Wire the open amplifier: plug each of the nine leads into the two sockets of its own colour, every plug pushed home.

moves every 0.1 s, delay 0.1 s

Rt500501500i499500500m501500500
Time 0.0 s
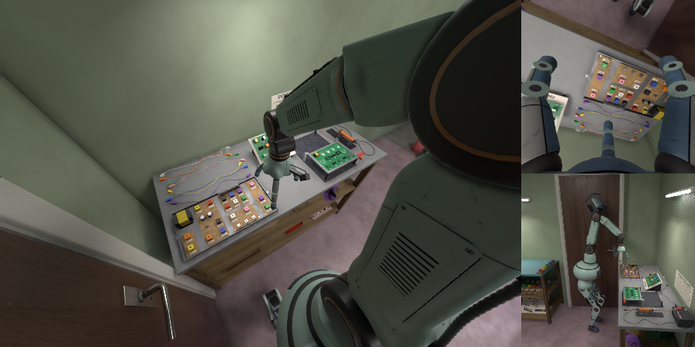C552 R508626335500600500407500463142t500418647i571541647m429541647e534510271 E478551

R506500502500502500500t500512500i490494500m510494500
R516500506500505500500
R530501510500509500500t500510499i491495499m509495499
R544501514500513500500t500507499i491495499m509495499
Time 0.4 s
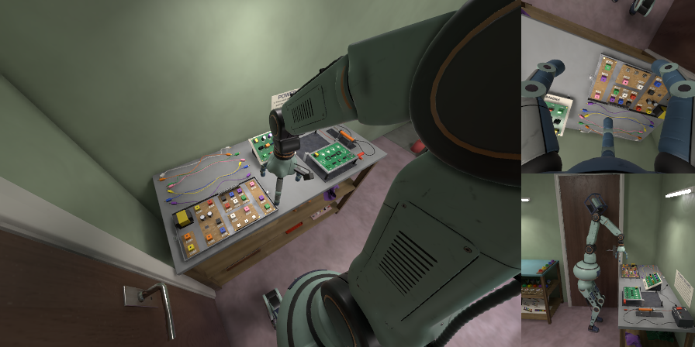C552 R515626337499600500404499470124t500430647i560535647m440535647e535510271 E478551

R556501514500517499500t500506500i490495500m510495500
R562500511500519499500t500505500i490494500m510494500
R563500507500518499500t500506500i489494500m511494500
R559499502500517499500t500507500i490494500m510494500
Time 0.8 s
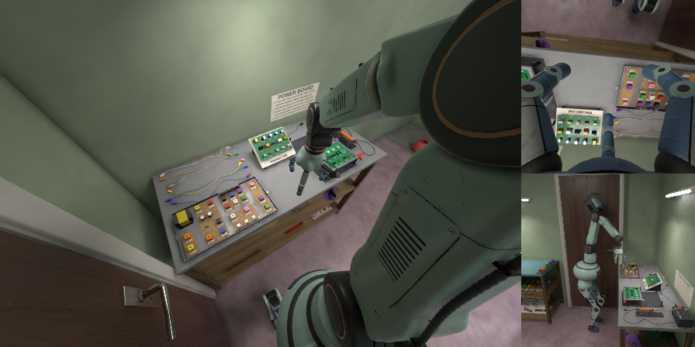C552 R540626342499600500400499497101t500437647i549528647m451528647e538510273 E478551

R547499499500514499500t500508500i490494500m510494500
R534499498500510499500t500508500i490494500m510494500
R518499499500505499500t500509500i490494500m510494500
R507500500t500509500i490494500m510494500
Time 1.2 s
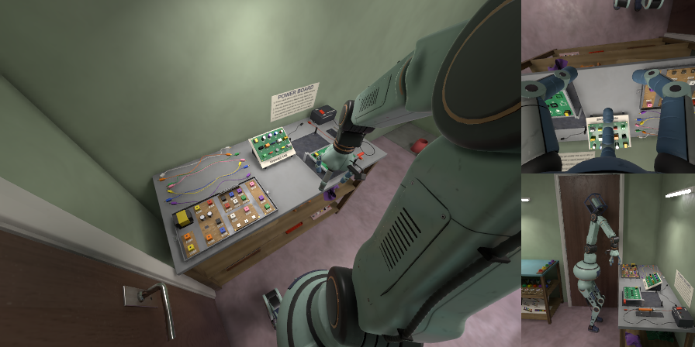C552 R556626341499600500401499512076t500448647i537521647m463521647e540510274 E478551

Rt500510500i490494500m510494500
Rt500512500i490494500m510494500
Rt500512500i489494500m511494500
Rt500512500i489494500m511494500
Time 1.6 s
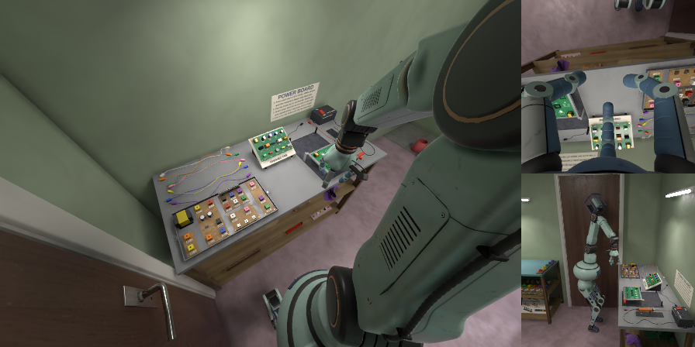C552 R556626341500600500401500512049t500461647i525515647m475515647e541511274 E478551

Rt500512500i494496500m506496500 E503500
Rt500512500i495497500m505497500 E521500
Rt500512500i497498500m503498500 E549500
Rt500502499i495497498m505497498 E574500
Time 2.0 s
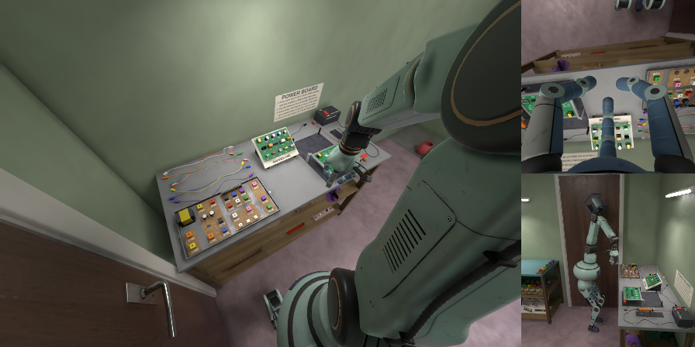C552 R565626336500600500402500520027t500476647i518510647m482510647e544511270 E482551

Rt500501499i494497498m506497498 E581500
Rt500501499i495497498m505497498 E565500
hold
hold
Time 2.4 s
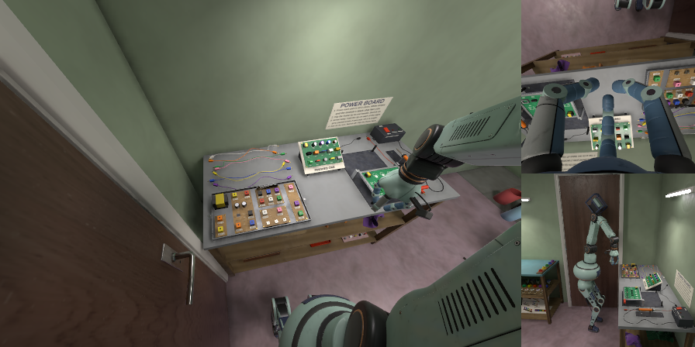C552 R593626311500600500412500547017t500478646i512507645m488507645e554511254 E499551

hold
hold
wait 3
R500497501t500503499i496498498m504498498
R500490502501500500500t500502501i504503502m496503502e500490499
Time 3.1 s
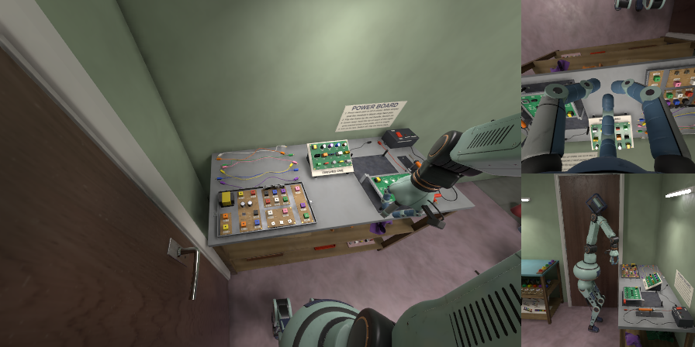C552 R594626309500600500413500549016t500479645i512507645m488507645e554510253 E500551

R500483502t500502500i499500500m501500500e502481500
R500482502t500500501i506503502m494503502e503477502
R500492500t500500501e503485503
R500499497499500500500
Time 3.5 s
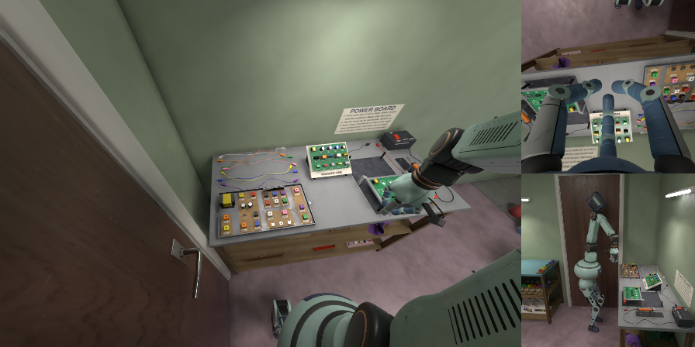C552 R594625311500600501413499549018t500481646i514508646m486508645e555509253 E500551

hold
hold
hold
hold
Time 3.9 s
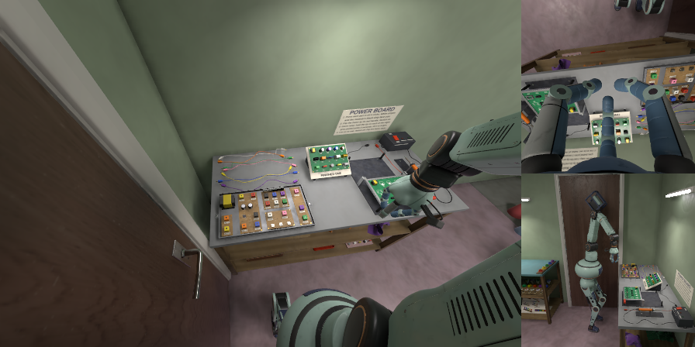C552 R594626310500600500413500549022t500481647i516509646m484509646e555510254 E500551

B502501502
B508507513
B517515529
B524522540
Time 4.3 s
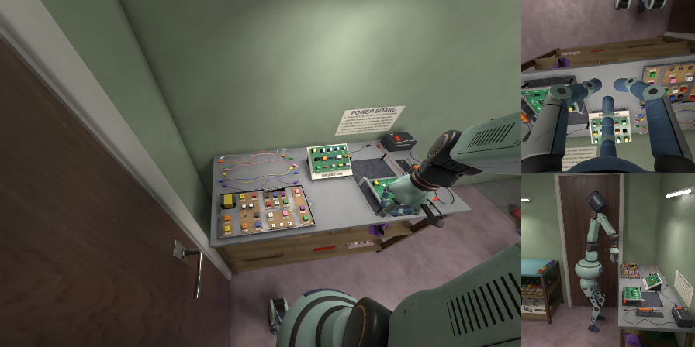C551 R594626310499600501413499549022t500481647i516509646m484509646e553510256 E500551

B526525543
B522520536
B512511521
hold
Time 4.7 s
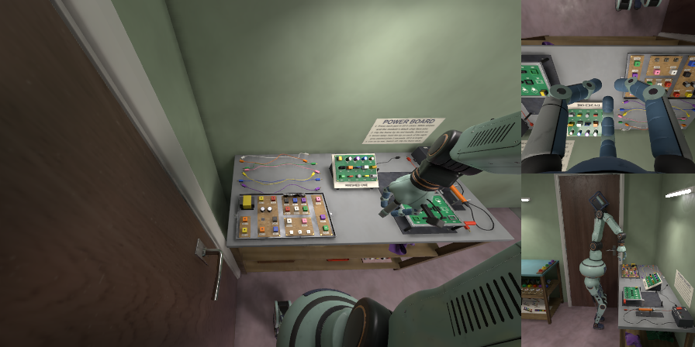C552 R594626310500600500413500549022t500481647i516509646m484509646e556509253 E500551

hold
hold
hold
hold
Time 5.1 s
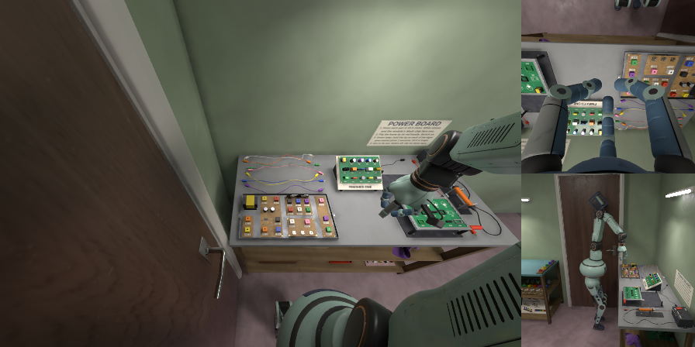C552 R594626310500600500413500549022t500481647i516509646m484509646e555510254 E500551

hold
hold
R492503506500501501500
R481506515500503503500
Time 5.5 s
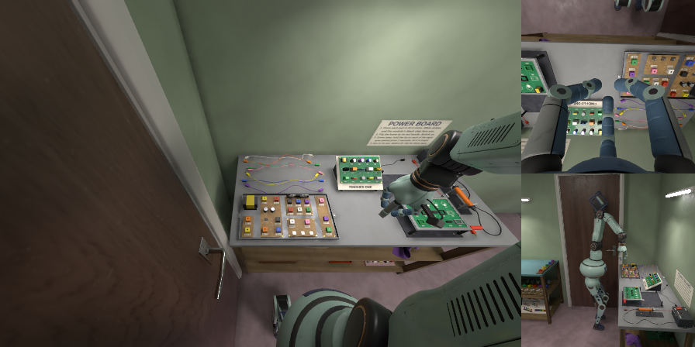C552 R594626310500600500413499549022t500481647i516509646m484509646e555510254 E500551

R469511524500507507500
R461515530501509510500
R457516534501511512500
R453517537501514514500
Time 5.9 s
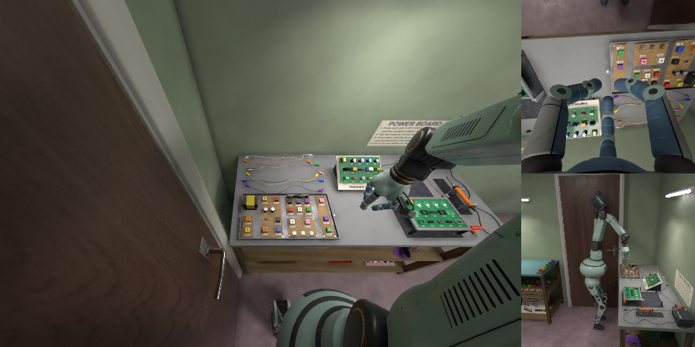C552 R579631321489599501419490558022t500481647i516509646m484509646e557513264 E500551

R453518537502516516500
R452519536502517517500
R453519536502518518500
R453519536502518519500
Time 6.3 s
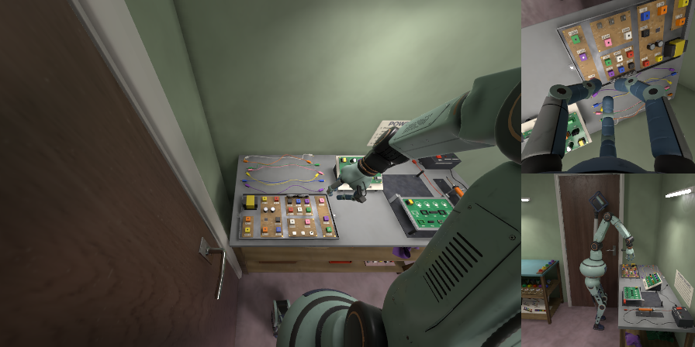C552 R558639338468594508440473575022t500481647i516509646m484509646e558519277 E500551

R453519537502518520500
R452520537503519520500
R452521536503520520500
R454521536502519519500
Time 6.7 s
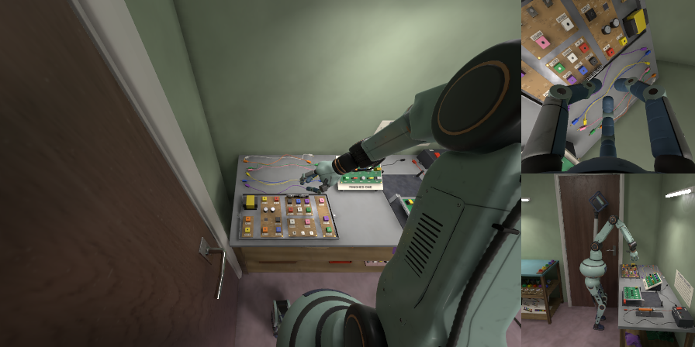C552 R536648354447582522472459587022t500481647i516509646m483509646e557528291 E500551

R454521536502518519500
R453522536502517518500
R454523536502516516500
R454524535502515515500
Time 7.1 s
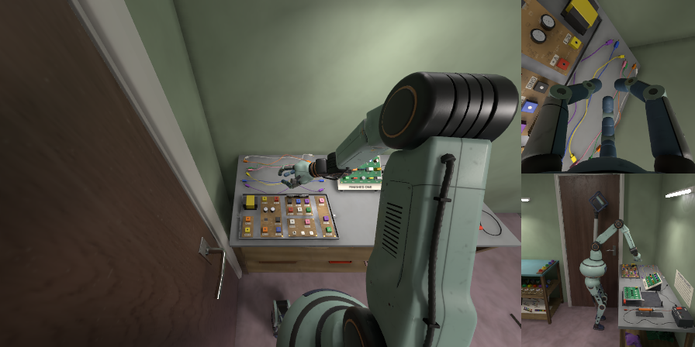C552 R513658372434564540510455589022t500481647i517509646m483509646e551541306 E500551

R454525534502514513500
R455527534502512511500
R460530531502508508500
R464532528501504504500
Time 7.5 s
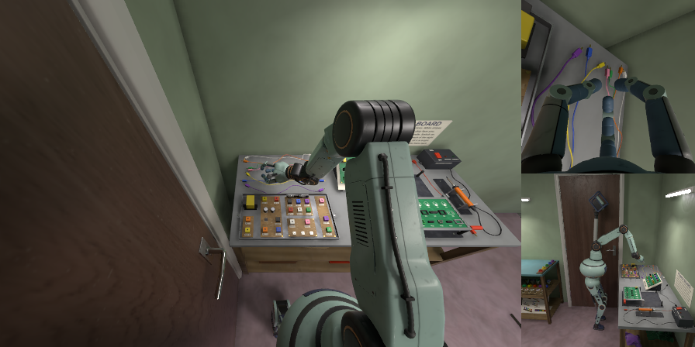C552 R494670387433553552532457585022t500481647i517509646m483509646e540558317 E500551

R475529519
R487523510501501501500
R496513505
hold
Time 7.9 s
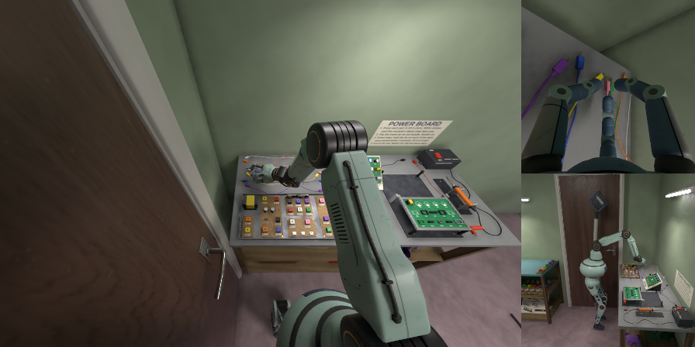C552 R487680392432551553533457584022t500481647i516509646m483509646e535569322 E500551

R500500500
hold
R499501500
R492505504
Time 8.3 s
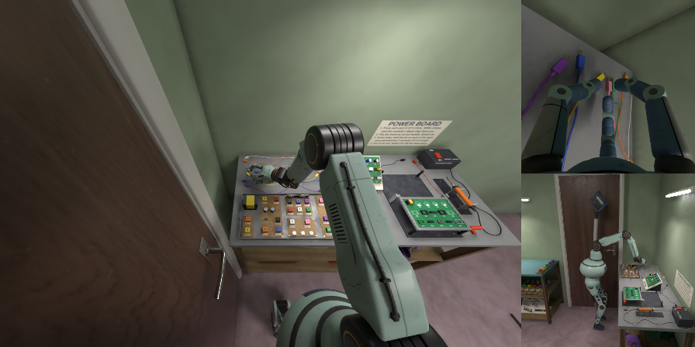C552 R487680393433551553534457584022t500481647i517509646m483509646e535569322 E500551

R485510507
R483513508
R485514508
R490513506
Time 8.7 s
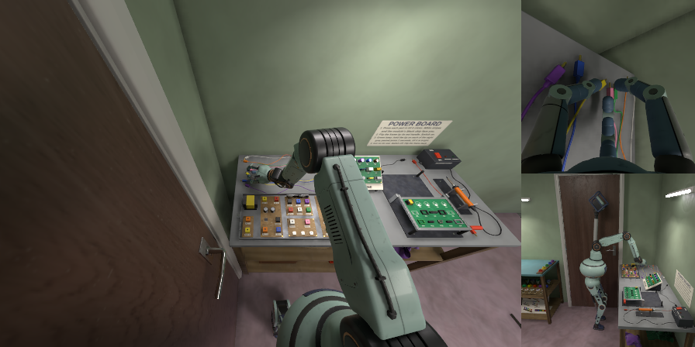C552 R481684395433551553533457584022t500481647i517509646m483509646e531576323 E500551

R495512504
R499507502
hold
R500500500
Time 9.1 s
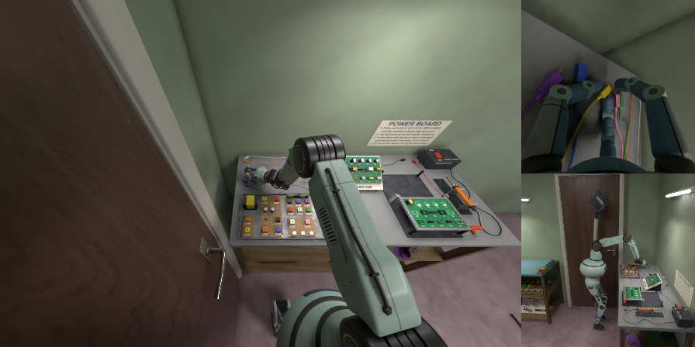C552 R479688397432551553534457584022t500481647i517509646m483509646e530579324 E500551

hold
hold
hold
R500501500
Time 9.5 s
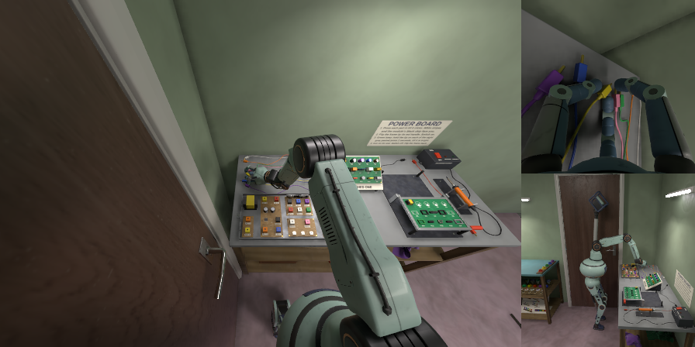C552 R479688397433551553534457584022t500481647i517509646m483509646e530579324 E500551

R500503500
hold
hold
hold
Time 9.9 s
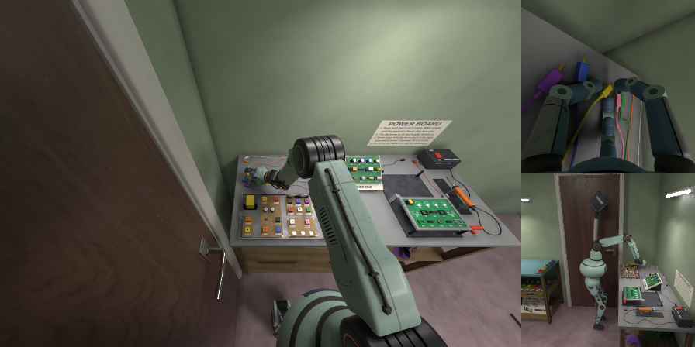C552 R479689397433551553534457584021t500482646i517509646m484510646e530580324 E500551

R497501503
R496501505m500500501
R497501503t500498500
hold
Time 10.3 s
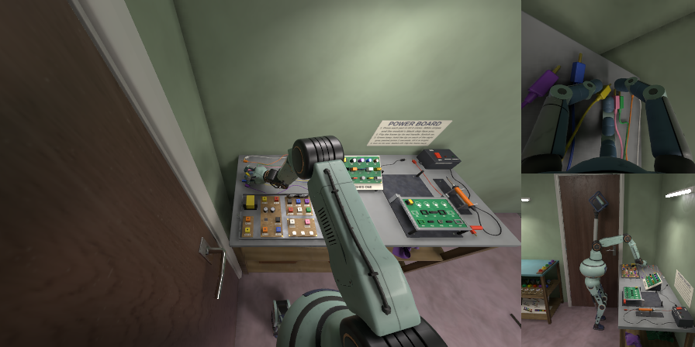C552 R478689398433551553533457584021t500482646i517509646m484510647e529580324 E500551

hold
Rt500498501
hold
Rt500508501m507495501
Rt500509502m509494498
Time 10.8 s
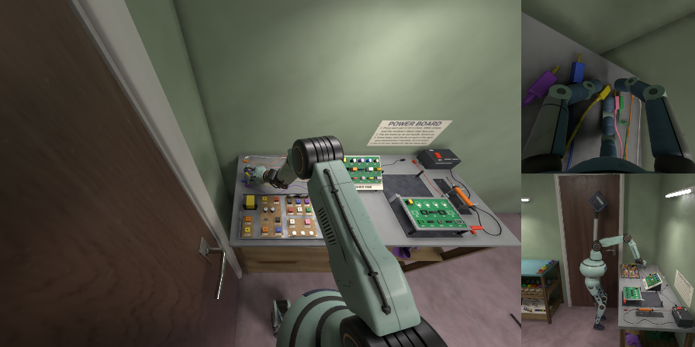C552 R478689398433551553533457584021t500482646i517509646m484510647e529580324 E500551

Rt500509501m510493497
Rt500509500m513490492
Rt500513497
Rt500517494
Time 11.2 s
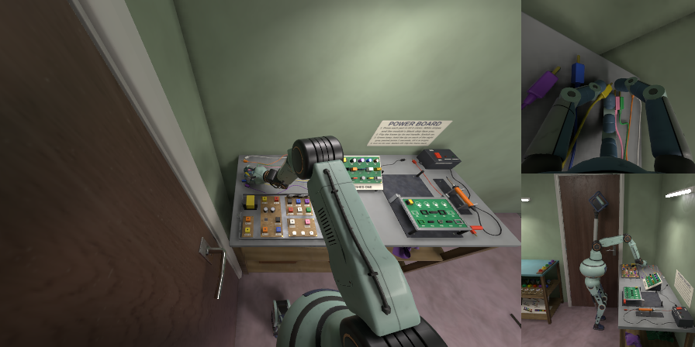C552 R477689398433551553534457584013t500488650i517509646m490509647e529580324 E500551

Rt500519490
Rt500514491
Rt500508493
hold
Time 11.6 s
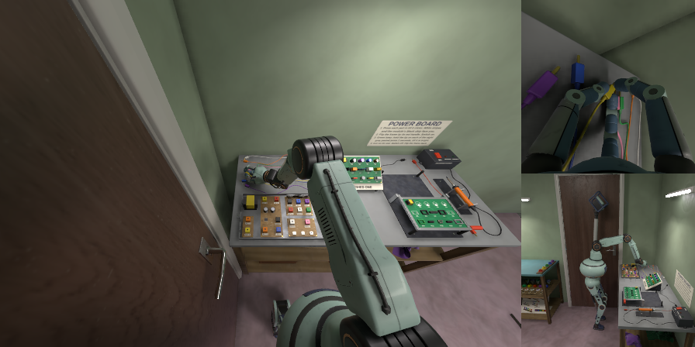C552 R477689398433551553534457584012t500493648i517509646m491513648e529580324 E500551

hold
hold
hold
R500490500
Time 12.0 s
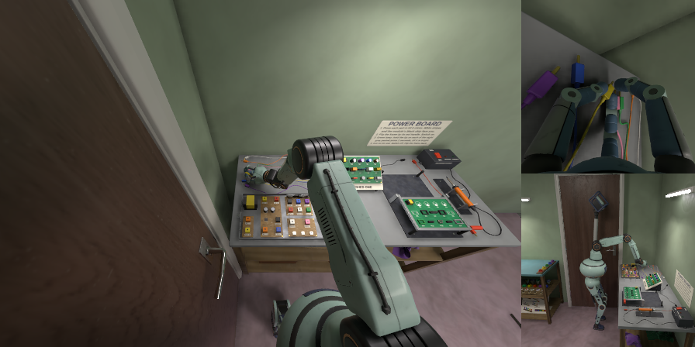C552 R477689398433551553534457584012t500491647i517509646m491512647e529580324 E500551

R500480500
R500476500
R500479500
R499488500
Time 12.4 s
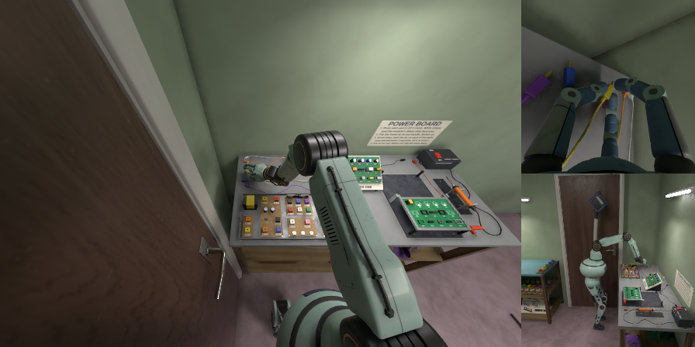C552 R478681398433551553534457584012t500491647i517509646m491512647e530573322 E500551

hold
hold
hold
R501491500498501499500
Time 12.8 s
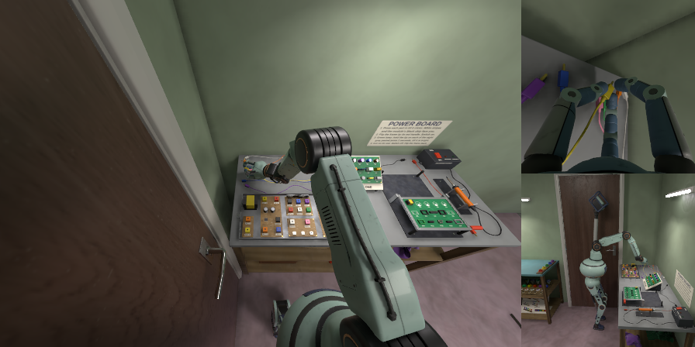C552 R477679398433552553534457584012t500491647i516509646m491512647e530572322 E500551

R501481499494503497500
R501474494488506494500
R503473490483508492500
R505479490484508492500
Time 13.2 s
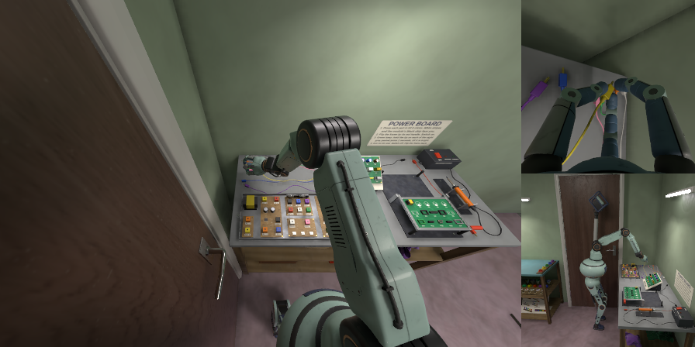C552 R478669396441564549538468587012t500491647i517509646m491512647e529559316 E500551

R506485491485508492500
R504491491487507493500
R504493492490506494500
R504494492490505495500
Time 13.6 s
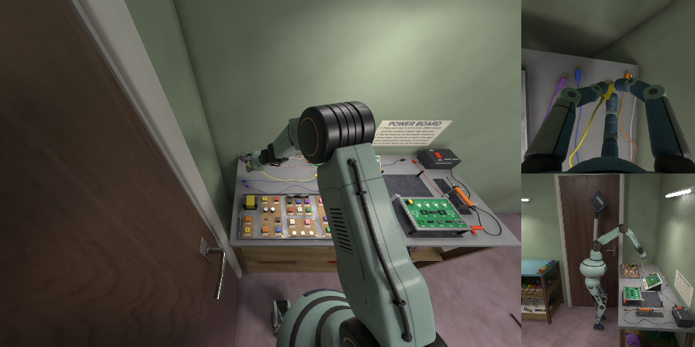C552 R481665392453578541545480587012t500491647i517509646m491512647e527550311 E500551

R504495492490504495500
R504496492490505495500
R504497492490505495500
R505496492489506495500
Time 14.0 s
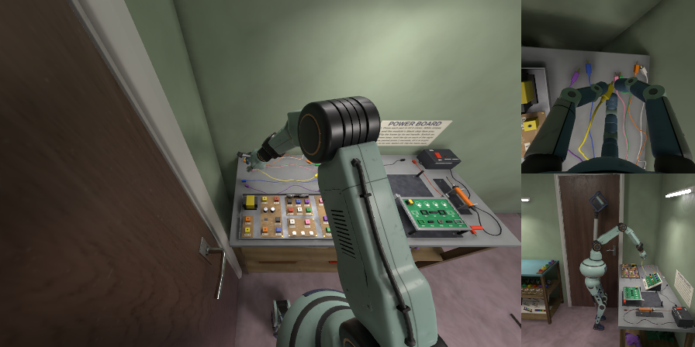C552 R483663388461586533549490586012t500491647i517509646m491512647e526548309 E500551

R506496491488507494500
R507496488485508492500
R509495486482510490500
R511495482477512488500
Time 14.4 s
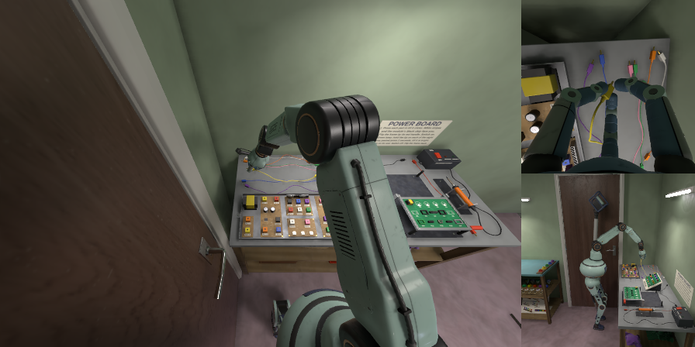C552 R486661383474595516559502581012t500491647i517509646m491512647e525547308 E500551

R514496478472515486500
R516499476470517484500
R516502474469516484500
R517507470469516484500
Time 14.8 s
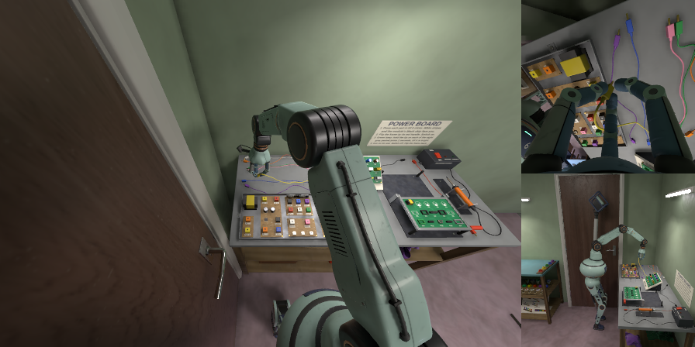C552 R493660372494597478578518560012t500491647i517509646m491512647e522557313 E500551

R518514469471515485500
R515523474480511490500
R511530482489506495500
R505527490495502498500
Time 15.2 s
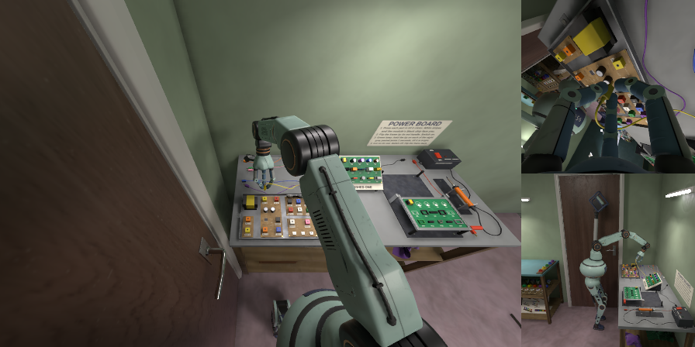C552 R500669360503586450589520540012t500491647i517509646m491512647e521571319 E500551

R501520496
R500511499
hold
hold
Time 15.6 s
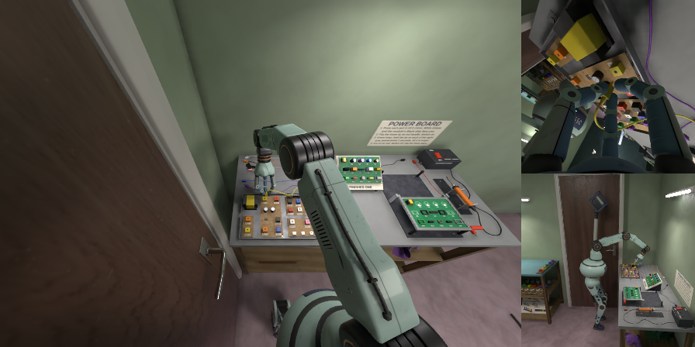C552 R500674359503586449590520539012t500491647i517509646m491512647e521575321 E500551

hold
R497503501
R494506501
R495507501
R498506501
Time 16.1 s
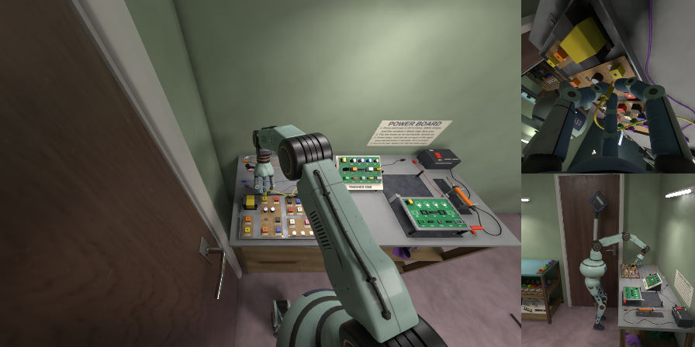C552 R498676359503586448590520540012t500491647i517509646m491512647e520577321 E500551

R500506500
R500506500
R500505500
R500505500
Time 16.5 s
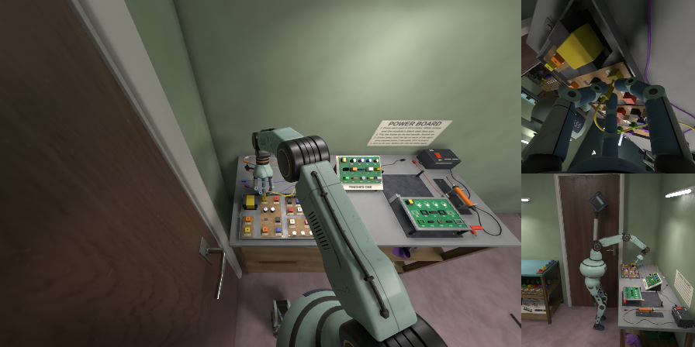C552 R498678359503586448590520540012t500491647i517509646m491512647e520579321 E500551

R500506500
R500507500
hold
hold
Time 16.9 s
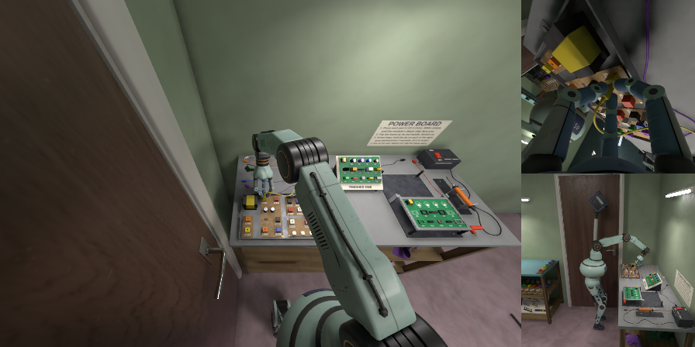C552 R498680360503586449590520540012t500491647i517509646m491512647e520580322 E500551

hold
R500505499
R501507499
R501508498
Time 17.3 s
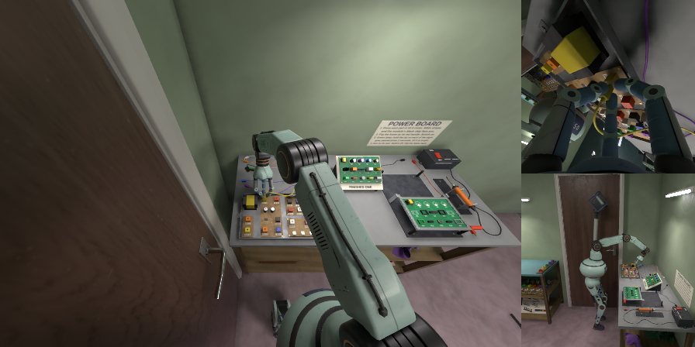C552 R498681360503586449590520540012t500491647i517509646m491511647e520581322 E500551

R501509498
R501509499
R501509499
hold
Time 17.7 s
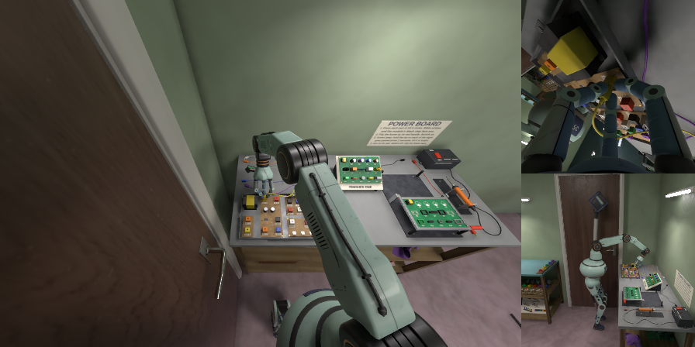C552 R499682360503586449590520540012t500491647i517509646m491511647e520582323 E500551

hold
R500505499
R499502499
hold
hold
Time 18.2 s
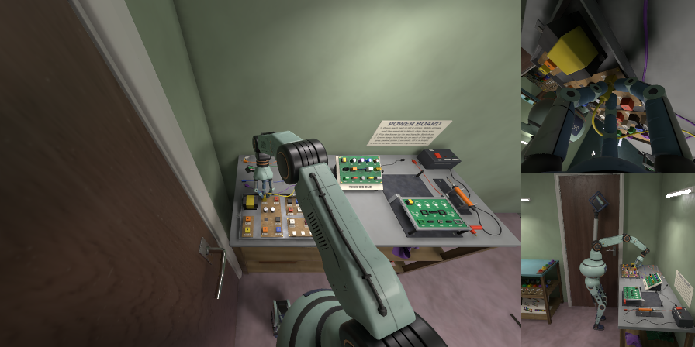C552 R498682359503586448590520540012t500491647i517509646m491511647e520581322 E500551

Rt500501500m508491495
Rm503497499
R499502500t500499500i501501500m499500500
R499500500t500497499i503502500m497502500
R500492500t500495499i505503500m496502499
R500479502i502501500m497501500
R500462504i498498500
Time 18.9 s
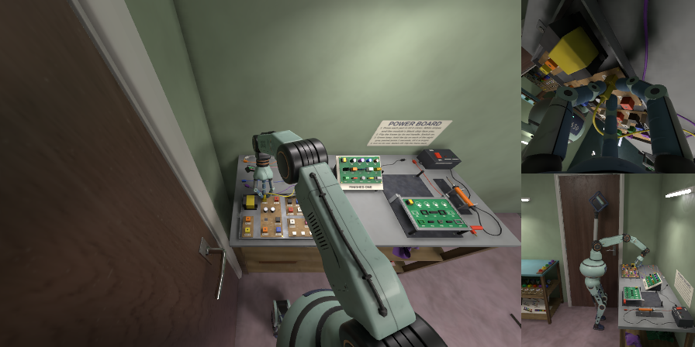C552 R499679359503586449590520540020t500486646i520511646m488513647e520579321 E500551

R501450506t500496500i496498500m497499500
R503444507500498499500m497497500
R506441509500494498500
R509441510500484497500m499498500
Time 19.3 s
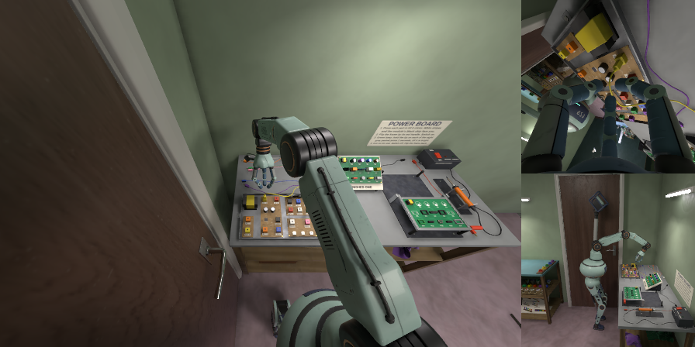C552 R499657362505586449589519542022t500482646i517510646m485511647e521567318 E500551

R514443511500474495500
R519450512499467493500
R525456512497463493500m500499500
R529465512495462493500
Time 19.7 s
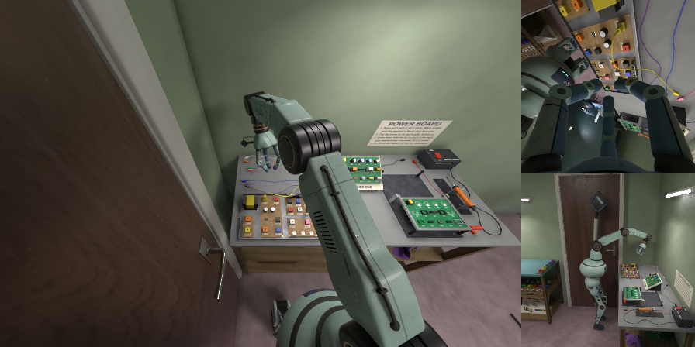C552 R507634368530585457566514574022t500481646i516509646m484510647e518562315 E500551

R533472513493462492500
R534482513491463492500
R535489513489462492500
R536497513487463492500
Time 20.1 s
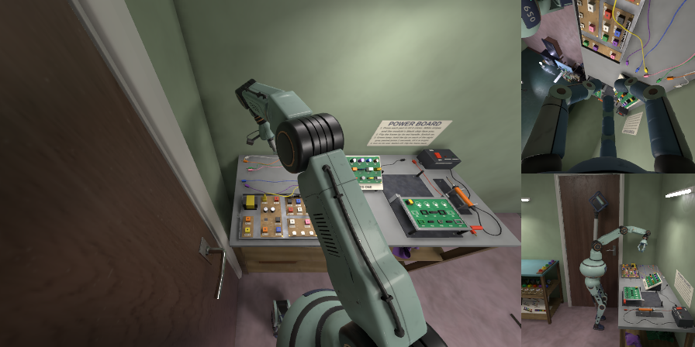C552 R522622374559576473519519596021t500481646i516509646m484509647e518555311 E500551

R536502512486463492500
R535508511484464492500
R533513510483465492500
R532519510482464491500
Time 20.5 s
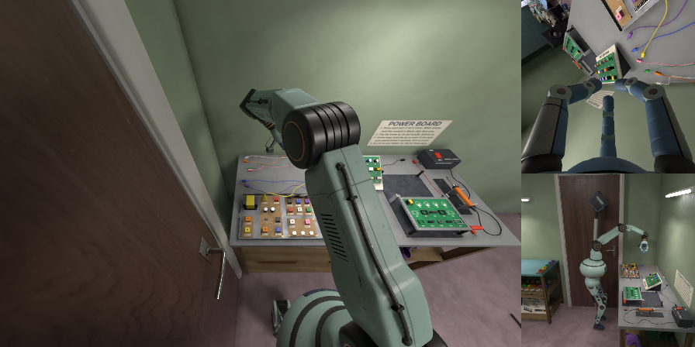C552 R540624380577564497466544583021t500481646i516509646m484509647e521548308 E500551

R530522509482465490500
R527525508482468491500
R522525507484472492500
R515521505487479493500
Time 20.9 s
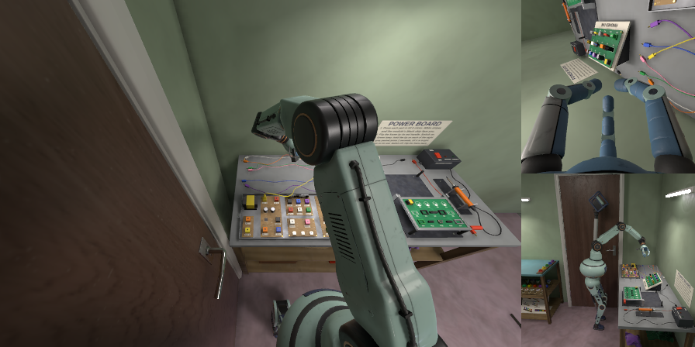C552 R551632383581556517443565550021t500481646i516509646m484509647e524546307 E500551

R510516502491485495500
R505509501496492498500
hold
hold
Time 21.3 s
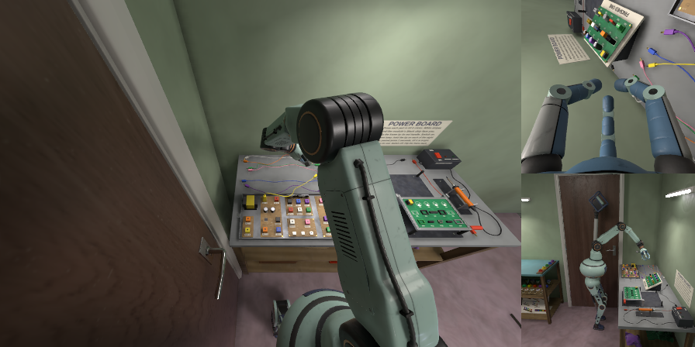C552 R555638385580554527440573531021t500481646i516509646m484509647e525546307 E500551

hold
R501510499498497499500
R504522499495492497500
R506534500492484494500
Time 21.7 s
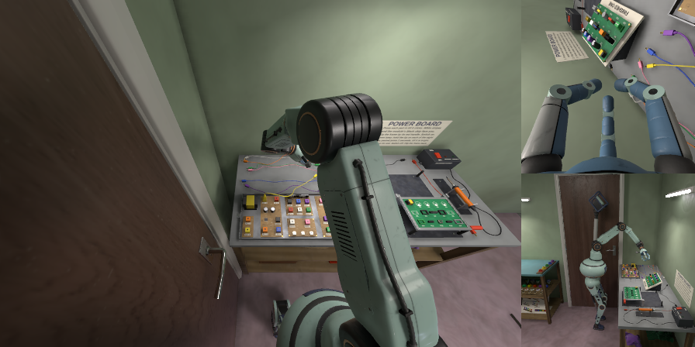C552 R555642384579553529440576526021t500481646i516509646m484509647e525547308 E500551

R508543500489476491500
R510548500486471489500
R511550502484469489500
R511550504485471490500
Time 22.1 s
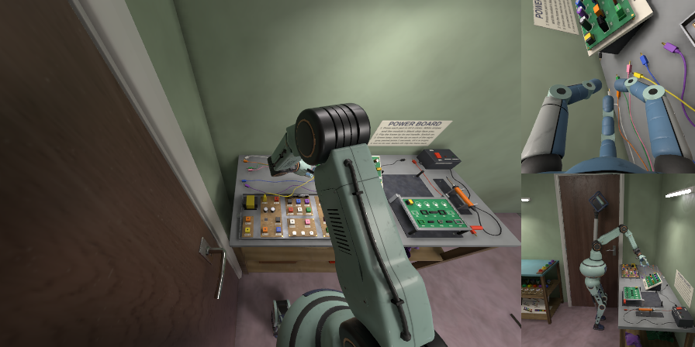C552 R559663385571550550450585485021t500481646i516509646m484509647e527555314 E500551

R510547505488476492500
R508539505493485495500
R506526505
R504513504499499500500
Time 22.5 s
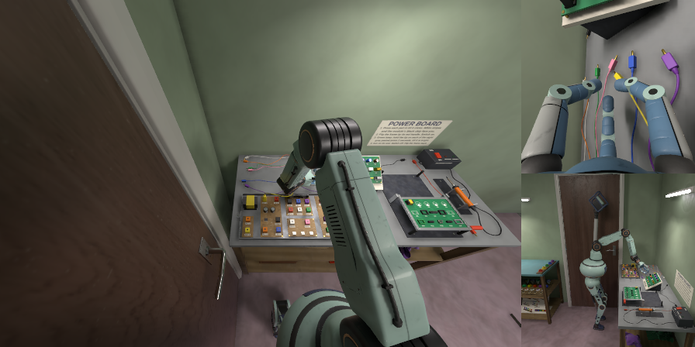C552 R563680388562551559463586465021t500481646i516509646m484509647e531566320 E500551

hold
hold
hold
R507505505
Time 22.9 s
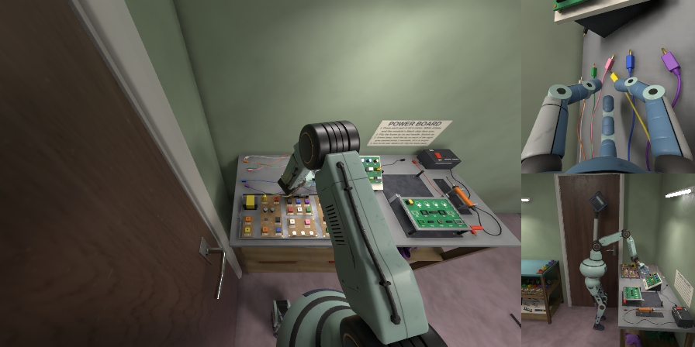C552 R563681388562552559463586464021t500481646i516509646m484509647e531567320 E500551

R514510511
R516513512
R514513511
R508514507
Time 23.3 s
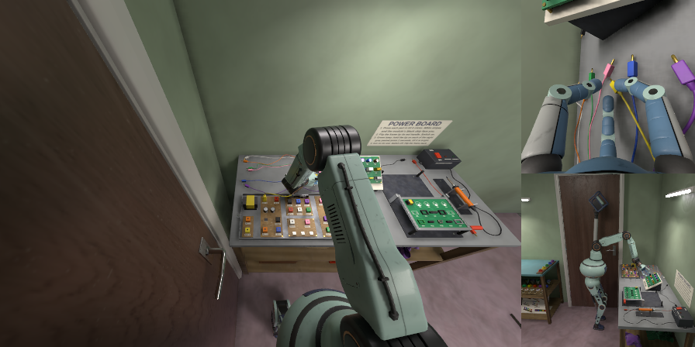C552 R569686393562552559462585464021t500481646i516509646m484509647e536573323 E500551

R504512504
R502507502
Ri501503501
Ri502504502
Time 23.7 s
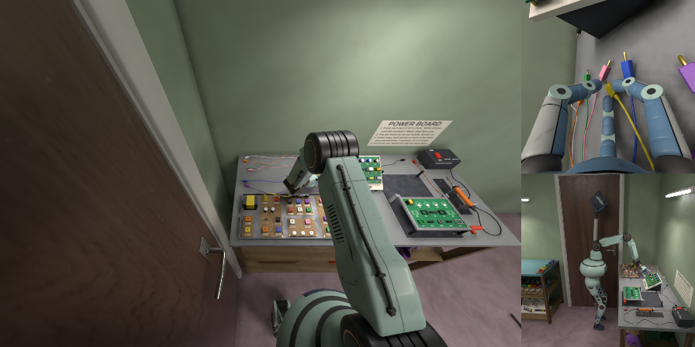C552 R570689394562552559463586464019t500481646i514506645m484509647e536576324 E500551

Ri503505503
Ri504506503
R502502501
R503501502i504507502
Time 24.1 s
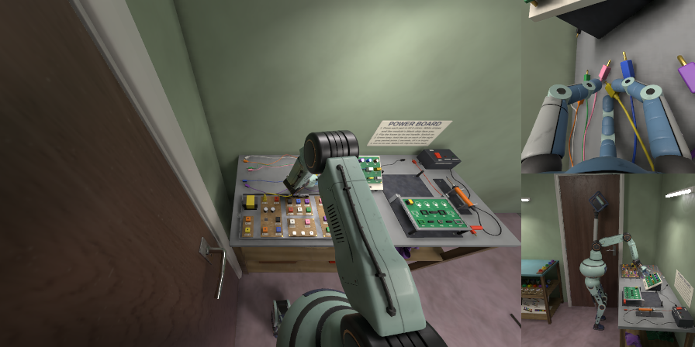C552 R570689394562552559463585464019t500481646i514506646m484509647e537576324 E500551

R503501502i504508502
Ri505508503
hold
Ri505508503
Ri500501500m507496500
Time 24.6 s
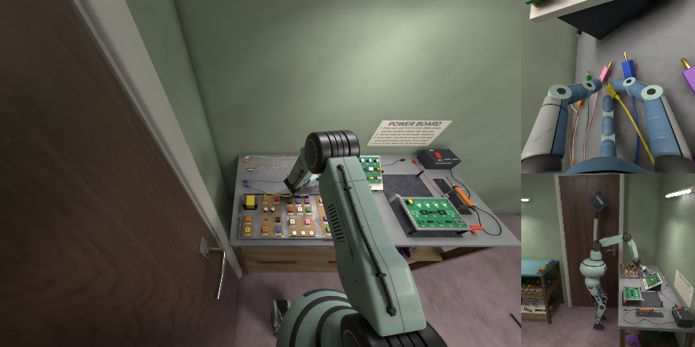C552 R571688394562552559463585464020t500481646i515508646m484509647e537576324 E500551

Ri490495497m510494497
Ri490496498m511494497
R501501501501500500500m512493494
R500500500i492498498m514495494
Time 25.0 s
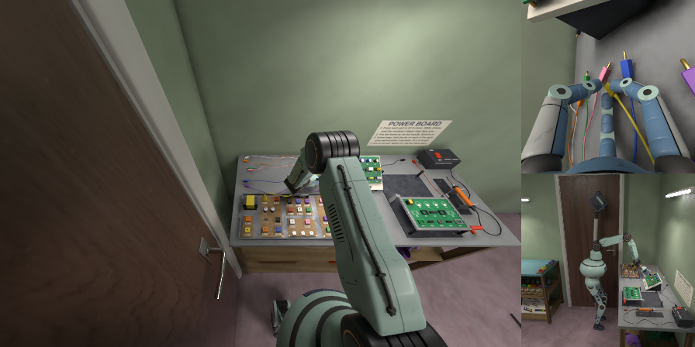C552 R571689394562552559463586464013t500481646i512504647m489504647e537576324 E500551

Ri491497497m513496494
Ri489497496m511499495
Ri488497496m510500496
Ri488497496
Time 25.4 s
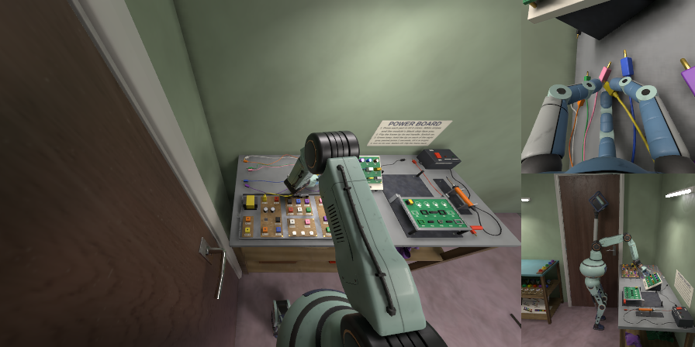C552 R571689394562552559463586465012t500481646i513503648m490502646e537576324 E500551

Rm510500496
hold
hold
hold
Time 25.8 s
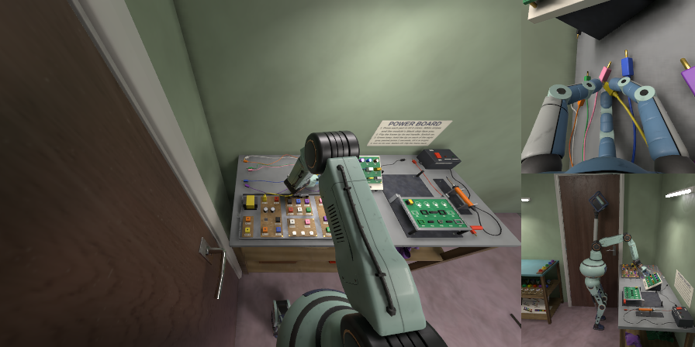C552 R571689394562552559463586465012t500481646i513502648m490503647e537576324 E500551

R500490500
R500481500
R500477500
R500480500
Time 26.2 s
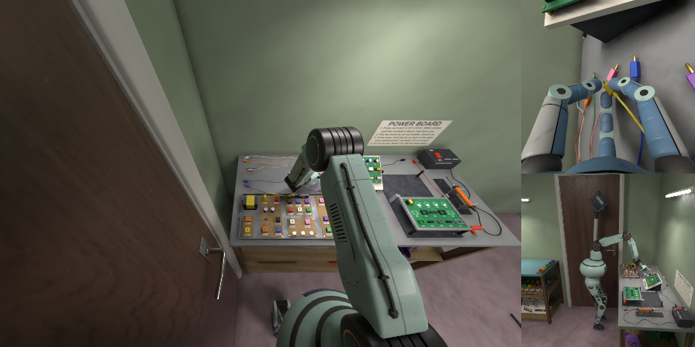C552 R571681394562552559463586465012t500481646i513502648m490503647e537570322 E500551

R500486500
hold
hold
hold
R499489500
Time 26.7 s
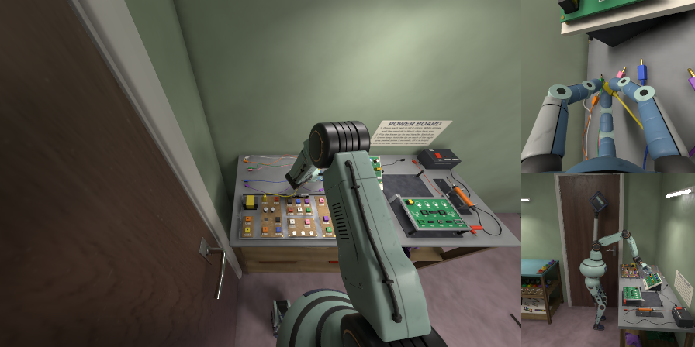C552 R571679394562552559463586464012t500481646i513502648m490503647e537567321 E500551

R497477498500501499500
R488467490497501497500
R477463481492500495500
R466467473487500493500
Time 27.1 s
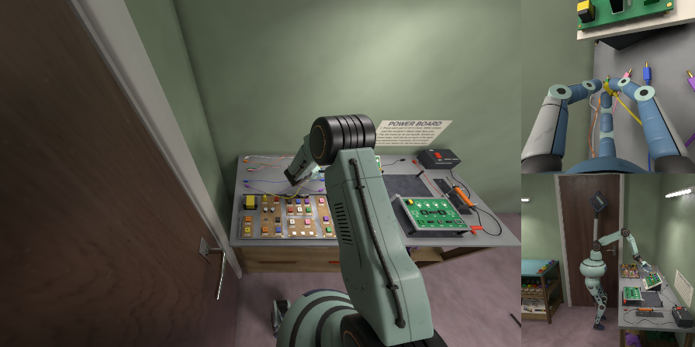C552 R567668391564552557465586462012t500481646i513502648m490503647e533556315 E500551

R459475467482501493500
R454481464478501494500
R452486463475500496500
R453490463473500500500
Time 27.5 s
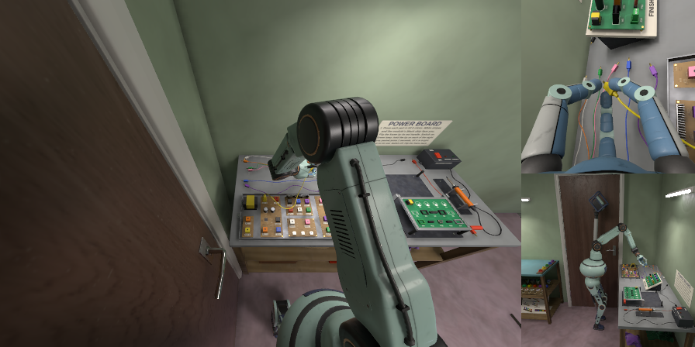C552 R549657377569559542473575439012t500481646i513502648m490503647e522546306 E500551

R453492463471501504500
R452493462469500510500
R452496462468499515500
R454498463469497518500
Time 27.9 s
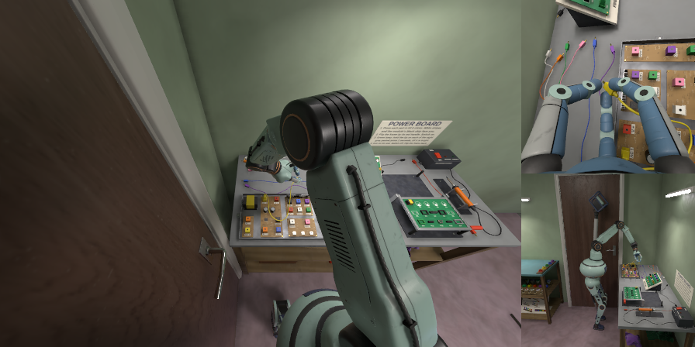C552 R529654360562577514469540414012t500481646i513502648m490503647e517540300 E500551

R453500463469495522500
R453501463470494525500
R453504463472493525500
R454508463475492524500
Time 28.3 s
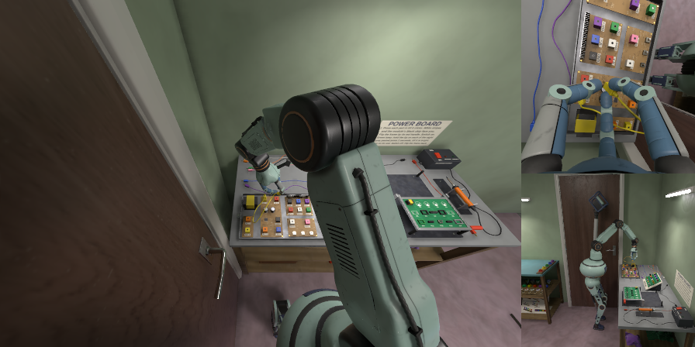C552 R507654343535592480472490405012t500481646i513502648m490503647e517539298 E500551

R455511464479492522500
R455518465483491516500
R459525468488490508500
R469531476492492503500
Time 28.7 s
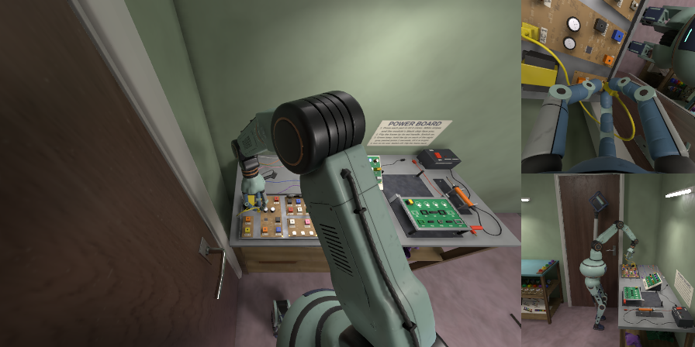C552 R487661327515589458492459409012t500481646i513502648m490503647e509546300 E500551

R481533485494495500500
R492527494496498499500
R498520499498500499500
R500510500
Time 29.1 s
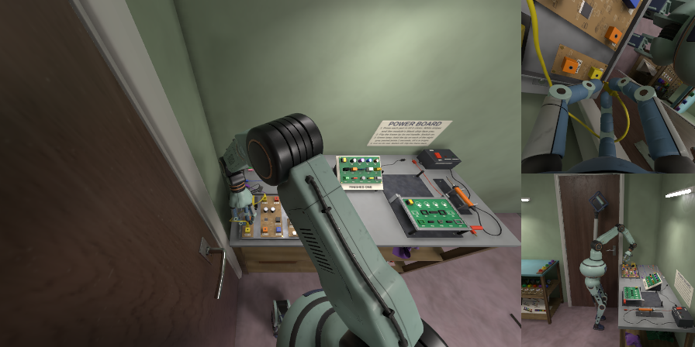C552 R480673321519586452498451413012t500481646i513502648m490503647e503556304 E500551

R500504499
R500500500
hold
hold
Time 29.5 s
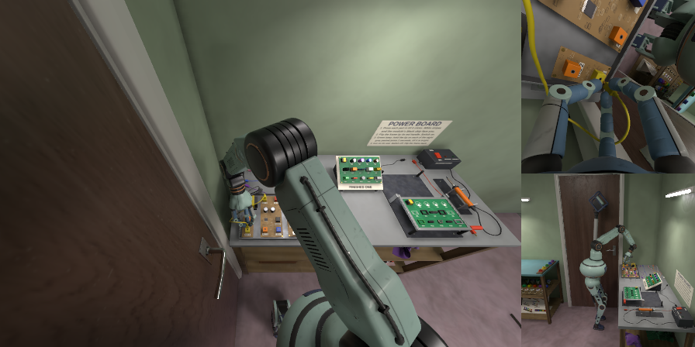C552 R480675321519586452497451413012t500481646i513502648m490503647e503556304 E500551

hold
R499501499
R499502499
R499504499
R500504500
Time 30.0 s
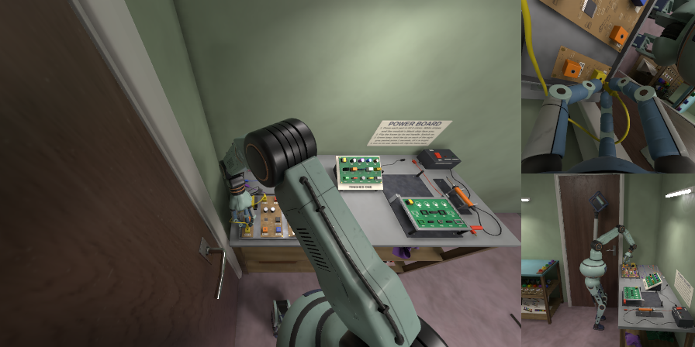C552 R480675321519586452497451413012t500481646i513502648m490503647e503557305 E500551

R500505500
R500505500
R500506500
R500506500
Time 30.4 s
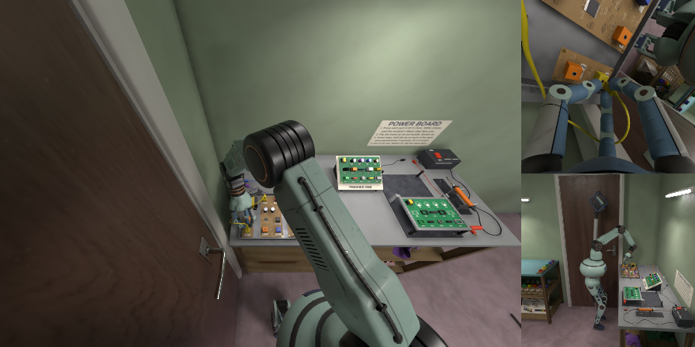C552 R480678321519585451497451413012t500481646i513502648m490503647e502558305 E500551

R500506500
R500506500
hold
hold
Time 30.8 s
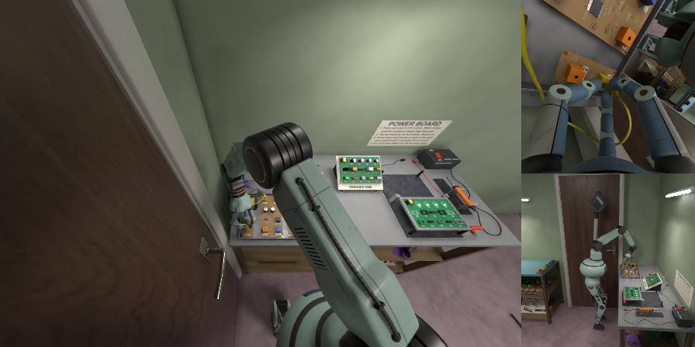C552 R480679321519585451497451413012t500481646i513502648m490503647e502560306 E500551

R500502500
hold
hold
R500505500
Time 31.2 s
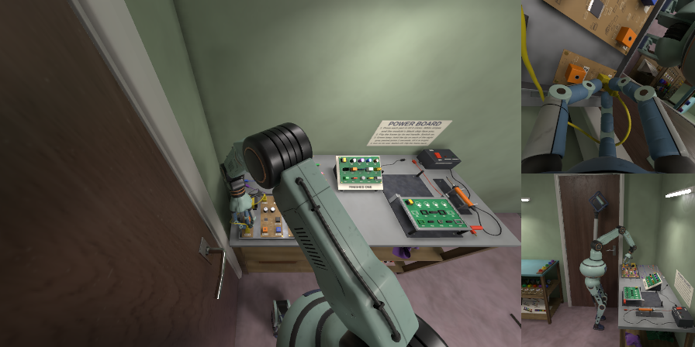C552 R480679321519585452497451413012t500481646i513502648m490503647e502560306 E500551

R500507500
R500508500
R500509500
R500509500
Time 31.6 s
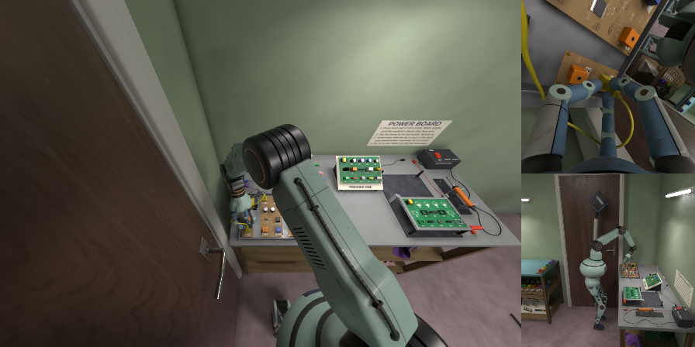C552 R479681321518585451497451413013t500481646i513503648m491506646e501561307 E500551

R500507500
R501506500m509495496
Rm508495496
R501503499
R501500498
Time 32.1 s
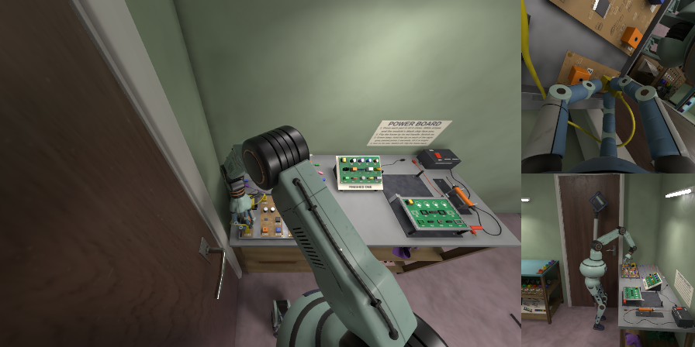C552 R479682322518585451497451413013t500481646i514503648m492506646e501562307 E500551

R501500499
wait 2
Ri494499498m505498498
R501501500i500499500m501500500
Rt500498500i502501500m498501500
R501499500t500497500i503502500m497502500
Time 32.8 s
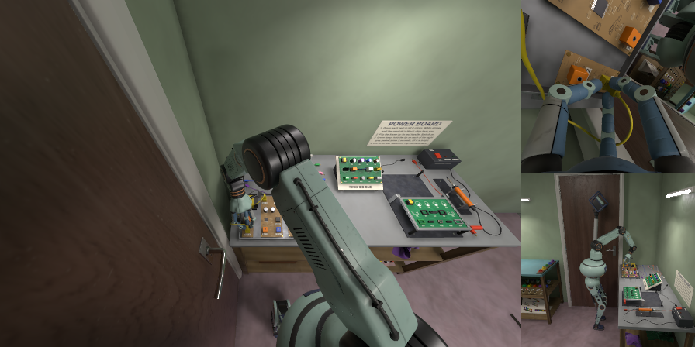C552 R480681321518586452497451413015t500481646i515502649m490506646e502561306 E500551

R501490500502500500500t500501500
R500477502503500501500
R499460504505500503500
R500448506506501504500i503504499m497502500
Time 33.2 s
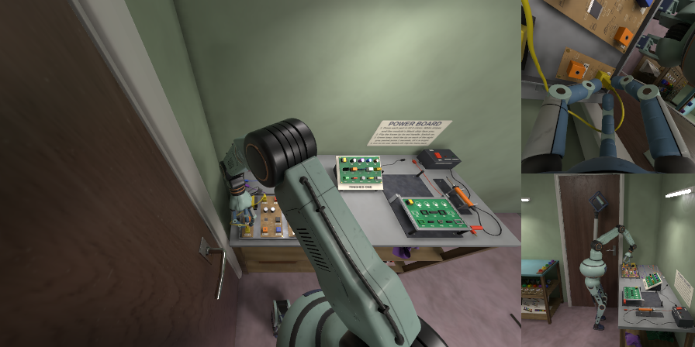C552 R479668323516589457498457410017t500482646i517504648m487507646e504552302 E500551

R504442509508502505500i501505498
R509440512509503505500m497502500
R515441516511507501500i499503499
R521445520513511496500t500499500
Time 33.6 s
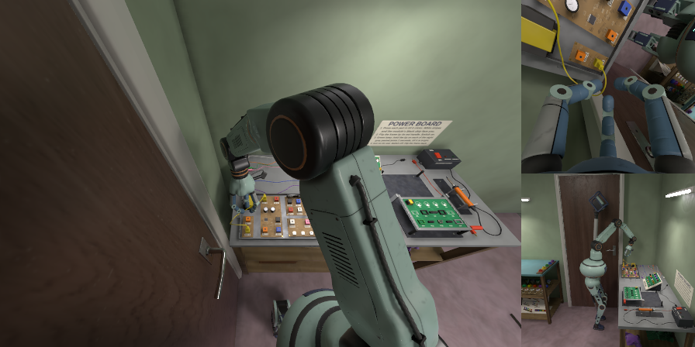C552 R484643329509595471492472404021t500482646i517509647m484509646e515533291 E500551

R527452525515514492500
R534459529515517489500
R539468532515520488500
R543475534516523486500
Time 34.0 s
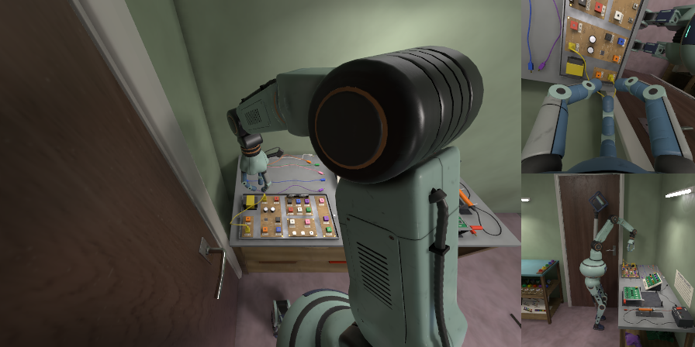C552 R498627341517598487467494406022t500481646i517509646m484509646e524524282 E500551

R546483535516524484500
R548490536516525483500
R550497537517526483500
R550503537517526482500
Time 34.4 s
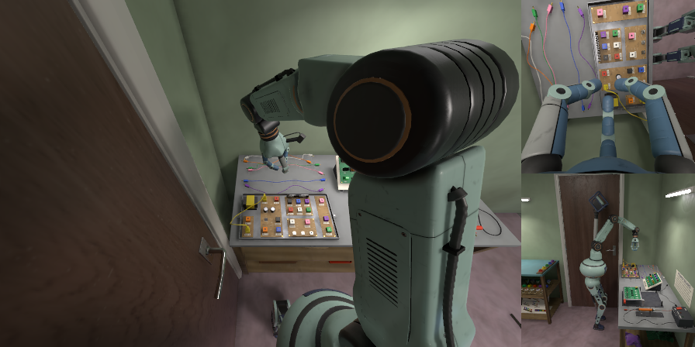C552 R519622356538593500437525427022t500481646i517509646m484509646e527525285 E500551

R550509537517525482500
R549516536517524482500
R548523534517522481500
R545530532517519482500
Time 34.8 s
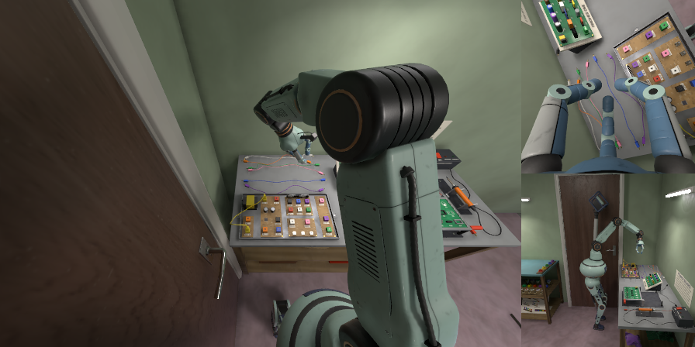C552 R541627371561579503427557462022t500481646i517509646m484509646e528535298 E500551

R543539529516517483500
R539546526515514484500
R532551521513511485500
R526557516510508487500
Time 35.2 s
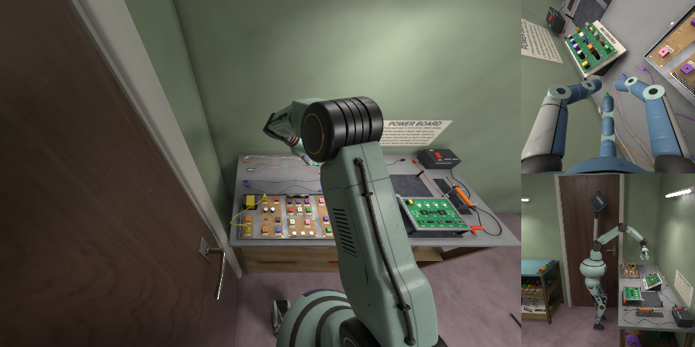C552 R559644383579562502438578493022t500481646i517509646m484509646e528554313 E500551

R520562511507505490500
R514563507504503492500
R509557503
R506549501499500498500
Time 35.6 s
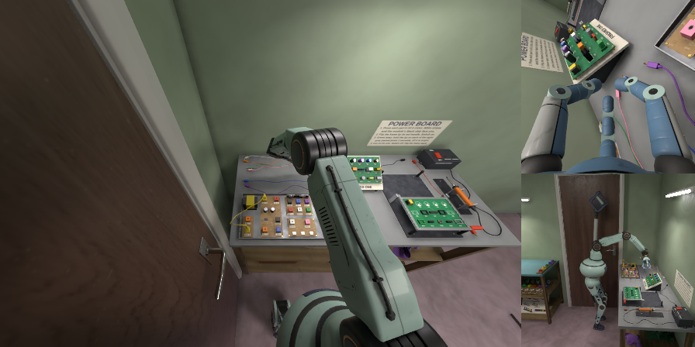C552 R566669386585552501448585502022t500481646i517509646m484509646e528578323 E500551

R504536500498500499500
R502524499
R501512499
hold
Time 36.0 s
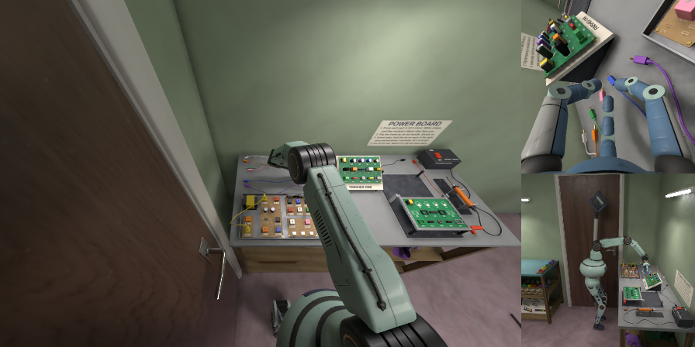C552 R567680386586551499449586500022t500481646i517509646m484509646e528588325 E500551

hold
hold
R507503502
R515506503500498500500
R520509504500497500500
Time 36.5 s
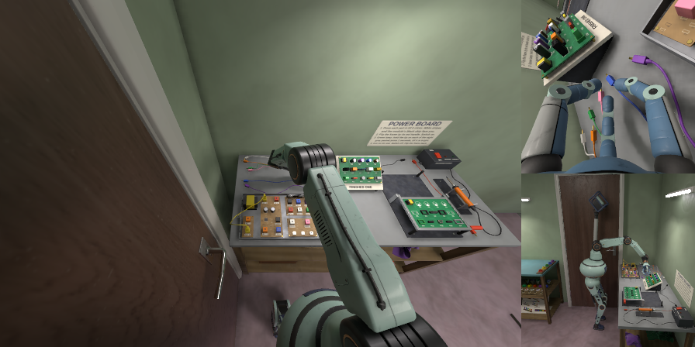C552 R570681386586551500449586500022t500481646i517509646m484509646e530588326 E500551

R521509504500497500500
R518510503
R513511502500499500500
R508512501500499500500
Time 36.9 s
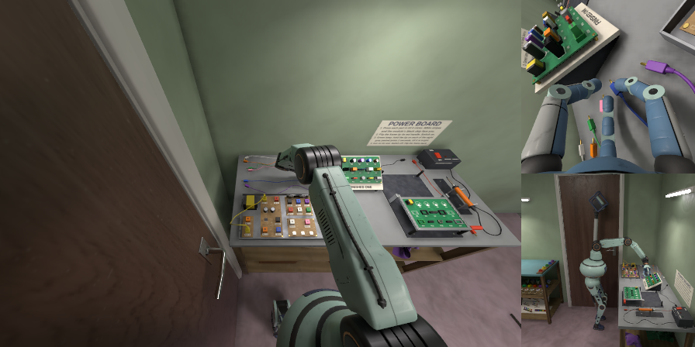C552 R578685388586551503449586498022t500481646i517509646m484509646e534591327 E500551

R504510500
R502506500
hold
Ri499501500
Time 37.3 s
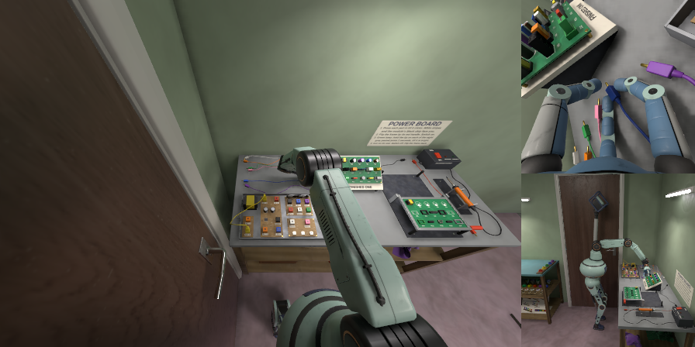C552 R579689388586551504449586498021t500481646i517508646m484508646e535593327 E500551

Rm499501501
Ri492497500m507496500
Ri491497499m509496499
Ri492497499
Ri494498499
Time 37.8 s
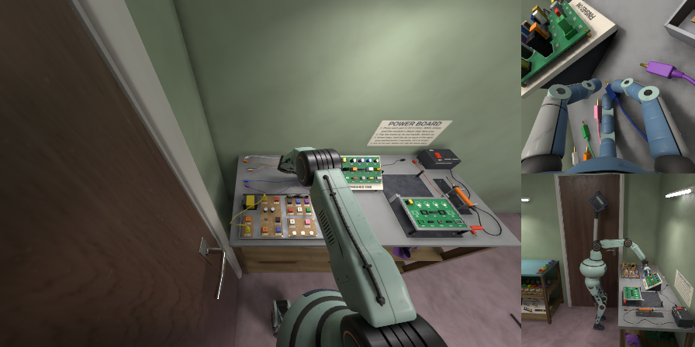C552 R579689388586551503449586498015t500481646i512506647m488506647e535593327 E500551

hold
Ri494499498m505499499
hold
hold
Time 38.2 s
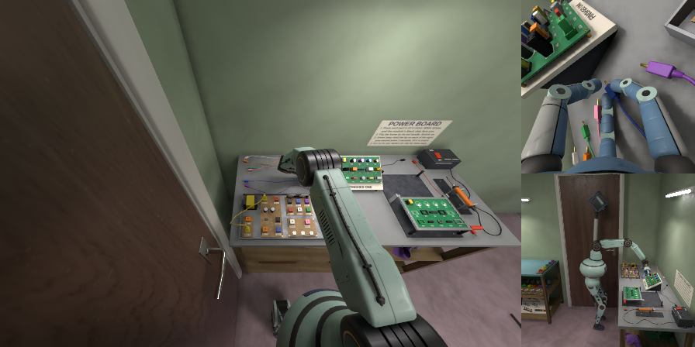C552 R579689388586551503449586498014t500481646i512506648m488506648e535593327 E500551

hold
hold
R500490500
R500480500
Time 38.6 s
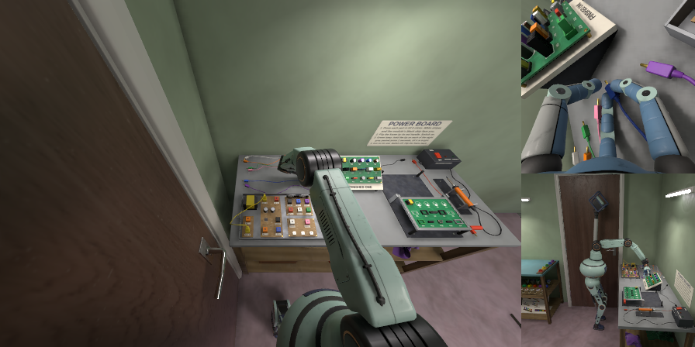C552 R579687388586551504449586498014t500481646i512506648m488506648e535592327 E500551

R500476500
R500479499
R500487500
hold
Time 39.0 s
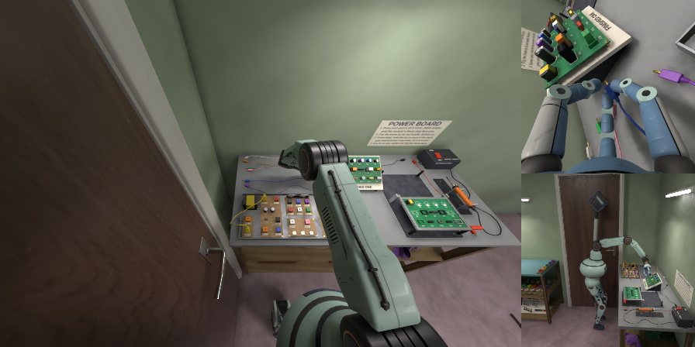C552 R579679388586552504449586498014t500481646i512506648m488506648e535584326 E500551

hold
R500500500i492497496m508497496
Ri485493492m515494492
hold
Ri486496493m514496493
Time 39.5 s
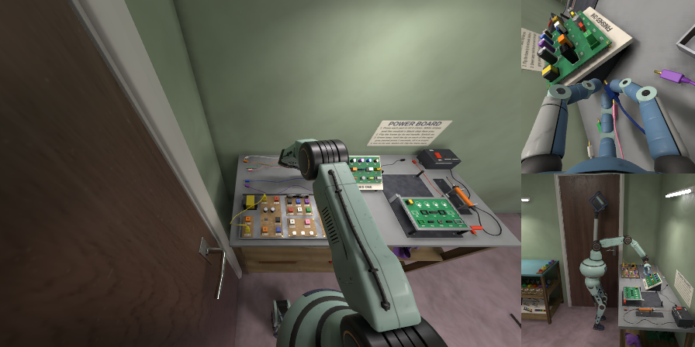C552 R579679388586551504449586498012t500481646i511503647m489503647e535584326 E500551

Ri486499494m513498494
hold
hold
hold
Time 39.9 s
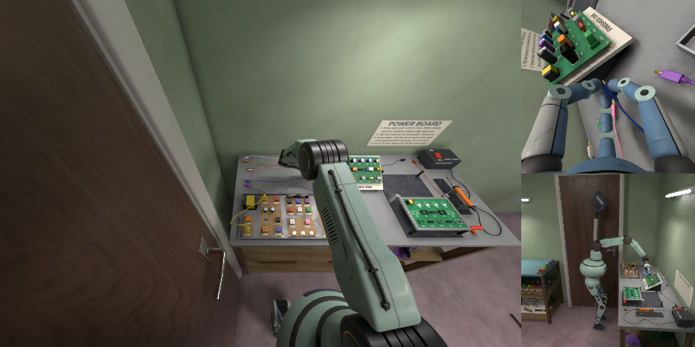C552 R579679388586551504449586498012t500481646i511502647m489502647e535584326 E500551

hold
R499490499501501500500
R497479497504503500500
R489474489512510501500
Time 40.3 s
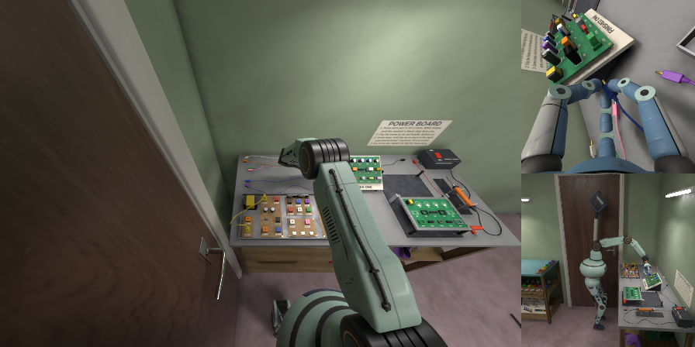C552 R579675387586551503449586501012t500481646i511502647m489502647e534581325 E500551

R481474481519517501500
R475477476524522501500
R473484473528525501500
R473489472529526501500
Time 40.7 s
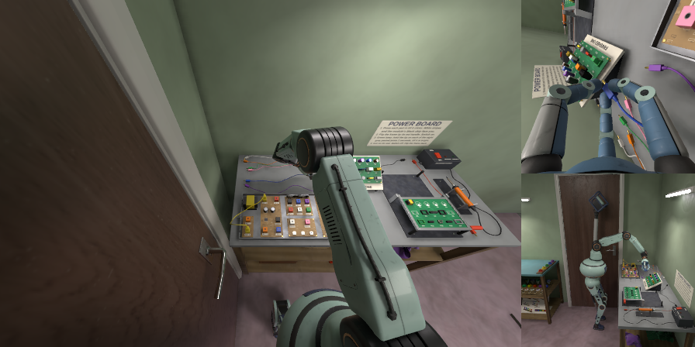C552 R569665377585553495455577546012t500481646i511502647m489502647e529570321 E500551

R475492474529526502500
R475493475530527502500
R476494476529527501500
R477496476529526501500
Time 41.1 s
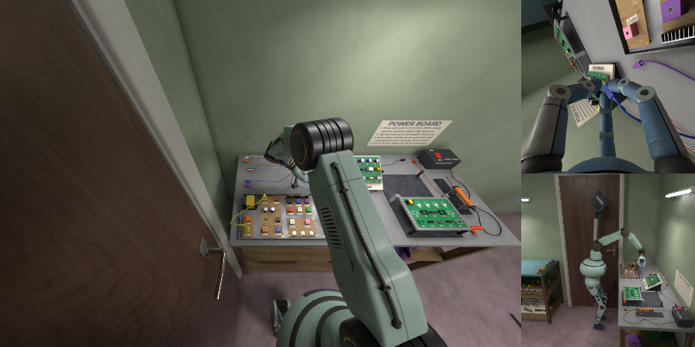C552 R558662366580558487480546586012t500481646i511502647m489502647e525562317 E500551

R477496477530526502500
R478497477529526502500
R478497477529527502500
R478498477529526502500
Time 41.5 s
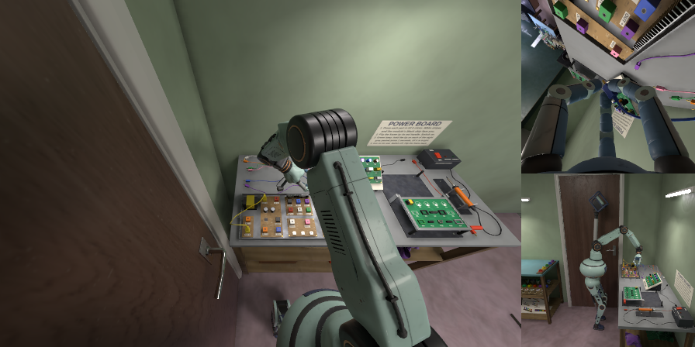C552 R548661356574566485518503598012t500481646i511502647m489502647e522554312 E500551

R478499477528526501500
R477499475529526501500
R477499475529526502500
R476500474529526502500
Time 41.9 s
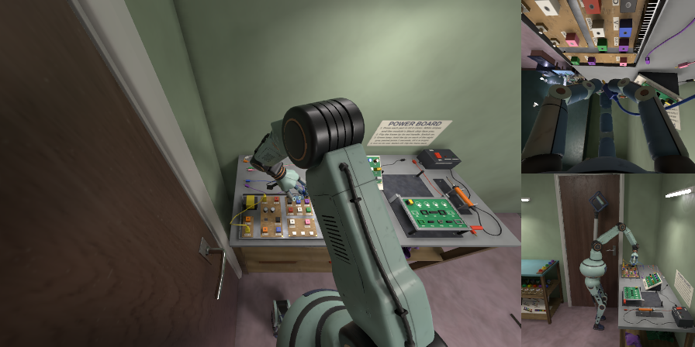C552 R537660345567573488553463576012t500481646i511502647m489502647e519546305 E500551

R474501473528525502500
R472502471528525501500
R470504469527525501500
R467509466524521502500
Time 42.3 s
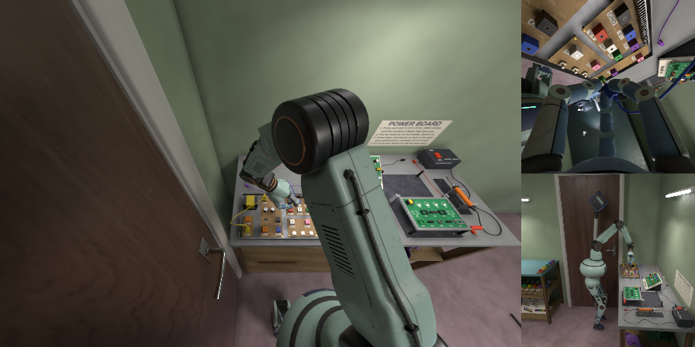C552 R525662333563577496574441531012t500481646i511502647m489502647e512540297 E500551

R467513465518516502500
R472520470510510501500
R478526478
R488526488
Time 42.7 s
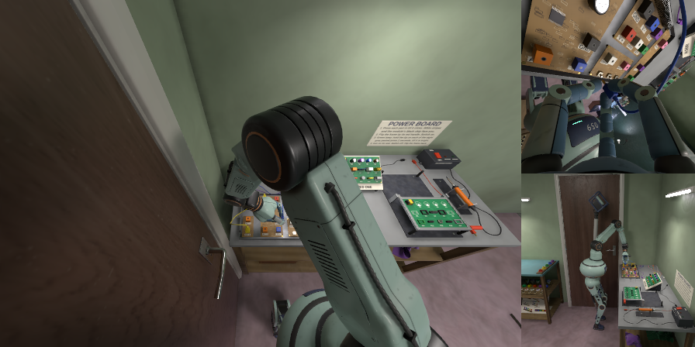C552 R513670320562578500578438508012t500481646i511502647m489502647e502543293 E500551

R496520496
R499511499
hold
hold
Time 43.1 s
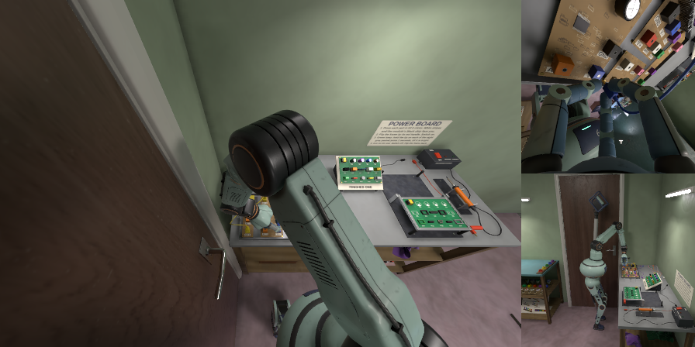C552 R511675319562579500578438508012t500481646i511502647m489502647e499547294 E500551

hold
R500501500
R500503500500500499500
R500504500
R500505500
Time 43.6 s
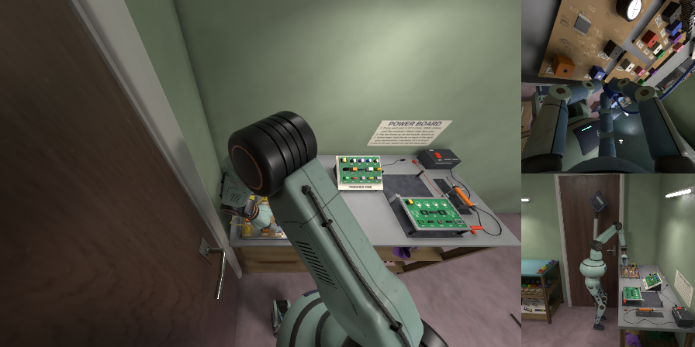C552 R511677319563578500578438508012t500481646i511502647m489502647e498548295 E500551

R500505500
R500505500
R500505500
R500505500
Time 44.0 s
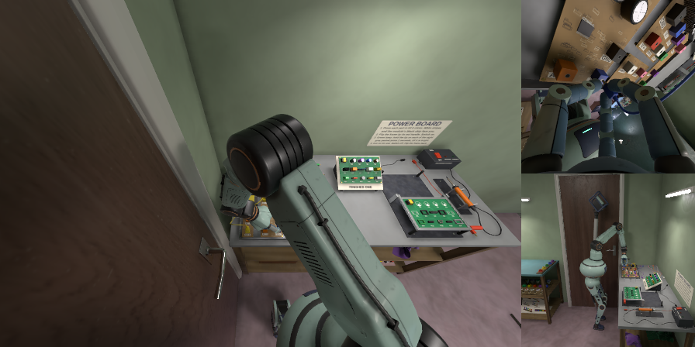C552 R511679319563578500578438508012t500481646i511502647m489502647e498550296 E500551

R500506500
R500506500
R500506500
R501505500
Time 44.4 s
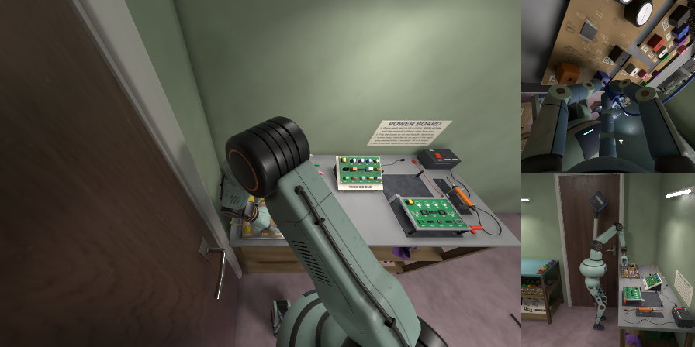C552 R511680319563578500578437508013t500481646i510505647m488505647e497551296 E500551

hold
hold
hold
R501500500
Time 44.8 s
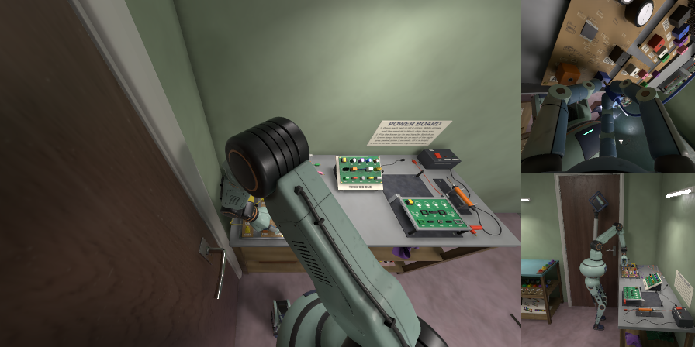C552 R511680319563578500578437508013t500481646i510505647m488505647e497551296 E500551

R501497500
R501495500
R500493500
R499495500
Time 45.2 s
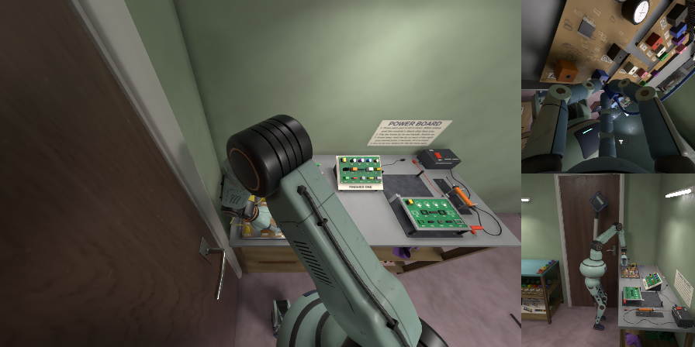C552 R511677319563578500578438508012t500481646i511503647m488503647e498549295 E500551

hold
hold
hold
R501500499499500498500
R501501499498500496500
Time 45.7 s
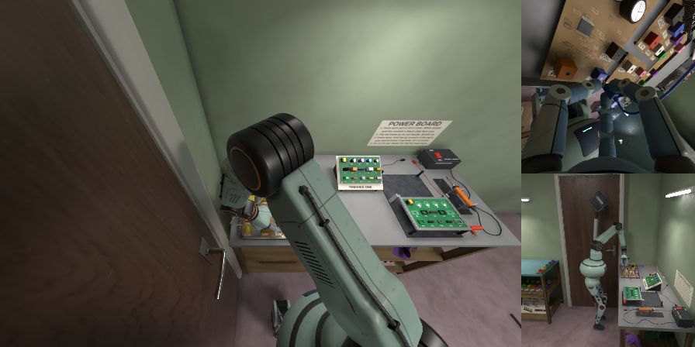C552 R511677319563578500578437508012t500481646i511503647m488503647e498549295 E500551

R500503499498500497500
R500504499
R500504500
R500503500
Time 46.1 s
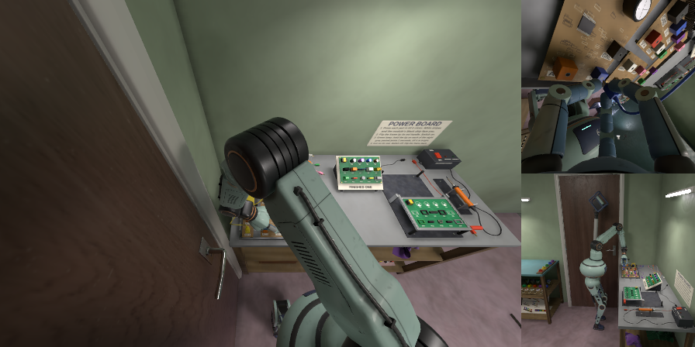C552 R511678318566576498575435510012t500481646i511503647m488503647e496551296 E500551

R500502500
hold
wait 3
R500501499
R500503499
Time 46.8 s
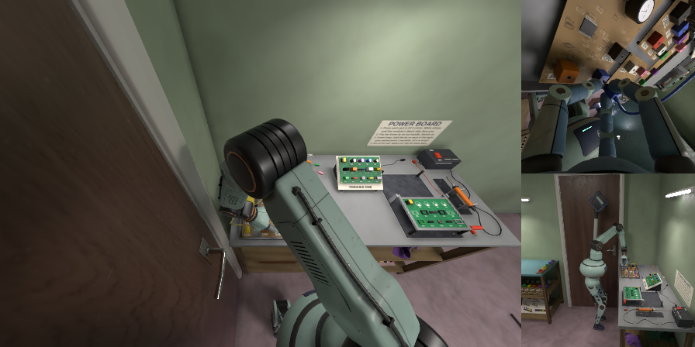C552 R511679318565576498575435510012t500481646i511503647m488503647e496552296 E500551

R500505500
R500507500
R500507500
hold
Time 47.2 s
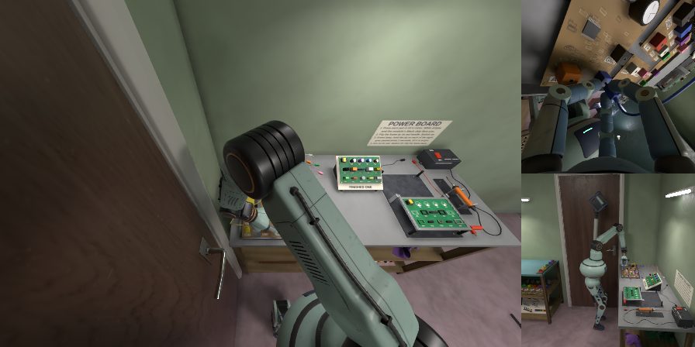C552 R511681318566575498575435510012t500481646i511504647m488503647e495554297 E500551

hold
hold
R501504500500500500500
R501506500
R500507500
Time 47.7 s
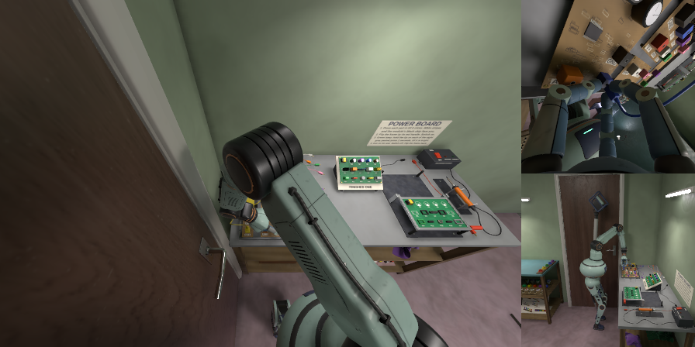C552 R511682318566575498575435510012t500482646i511505647m488504647e495554297 E500551

R500508500t500497501
R500508500t500497502
R501508500t500496502
R501508500
hold
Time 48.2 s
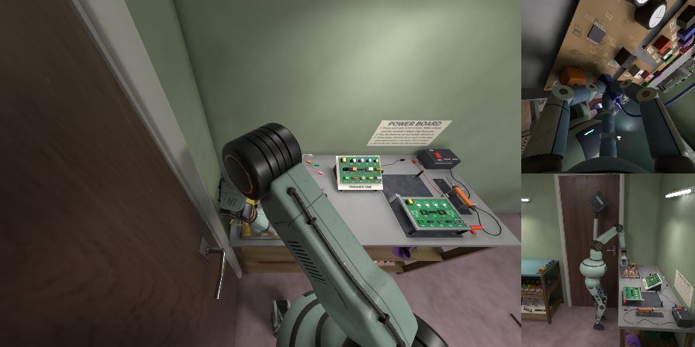C552 R511682318565576498576435510010t500487644i511507647m488506647e495554298 E500551

R502506500
R502505500
hold
hold
R501502500t500497501i493497497m507497497
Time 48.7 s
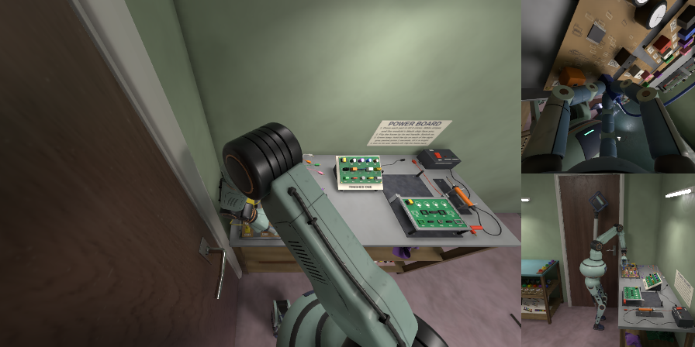C552 R511682318565576498576435510010t500487644i511506647m488506647e495554298 E500551

R500499500t500501500i499500500m501500500
Rt500499500i502502500m498502500
R500499500500500500500t500498500i503503500m497503500
R501496500500500506500t500500499
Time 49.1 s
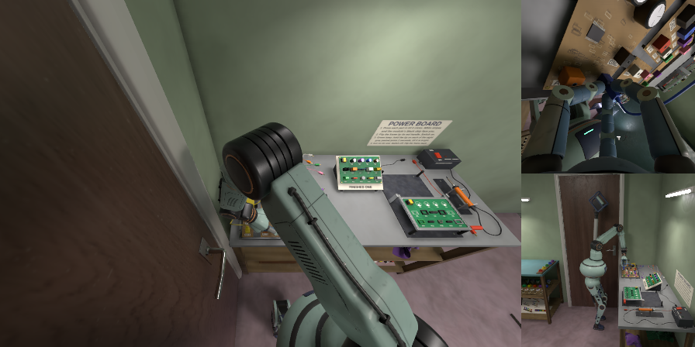C552 R511682318565576498575435510014t500485645i513507647m486507647e495554297 E500551

R502493501500500513500t500501500
R504489501500500522500t500500501i503502500m497502500
R506487500500500529500t500498501
R508487500500500532500t500497501i502501499m499501499
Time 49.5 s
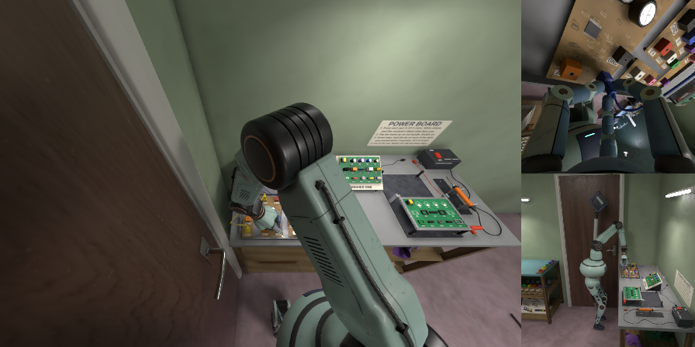C552 R512678318539592499592461510019t500485645i516509647m484509647e509540294 E500551

R508489500500500532500t500497501
R506493501500500525500
R504496501501500517500
R502498501501500509500
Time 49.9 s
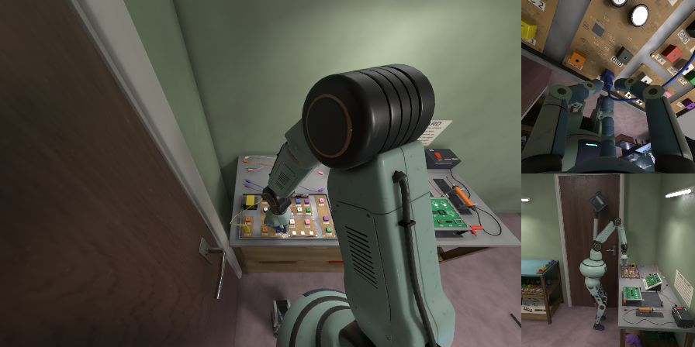C552 R513675319503600500600497509021t500482646i517509646m484509646e525530292 E500551

R501499500500500503500
hold
hold
Rt500504500i496498500m504498500
hold
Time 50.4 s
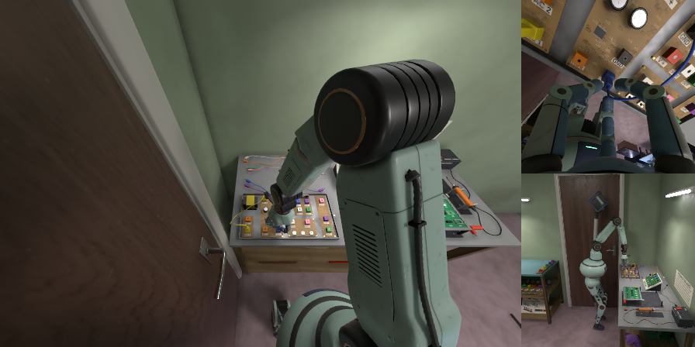C552 R514674319500600500600500509021t500482646i517510646m484509646e527530292 E500551

R499500501t500504500i496498500m504498500
Rt500504500i496498500m504498500
R500501500t500504500i496498500m504498500
Rt500502500i498499500m502499500
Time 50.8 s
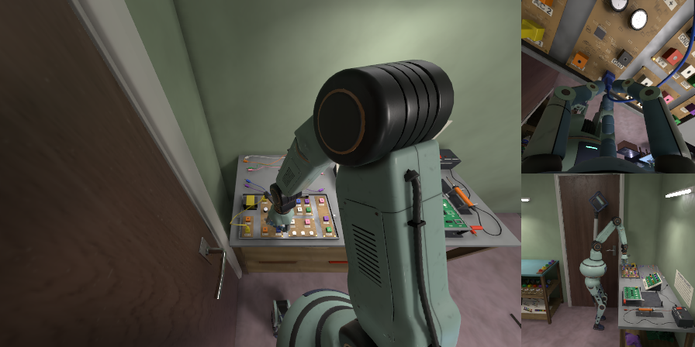C552 R513674319500600500600500509009t500488646i511507647m489506647e526530292 E500551

Rt500506497i492495495m509495495
Rt500499500i499499499m501499499
Rt500506497i492495495m509495495
Rt500510495i487492492m516491490
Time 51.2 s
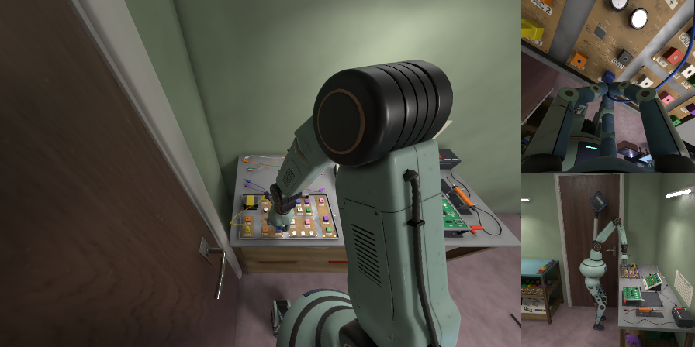C552 R513675319500600500600500509003t500491645i508504644m491505646e526530292 E500551

Rt500516491i481489487m521488485
Rt500513492i483490488
Rt500512493i484491489m519489487
Rt500511494i487493491m517490488
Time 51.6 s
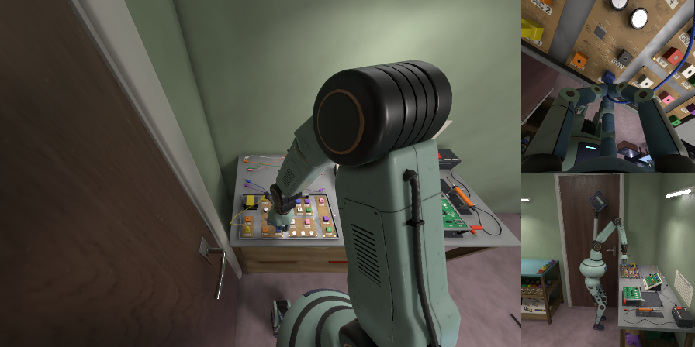C552 R513675319500600500600500509000t500493644i504502643m493505645e526530292 E500551

Rt500510494i488493492m516490489
R500502500t500510495i489494493m515491490
R500505500t500509495
R500506500i490494494m514491491
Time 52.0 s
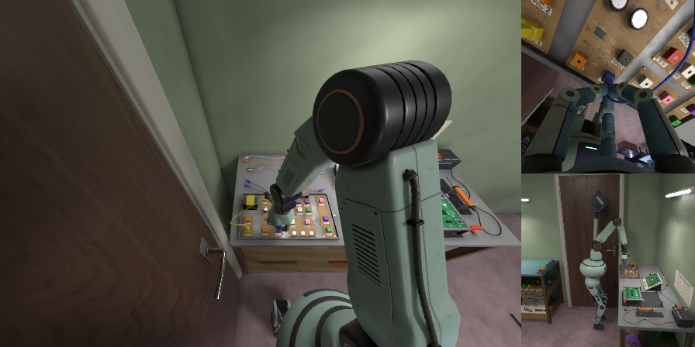C552 R513675319500600500600500509000t500493644i504503643m493505645e526531293 E500551

R500508500t500508496m514492491
R500510500i491495494
R499512500t500506497i493496496m512493493
R499515501t500502499i498499500m506496497
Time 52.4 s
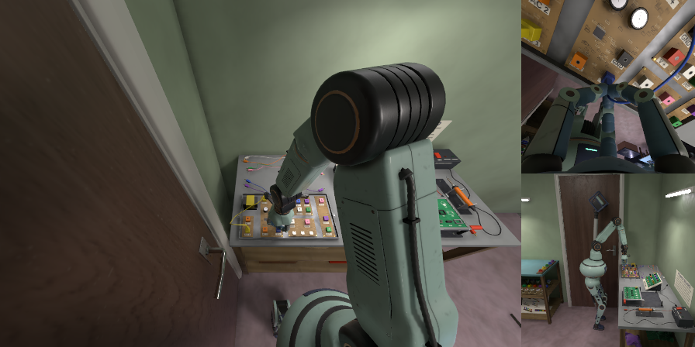C552 R513676319500600500600500509000t500493644i504503642m493505645e526531294 E500551

R499516501t500501500i499499501m505497498
R499516500
R498515500
R499515499
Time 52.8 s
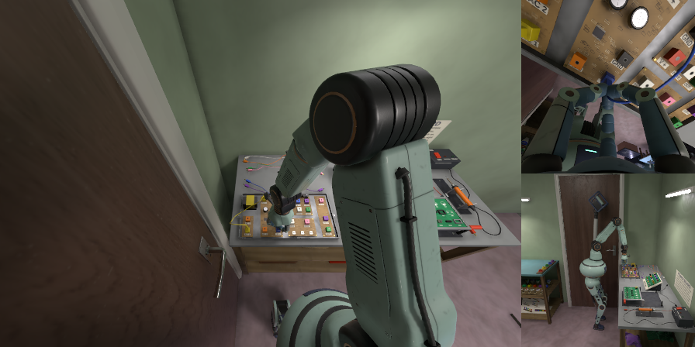C552 R513676319500600501600500509000t500492645i504502640m492504644e525532294 E500551

R500514499
R499509500
R498505500
R498504500
R499505500
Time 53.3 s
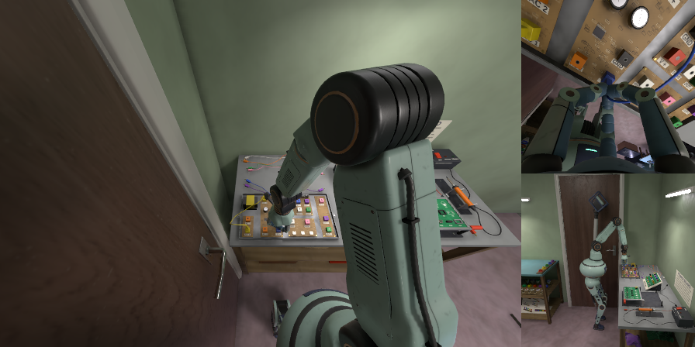C552 R513676319500600500600500509000t500492645i504502642m492504645e526531293 E500551

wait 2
R499503500t500501499i500500501m505498498
R499500500t500496500i505503503m500501500
R499498501t500491501i510506504m494504501
R500496501t500490501i511507504m493505501
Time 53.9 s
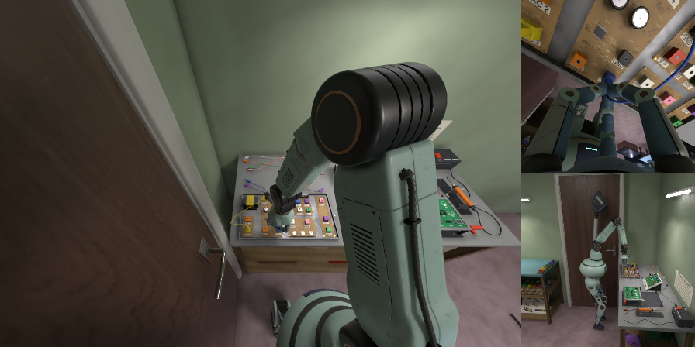C552 R513675319500600500600500509006t500488645i508504644m490506645e526530292 E500551

R500497500i509505502m493504501
hold
Rm498501501
hold
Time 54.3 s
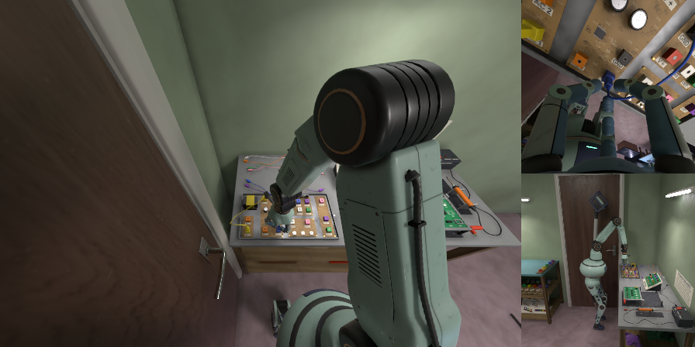C552 R513674319500600500600500509022t500481646i517509646m483510647e526530292 E500551

hold
R500489500
R500477502
R497465510500501503500i499500500
R495460520500502507500
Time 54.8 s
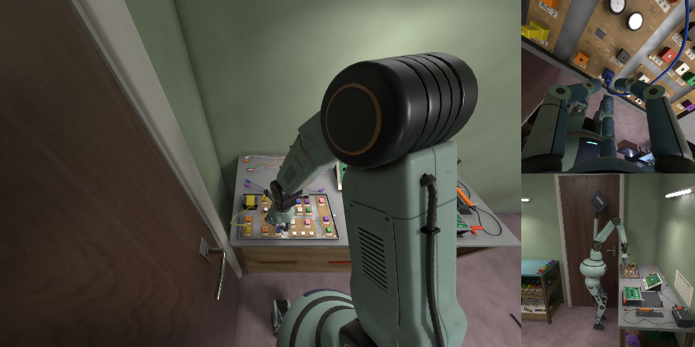C552 R513667320500600500600500509023t500481646i517509646m483510647e530524286 E500551

R491464535500503513500
R487475546501505518500
R485486552501506523500
R484493556501507526500
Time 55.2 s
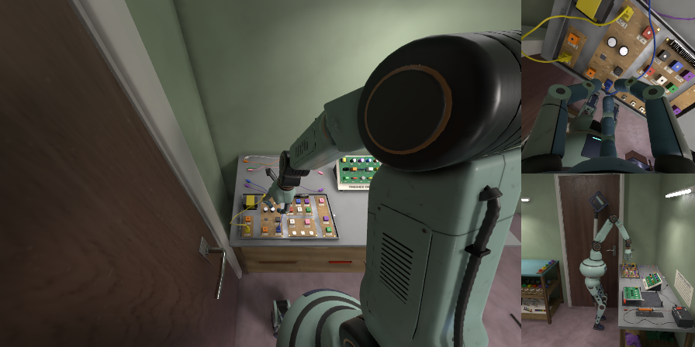C552 R508654336478598502598522503022t500481646i516509646m483510647e536524286 E500551

R484500558502507528500
R484506557502507528500
R484513556502508528500
R483520553502508528500
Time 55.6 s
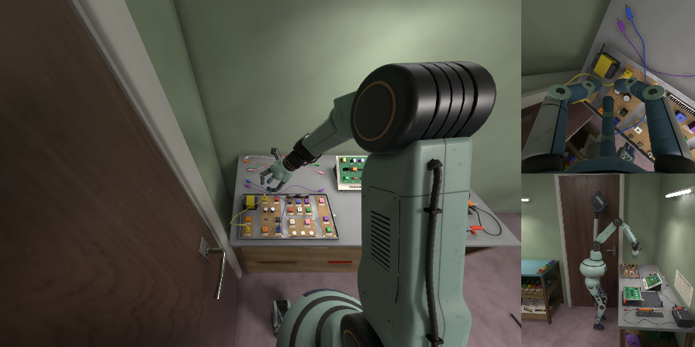C552 R499654365438578509578563493022t500481646i516509646m483510647e542538304 E500551

R483529548502507525500
R483537542502506522500
R485543530502505515500
R487547518501504510500
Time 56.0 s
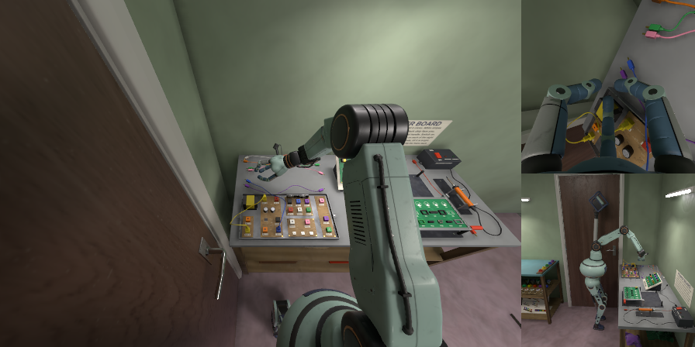C552 R492666382419557516556582490022t500481646i516509646m483510647e545564320 E500551

R490539507
R494529501
R497516499
hold
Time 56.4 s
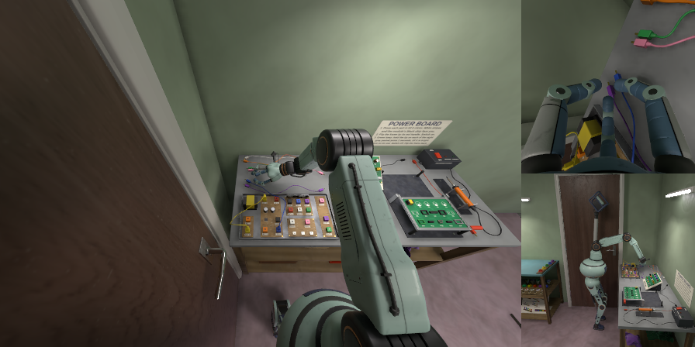C552 R489680386416552518550586489022t500481646i516509646m483510647e544576325 E500551

hold
hold
hold
hold
R494504501
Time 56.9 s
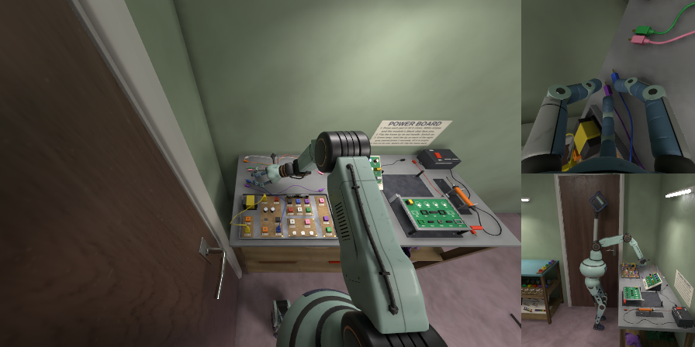C552 R489680385417552518551585489022t500481646i516509646m483510647e543576325 E500551

R487507502
R483509503
R483510503
R487511503
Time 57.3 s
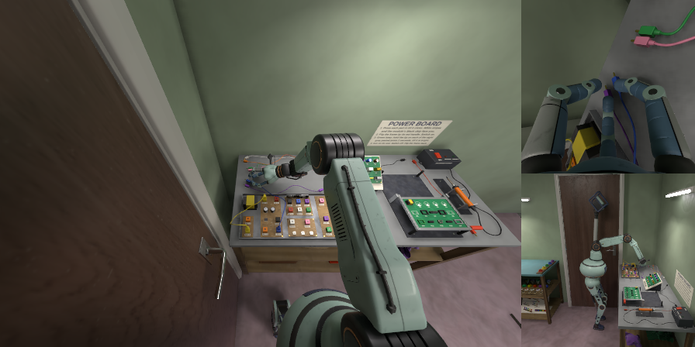C552 R483684386417552518551585489022t500481646i516509646m483510647e540580325 E500551

R491511503
R494511502
R497509501
R499505501
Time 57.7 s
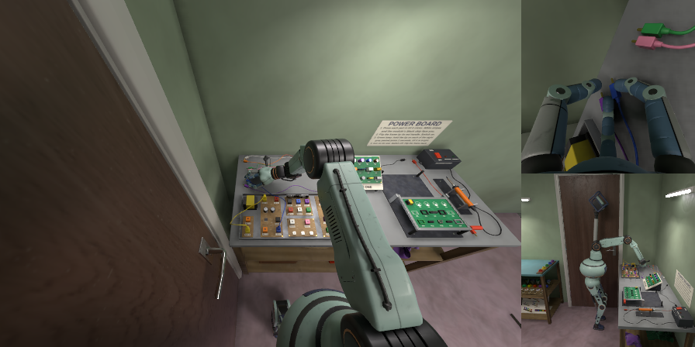C552 R479689388417552518551585489021t500481646i516509646m483509647e538585326 E500551

hold
Ri501501501m501502500
hold
Ri493496500m508497500
Ri491496499m510497498
hold
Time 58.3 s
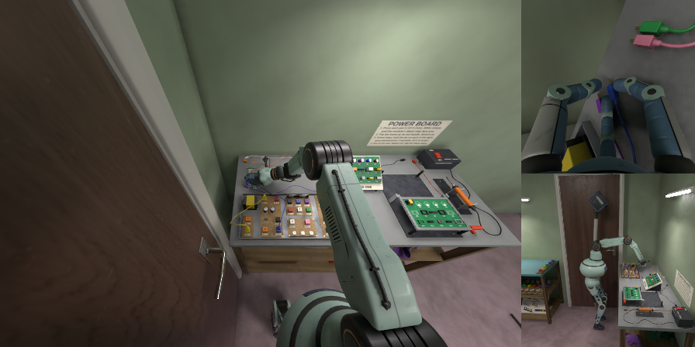C552 R479689388417552518551585489016t500481646i513506647m487506647e538585326 E500551

Rm507498498
R500500500
Rm506499498
Ri493500498
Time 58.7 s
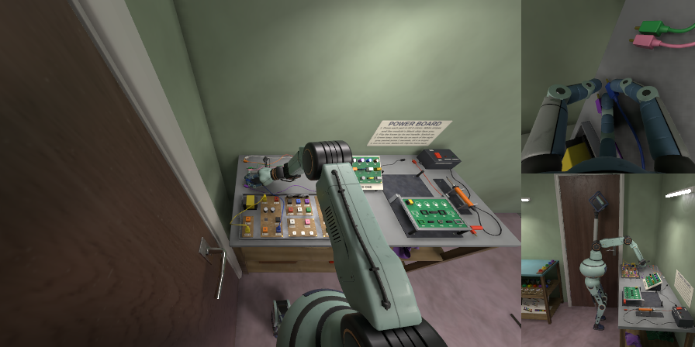C552 R479689388417552518551585489014t500481646i513505647m488505647e538585326 E500551

hold
hold
hold
R500490500
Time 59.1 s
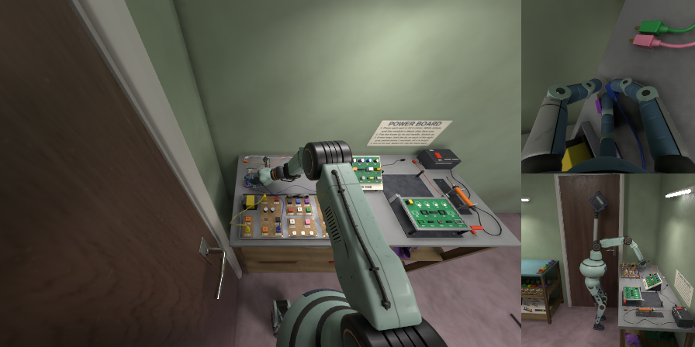C552 R479689388417552518551585489014t500481646i513505648m488505647e538585326 E500551

R500480500
R500476500
R500480499
R500488500
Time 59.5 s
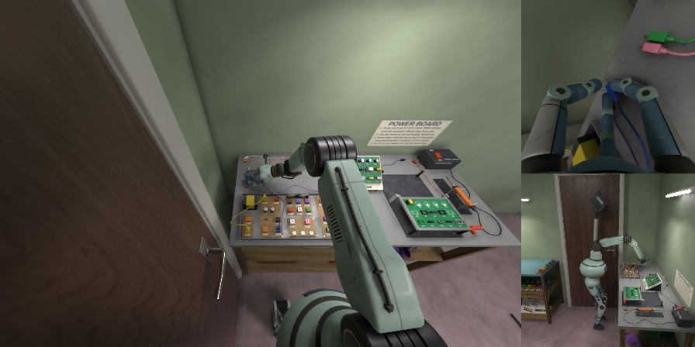C552 R479681388417552519551585489014t500481646i513505648m488505647e538578325 E500551

hold
hold
R500500500
Ri491497496m510496495
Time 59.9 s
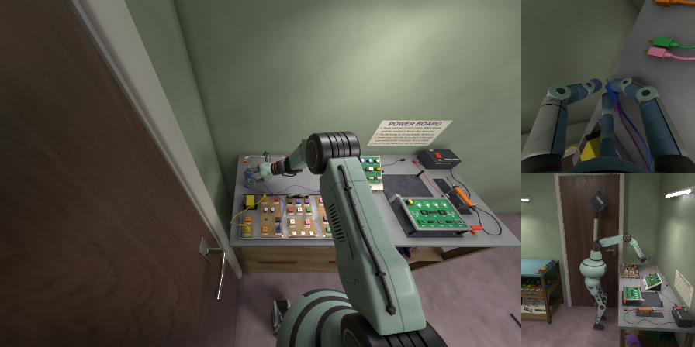C552 R479679388417552518551585489014t500481646i512505648m488505647e538577324 E500551

Ri485494492m514494493
hold
Ri485496492m513496494
Ri485499493m513498495
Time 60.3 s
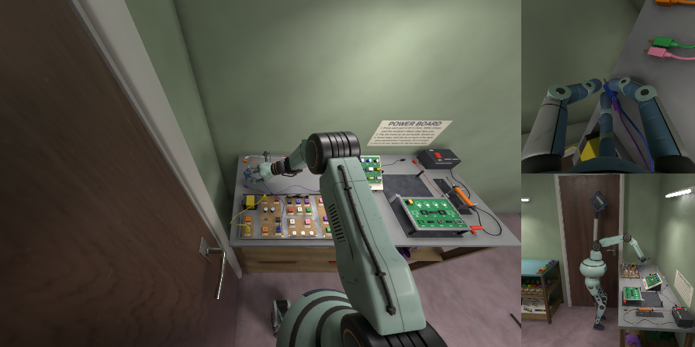C552 R479679388417552518551585489012t500481646i512502647m489502646e538577324 E500551

Rm513499495
hold
hold
hold
hold
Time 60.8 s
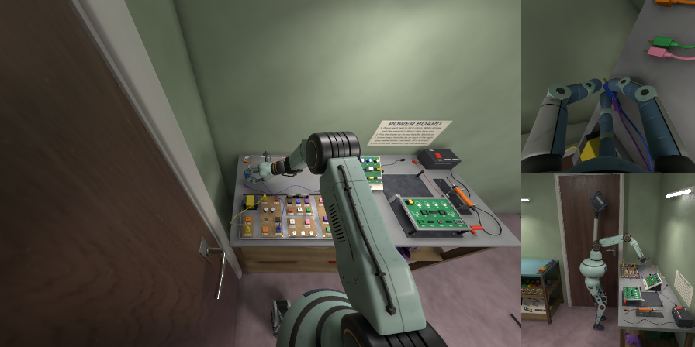C552 R479679388417552518551585489012t500481646i512502647m489503647e538577324 E500551

R500490500502499500500
R501479499506496498500
R505472497514490494500
R509469495522484492500
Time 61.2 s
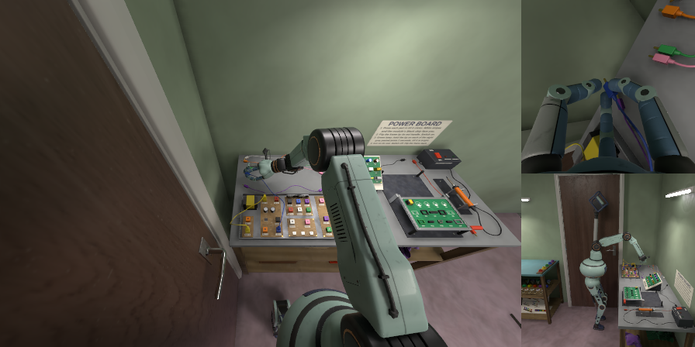C552 R480672387417553518555584502012t500481646i512502647m489503647e538570322 E500551

R515470492527480490500
R519476489529479489500
R521482489529478489500
R522485489529476489500
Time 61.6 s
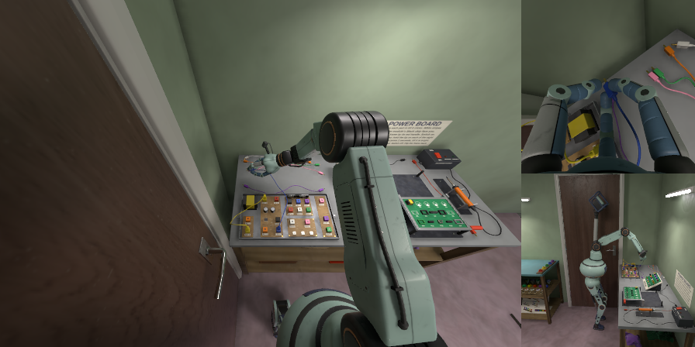C552 R488661383421559517558562553012t500481646i512502647m489503647e542557317 E500551

R522489488528475490500
R521491488528475490500
R521493489528475490500
R522493489527474490500
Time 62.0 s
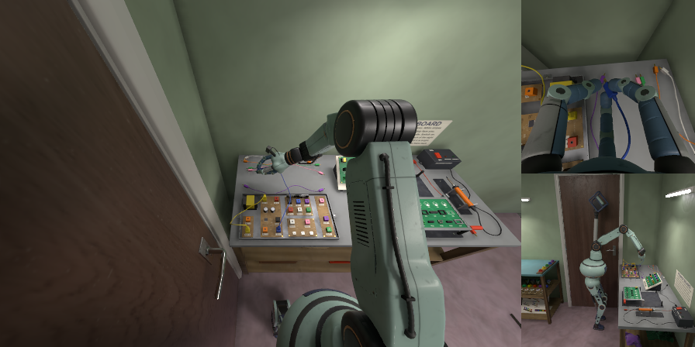C552 R499656377426565514533517593012t500481646i512502647m489503647e546549312 E500551

R521494489527473490500
R521496488527472491500
R521497488525472491500
R521498489525472491500
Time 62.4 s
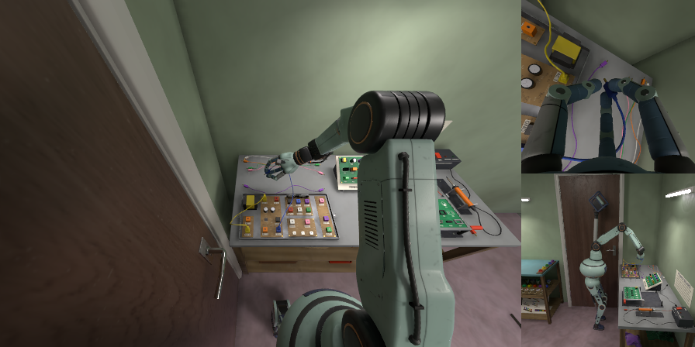C552 R507655372429570511497481598012t500481646i512502647m489503647e549544309 E500551

R521498489525471492500
R522499488524471492500
R523499488524471492500
R523501488524470493500
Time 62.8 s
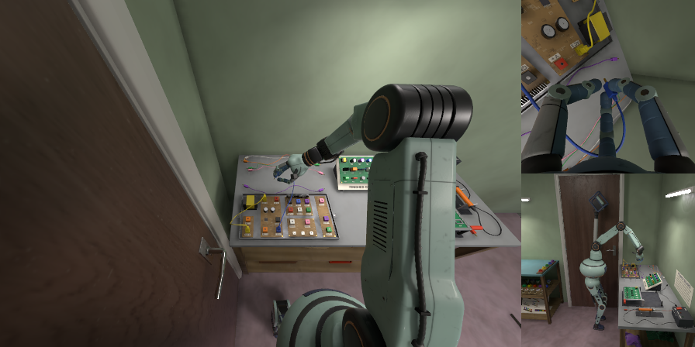C552 R518654366435575508449448568012t500481646i512502647m489503647e553541306 E500551

R524502487523469493500
R525503487523469493500
R527505486522469494500
R529509484521469494500
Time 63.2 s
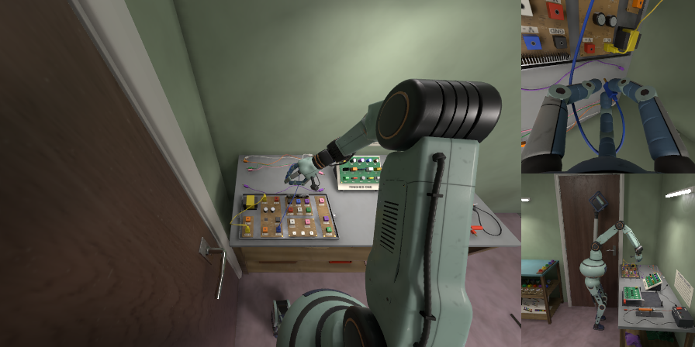C552 R528656361438579505425439524012t500481646i512502647m489503647e558539303 E500551

R531516483519471495500
R531524484516475496500
R524531489510485497500
R514533494
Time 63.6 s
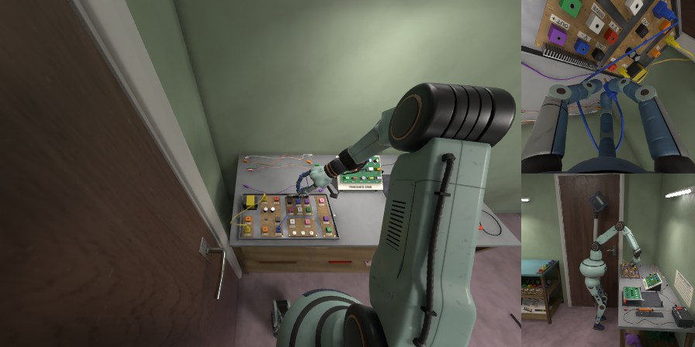C552 R541666354441581503420443483011t500482646i512502647m489503647e564543305 E500551

R507529497
R503520499
R501510500
hold
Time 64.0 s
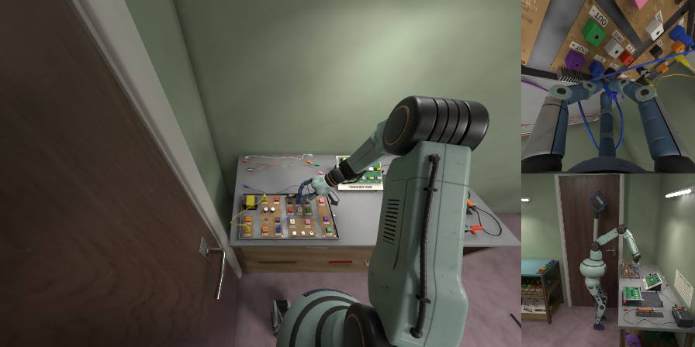C552 R542675353442581503420443482011t500483646i512502647m489503647e566548309 E500551

hold
hold
R500502502501500498500
R500503503501500497500
R500504502
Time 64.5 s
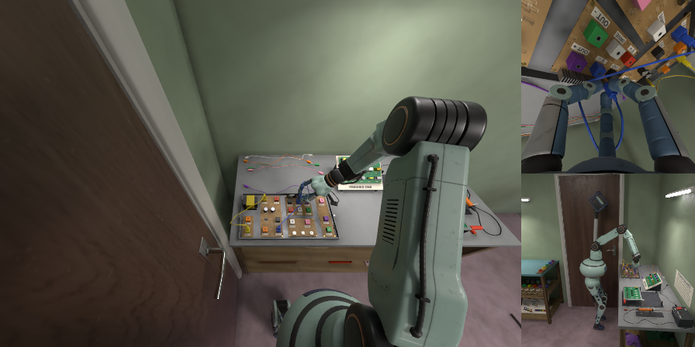C552 R542676353443582504419445482011t500483646i512502647m489503647e566548309 E500551

R500505502
R500506501
R501505501
R501505501
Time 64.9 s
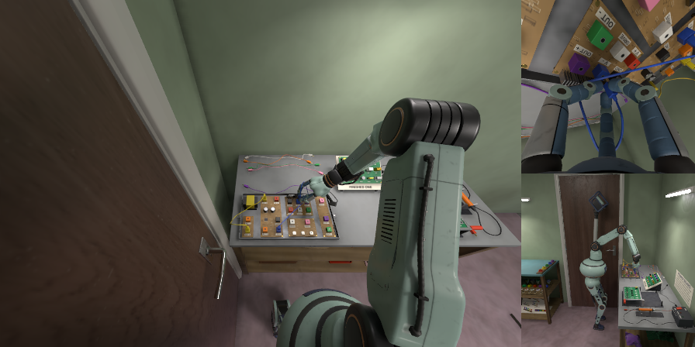C552 R542678354444583504418445482011t500483645i512502647m489503647e566550311 E500551

R500505501
R500506501
R500506501
R501504501
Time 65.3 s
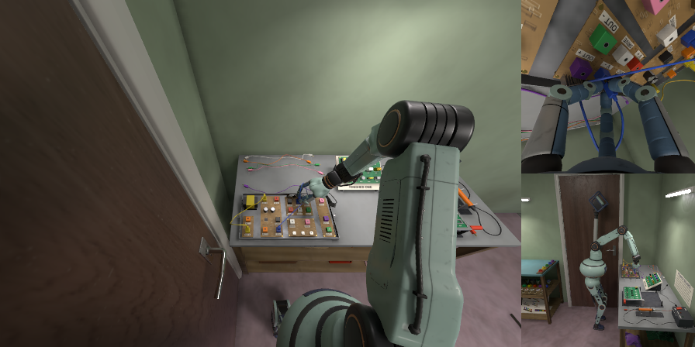C552 R542680354444583504418445482011t500483645i512502647m489503647e566552312 E500551

hold
hold
hold
R500504500
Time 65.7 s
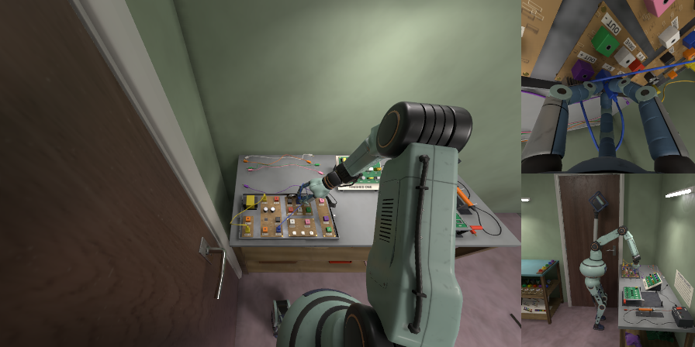C552 R543680354444583504418445482011t500483645i511503647m489503647e566552312 E500551

R500506500
R500507500
R500507501
R500506501
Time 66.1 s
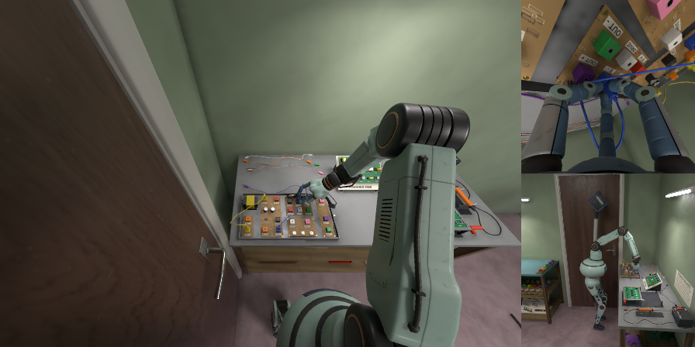C552 R543682354444583504418445482011t500484645i511504647m489504647e567553313 E500551

R500506500
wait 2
R499504501
R499502501
hold
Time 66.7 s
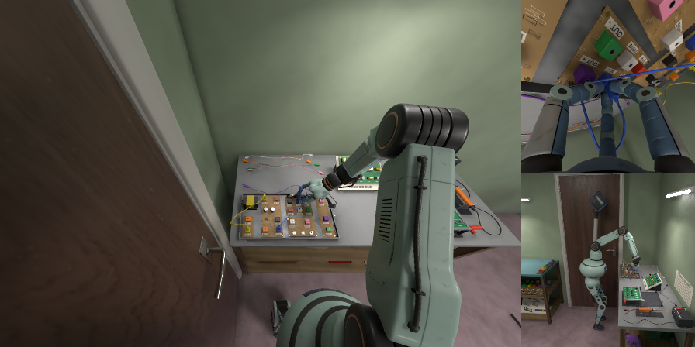C552 R543682354444583504418445482011t500484645i511504647m489504647e567553313 E500551

hold
R499502500t500497502i504505500m497505499
Rt500496502i507507500m494506499
Ri507507500m493507499
R499499500t500494502m494507500
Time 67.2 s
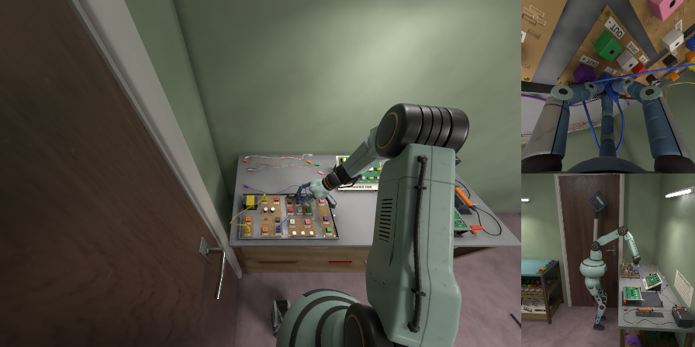C552 R543682354444583504418446482019t500485645i517510646m485509645e566553312 E500551

R502491500t500493503i501500500m495505501
R506481501t500493503i499499500
R511466505t500499501i497498499m499500500
R515454511500500498500t500505498i493496497m505497498
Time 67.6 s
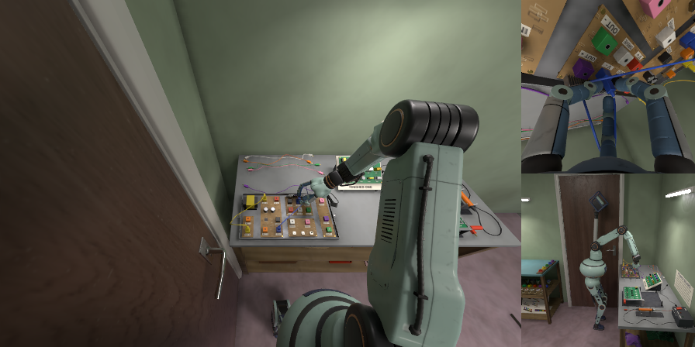C552 R545675353444583503418446482019t500483646i517510646m485508645e567548309 E500551

R519449523502499491500t500506498i493496497m505498498
R519456530503498482500t500496501i501500501m498502502
R516468539504499474500
R513478543504499470500
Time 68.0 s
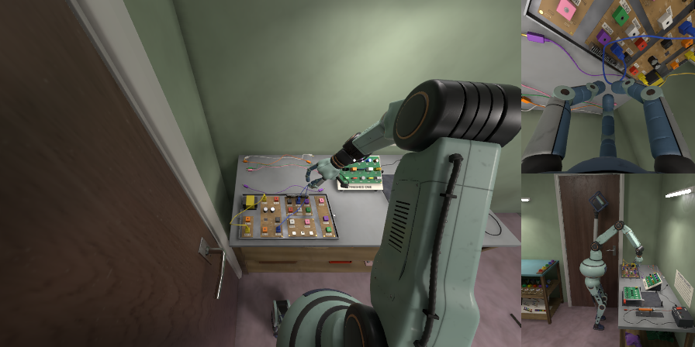C552 R553657366466594506408468479017t500483646i514508646m486508646e560537302 E500551

R511486543505499469500t500498500
R510492543506499469500
R509498540506498470500
R508502539505498470500
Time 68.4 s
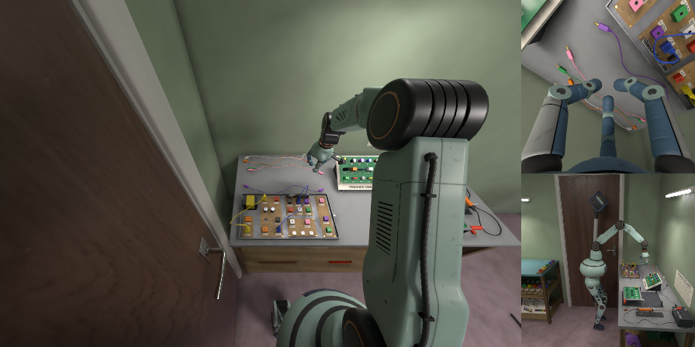C552 R559653385510599513404513475021t500481646i516509646m484509647e550540306 E500551

R509508542506499468500
R510514544507499467500
R511526544507498467500
R511536540506498469500
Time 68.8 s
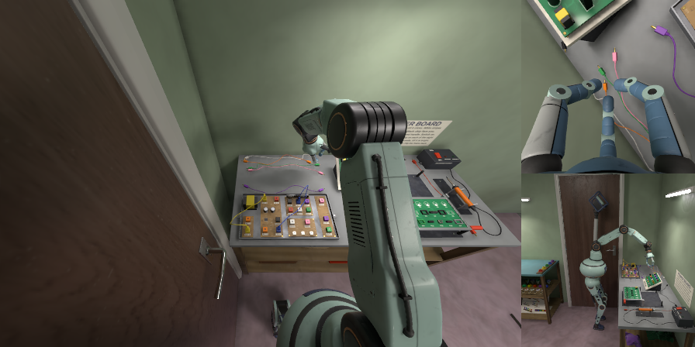C552 R566659403553582521421556476021t500481646i516509646m484510647e540559318 E500551

R509543528504499477500
R508545516503499486500
R506538507502499493500
R504526502
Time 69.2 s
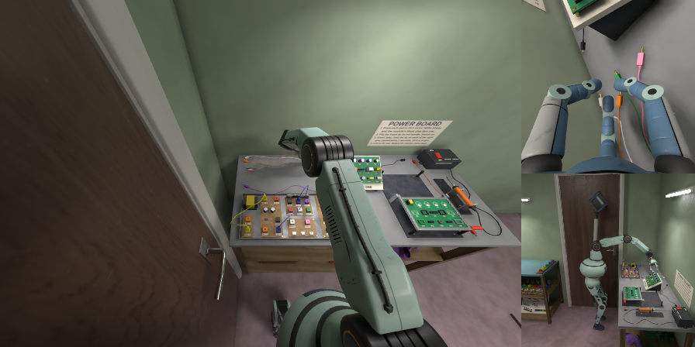C552 R570675412570567524436574477021t500481646i516509646m484510647e536584326 E500551

R502514500
hold
hold
hold
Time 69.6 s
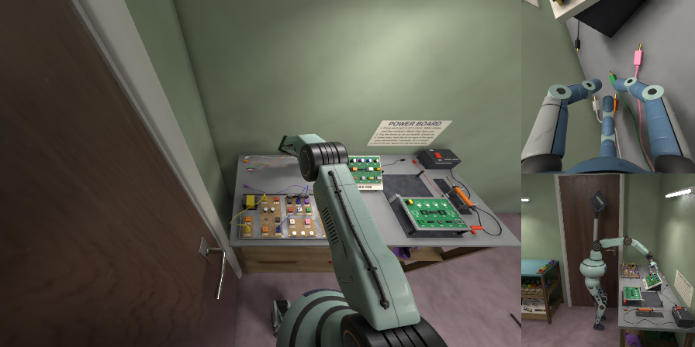C552 R570679412570567525437574478021t500481646i516509646m484510647e536586326 E500551

R508505503
R517510506
R522513508
R522513508
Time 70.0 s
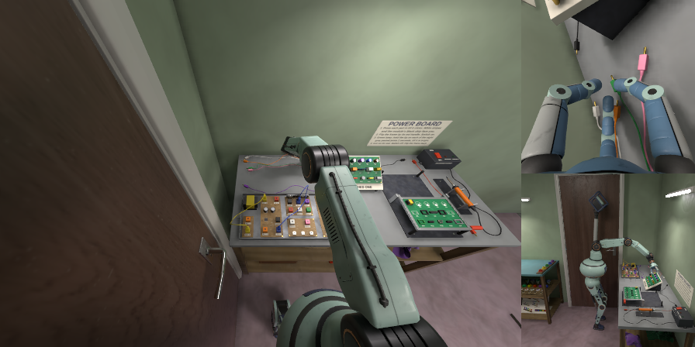C552 R576682414570567524437574478021t500481646i516509646m484510647e539591327 E500551

R513516505
R503517502
R495512500
R492506500
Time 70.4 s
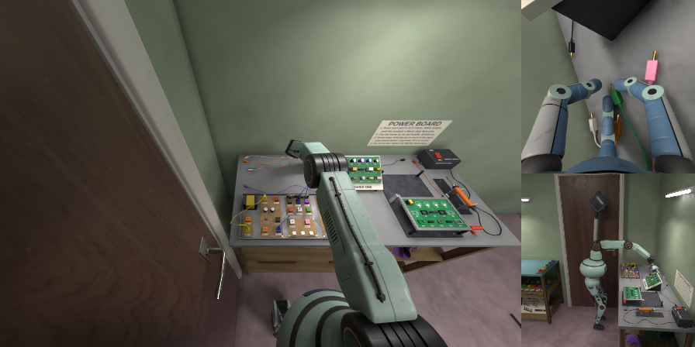C552 R579688416570567525437574478020t500481646i516509646m484507646e540598328 E500551

R494504500
R497503500
Rm499506501
Rm498507501
Ri493496500m501503501
Ri490495498m511499498
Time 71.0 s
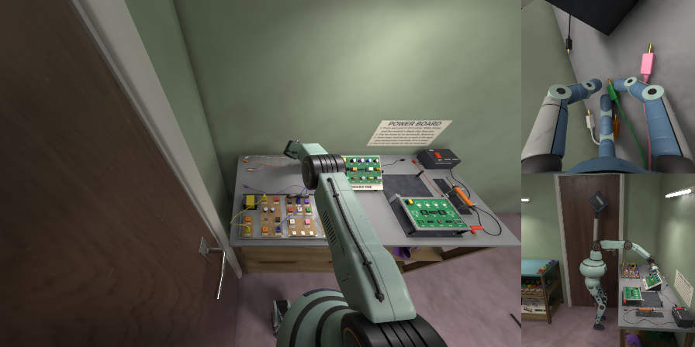C552 R577689416570567525437574478018t500481646i515508647m485504645e540599328 E500551

Ri490494497m511500499
Ri488494495
Ri487495494
hold
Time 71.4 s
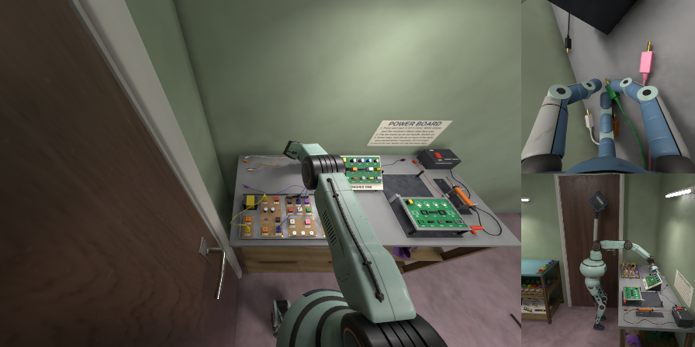C552 R577689416570567525437574478013t500481646i512504647m488503647e540599328 E500551

Ri488497495
hold
Rm509501497
hold
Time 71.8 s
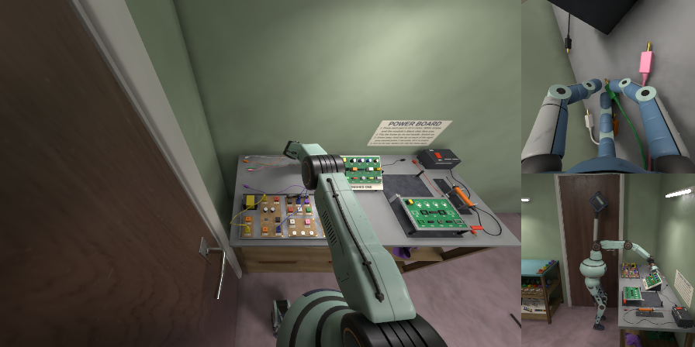C552 R577689416570567525437574478013t500481646i511504647m488503647e540599328 E500551

hold
hold
R500490500
R500480500
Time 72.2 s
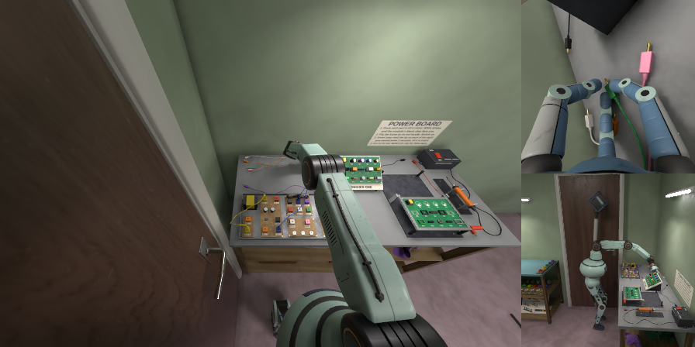C552 R577687416570567525437574478013t500481646i511504647m488503647e540598328 E500551

R500477500
R500480500
R500487500
hold
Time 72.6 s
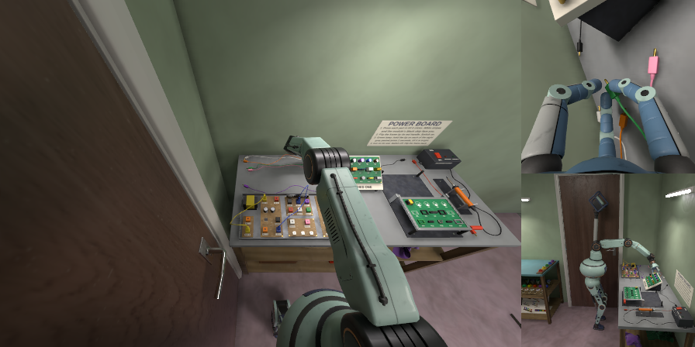C552 R577679416570567525437574478013t500481646i511504647m488504647e540590327 E500551

hold
hold
R500490500501502501500
R500478499504504501500
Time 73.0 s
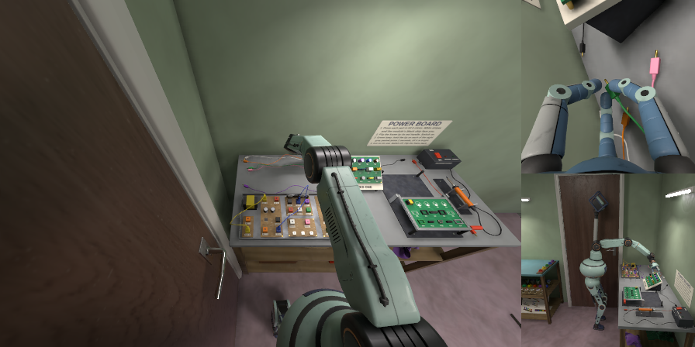C552 R577678416570567524436574479013t500481646i511504647m488504647e540589327 E500551

R498467495510510503500
R496461490516517506500
R493461482522522508500
R490466474525526509500
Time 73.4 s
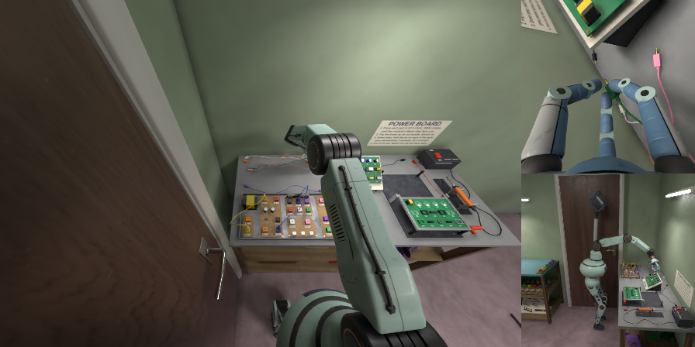C552 R575662411570567524429570511013t500481646i511503647m488504647e539573323 E500551

R488473469526527509500
R488480468526527509500
R488485468526528510500
R488489468526528510500
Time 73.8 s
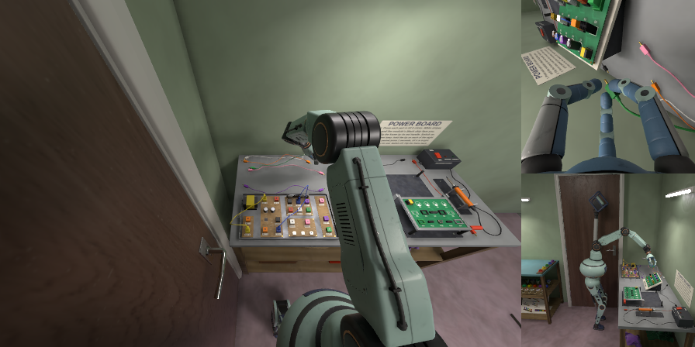C552 R570652398570568522437545563013t500481646i511503647m488504647e536556316 E500551

R488492468526528510500
R487494468526527509500
R487496468526528509500
R488497468526527510500
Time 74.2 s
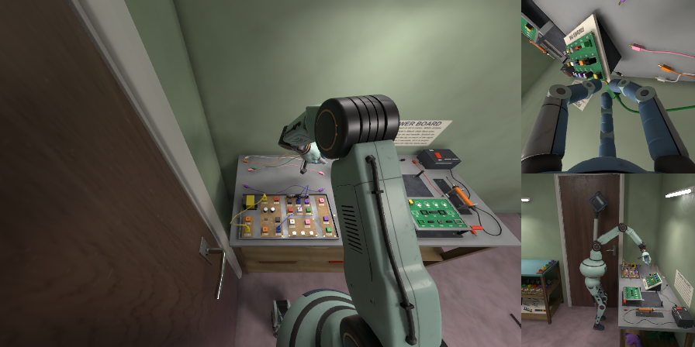C552 R564649383570569521467506594013t500481646i511503647m488504647e534546309 E500551

R488498467527528510500
R488500467526528510500
R487502468525527510500
R487503467525526509500
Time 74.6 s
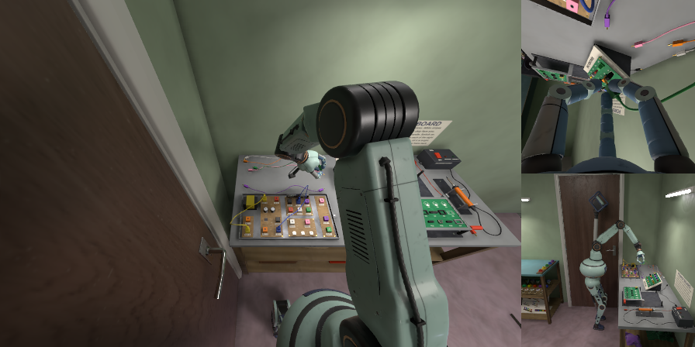C552 R559649369568571520509465593013t500481646i511503647m488504647e531538302 E500551

R487505465525526509500
R487509464524525509500
R486513464523524508500
R486518465521522508500
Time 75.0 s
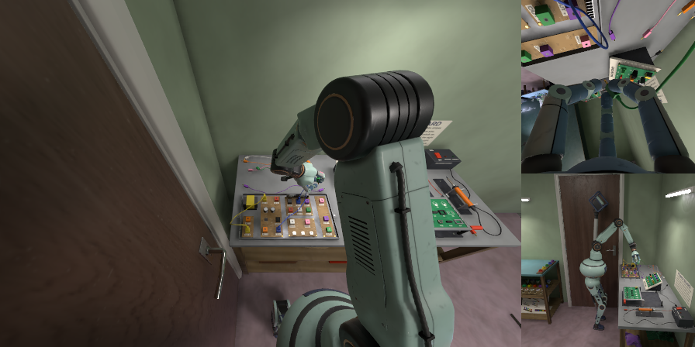C552 R553653353567571521545439565013t500481646i511503647m488504647e527534297 E500551

R487528468516517506500
R489537471511512504500
R493539482506506503500
R496536491
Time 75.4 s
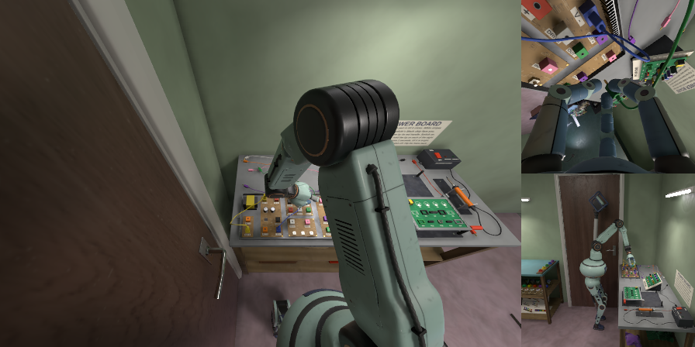C552 R548667341566572522560432543013t500481646i511503647m488504647e521540301 E500551

R498527497
R500517500
R500509500
hold
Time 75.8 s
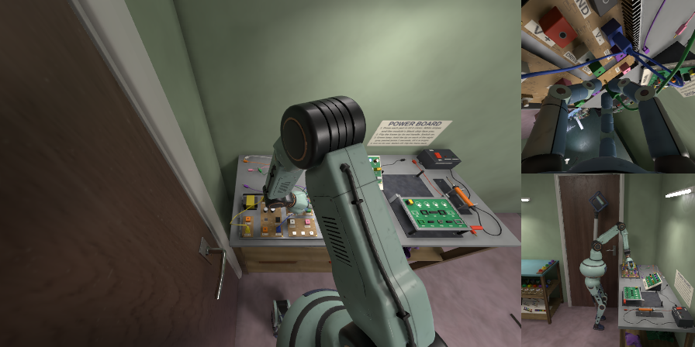C552 R548676340566572522560432543013t500481646i511503647m488504647e518547306 E500551

R500500500
hold
hold
hold
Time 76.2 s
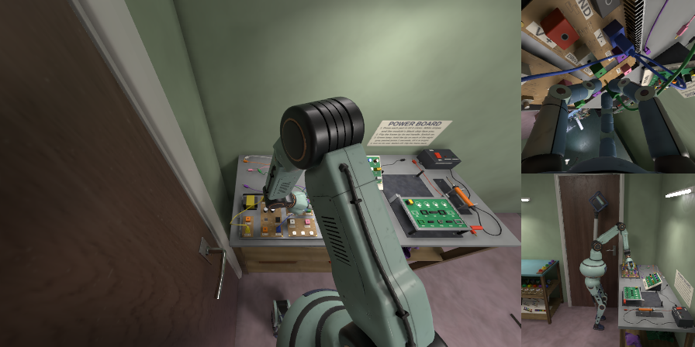C552 R548676340566572522560432543013t500481646i511503647m488504647e518547306 E500551

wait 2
R500501500504500502500
R500503499507500504500
R500505499505500504500
R501505499502500502500
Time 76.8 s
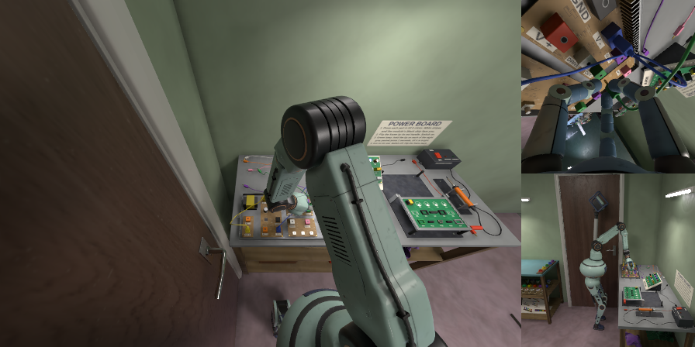C552 R548677340563573526563432538013t500481646i511503647m488504647e519547306 E500551

R500505500501500500500
R500505500
R500505500
R500506500
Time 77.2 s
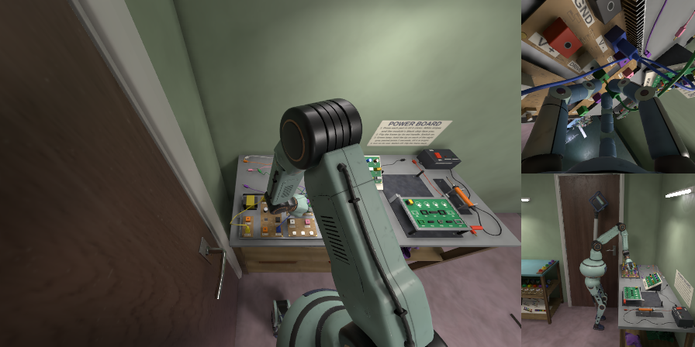C552 R548679340563573527563432538013t500481646i511503647m488504647e518549307 E500551

R500506500
R500506500
hold
hold
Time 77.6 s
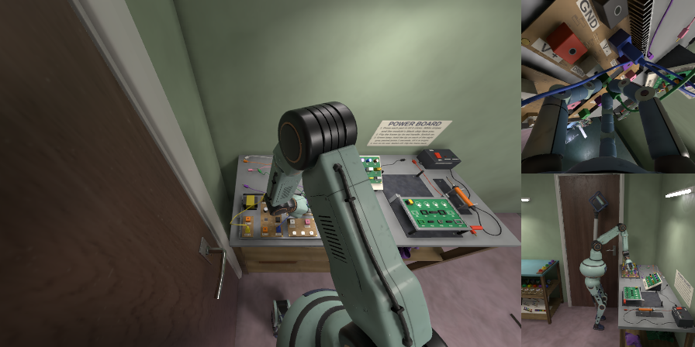C552 R548681340563573527563432538013t500481646i511504647m488506647e518550308 E500551

hold
R500504501
R500506501
R500507500
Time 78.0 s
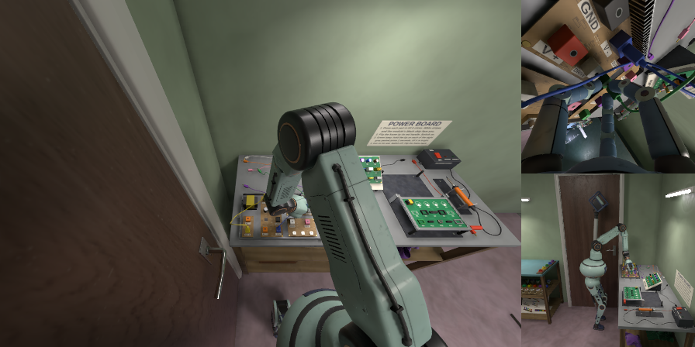C552 R547682340563573527563432537013t500482646i510505647m487507648e518551308 E500551

R500508500
R500508500
R501506501m510496496
R501505501m510495496
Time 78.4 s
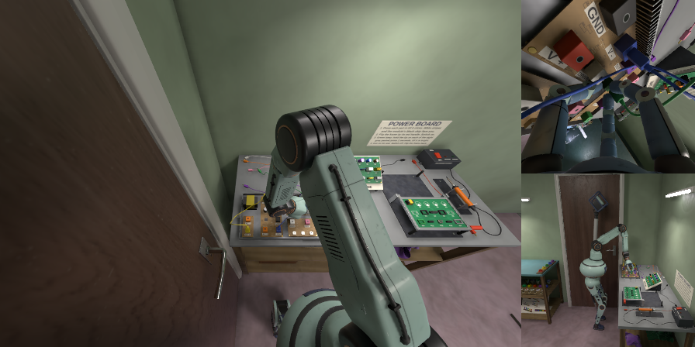C552 R547683340563573527563432537014t500482646i510505647m487508648e517552309 E500551

Ri490495495
R502503501m511494495
R503501501
R502501501
hold
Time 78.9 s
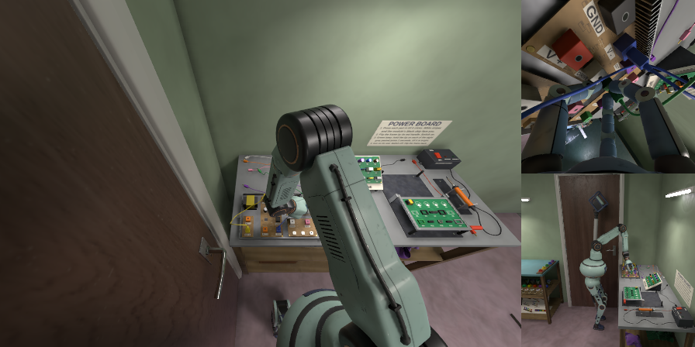C552 R547683340563573527563432537013t500481646i510504647m487506648e517552309 E500551

hold
R501500500i507507500m496504499
R500498500i509508500m495505499
Ri509508500m495505499
R500499500500500501500i504504500
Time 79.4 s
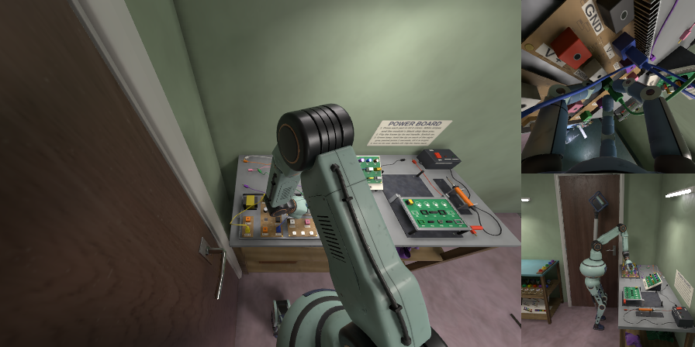C552 R547682340563573527563432538023t500481646i517510646m484510646e517551308 E500551

R502497501497500506500i500499500m499500500
R503493501494500513500t500501500i498498500m501499500
R506488501490501521500
R507486501487501527500
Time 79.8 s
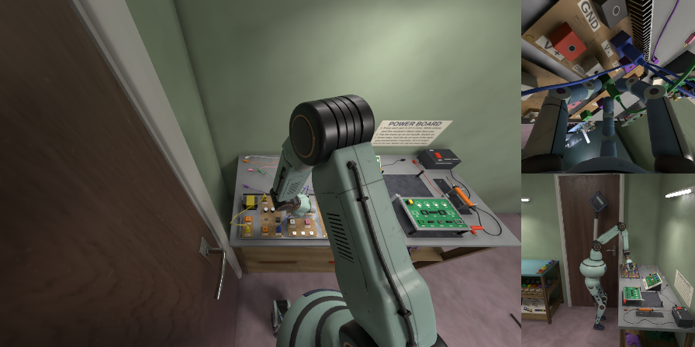C552 R548680340548586520575449542023t500481646i517510646m483510646e527542305 E500551

R506489502489500525500
R505492504492500520500
R504495503492500517500
R504495503492500517500
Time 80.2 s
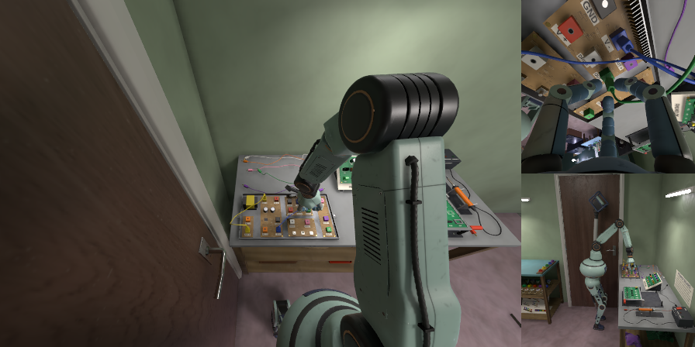C552 R550676341515599506587484547022t500482646i516509646m484510646e542535301 E500551

R505496503493499516500
R503497502495499513500i499501500
R500498501497500508500
hold
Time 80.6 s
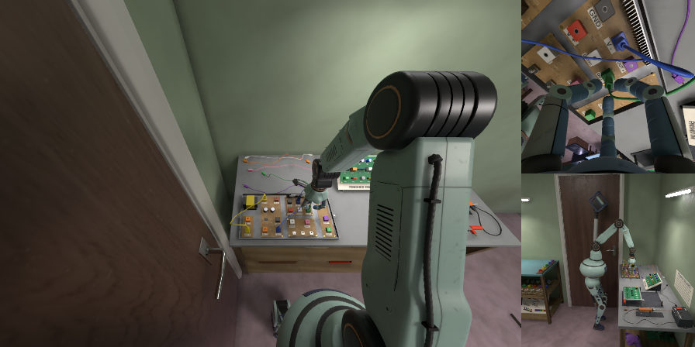C552 R550675342500600500588500548021t500482646i516510646m484510646e549535301 E500551

Ri501500500
R500501500i501500500
hold
hold
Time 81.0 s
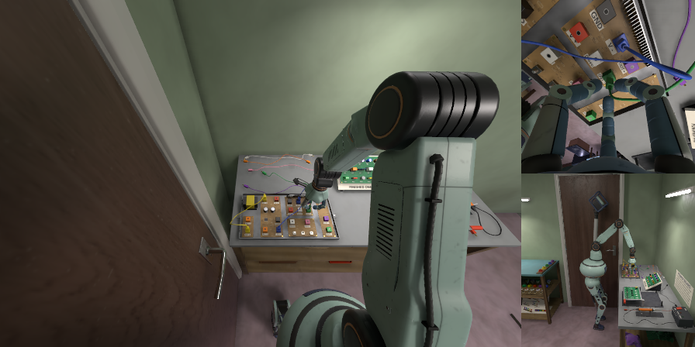C552 R550675342500600500588500548022t500482646i516510646m484510646e549535301 E500551

hold
hold
hold
hold
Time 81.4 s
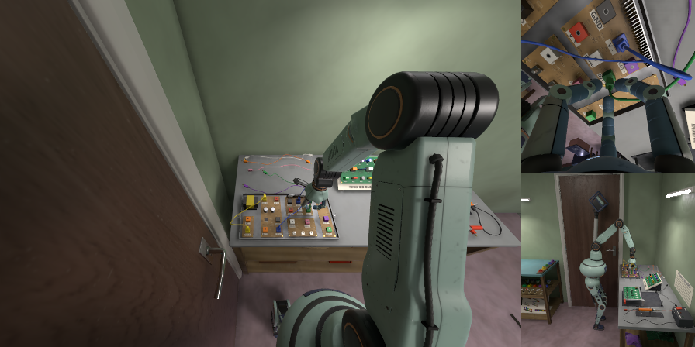C552 R550675342500600500588500548022t500482646i516510646m484510646e549535301 E500551

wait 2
R500499501t500505500i496498500m504498500
hold
R500500501t500505500i496498500m504497500
Rt500505500i496497500m504497500
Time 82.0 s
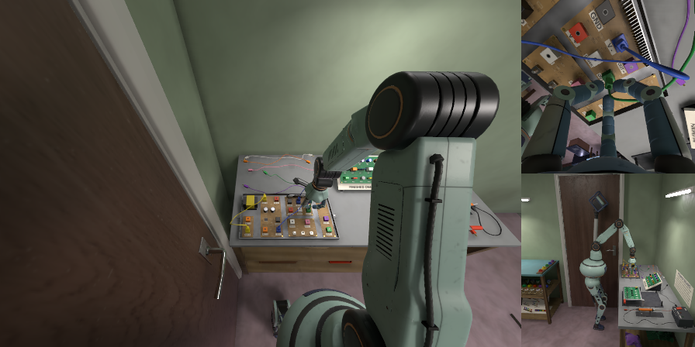C552 R550675342500600500588500548013t500487646i513508647m487507646e549535301 E500551

R500503500i496497500m504497500
R500505500t500501500i499499500m501500500
R500506500t500506497i492496496m507496496
R500507500t500511495i487493492m514492492
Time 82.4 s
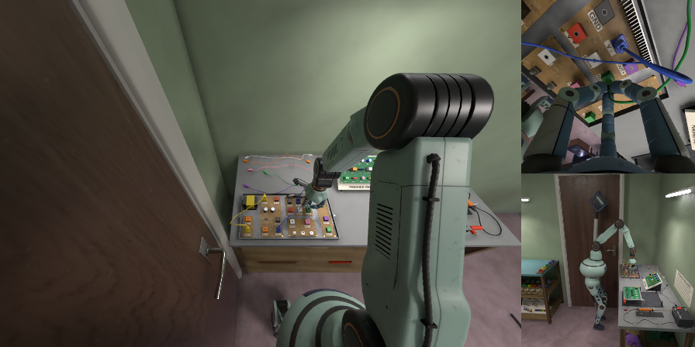C552 R550676343500600500588500548006t500490646i510505645m490506646e549536302 E500551

R500509499t500506497i493496497m508496496
R500510499t500504498i495497498m507497497
R500511499t500504498i494497497m508496496
R500512500t500504498i495498498m507497497
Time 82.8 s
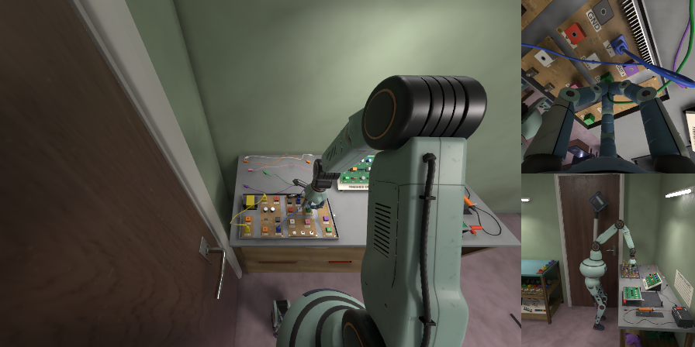C552 R550677343500600501588500548003t500491646i508504644m490504645e549537303 E500551

R499512499
hold
hold
R501511499
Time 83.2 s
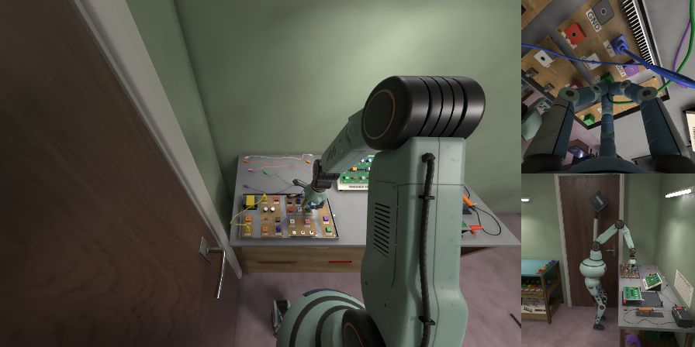C552 R550677343500600501588499548003t500491645i508504644m490504645e549537304 E500551

R500506499
R499501499
R500501500
R500501500i494497497
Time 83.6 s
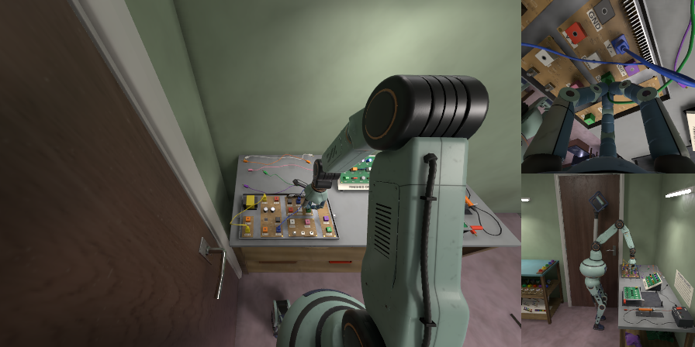C552 R550677342500600500588500548003t500491645i509505645m491504646e549537303 E500551

Rt500505498i493496497m508496496
Rt500506497i492496496m509495495
Rm510495495
Rt500502498i495498497m506498496
Rt500495500i502502500m499502499
Rt500490501i507505501m494505500
Rt500490501i508505502m493505501
Ri509505502m493504502
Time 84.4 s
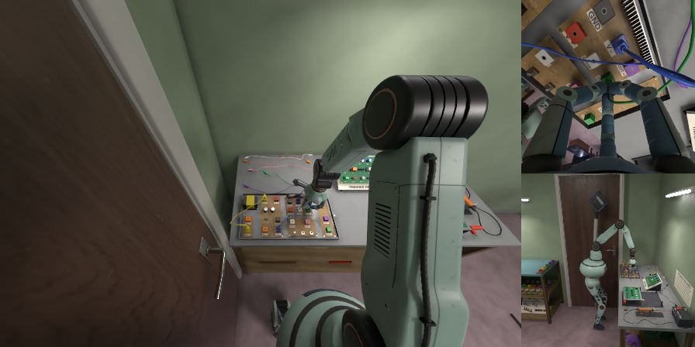C552 R550677342500600500588500548012t500485646i512507645m488507645e549537303 E500551

R500500500i504502501m497502501
Ri501501500
R500498500i499500500
R500489500
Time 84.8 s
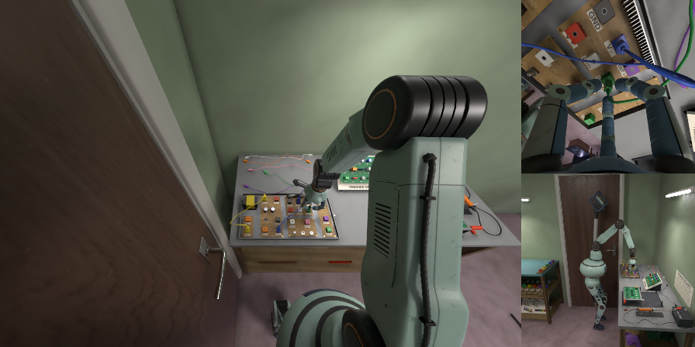C552 R550677342500600500588500548023t500481646i517510646m484510647e549537302 E500551

R499477501t500501500
R494463506503498501500
R489454513506496502500
R481459524511491505500
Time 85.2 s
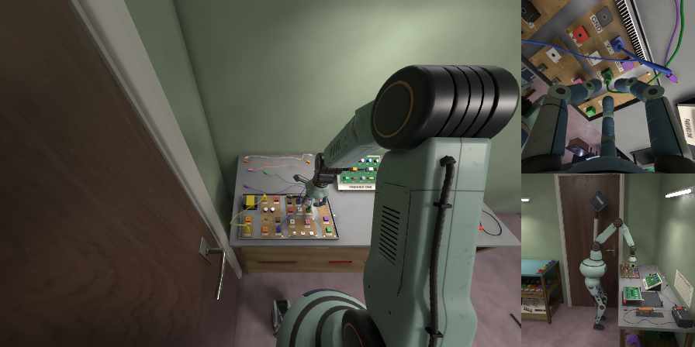C552 R549665344499600503587499550022t500482646i516510646m484510647e548528293 E500551

R473469533516487507500
R474482532517487507500
R478491527515488507500
R483497522513490506500
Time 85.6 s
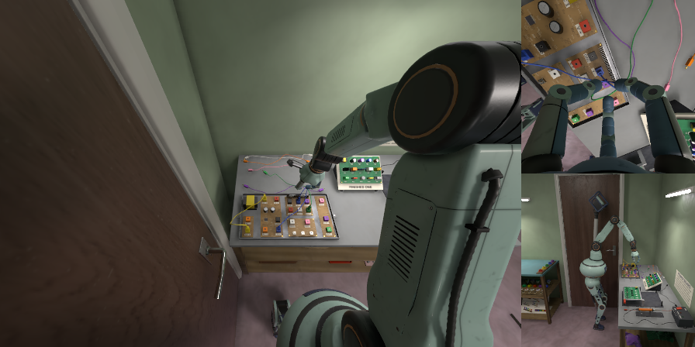C552 R538653358488596524577494563022t500482646i516510646m484510647e546525289 E500551

R487499518511492505500
R488500515510493505500
R489501515510493504500
R489502515510493504500
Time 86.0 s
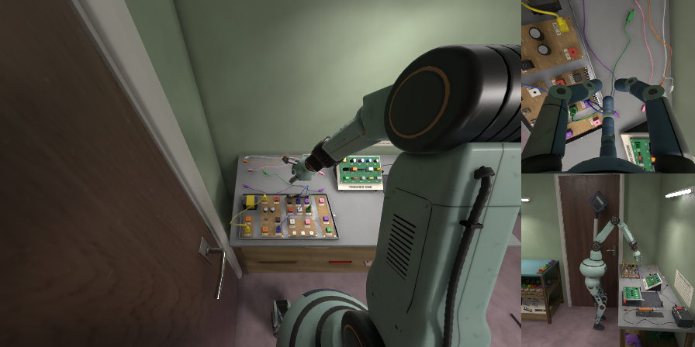C552 R531653367477589538569487572022t500482646i516510646m484510647e546526291 E500551

R489501515510493504500
R488502516510492505500
R486504519512491505500
R482509523515489506500
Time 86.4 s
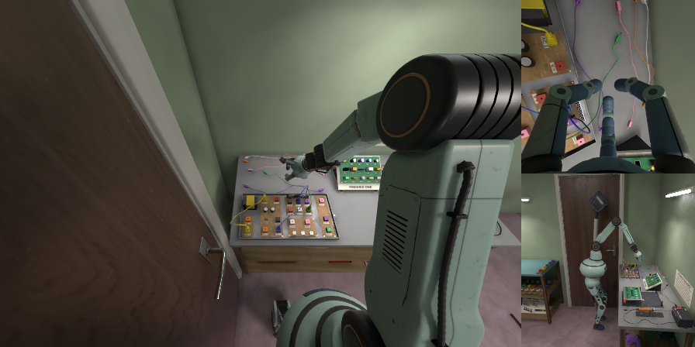C552 R527653373467583546562482576022t500482646i516510646m484510647e547530296 E500551

R479513528518487507500
R476523534521485509500
R474534535522484509500
R477544529518487507500
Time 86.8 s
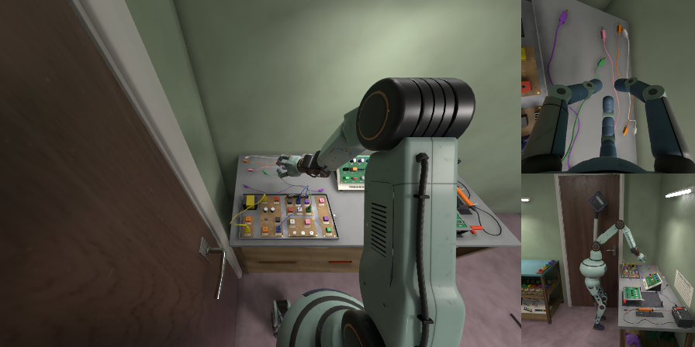C552 R516661386449564557549467581022t500482646i516510646m484510647e548548312 E500551

R483546520512492505500
R490537510506496503500
R494528504
R497515501
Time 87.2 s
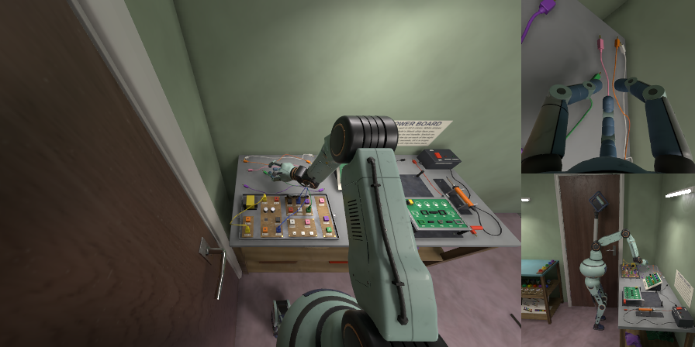C552 R510678394439552560542457580022t500482646i516510646m484510647e548567321 E500551

hold
hold
hold
R495503504
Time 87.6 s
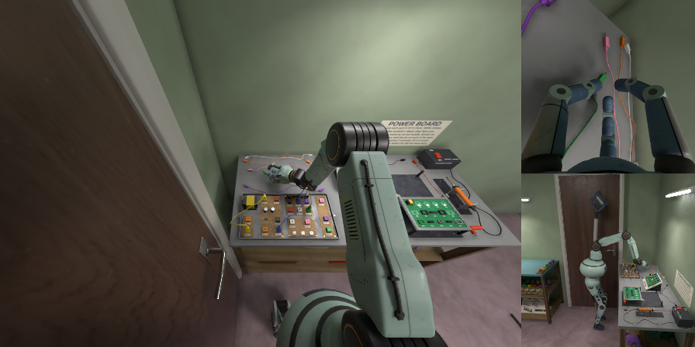C552 R509681394439552560542457580022t500482646i516510646m484510647e548568322 E500551

R491507509
R488509512
R488510511
R490511509
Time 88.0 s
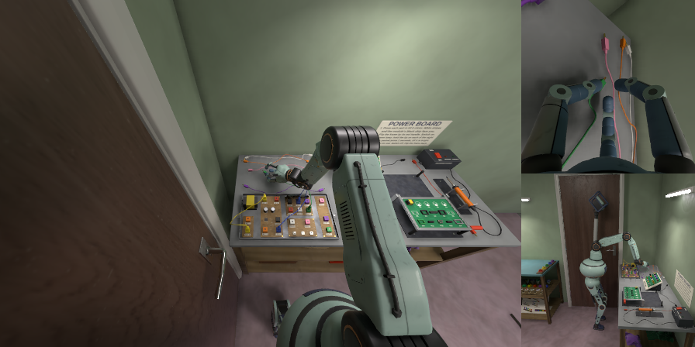C552 R505684399439552560542457580022t500482646i516510646m484510647e545573324 E500551

R493511506
R496510504
R498509502
R499505501
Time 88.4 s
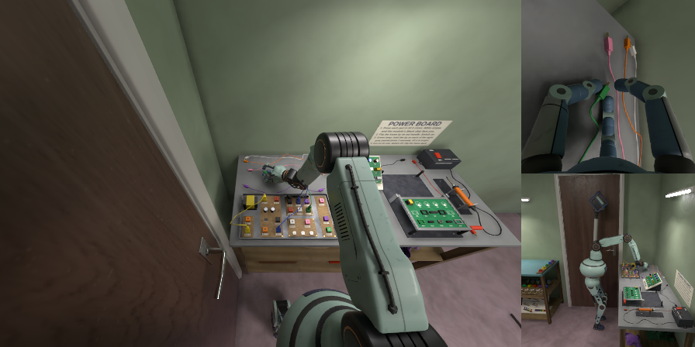C552 R502689401439552560542457580022t500482646i516510646m484510647e543578325 E500551

hold
Rt500499501m500499500
hold
Rt500508501m507495501
Rt500509502m508494499
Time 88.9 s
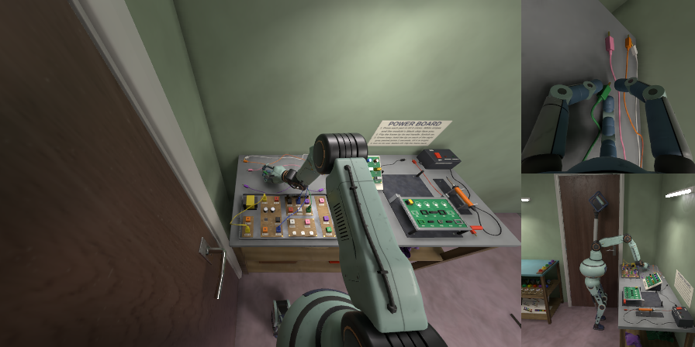C552 R502689401439552560542457580019t500484647i516510646m485509647e543578325 E500551

Rt500509501
Rt500510500
Rt500515496
Rt500516493m505495497
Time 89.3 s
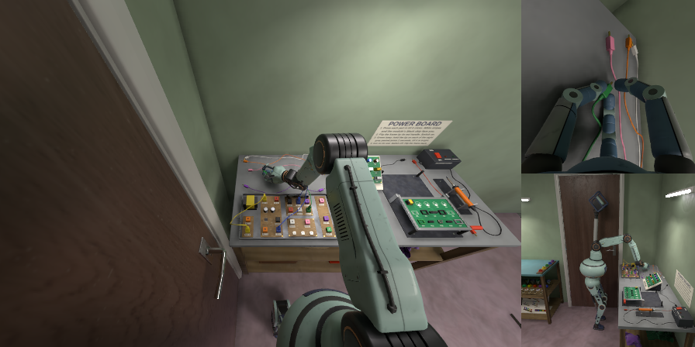C552 R502689401439552560542457580013t500493649i516510646m487511649e543578325 E500551

Rt500514490
Rt500504494
Rt500497496
hold
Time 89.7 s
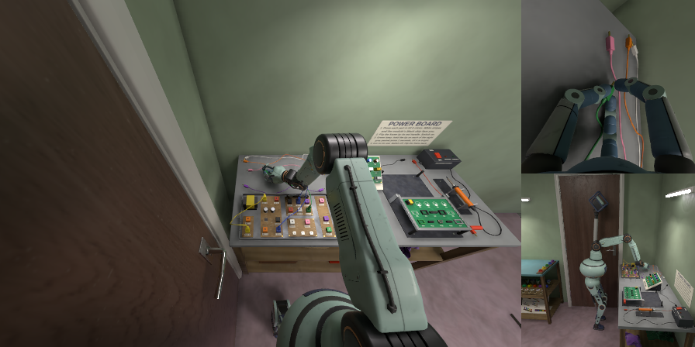C552 R502689401439552560542457580013t500494645i516510646m486512649e543578325 E500551

hold
Rt500501503
Rt500508501
hold
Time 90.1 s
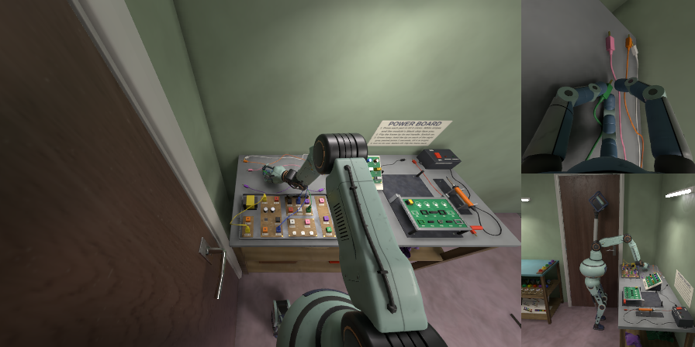C552 R502689401439552560542457580014t500489648i516510646m488510648e543578325 E500551

Rt500512498
R500495500t500511496
R500485500t500510494
R500479500
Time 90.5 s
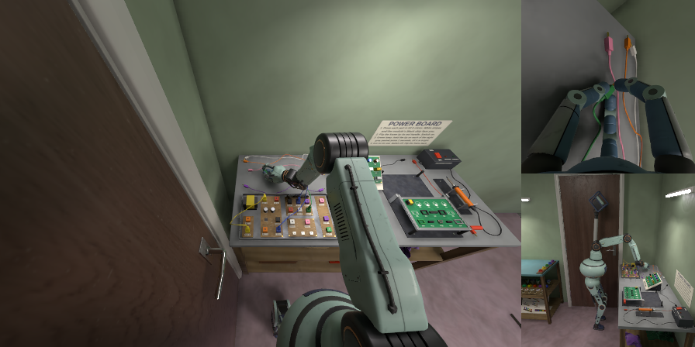C552 R502685401439552560542457580013t500495647i516510646m486513649e543576324 E500551

R500477500
R500483500
R500492500
hold
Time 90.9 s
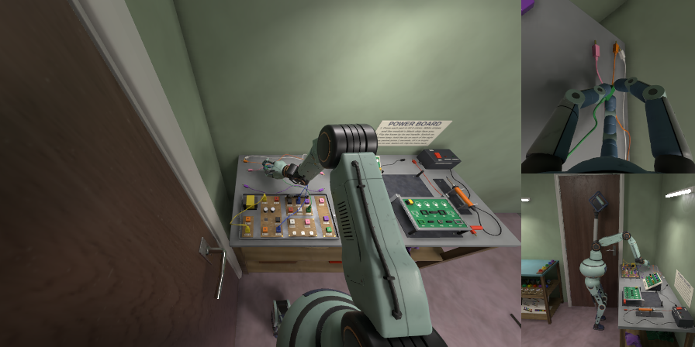C552 R502679401439552560542457580013t500496646i516510646m485513649e543569323 E500551

hold
Rt500494501m505493498
Rt500491501m512487493
Rt500489500
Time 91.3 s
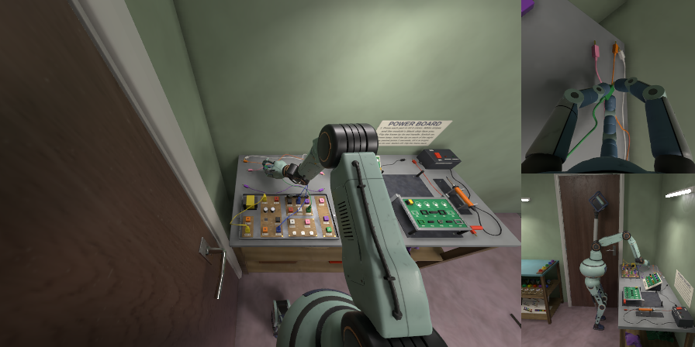C552 R502679401439552560542457580015t500489648i516510646m487510648e543570322 E500551

hold
Rt500504497m508492495
Rt500515496m507492495
Rt500516496m508492495
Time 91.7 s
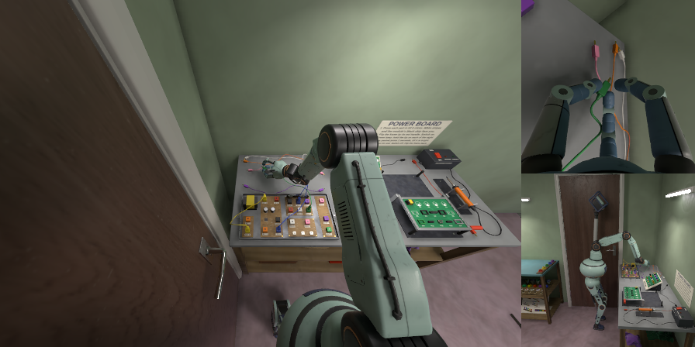C552 R502679401439552560542457580013t500485648i516510646m493507646e543570323 E500551

hold
Rt500511496m508489494
Rm508487493
hold
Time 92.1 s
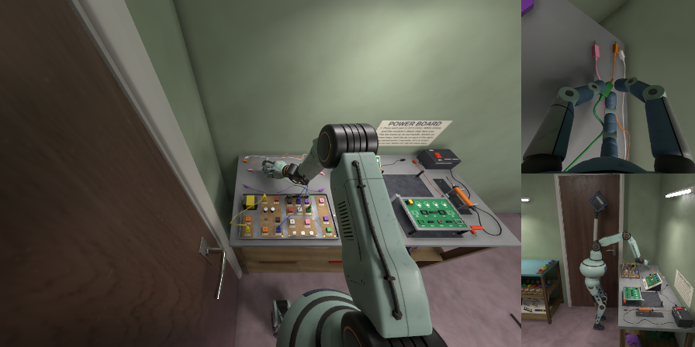C552 R502679401439552560542457580013t500487648i516510646m493509646e543570323 E500551

hold
R500490500
R502478498498502501500
R508467491491508503500
R514463482484513504500
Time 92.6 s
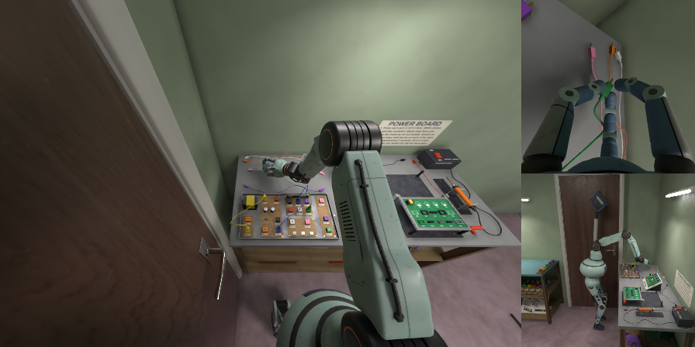C552 R504671399441554560548463580013t500487648i516510646m493509646e543561319 E500551

R522466473478518506500
R528473466474522507500
R528481466474522507500
R525488470476520506500
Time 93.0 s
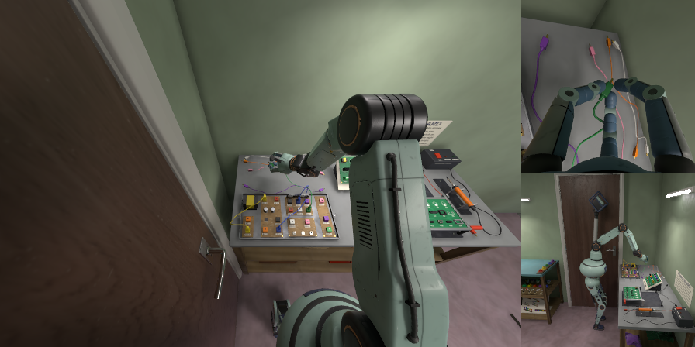C552 R514659387451567556570491571013t500487648i516510646m493509646e546541306 E500551

R522492475479518505500
R520494478480517505500
R518496479481516505500
R517497480482515505500
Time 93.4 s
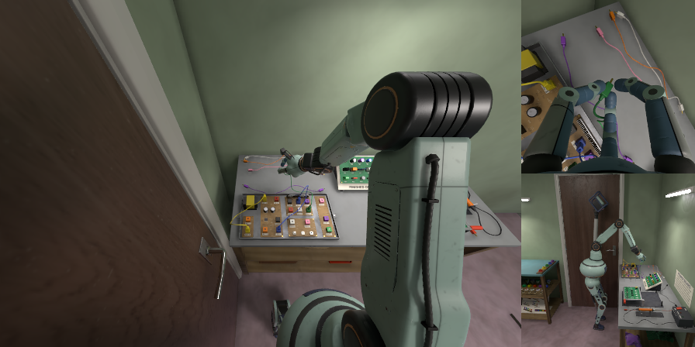C552 R524656375459580545587519546013t500487648i516510646m493509646e548533299 E500551

R517496481482515505500
R517497481481515505500
R518498479481516505500
R519498478480517505500
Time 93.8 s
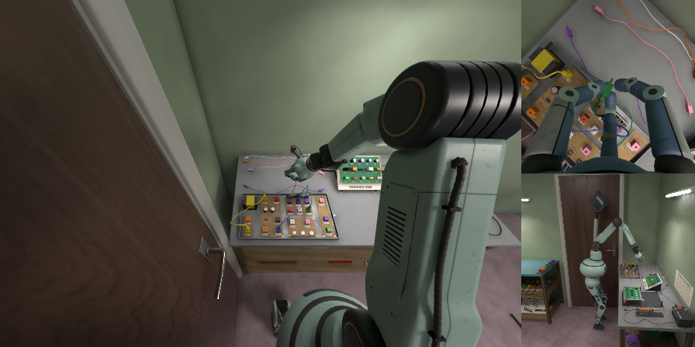C552 R530655367461586533592533521013t500487648i516510646m493509646e551530295 E500551

R521498476478518506500
R524499473475521506500
R527500470473523507500
R530501467471524508500
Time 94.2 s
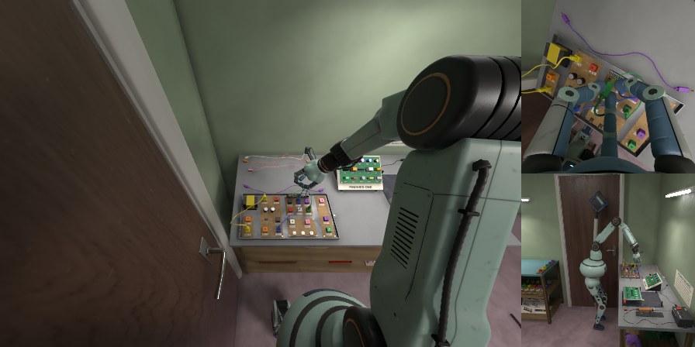C552 R542654354459590512587543475013t500487648i516510646m493509646e557529293 E500551

R532503465471524508500
R535504462470525508500
R537507459472524507500
R537512458475521506500
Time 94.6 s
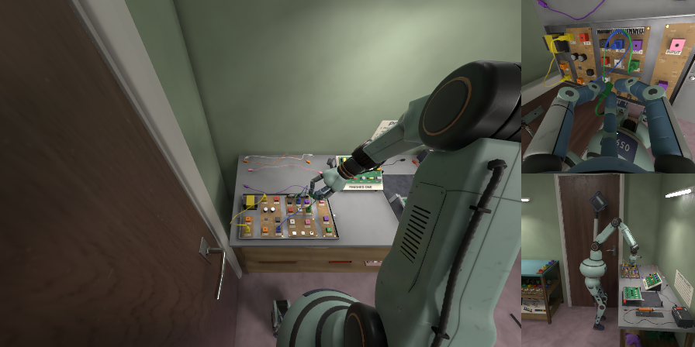C552 R554655339450586494568534435013t500487648i516510646m493509646e568532294 E500551

R536519458481516505500
R532525462488510503500
R523530472494504502500
R513532485
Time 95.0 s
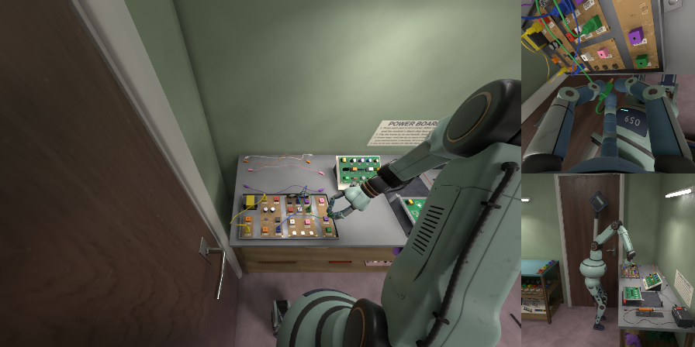C552 R569666320441579484549520415013t500487648i516510646m493509646e581540296 E500551

R505528494
R502519498500500499500
R500510499
hold
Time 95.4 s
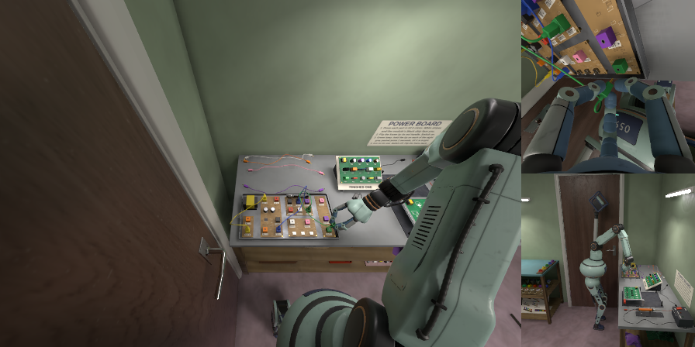C552 R571674318441579484550519415013t500487648i516510646m493509646e585546299 E500551

hold
hold
R501502501
R501504502
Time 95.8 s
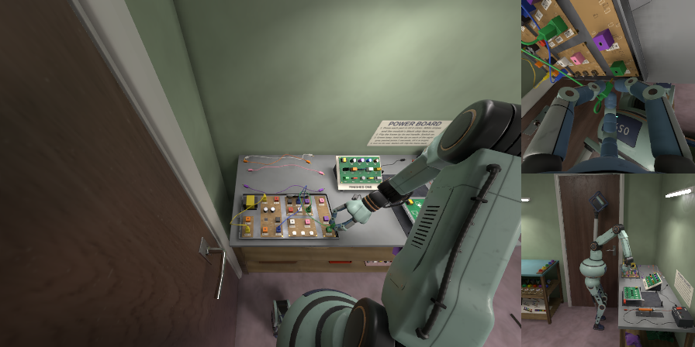C552 R571675318442580484550519415013t500487648i516510646m493509646e585546299 E500551

R501505502
R500505501
R500505500
R500505500
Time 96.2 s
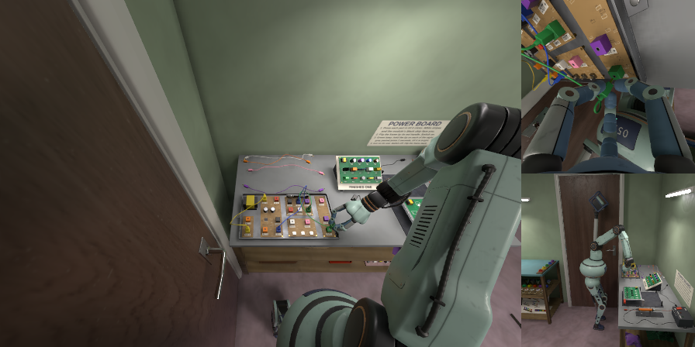C552 R571677319442580484550519415013t500487648i516510646m493509646e586548300 E500551

R500506500
R500506500
R500506500
R500506500
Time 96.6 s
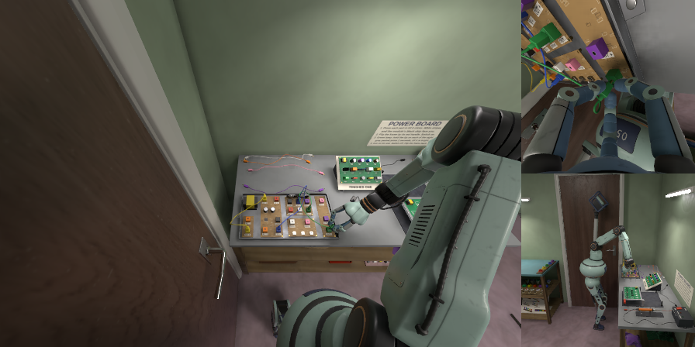C552 R571679319442580484550519415013t500487648i516510646m493508646e587550301 E500551

hold
hold
hold
R499504499
R499507498
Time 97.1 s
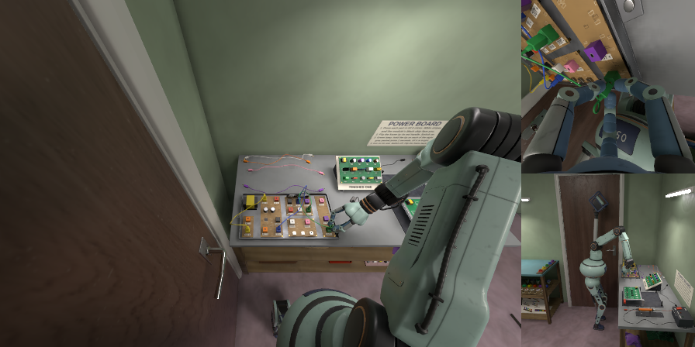C552 R571680319442580484550519415013t500487648i516510646m492508646e587550302 E500551

R499508498
R498507499
R498507499
R498508499
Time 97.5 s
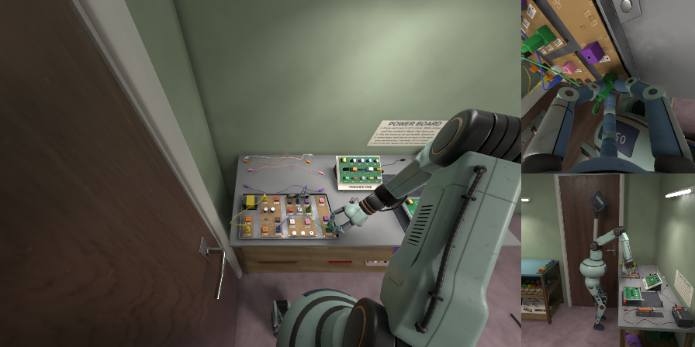C552 R571682319441580484550520415013t500487648i516510646m492507646e588551303 E500551

hold
hold
R499503500
R499501500
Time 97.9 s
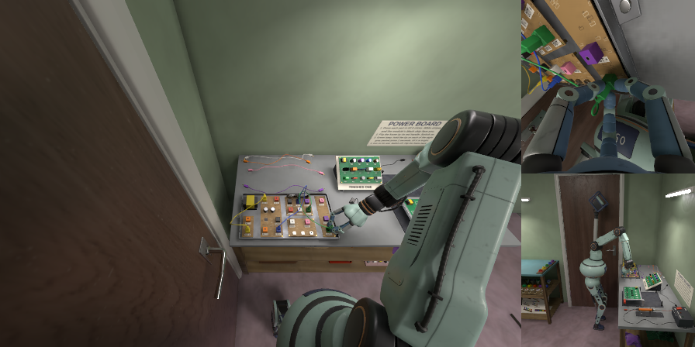C552 R571682319441579484550520416013t500486648i516510646m492507646e588552303 E500551

R499501500
R499501500
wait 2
Rt500505498m504494497
Rt500499500m500499500
R499501500t500498500i502501500m498501500
R500499500t500496500i504502500m496502500
R502490501t500493499m493502500
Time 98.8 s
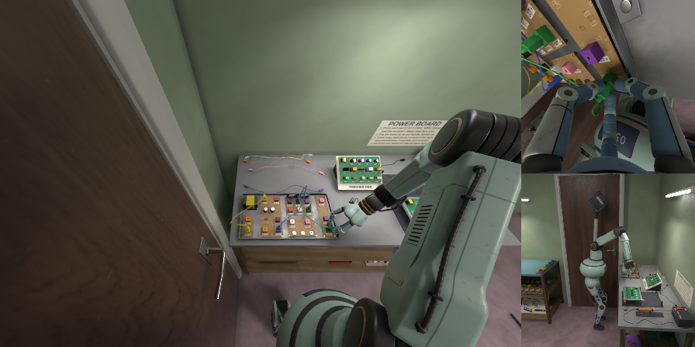C552 R571682319442580484550519415016t500485648i517510646m492509646e587551302 E500551

R504477502t500495498i501500500m492501500
R504461507t500498499i497498500m495500501
R501451513t500501499
R490452523502497501500
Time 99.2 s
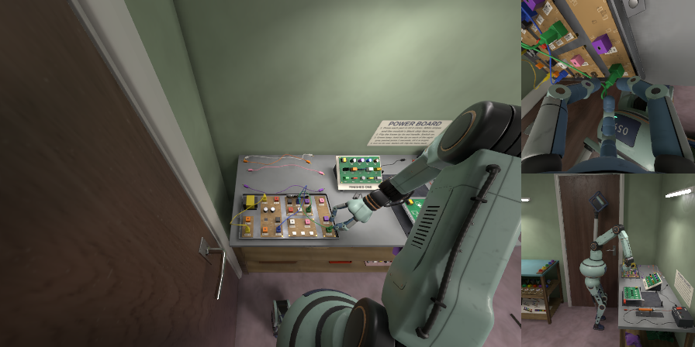C552 R572669321442580484550520415024t500480647i518510647m484510646e583541296 E500551

R479457532506494501500t500501500m500499500
R470466539514487501500t500501500
R465475541523479502500
R463482540528475503500
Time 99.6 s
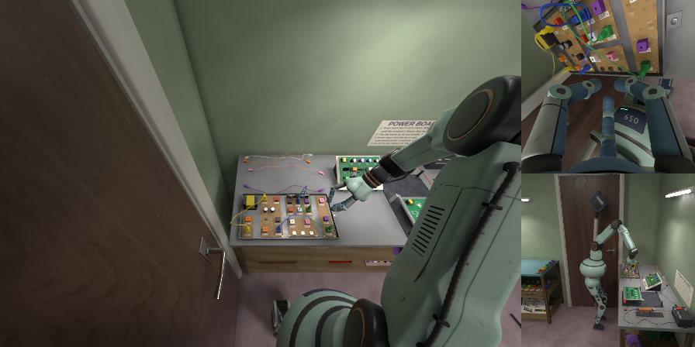C552 R562652336444582488562532428022t500481647i516509646m484509647e571533294 E500551

R465488536529474503500
R467492535530473502500
R469495533530474502500
R469497531531473502500
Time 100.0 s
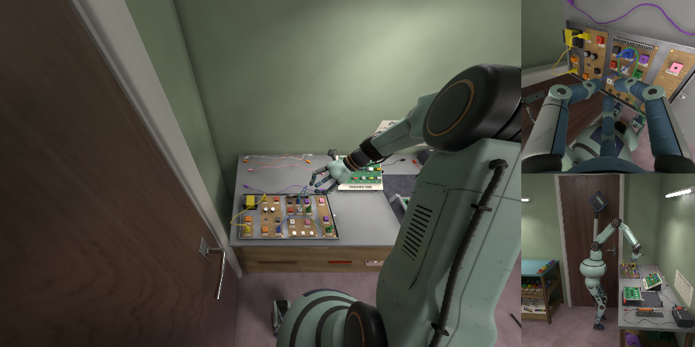C552 R548647352444583501580555477021t500481647i516509646m484509647e563532295 E500551

R470499530531473502500
R471500529531473503500
R472502528530474503500
R472504529531473502500
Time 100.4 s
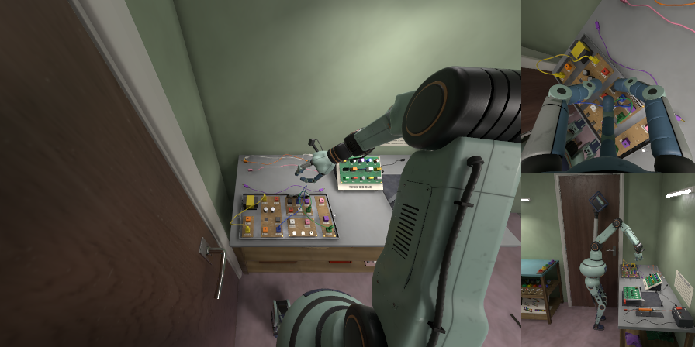C552 R534646365438577514576555536021t500481647i516509646m484509647e559535299 E500551

R472505529531473502500
R471506530531473502500
R471508530531474502500
R470510530530474503500
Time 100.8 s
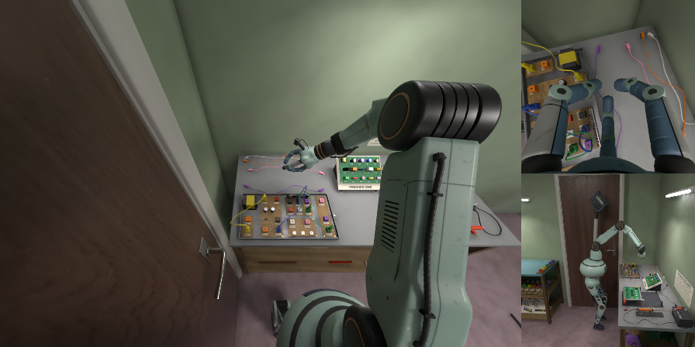C552 R521648379429568520550528582021t500481647i516509646m484509647e556544308 E500551

R468513531530473503500
R467517532531473502500
R465522533531474502500
R465531532528476502500
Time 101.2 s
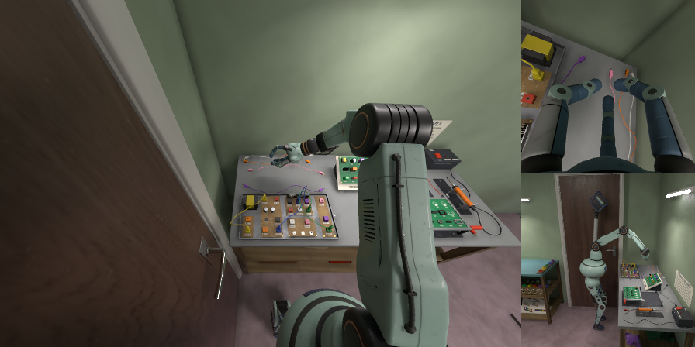C552 R507653393420557517510486598021t500481647i516509646m484509647e552562319 E500551

R467539529524479502500
R474545521516487501500
R482547512507495501500
R489540506
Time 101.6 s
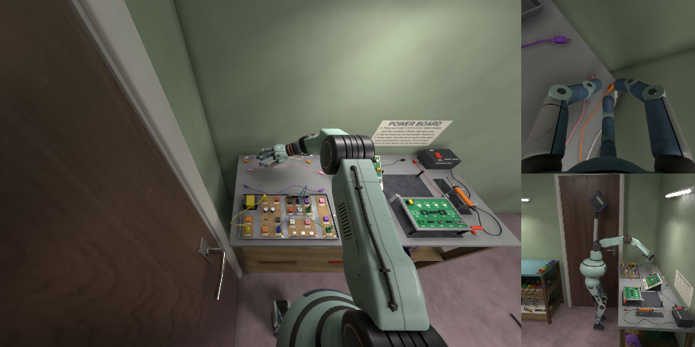C552 R494670403415552511485458589021t500481647i516509646m484509647e547589327 E500551

R495530503
R499516501
hold
hold
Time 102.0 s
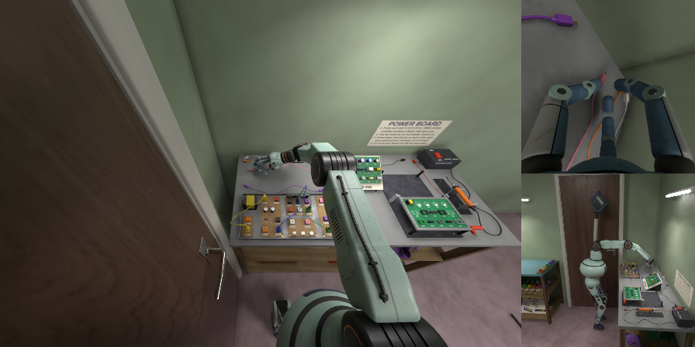C552 R491680405415551511485457589021t500481647i516509646m484509647e546596328 E500551

hold
R493504501
R486507503
R482509504
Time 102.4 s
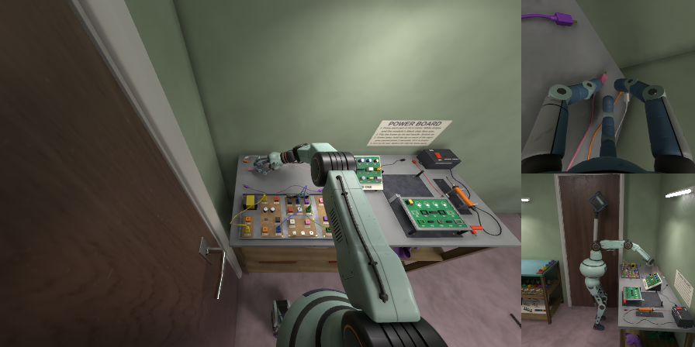C552 R489682405415551511486457589021t500481647i516509646m484509647e544598328 E500551

R482510504
R486511503
R490511502
R493510501
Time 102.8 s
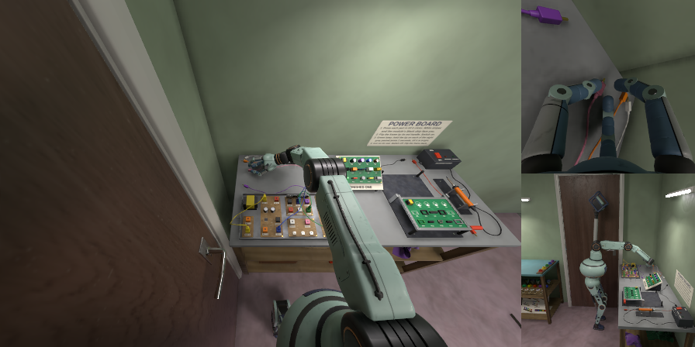C552 R483686406415551511486457589021t500481647i516509646m484509647e541605328 E500551

R496510500
hold
hold
R500502500m499500500
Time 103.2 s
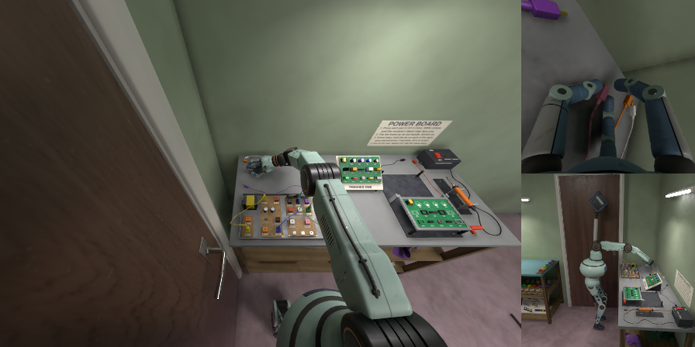C552 R481689407415551511486457589020t500483646i516509646m484510646e540608328 E500551

Rt500498501
Rt500508500m507495500
Rt500509502m509494499
hold
Rt500502501m503495498
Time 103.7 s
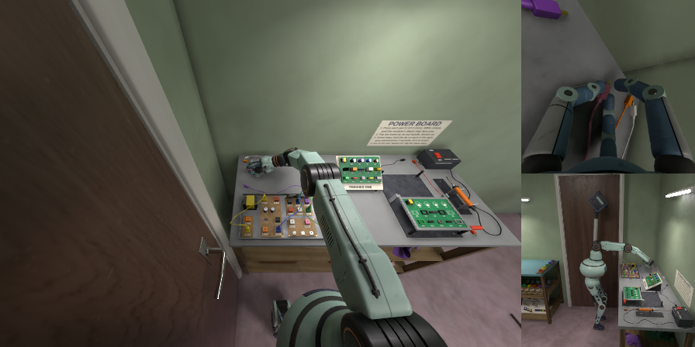C552 R481689407415551511486457589014t500489649i516509646m488509648e540608328 E500551

Rt500501500
Rm503494497
hold
hold
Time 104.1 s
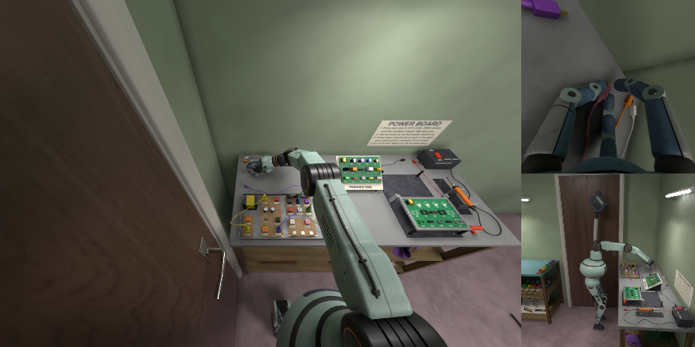C552 R481689407415551511486457589014t500488649i516509646m488508648e540608328 E500551

hold
hold
R500491500
R500481500
R500476500t500503499
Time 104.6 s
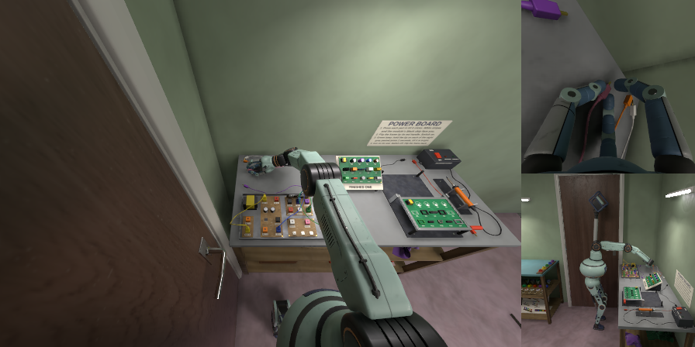C552 R481686407415551511486457589015t500487649i516509646m487508647e540604328 E500551

R500479499t500505500
R500487500t500506500
Rt500507499
hold
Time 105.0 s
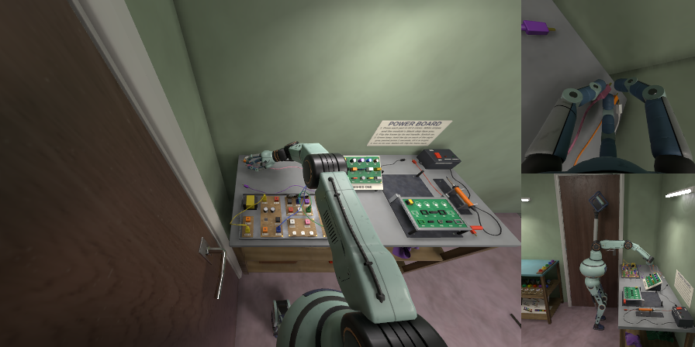C552 R481679407415551511486457589014t500488651i516509646m487508647e540598328 E500551

hold
hold
R500491497
R500481495
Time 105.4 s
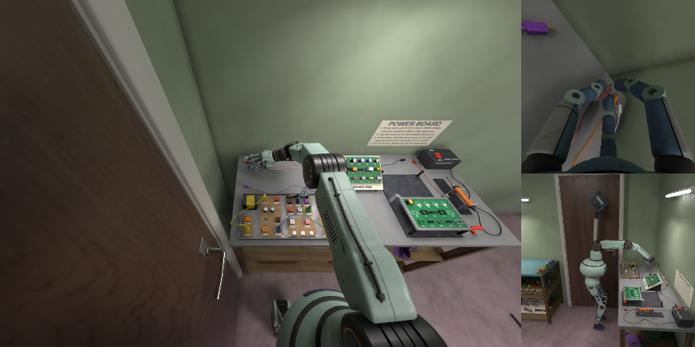C552 R481678406415551511486457589014t500489651i516509646m487508647e540596328 E500551

R501471490
R502465485
R502461482
R502461481
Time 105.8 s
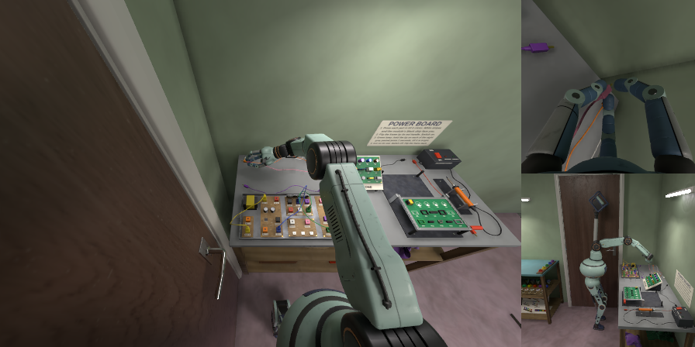C552 R482665401415551512486457589014t500489651i516509646m487508647e541577325 E500551

R502462481
R503462482
R503463482
R502464482
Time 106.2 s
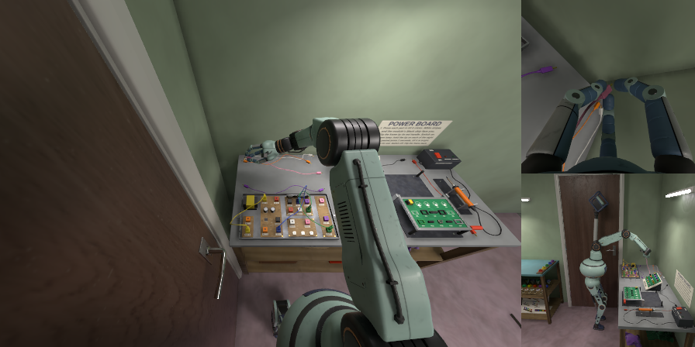C552 R483646392415551512486457589014t500489651i516509646m487508647e541559318 E500551

R501472485
R501481490
R500490495
hold
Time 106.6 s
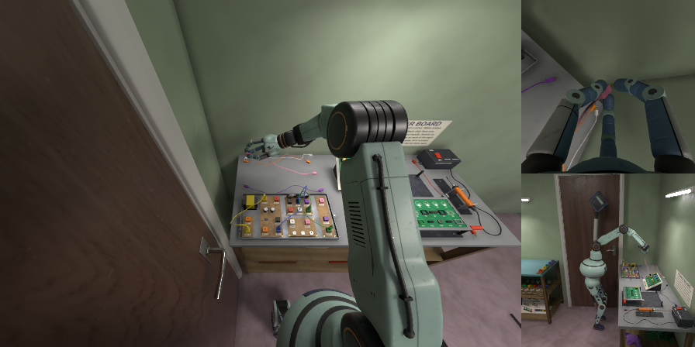C552 R483637387415551511486457589014t500489651i516509646m487508647e542550313 E500551

R500500500
hold
hold
hold
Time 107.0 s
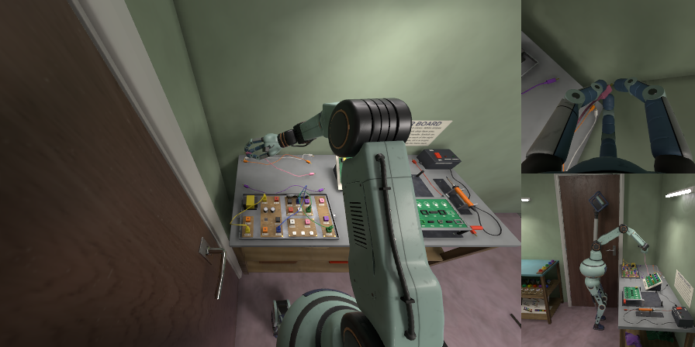C552 R483637387415551511486457589014t500489651i516509646m487508647e542550313 E500551

hold
hold
R505495496499501500500
R512490490496504500500
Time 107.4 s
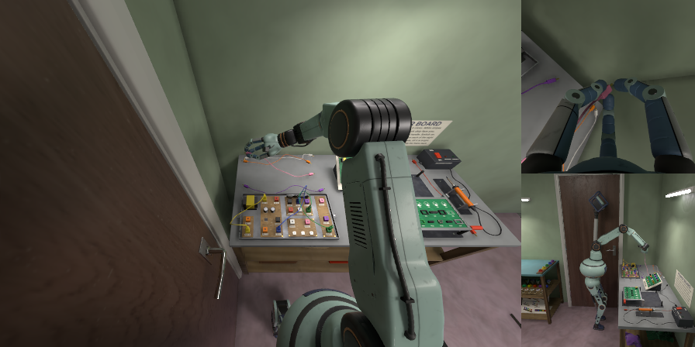C552 R483637387415551511486457589014t500489651i516509646m487508647e542549312 E500551

R521492481490510500500
R529499473483516500500
R532504471477521500500
R532505471473525500500
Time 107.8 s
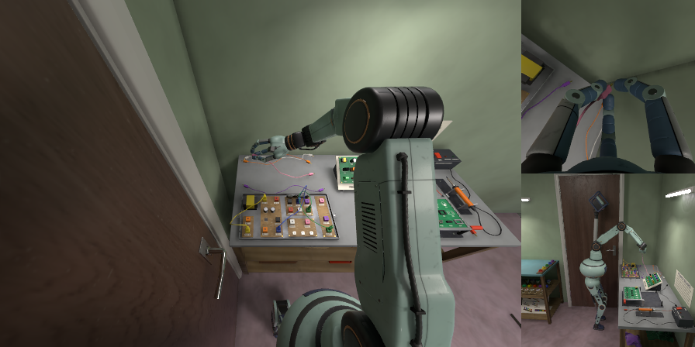C552 R494635378417554517504475597014t500489651i516509646m487508647e547539304 E500551

R530507473472526500500
R527507475472526500500
R526508476471526500500
R525508477472525500500
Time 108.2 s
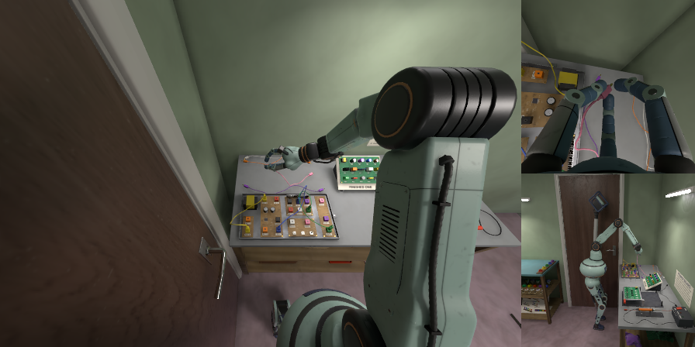C552 R508639365426563525547521586014t500489651i516509646m487508647e551531296 E500551

R524508479472525499500
R524508479471526499500
R524509479472526500500
R524509478472526500500
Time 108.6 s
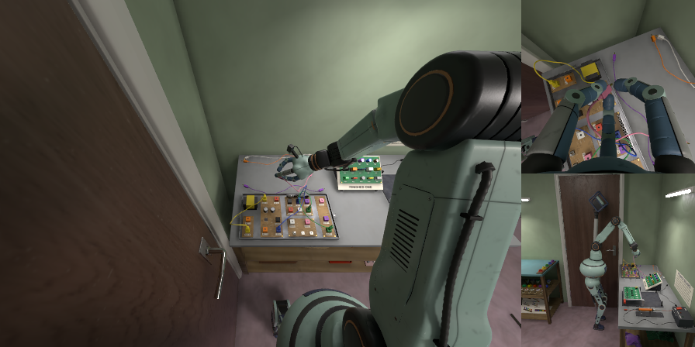C552 R518642357435572524571547552014t500489651i516509646m487508647e553526290 E500551

R525510479472527500500
R525511479471526500500
R525513478471526500500
R526515477472526499500
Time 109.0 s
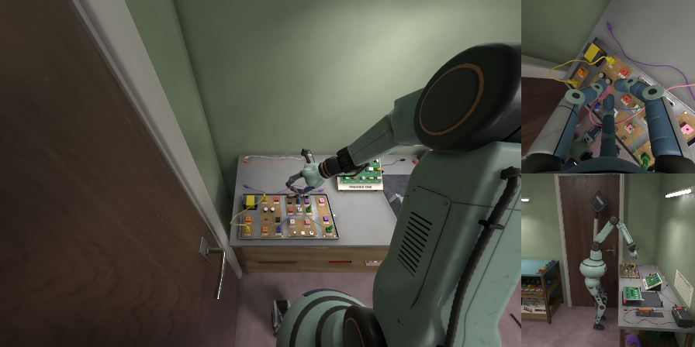C552 R529647347442580516581559498014t500489651i516509646m487508647e556525288 E500551

R529518475472527499500
R530522475473525500500
R531529474477521500500
R529535476483516500500
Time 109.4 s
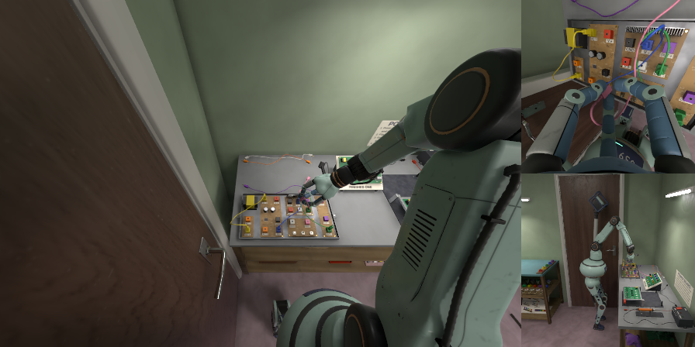C552 R542656335445584504569548446014t500489651i516509646m487508647e563529292 E500551

R521538482490509500500
R511535490
R505528496
R502519499500500499500
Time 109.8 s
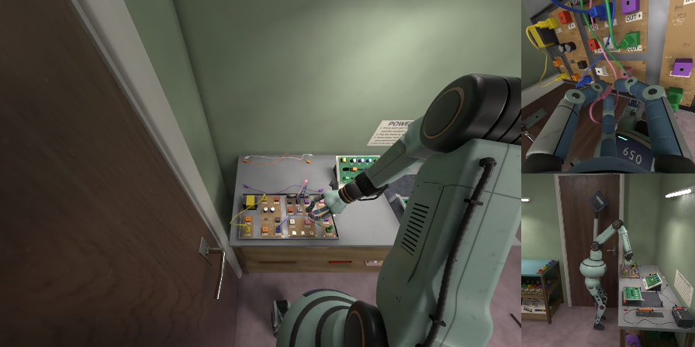C552 R550672328445584500562541433014t500489651i516509646m487508647e571539300 E500551

R500509500
hold
hold
R499499499500500499500
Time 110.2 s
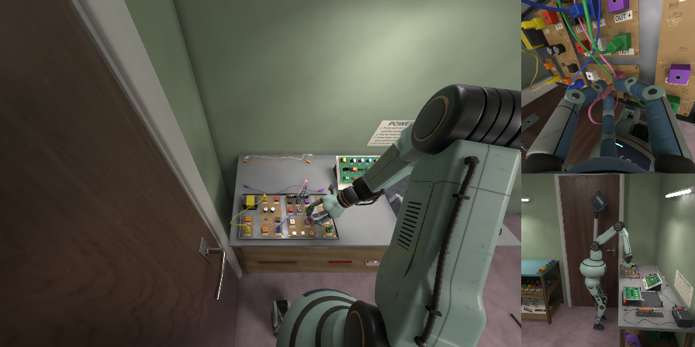C552 R550675328446584500563540433014t500489651i516509646m487508647e571540301 E500551

R498500499
R498502499500500499500
R498504499
R499506500
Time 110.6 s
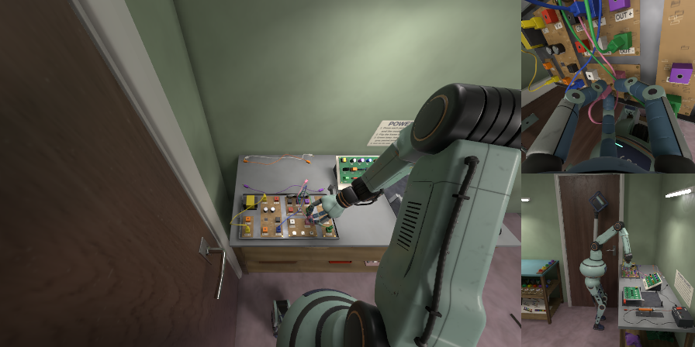C552 R549675328447585500563539433014t500489651i516509646m487508647e570540302 E500551

R500507500
R499505501
R499503503
R504502505
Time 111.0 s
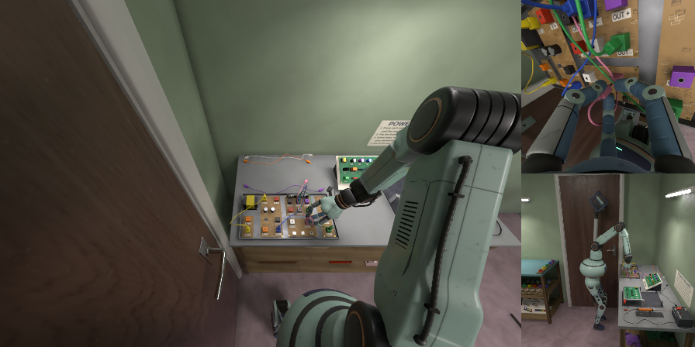C552 R549678328447585500563539433014t500489651i516509646m487508647e571542303 E500551

R509501506
R511500506
R509500504
R506500502
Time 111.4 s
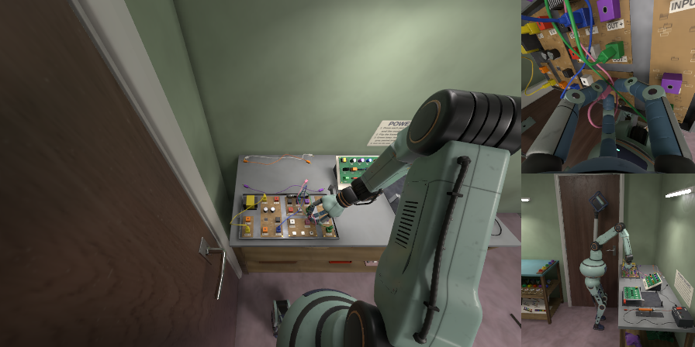C552 R552678331447585500563539433014t500489651i516509646m487508647e573543303 E500551

R502500499
R498499497
R495498496
R493498496
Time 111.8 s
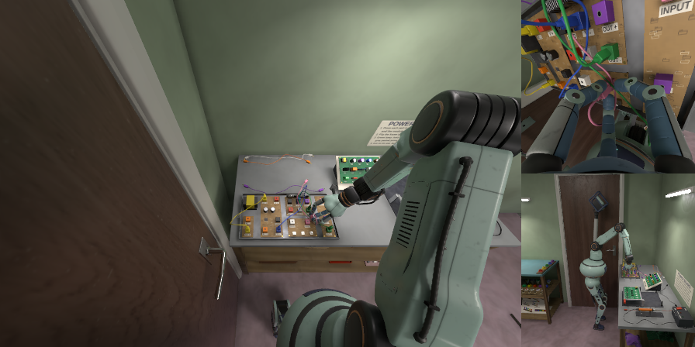C552 R552678330447585500563539433014t500489651i516509646m487508647e573543303 E500551

R493499496
R495500497
R497501498
hold
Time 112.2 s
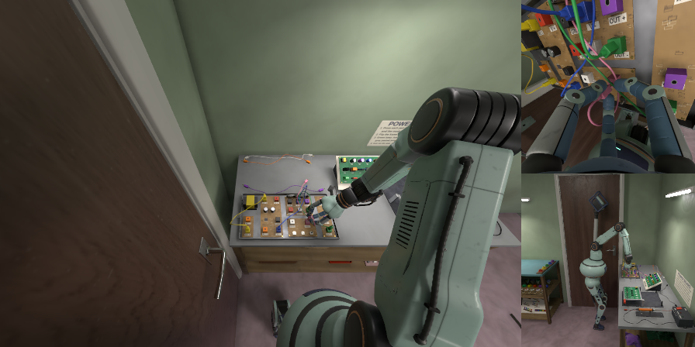C552 R550678328447585500563539433014t500489651i516509646m487508647e571542303 E500551

R499502500
R500504500
R500505500
R500506500
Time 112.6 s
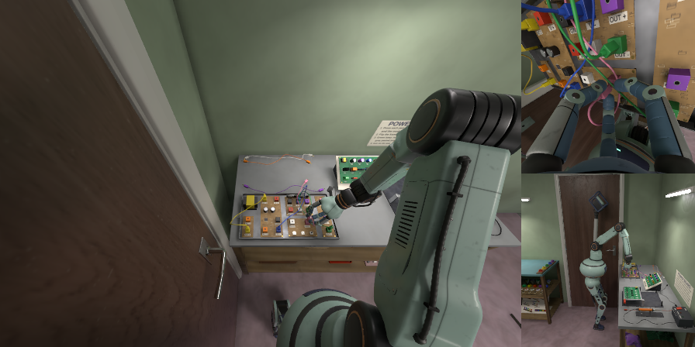C552 R550679328447585500563539433014t500489651i516509646m487508647e572543304 E500551

R500506500
R500504500
hold
R499502500
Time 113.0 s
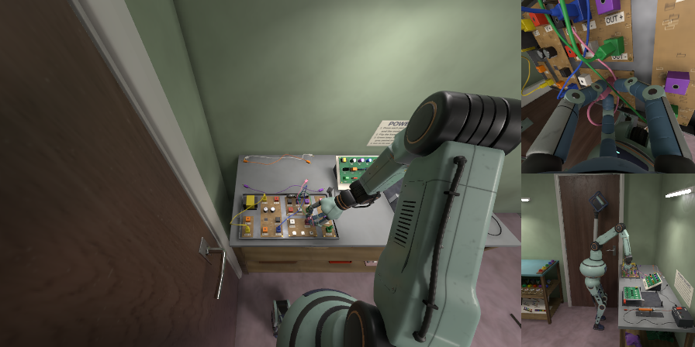C552 R550680328447585500563539433014t500489651i516509646m487508647e572544304 E500551

hold
hold
R499504500
R499507499
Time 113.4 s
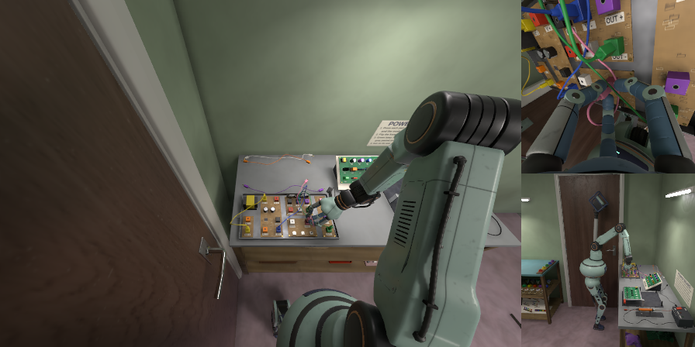C552 R550680328447585500563539433014t500489651i516509646m487508647e572544305 E500551

R498508499
R498508499
R498507500
R498507500
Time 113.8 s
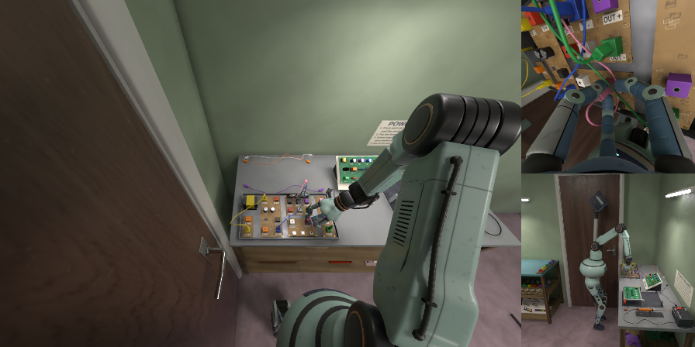C552 R550682328447585500563540433014t500489651i516509646m487507647e572546306 E500551

hold
hold
R499502500
R499500501
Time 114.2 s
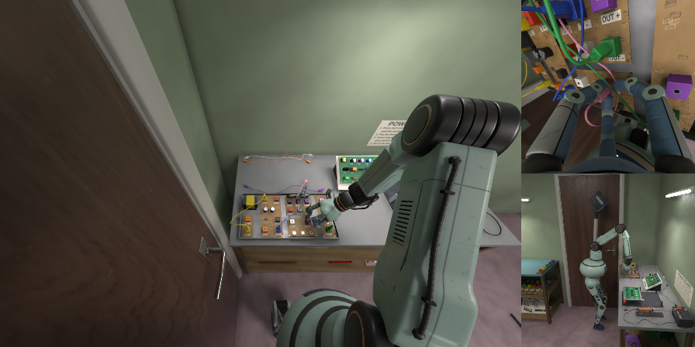C552 R550682328447585500563539433014t500488651i516509646m486507647e572546306 E500551

R499500501
hold
hold
R500499500t500491495m497502500
R500498500t500489494
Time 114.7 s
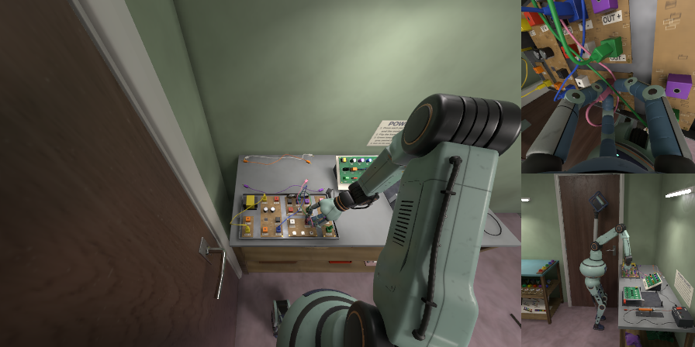C552 R550682328447585500563539433015t500488650i516509646m486508647e572545305 E500551

Rt500488494m497502499
R499499500500500499500t500496498
R498495500500500492500t500501501m499500500
R497491499500500484500t500504502
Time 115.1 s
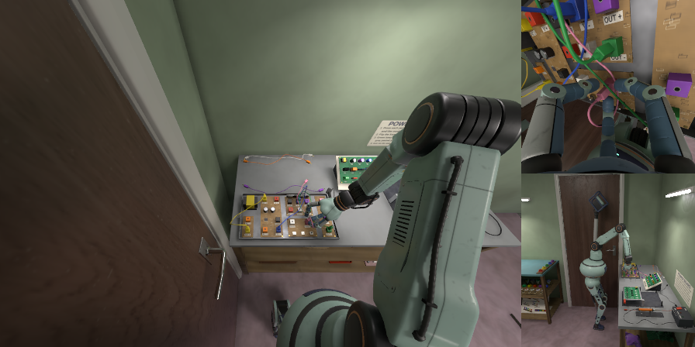C552 R549681328451587500565536433023t500479645i516509646m484510646e569543304 E500551

R494489498500500479500
R493489498500500477500
R494490498500500476500
R494492499500500478500
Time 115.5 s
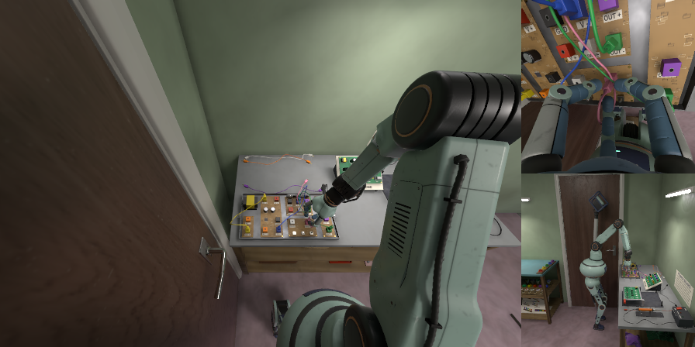C552 R548676327483598500573513433021t500482646i516509646m483509647e555533298 E500551

R494494499500500482500
R496496500500500488500
hold
Rm501500500
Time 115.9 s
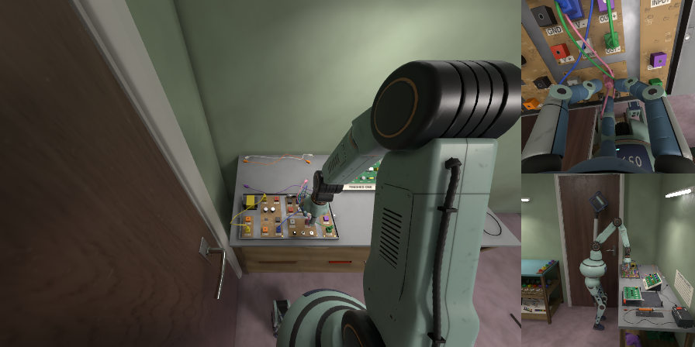C552 R547675327500600500575500433021t500482646i516509646m483509647e547531296 E500551

hold
hold
hold
Rt500505500i496498500m504497500
hold
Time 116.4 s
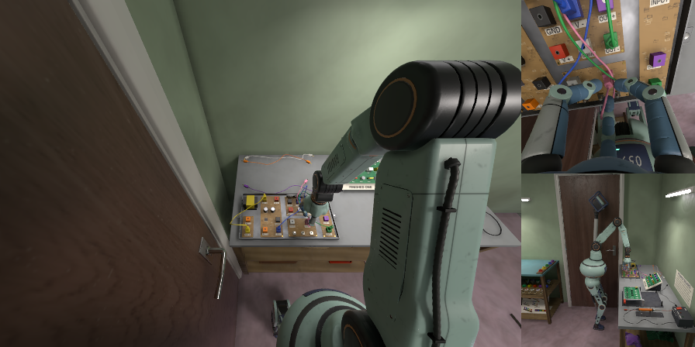C552 R547675327500600500575500433019t500483647i515509646m485509647e547531296 E500551

R500499501t500505500i496498500m504497500
Rt500505500i496497500m504497500
R500500500i496497500m504498500
Rt500505498i494496497m507496497
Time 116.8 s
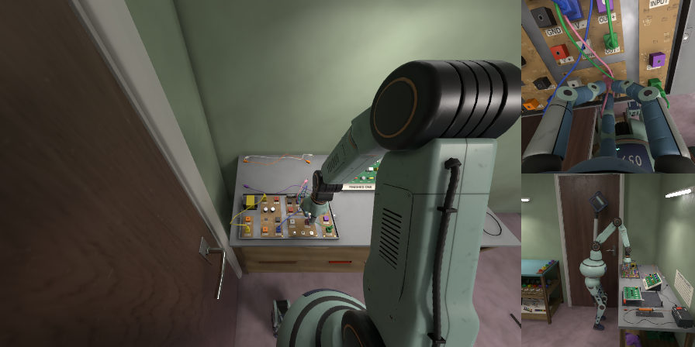C552 R547674327500600500575500433007t500489647i511506647m490506647e547531296 E500551

Rt500501500i499499500m502499500
Ri499500500
Rm501500499
Rt500504498i495497497m506497497
R500501500t500506497i493496496m508495496
R500503500t500505498i495497497m506496497
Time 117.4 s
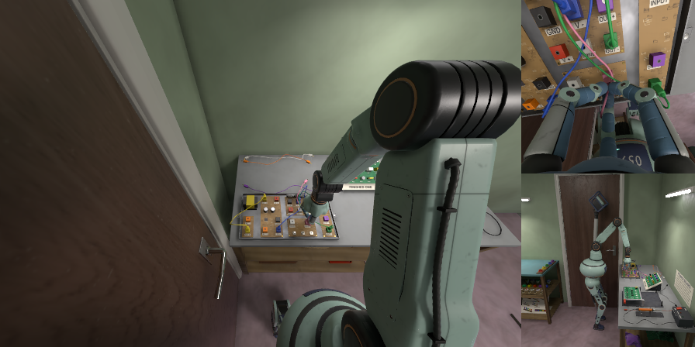C552 R547675327500600499575500433000t500491646i507504645m493504646e547531296 E500551

R500505500t500503498i496498498m505497497
R500507500t500503499i497499499m504498498
R500509500t500502499i498499499
R500510500t500504499i496498499m505497498
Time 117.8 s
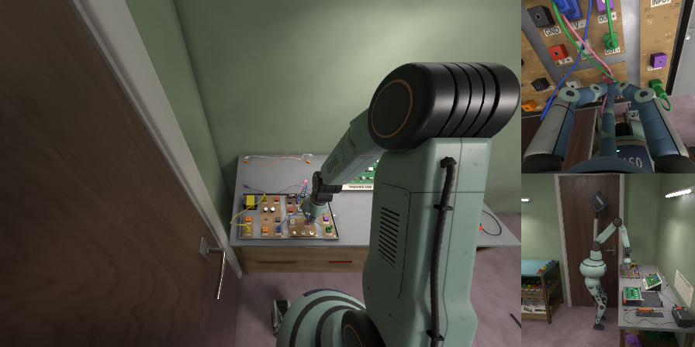C552 R547676328500600500575500433000t500491646i506503644m493504645e547532298 E500551

R500512501t500504498i496498499m506497498
R500513502i496499499
R500514502
R499514501t500505498i495499499m507497498
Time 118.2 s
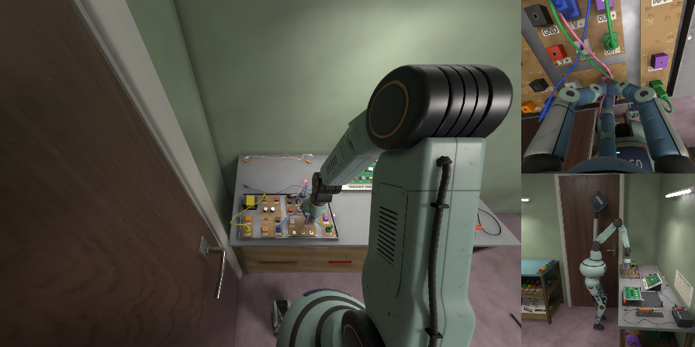C552 R547677328500600500575500433000t500492645i507502643m493503644e547532299 E500551

Rt500506498m508497498
R500513500t500506497i492498497m509496497
R501511500t500507497i491497497m510495497
R501506501t500508496i490496496m511495496
R500502501i489496495m512494495
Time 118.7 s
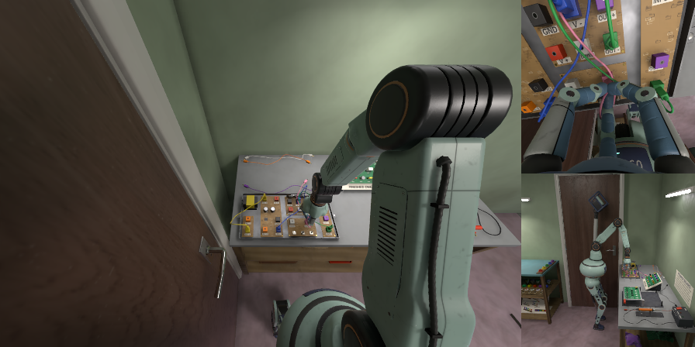C552 R547677327500600500575500433000t500492646i507502644m493503644e547532298 E500551

Rt500510495i488495494m513494494
Rt500506497i493498497m508497497
Rt500504498i495500499m506498499
R500504501
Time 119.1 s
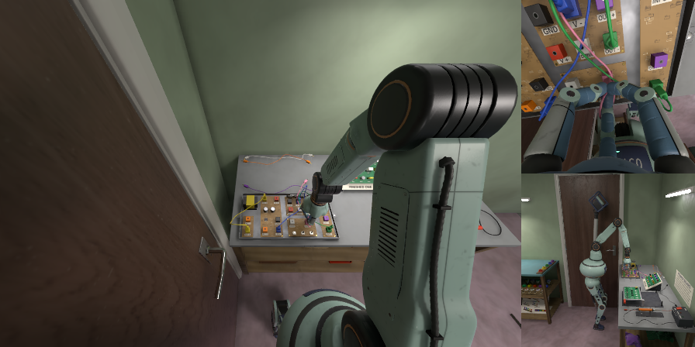C552 R547676327500600500575500433000t500491646i507502644m493503644e547532298 E500551

hold
R500503501i496500499m505498499
R500501501t500500499i500502500m501501500
R500498501t500494500i506506502m495505502
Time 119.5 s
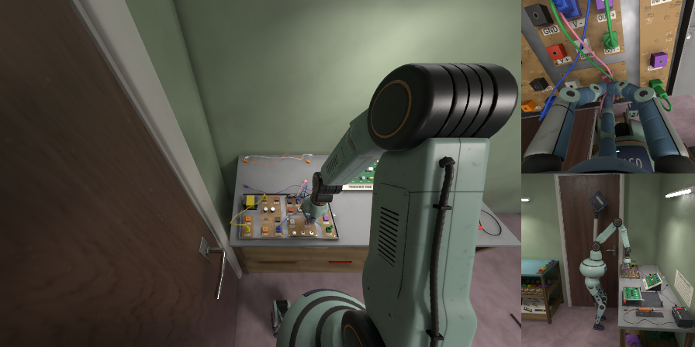C552 R547676327500600499575500433000t500491646i507501644m493503645e547532297 E500551

R500496501t500491500i509508502m491507502
R500495501t500492501m491506502
hold
Rm497501500
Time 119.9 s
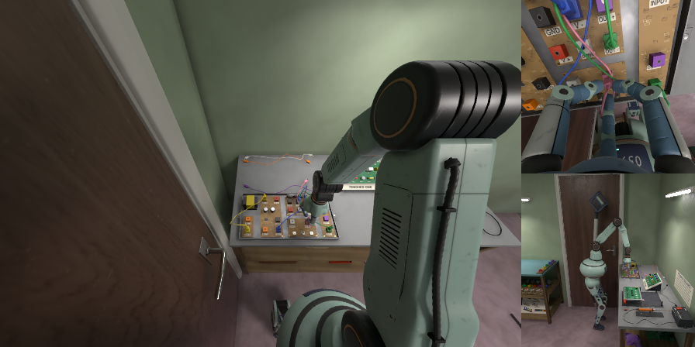C552 R547674327500600500575500433019t500482647i515509646m485509647e547530296 E500551

Rm499500500
hold
hold
R500489500
R500478502500498500500
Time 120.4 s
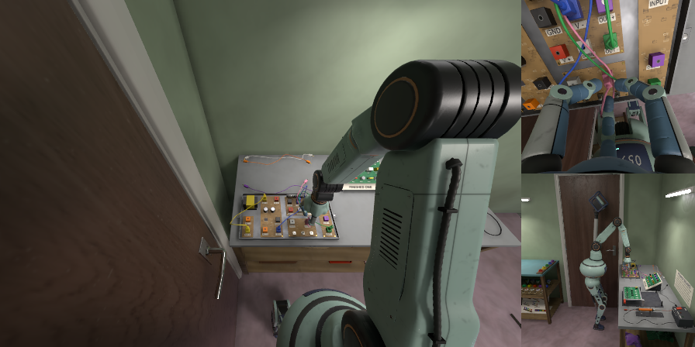C552 R547672327500600499575499433022t500481647i516509647m484509647e547529294 E500551

R500473507499487499500
R499474512497475497500
R499480516496467496500
R500487517495463496500
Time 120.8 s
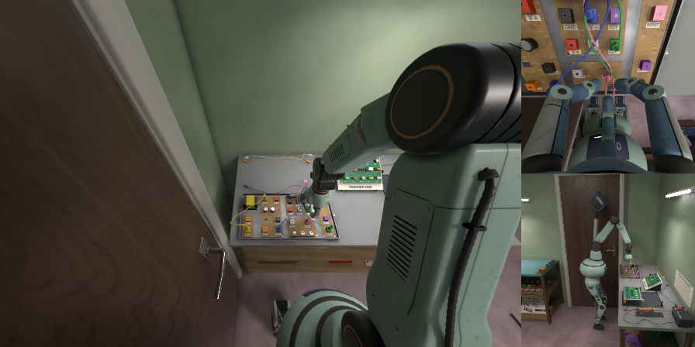C552 R547662332504600497592495461022t500481647i516509647m484509647e546525289 E500551

R500491516495461496500
R500493516495462496500
R499495516494461495500
R499496515493461495500
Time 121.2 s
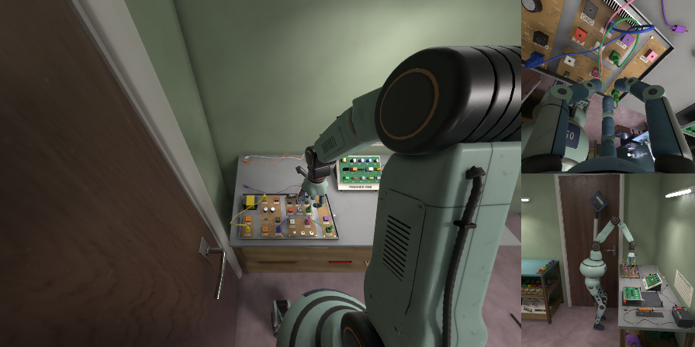C552 R547658339514599494597488520022t500481647i516509647m484509647e543527291 E500551

R500497515493461495500
R500497515493461495500
R499498514492462495500
R499499513492462495500
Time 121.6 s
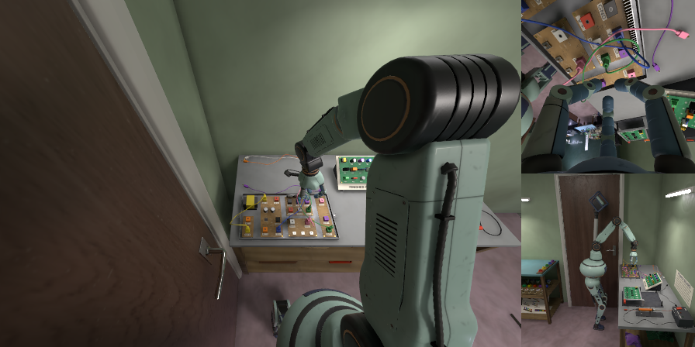C552 R547657346525597494568487572022t500481647i516510647m484509647e540529294 E500551

R500500513492462494500
R500499514491462494500
R499500513490462493500
R499501513491462492500
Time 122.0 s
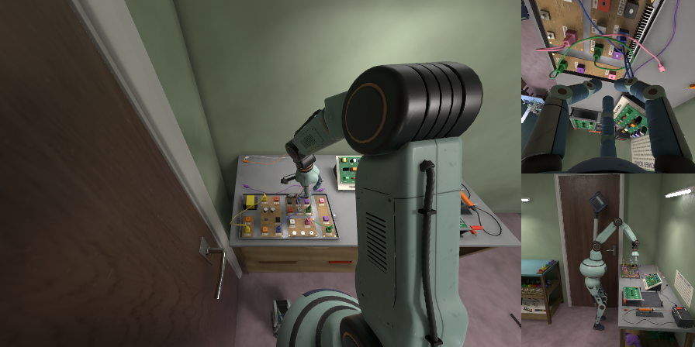C552 R547657352536593498516496599022t500481647i516510647m484509647e536532297 E500551

R499501512491463492500
R500502512490463492500
R500502513489463491500
R500502513490464490500
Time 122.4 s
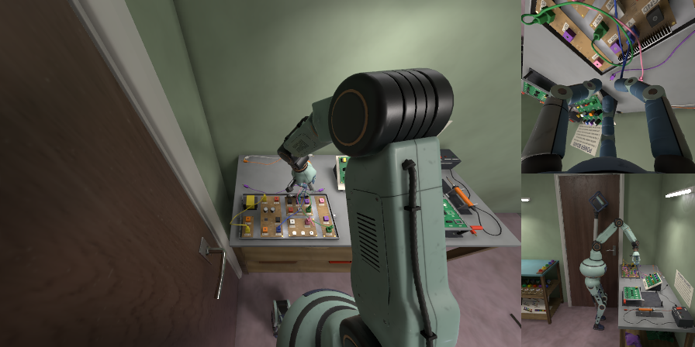C552 R548657358546588509454515588022t500481647i516510647m484509647e533534299 E500551

R500503513490464490500
R500504513489464489500
R500505513489464488500
R501505513490464487500
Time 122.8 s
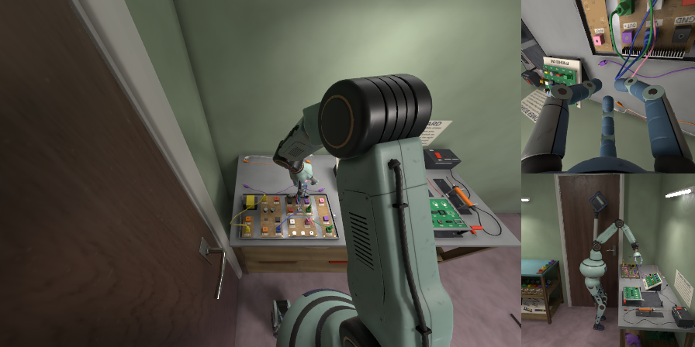C552 R548659364552583520423534554022t500481647i516510647m484509647e530537301 E500551

R501506513490464486500
R501507513490465485500
R501509513490465485500
R501511513490465484500
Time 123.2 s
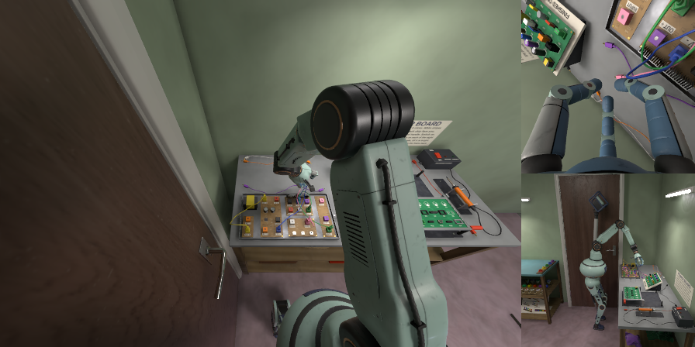C552 R549662370553576537418557501022t500481647i516510647m484509647e529540303 E500551

R502513513491466483500
R502516512492467482500
R503521511493470484500
R503525511494475486500
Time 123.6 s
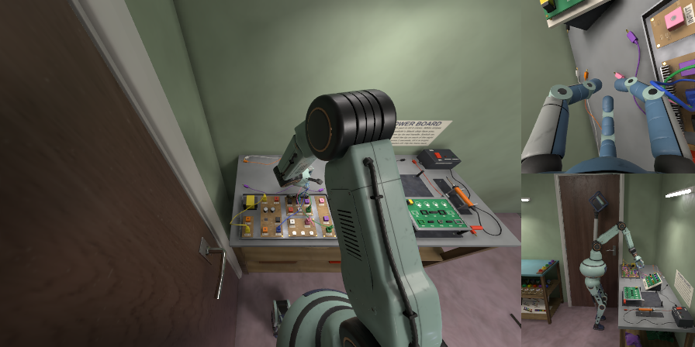C552 R550670376549569554449573454022t500481647i516510647m484509647e529546308 E500551

R503526508497485491500
R503523506
R502513503
hold
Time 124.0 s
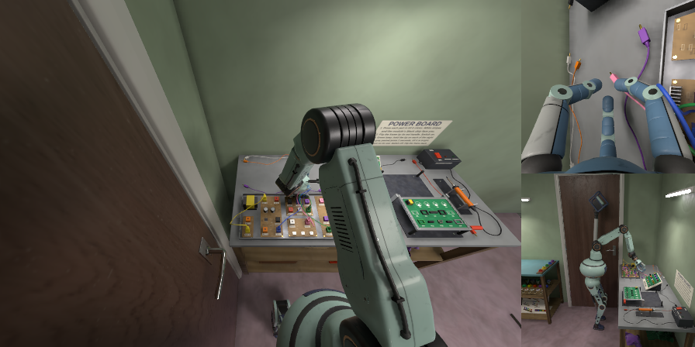C552 R551678378548567557457574448022t500481647i516510647m484509647e529554314 E500551

hold
R500500500
R501502501
R505507506
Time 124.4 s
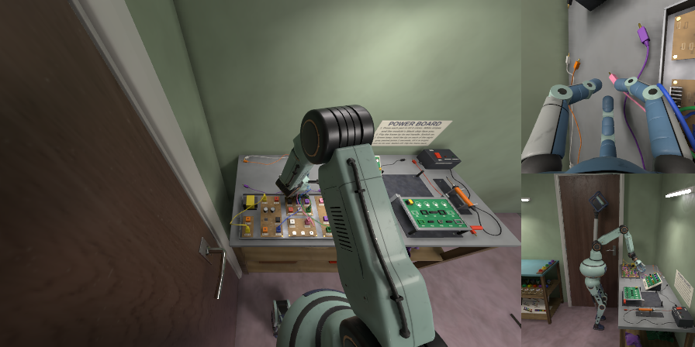C552 R551679379548567557457574448022t500481647i516510647m484509647e529555314 E500551

R509513511
R510517512
R509517511500500500500
R506515507
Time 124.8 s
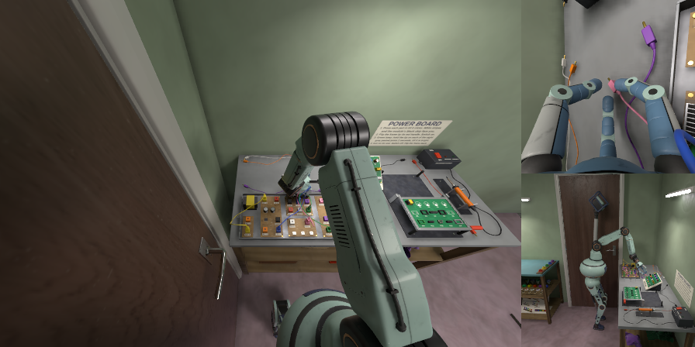C552 R555685383548567557457574448022t500481647i516510647m484509647e532561318 E500551

R503512504
R501507502
hold
hold
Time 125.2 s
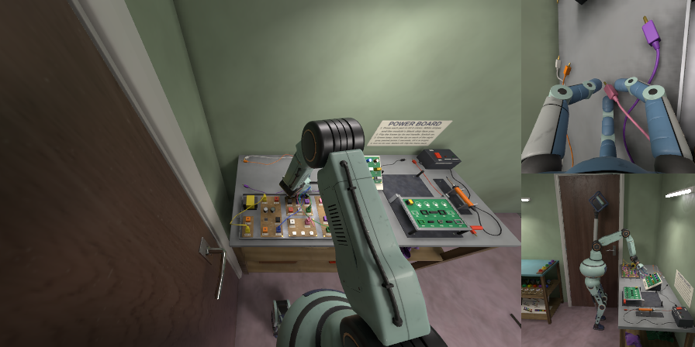C552 R556688384548567557457574448022t500481647i516510647m484509647e532565319 E500551

R500502500
R500503500
hold
hold
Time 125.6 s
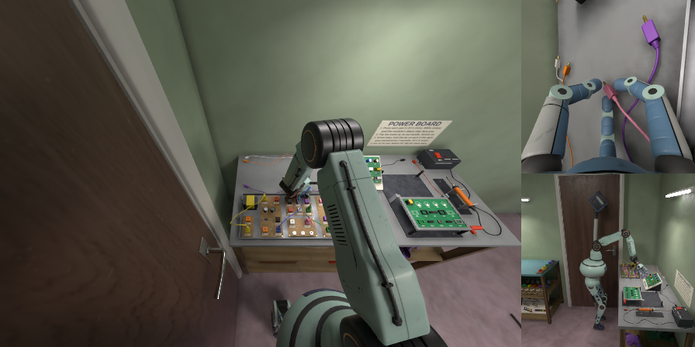C552 R556689384548567557457574449021t500481647i516508646m484508646e532565320 E500551

hold
Ri491496499m510496498
Rm510497499
hold
Ri494499499
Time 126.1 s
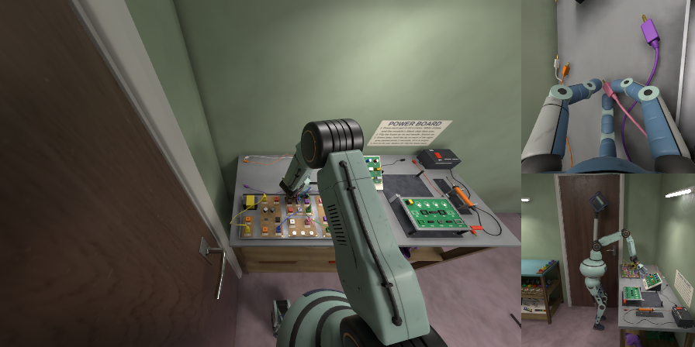C552 R556689384548567557457574448014t500481647i512505647m488505647e532565320 E500551

hold
hold
Ri494500498m506499498
hold
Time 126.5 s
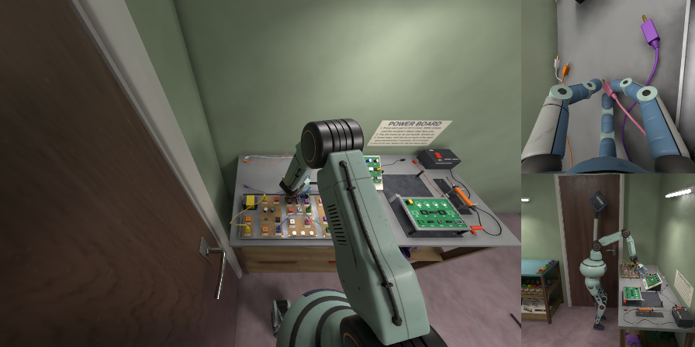C552 R556689384548567557457574448014t500481647i512505647m488505647e532565320 E500551

hold
R500490500
R500480500
R500477500
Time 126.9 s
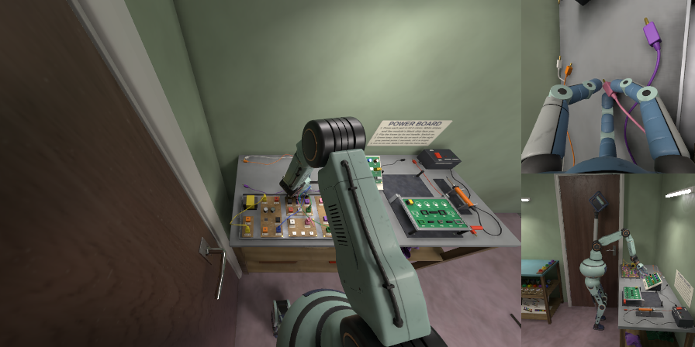C552 R556684384548567557457574449014t500481647i512506647m488505648e533561318 E500551

R500480500
R500487500
hold
hold
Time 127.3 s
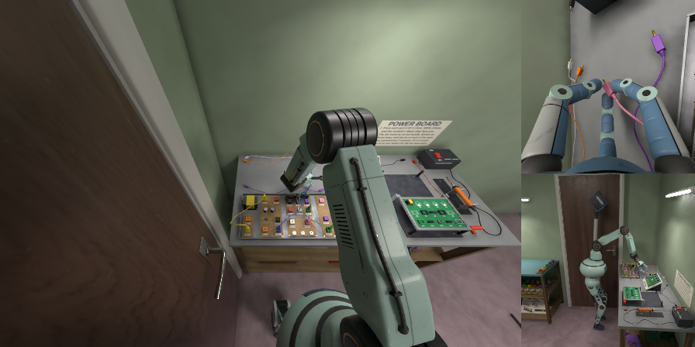C552 R556679384548567557457574448014t500481647i512506647m488505648e533557316 E500551

hold
R500490500499502502500
R501479499497503505500
R503472498493505511500
R505470496490508515500
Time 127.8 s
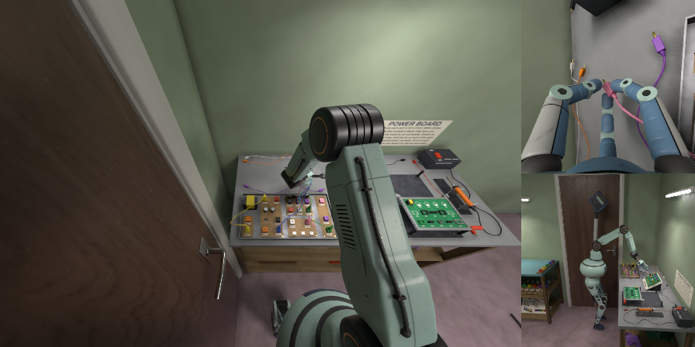C552 R556674384546572553451570448014t500481647i512506647m488505648e536549311 E500551

R505473495491508516500
R504480494492506515500
R504484493492506513500
R505486493492506512500
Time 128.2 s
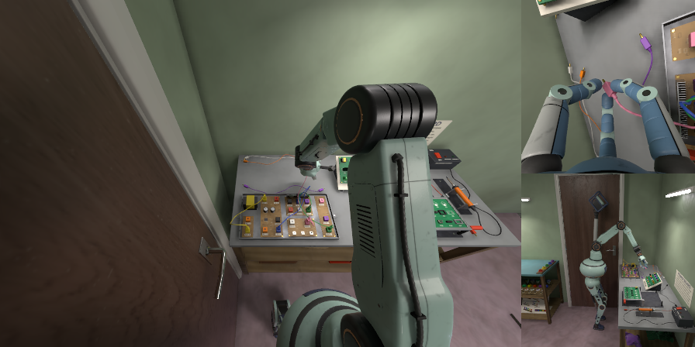C552 R557663381532586539432550446014t500481647i512506647m488505648e542539304 E500551

R505489492493505512500
R506490490493506513500
R507491488492506513500
R508490487490507515500
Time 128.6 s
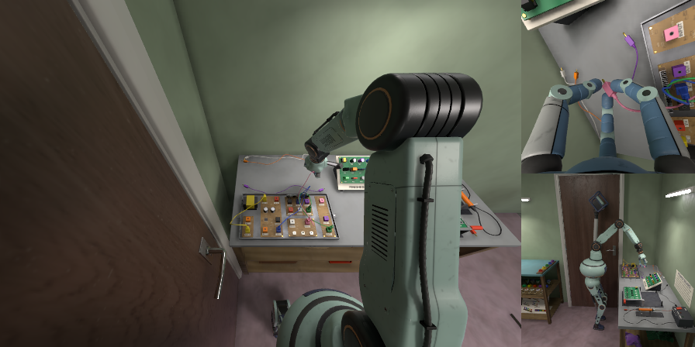C552 R559658377519594528420531449014t500481647i512506647m488505648e548535300 E500551

R511491482488509520500
R513493477486511524500
R517497472484513528500
R519504469483514531500
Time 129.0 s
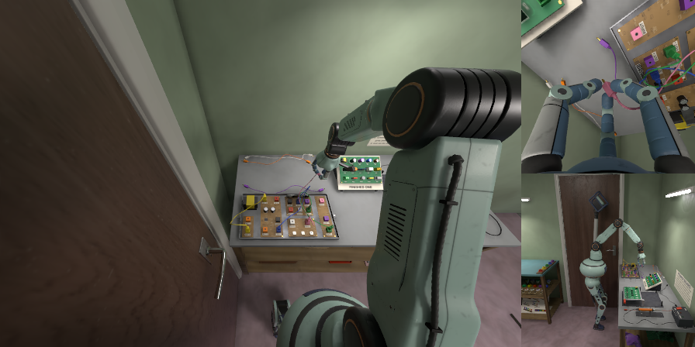C552 R564655368492599509409496460014t500481647i512506647m488505648e559535299 E500551

R519517469483514531500
R518530472484512529500
R512536482489508519500
R506536491494504509500
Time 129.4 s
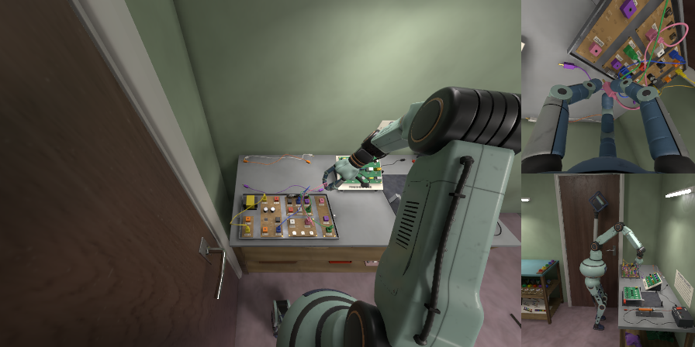C552 R570663355451587493415451483014t500481647i512506647m488505648e576548305 E500551

R501530495
R500520498
R500510499
hold
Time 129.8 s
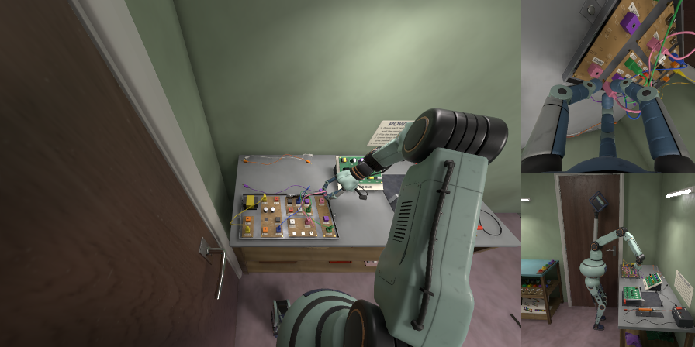C552 R571674354447584491417446487014t500481647i512506647m488505648e580555309 E500551

R500500500
hold
hold
R500502502
R499504503500500499500
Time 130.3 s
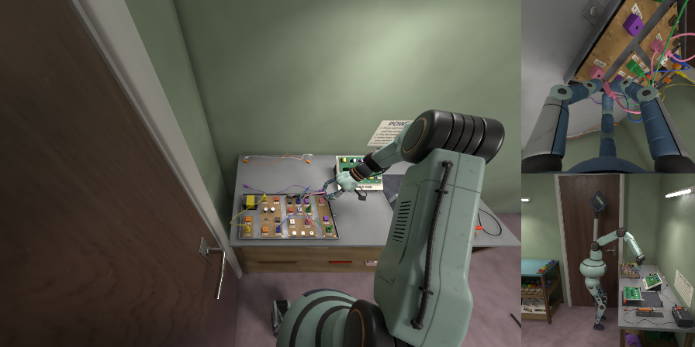C552 R571674354447584491417446487014t500481647i512506647m488505648e579555309 E500551

R499505502
R499505501
R500506500
R500506500
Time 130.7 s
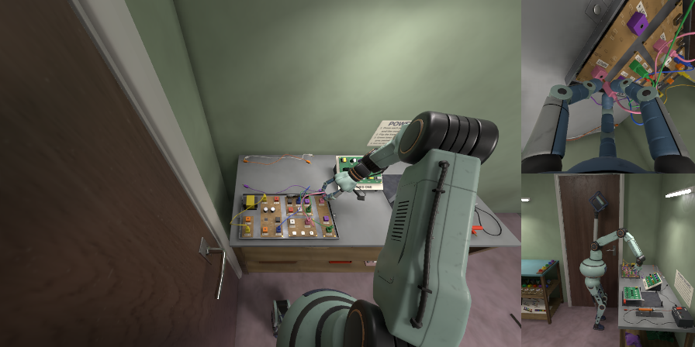C552 R571677355448585491416447487014t500481647i512506647m488505648e579557310 E500551

R500505500
R500505500
R500506500
R500506500
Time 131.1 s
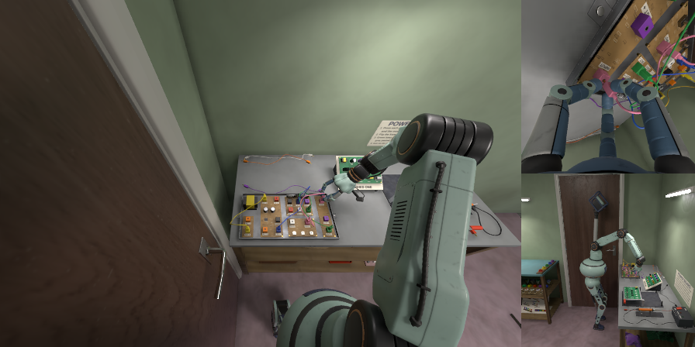C552 R571679355448585491416447487014t500481647i512506647m488506648e580558311 E500551

R500504500
hold
hold
hold
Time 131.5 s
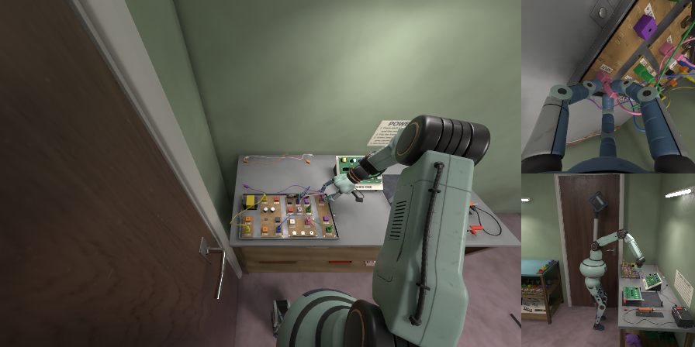C552 R571680355448585491416447487014t500481647i512507647m489506648e580559311 E500551

R499505500
R499507501
R500507501
R500507500
R500507500
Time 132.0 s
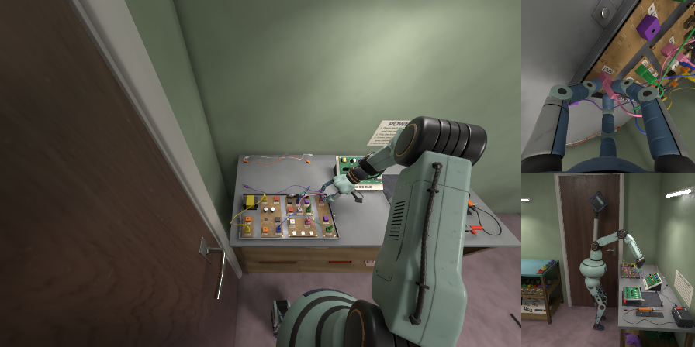C552 R571681355448585491416447487015t500481647i512508647m489507647e580560312 E500551

R500506500
R500505500
hold
R499501500
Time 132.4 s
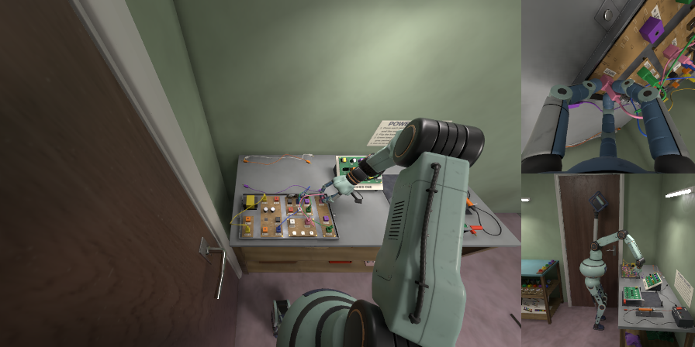C552 R571683355447585491416447487015t500481647i512508648m489507648e581561312 E500551

R498498500
hold
hold
hold
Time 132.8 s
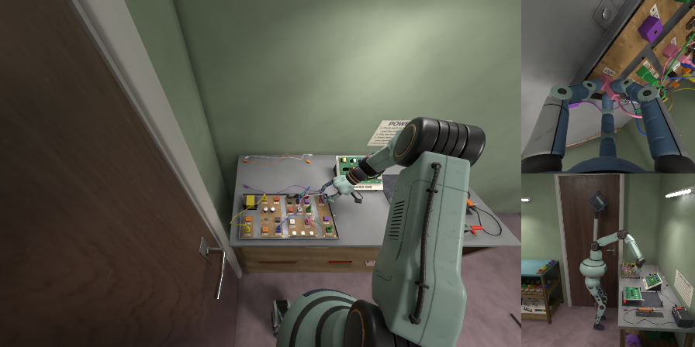C552 R571682355448585491416447487014t500481647i513506648m489505647e580561312 E500551

R500499500i497499499m503500499
Ri499500500m500501500
Rt500498500i502501500m498501500
R500499500500500499500t500497500i503502500m497502500
R499495500501500492500t500499500
R497490500503500484500i503502500m497502500
R495486498504500475500t500502500m497503500
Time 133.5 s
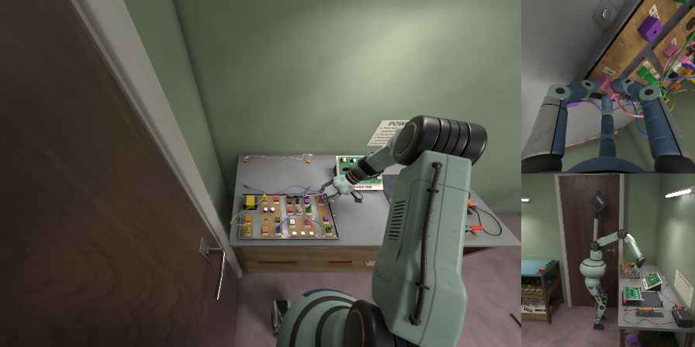C552 R571681355455589492412454486020t500479647i516508648m486507647e575554310 E500551

R493485497505500468500i501502499m498502499
R493488498505500471500i500501499
R495492500504500479500
R498496501502500489500
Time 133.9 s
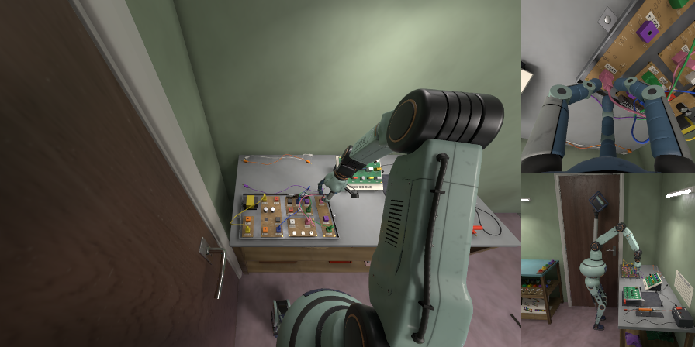C552 R570675354494600499401494484022t500481647i517509647m484509647e561541305 E500551

hold
hold
hold
R499500499t500506500i495498500m504498500
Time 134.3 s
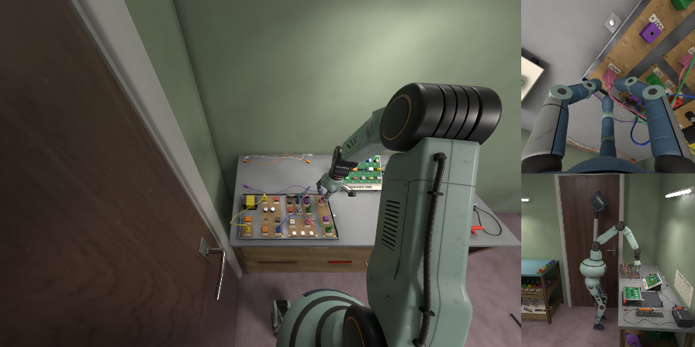C552 R569675354500600500401500484022t500481647i517509647m483509647e559541305 E500551

R499499498
Rt500506500i495497500m505498500
R500500499t500505500i495497500m505498500
R500503500m505498500
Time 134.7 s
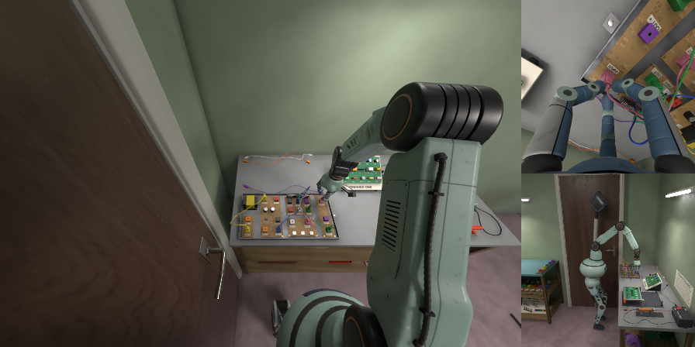C552 R569674354500600500401500484010t500488647i511507647m488507647e559541305 E500551

R500506500t500506497i493496496m507496496
R500506500t500501500i499499500m502499500
R500506500t500499500
R500508499
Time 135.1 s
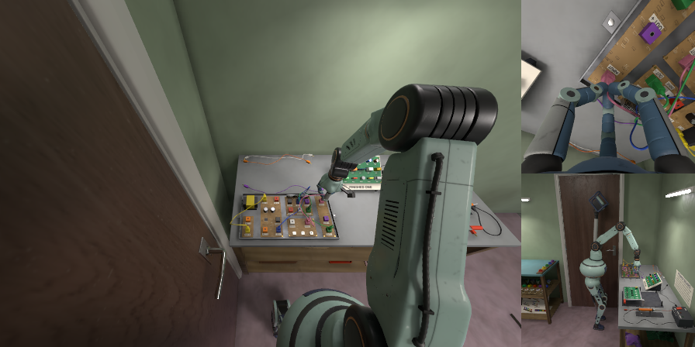C552 R569676354500600500401500484003t500491647i508505646m492505646e559542306 E500551

R500509499
R500511499
R501513499m498500502
R500513498i499501500m497500503
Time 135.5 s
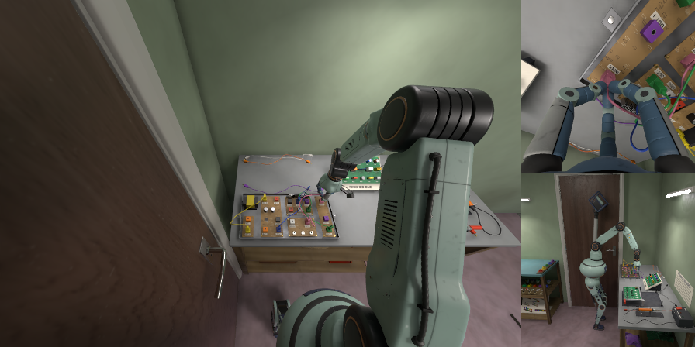C552 R569677355499600501401499484003t500489647i509504646m494504644e560542307 E500551

Rt500501500m496502503
R501513498t500505498i495499498m501500500
R502512498t500508496i491496495m505498498
R502507498t500510495i488494494m508496496
R501502499t500511494i486493492m511494495
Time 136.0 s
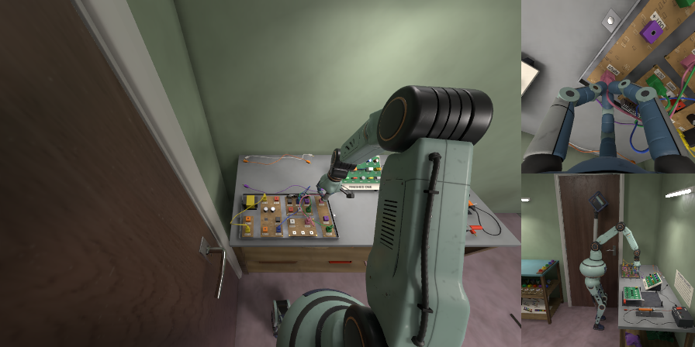C552 R569677355499600501401499484002t500491646i509504645m493504643e560542307 E500551

R501501499t500513493i484491490m513493493
Rt500512493
Rt500511494i485492491m512493493
Rt500510495i486492492m511494494
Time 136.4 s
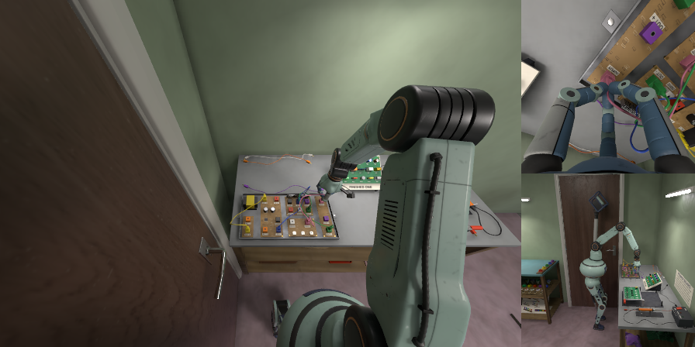C552 R569677354499600500401499484001t500491646i508504646m493504644e559542306 E500551

R500501499t500509495i487493492m510494494
Rt500505497i492495495m506496497
Rt500496499i501501498m497502500
Rt500491500i507505500m491505502
Rt500490501i509506501m490506503
Rm490506504
Rt500497500i504502501
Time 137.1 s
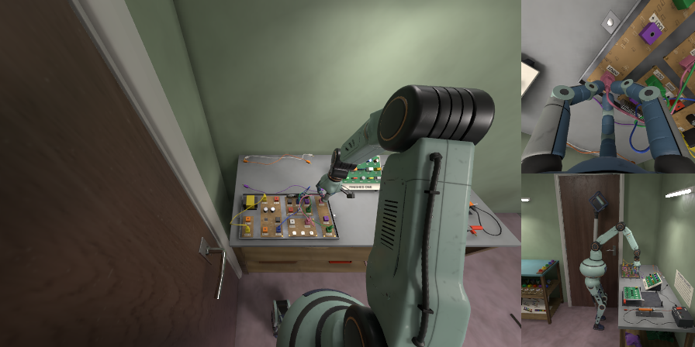C552 R569677354499600500401499484020t500481646i516509646m485509646e559542306 E500551

Rm499501500
R500498500t500501500
R500489501
R497479503m501499500
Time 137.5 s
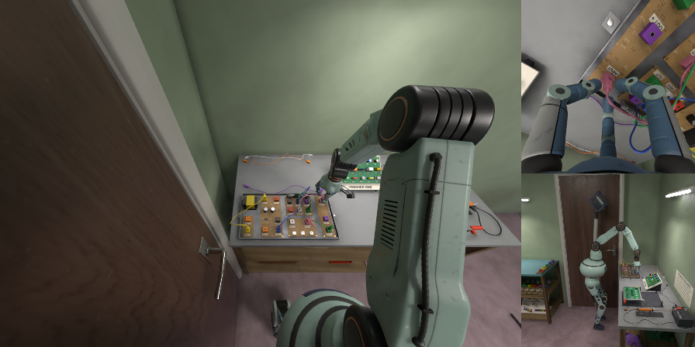C552 R569676354499600500401499484023t500481646i517510646m483510647e559541305 E500551

R485471510
R473466520499502501500
R463473528497510506500
R457482534495517512500
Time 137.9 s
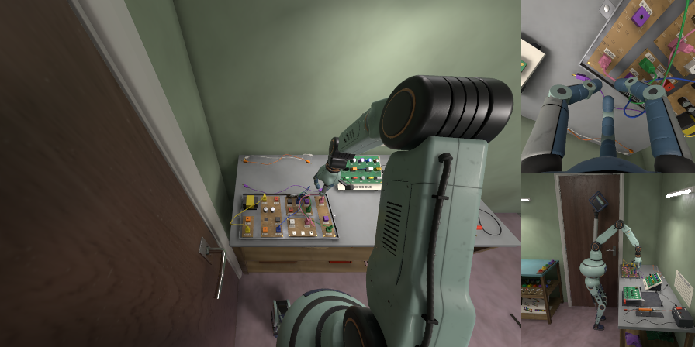C552 R561663360498600499401498487021t500482646i517510646m484509647e554537303 E500551

R454489537494523517500
R454494536494527520500
R455497535493530522500
R456499534492531523500
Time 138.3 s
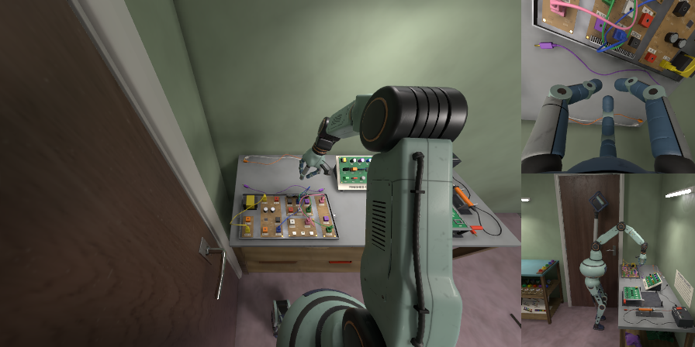C552 R540659376472596496407474525021t500482646i517510646m484509647e552547311 E500551

R457502533492531523500
R457504533493532524500
R457506532493532523500
R457507532493532523500
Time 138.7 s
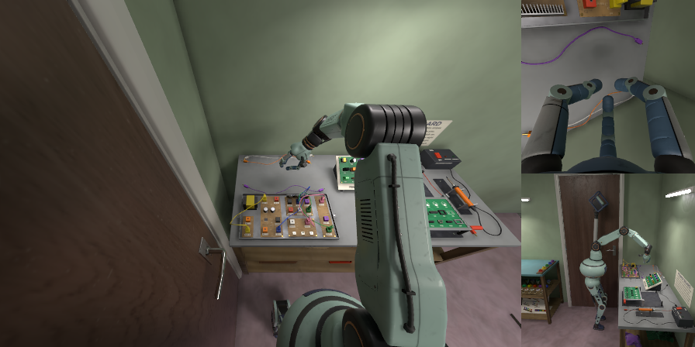C552 R520659391442581506442453566021t500482646i517510646m484509647e552558317 E500551

R456510534493532523500
R454513534493531522500
R454518533493528520500
R456523532494524517500
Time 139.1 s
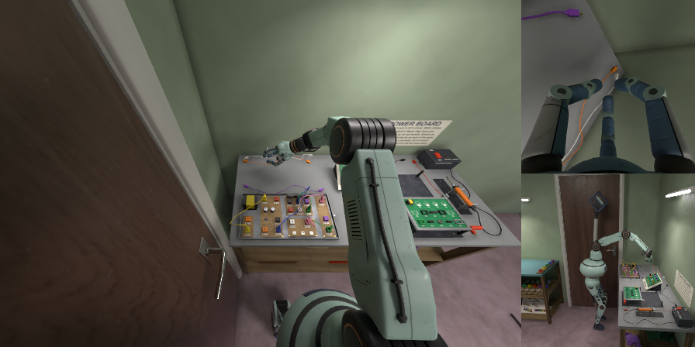C552 R499662406426561528493452587021t500482646i517510646m484509647e545569323 E500551

R461531529497517512500
R469536522499510506500
R480534514500505503500
R491526507
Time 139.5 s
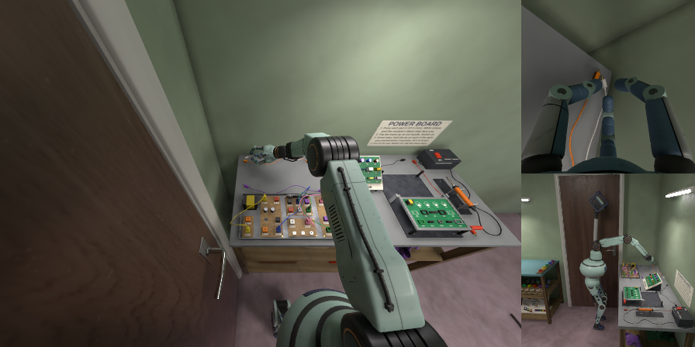C552 R484675417425552541518457589021t500482646i517510646m484509647e538587326 E500551

R498515502
R500506500500501500500
hold
R500501500
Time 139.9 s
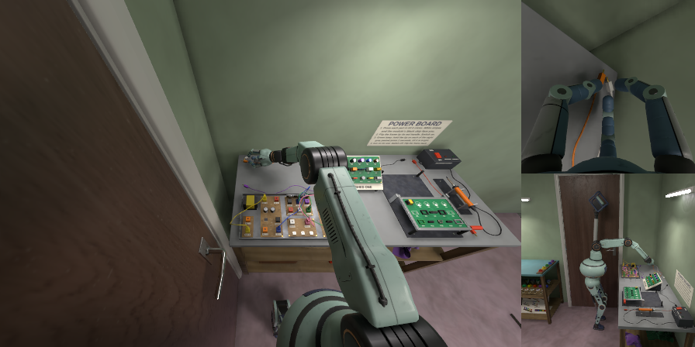C552 R482680418425551542520457588021t500482646i517510646m484509647e537591327 E500551

R499501501
R495503504
R489506506
R485509508
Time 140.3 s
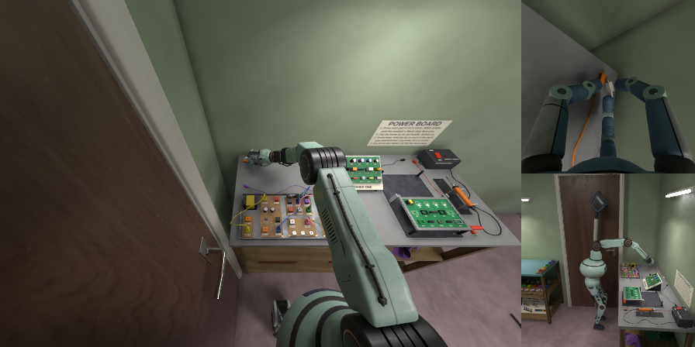C552 R481681420425551542520457588021t500482646i517510646m484509647e536594327 E500551

R484511509
R488511507
R491511504
R494510502
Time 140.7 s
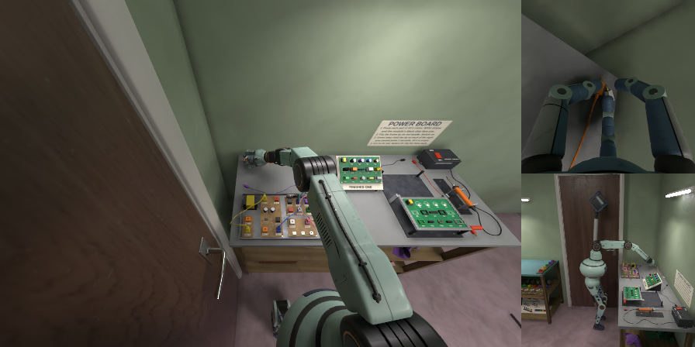C552 R475686423425552542520457588021t500482646i517510646m484509647e533603327 E500551

R496509501
R498507500
hold
Rm499500500
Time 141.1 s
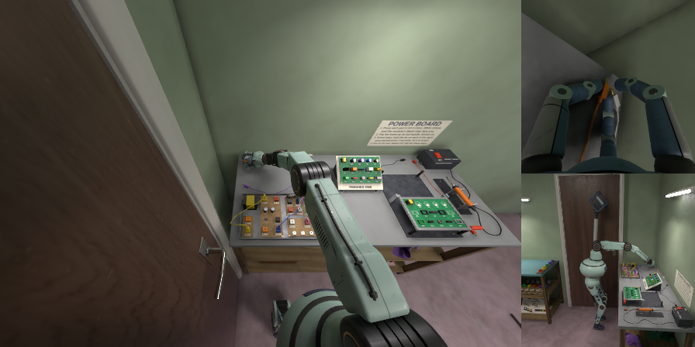C552 R473689423425551542520457588021t500483646i517510646m485509646e532606327 E500551

Rt500498501
Rt500508500m507496500
Rt500509501m509494498
Rt500508501
Rt500504501m505495498
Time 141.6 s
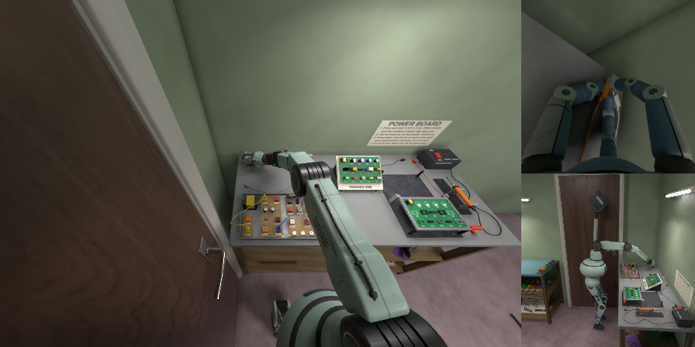C552 R473689423425551542520457588015t500488648i517510646m488508647e532606327 E500551

Rm504494498
R500500501
hold
hold
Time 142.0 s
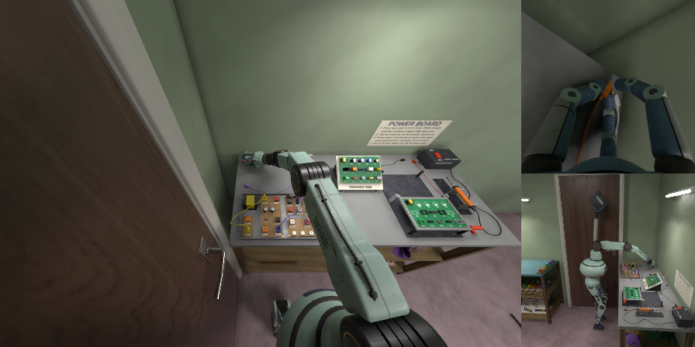C552 R473689423425551542520457588015t500488649i517510646m488508648e532607327 E500551

hold
hold
R500491500
R500481500
R500475500
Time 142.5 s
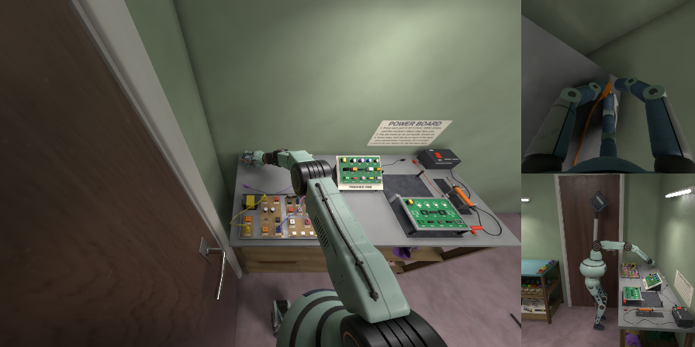C552 R474685423425551542520457588015t500487650i517510646m488508648e532602327 E500551

R500479500
R500487500
hold
hold
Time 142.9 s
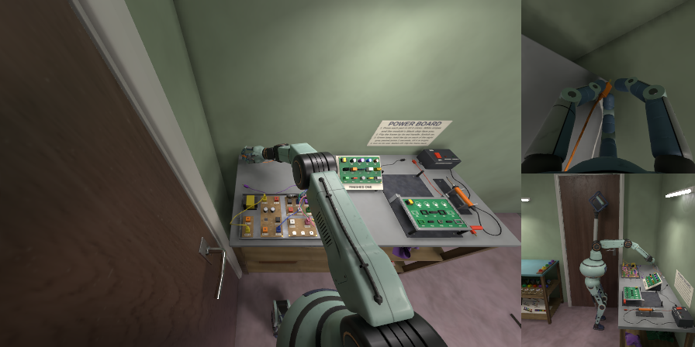C552 R474679423425551542520457588015t500487650i517510646m488508648e532596327 E500551

hold
Rm513491493
hold
hold
Rt500506498m506492496
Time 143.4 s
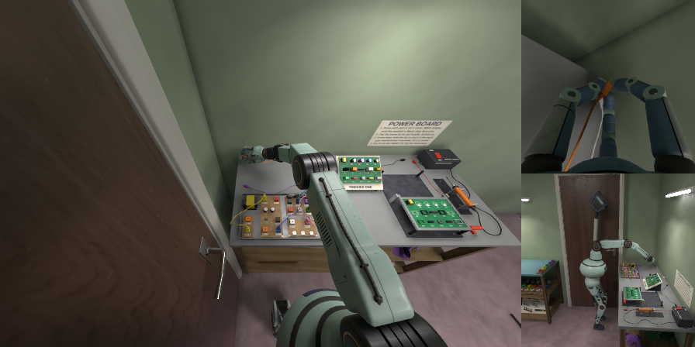C552 R474679423425551542520457588014t500485650i517510646m492507646e532596327 E500551

Rm504492497
Rm503493497
hold
hold
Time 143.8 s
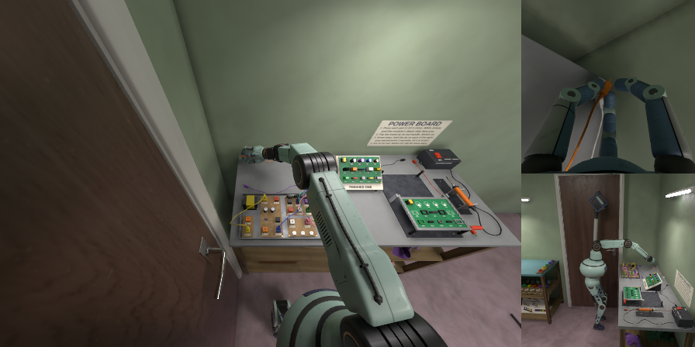C552 R474679423425551542520457588014t500485650i517510646m492507647e532596327 E500551

hold
R500489500499501500500
R500476499497502499500
R500462492491507498500
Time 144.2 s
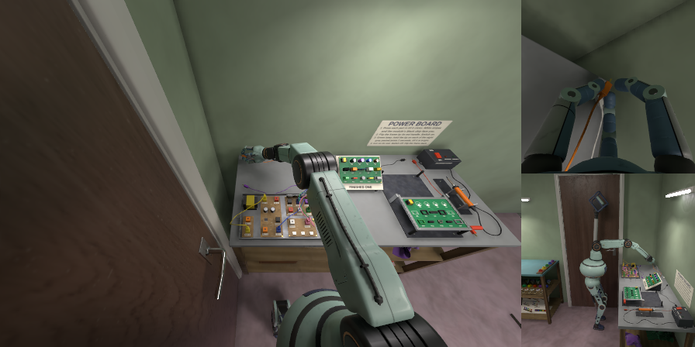C552 R474674423426552542521459589014t500486650i517510646m492508646e532591326 E500551

R500455483484513496500
R501457473479517495500
R502465465477518495500
R503475465478518495500
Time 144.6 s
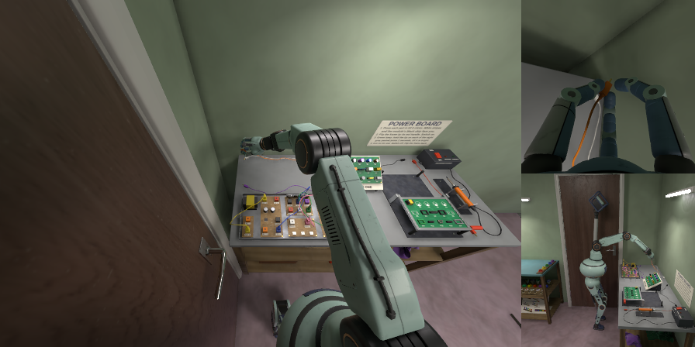C552 R475657413439568541540482590014t500486650i517510646m492508646e529563318 E500551

R503482467479517495500
R503488468479516495500
R502491469480515496500
R502492469480515496500
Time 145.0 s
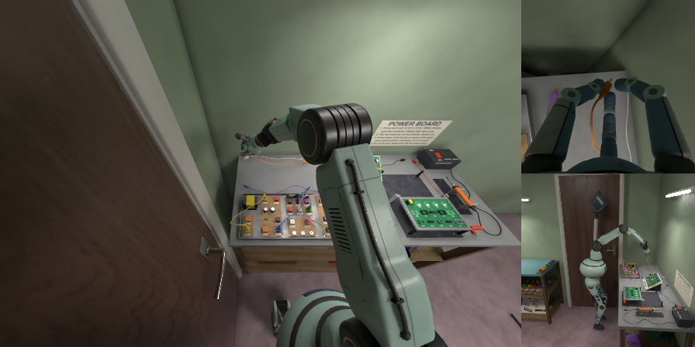C552 R476651400451580534559502581014t500486650i517510646m492508646e527550310 E500551

R503493468479516495500
R504494465476519494500
R504495460474521494500
R505497455471523493500
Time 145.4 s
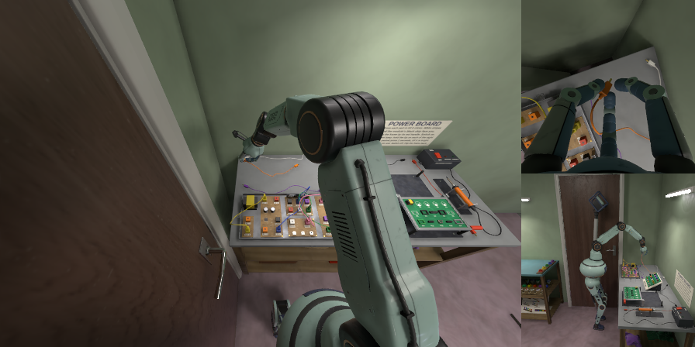C552 R477648385463591516578521558014t500486650i517510646m492508646e524543305 E500551

R505499452469524493500
R505502449469525493500
R506506447469524493500
R506512445470523494500
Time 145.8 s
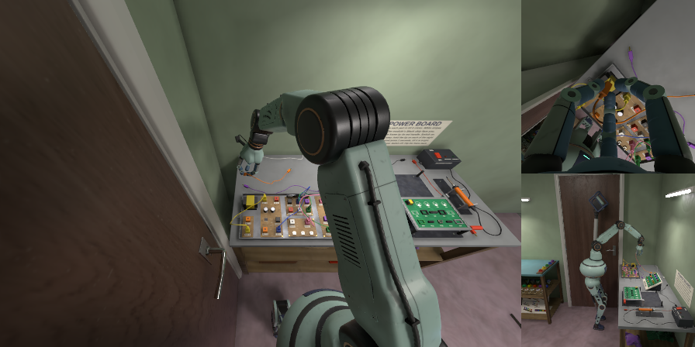C552 R480648362472595486594530514014t500486650i517510646m492508646e523542303 E500551

R506519444473521495500
R506530448479516496500
R505539457487510497500
R503541473493505499500
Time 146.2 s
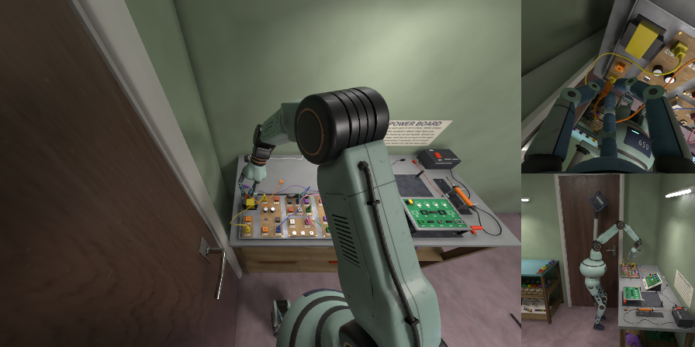C552 R482659339471588462595522478014t500486650i517510646m492508646e523544305 E500551

R501536488498501500500
R501529496
R500519499
R500510500
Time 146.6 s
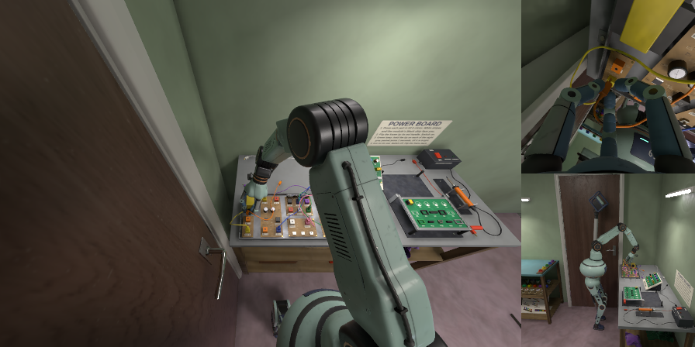C552 R483673333471587459595520475014t500486650i517510646m492508646e521550309 E500551

hold
hold
hold
R500501500
R499503500499500501500
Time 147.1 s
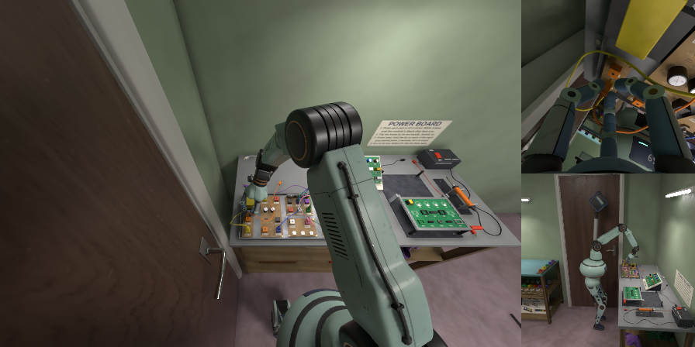C552 R483674333471587460595520475014t500486650i517510646m492508646e521551309 E500551

R499504500
R500504500
R500504500
R500505500
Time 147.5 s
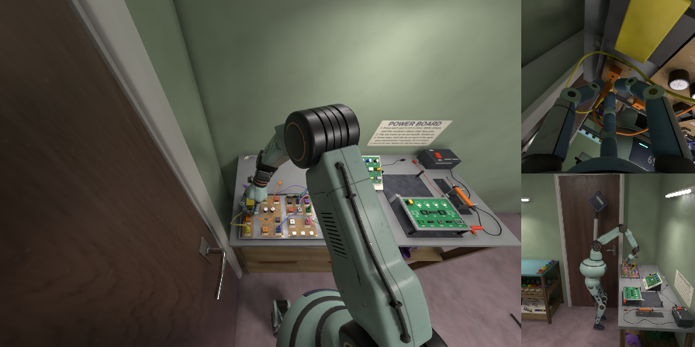C552 R482676333470586459595521475014t500486650i517510646m492508646e521553310 E500551

R500506500
R500506500
R500506500
R500506500
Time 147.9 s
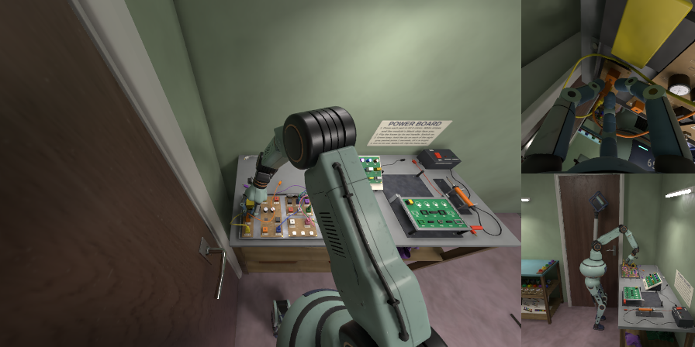C552 R482679333470586459595521475014t500486650i517510646m492507646e520554311 E500551

hold
R500502500
hold
hold
R500504499
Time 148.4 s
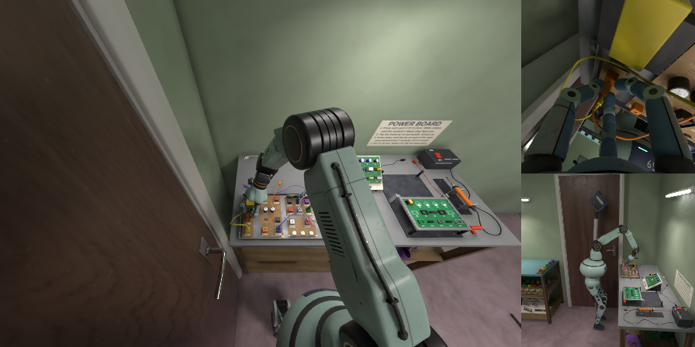C552 R482679333470586459595521475014t500486650i517510646m492507646e520555312 E500551

R500506499
R500508498
R499508498
R499508498
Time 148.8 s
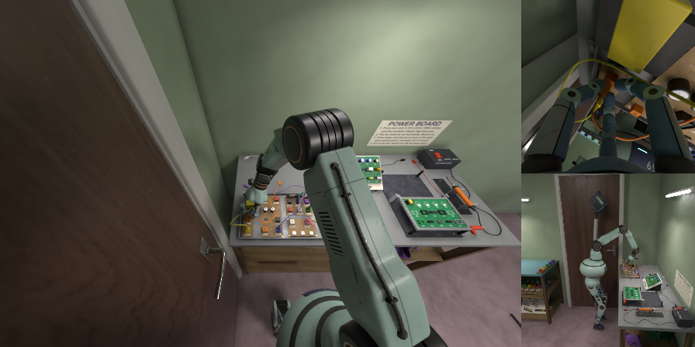C552 R482681333470586459594521475013t500485650i516509646m491507646e520556312 E500551

R500508498
hold
hold
R499502500
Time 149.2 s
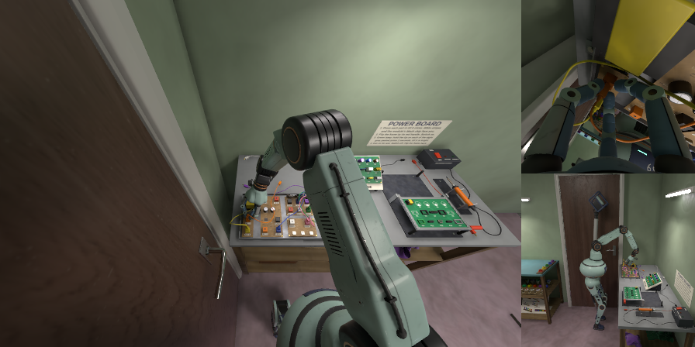C552 R482682333470586459594521475013t500485651i515510646m492506646e520556313 E500551

R499500501
R499500500
R500500500
hold
hold
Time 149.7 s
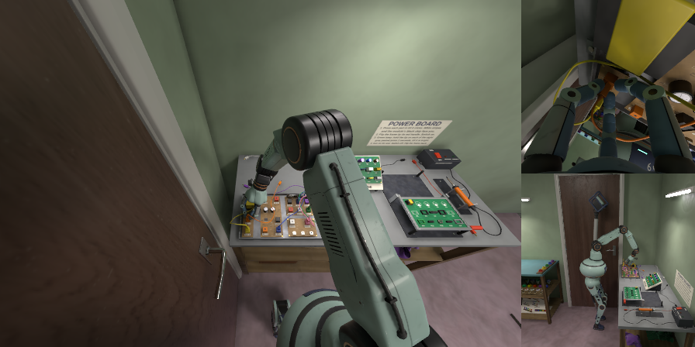C552 R482681333470586459595521475013t500485650i516510646m492507646e520556312 E500551

Rt500494496i500499500m491503500
Rt500493495m489503500
Rt500495494m488503501
R500498501t500499498i501500501m495502501
R501490502501500501500t500501501m500500501
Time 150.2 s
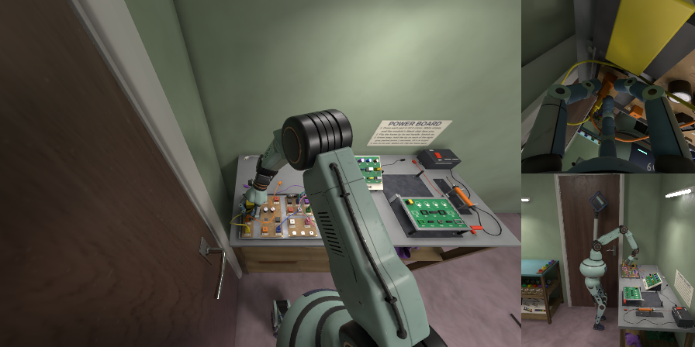C552 R482681333470586459595521475023t500480645i516509646m482510646e520556312 E500551

R503479504503500501500m502500500
R507467508506499501500t500501501
R510460511509495501500
R510465511512484500500
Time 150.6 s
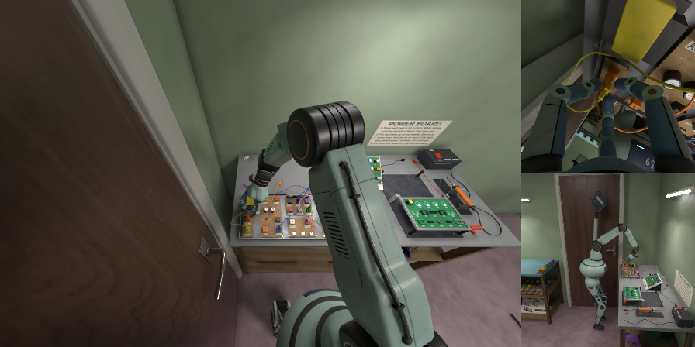C552 R484670336469588465594524478023t500481646i517509647m483510647e524545306 E500551

R509474511515472498500
R507483510515466495500
R507486509514465494500
R508488509512465493500
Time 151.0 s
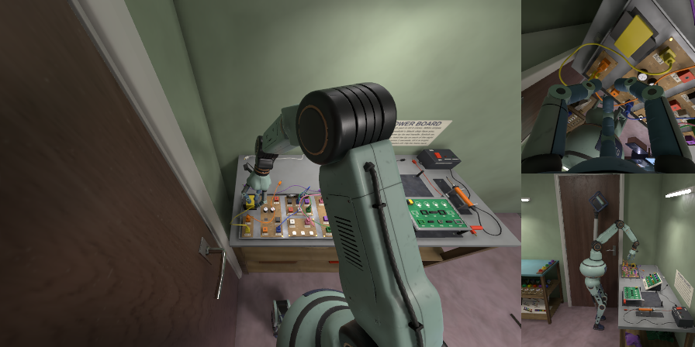C552 R489660341486596475595520524022t500481646i517509647m483510647e522538299 E500551

R509489510512463492500
R508491510510463491500
R507492509508464490500
R508493510507464489500
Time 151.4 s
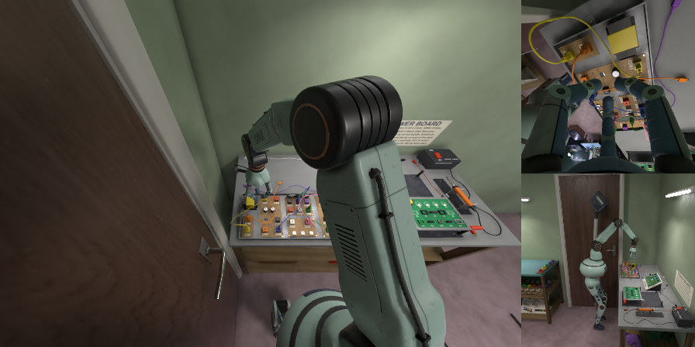C552 R494655346510599491563500577022t500481646i517509647m483510647e519535294 E500551

R508494509506464489500
R508496509504464488500
R509496509503464486500
R508497509502465486500
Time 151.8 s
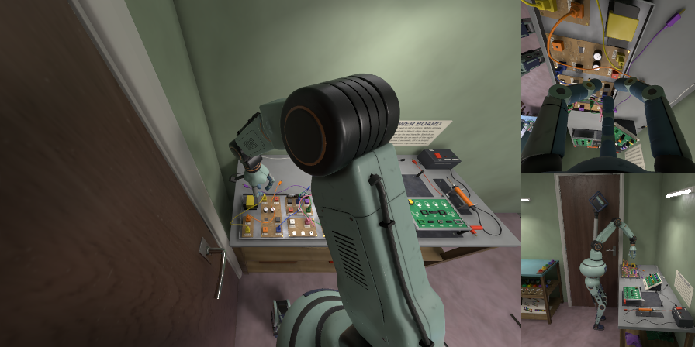C552 R497653350526596507518488598022t500481646i517509647m483510647e515534292 E500551

R508498509501465485500
R509499509500465484500
R509499509499465484500
R509500509498466483500
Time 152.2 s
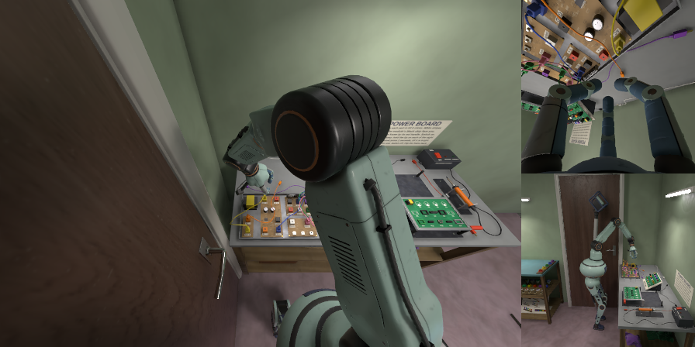C552 R502652354539589525463490592022t500481646i517509647m483510647e513533290 E500551

R509501510497466482500
R509502510496467481500
R510502510496467480500
R510503510495467480500
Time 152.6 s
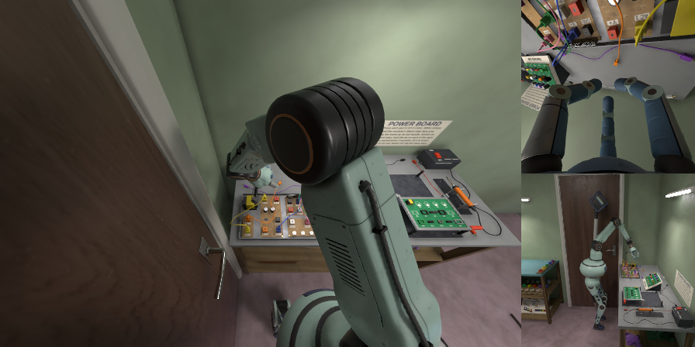C552 R506652359544579542422511562022t500481646i517509647m483510647e512534290 E500551

R510505510494468480500
R510506510494469480500
R510507511493468479500
R510508511493468478500
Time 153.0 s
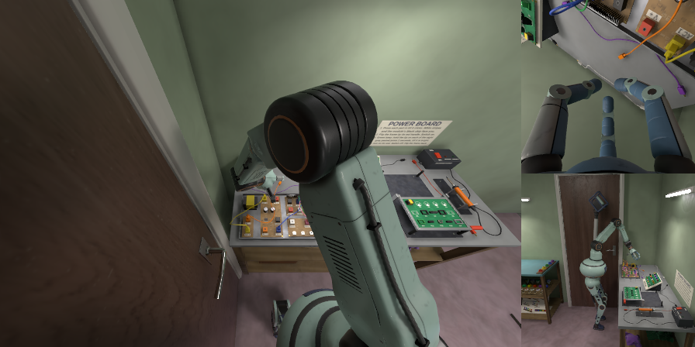C552 R510654364542571556410541517022t500481646i517509647m483510647e512536293 E500551

R510510510493469478500
R510513510492470479500
R509515511492470479500
R509518510492470479500
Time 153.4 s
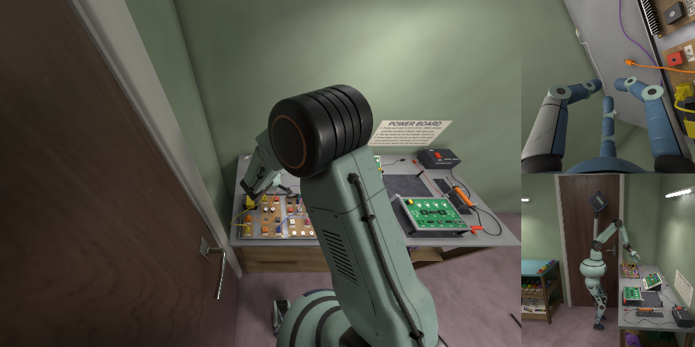C552 R515659369535566567431567471022t500481646i517509647m483510647e514540297 E500551

R508521509492470479500
R506528509492475482500
R505532509493481486500
R504530507496490492500
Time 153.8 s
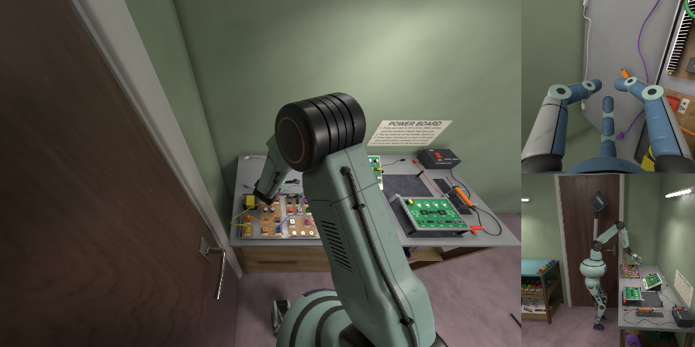C552 R517670373526566571471575441022t500481646i516509647m483510647e516548305 E500551

R502523504498497498500
R501513501
hold
hold
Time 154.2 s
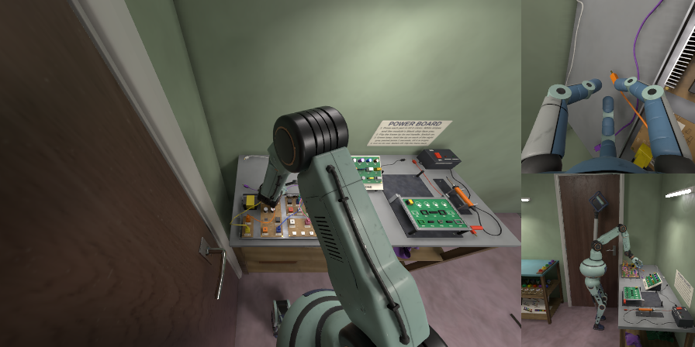C552 R518678374524567570478574437022t500481646i516509647m483510647e516553309 E500551

R501506507500504500500
R502514513500508500500
R503518514500509500500
R503517512500507500500
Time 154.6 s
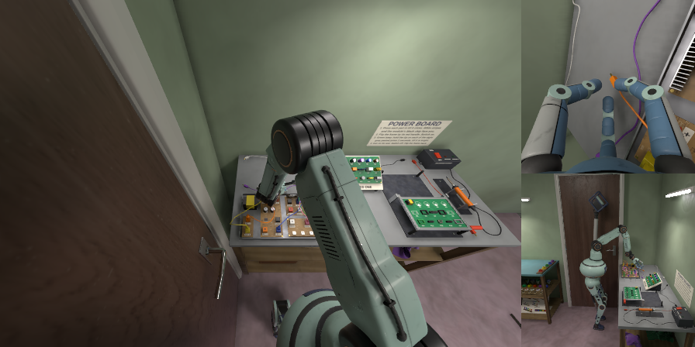C552 R519682378530567568473574439022t500481646i516509647m483510647e514559312 E500551

R503515508500504500500
R503512505
R501507502
hold
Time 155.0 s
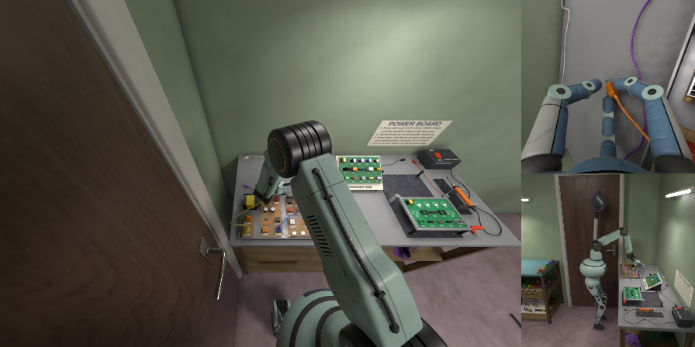C552 R521688381533567566470574440022t500481646i517509647m483510646e514564314 E500551

hold
Ri500500499
hold
R500501500
R500502500
R500502500
hold
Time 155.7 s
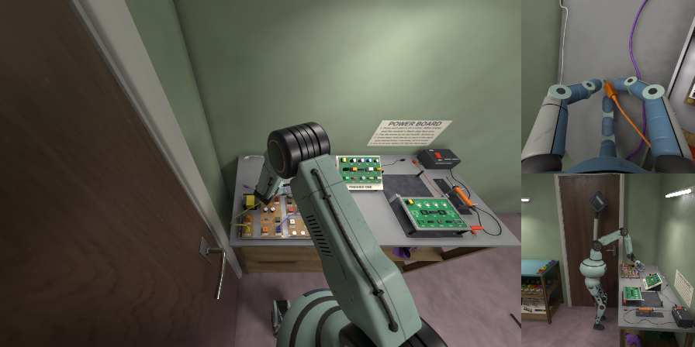C552 R520689381533567566470574440021t500481646i516508647m484508646e514565314 E500551

Ri499502501m500501501
hold
R501502501
R502501502i499503500
R503501504m500502501
hold
Ri501503501
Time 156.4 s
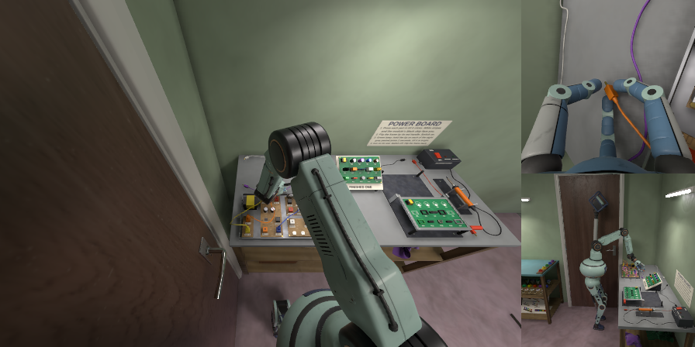C552 R521689382533567566470574440020t500481646i515509646m484508647e514565315 E500551

Ri502503501m500503500
hold
Ri493495500m507496500
Ri492495499m510495498
Rm509496498
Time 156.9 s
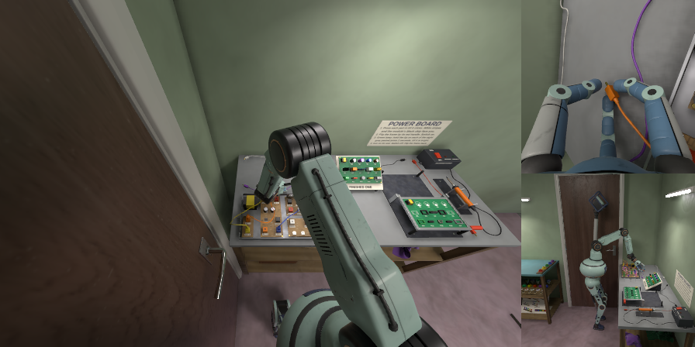C552 R521689382533567566470574440017t500481646i513507647m486507647e514565315 E500551

Ri494497498
Ri493499498m505500498
hold
hold
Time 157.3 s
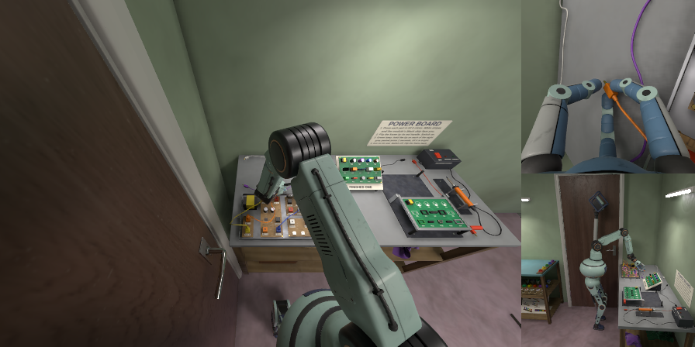C552 R521689382533567566470574440014t500481646i512505647m488506647e514565315 E500551

Rm506499498
Ri494499498
hold
hold
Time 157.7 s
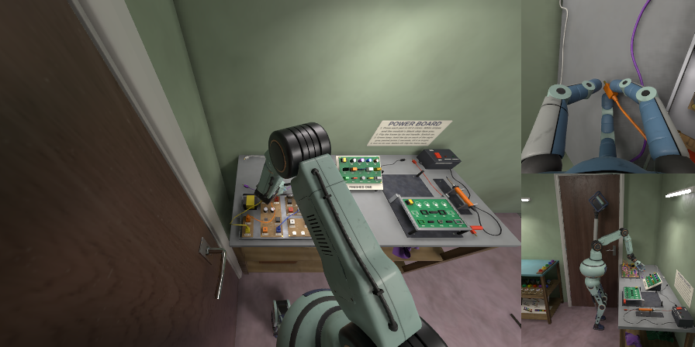C552 R521689382533567566470574440014t500481646i512505647m488506647e514565315 E500551

R500490500
R500480500
R500476500
R500479500
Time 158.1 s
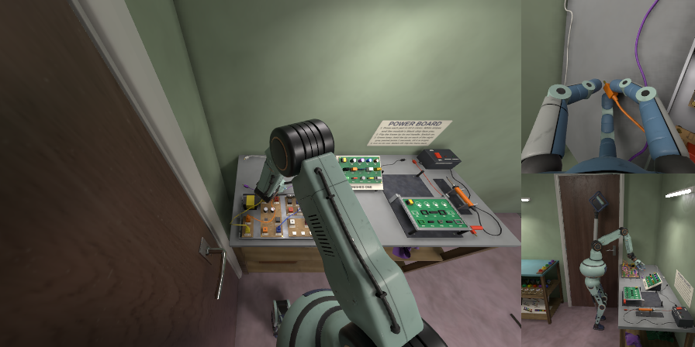C552 R521682382533567567470574440014t500481646i512505648m488506647e515559312 E500551

R500487500
hold
hold
hold
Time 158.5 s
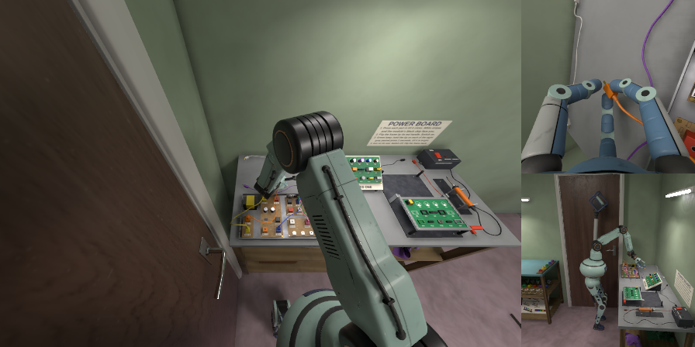C552 R521679382533567566470574440014t500481646i512505648m488506647e516556311 E500551

R500490500499500500500
R501478499497500501500
R501467496491498502500
R500462493487497502500
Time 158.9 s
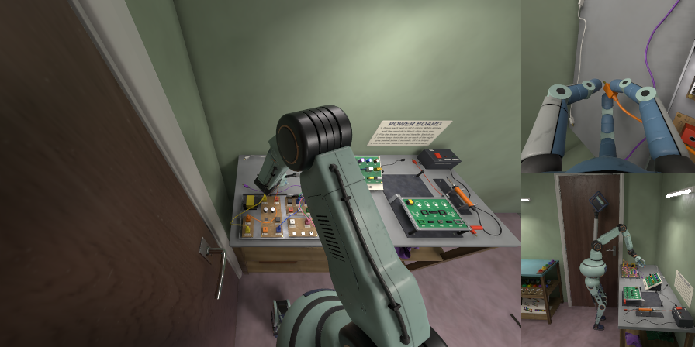C552 R521671381531571563470570435014t500481646i512505648m488506647e519548307 E500551

R497464490486497503500
R496471487485497504500
R495478485486497504500
R494482484487497503500
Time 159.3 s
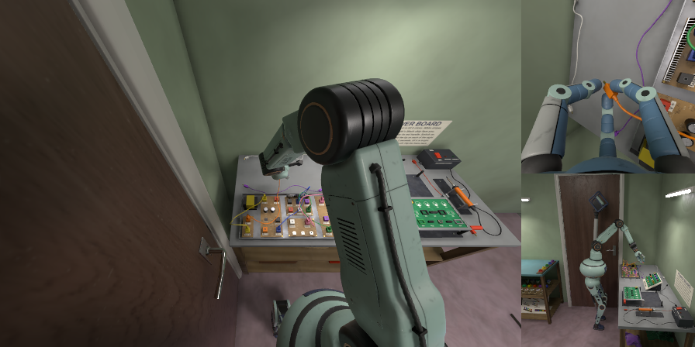C552 R519658376524584548470554421014t500481646i512505648m488506647e525535297 E500551

R494486482486497503500
R493487480485496504500
R493488477483496504500
R492489473481496505500
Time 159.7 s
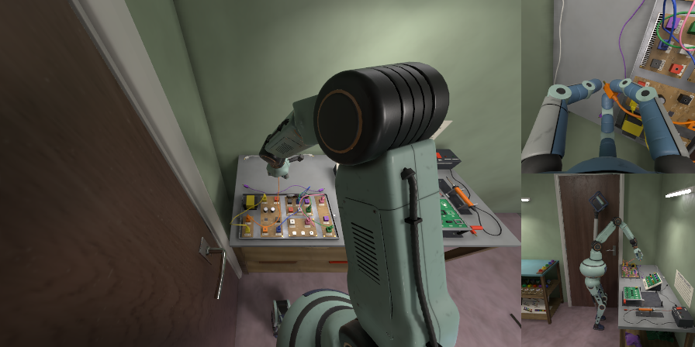C552 R515651365516595527472531409014t500481646i512505648m488506647e527530292 E500551

R489491466476495506500
R486493459471493507500
R482498452467492509500
R481503448466492509500
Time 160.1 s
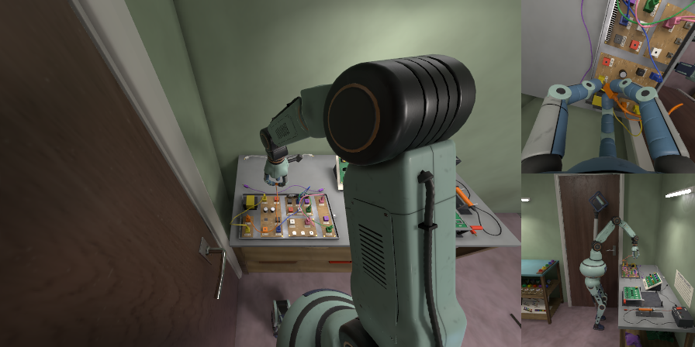C552 R509649349506600493480494402014t500481646i512505648m488506647e529529292 E500551

R481512448468492508500
R483521450471493507500
R486534458477495506500
R490543469484497504500
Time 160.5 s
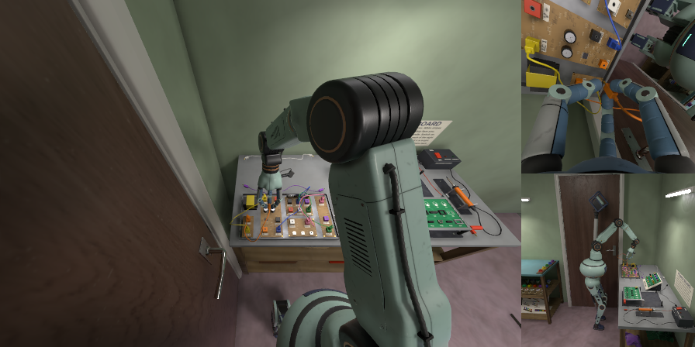C552 R501657327498589454492454411014t500481646i512505647m488506647e525538300 E500551

R494544480491498502500
R498536491
R500527497
R501517499
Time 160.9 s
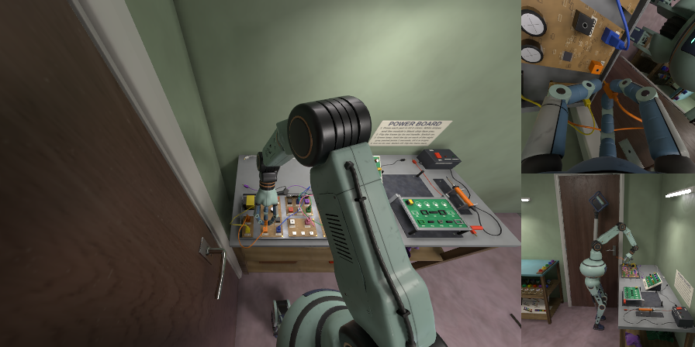C552 R500673321497585447495447415014t500481646i512505647m488506647e521549308 E500551

R500509500
hold
R500500500
hold
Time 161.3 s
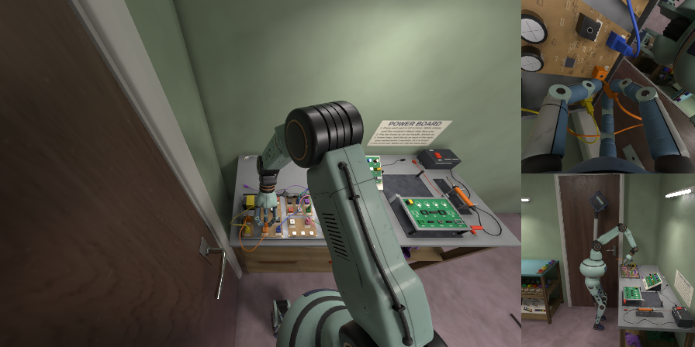C552 R500675321497585447495447415014t500481646i512505648m488506647e521550309 E500551

hold
hold
hold
R499502499
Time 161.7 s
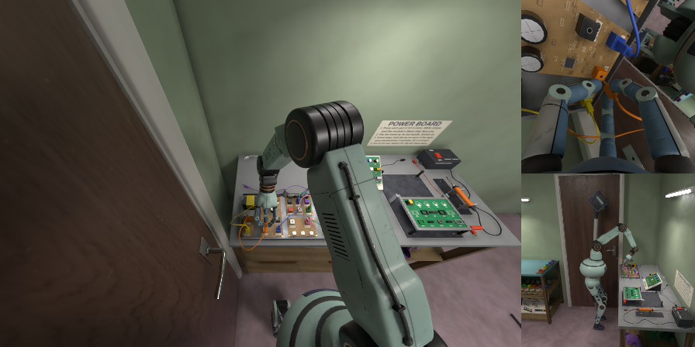C552 R500675321497585447495447415014t500481646i512505647m488506647e521550309 E500551

R499504498
R499505498
R500505499
R500506499
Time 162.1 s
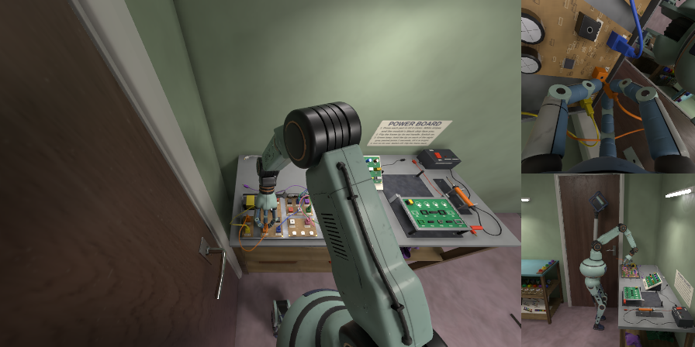C552 R499677320497585447495447415014t500481646i512505648m488506647e520551309 E500551

R500506500
R500505500
R500505500
R500506500
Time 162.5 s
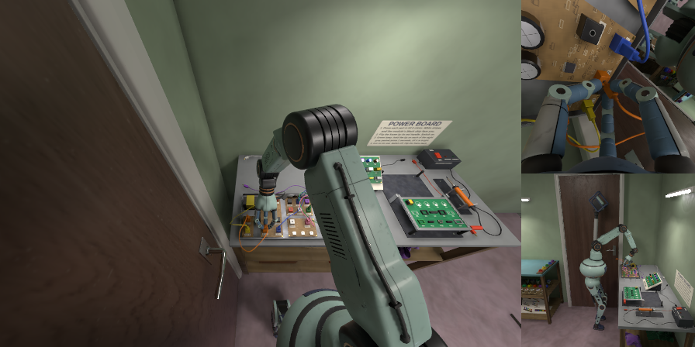C552 R499679320497585447495447415014t500481646i511505647m488506647e520553310 E500551

R500506500
R500504500
hold
hold
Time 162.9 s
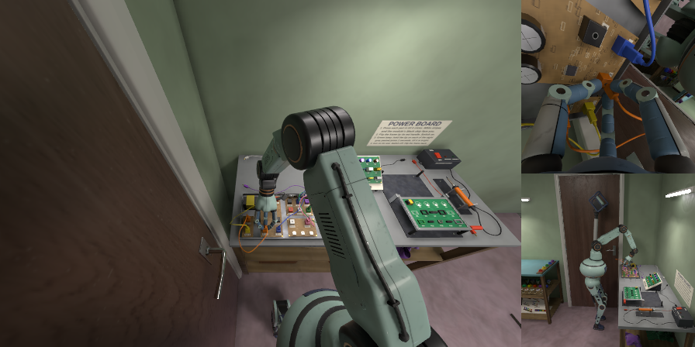C552 R499681321497585447495447415014t500481646i511506648m488506647e520554311 E500551

R500504500
R500507501
R500508501
R500507501
R500506500
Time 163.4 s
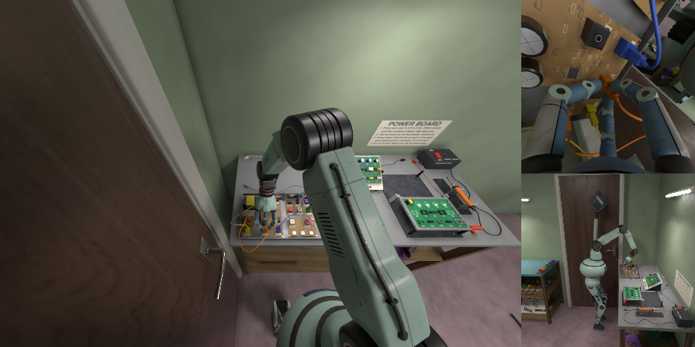C552 R499682321497585447495447415015t500481646i511507648m488507647e519555312 E500551

R500506500
hold
hold
R500501499
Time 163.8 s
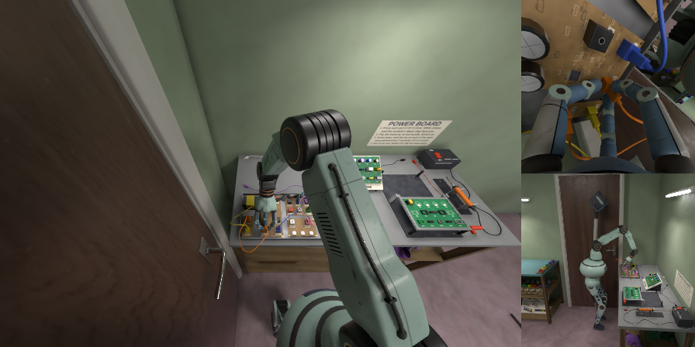C552 R499683321497585447495447415015t500481646i511507648m488508647e519556312 E500551

R500499499
R500499499
hold
hold
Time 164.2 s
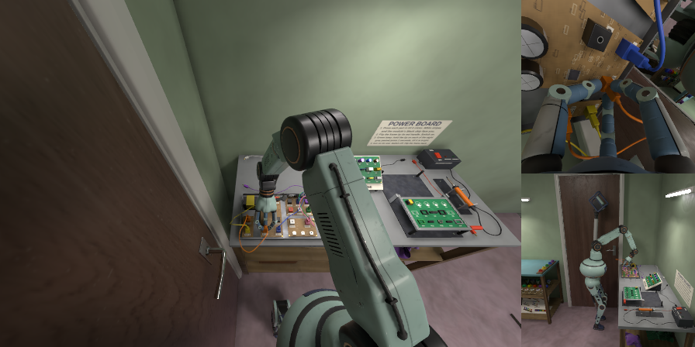C552 R499683321497585447495447415014t500481646i512505648m488506647e519555312 E500551

Ri495499498m505499498
R500500500i498500499m502500499
Rt500499500i501501500m499501500
R500498501t500497500i503502500m497502500
R500489503t500501500
R500477507500500499500
R499464513500502498500i504503500m497502500
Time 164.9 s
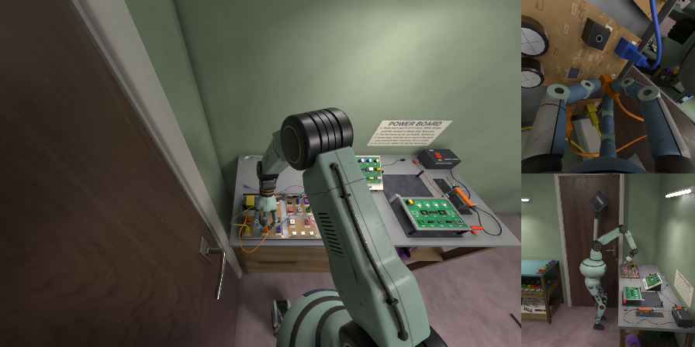C552 R500679322497585448495448415019t500480646i514507648m485508647e520552310 E500551

R497457518500506497500i503502499m498502499
R496462520502517492500i502502499
R496475517503529486500i500501499
R496482516503535484500t500499500
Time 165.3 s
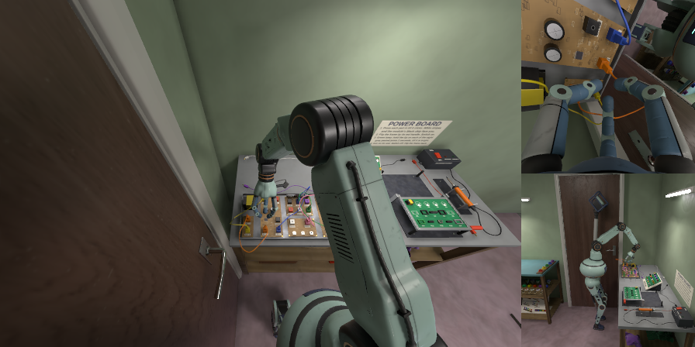C552 R498663329496587450474451417022t500482646i517509647m483510646e523545305 E500551

R496484515503537484500
R495487515502537484500m501500500
R495489514502537485500
R495491514502537486500
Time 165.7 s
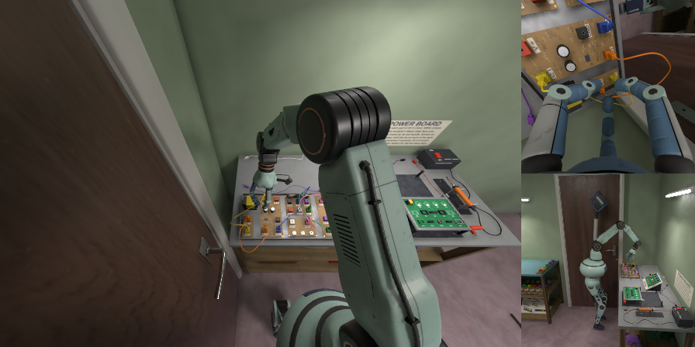C552 R496657336491590457424466445022t500481646i516509646m483510646e524541303 E500551

R495492514501538487500
R495493513501537488500
R495494513501538488500
R495495513500539489500
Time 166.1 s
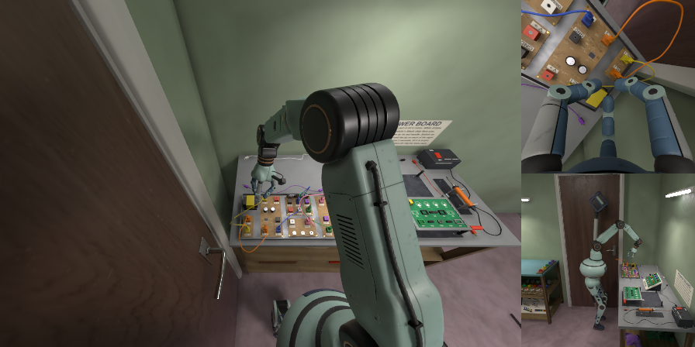C552 R494653343487593465401485496022t500481646i516509646m484510646e525539301 E500551

R495495513500539490500
R495496514500539491500
R495496513499539491500
R495497513498540492500
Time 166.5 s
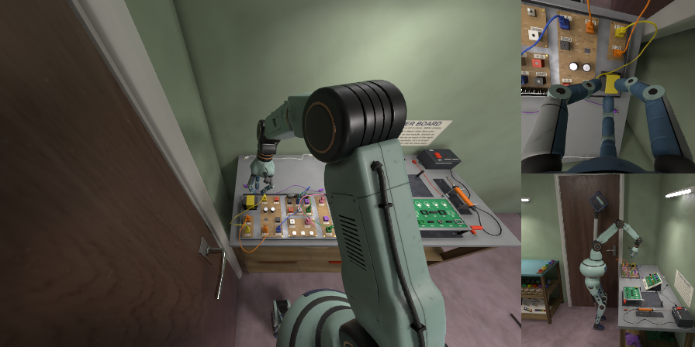C552 R491651350483595474419501558022t500481646i516509646m484510646e526538301 E500551

R495498513498540493500
R495498513498539494500
R495498513498539494500
R495499513498540495500
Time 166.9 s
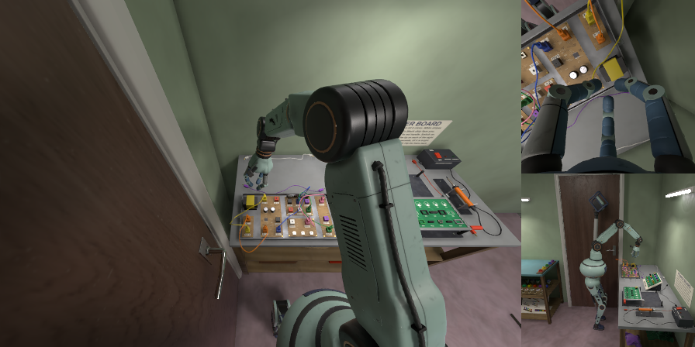C552 R489650355480596481460509591022t500481646i516509646m484510646e526538301 E500551

R494501513497540496500
R494501513497540497500
R494502514497540498500
R495502514496540499500
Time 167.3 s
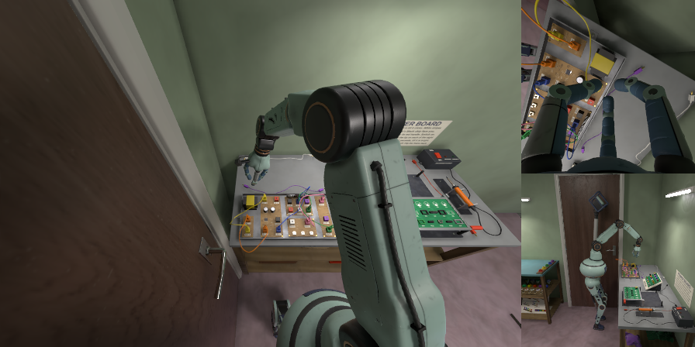C552 R487651361477597490520514597022t500481646i516509646m484510646e525539301 E500551

R495504514496540499500
R494505513496539500500
R494506513495540501500
R494507513495540502500
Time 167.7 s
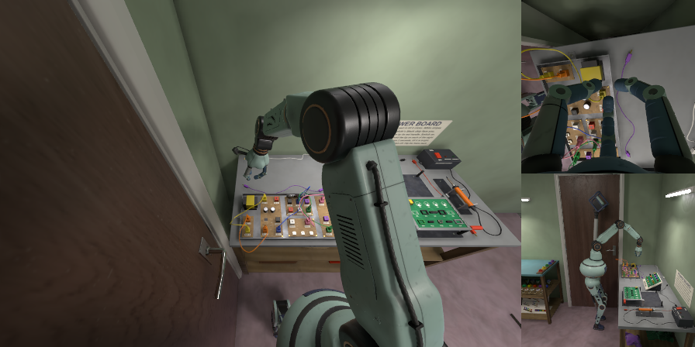C552 R484652367474597499571520568022t500481646i516509646m484510646e525541303 E500551

R494509513495540503500
R494512512495539503500
R494515512495539504500
R494518511494540505500
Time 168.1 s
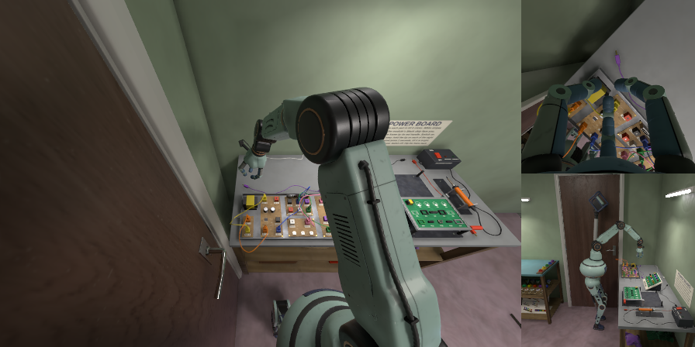C552 R482657373472596507595527514022t500481646i516509646m484510646e523544305 E500551

R495521509494538505500
R495527507495532505500
R496533505497525505500
R497531504499513503500
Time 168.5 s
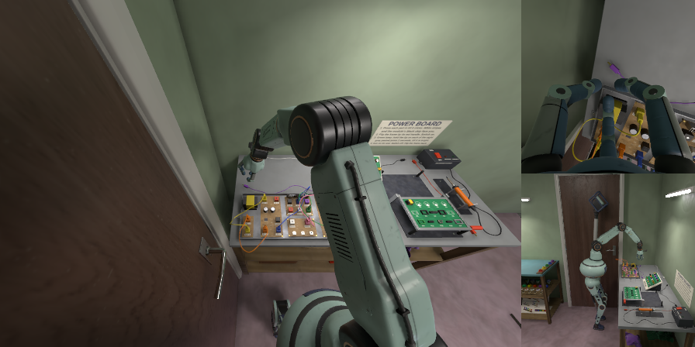C552 R479670377470594515584534458022t500481646i516509646m484510646e521551309 E500551

R498524502500504501500
R499513501
hold
hold
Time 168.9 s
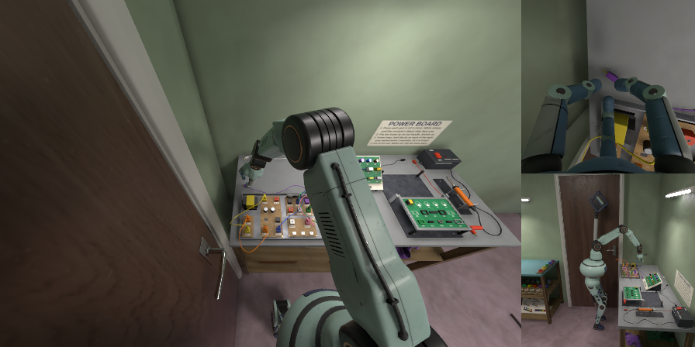C552 R479676378470594516583534455022t500481646i516509646m484510646e520555311 E500551

hold
hold
Rt500485500
hold
Rt500488500
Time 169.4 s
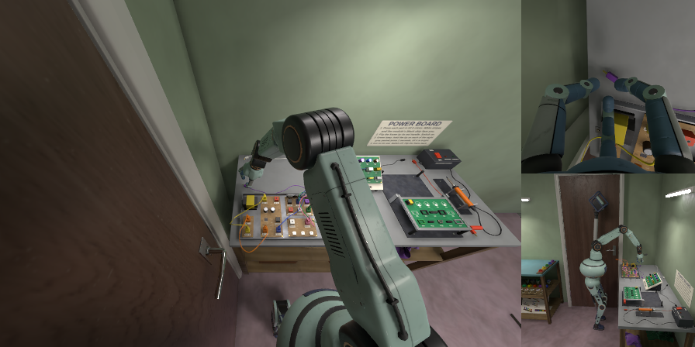C552 R479676378470594516583534455029t500470646i516509646m484510646e520555311 E500551

hold
hold
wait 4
R498507501
R496515502
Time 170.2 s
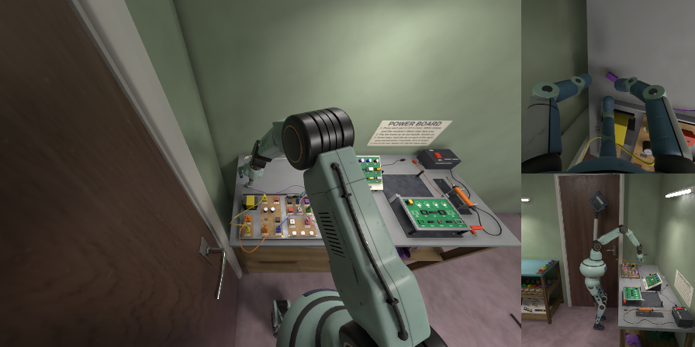C552 R479676378470594516583534455032t500466646i516509646m484510646e520556312 E500551

R494520502
R494519503
R495518502
R496515502
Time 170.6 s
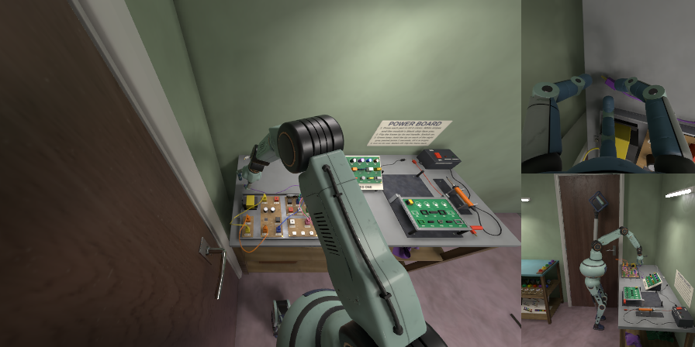C552 R476686379470594516583534455032t500466646i516509646m484510646e518562315 E500551

R496512502
R497509501
R498505501
Rm499501501
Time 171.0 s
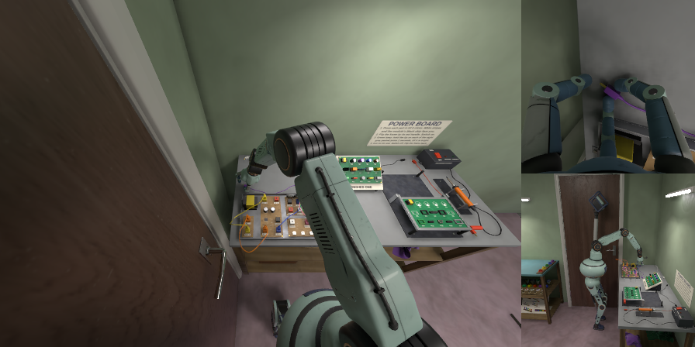C552 R475689380470594516583534455031t500466646i516509646m485509646e517566316 E500551

Ri501501501
Rm498501501
Ri502501501
R499502500
R499501500
hold
R500501500
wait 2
Ri492496500m508496500
hold
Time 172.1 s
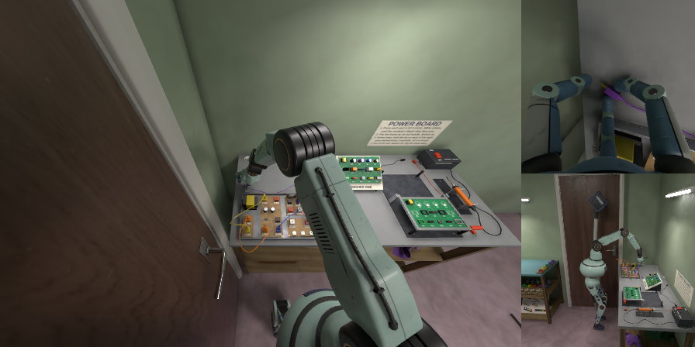C552 R475689380470594516583534455030t500466646i516509646m485509646e517565316 E500551

Ri494497500m507497500
Ri498501501m502500501
Rm502502500
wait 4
R499491500
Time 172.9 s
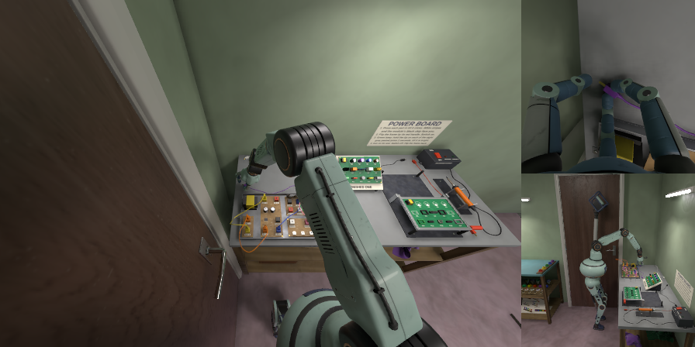C552 R475689380470594516583534455025t500466646i512506647m488506647e517565316 E500551

R500481500
R500477500i497500499m503500499
R500479499i496498499
R500487499i495498499
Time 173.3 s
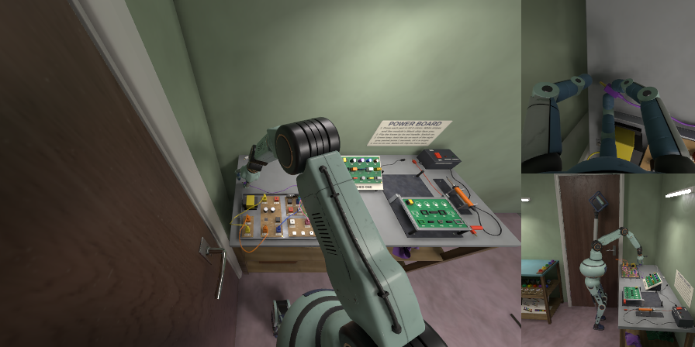C552 R475681380470594517583535455026t500466646i513507648m488507648e518559313 E500551

hold
Ri496499499
Rm503499499
Ri492496495m509495496
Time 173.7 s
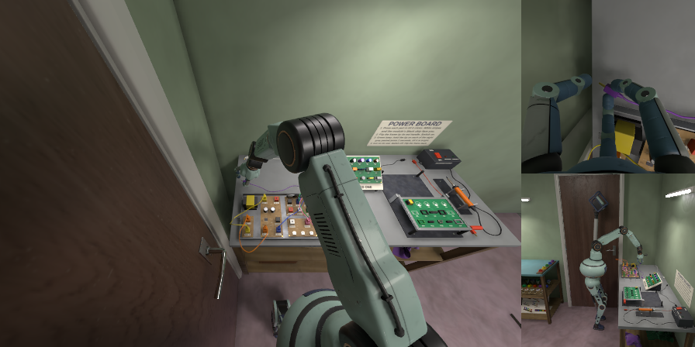C552 R475679380470594516583534455025t500466646i512506649m488507648e518558313 E500551

Ri487494492m514492492
Ri487495493m514493493
Ri488498495m513497494
Rm512499495
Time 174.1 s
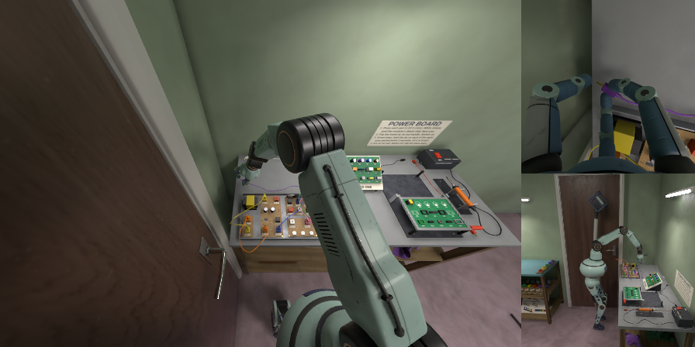C552 R475679380470594516583534455022t500466646i511502647m489502646e518559313 E500551

hold
hold
hold
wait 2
R500492504
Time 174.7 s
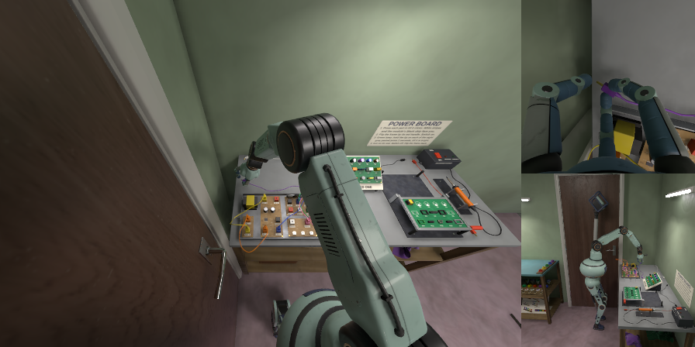C552 R475679380470594516583534455022t500466646i512503647m489503646e518559313 E500551

R500488509
R501500518
R501516525
R501524521
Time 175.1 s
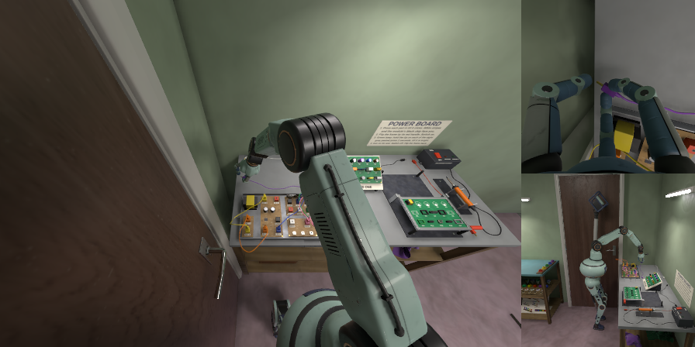C552 R475678386470594516583534455022t500466646i512503647m489503646e518564316 E500551

R500523512
R500518505
R500513501
R500506500
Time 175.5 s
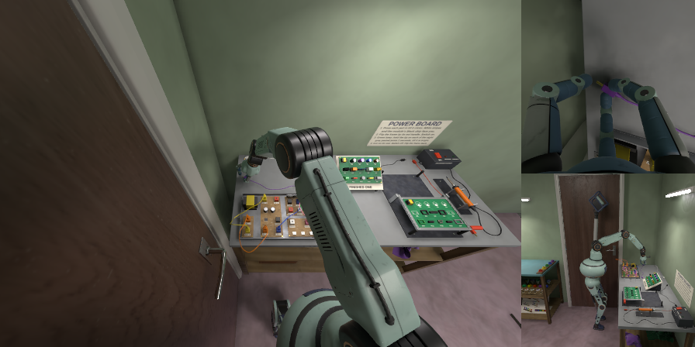C552 R475687390470594516583534455022t500466646i512503647m489503646e518572319 E500551

hold
hold
R500500500
Rt500506500i497502499m502503500
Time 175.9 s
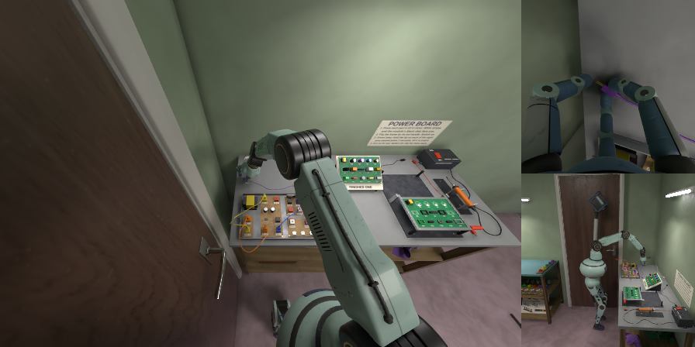C552 R475688390470594516583534455022t500466646i512503647m489503646e518572319 E500551

Rt500512500
Rt500512500
R500499500t500503500i495500499m504500499
R500498500t500505500i505506499m495505499
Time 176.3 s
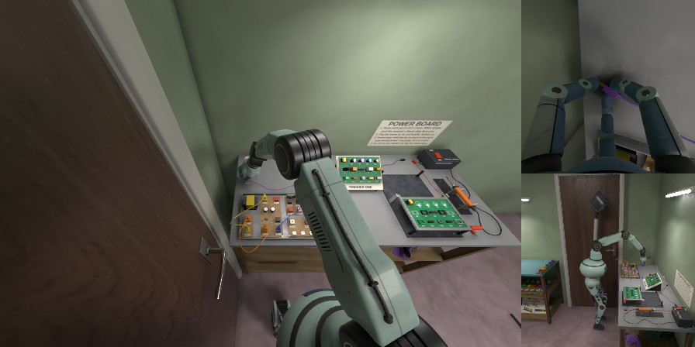C552 R475688390470594516583534455017t500477646i512505648m488505648e518572319 E500551

R501493499
R503486498i506506498m495506498
R505479499i503502500m498502500
R505476501i501500500
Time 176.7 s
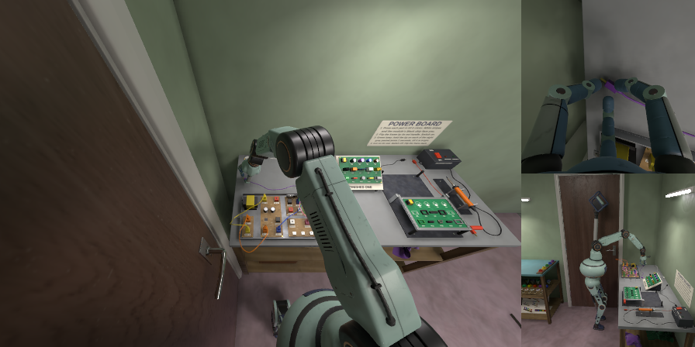C552 R476682390470594516583534455024t500481646i517511646m483511646e519567317 E500551

R504475509i499499501m501499501
R503476516
R502482517m501499500
R501487513
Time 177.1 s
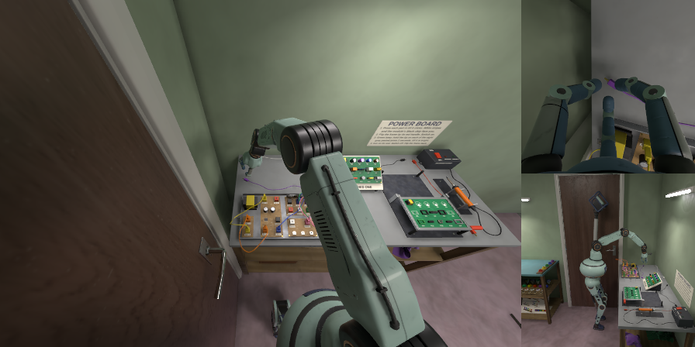C552 R478672395470594516583534455022t500481647i516510647m484510647e521565317 E500551

R501494506
R500498502
hold
hold
R504491497
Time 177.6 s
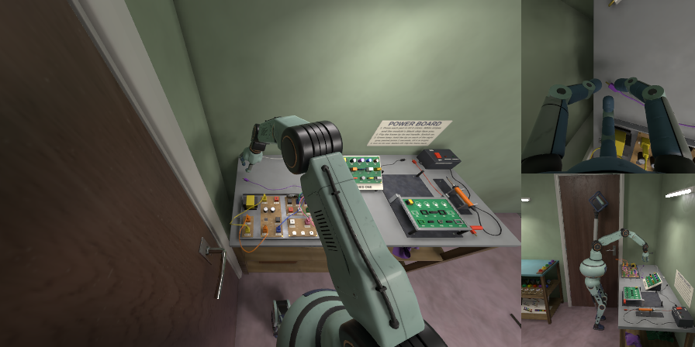C552 R478671397470594516583534455022t500481647i516510647m484510647e521565317 E500551

R508482493500500501500
R511483488503500507500
R513490484506500512500
R513496484507500513500
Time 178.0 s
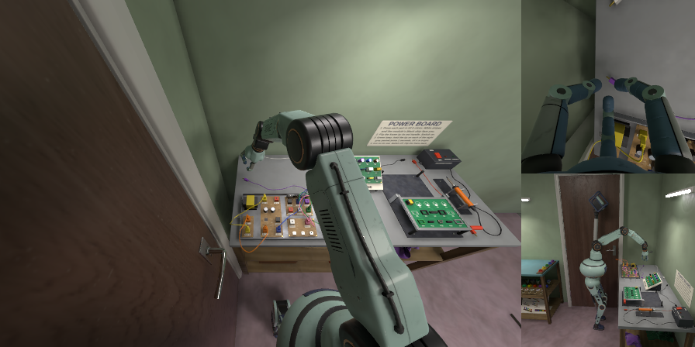C552 R482664392461590521579544457022t500481647i516510647m484510647e526555313 E500551

R511501487506499513500
R508505489506499512500
R506507491507499513500
R505511491507499514500
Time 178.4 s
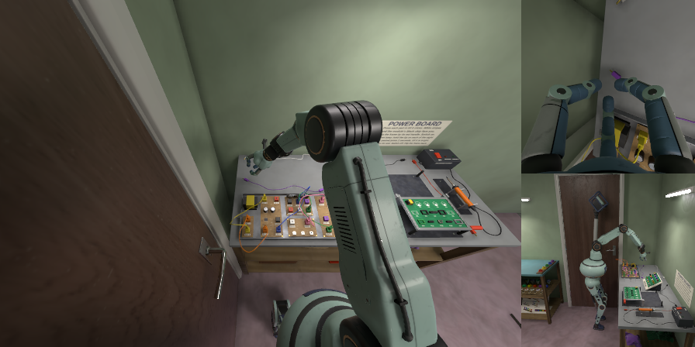C552 R485665387447580528571560462022t500481647i516510647m484510647e532551312 E500551

R504515493508500515500
R501522496509500518500
R499528499510500519500
R497526502508500514500
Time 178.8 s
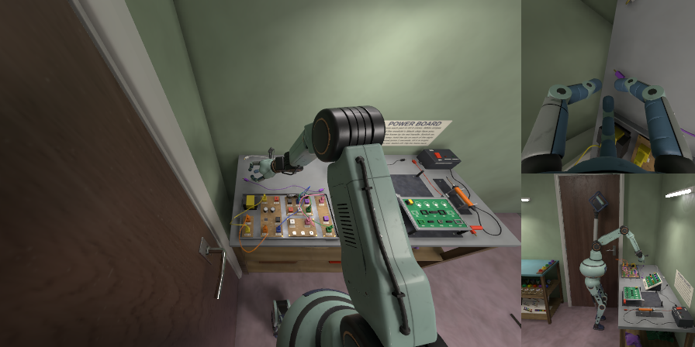C552 R486673385430562536554579471022t500481647i516510647m484510647e537562319 E500551

R496521502505500508500
R496511501
R498504500
hold
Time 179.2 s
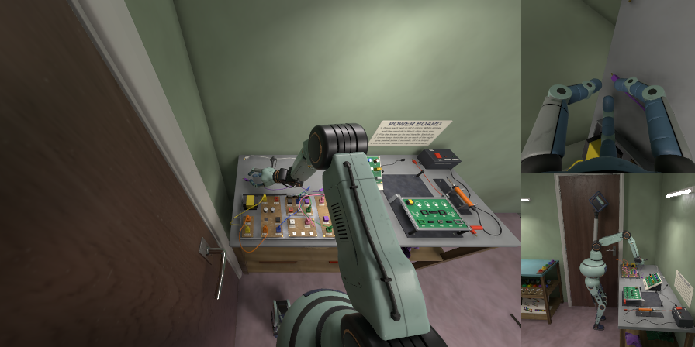C552 R484680385424552540546586476022t500481647i516510647m484510647e537570322 E500551

hold
R493506504
R486511508
R484513508
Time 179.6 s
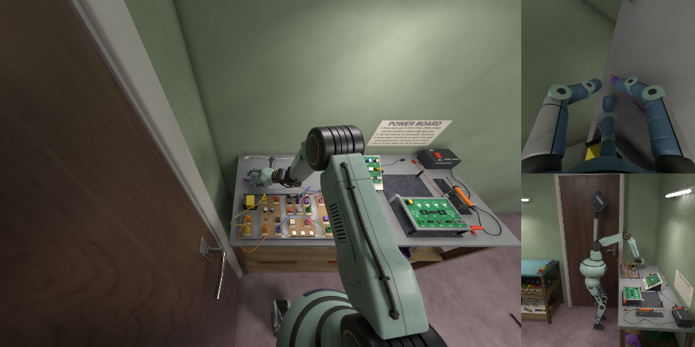C552 R481683387424552540546586476022t500481647i516510647m484510647e535573323 E500551

R486514507500499500500
R491513505
R495511503
R498506501
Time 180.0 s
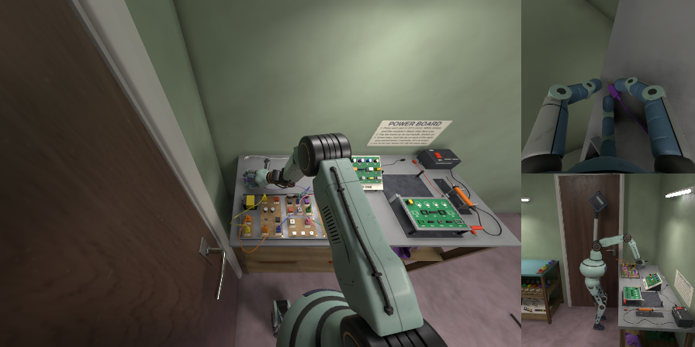C552 R477689389424552539546586476022t500481647i516509647m484509647e533579324 E500551

R500503500
hold
Ri500501500
hold
R500502500
R500503500m500502500
Ri500502500
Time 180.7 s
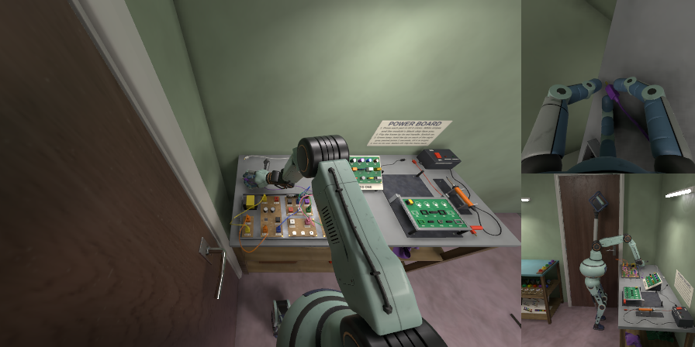C552 R477689390424552539546586476020t500481647i516508646m484507646e533580325 E500551

Ri500503500
Ri500504500m500504501
Rm499505501
Ri492497500m508498500
Ri491497500m510497499
hold
Ri494500499m506500499
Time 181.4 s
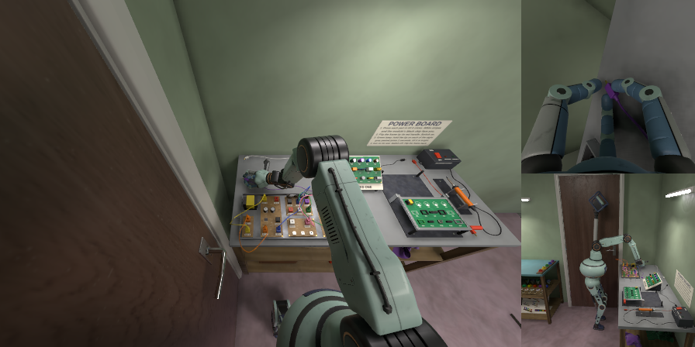C552 R477689389424552539546586476014t500481647i512505647m488505647e533580325 E500551

Rm505501499
hold
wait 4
R500491501
R500481500
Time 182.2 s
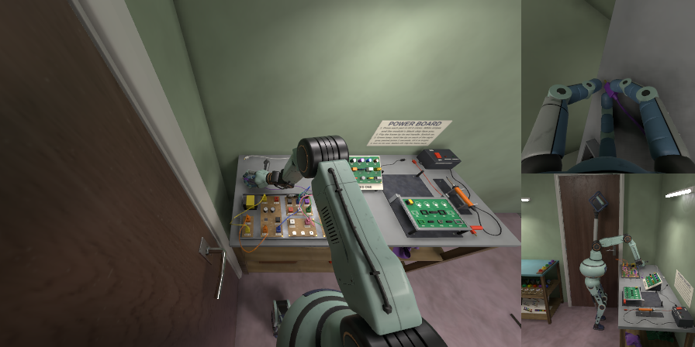C552 R477689389424552539546586476014t500481647i512505647m488505647e533579324 E500551

R500476500
R499479500
R499487500
hold
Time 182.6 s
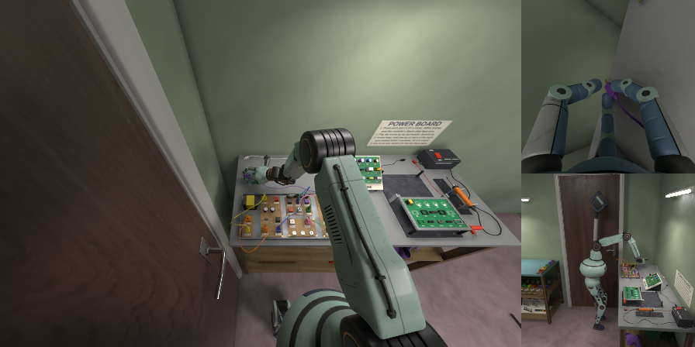C552 R477680390424552539546586476014t500481647i512506648m488506648e533572322 E500551

hold
R503492503
R506482506
R511474512
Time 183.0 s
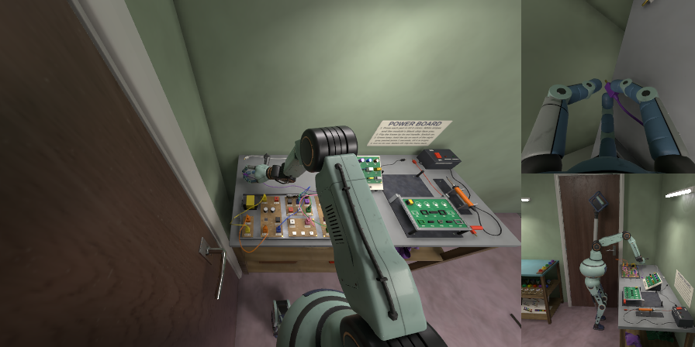C552 R478677390424552539546586476014t500481647i512506648m488506648e534569321 E500551

R515471517
R518468521
R520467522
R519468522
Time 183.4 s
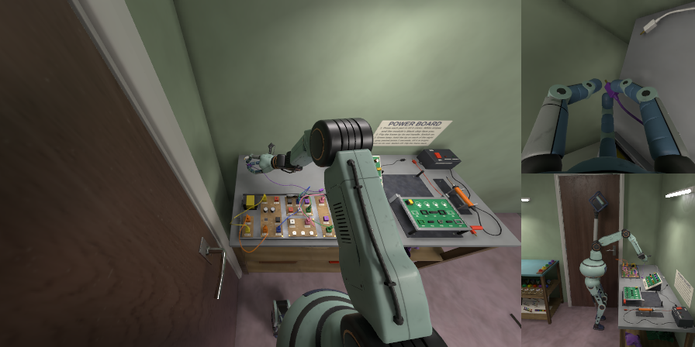C552 R484664398424552539546586476014t500481647i512506648m488506648e539563320 E500551

R519468522
R519469522
R520469522
R520469522
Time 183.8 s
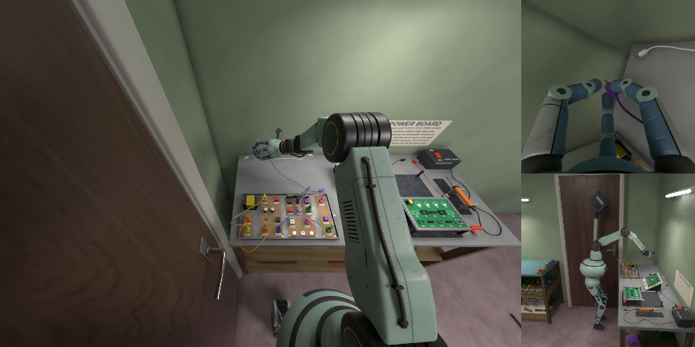C552 R493650408424552539546586476014t500481647i512506648m488506648e544560318 E500551

R519471522
R514478517
R510484512
R505491506
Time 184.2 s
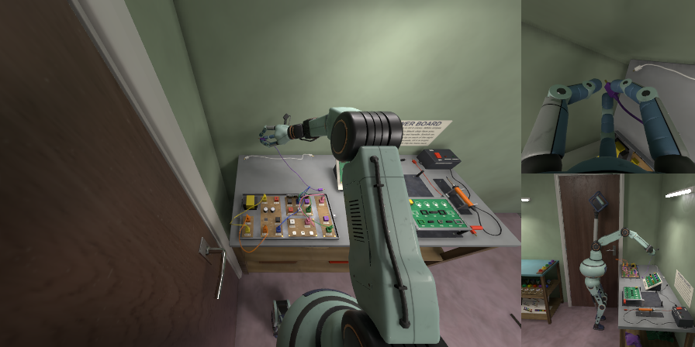C552 R501638417424551539546586476014t500481647i512506648m488506648e548560318 E500551

hold
hold
hold
hold
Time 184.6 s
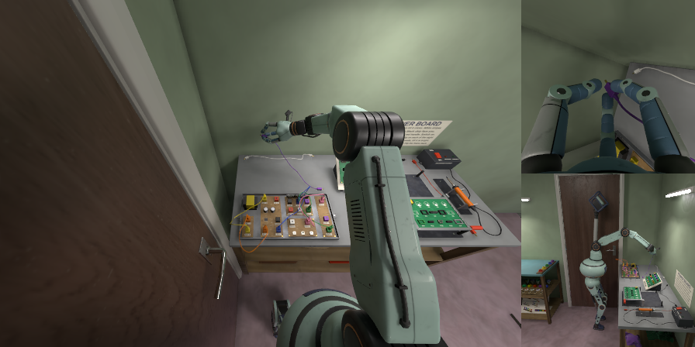C552 R501637417424551539546586476014t500481647i512506648m488506648e548560318 E500551

hold
R502491497501499498500
R506482492503498497500
R516482481510492491500
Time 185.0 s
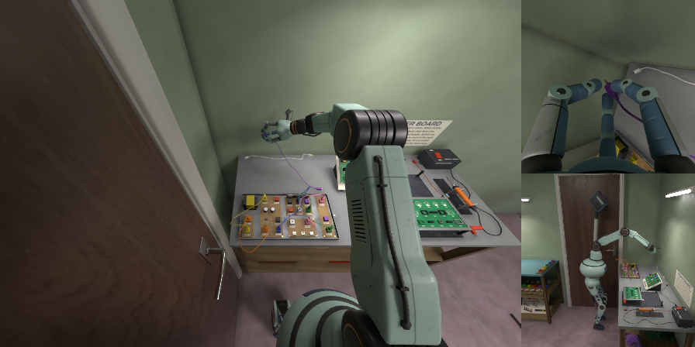C552 R503632415425553539549585481014t500481647i512506648m488506648e549556316 E500551

R525488471517486485500
R529493466521481481500
R529498464523477479500
R527502466523475479500
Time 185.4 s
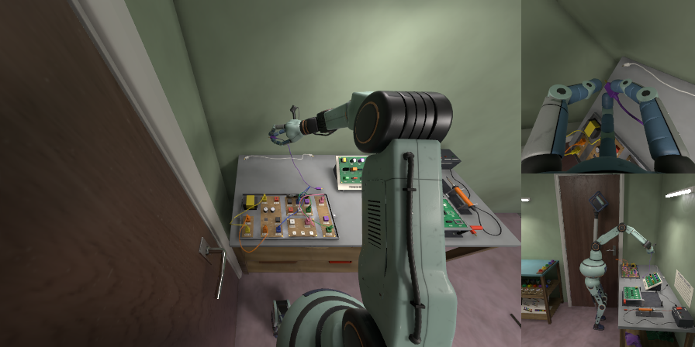C552 R514630402429560537569570518014t500481647i512506648m488506648e552543307 E500551

R525504469523473480500
R524504472522472480500
R523505472522471481500
R523505473521470482500
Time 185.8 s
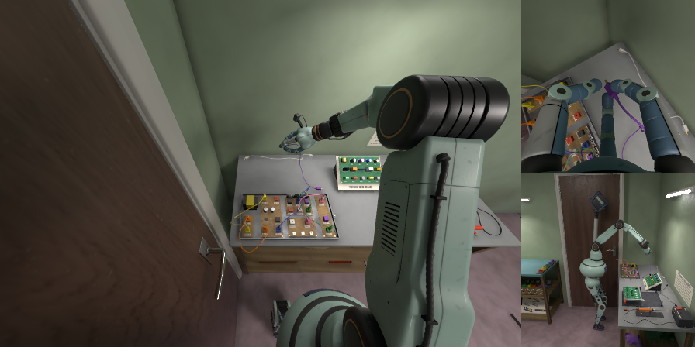C552 R525632388435569531567534565014t500481647i512506648m488506648e556536301 E500551

R522506474521470482500
R521506475520469484500
R520506475519467485500
R521507476518467486500
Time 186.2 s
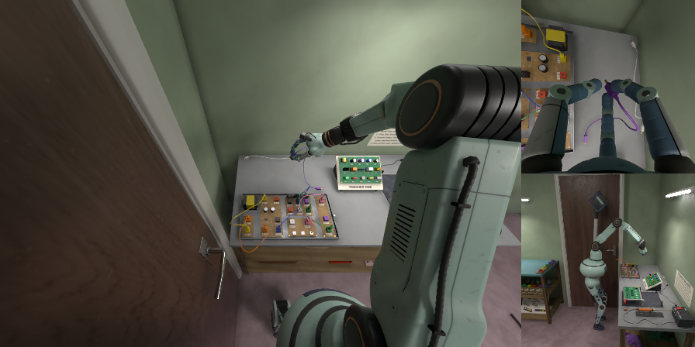C552 R534635377440576524532496595014t500481647i512506648m488506648e558532296 E500551

R521507476518466486500
R520508476518466488500
R521509475517465489500
R521509475517465490500
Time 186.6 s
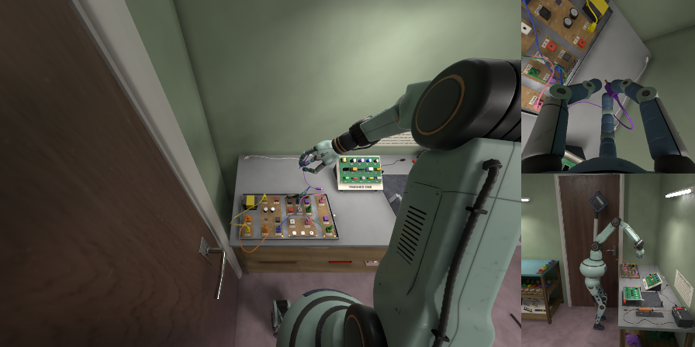C552 R543638366444582516479468592014t500481647i512506648m488506648e561529293 E500551

R521509475516464492500
R522511474516463493500
R523513474516463494500
R523515472516463495500
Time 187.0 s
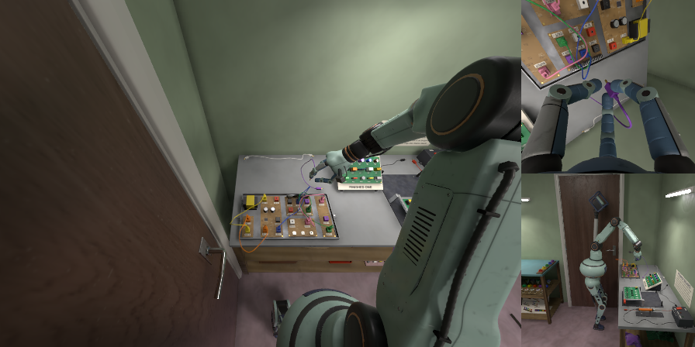C552 R553643354447585507432453557014t500481647i512506648m488506648e565529291 E500551

R523517471515464497500
R527521469515463498500
R528526468513465499500
R526534469510474499500
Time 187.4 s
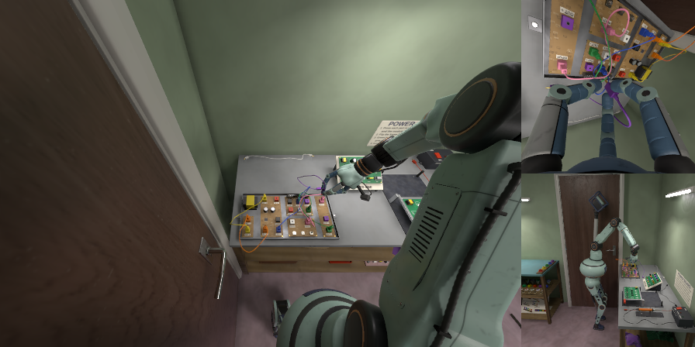C552 R565654339449586497414449498014t500481647i512506648m488506648e571532292 E500551

R523541473506484499500
R516542481503492499500
R508538490
R503528496
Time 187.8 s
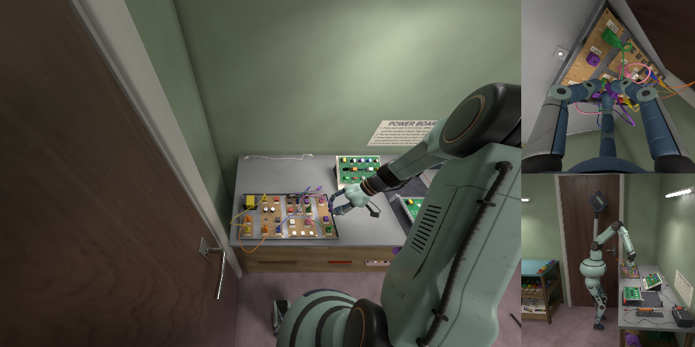C552 R571670331449586495415449486014t500481647i512506648m488506648e579540298 E500551

R501518499
R500509500500500500500
hold
hold
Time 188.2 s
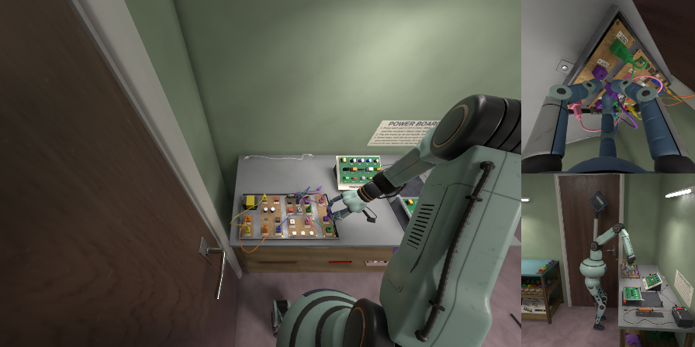C552 R571675331449586495415449487014t500481647i512506648m488506648e581544300 E500551

hold
R500502501
R500504501
R500505501
R500505501
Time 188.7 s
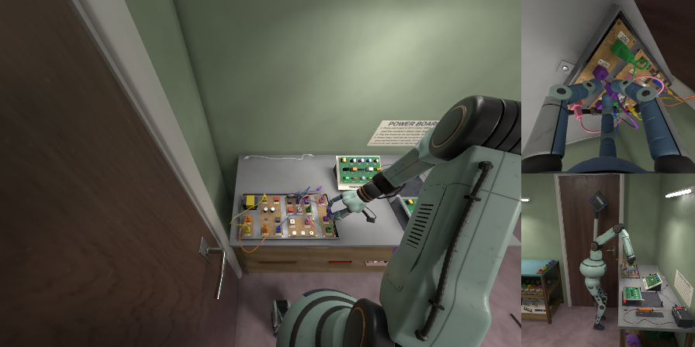C552 R571676331450586495415449487014t500481647i512506648m488506648e581545301 E500551

R500505500
R500505500
R500505500
R500505500
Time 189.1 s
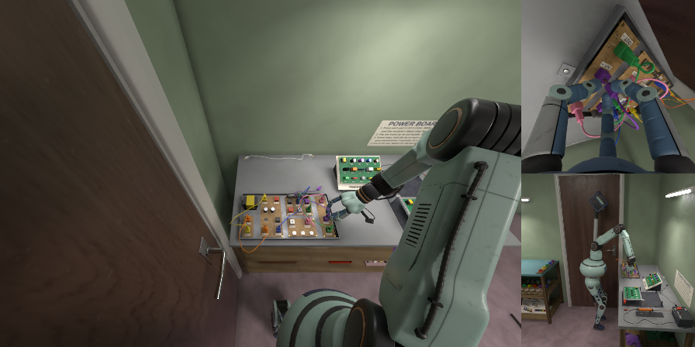C552 R571678331450586495415449487014t500481647i512506648m488506648e582547302 E500551

R500506500
R500506500
hold
R499503500
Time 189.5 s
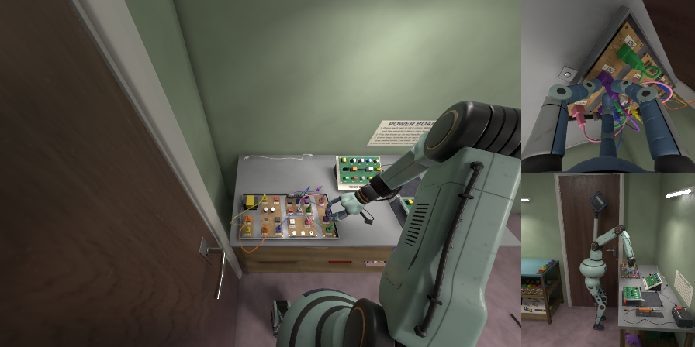C552 R572680332449586495415449487015t500481647i511507647m488507648e582548303 E500551

hold
hold
hold
R500504499
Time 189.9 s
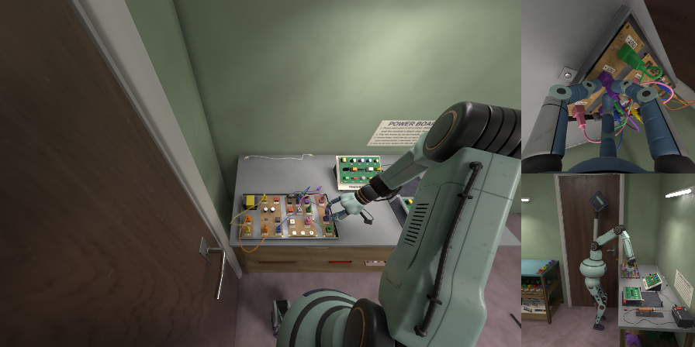C552 R571680332449586495415449487015t500481647i511507647m488507648e582548303 E500551

R501506499
R501508499
R500507499
R500507500
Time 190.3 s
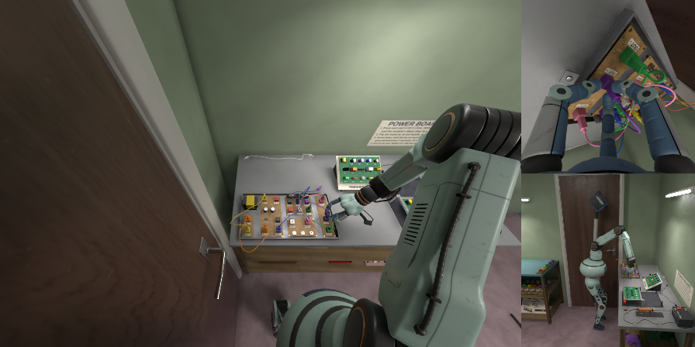C552 R572682331449586495415449487015t500481647i511507647m487508648e583549303 E500551

R500506500
hold
hold
R499500500
R499498500
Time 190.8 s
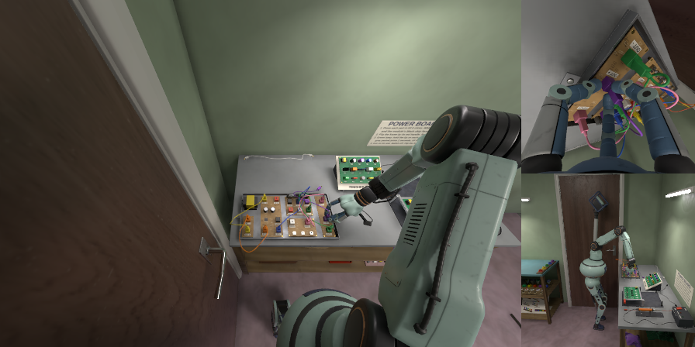C552 R572683331449586495415449487015t500481647i511507647m487508648e583550304 E500551

R499498500
hold
hold
R500499500i496499499m504499499
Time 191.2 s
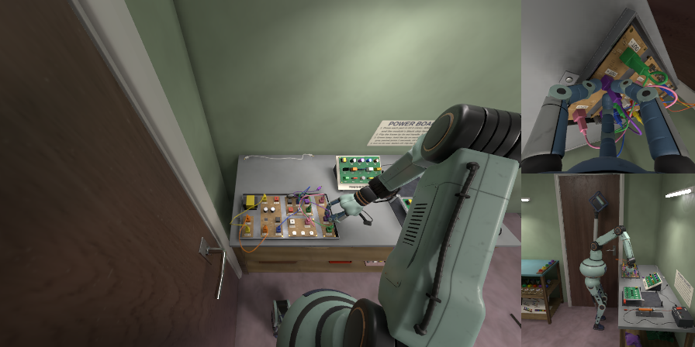C552 R572682331450586495415449487015t500481647i512506648m487506648e583549303 E500551

Ri499500500m501500500
R500499500t500499500i501501500m499501500
R500498500500500499500t500496500i503502500m497502500
R499494500501500492500t500499500
R496490499502500484500t500502500
R492487498502500476500t500503500i503502499m497502499
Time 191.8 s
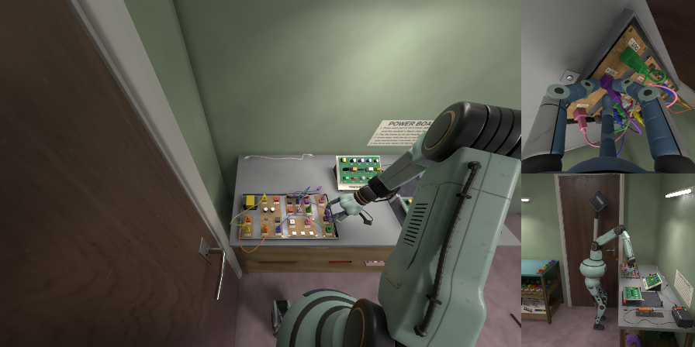C552 R571680331457590496411457486020t500479647i514508648m485508648e577544301 E500551

R491486498502500470500m498502499
R492488499503500473500m499501499
R493492501503500480500
R496496501502500489500i500501500
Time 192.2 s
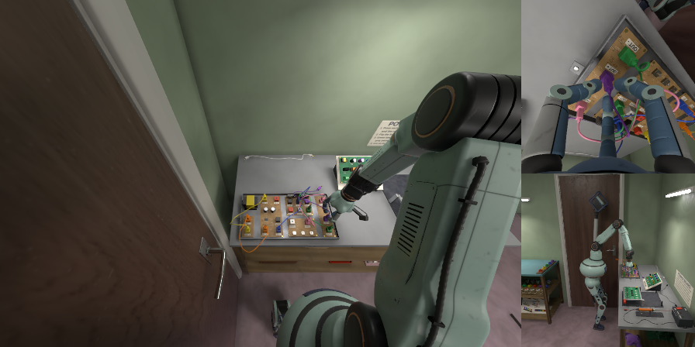C552 R570675331494600499401494485022t500482647i517509647m483509647e562533297 E500551

hold
hold
hold
Rt500505500i495497499m506497499
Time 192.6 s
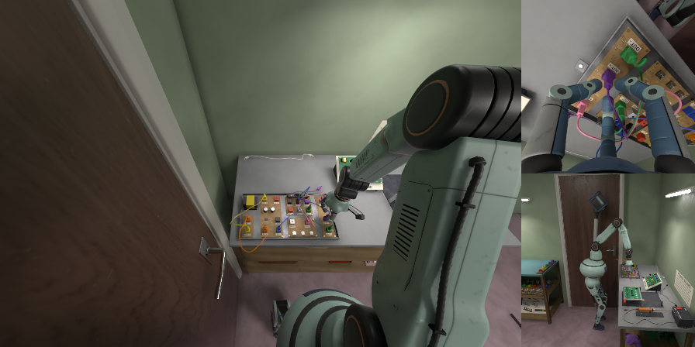C552 R569675331500600501401500485022t500482647i517510647m483509647e560532297 E500551

hold
R500500499t500505500i495497500
Rt500505500i496498500m504498500
Ri496498500m503498500
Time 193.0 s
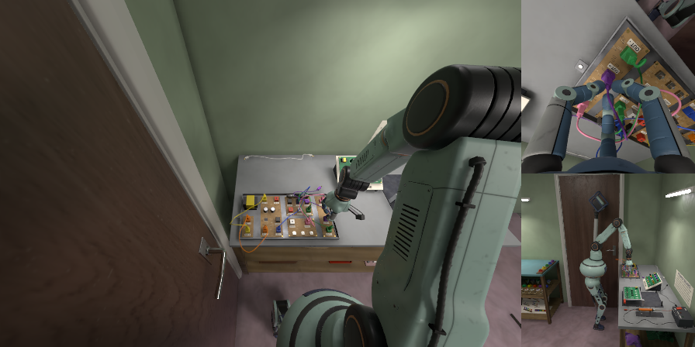C552 R569675331500600500401500485008t500489647i511506647m489506647e560532297 E500551

Rt500506497i493496496m507496496
Rt500501500i498499500m502499500
Rt500505497i494496496m507496496
Rt500506497i493496496m509495495
Rt500504498i496497498m505497497
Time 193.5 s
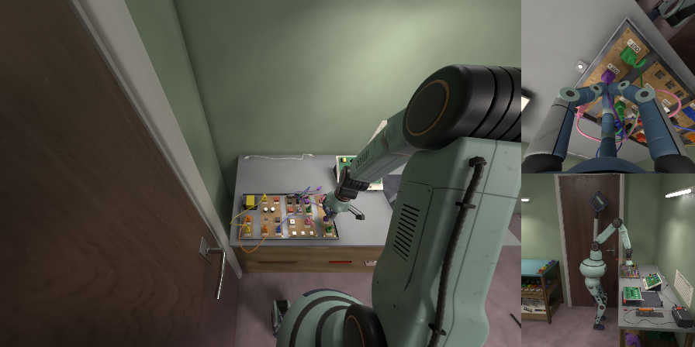C552 R569675331500600500401500485001t500491646i506504645m492504646e560532297 E500551

Rm505497497
hold
R500500500
R500503500i497498498
R500505500t500502499i499499499m503498498
R500507500i498499499m504498498
R500509500t500504498i497498498m505497497
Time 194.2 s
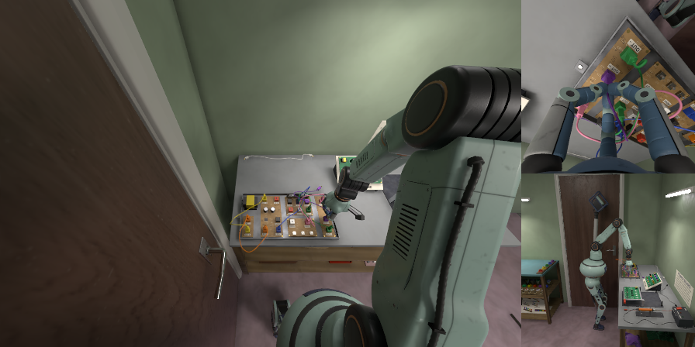C552 R569676331500600501401500485001t500492645i507504644m492505645e560533298 E500551

R500510500
R500510500
R500512500t500504499i495497498m506496497
R500514500t500505498i494496497m507495497
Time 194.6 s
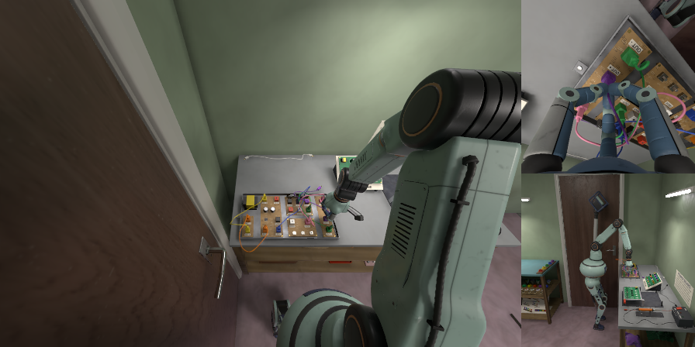C552 R569677332500600501401500485000t500492645i507504644m493505644e560534299 E500551

Rt500506498i493495497m508494497
R499513499t500507497i492495496m509494496
R500513499t500508497i491495496m510494496
R501512499t500509496i490494495m511493495
R501507499i489494495m512493495
R500503499t500510495i488493494m513492494
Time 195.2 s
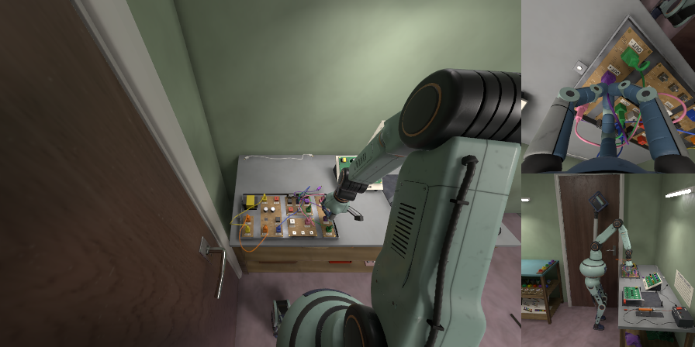C552 R569677331500600501401500485000t500492645i507504643m493505644e561534298 E500551

R500502499t500511494i487492493m514491492
Rt500512493i486492491m515491491
Rt500513493i485492491m516491490
Rt500514492i484491490m517490489
Rt500513492i484492490
R500501500t500508495i490495494m511494494
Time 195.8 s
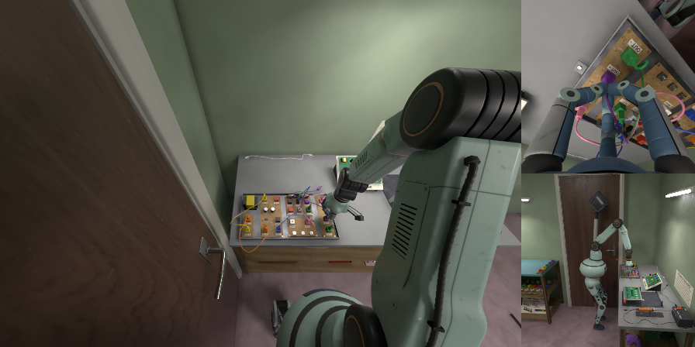C552 R569676331500600501401500485000t500492645i507503644m493504644e560534298 E500551

R500498500t500498499i501501500m500500499
R501496499t500491501i509506502m492505502
R501494499t500490501i510507502m490506502
Ri509506502m490506502
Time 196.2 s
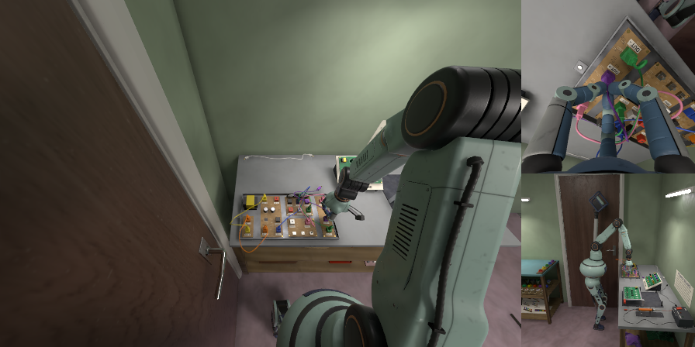C552 R569675331500600500401500485014t500485646i513507645m487507646e560532296 E500551

Ri504502501m496503501
Rm499500500
hold
R500500500m501499500
hold
R500498500
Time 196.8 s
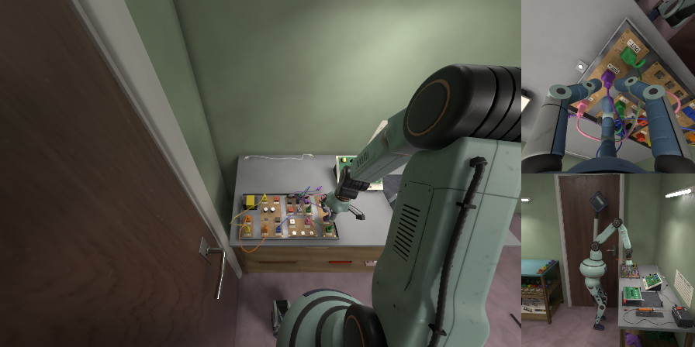C552 R569674331500600500401500485022t500481646i517509646m483509646e560532296 E500551

R500490501
R500480503499501500500
R502469512498504502500
R504463524496509503500
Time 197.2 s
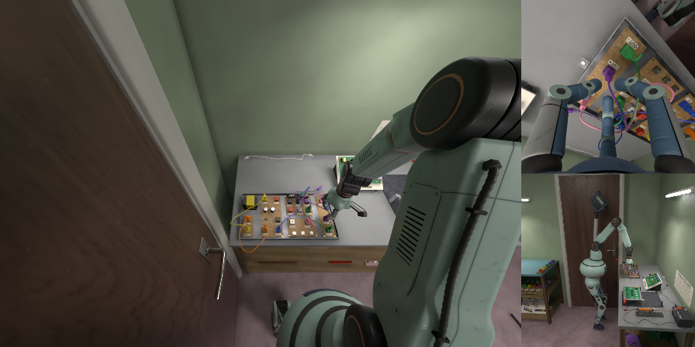C552 R569666333499600499401499488022t500481646i517509646m484509646e559528292 E500551

R507468538494516505500
R509478549492521507500
R510489557491524509500
R509499557491525509500
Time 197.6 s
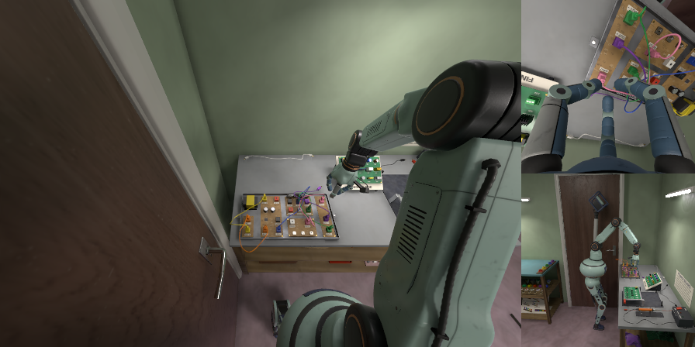C552 R572655353487599490402489518022t500481646i517509646m484509646e563534298 E500551

R508512555491525508500
R507524550492523508500
R504536534494517506500
R501543519496512504500
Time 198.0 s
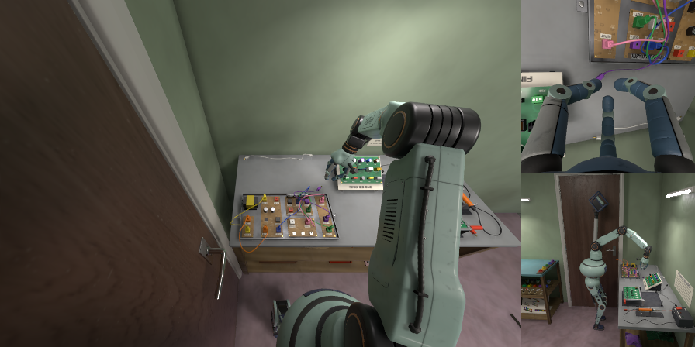C552 R575664373472595484415484550022t500481646i517509646m484509646e570557313 E500551

R499538508499507502500
R498527501
R499514499
hold
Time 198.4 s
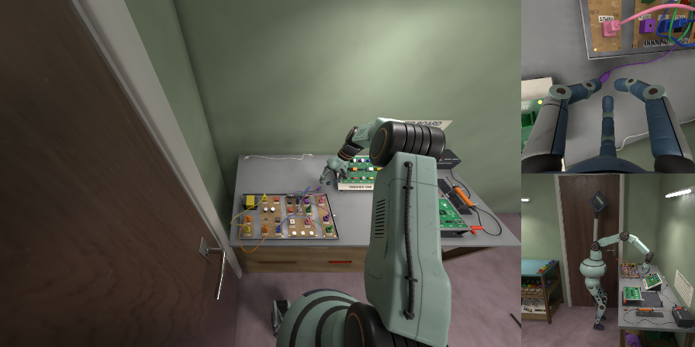C552 R574676375470594484418483555022t500481646i517509646m484509646e572567318 E500551

R500501500500500500500
hold
Ri509506500
hold
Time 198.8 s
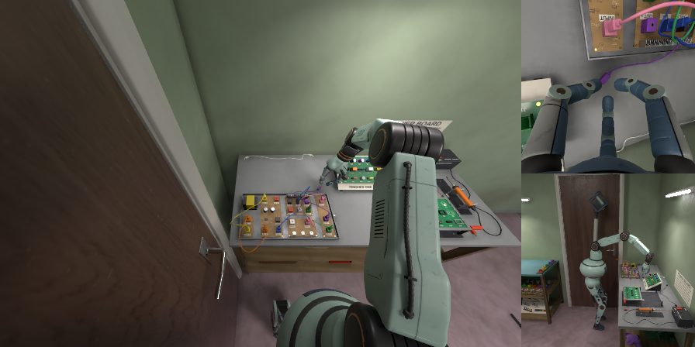C552 R574676375469594484418483555023t500481646i518510646m484509646e572567318 E500551

Ri509506500
Ri507504500
hold
hold
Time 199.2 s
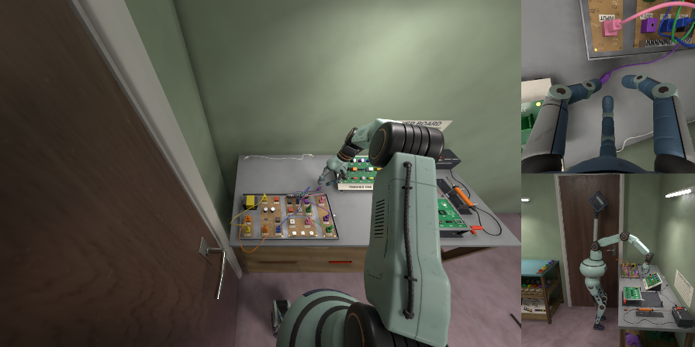C552 R574676375469594484418483555031t500481646i528516646m484509646e572567318 E500551

hold
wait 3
R497507498
R493514497
R491518497
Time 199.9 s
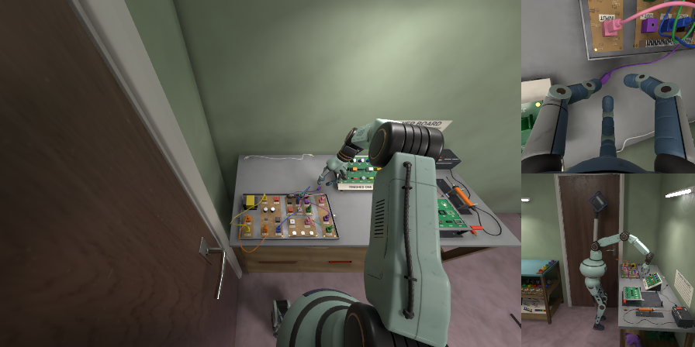C552 R573678375469594484418483555031t500481646i529517646m484509646e571568318 E500551

R491519497
R494517498
R497516499
R500513501
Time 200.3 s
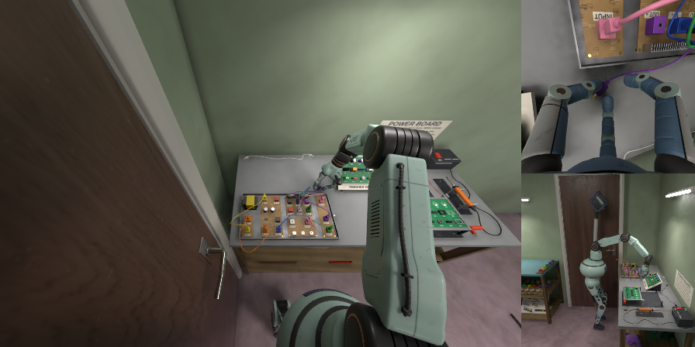C552 R570686374470594484418483555031t500481646i529517646m484509646e570572320 E500551

R501510502
hold
R501504501
hold
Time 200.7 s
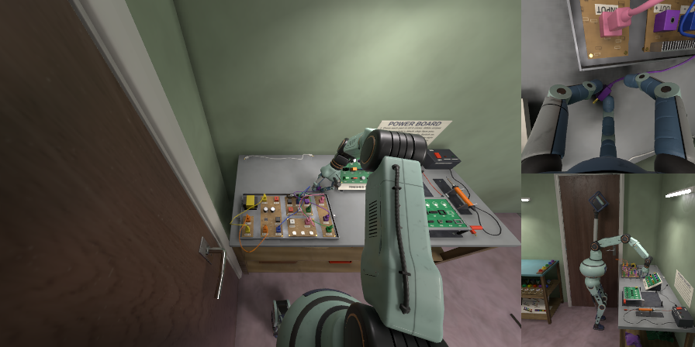C552 R571689375470594484418483555030t500483645i529517646m485510646e571574321 E500551

Rm498500501
R500503500t500497502
R500502500m497500501
R500501500
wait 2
Rt500509502m508494499
hold
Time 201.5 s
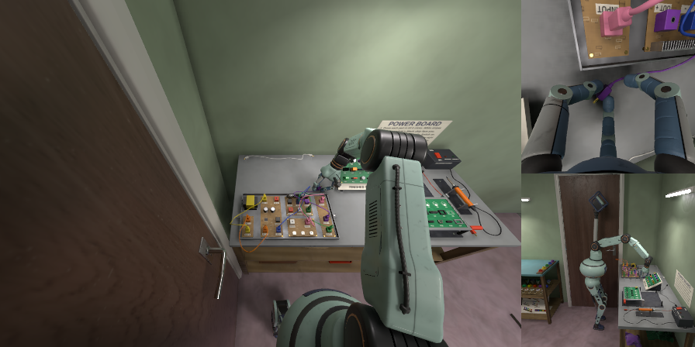C552 R571689374470594484418483555030t500483646i529517646m485510646e571573321 E500551

hold
Rt500503500
R498503501t500502499m506494497
hold
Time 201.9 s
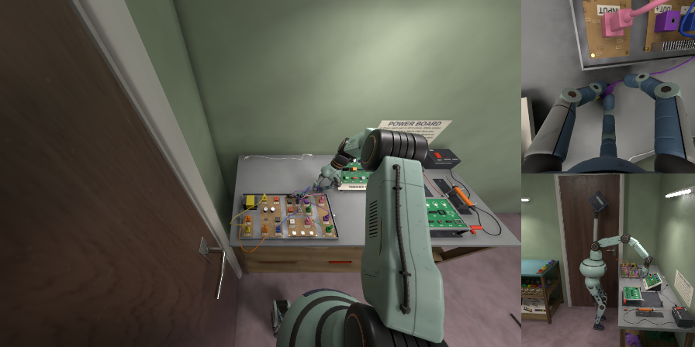C552 R571688374470594484418483555024t500489649i529517646m487509648e571573321 E500551

hold
hold
hold
R499493500t500502500
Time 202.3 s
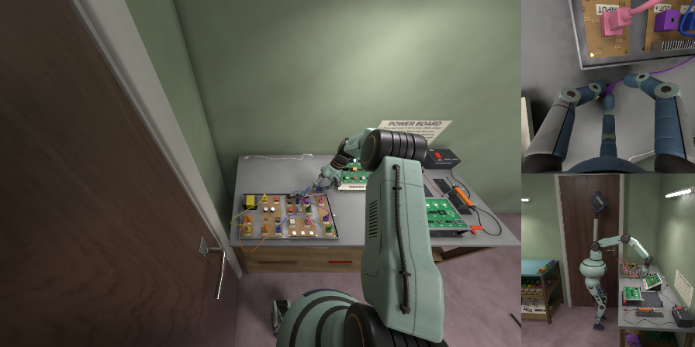C552 R571688374470594484418483555024t500488649i529517646m488508648e571573321 E500551

R499483500
R500477500t500504499
R500478500t500506499
R500487500t500506500m504495498
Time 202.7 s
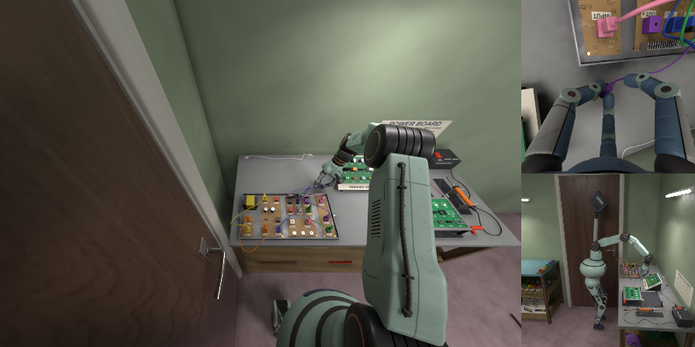C552 R570679375470594485418483555024t500488650i529517646m488508648e570567319 E500551

hold
hold
Rm505494497
Rm507495497
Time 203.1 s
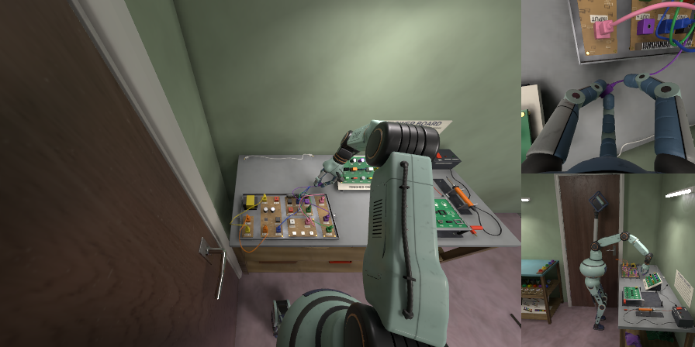C552 R570679374470594484418483555024t500488651i529517646m488508648e570567318 E500551

Rm514490492
hold
Rm511490493
Rm508491494
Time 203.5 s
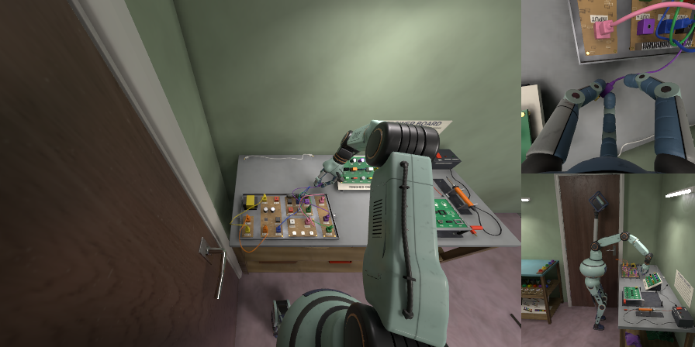C552 R570679374470594484418483555023t500487652i529517646m491508647e570567318 E500551

Rt500507498m507491495
Rt500507497
hold
hold
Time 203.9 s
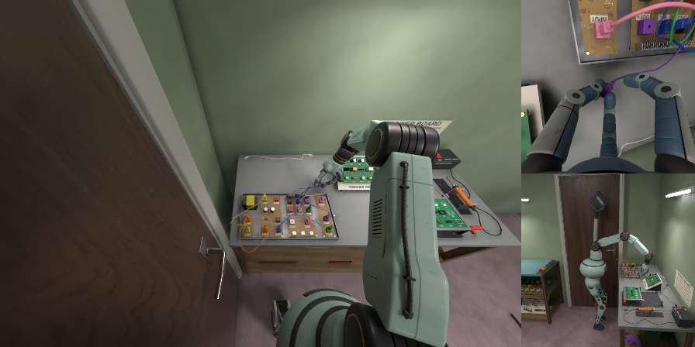C552 R570679374470594484418483555023t500487652i529517646m491508647e570567318 E500551

hold
R502492504
R503487511
R507497523
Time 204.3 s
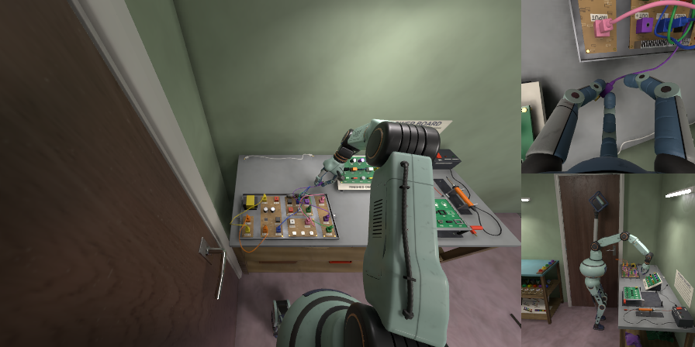C552 R571676377470594485418483555023t500487651i529517646m491508647e570567318 E500551

R509513531
R508522526
R505524517
R502520508
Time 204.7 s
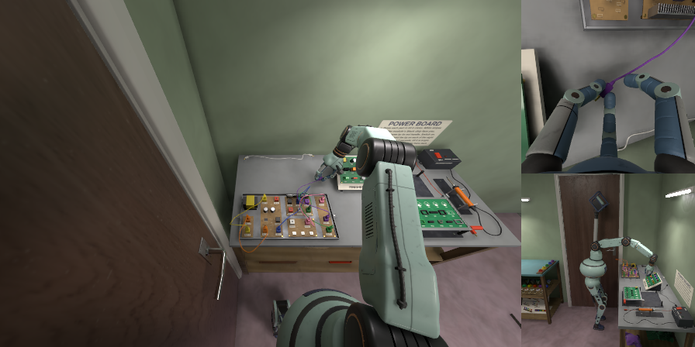C552 R575685388469594484418483555023t500487651i529517646m491508647e572585323 E500551

R501515503
R500508501
hold
hold
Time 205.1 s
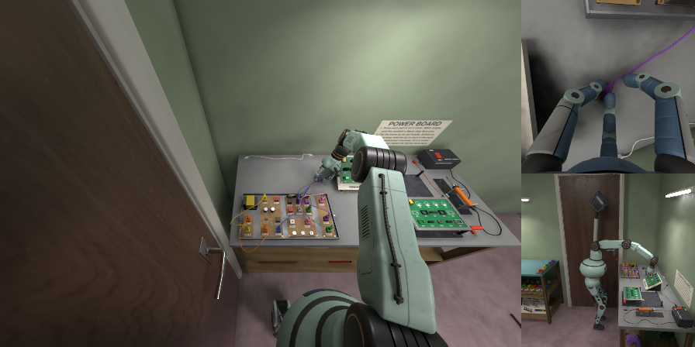C552 R575688388469594484418483555023t500487651i529517646m491508647e572589324 E500551

R500500500t500505498m505493496
Rt500502499m502498499
Rt500499500i501501500m499501500
R500498500t500497500i503502500m497501500
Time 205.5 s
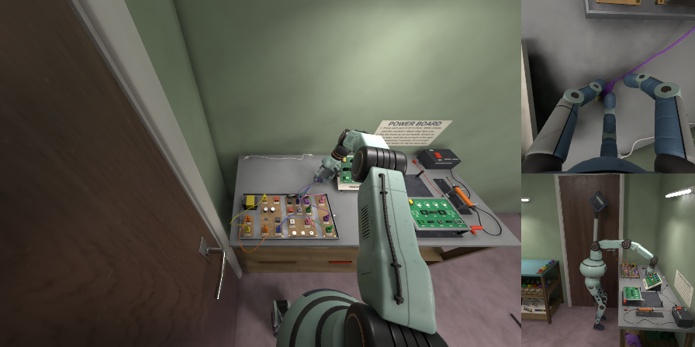C552 R575688388469594484418483555025t500487651i529517646m490510648e572589324 E500551

R502490501t500495500i505503500m496502500
R504481502t500485498i503501500m493501499
R504473502t500493496i499499500m495500499
R503470501t500499496i495497500
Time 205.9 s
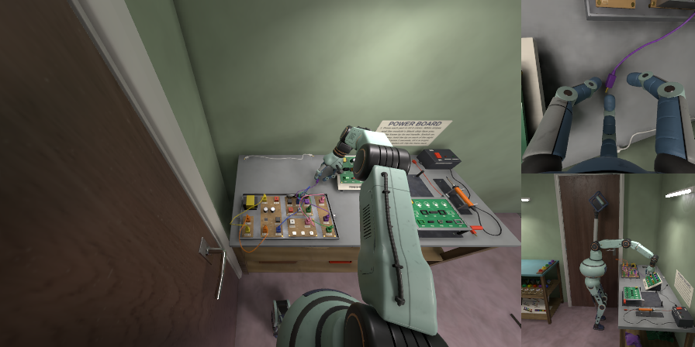C552 R576678389469594485418483555037t500476649i532518646m484510647e572585323 E500551

R502472501t500505497i493496500m499499500
R500478500i492495500
R499488499i492495500
Rt500501500i491495500
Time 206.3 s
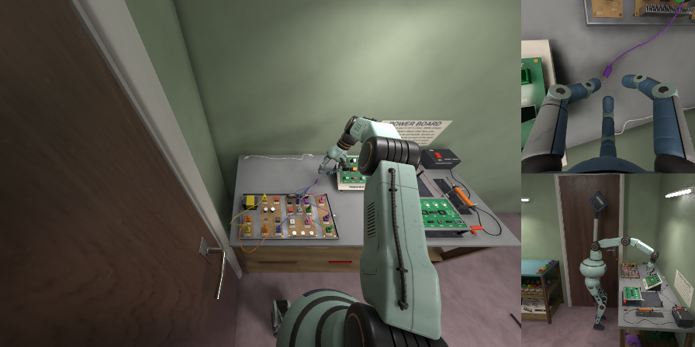C552 R576671389469594485418483555029t500480647i524514646m483510647e572579322 E500551

Ri492496500
R500500501
hold
hold
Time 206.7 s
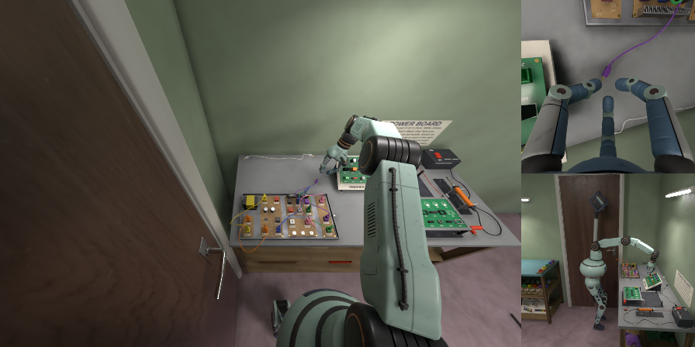C552 R576671389469594484418483555023t500481647i517510646m483510647e572579322 E500551

R499491499
R498482498500498498500
R491483494503490491500
R483488490505482482500
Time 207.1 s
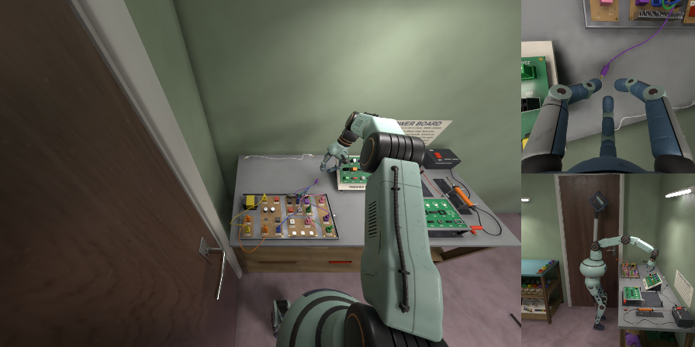C552 R575665388476596484414486550022t500481647i516510646m483510647e569571320 E500551

R480493489507477477500
R481498489507475475500
R483501490507475474500
R484503491508474474500
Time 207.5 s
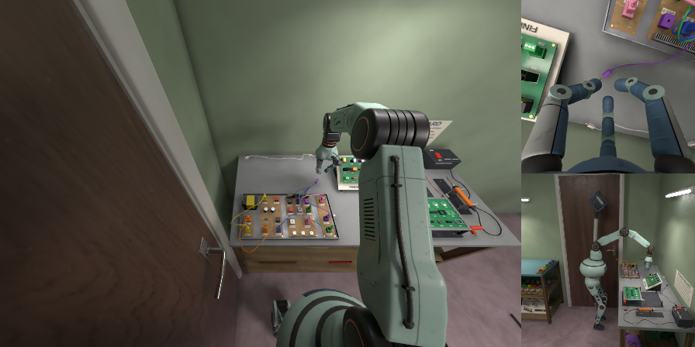C552 R568664383516598493403517516022t500481647i516510646m483510647e553554315 E500551

R486505492507475475500
R487507493507476476500
R489509494507479479500
R491511495506480480500
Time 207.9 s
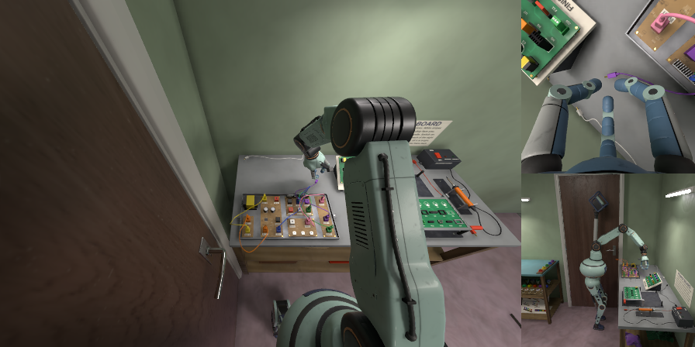C552 R563667380547587515414549486022t500481647i516510646m483509647e540549312 E500551

R494513497506480480500
R496514498506480480500
R498516500506480480500
R500519501506481482500
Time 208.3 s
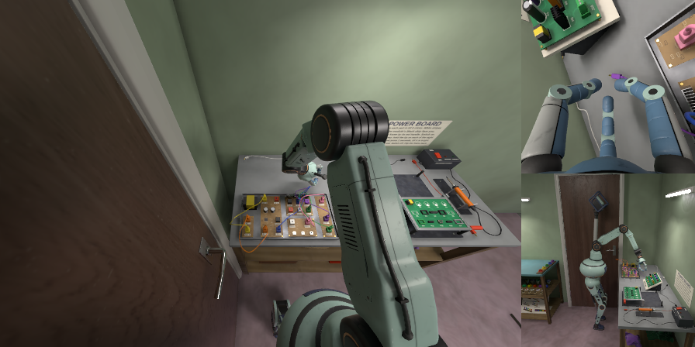C552 R562673380563568538440573468022t500481647i516510646m483509647e532554314 E500551

R502519503505487488500
R503518503503494494500
R502511502
R501503501
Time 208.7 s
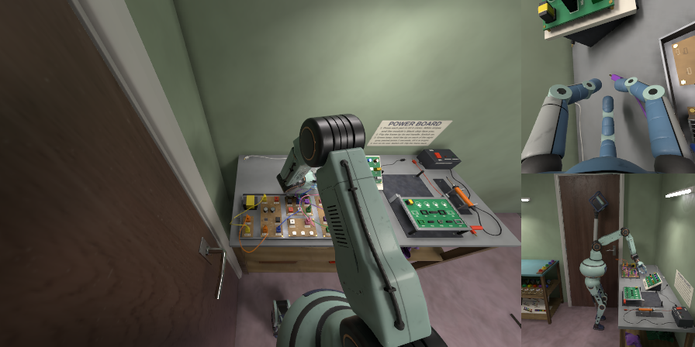C552 R563679381565559548453581465022t500481647i516510646m483510647e530562318 E500551

hold
hold
R507506504
R514512507
R516515508
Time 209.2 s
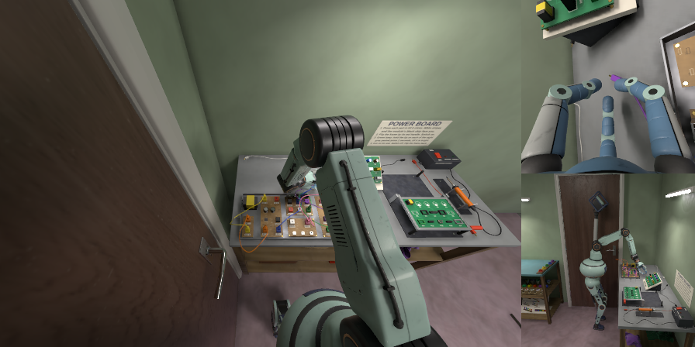C552 R565681382565559548453581465022t500481647i516510646m483510647e532565320 E500551

R514515507
R509514505
R504512503
R501507502
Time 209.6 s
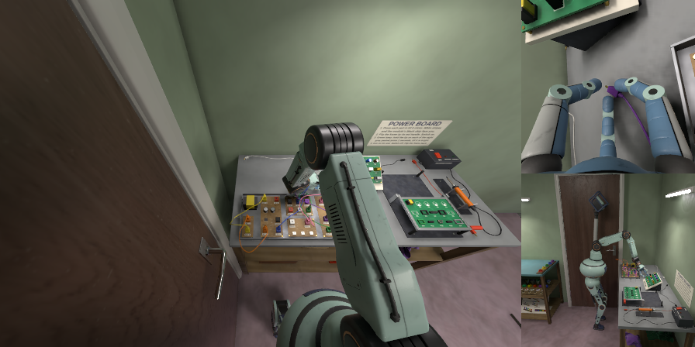C552 R570688385565559548453581465022t500481647i516510646m483510647e535571322 E500551

hold
R500501500
hold
Ri493496501m507496501
Ri491496499m510496499
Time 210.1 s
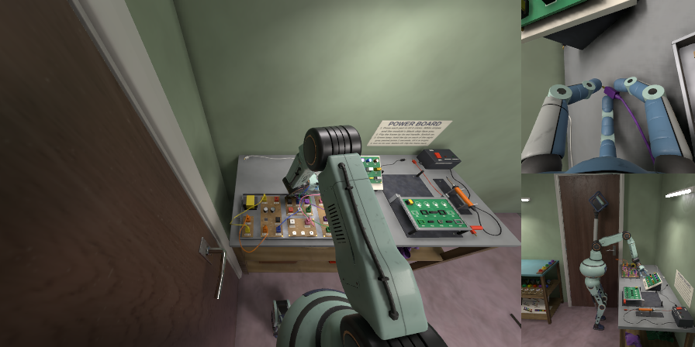C552 R570689385565559548453581465020t500481647i515508647m484508647e535571322 E500551

Rm508497499
Rm506498498
hold
hold
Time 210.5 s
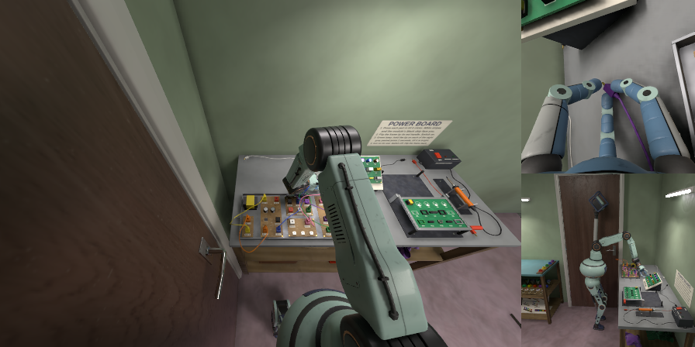C552 R570689385565559548453581465015t500481647i512506647m487506648e535571322 E500551

hold
hold
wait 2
R500490500
R500480500
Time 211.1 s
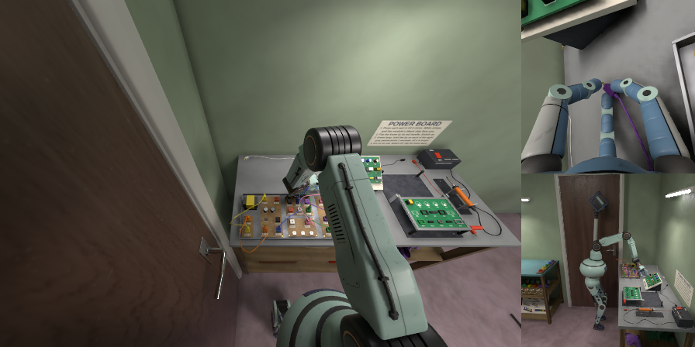C552 R570687385565559548453581465015t500481647i512506647m487505648e535570322 E500551

R500477500
R500479500
R500487500
hold
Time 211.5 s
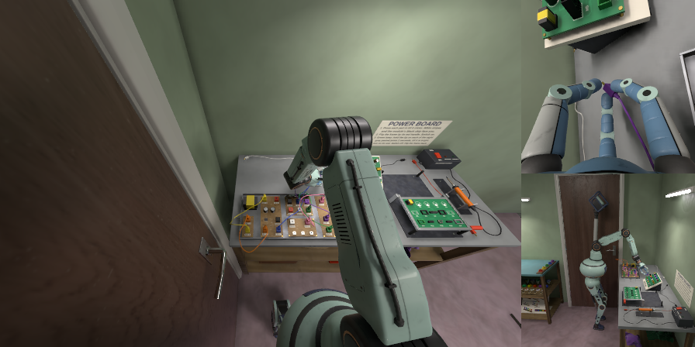C552 R570679385565559548453581465015t500481647i512506647m487505648e536563319 E500551

hold
Ri492496497m509497496
Ri486494493m516494492
hold
Ri487497494m515496493
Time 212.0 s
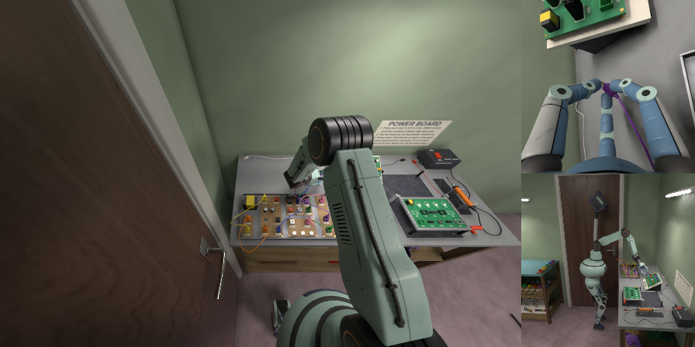C552 R570679385565559548453581465013t500481647i511503647m488503647e536563319 E500551

Rm514499493
hold
hold
hold
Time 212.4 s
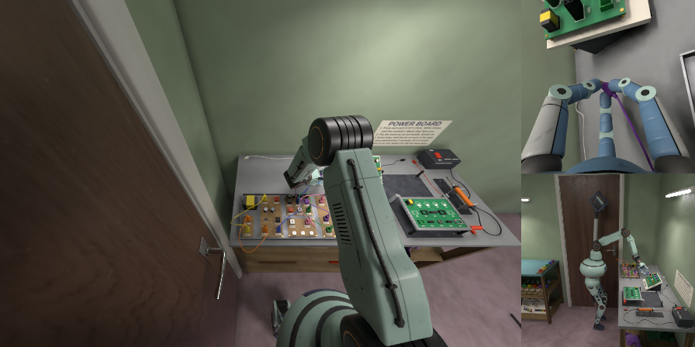C552 R570679385565559548453581465012t500481647i511503647m489502647e536563319 E500551

hold
R500490500498500502500
R501480500496501505500
R501473498493504511500
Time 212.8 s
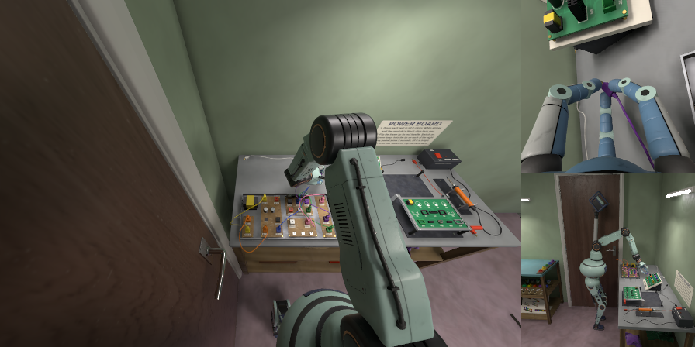C552 R570673385562564545448577462012t500481647i511503647m489502647e537558317 E500551

R500470496490505517500
R498472494489505519500
R498477493490505518500
R496482493490504517500
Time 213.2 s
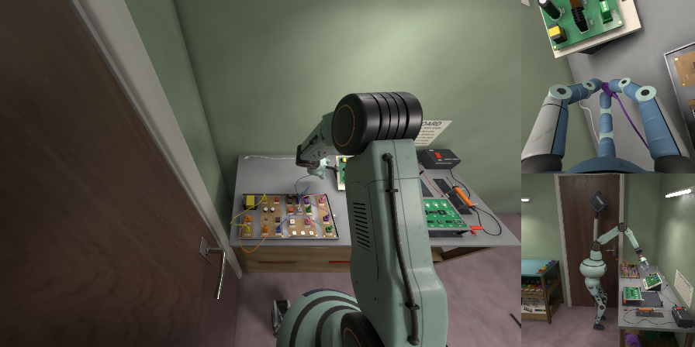C552 R569664382547582532429557458012t500481647i511503647m489502647e543544308 E500551

R496485491490504516500
R495487490491504516500
R494488488490504517500
R493490485488505520500
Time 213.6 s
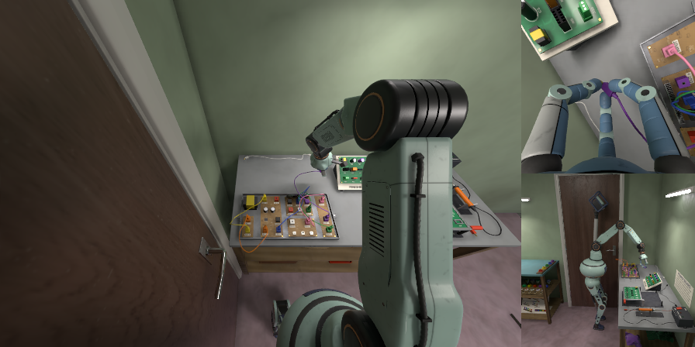C552 R566658378527595518416532457012t500481647i511503647m489502647e548538304 E500551

R492491482487506523500
R490493478485507526500
R488497474482507530500
R486503471481508532500
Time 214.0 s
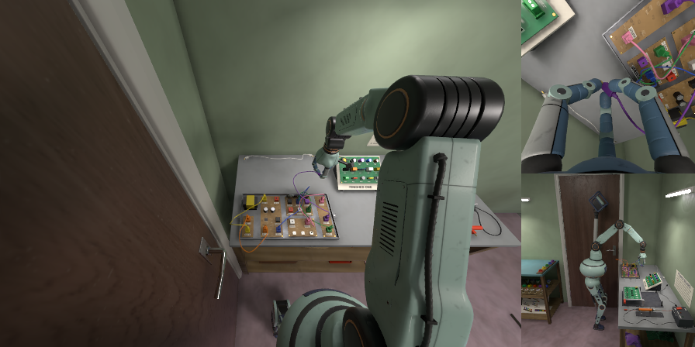C552 R561654368490599495407489464012t500481647i511503647m489502647e557538303 E500551

R486510471482508532500
R487521473482508531500
R489532476483507528500
R494537484490504518500
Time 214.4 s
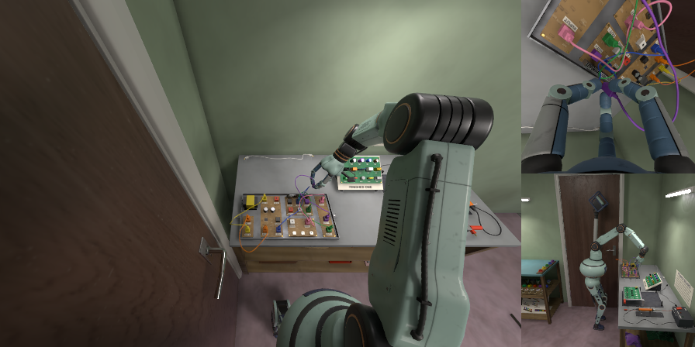C552 R553664355444579475421440484012t500481647i511503647m489502647e568551311 E500551

R497535491496502508500
R498527495
R499519498499500500500
R500509500
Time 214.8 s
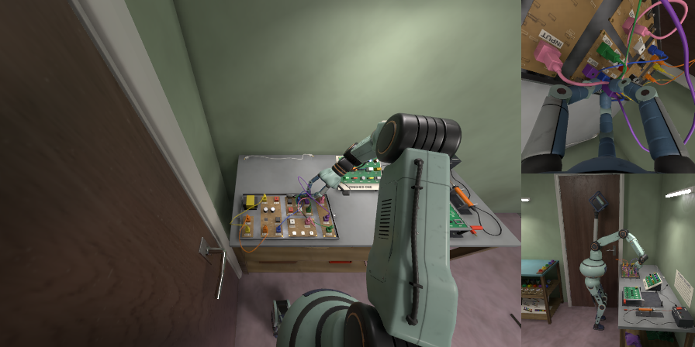C552 R553674354441577474424437486012t500481647i511503647m489502646e571561315 E500551

R500503500
hold
hold
hold
R500502500
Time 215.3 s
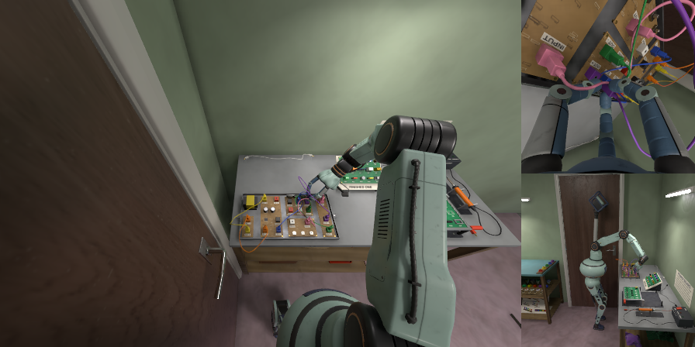C552 R553675354441577474424437486012t500481647i511503647m489502646e571561315 E500551

R500504501
R499505501500500499500
R499505500
R500504500
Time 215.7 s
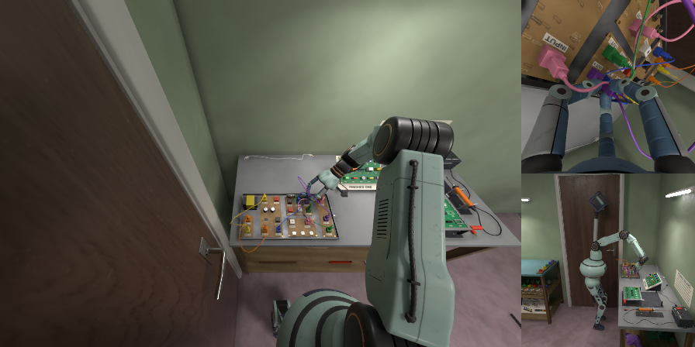C552 R553677354442577474423438486012t500481647i511503647m489502646e571563316 E500551

R500504500
hold
hold
R500500500
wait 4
R500503501
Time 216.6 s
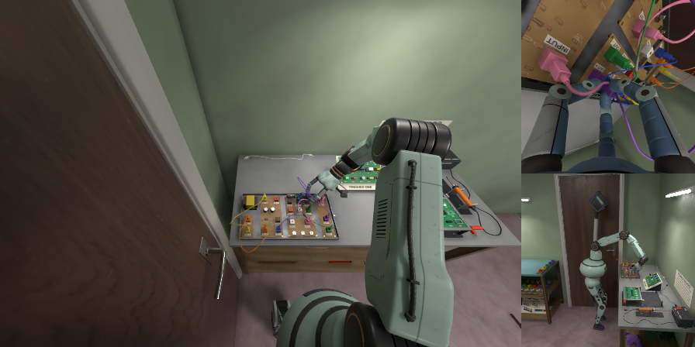C552 R553678354442577474423438486012t500481647i511503647m489502646e571563316 E500551

R500506501
R500507500
R500507500
hold
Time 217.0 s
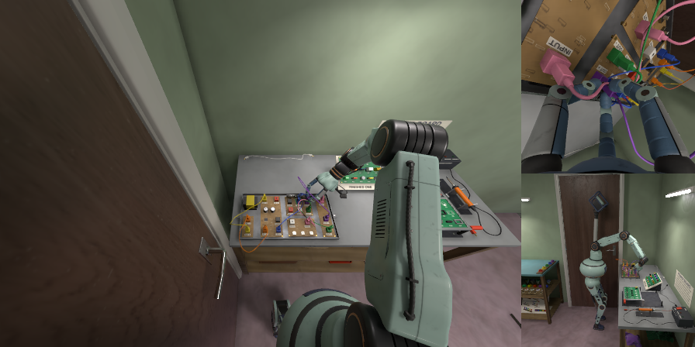C552 R553680354442577474423437486012t500481647i511504647m489503646e572565317 E500551

hold
hold
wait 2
R499505500
R499507500
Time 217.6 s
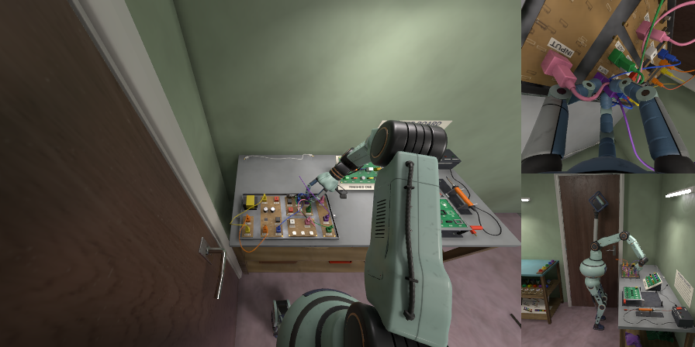C552 R553680354442577474423437486012t500481647i511504647m489503646e572566317 E500551

R500508500
R500508500
R500508500
R499508500
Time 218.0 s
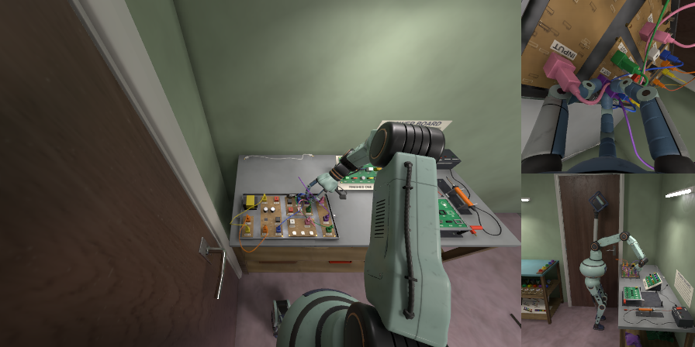C552 R553682355442577474423437486013t500481647i512506647m489505646e572567318 E500551

hold
hold
R498503499
R498501499
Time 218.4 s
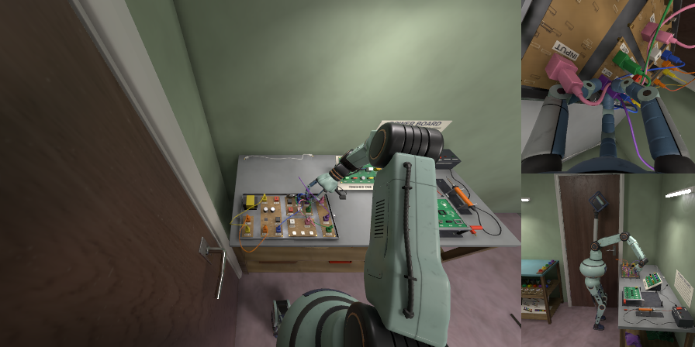C552 R553682355442577474423437486014t500481647i512506647m490506646e572567318 E500551

R498501499
hold
hold
Rt500501500i504505500m494505501
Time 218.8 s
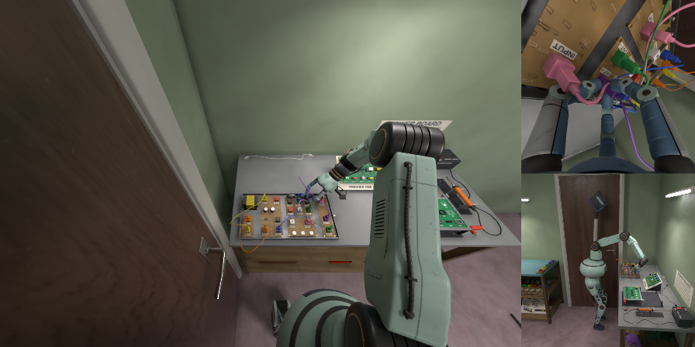C552 R553682354442577474423438486013t500481647i512505647m490504646e572567318 E500551

Ri505506500m493506501
Rm493507501
Ri504505500
Ri502502500m499500500
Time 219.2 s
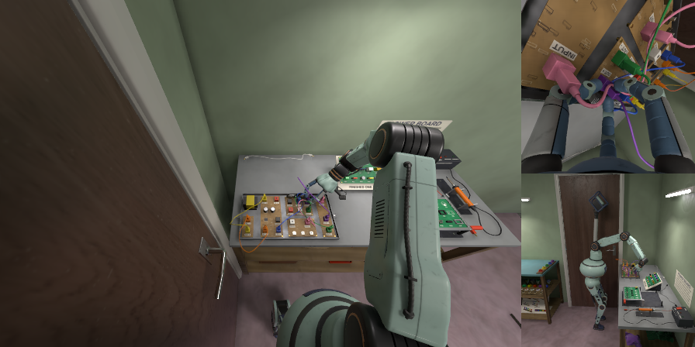C552 R553682354442577474423438486023t500482647i517510647m483511647e572567318 E500551

R500499500i499499500m501499500
R501497500m502498500
R502489501
R504478502
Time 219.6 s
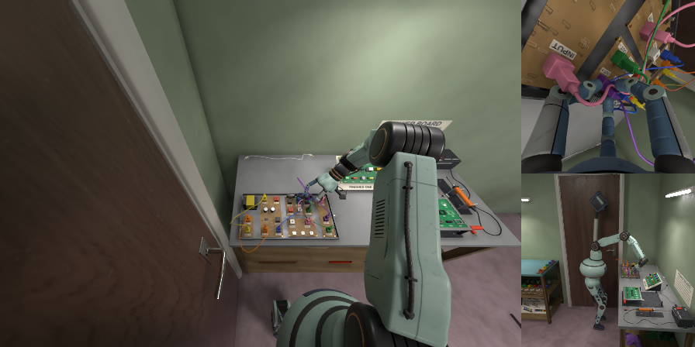C552 R553679354442577474423438486021t500482647i516510647m484509647e572565317 E500551

R507463505
R508451509501500500500
R508447517504500497500
R508447526507500493500
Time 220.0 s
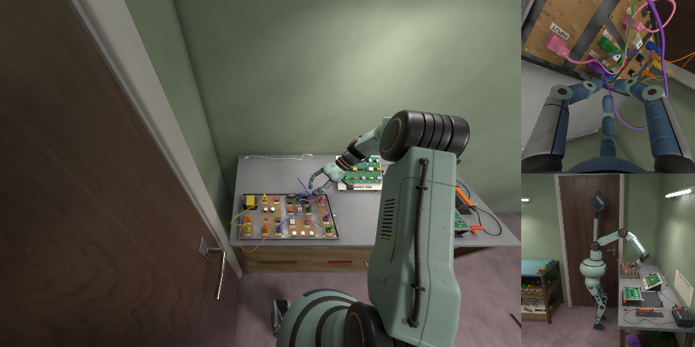C552 R557658361445580478421441484020t500482647i516509647m484509647e571554312 E500551

R506453535510500490500
R504460543512500489500
R501470550514499487500
R500478555516500486500
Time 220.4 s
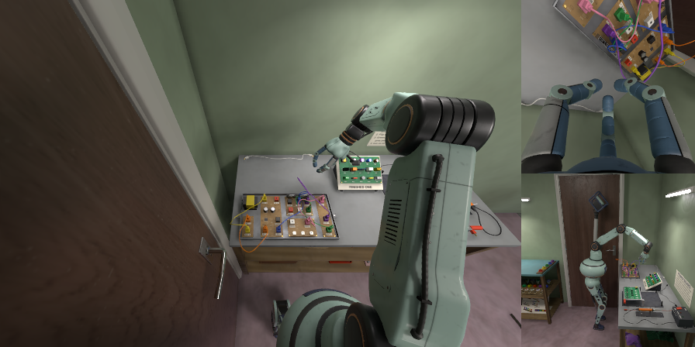C552 R559643378458591491413458475020t500482647i516509647m484509647e565547308 E500551

R499486559517500485500
R499495560518500484500
R498506560518500484500
R498515558517501484500
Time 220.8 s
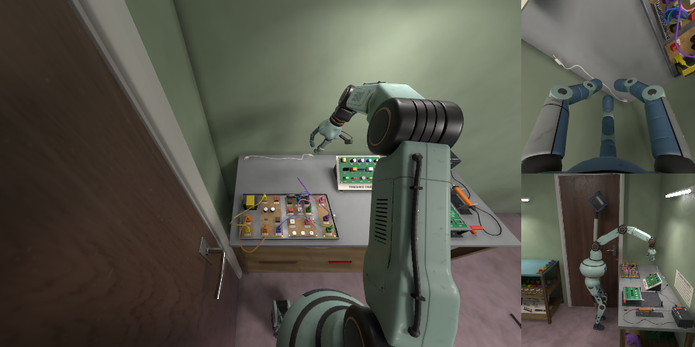C552 R560640404480597515407486467020t500482647i516509647m484509647e559552313 E500551

R498527555517501485500
R498537549516500486500
R498548539514500487500
R499555528512500489500
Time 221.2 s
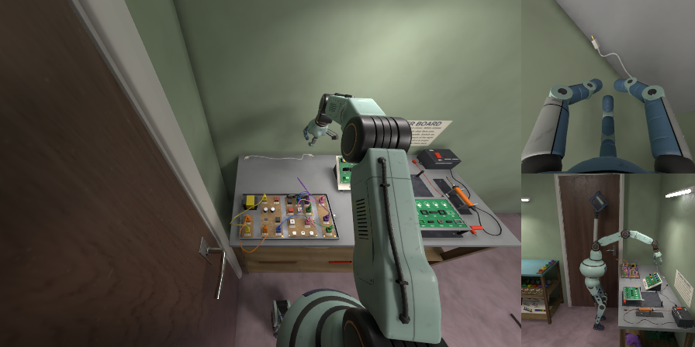C552 R560657427502593537407515468020t500482647i516509647m484509647e553567321 E500551

R500556518509500493500
R500551510
R501540505502500499500
R501528503
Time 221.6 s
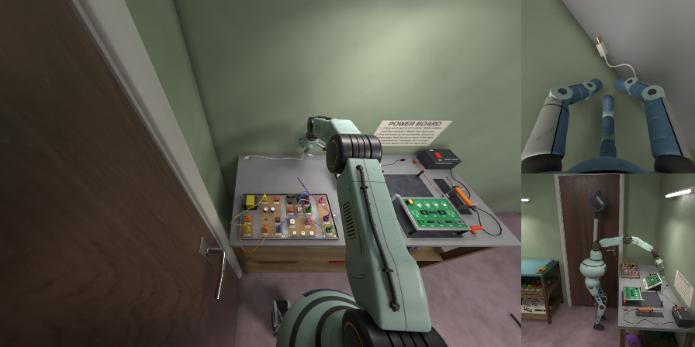C552 R560675431506590543407521469020t500482647i516509647m484509647e552582326 E500551

R500515501
hold
hold
hold
hold
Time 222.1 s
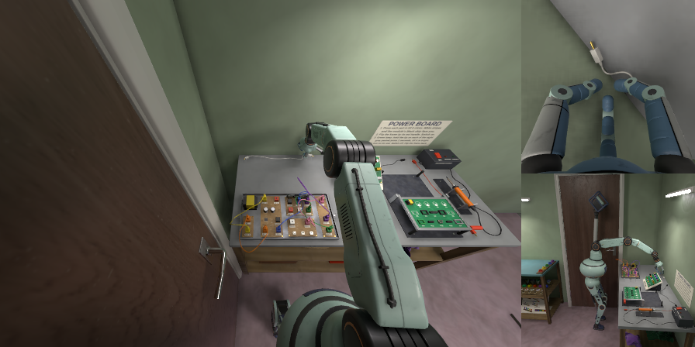C552 R560679432506590543407521469020t500482647i516509647m484509647e552585326 E500551

R500506502
R499512504
R498515505
R498514505
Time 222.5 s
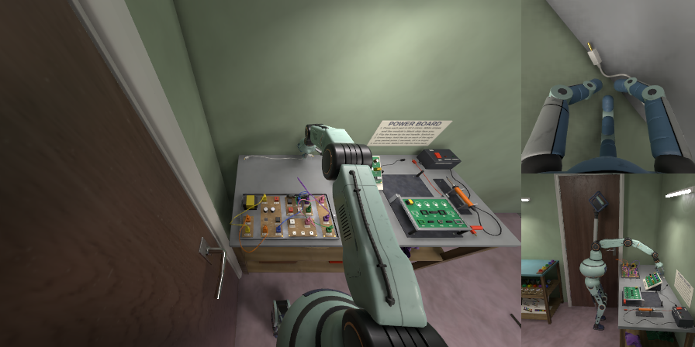C552 R559683433506590543407521469019t500482647i516509647m487509646e552590327 E500551

R499513504
R499511504m496500501
R500507503
R500503502m493499502
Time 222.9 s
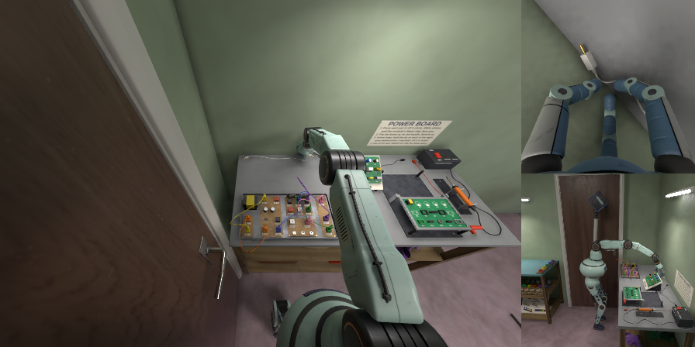C552 R559687434506590543408521468018t500482647i516509647m490510645e552595328 E500551

Rm491499502
Rm490499502
Rm489498502
R500502502
R500503502m488498503
Rm487498503
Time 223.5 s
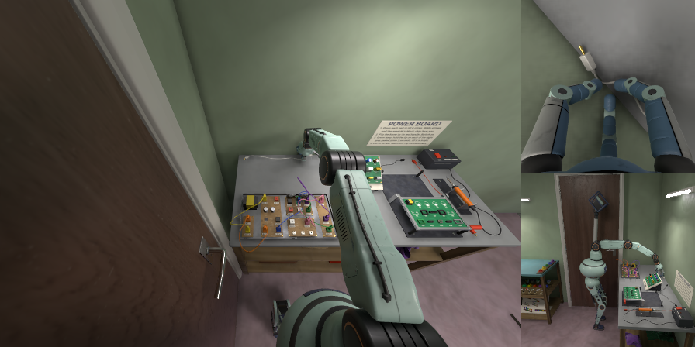C552 R559687434506590544408522468018t500482647i516509647m489509645e552595328 E500551

Rm486498503
Rm486498503
Rm485498503
Rm485498504
R500502503m484498504
R500503503
Rm483497503
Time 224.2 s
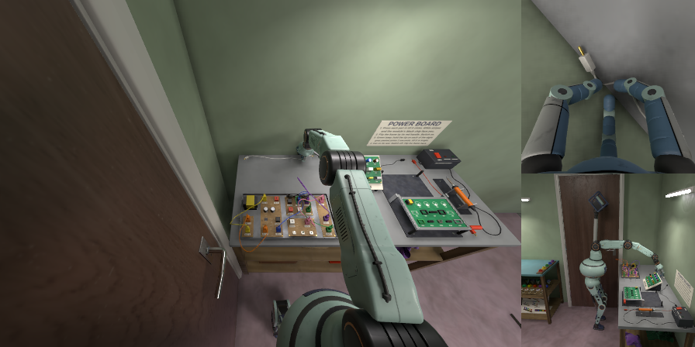C552 R559688434506590544408522468019t500482647i515509646m487509646e552595328 E500551

hold
Ri501500501m483497503
Ri502500501
R499503503m482497503
R497503497
R495503490m482498503
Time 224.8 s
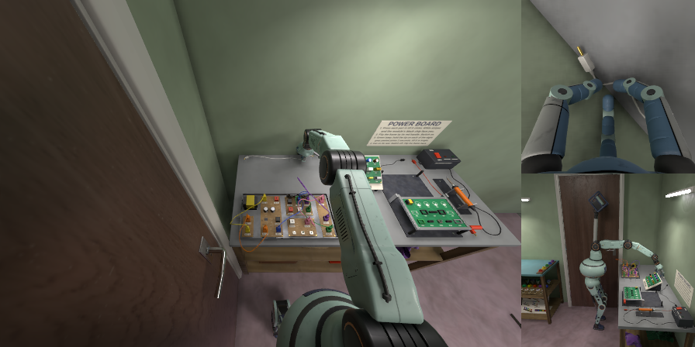C552 R558688432506590544408522468019t500482647i513507646m481506647e551593328 E500551

R493501486i504502502
R492501482i505503502m490499501
R492501480i505504502m507503499
R493501481i506504502m513503498
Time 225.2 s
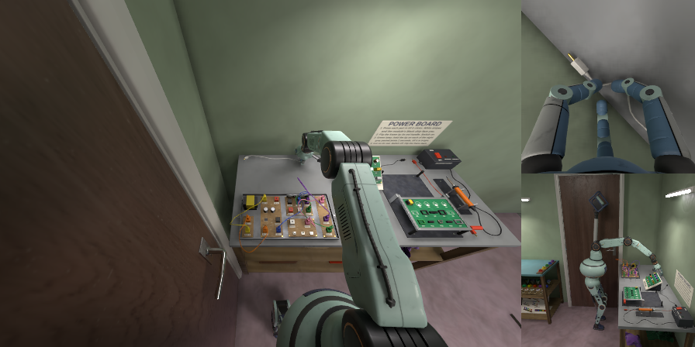C552 R556688426506590544407522469026t500482647i513506645m470506649e550583326 E500551

R493501482i507505503m514503498
R493501481i507505503
R493501481i508506503
R493500481
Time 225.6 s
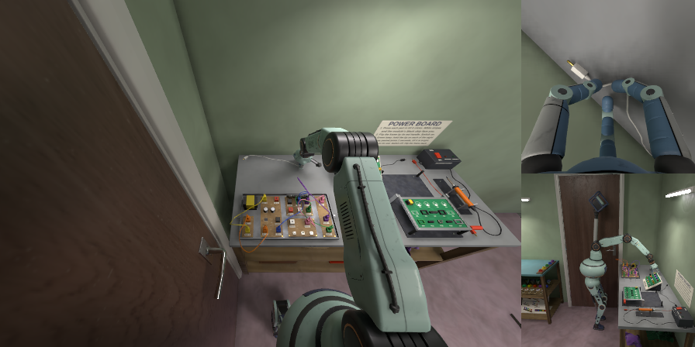C552 R553688418506590543407522469019t500482647i514507645m483509647e548575324 E500551

R494498484i508506504
R495494488i508506504
R498484500
R501473511
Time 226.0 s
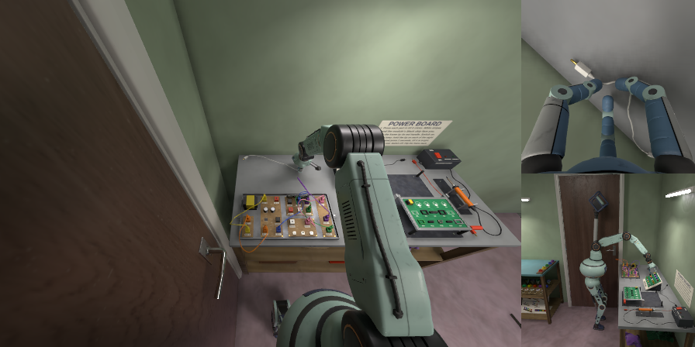C552 R551685413506590543407522469024t500482647i520512649m484509647e547569322 E500551

R503473516i497498499
R502480515i495497498
R501490509i495496498
hold
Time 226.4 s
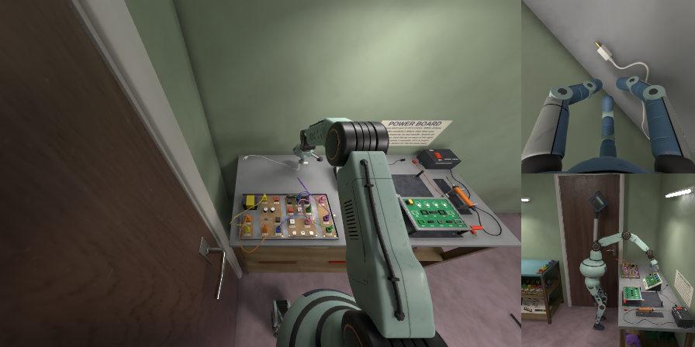C552 R551676419506590543407521469022t500482647i517510648m484509647e547568322 E500551

Ri498499499
hold
R500499499i500500499
R499490496
R498480492500500499500
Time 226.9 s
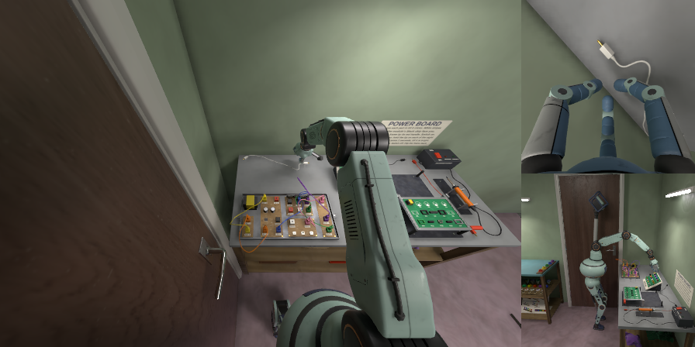C552 R551674418506590543407521469021t500482647i516509646m484509647e547566321 E500551

R497476490500501495500
R496480490500502490500
R494489491499502484500
R494499492499503479500
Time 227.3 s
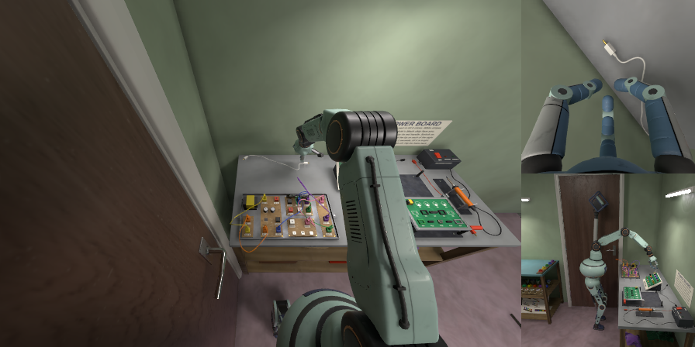C552 R550666414524588542412538471021t500482647i516509646m484509647e542559318 E500551

R496511496500504472500
R499519500501505466500
R501524503501505463500
R502526504501505464500
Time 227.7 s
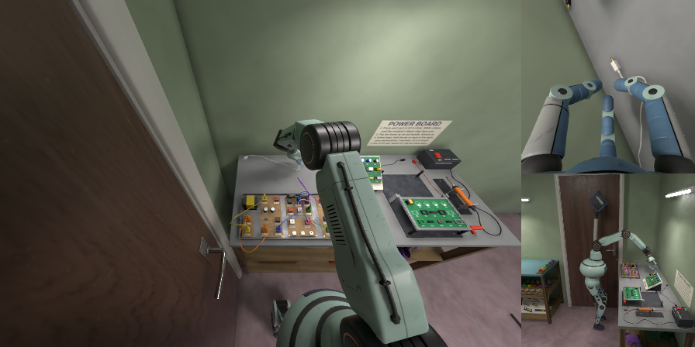C552 R551674413565566539439575475021t500482647i516509646m484509647e528574322 E500551

R503524503501504475500
R505521501501502486500
R504512500t500499500
R501505500500500498500
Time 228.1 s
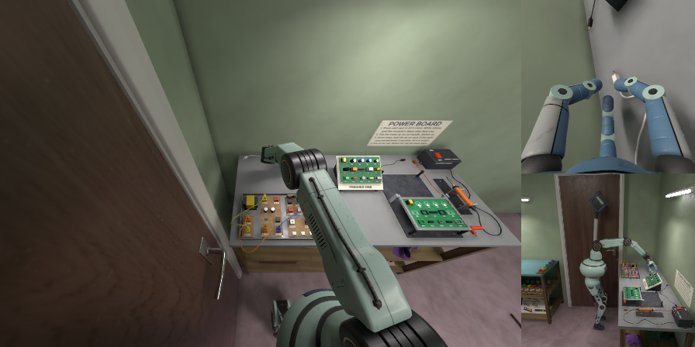C552 R553680414577552538453585477021t500482647i516509646m484509647e523593325 E500551

hold
hold
R508505504
R515510509
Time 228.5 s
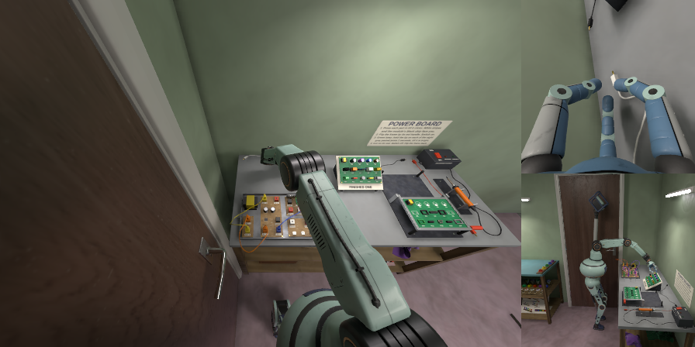C552 R554681415577552538454586477022t500481647i516509646m484509647e524595325 E500551

R516514510
R513514508
R510514505
R506512502
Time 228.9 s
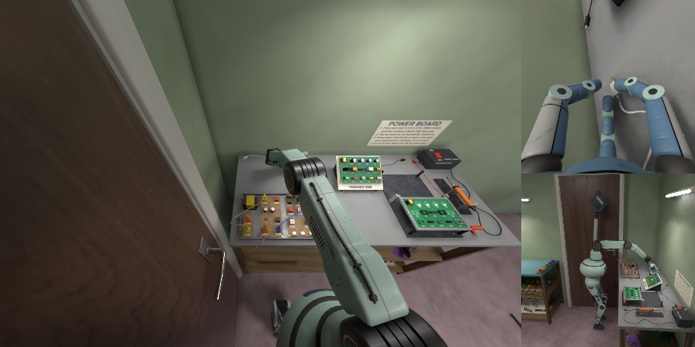C552 R560688418577552537454586477022t500481647i516509646m484509647e527604326 E500551

R502507501m500501500
hold
R500500500
hold
Ri500501501
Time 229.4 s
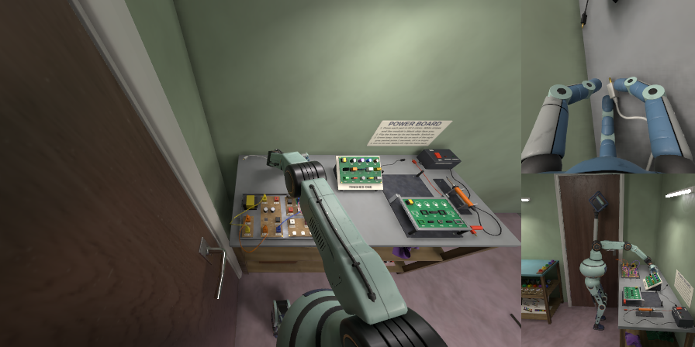C552 R560689419577552538454586477021t500481647i516509646m484509647e528606326 E500551

R500502500
R500503500
Ri500501500m499502500
Ri500502500
Ri500503500m499504500
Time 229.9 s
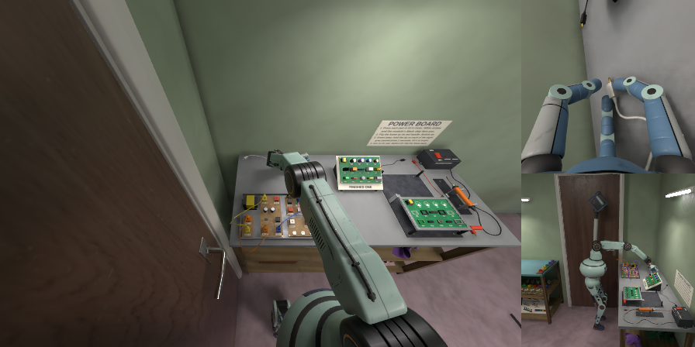C552 R560689419577552538454586477020t500481647i516507646m484507646e528606326 E500551

hold
hold
Ri492497501m508497501
Ri491497499m509497500
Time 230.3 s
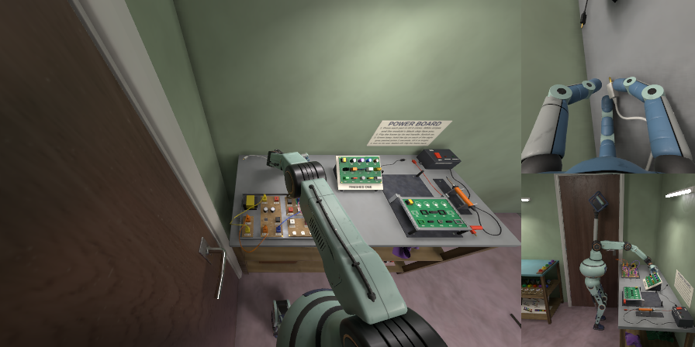C552 R560689419577552538454586477020t500481647i516508646m484508646e528606326 E500551

hold
Ri495501499m505501499
Rm504502499
hold
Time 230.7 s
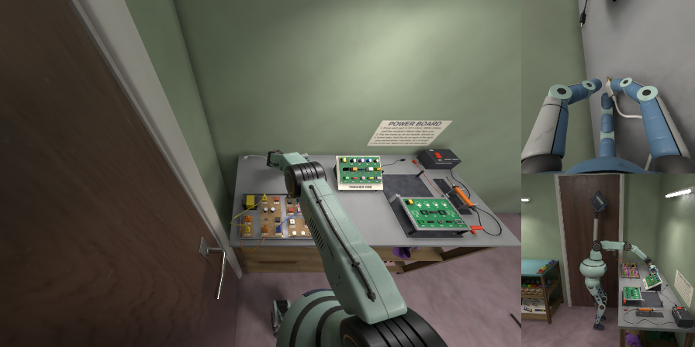C552 R560689419577552538454586477015t500481647i513505648m488505647e528606326 E500551

hold
hold
hold
R500491500
R500481500
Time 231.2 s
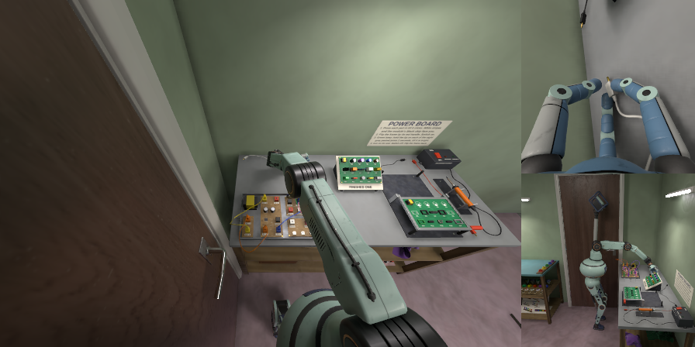C552 R560688418577552538454586477016t500481647i513506648m488507648e528604326 E500551

R500477500
R500479500
R500487500
hold
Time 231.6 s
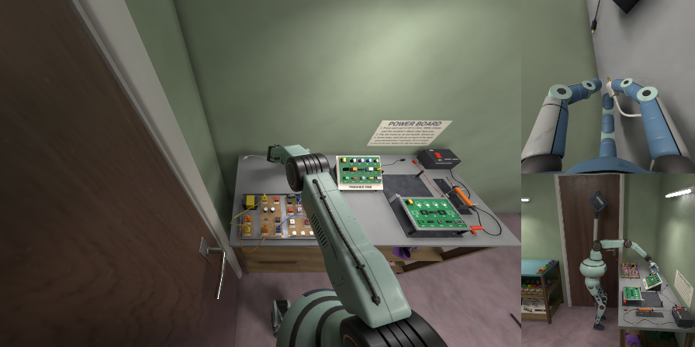C552 R560680419577552538454586477016t500481647i513507648m488507648e528596326 E500551

hold
hold
Ri485492492m514492493
Ri485492491
Ri485494492
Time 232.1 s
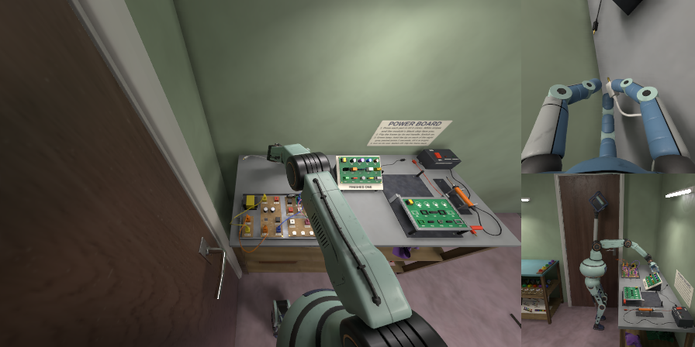C552 R560680418577552538454586477014t500481647i512504647m488505647e528596326 E500551

Ri486499493m512498494
Ri486500494m512500495
hold
hold
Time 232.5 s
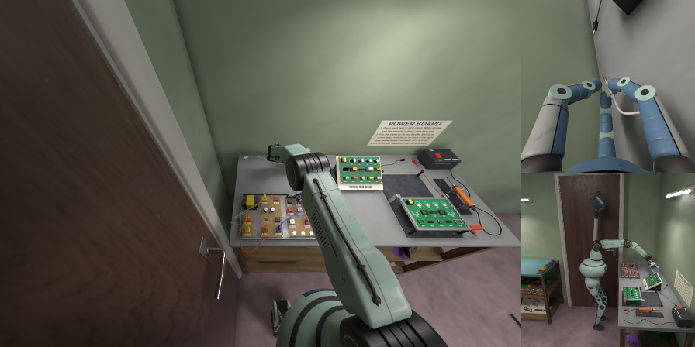C552 R560680418577552538454586477012t500481647i512502647m489503646e528596326 E500551

hold
hold
R500490500501501501500
R500478499503503502500
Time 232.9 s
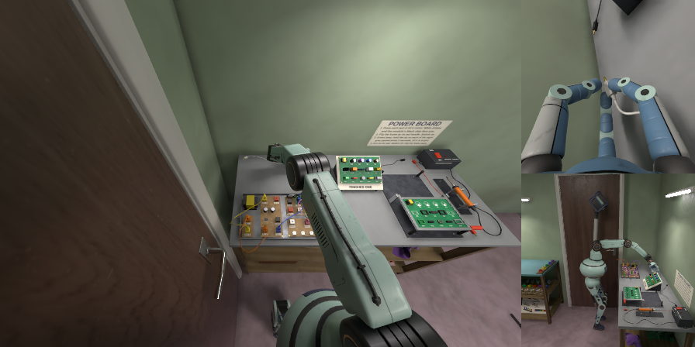C552 R560677418577552537453585479013t500481647i512502647m489503646e528595326 E500551

R499467495508509506500
R497461489514516510500
R494459481519521513500
R492463472522524515500
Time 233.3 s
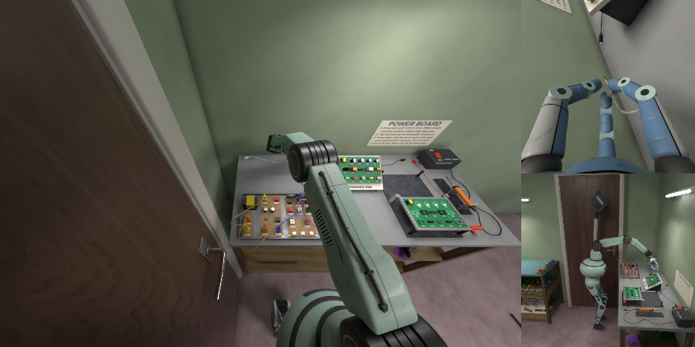C552 R559662414577555532440580506013t500481647i512502647m489503646e527579323 E500551

R492470467523526516500
R492479465523526516500
R491485465523526516500
R491488465523526517500
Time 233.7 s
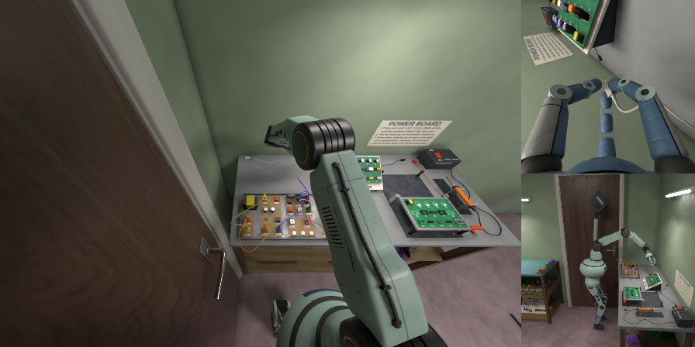C552 R555652399574563524436554554013t500481647i512502647m489503646e527560316 E500551

R491490464524527517500
R491492463524527517500
R491495464523526517500
R491497464523526517500
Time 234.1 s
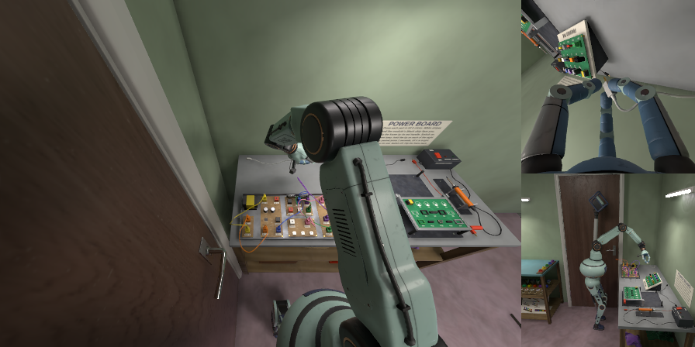C552 R551649383565573522456513589013t500481647i512502647m489503646e528545307 E500551

R491499463523526516500
R491500463522526516500
R491502463521524516500
R492504463521523515500
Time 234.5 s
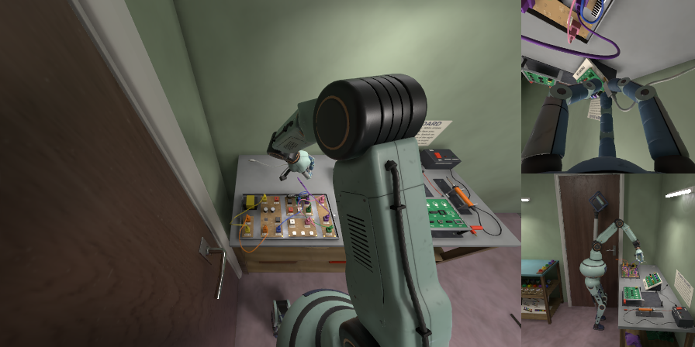C552 R546649364555580526499470595013t500481647i512502647m489503646e529533297 E500551

R491507465519522514500
R491509467517519512500
R492513467516517511500
R492518469514515510500
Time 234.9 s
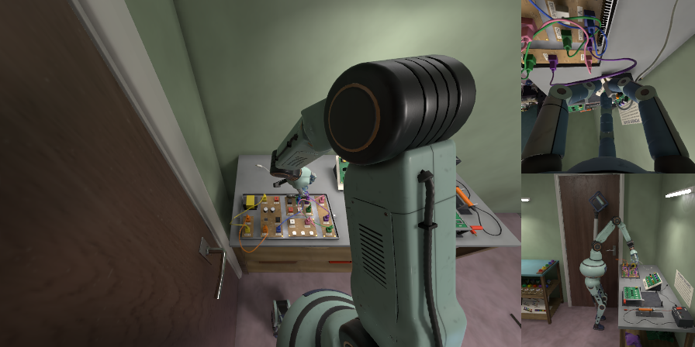C552 R542653351549581532528451582013t500481647i512502647m489503646e529528290 E500551

R493527472510512508500
R493535476506508505500
R495536485503504502500
R498534492
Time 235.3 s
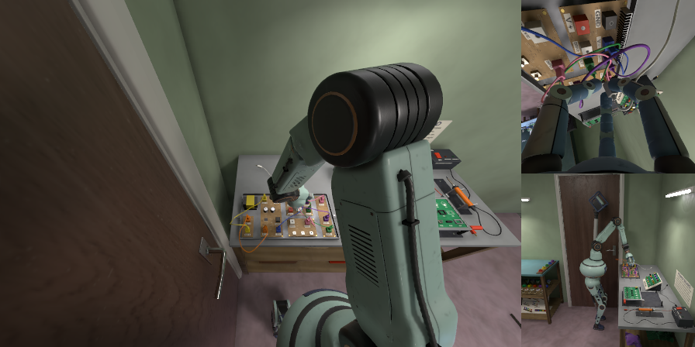C552 R539666341547581534542445572013t500481647i512502647m489503646e523533295 E500551

R499526497
R500517500
R500509500
hold
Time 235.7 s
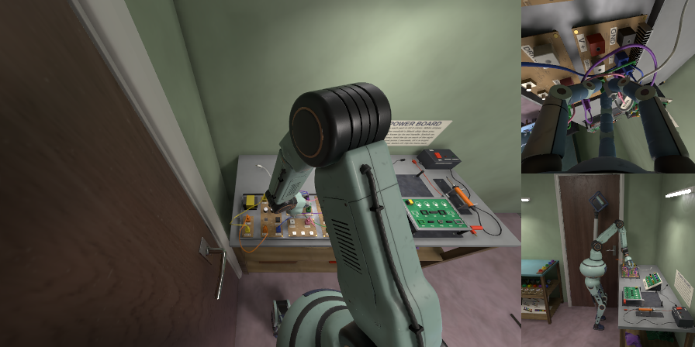C552 R539675340547581534542445572013t500481647i512502647m489503646e521540300 E500551

hold
hold
R501501499499500505500
R501503498499500509500
R502504499500500507500
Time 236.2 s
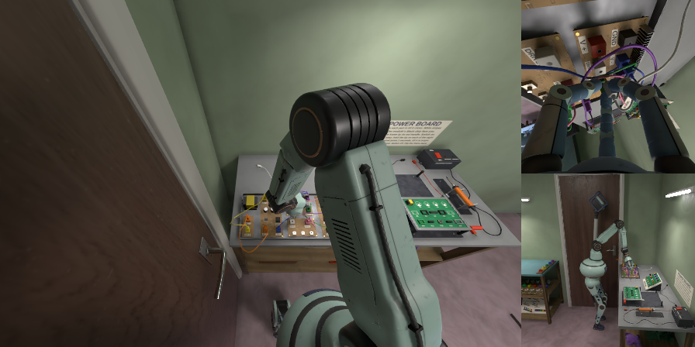C552 R539675340543584533545448573013t500481647i512502647m489503646e523538300 E500551

R501505500
R500505500
R499505500
R500505500
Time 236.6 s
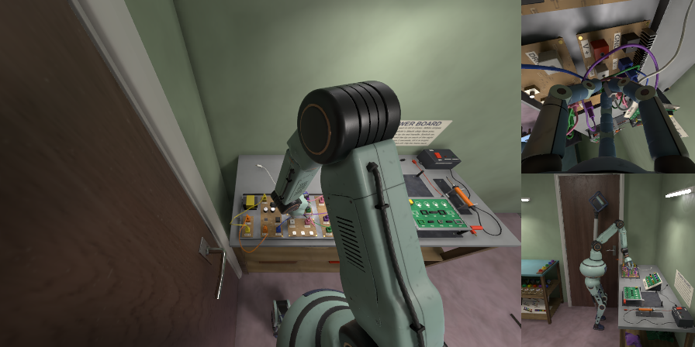C552 R539677340540585534547450572013t500481647i512502647m489503646e524539301 E500551

R500505500
R500506500
R500508500
hold
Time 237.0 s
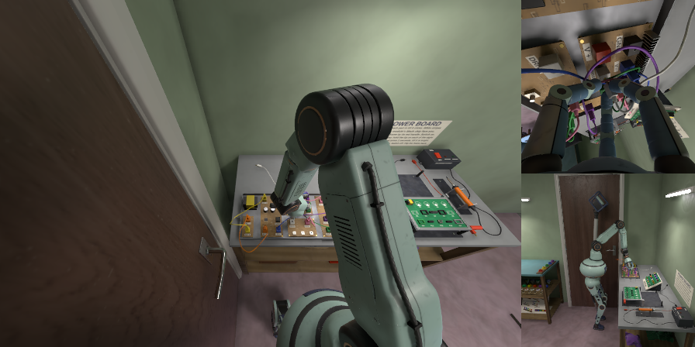C552 R539680340540585534547449572013t500481647i511503647m488504647e523541303 E500551

hold
hold
hold
hold
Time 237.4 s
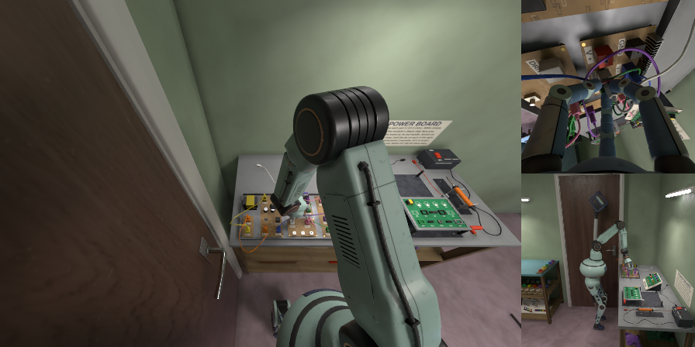C552 R539680340540585534547449572013t500481647i511503647m488504647e523542303 E500551

R500502500
R500503500
hold
R501502501
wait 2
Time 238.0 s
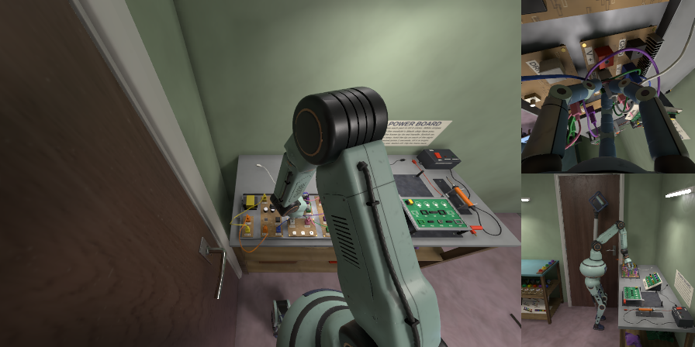C552 R539680340540585534547449572013t500481647i511504647m488504647e523542303 E500551

R500500500i505506500m495505500
R500499500t500501500i507507500m495507500
Ri507508500m494507499
R501498501499500501500i504504500m497504500
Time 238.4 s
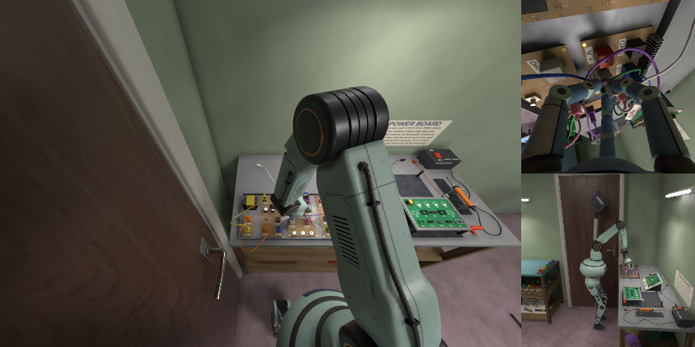C552 R539680340540585534547450573020t500481647i515508646m485509647e523541303 E500551

R502496501494500506500i501500500m499500500
R503493501490500511500i499499500m501499500
R503493502490500512500m501498500
R502494501490500511500t500499500i499499500m501499500
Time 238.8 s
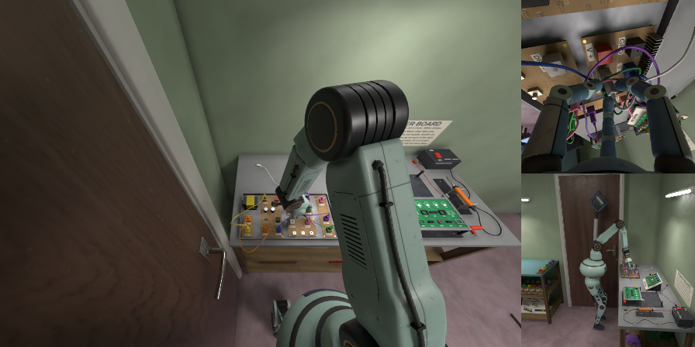C552 R540678340530592525552462577023t500482647i517510646m483510646e531537300 E500551

R502495501490500510500
R502495502491500511500
R502496502491499511500
R502496502490499511500
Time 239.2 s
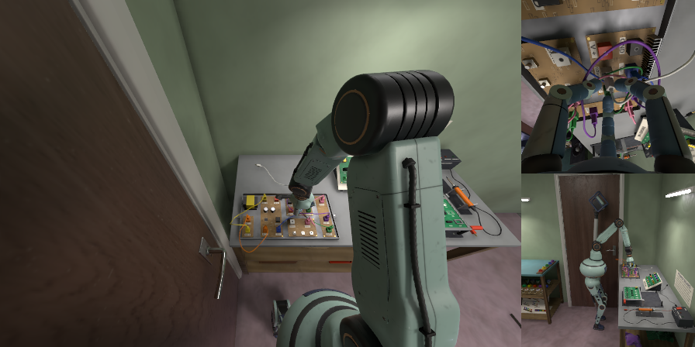C552 R540676341515598512557481580022t500481647i516509646m484509646e538534300 E500551

R501496503489500512500
R499498502492500510500
hold
R499500499
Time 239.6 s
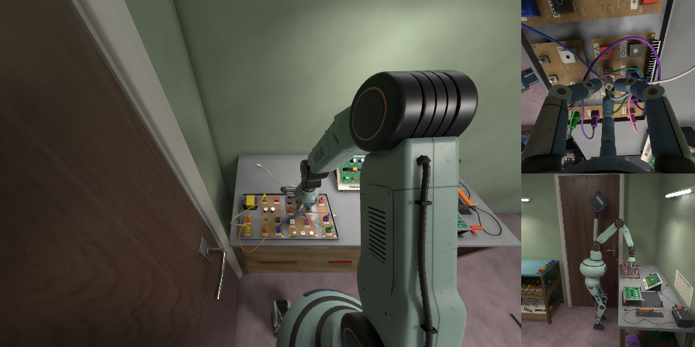C552 R540675342501600500558499582022t500481647i516509646m484509646e543535301 E500551

hold
R500500500
hold
R500499502500500503500t500495500i504503500m496503500
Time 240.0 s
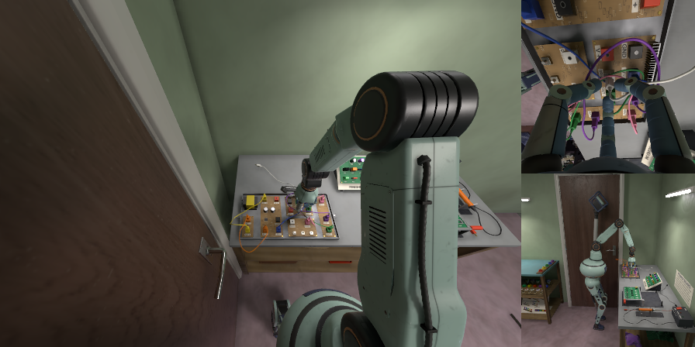C552 R540675341500600500558500582022t500481647i516509646m484509646e543535301 E500551

R499495507500500509500
R497493512500500514500m496502500
R493496513500500516500
R490502512500500516500
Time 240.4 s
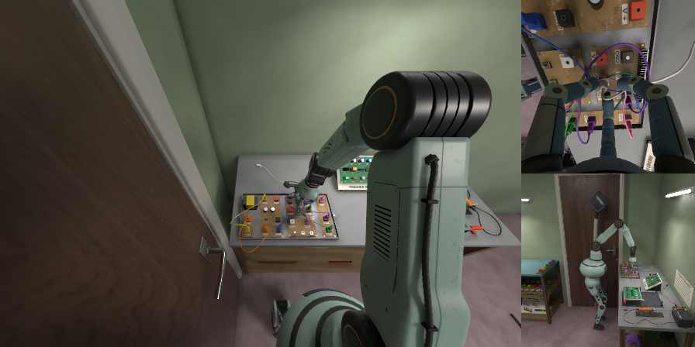C552 R538673346483599500557510582031t500476647i520512646m480512646e548536302 E500551

R490510508500499512500
R493515504501499507500
R496517501501500504500
R497516500
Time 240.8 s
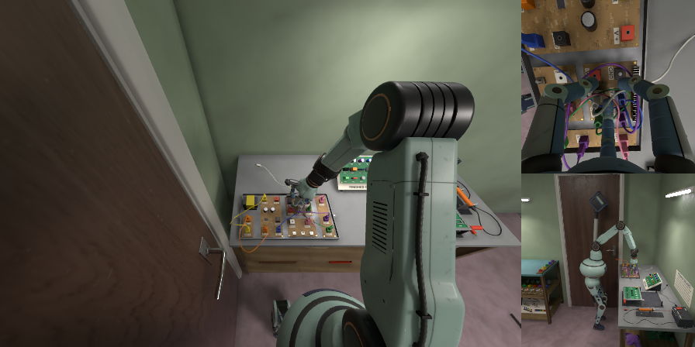C552 R535678348471596501555516582032t500476647i520512646m479512646e551542307 E500551

R495512499
R492508499
R490504500
R490499500
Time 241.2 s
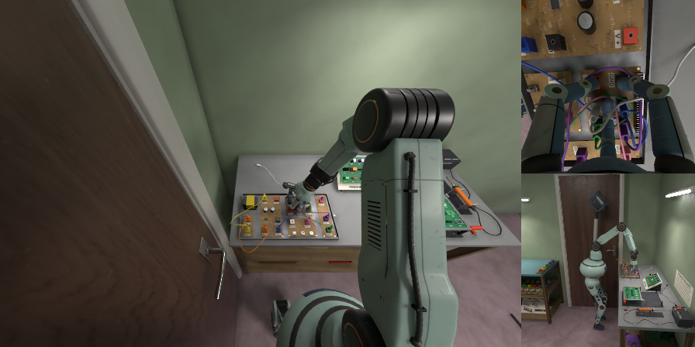C552 R532682348471596501555516582033t500476647i520512646m478513647e549544309 E500551

R491493500
R494487499
R496483499i501500501m504497499
R498485500m504496499
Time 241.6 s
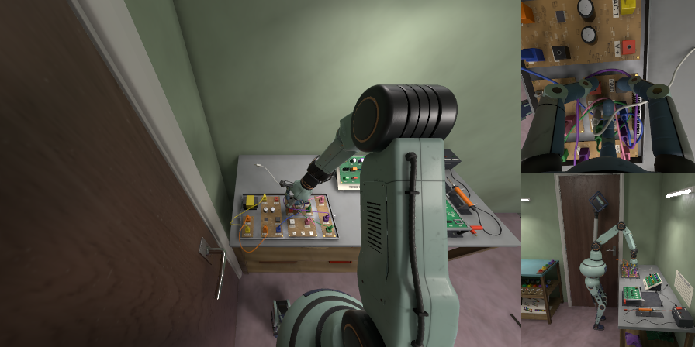C552 R529676348471596501555516582033t500476647i520512647m478514647e548540306 E500551

R500492500m504496499
hold
Rm503497499
hold
R502498500t500504499i495497498m506497498
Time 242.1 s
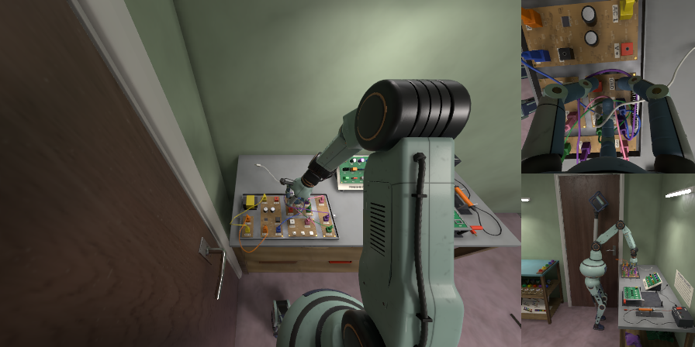C552 R529675348470596501555516582032t500476647i521512647m479512647e548539304 E500551

R507492500500500499500t500514494i482489491m518490491
R513490500500500497500t500523488i472483481m528484482
R518492498500500494500t500523487i472484480m528484480
R518498495499500490500t500492505i511506507m491505506
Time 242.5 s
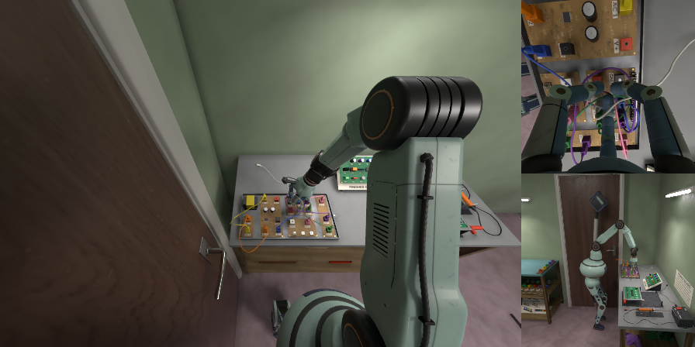C552 R533672348473596501555515582000t500491640i505502638m494502639e549536302 E500551

R516503491499500486500t500494504i503503505m497503504
R510506488500500484500t500491505i511507507m490507506
R505508487500501485500t500495503
R501507491500500489500m493504503
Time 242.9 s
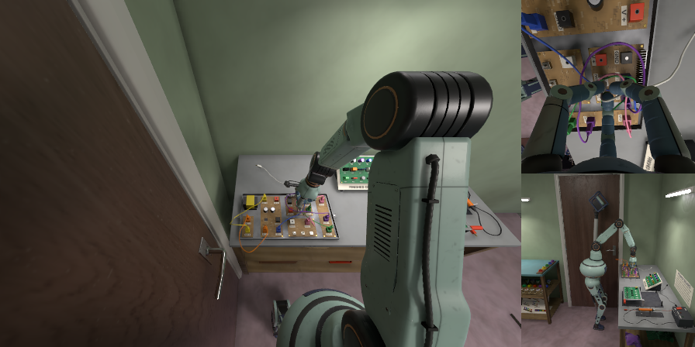C552 R540673343493600500557504582013t500484645i512507645m488507644e545535301 E500551

R500503495
Rm499501501
hold
hold
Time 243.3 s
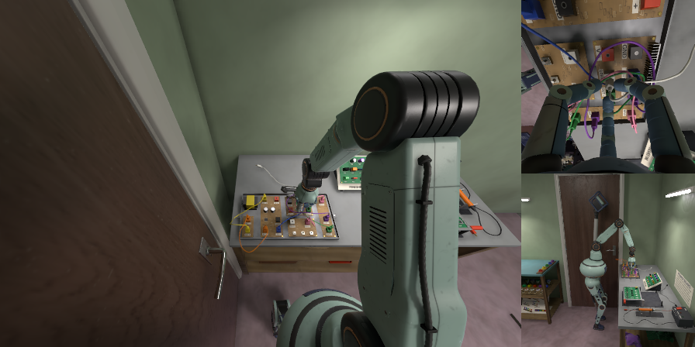C552 R540675341500600500557500582022t500481647i516509646m483510647e543535301 E500551

Rm500499500
hold
R500499501t500506500i496498500m505497500
R500497502
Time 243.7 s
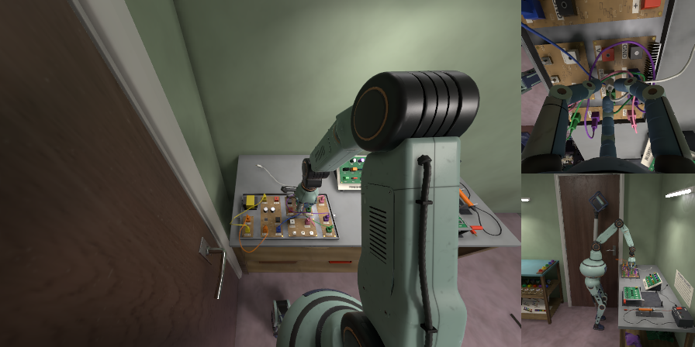C552 R540674342500600500557500582020t500482647i516509646m484509647e543535301 E500551

R500497503t500506500i496498500
R500500502t500505500i496498500m505497500
R500503500i496498500
R500505500t500504498i495498498m506497497
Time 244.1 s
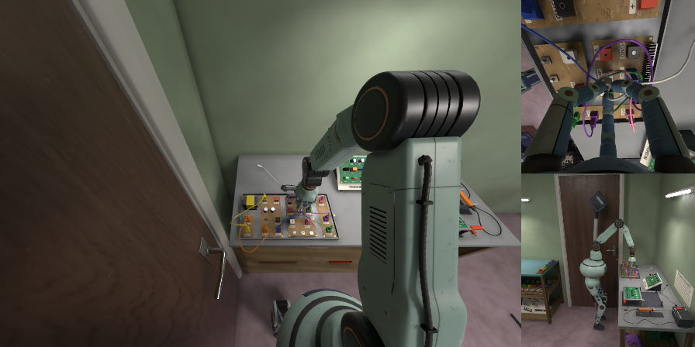C552 R540674342500600500557500582008t500490647i511506647m490506647e543535301 E500551

R500507500t500501500i497499500m502499500
R500507500m501500500
R500508500i501501500m498500501
R500510500t500504498i496498498m502498499
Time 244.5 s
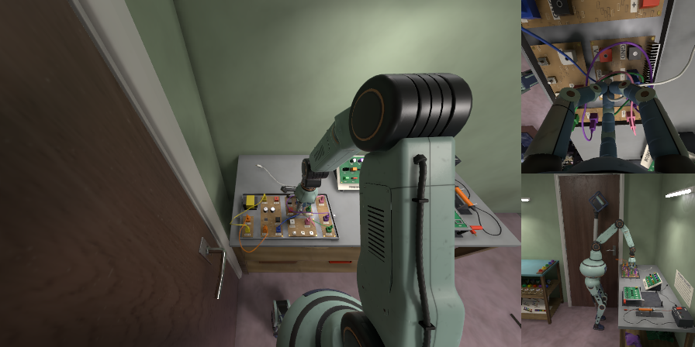C552 R540676342500600500557500582003t500490647i509505647m493505645e543537302 E500551

R500510500t500506497i493496496m505497498
R499511500i494497497m504498499
R499513500t500507497i493496497m505497499
Rt500508496i492495496m507496498
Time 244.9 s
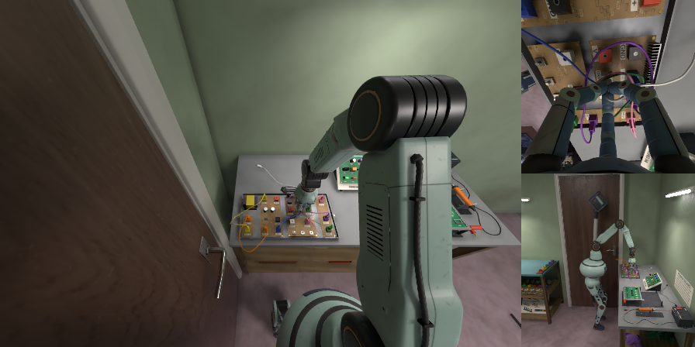C552 R540677343500600501557499582002t500490647i508504645m494503643e543537304 E500551

R498512499t500509495i490495495m508496497
R499512499t500510495
R500510499i489494494m509495496
R499505499t500511494i488493493m511494495
R499502499
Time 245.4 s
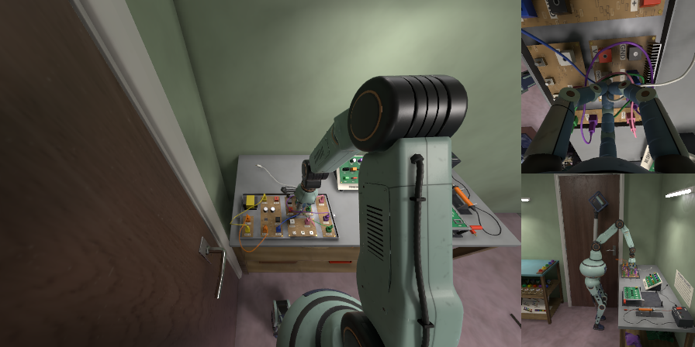C552 R540677342500600501557500582001t500491646i508505645m494504644e543537303 E500551

R499501500
Rt500510495i488493493m510494495
hold
Rt500509496i489494494m508495496
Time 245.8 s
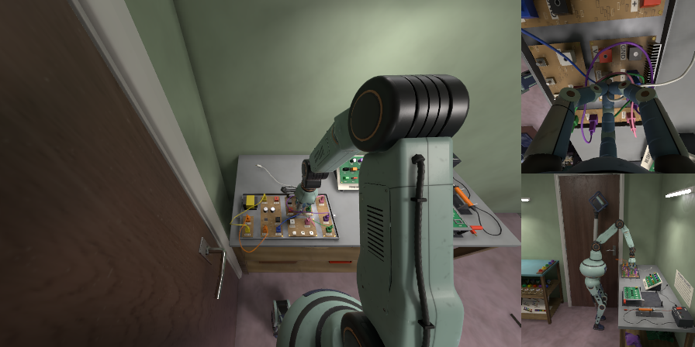C552 R540677342500600500557500582001t500491646i508505646m494504644e543537302 E500551

Rt500508496i490494494m507495496
Rt500502498i496498497m502499499
Rt500494500i504502500m494503502
Rt500491500i508504500m490506502
Rt500491500i509505501m489506503
Ri506504501m489506503
Rt500498500i502502501m494503502
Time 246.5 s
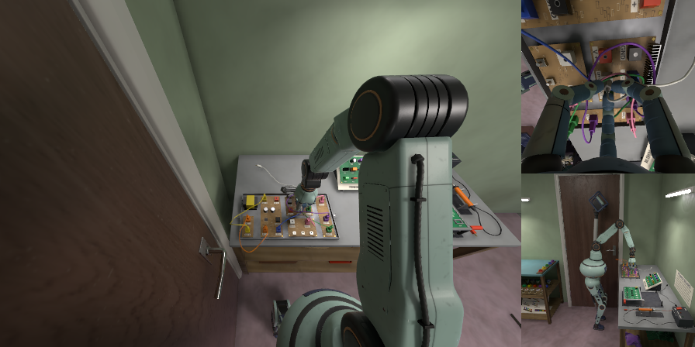C552 R540677342500600500557500582019t500482646i515508646m486508646e543537303 E500551

Rm498501501
hold
hold
R500496500
R500486500
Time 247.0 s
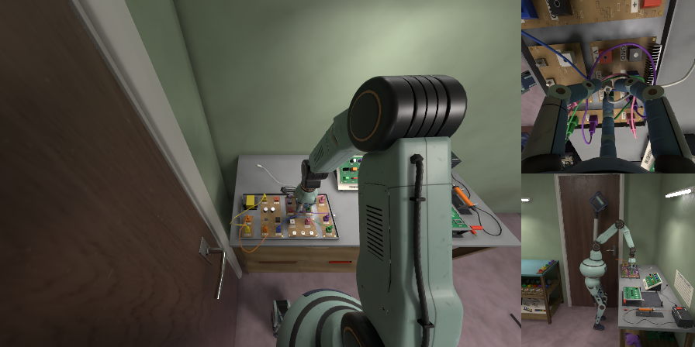C552 R540676342500600500557500582022t500481646i516510647m483510647e543537302 E500551

R498475505
R492467517502498502500m500500499
R486465530505495505500
R481473540509492510500m501500500
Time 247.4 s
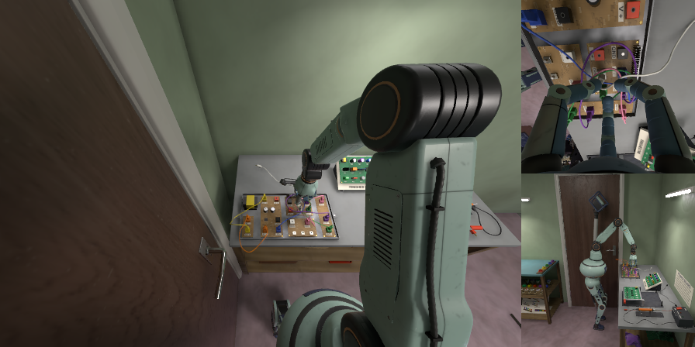C552 R537663350496600504554499584022t500481646i516510647m483510646e543530296 E500551

R480485541511489513500
R482493538512488514500
R483497535512488514500
R485499533513489513500
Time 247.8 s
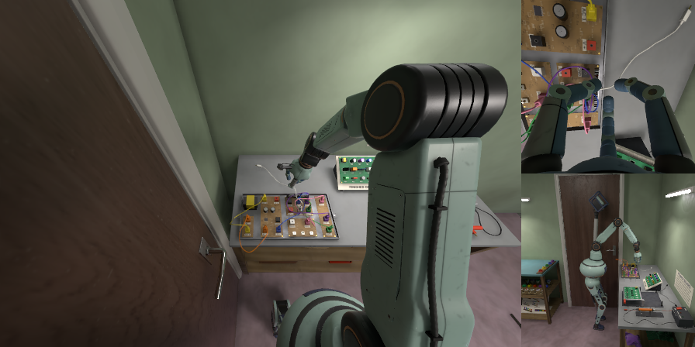C552 R527658369473594519538492592022t500481646i516510647m484510647e545533299 E500551

R486501531513489513500
R485503533514488515500
R483505537515487516500
R480509543517484518500
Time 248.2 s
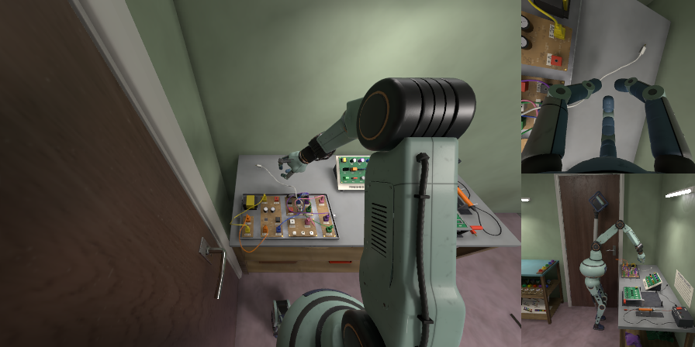C552 R520659382453583529526481595022t500481646i516510647m484510647e549541307 E500551

R478514548519483520500
R476520549518484520500
R476528545516487517500
R479536534511491512500
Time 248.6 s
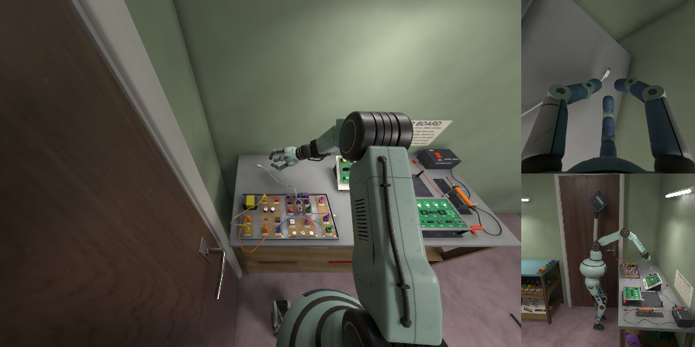C552 R509666403426559532510462592022t500481646i516510647m484510647e552568321 E500551

R483539523507495507500
R489533512
R494523504501500501500
R497512501
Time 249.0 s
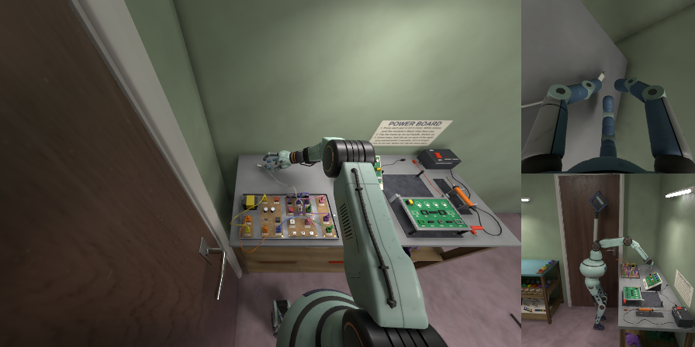C552 R504679409421552532508457590022t500481646i516510647m484510647e551587327 E500551

hold
hold
R500501499
hold
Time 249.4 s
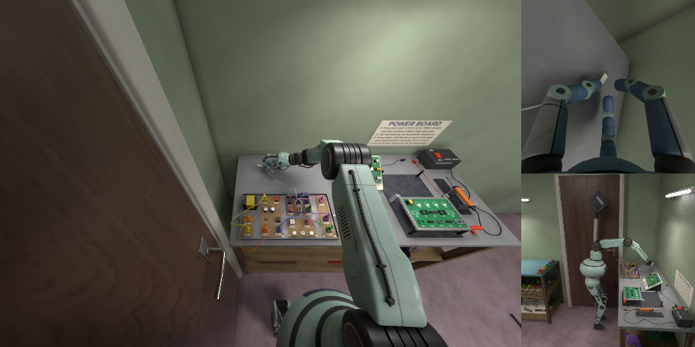C552 R504680410421552532508457590022t500481646i516510647m484510647e551587327 E500551

R498502501
R492504504500498500500
R487507506500497500500
R483509508500497500500
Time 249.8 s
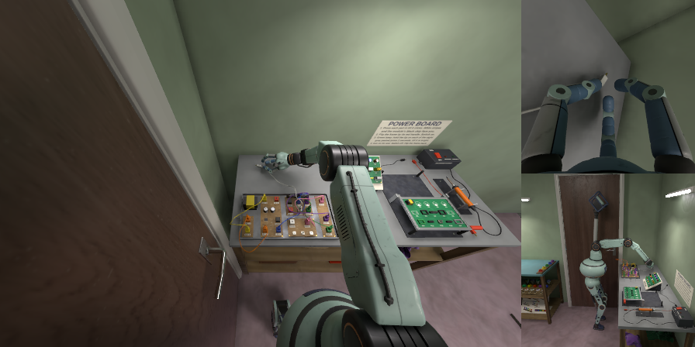C552 R500682411420552530506457590022t500481646i516510647m484510647e549591328 E500551

R483511508500497500500
R487512506
R492511504500499500500
R495510502
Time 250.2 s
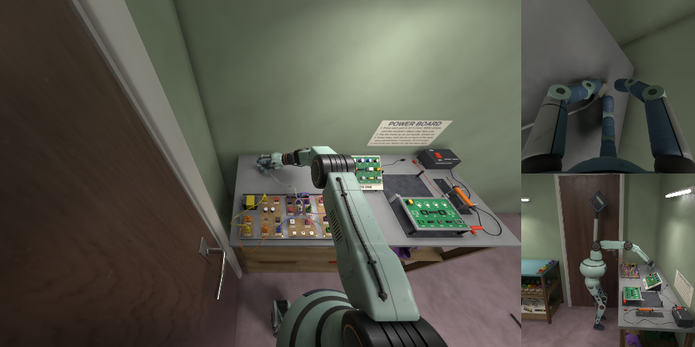C552 R495687414419552527503458591022t500481646i516510647m484510647e546601328 E500551

R497508501
R499505500
hold
Rt500499501m499499500
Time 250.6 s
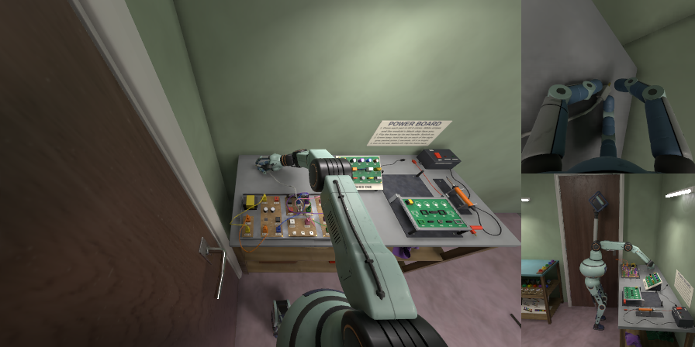C552 R494689414419552527503458591021t500482646i516510647m485510647e546603328 E500551

hold
Rt500509502m509493498
hold
R500501501501500500500t500508501
Rt500509500
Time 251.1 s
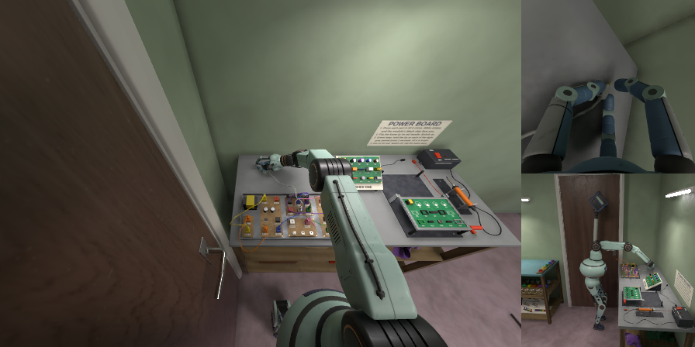C552 R494689414419552527503458590014t500488648i516510647m488509647e546603328 E500551

Rt500513497
Rt500515495
Rt500514491
Rt500506494
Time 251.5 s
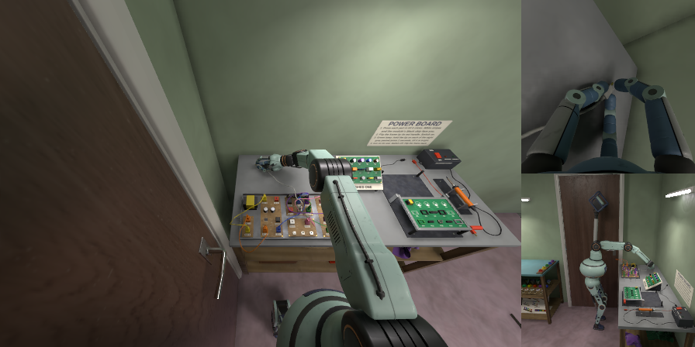C552 R494689414419551527503457590013t500494649i516510647m487512649e546603328 E500551

Rt500498497
Rt500494497
hold
Rt500502500
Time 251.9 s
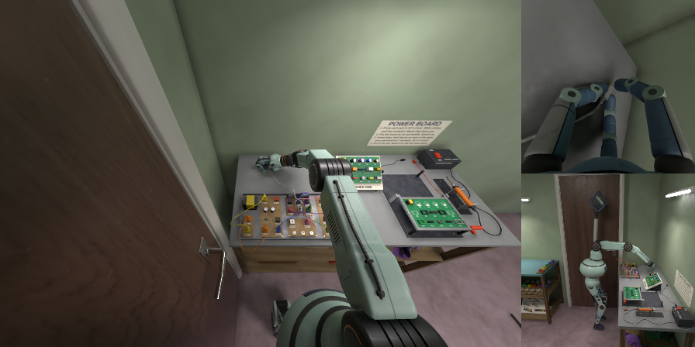C552 R494689414419551527503457590014t500488646i516510647m488509648e546603328 E500551

Rt500509501
R500496500t500509501
R500488500t500510500
R500480500t500513496
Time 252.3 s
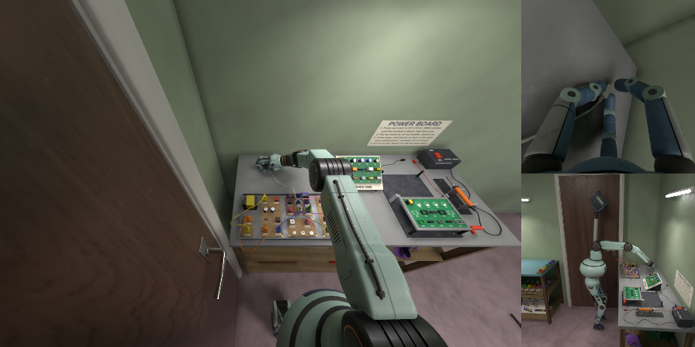C552 R494688414419551527503457590014t500490649i516510647m489510648e546601328 E500551

R500477500t500514493
R500481500
R500490500
hold
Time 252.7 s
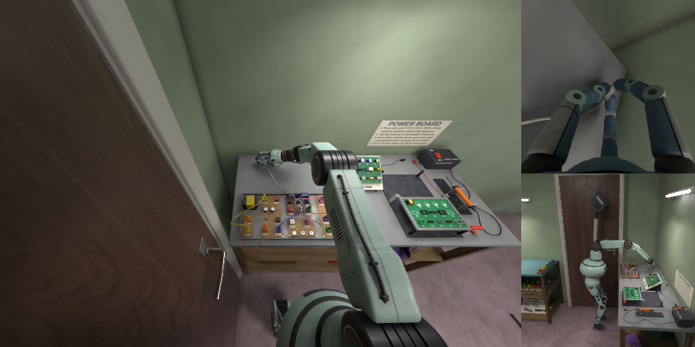C552 R494679414419551528503457590012t500496647i516510647m486513649e546594328 E500551

hold
hold
hold
Rt500492500m511489495
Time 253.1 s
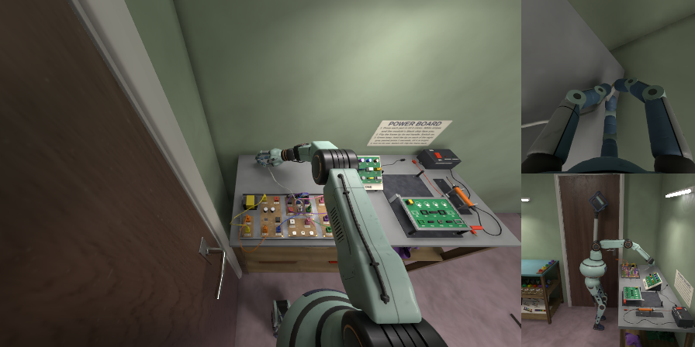C552 R494679414419551527503457590012t500497647i516510647m485514649e546594328 E500551

Rt500492499m513486493
Rt500492498
Rt500497497m509490494
Rt500506496m508491494
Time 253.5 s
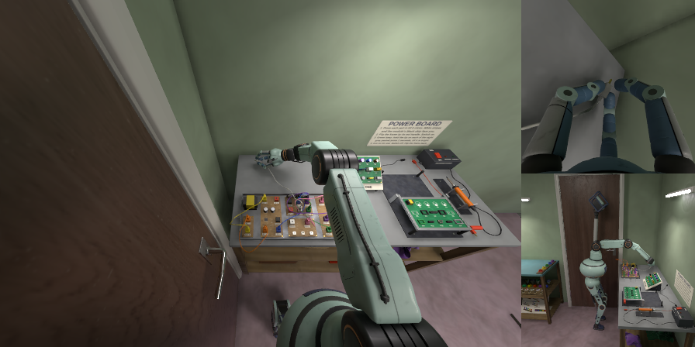C552 R494679414419551527503457590014t500484647i516510647m492507646e546594328 E500551

Rt500515496m508491494
Rm508491494
hold
Rt500511496m508488493
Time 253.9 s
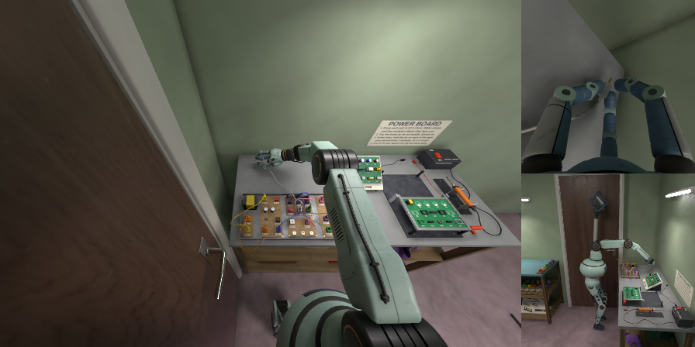C552 R494679414419551527503457590012t500487647i516510647m494509646e546594328 E500551

Rm508487493
hold
hold
R500490499499501500500
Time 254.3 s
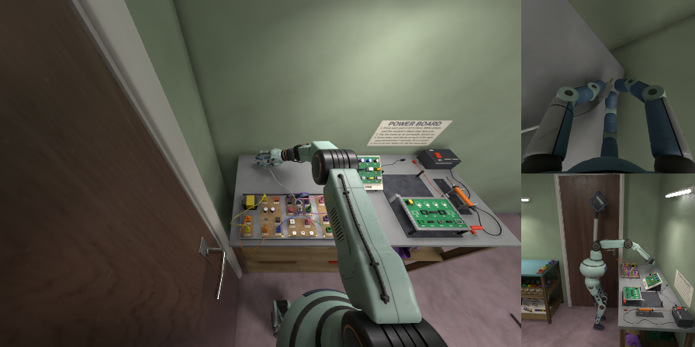C552 R494679414419551527503457590012t500487648i516510647m494509646e546594328 E500551

R500478498497502500500m507487493
R502467494491507498500
R504460488484513497500
R508458478478519496500
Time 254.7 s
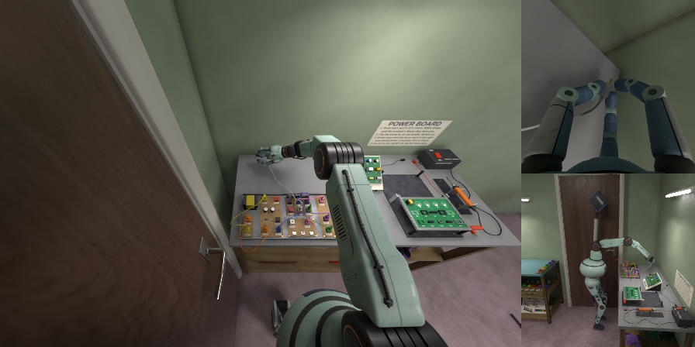C552 R495668412422555529510466593012t500487648i516510647m494509646e545576324 E500551

R513464469474522495500
R515471464473523495500
R515479464473523495500
R515485466473522495500
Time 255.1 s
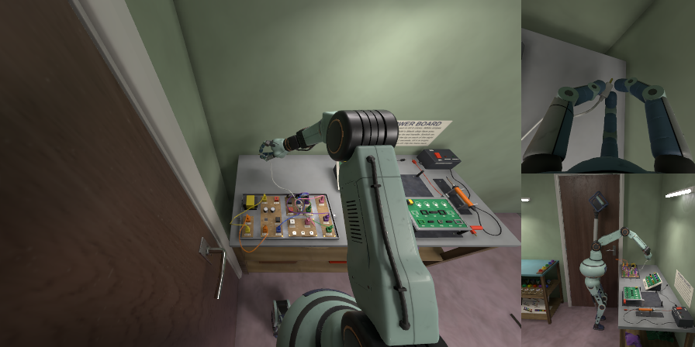C552 R501653397437573529545504589012t500487648i516510647m494509646e544551313 E500551

R514490468474521495500
R513493470475521495500
R513493470474521495500
R514495469474521495500
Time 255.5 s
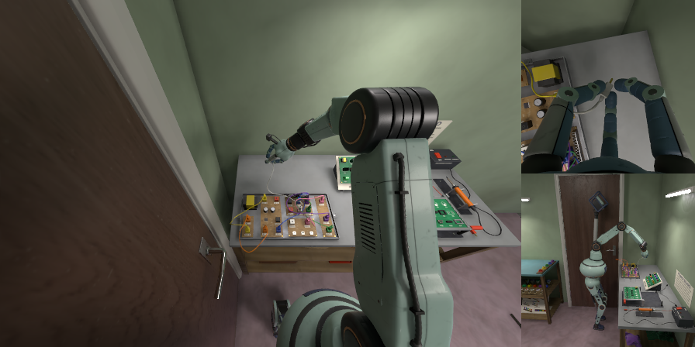C552 R507650384448584519569527568012t500487648i516510647m494509646e543540306 E500551

R515497468473522495500
R516498466472523494500
R517499465471524494500
R517501464471524495500
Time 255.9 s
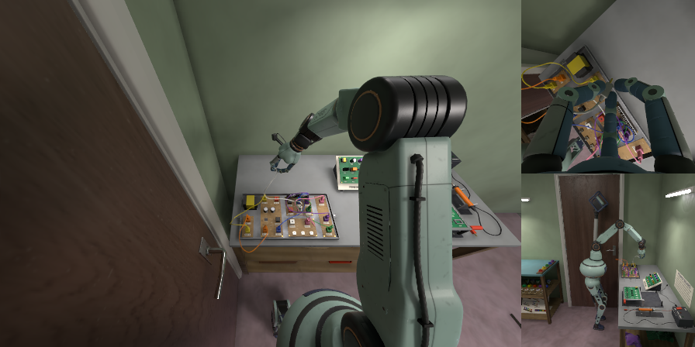C552 R514648369458591500588541526012t500487648i516510647m494509646e544536302 E500551

R518503463471524495500
R519506461471524494500
R520509458471524495500
R522515455472523495500
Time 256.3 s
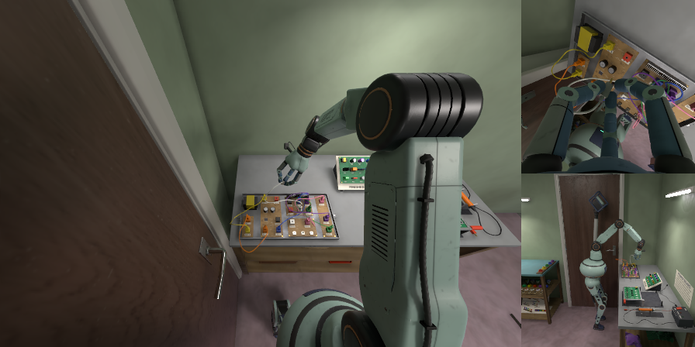C552 R521650351460588476590534475012t500487648i516510647m494509646e548536302 E500551

R522521456475521495500
R519531461482514497500
R515538468490507499500
R509538480496503499500
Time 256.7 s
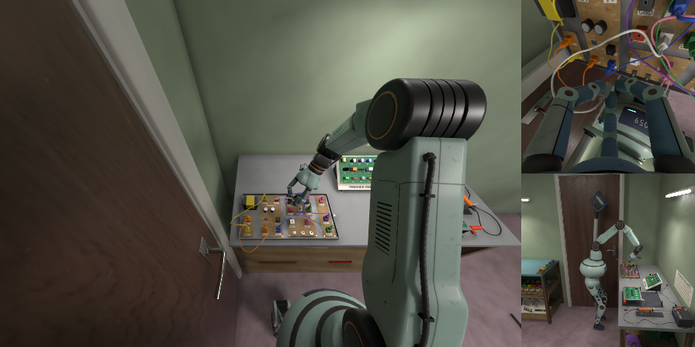C552 R530661333455580460581517443012t500487648i516510647m494509646e553542306 E500551

R504535491
R501526497
R500516500
R500508500
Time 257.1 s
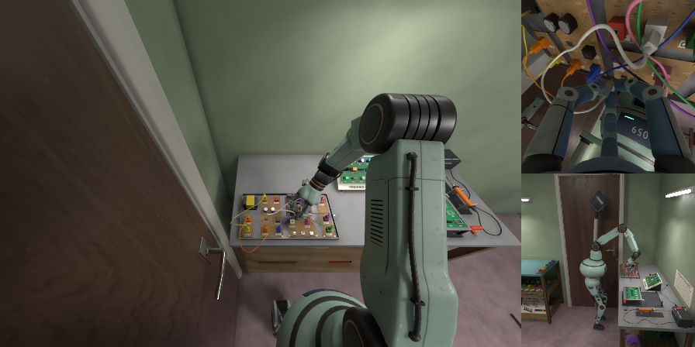C552 R532674329455579459580515442012t500487648i516510647m494509646e555549311 E500551

hold
hold
hold
hold
R500502500
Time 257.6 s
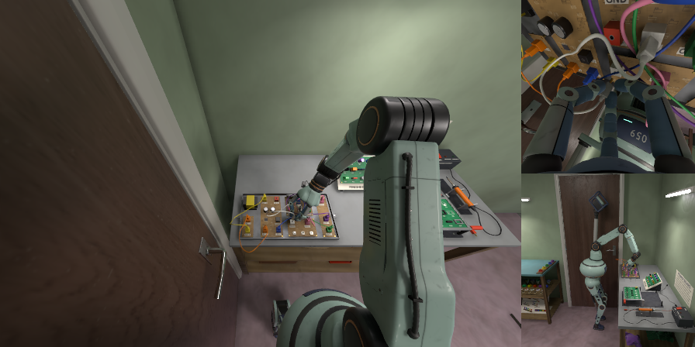C552 R531675329455580459580515442012t500487648i516510647m494509646e555549312 E500551

R501504500500500501500
R501505500
R500505501
R500505501
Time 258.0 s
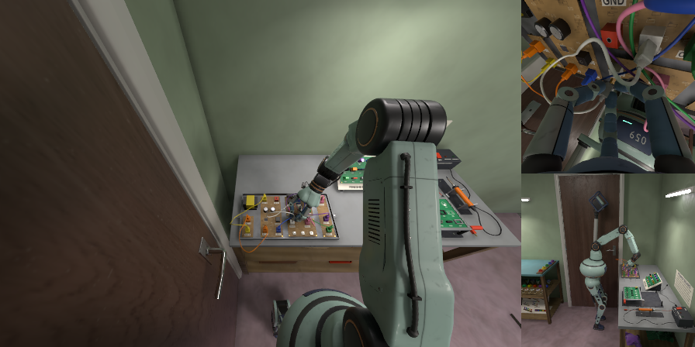C552 R532677329454579459580516442012t500487648i516510647m494509646e555551313 E500551

R500505500
R500505500
R500506500
R500506500
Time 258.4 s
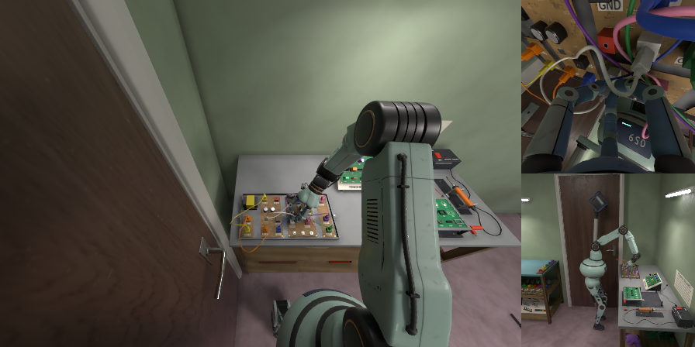C552 R532680329454579459580516442012t500487648i516510647m494509646e555552314 E500551

R500506500
hold
hold
hold
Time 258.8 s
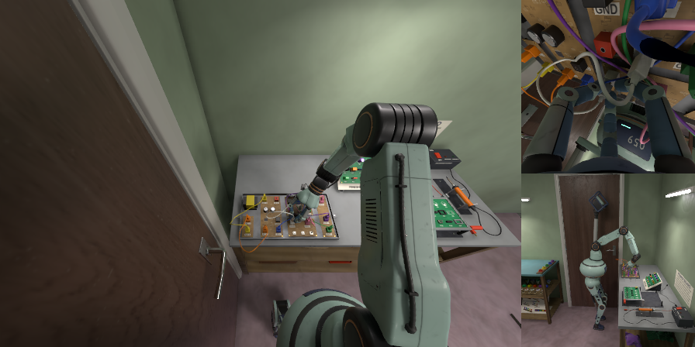C552 R532680329454579460580516442012t500487648i516510647m493509646e556553315 E500551

hold
R499505499
R499507498
R499508498
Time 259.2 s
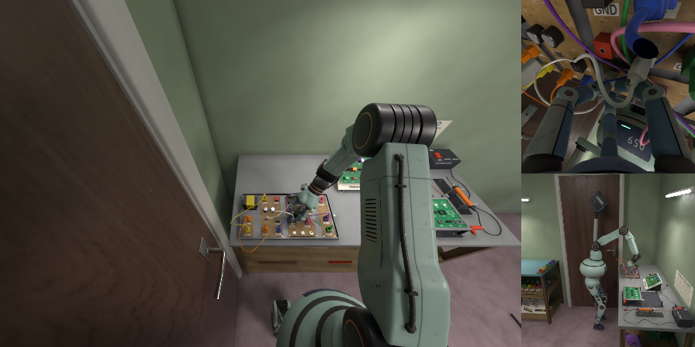C552 R532681329454579460580516442012t500487648i516510647m493508646e556554315 E500551

R500508498
R500507498
R499508498
hold
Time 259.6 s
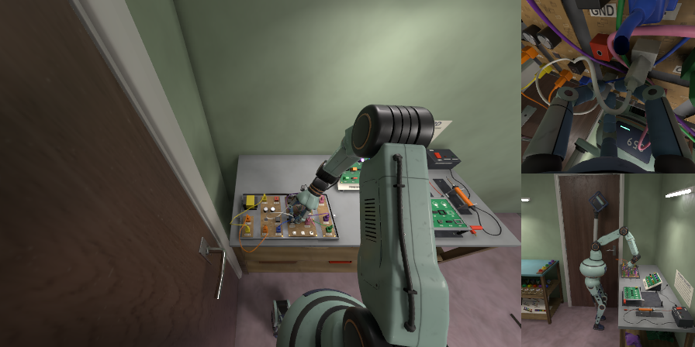C552 R532682329454579460580516442013t500487648i516510647m493508646e556555316 E500551

hold
R499504499
R499501500
hold
hold
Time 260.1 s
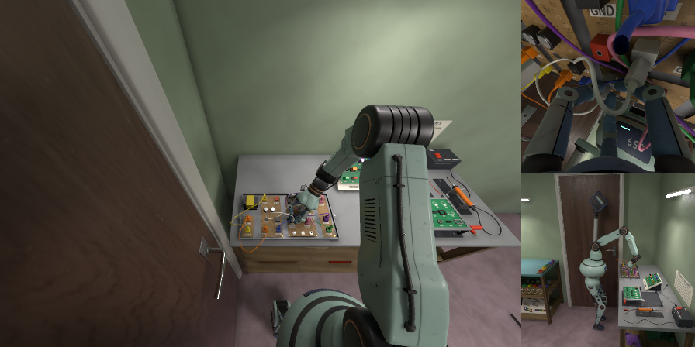C552 R532682329454579459580516442012t500487648i516510647m493508646e556555315 E500551

Rt500496499i500499500m492500501
R500502500t500493498m488502501
R500501499t500493498m487502501
R500498500m489501501
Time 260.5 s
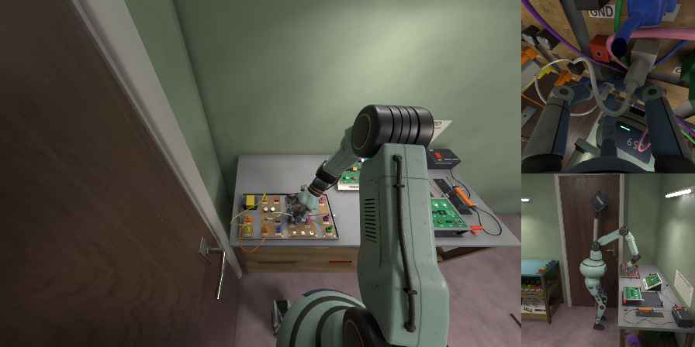C552 R532682328454579459580516442023t500480646i516509647m482510646e556555315 E500551

R502489502t500500501i501500500m498500500
R506479504m502500500
R514467504m504500500
R524456505t500501500
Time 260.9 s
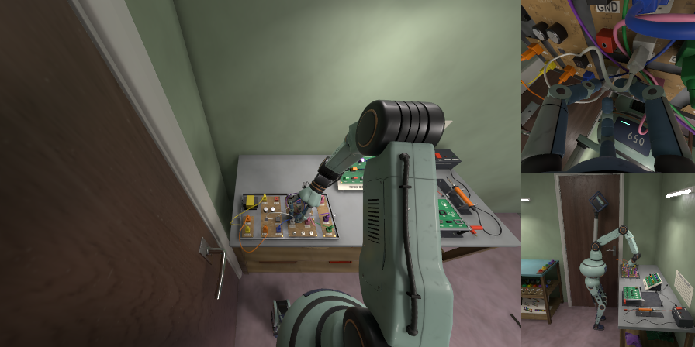C552 R535674330454579460580516442023t500481647i516509647m482510647e557549311 E500551

R535454503501502500500
R543459500503504499500
R549464497507507499500
R553468495510511499500
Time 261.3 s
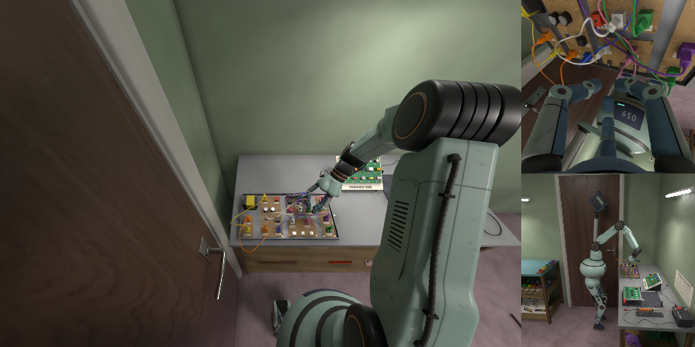C552 R552655330453582468576519438022t500481647i516509647m484510647e565536299 E500551

R555471493513514498500
R554475492514516497500
R555477491516517497500
R556478491517518497500
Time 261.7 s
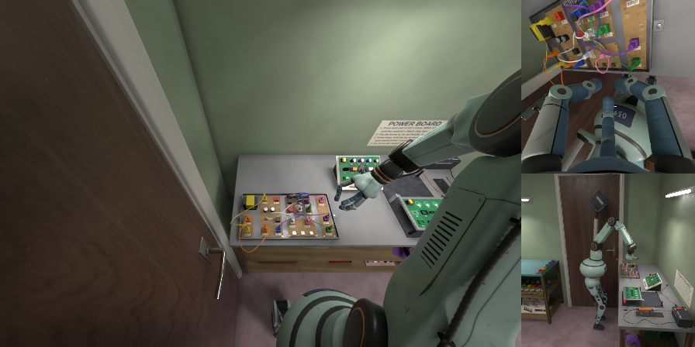C552 R577644328451587499560532427022t500481647i516509647m484510647e573524281 E500551

R556480490517519497500
R556482490517519497500
R557483490518519497500
R557484490517518497500
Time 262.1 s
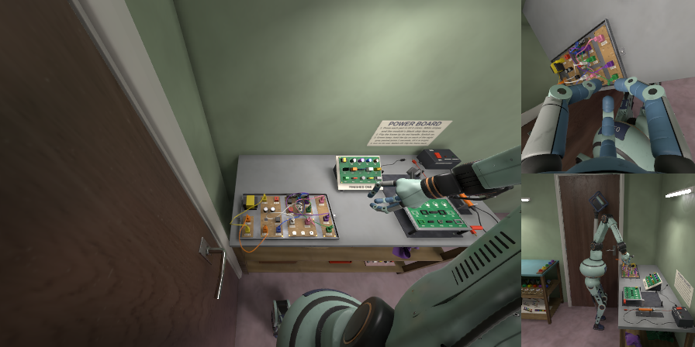C552 R602635324460585535540550423022t500481647i517509647m484510647e579519267 E500551

R558484490516517497500
R557486490515516497500
R557488491513514498500
R558488491511512498500
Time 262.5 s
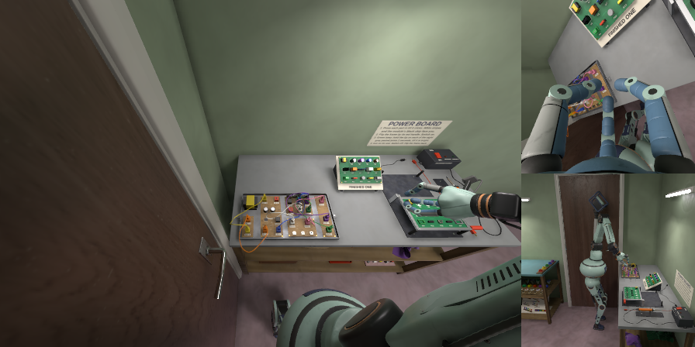C552 R628628321475575561524566429022t500481647i517509647m484510647e587520259 E500551

R557491491507508499500
R552494491503504499500
R537501494501502499500
R522506497
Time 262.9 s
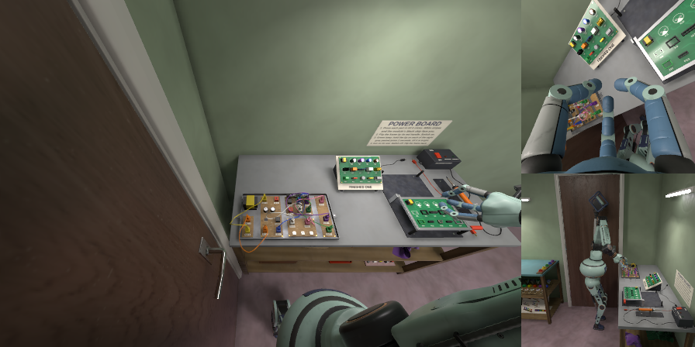C552 R650626317481571568519571432022t500481647i517509647m484510647e597526257 E500551

R510506499
hold
R500500500
hold
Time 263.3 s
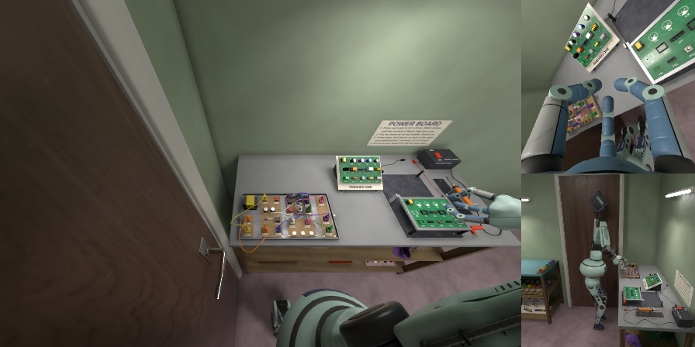C552 R652627317481571568519571432022t500481647i517509647m484510647e600527257 E500551

hold
B500498500
B500494500
B500490500
B500486500
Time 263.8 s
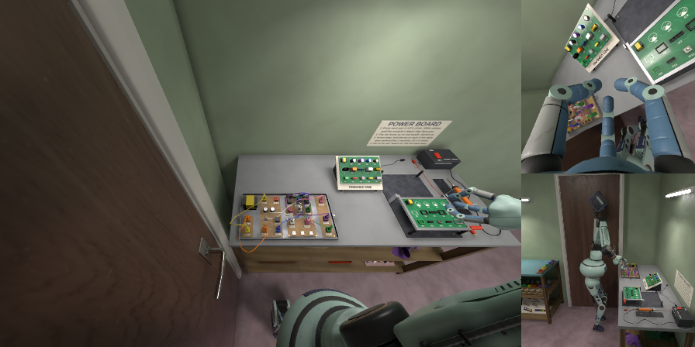C552 R653627317481571568519571432022t500481647i517509647m484510647e601527257 E500551

B500482500
B500478500
B500475500
B500472500
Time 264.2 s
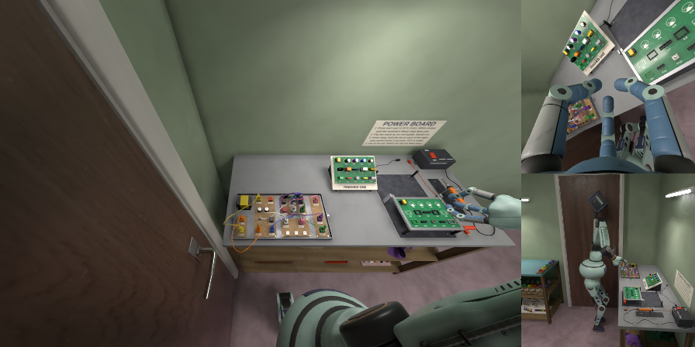C552 R652627317481571568519571432022t500481647i517509647m484510647e601527257 E500551

B500469500
B500468500
B500466500
B500465500
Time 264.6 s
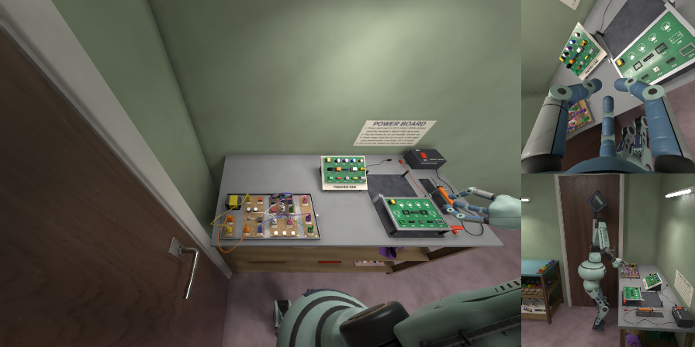C552 R652627317481571568519571432022t500481647i517509647m484510647e599527257 E500551

B500462500
B500462500
B500463500
B500463500
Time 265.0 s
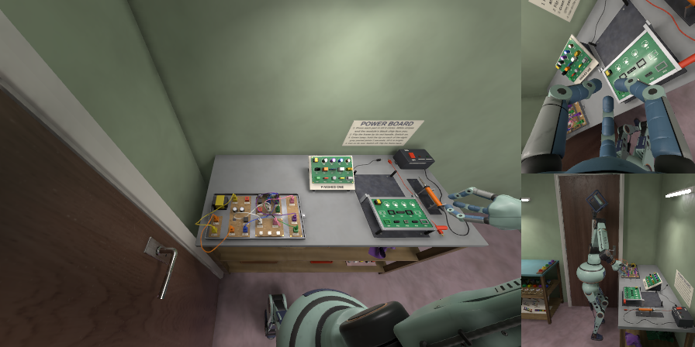C552 R652627317481571568519571432022t500481647i517509647m484510647e599527257 E500551

B500464500
B500464500
B500466500
B500468500
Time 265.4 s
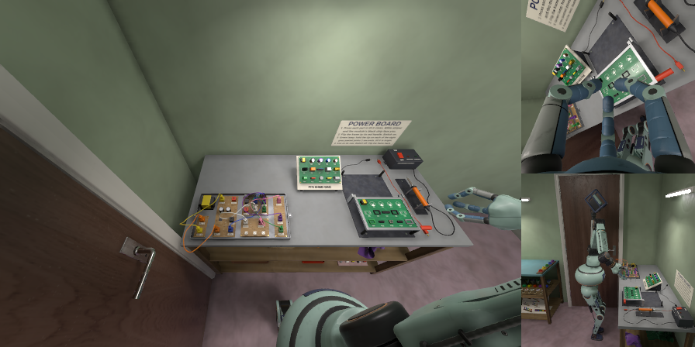C552 R652627317481571568519571432022t500481647i517509647m484510647e601527257 E500551

B500471500
B500475500
B500478500
B500481500
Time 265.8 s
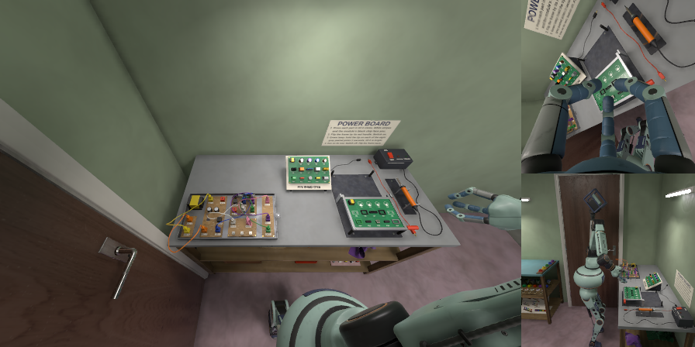C552 R652627317481571568519571432022t500481647i517509647m484510647e601527257 E500551

B500484500
B500488500
B500492500
hold
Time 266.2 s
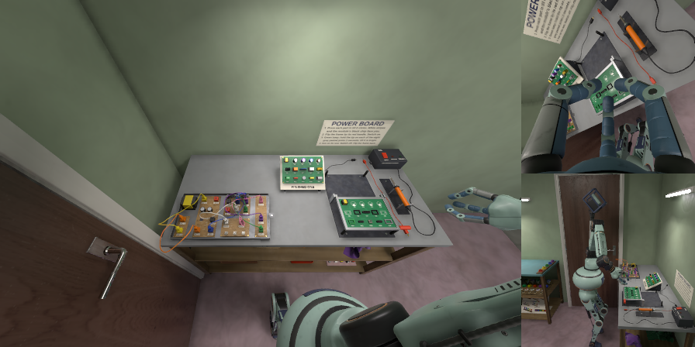C552 R652628317481571568519571432022t500481647i517509647m484510647e599527257 E500551

hold
hold
hold
hold
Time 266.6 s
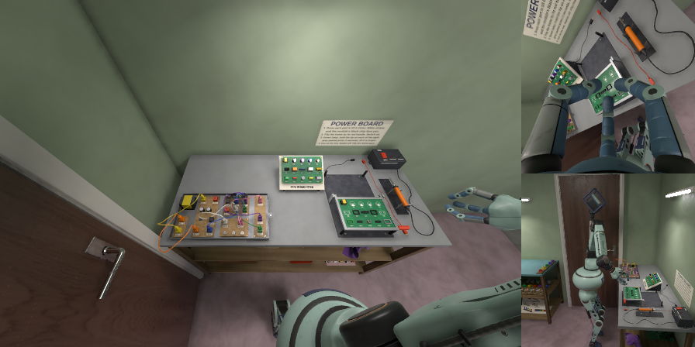C552 R652627317481571568519571432022t500481647i517509647m484510647e600527257 E500551

R502508498499499500500
R504517495498498499500
R508529492496497498500
R510538490494496498500
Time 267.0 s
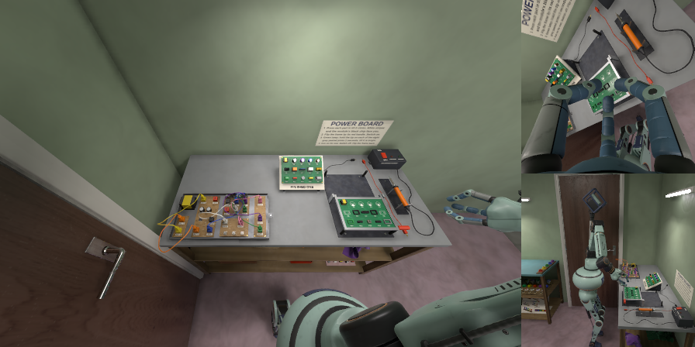C552 R654633315480573566521569431022t500481647i517509647m484510647e604531258 E500551

R509545490492494497500
R509549491491493496500
R508550494491492496500
R506552495491493496500
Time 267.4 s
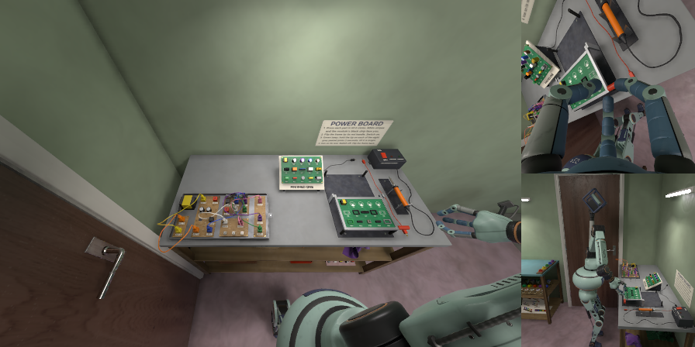C552 R658653311478581555531559426022t500481647i517509647m484510647e614542261 E500551

R503548499492495497500
R501542502495496498500
R500531503497498498500
R498521502
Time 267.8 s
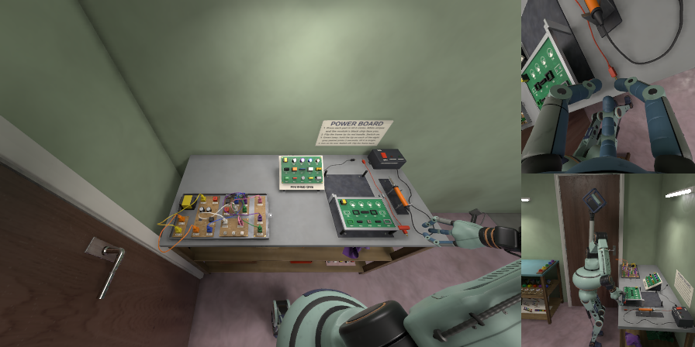C552 R659673310476586545539551423022t500481647i517509647m484510647e620553266 E500551

R499511501
hold
R500500500
hold
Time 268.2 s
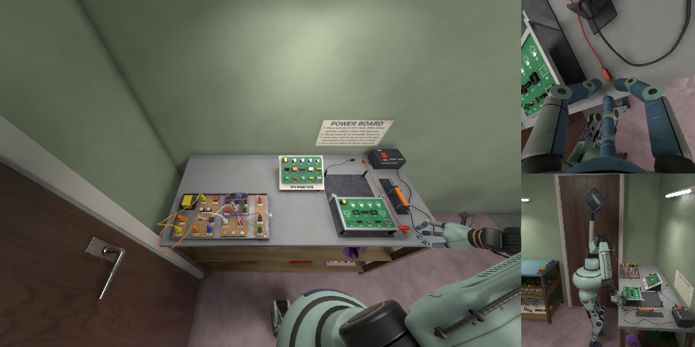C552 R658677310477587544540550423022t500481647i517509647m484510647e621554267 E500551

Rt500488500
Rt500487500
Rt500487500
hold
hold
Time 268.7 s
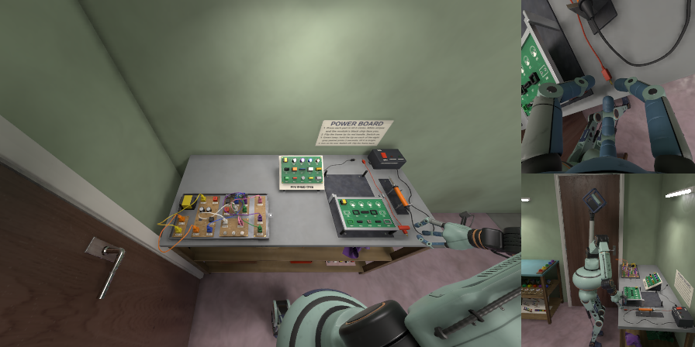C552 R658677310477587544540550423031t500468647i517509647m484510647e621554267 E500551

hold
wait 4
R497505506
R493511512
R491515516
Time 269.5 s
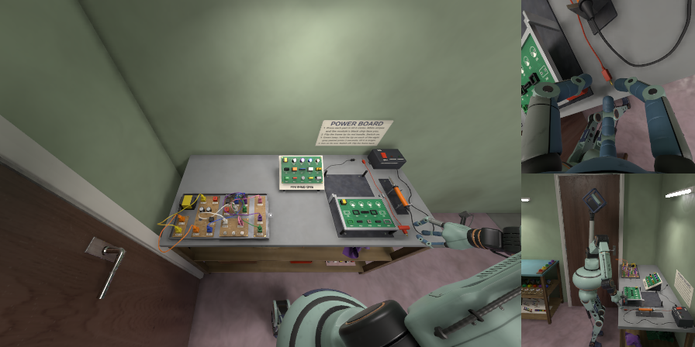C552 R658678312477587544539550423032t500466647i517509647m484510647e621556269 E500551

R491516517
R493516514
R494516509
R497514503
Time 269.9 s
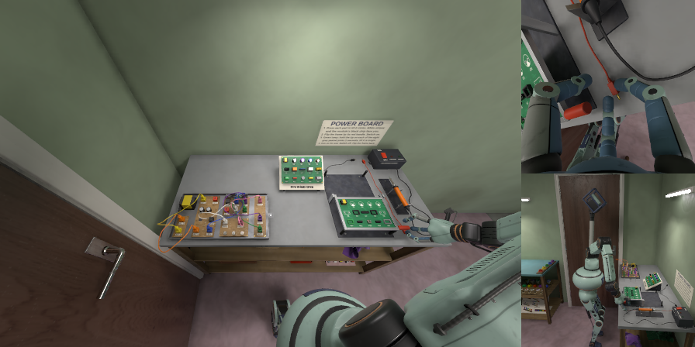C552 R654686319477587544539550423032t500466647i517509647m484510647e621560273 E500551

R499511499
R500507498
hold
Ri500503501
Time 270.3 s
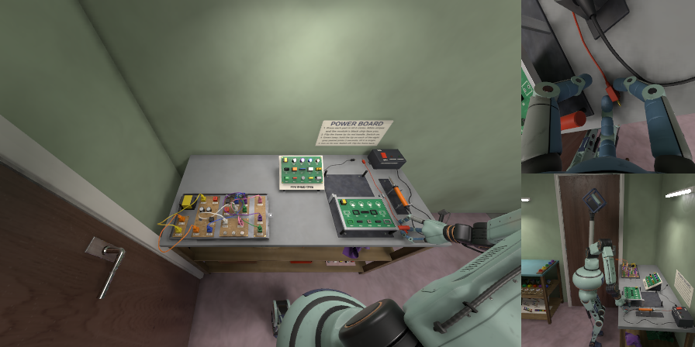C552 R654689318478587544540550423030t500466647i517507646m484507646e622562274 E500551

hold
Ri492498501m508498501
Ri490499500m509498500
Ri492500500m508499500
Ri497503501m503503501
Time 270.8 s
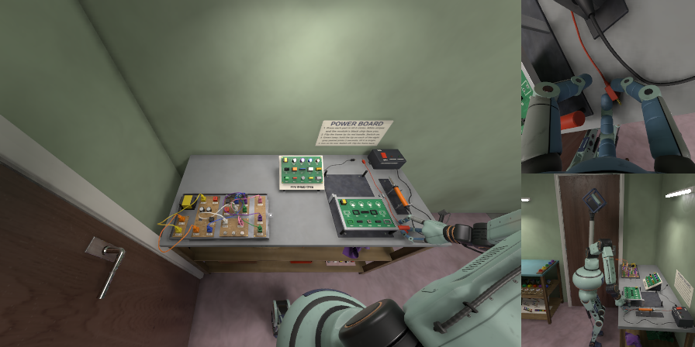C552 R654689318478587544540550423024t500466647i513504647m488504647e622562274 E500551

hold
Ri498504501m502504501
Ri499504501m501504501
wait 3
R502497501
R506491501
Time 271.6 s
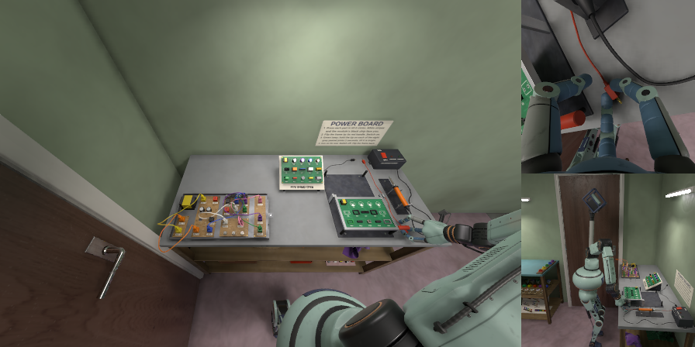C552 R654688318478587544540550423026t500466647i513506648m487506648e622562273 E500551

R509485500i497501500m503501500
R510481499i495498499m505498499
R509482499i493498499m506497499
R507487500m507497499
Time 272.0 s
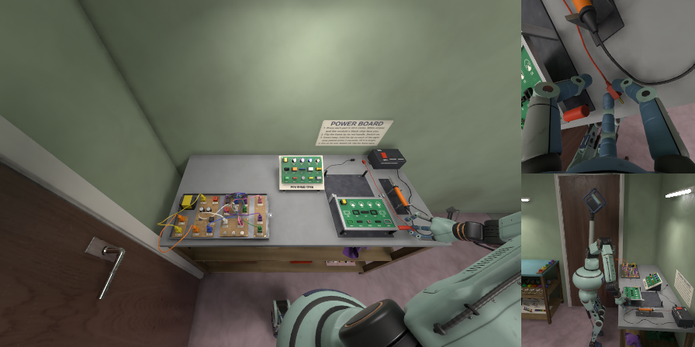C552 R658681318478587544540550423026t500466647i513507649m488508649e621559272 E500551

R504493500i492499498m508497498
Ri492499498
hold
hold
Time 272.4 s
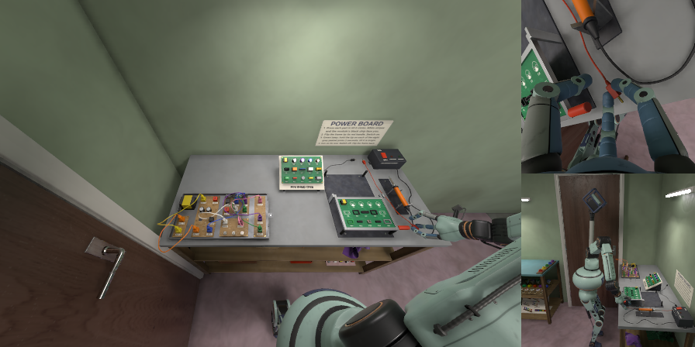C552 R659679318477587544539550423025t500466647i513506650m488507650e621558271 E500551

hold
Ri492497495m508496495
hold
hold
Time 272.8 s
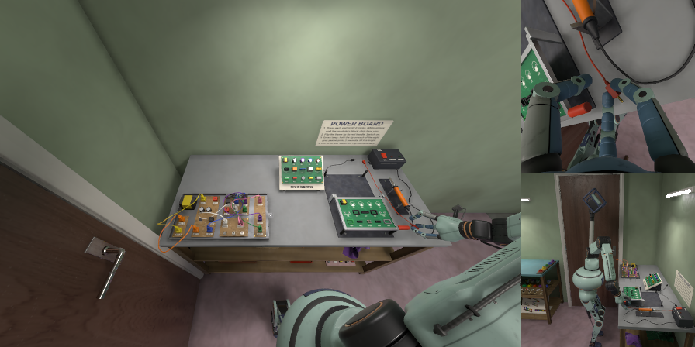C552 R659679318477587544539550423024t500466647i513504649m489505649e621558271 E500551

Ri492500497m507498497
Rm507499497
hold
hold
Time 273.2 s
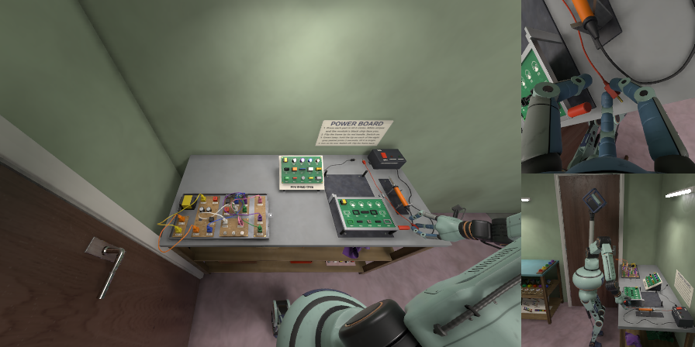C552 R659679318477587544540550423024t500466647i513504649m489505648e621558271 E500551

hold
hold
R500490500
R500478501
R499465504
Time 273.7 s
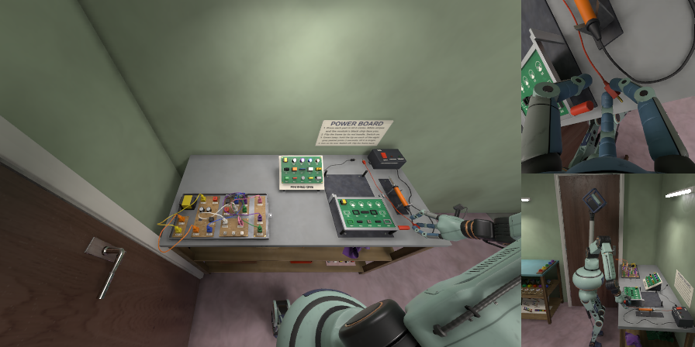C552 R659675318478587544540550423024t500466647i513504649m489505648e619555271 E500551

R498456507501500500500
R497451512502499498500
R497451516503498495500
R496453520503498493500
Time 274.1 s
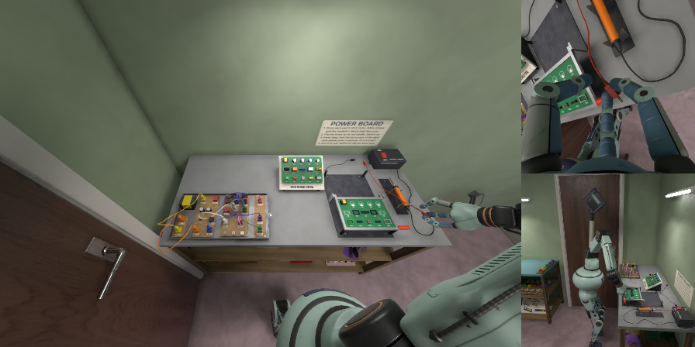C552 R658654324481586546543550425024t500466647i513504649m489505648e610542269 E500551

R495455522504498493500
R495457525505497492500
R495457527506497491500
R495457528506497490500
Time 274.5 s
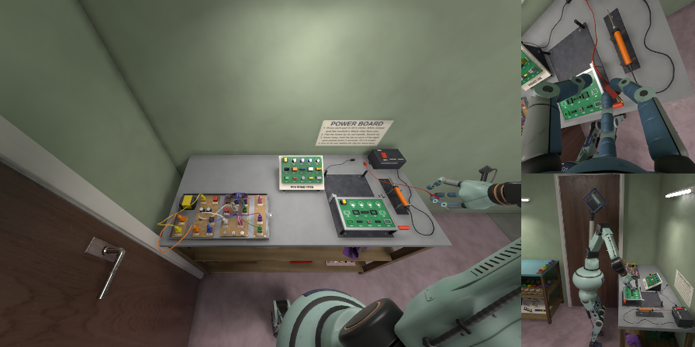C552 R656635335490585552552549430024t500466647i513504649m489505648e599532269 E500551

R495458528506497489500
R494458529506496489500
R494459529507496489500
R495459530507497488500
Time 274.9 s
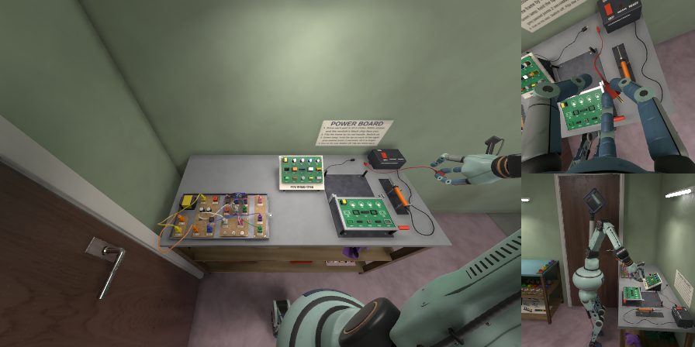C552 R655616347501581559563545437024t500466647i513504649m489505648e589525269 E500551

R494460529507497488500
R494460529507497489500
R495459530507497489500
R495460531507496488500
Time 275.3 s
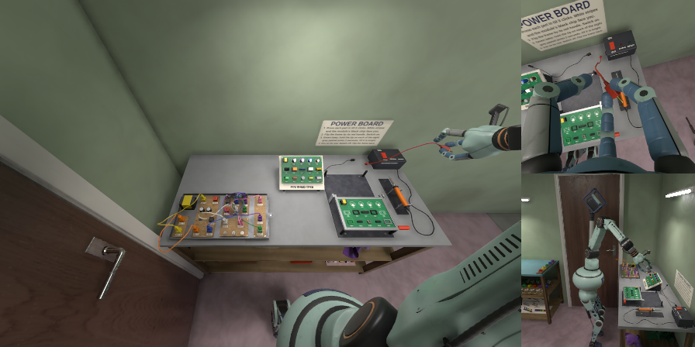C552 R653598361512574567573539444024t500466647i513504649m489505648e581521269 E500551

R494460531507496489500
R494461530506497490500
R495460530506498490500
R495459529505498491500
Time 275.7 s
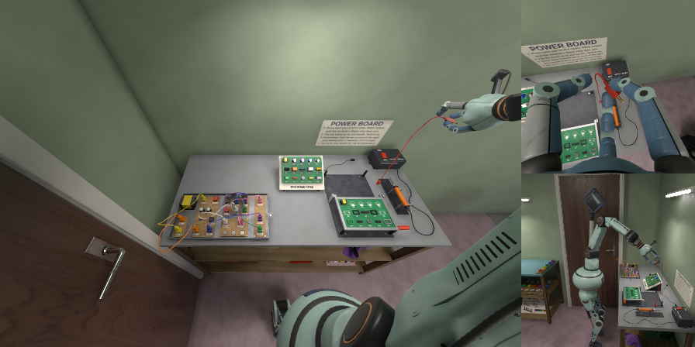C552 R651581374520565574582531451024t500466647i513504649m489505648e577520270 E500551

R495458529505498492500
R495459528504498493500
R495458528504498494500
R496457524503499496500
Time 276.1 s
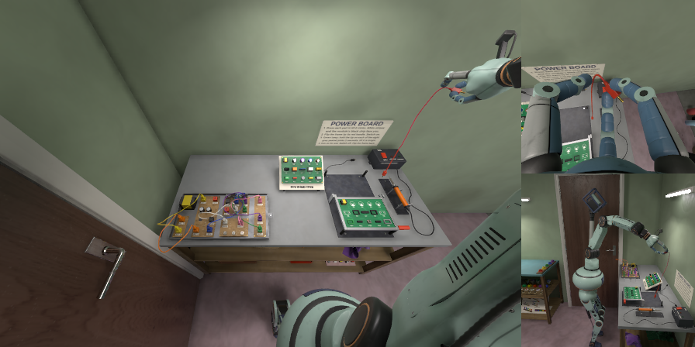C552 R649562387524558578586524455024t500466647i513504649m489505648e576521273 E500551

R497457519
R499465511
R499475504
R500487501
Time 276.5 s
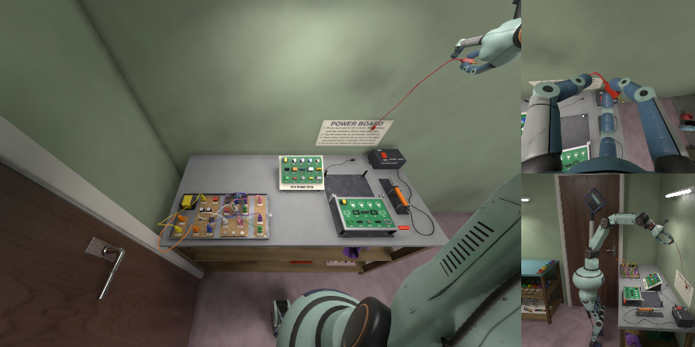C552 R648547393524557578587524456024t500466647i513504649m489505648e578524277 E500551

hold
R500500500
hold
hold
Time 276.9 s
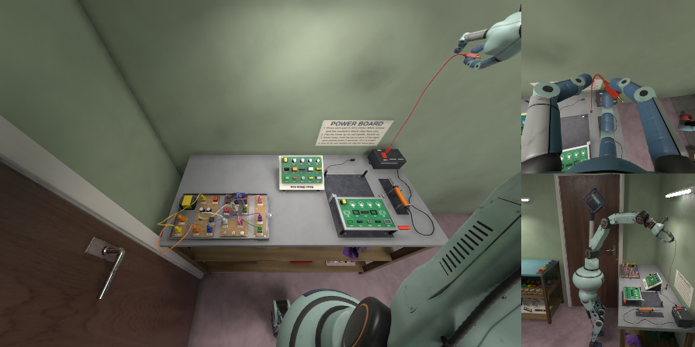C552 R648545393524557579587524456024t500466647i513504649m489505648e578524277 E500551

hold
hold
hold
hold
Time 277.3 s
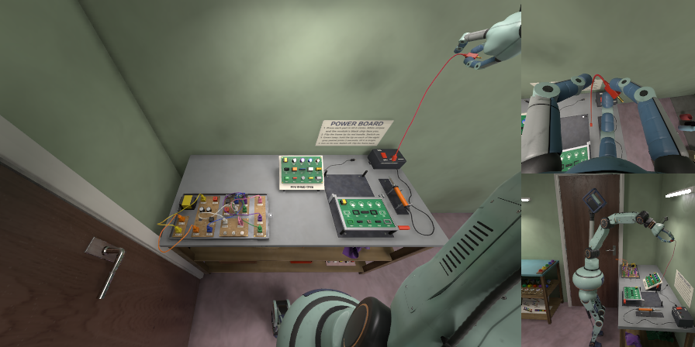C552 R648545393524557579587524456024t500466647i513504649m489505648e578524277 E500551

hold
hold
hold
hold
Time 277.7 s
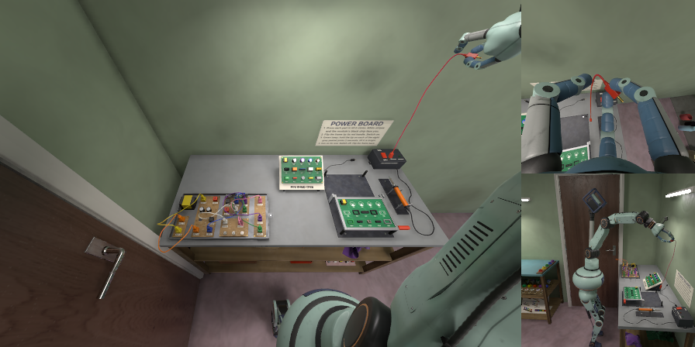C552 R648545393524557579587524456024t500466647i513504649m489505648e578524277 E500551

hold
B500502500
B500506500
B500511500
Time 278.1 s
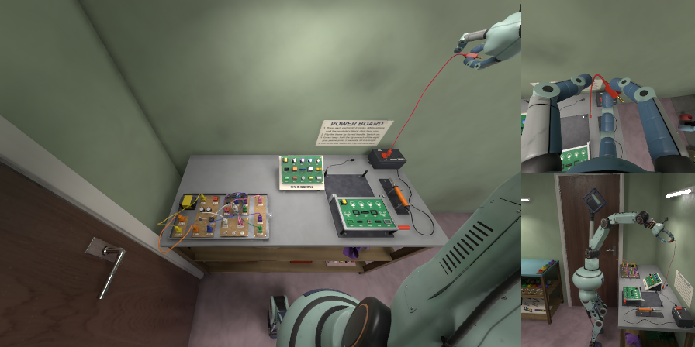C552 R648546393524557579587524456024t500466647i513504649m489505648e577524277 E500551

B500515500
B500518500
B500521500
B500525500
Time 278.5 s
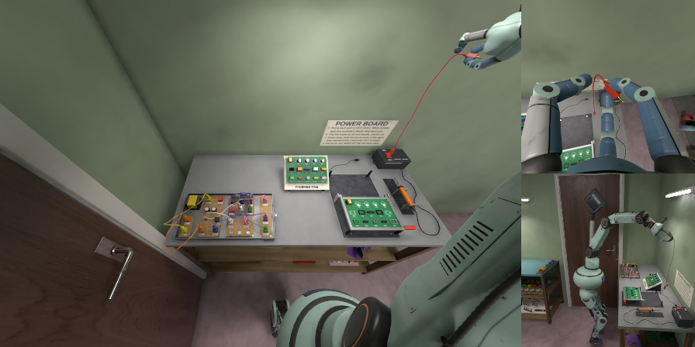C552 R648545393524557579587524456024t500466647i513504649m489505648e578524277 E500551

B500528500
B500530500
B500533500
B500535500
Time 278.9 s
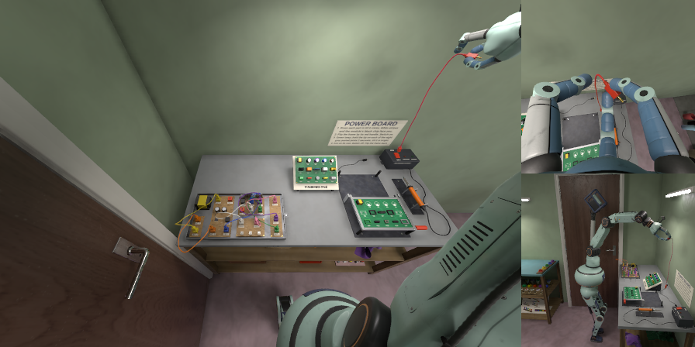C552 R648545393524557579587524456024t500466647i513504649m489505648e577524277 E500551

B500536500
B501537500
B501537500
B500538500
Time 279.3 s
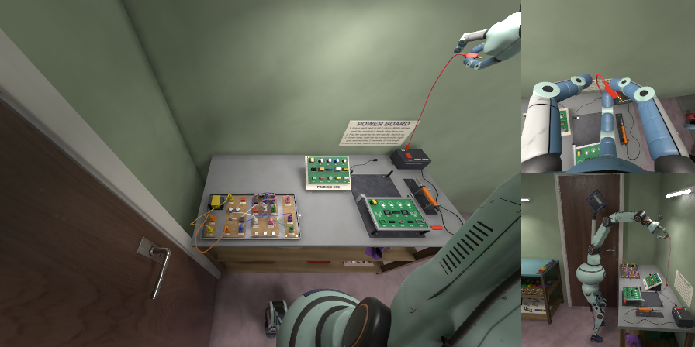C552 R648545393524557579587524456024t500466647i513504649m489505648e578524277 E500551

B500538500
B500537500
B500535500
B500533500
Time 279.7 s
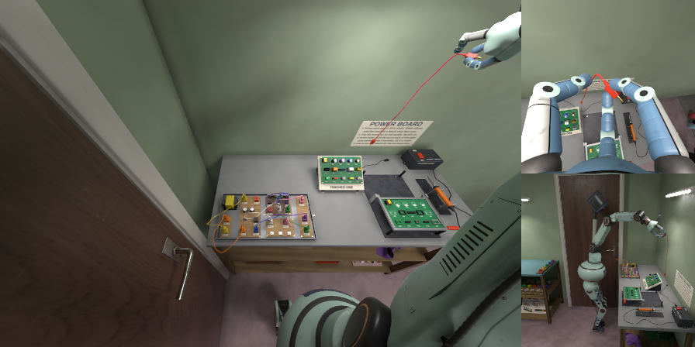C552 R648545393524557579587524456024t500466647i513504649m489505648e580524277 E500551

B500531500
B500528500
B500525500
B500522500
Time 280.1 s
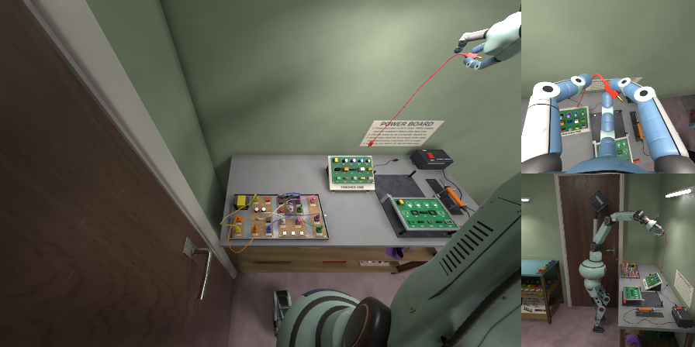C552 R648545393524557579587524456024t500466647i513504649m489505648e579524277 E500551

B500518500
B500515500
B500511500
B500507500
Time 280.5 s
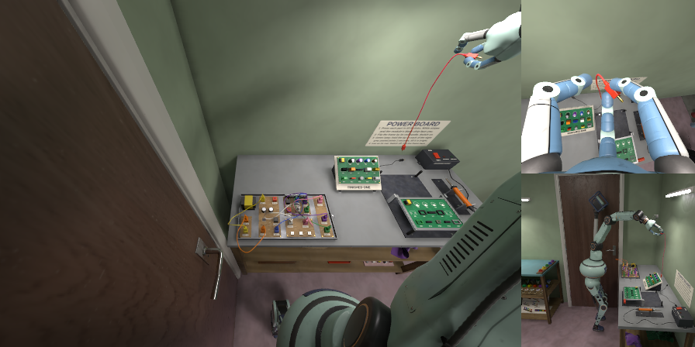C552 R648545393524557579587524456024t500466647i513504649m489505648e578524277 E500551

hold
hold
hold
hold
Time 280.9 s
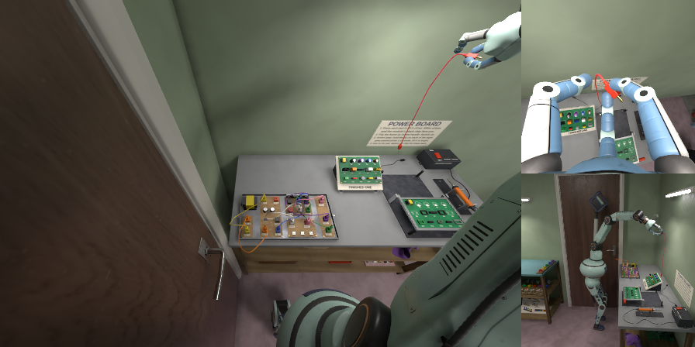C552 R648545393524557579587524456024t500466647i513504649m489505648e578524277 E500551

hold
hold
hold
hold
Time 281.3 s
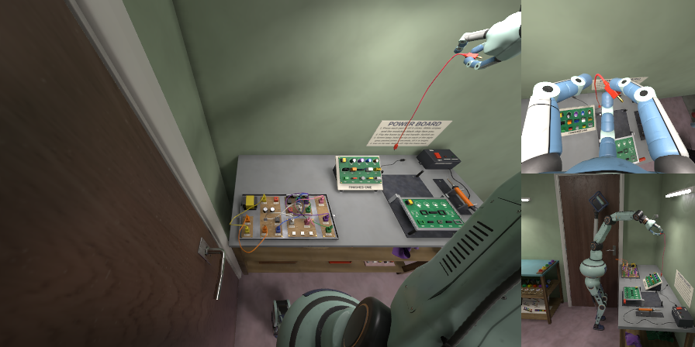C552 R648545393524557579587524456024t500466647i513504649m489505648e578524277 E500551

hold
hold
hold
hold
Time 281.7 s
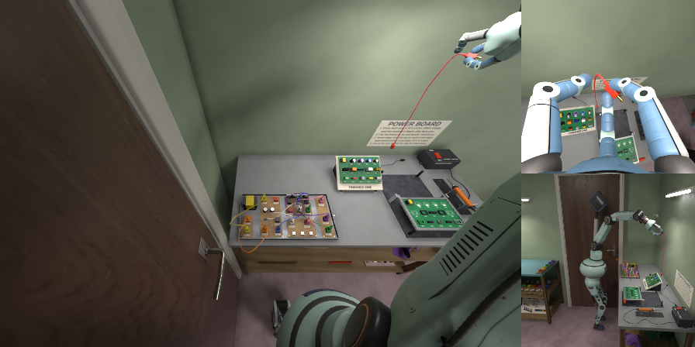C552 R648545393524557579587524456024t500466647i513504649m489505648e578524277 E500551

hold
hold
hold
hold
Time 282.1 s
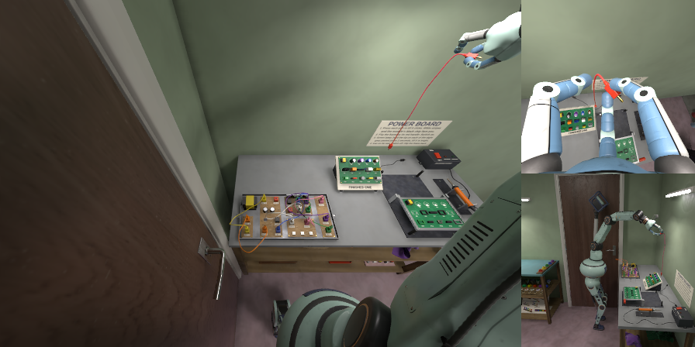C552 R648545393524557579587524456024t500466647i513504649m489505648e578524277 E500551

hold
hold
hold
R488500501
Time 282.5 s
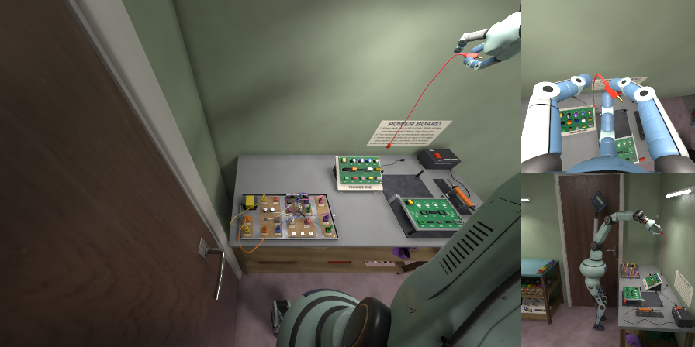C552 R647545393524557579587524456024t500466647i513504649m489505648e578524277 E500551

R475500503
R461499505
R452500506500498500500
R449501506500495500500
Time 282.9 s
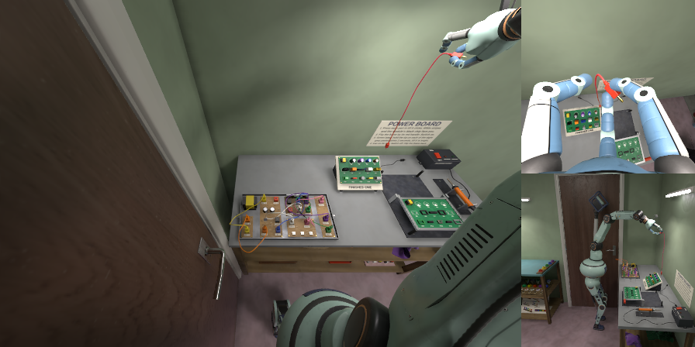C552 R632545395524557579587524457024t500466647i513504649m489505648e569519273 E500551

R448501506500492500500
R448502506499490500500
R448502507499488501500
R447503507500486501500
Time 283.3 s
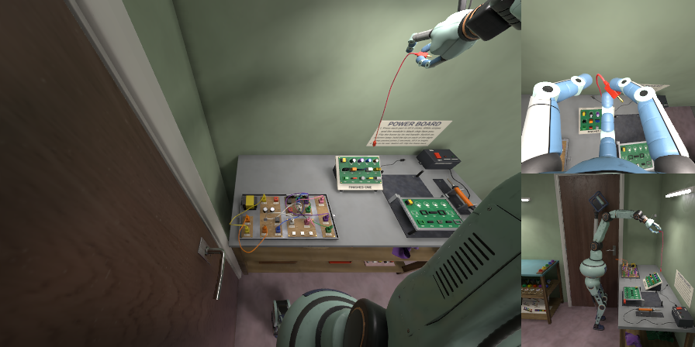C552 R609546398512557581592523470024t500466647i513504649m489505648e561515269 E500551

R448504507500486500500
R448505507500485500500
R448507507500484501500
R448508507500483501500
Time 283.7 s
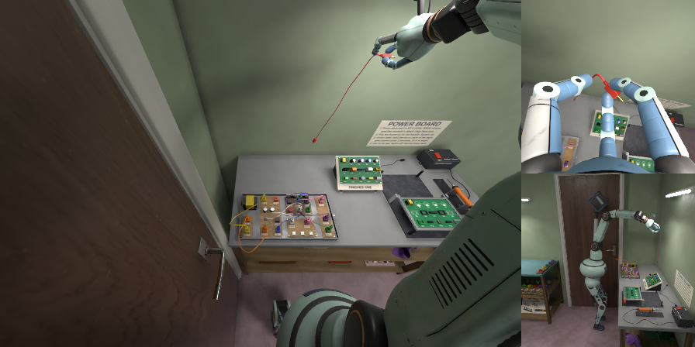C552 R585548401494557582597523490024t500466647i513504649m489505648e557514268 E500551

R448509507500483500500
R449511507500483500500
R449513507500483501500
R449515507500483501500
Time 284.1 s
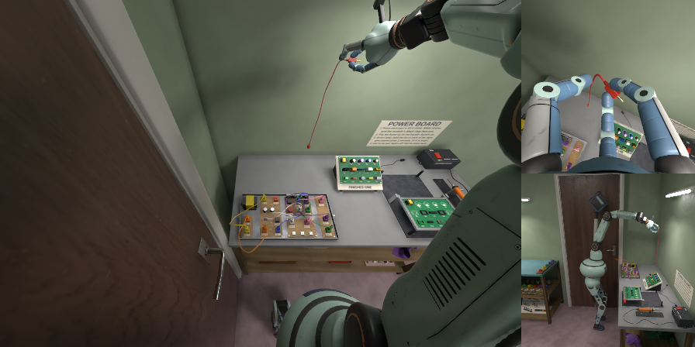C552 R562553404474557578596523515024t500466647i513504649m489505648e555515271 E500551

R451516507500483501500
R451518507500484500500
R452521507500486500500
R452524506500486501500
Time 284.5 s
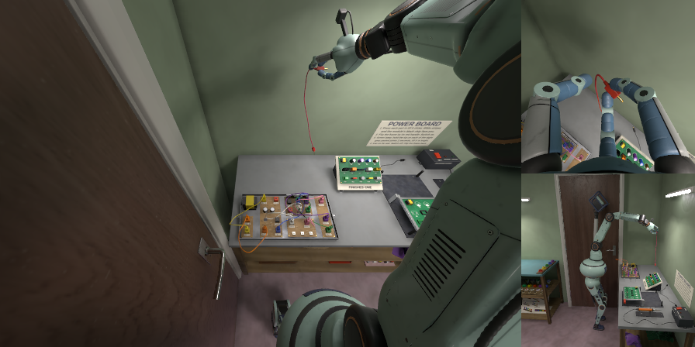C552 R540561407457557570590523537024t500466647i513504649m489505648e553518278 E500551

R454527506500487501500
R457530507500489500500
R460533506500491500500
R466539504500494501500
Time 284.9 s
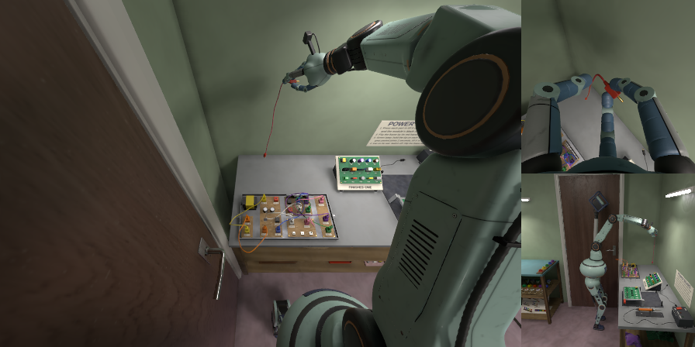C552 R520574410446557561583524551024t500466647i513504649m489505648e549523286 E500551

R475542503
R486536502
R495526501
R499514500
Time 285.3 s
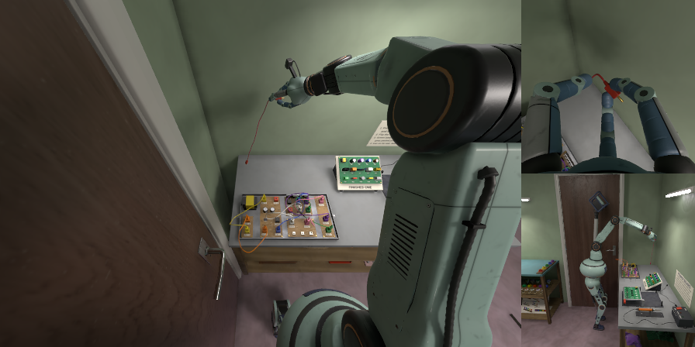C552 R513590411444557560581524553024t500466647i513504649m489505648e547526290 E500551

hold
R500500499
hold
hold
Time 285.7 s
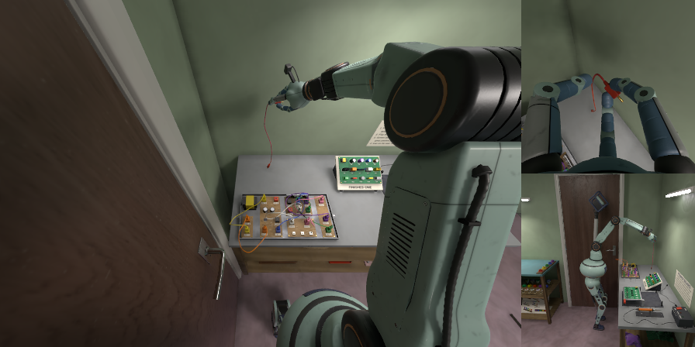C552 R513591410444557560581524553024t500466647i513504649m489505648e547526291 E500551

hold
hold
hold
R502490499
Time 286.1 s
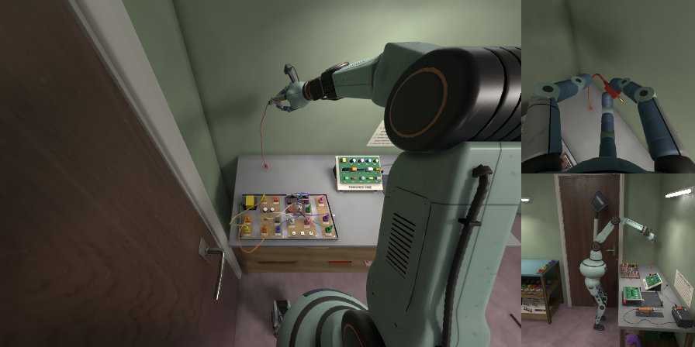C552 R513591410444557560581524553024t500466647i513504649m489505648e547526291 E500551

R506484497
R515503491498499499500
R523529487496499499500
R526542487492498498500
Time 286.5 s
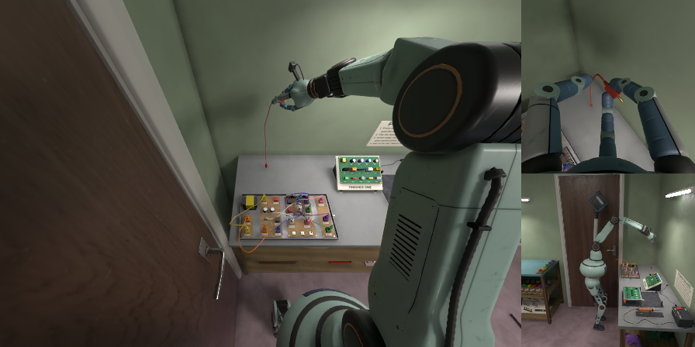C552 R519593407444559558581525553024t500466647i513504649m489505648e549525289 E500551

R524545487488497497500
R522546489485497497500
R521547489482497496500
R520547489481497495500
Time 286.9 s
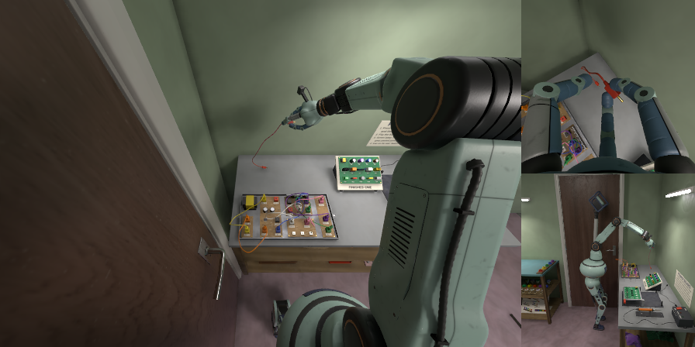C552 R528614401444572542580533550024t500466647i513504649m489505648e554531297 E500551

R521548490480497495500
R520549490480497495500
R519548490480496495500
R519548490480496496500
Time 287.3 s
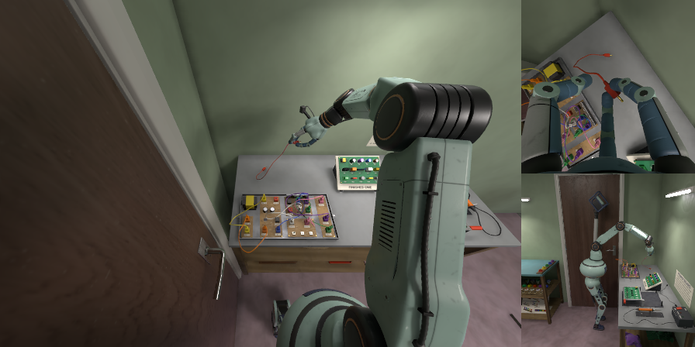C552 R538638395449585511580542543024t500466647i513504649m489505648e558545308 E500551

R519549491481497496500
R519550491483497496500
R517549491486497496500
R517550491490498497500
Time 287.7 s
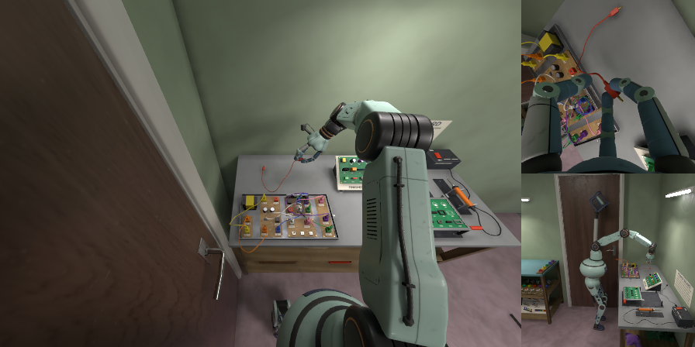C552 R546660390453588488581548535024t500466647i513504649m489505648e561565319 E500551

R516549491493499498500
R515548491
R513545493
R509538495
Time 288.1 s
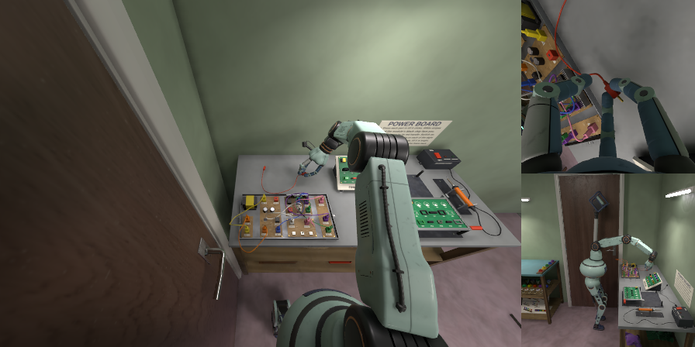C552 R553680386454587483581549533024t500466647i513504649m489505648e565579323 E500551

R505528497
R502520498
R501514500
R500507500
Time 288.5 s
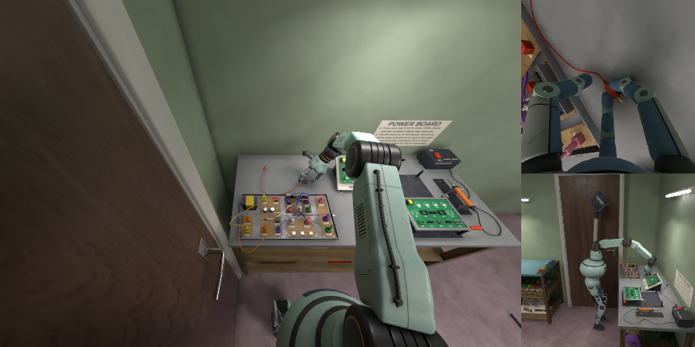C552 R554688386454587484581548534024t500466647i513504649m489505648e566586325 E500551

hold
hold
hold
Rt500513500i494500498m504499499
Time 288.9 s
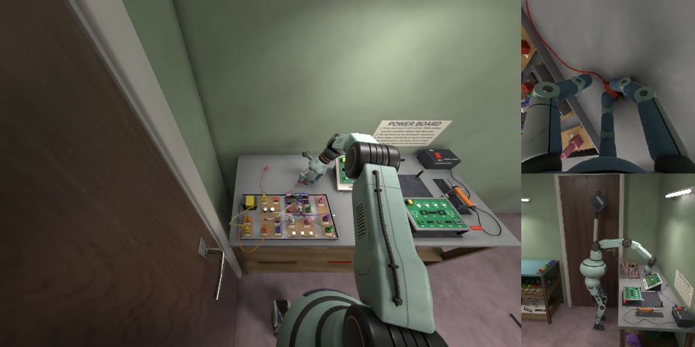C552 R554688386454588484581548534023t500466647i513504649m489505648e566586325 E500551

hold
Rt500513500
R500498500i504506497m494506498
R503491501i505508497m493507497
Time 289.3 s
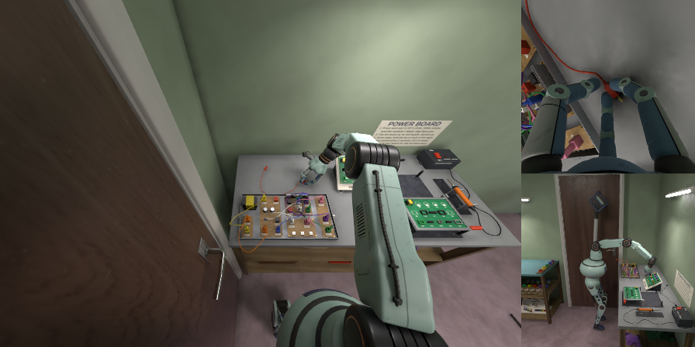C552 R554688385454588484581548534015t500481647i513505648m488506648e566586325 E500551

R505482502i505508497
R506474502i503503499m497502499
R505470502i501499501m500500501
R502472501i499498501m501499501
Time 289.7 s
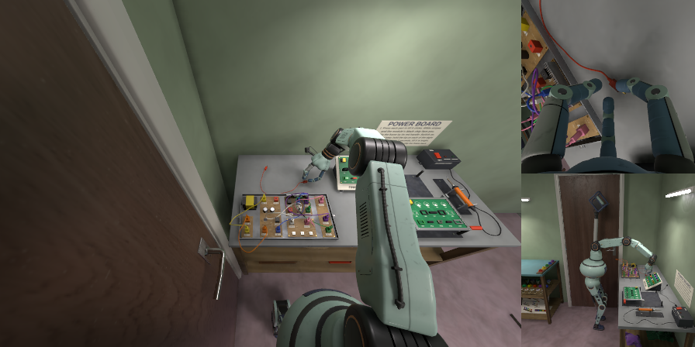C552 R556678386454588484581548534024t500481647i517511646m482511646e567579323 E500551

R500477500
R499488500m501499500
hold
hold
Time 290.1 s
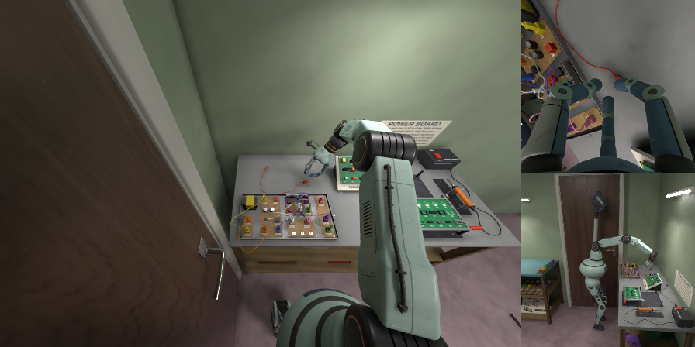C552 R556672387454588484581548534022t500481647i516510646m484510646e567575322 E500551

R500500500
R500498499
R501490500
R500481501500497500500
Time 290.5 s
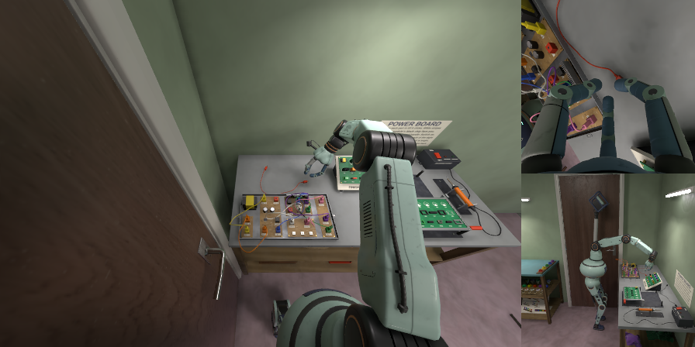C552 R556670386454588484581548534022t500481647i516509646m484510646e567574322 E500551

R494482500500485495500
R488489498499472491500
R485496498498464489500
R486499498497462489500
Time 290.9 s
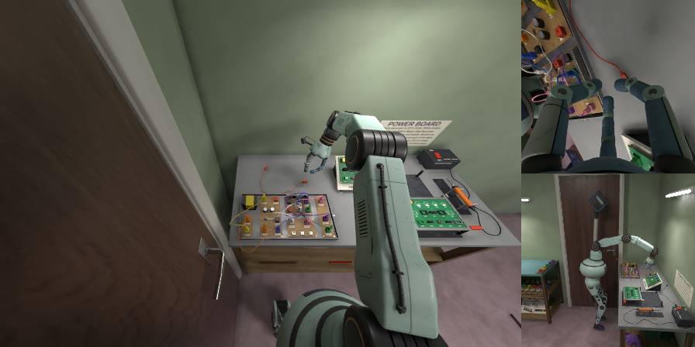C552 R552665386473591470568541561021t500481647i516509646m484510646e559577324 E500551

R487500497497462490500
R488501497496461492500
R488502498495461492500
R489504498494463492500
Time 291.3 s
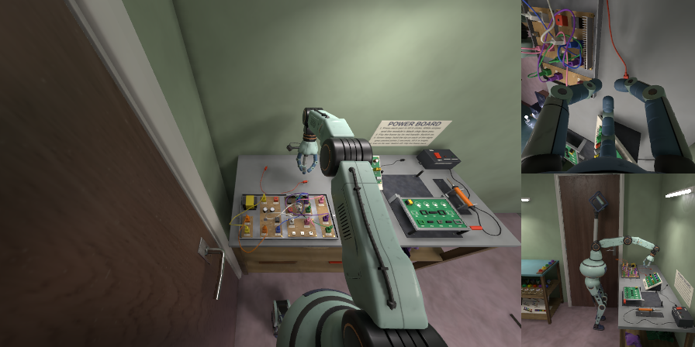C552 R548665384507591458528538588021t500481647i516509646m484510646e545585327 E500551

R490504497492463492500
R491504497492462493500
R491506497491462493500
R491506497490462492500
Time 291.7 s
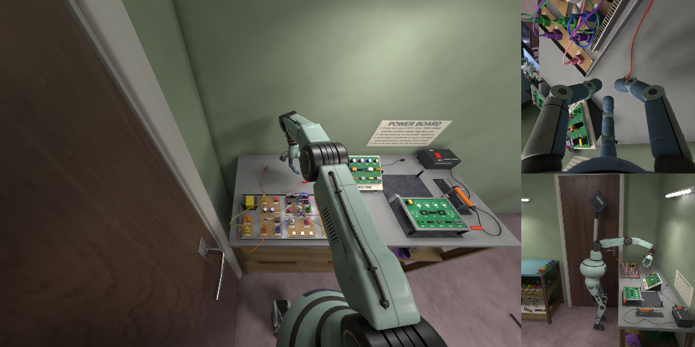C552 R545667383540583462481549585021t500481647i516509646m484510646e533587326 E500551

R492507497489464492500
R493508497488463492500
R495509498488464492500
R496510498487464491500
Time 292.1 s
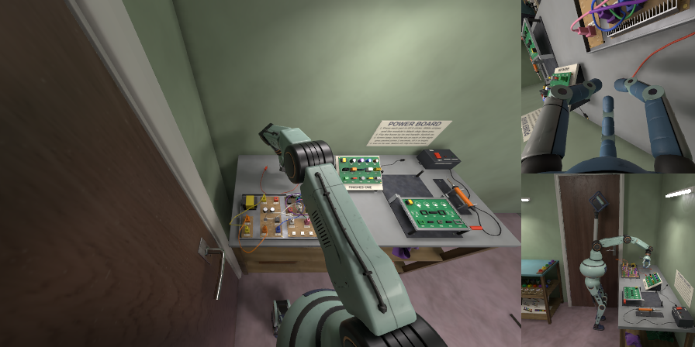C552 R543670382567571478448566554021t500481647i516509646m484510646e523583323 E500551

R498511498487464490500
R499511498487465489500
R500512498486466488500
R501514499487469489500
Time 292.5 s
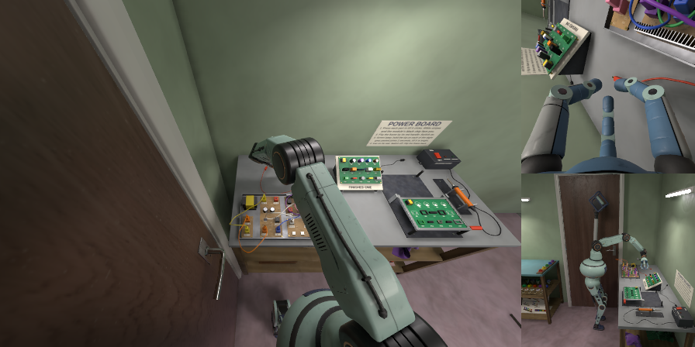C552 R543675382582557506443582507021t500481647i516509646m484510646e515579320 E500551

R503515500492479492500
R504515500496490496500
R504510500498496498500
R502504500
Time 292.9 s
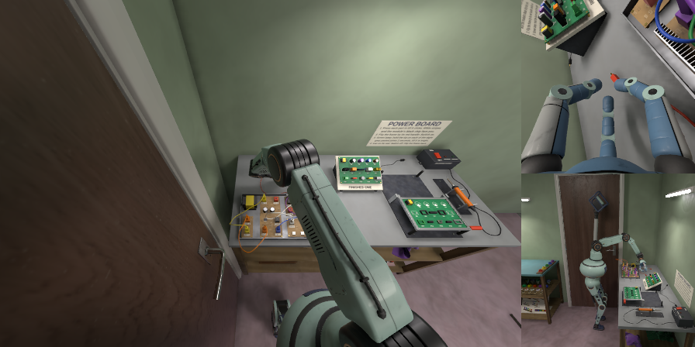C552 R545680383584551519450586488021t500481647i516509646m484510646e514581320 E500551

hold
hold
R508505502
R517510505
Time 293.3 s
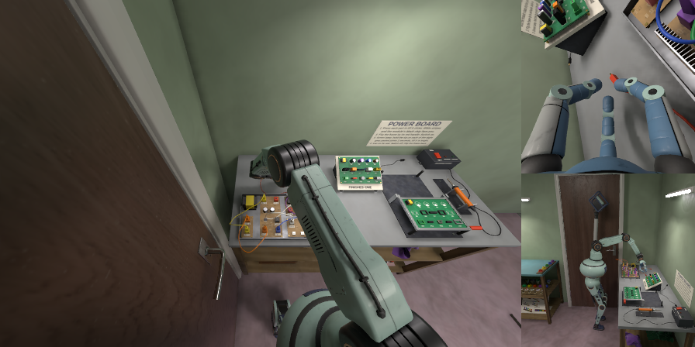C552 R546681383584551519450586488021t500481647i516509646m484510646e515582321 E500551

R519513505500499500500
R517514504
R511514502
R506512502
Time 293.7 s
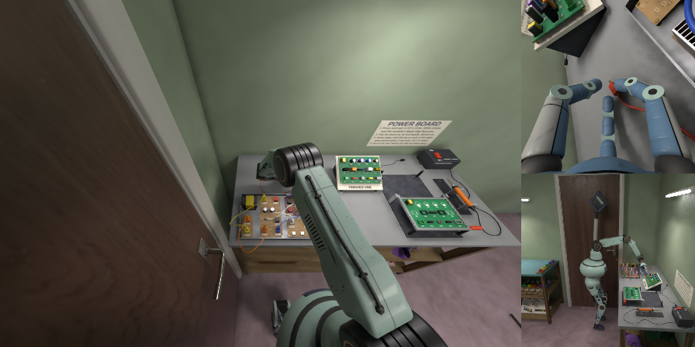C552 R553687384584551519450586488021t500481647i516509646m484510646e519586323 E500551

R502507501
hold
hold
R502501500
R504501501m500502501
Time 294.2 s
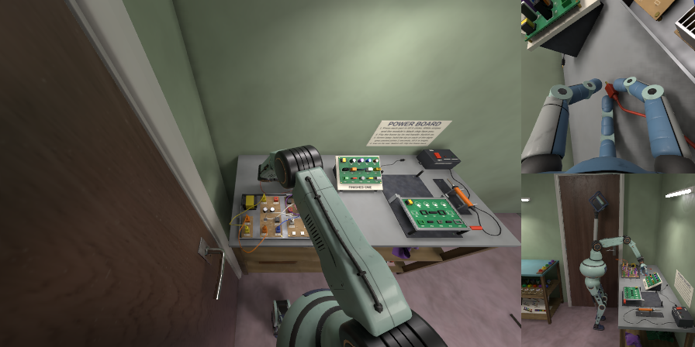C552 R553689385584551519450586488020t500481647i516508646m484508646e519588323 E500551

Ri501502501
Rm500503501
Ri501503501
hold
Ri493497500m508497500
Ri490496499m510496498
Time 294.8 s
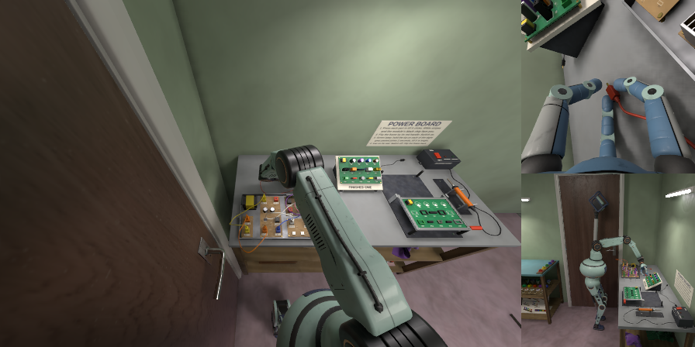C552 R554689385584551519450586488020t500481647i516508646m484508647e520588323 E500551

hold
Ri494499499m506499499
Ri494500498
Rm506500498
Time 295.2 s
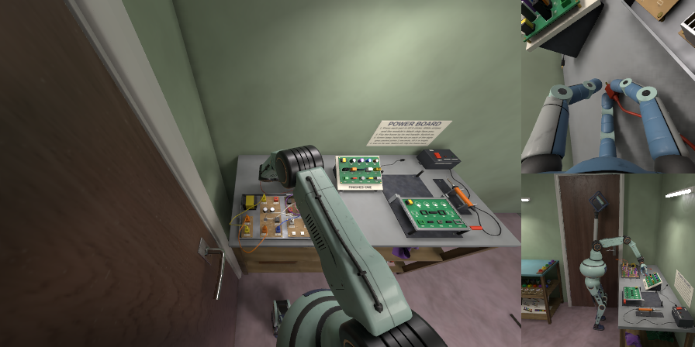C552 R554689385584551519450586488014t500481647i512506648m488506648e520588323 E500551

hold
hold
hold
hold
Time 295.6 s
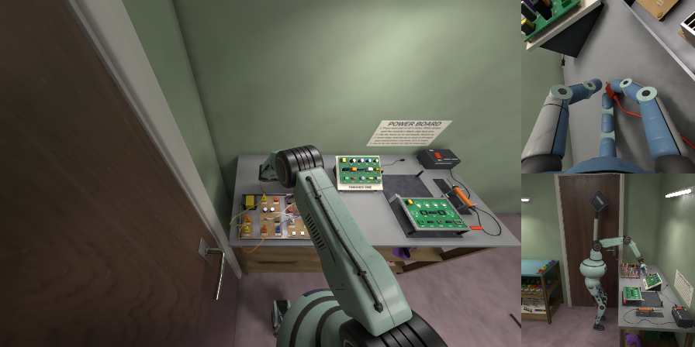C552 R554689385584551519450586488014t500482647i512506648m488506648e519588323 E500551

R500490500
R500480500
R500476499
R500479499
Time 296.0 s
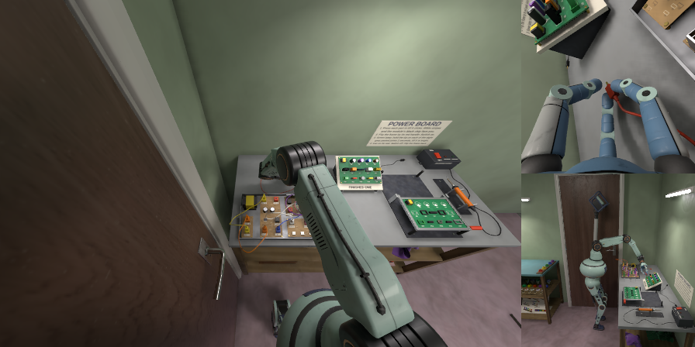C552 R554681385584551520450586488014t500482647i512506648m488506648e520581322 E500551

R500487500
R500496500500500500500
hold
hold
Ri486493492m514494492
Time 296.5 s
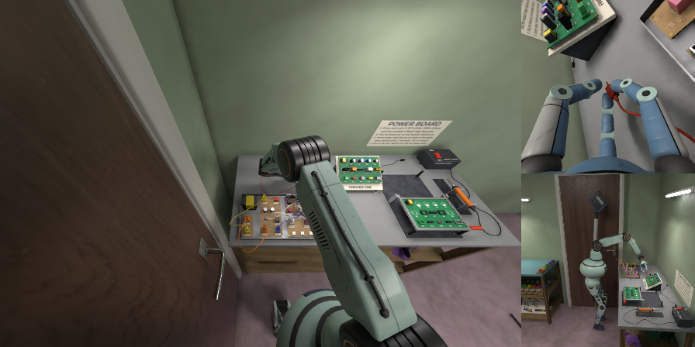C552 R554679385584551520450586488014t500482647i512506648m488506648e520579321 E500551

Ri485493492m514493492
hold
Ri487498494m514498494
hold
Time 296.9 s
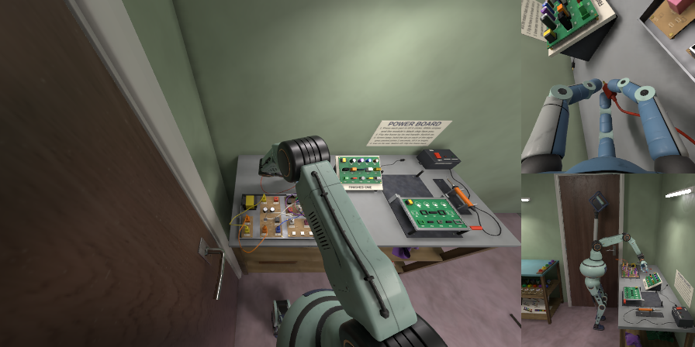C552 R554679385584551520450586488012t500482647i511502646m488502646e520579321 E500551

Rm514500494
hold
hold
hold
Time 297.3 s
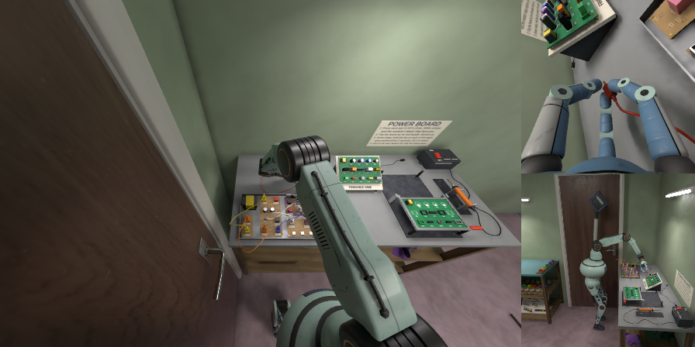C552 R554679385584551520450586488012t500482647i511502646m488502646e520579321 E500551

R500490500499499502500
R500479499496497504500
R498468495491493510500
R496462491485490515500
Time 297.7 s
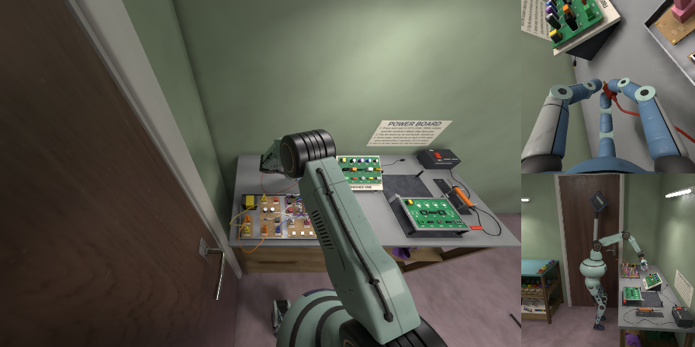C552 R554671384578559521445581479012t500482647i511502646m489502646e523567318 E500551

R493463484481487519500
R490470478479485522500
R488478476479486521500
R488484477480486520500
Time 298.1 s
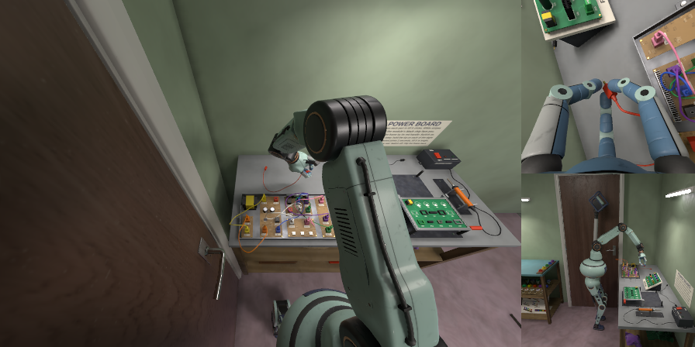C552 R549658376553584514433551446012t500482647i511502646m489502646e531544307 E500551

R487490477480487520500
R487492476480487520500
R487496474480486521500
R485499472479485522500
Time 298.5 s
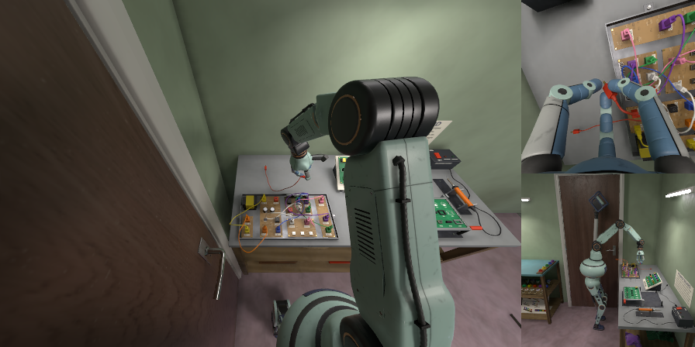C552 R542654364525597496437513423012t500482647i511502646m489502646e537537302 E500551

R483504470477484523500
R481509468476484524500
R480520467477484524500
R482531470480487521500
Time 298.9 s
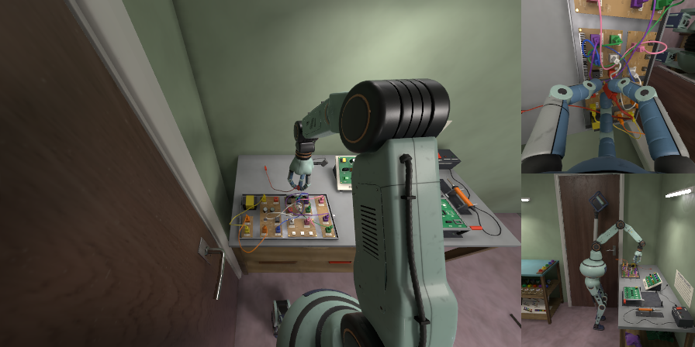C552 R533659350496594467461468414012t500482647i511502646m489502646e542541306 E500551

R488536480487492513500
R494536490
R498528495
R499520498
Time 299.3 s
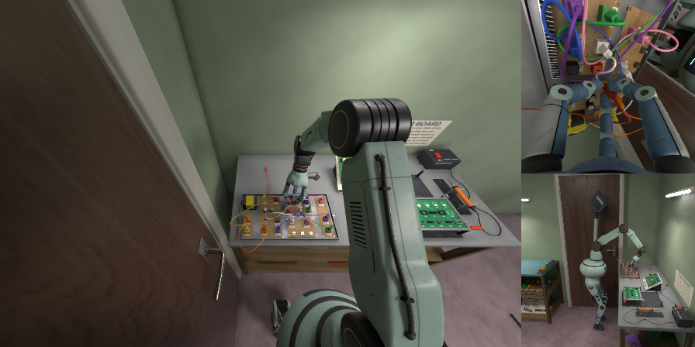C552 R530674344488589455471454416012t500482647i511502646m489502646e542552314 E500551

R500510500500500500500
hold
hold
hold
R500491499
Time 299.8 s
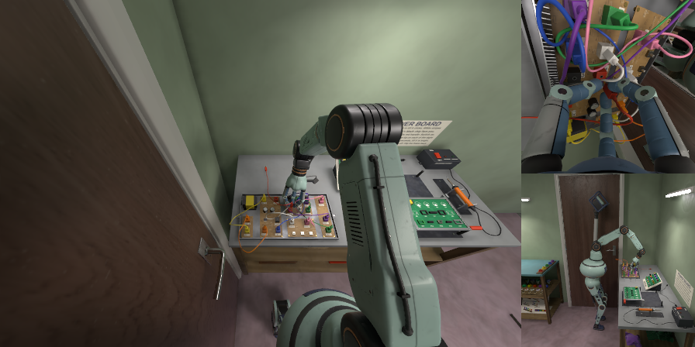C552 R530675344488589455471454416012t500482647i511502646m489502646e542554315 E500551

R500482500
R500478503
R499480507
R499492515
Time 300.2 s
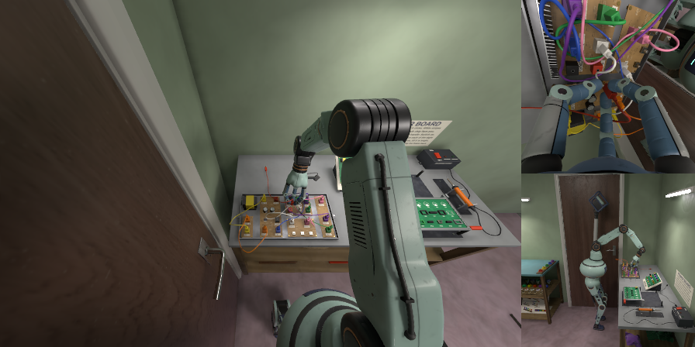C552 R530668345488589456471454416012t500482647i511502646m489502646e542549312 E500551

R499504519
R499517513
R500522503
R501518493
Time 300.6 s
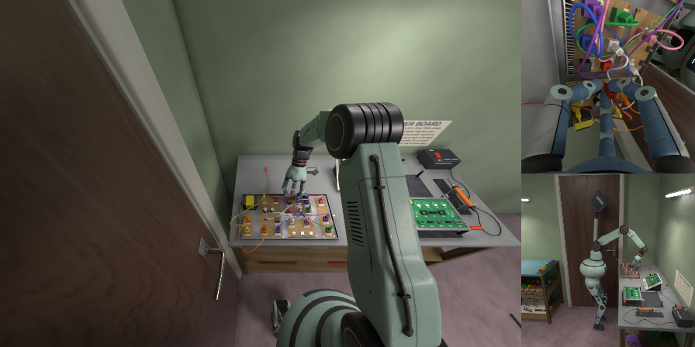C552 R529671350488589455471454416012t500482647i511502646m489502646e541556316 E500551

R501509487
R501504485
R501502486
R500500492
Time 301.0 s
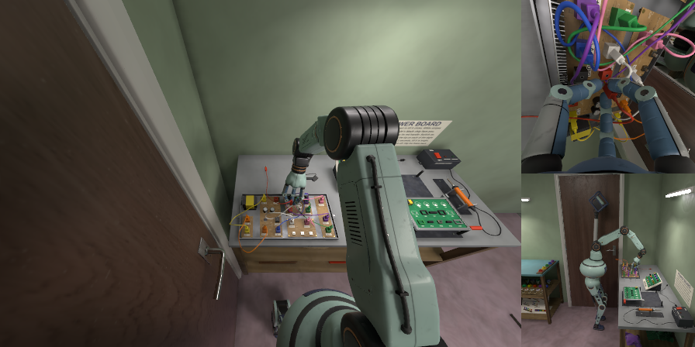C552 R530675345488589455471454416012t500482647i511502646m489502646e542554315 E500551

hold
hold
hold
hold
R500491503
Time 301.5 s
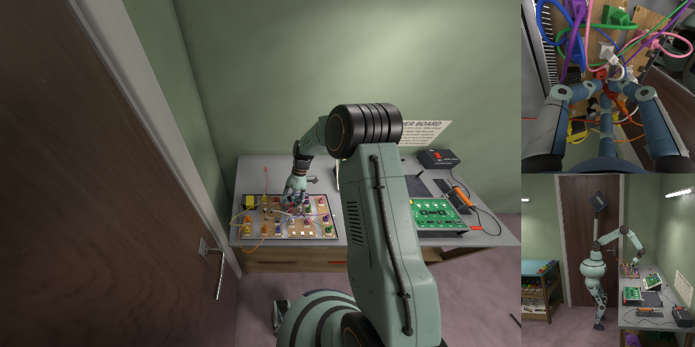C552 R530675344488589456471454416012t500482647i511502646m489502646e542554315 E500551

R500482507
R500482513
R499489518
R499503517
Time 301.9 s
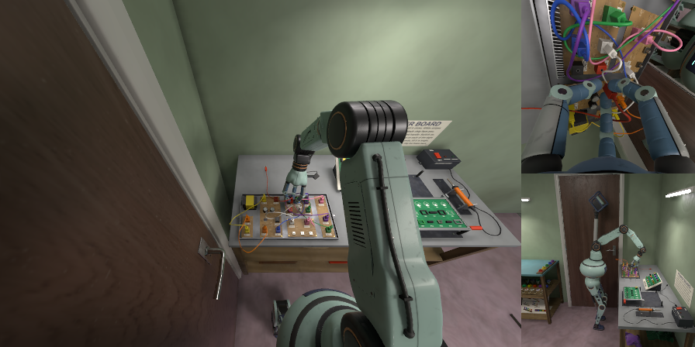C552 R530669348488589456471454416012t500482647i511502646m489502646e542553315 E500551

R499515511
R500520502
R500519496
R501512489
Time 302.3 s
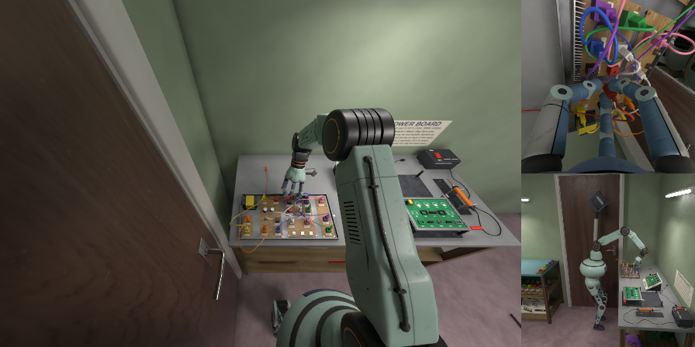C552 R529676351488589455471454416012t500482647i511502646m489502646e541559318 E500551

R501505485
R501500484
R501498485
R500498491
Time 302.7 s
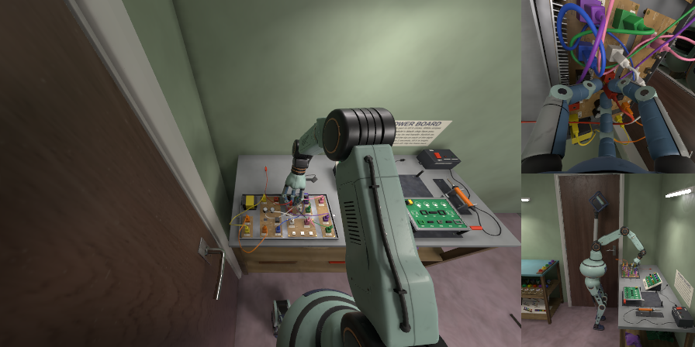C552 R530677345488589456471454416012t500482647i511502646m489502646e542555316 E500551

R500499497
hold
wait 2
R500500499
R500501499
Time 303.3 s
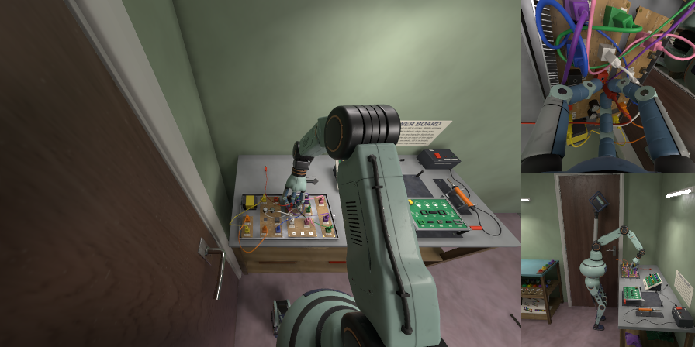C552 R530677344488589455471454416012t500482647i511502646m489502646e542555315 E500551

R500502500
R500504500
R500505500
R500505500
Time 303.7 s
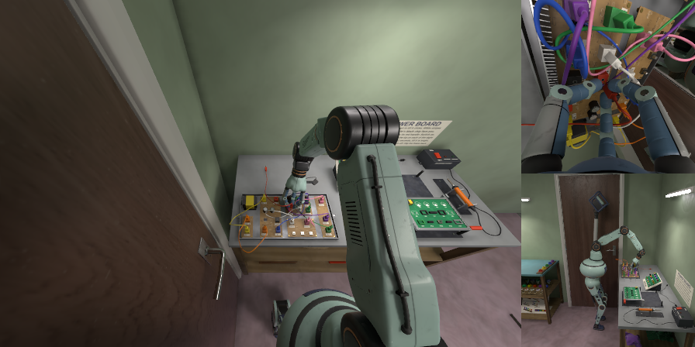C552 R530678343488589455471454416012t500482647i511502646m489502646e542556316 E500551

R500506500
R500506500
R500506500
R500505500
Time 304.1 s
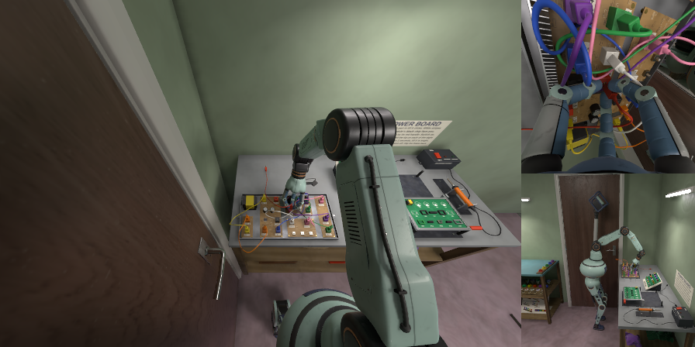C552 R530680344488589455471454416012t500482647i511502646m489502646e541557317 E500551

hold
hold
R499504499
R499506499
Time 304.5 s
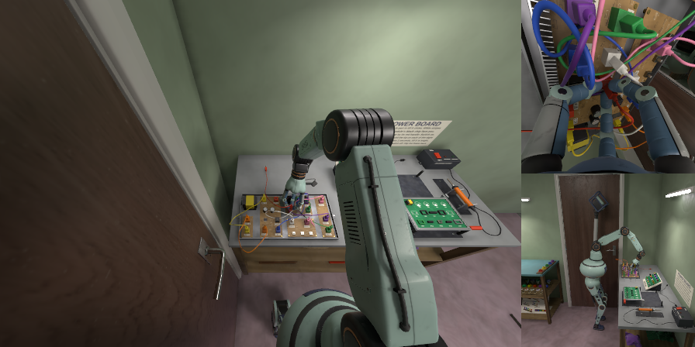C552 R530681344488589455471454416012t500482647i511503646m489503646e541558317 E500551

R500507500
R500507500
R500506500
R500507500
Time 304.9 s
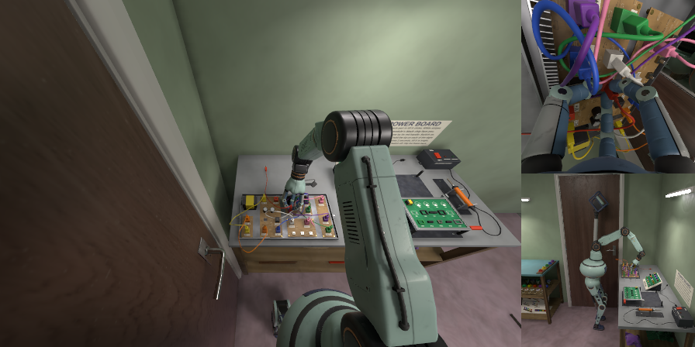C552 R530682344488589455471454416012t500482647i511504646m489504646e541559318 E500551

hold
hold
R500504499
R500502498
hold
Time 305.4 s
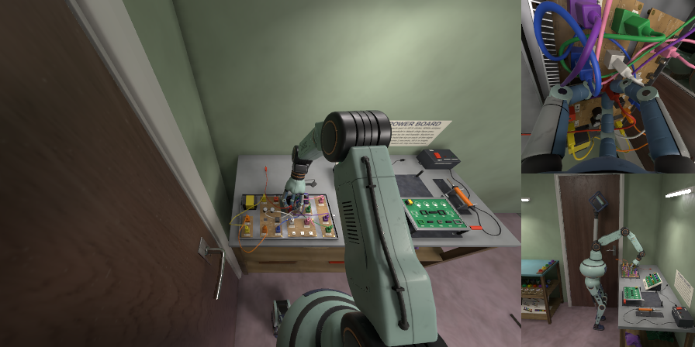C552 R530682344488589455471454416012t500482647i511504646m489504646e541559318 E500551

hold
R500502499i504505500m495505500
Ri506507500m493507500
Ri507507500m493507500
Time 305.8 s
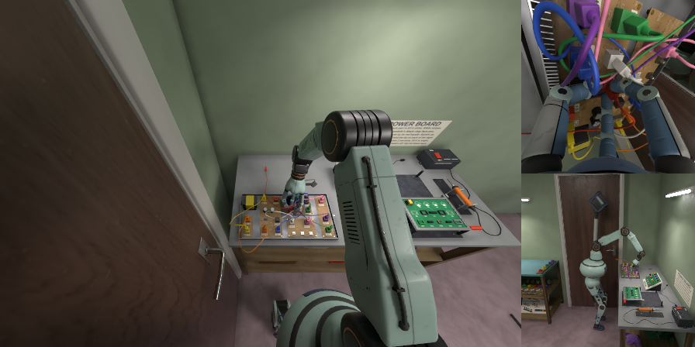C552 R530682344488589455471454416016t500482647i513506646m486507646e541559318 E500551

R500499499i506506501
R500489500t500499500i504504501m499500501
R500478502m501499501
R501463506
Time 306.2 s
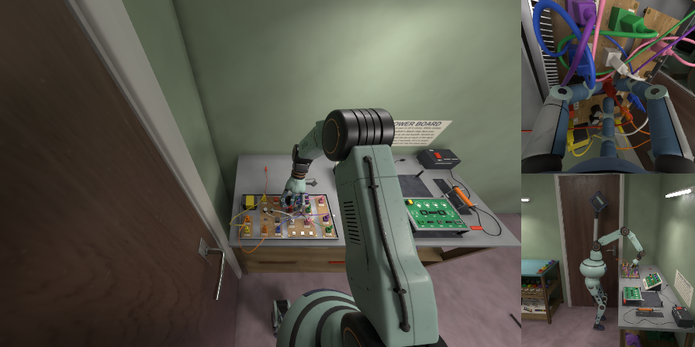C552 R530678344488589456471454416025t500481647i518512647m482510647e542555316 E500551

R500451509i500499500
R498444512505500499500i498497500
R495444515511499497500
R489446521518498496500i498498500
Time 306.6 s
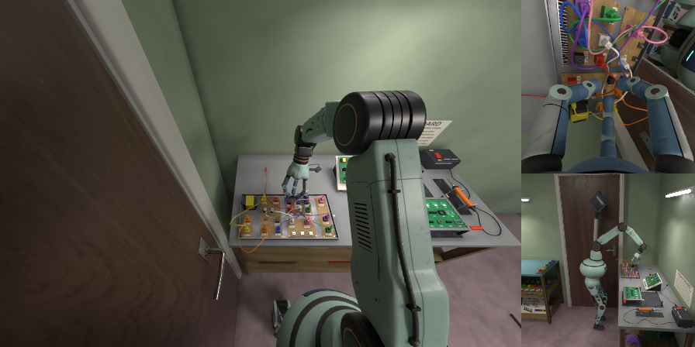C552 R529655350490592463471462412023t500481647i518510647m483510647e541541306 E500551

R483450528524497495500
R478461534529496493500
R473472540532496492500
R471487541533497493500
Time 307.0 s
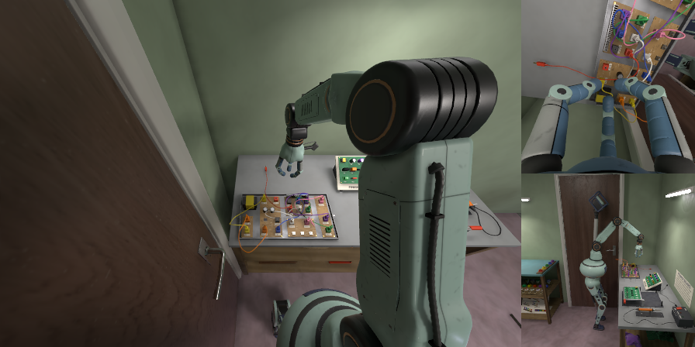C552 R520637366501600504474504404022t500481647i517509647m483510647e536528292 E500551

R471498541533497493500
R475507534527497495500
R480512527522497496500
R486515520518498497500
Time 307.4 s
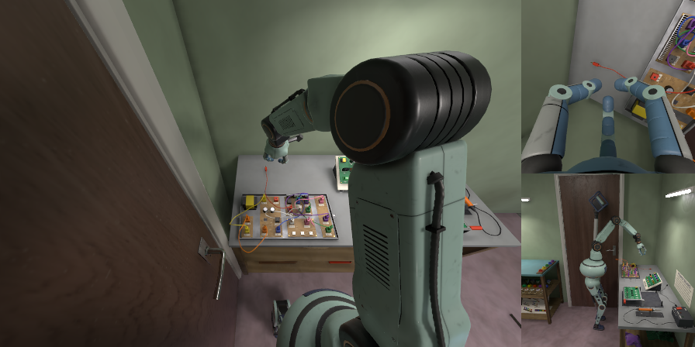C552 R510638382509590543480544412022t500481647i517509647m483510647e529528291 E500551

R489515515514498497500
R492515512512499497500
R493515511511499498500
R494517510511499498500
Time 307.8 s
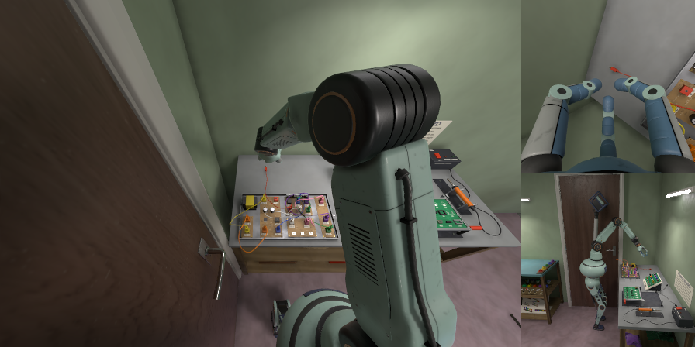C552 R506644388511580559484560422022t500481647i517509647m483510647e524533294 E500551

R494517510512499498500
R493521511513498498500
R493527512515498497500
R493538513517498497500
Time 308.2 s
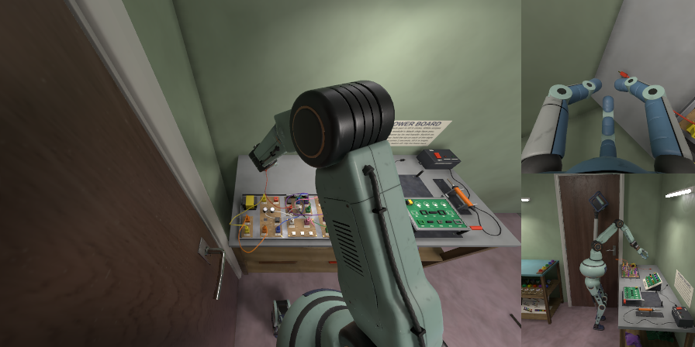C552 R504654392513567573488574434022t500481647i517509647m483510647e519541301 E500551

R493547513518498497500
R495550510514498498500
R498547507508499499500
R500535504
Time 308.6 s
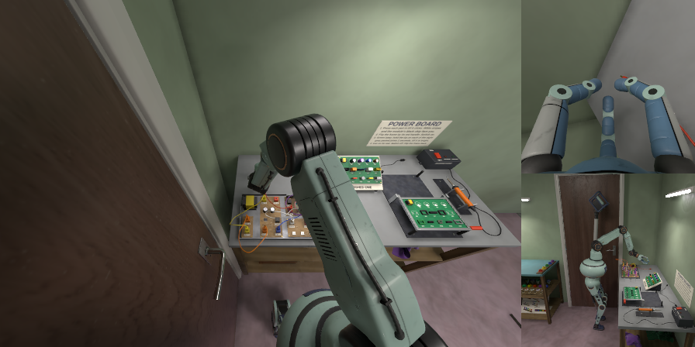C552 R502674397513552584493585448022t500481647i517509647m483510647e512562312 E500551

R501524503
R501512502
hold
hold
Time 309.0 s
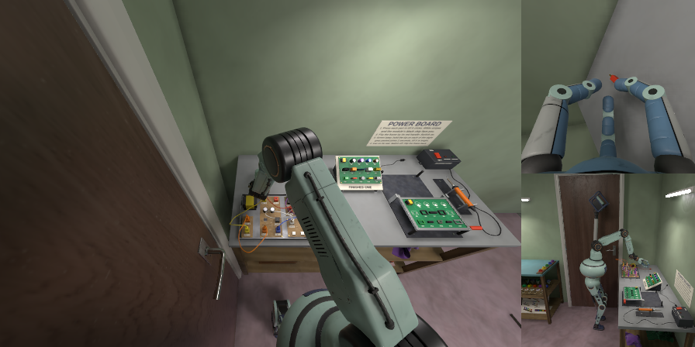C552 R502680398513551585493586449022t500481647i517509647m483510647e511568315 E500551

hold
R501505508
R503510517
R504513519
R503514517
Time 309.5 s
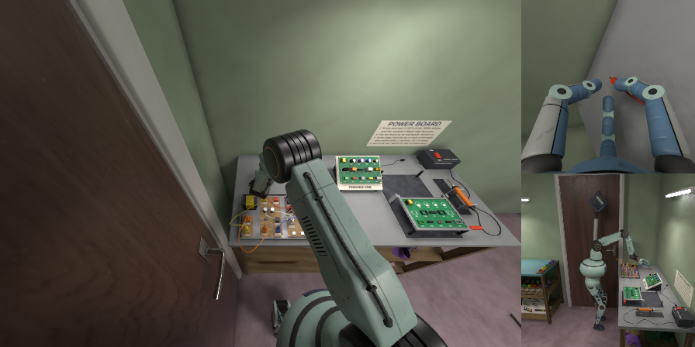C552 R503683403513551585493586449022t500481647i517509647m483510647e512573317 E500551

R501514511
R500512506
R500506502
R500502500
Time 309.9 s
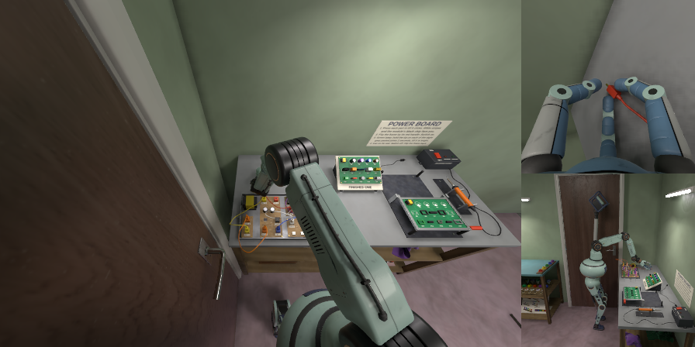C552 R503689407513551585493586449022t500481647i517509647m484509647e513579319 E500551

hold
R500501500m500501500
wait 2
Ri490495498m510495498
Rm510496498
Ri492496499
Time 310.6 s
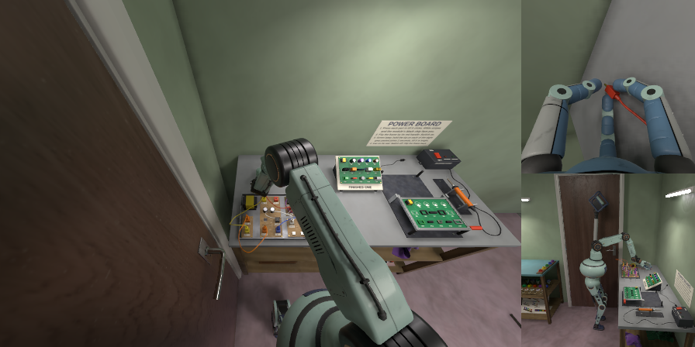C552 R503689407513552585493586449014t500481647i512505646m488506647e513579319 E500551

Ri494499499
hold
hold
hold
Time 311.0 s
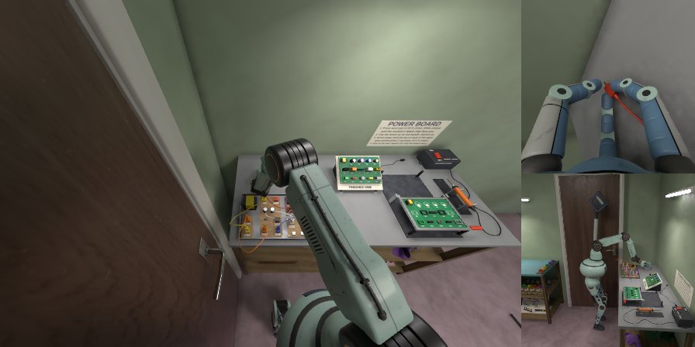C552 R503689407513551585493586449014t500481647i512506647m488505647e512579319 E500551

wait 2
R500490500
R500480500
R500477500
R500479500
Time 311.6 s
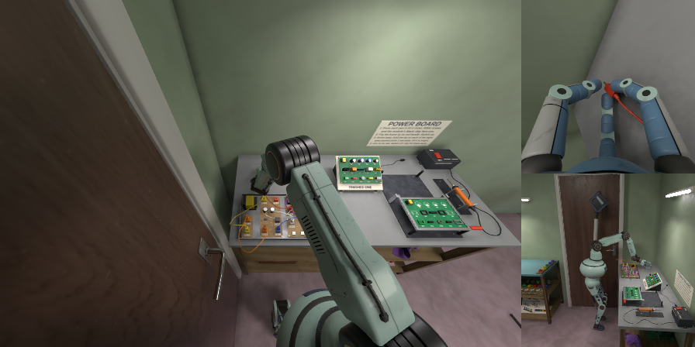C552 R503683407513551585493586449014t500481647i512506647m488505647e513573317 E500551

R500487500
hold
hold
hold
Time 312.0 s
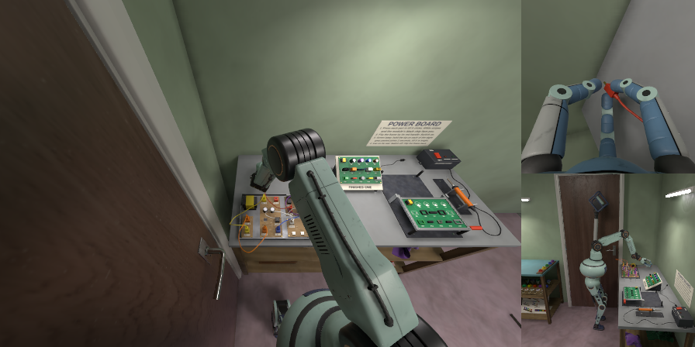C552 R503679407513552585493586449014t500481647i512506647m488505647e514570317 E500551

Ri486494493m514495494
hold
hold
Ri486497494m513498494
Ri486498494
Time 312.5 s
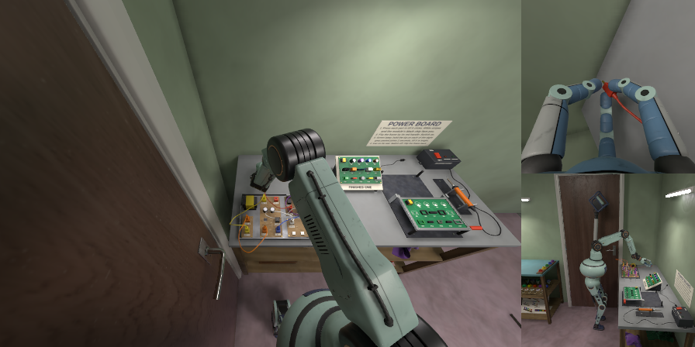C552 R503679407513551585493586449012t500481647i511502647m488502647e514570317 E500551

hold
hold
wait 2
R500489500498500500500
R500478499494500500500
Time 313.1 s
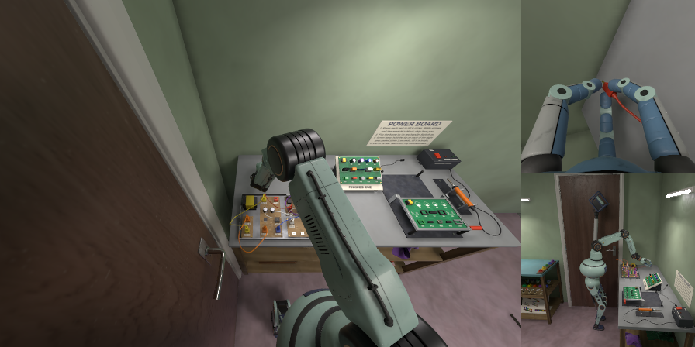C552 R503679407513552584493585449012t500481647i511502647m488502647e514568316 E500551

R502471497488500500500
R504469494483500499500
R503473492483499500500
R502480490485499500500
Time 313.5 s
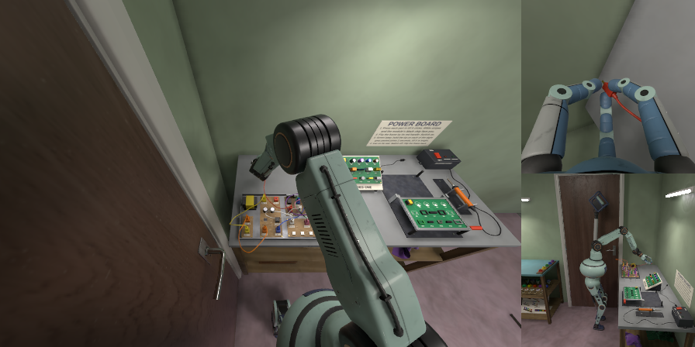C552 R504666405513567573493575434012t500481647i511502647m488502647e518554310 E500551

R502486490486500500500
R502489491487500500500
R503491490488499500500
R503492489488499500500
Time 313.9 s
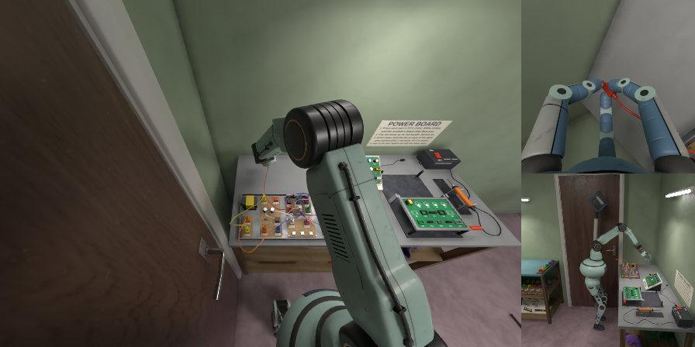C552 R505660400512581558494559419012t500481647i511502647m488502647e521547307 E500551

R503492488487500500500
R503492486486500499500
R504493482482499500500
R505492478477499500500
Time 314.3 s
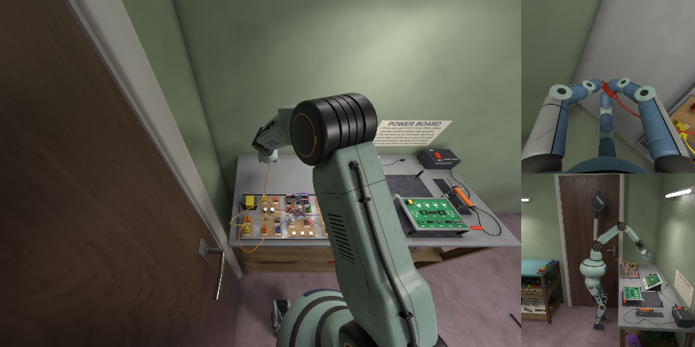C552 R506657394512589543494544410012t500481647i511502647m488502647e523545305 E500551

R506493471470498500500
R507495464464498500500
R508499460461498500500
R510505457460498500500
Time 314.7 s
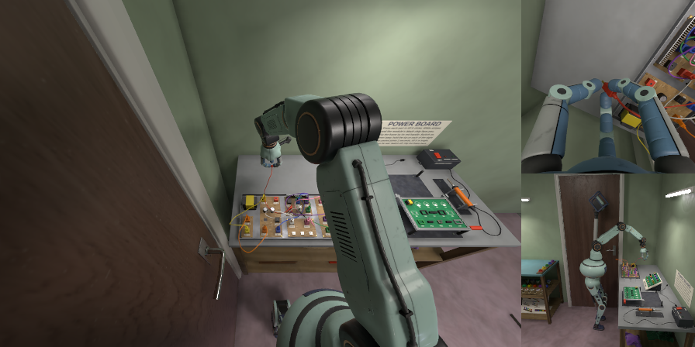C552 R509654378511599493497493400012t500481647i511502647m488502647e525550310 E500551

R510518457462499500500
R510530461467499500500
R507536473479499499500
R504537485491500499500
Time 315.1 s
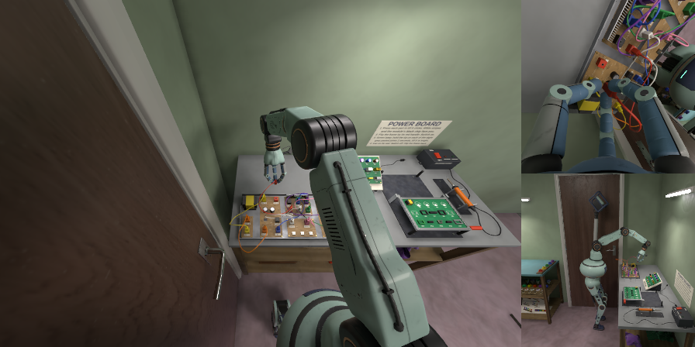C552 R512663361511587452499452412012t500481647i511502647m488502647e526567319 E500551

R502530493
R501520498
R501510500
R500504500
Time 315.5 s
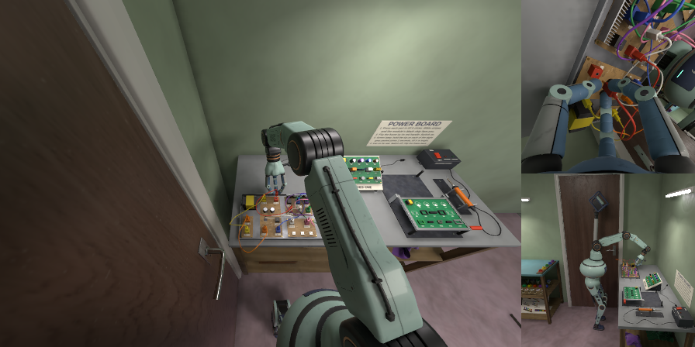C552 R513674359511585448499448415012t500481647i511502647m488502647e525573321 E500551

hold
hold
R501501500
R501503500499500501500
R500505500
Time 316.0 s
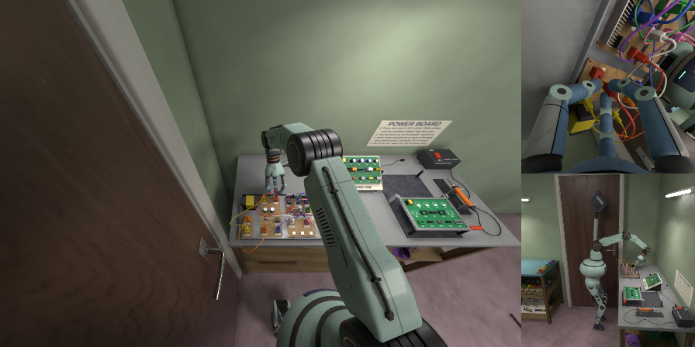C552 R513675359511585448499448415012t500481647i511502647m488502647e526574322 E500551

R500505500
R500505500
R500505500
R500506500
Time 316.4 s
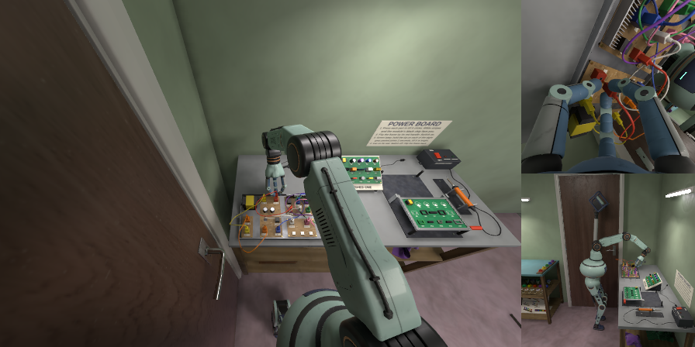C552 R513677359510584447499447415012t500481647i511502647m488502647e525576322 E500551

R500506500
R500506500
R500506500
hold
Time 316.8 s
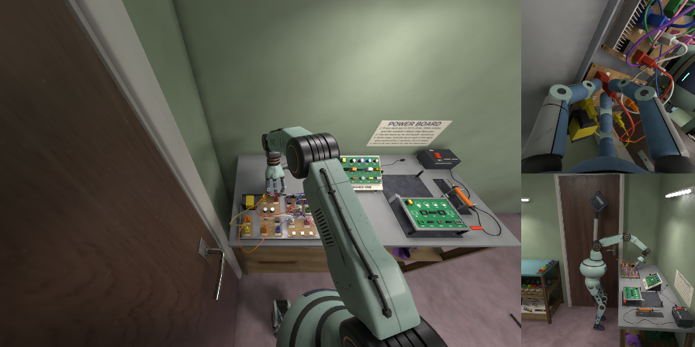C552 R513680359510584447499447415012t500481647i511503647m489502647e525578323 E500551

hold
hold
R500505500
R500507500
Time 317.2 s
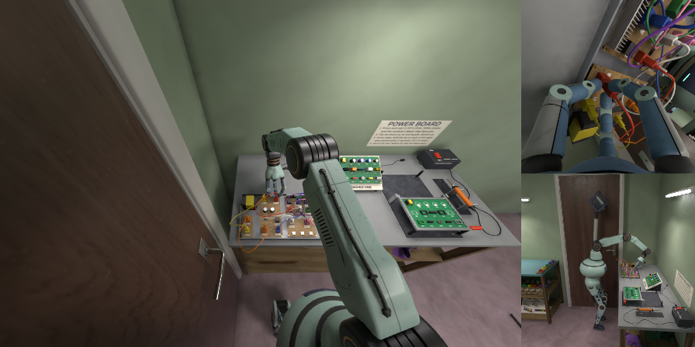C552 R513680359510584447499447415012t500481647i511503647m489503646e525578323 E500551

R500508500
R500508500
R500507500
R500508500
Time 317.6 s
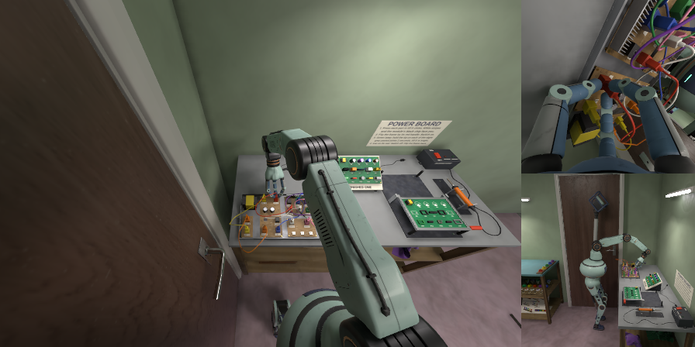C552 R513682360510584447499447415012t500481647i511504647m489504646e525580323 E500551

hold
R500506499
R500503498
R500501498
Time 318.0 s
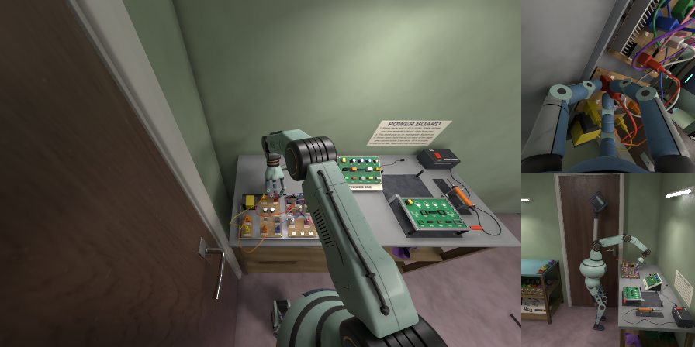C552 R513682359510584447499447415013t500481647i511505647m489505646e525580323 E500551

hold
R500502499
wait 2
Ri493498497m506499497
R500502499i499500500m501500500
R500501499t500498500i502501500m498501500
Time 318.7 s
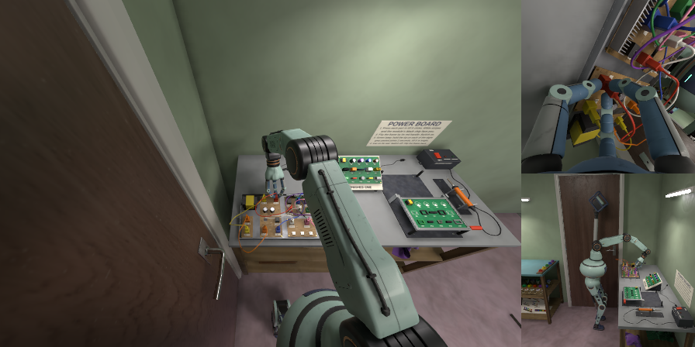C552 R513681359510584447499447415014t500481647i513504647m488504646e525579323 E500551

R500500500t500497500i503502500m497502500
R500492503t500500499m498502500
R501481507t500501500
R507469513t500502500i503503500m497503500
R514461519i502504499
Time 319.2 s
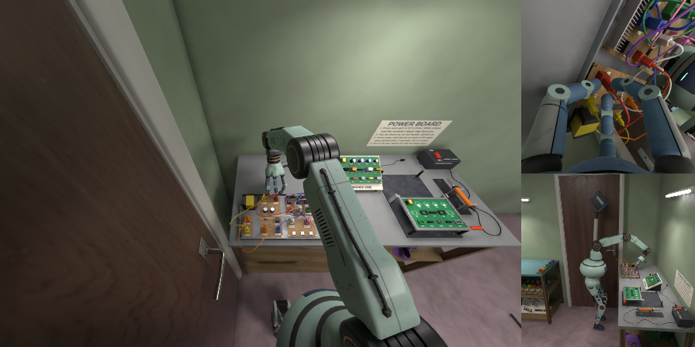C552 R515671363510584447499447415019t500481647i516506647m485507646e527577323 E500551

R524460525502501499500i502503500m498503500
R533465527505504497500
R539470528511507494500i500501500
R542473528516510492500
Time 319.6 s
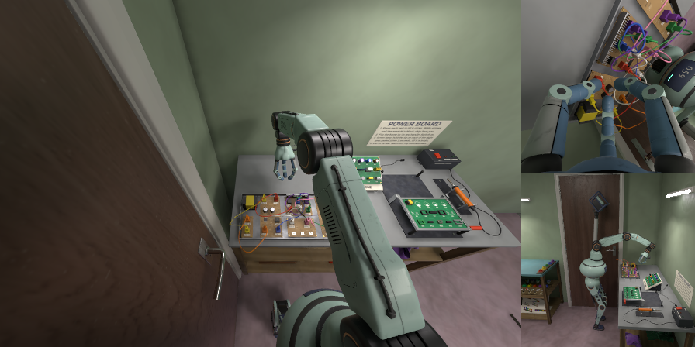C552 R528658374511588455492455411022t500481647i517509647m484509646e534571322 E500551

R544475527520513490500
R544478527523515489500
R545478527526517487500
R545480527527518486500
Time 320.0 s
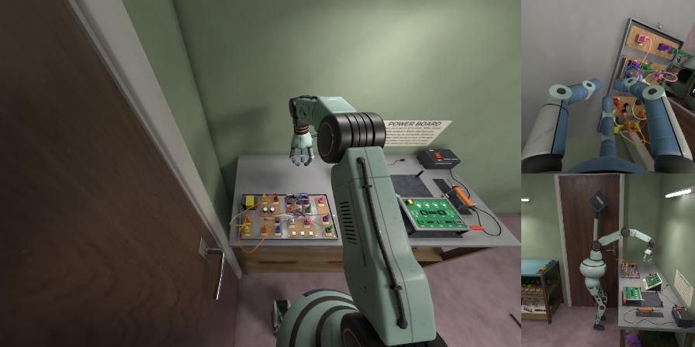C552 R550647388521597487463495407022t500481647i516509646m484509646e541557317 E500551

R545482527528518486500
R547483528529518485500
R546484527528518486500
R546484528527518486500
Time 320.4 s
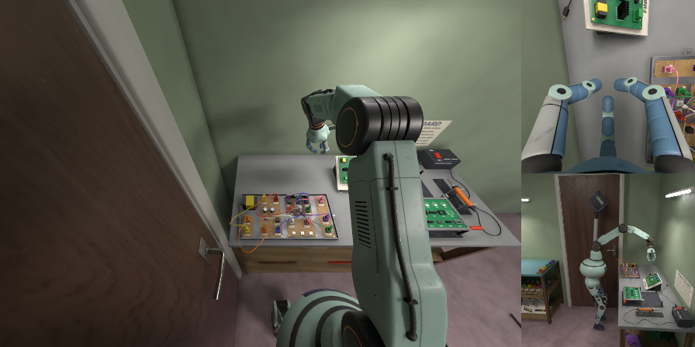C552 R569640400539591514444536425022t500481647i516509646m484509646e546548311 E500551

R546485528525516487500
R547487528524515488500
R546487528521513489500
R546488528518511491500
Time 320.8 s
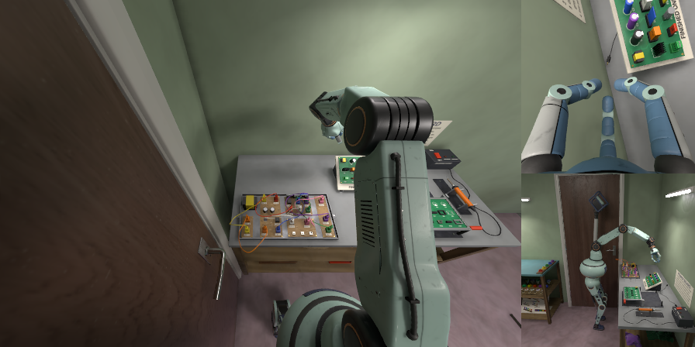C552 R590633412559574531439566456022t500481647i516509646m484509646e550551313 E500551

R545488527512507494500
R543489524506503496500
R532492518502501498500
R521496513
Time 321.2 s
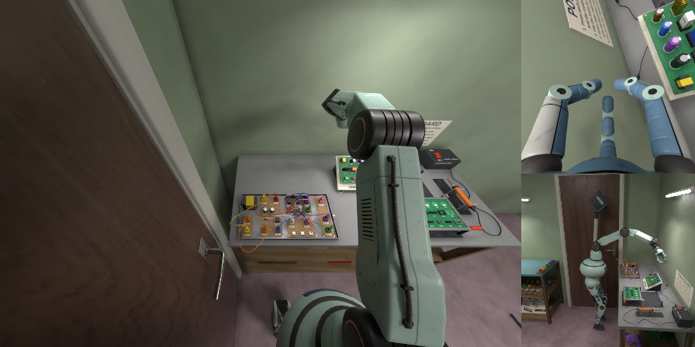C552 R608628422565567535441574468022t500481647i516509646m484509646e557560318 E500551

R511498507
hold
hold
hold
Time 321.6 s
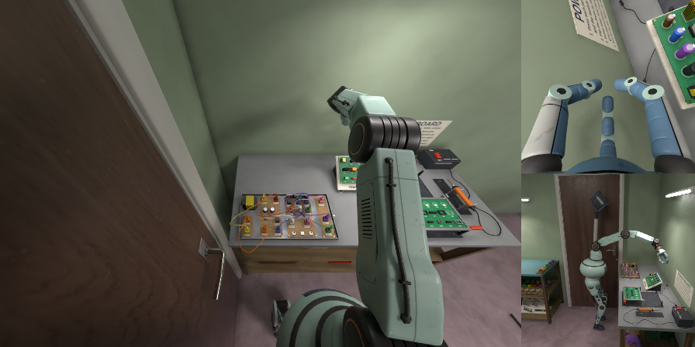C552 R611627424566567535441574469022t500481647i516509646m484509646e558563319 E500551

hold
B500498500
B500495500
B500492500
B500488500
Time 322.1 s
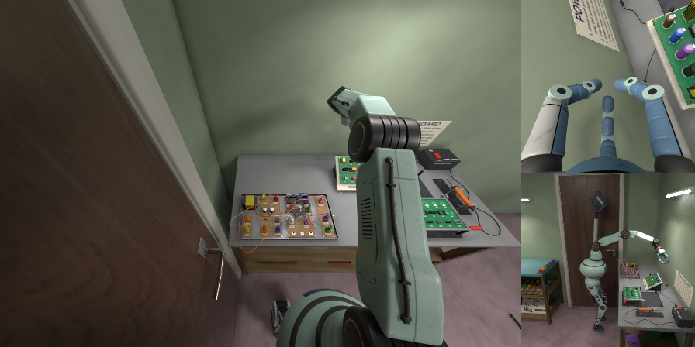C552 R611627424566567535441574469022t500481647i516509646m484509646e559563319 E500551

B500485500
B500482500
B500479500
B500476500
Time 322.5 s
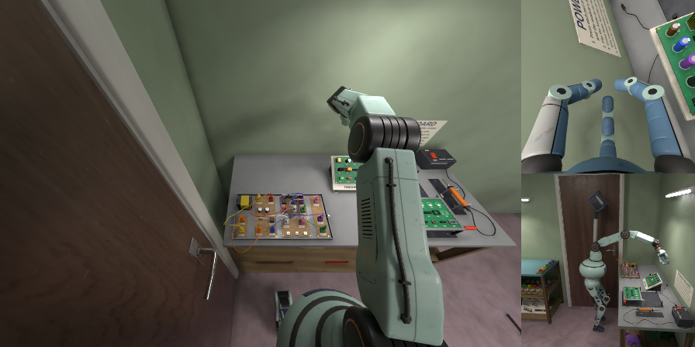C552 R611627424566567535441574469022t500481647i516509646m484509646e560563319 E500551

B500474500
R501500500 B500471500
B500469500
B500467500
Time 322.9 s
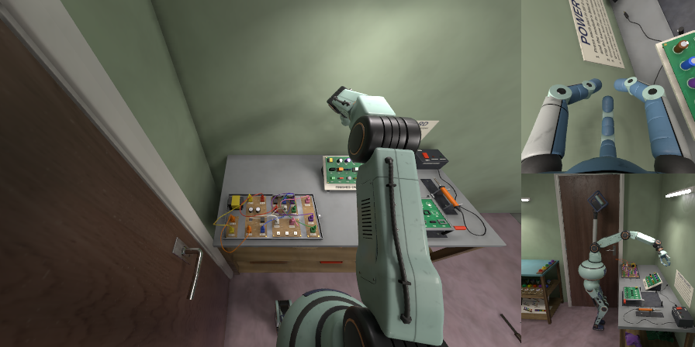C552 R611627424566567535441574469022t500481647i516509646m484509646e560563319 E500551

B500466500
B499464500
B499463500
B500462500
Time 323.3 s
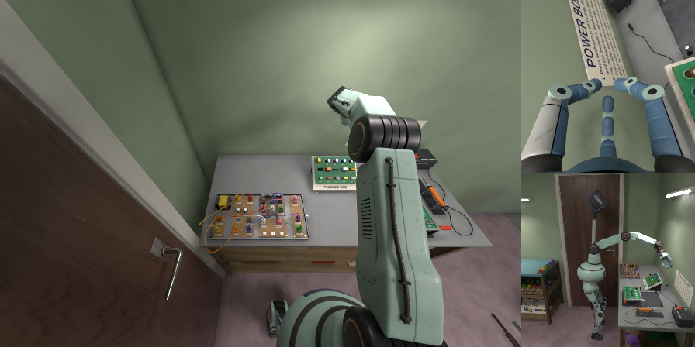C552 R611627424566567535441574468022t500481647i516509646m484509646e561562319 E500551

B500462500
B500461500
B500461500
B500462500
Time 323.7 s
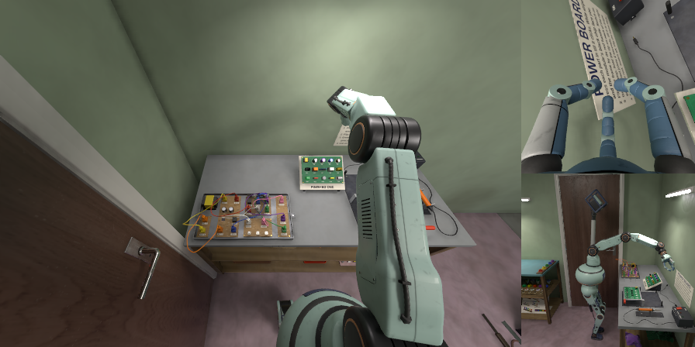C552 R611627424566567535441574469022t500481647i516509646m484509646e560563319 E500551

B500462500
B500463500
B500465500
B500466500
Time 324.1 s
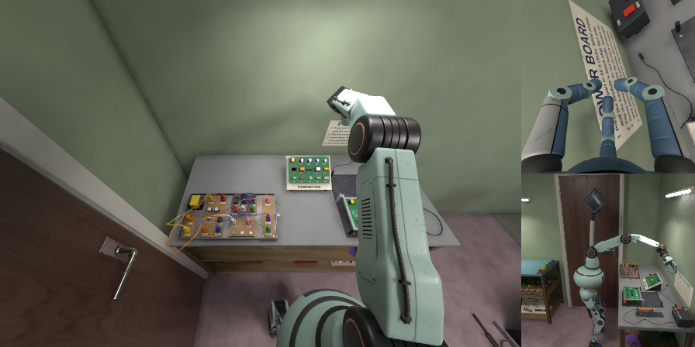C552 R611627424566567535441574469022t500481647i516509646m484509646e560563319 E500551

B500468500
B500470500
B500472500
B500475500
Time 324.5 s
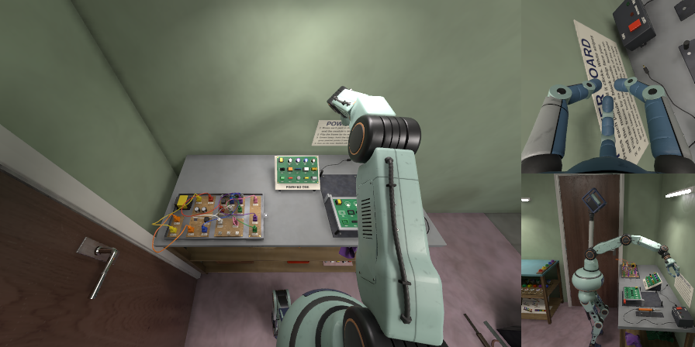C552 R611627424566567535441574469022t500481647i516509646m484509646e560563319 E500551

B499477500
B499479500
B500483500
B500486500
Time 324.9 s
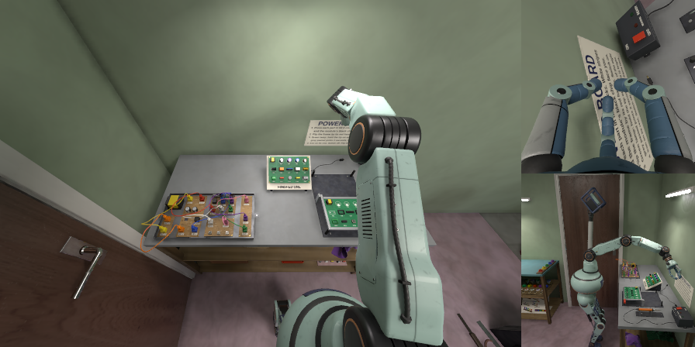C552 R611627424566567535441574469022t500481647i516509646m484509646e559563319 E500551

B500489500
B500493500
B500496500
hold
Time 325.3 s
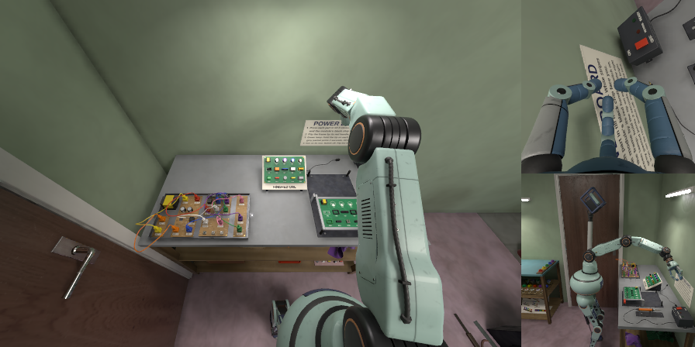C552 R611627424566567535441574469022t500481647i516509646m484509646e558563319 E500551

hold
hold
R497508498
R493519497
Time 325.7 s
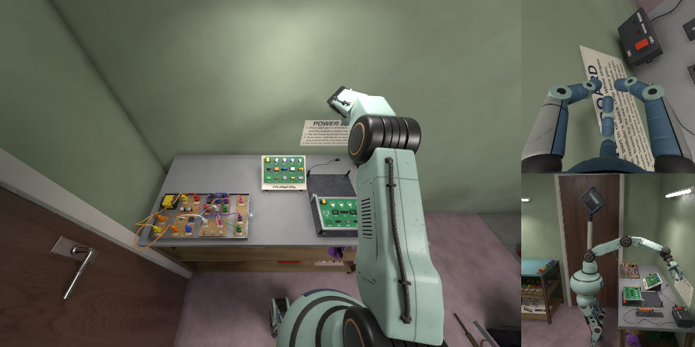C552 R610629424566567535441574469022t500481647i516509646m484509646e558563319 E500551

R488531496500500499500
R485541494501500498500
R485548493
R485552494501500499500
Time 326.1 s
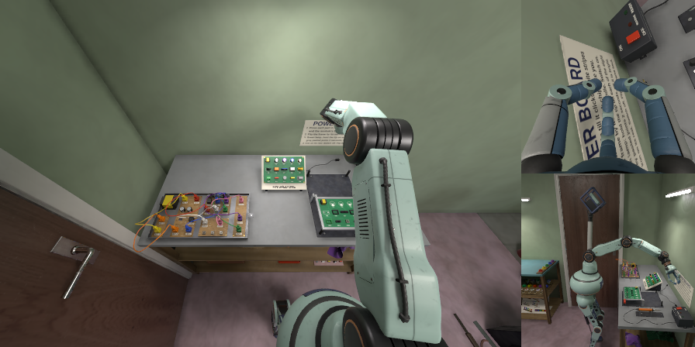C552 R605645421567565535442576469022t500481647i516509646m484509646e555566321 E500551

R487554495501500498500
R491554496501500498500
R496551499
R501546501501500499500
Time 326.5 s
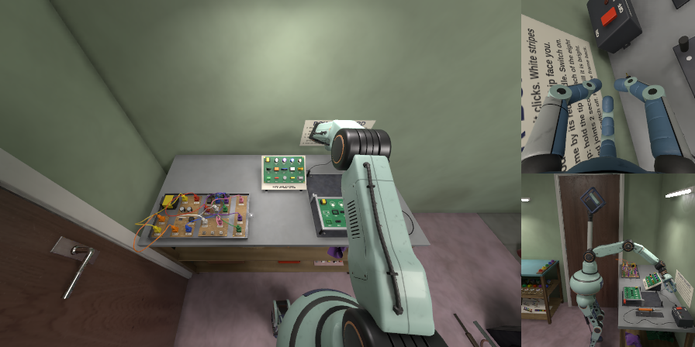C552 R601666420568563536444577470022t500481647i516509646m484509646e553580325 E500551

R503535502
R504522502
R503510501
R501503501
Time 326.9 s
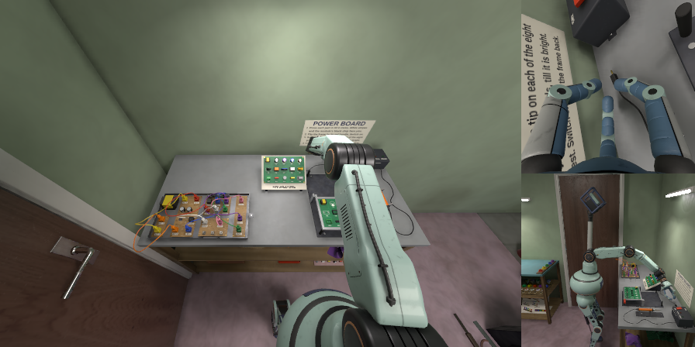C552 R602679420569563536445578471022t500481647i516509646m484509646e554589327 E500551

hold
hold
R504504503
R509509507
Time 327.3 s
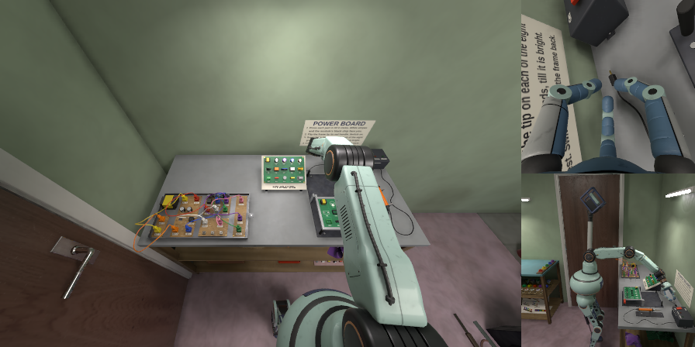C552 R603680421569563536444578471022t500481647i516509646m484509646e554591327 E500551

R512512510
R512512510
R510512508
R508512505
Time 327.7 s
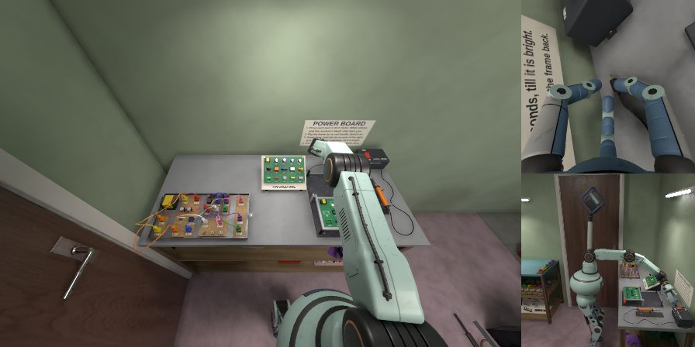C552 R607685425569563536444578471022t500481647i516509646m484509646e557602327 E500551

R505511502
R503509501
hold
R500502500
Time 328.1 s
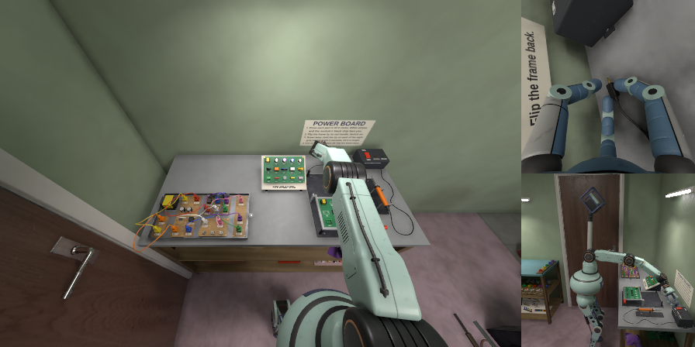C552 R609689426569563536444578471021t500481647i516509646m484509646e557607327 E500551

hold
R500501500
Ri492497501m508497501
Ri491497499m509497499
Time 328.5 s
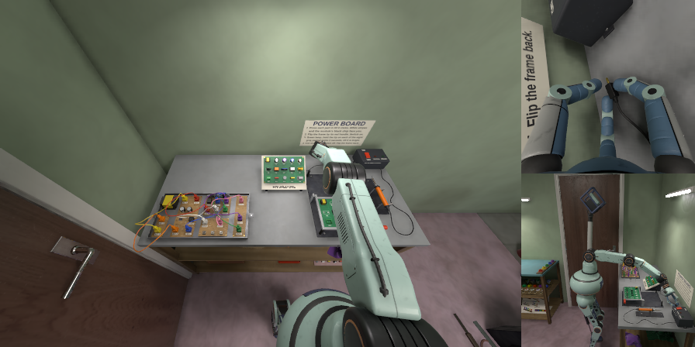C552 R609689426569563537445578471019t500481647i515508647m485508646e557607327 E500551

Ri492497499m508498499
Ri495500499m505501499
hold
hold
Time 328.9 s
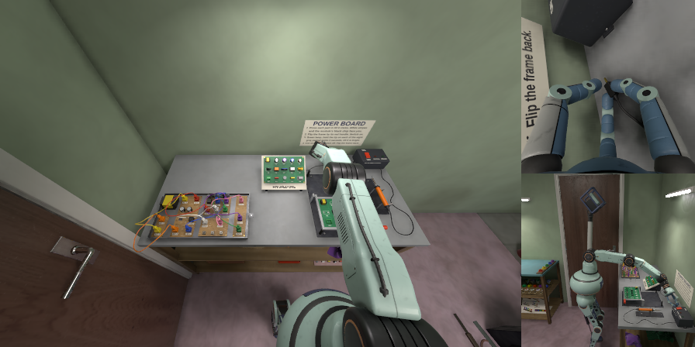C552 R609689426569563537445578471015t500481647i512506648m488507647e557608327 E500551

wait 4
R500491500
R500481500
R500476500
R500478500
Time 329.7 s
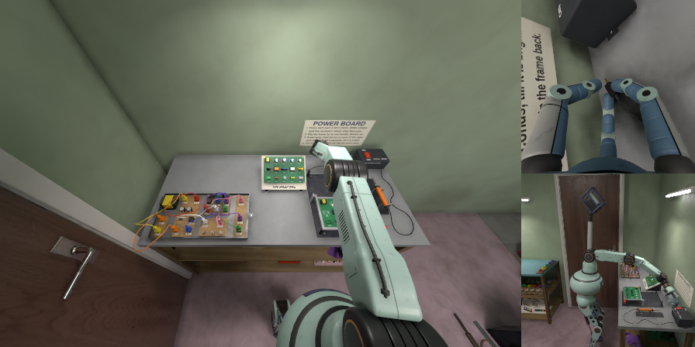C552 R609684426569563537445578471016t500481647i512506648m488508648e557600327 E500551

R500487500
hold
hold
Ri491496496m508495496
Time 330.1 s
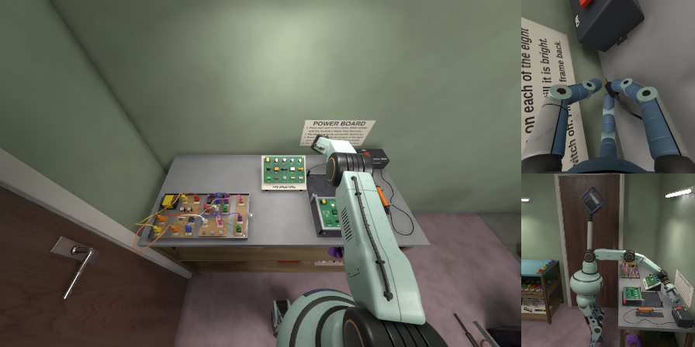C552 R609679426569563537445578471015t500481647i512506648m488508648e557597327 E500551

Ri485492491m513491492
Rm513492493
Ri486497493m513496494
Ri487500495m513499495
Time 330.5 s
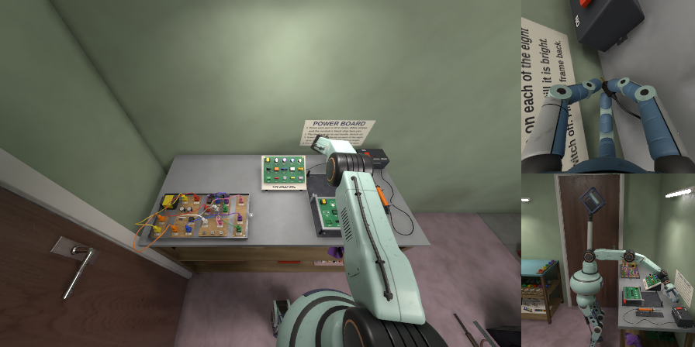C552 R609679426569563536445578471012t500481647i511501646m489502646e557597327 E500551

Ri487501495
hold
hold
hold
R500489500
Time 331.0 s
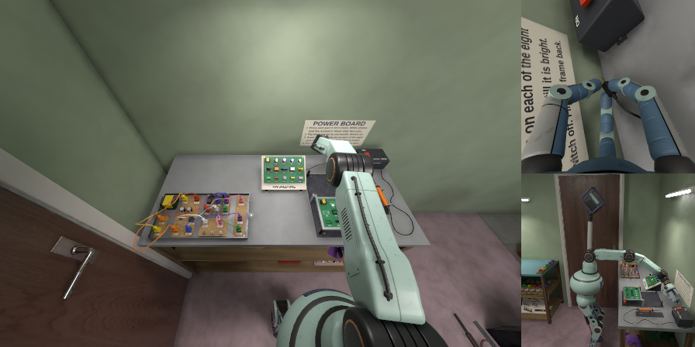C552 R609679426569563537445578471012t500481647i511502647m489503647e557597327 E500551

R500476500
R498462499
R497453499500500501500
R494447499502500501500
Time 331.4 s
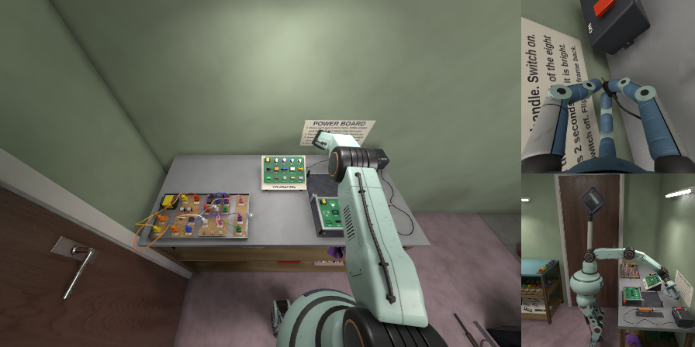C552 R609667426569563537445578471012t500481647i511502647m489503647e557584326 E500551

R491448498503500502500
R489448498504500502500
R488450498505500502500
R487448498506500503500
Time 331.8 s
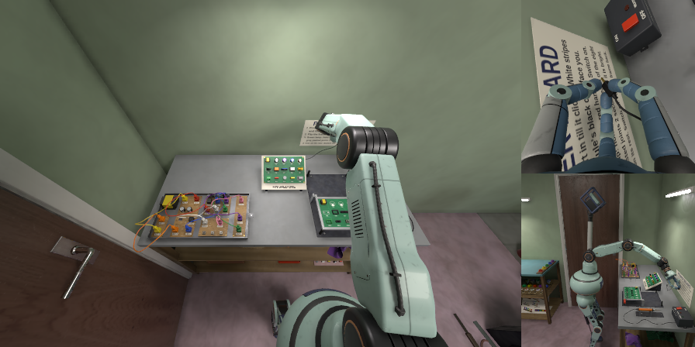C552 R604644425567562541443578475012t500481647i511502647m489503647e555565321 E500551

R486449497505500503500
R485449497506500503500
R484450497506499503500
R484449497507499503500
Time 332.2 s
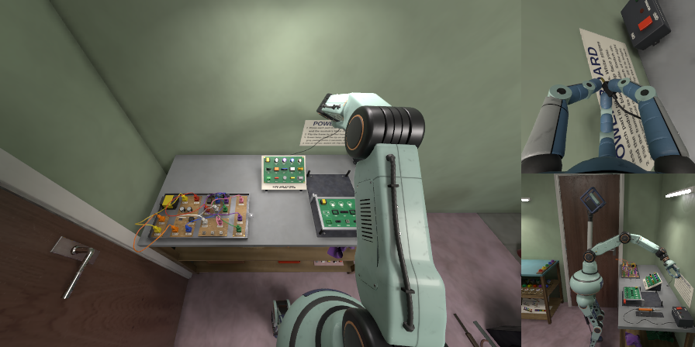C552 R598622424564561547439577482012t500481647i511502647m489503647e552550313 E500551

R484450497507500503500
R484450498506500503500
R483451498506500503500
R483451497506500503500
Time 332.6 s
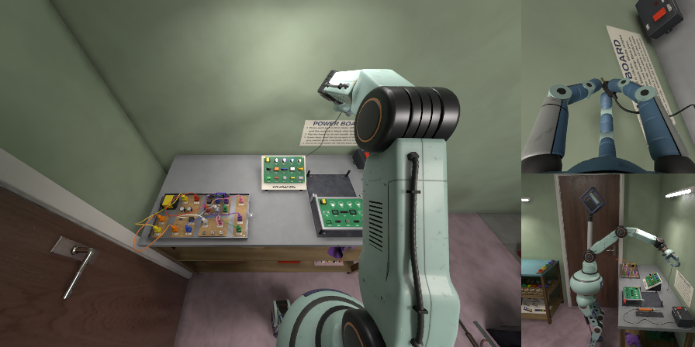C552 R591599423561559553436576489012t500481647i511502647m489503647e549539305 E500551

R483450497506499503500
R484450497506499503500
R484450497506500502500
R484449498505500502500
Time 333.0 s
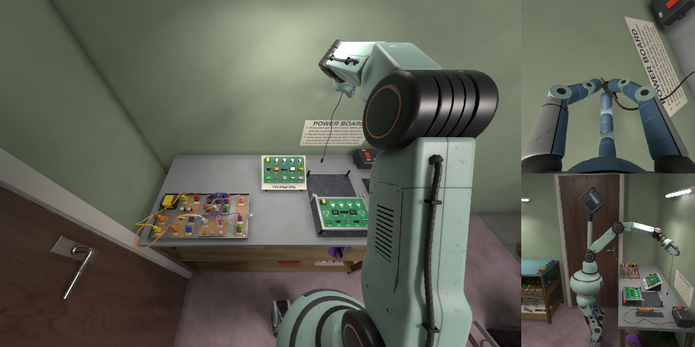C552 R583577422558556559433574496012t500481647i511502647m489503647e546532298 E500551

R485450498504500502500
R487449498
R490453498
R494462499
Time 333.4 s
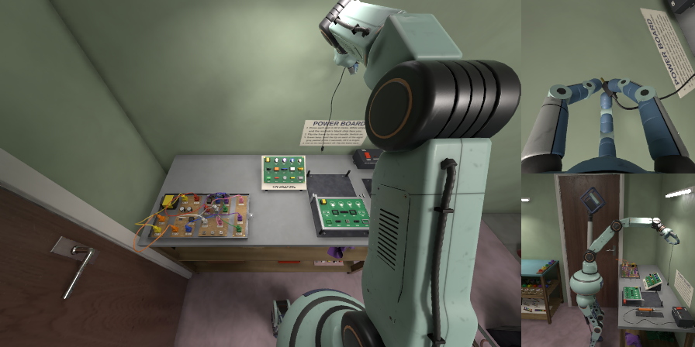C552 R577555421557554562431573499012t500481647i511502647m489503647e544531297 E500551

R498473500
R500486500
R500496500501500500500
hold
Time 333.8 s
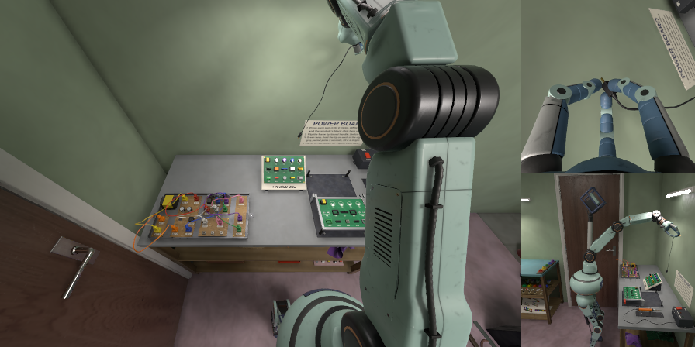C552 R576545421557554562431573499012t500481647i511502647m489503647e544532298 E500551

hold
hold
hold
hold
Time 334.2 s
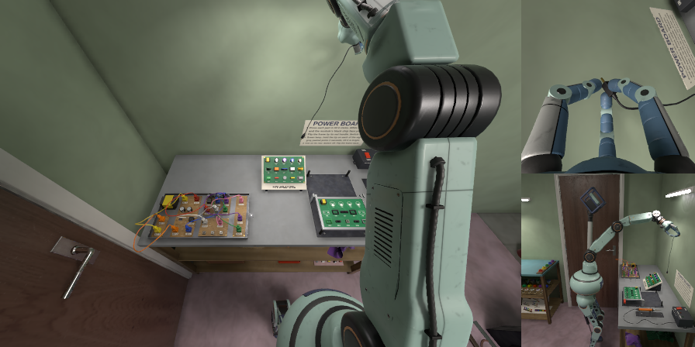C552 R576545421557554562431573500012t500481647i511502647m489503647e544532298 E500551

hold
hold
hold
hold
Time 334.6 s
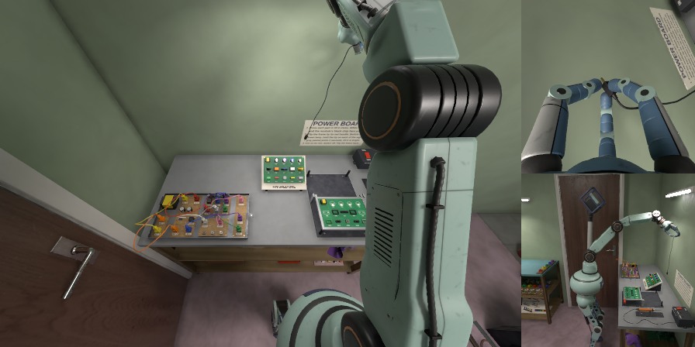C552 R576545421557554562431573500012t500481647i511502647m489503647e544532298 E500551

hold
hold
hold
hold
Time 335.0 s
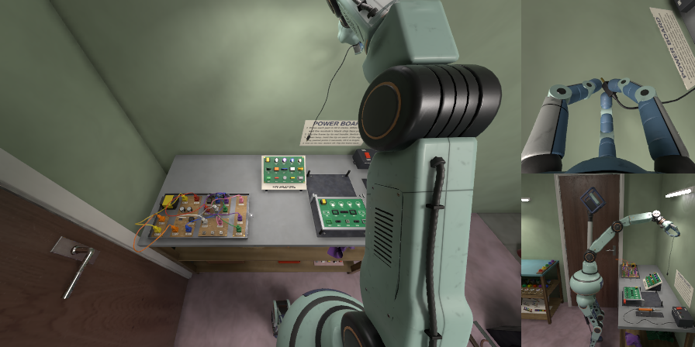C552 R576545421557554562431573500012t500481647i511502647m489503647e544532298 E500551

hold
hold
hold
hold
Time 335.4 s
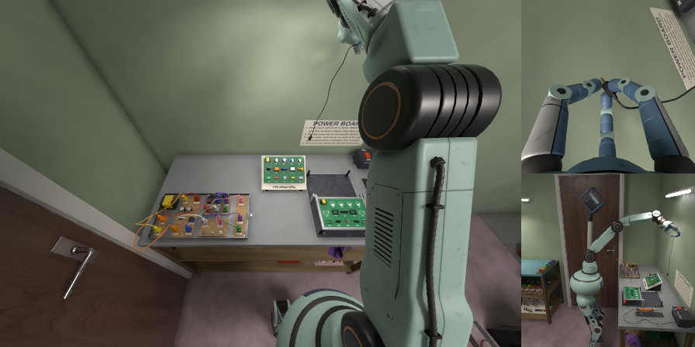C552 R576545421557554562431573500012t500481647i511502647m489503647e544532298 E500551

hold
hold
hold
hold
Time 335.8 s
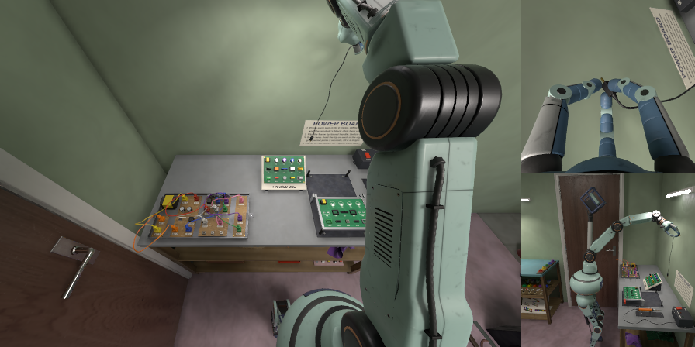C552 R576545421557554562431573500012t500481647i511502647m489503647e544532298 E500551

hold
hold
hold
hold
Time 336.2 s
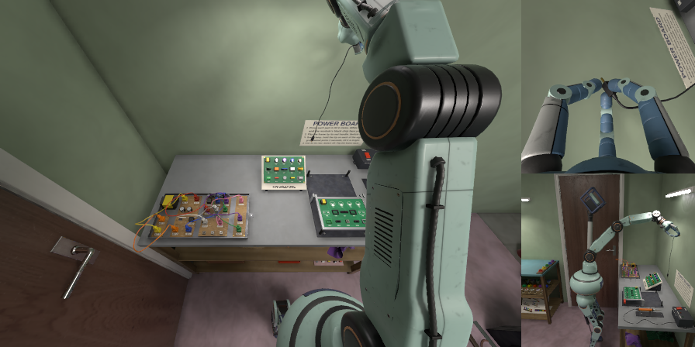C552 R576545421557554562431573500012t500481647i511502647m489503647e544532298 E500551

hold
hold
hold
hold
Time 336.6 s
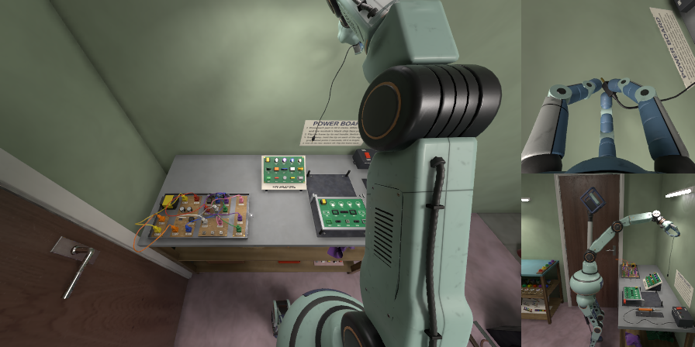C552 R576545421557554562431573500012t500481647i511502647m489503647e544532298 E500551

hold
hold
hold
hold
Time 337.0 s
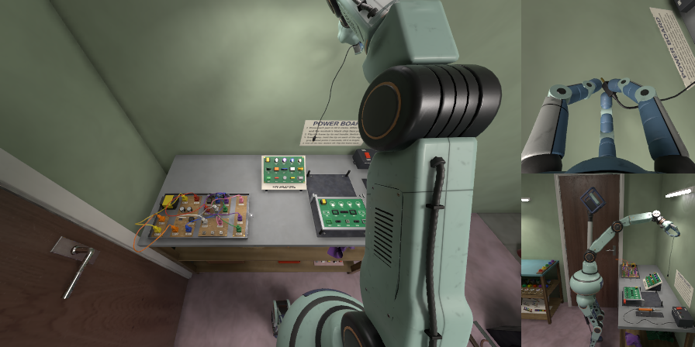C552 R576545421557554562431573500012t500481647i511502647m489503647e544532298 E500551

hold
hold
hold
hold
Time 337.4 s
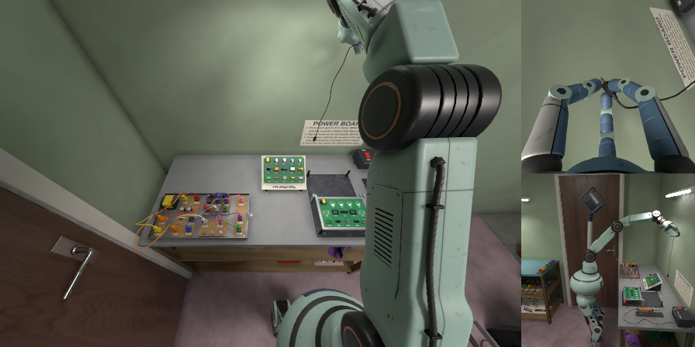C552 R576545421557554562431573500012t500481647i511502647m489503647e544532298 E500551

hold
hold
hold
hold
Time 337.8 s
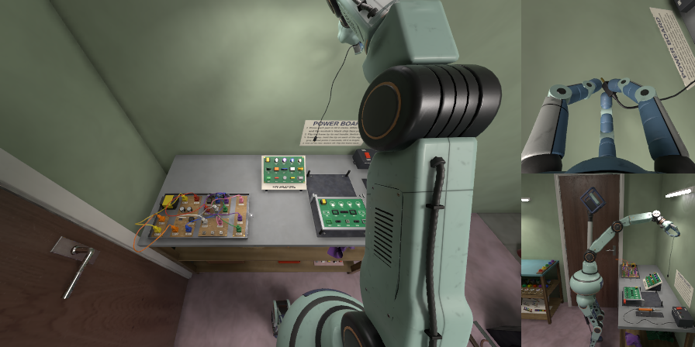C552 R576545421557554562431573500012t500481647i511502647m489503647e544532298 E500551

hold
hold
hold
B500502500
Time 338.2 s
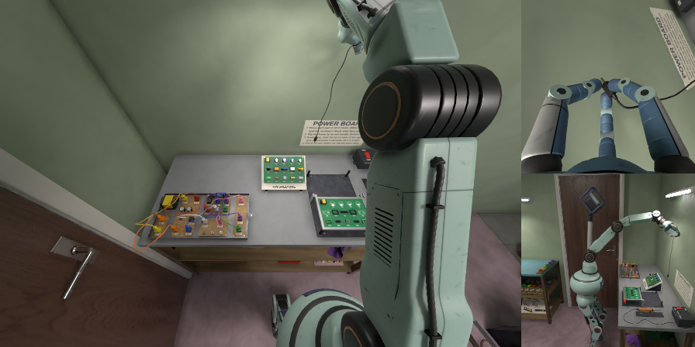C552 R576545421557554562431573500012t500481647i511502647m489503647e544532298 E500551

B500505500
B500508500
B500512500
B500515500
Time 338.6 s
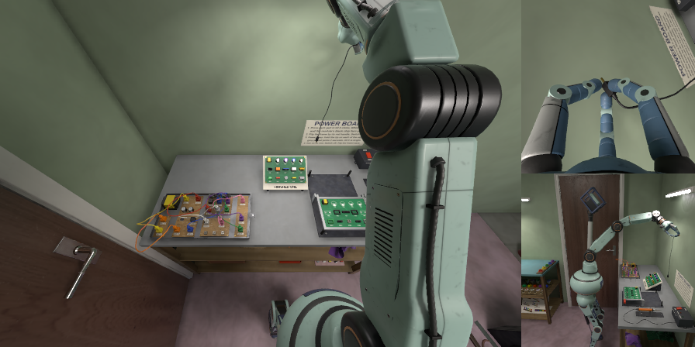C552 R576545421557554562431573500012t500481647i511502647m489503647e544532298 E500551

B500518500
B500521500
B500524500
B500526500
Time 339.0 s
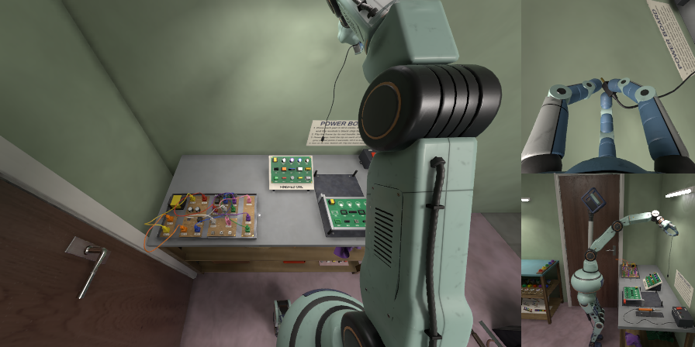C552 R576545421557554562431573500012t500481647i511502647m489503647e544532298 E500551

B500529501
B500531501
B500532500
B501535500
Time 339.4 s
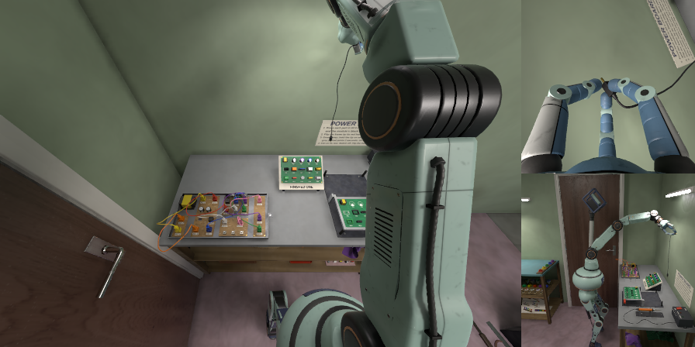C552 R576545421557554562431573500012t500481647i511502647m489503647e544532298 E500551

B501536500
B500537500
B500538500
B500539500
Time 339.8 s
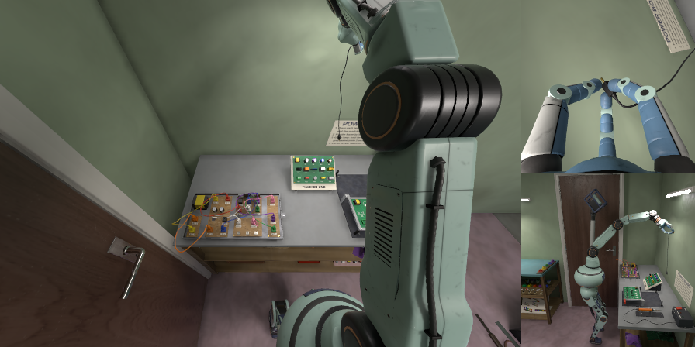C552 R576545421557554562431573500012t500481647i511502647m489503647e546532298 E500551

B500539500
B500539501
B500538501
B500537500
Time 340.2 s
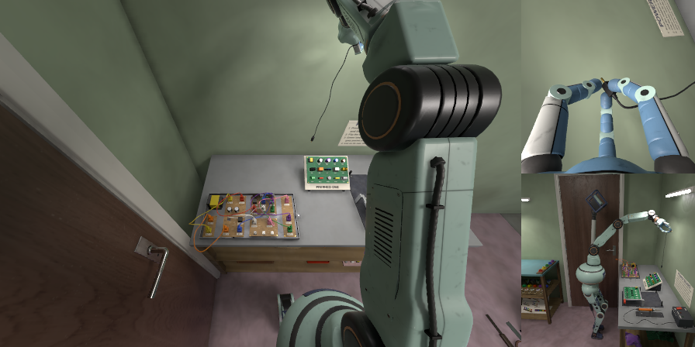C552 R576545421557554562431573500012t500481647i511502647m489503647e544532298 E500551

B500536500
B500535500
B501535500
B501533500
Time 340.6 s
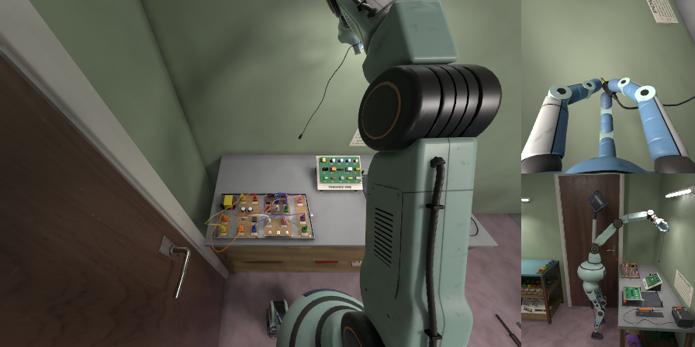C552 R576545421557554562431573500012t500481647i511502647m489503647e546532298 E500551

B500531500
B500528500
B500525500
B500523501
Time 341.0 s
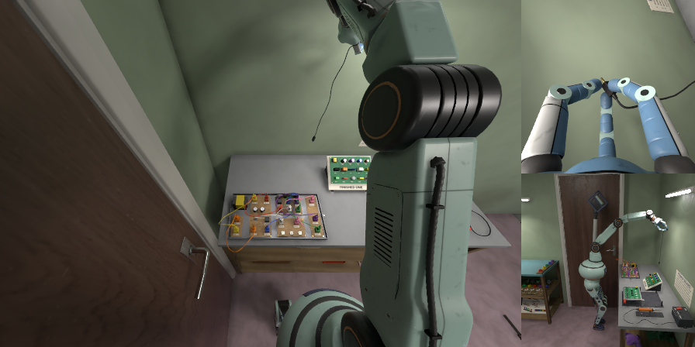C552 R576545421557554562431573500012t500481647i511502647m489503647e544532298 E500551

B500521501
B500518500
B500515500
B500511500
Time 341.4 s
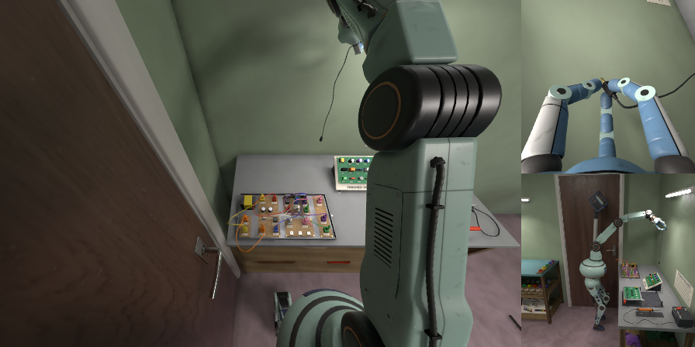C552 R576545421557554562432573500012t500481647i511502647m489503647e544532298 E500551

B500508500
B500505500
hold
hold
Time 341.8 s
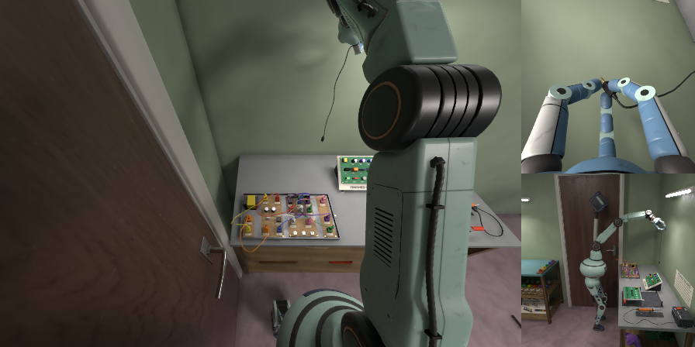C552 R576545421557554562432573500012t500481647i511502647m489503647e544532298 E500551

hold
hold
hold
hold
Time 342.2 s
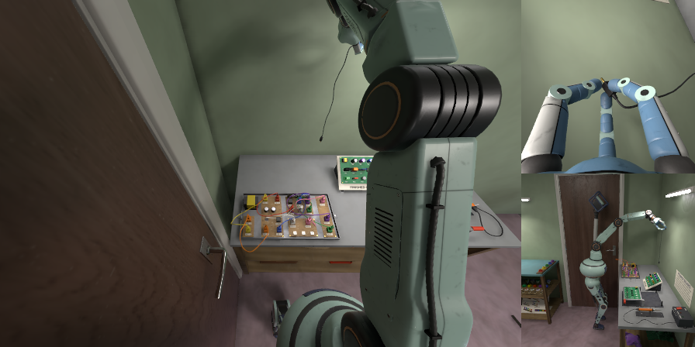C552 R576545421557554562431573500012t500481647i511502647m489503647e544532298 E500551

hold
hold
hold
hold
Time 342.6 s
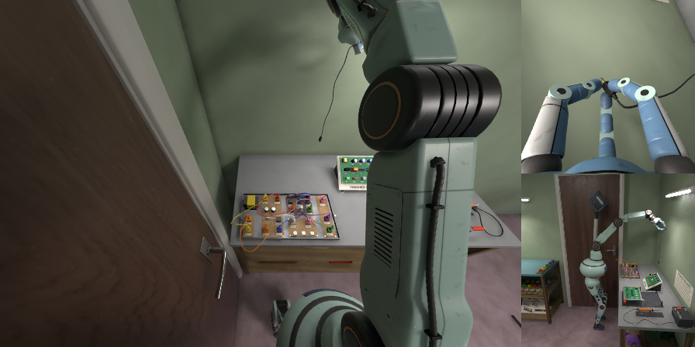C552 R576545421557554562431573500012t500481647i511502647m489503647e544532298 E500551

hold
hold
hold
hold
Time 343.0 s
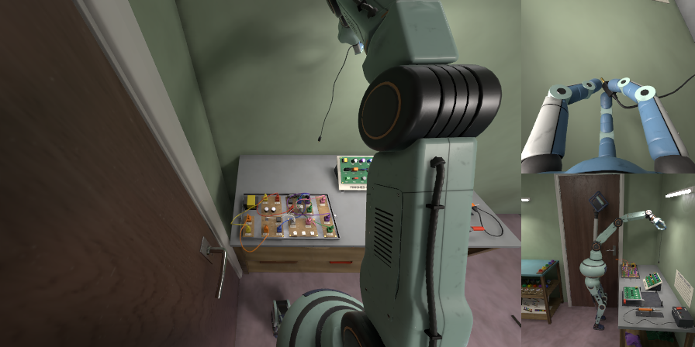C552 R576545421557554562431573500012t500481647i511502647m489503647e544532298 E500551

hold
hold
hold
hold
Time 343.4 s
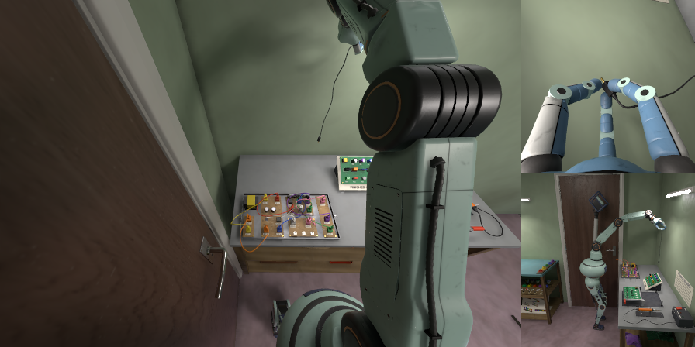C552 R576545421557554562431573500012t500481647i511502647m489503647e544532298 E500551

hold
hold
hold
hold
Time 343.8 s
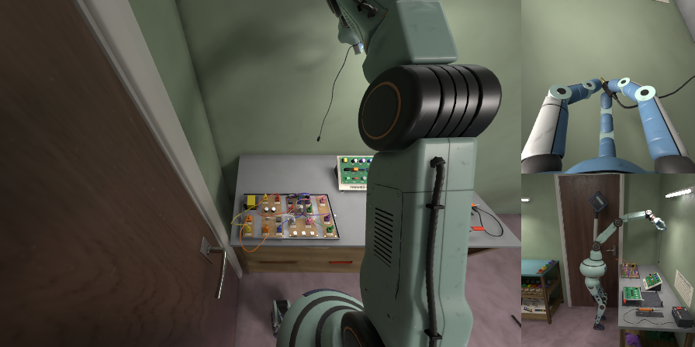C552 R576545421557554562431573500012t500481647i511502647m489503647e544532298 E500551

hold
hold
hold
R492502495
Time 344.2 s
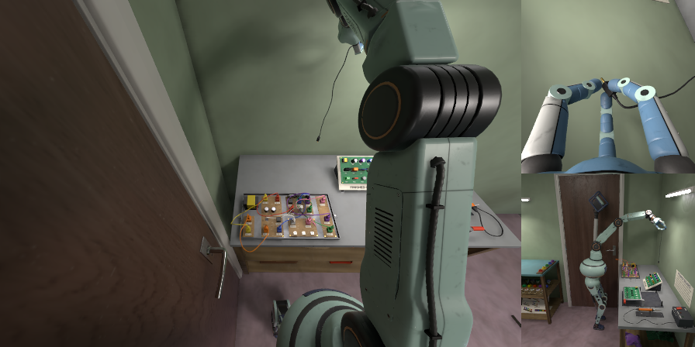C552 R576546421557554562431573500012t500481647i511502647m489503647e544532298 E500551

R483506491
R478518489500502500500
R478532489500505500500
R481542492500508500500
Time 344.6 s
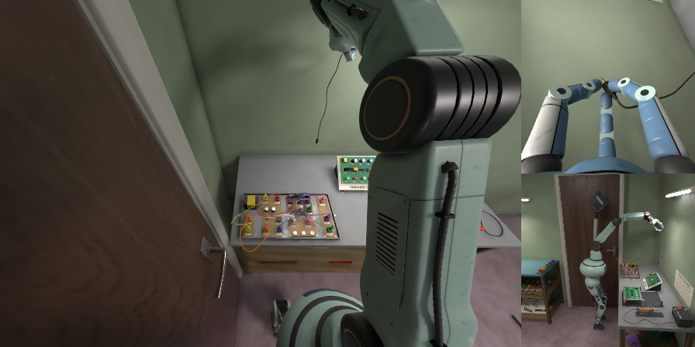C552 R568553417559554560432573502012t500481647i511502647m489503647e541528293 E500551

R486547494500510500500
R490548497500511500500
R492548498500511500500
R495549498500510500500
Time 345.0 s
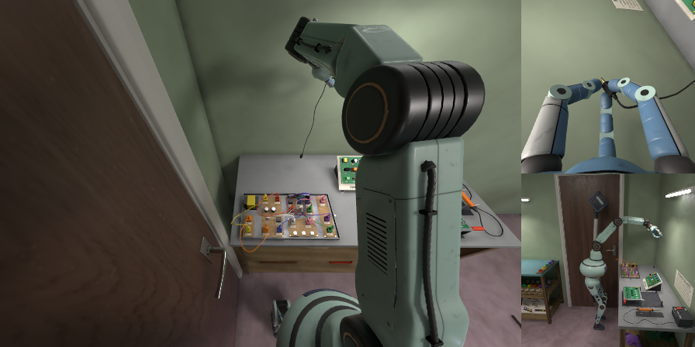C552 R563574415568553550433573513012t500481647i511502647m489503647e536533298 E500551

R497546499499507500500
R499535500499504501500
R500524500
R500512499500500500500
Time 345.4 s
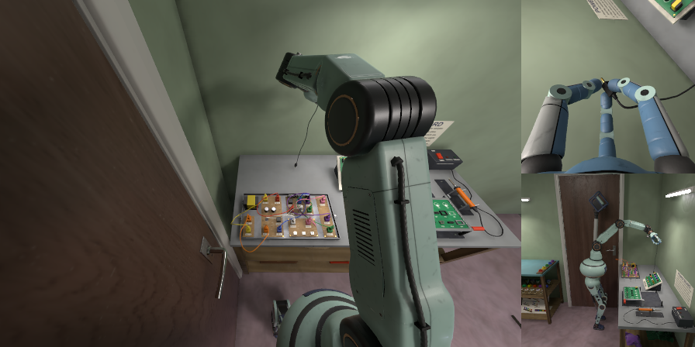C552 R562590414571554545434573517012t500481647i511502647m489503647e534538302 E500551

hold
hold
R500500500
hold
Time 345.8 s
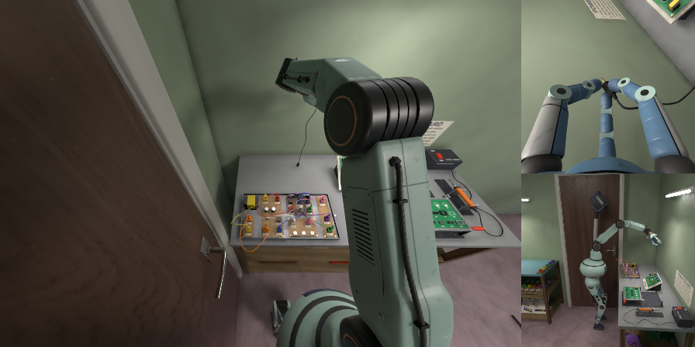C552 R562591414571554545434573517012t500481647i511502647m489503647e534538302 E500551

hold
hold
hold
hold
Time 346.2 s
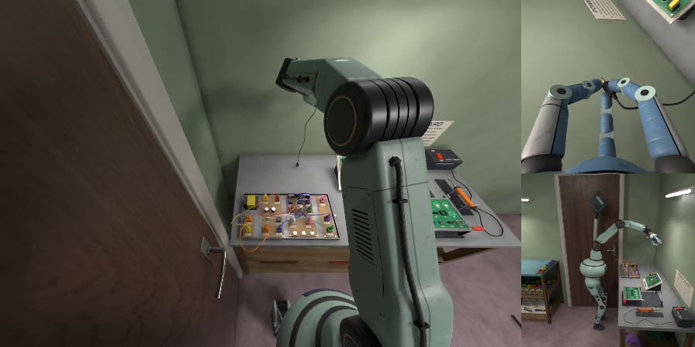C552 R562591414571554545434573517012t500481647i511502647m489503647e534538302 E500551

hold
R496507493502501501500
R492515486504504501500
R488522479510511503500
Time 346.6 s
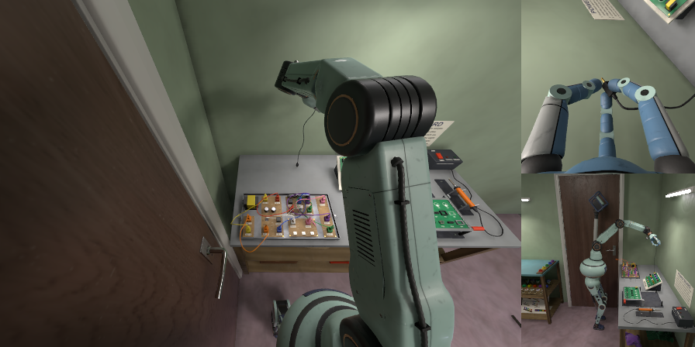C552 R560594411572553545434572521012t500481647i511502647m489503647e533537301 E500551

R484529475517518506500
R483531473523523508500
R484530474526525509500
R485529475527527509500
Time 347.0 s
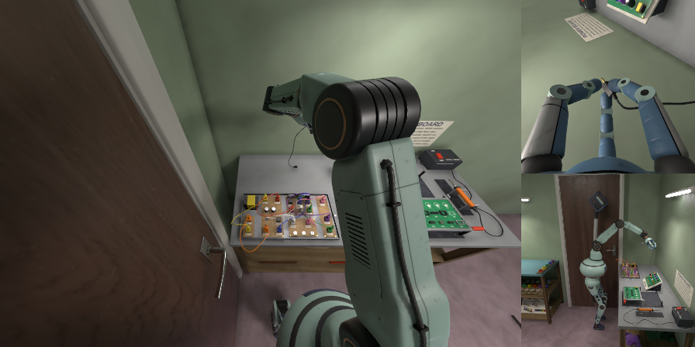C552 R554607399579548537440551562012t500481647i511502647m489503647e528539302 E500551

R486529476528528510500
R487527478527528510500
R487526478528528510500
R488524479528528509500
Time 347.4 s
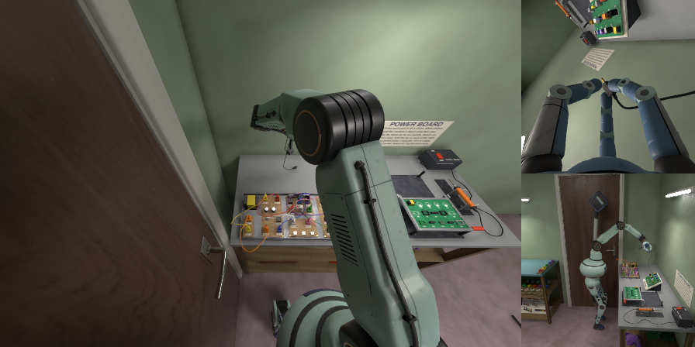C552 R548619389585547522470511595012t500481647i511502647m489503647e522545305 E500551

R489524479528528509500
R489525480527528510500
R489525480527528510500
R488526480528528510500
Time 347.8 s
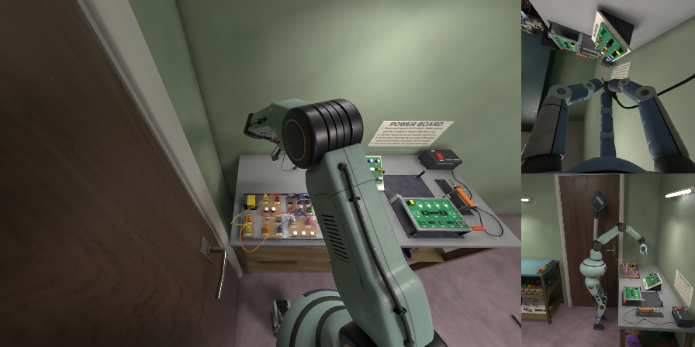C552 R543630379584553506513469594012t500481647i511502647m489503647e519550308 E500551

R488525480528528510500
R489526478528528510500
R489528477528528510500
R488531476528528510500
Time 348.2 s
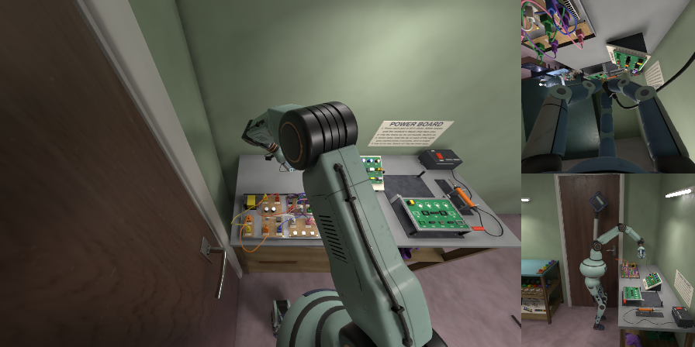C552 R537642369576564497553440559012t500481647i511502647m489503647e518550307 E500551

R486535475527527510500
R485540474524524508500
R485545473520521507500
R489544478512512505500
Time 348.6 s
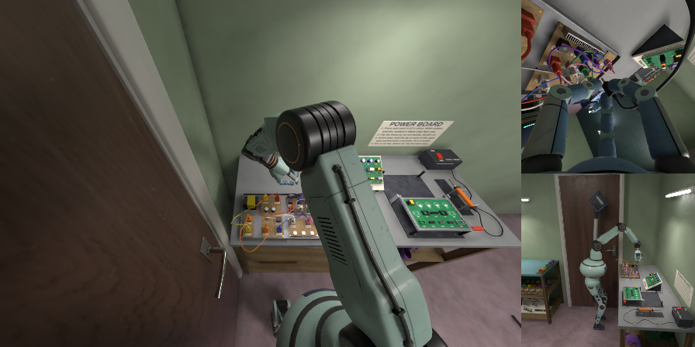C552 R531660358567574496574434511012t500481647i511502647m489503647e516550307 E500551

R492540485
R495532492
R498523497
R500511499
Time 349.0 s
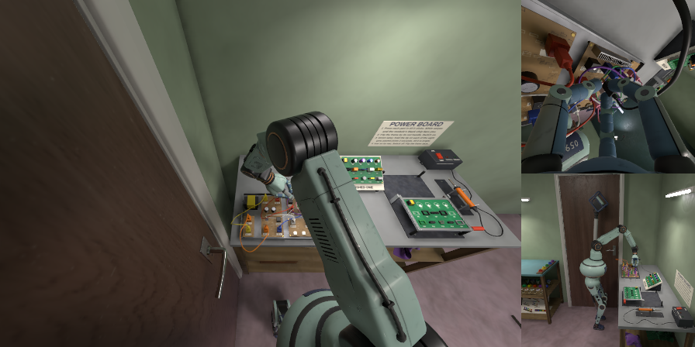C552 R528674353565576497576435507012t500481647i511502647m489503647e512557310 E500551

R501504500
hold
hold
R501502501
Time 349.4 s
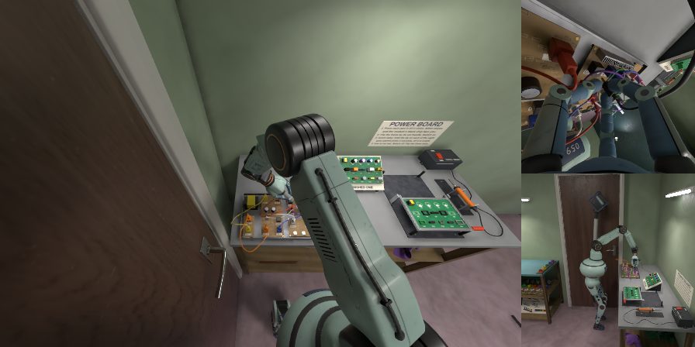C552 R528675353565576497576435507012t500481647i511502647m489503647e512557310 E500551

R501504501499501499500
R501505501
R501506501
R501506501
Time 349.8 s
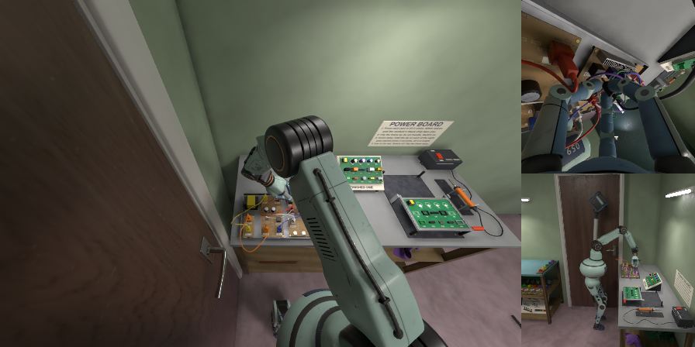C552 R529677353566575496575435507012t500481647i511502647m489503647e512559311 E500551

R500506501
R500506500
R500506500
R500507500
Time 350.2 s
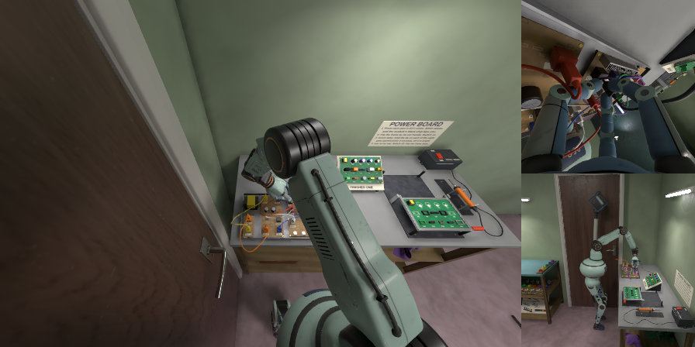C552 R529679353566575496575435507012t500481647i511502647m489504647e512561312 E500551

R500507501
hold
R501503500
hold
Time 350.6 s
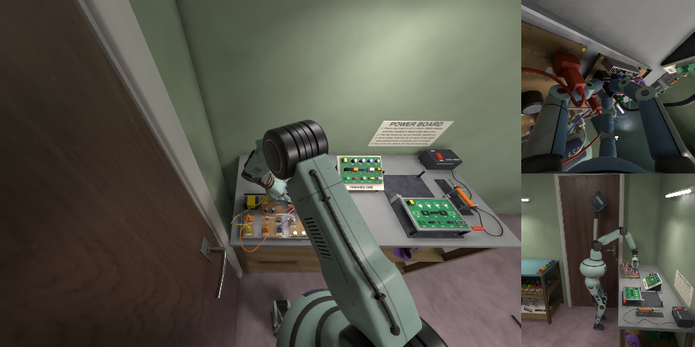C552 R528680353566575496575435507012t500481647i511503647m489505647e511562312 E500551

hold
R500505501
R500507501500500500500
R500508500
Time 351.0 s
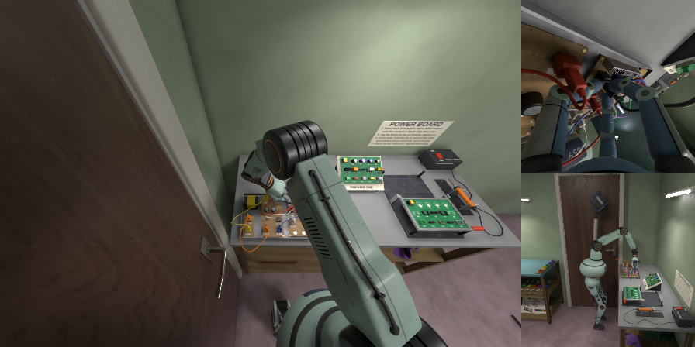C552 R528681354566575496575434507013t500482646i511504647m489506647e511563312 E500551

R501509500
R501509500
R501508500
R501507500
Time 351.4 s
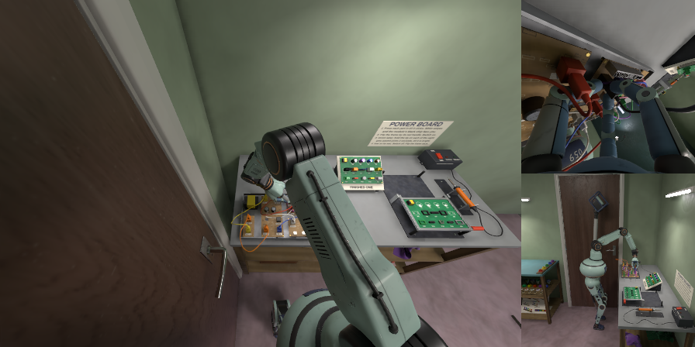C552 R528682354566575496575434507013t500482646i510506647m488508647e510564313 E500551

hold
R502503500
R503501500
R502501500
Ri488497495
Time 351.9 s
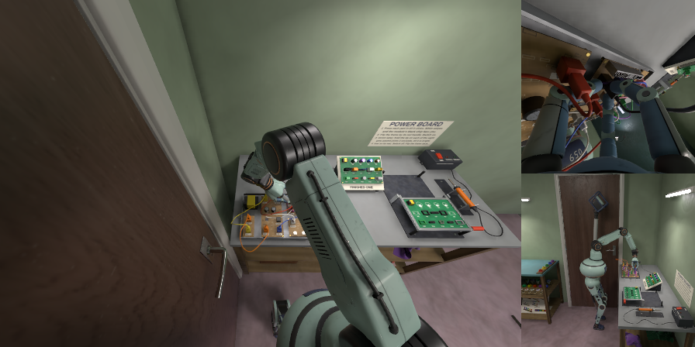C552 R528682354566575496575434507013t500481647i510505647m488506647e511563313 E500551

Rm513496494
hold
Ri506504500m496503499
Ri508505500m495504499
Ri508506500m495504499
R501500500i507505501
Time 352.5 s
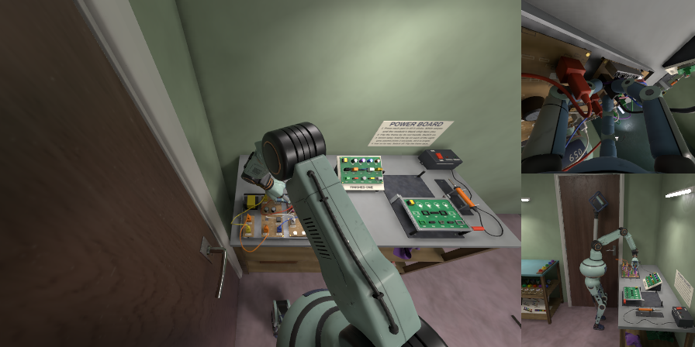C552 R528682353566575496575435507020t500482646i515509646m484509646e511564313 E500551

R501498500m499500500
R499489500i501501500m501499500
R497477500t500503499i497498499m503498499
R494461501t500507497i491495496m507496497
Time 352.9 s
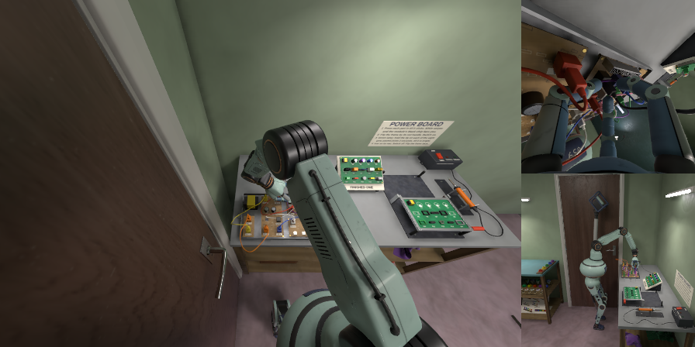C552 R528677353566575496575435507023t500481647i518511646m484509646e511560311 E500551

R492450501499499500500t500510496i487492494m511494495
R492444502497494499500t500498501i500500501m498501501
R493443504494487497500m495503503
R496448507489478495500
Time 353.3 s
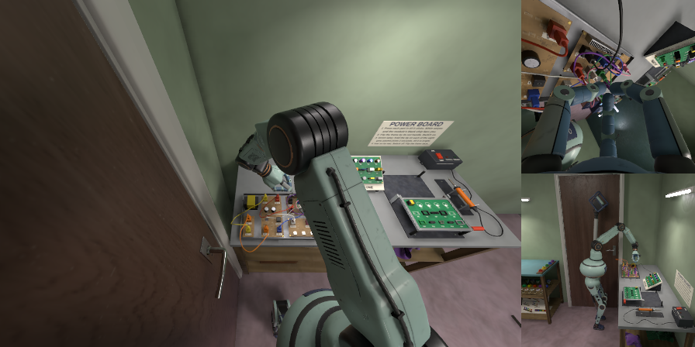C552 R525654355567574499573434517015t500484646i513508645m487508645e513546302 E500551

R498453509484470493500
R500460510482467491500
R501464512481466490500
R503469515481467489500
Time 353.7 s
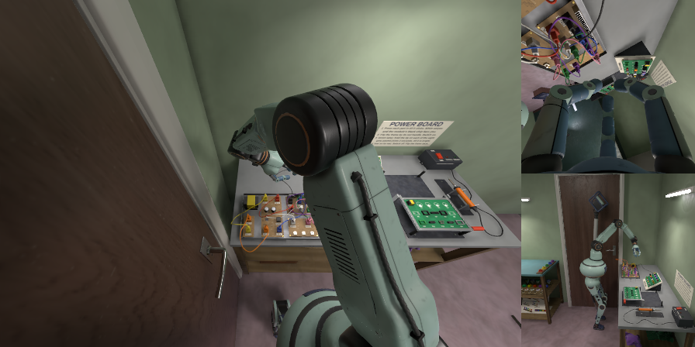C552 R524635360572568515546438564021t500482647i516509646m484509647e515536294 E500551

R505473517481467488500
R507478520481468487500
R509482522480468486500
R510488524480468484500
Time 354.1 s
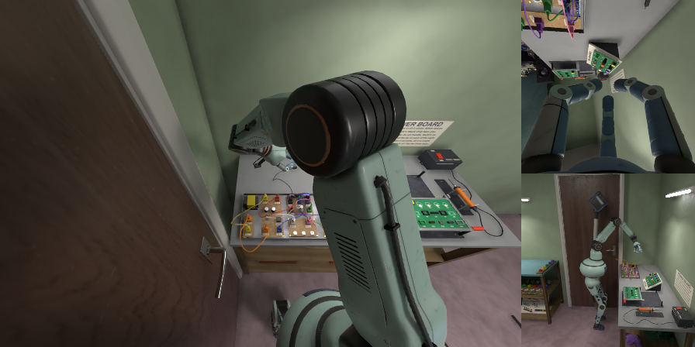C552 R528624369572561532496458591021t500482647i516509646m484509647e518532291 E500551

R511493524481469484500
R512498525480469483500
R513503524480470482500
R513509523481471481500
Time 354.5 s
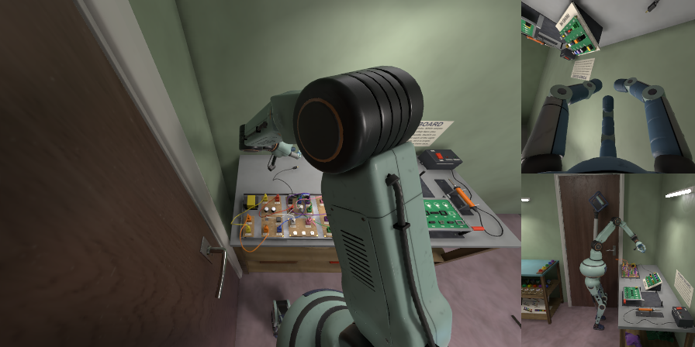C552 R533623380568556547447492585021t500482647i516509646m484509647e521532292 E500551

R512513522481470480500
R511517520481471480500
R510520518482472480500
R509522516483472479500
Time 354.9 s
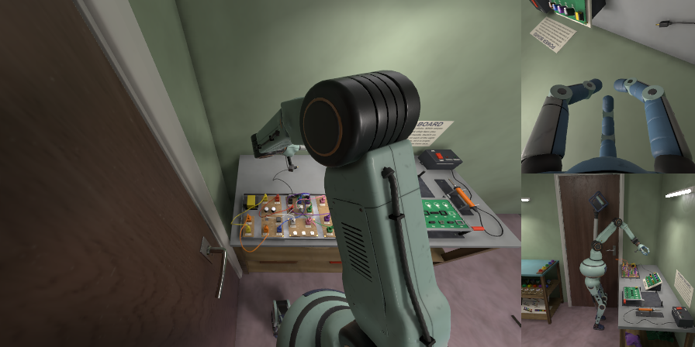C552 R537630389560552561420533551021t500482647i516509646m484509647e524535296 E500551

R508524514483472478500
R507526512484473478500
R507525510486475480500
R505520508489480484500
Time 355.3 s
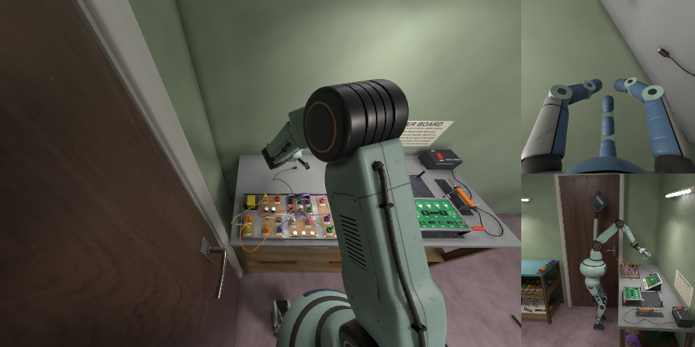C552 R541641395550550571425566505021t500482647i516509646m484509647e527539302 E500551

R503514505493487489500
R501508502497493494500
hold
hold
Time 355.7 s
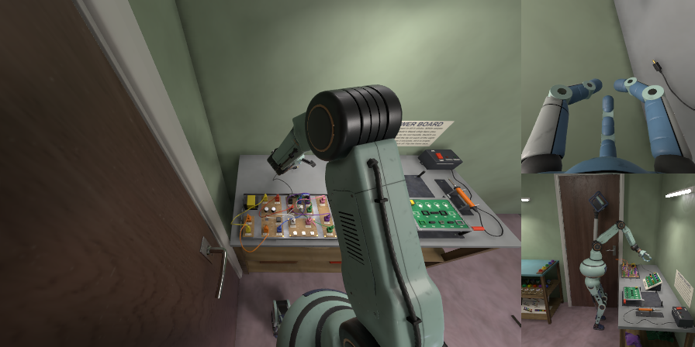C552 R541645396546550573433574492021t500482647i516509646m484509647e528541304 E500551

hold
R495507504498502499500
R489516508495505497500
R484526512491510493500
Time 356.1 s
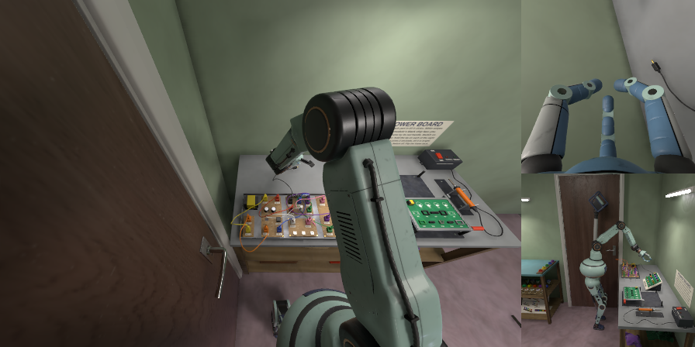C552 R539648398549552570434575491021t500482647i516509646m484509647e525545307 E500551

R481534515487514490500
R483540515484516488500
R487542514483516487500
R493543511485515489500
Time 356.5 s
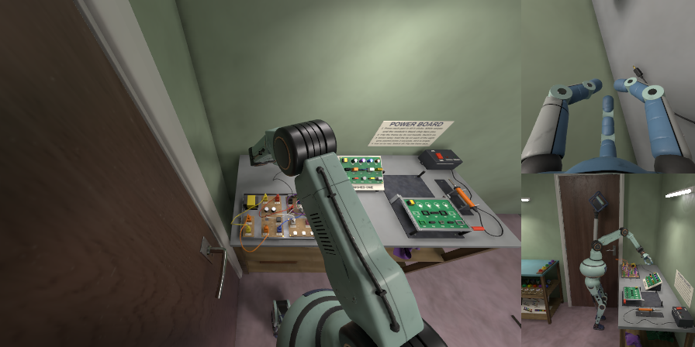C552 R533667404574554540447584486021t500482647i516509646m484509647e514572317 E500551

R499542509488512491500
R503534506493507495500
R505523504498502498500
R504511502
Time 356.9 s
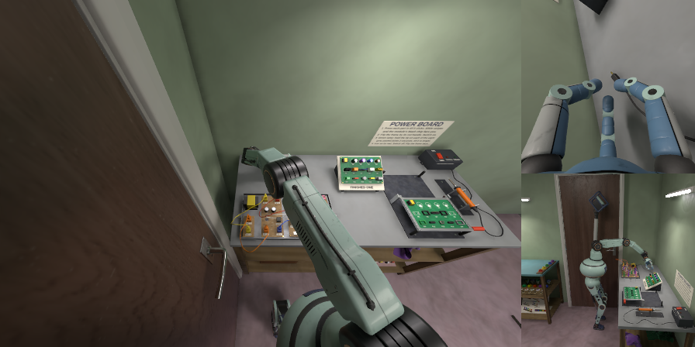C552 R534680406581552528451586483021t500482647i516509646m484509647e512600321 E500551

R502504502500500500500
R500500501
hold
R501500501
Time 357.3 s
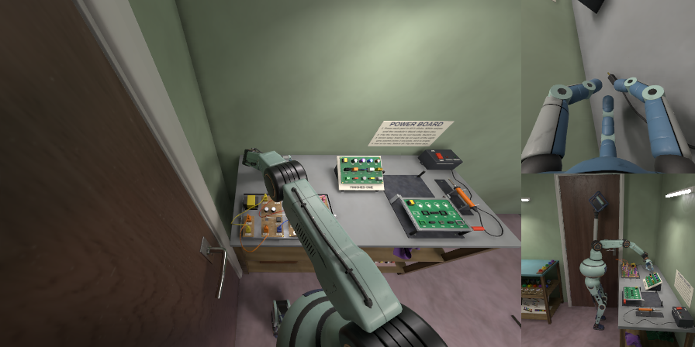C552 R534681406581552528451586483021t500482647i516509646m484509647e512601322 E500551

R506503503
R512506505
R516509507500499500500
R517509508
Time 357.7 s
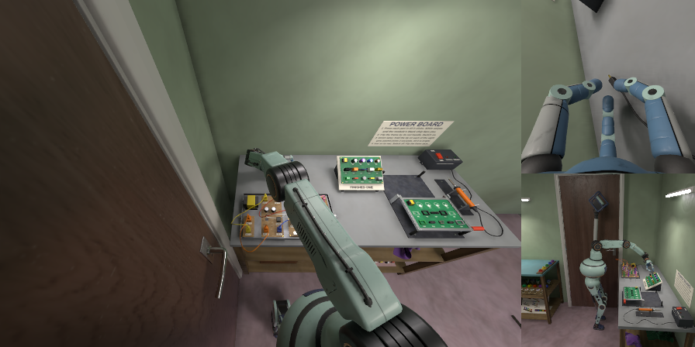C552 R539683408581552528451586483021t500482647i516509646m484509647e515603323 E500551

R514510506
R509511504
R506511502
R504509501
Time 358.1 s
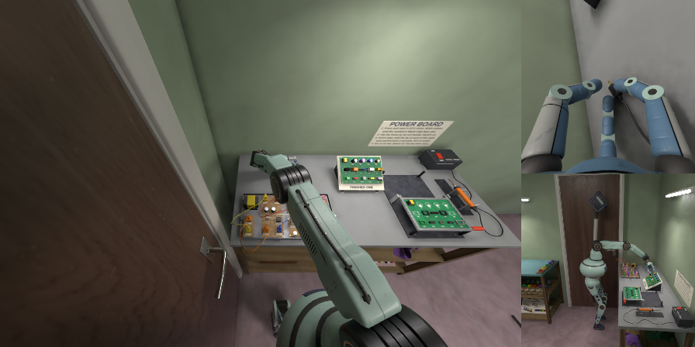C552 R544688410581552528451586482021t500482647i516509646m484509647e517609323 E500551

R502505501
hold
hold
Ri493497500m507496500
Ri491496499m509496499
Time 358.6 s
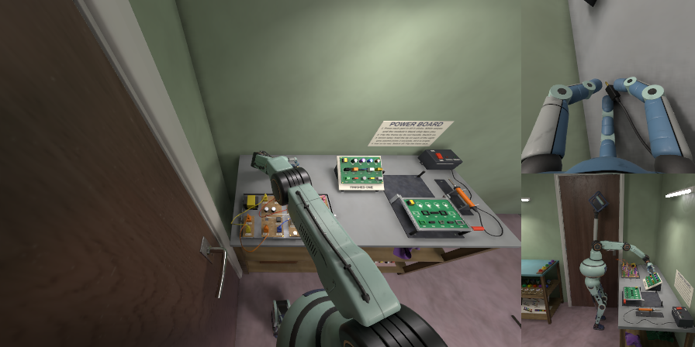C552 R544689411581552529451586483020t500482647i516508646m484508646e518610323 E500551

R500501500
Ri494498498m506498498
Ri494499498
hold
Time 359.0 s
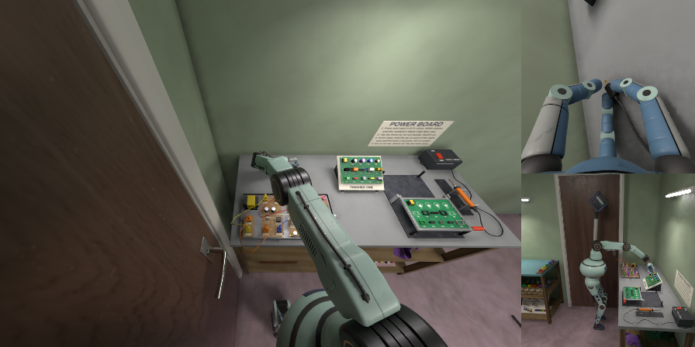C552 R544689410581552529451586483014t500482647i512506647m488505647e518610323 E500551

hold
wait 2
R500490500
R500480500
R500476500
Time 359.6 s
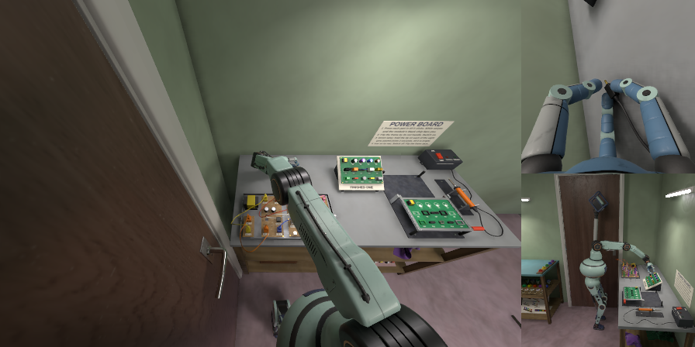C552 R544686410581552529451586483014t500482647i512506647m488505647e518605323 E500551

R500480499
R500487500
hold
hold
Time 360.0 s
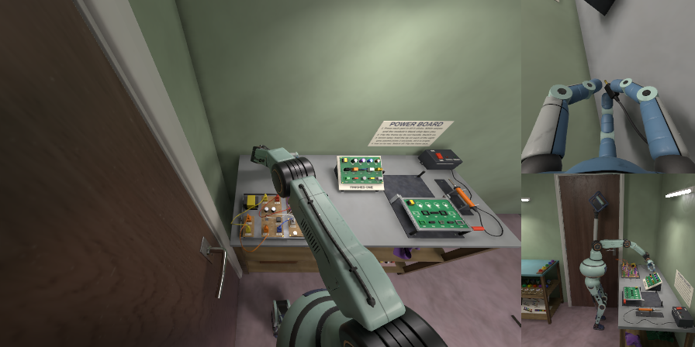C552 R544679410581552529451586483014t500482647i512506647m488505647e518599324 E500551

hold
Ri498500499m502500499
Ri486494493m515494493
hold
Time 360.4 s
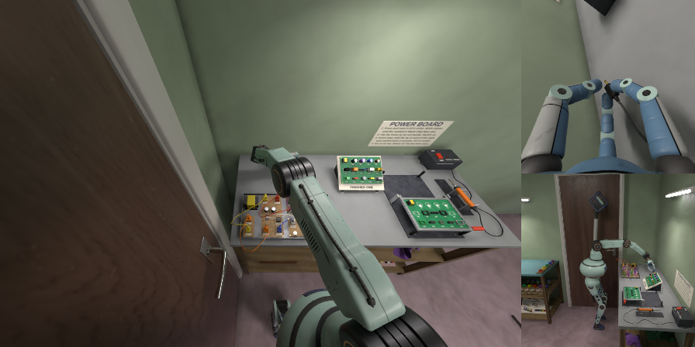C552 R544679410581552529451586483014t500482647i512506647m488505647e518600324 E500551

hold
Ri486498494m513498494
hold
hold
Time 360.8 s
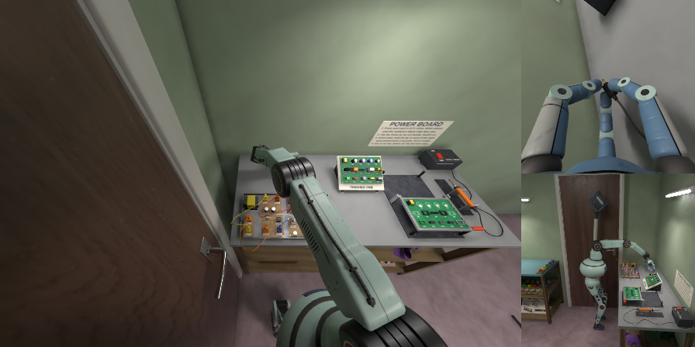C552 R544679410581552529451586483012t500482647i512502647m489502646e518600324 E500551

hold
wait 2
R500490500
R500478499498499502500
R498464495493496508500
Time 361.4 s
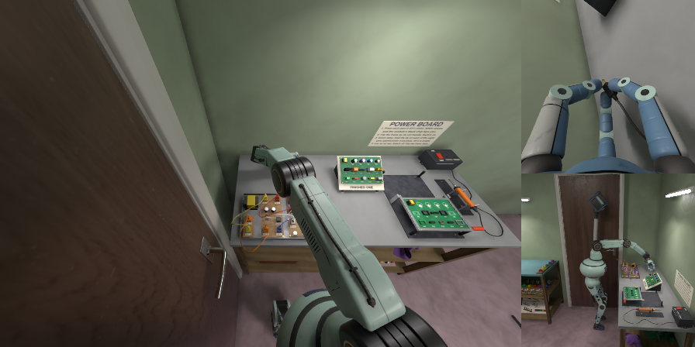C552 R544676410580552529451585482012t500482647i512502647m489502647e518594323 E500551

R497456489488494513500
R493454477483491519500
R488460465479489523500
R486467458477488525500
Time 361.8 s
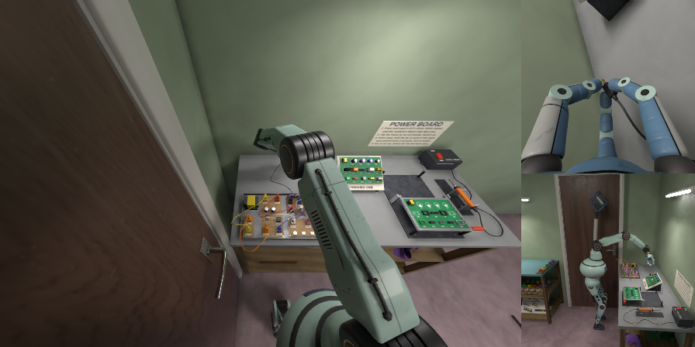C552 R541659403563574525437567460012t500482647i512502647m489502647e524561316 E500551

R484476455476488526500
R483483455475488527500
R483489455475487528500
R483494454475487528500
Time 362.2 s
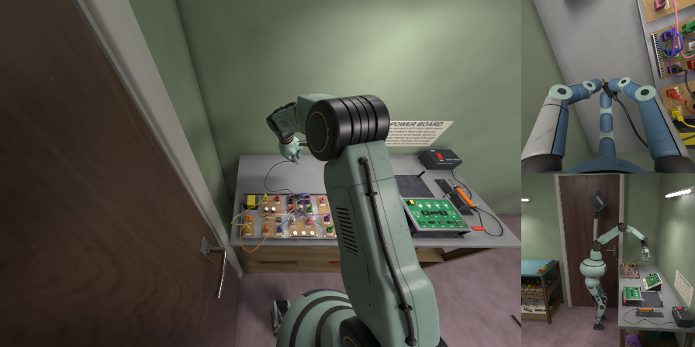C552 R533650383527596503430522432012t500482647i512502647m489502647e533544307 E500551

R482498453474487528500
R481503451474487527500
R480509449476487527500
R480516449478488524500
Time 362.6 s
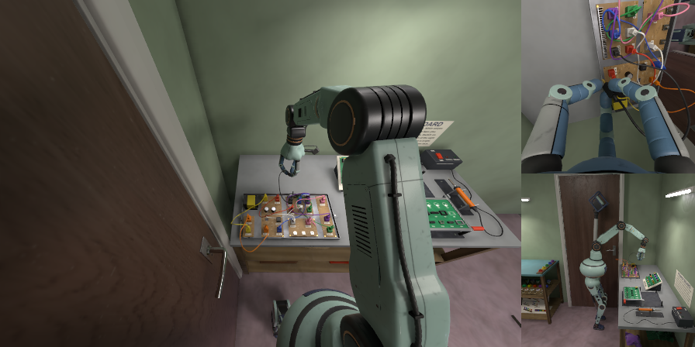C552 R524649361491595470447470421012t500482647i512502647m489502647e539543308 E500551

R482524454482491520500
R485536462487494514500
R490542474493497507500
R494539485
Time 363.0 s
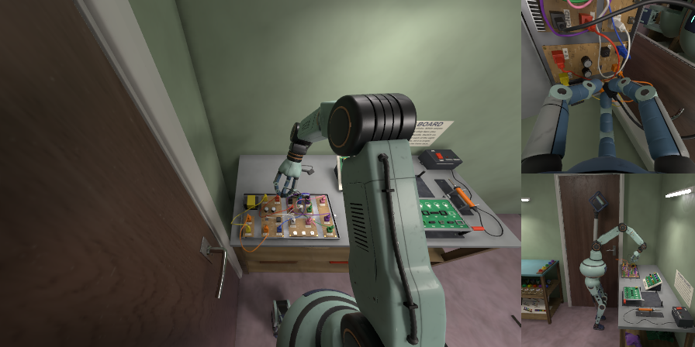C552 R516664341473581448468441426012t500482647i512502647m489502647e539551313 E500551

R498530494
R499524498
R500520497
R500511492
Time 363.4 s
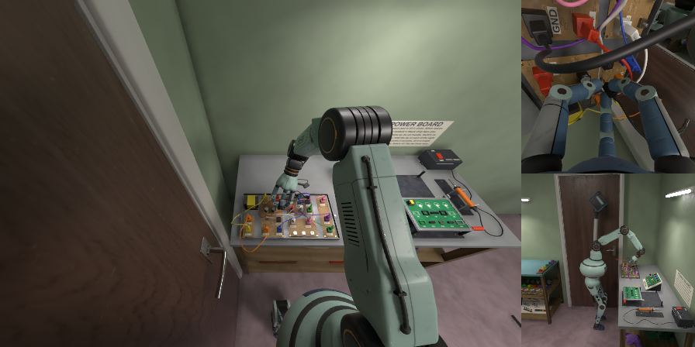C552 R515675339473580447468441426012t500482647i512502647m489502647e539558317 E500551

R500504487
R500501484
R500500485
R500500491
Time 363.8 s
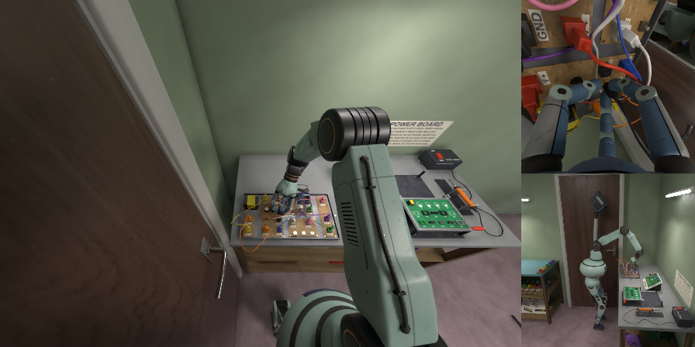C552 R515676334473581447468441426012t500482647i512502647m489502647e538555316 E500551

R500500497
hold
hold
hold
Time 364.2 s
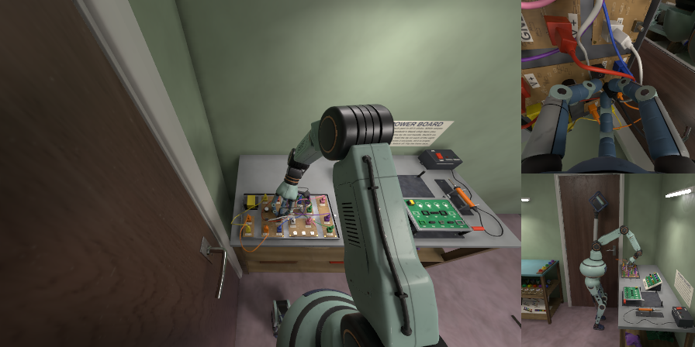C552 R515676332473581447468441426012t500482647i512502647m489502647e538554315 E500551

hold
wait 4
R501501500
R501502500501500500500
R501503500
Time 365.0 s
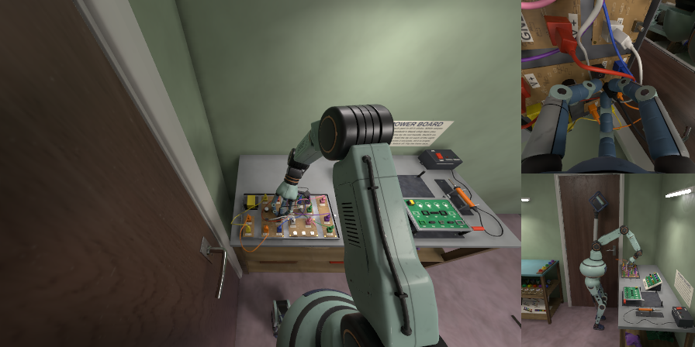C552 R515676332473581447468441426012t500482647i512502647m489502647e539555315 E500551

R500504500
R500504500
R500502500
hold
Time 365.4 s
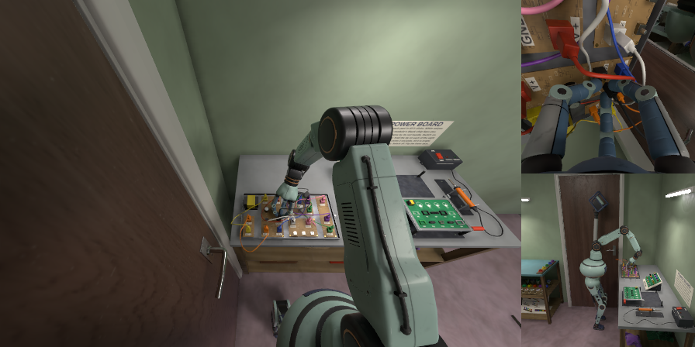C552 R515678332473581448468441426012t500482647i512502647m489502647e539555316 E500551

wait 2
R500501500
R501503499
R501505499
R500506500
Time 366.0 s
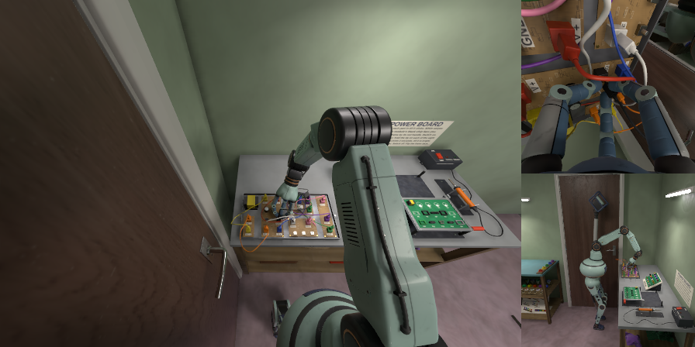C552 R516679332473581448468442426012t500482647i512502647m489502647e539556316 E500551

R500507500
hold
R500502500
hold
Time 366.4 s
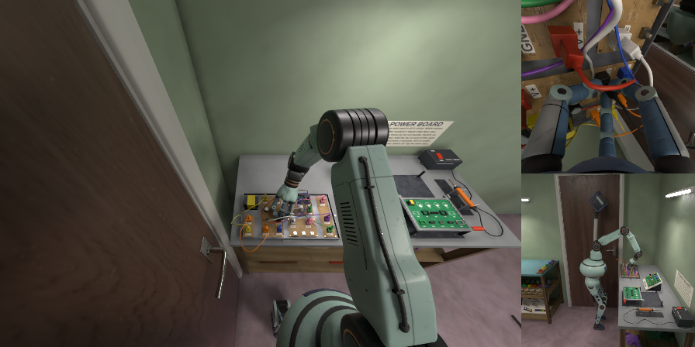C552 R516680332473581448468441426012t500482647i511503647m489503647e539557317 E500551

hold
hold
hold
R500504500
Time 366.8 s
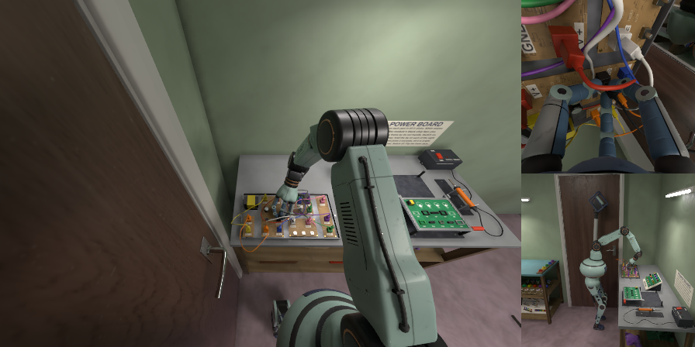C552 R516680332473581448468441426012t500482647i511503647m489503647e539557317 E500551

R500506500
R500507500
R500507500
R500507500
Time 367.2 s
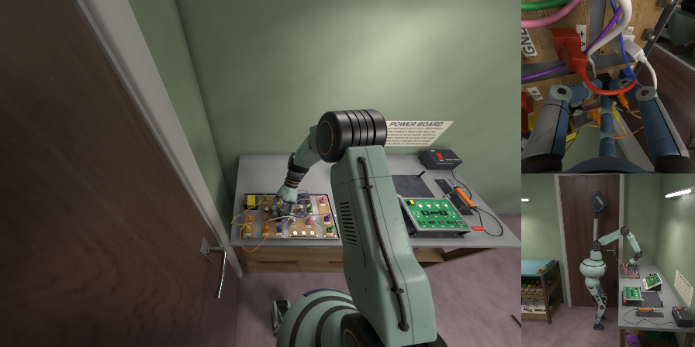C552 R516682332473581448468441426012t500482647i511504647m489504647e539559318 E500551

R500507500
hold
hold
R499503498
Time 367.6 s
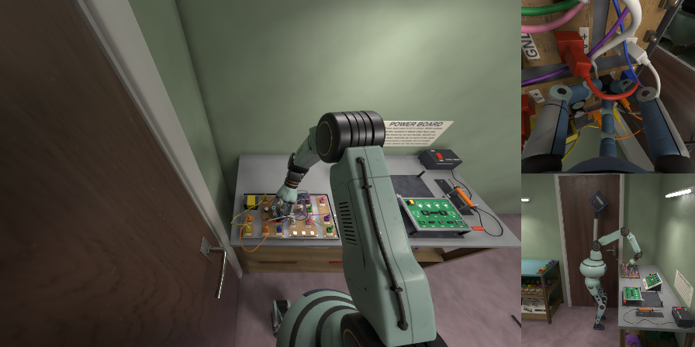C552 R516682333473581448468441426013t500482647i511506647m489506647e539559318 E500551

R499501498
R499501498
hold
hold
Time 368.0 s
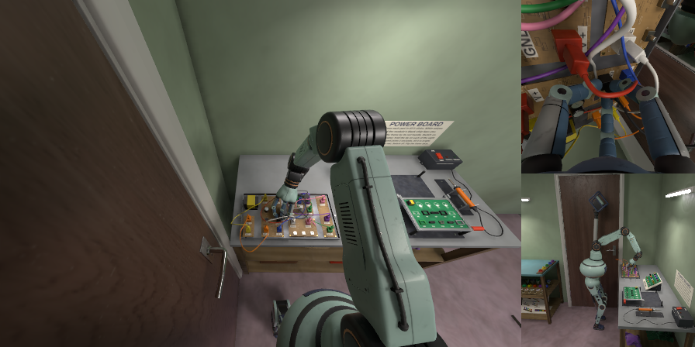C552 R516682332473581448468441426012t500482647i511504647m489504647e539558317 E500551

Ri504505500m496505500
Ri507507500m494507500
R499501499i507508500m493508500
R500498500i506506500m495505500
R502490504m499500500
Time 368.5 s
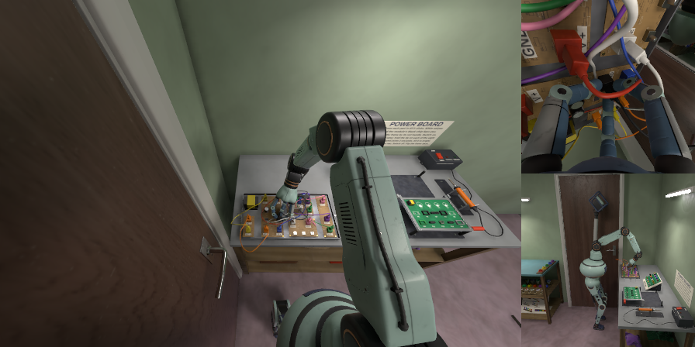C552 R516682332473581448468441426023t500482647i517510646m483511646e539558317 E500551

R505479509
R506464516501500500500i500500501m502498500
R507454520504500499500i498498500
R504453519516502495500i497497500
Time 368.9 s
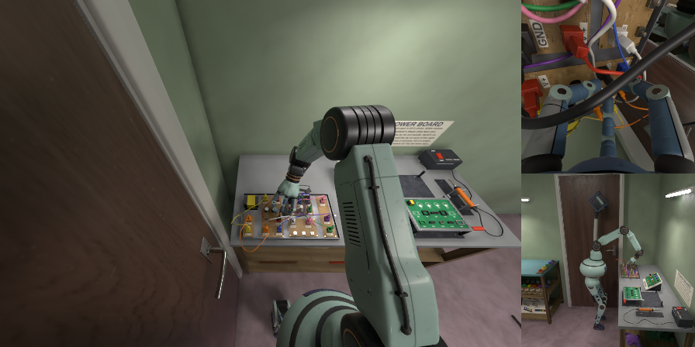C552 R518670337473582450468443425024t500481647i519512647m483510646e540550312 E500551

R500459515529505492500
R497462511536506490500
R497465510538506489500
R496466511535505490500
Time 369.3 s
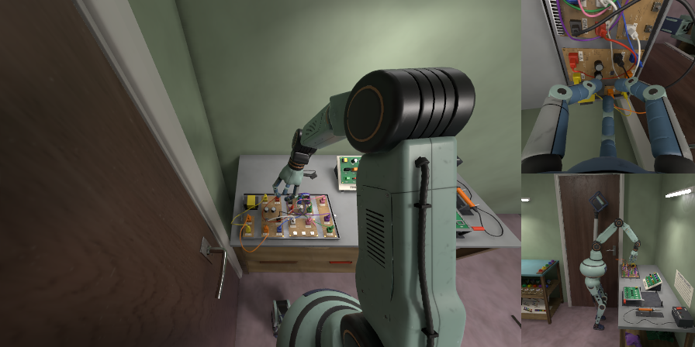C552 R518653345483598491457485411021t500481647i516510646m484509646e538525289 E500551

R495466513530504492500
R494471512518502495500
R495477510507501498500
R498488507
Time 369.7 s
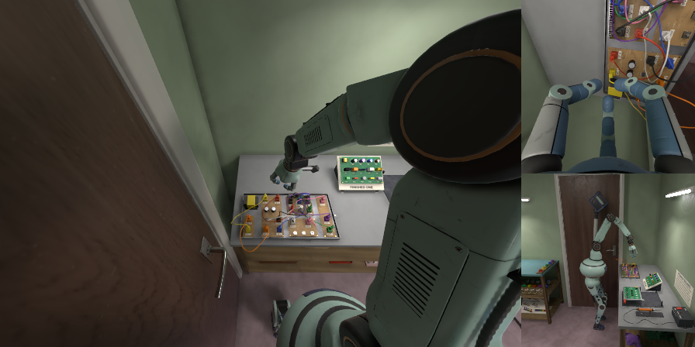C552 R516639351493596528453521414021t500481647i516509646m484509646e538517275 E500551

hold
hold
hold
hold
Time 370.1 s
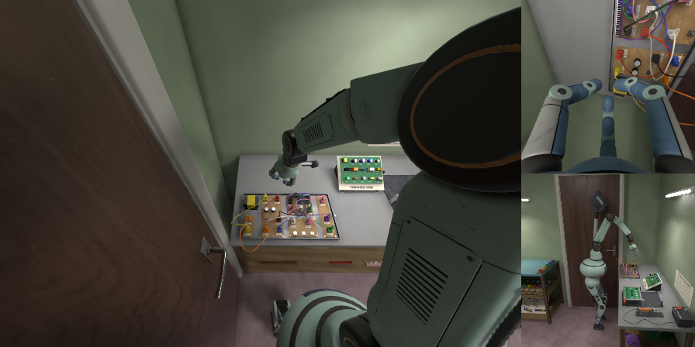C552 R516637352493596528453522415021t500481647i516509646m484509646e538517274 E500551

hold
hold
hold
hold
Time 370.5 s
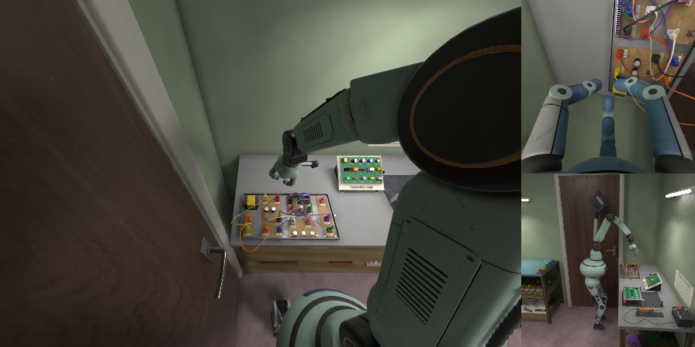C552 R516637352493596528453522415021t500481647i516509646m484509646e538517274 E500551

hold
hold
hold
hold
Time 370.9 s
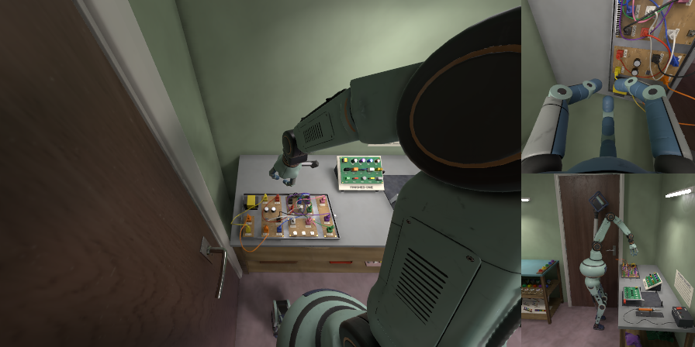C552 R516637352493596528453522415021t500481647i516509646m484509646e538517274 E500551

done
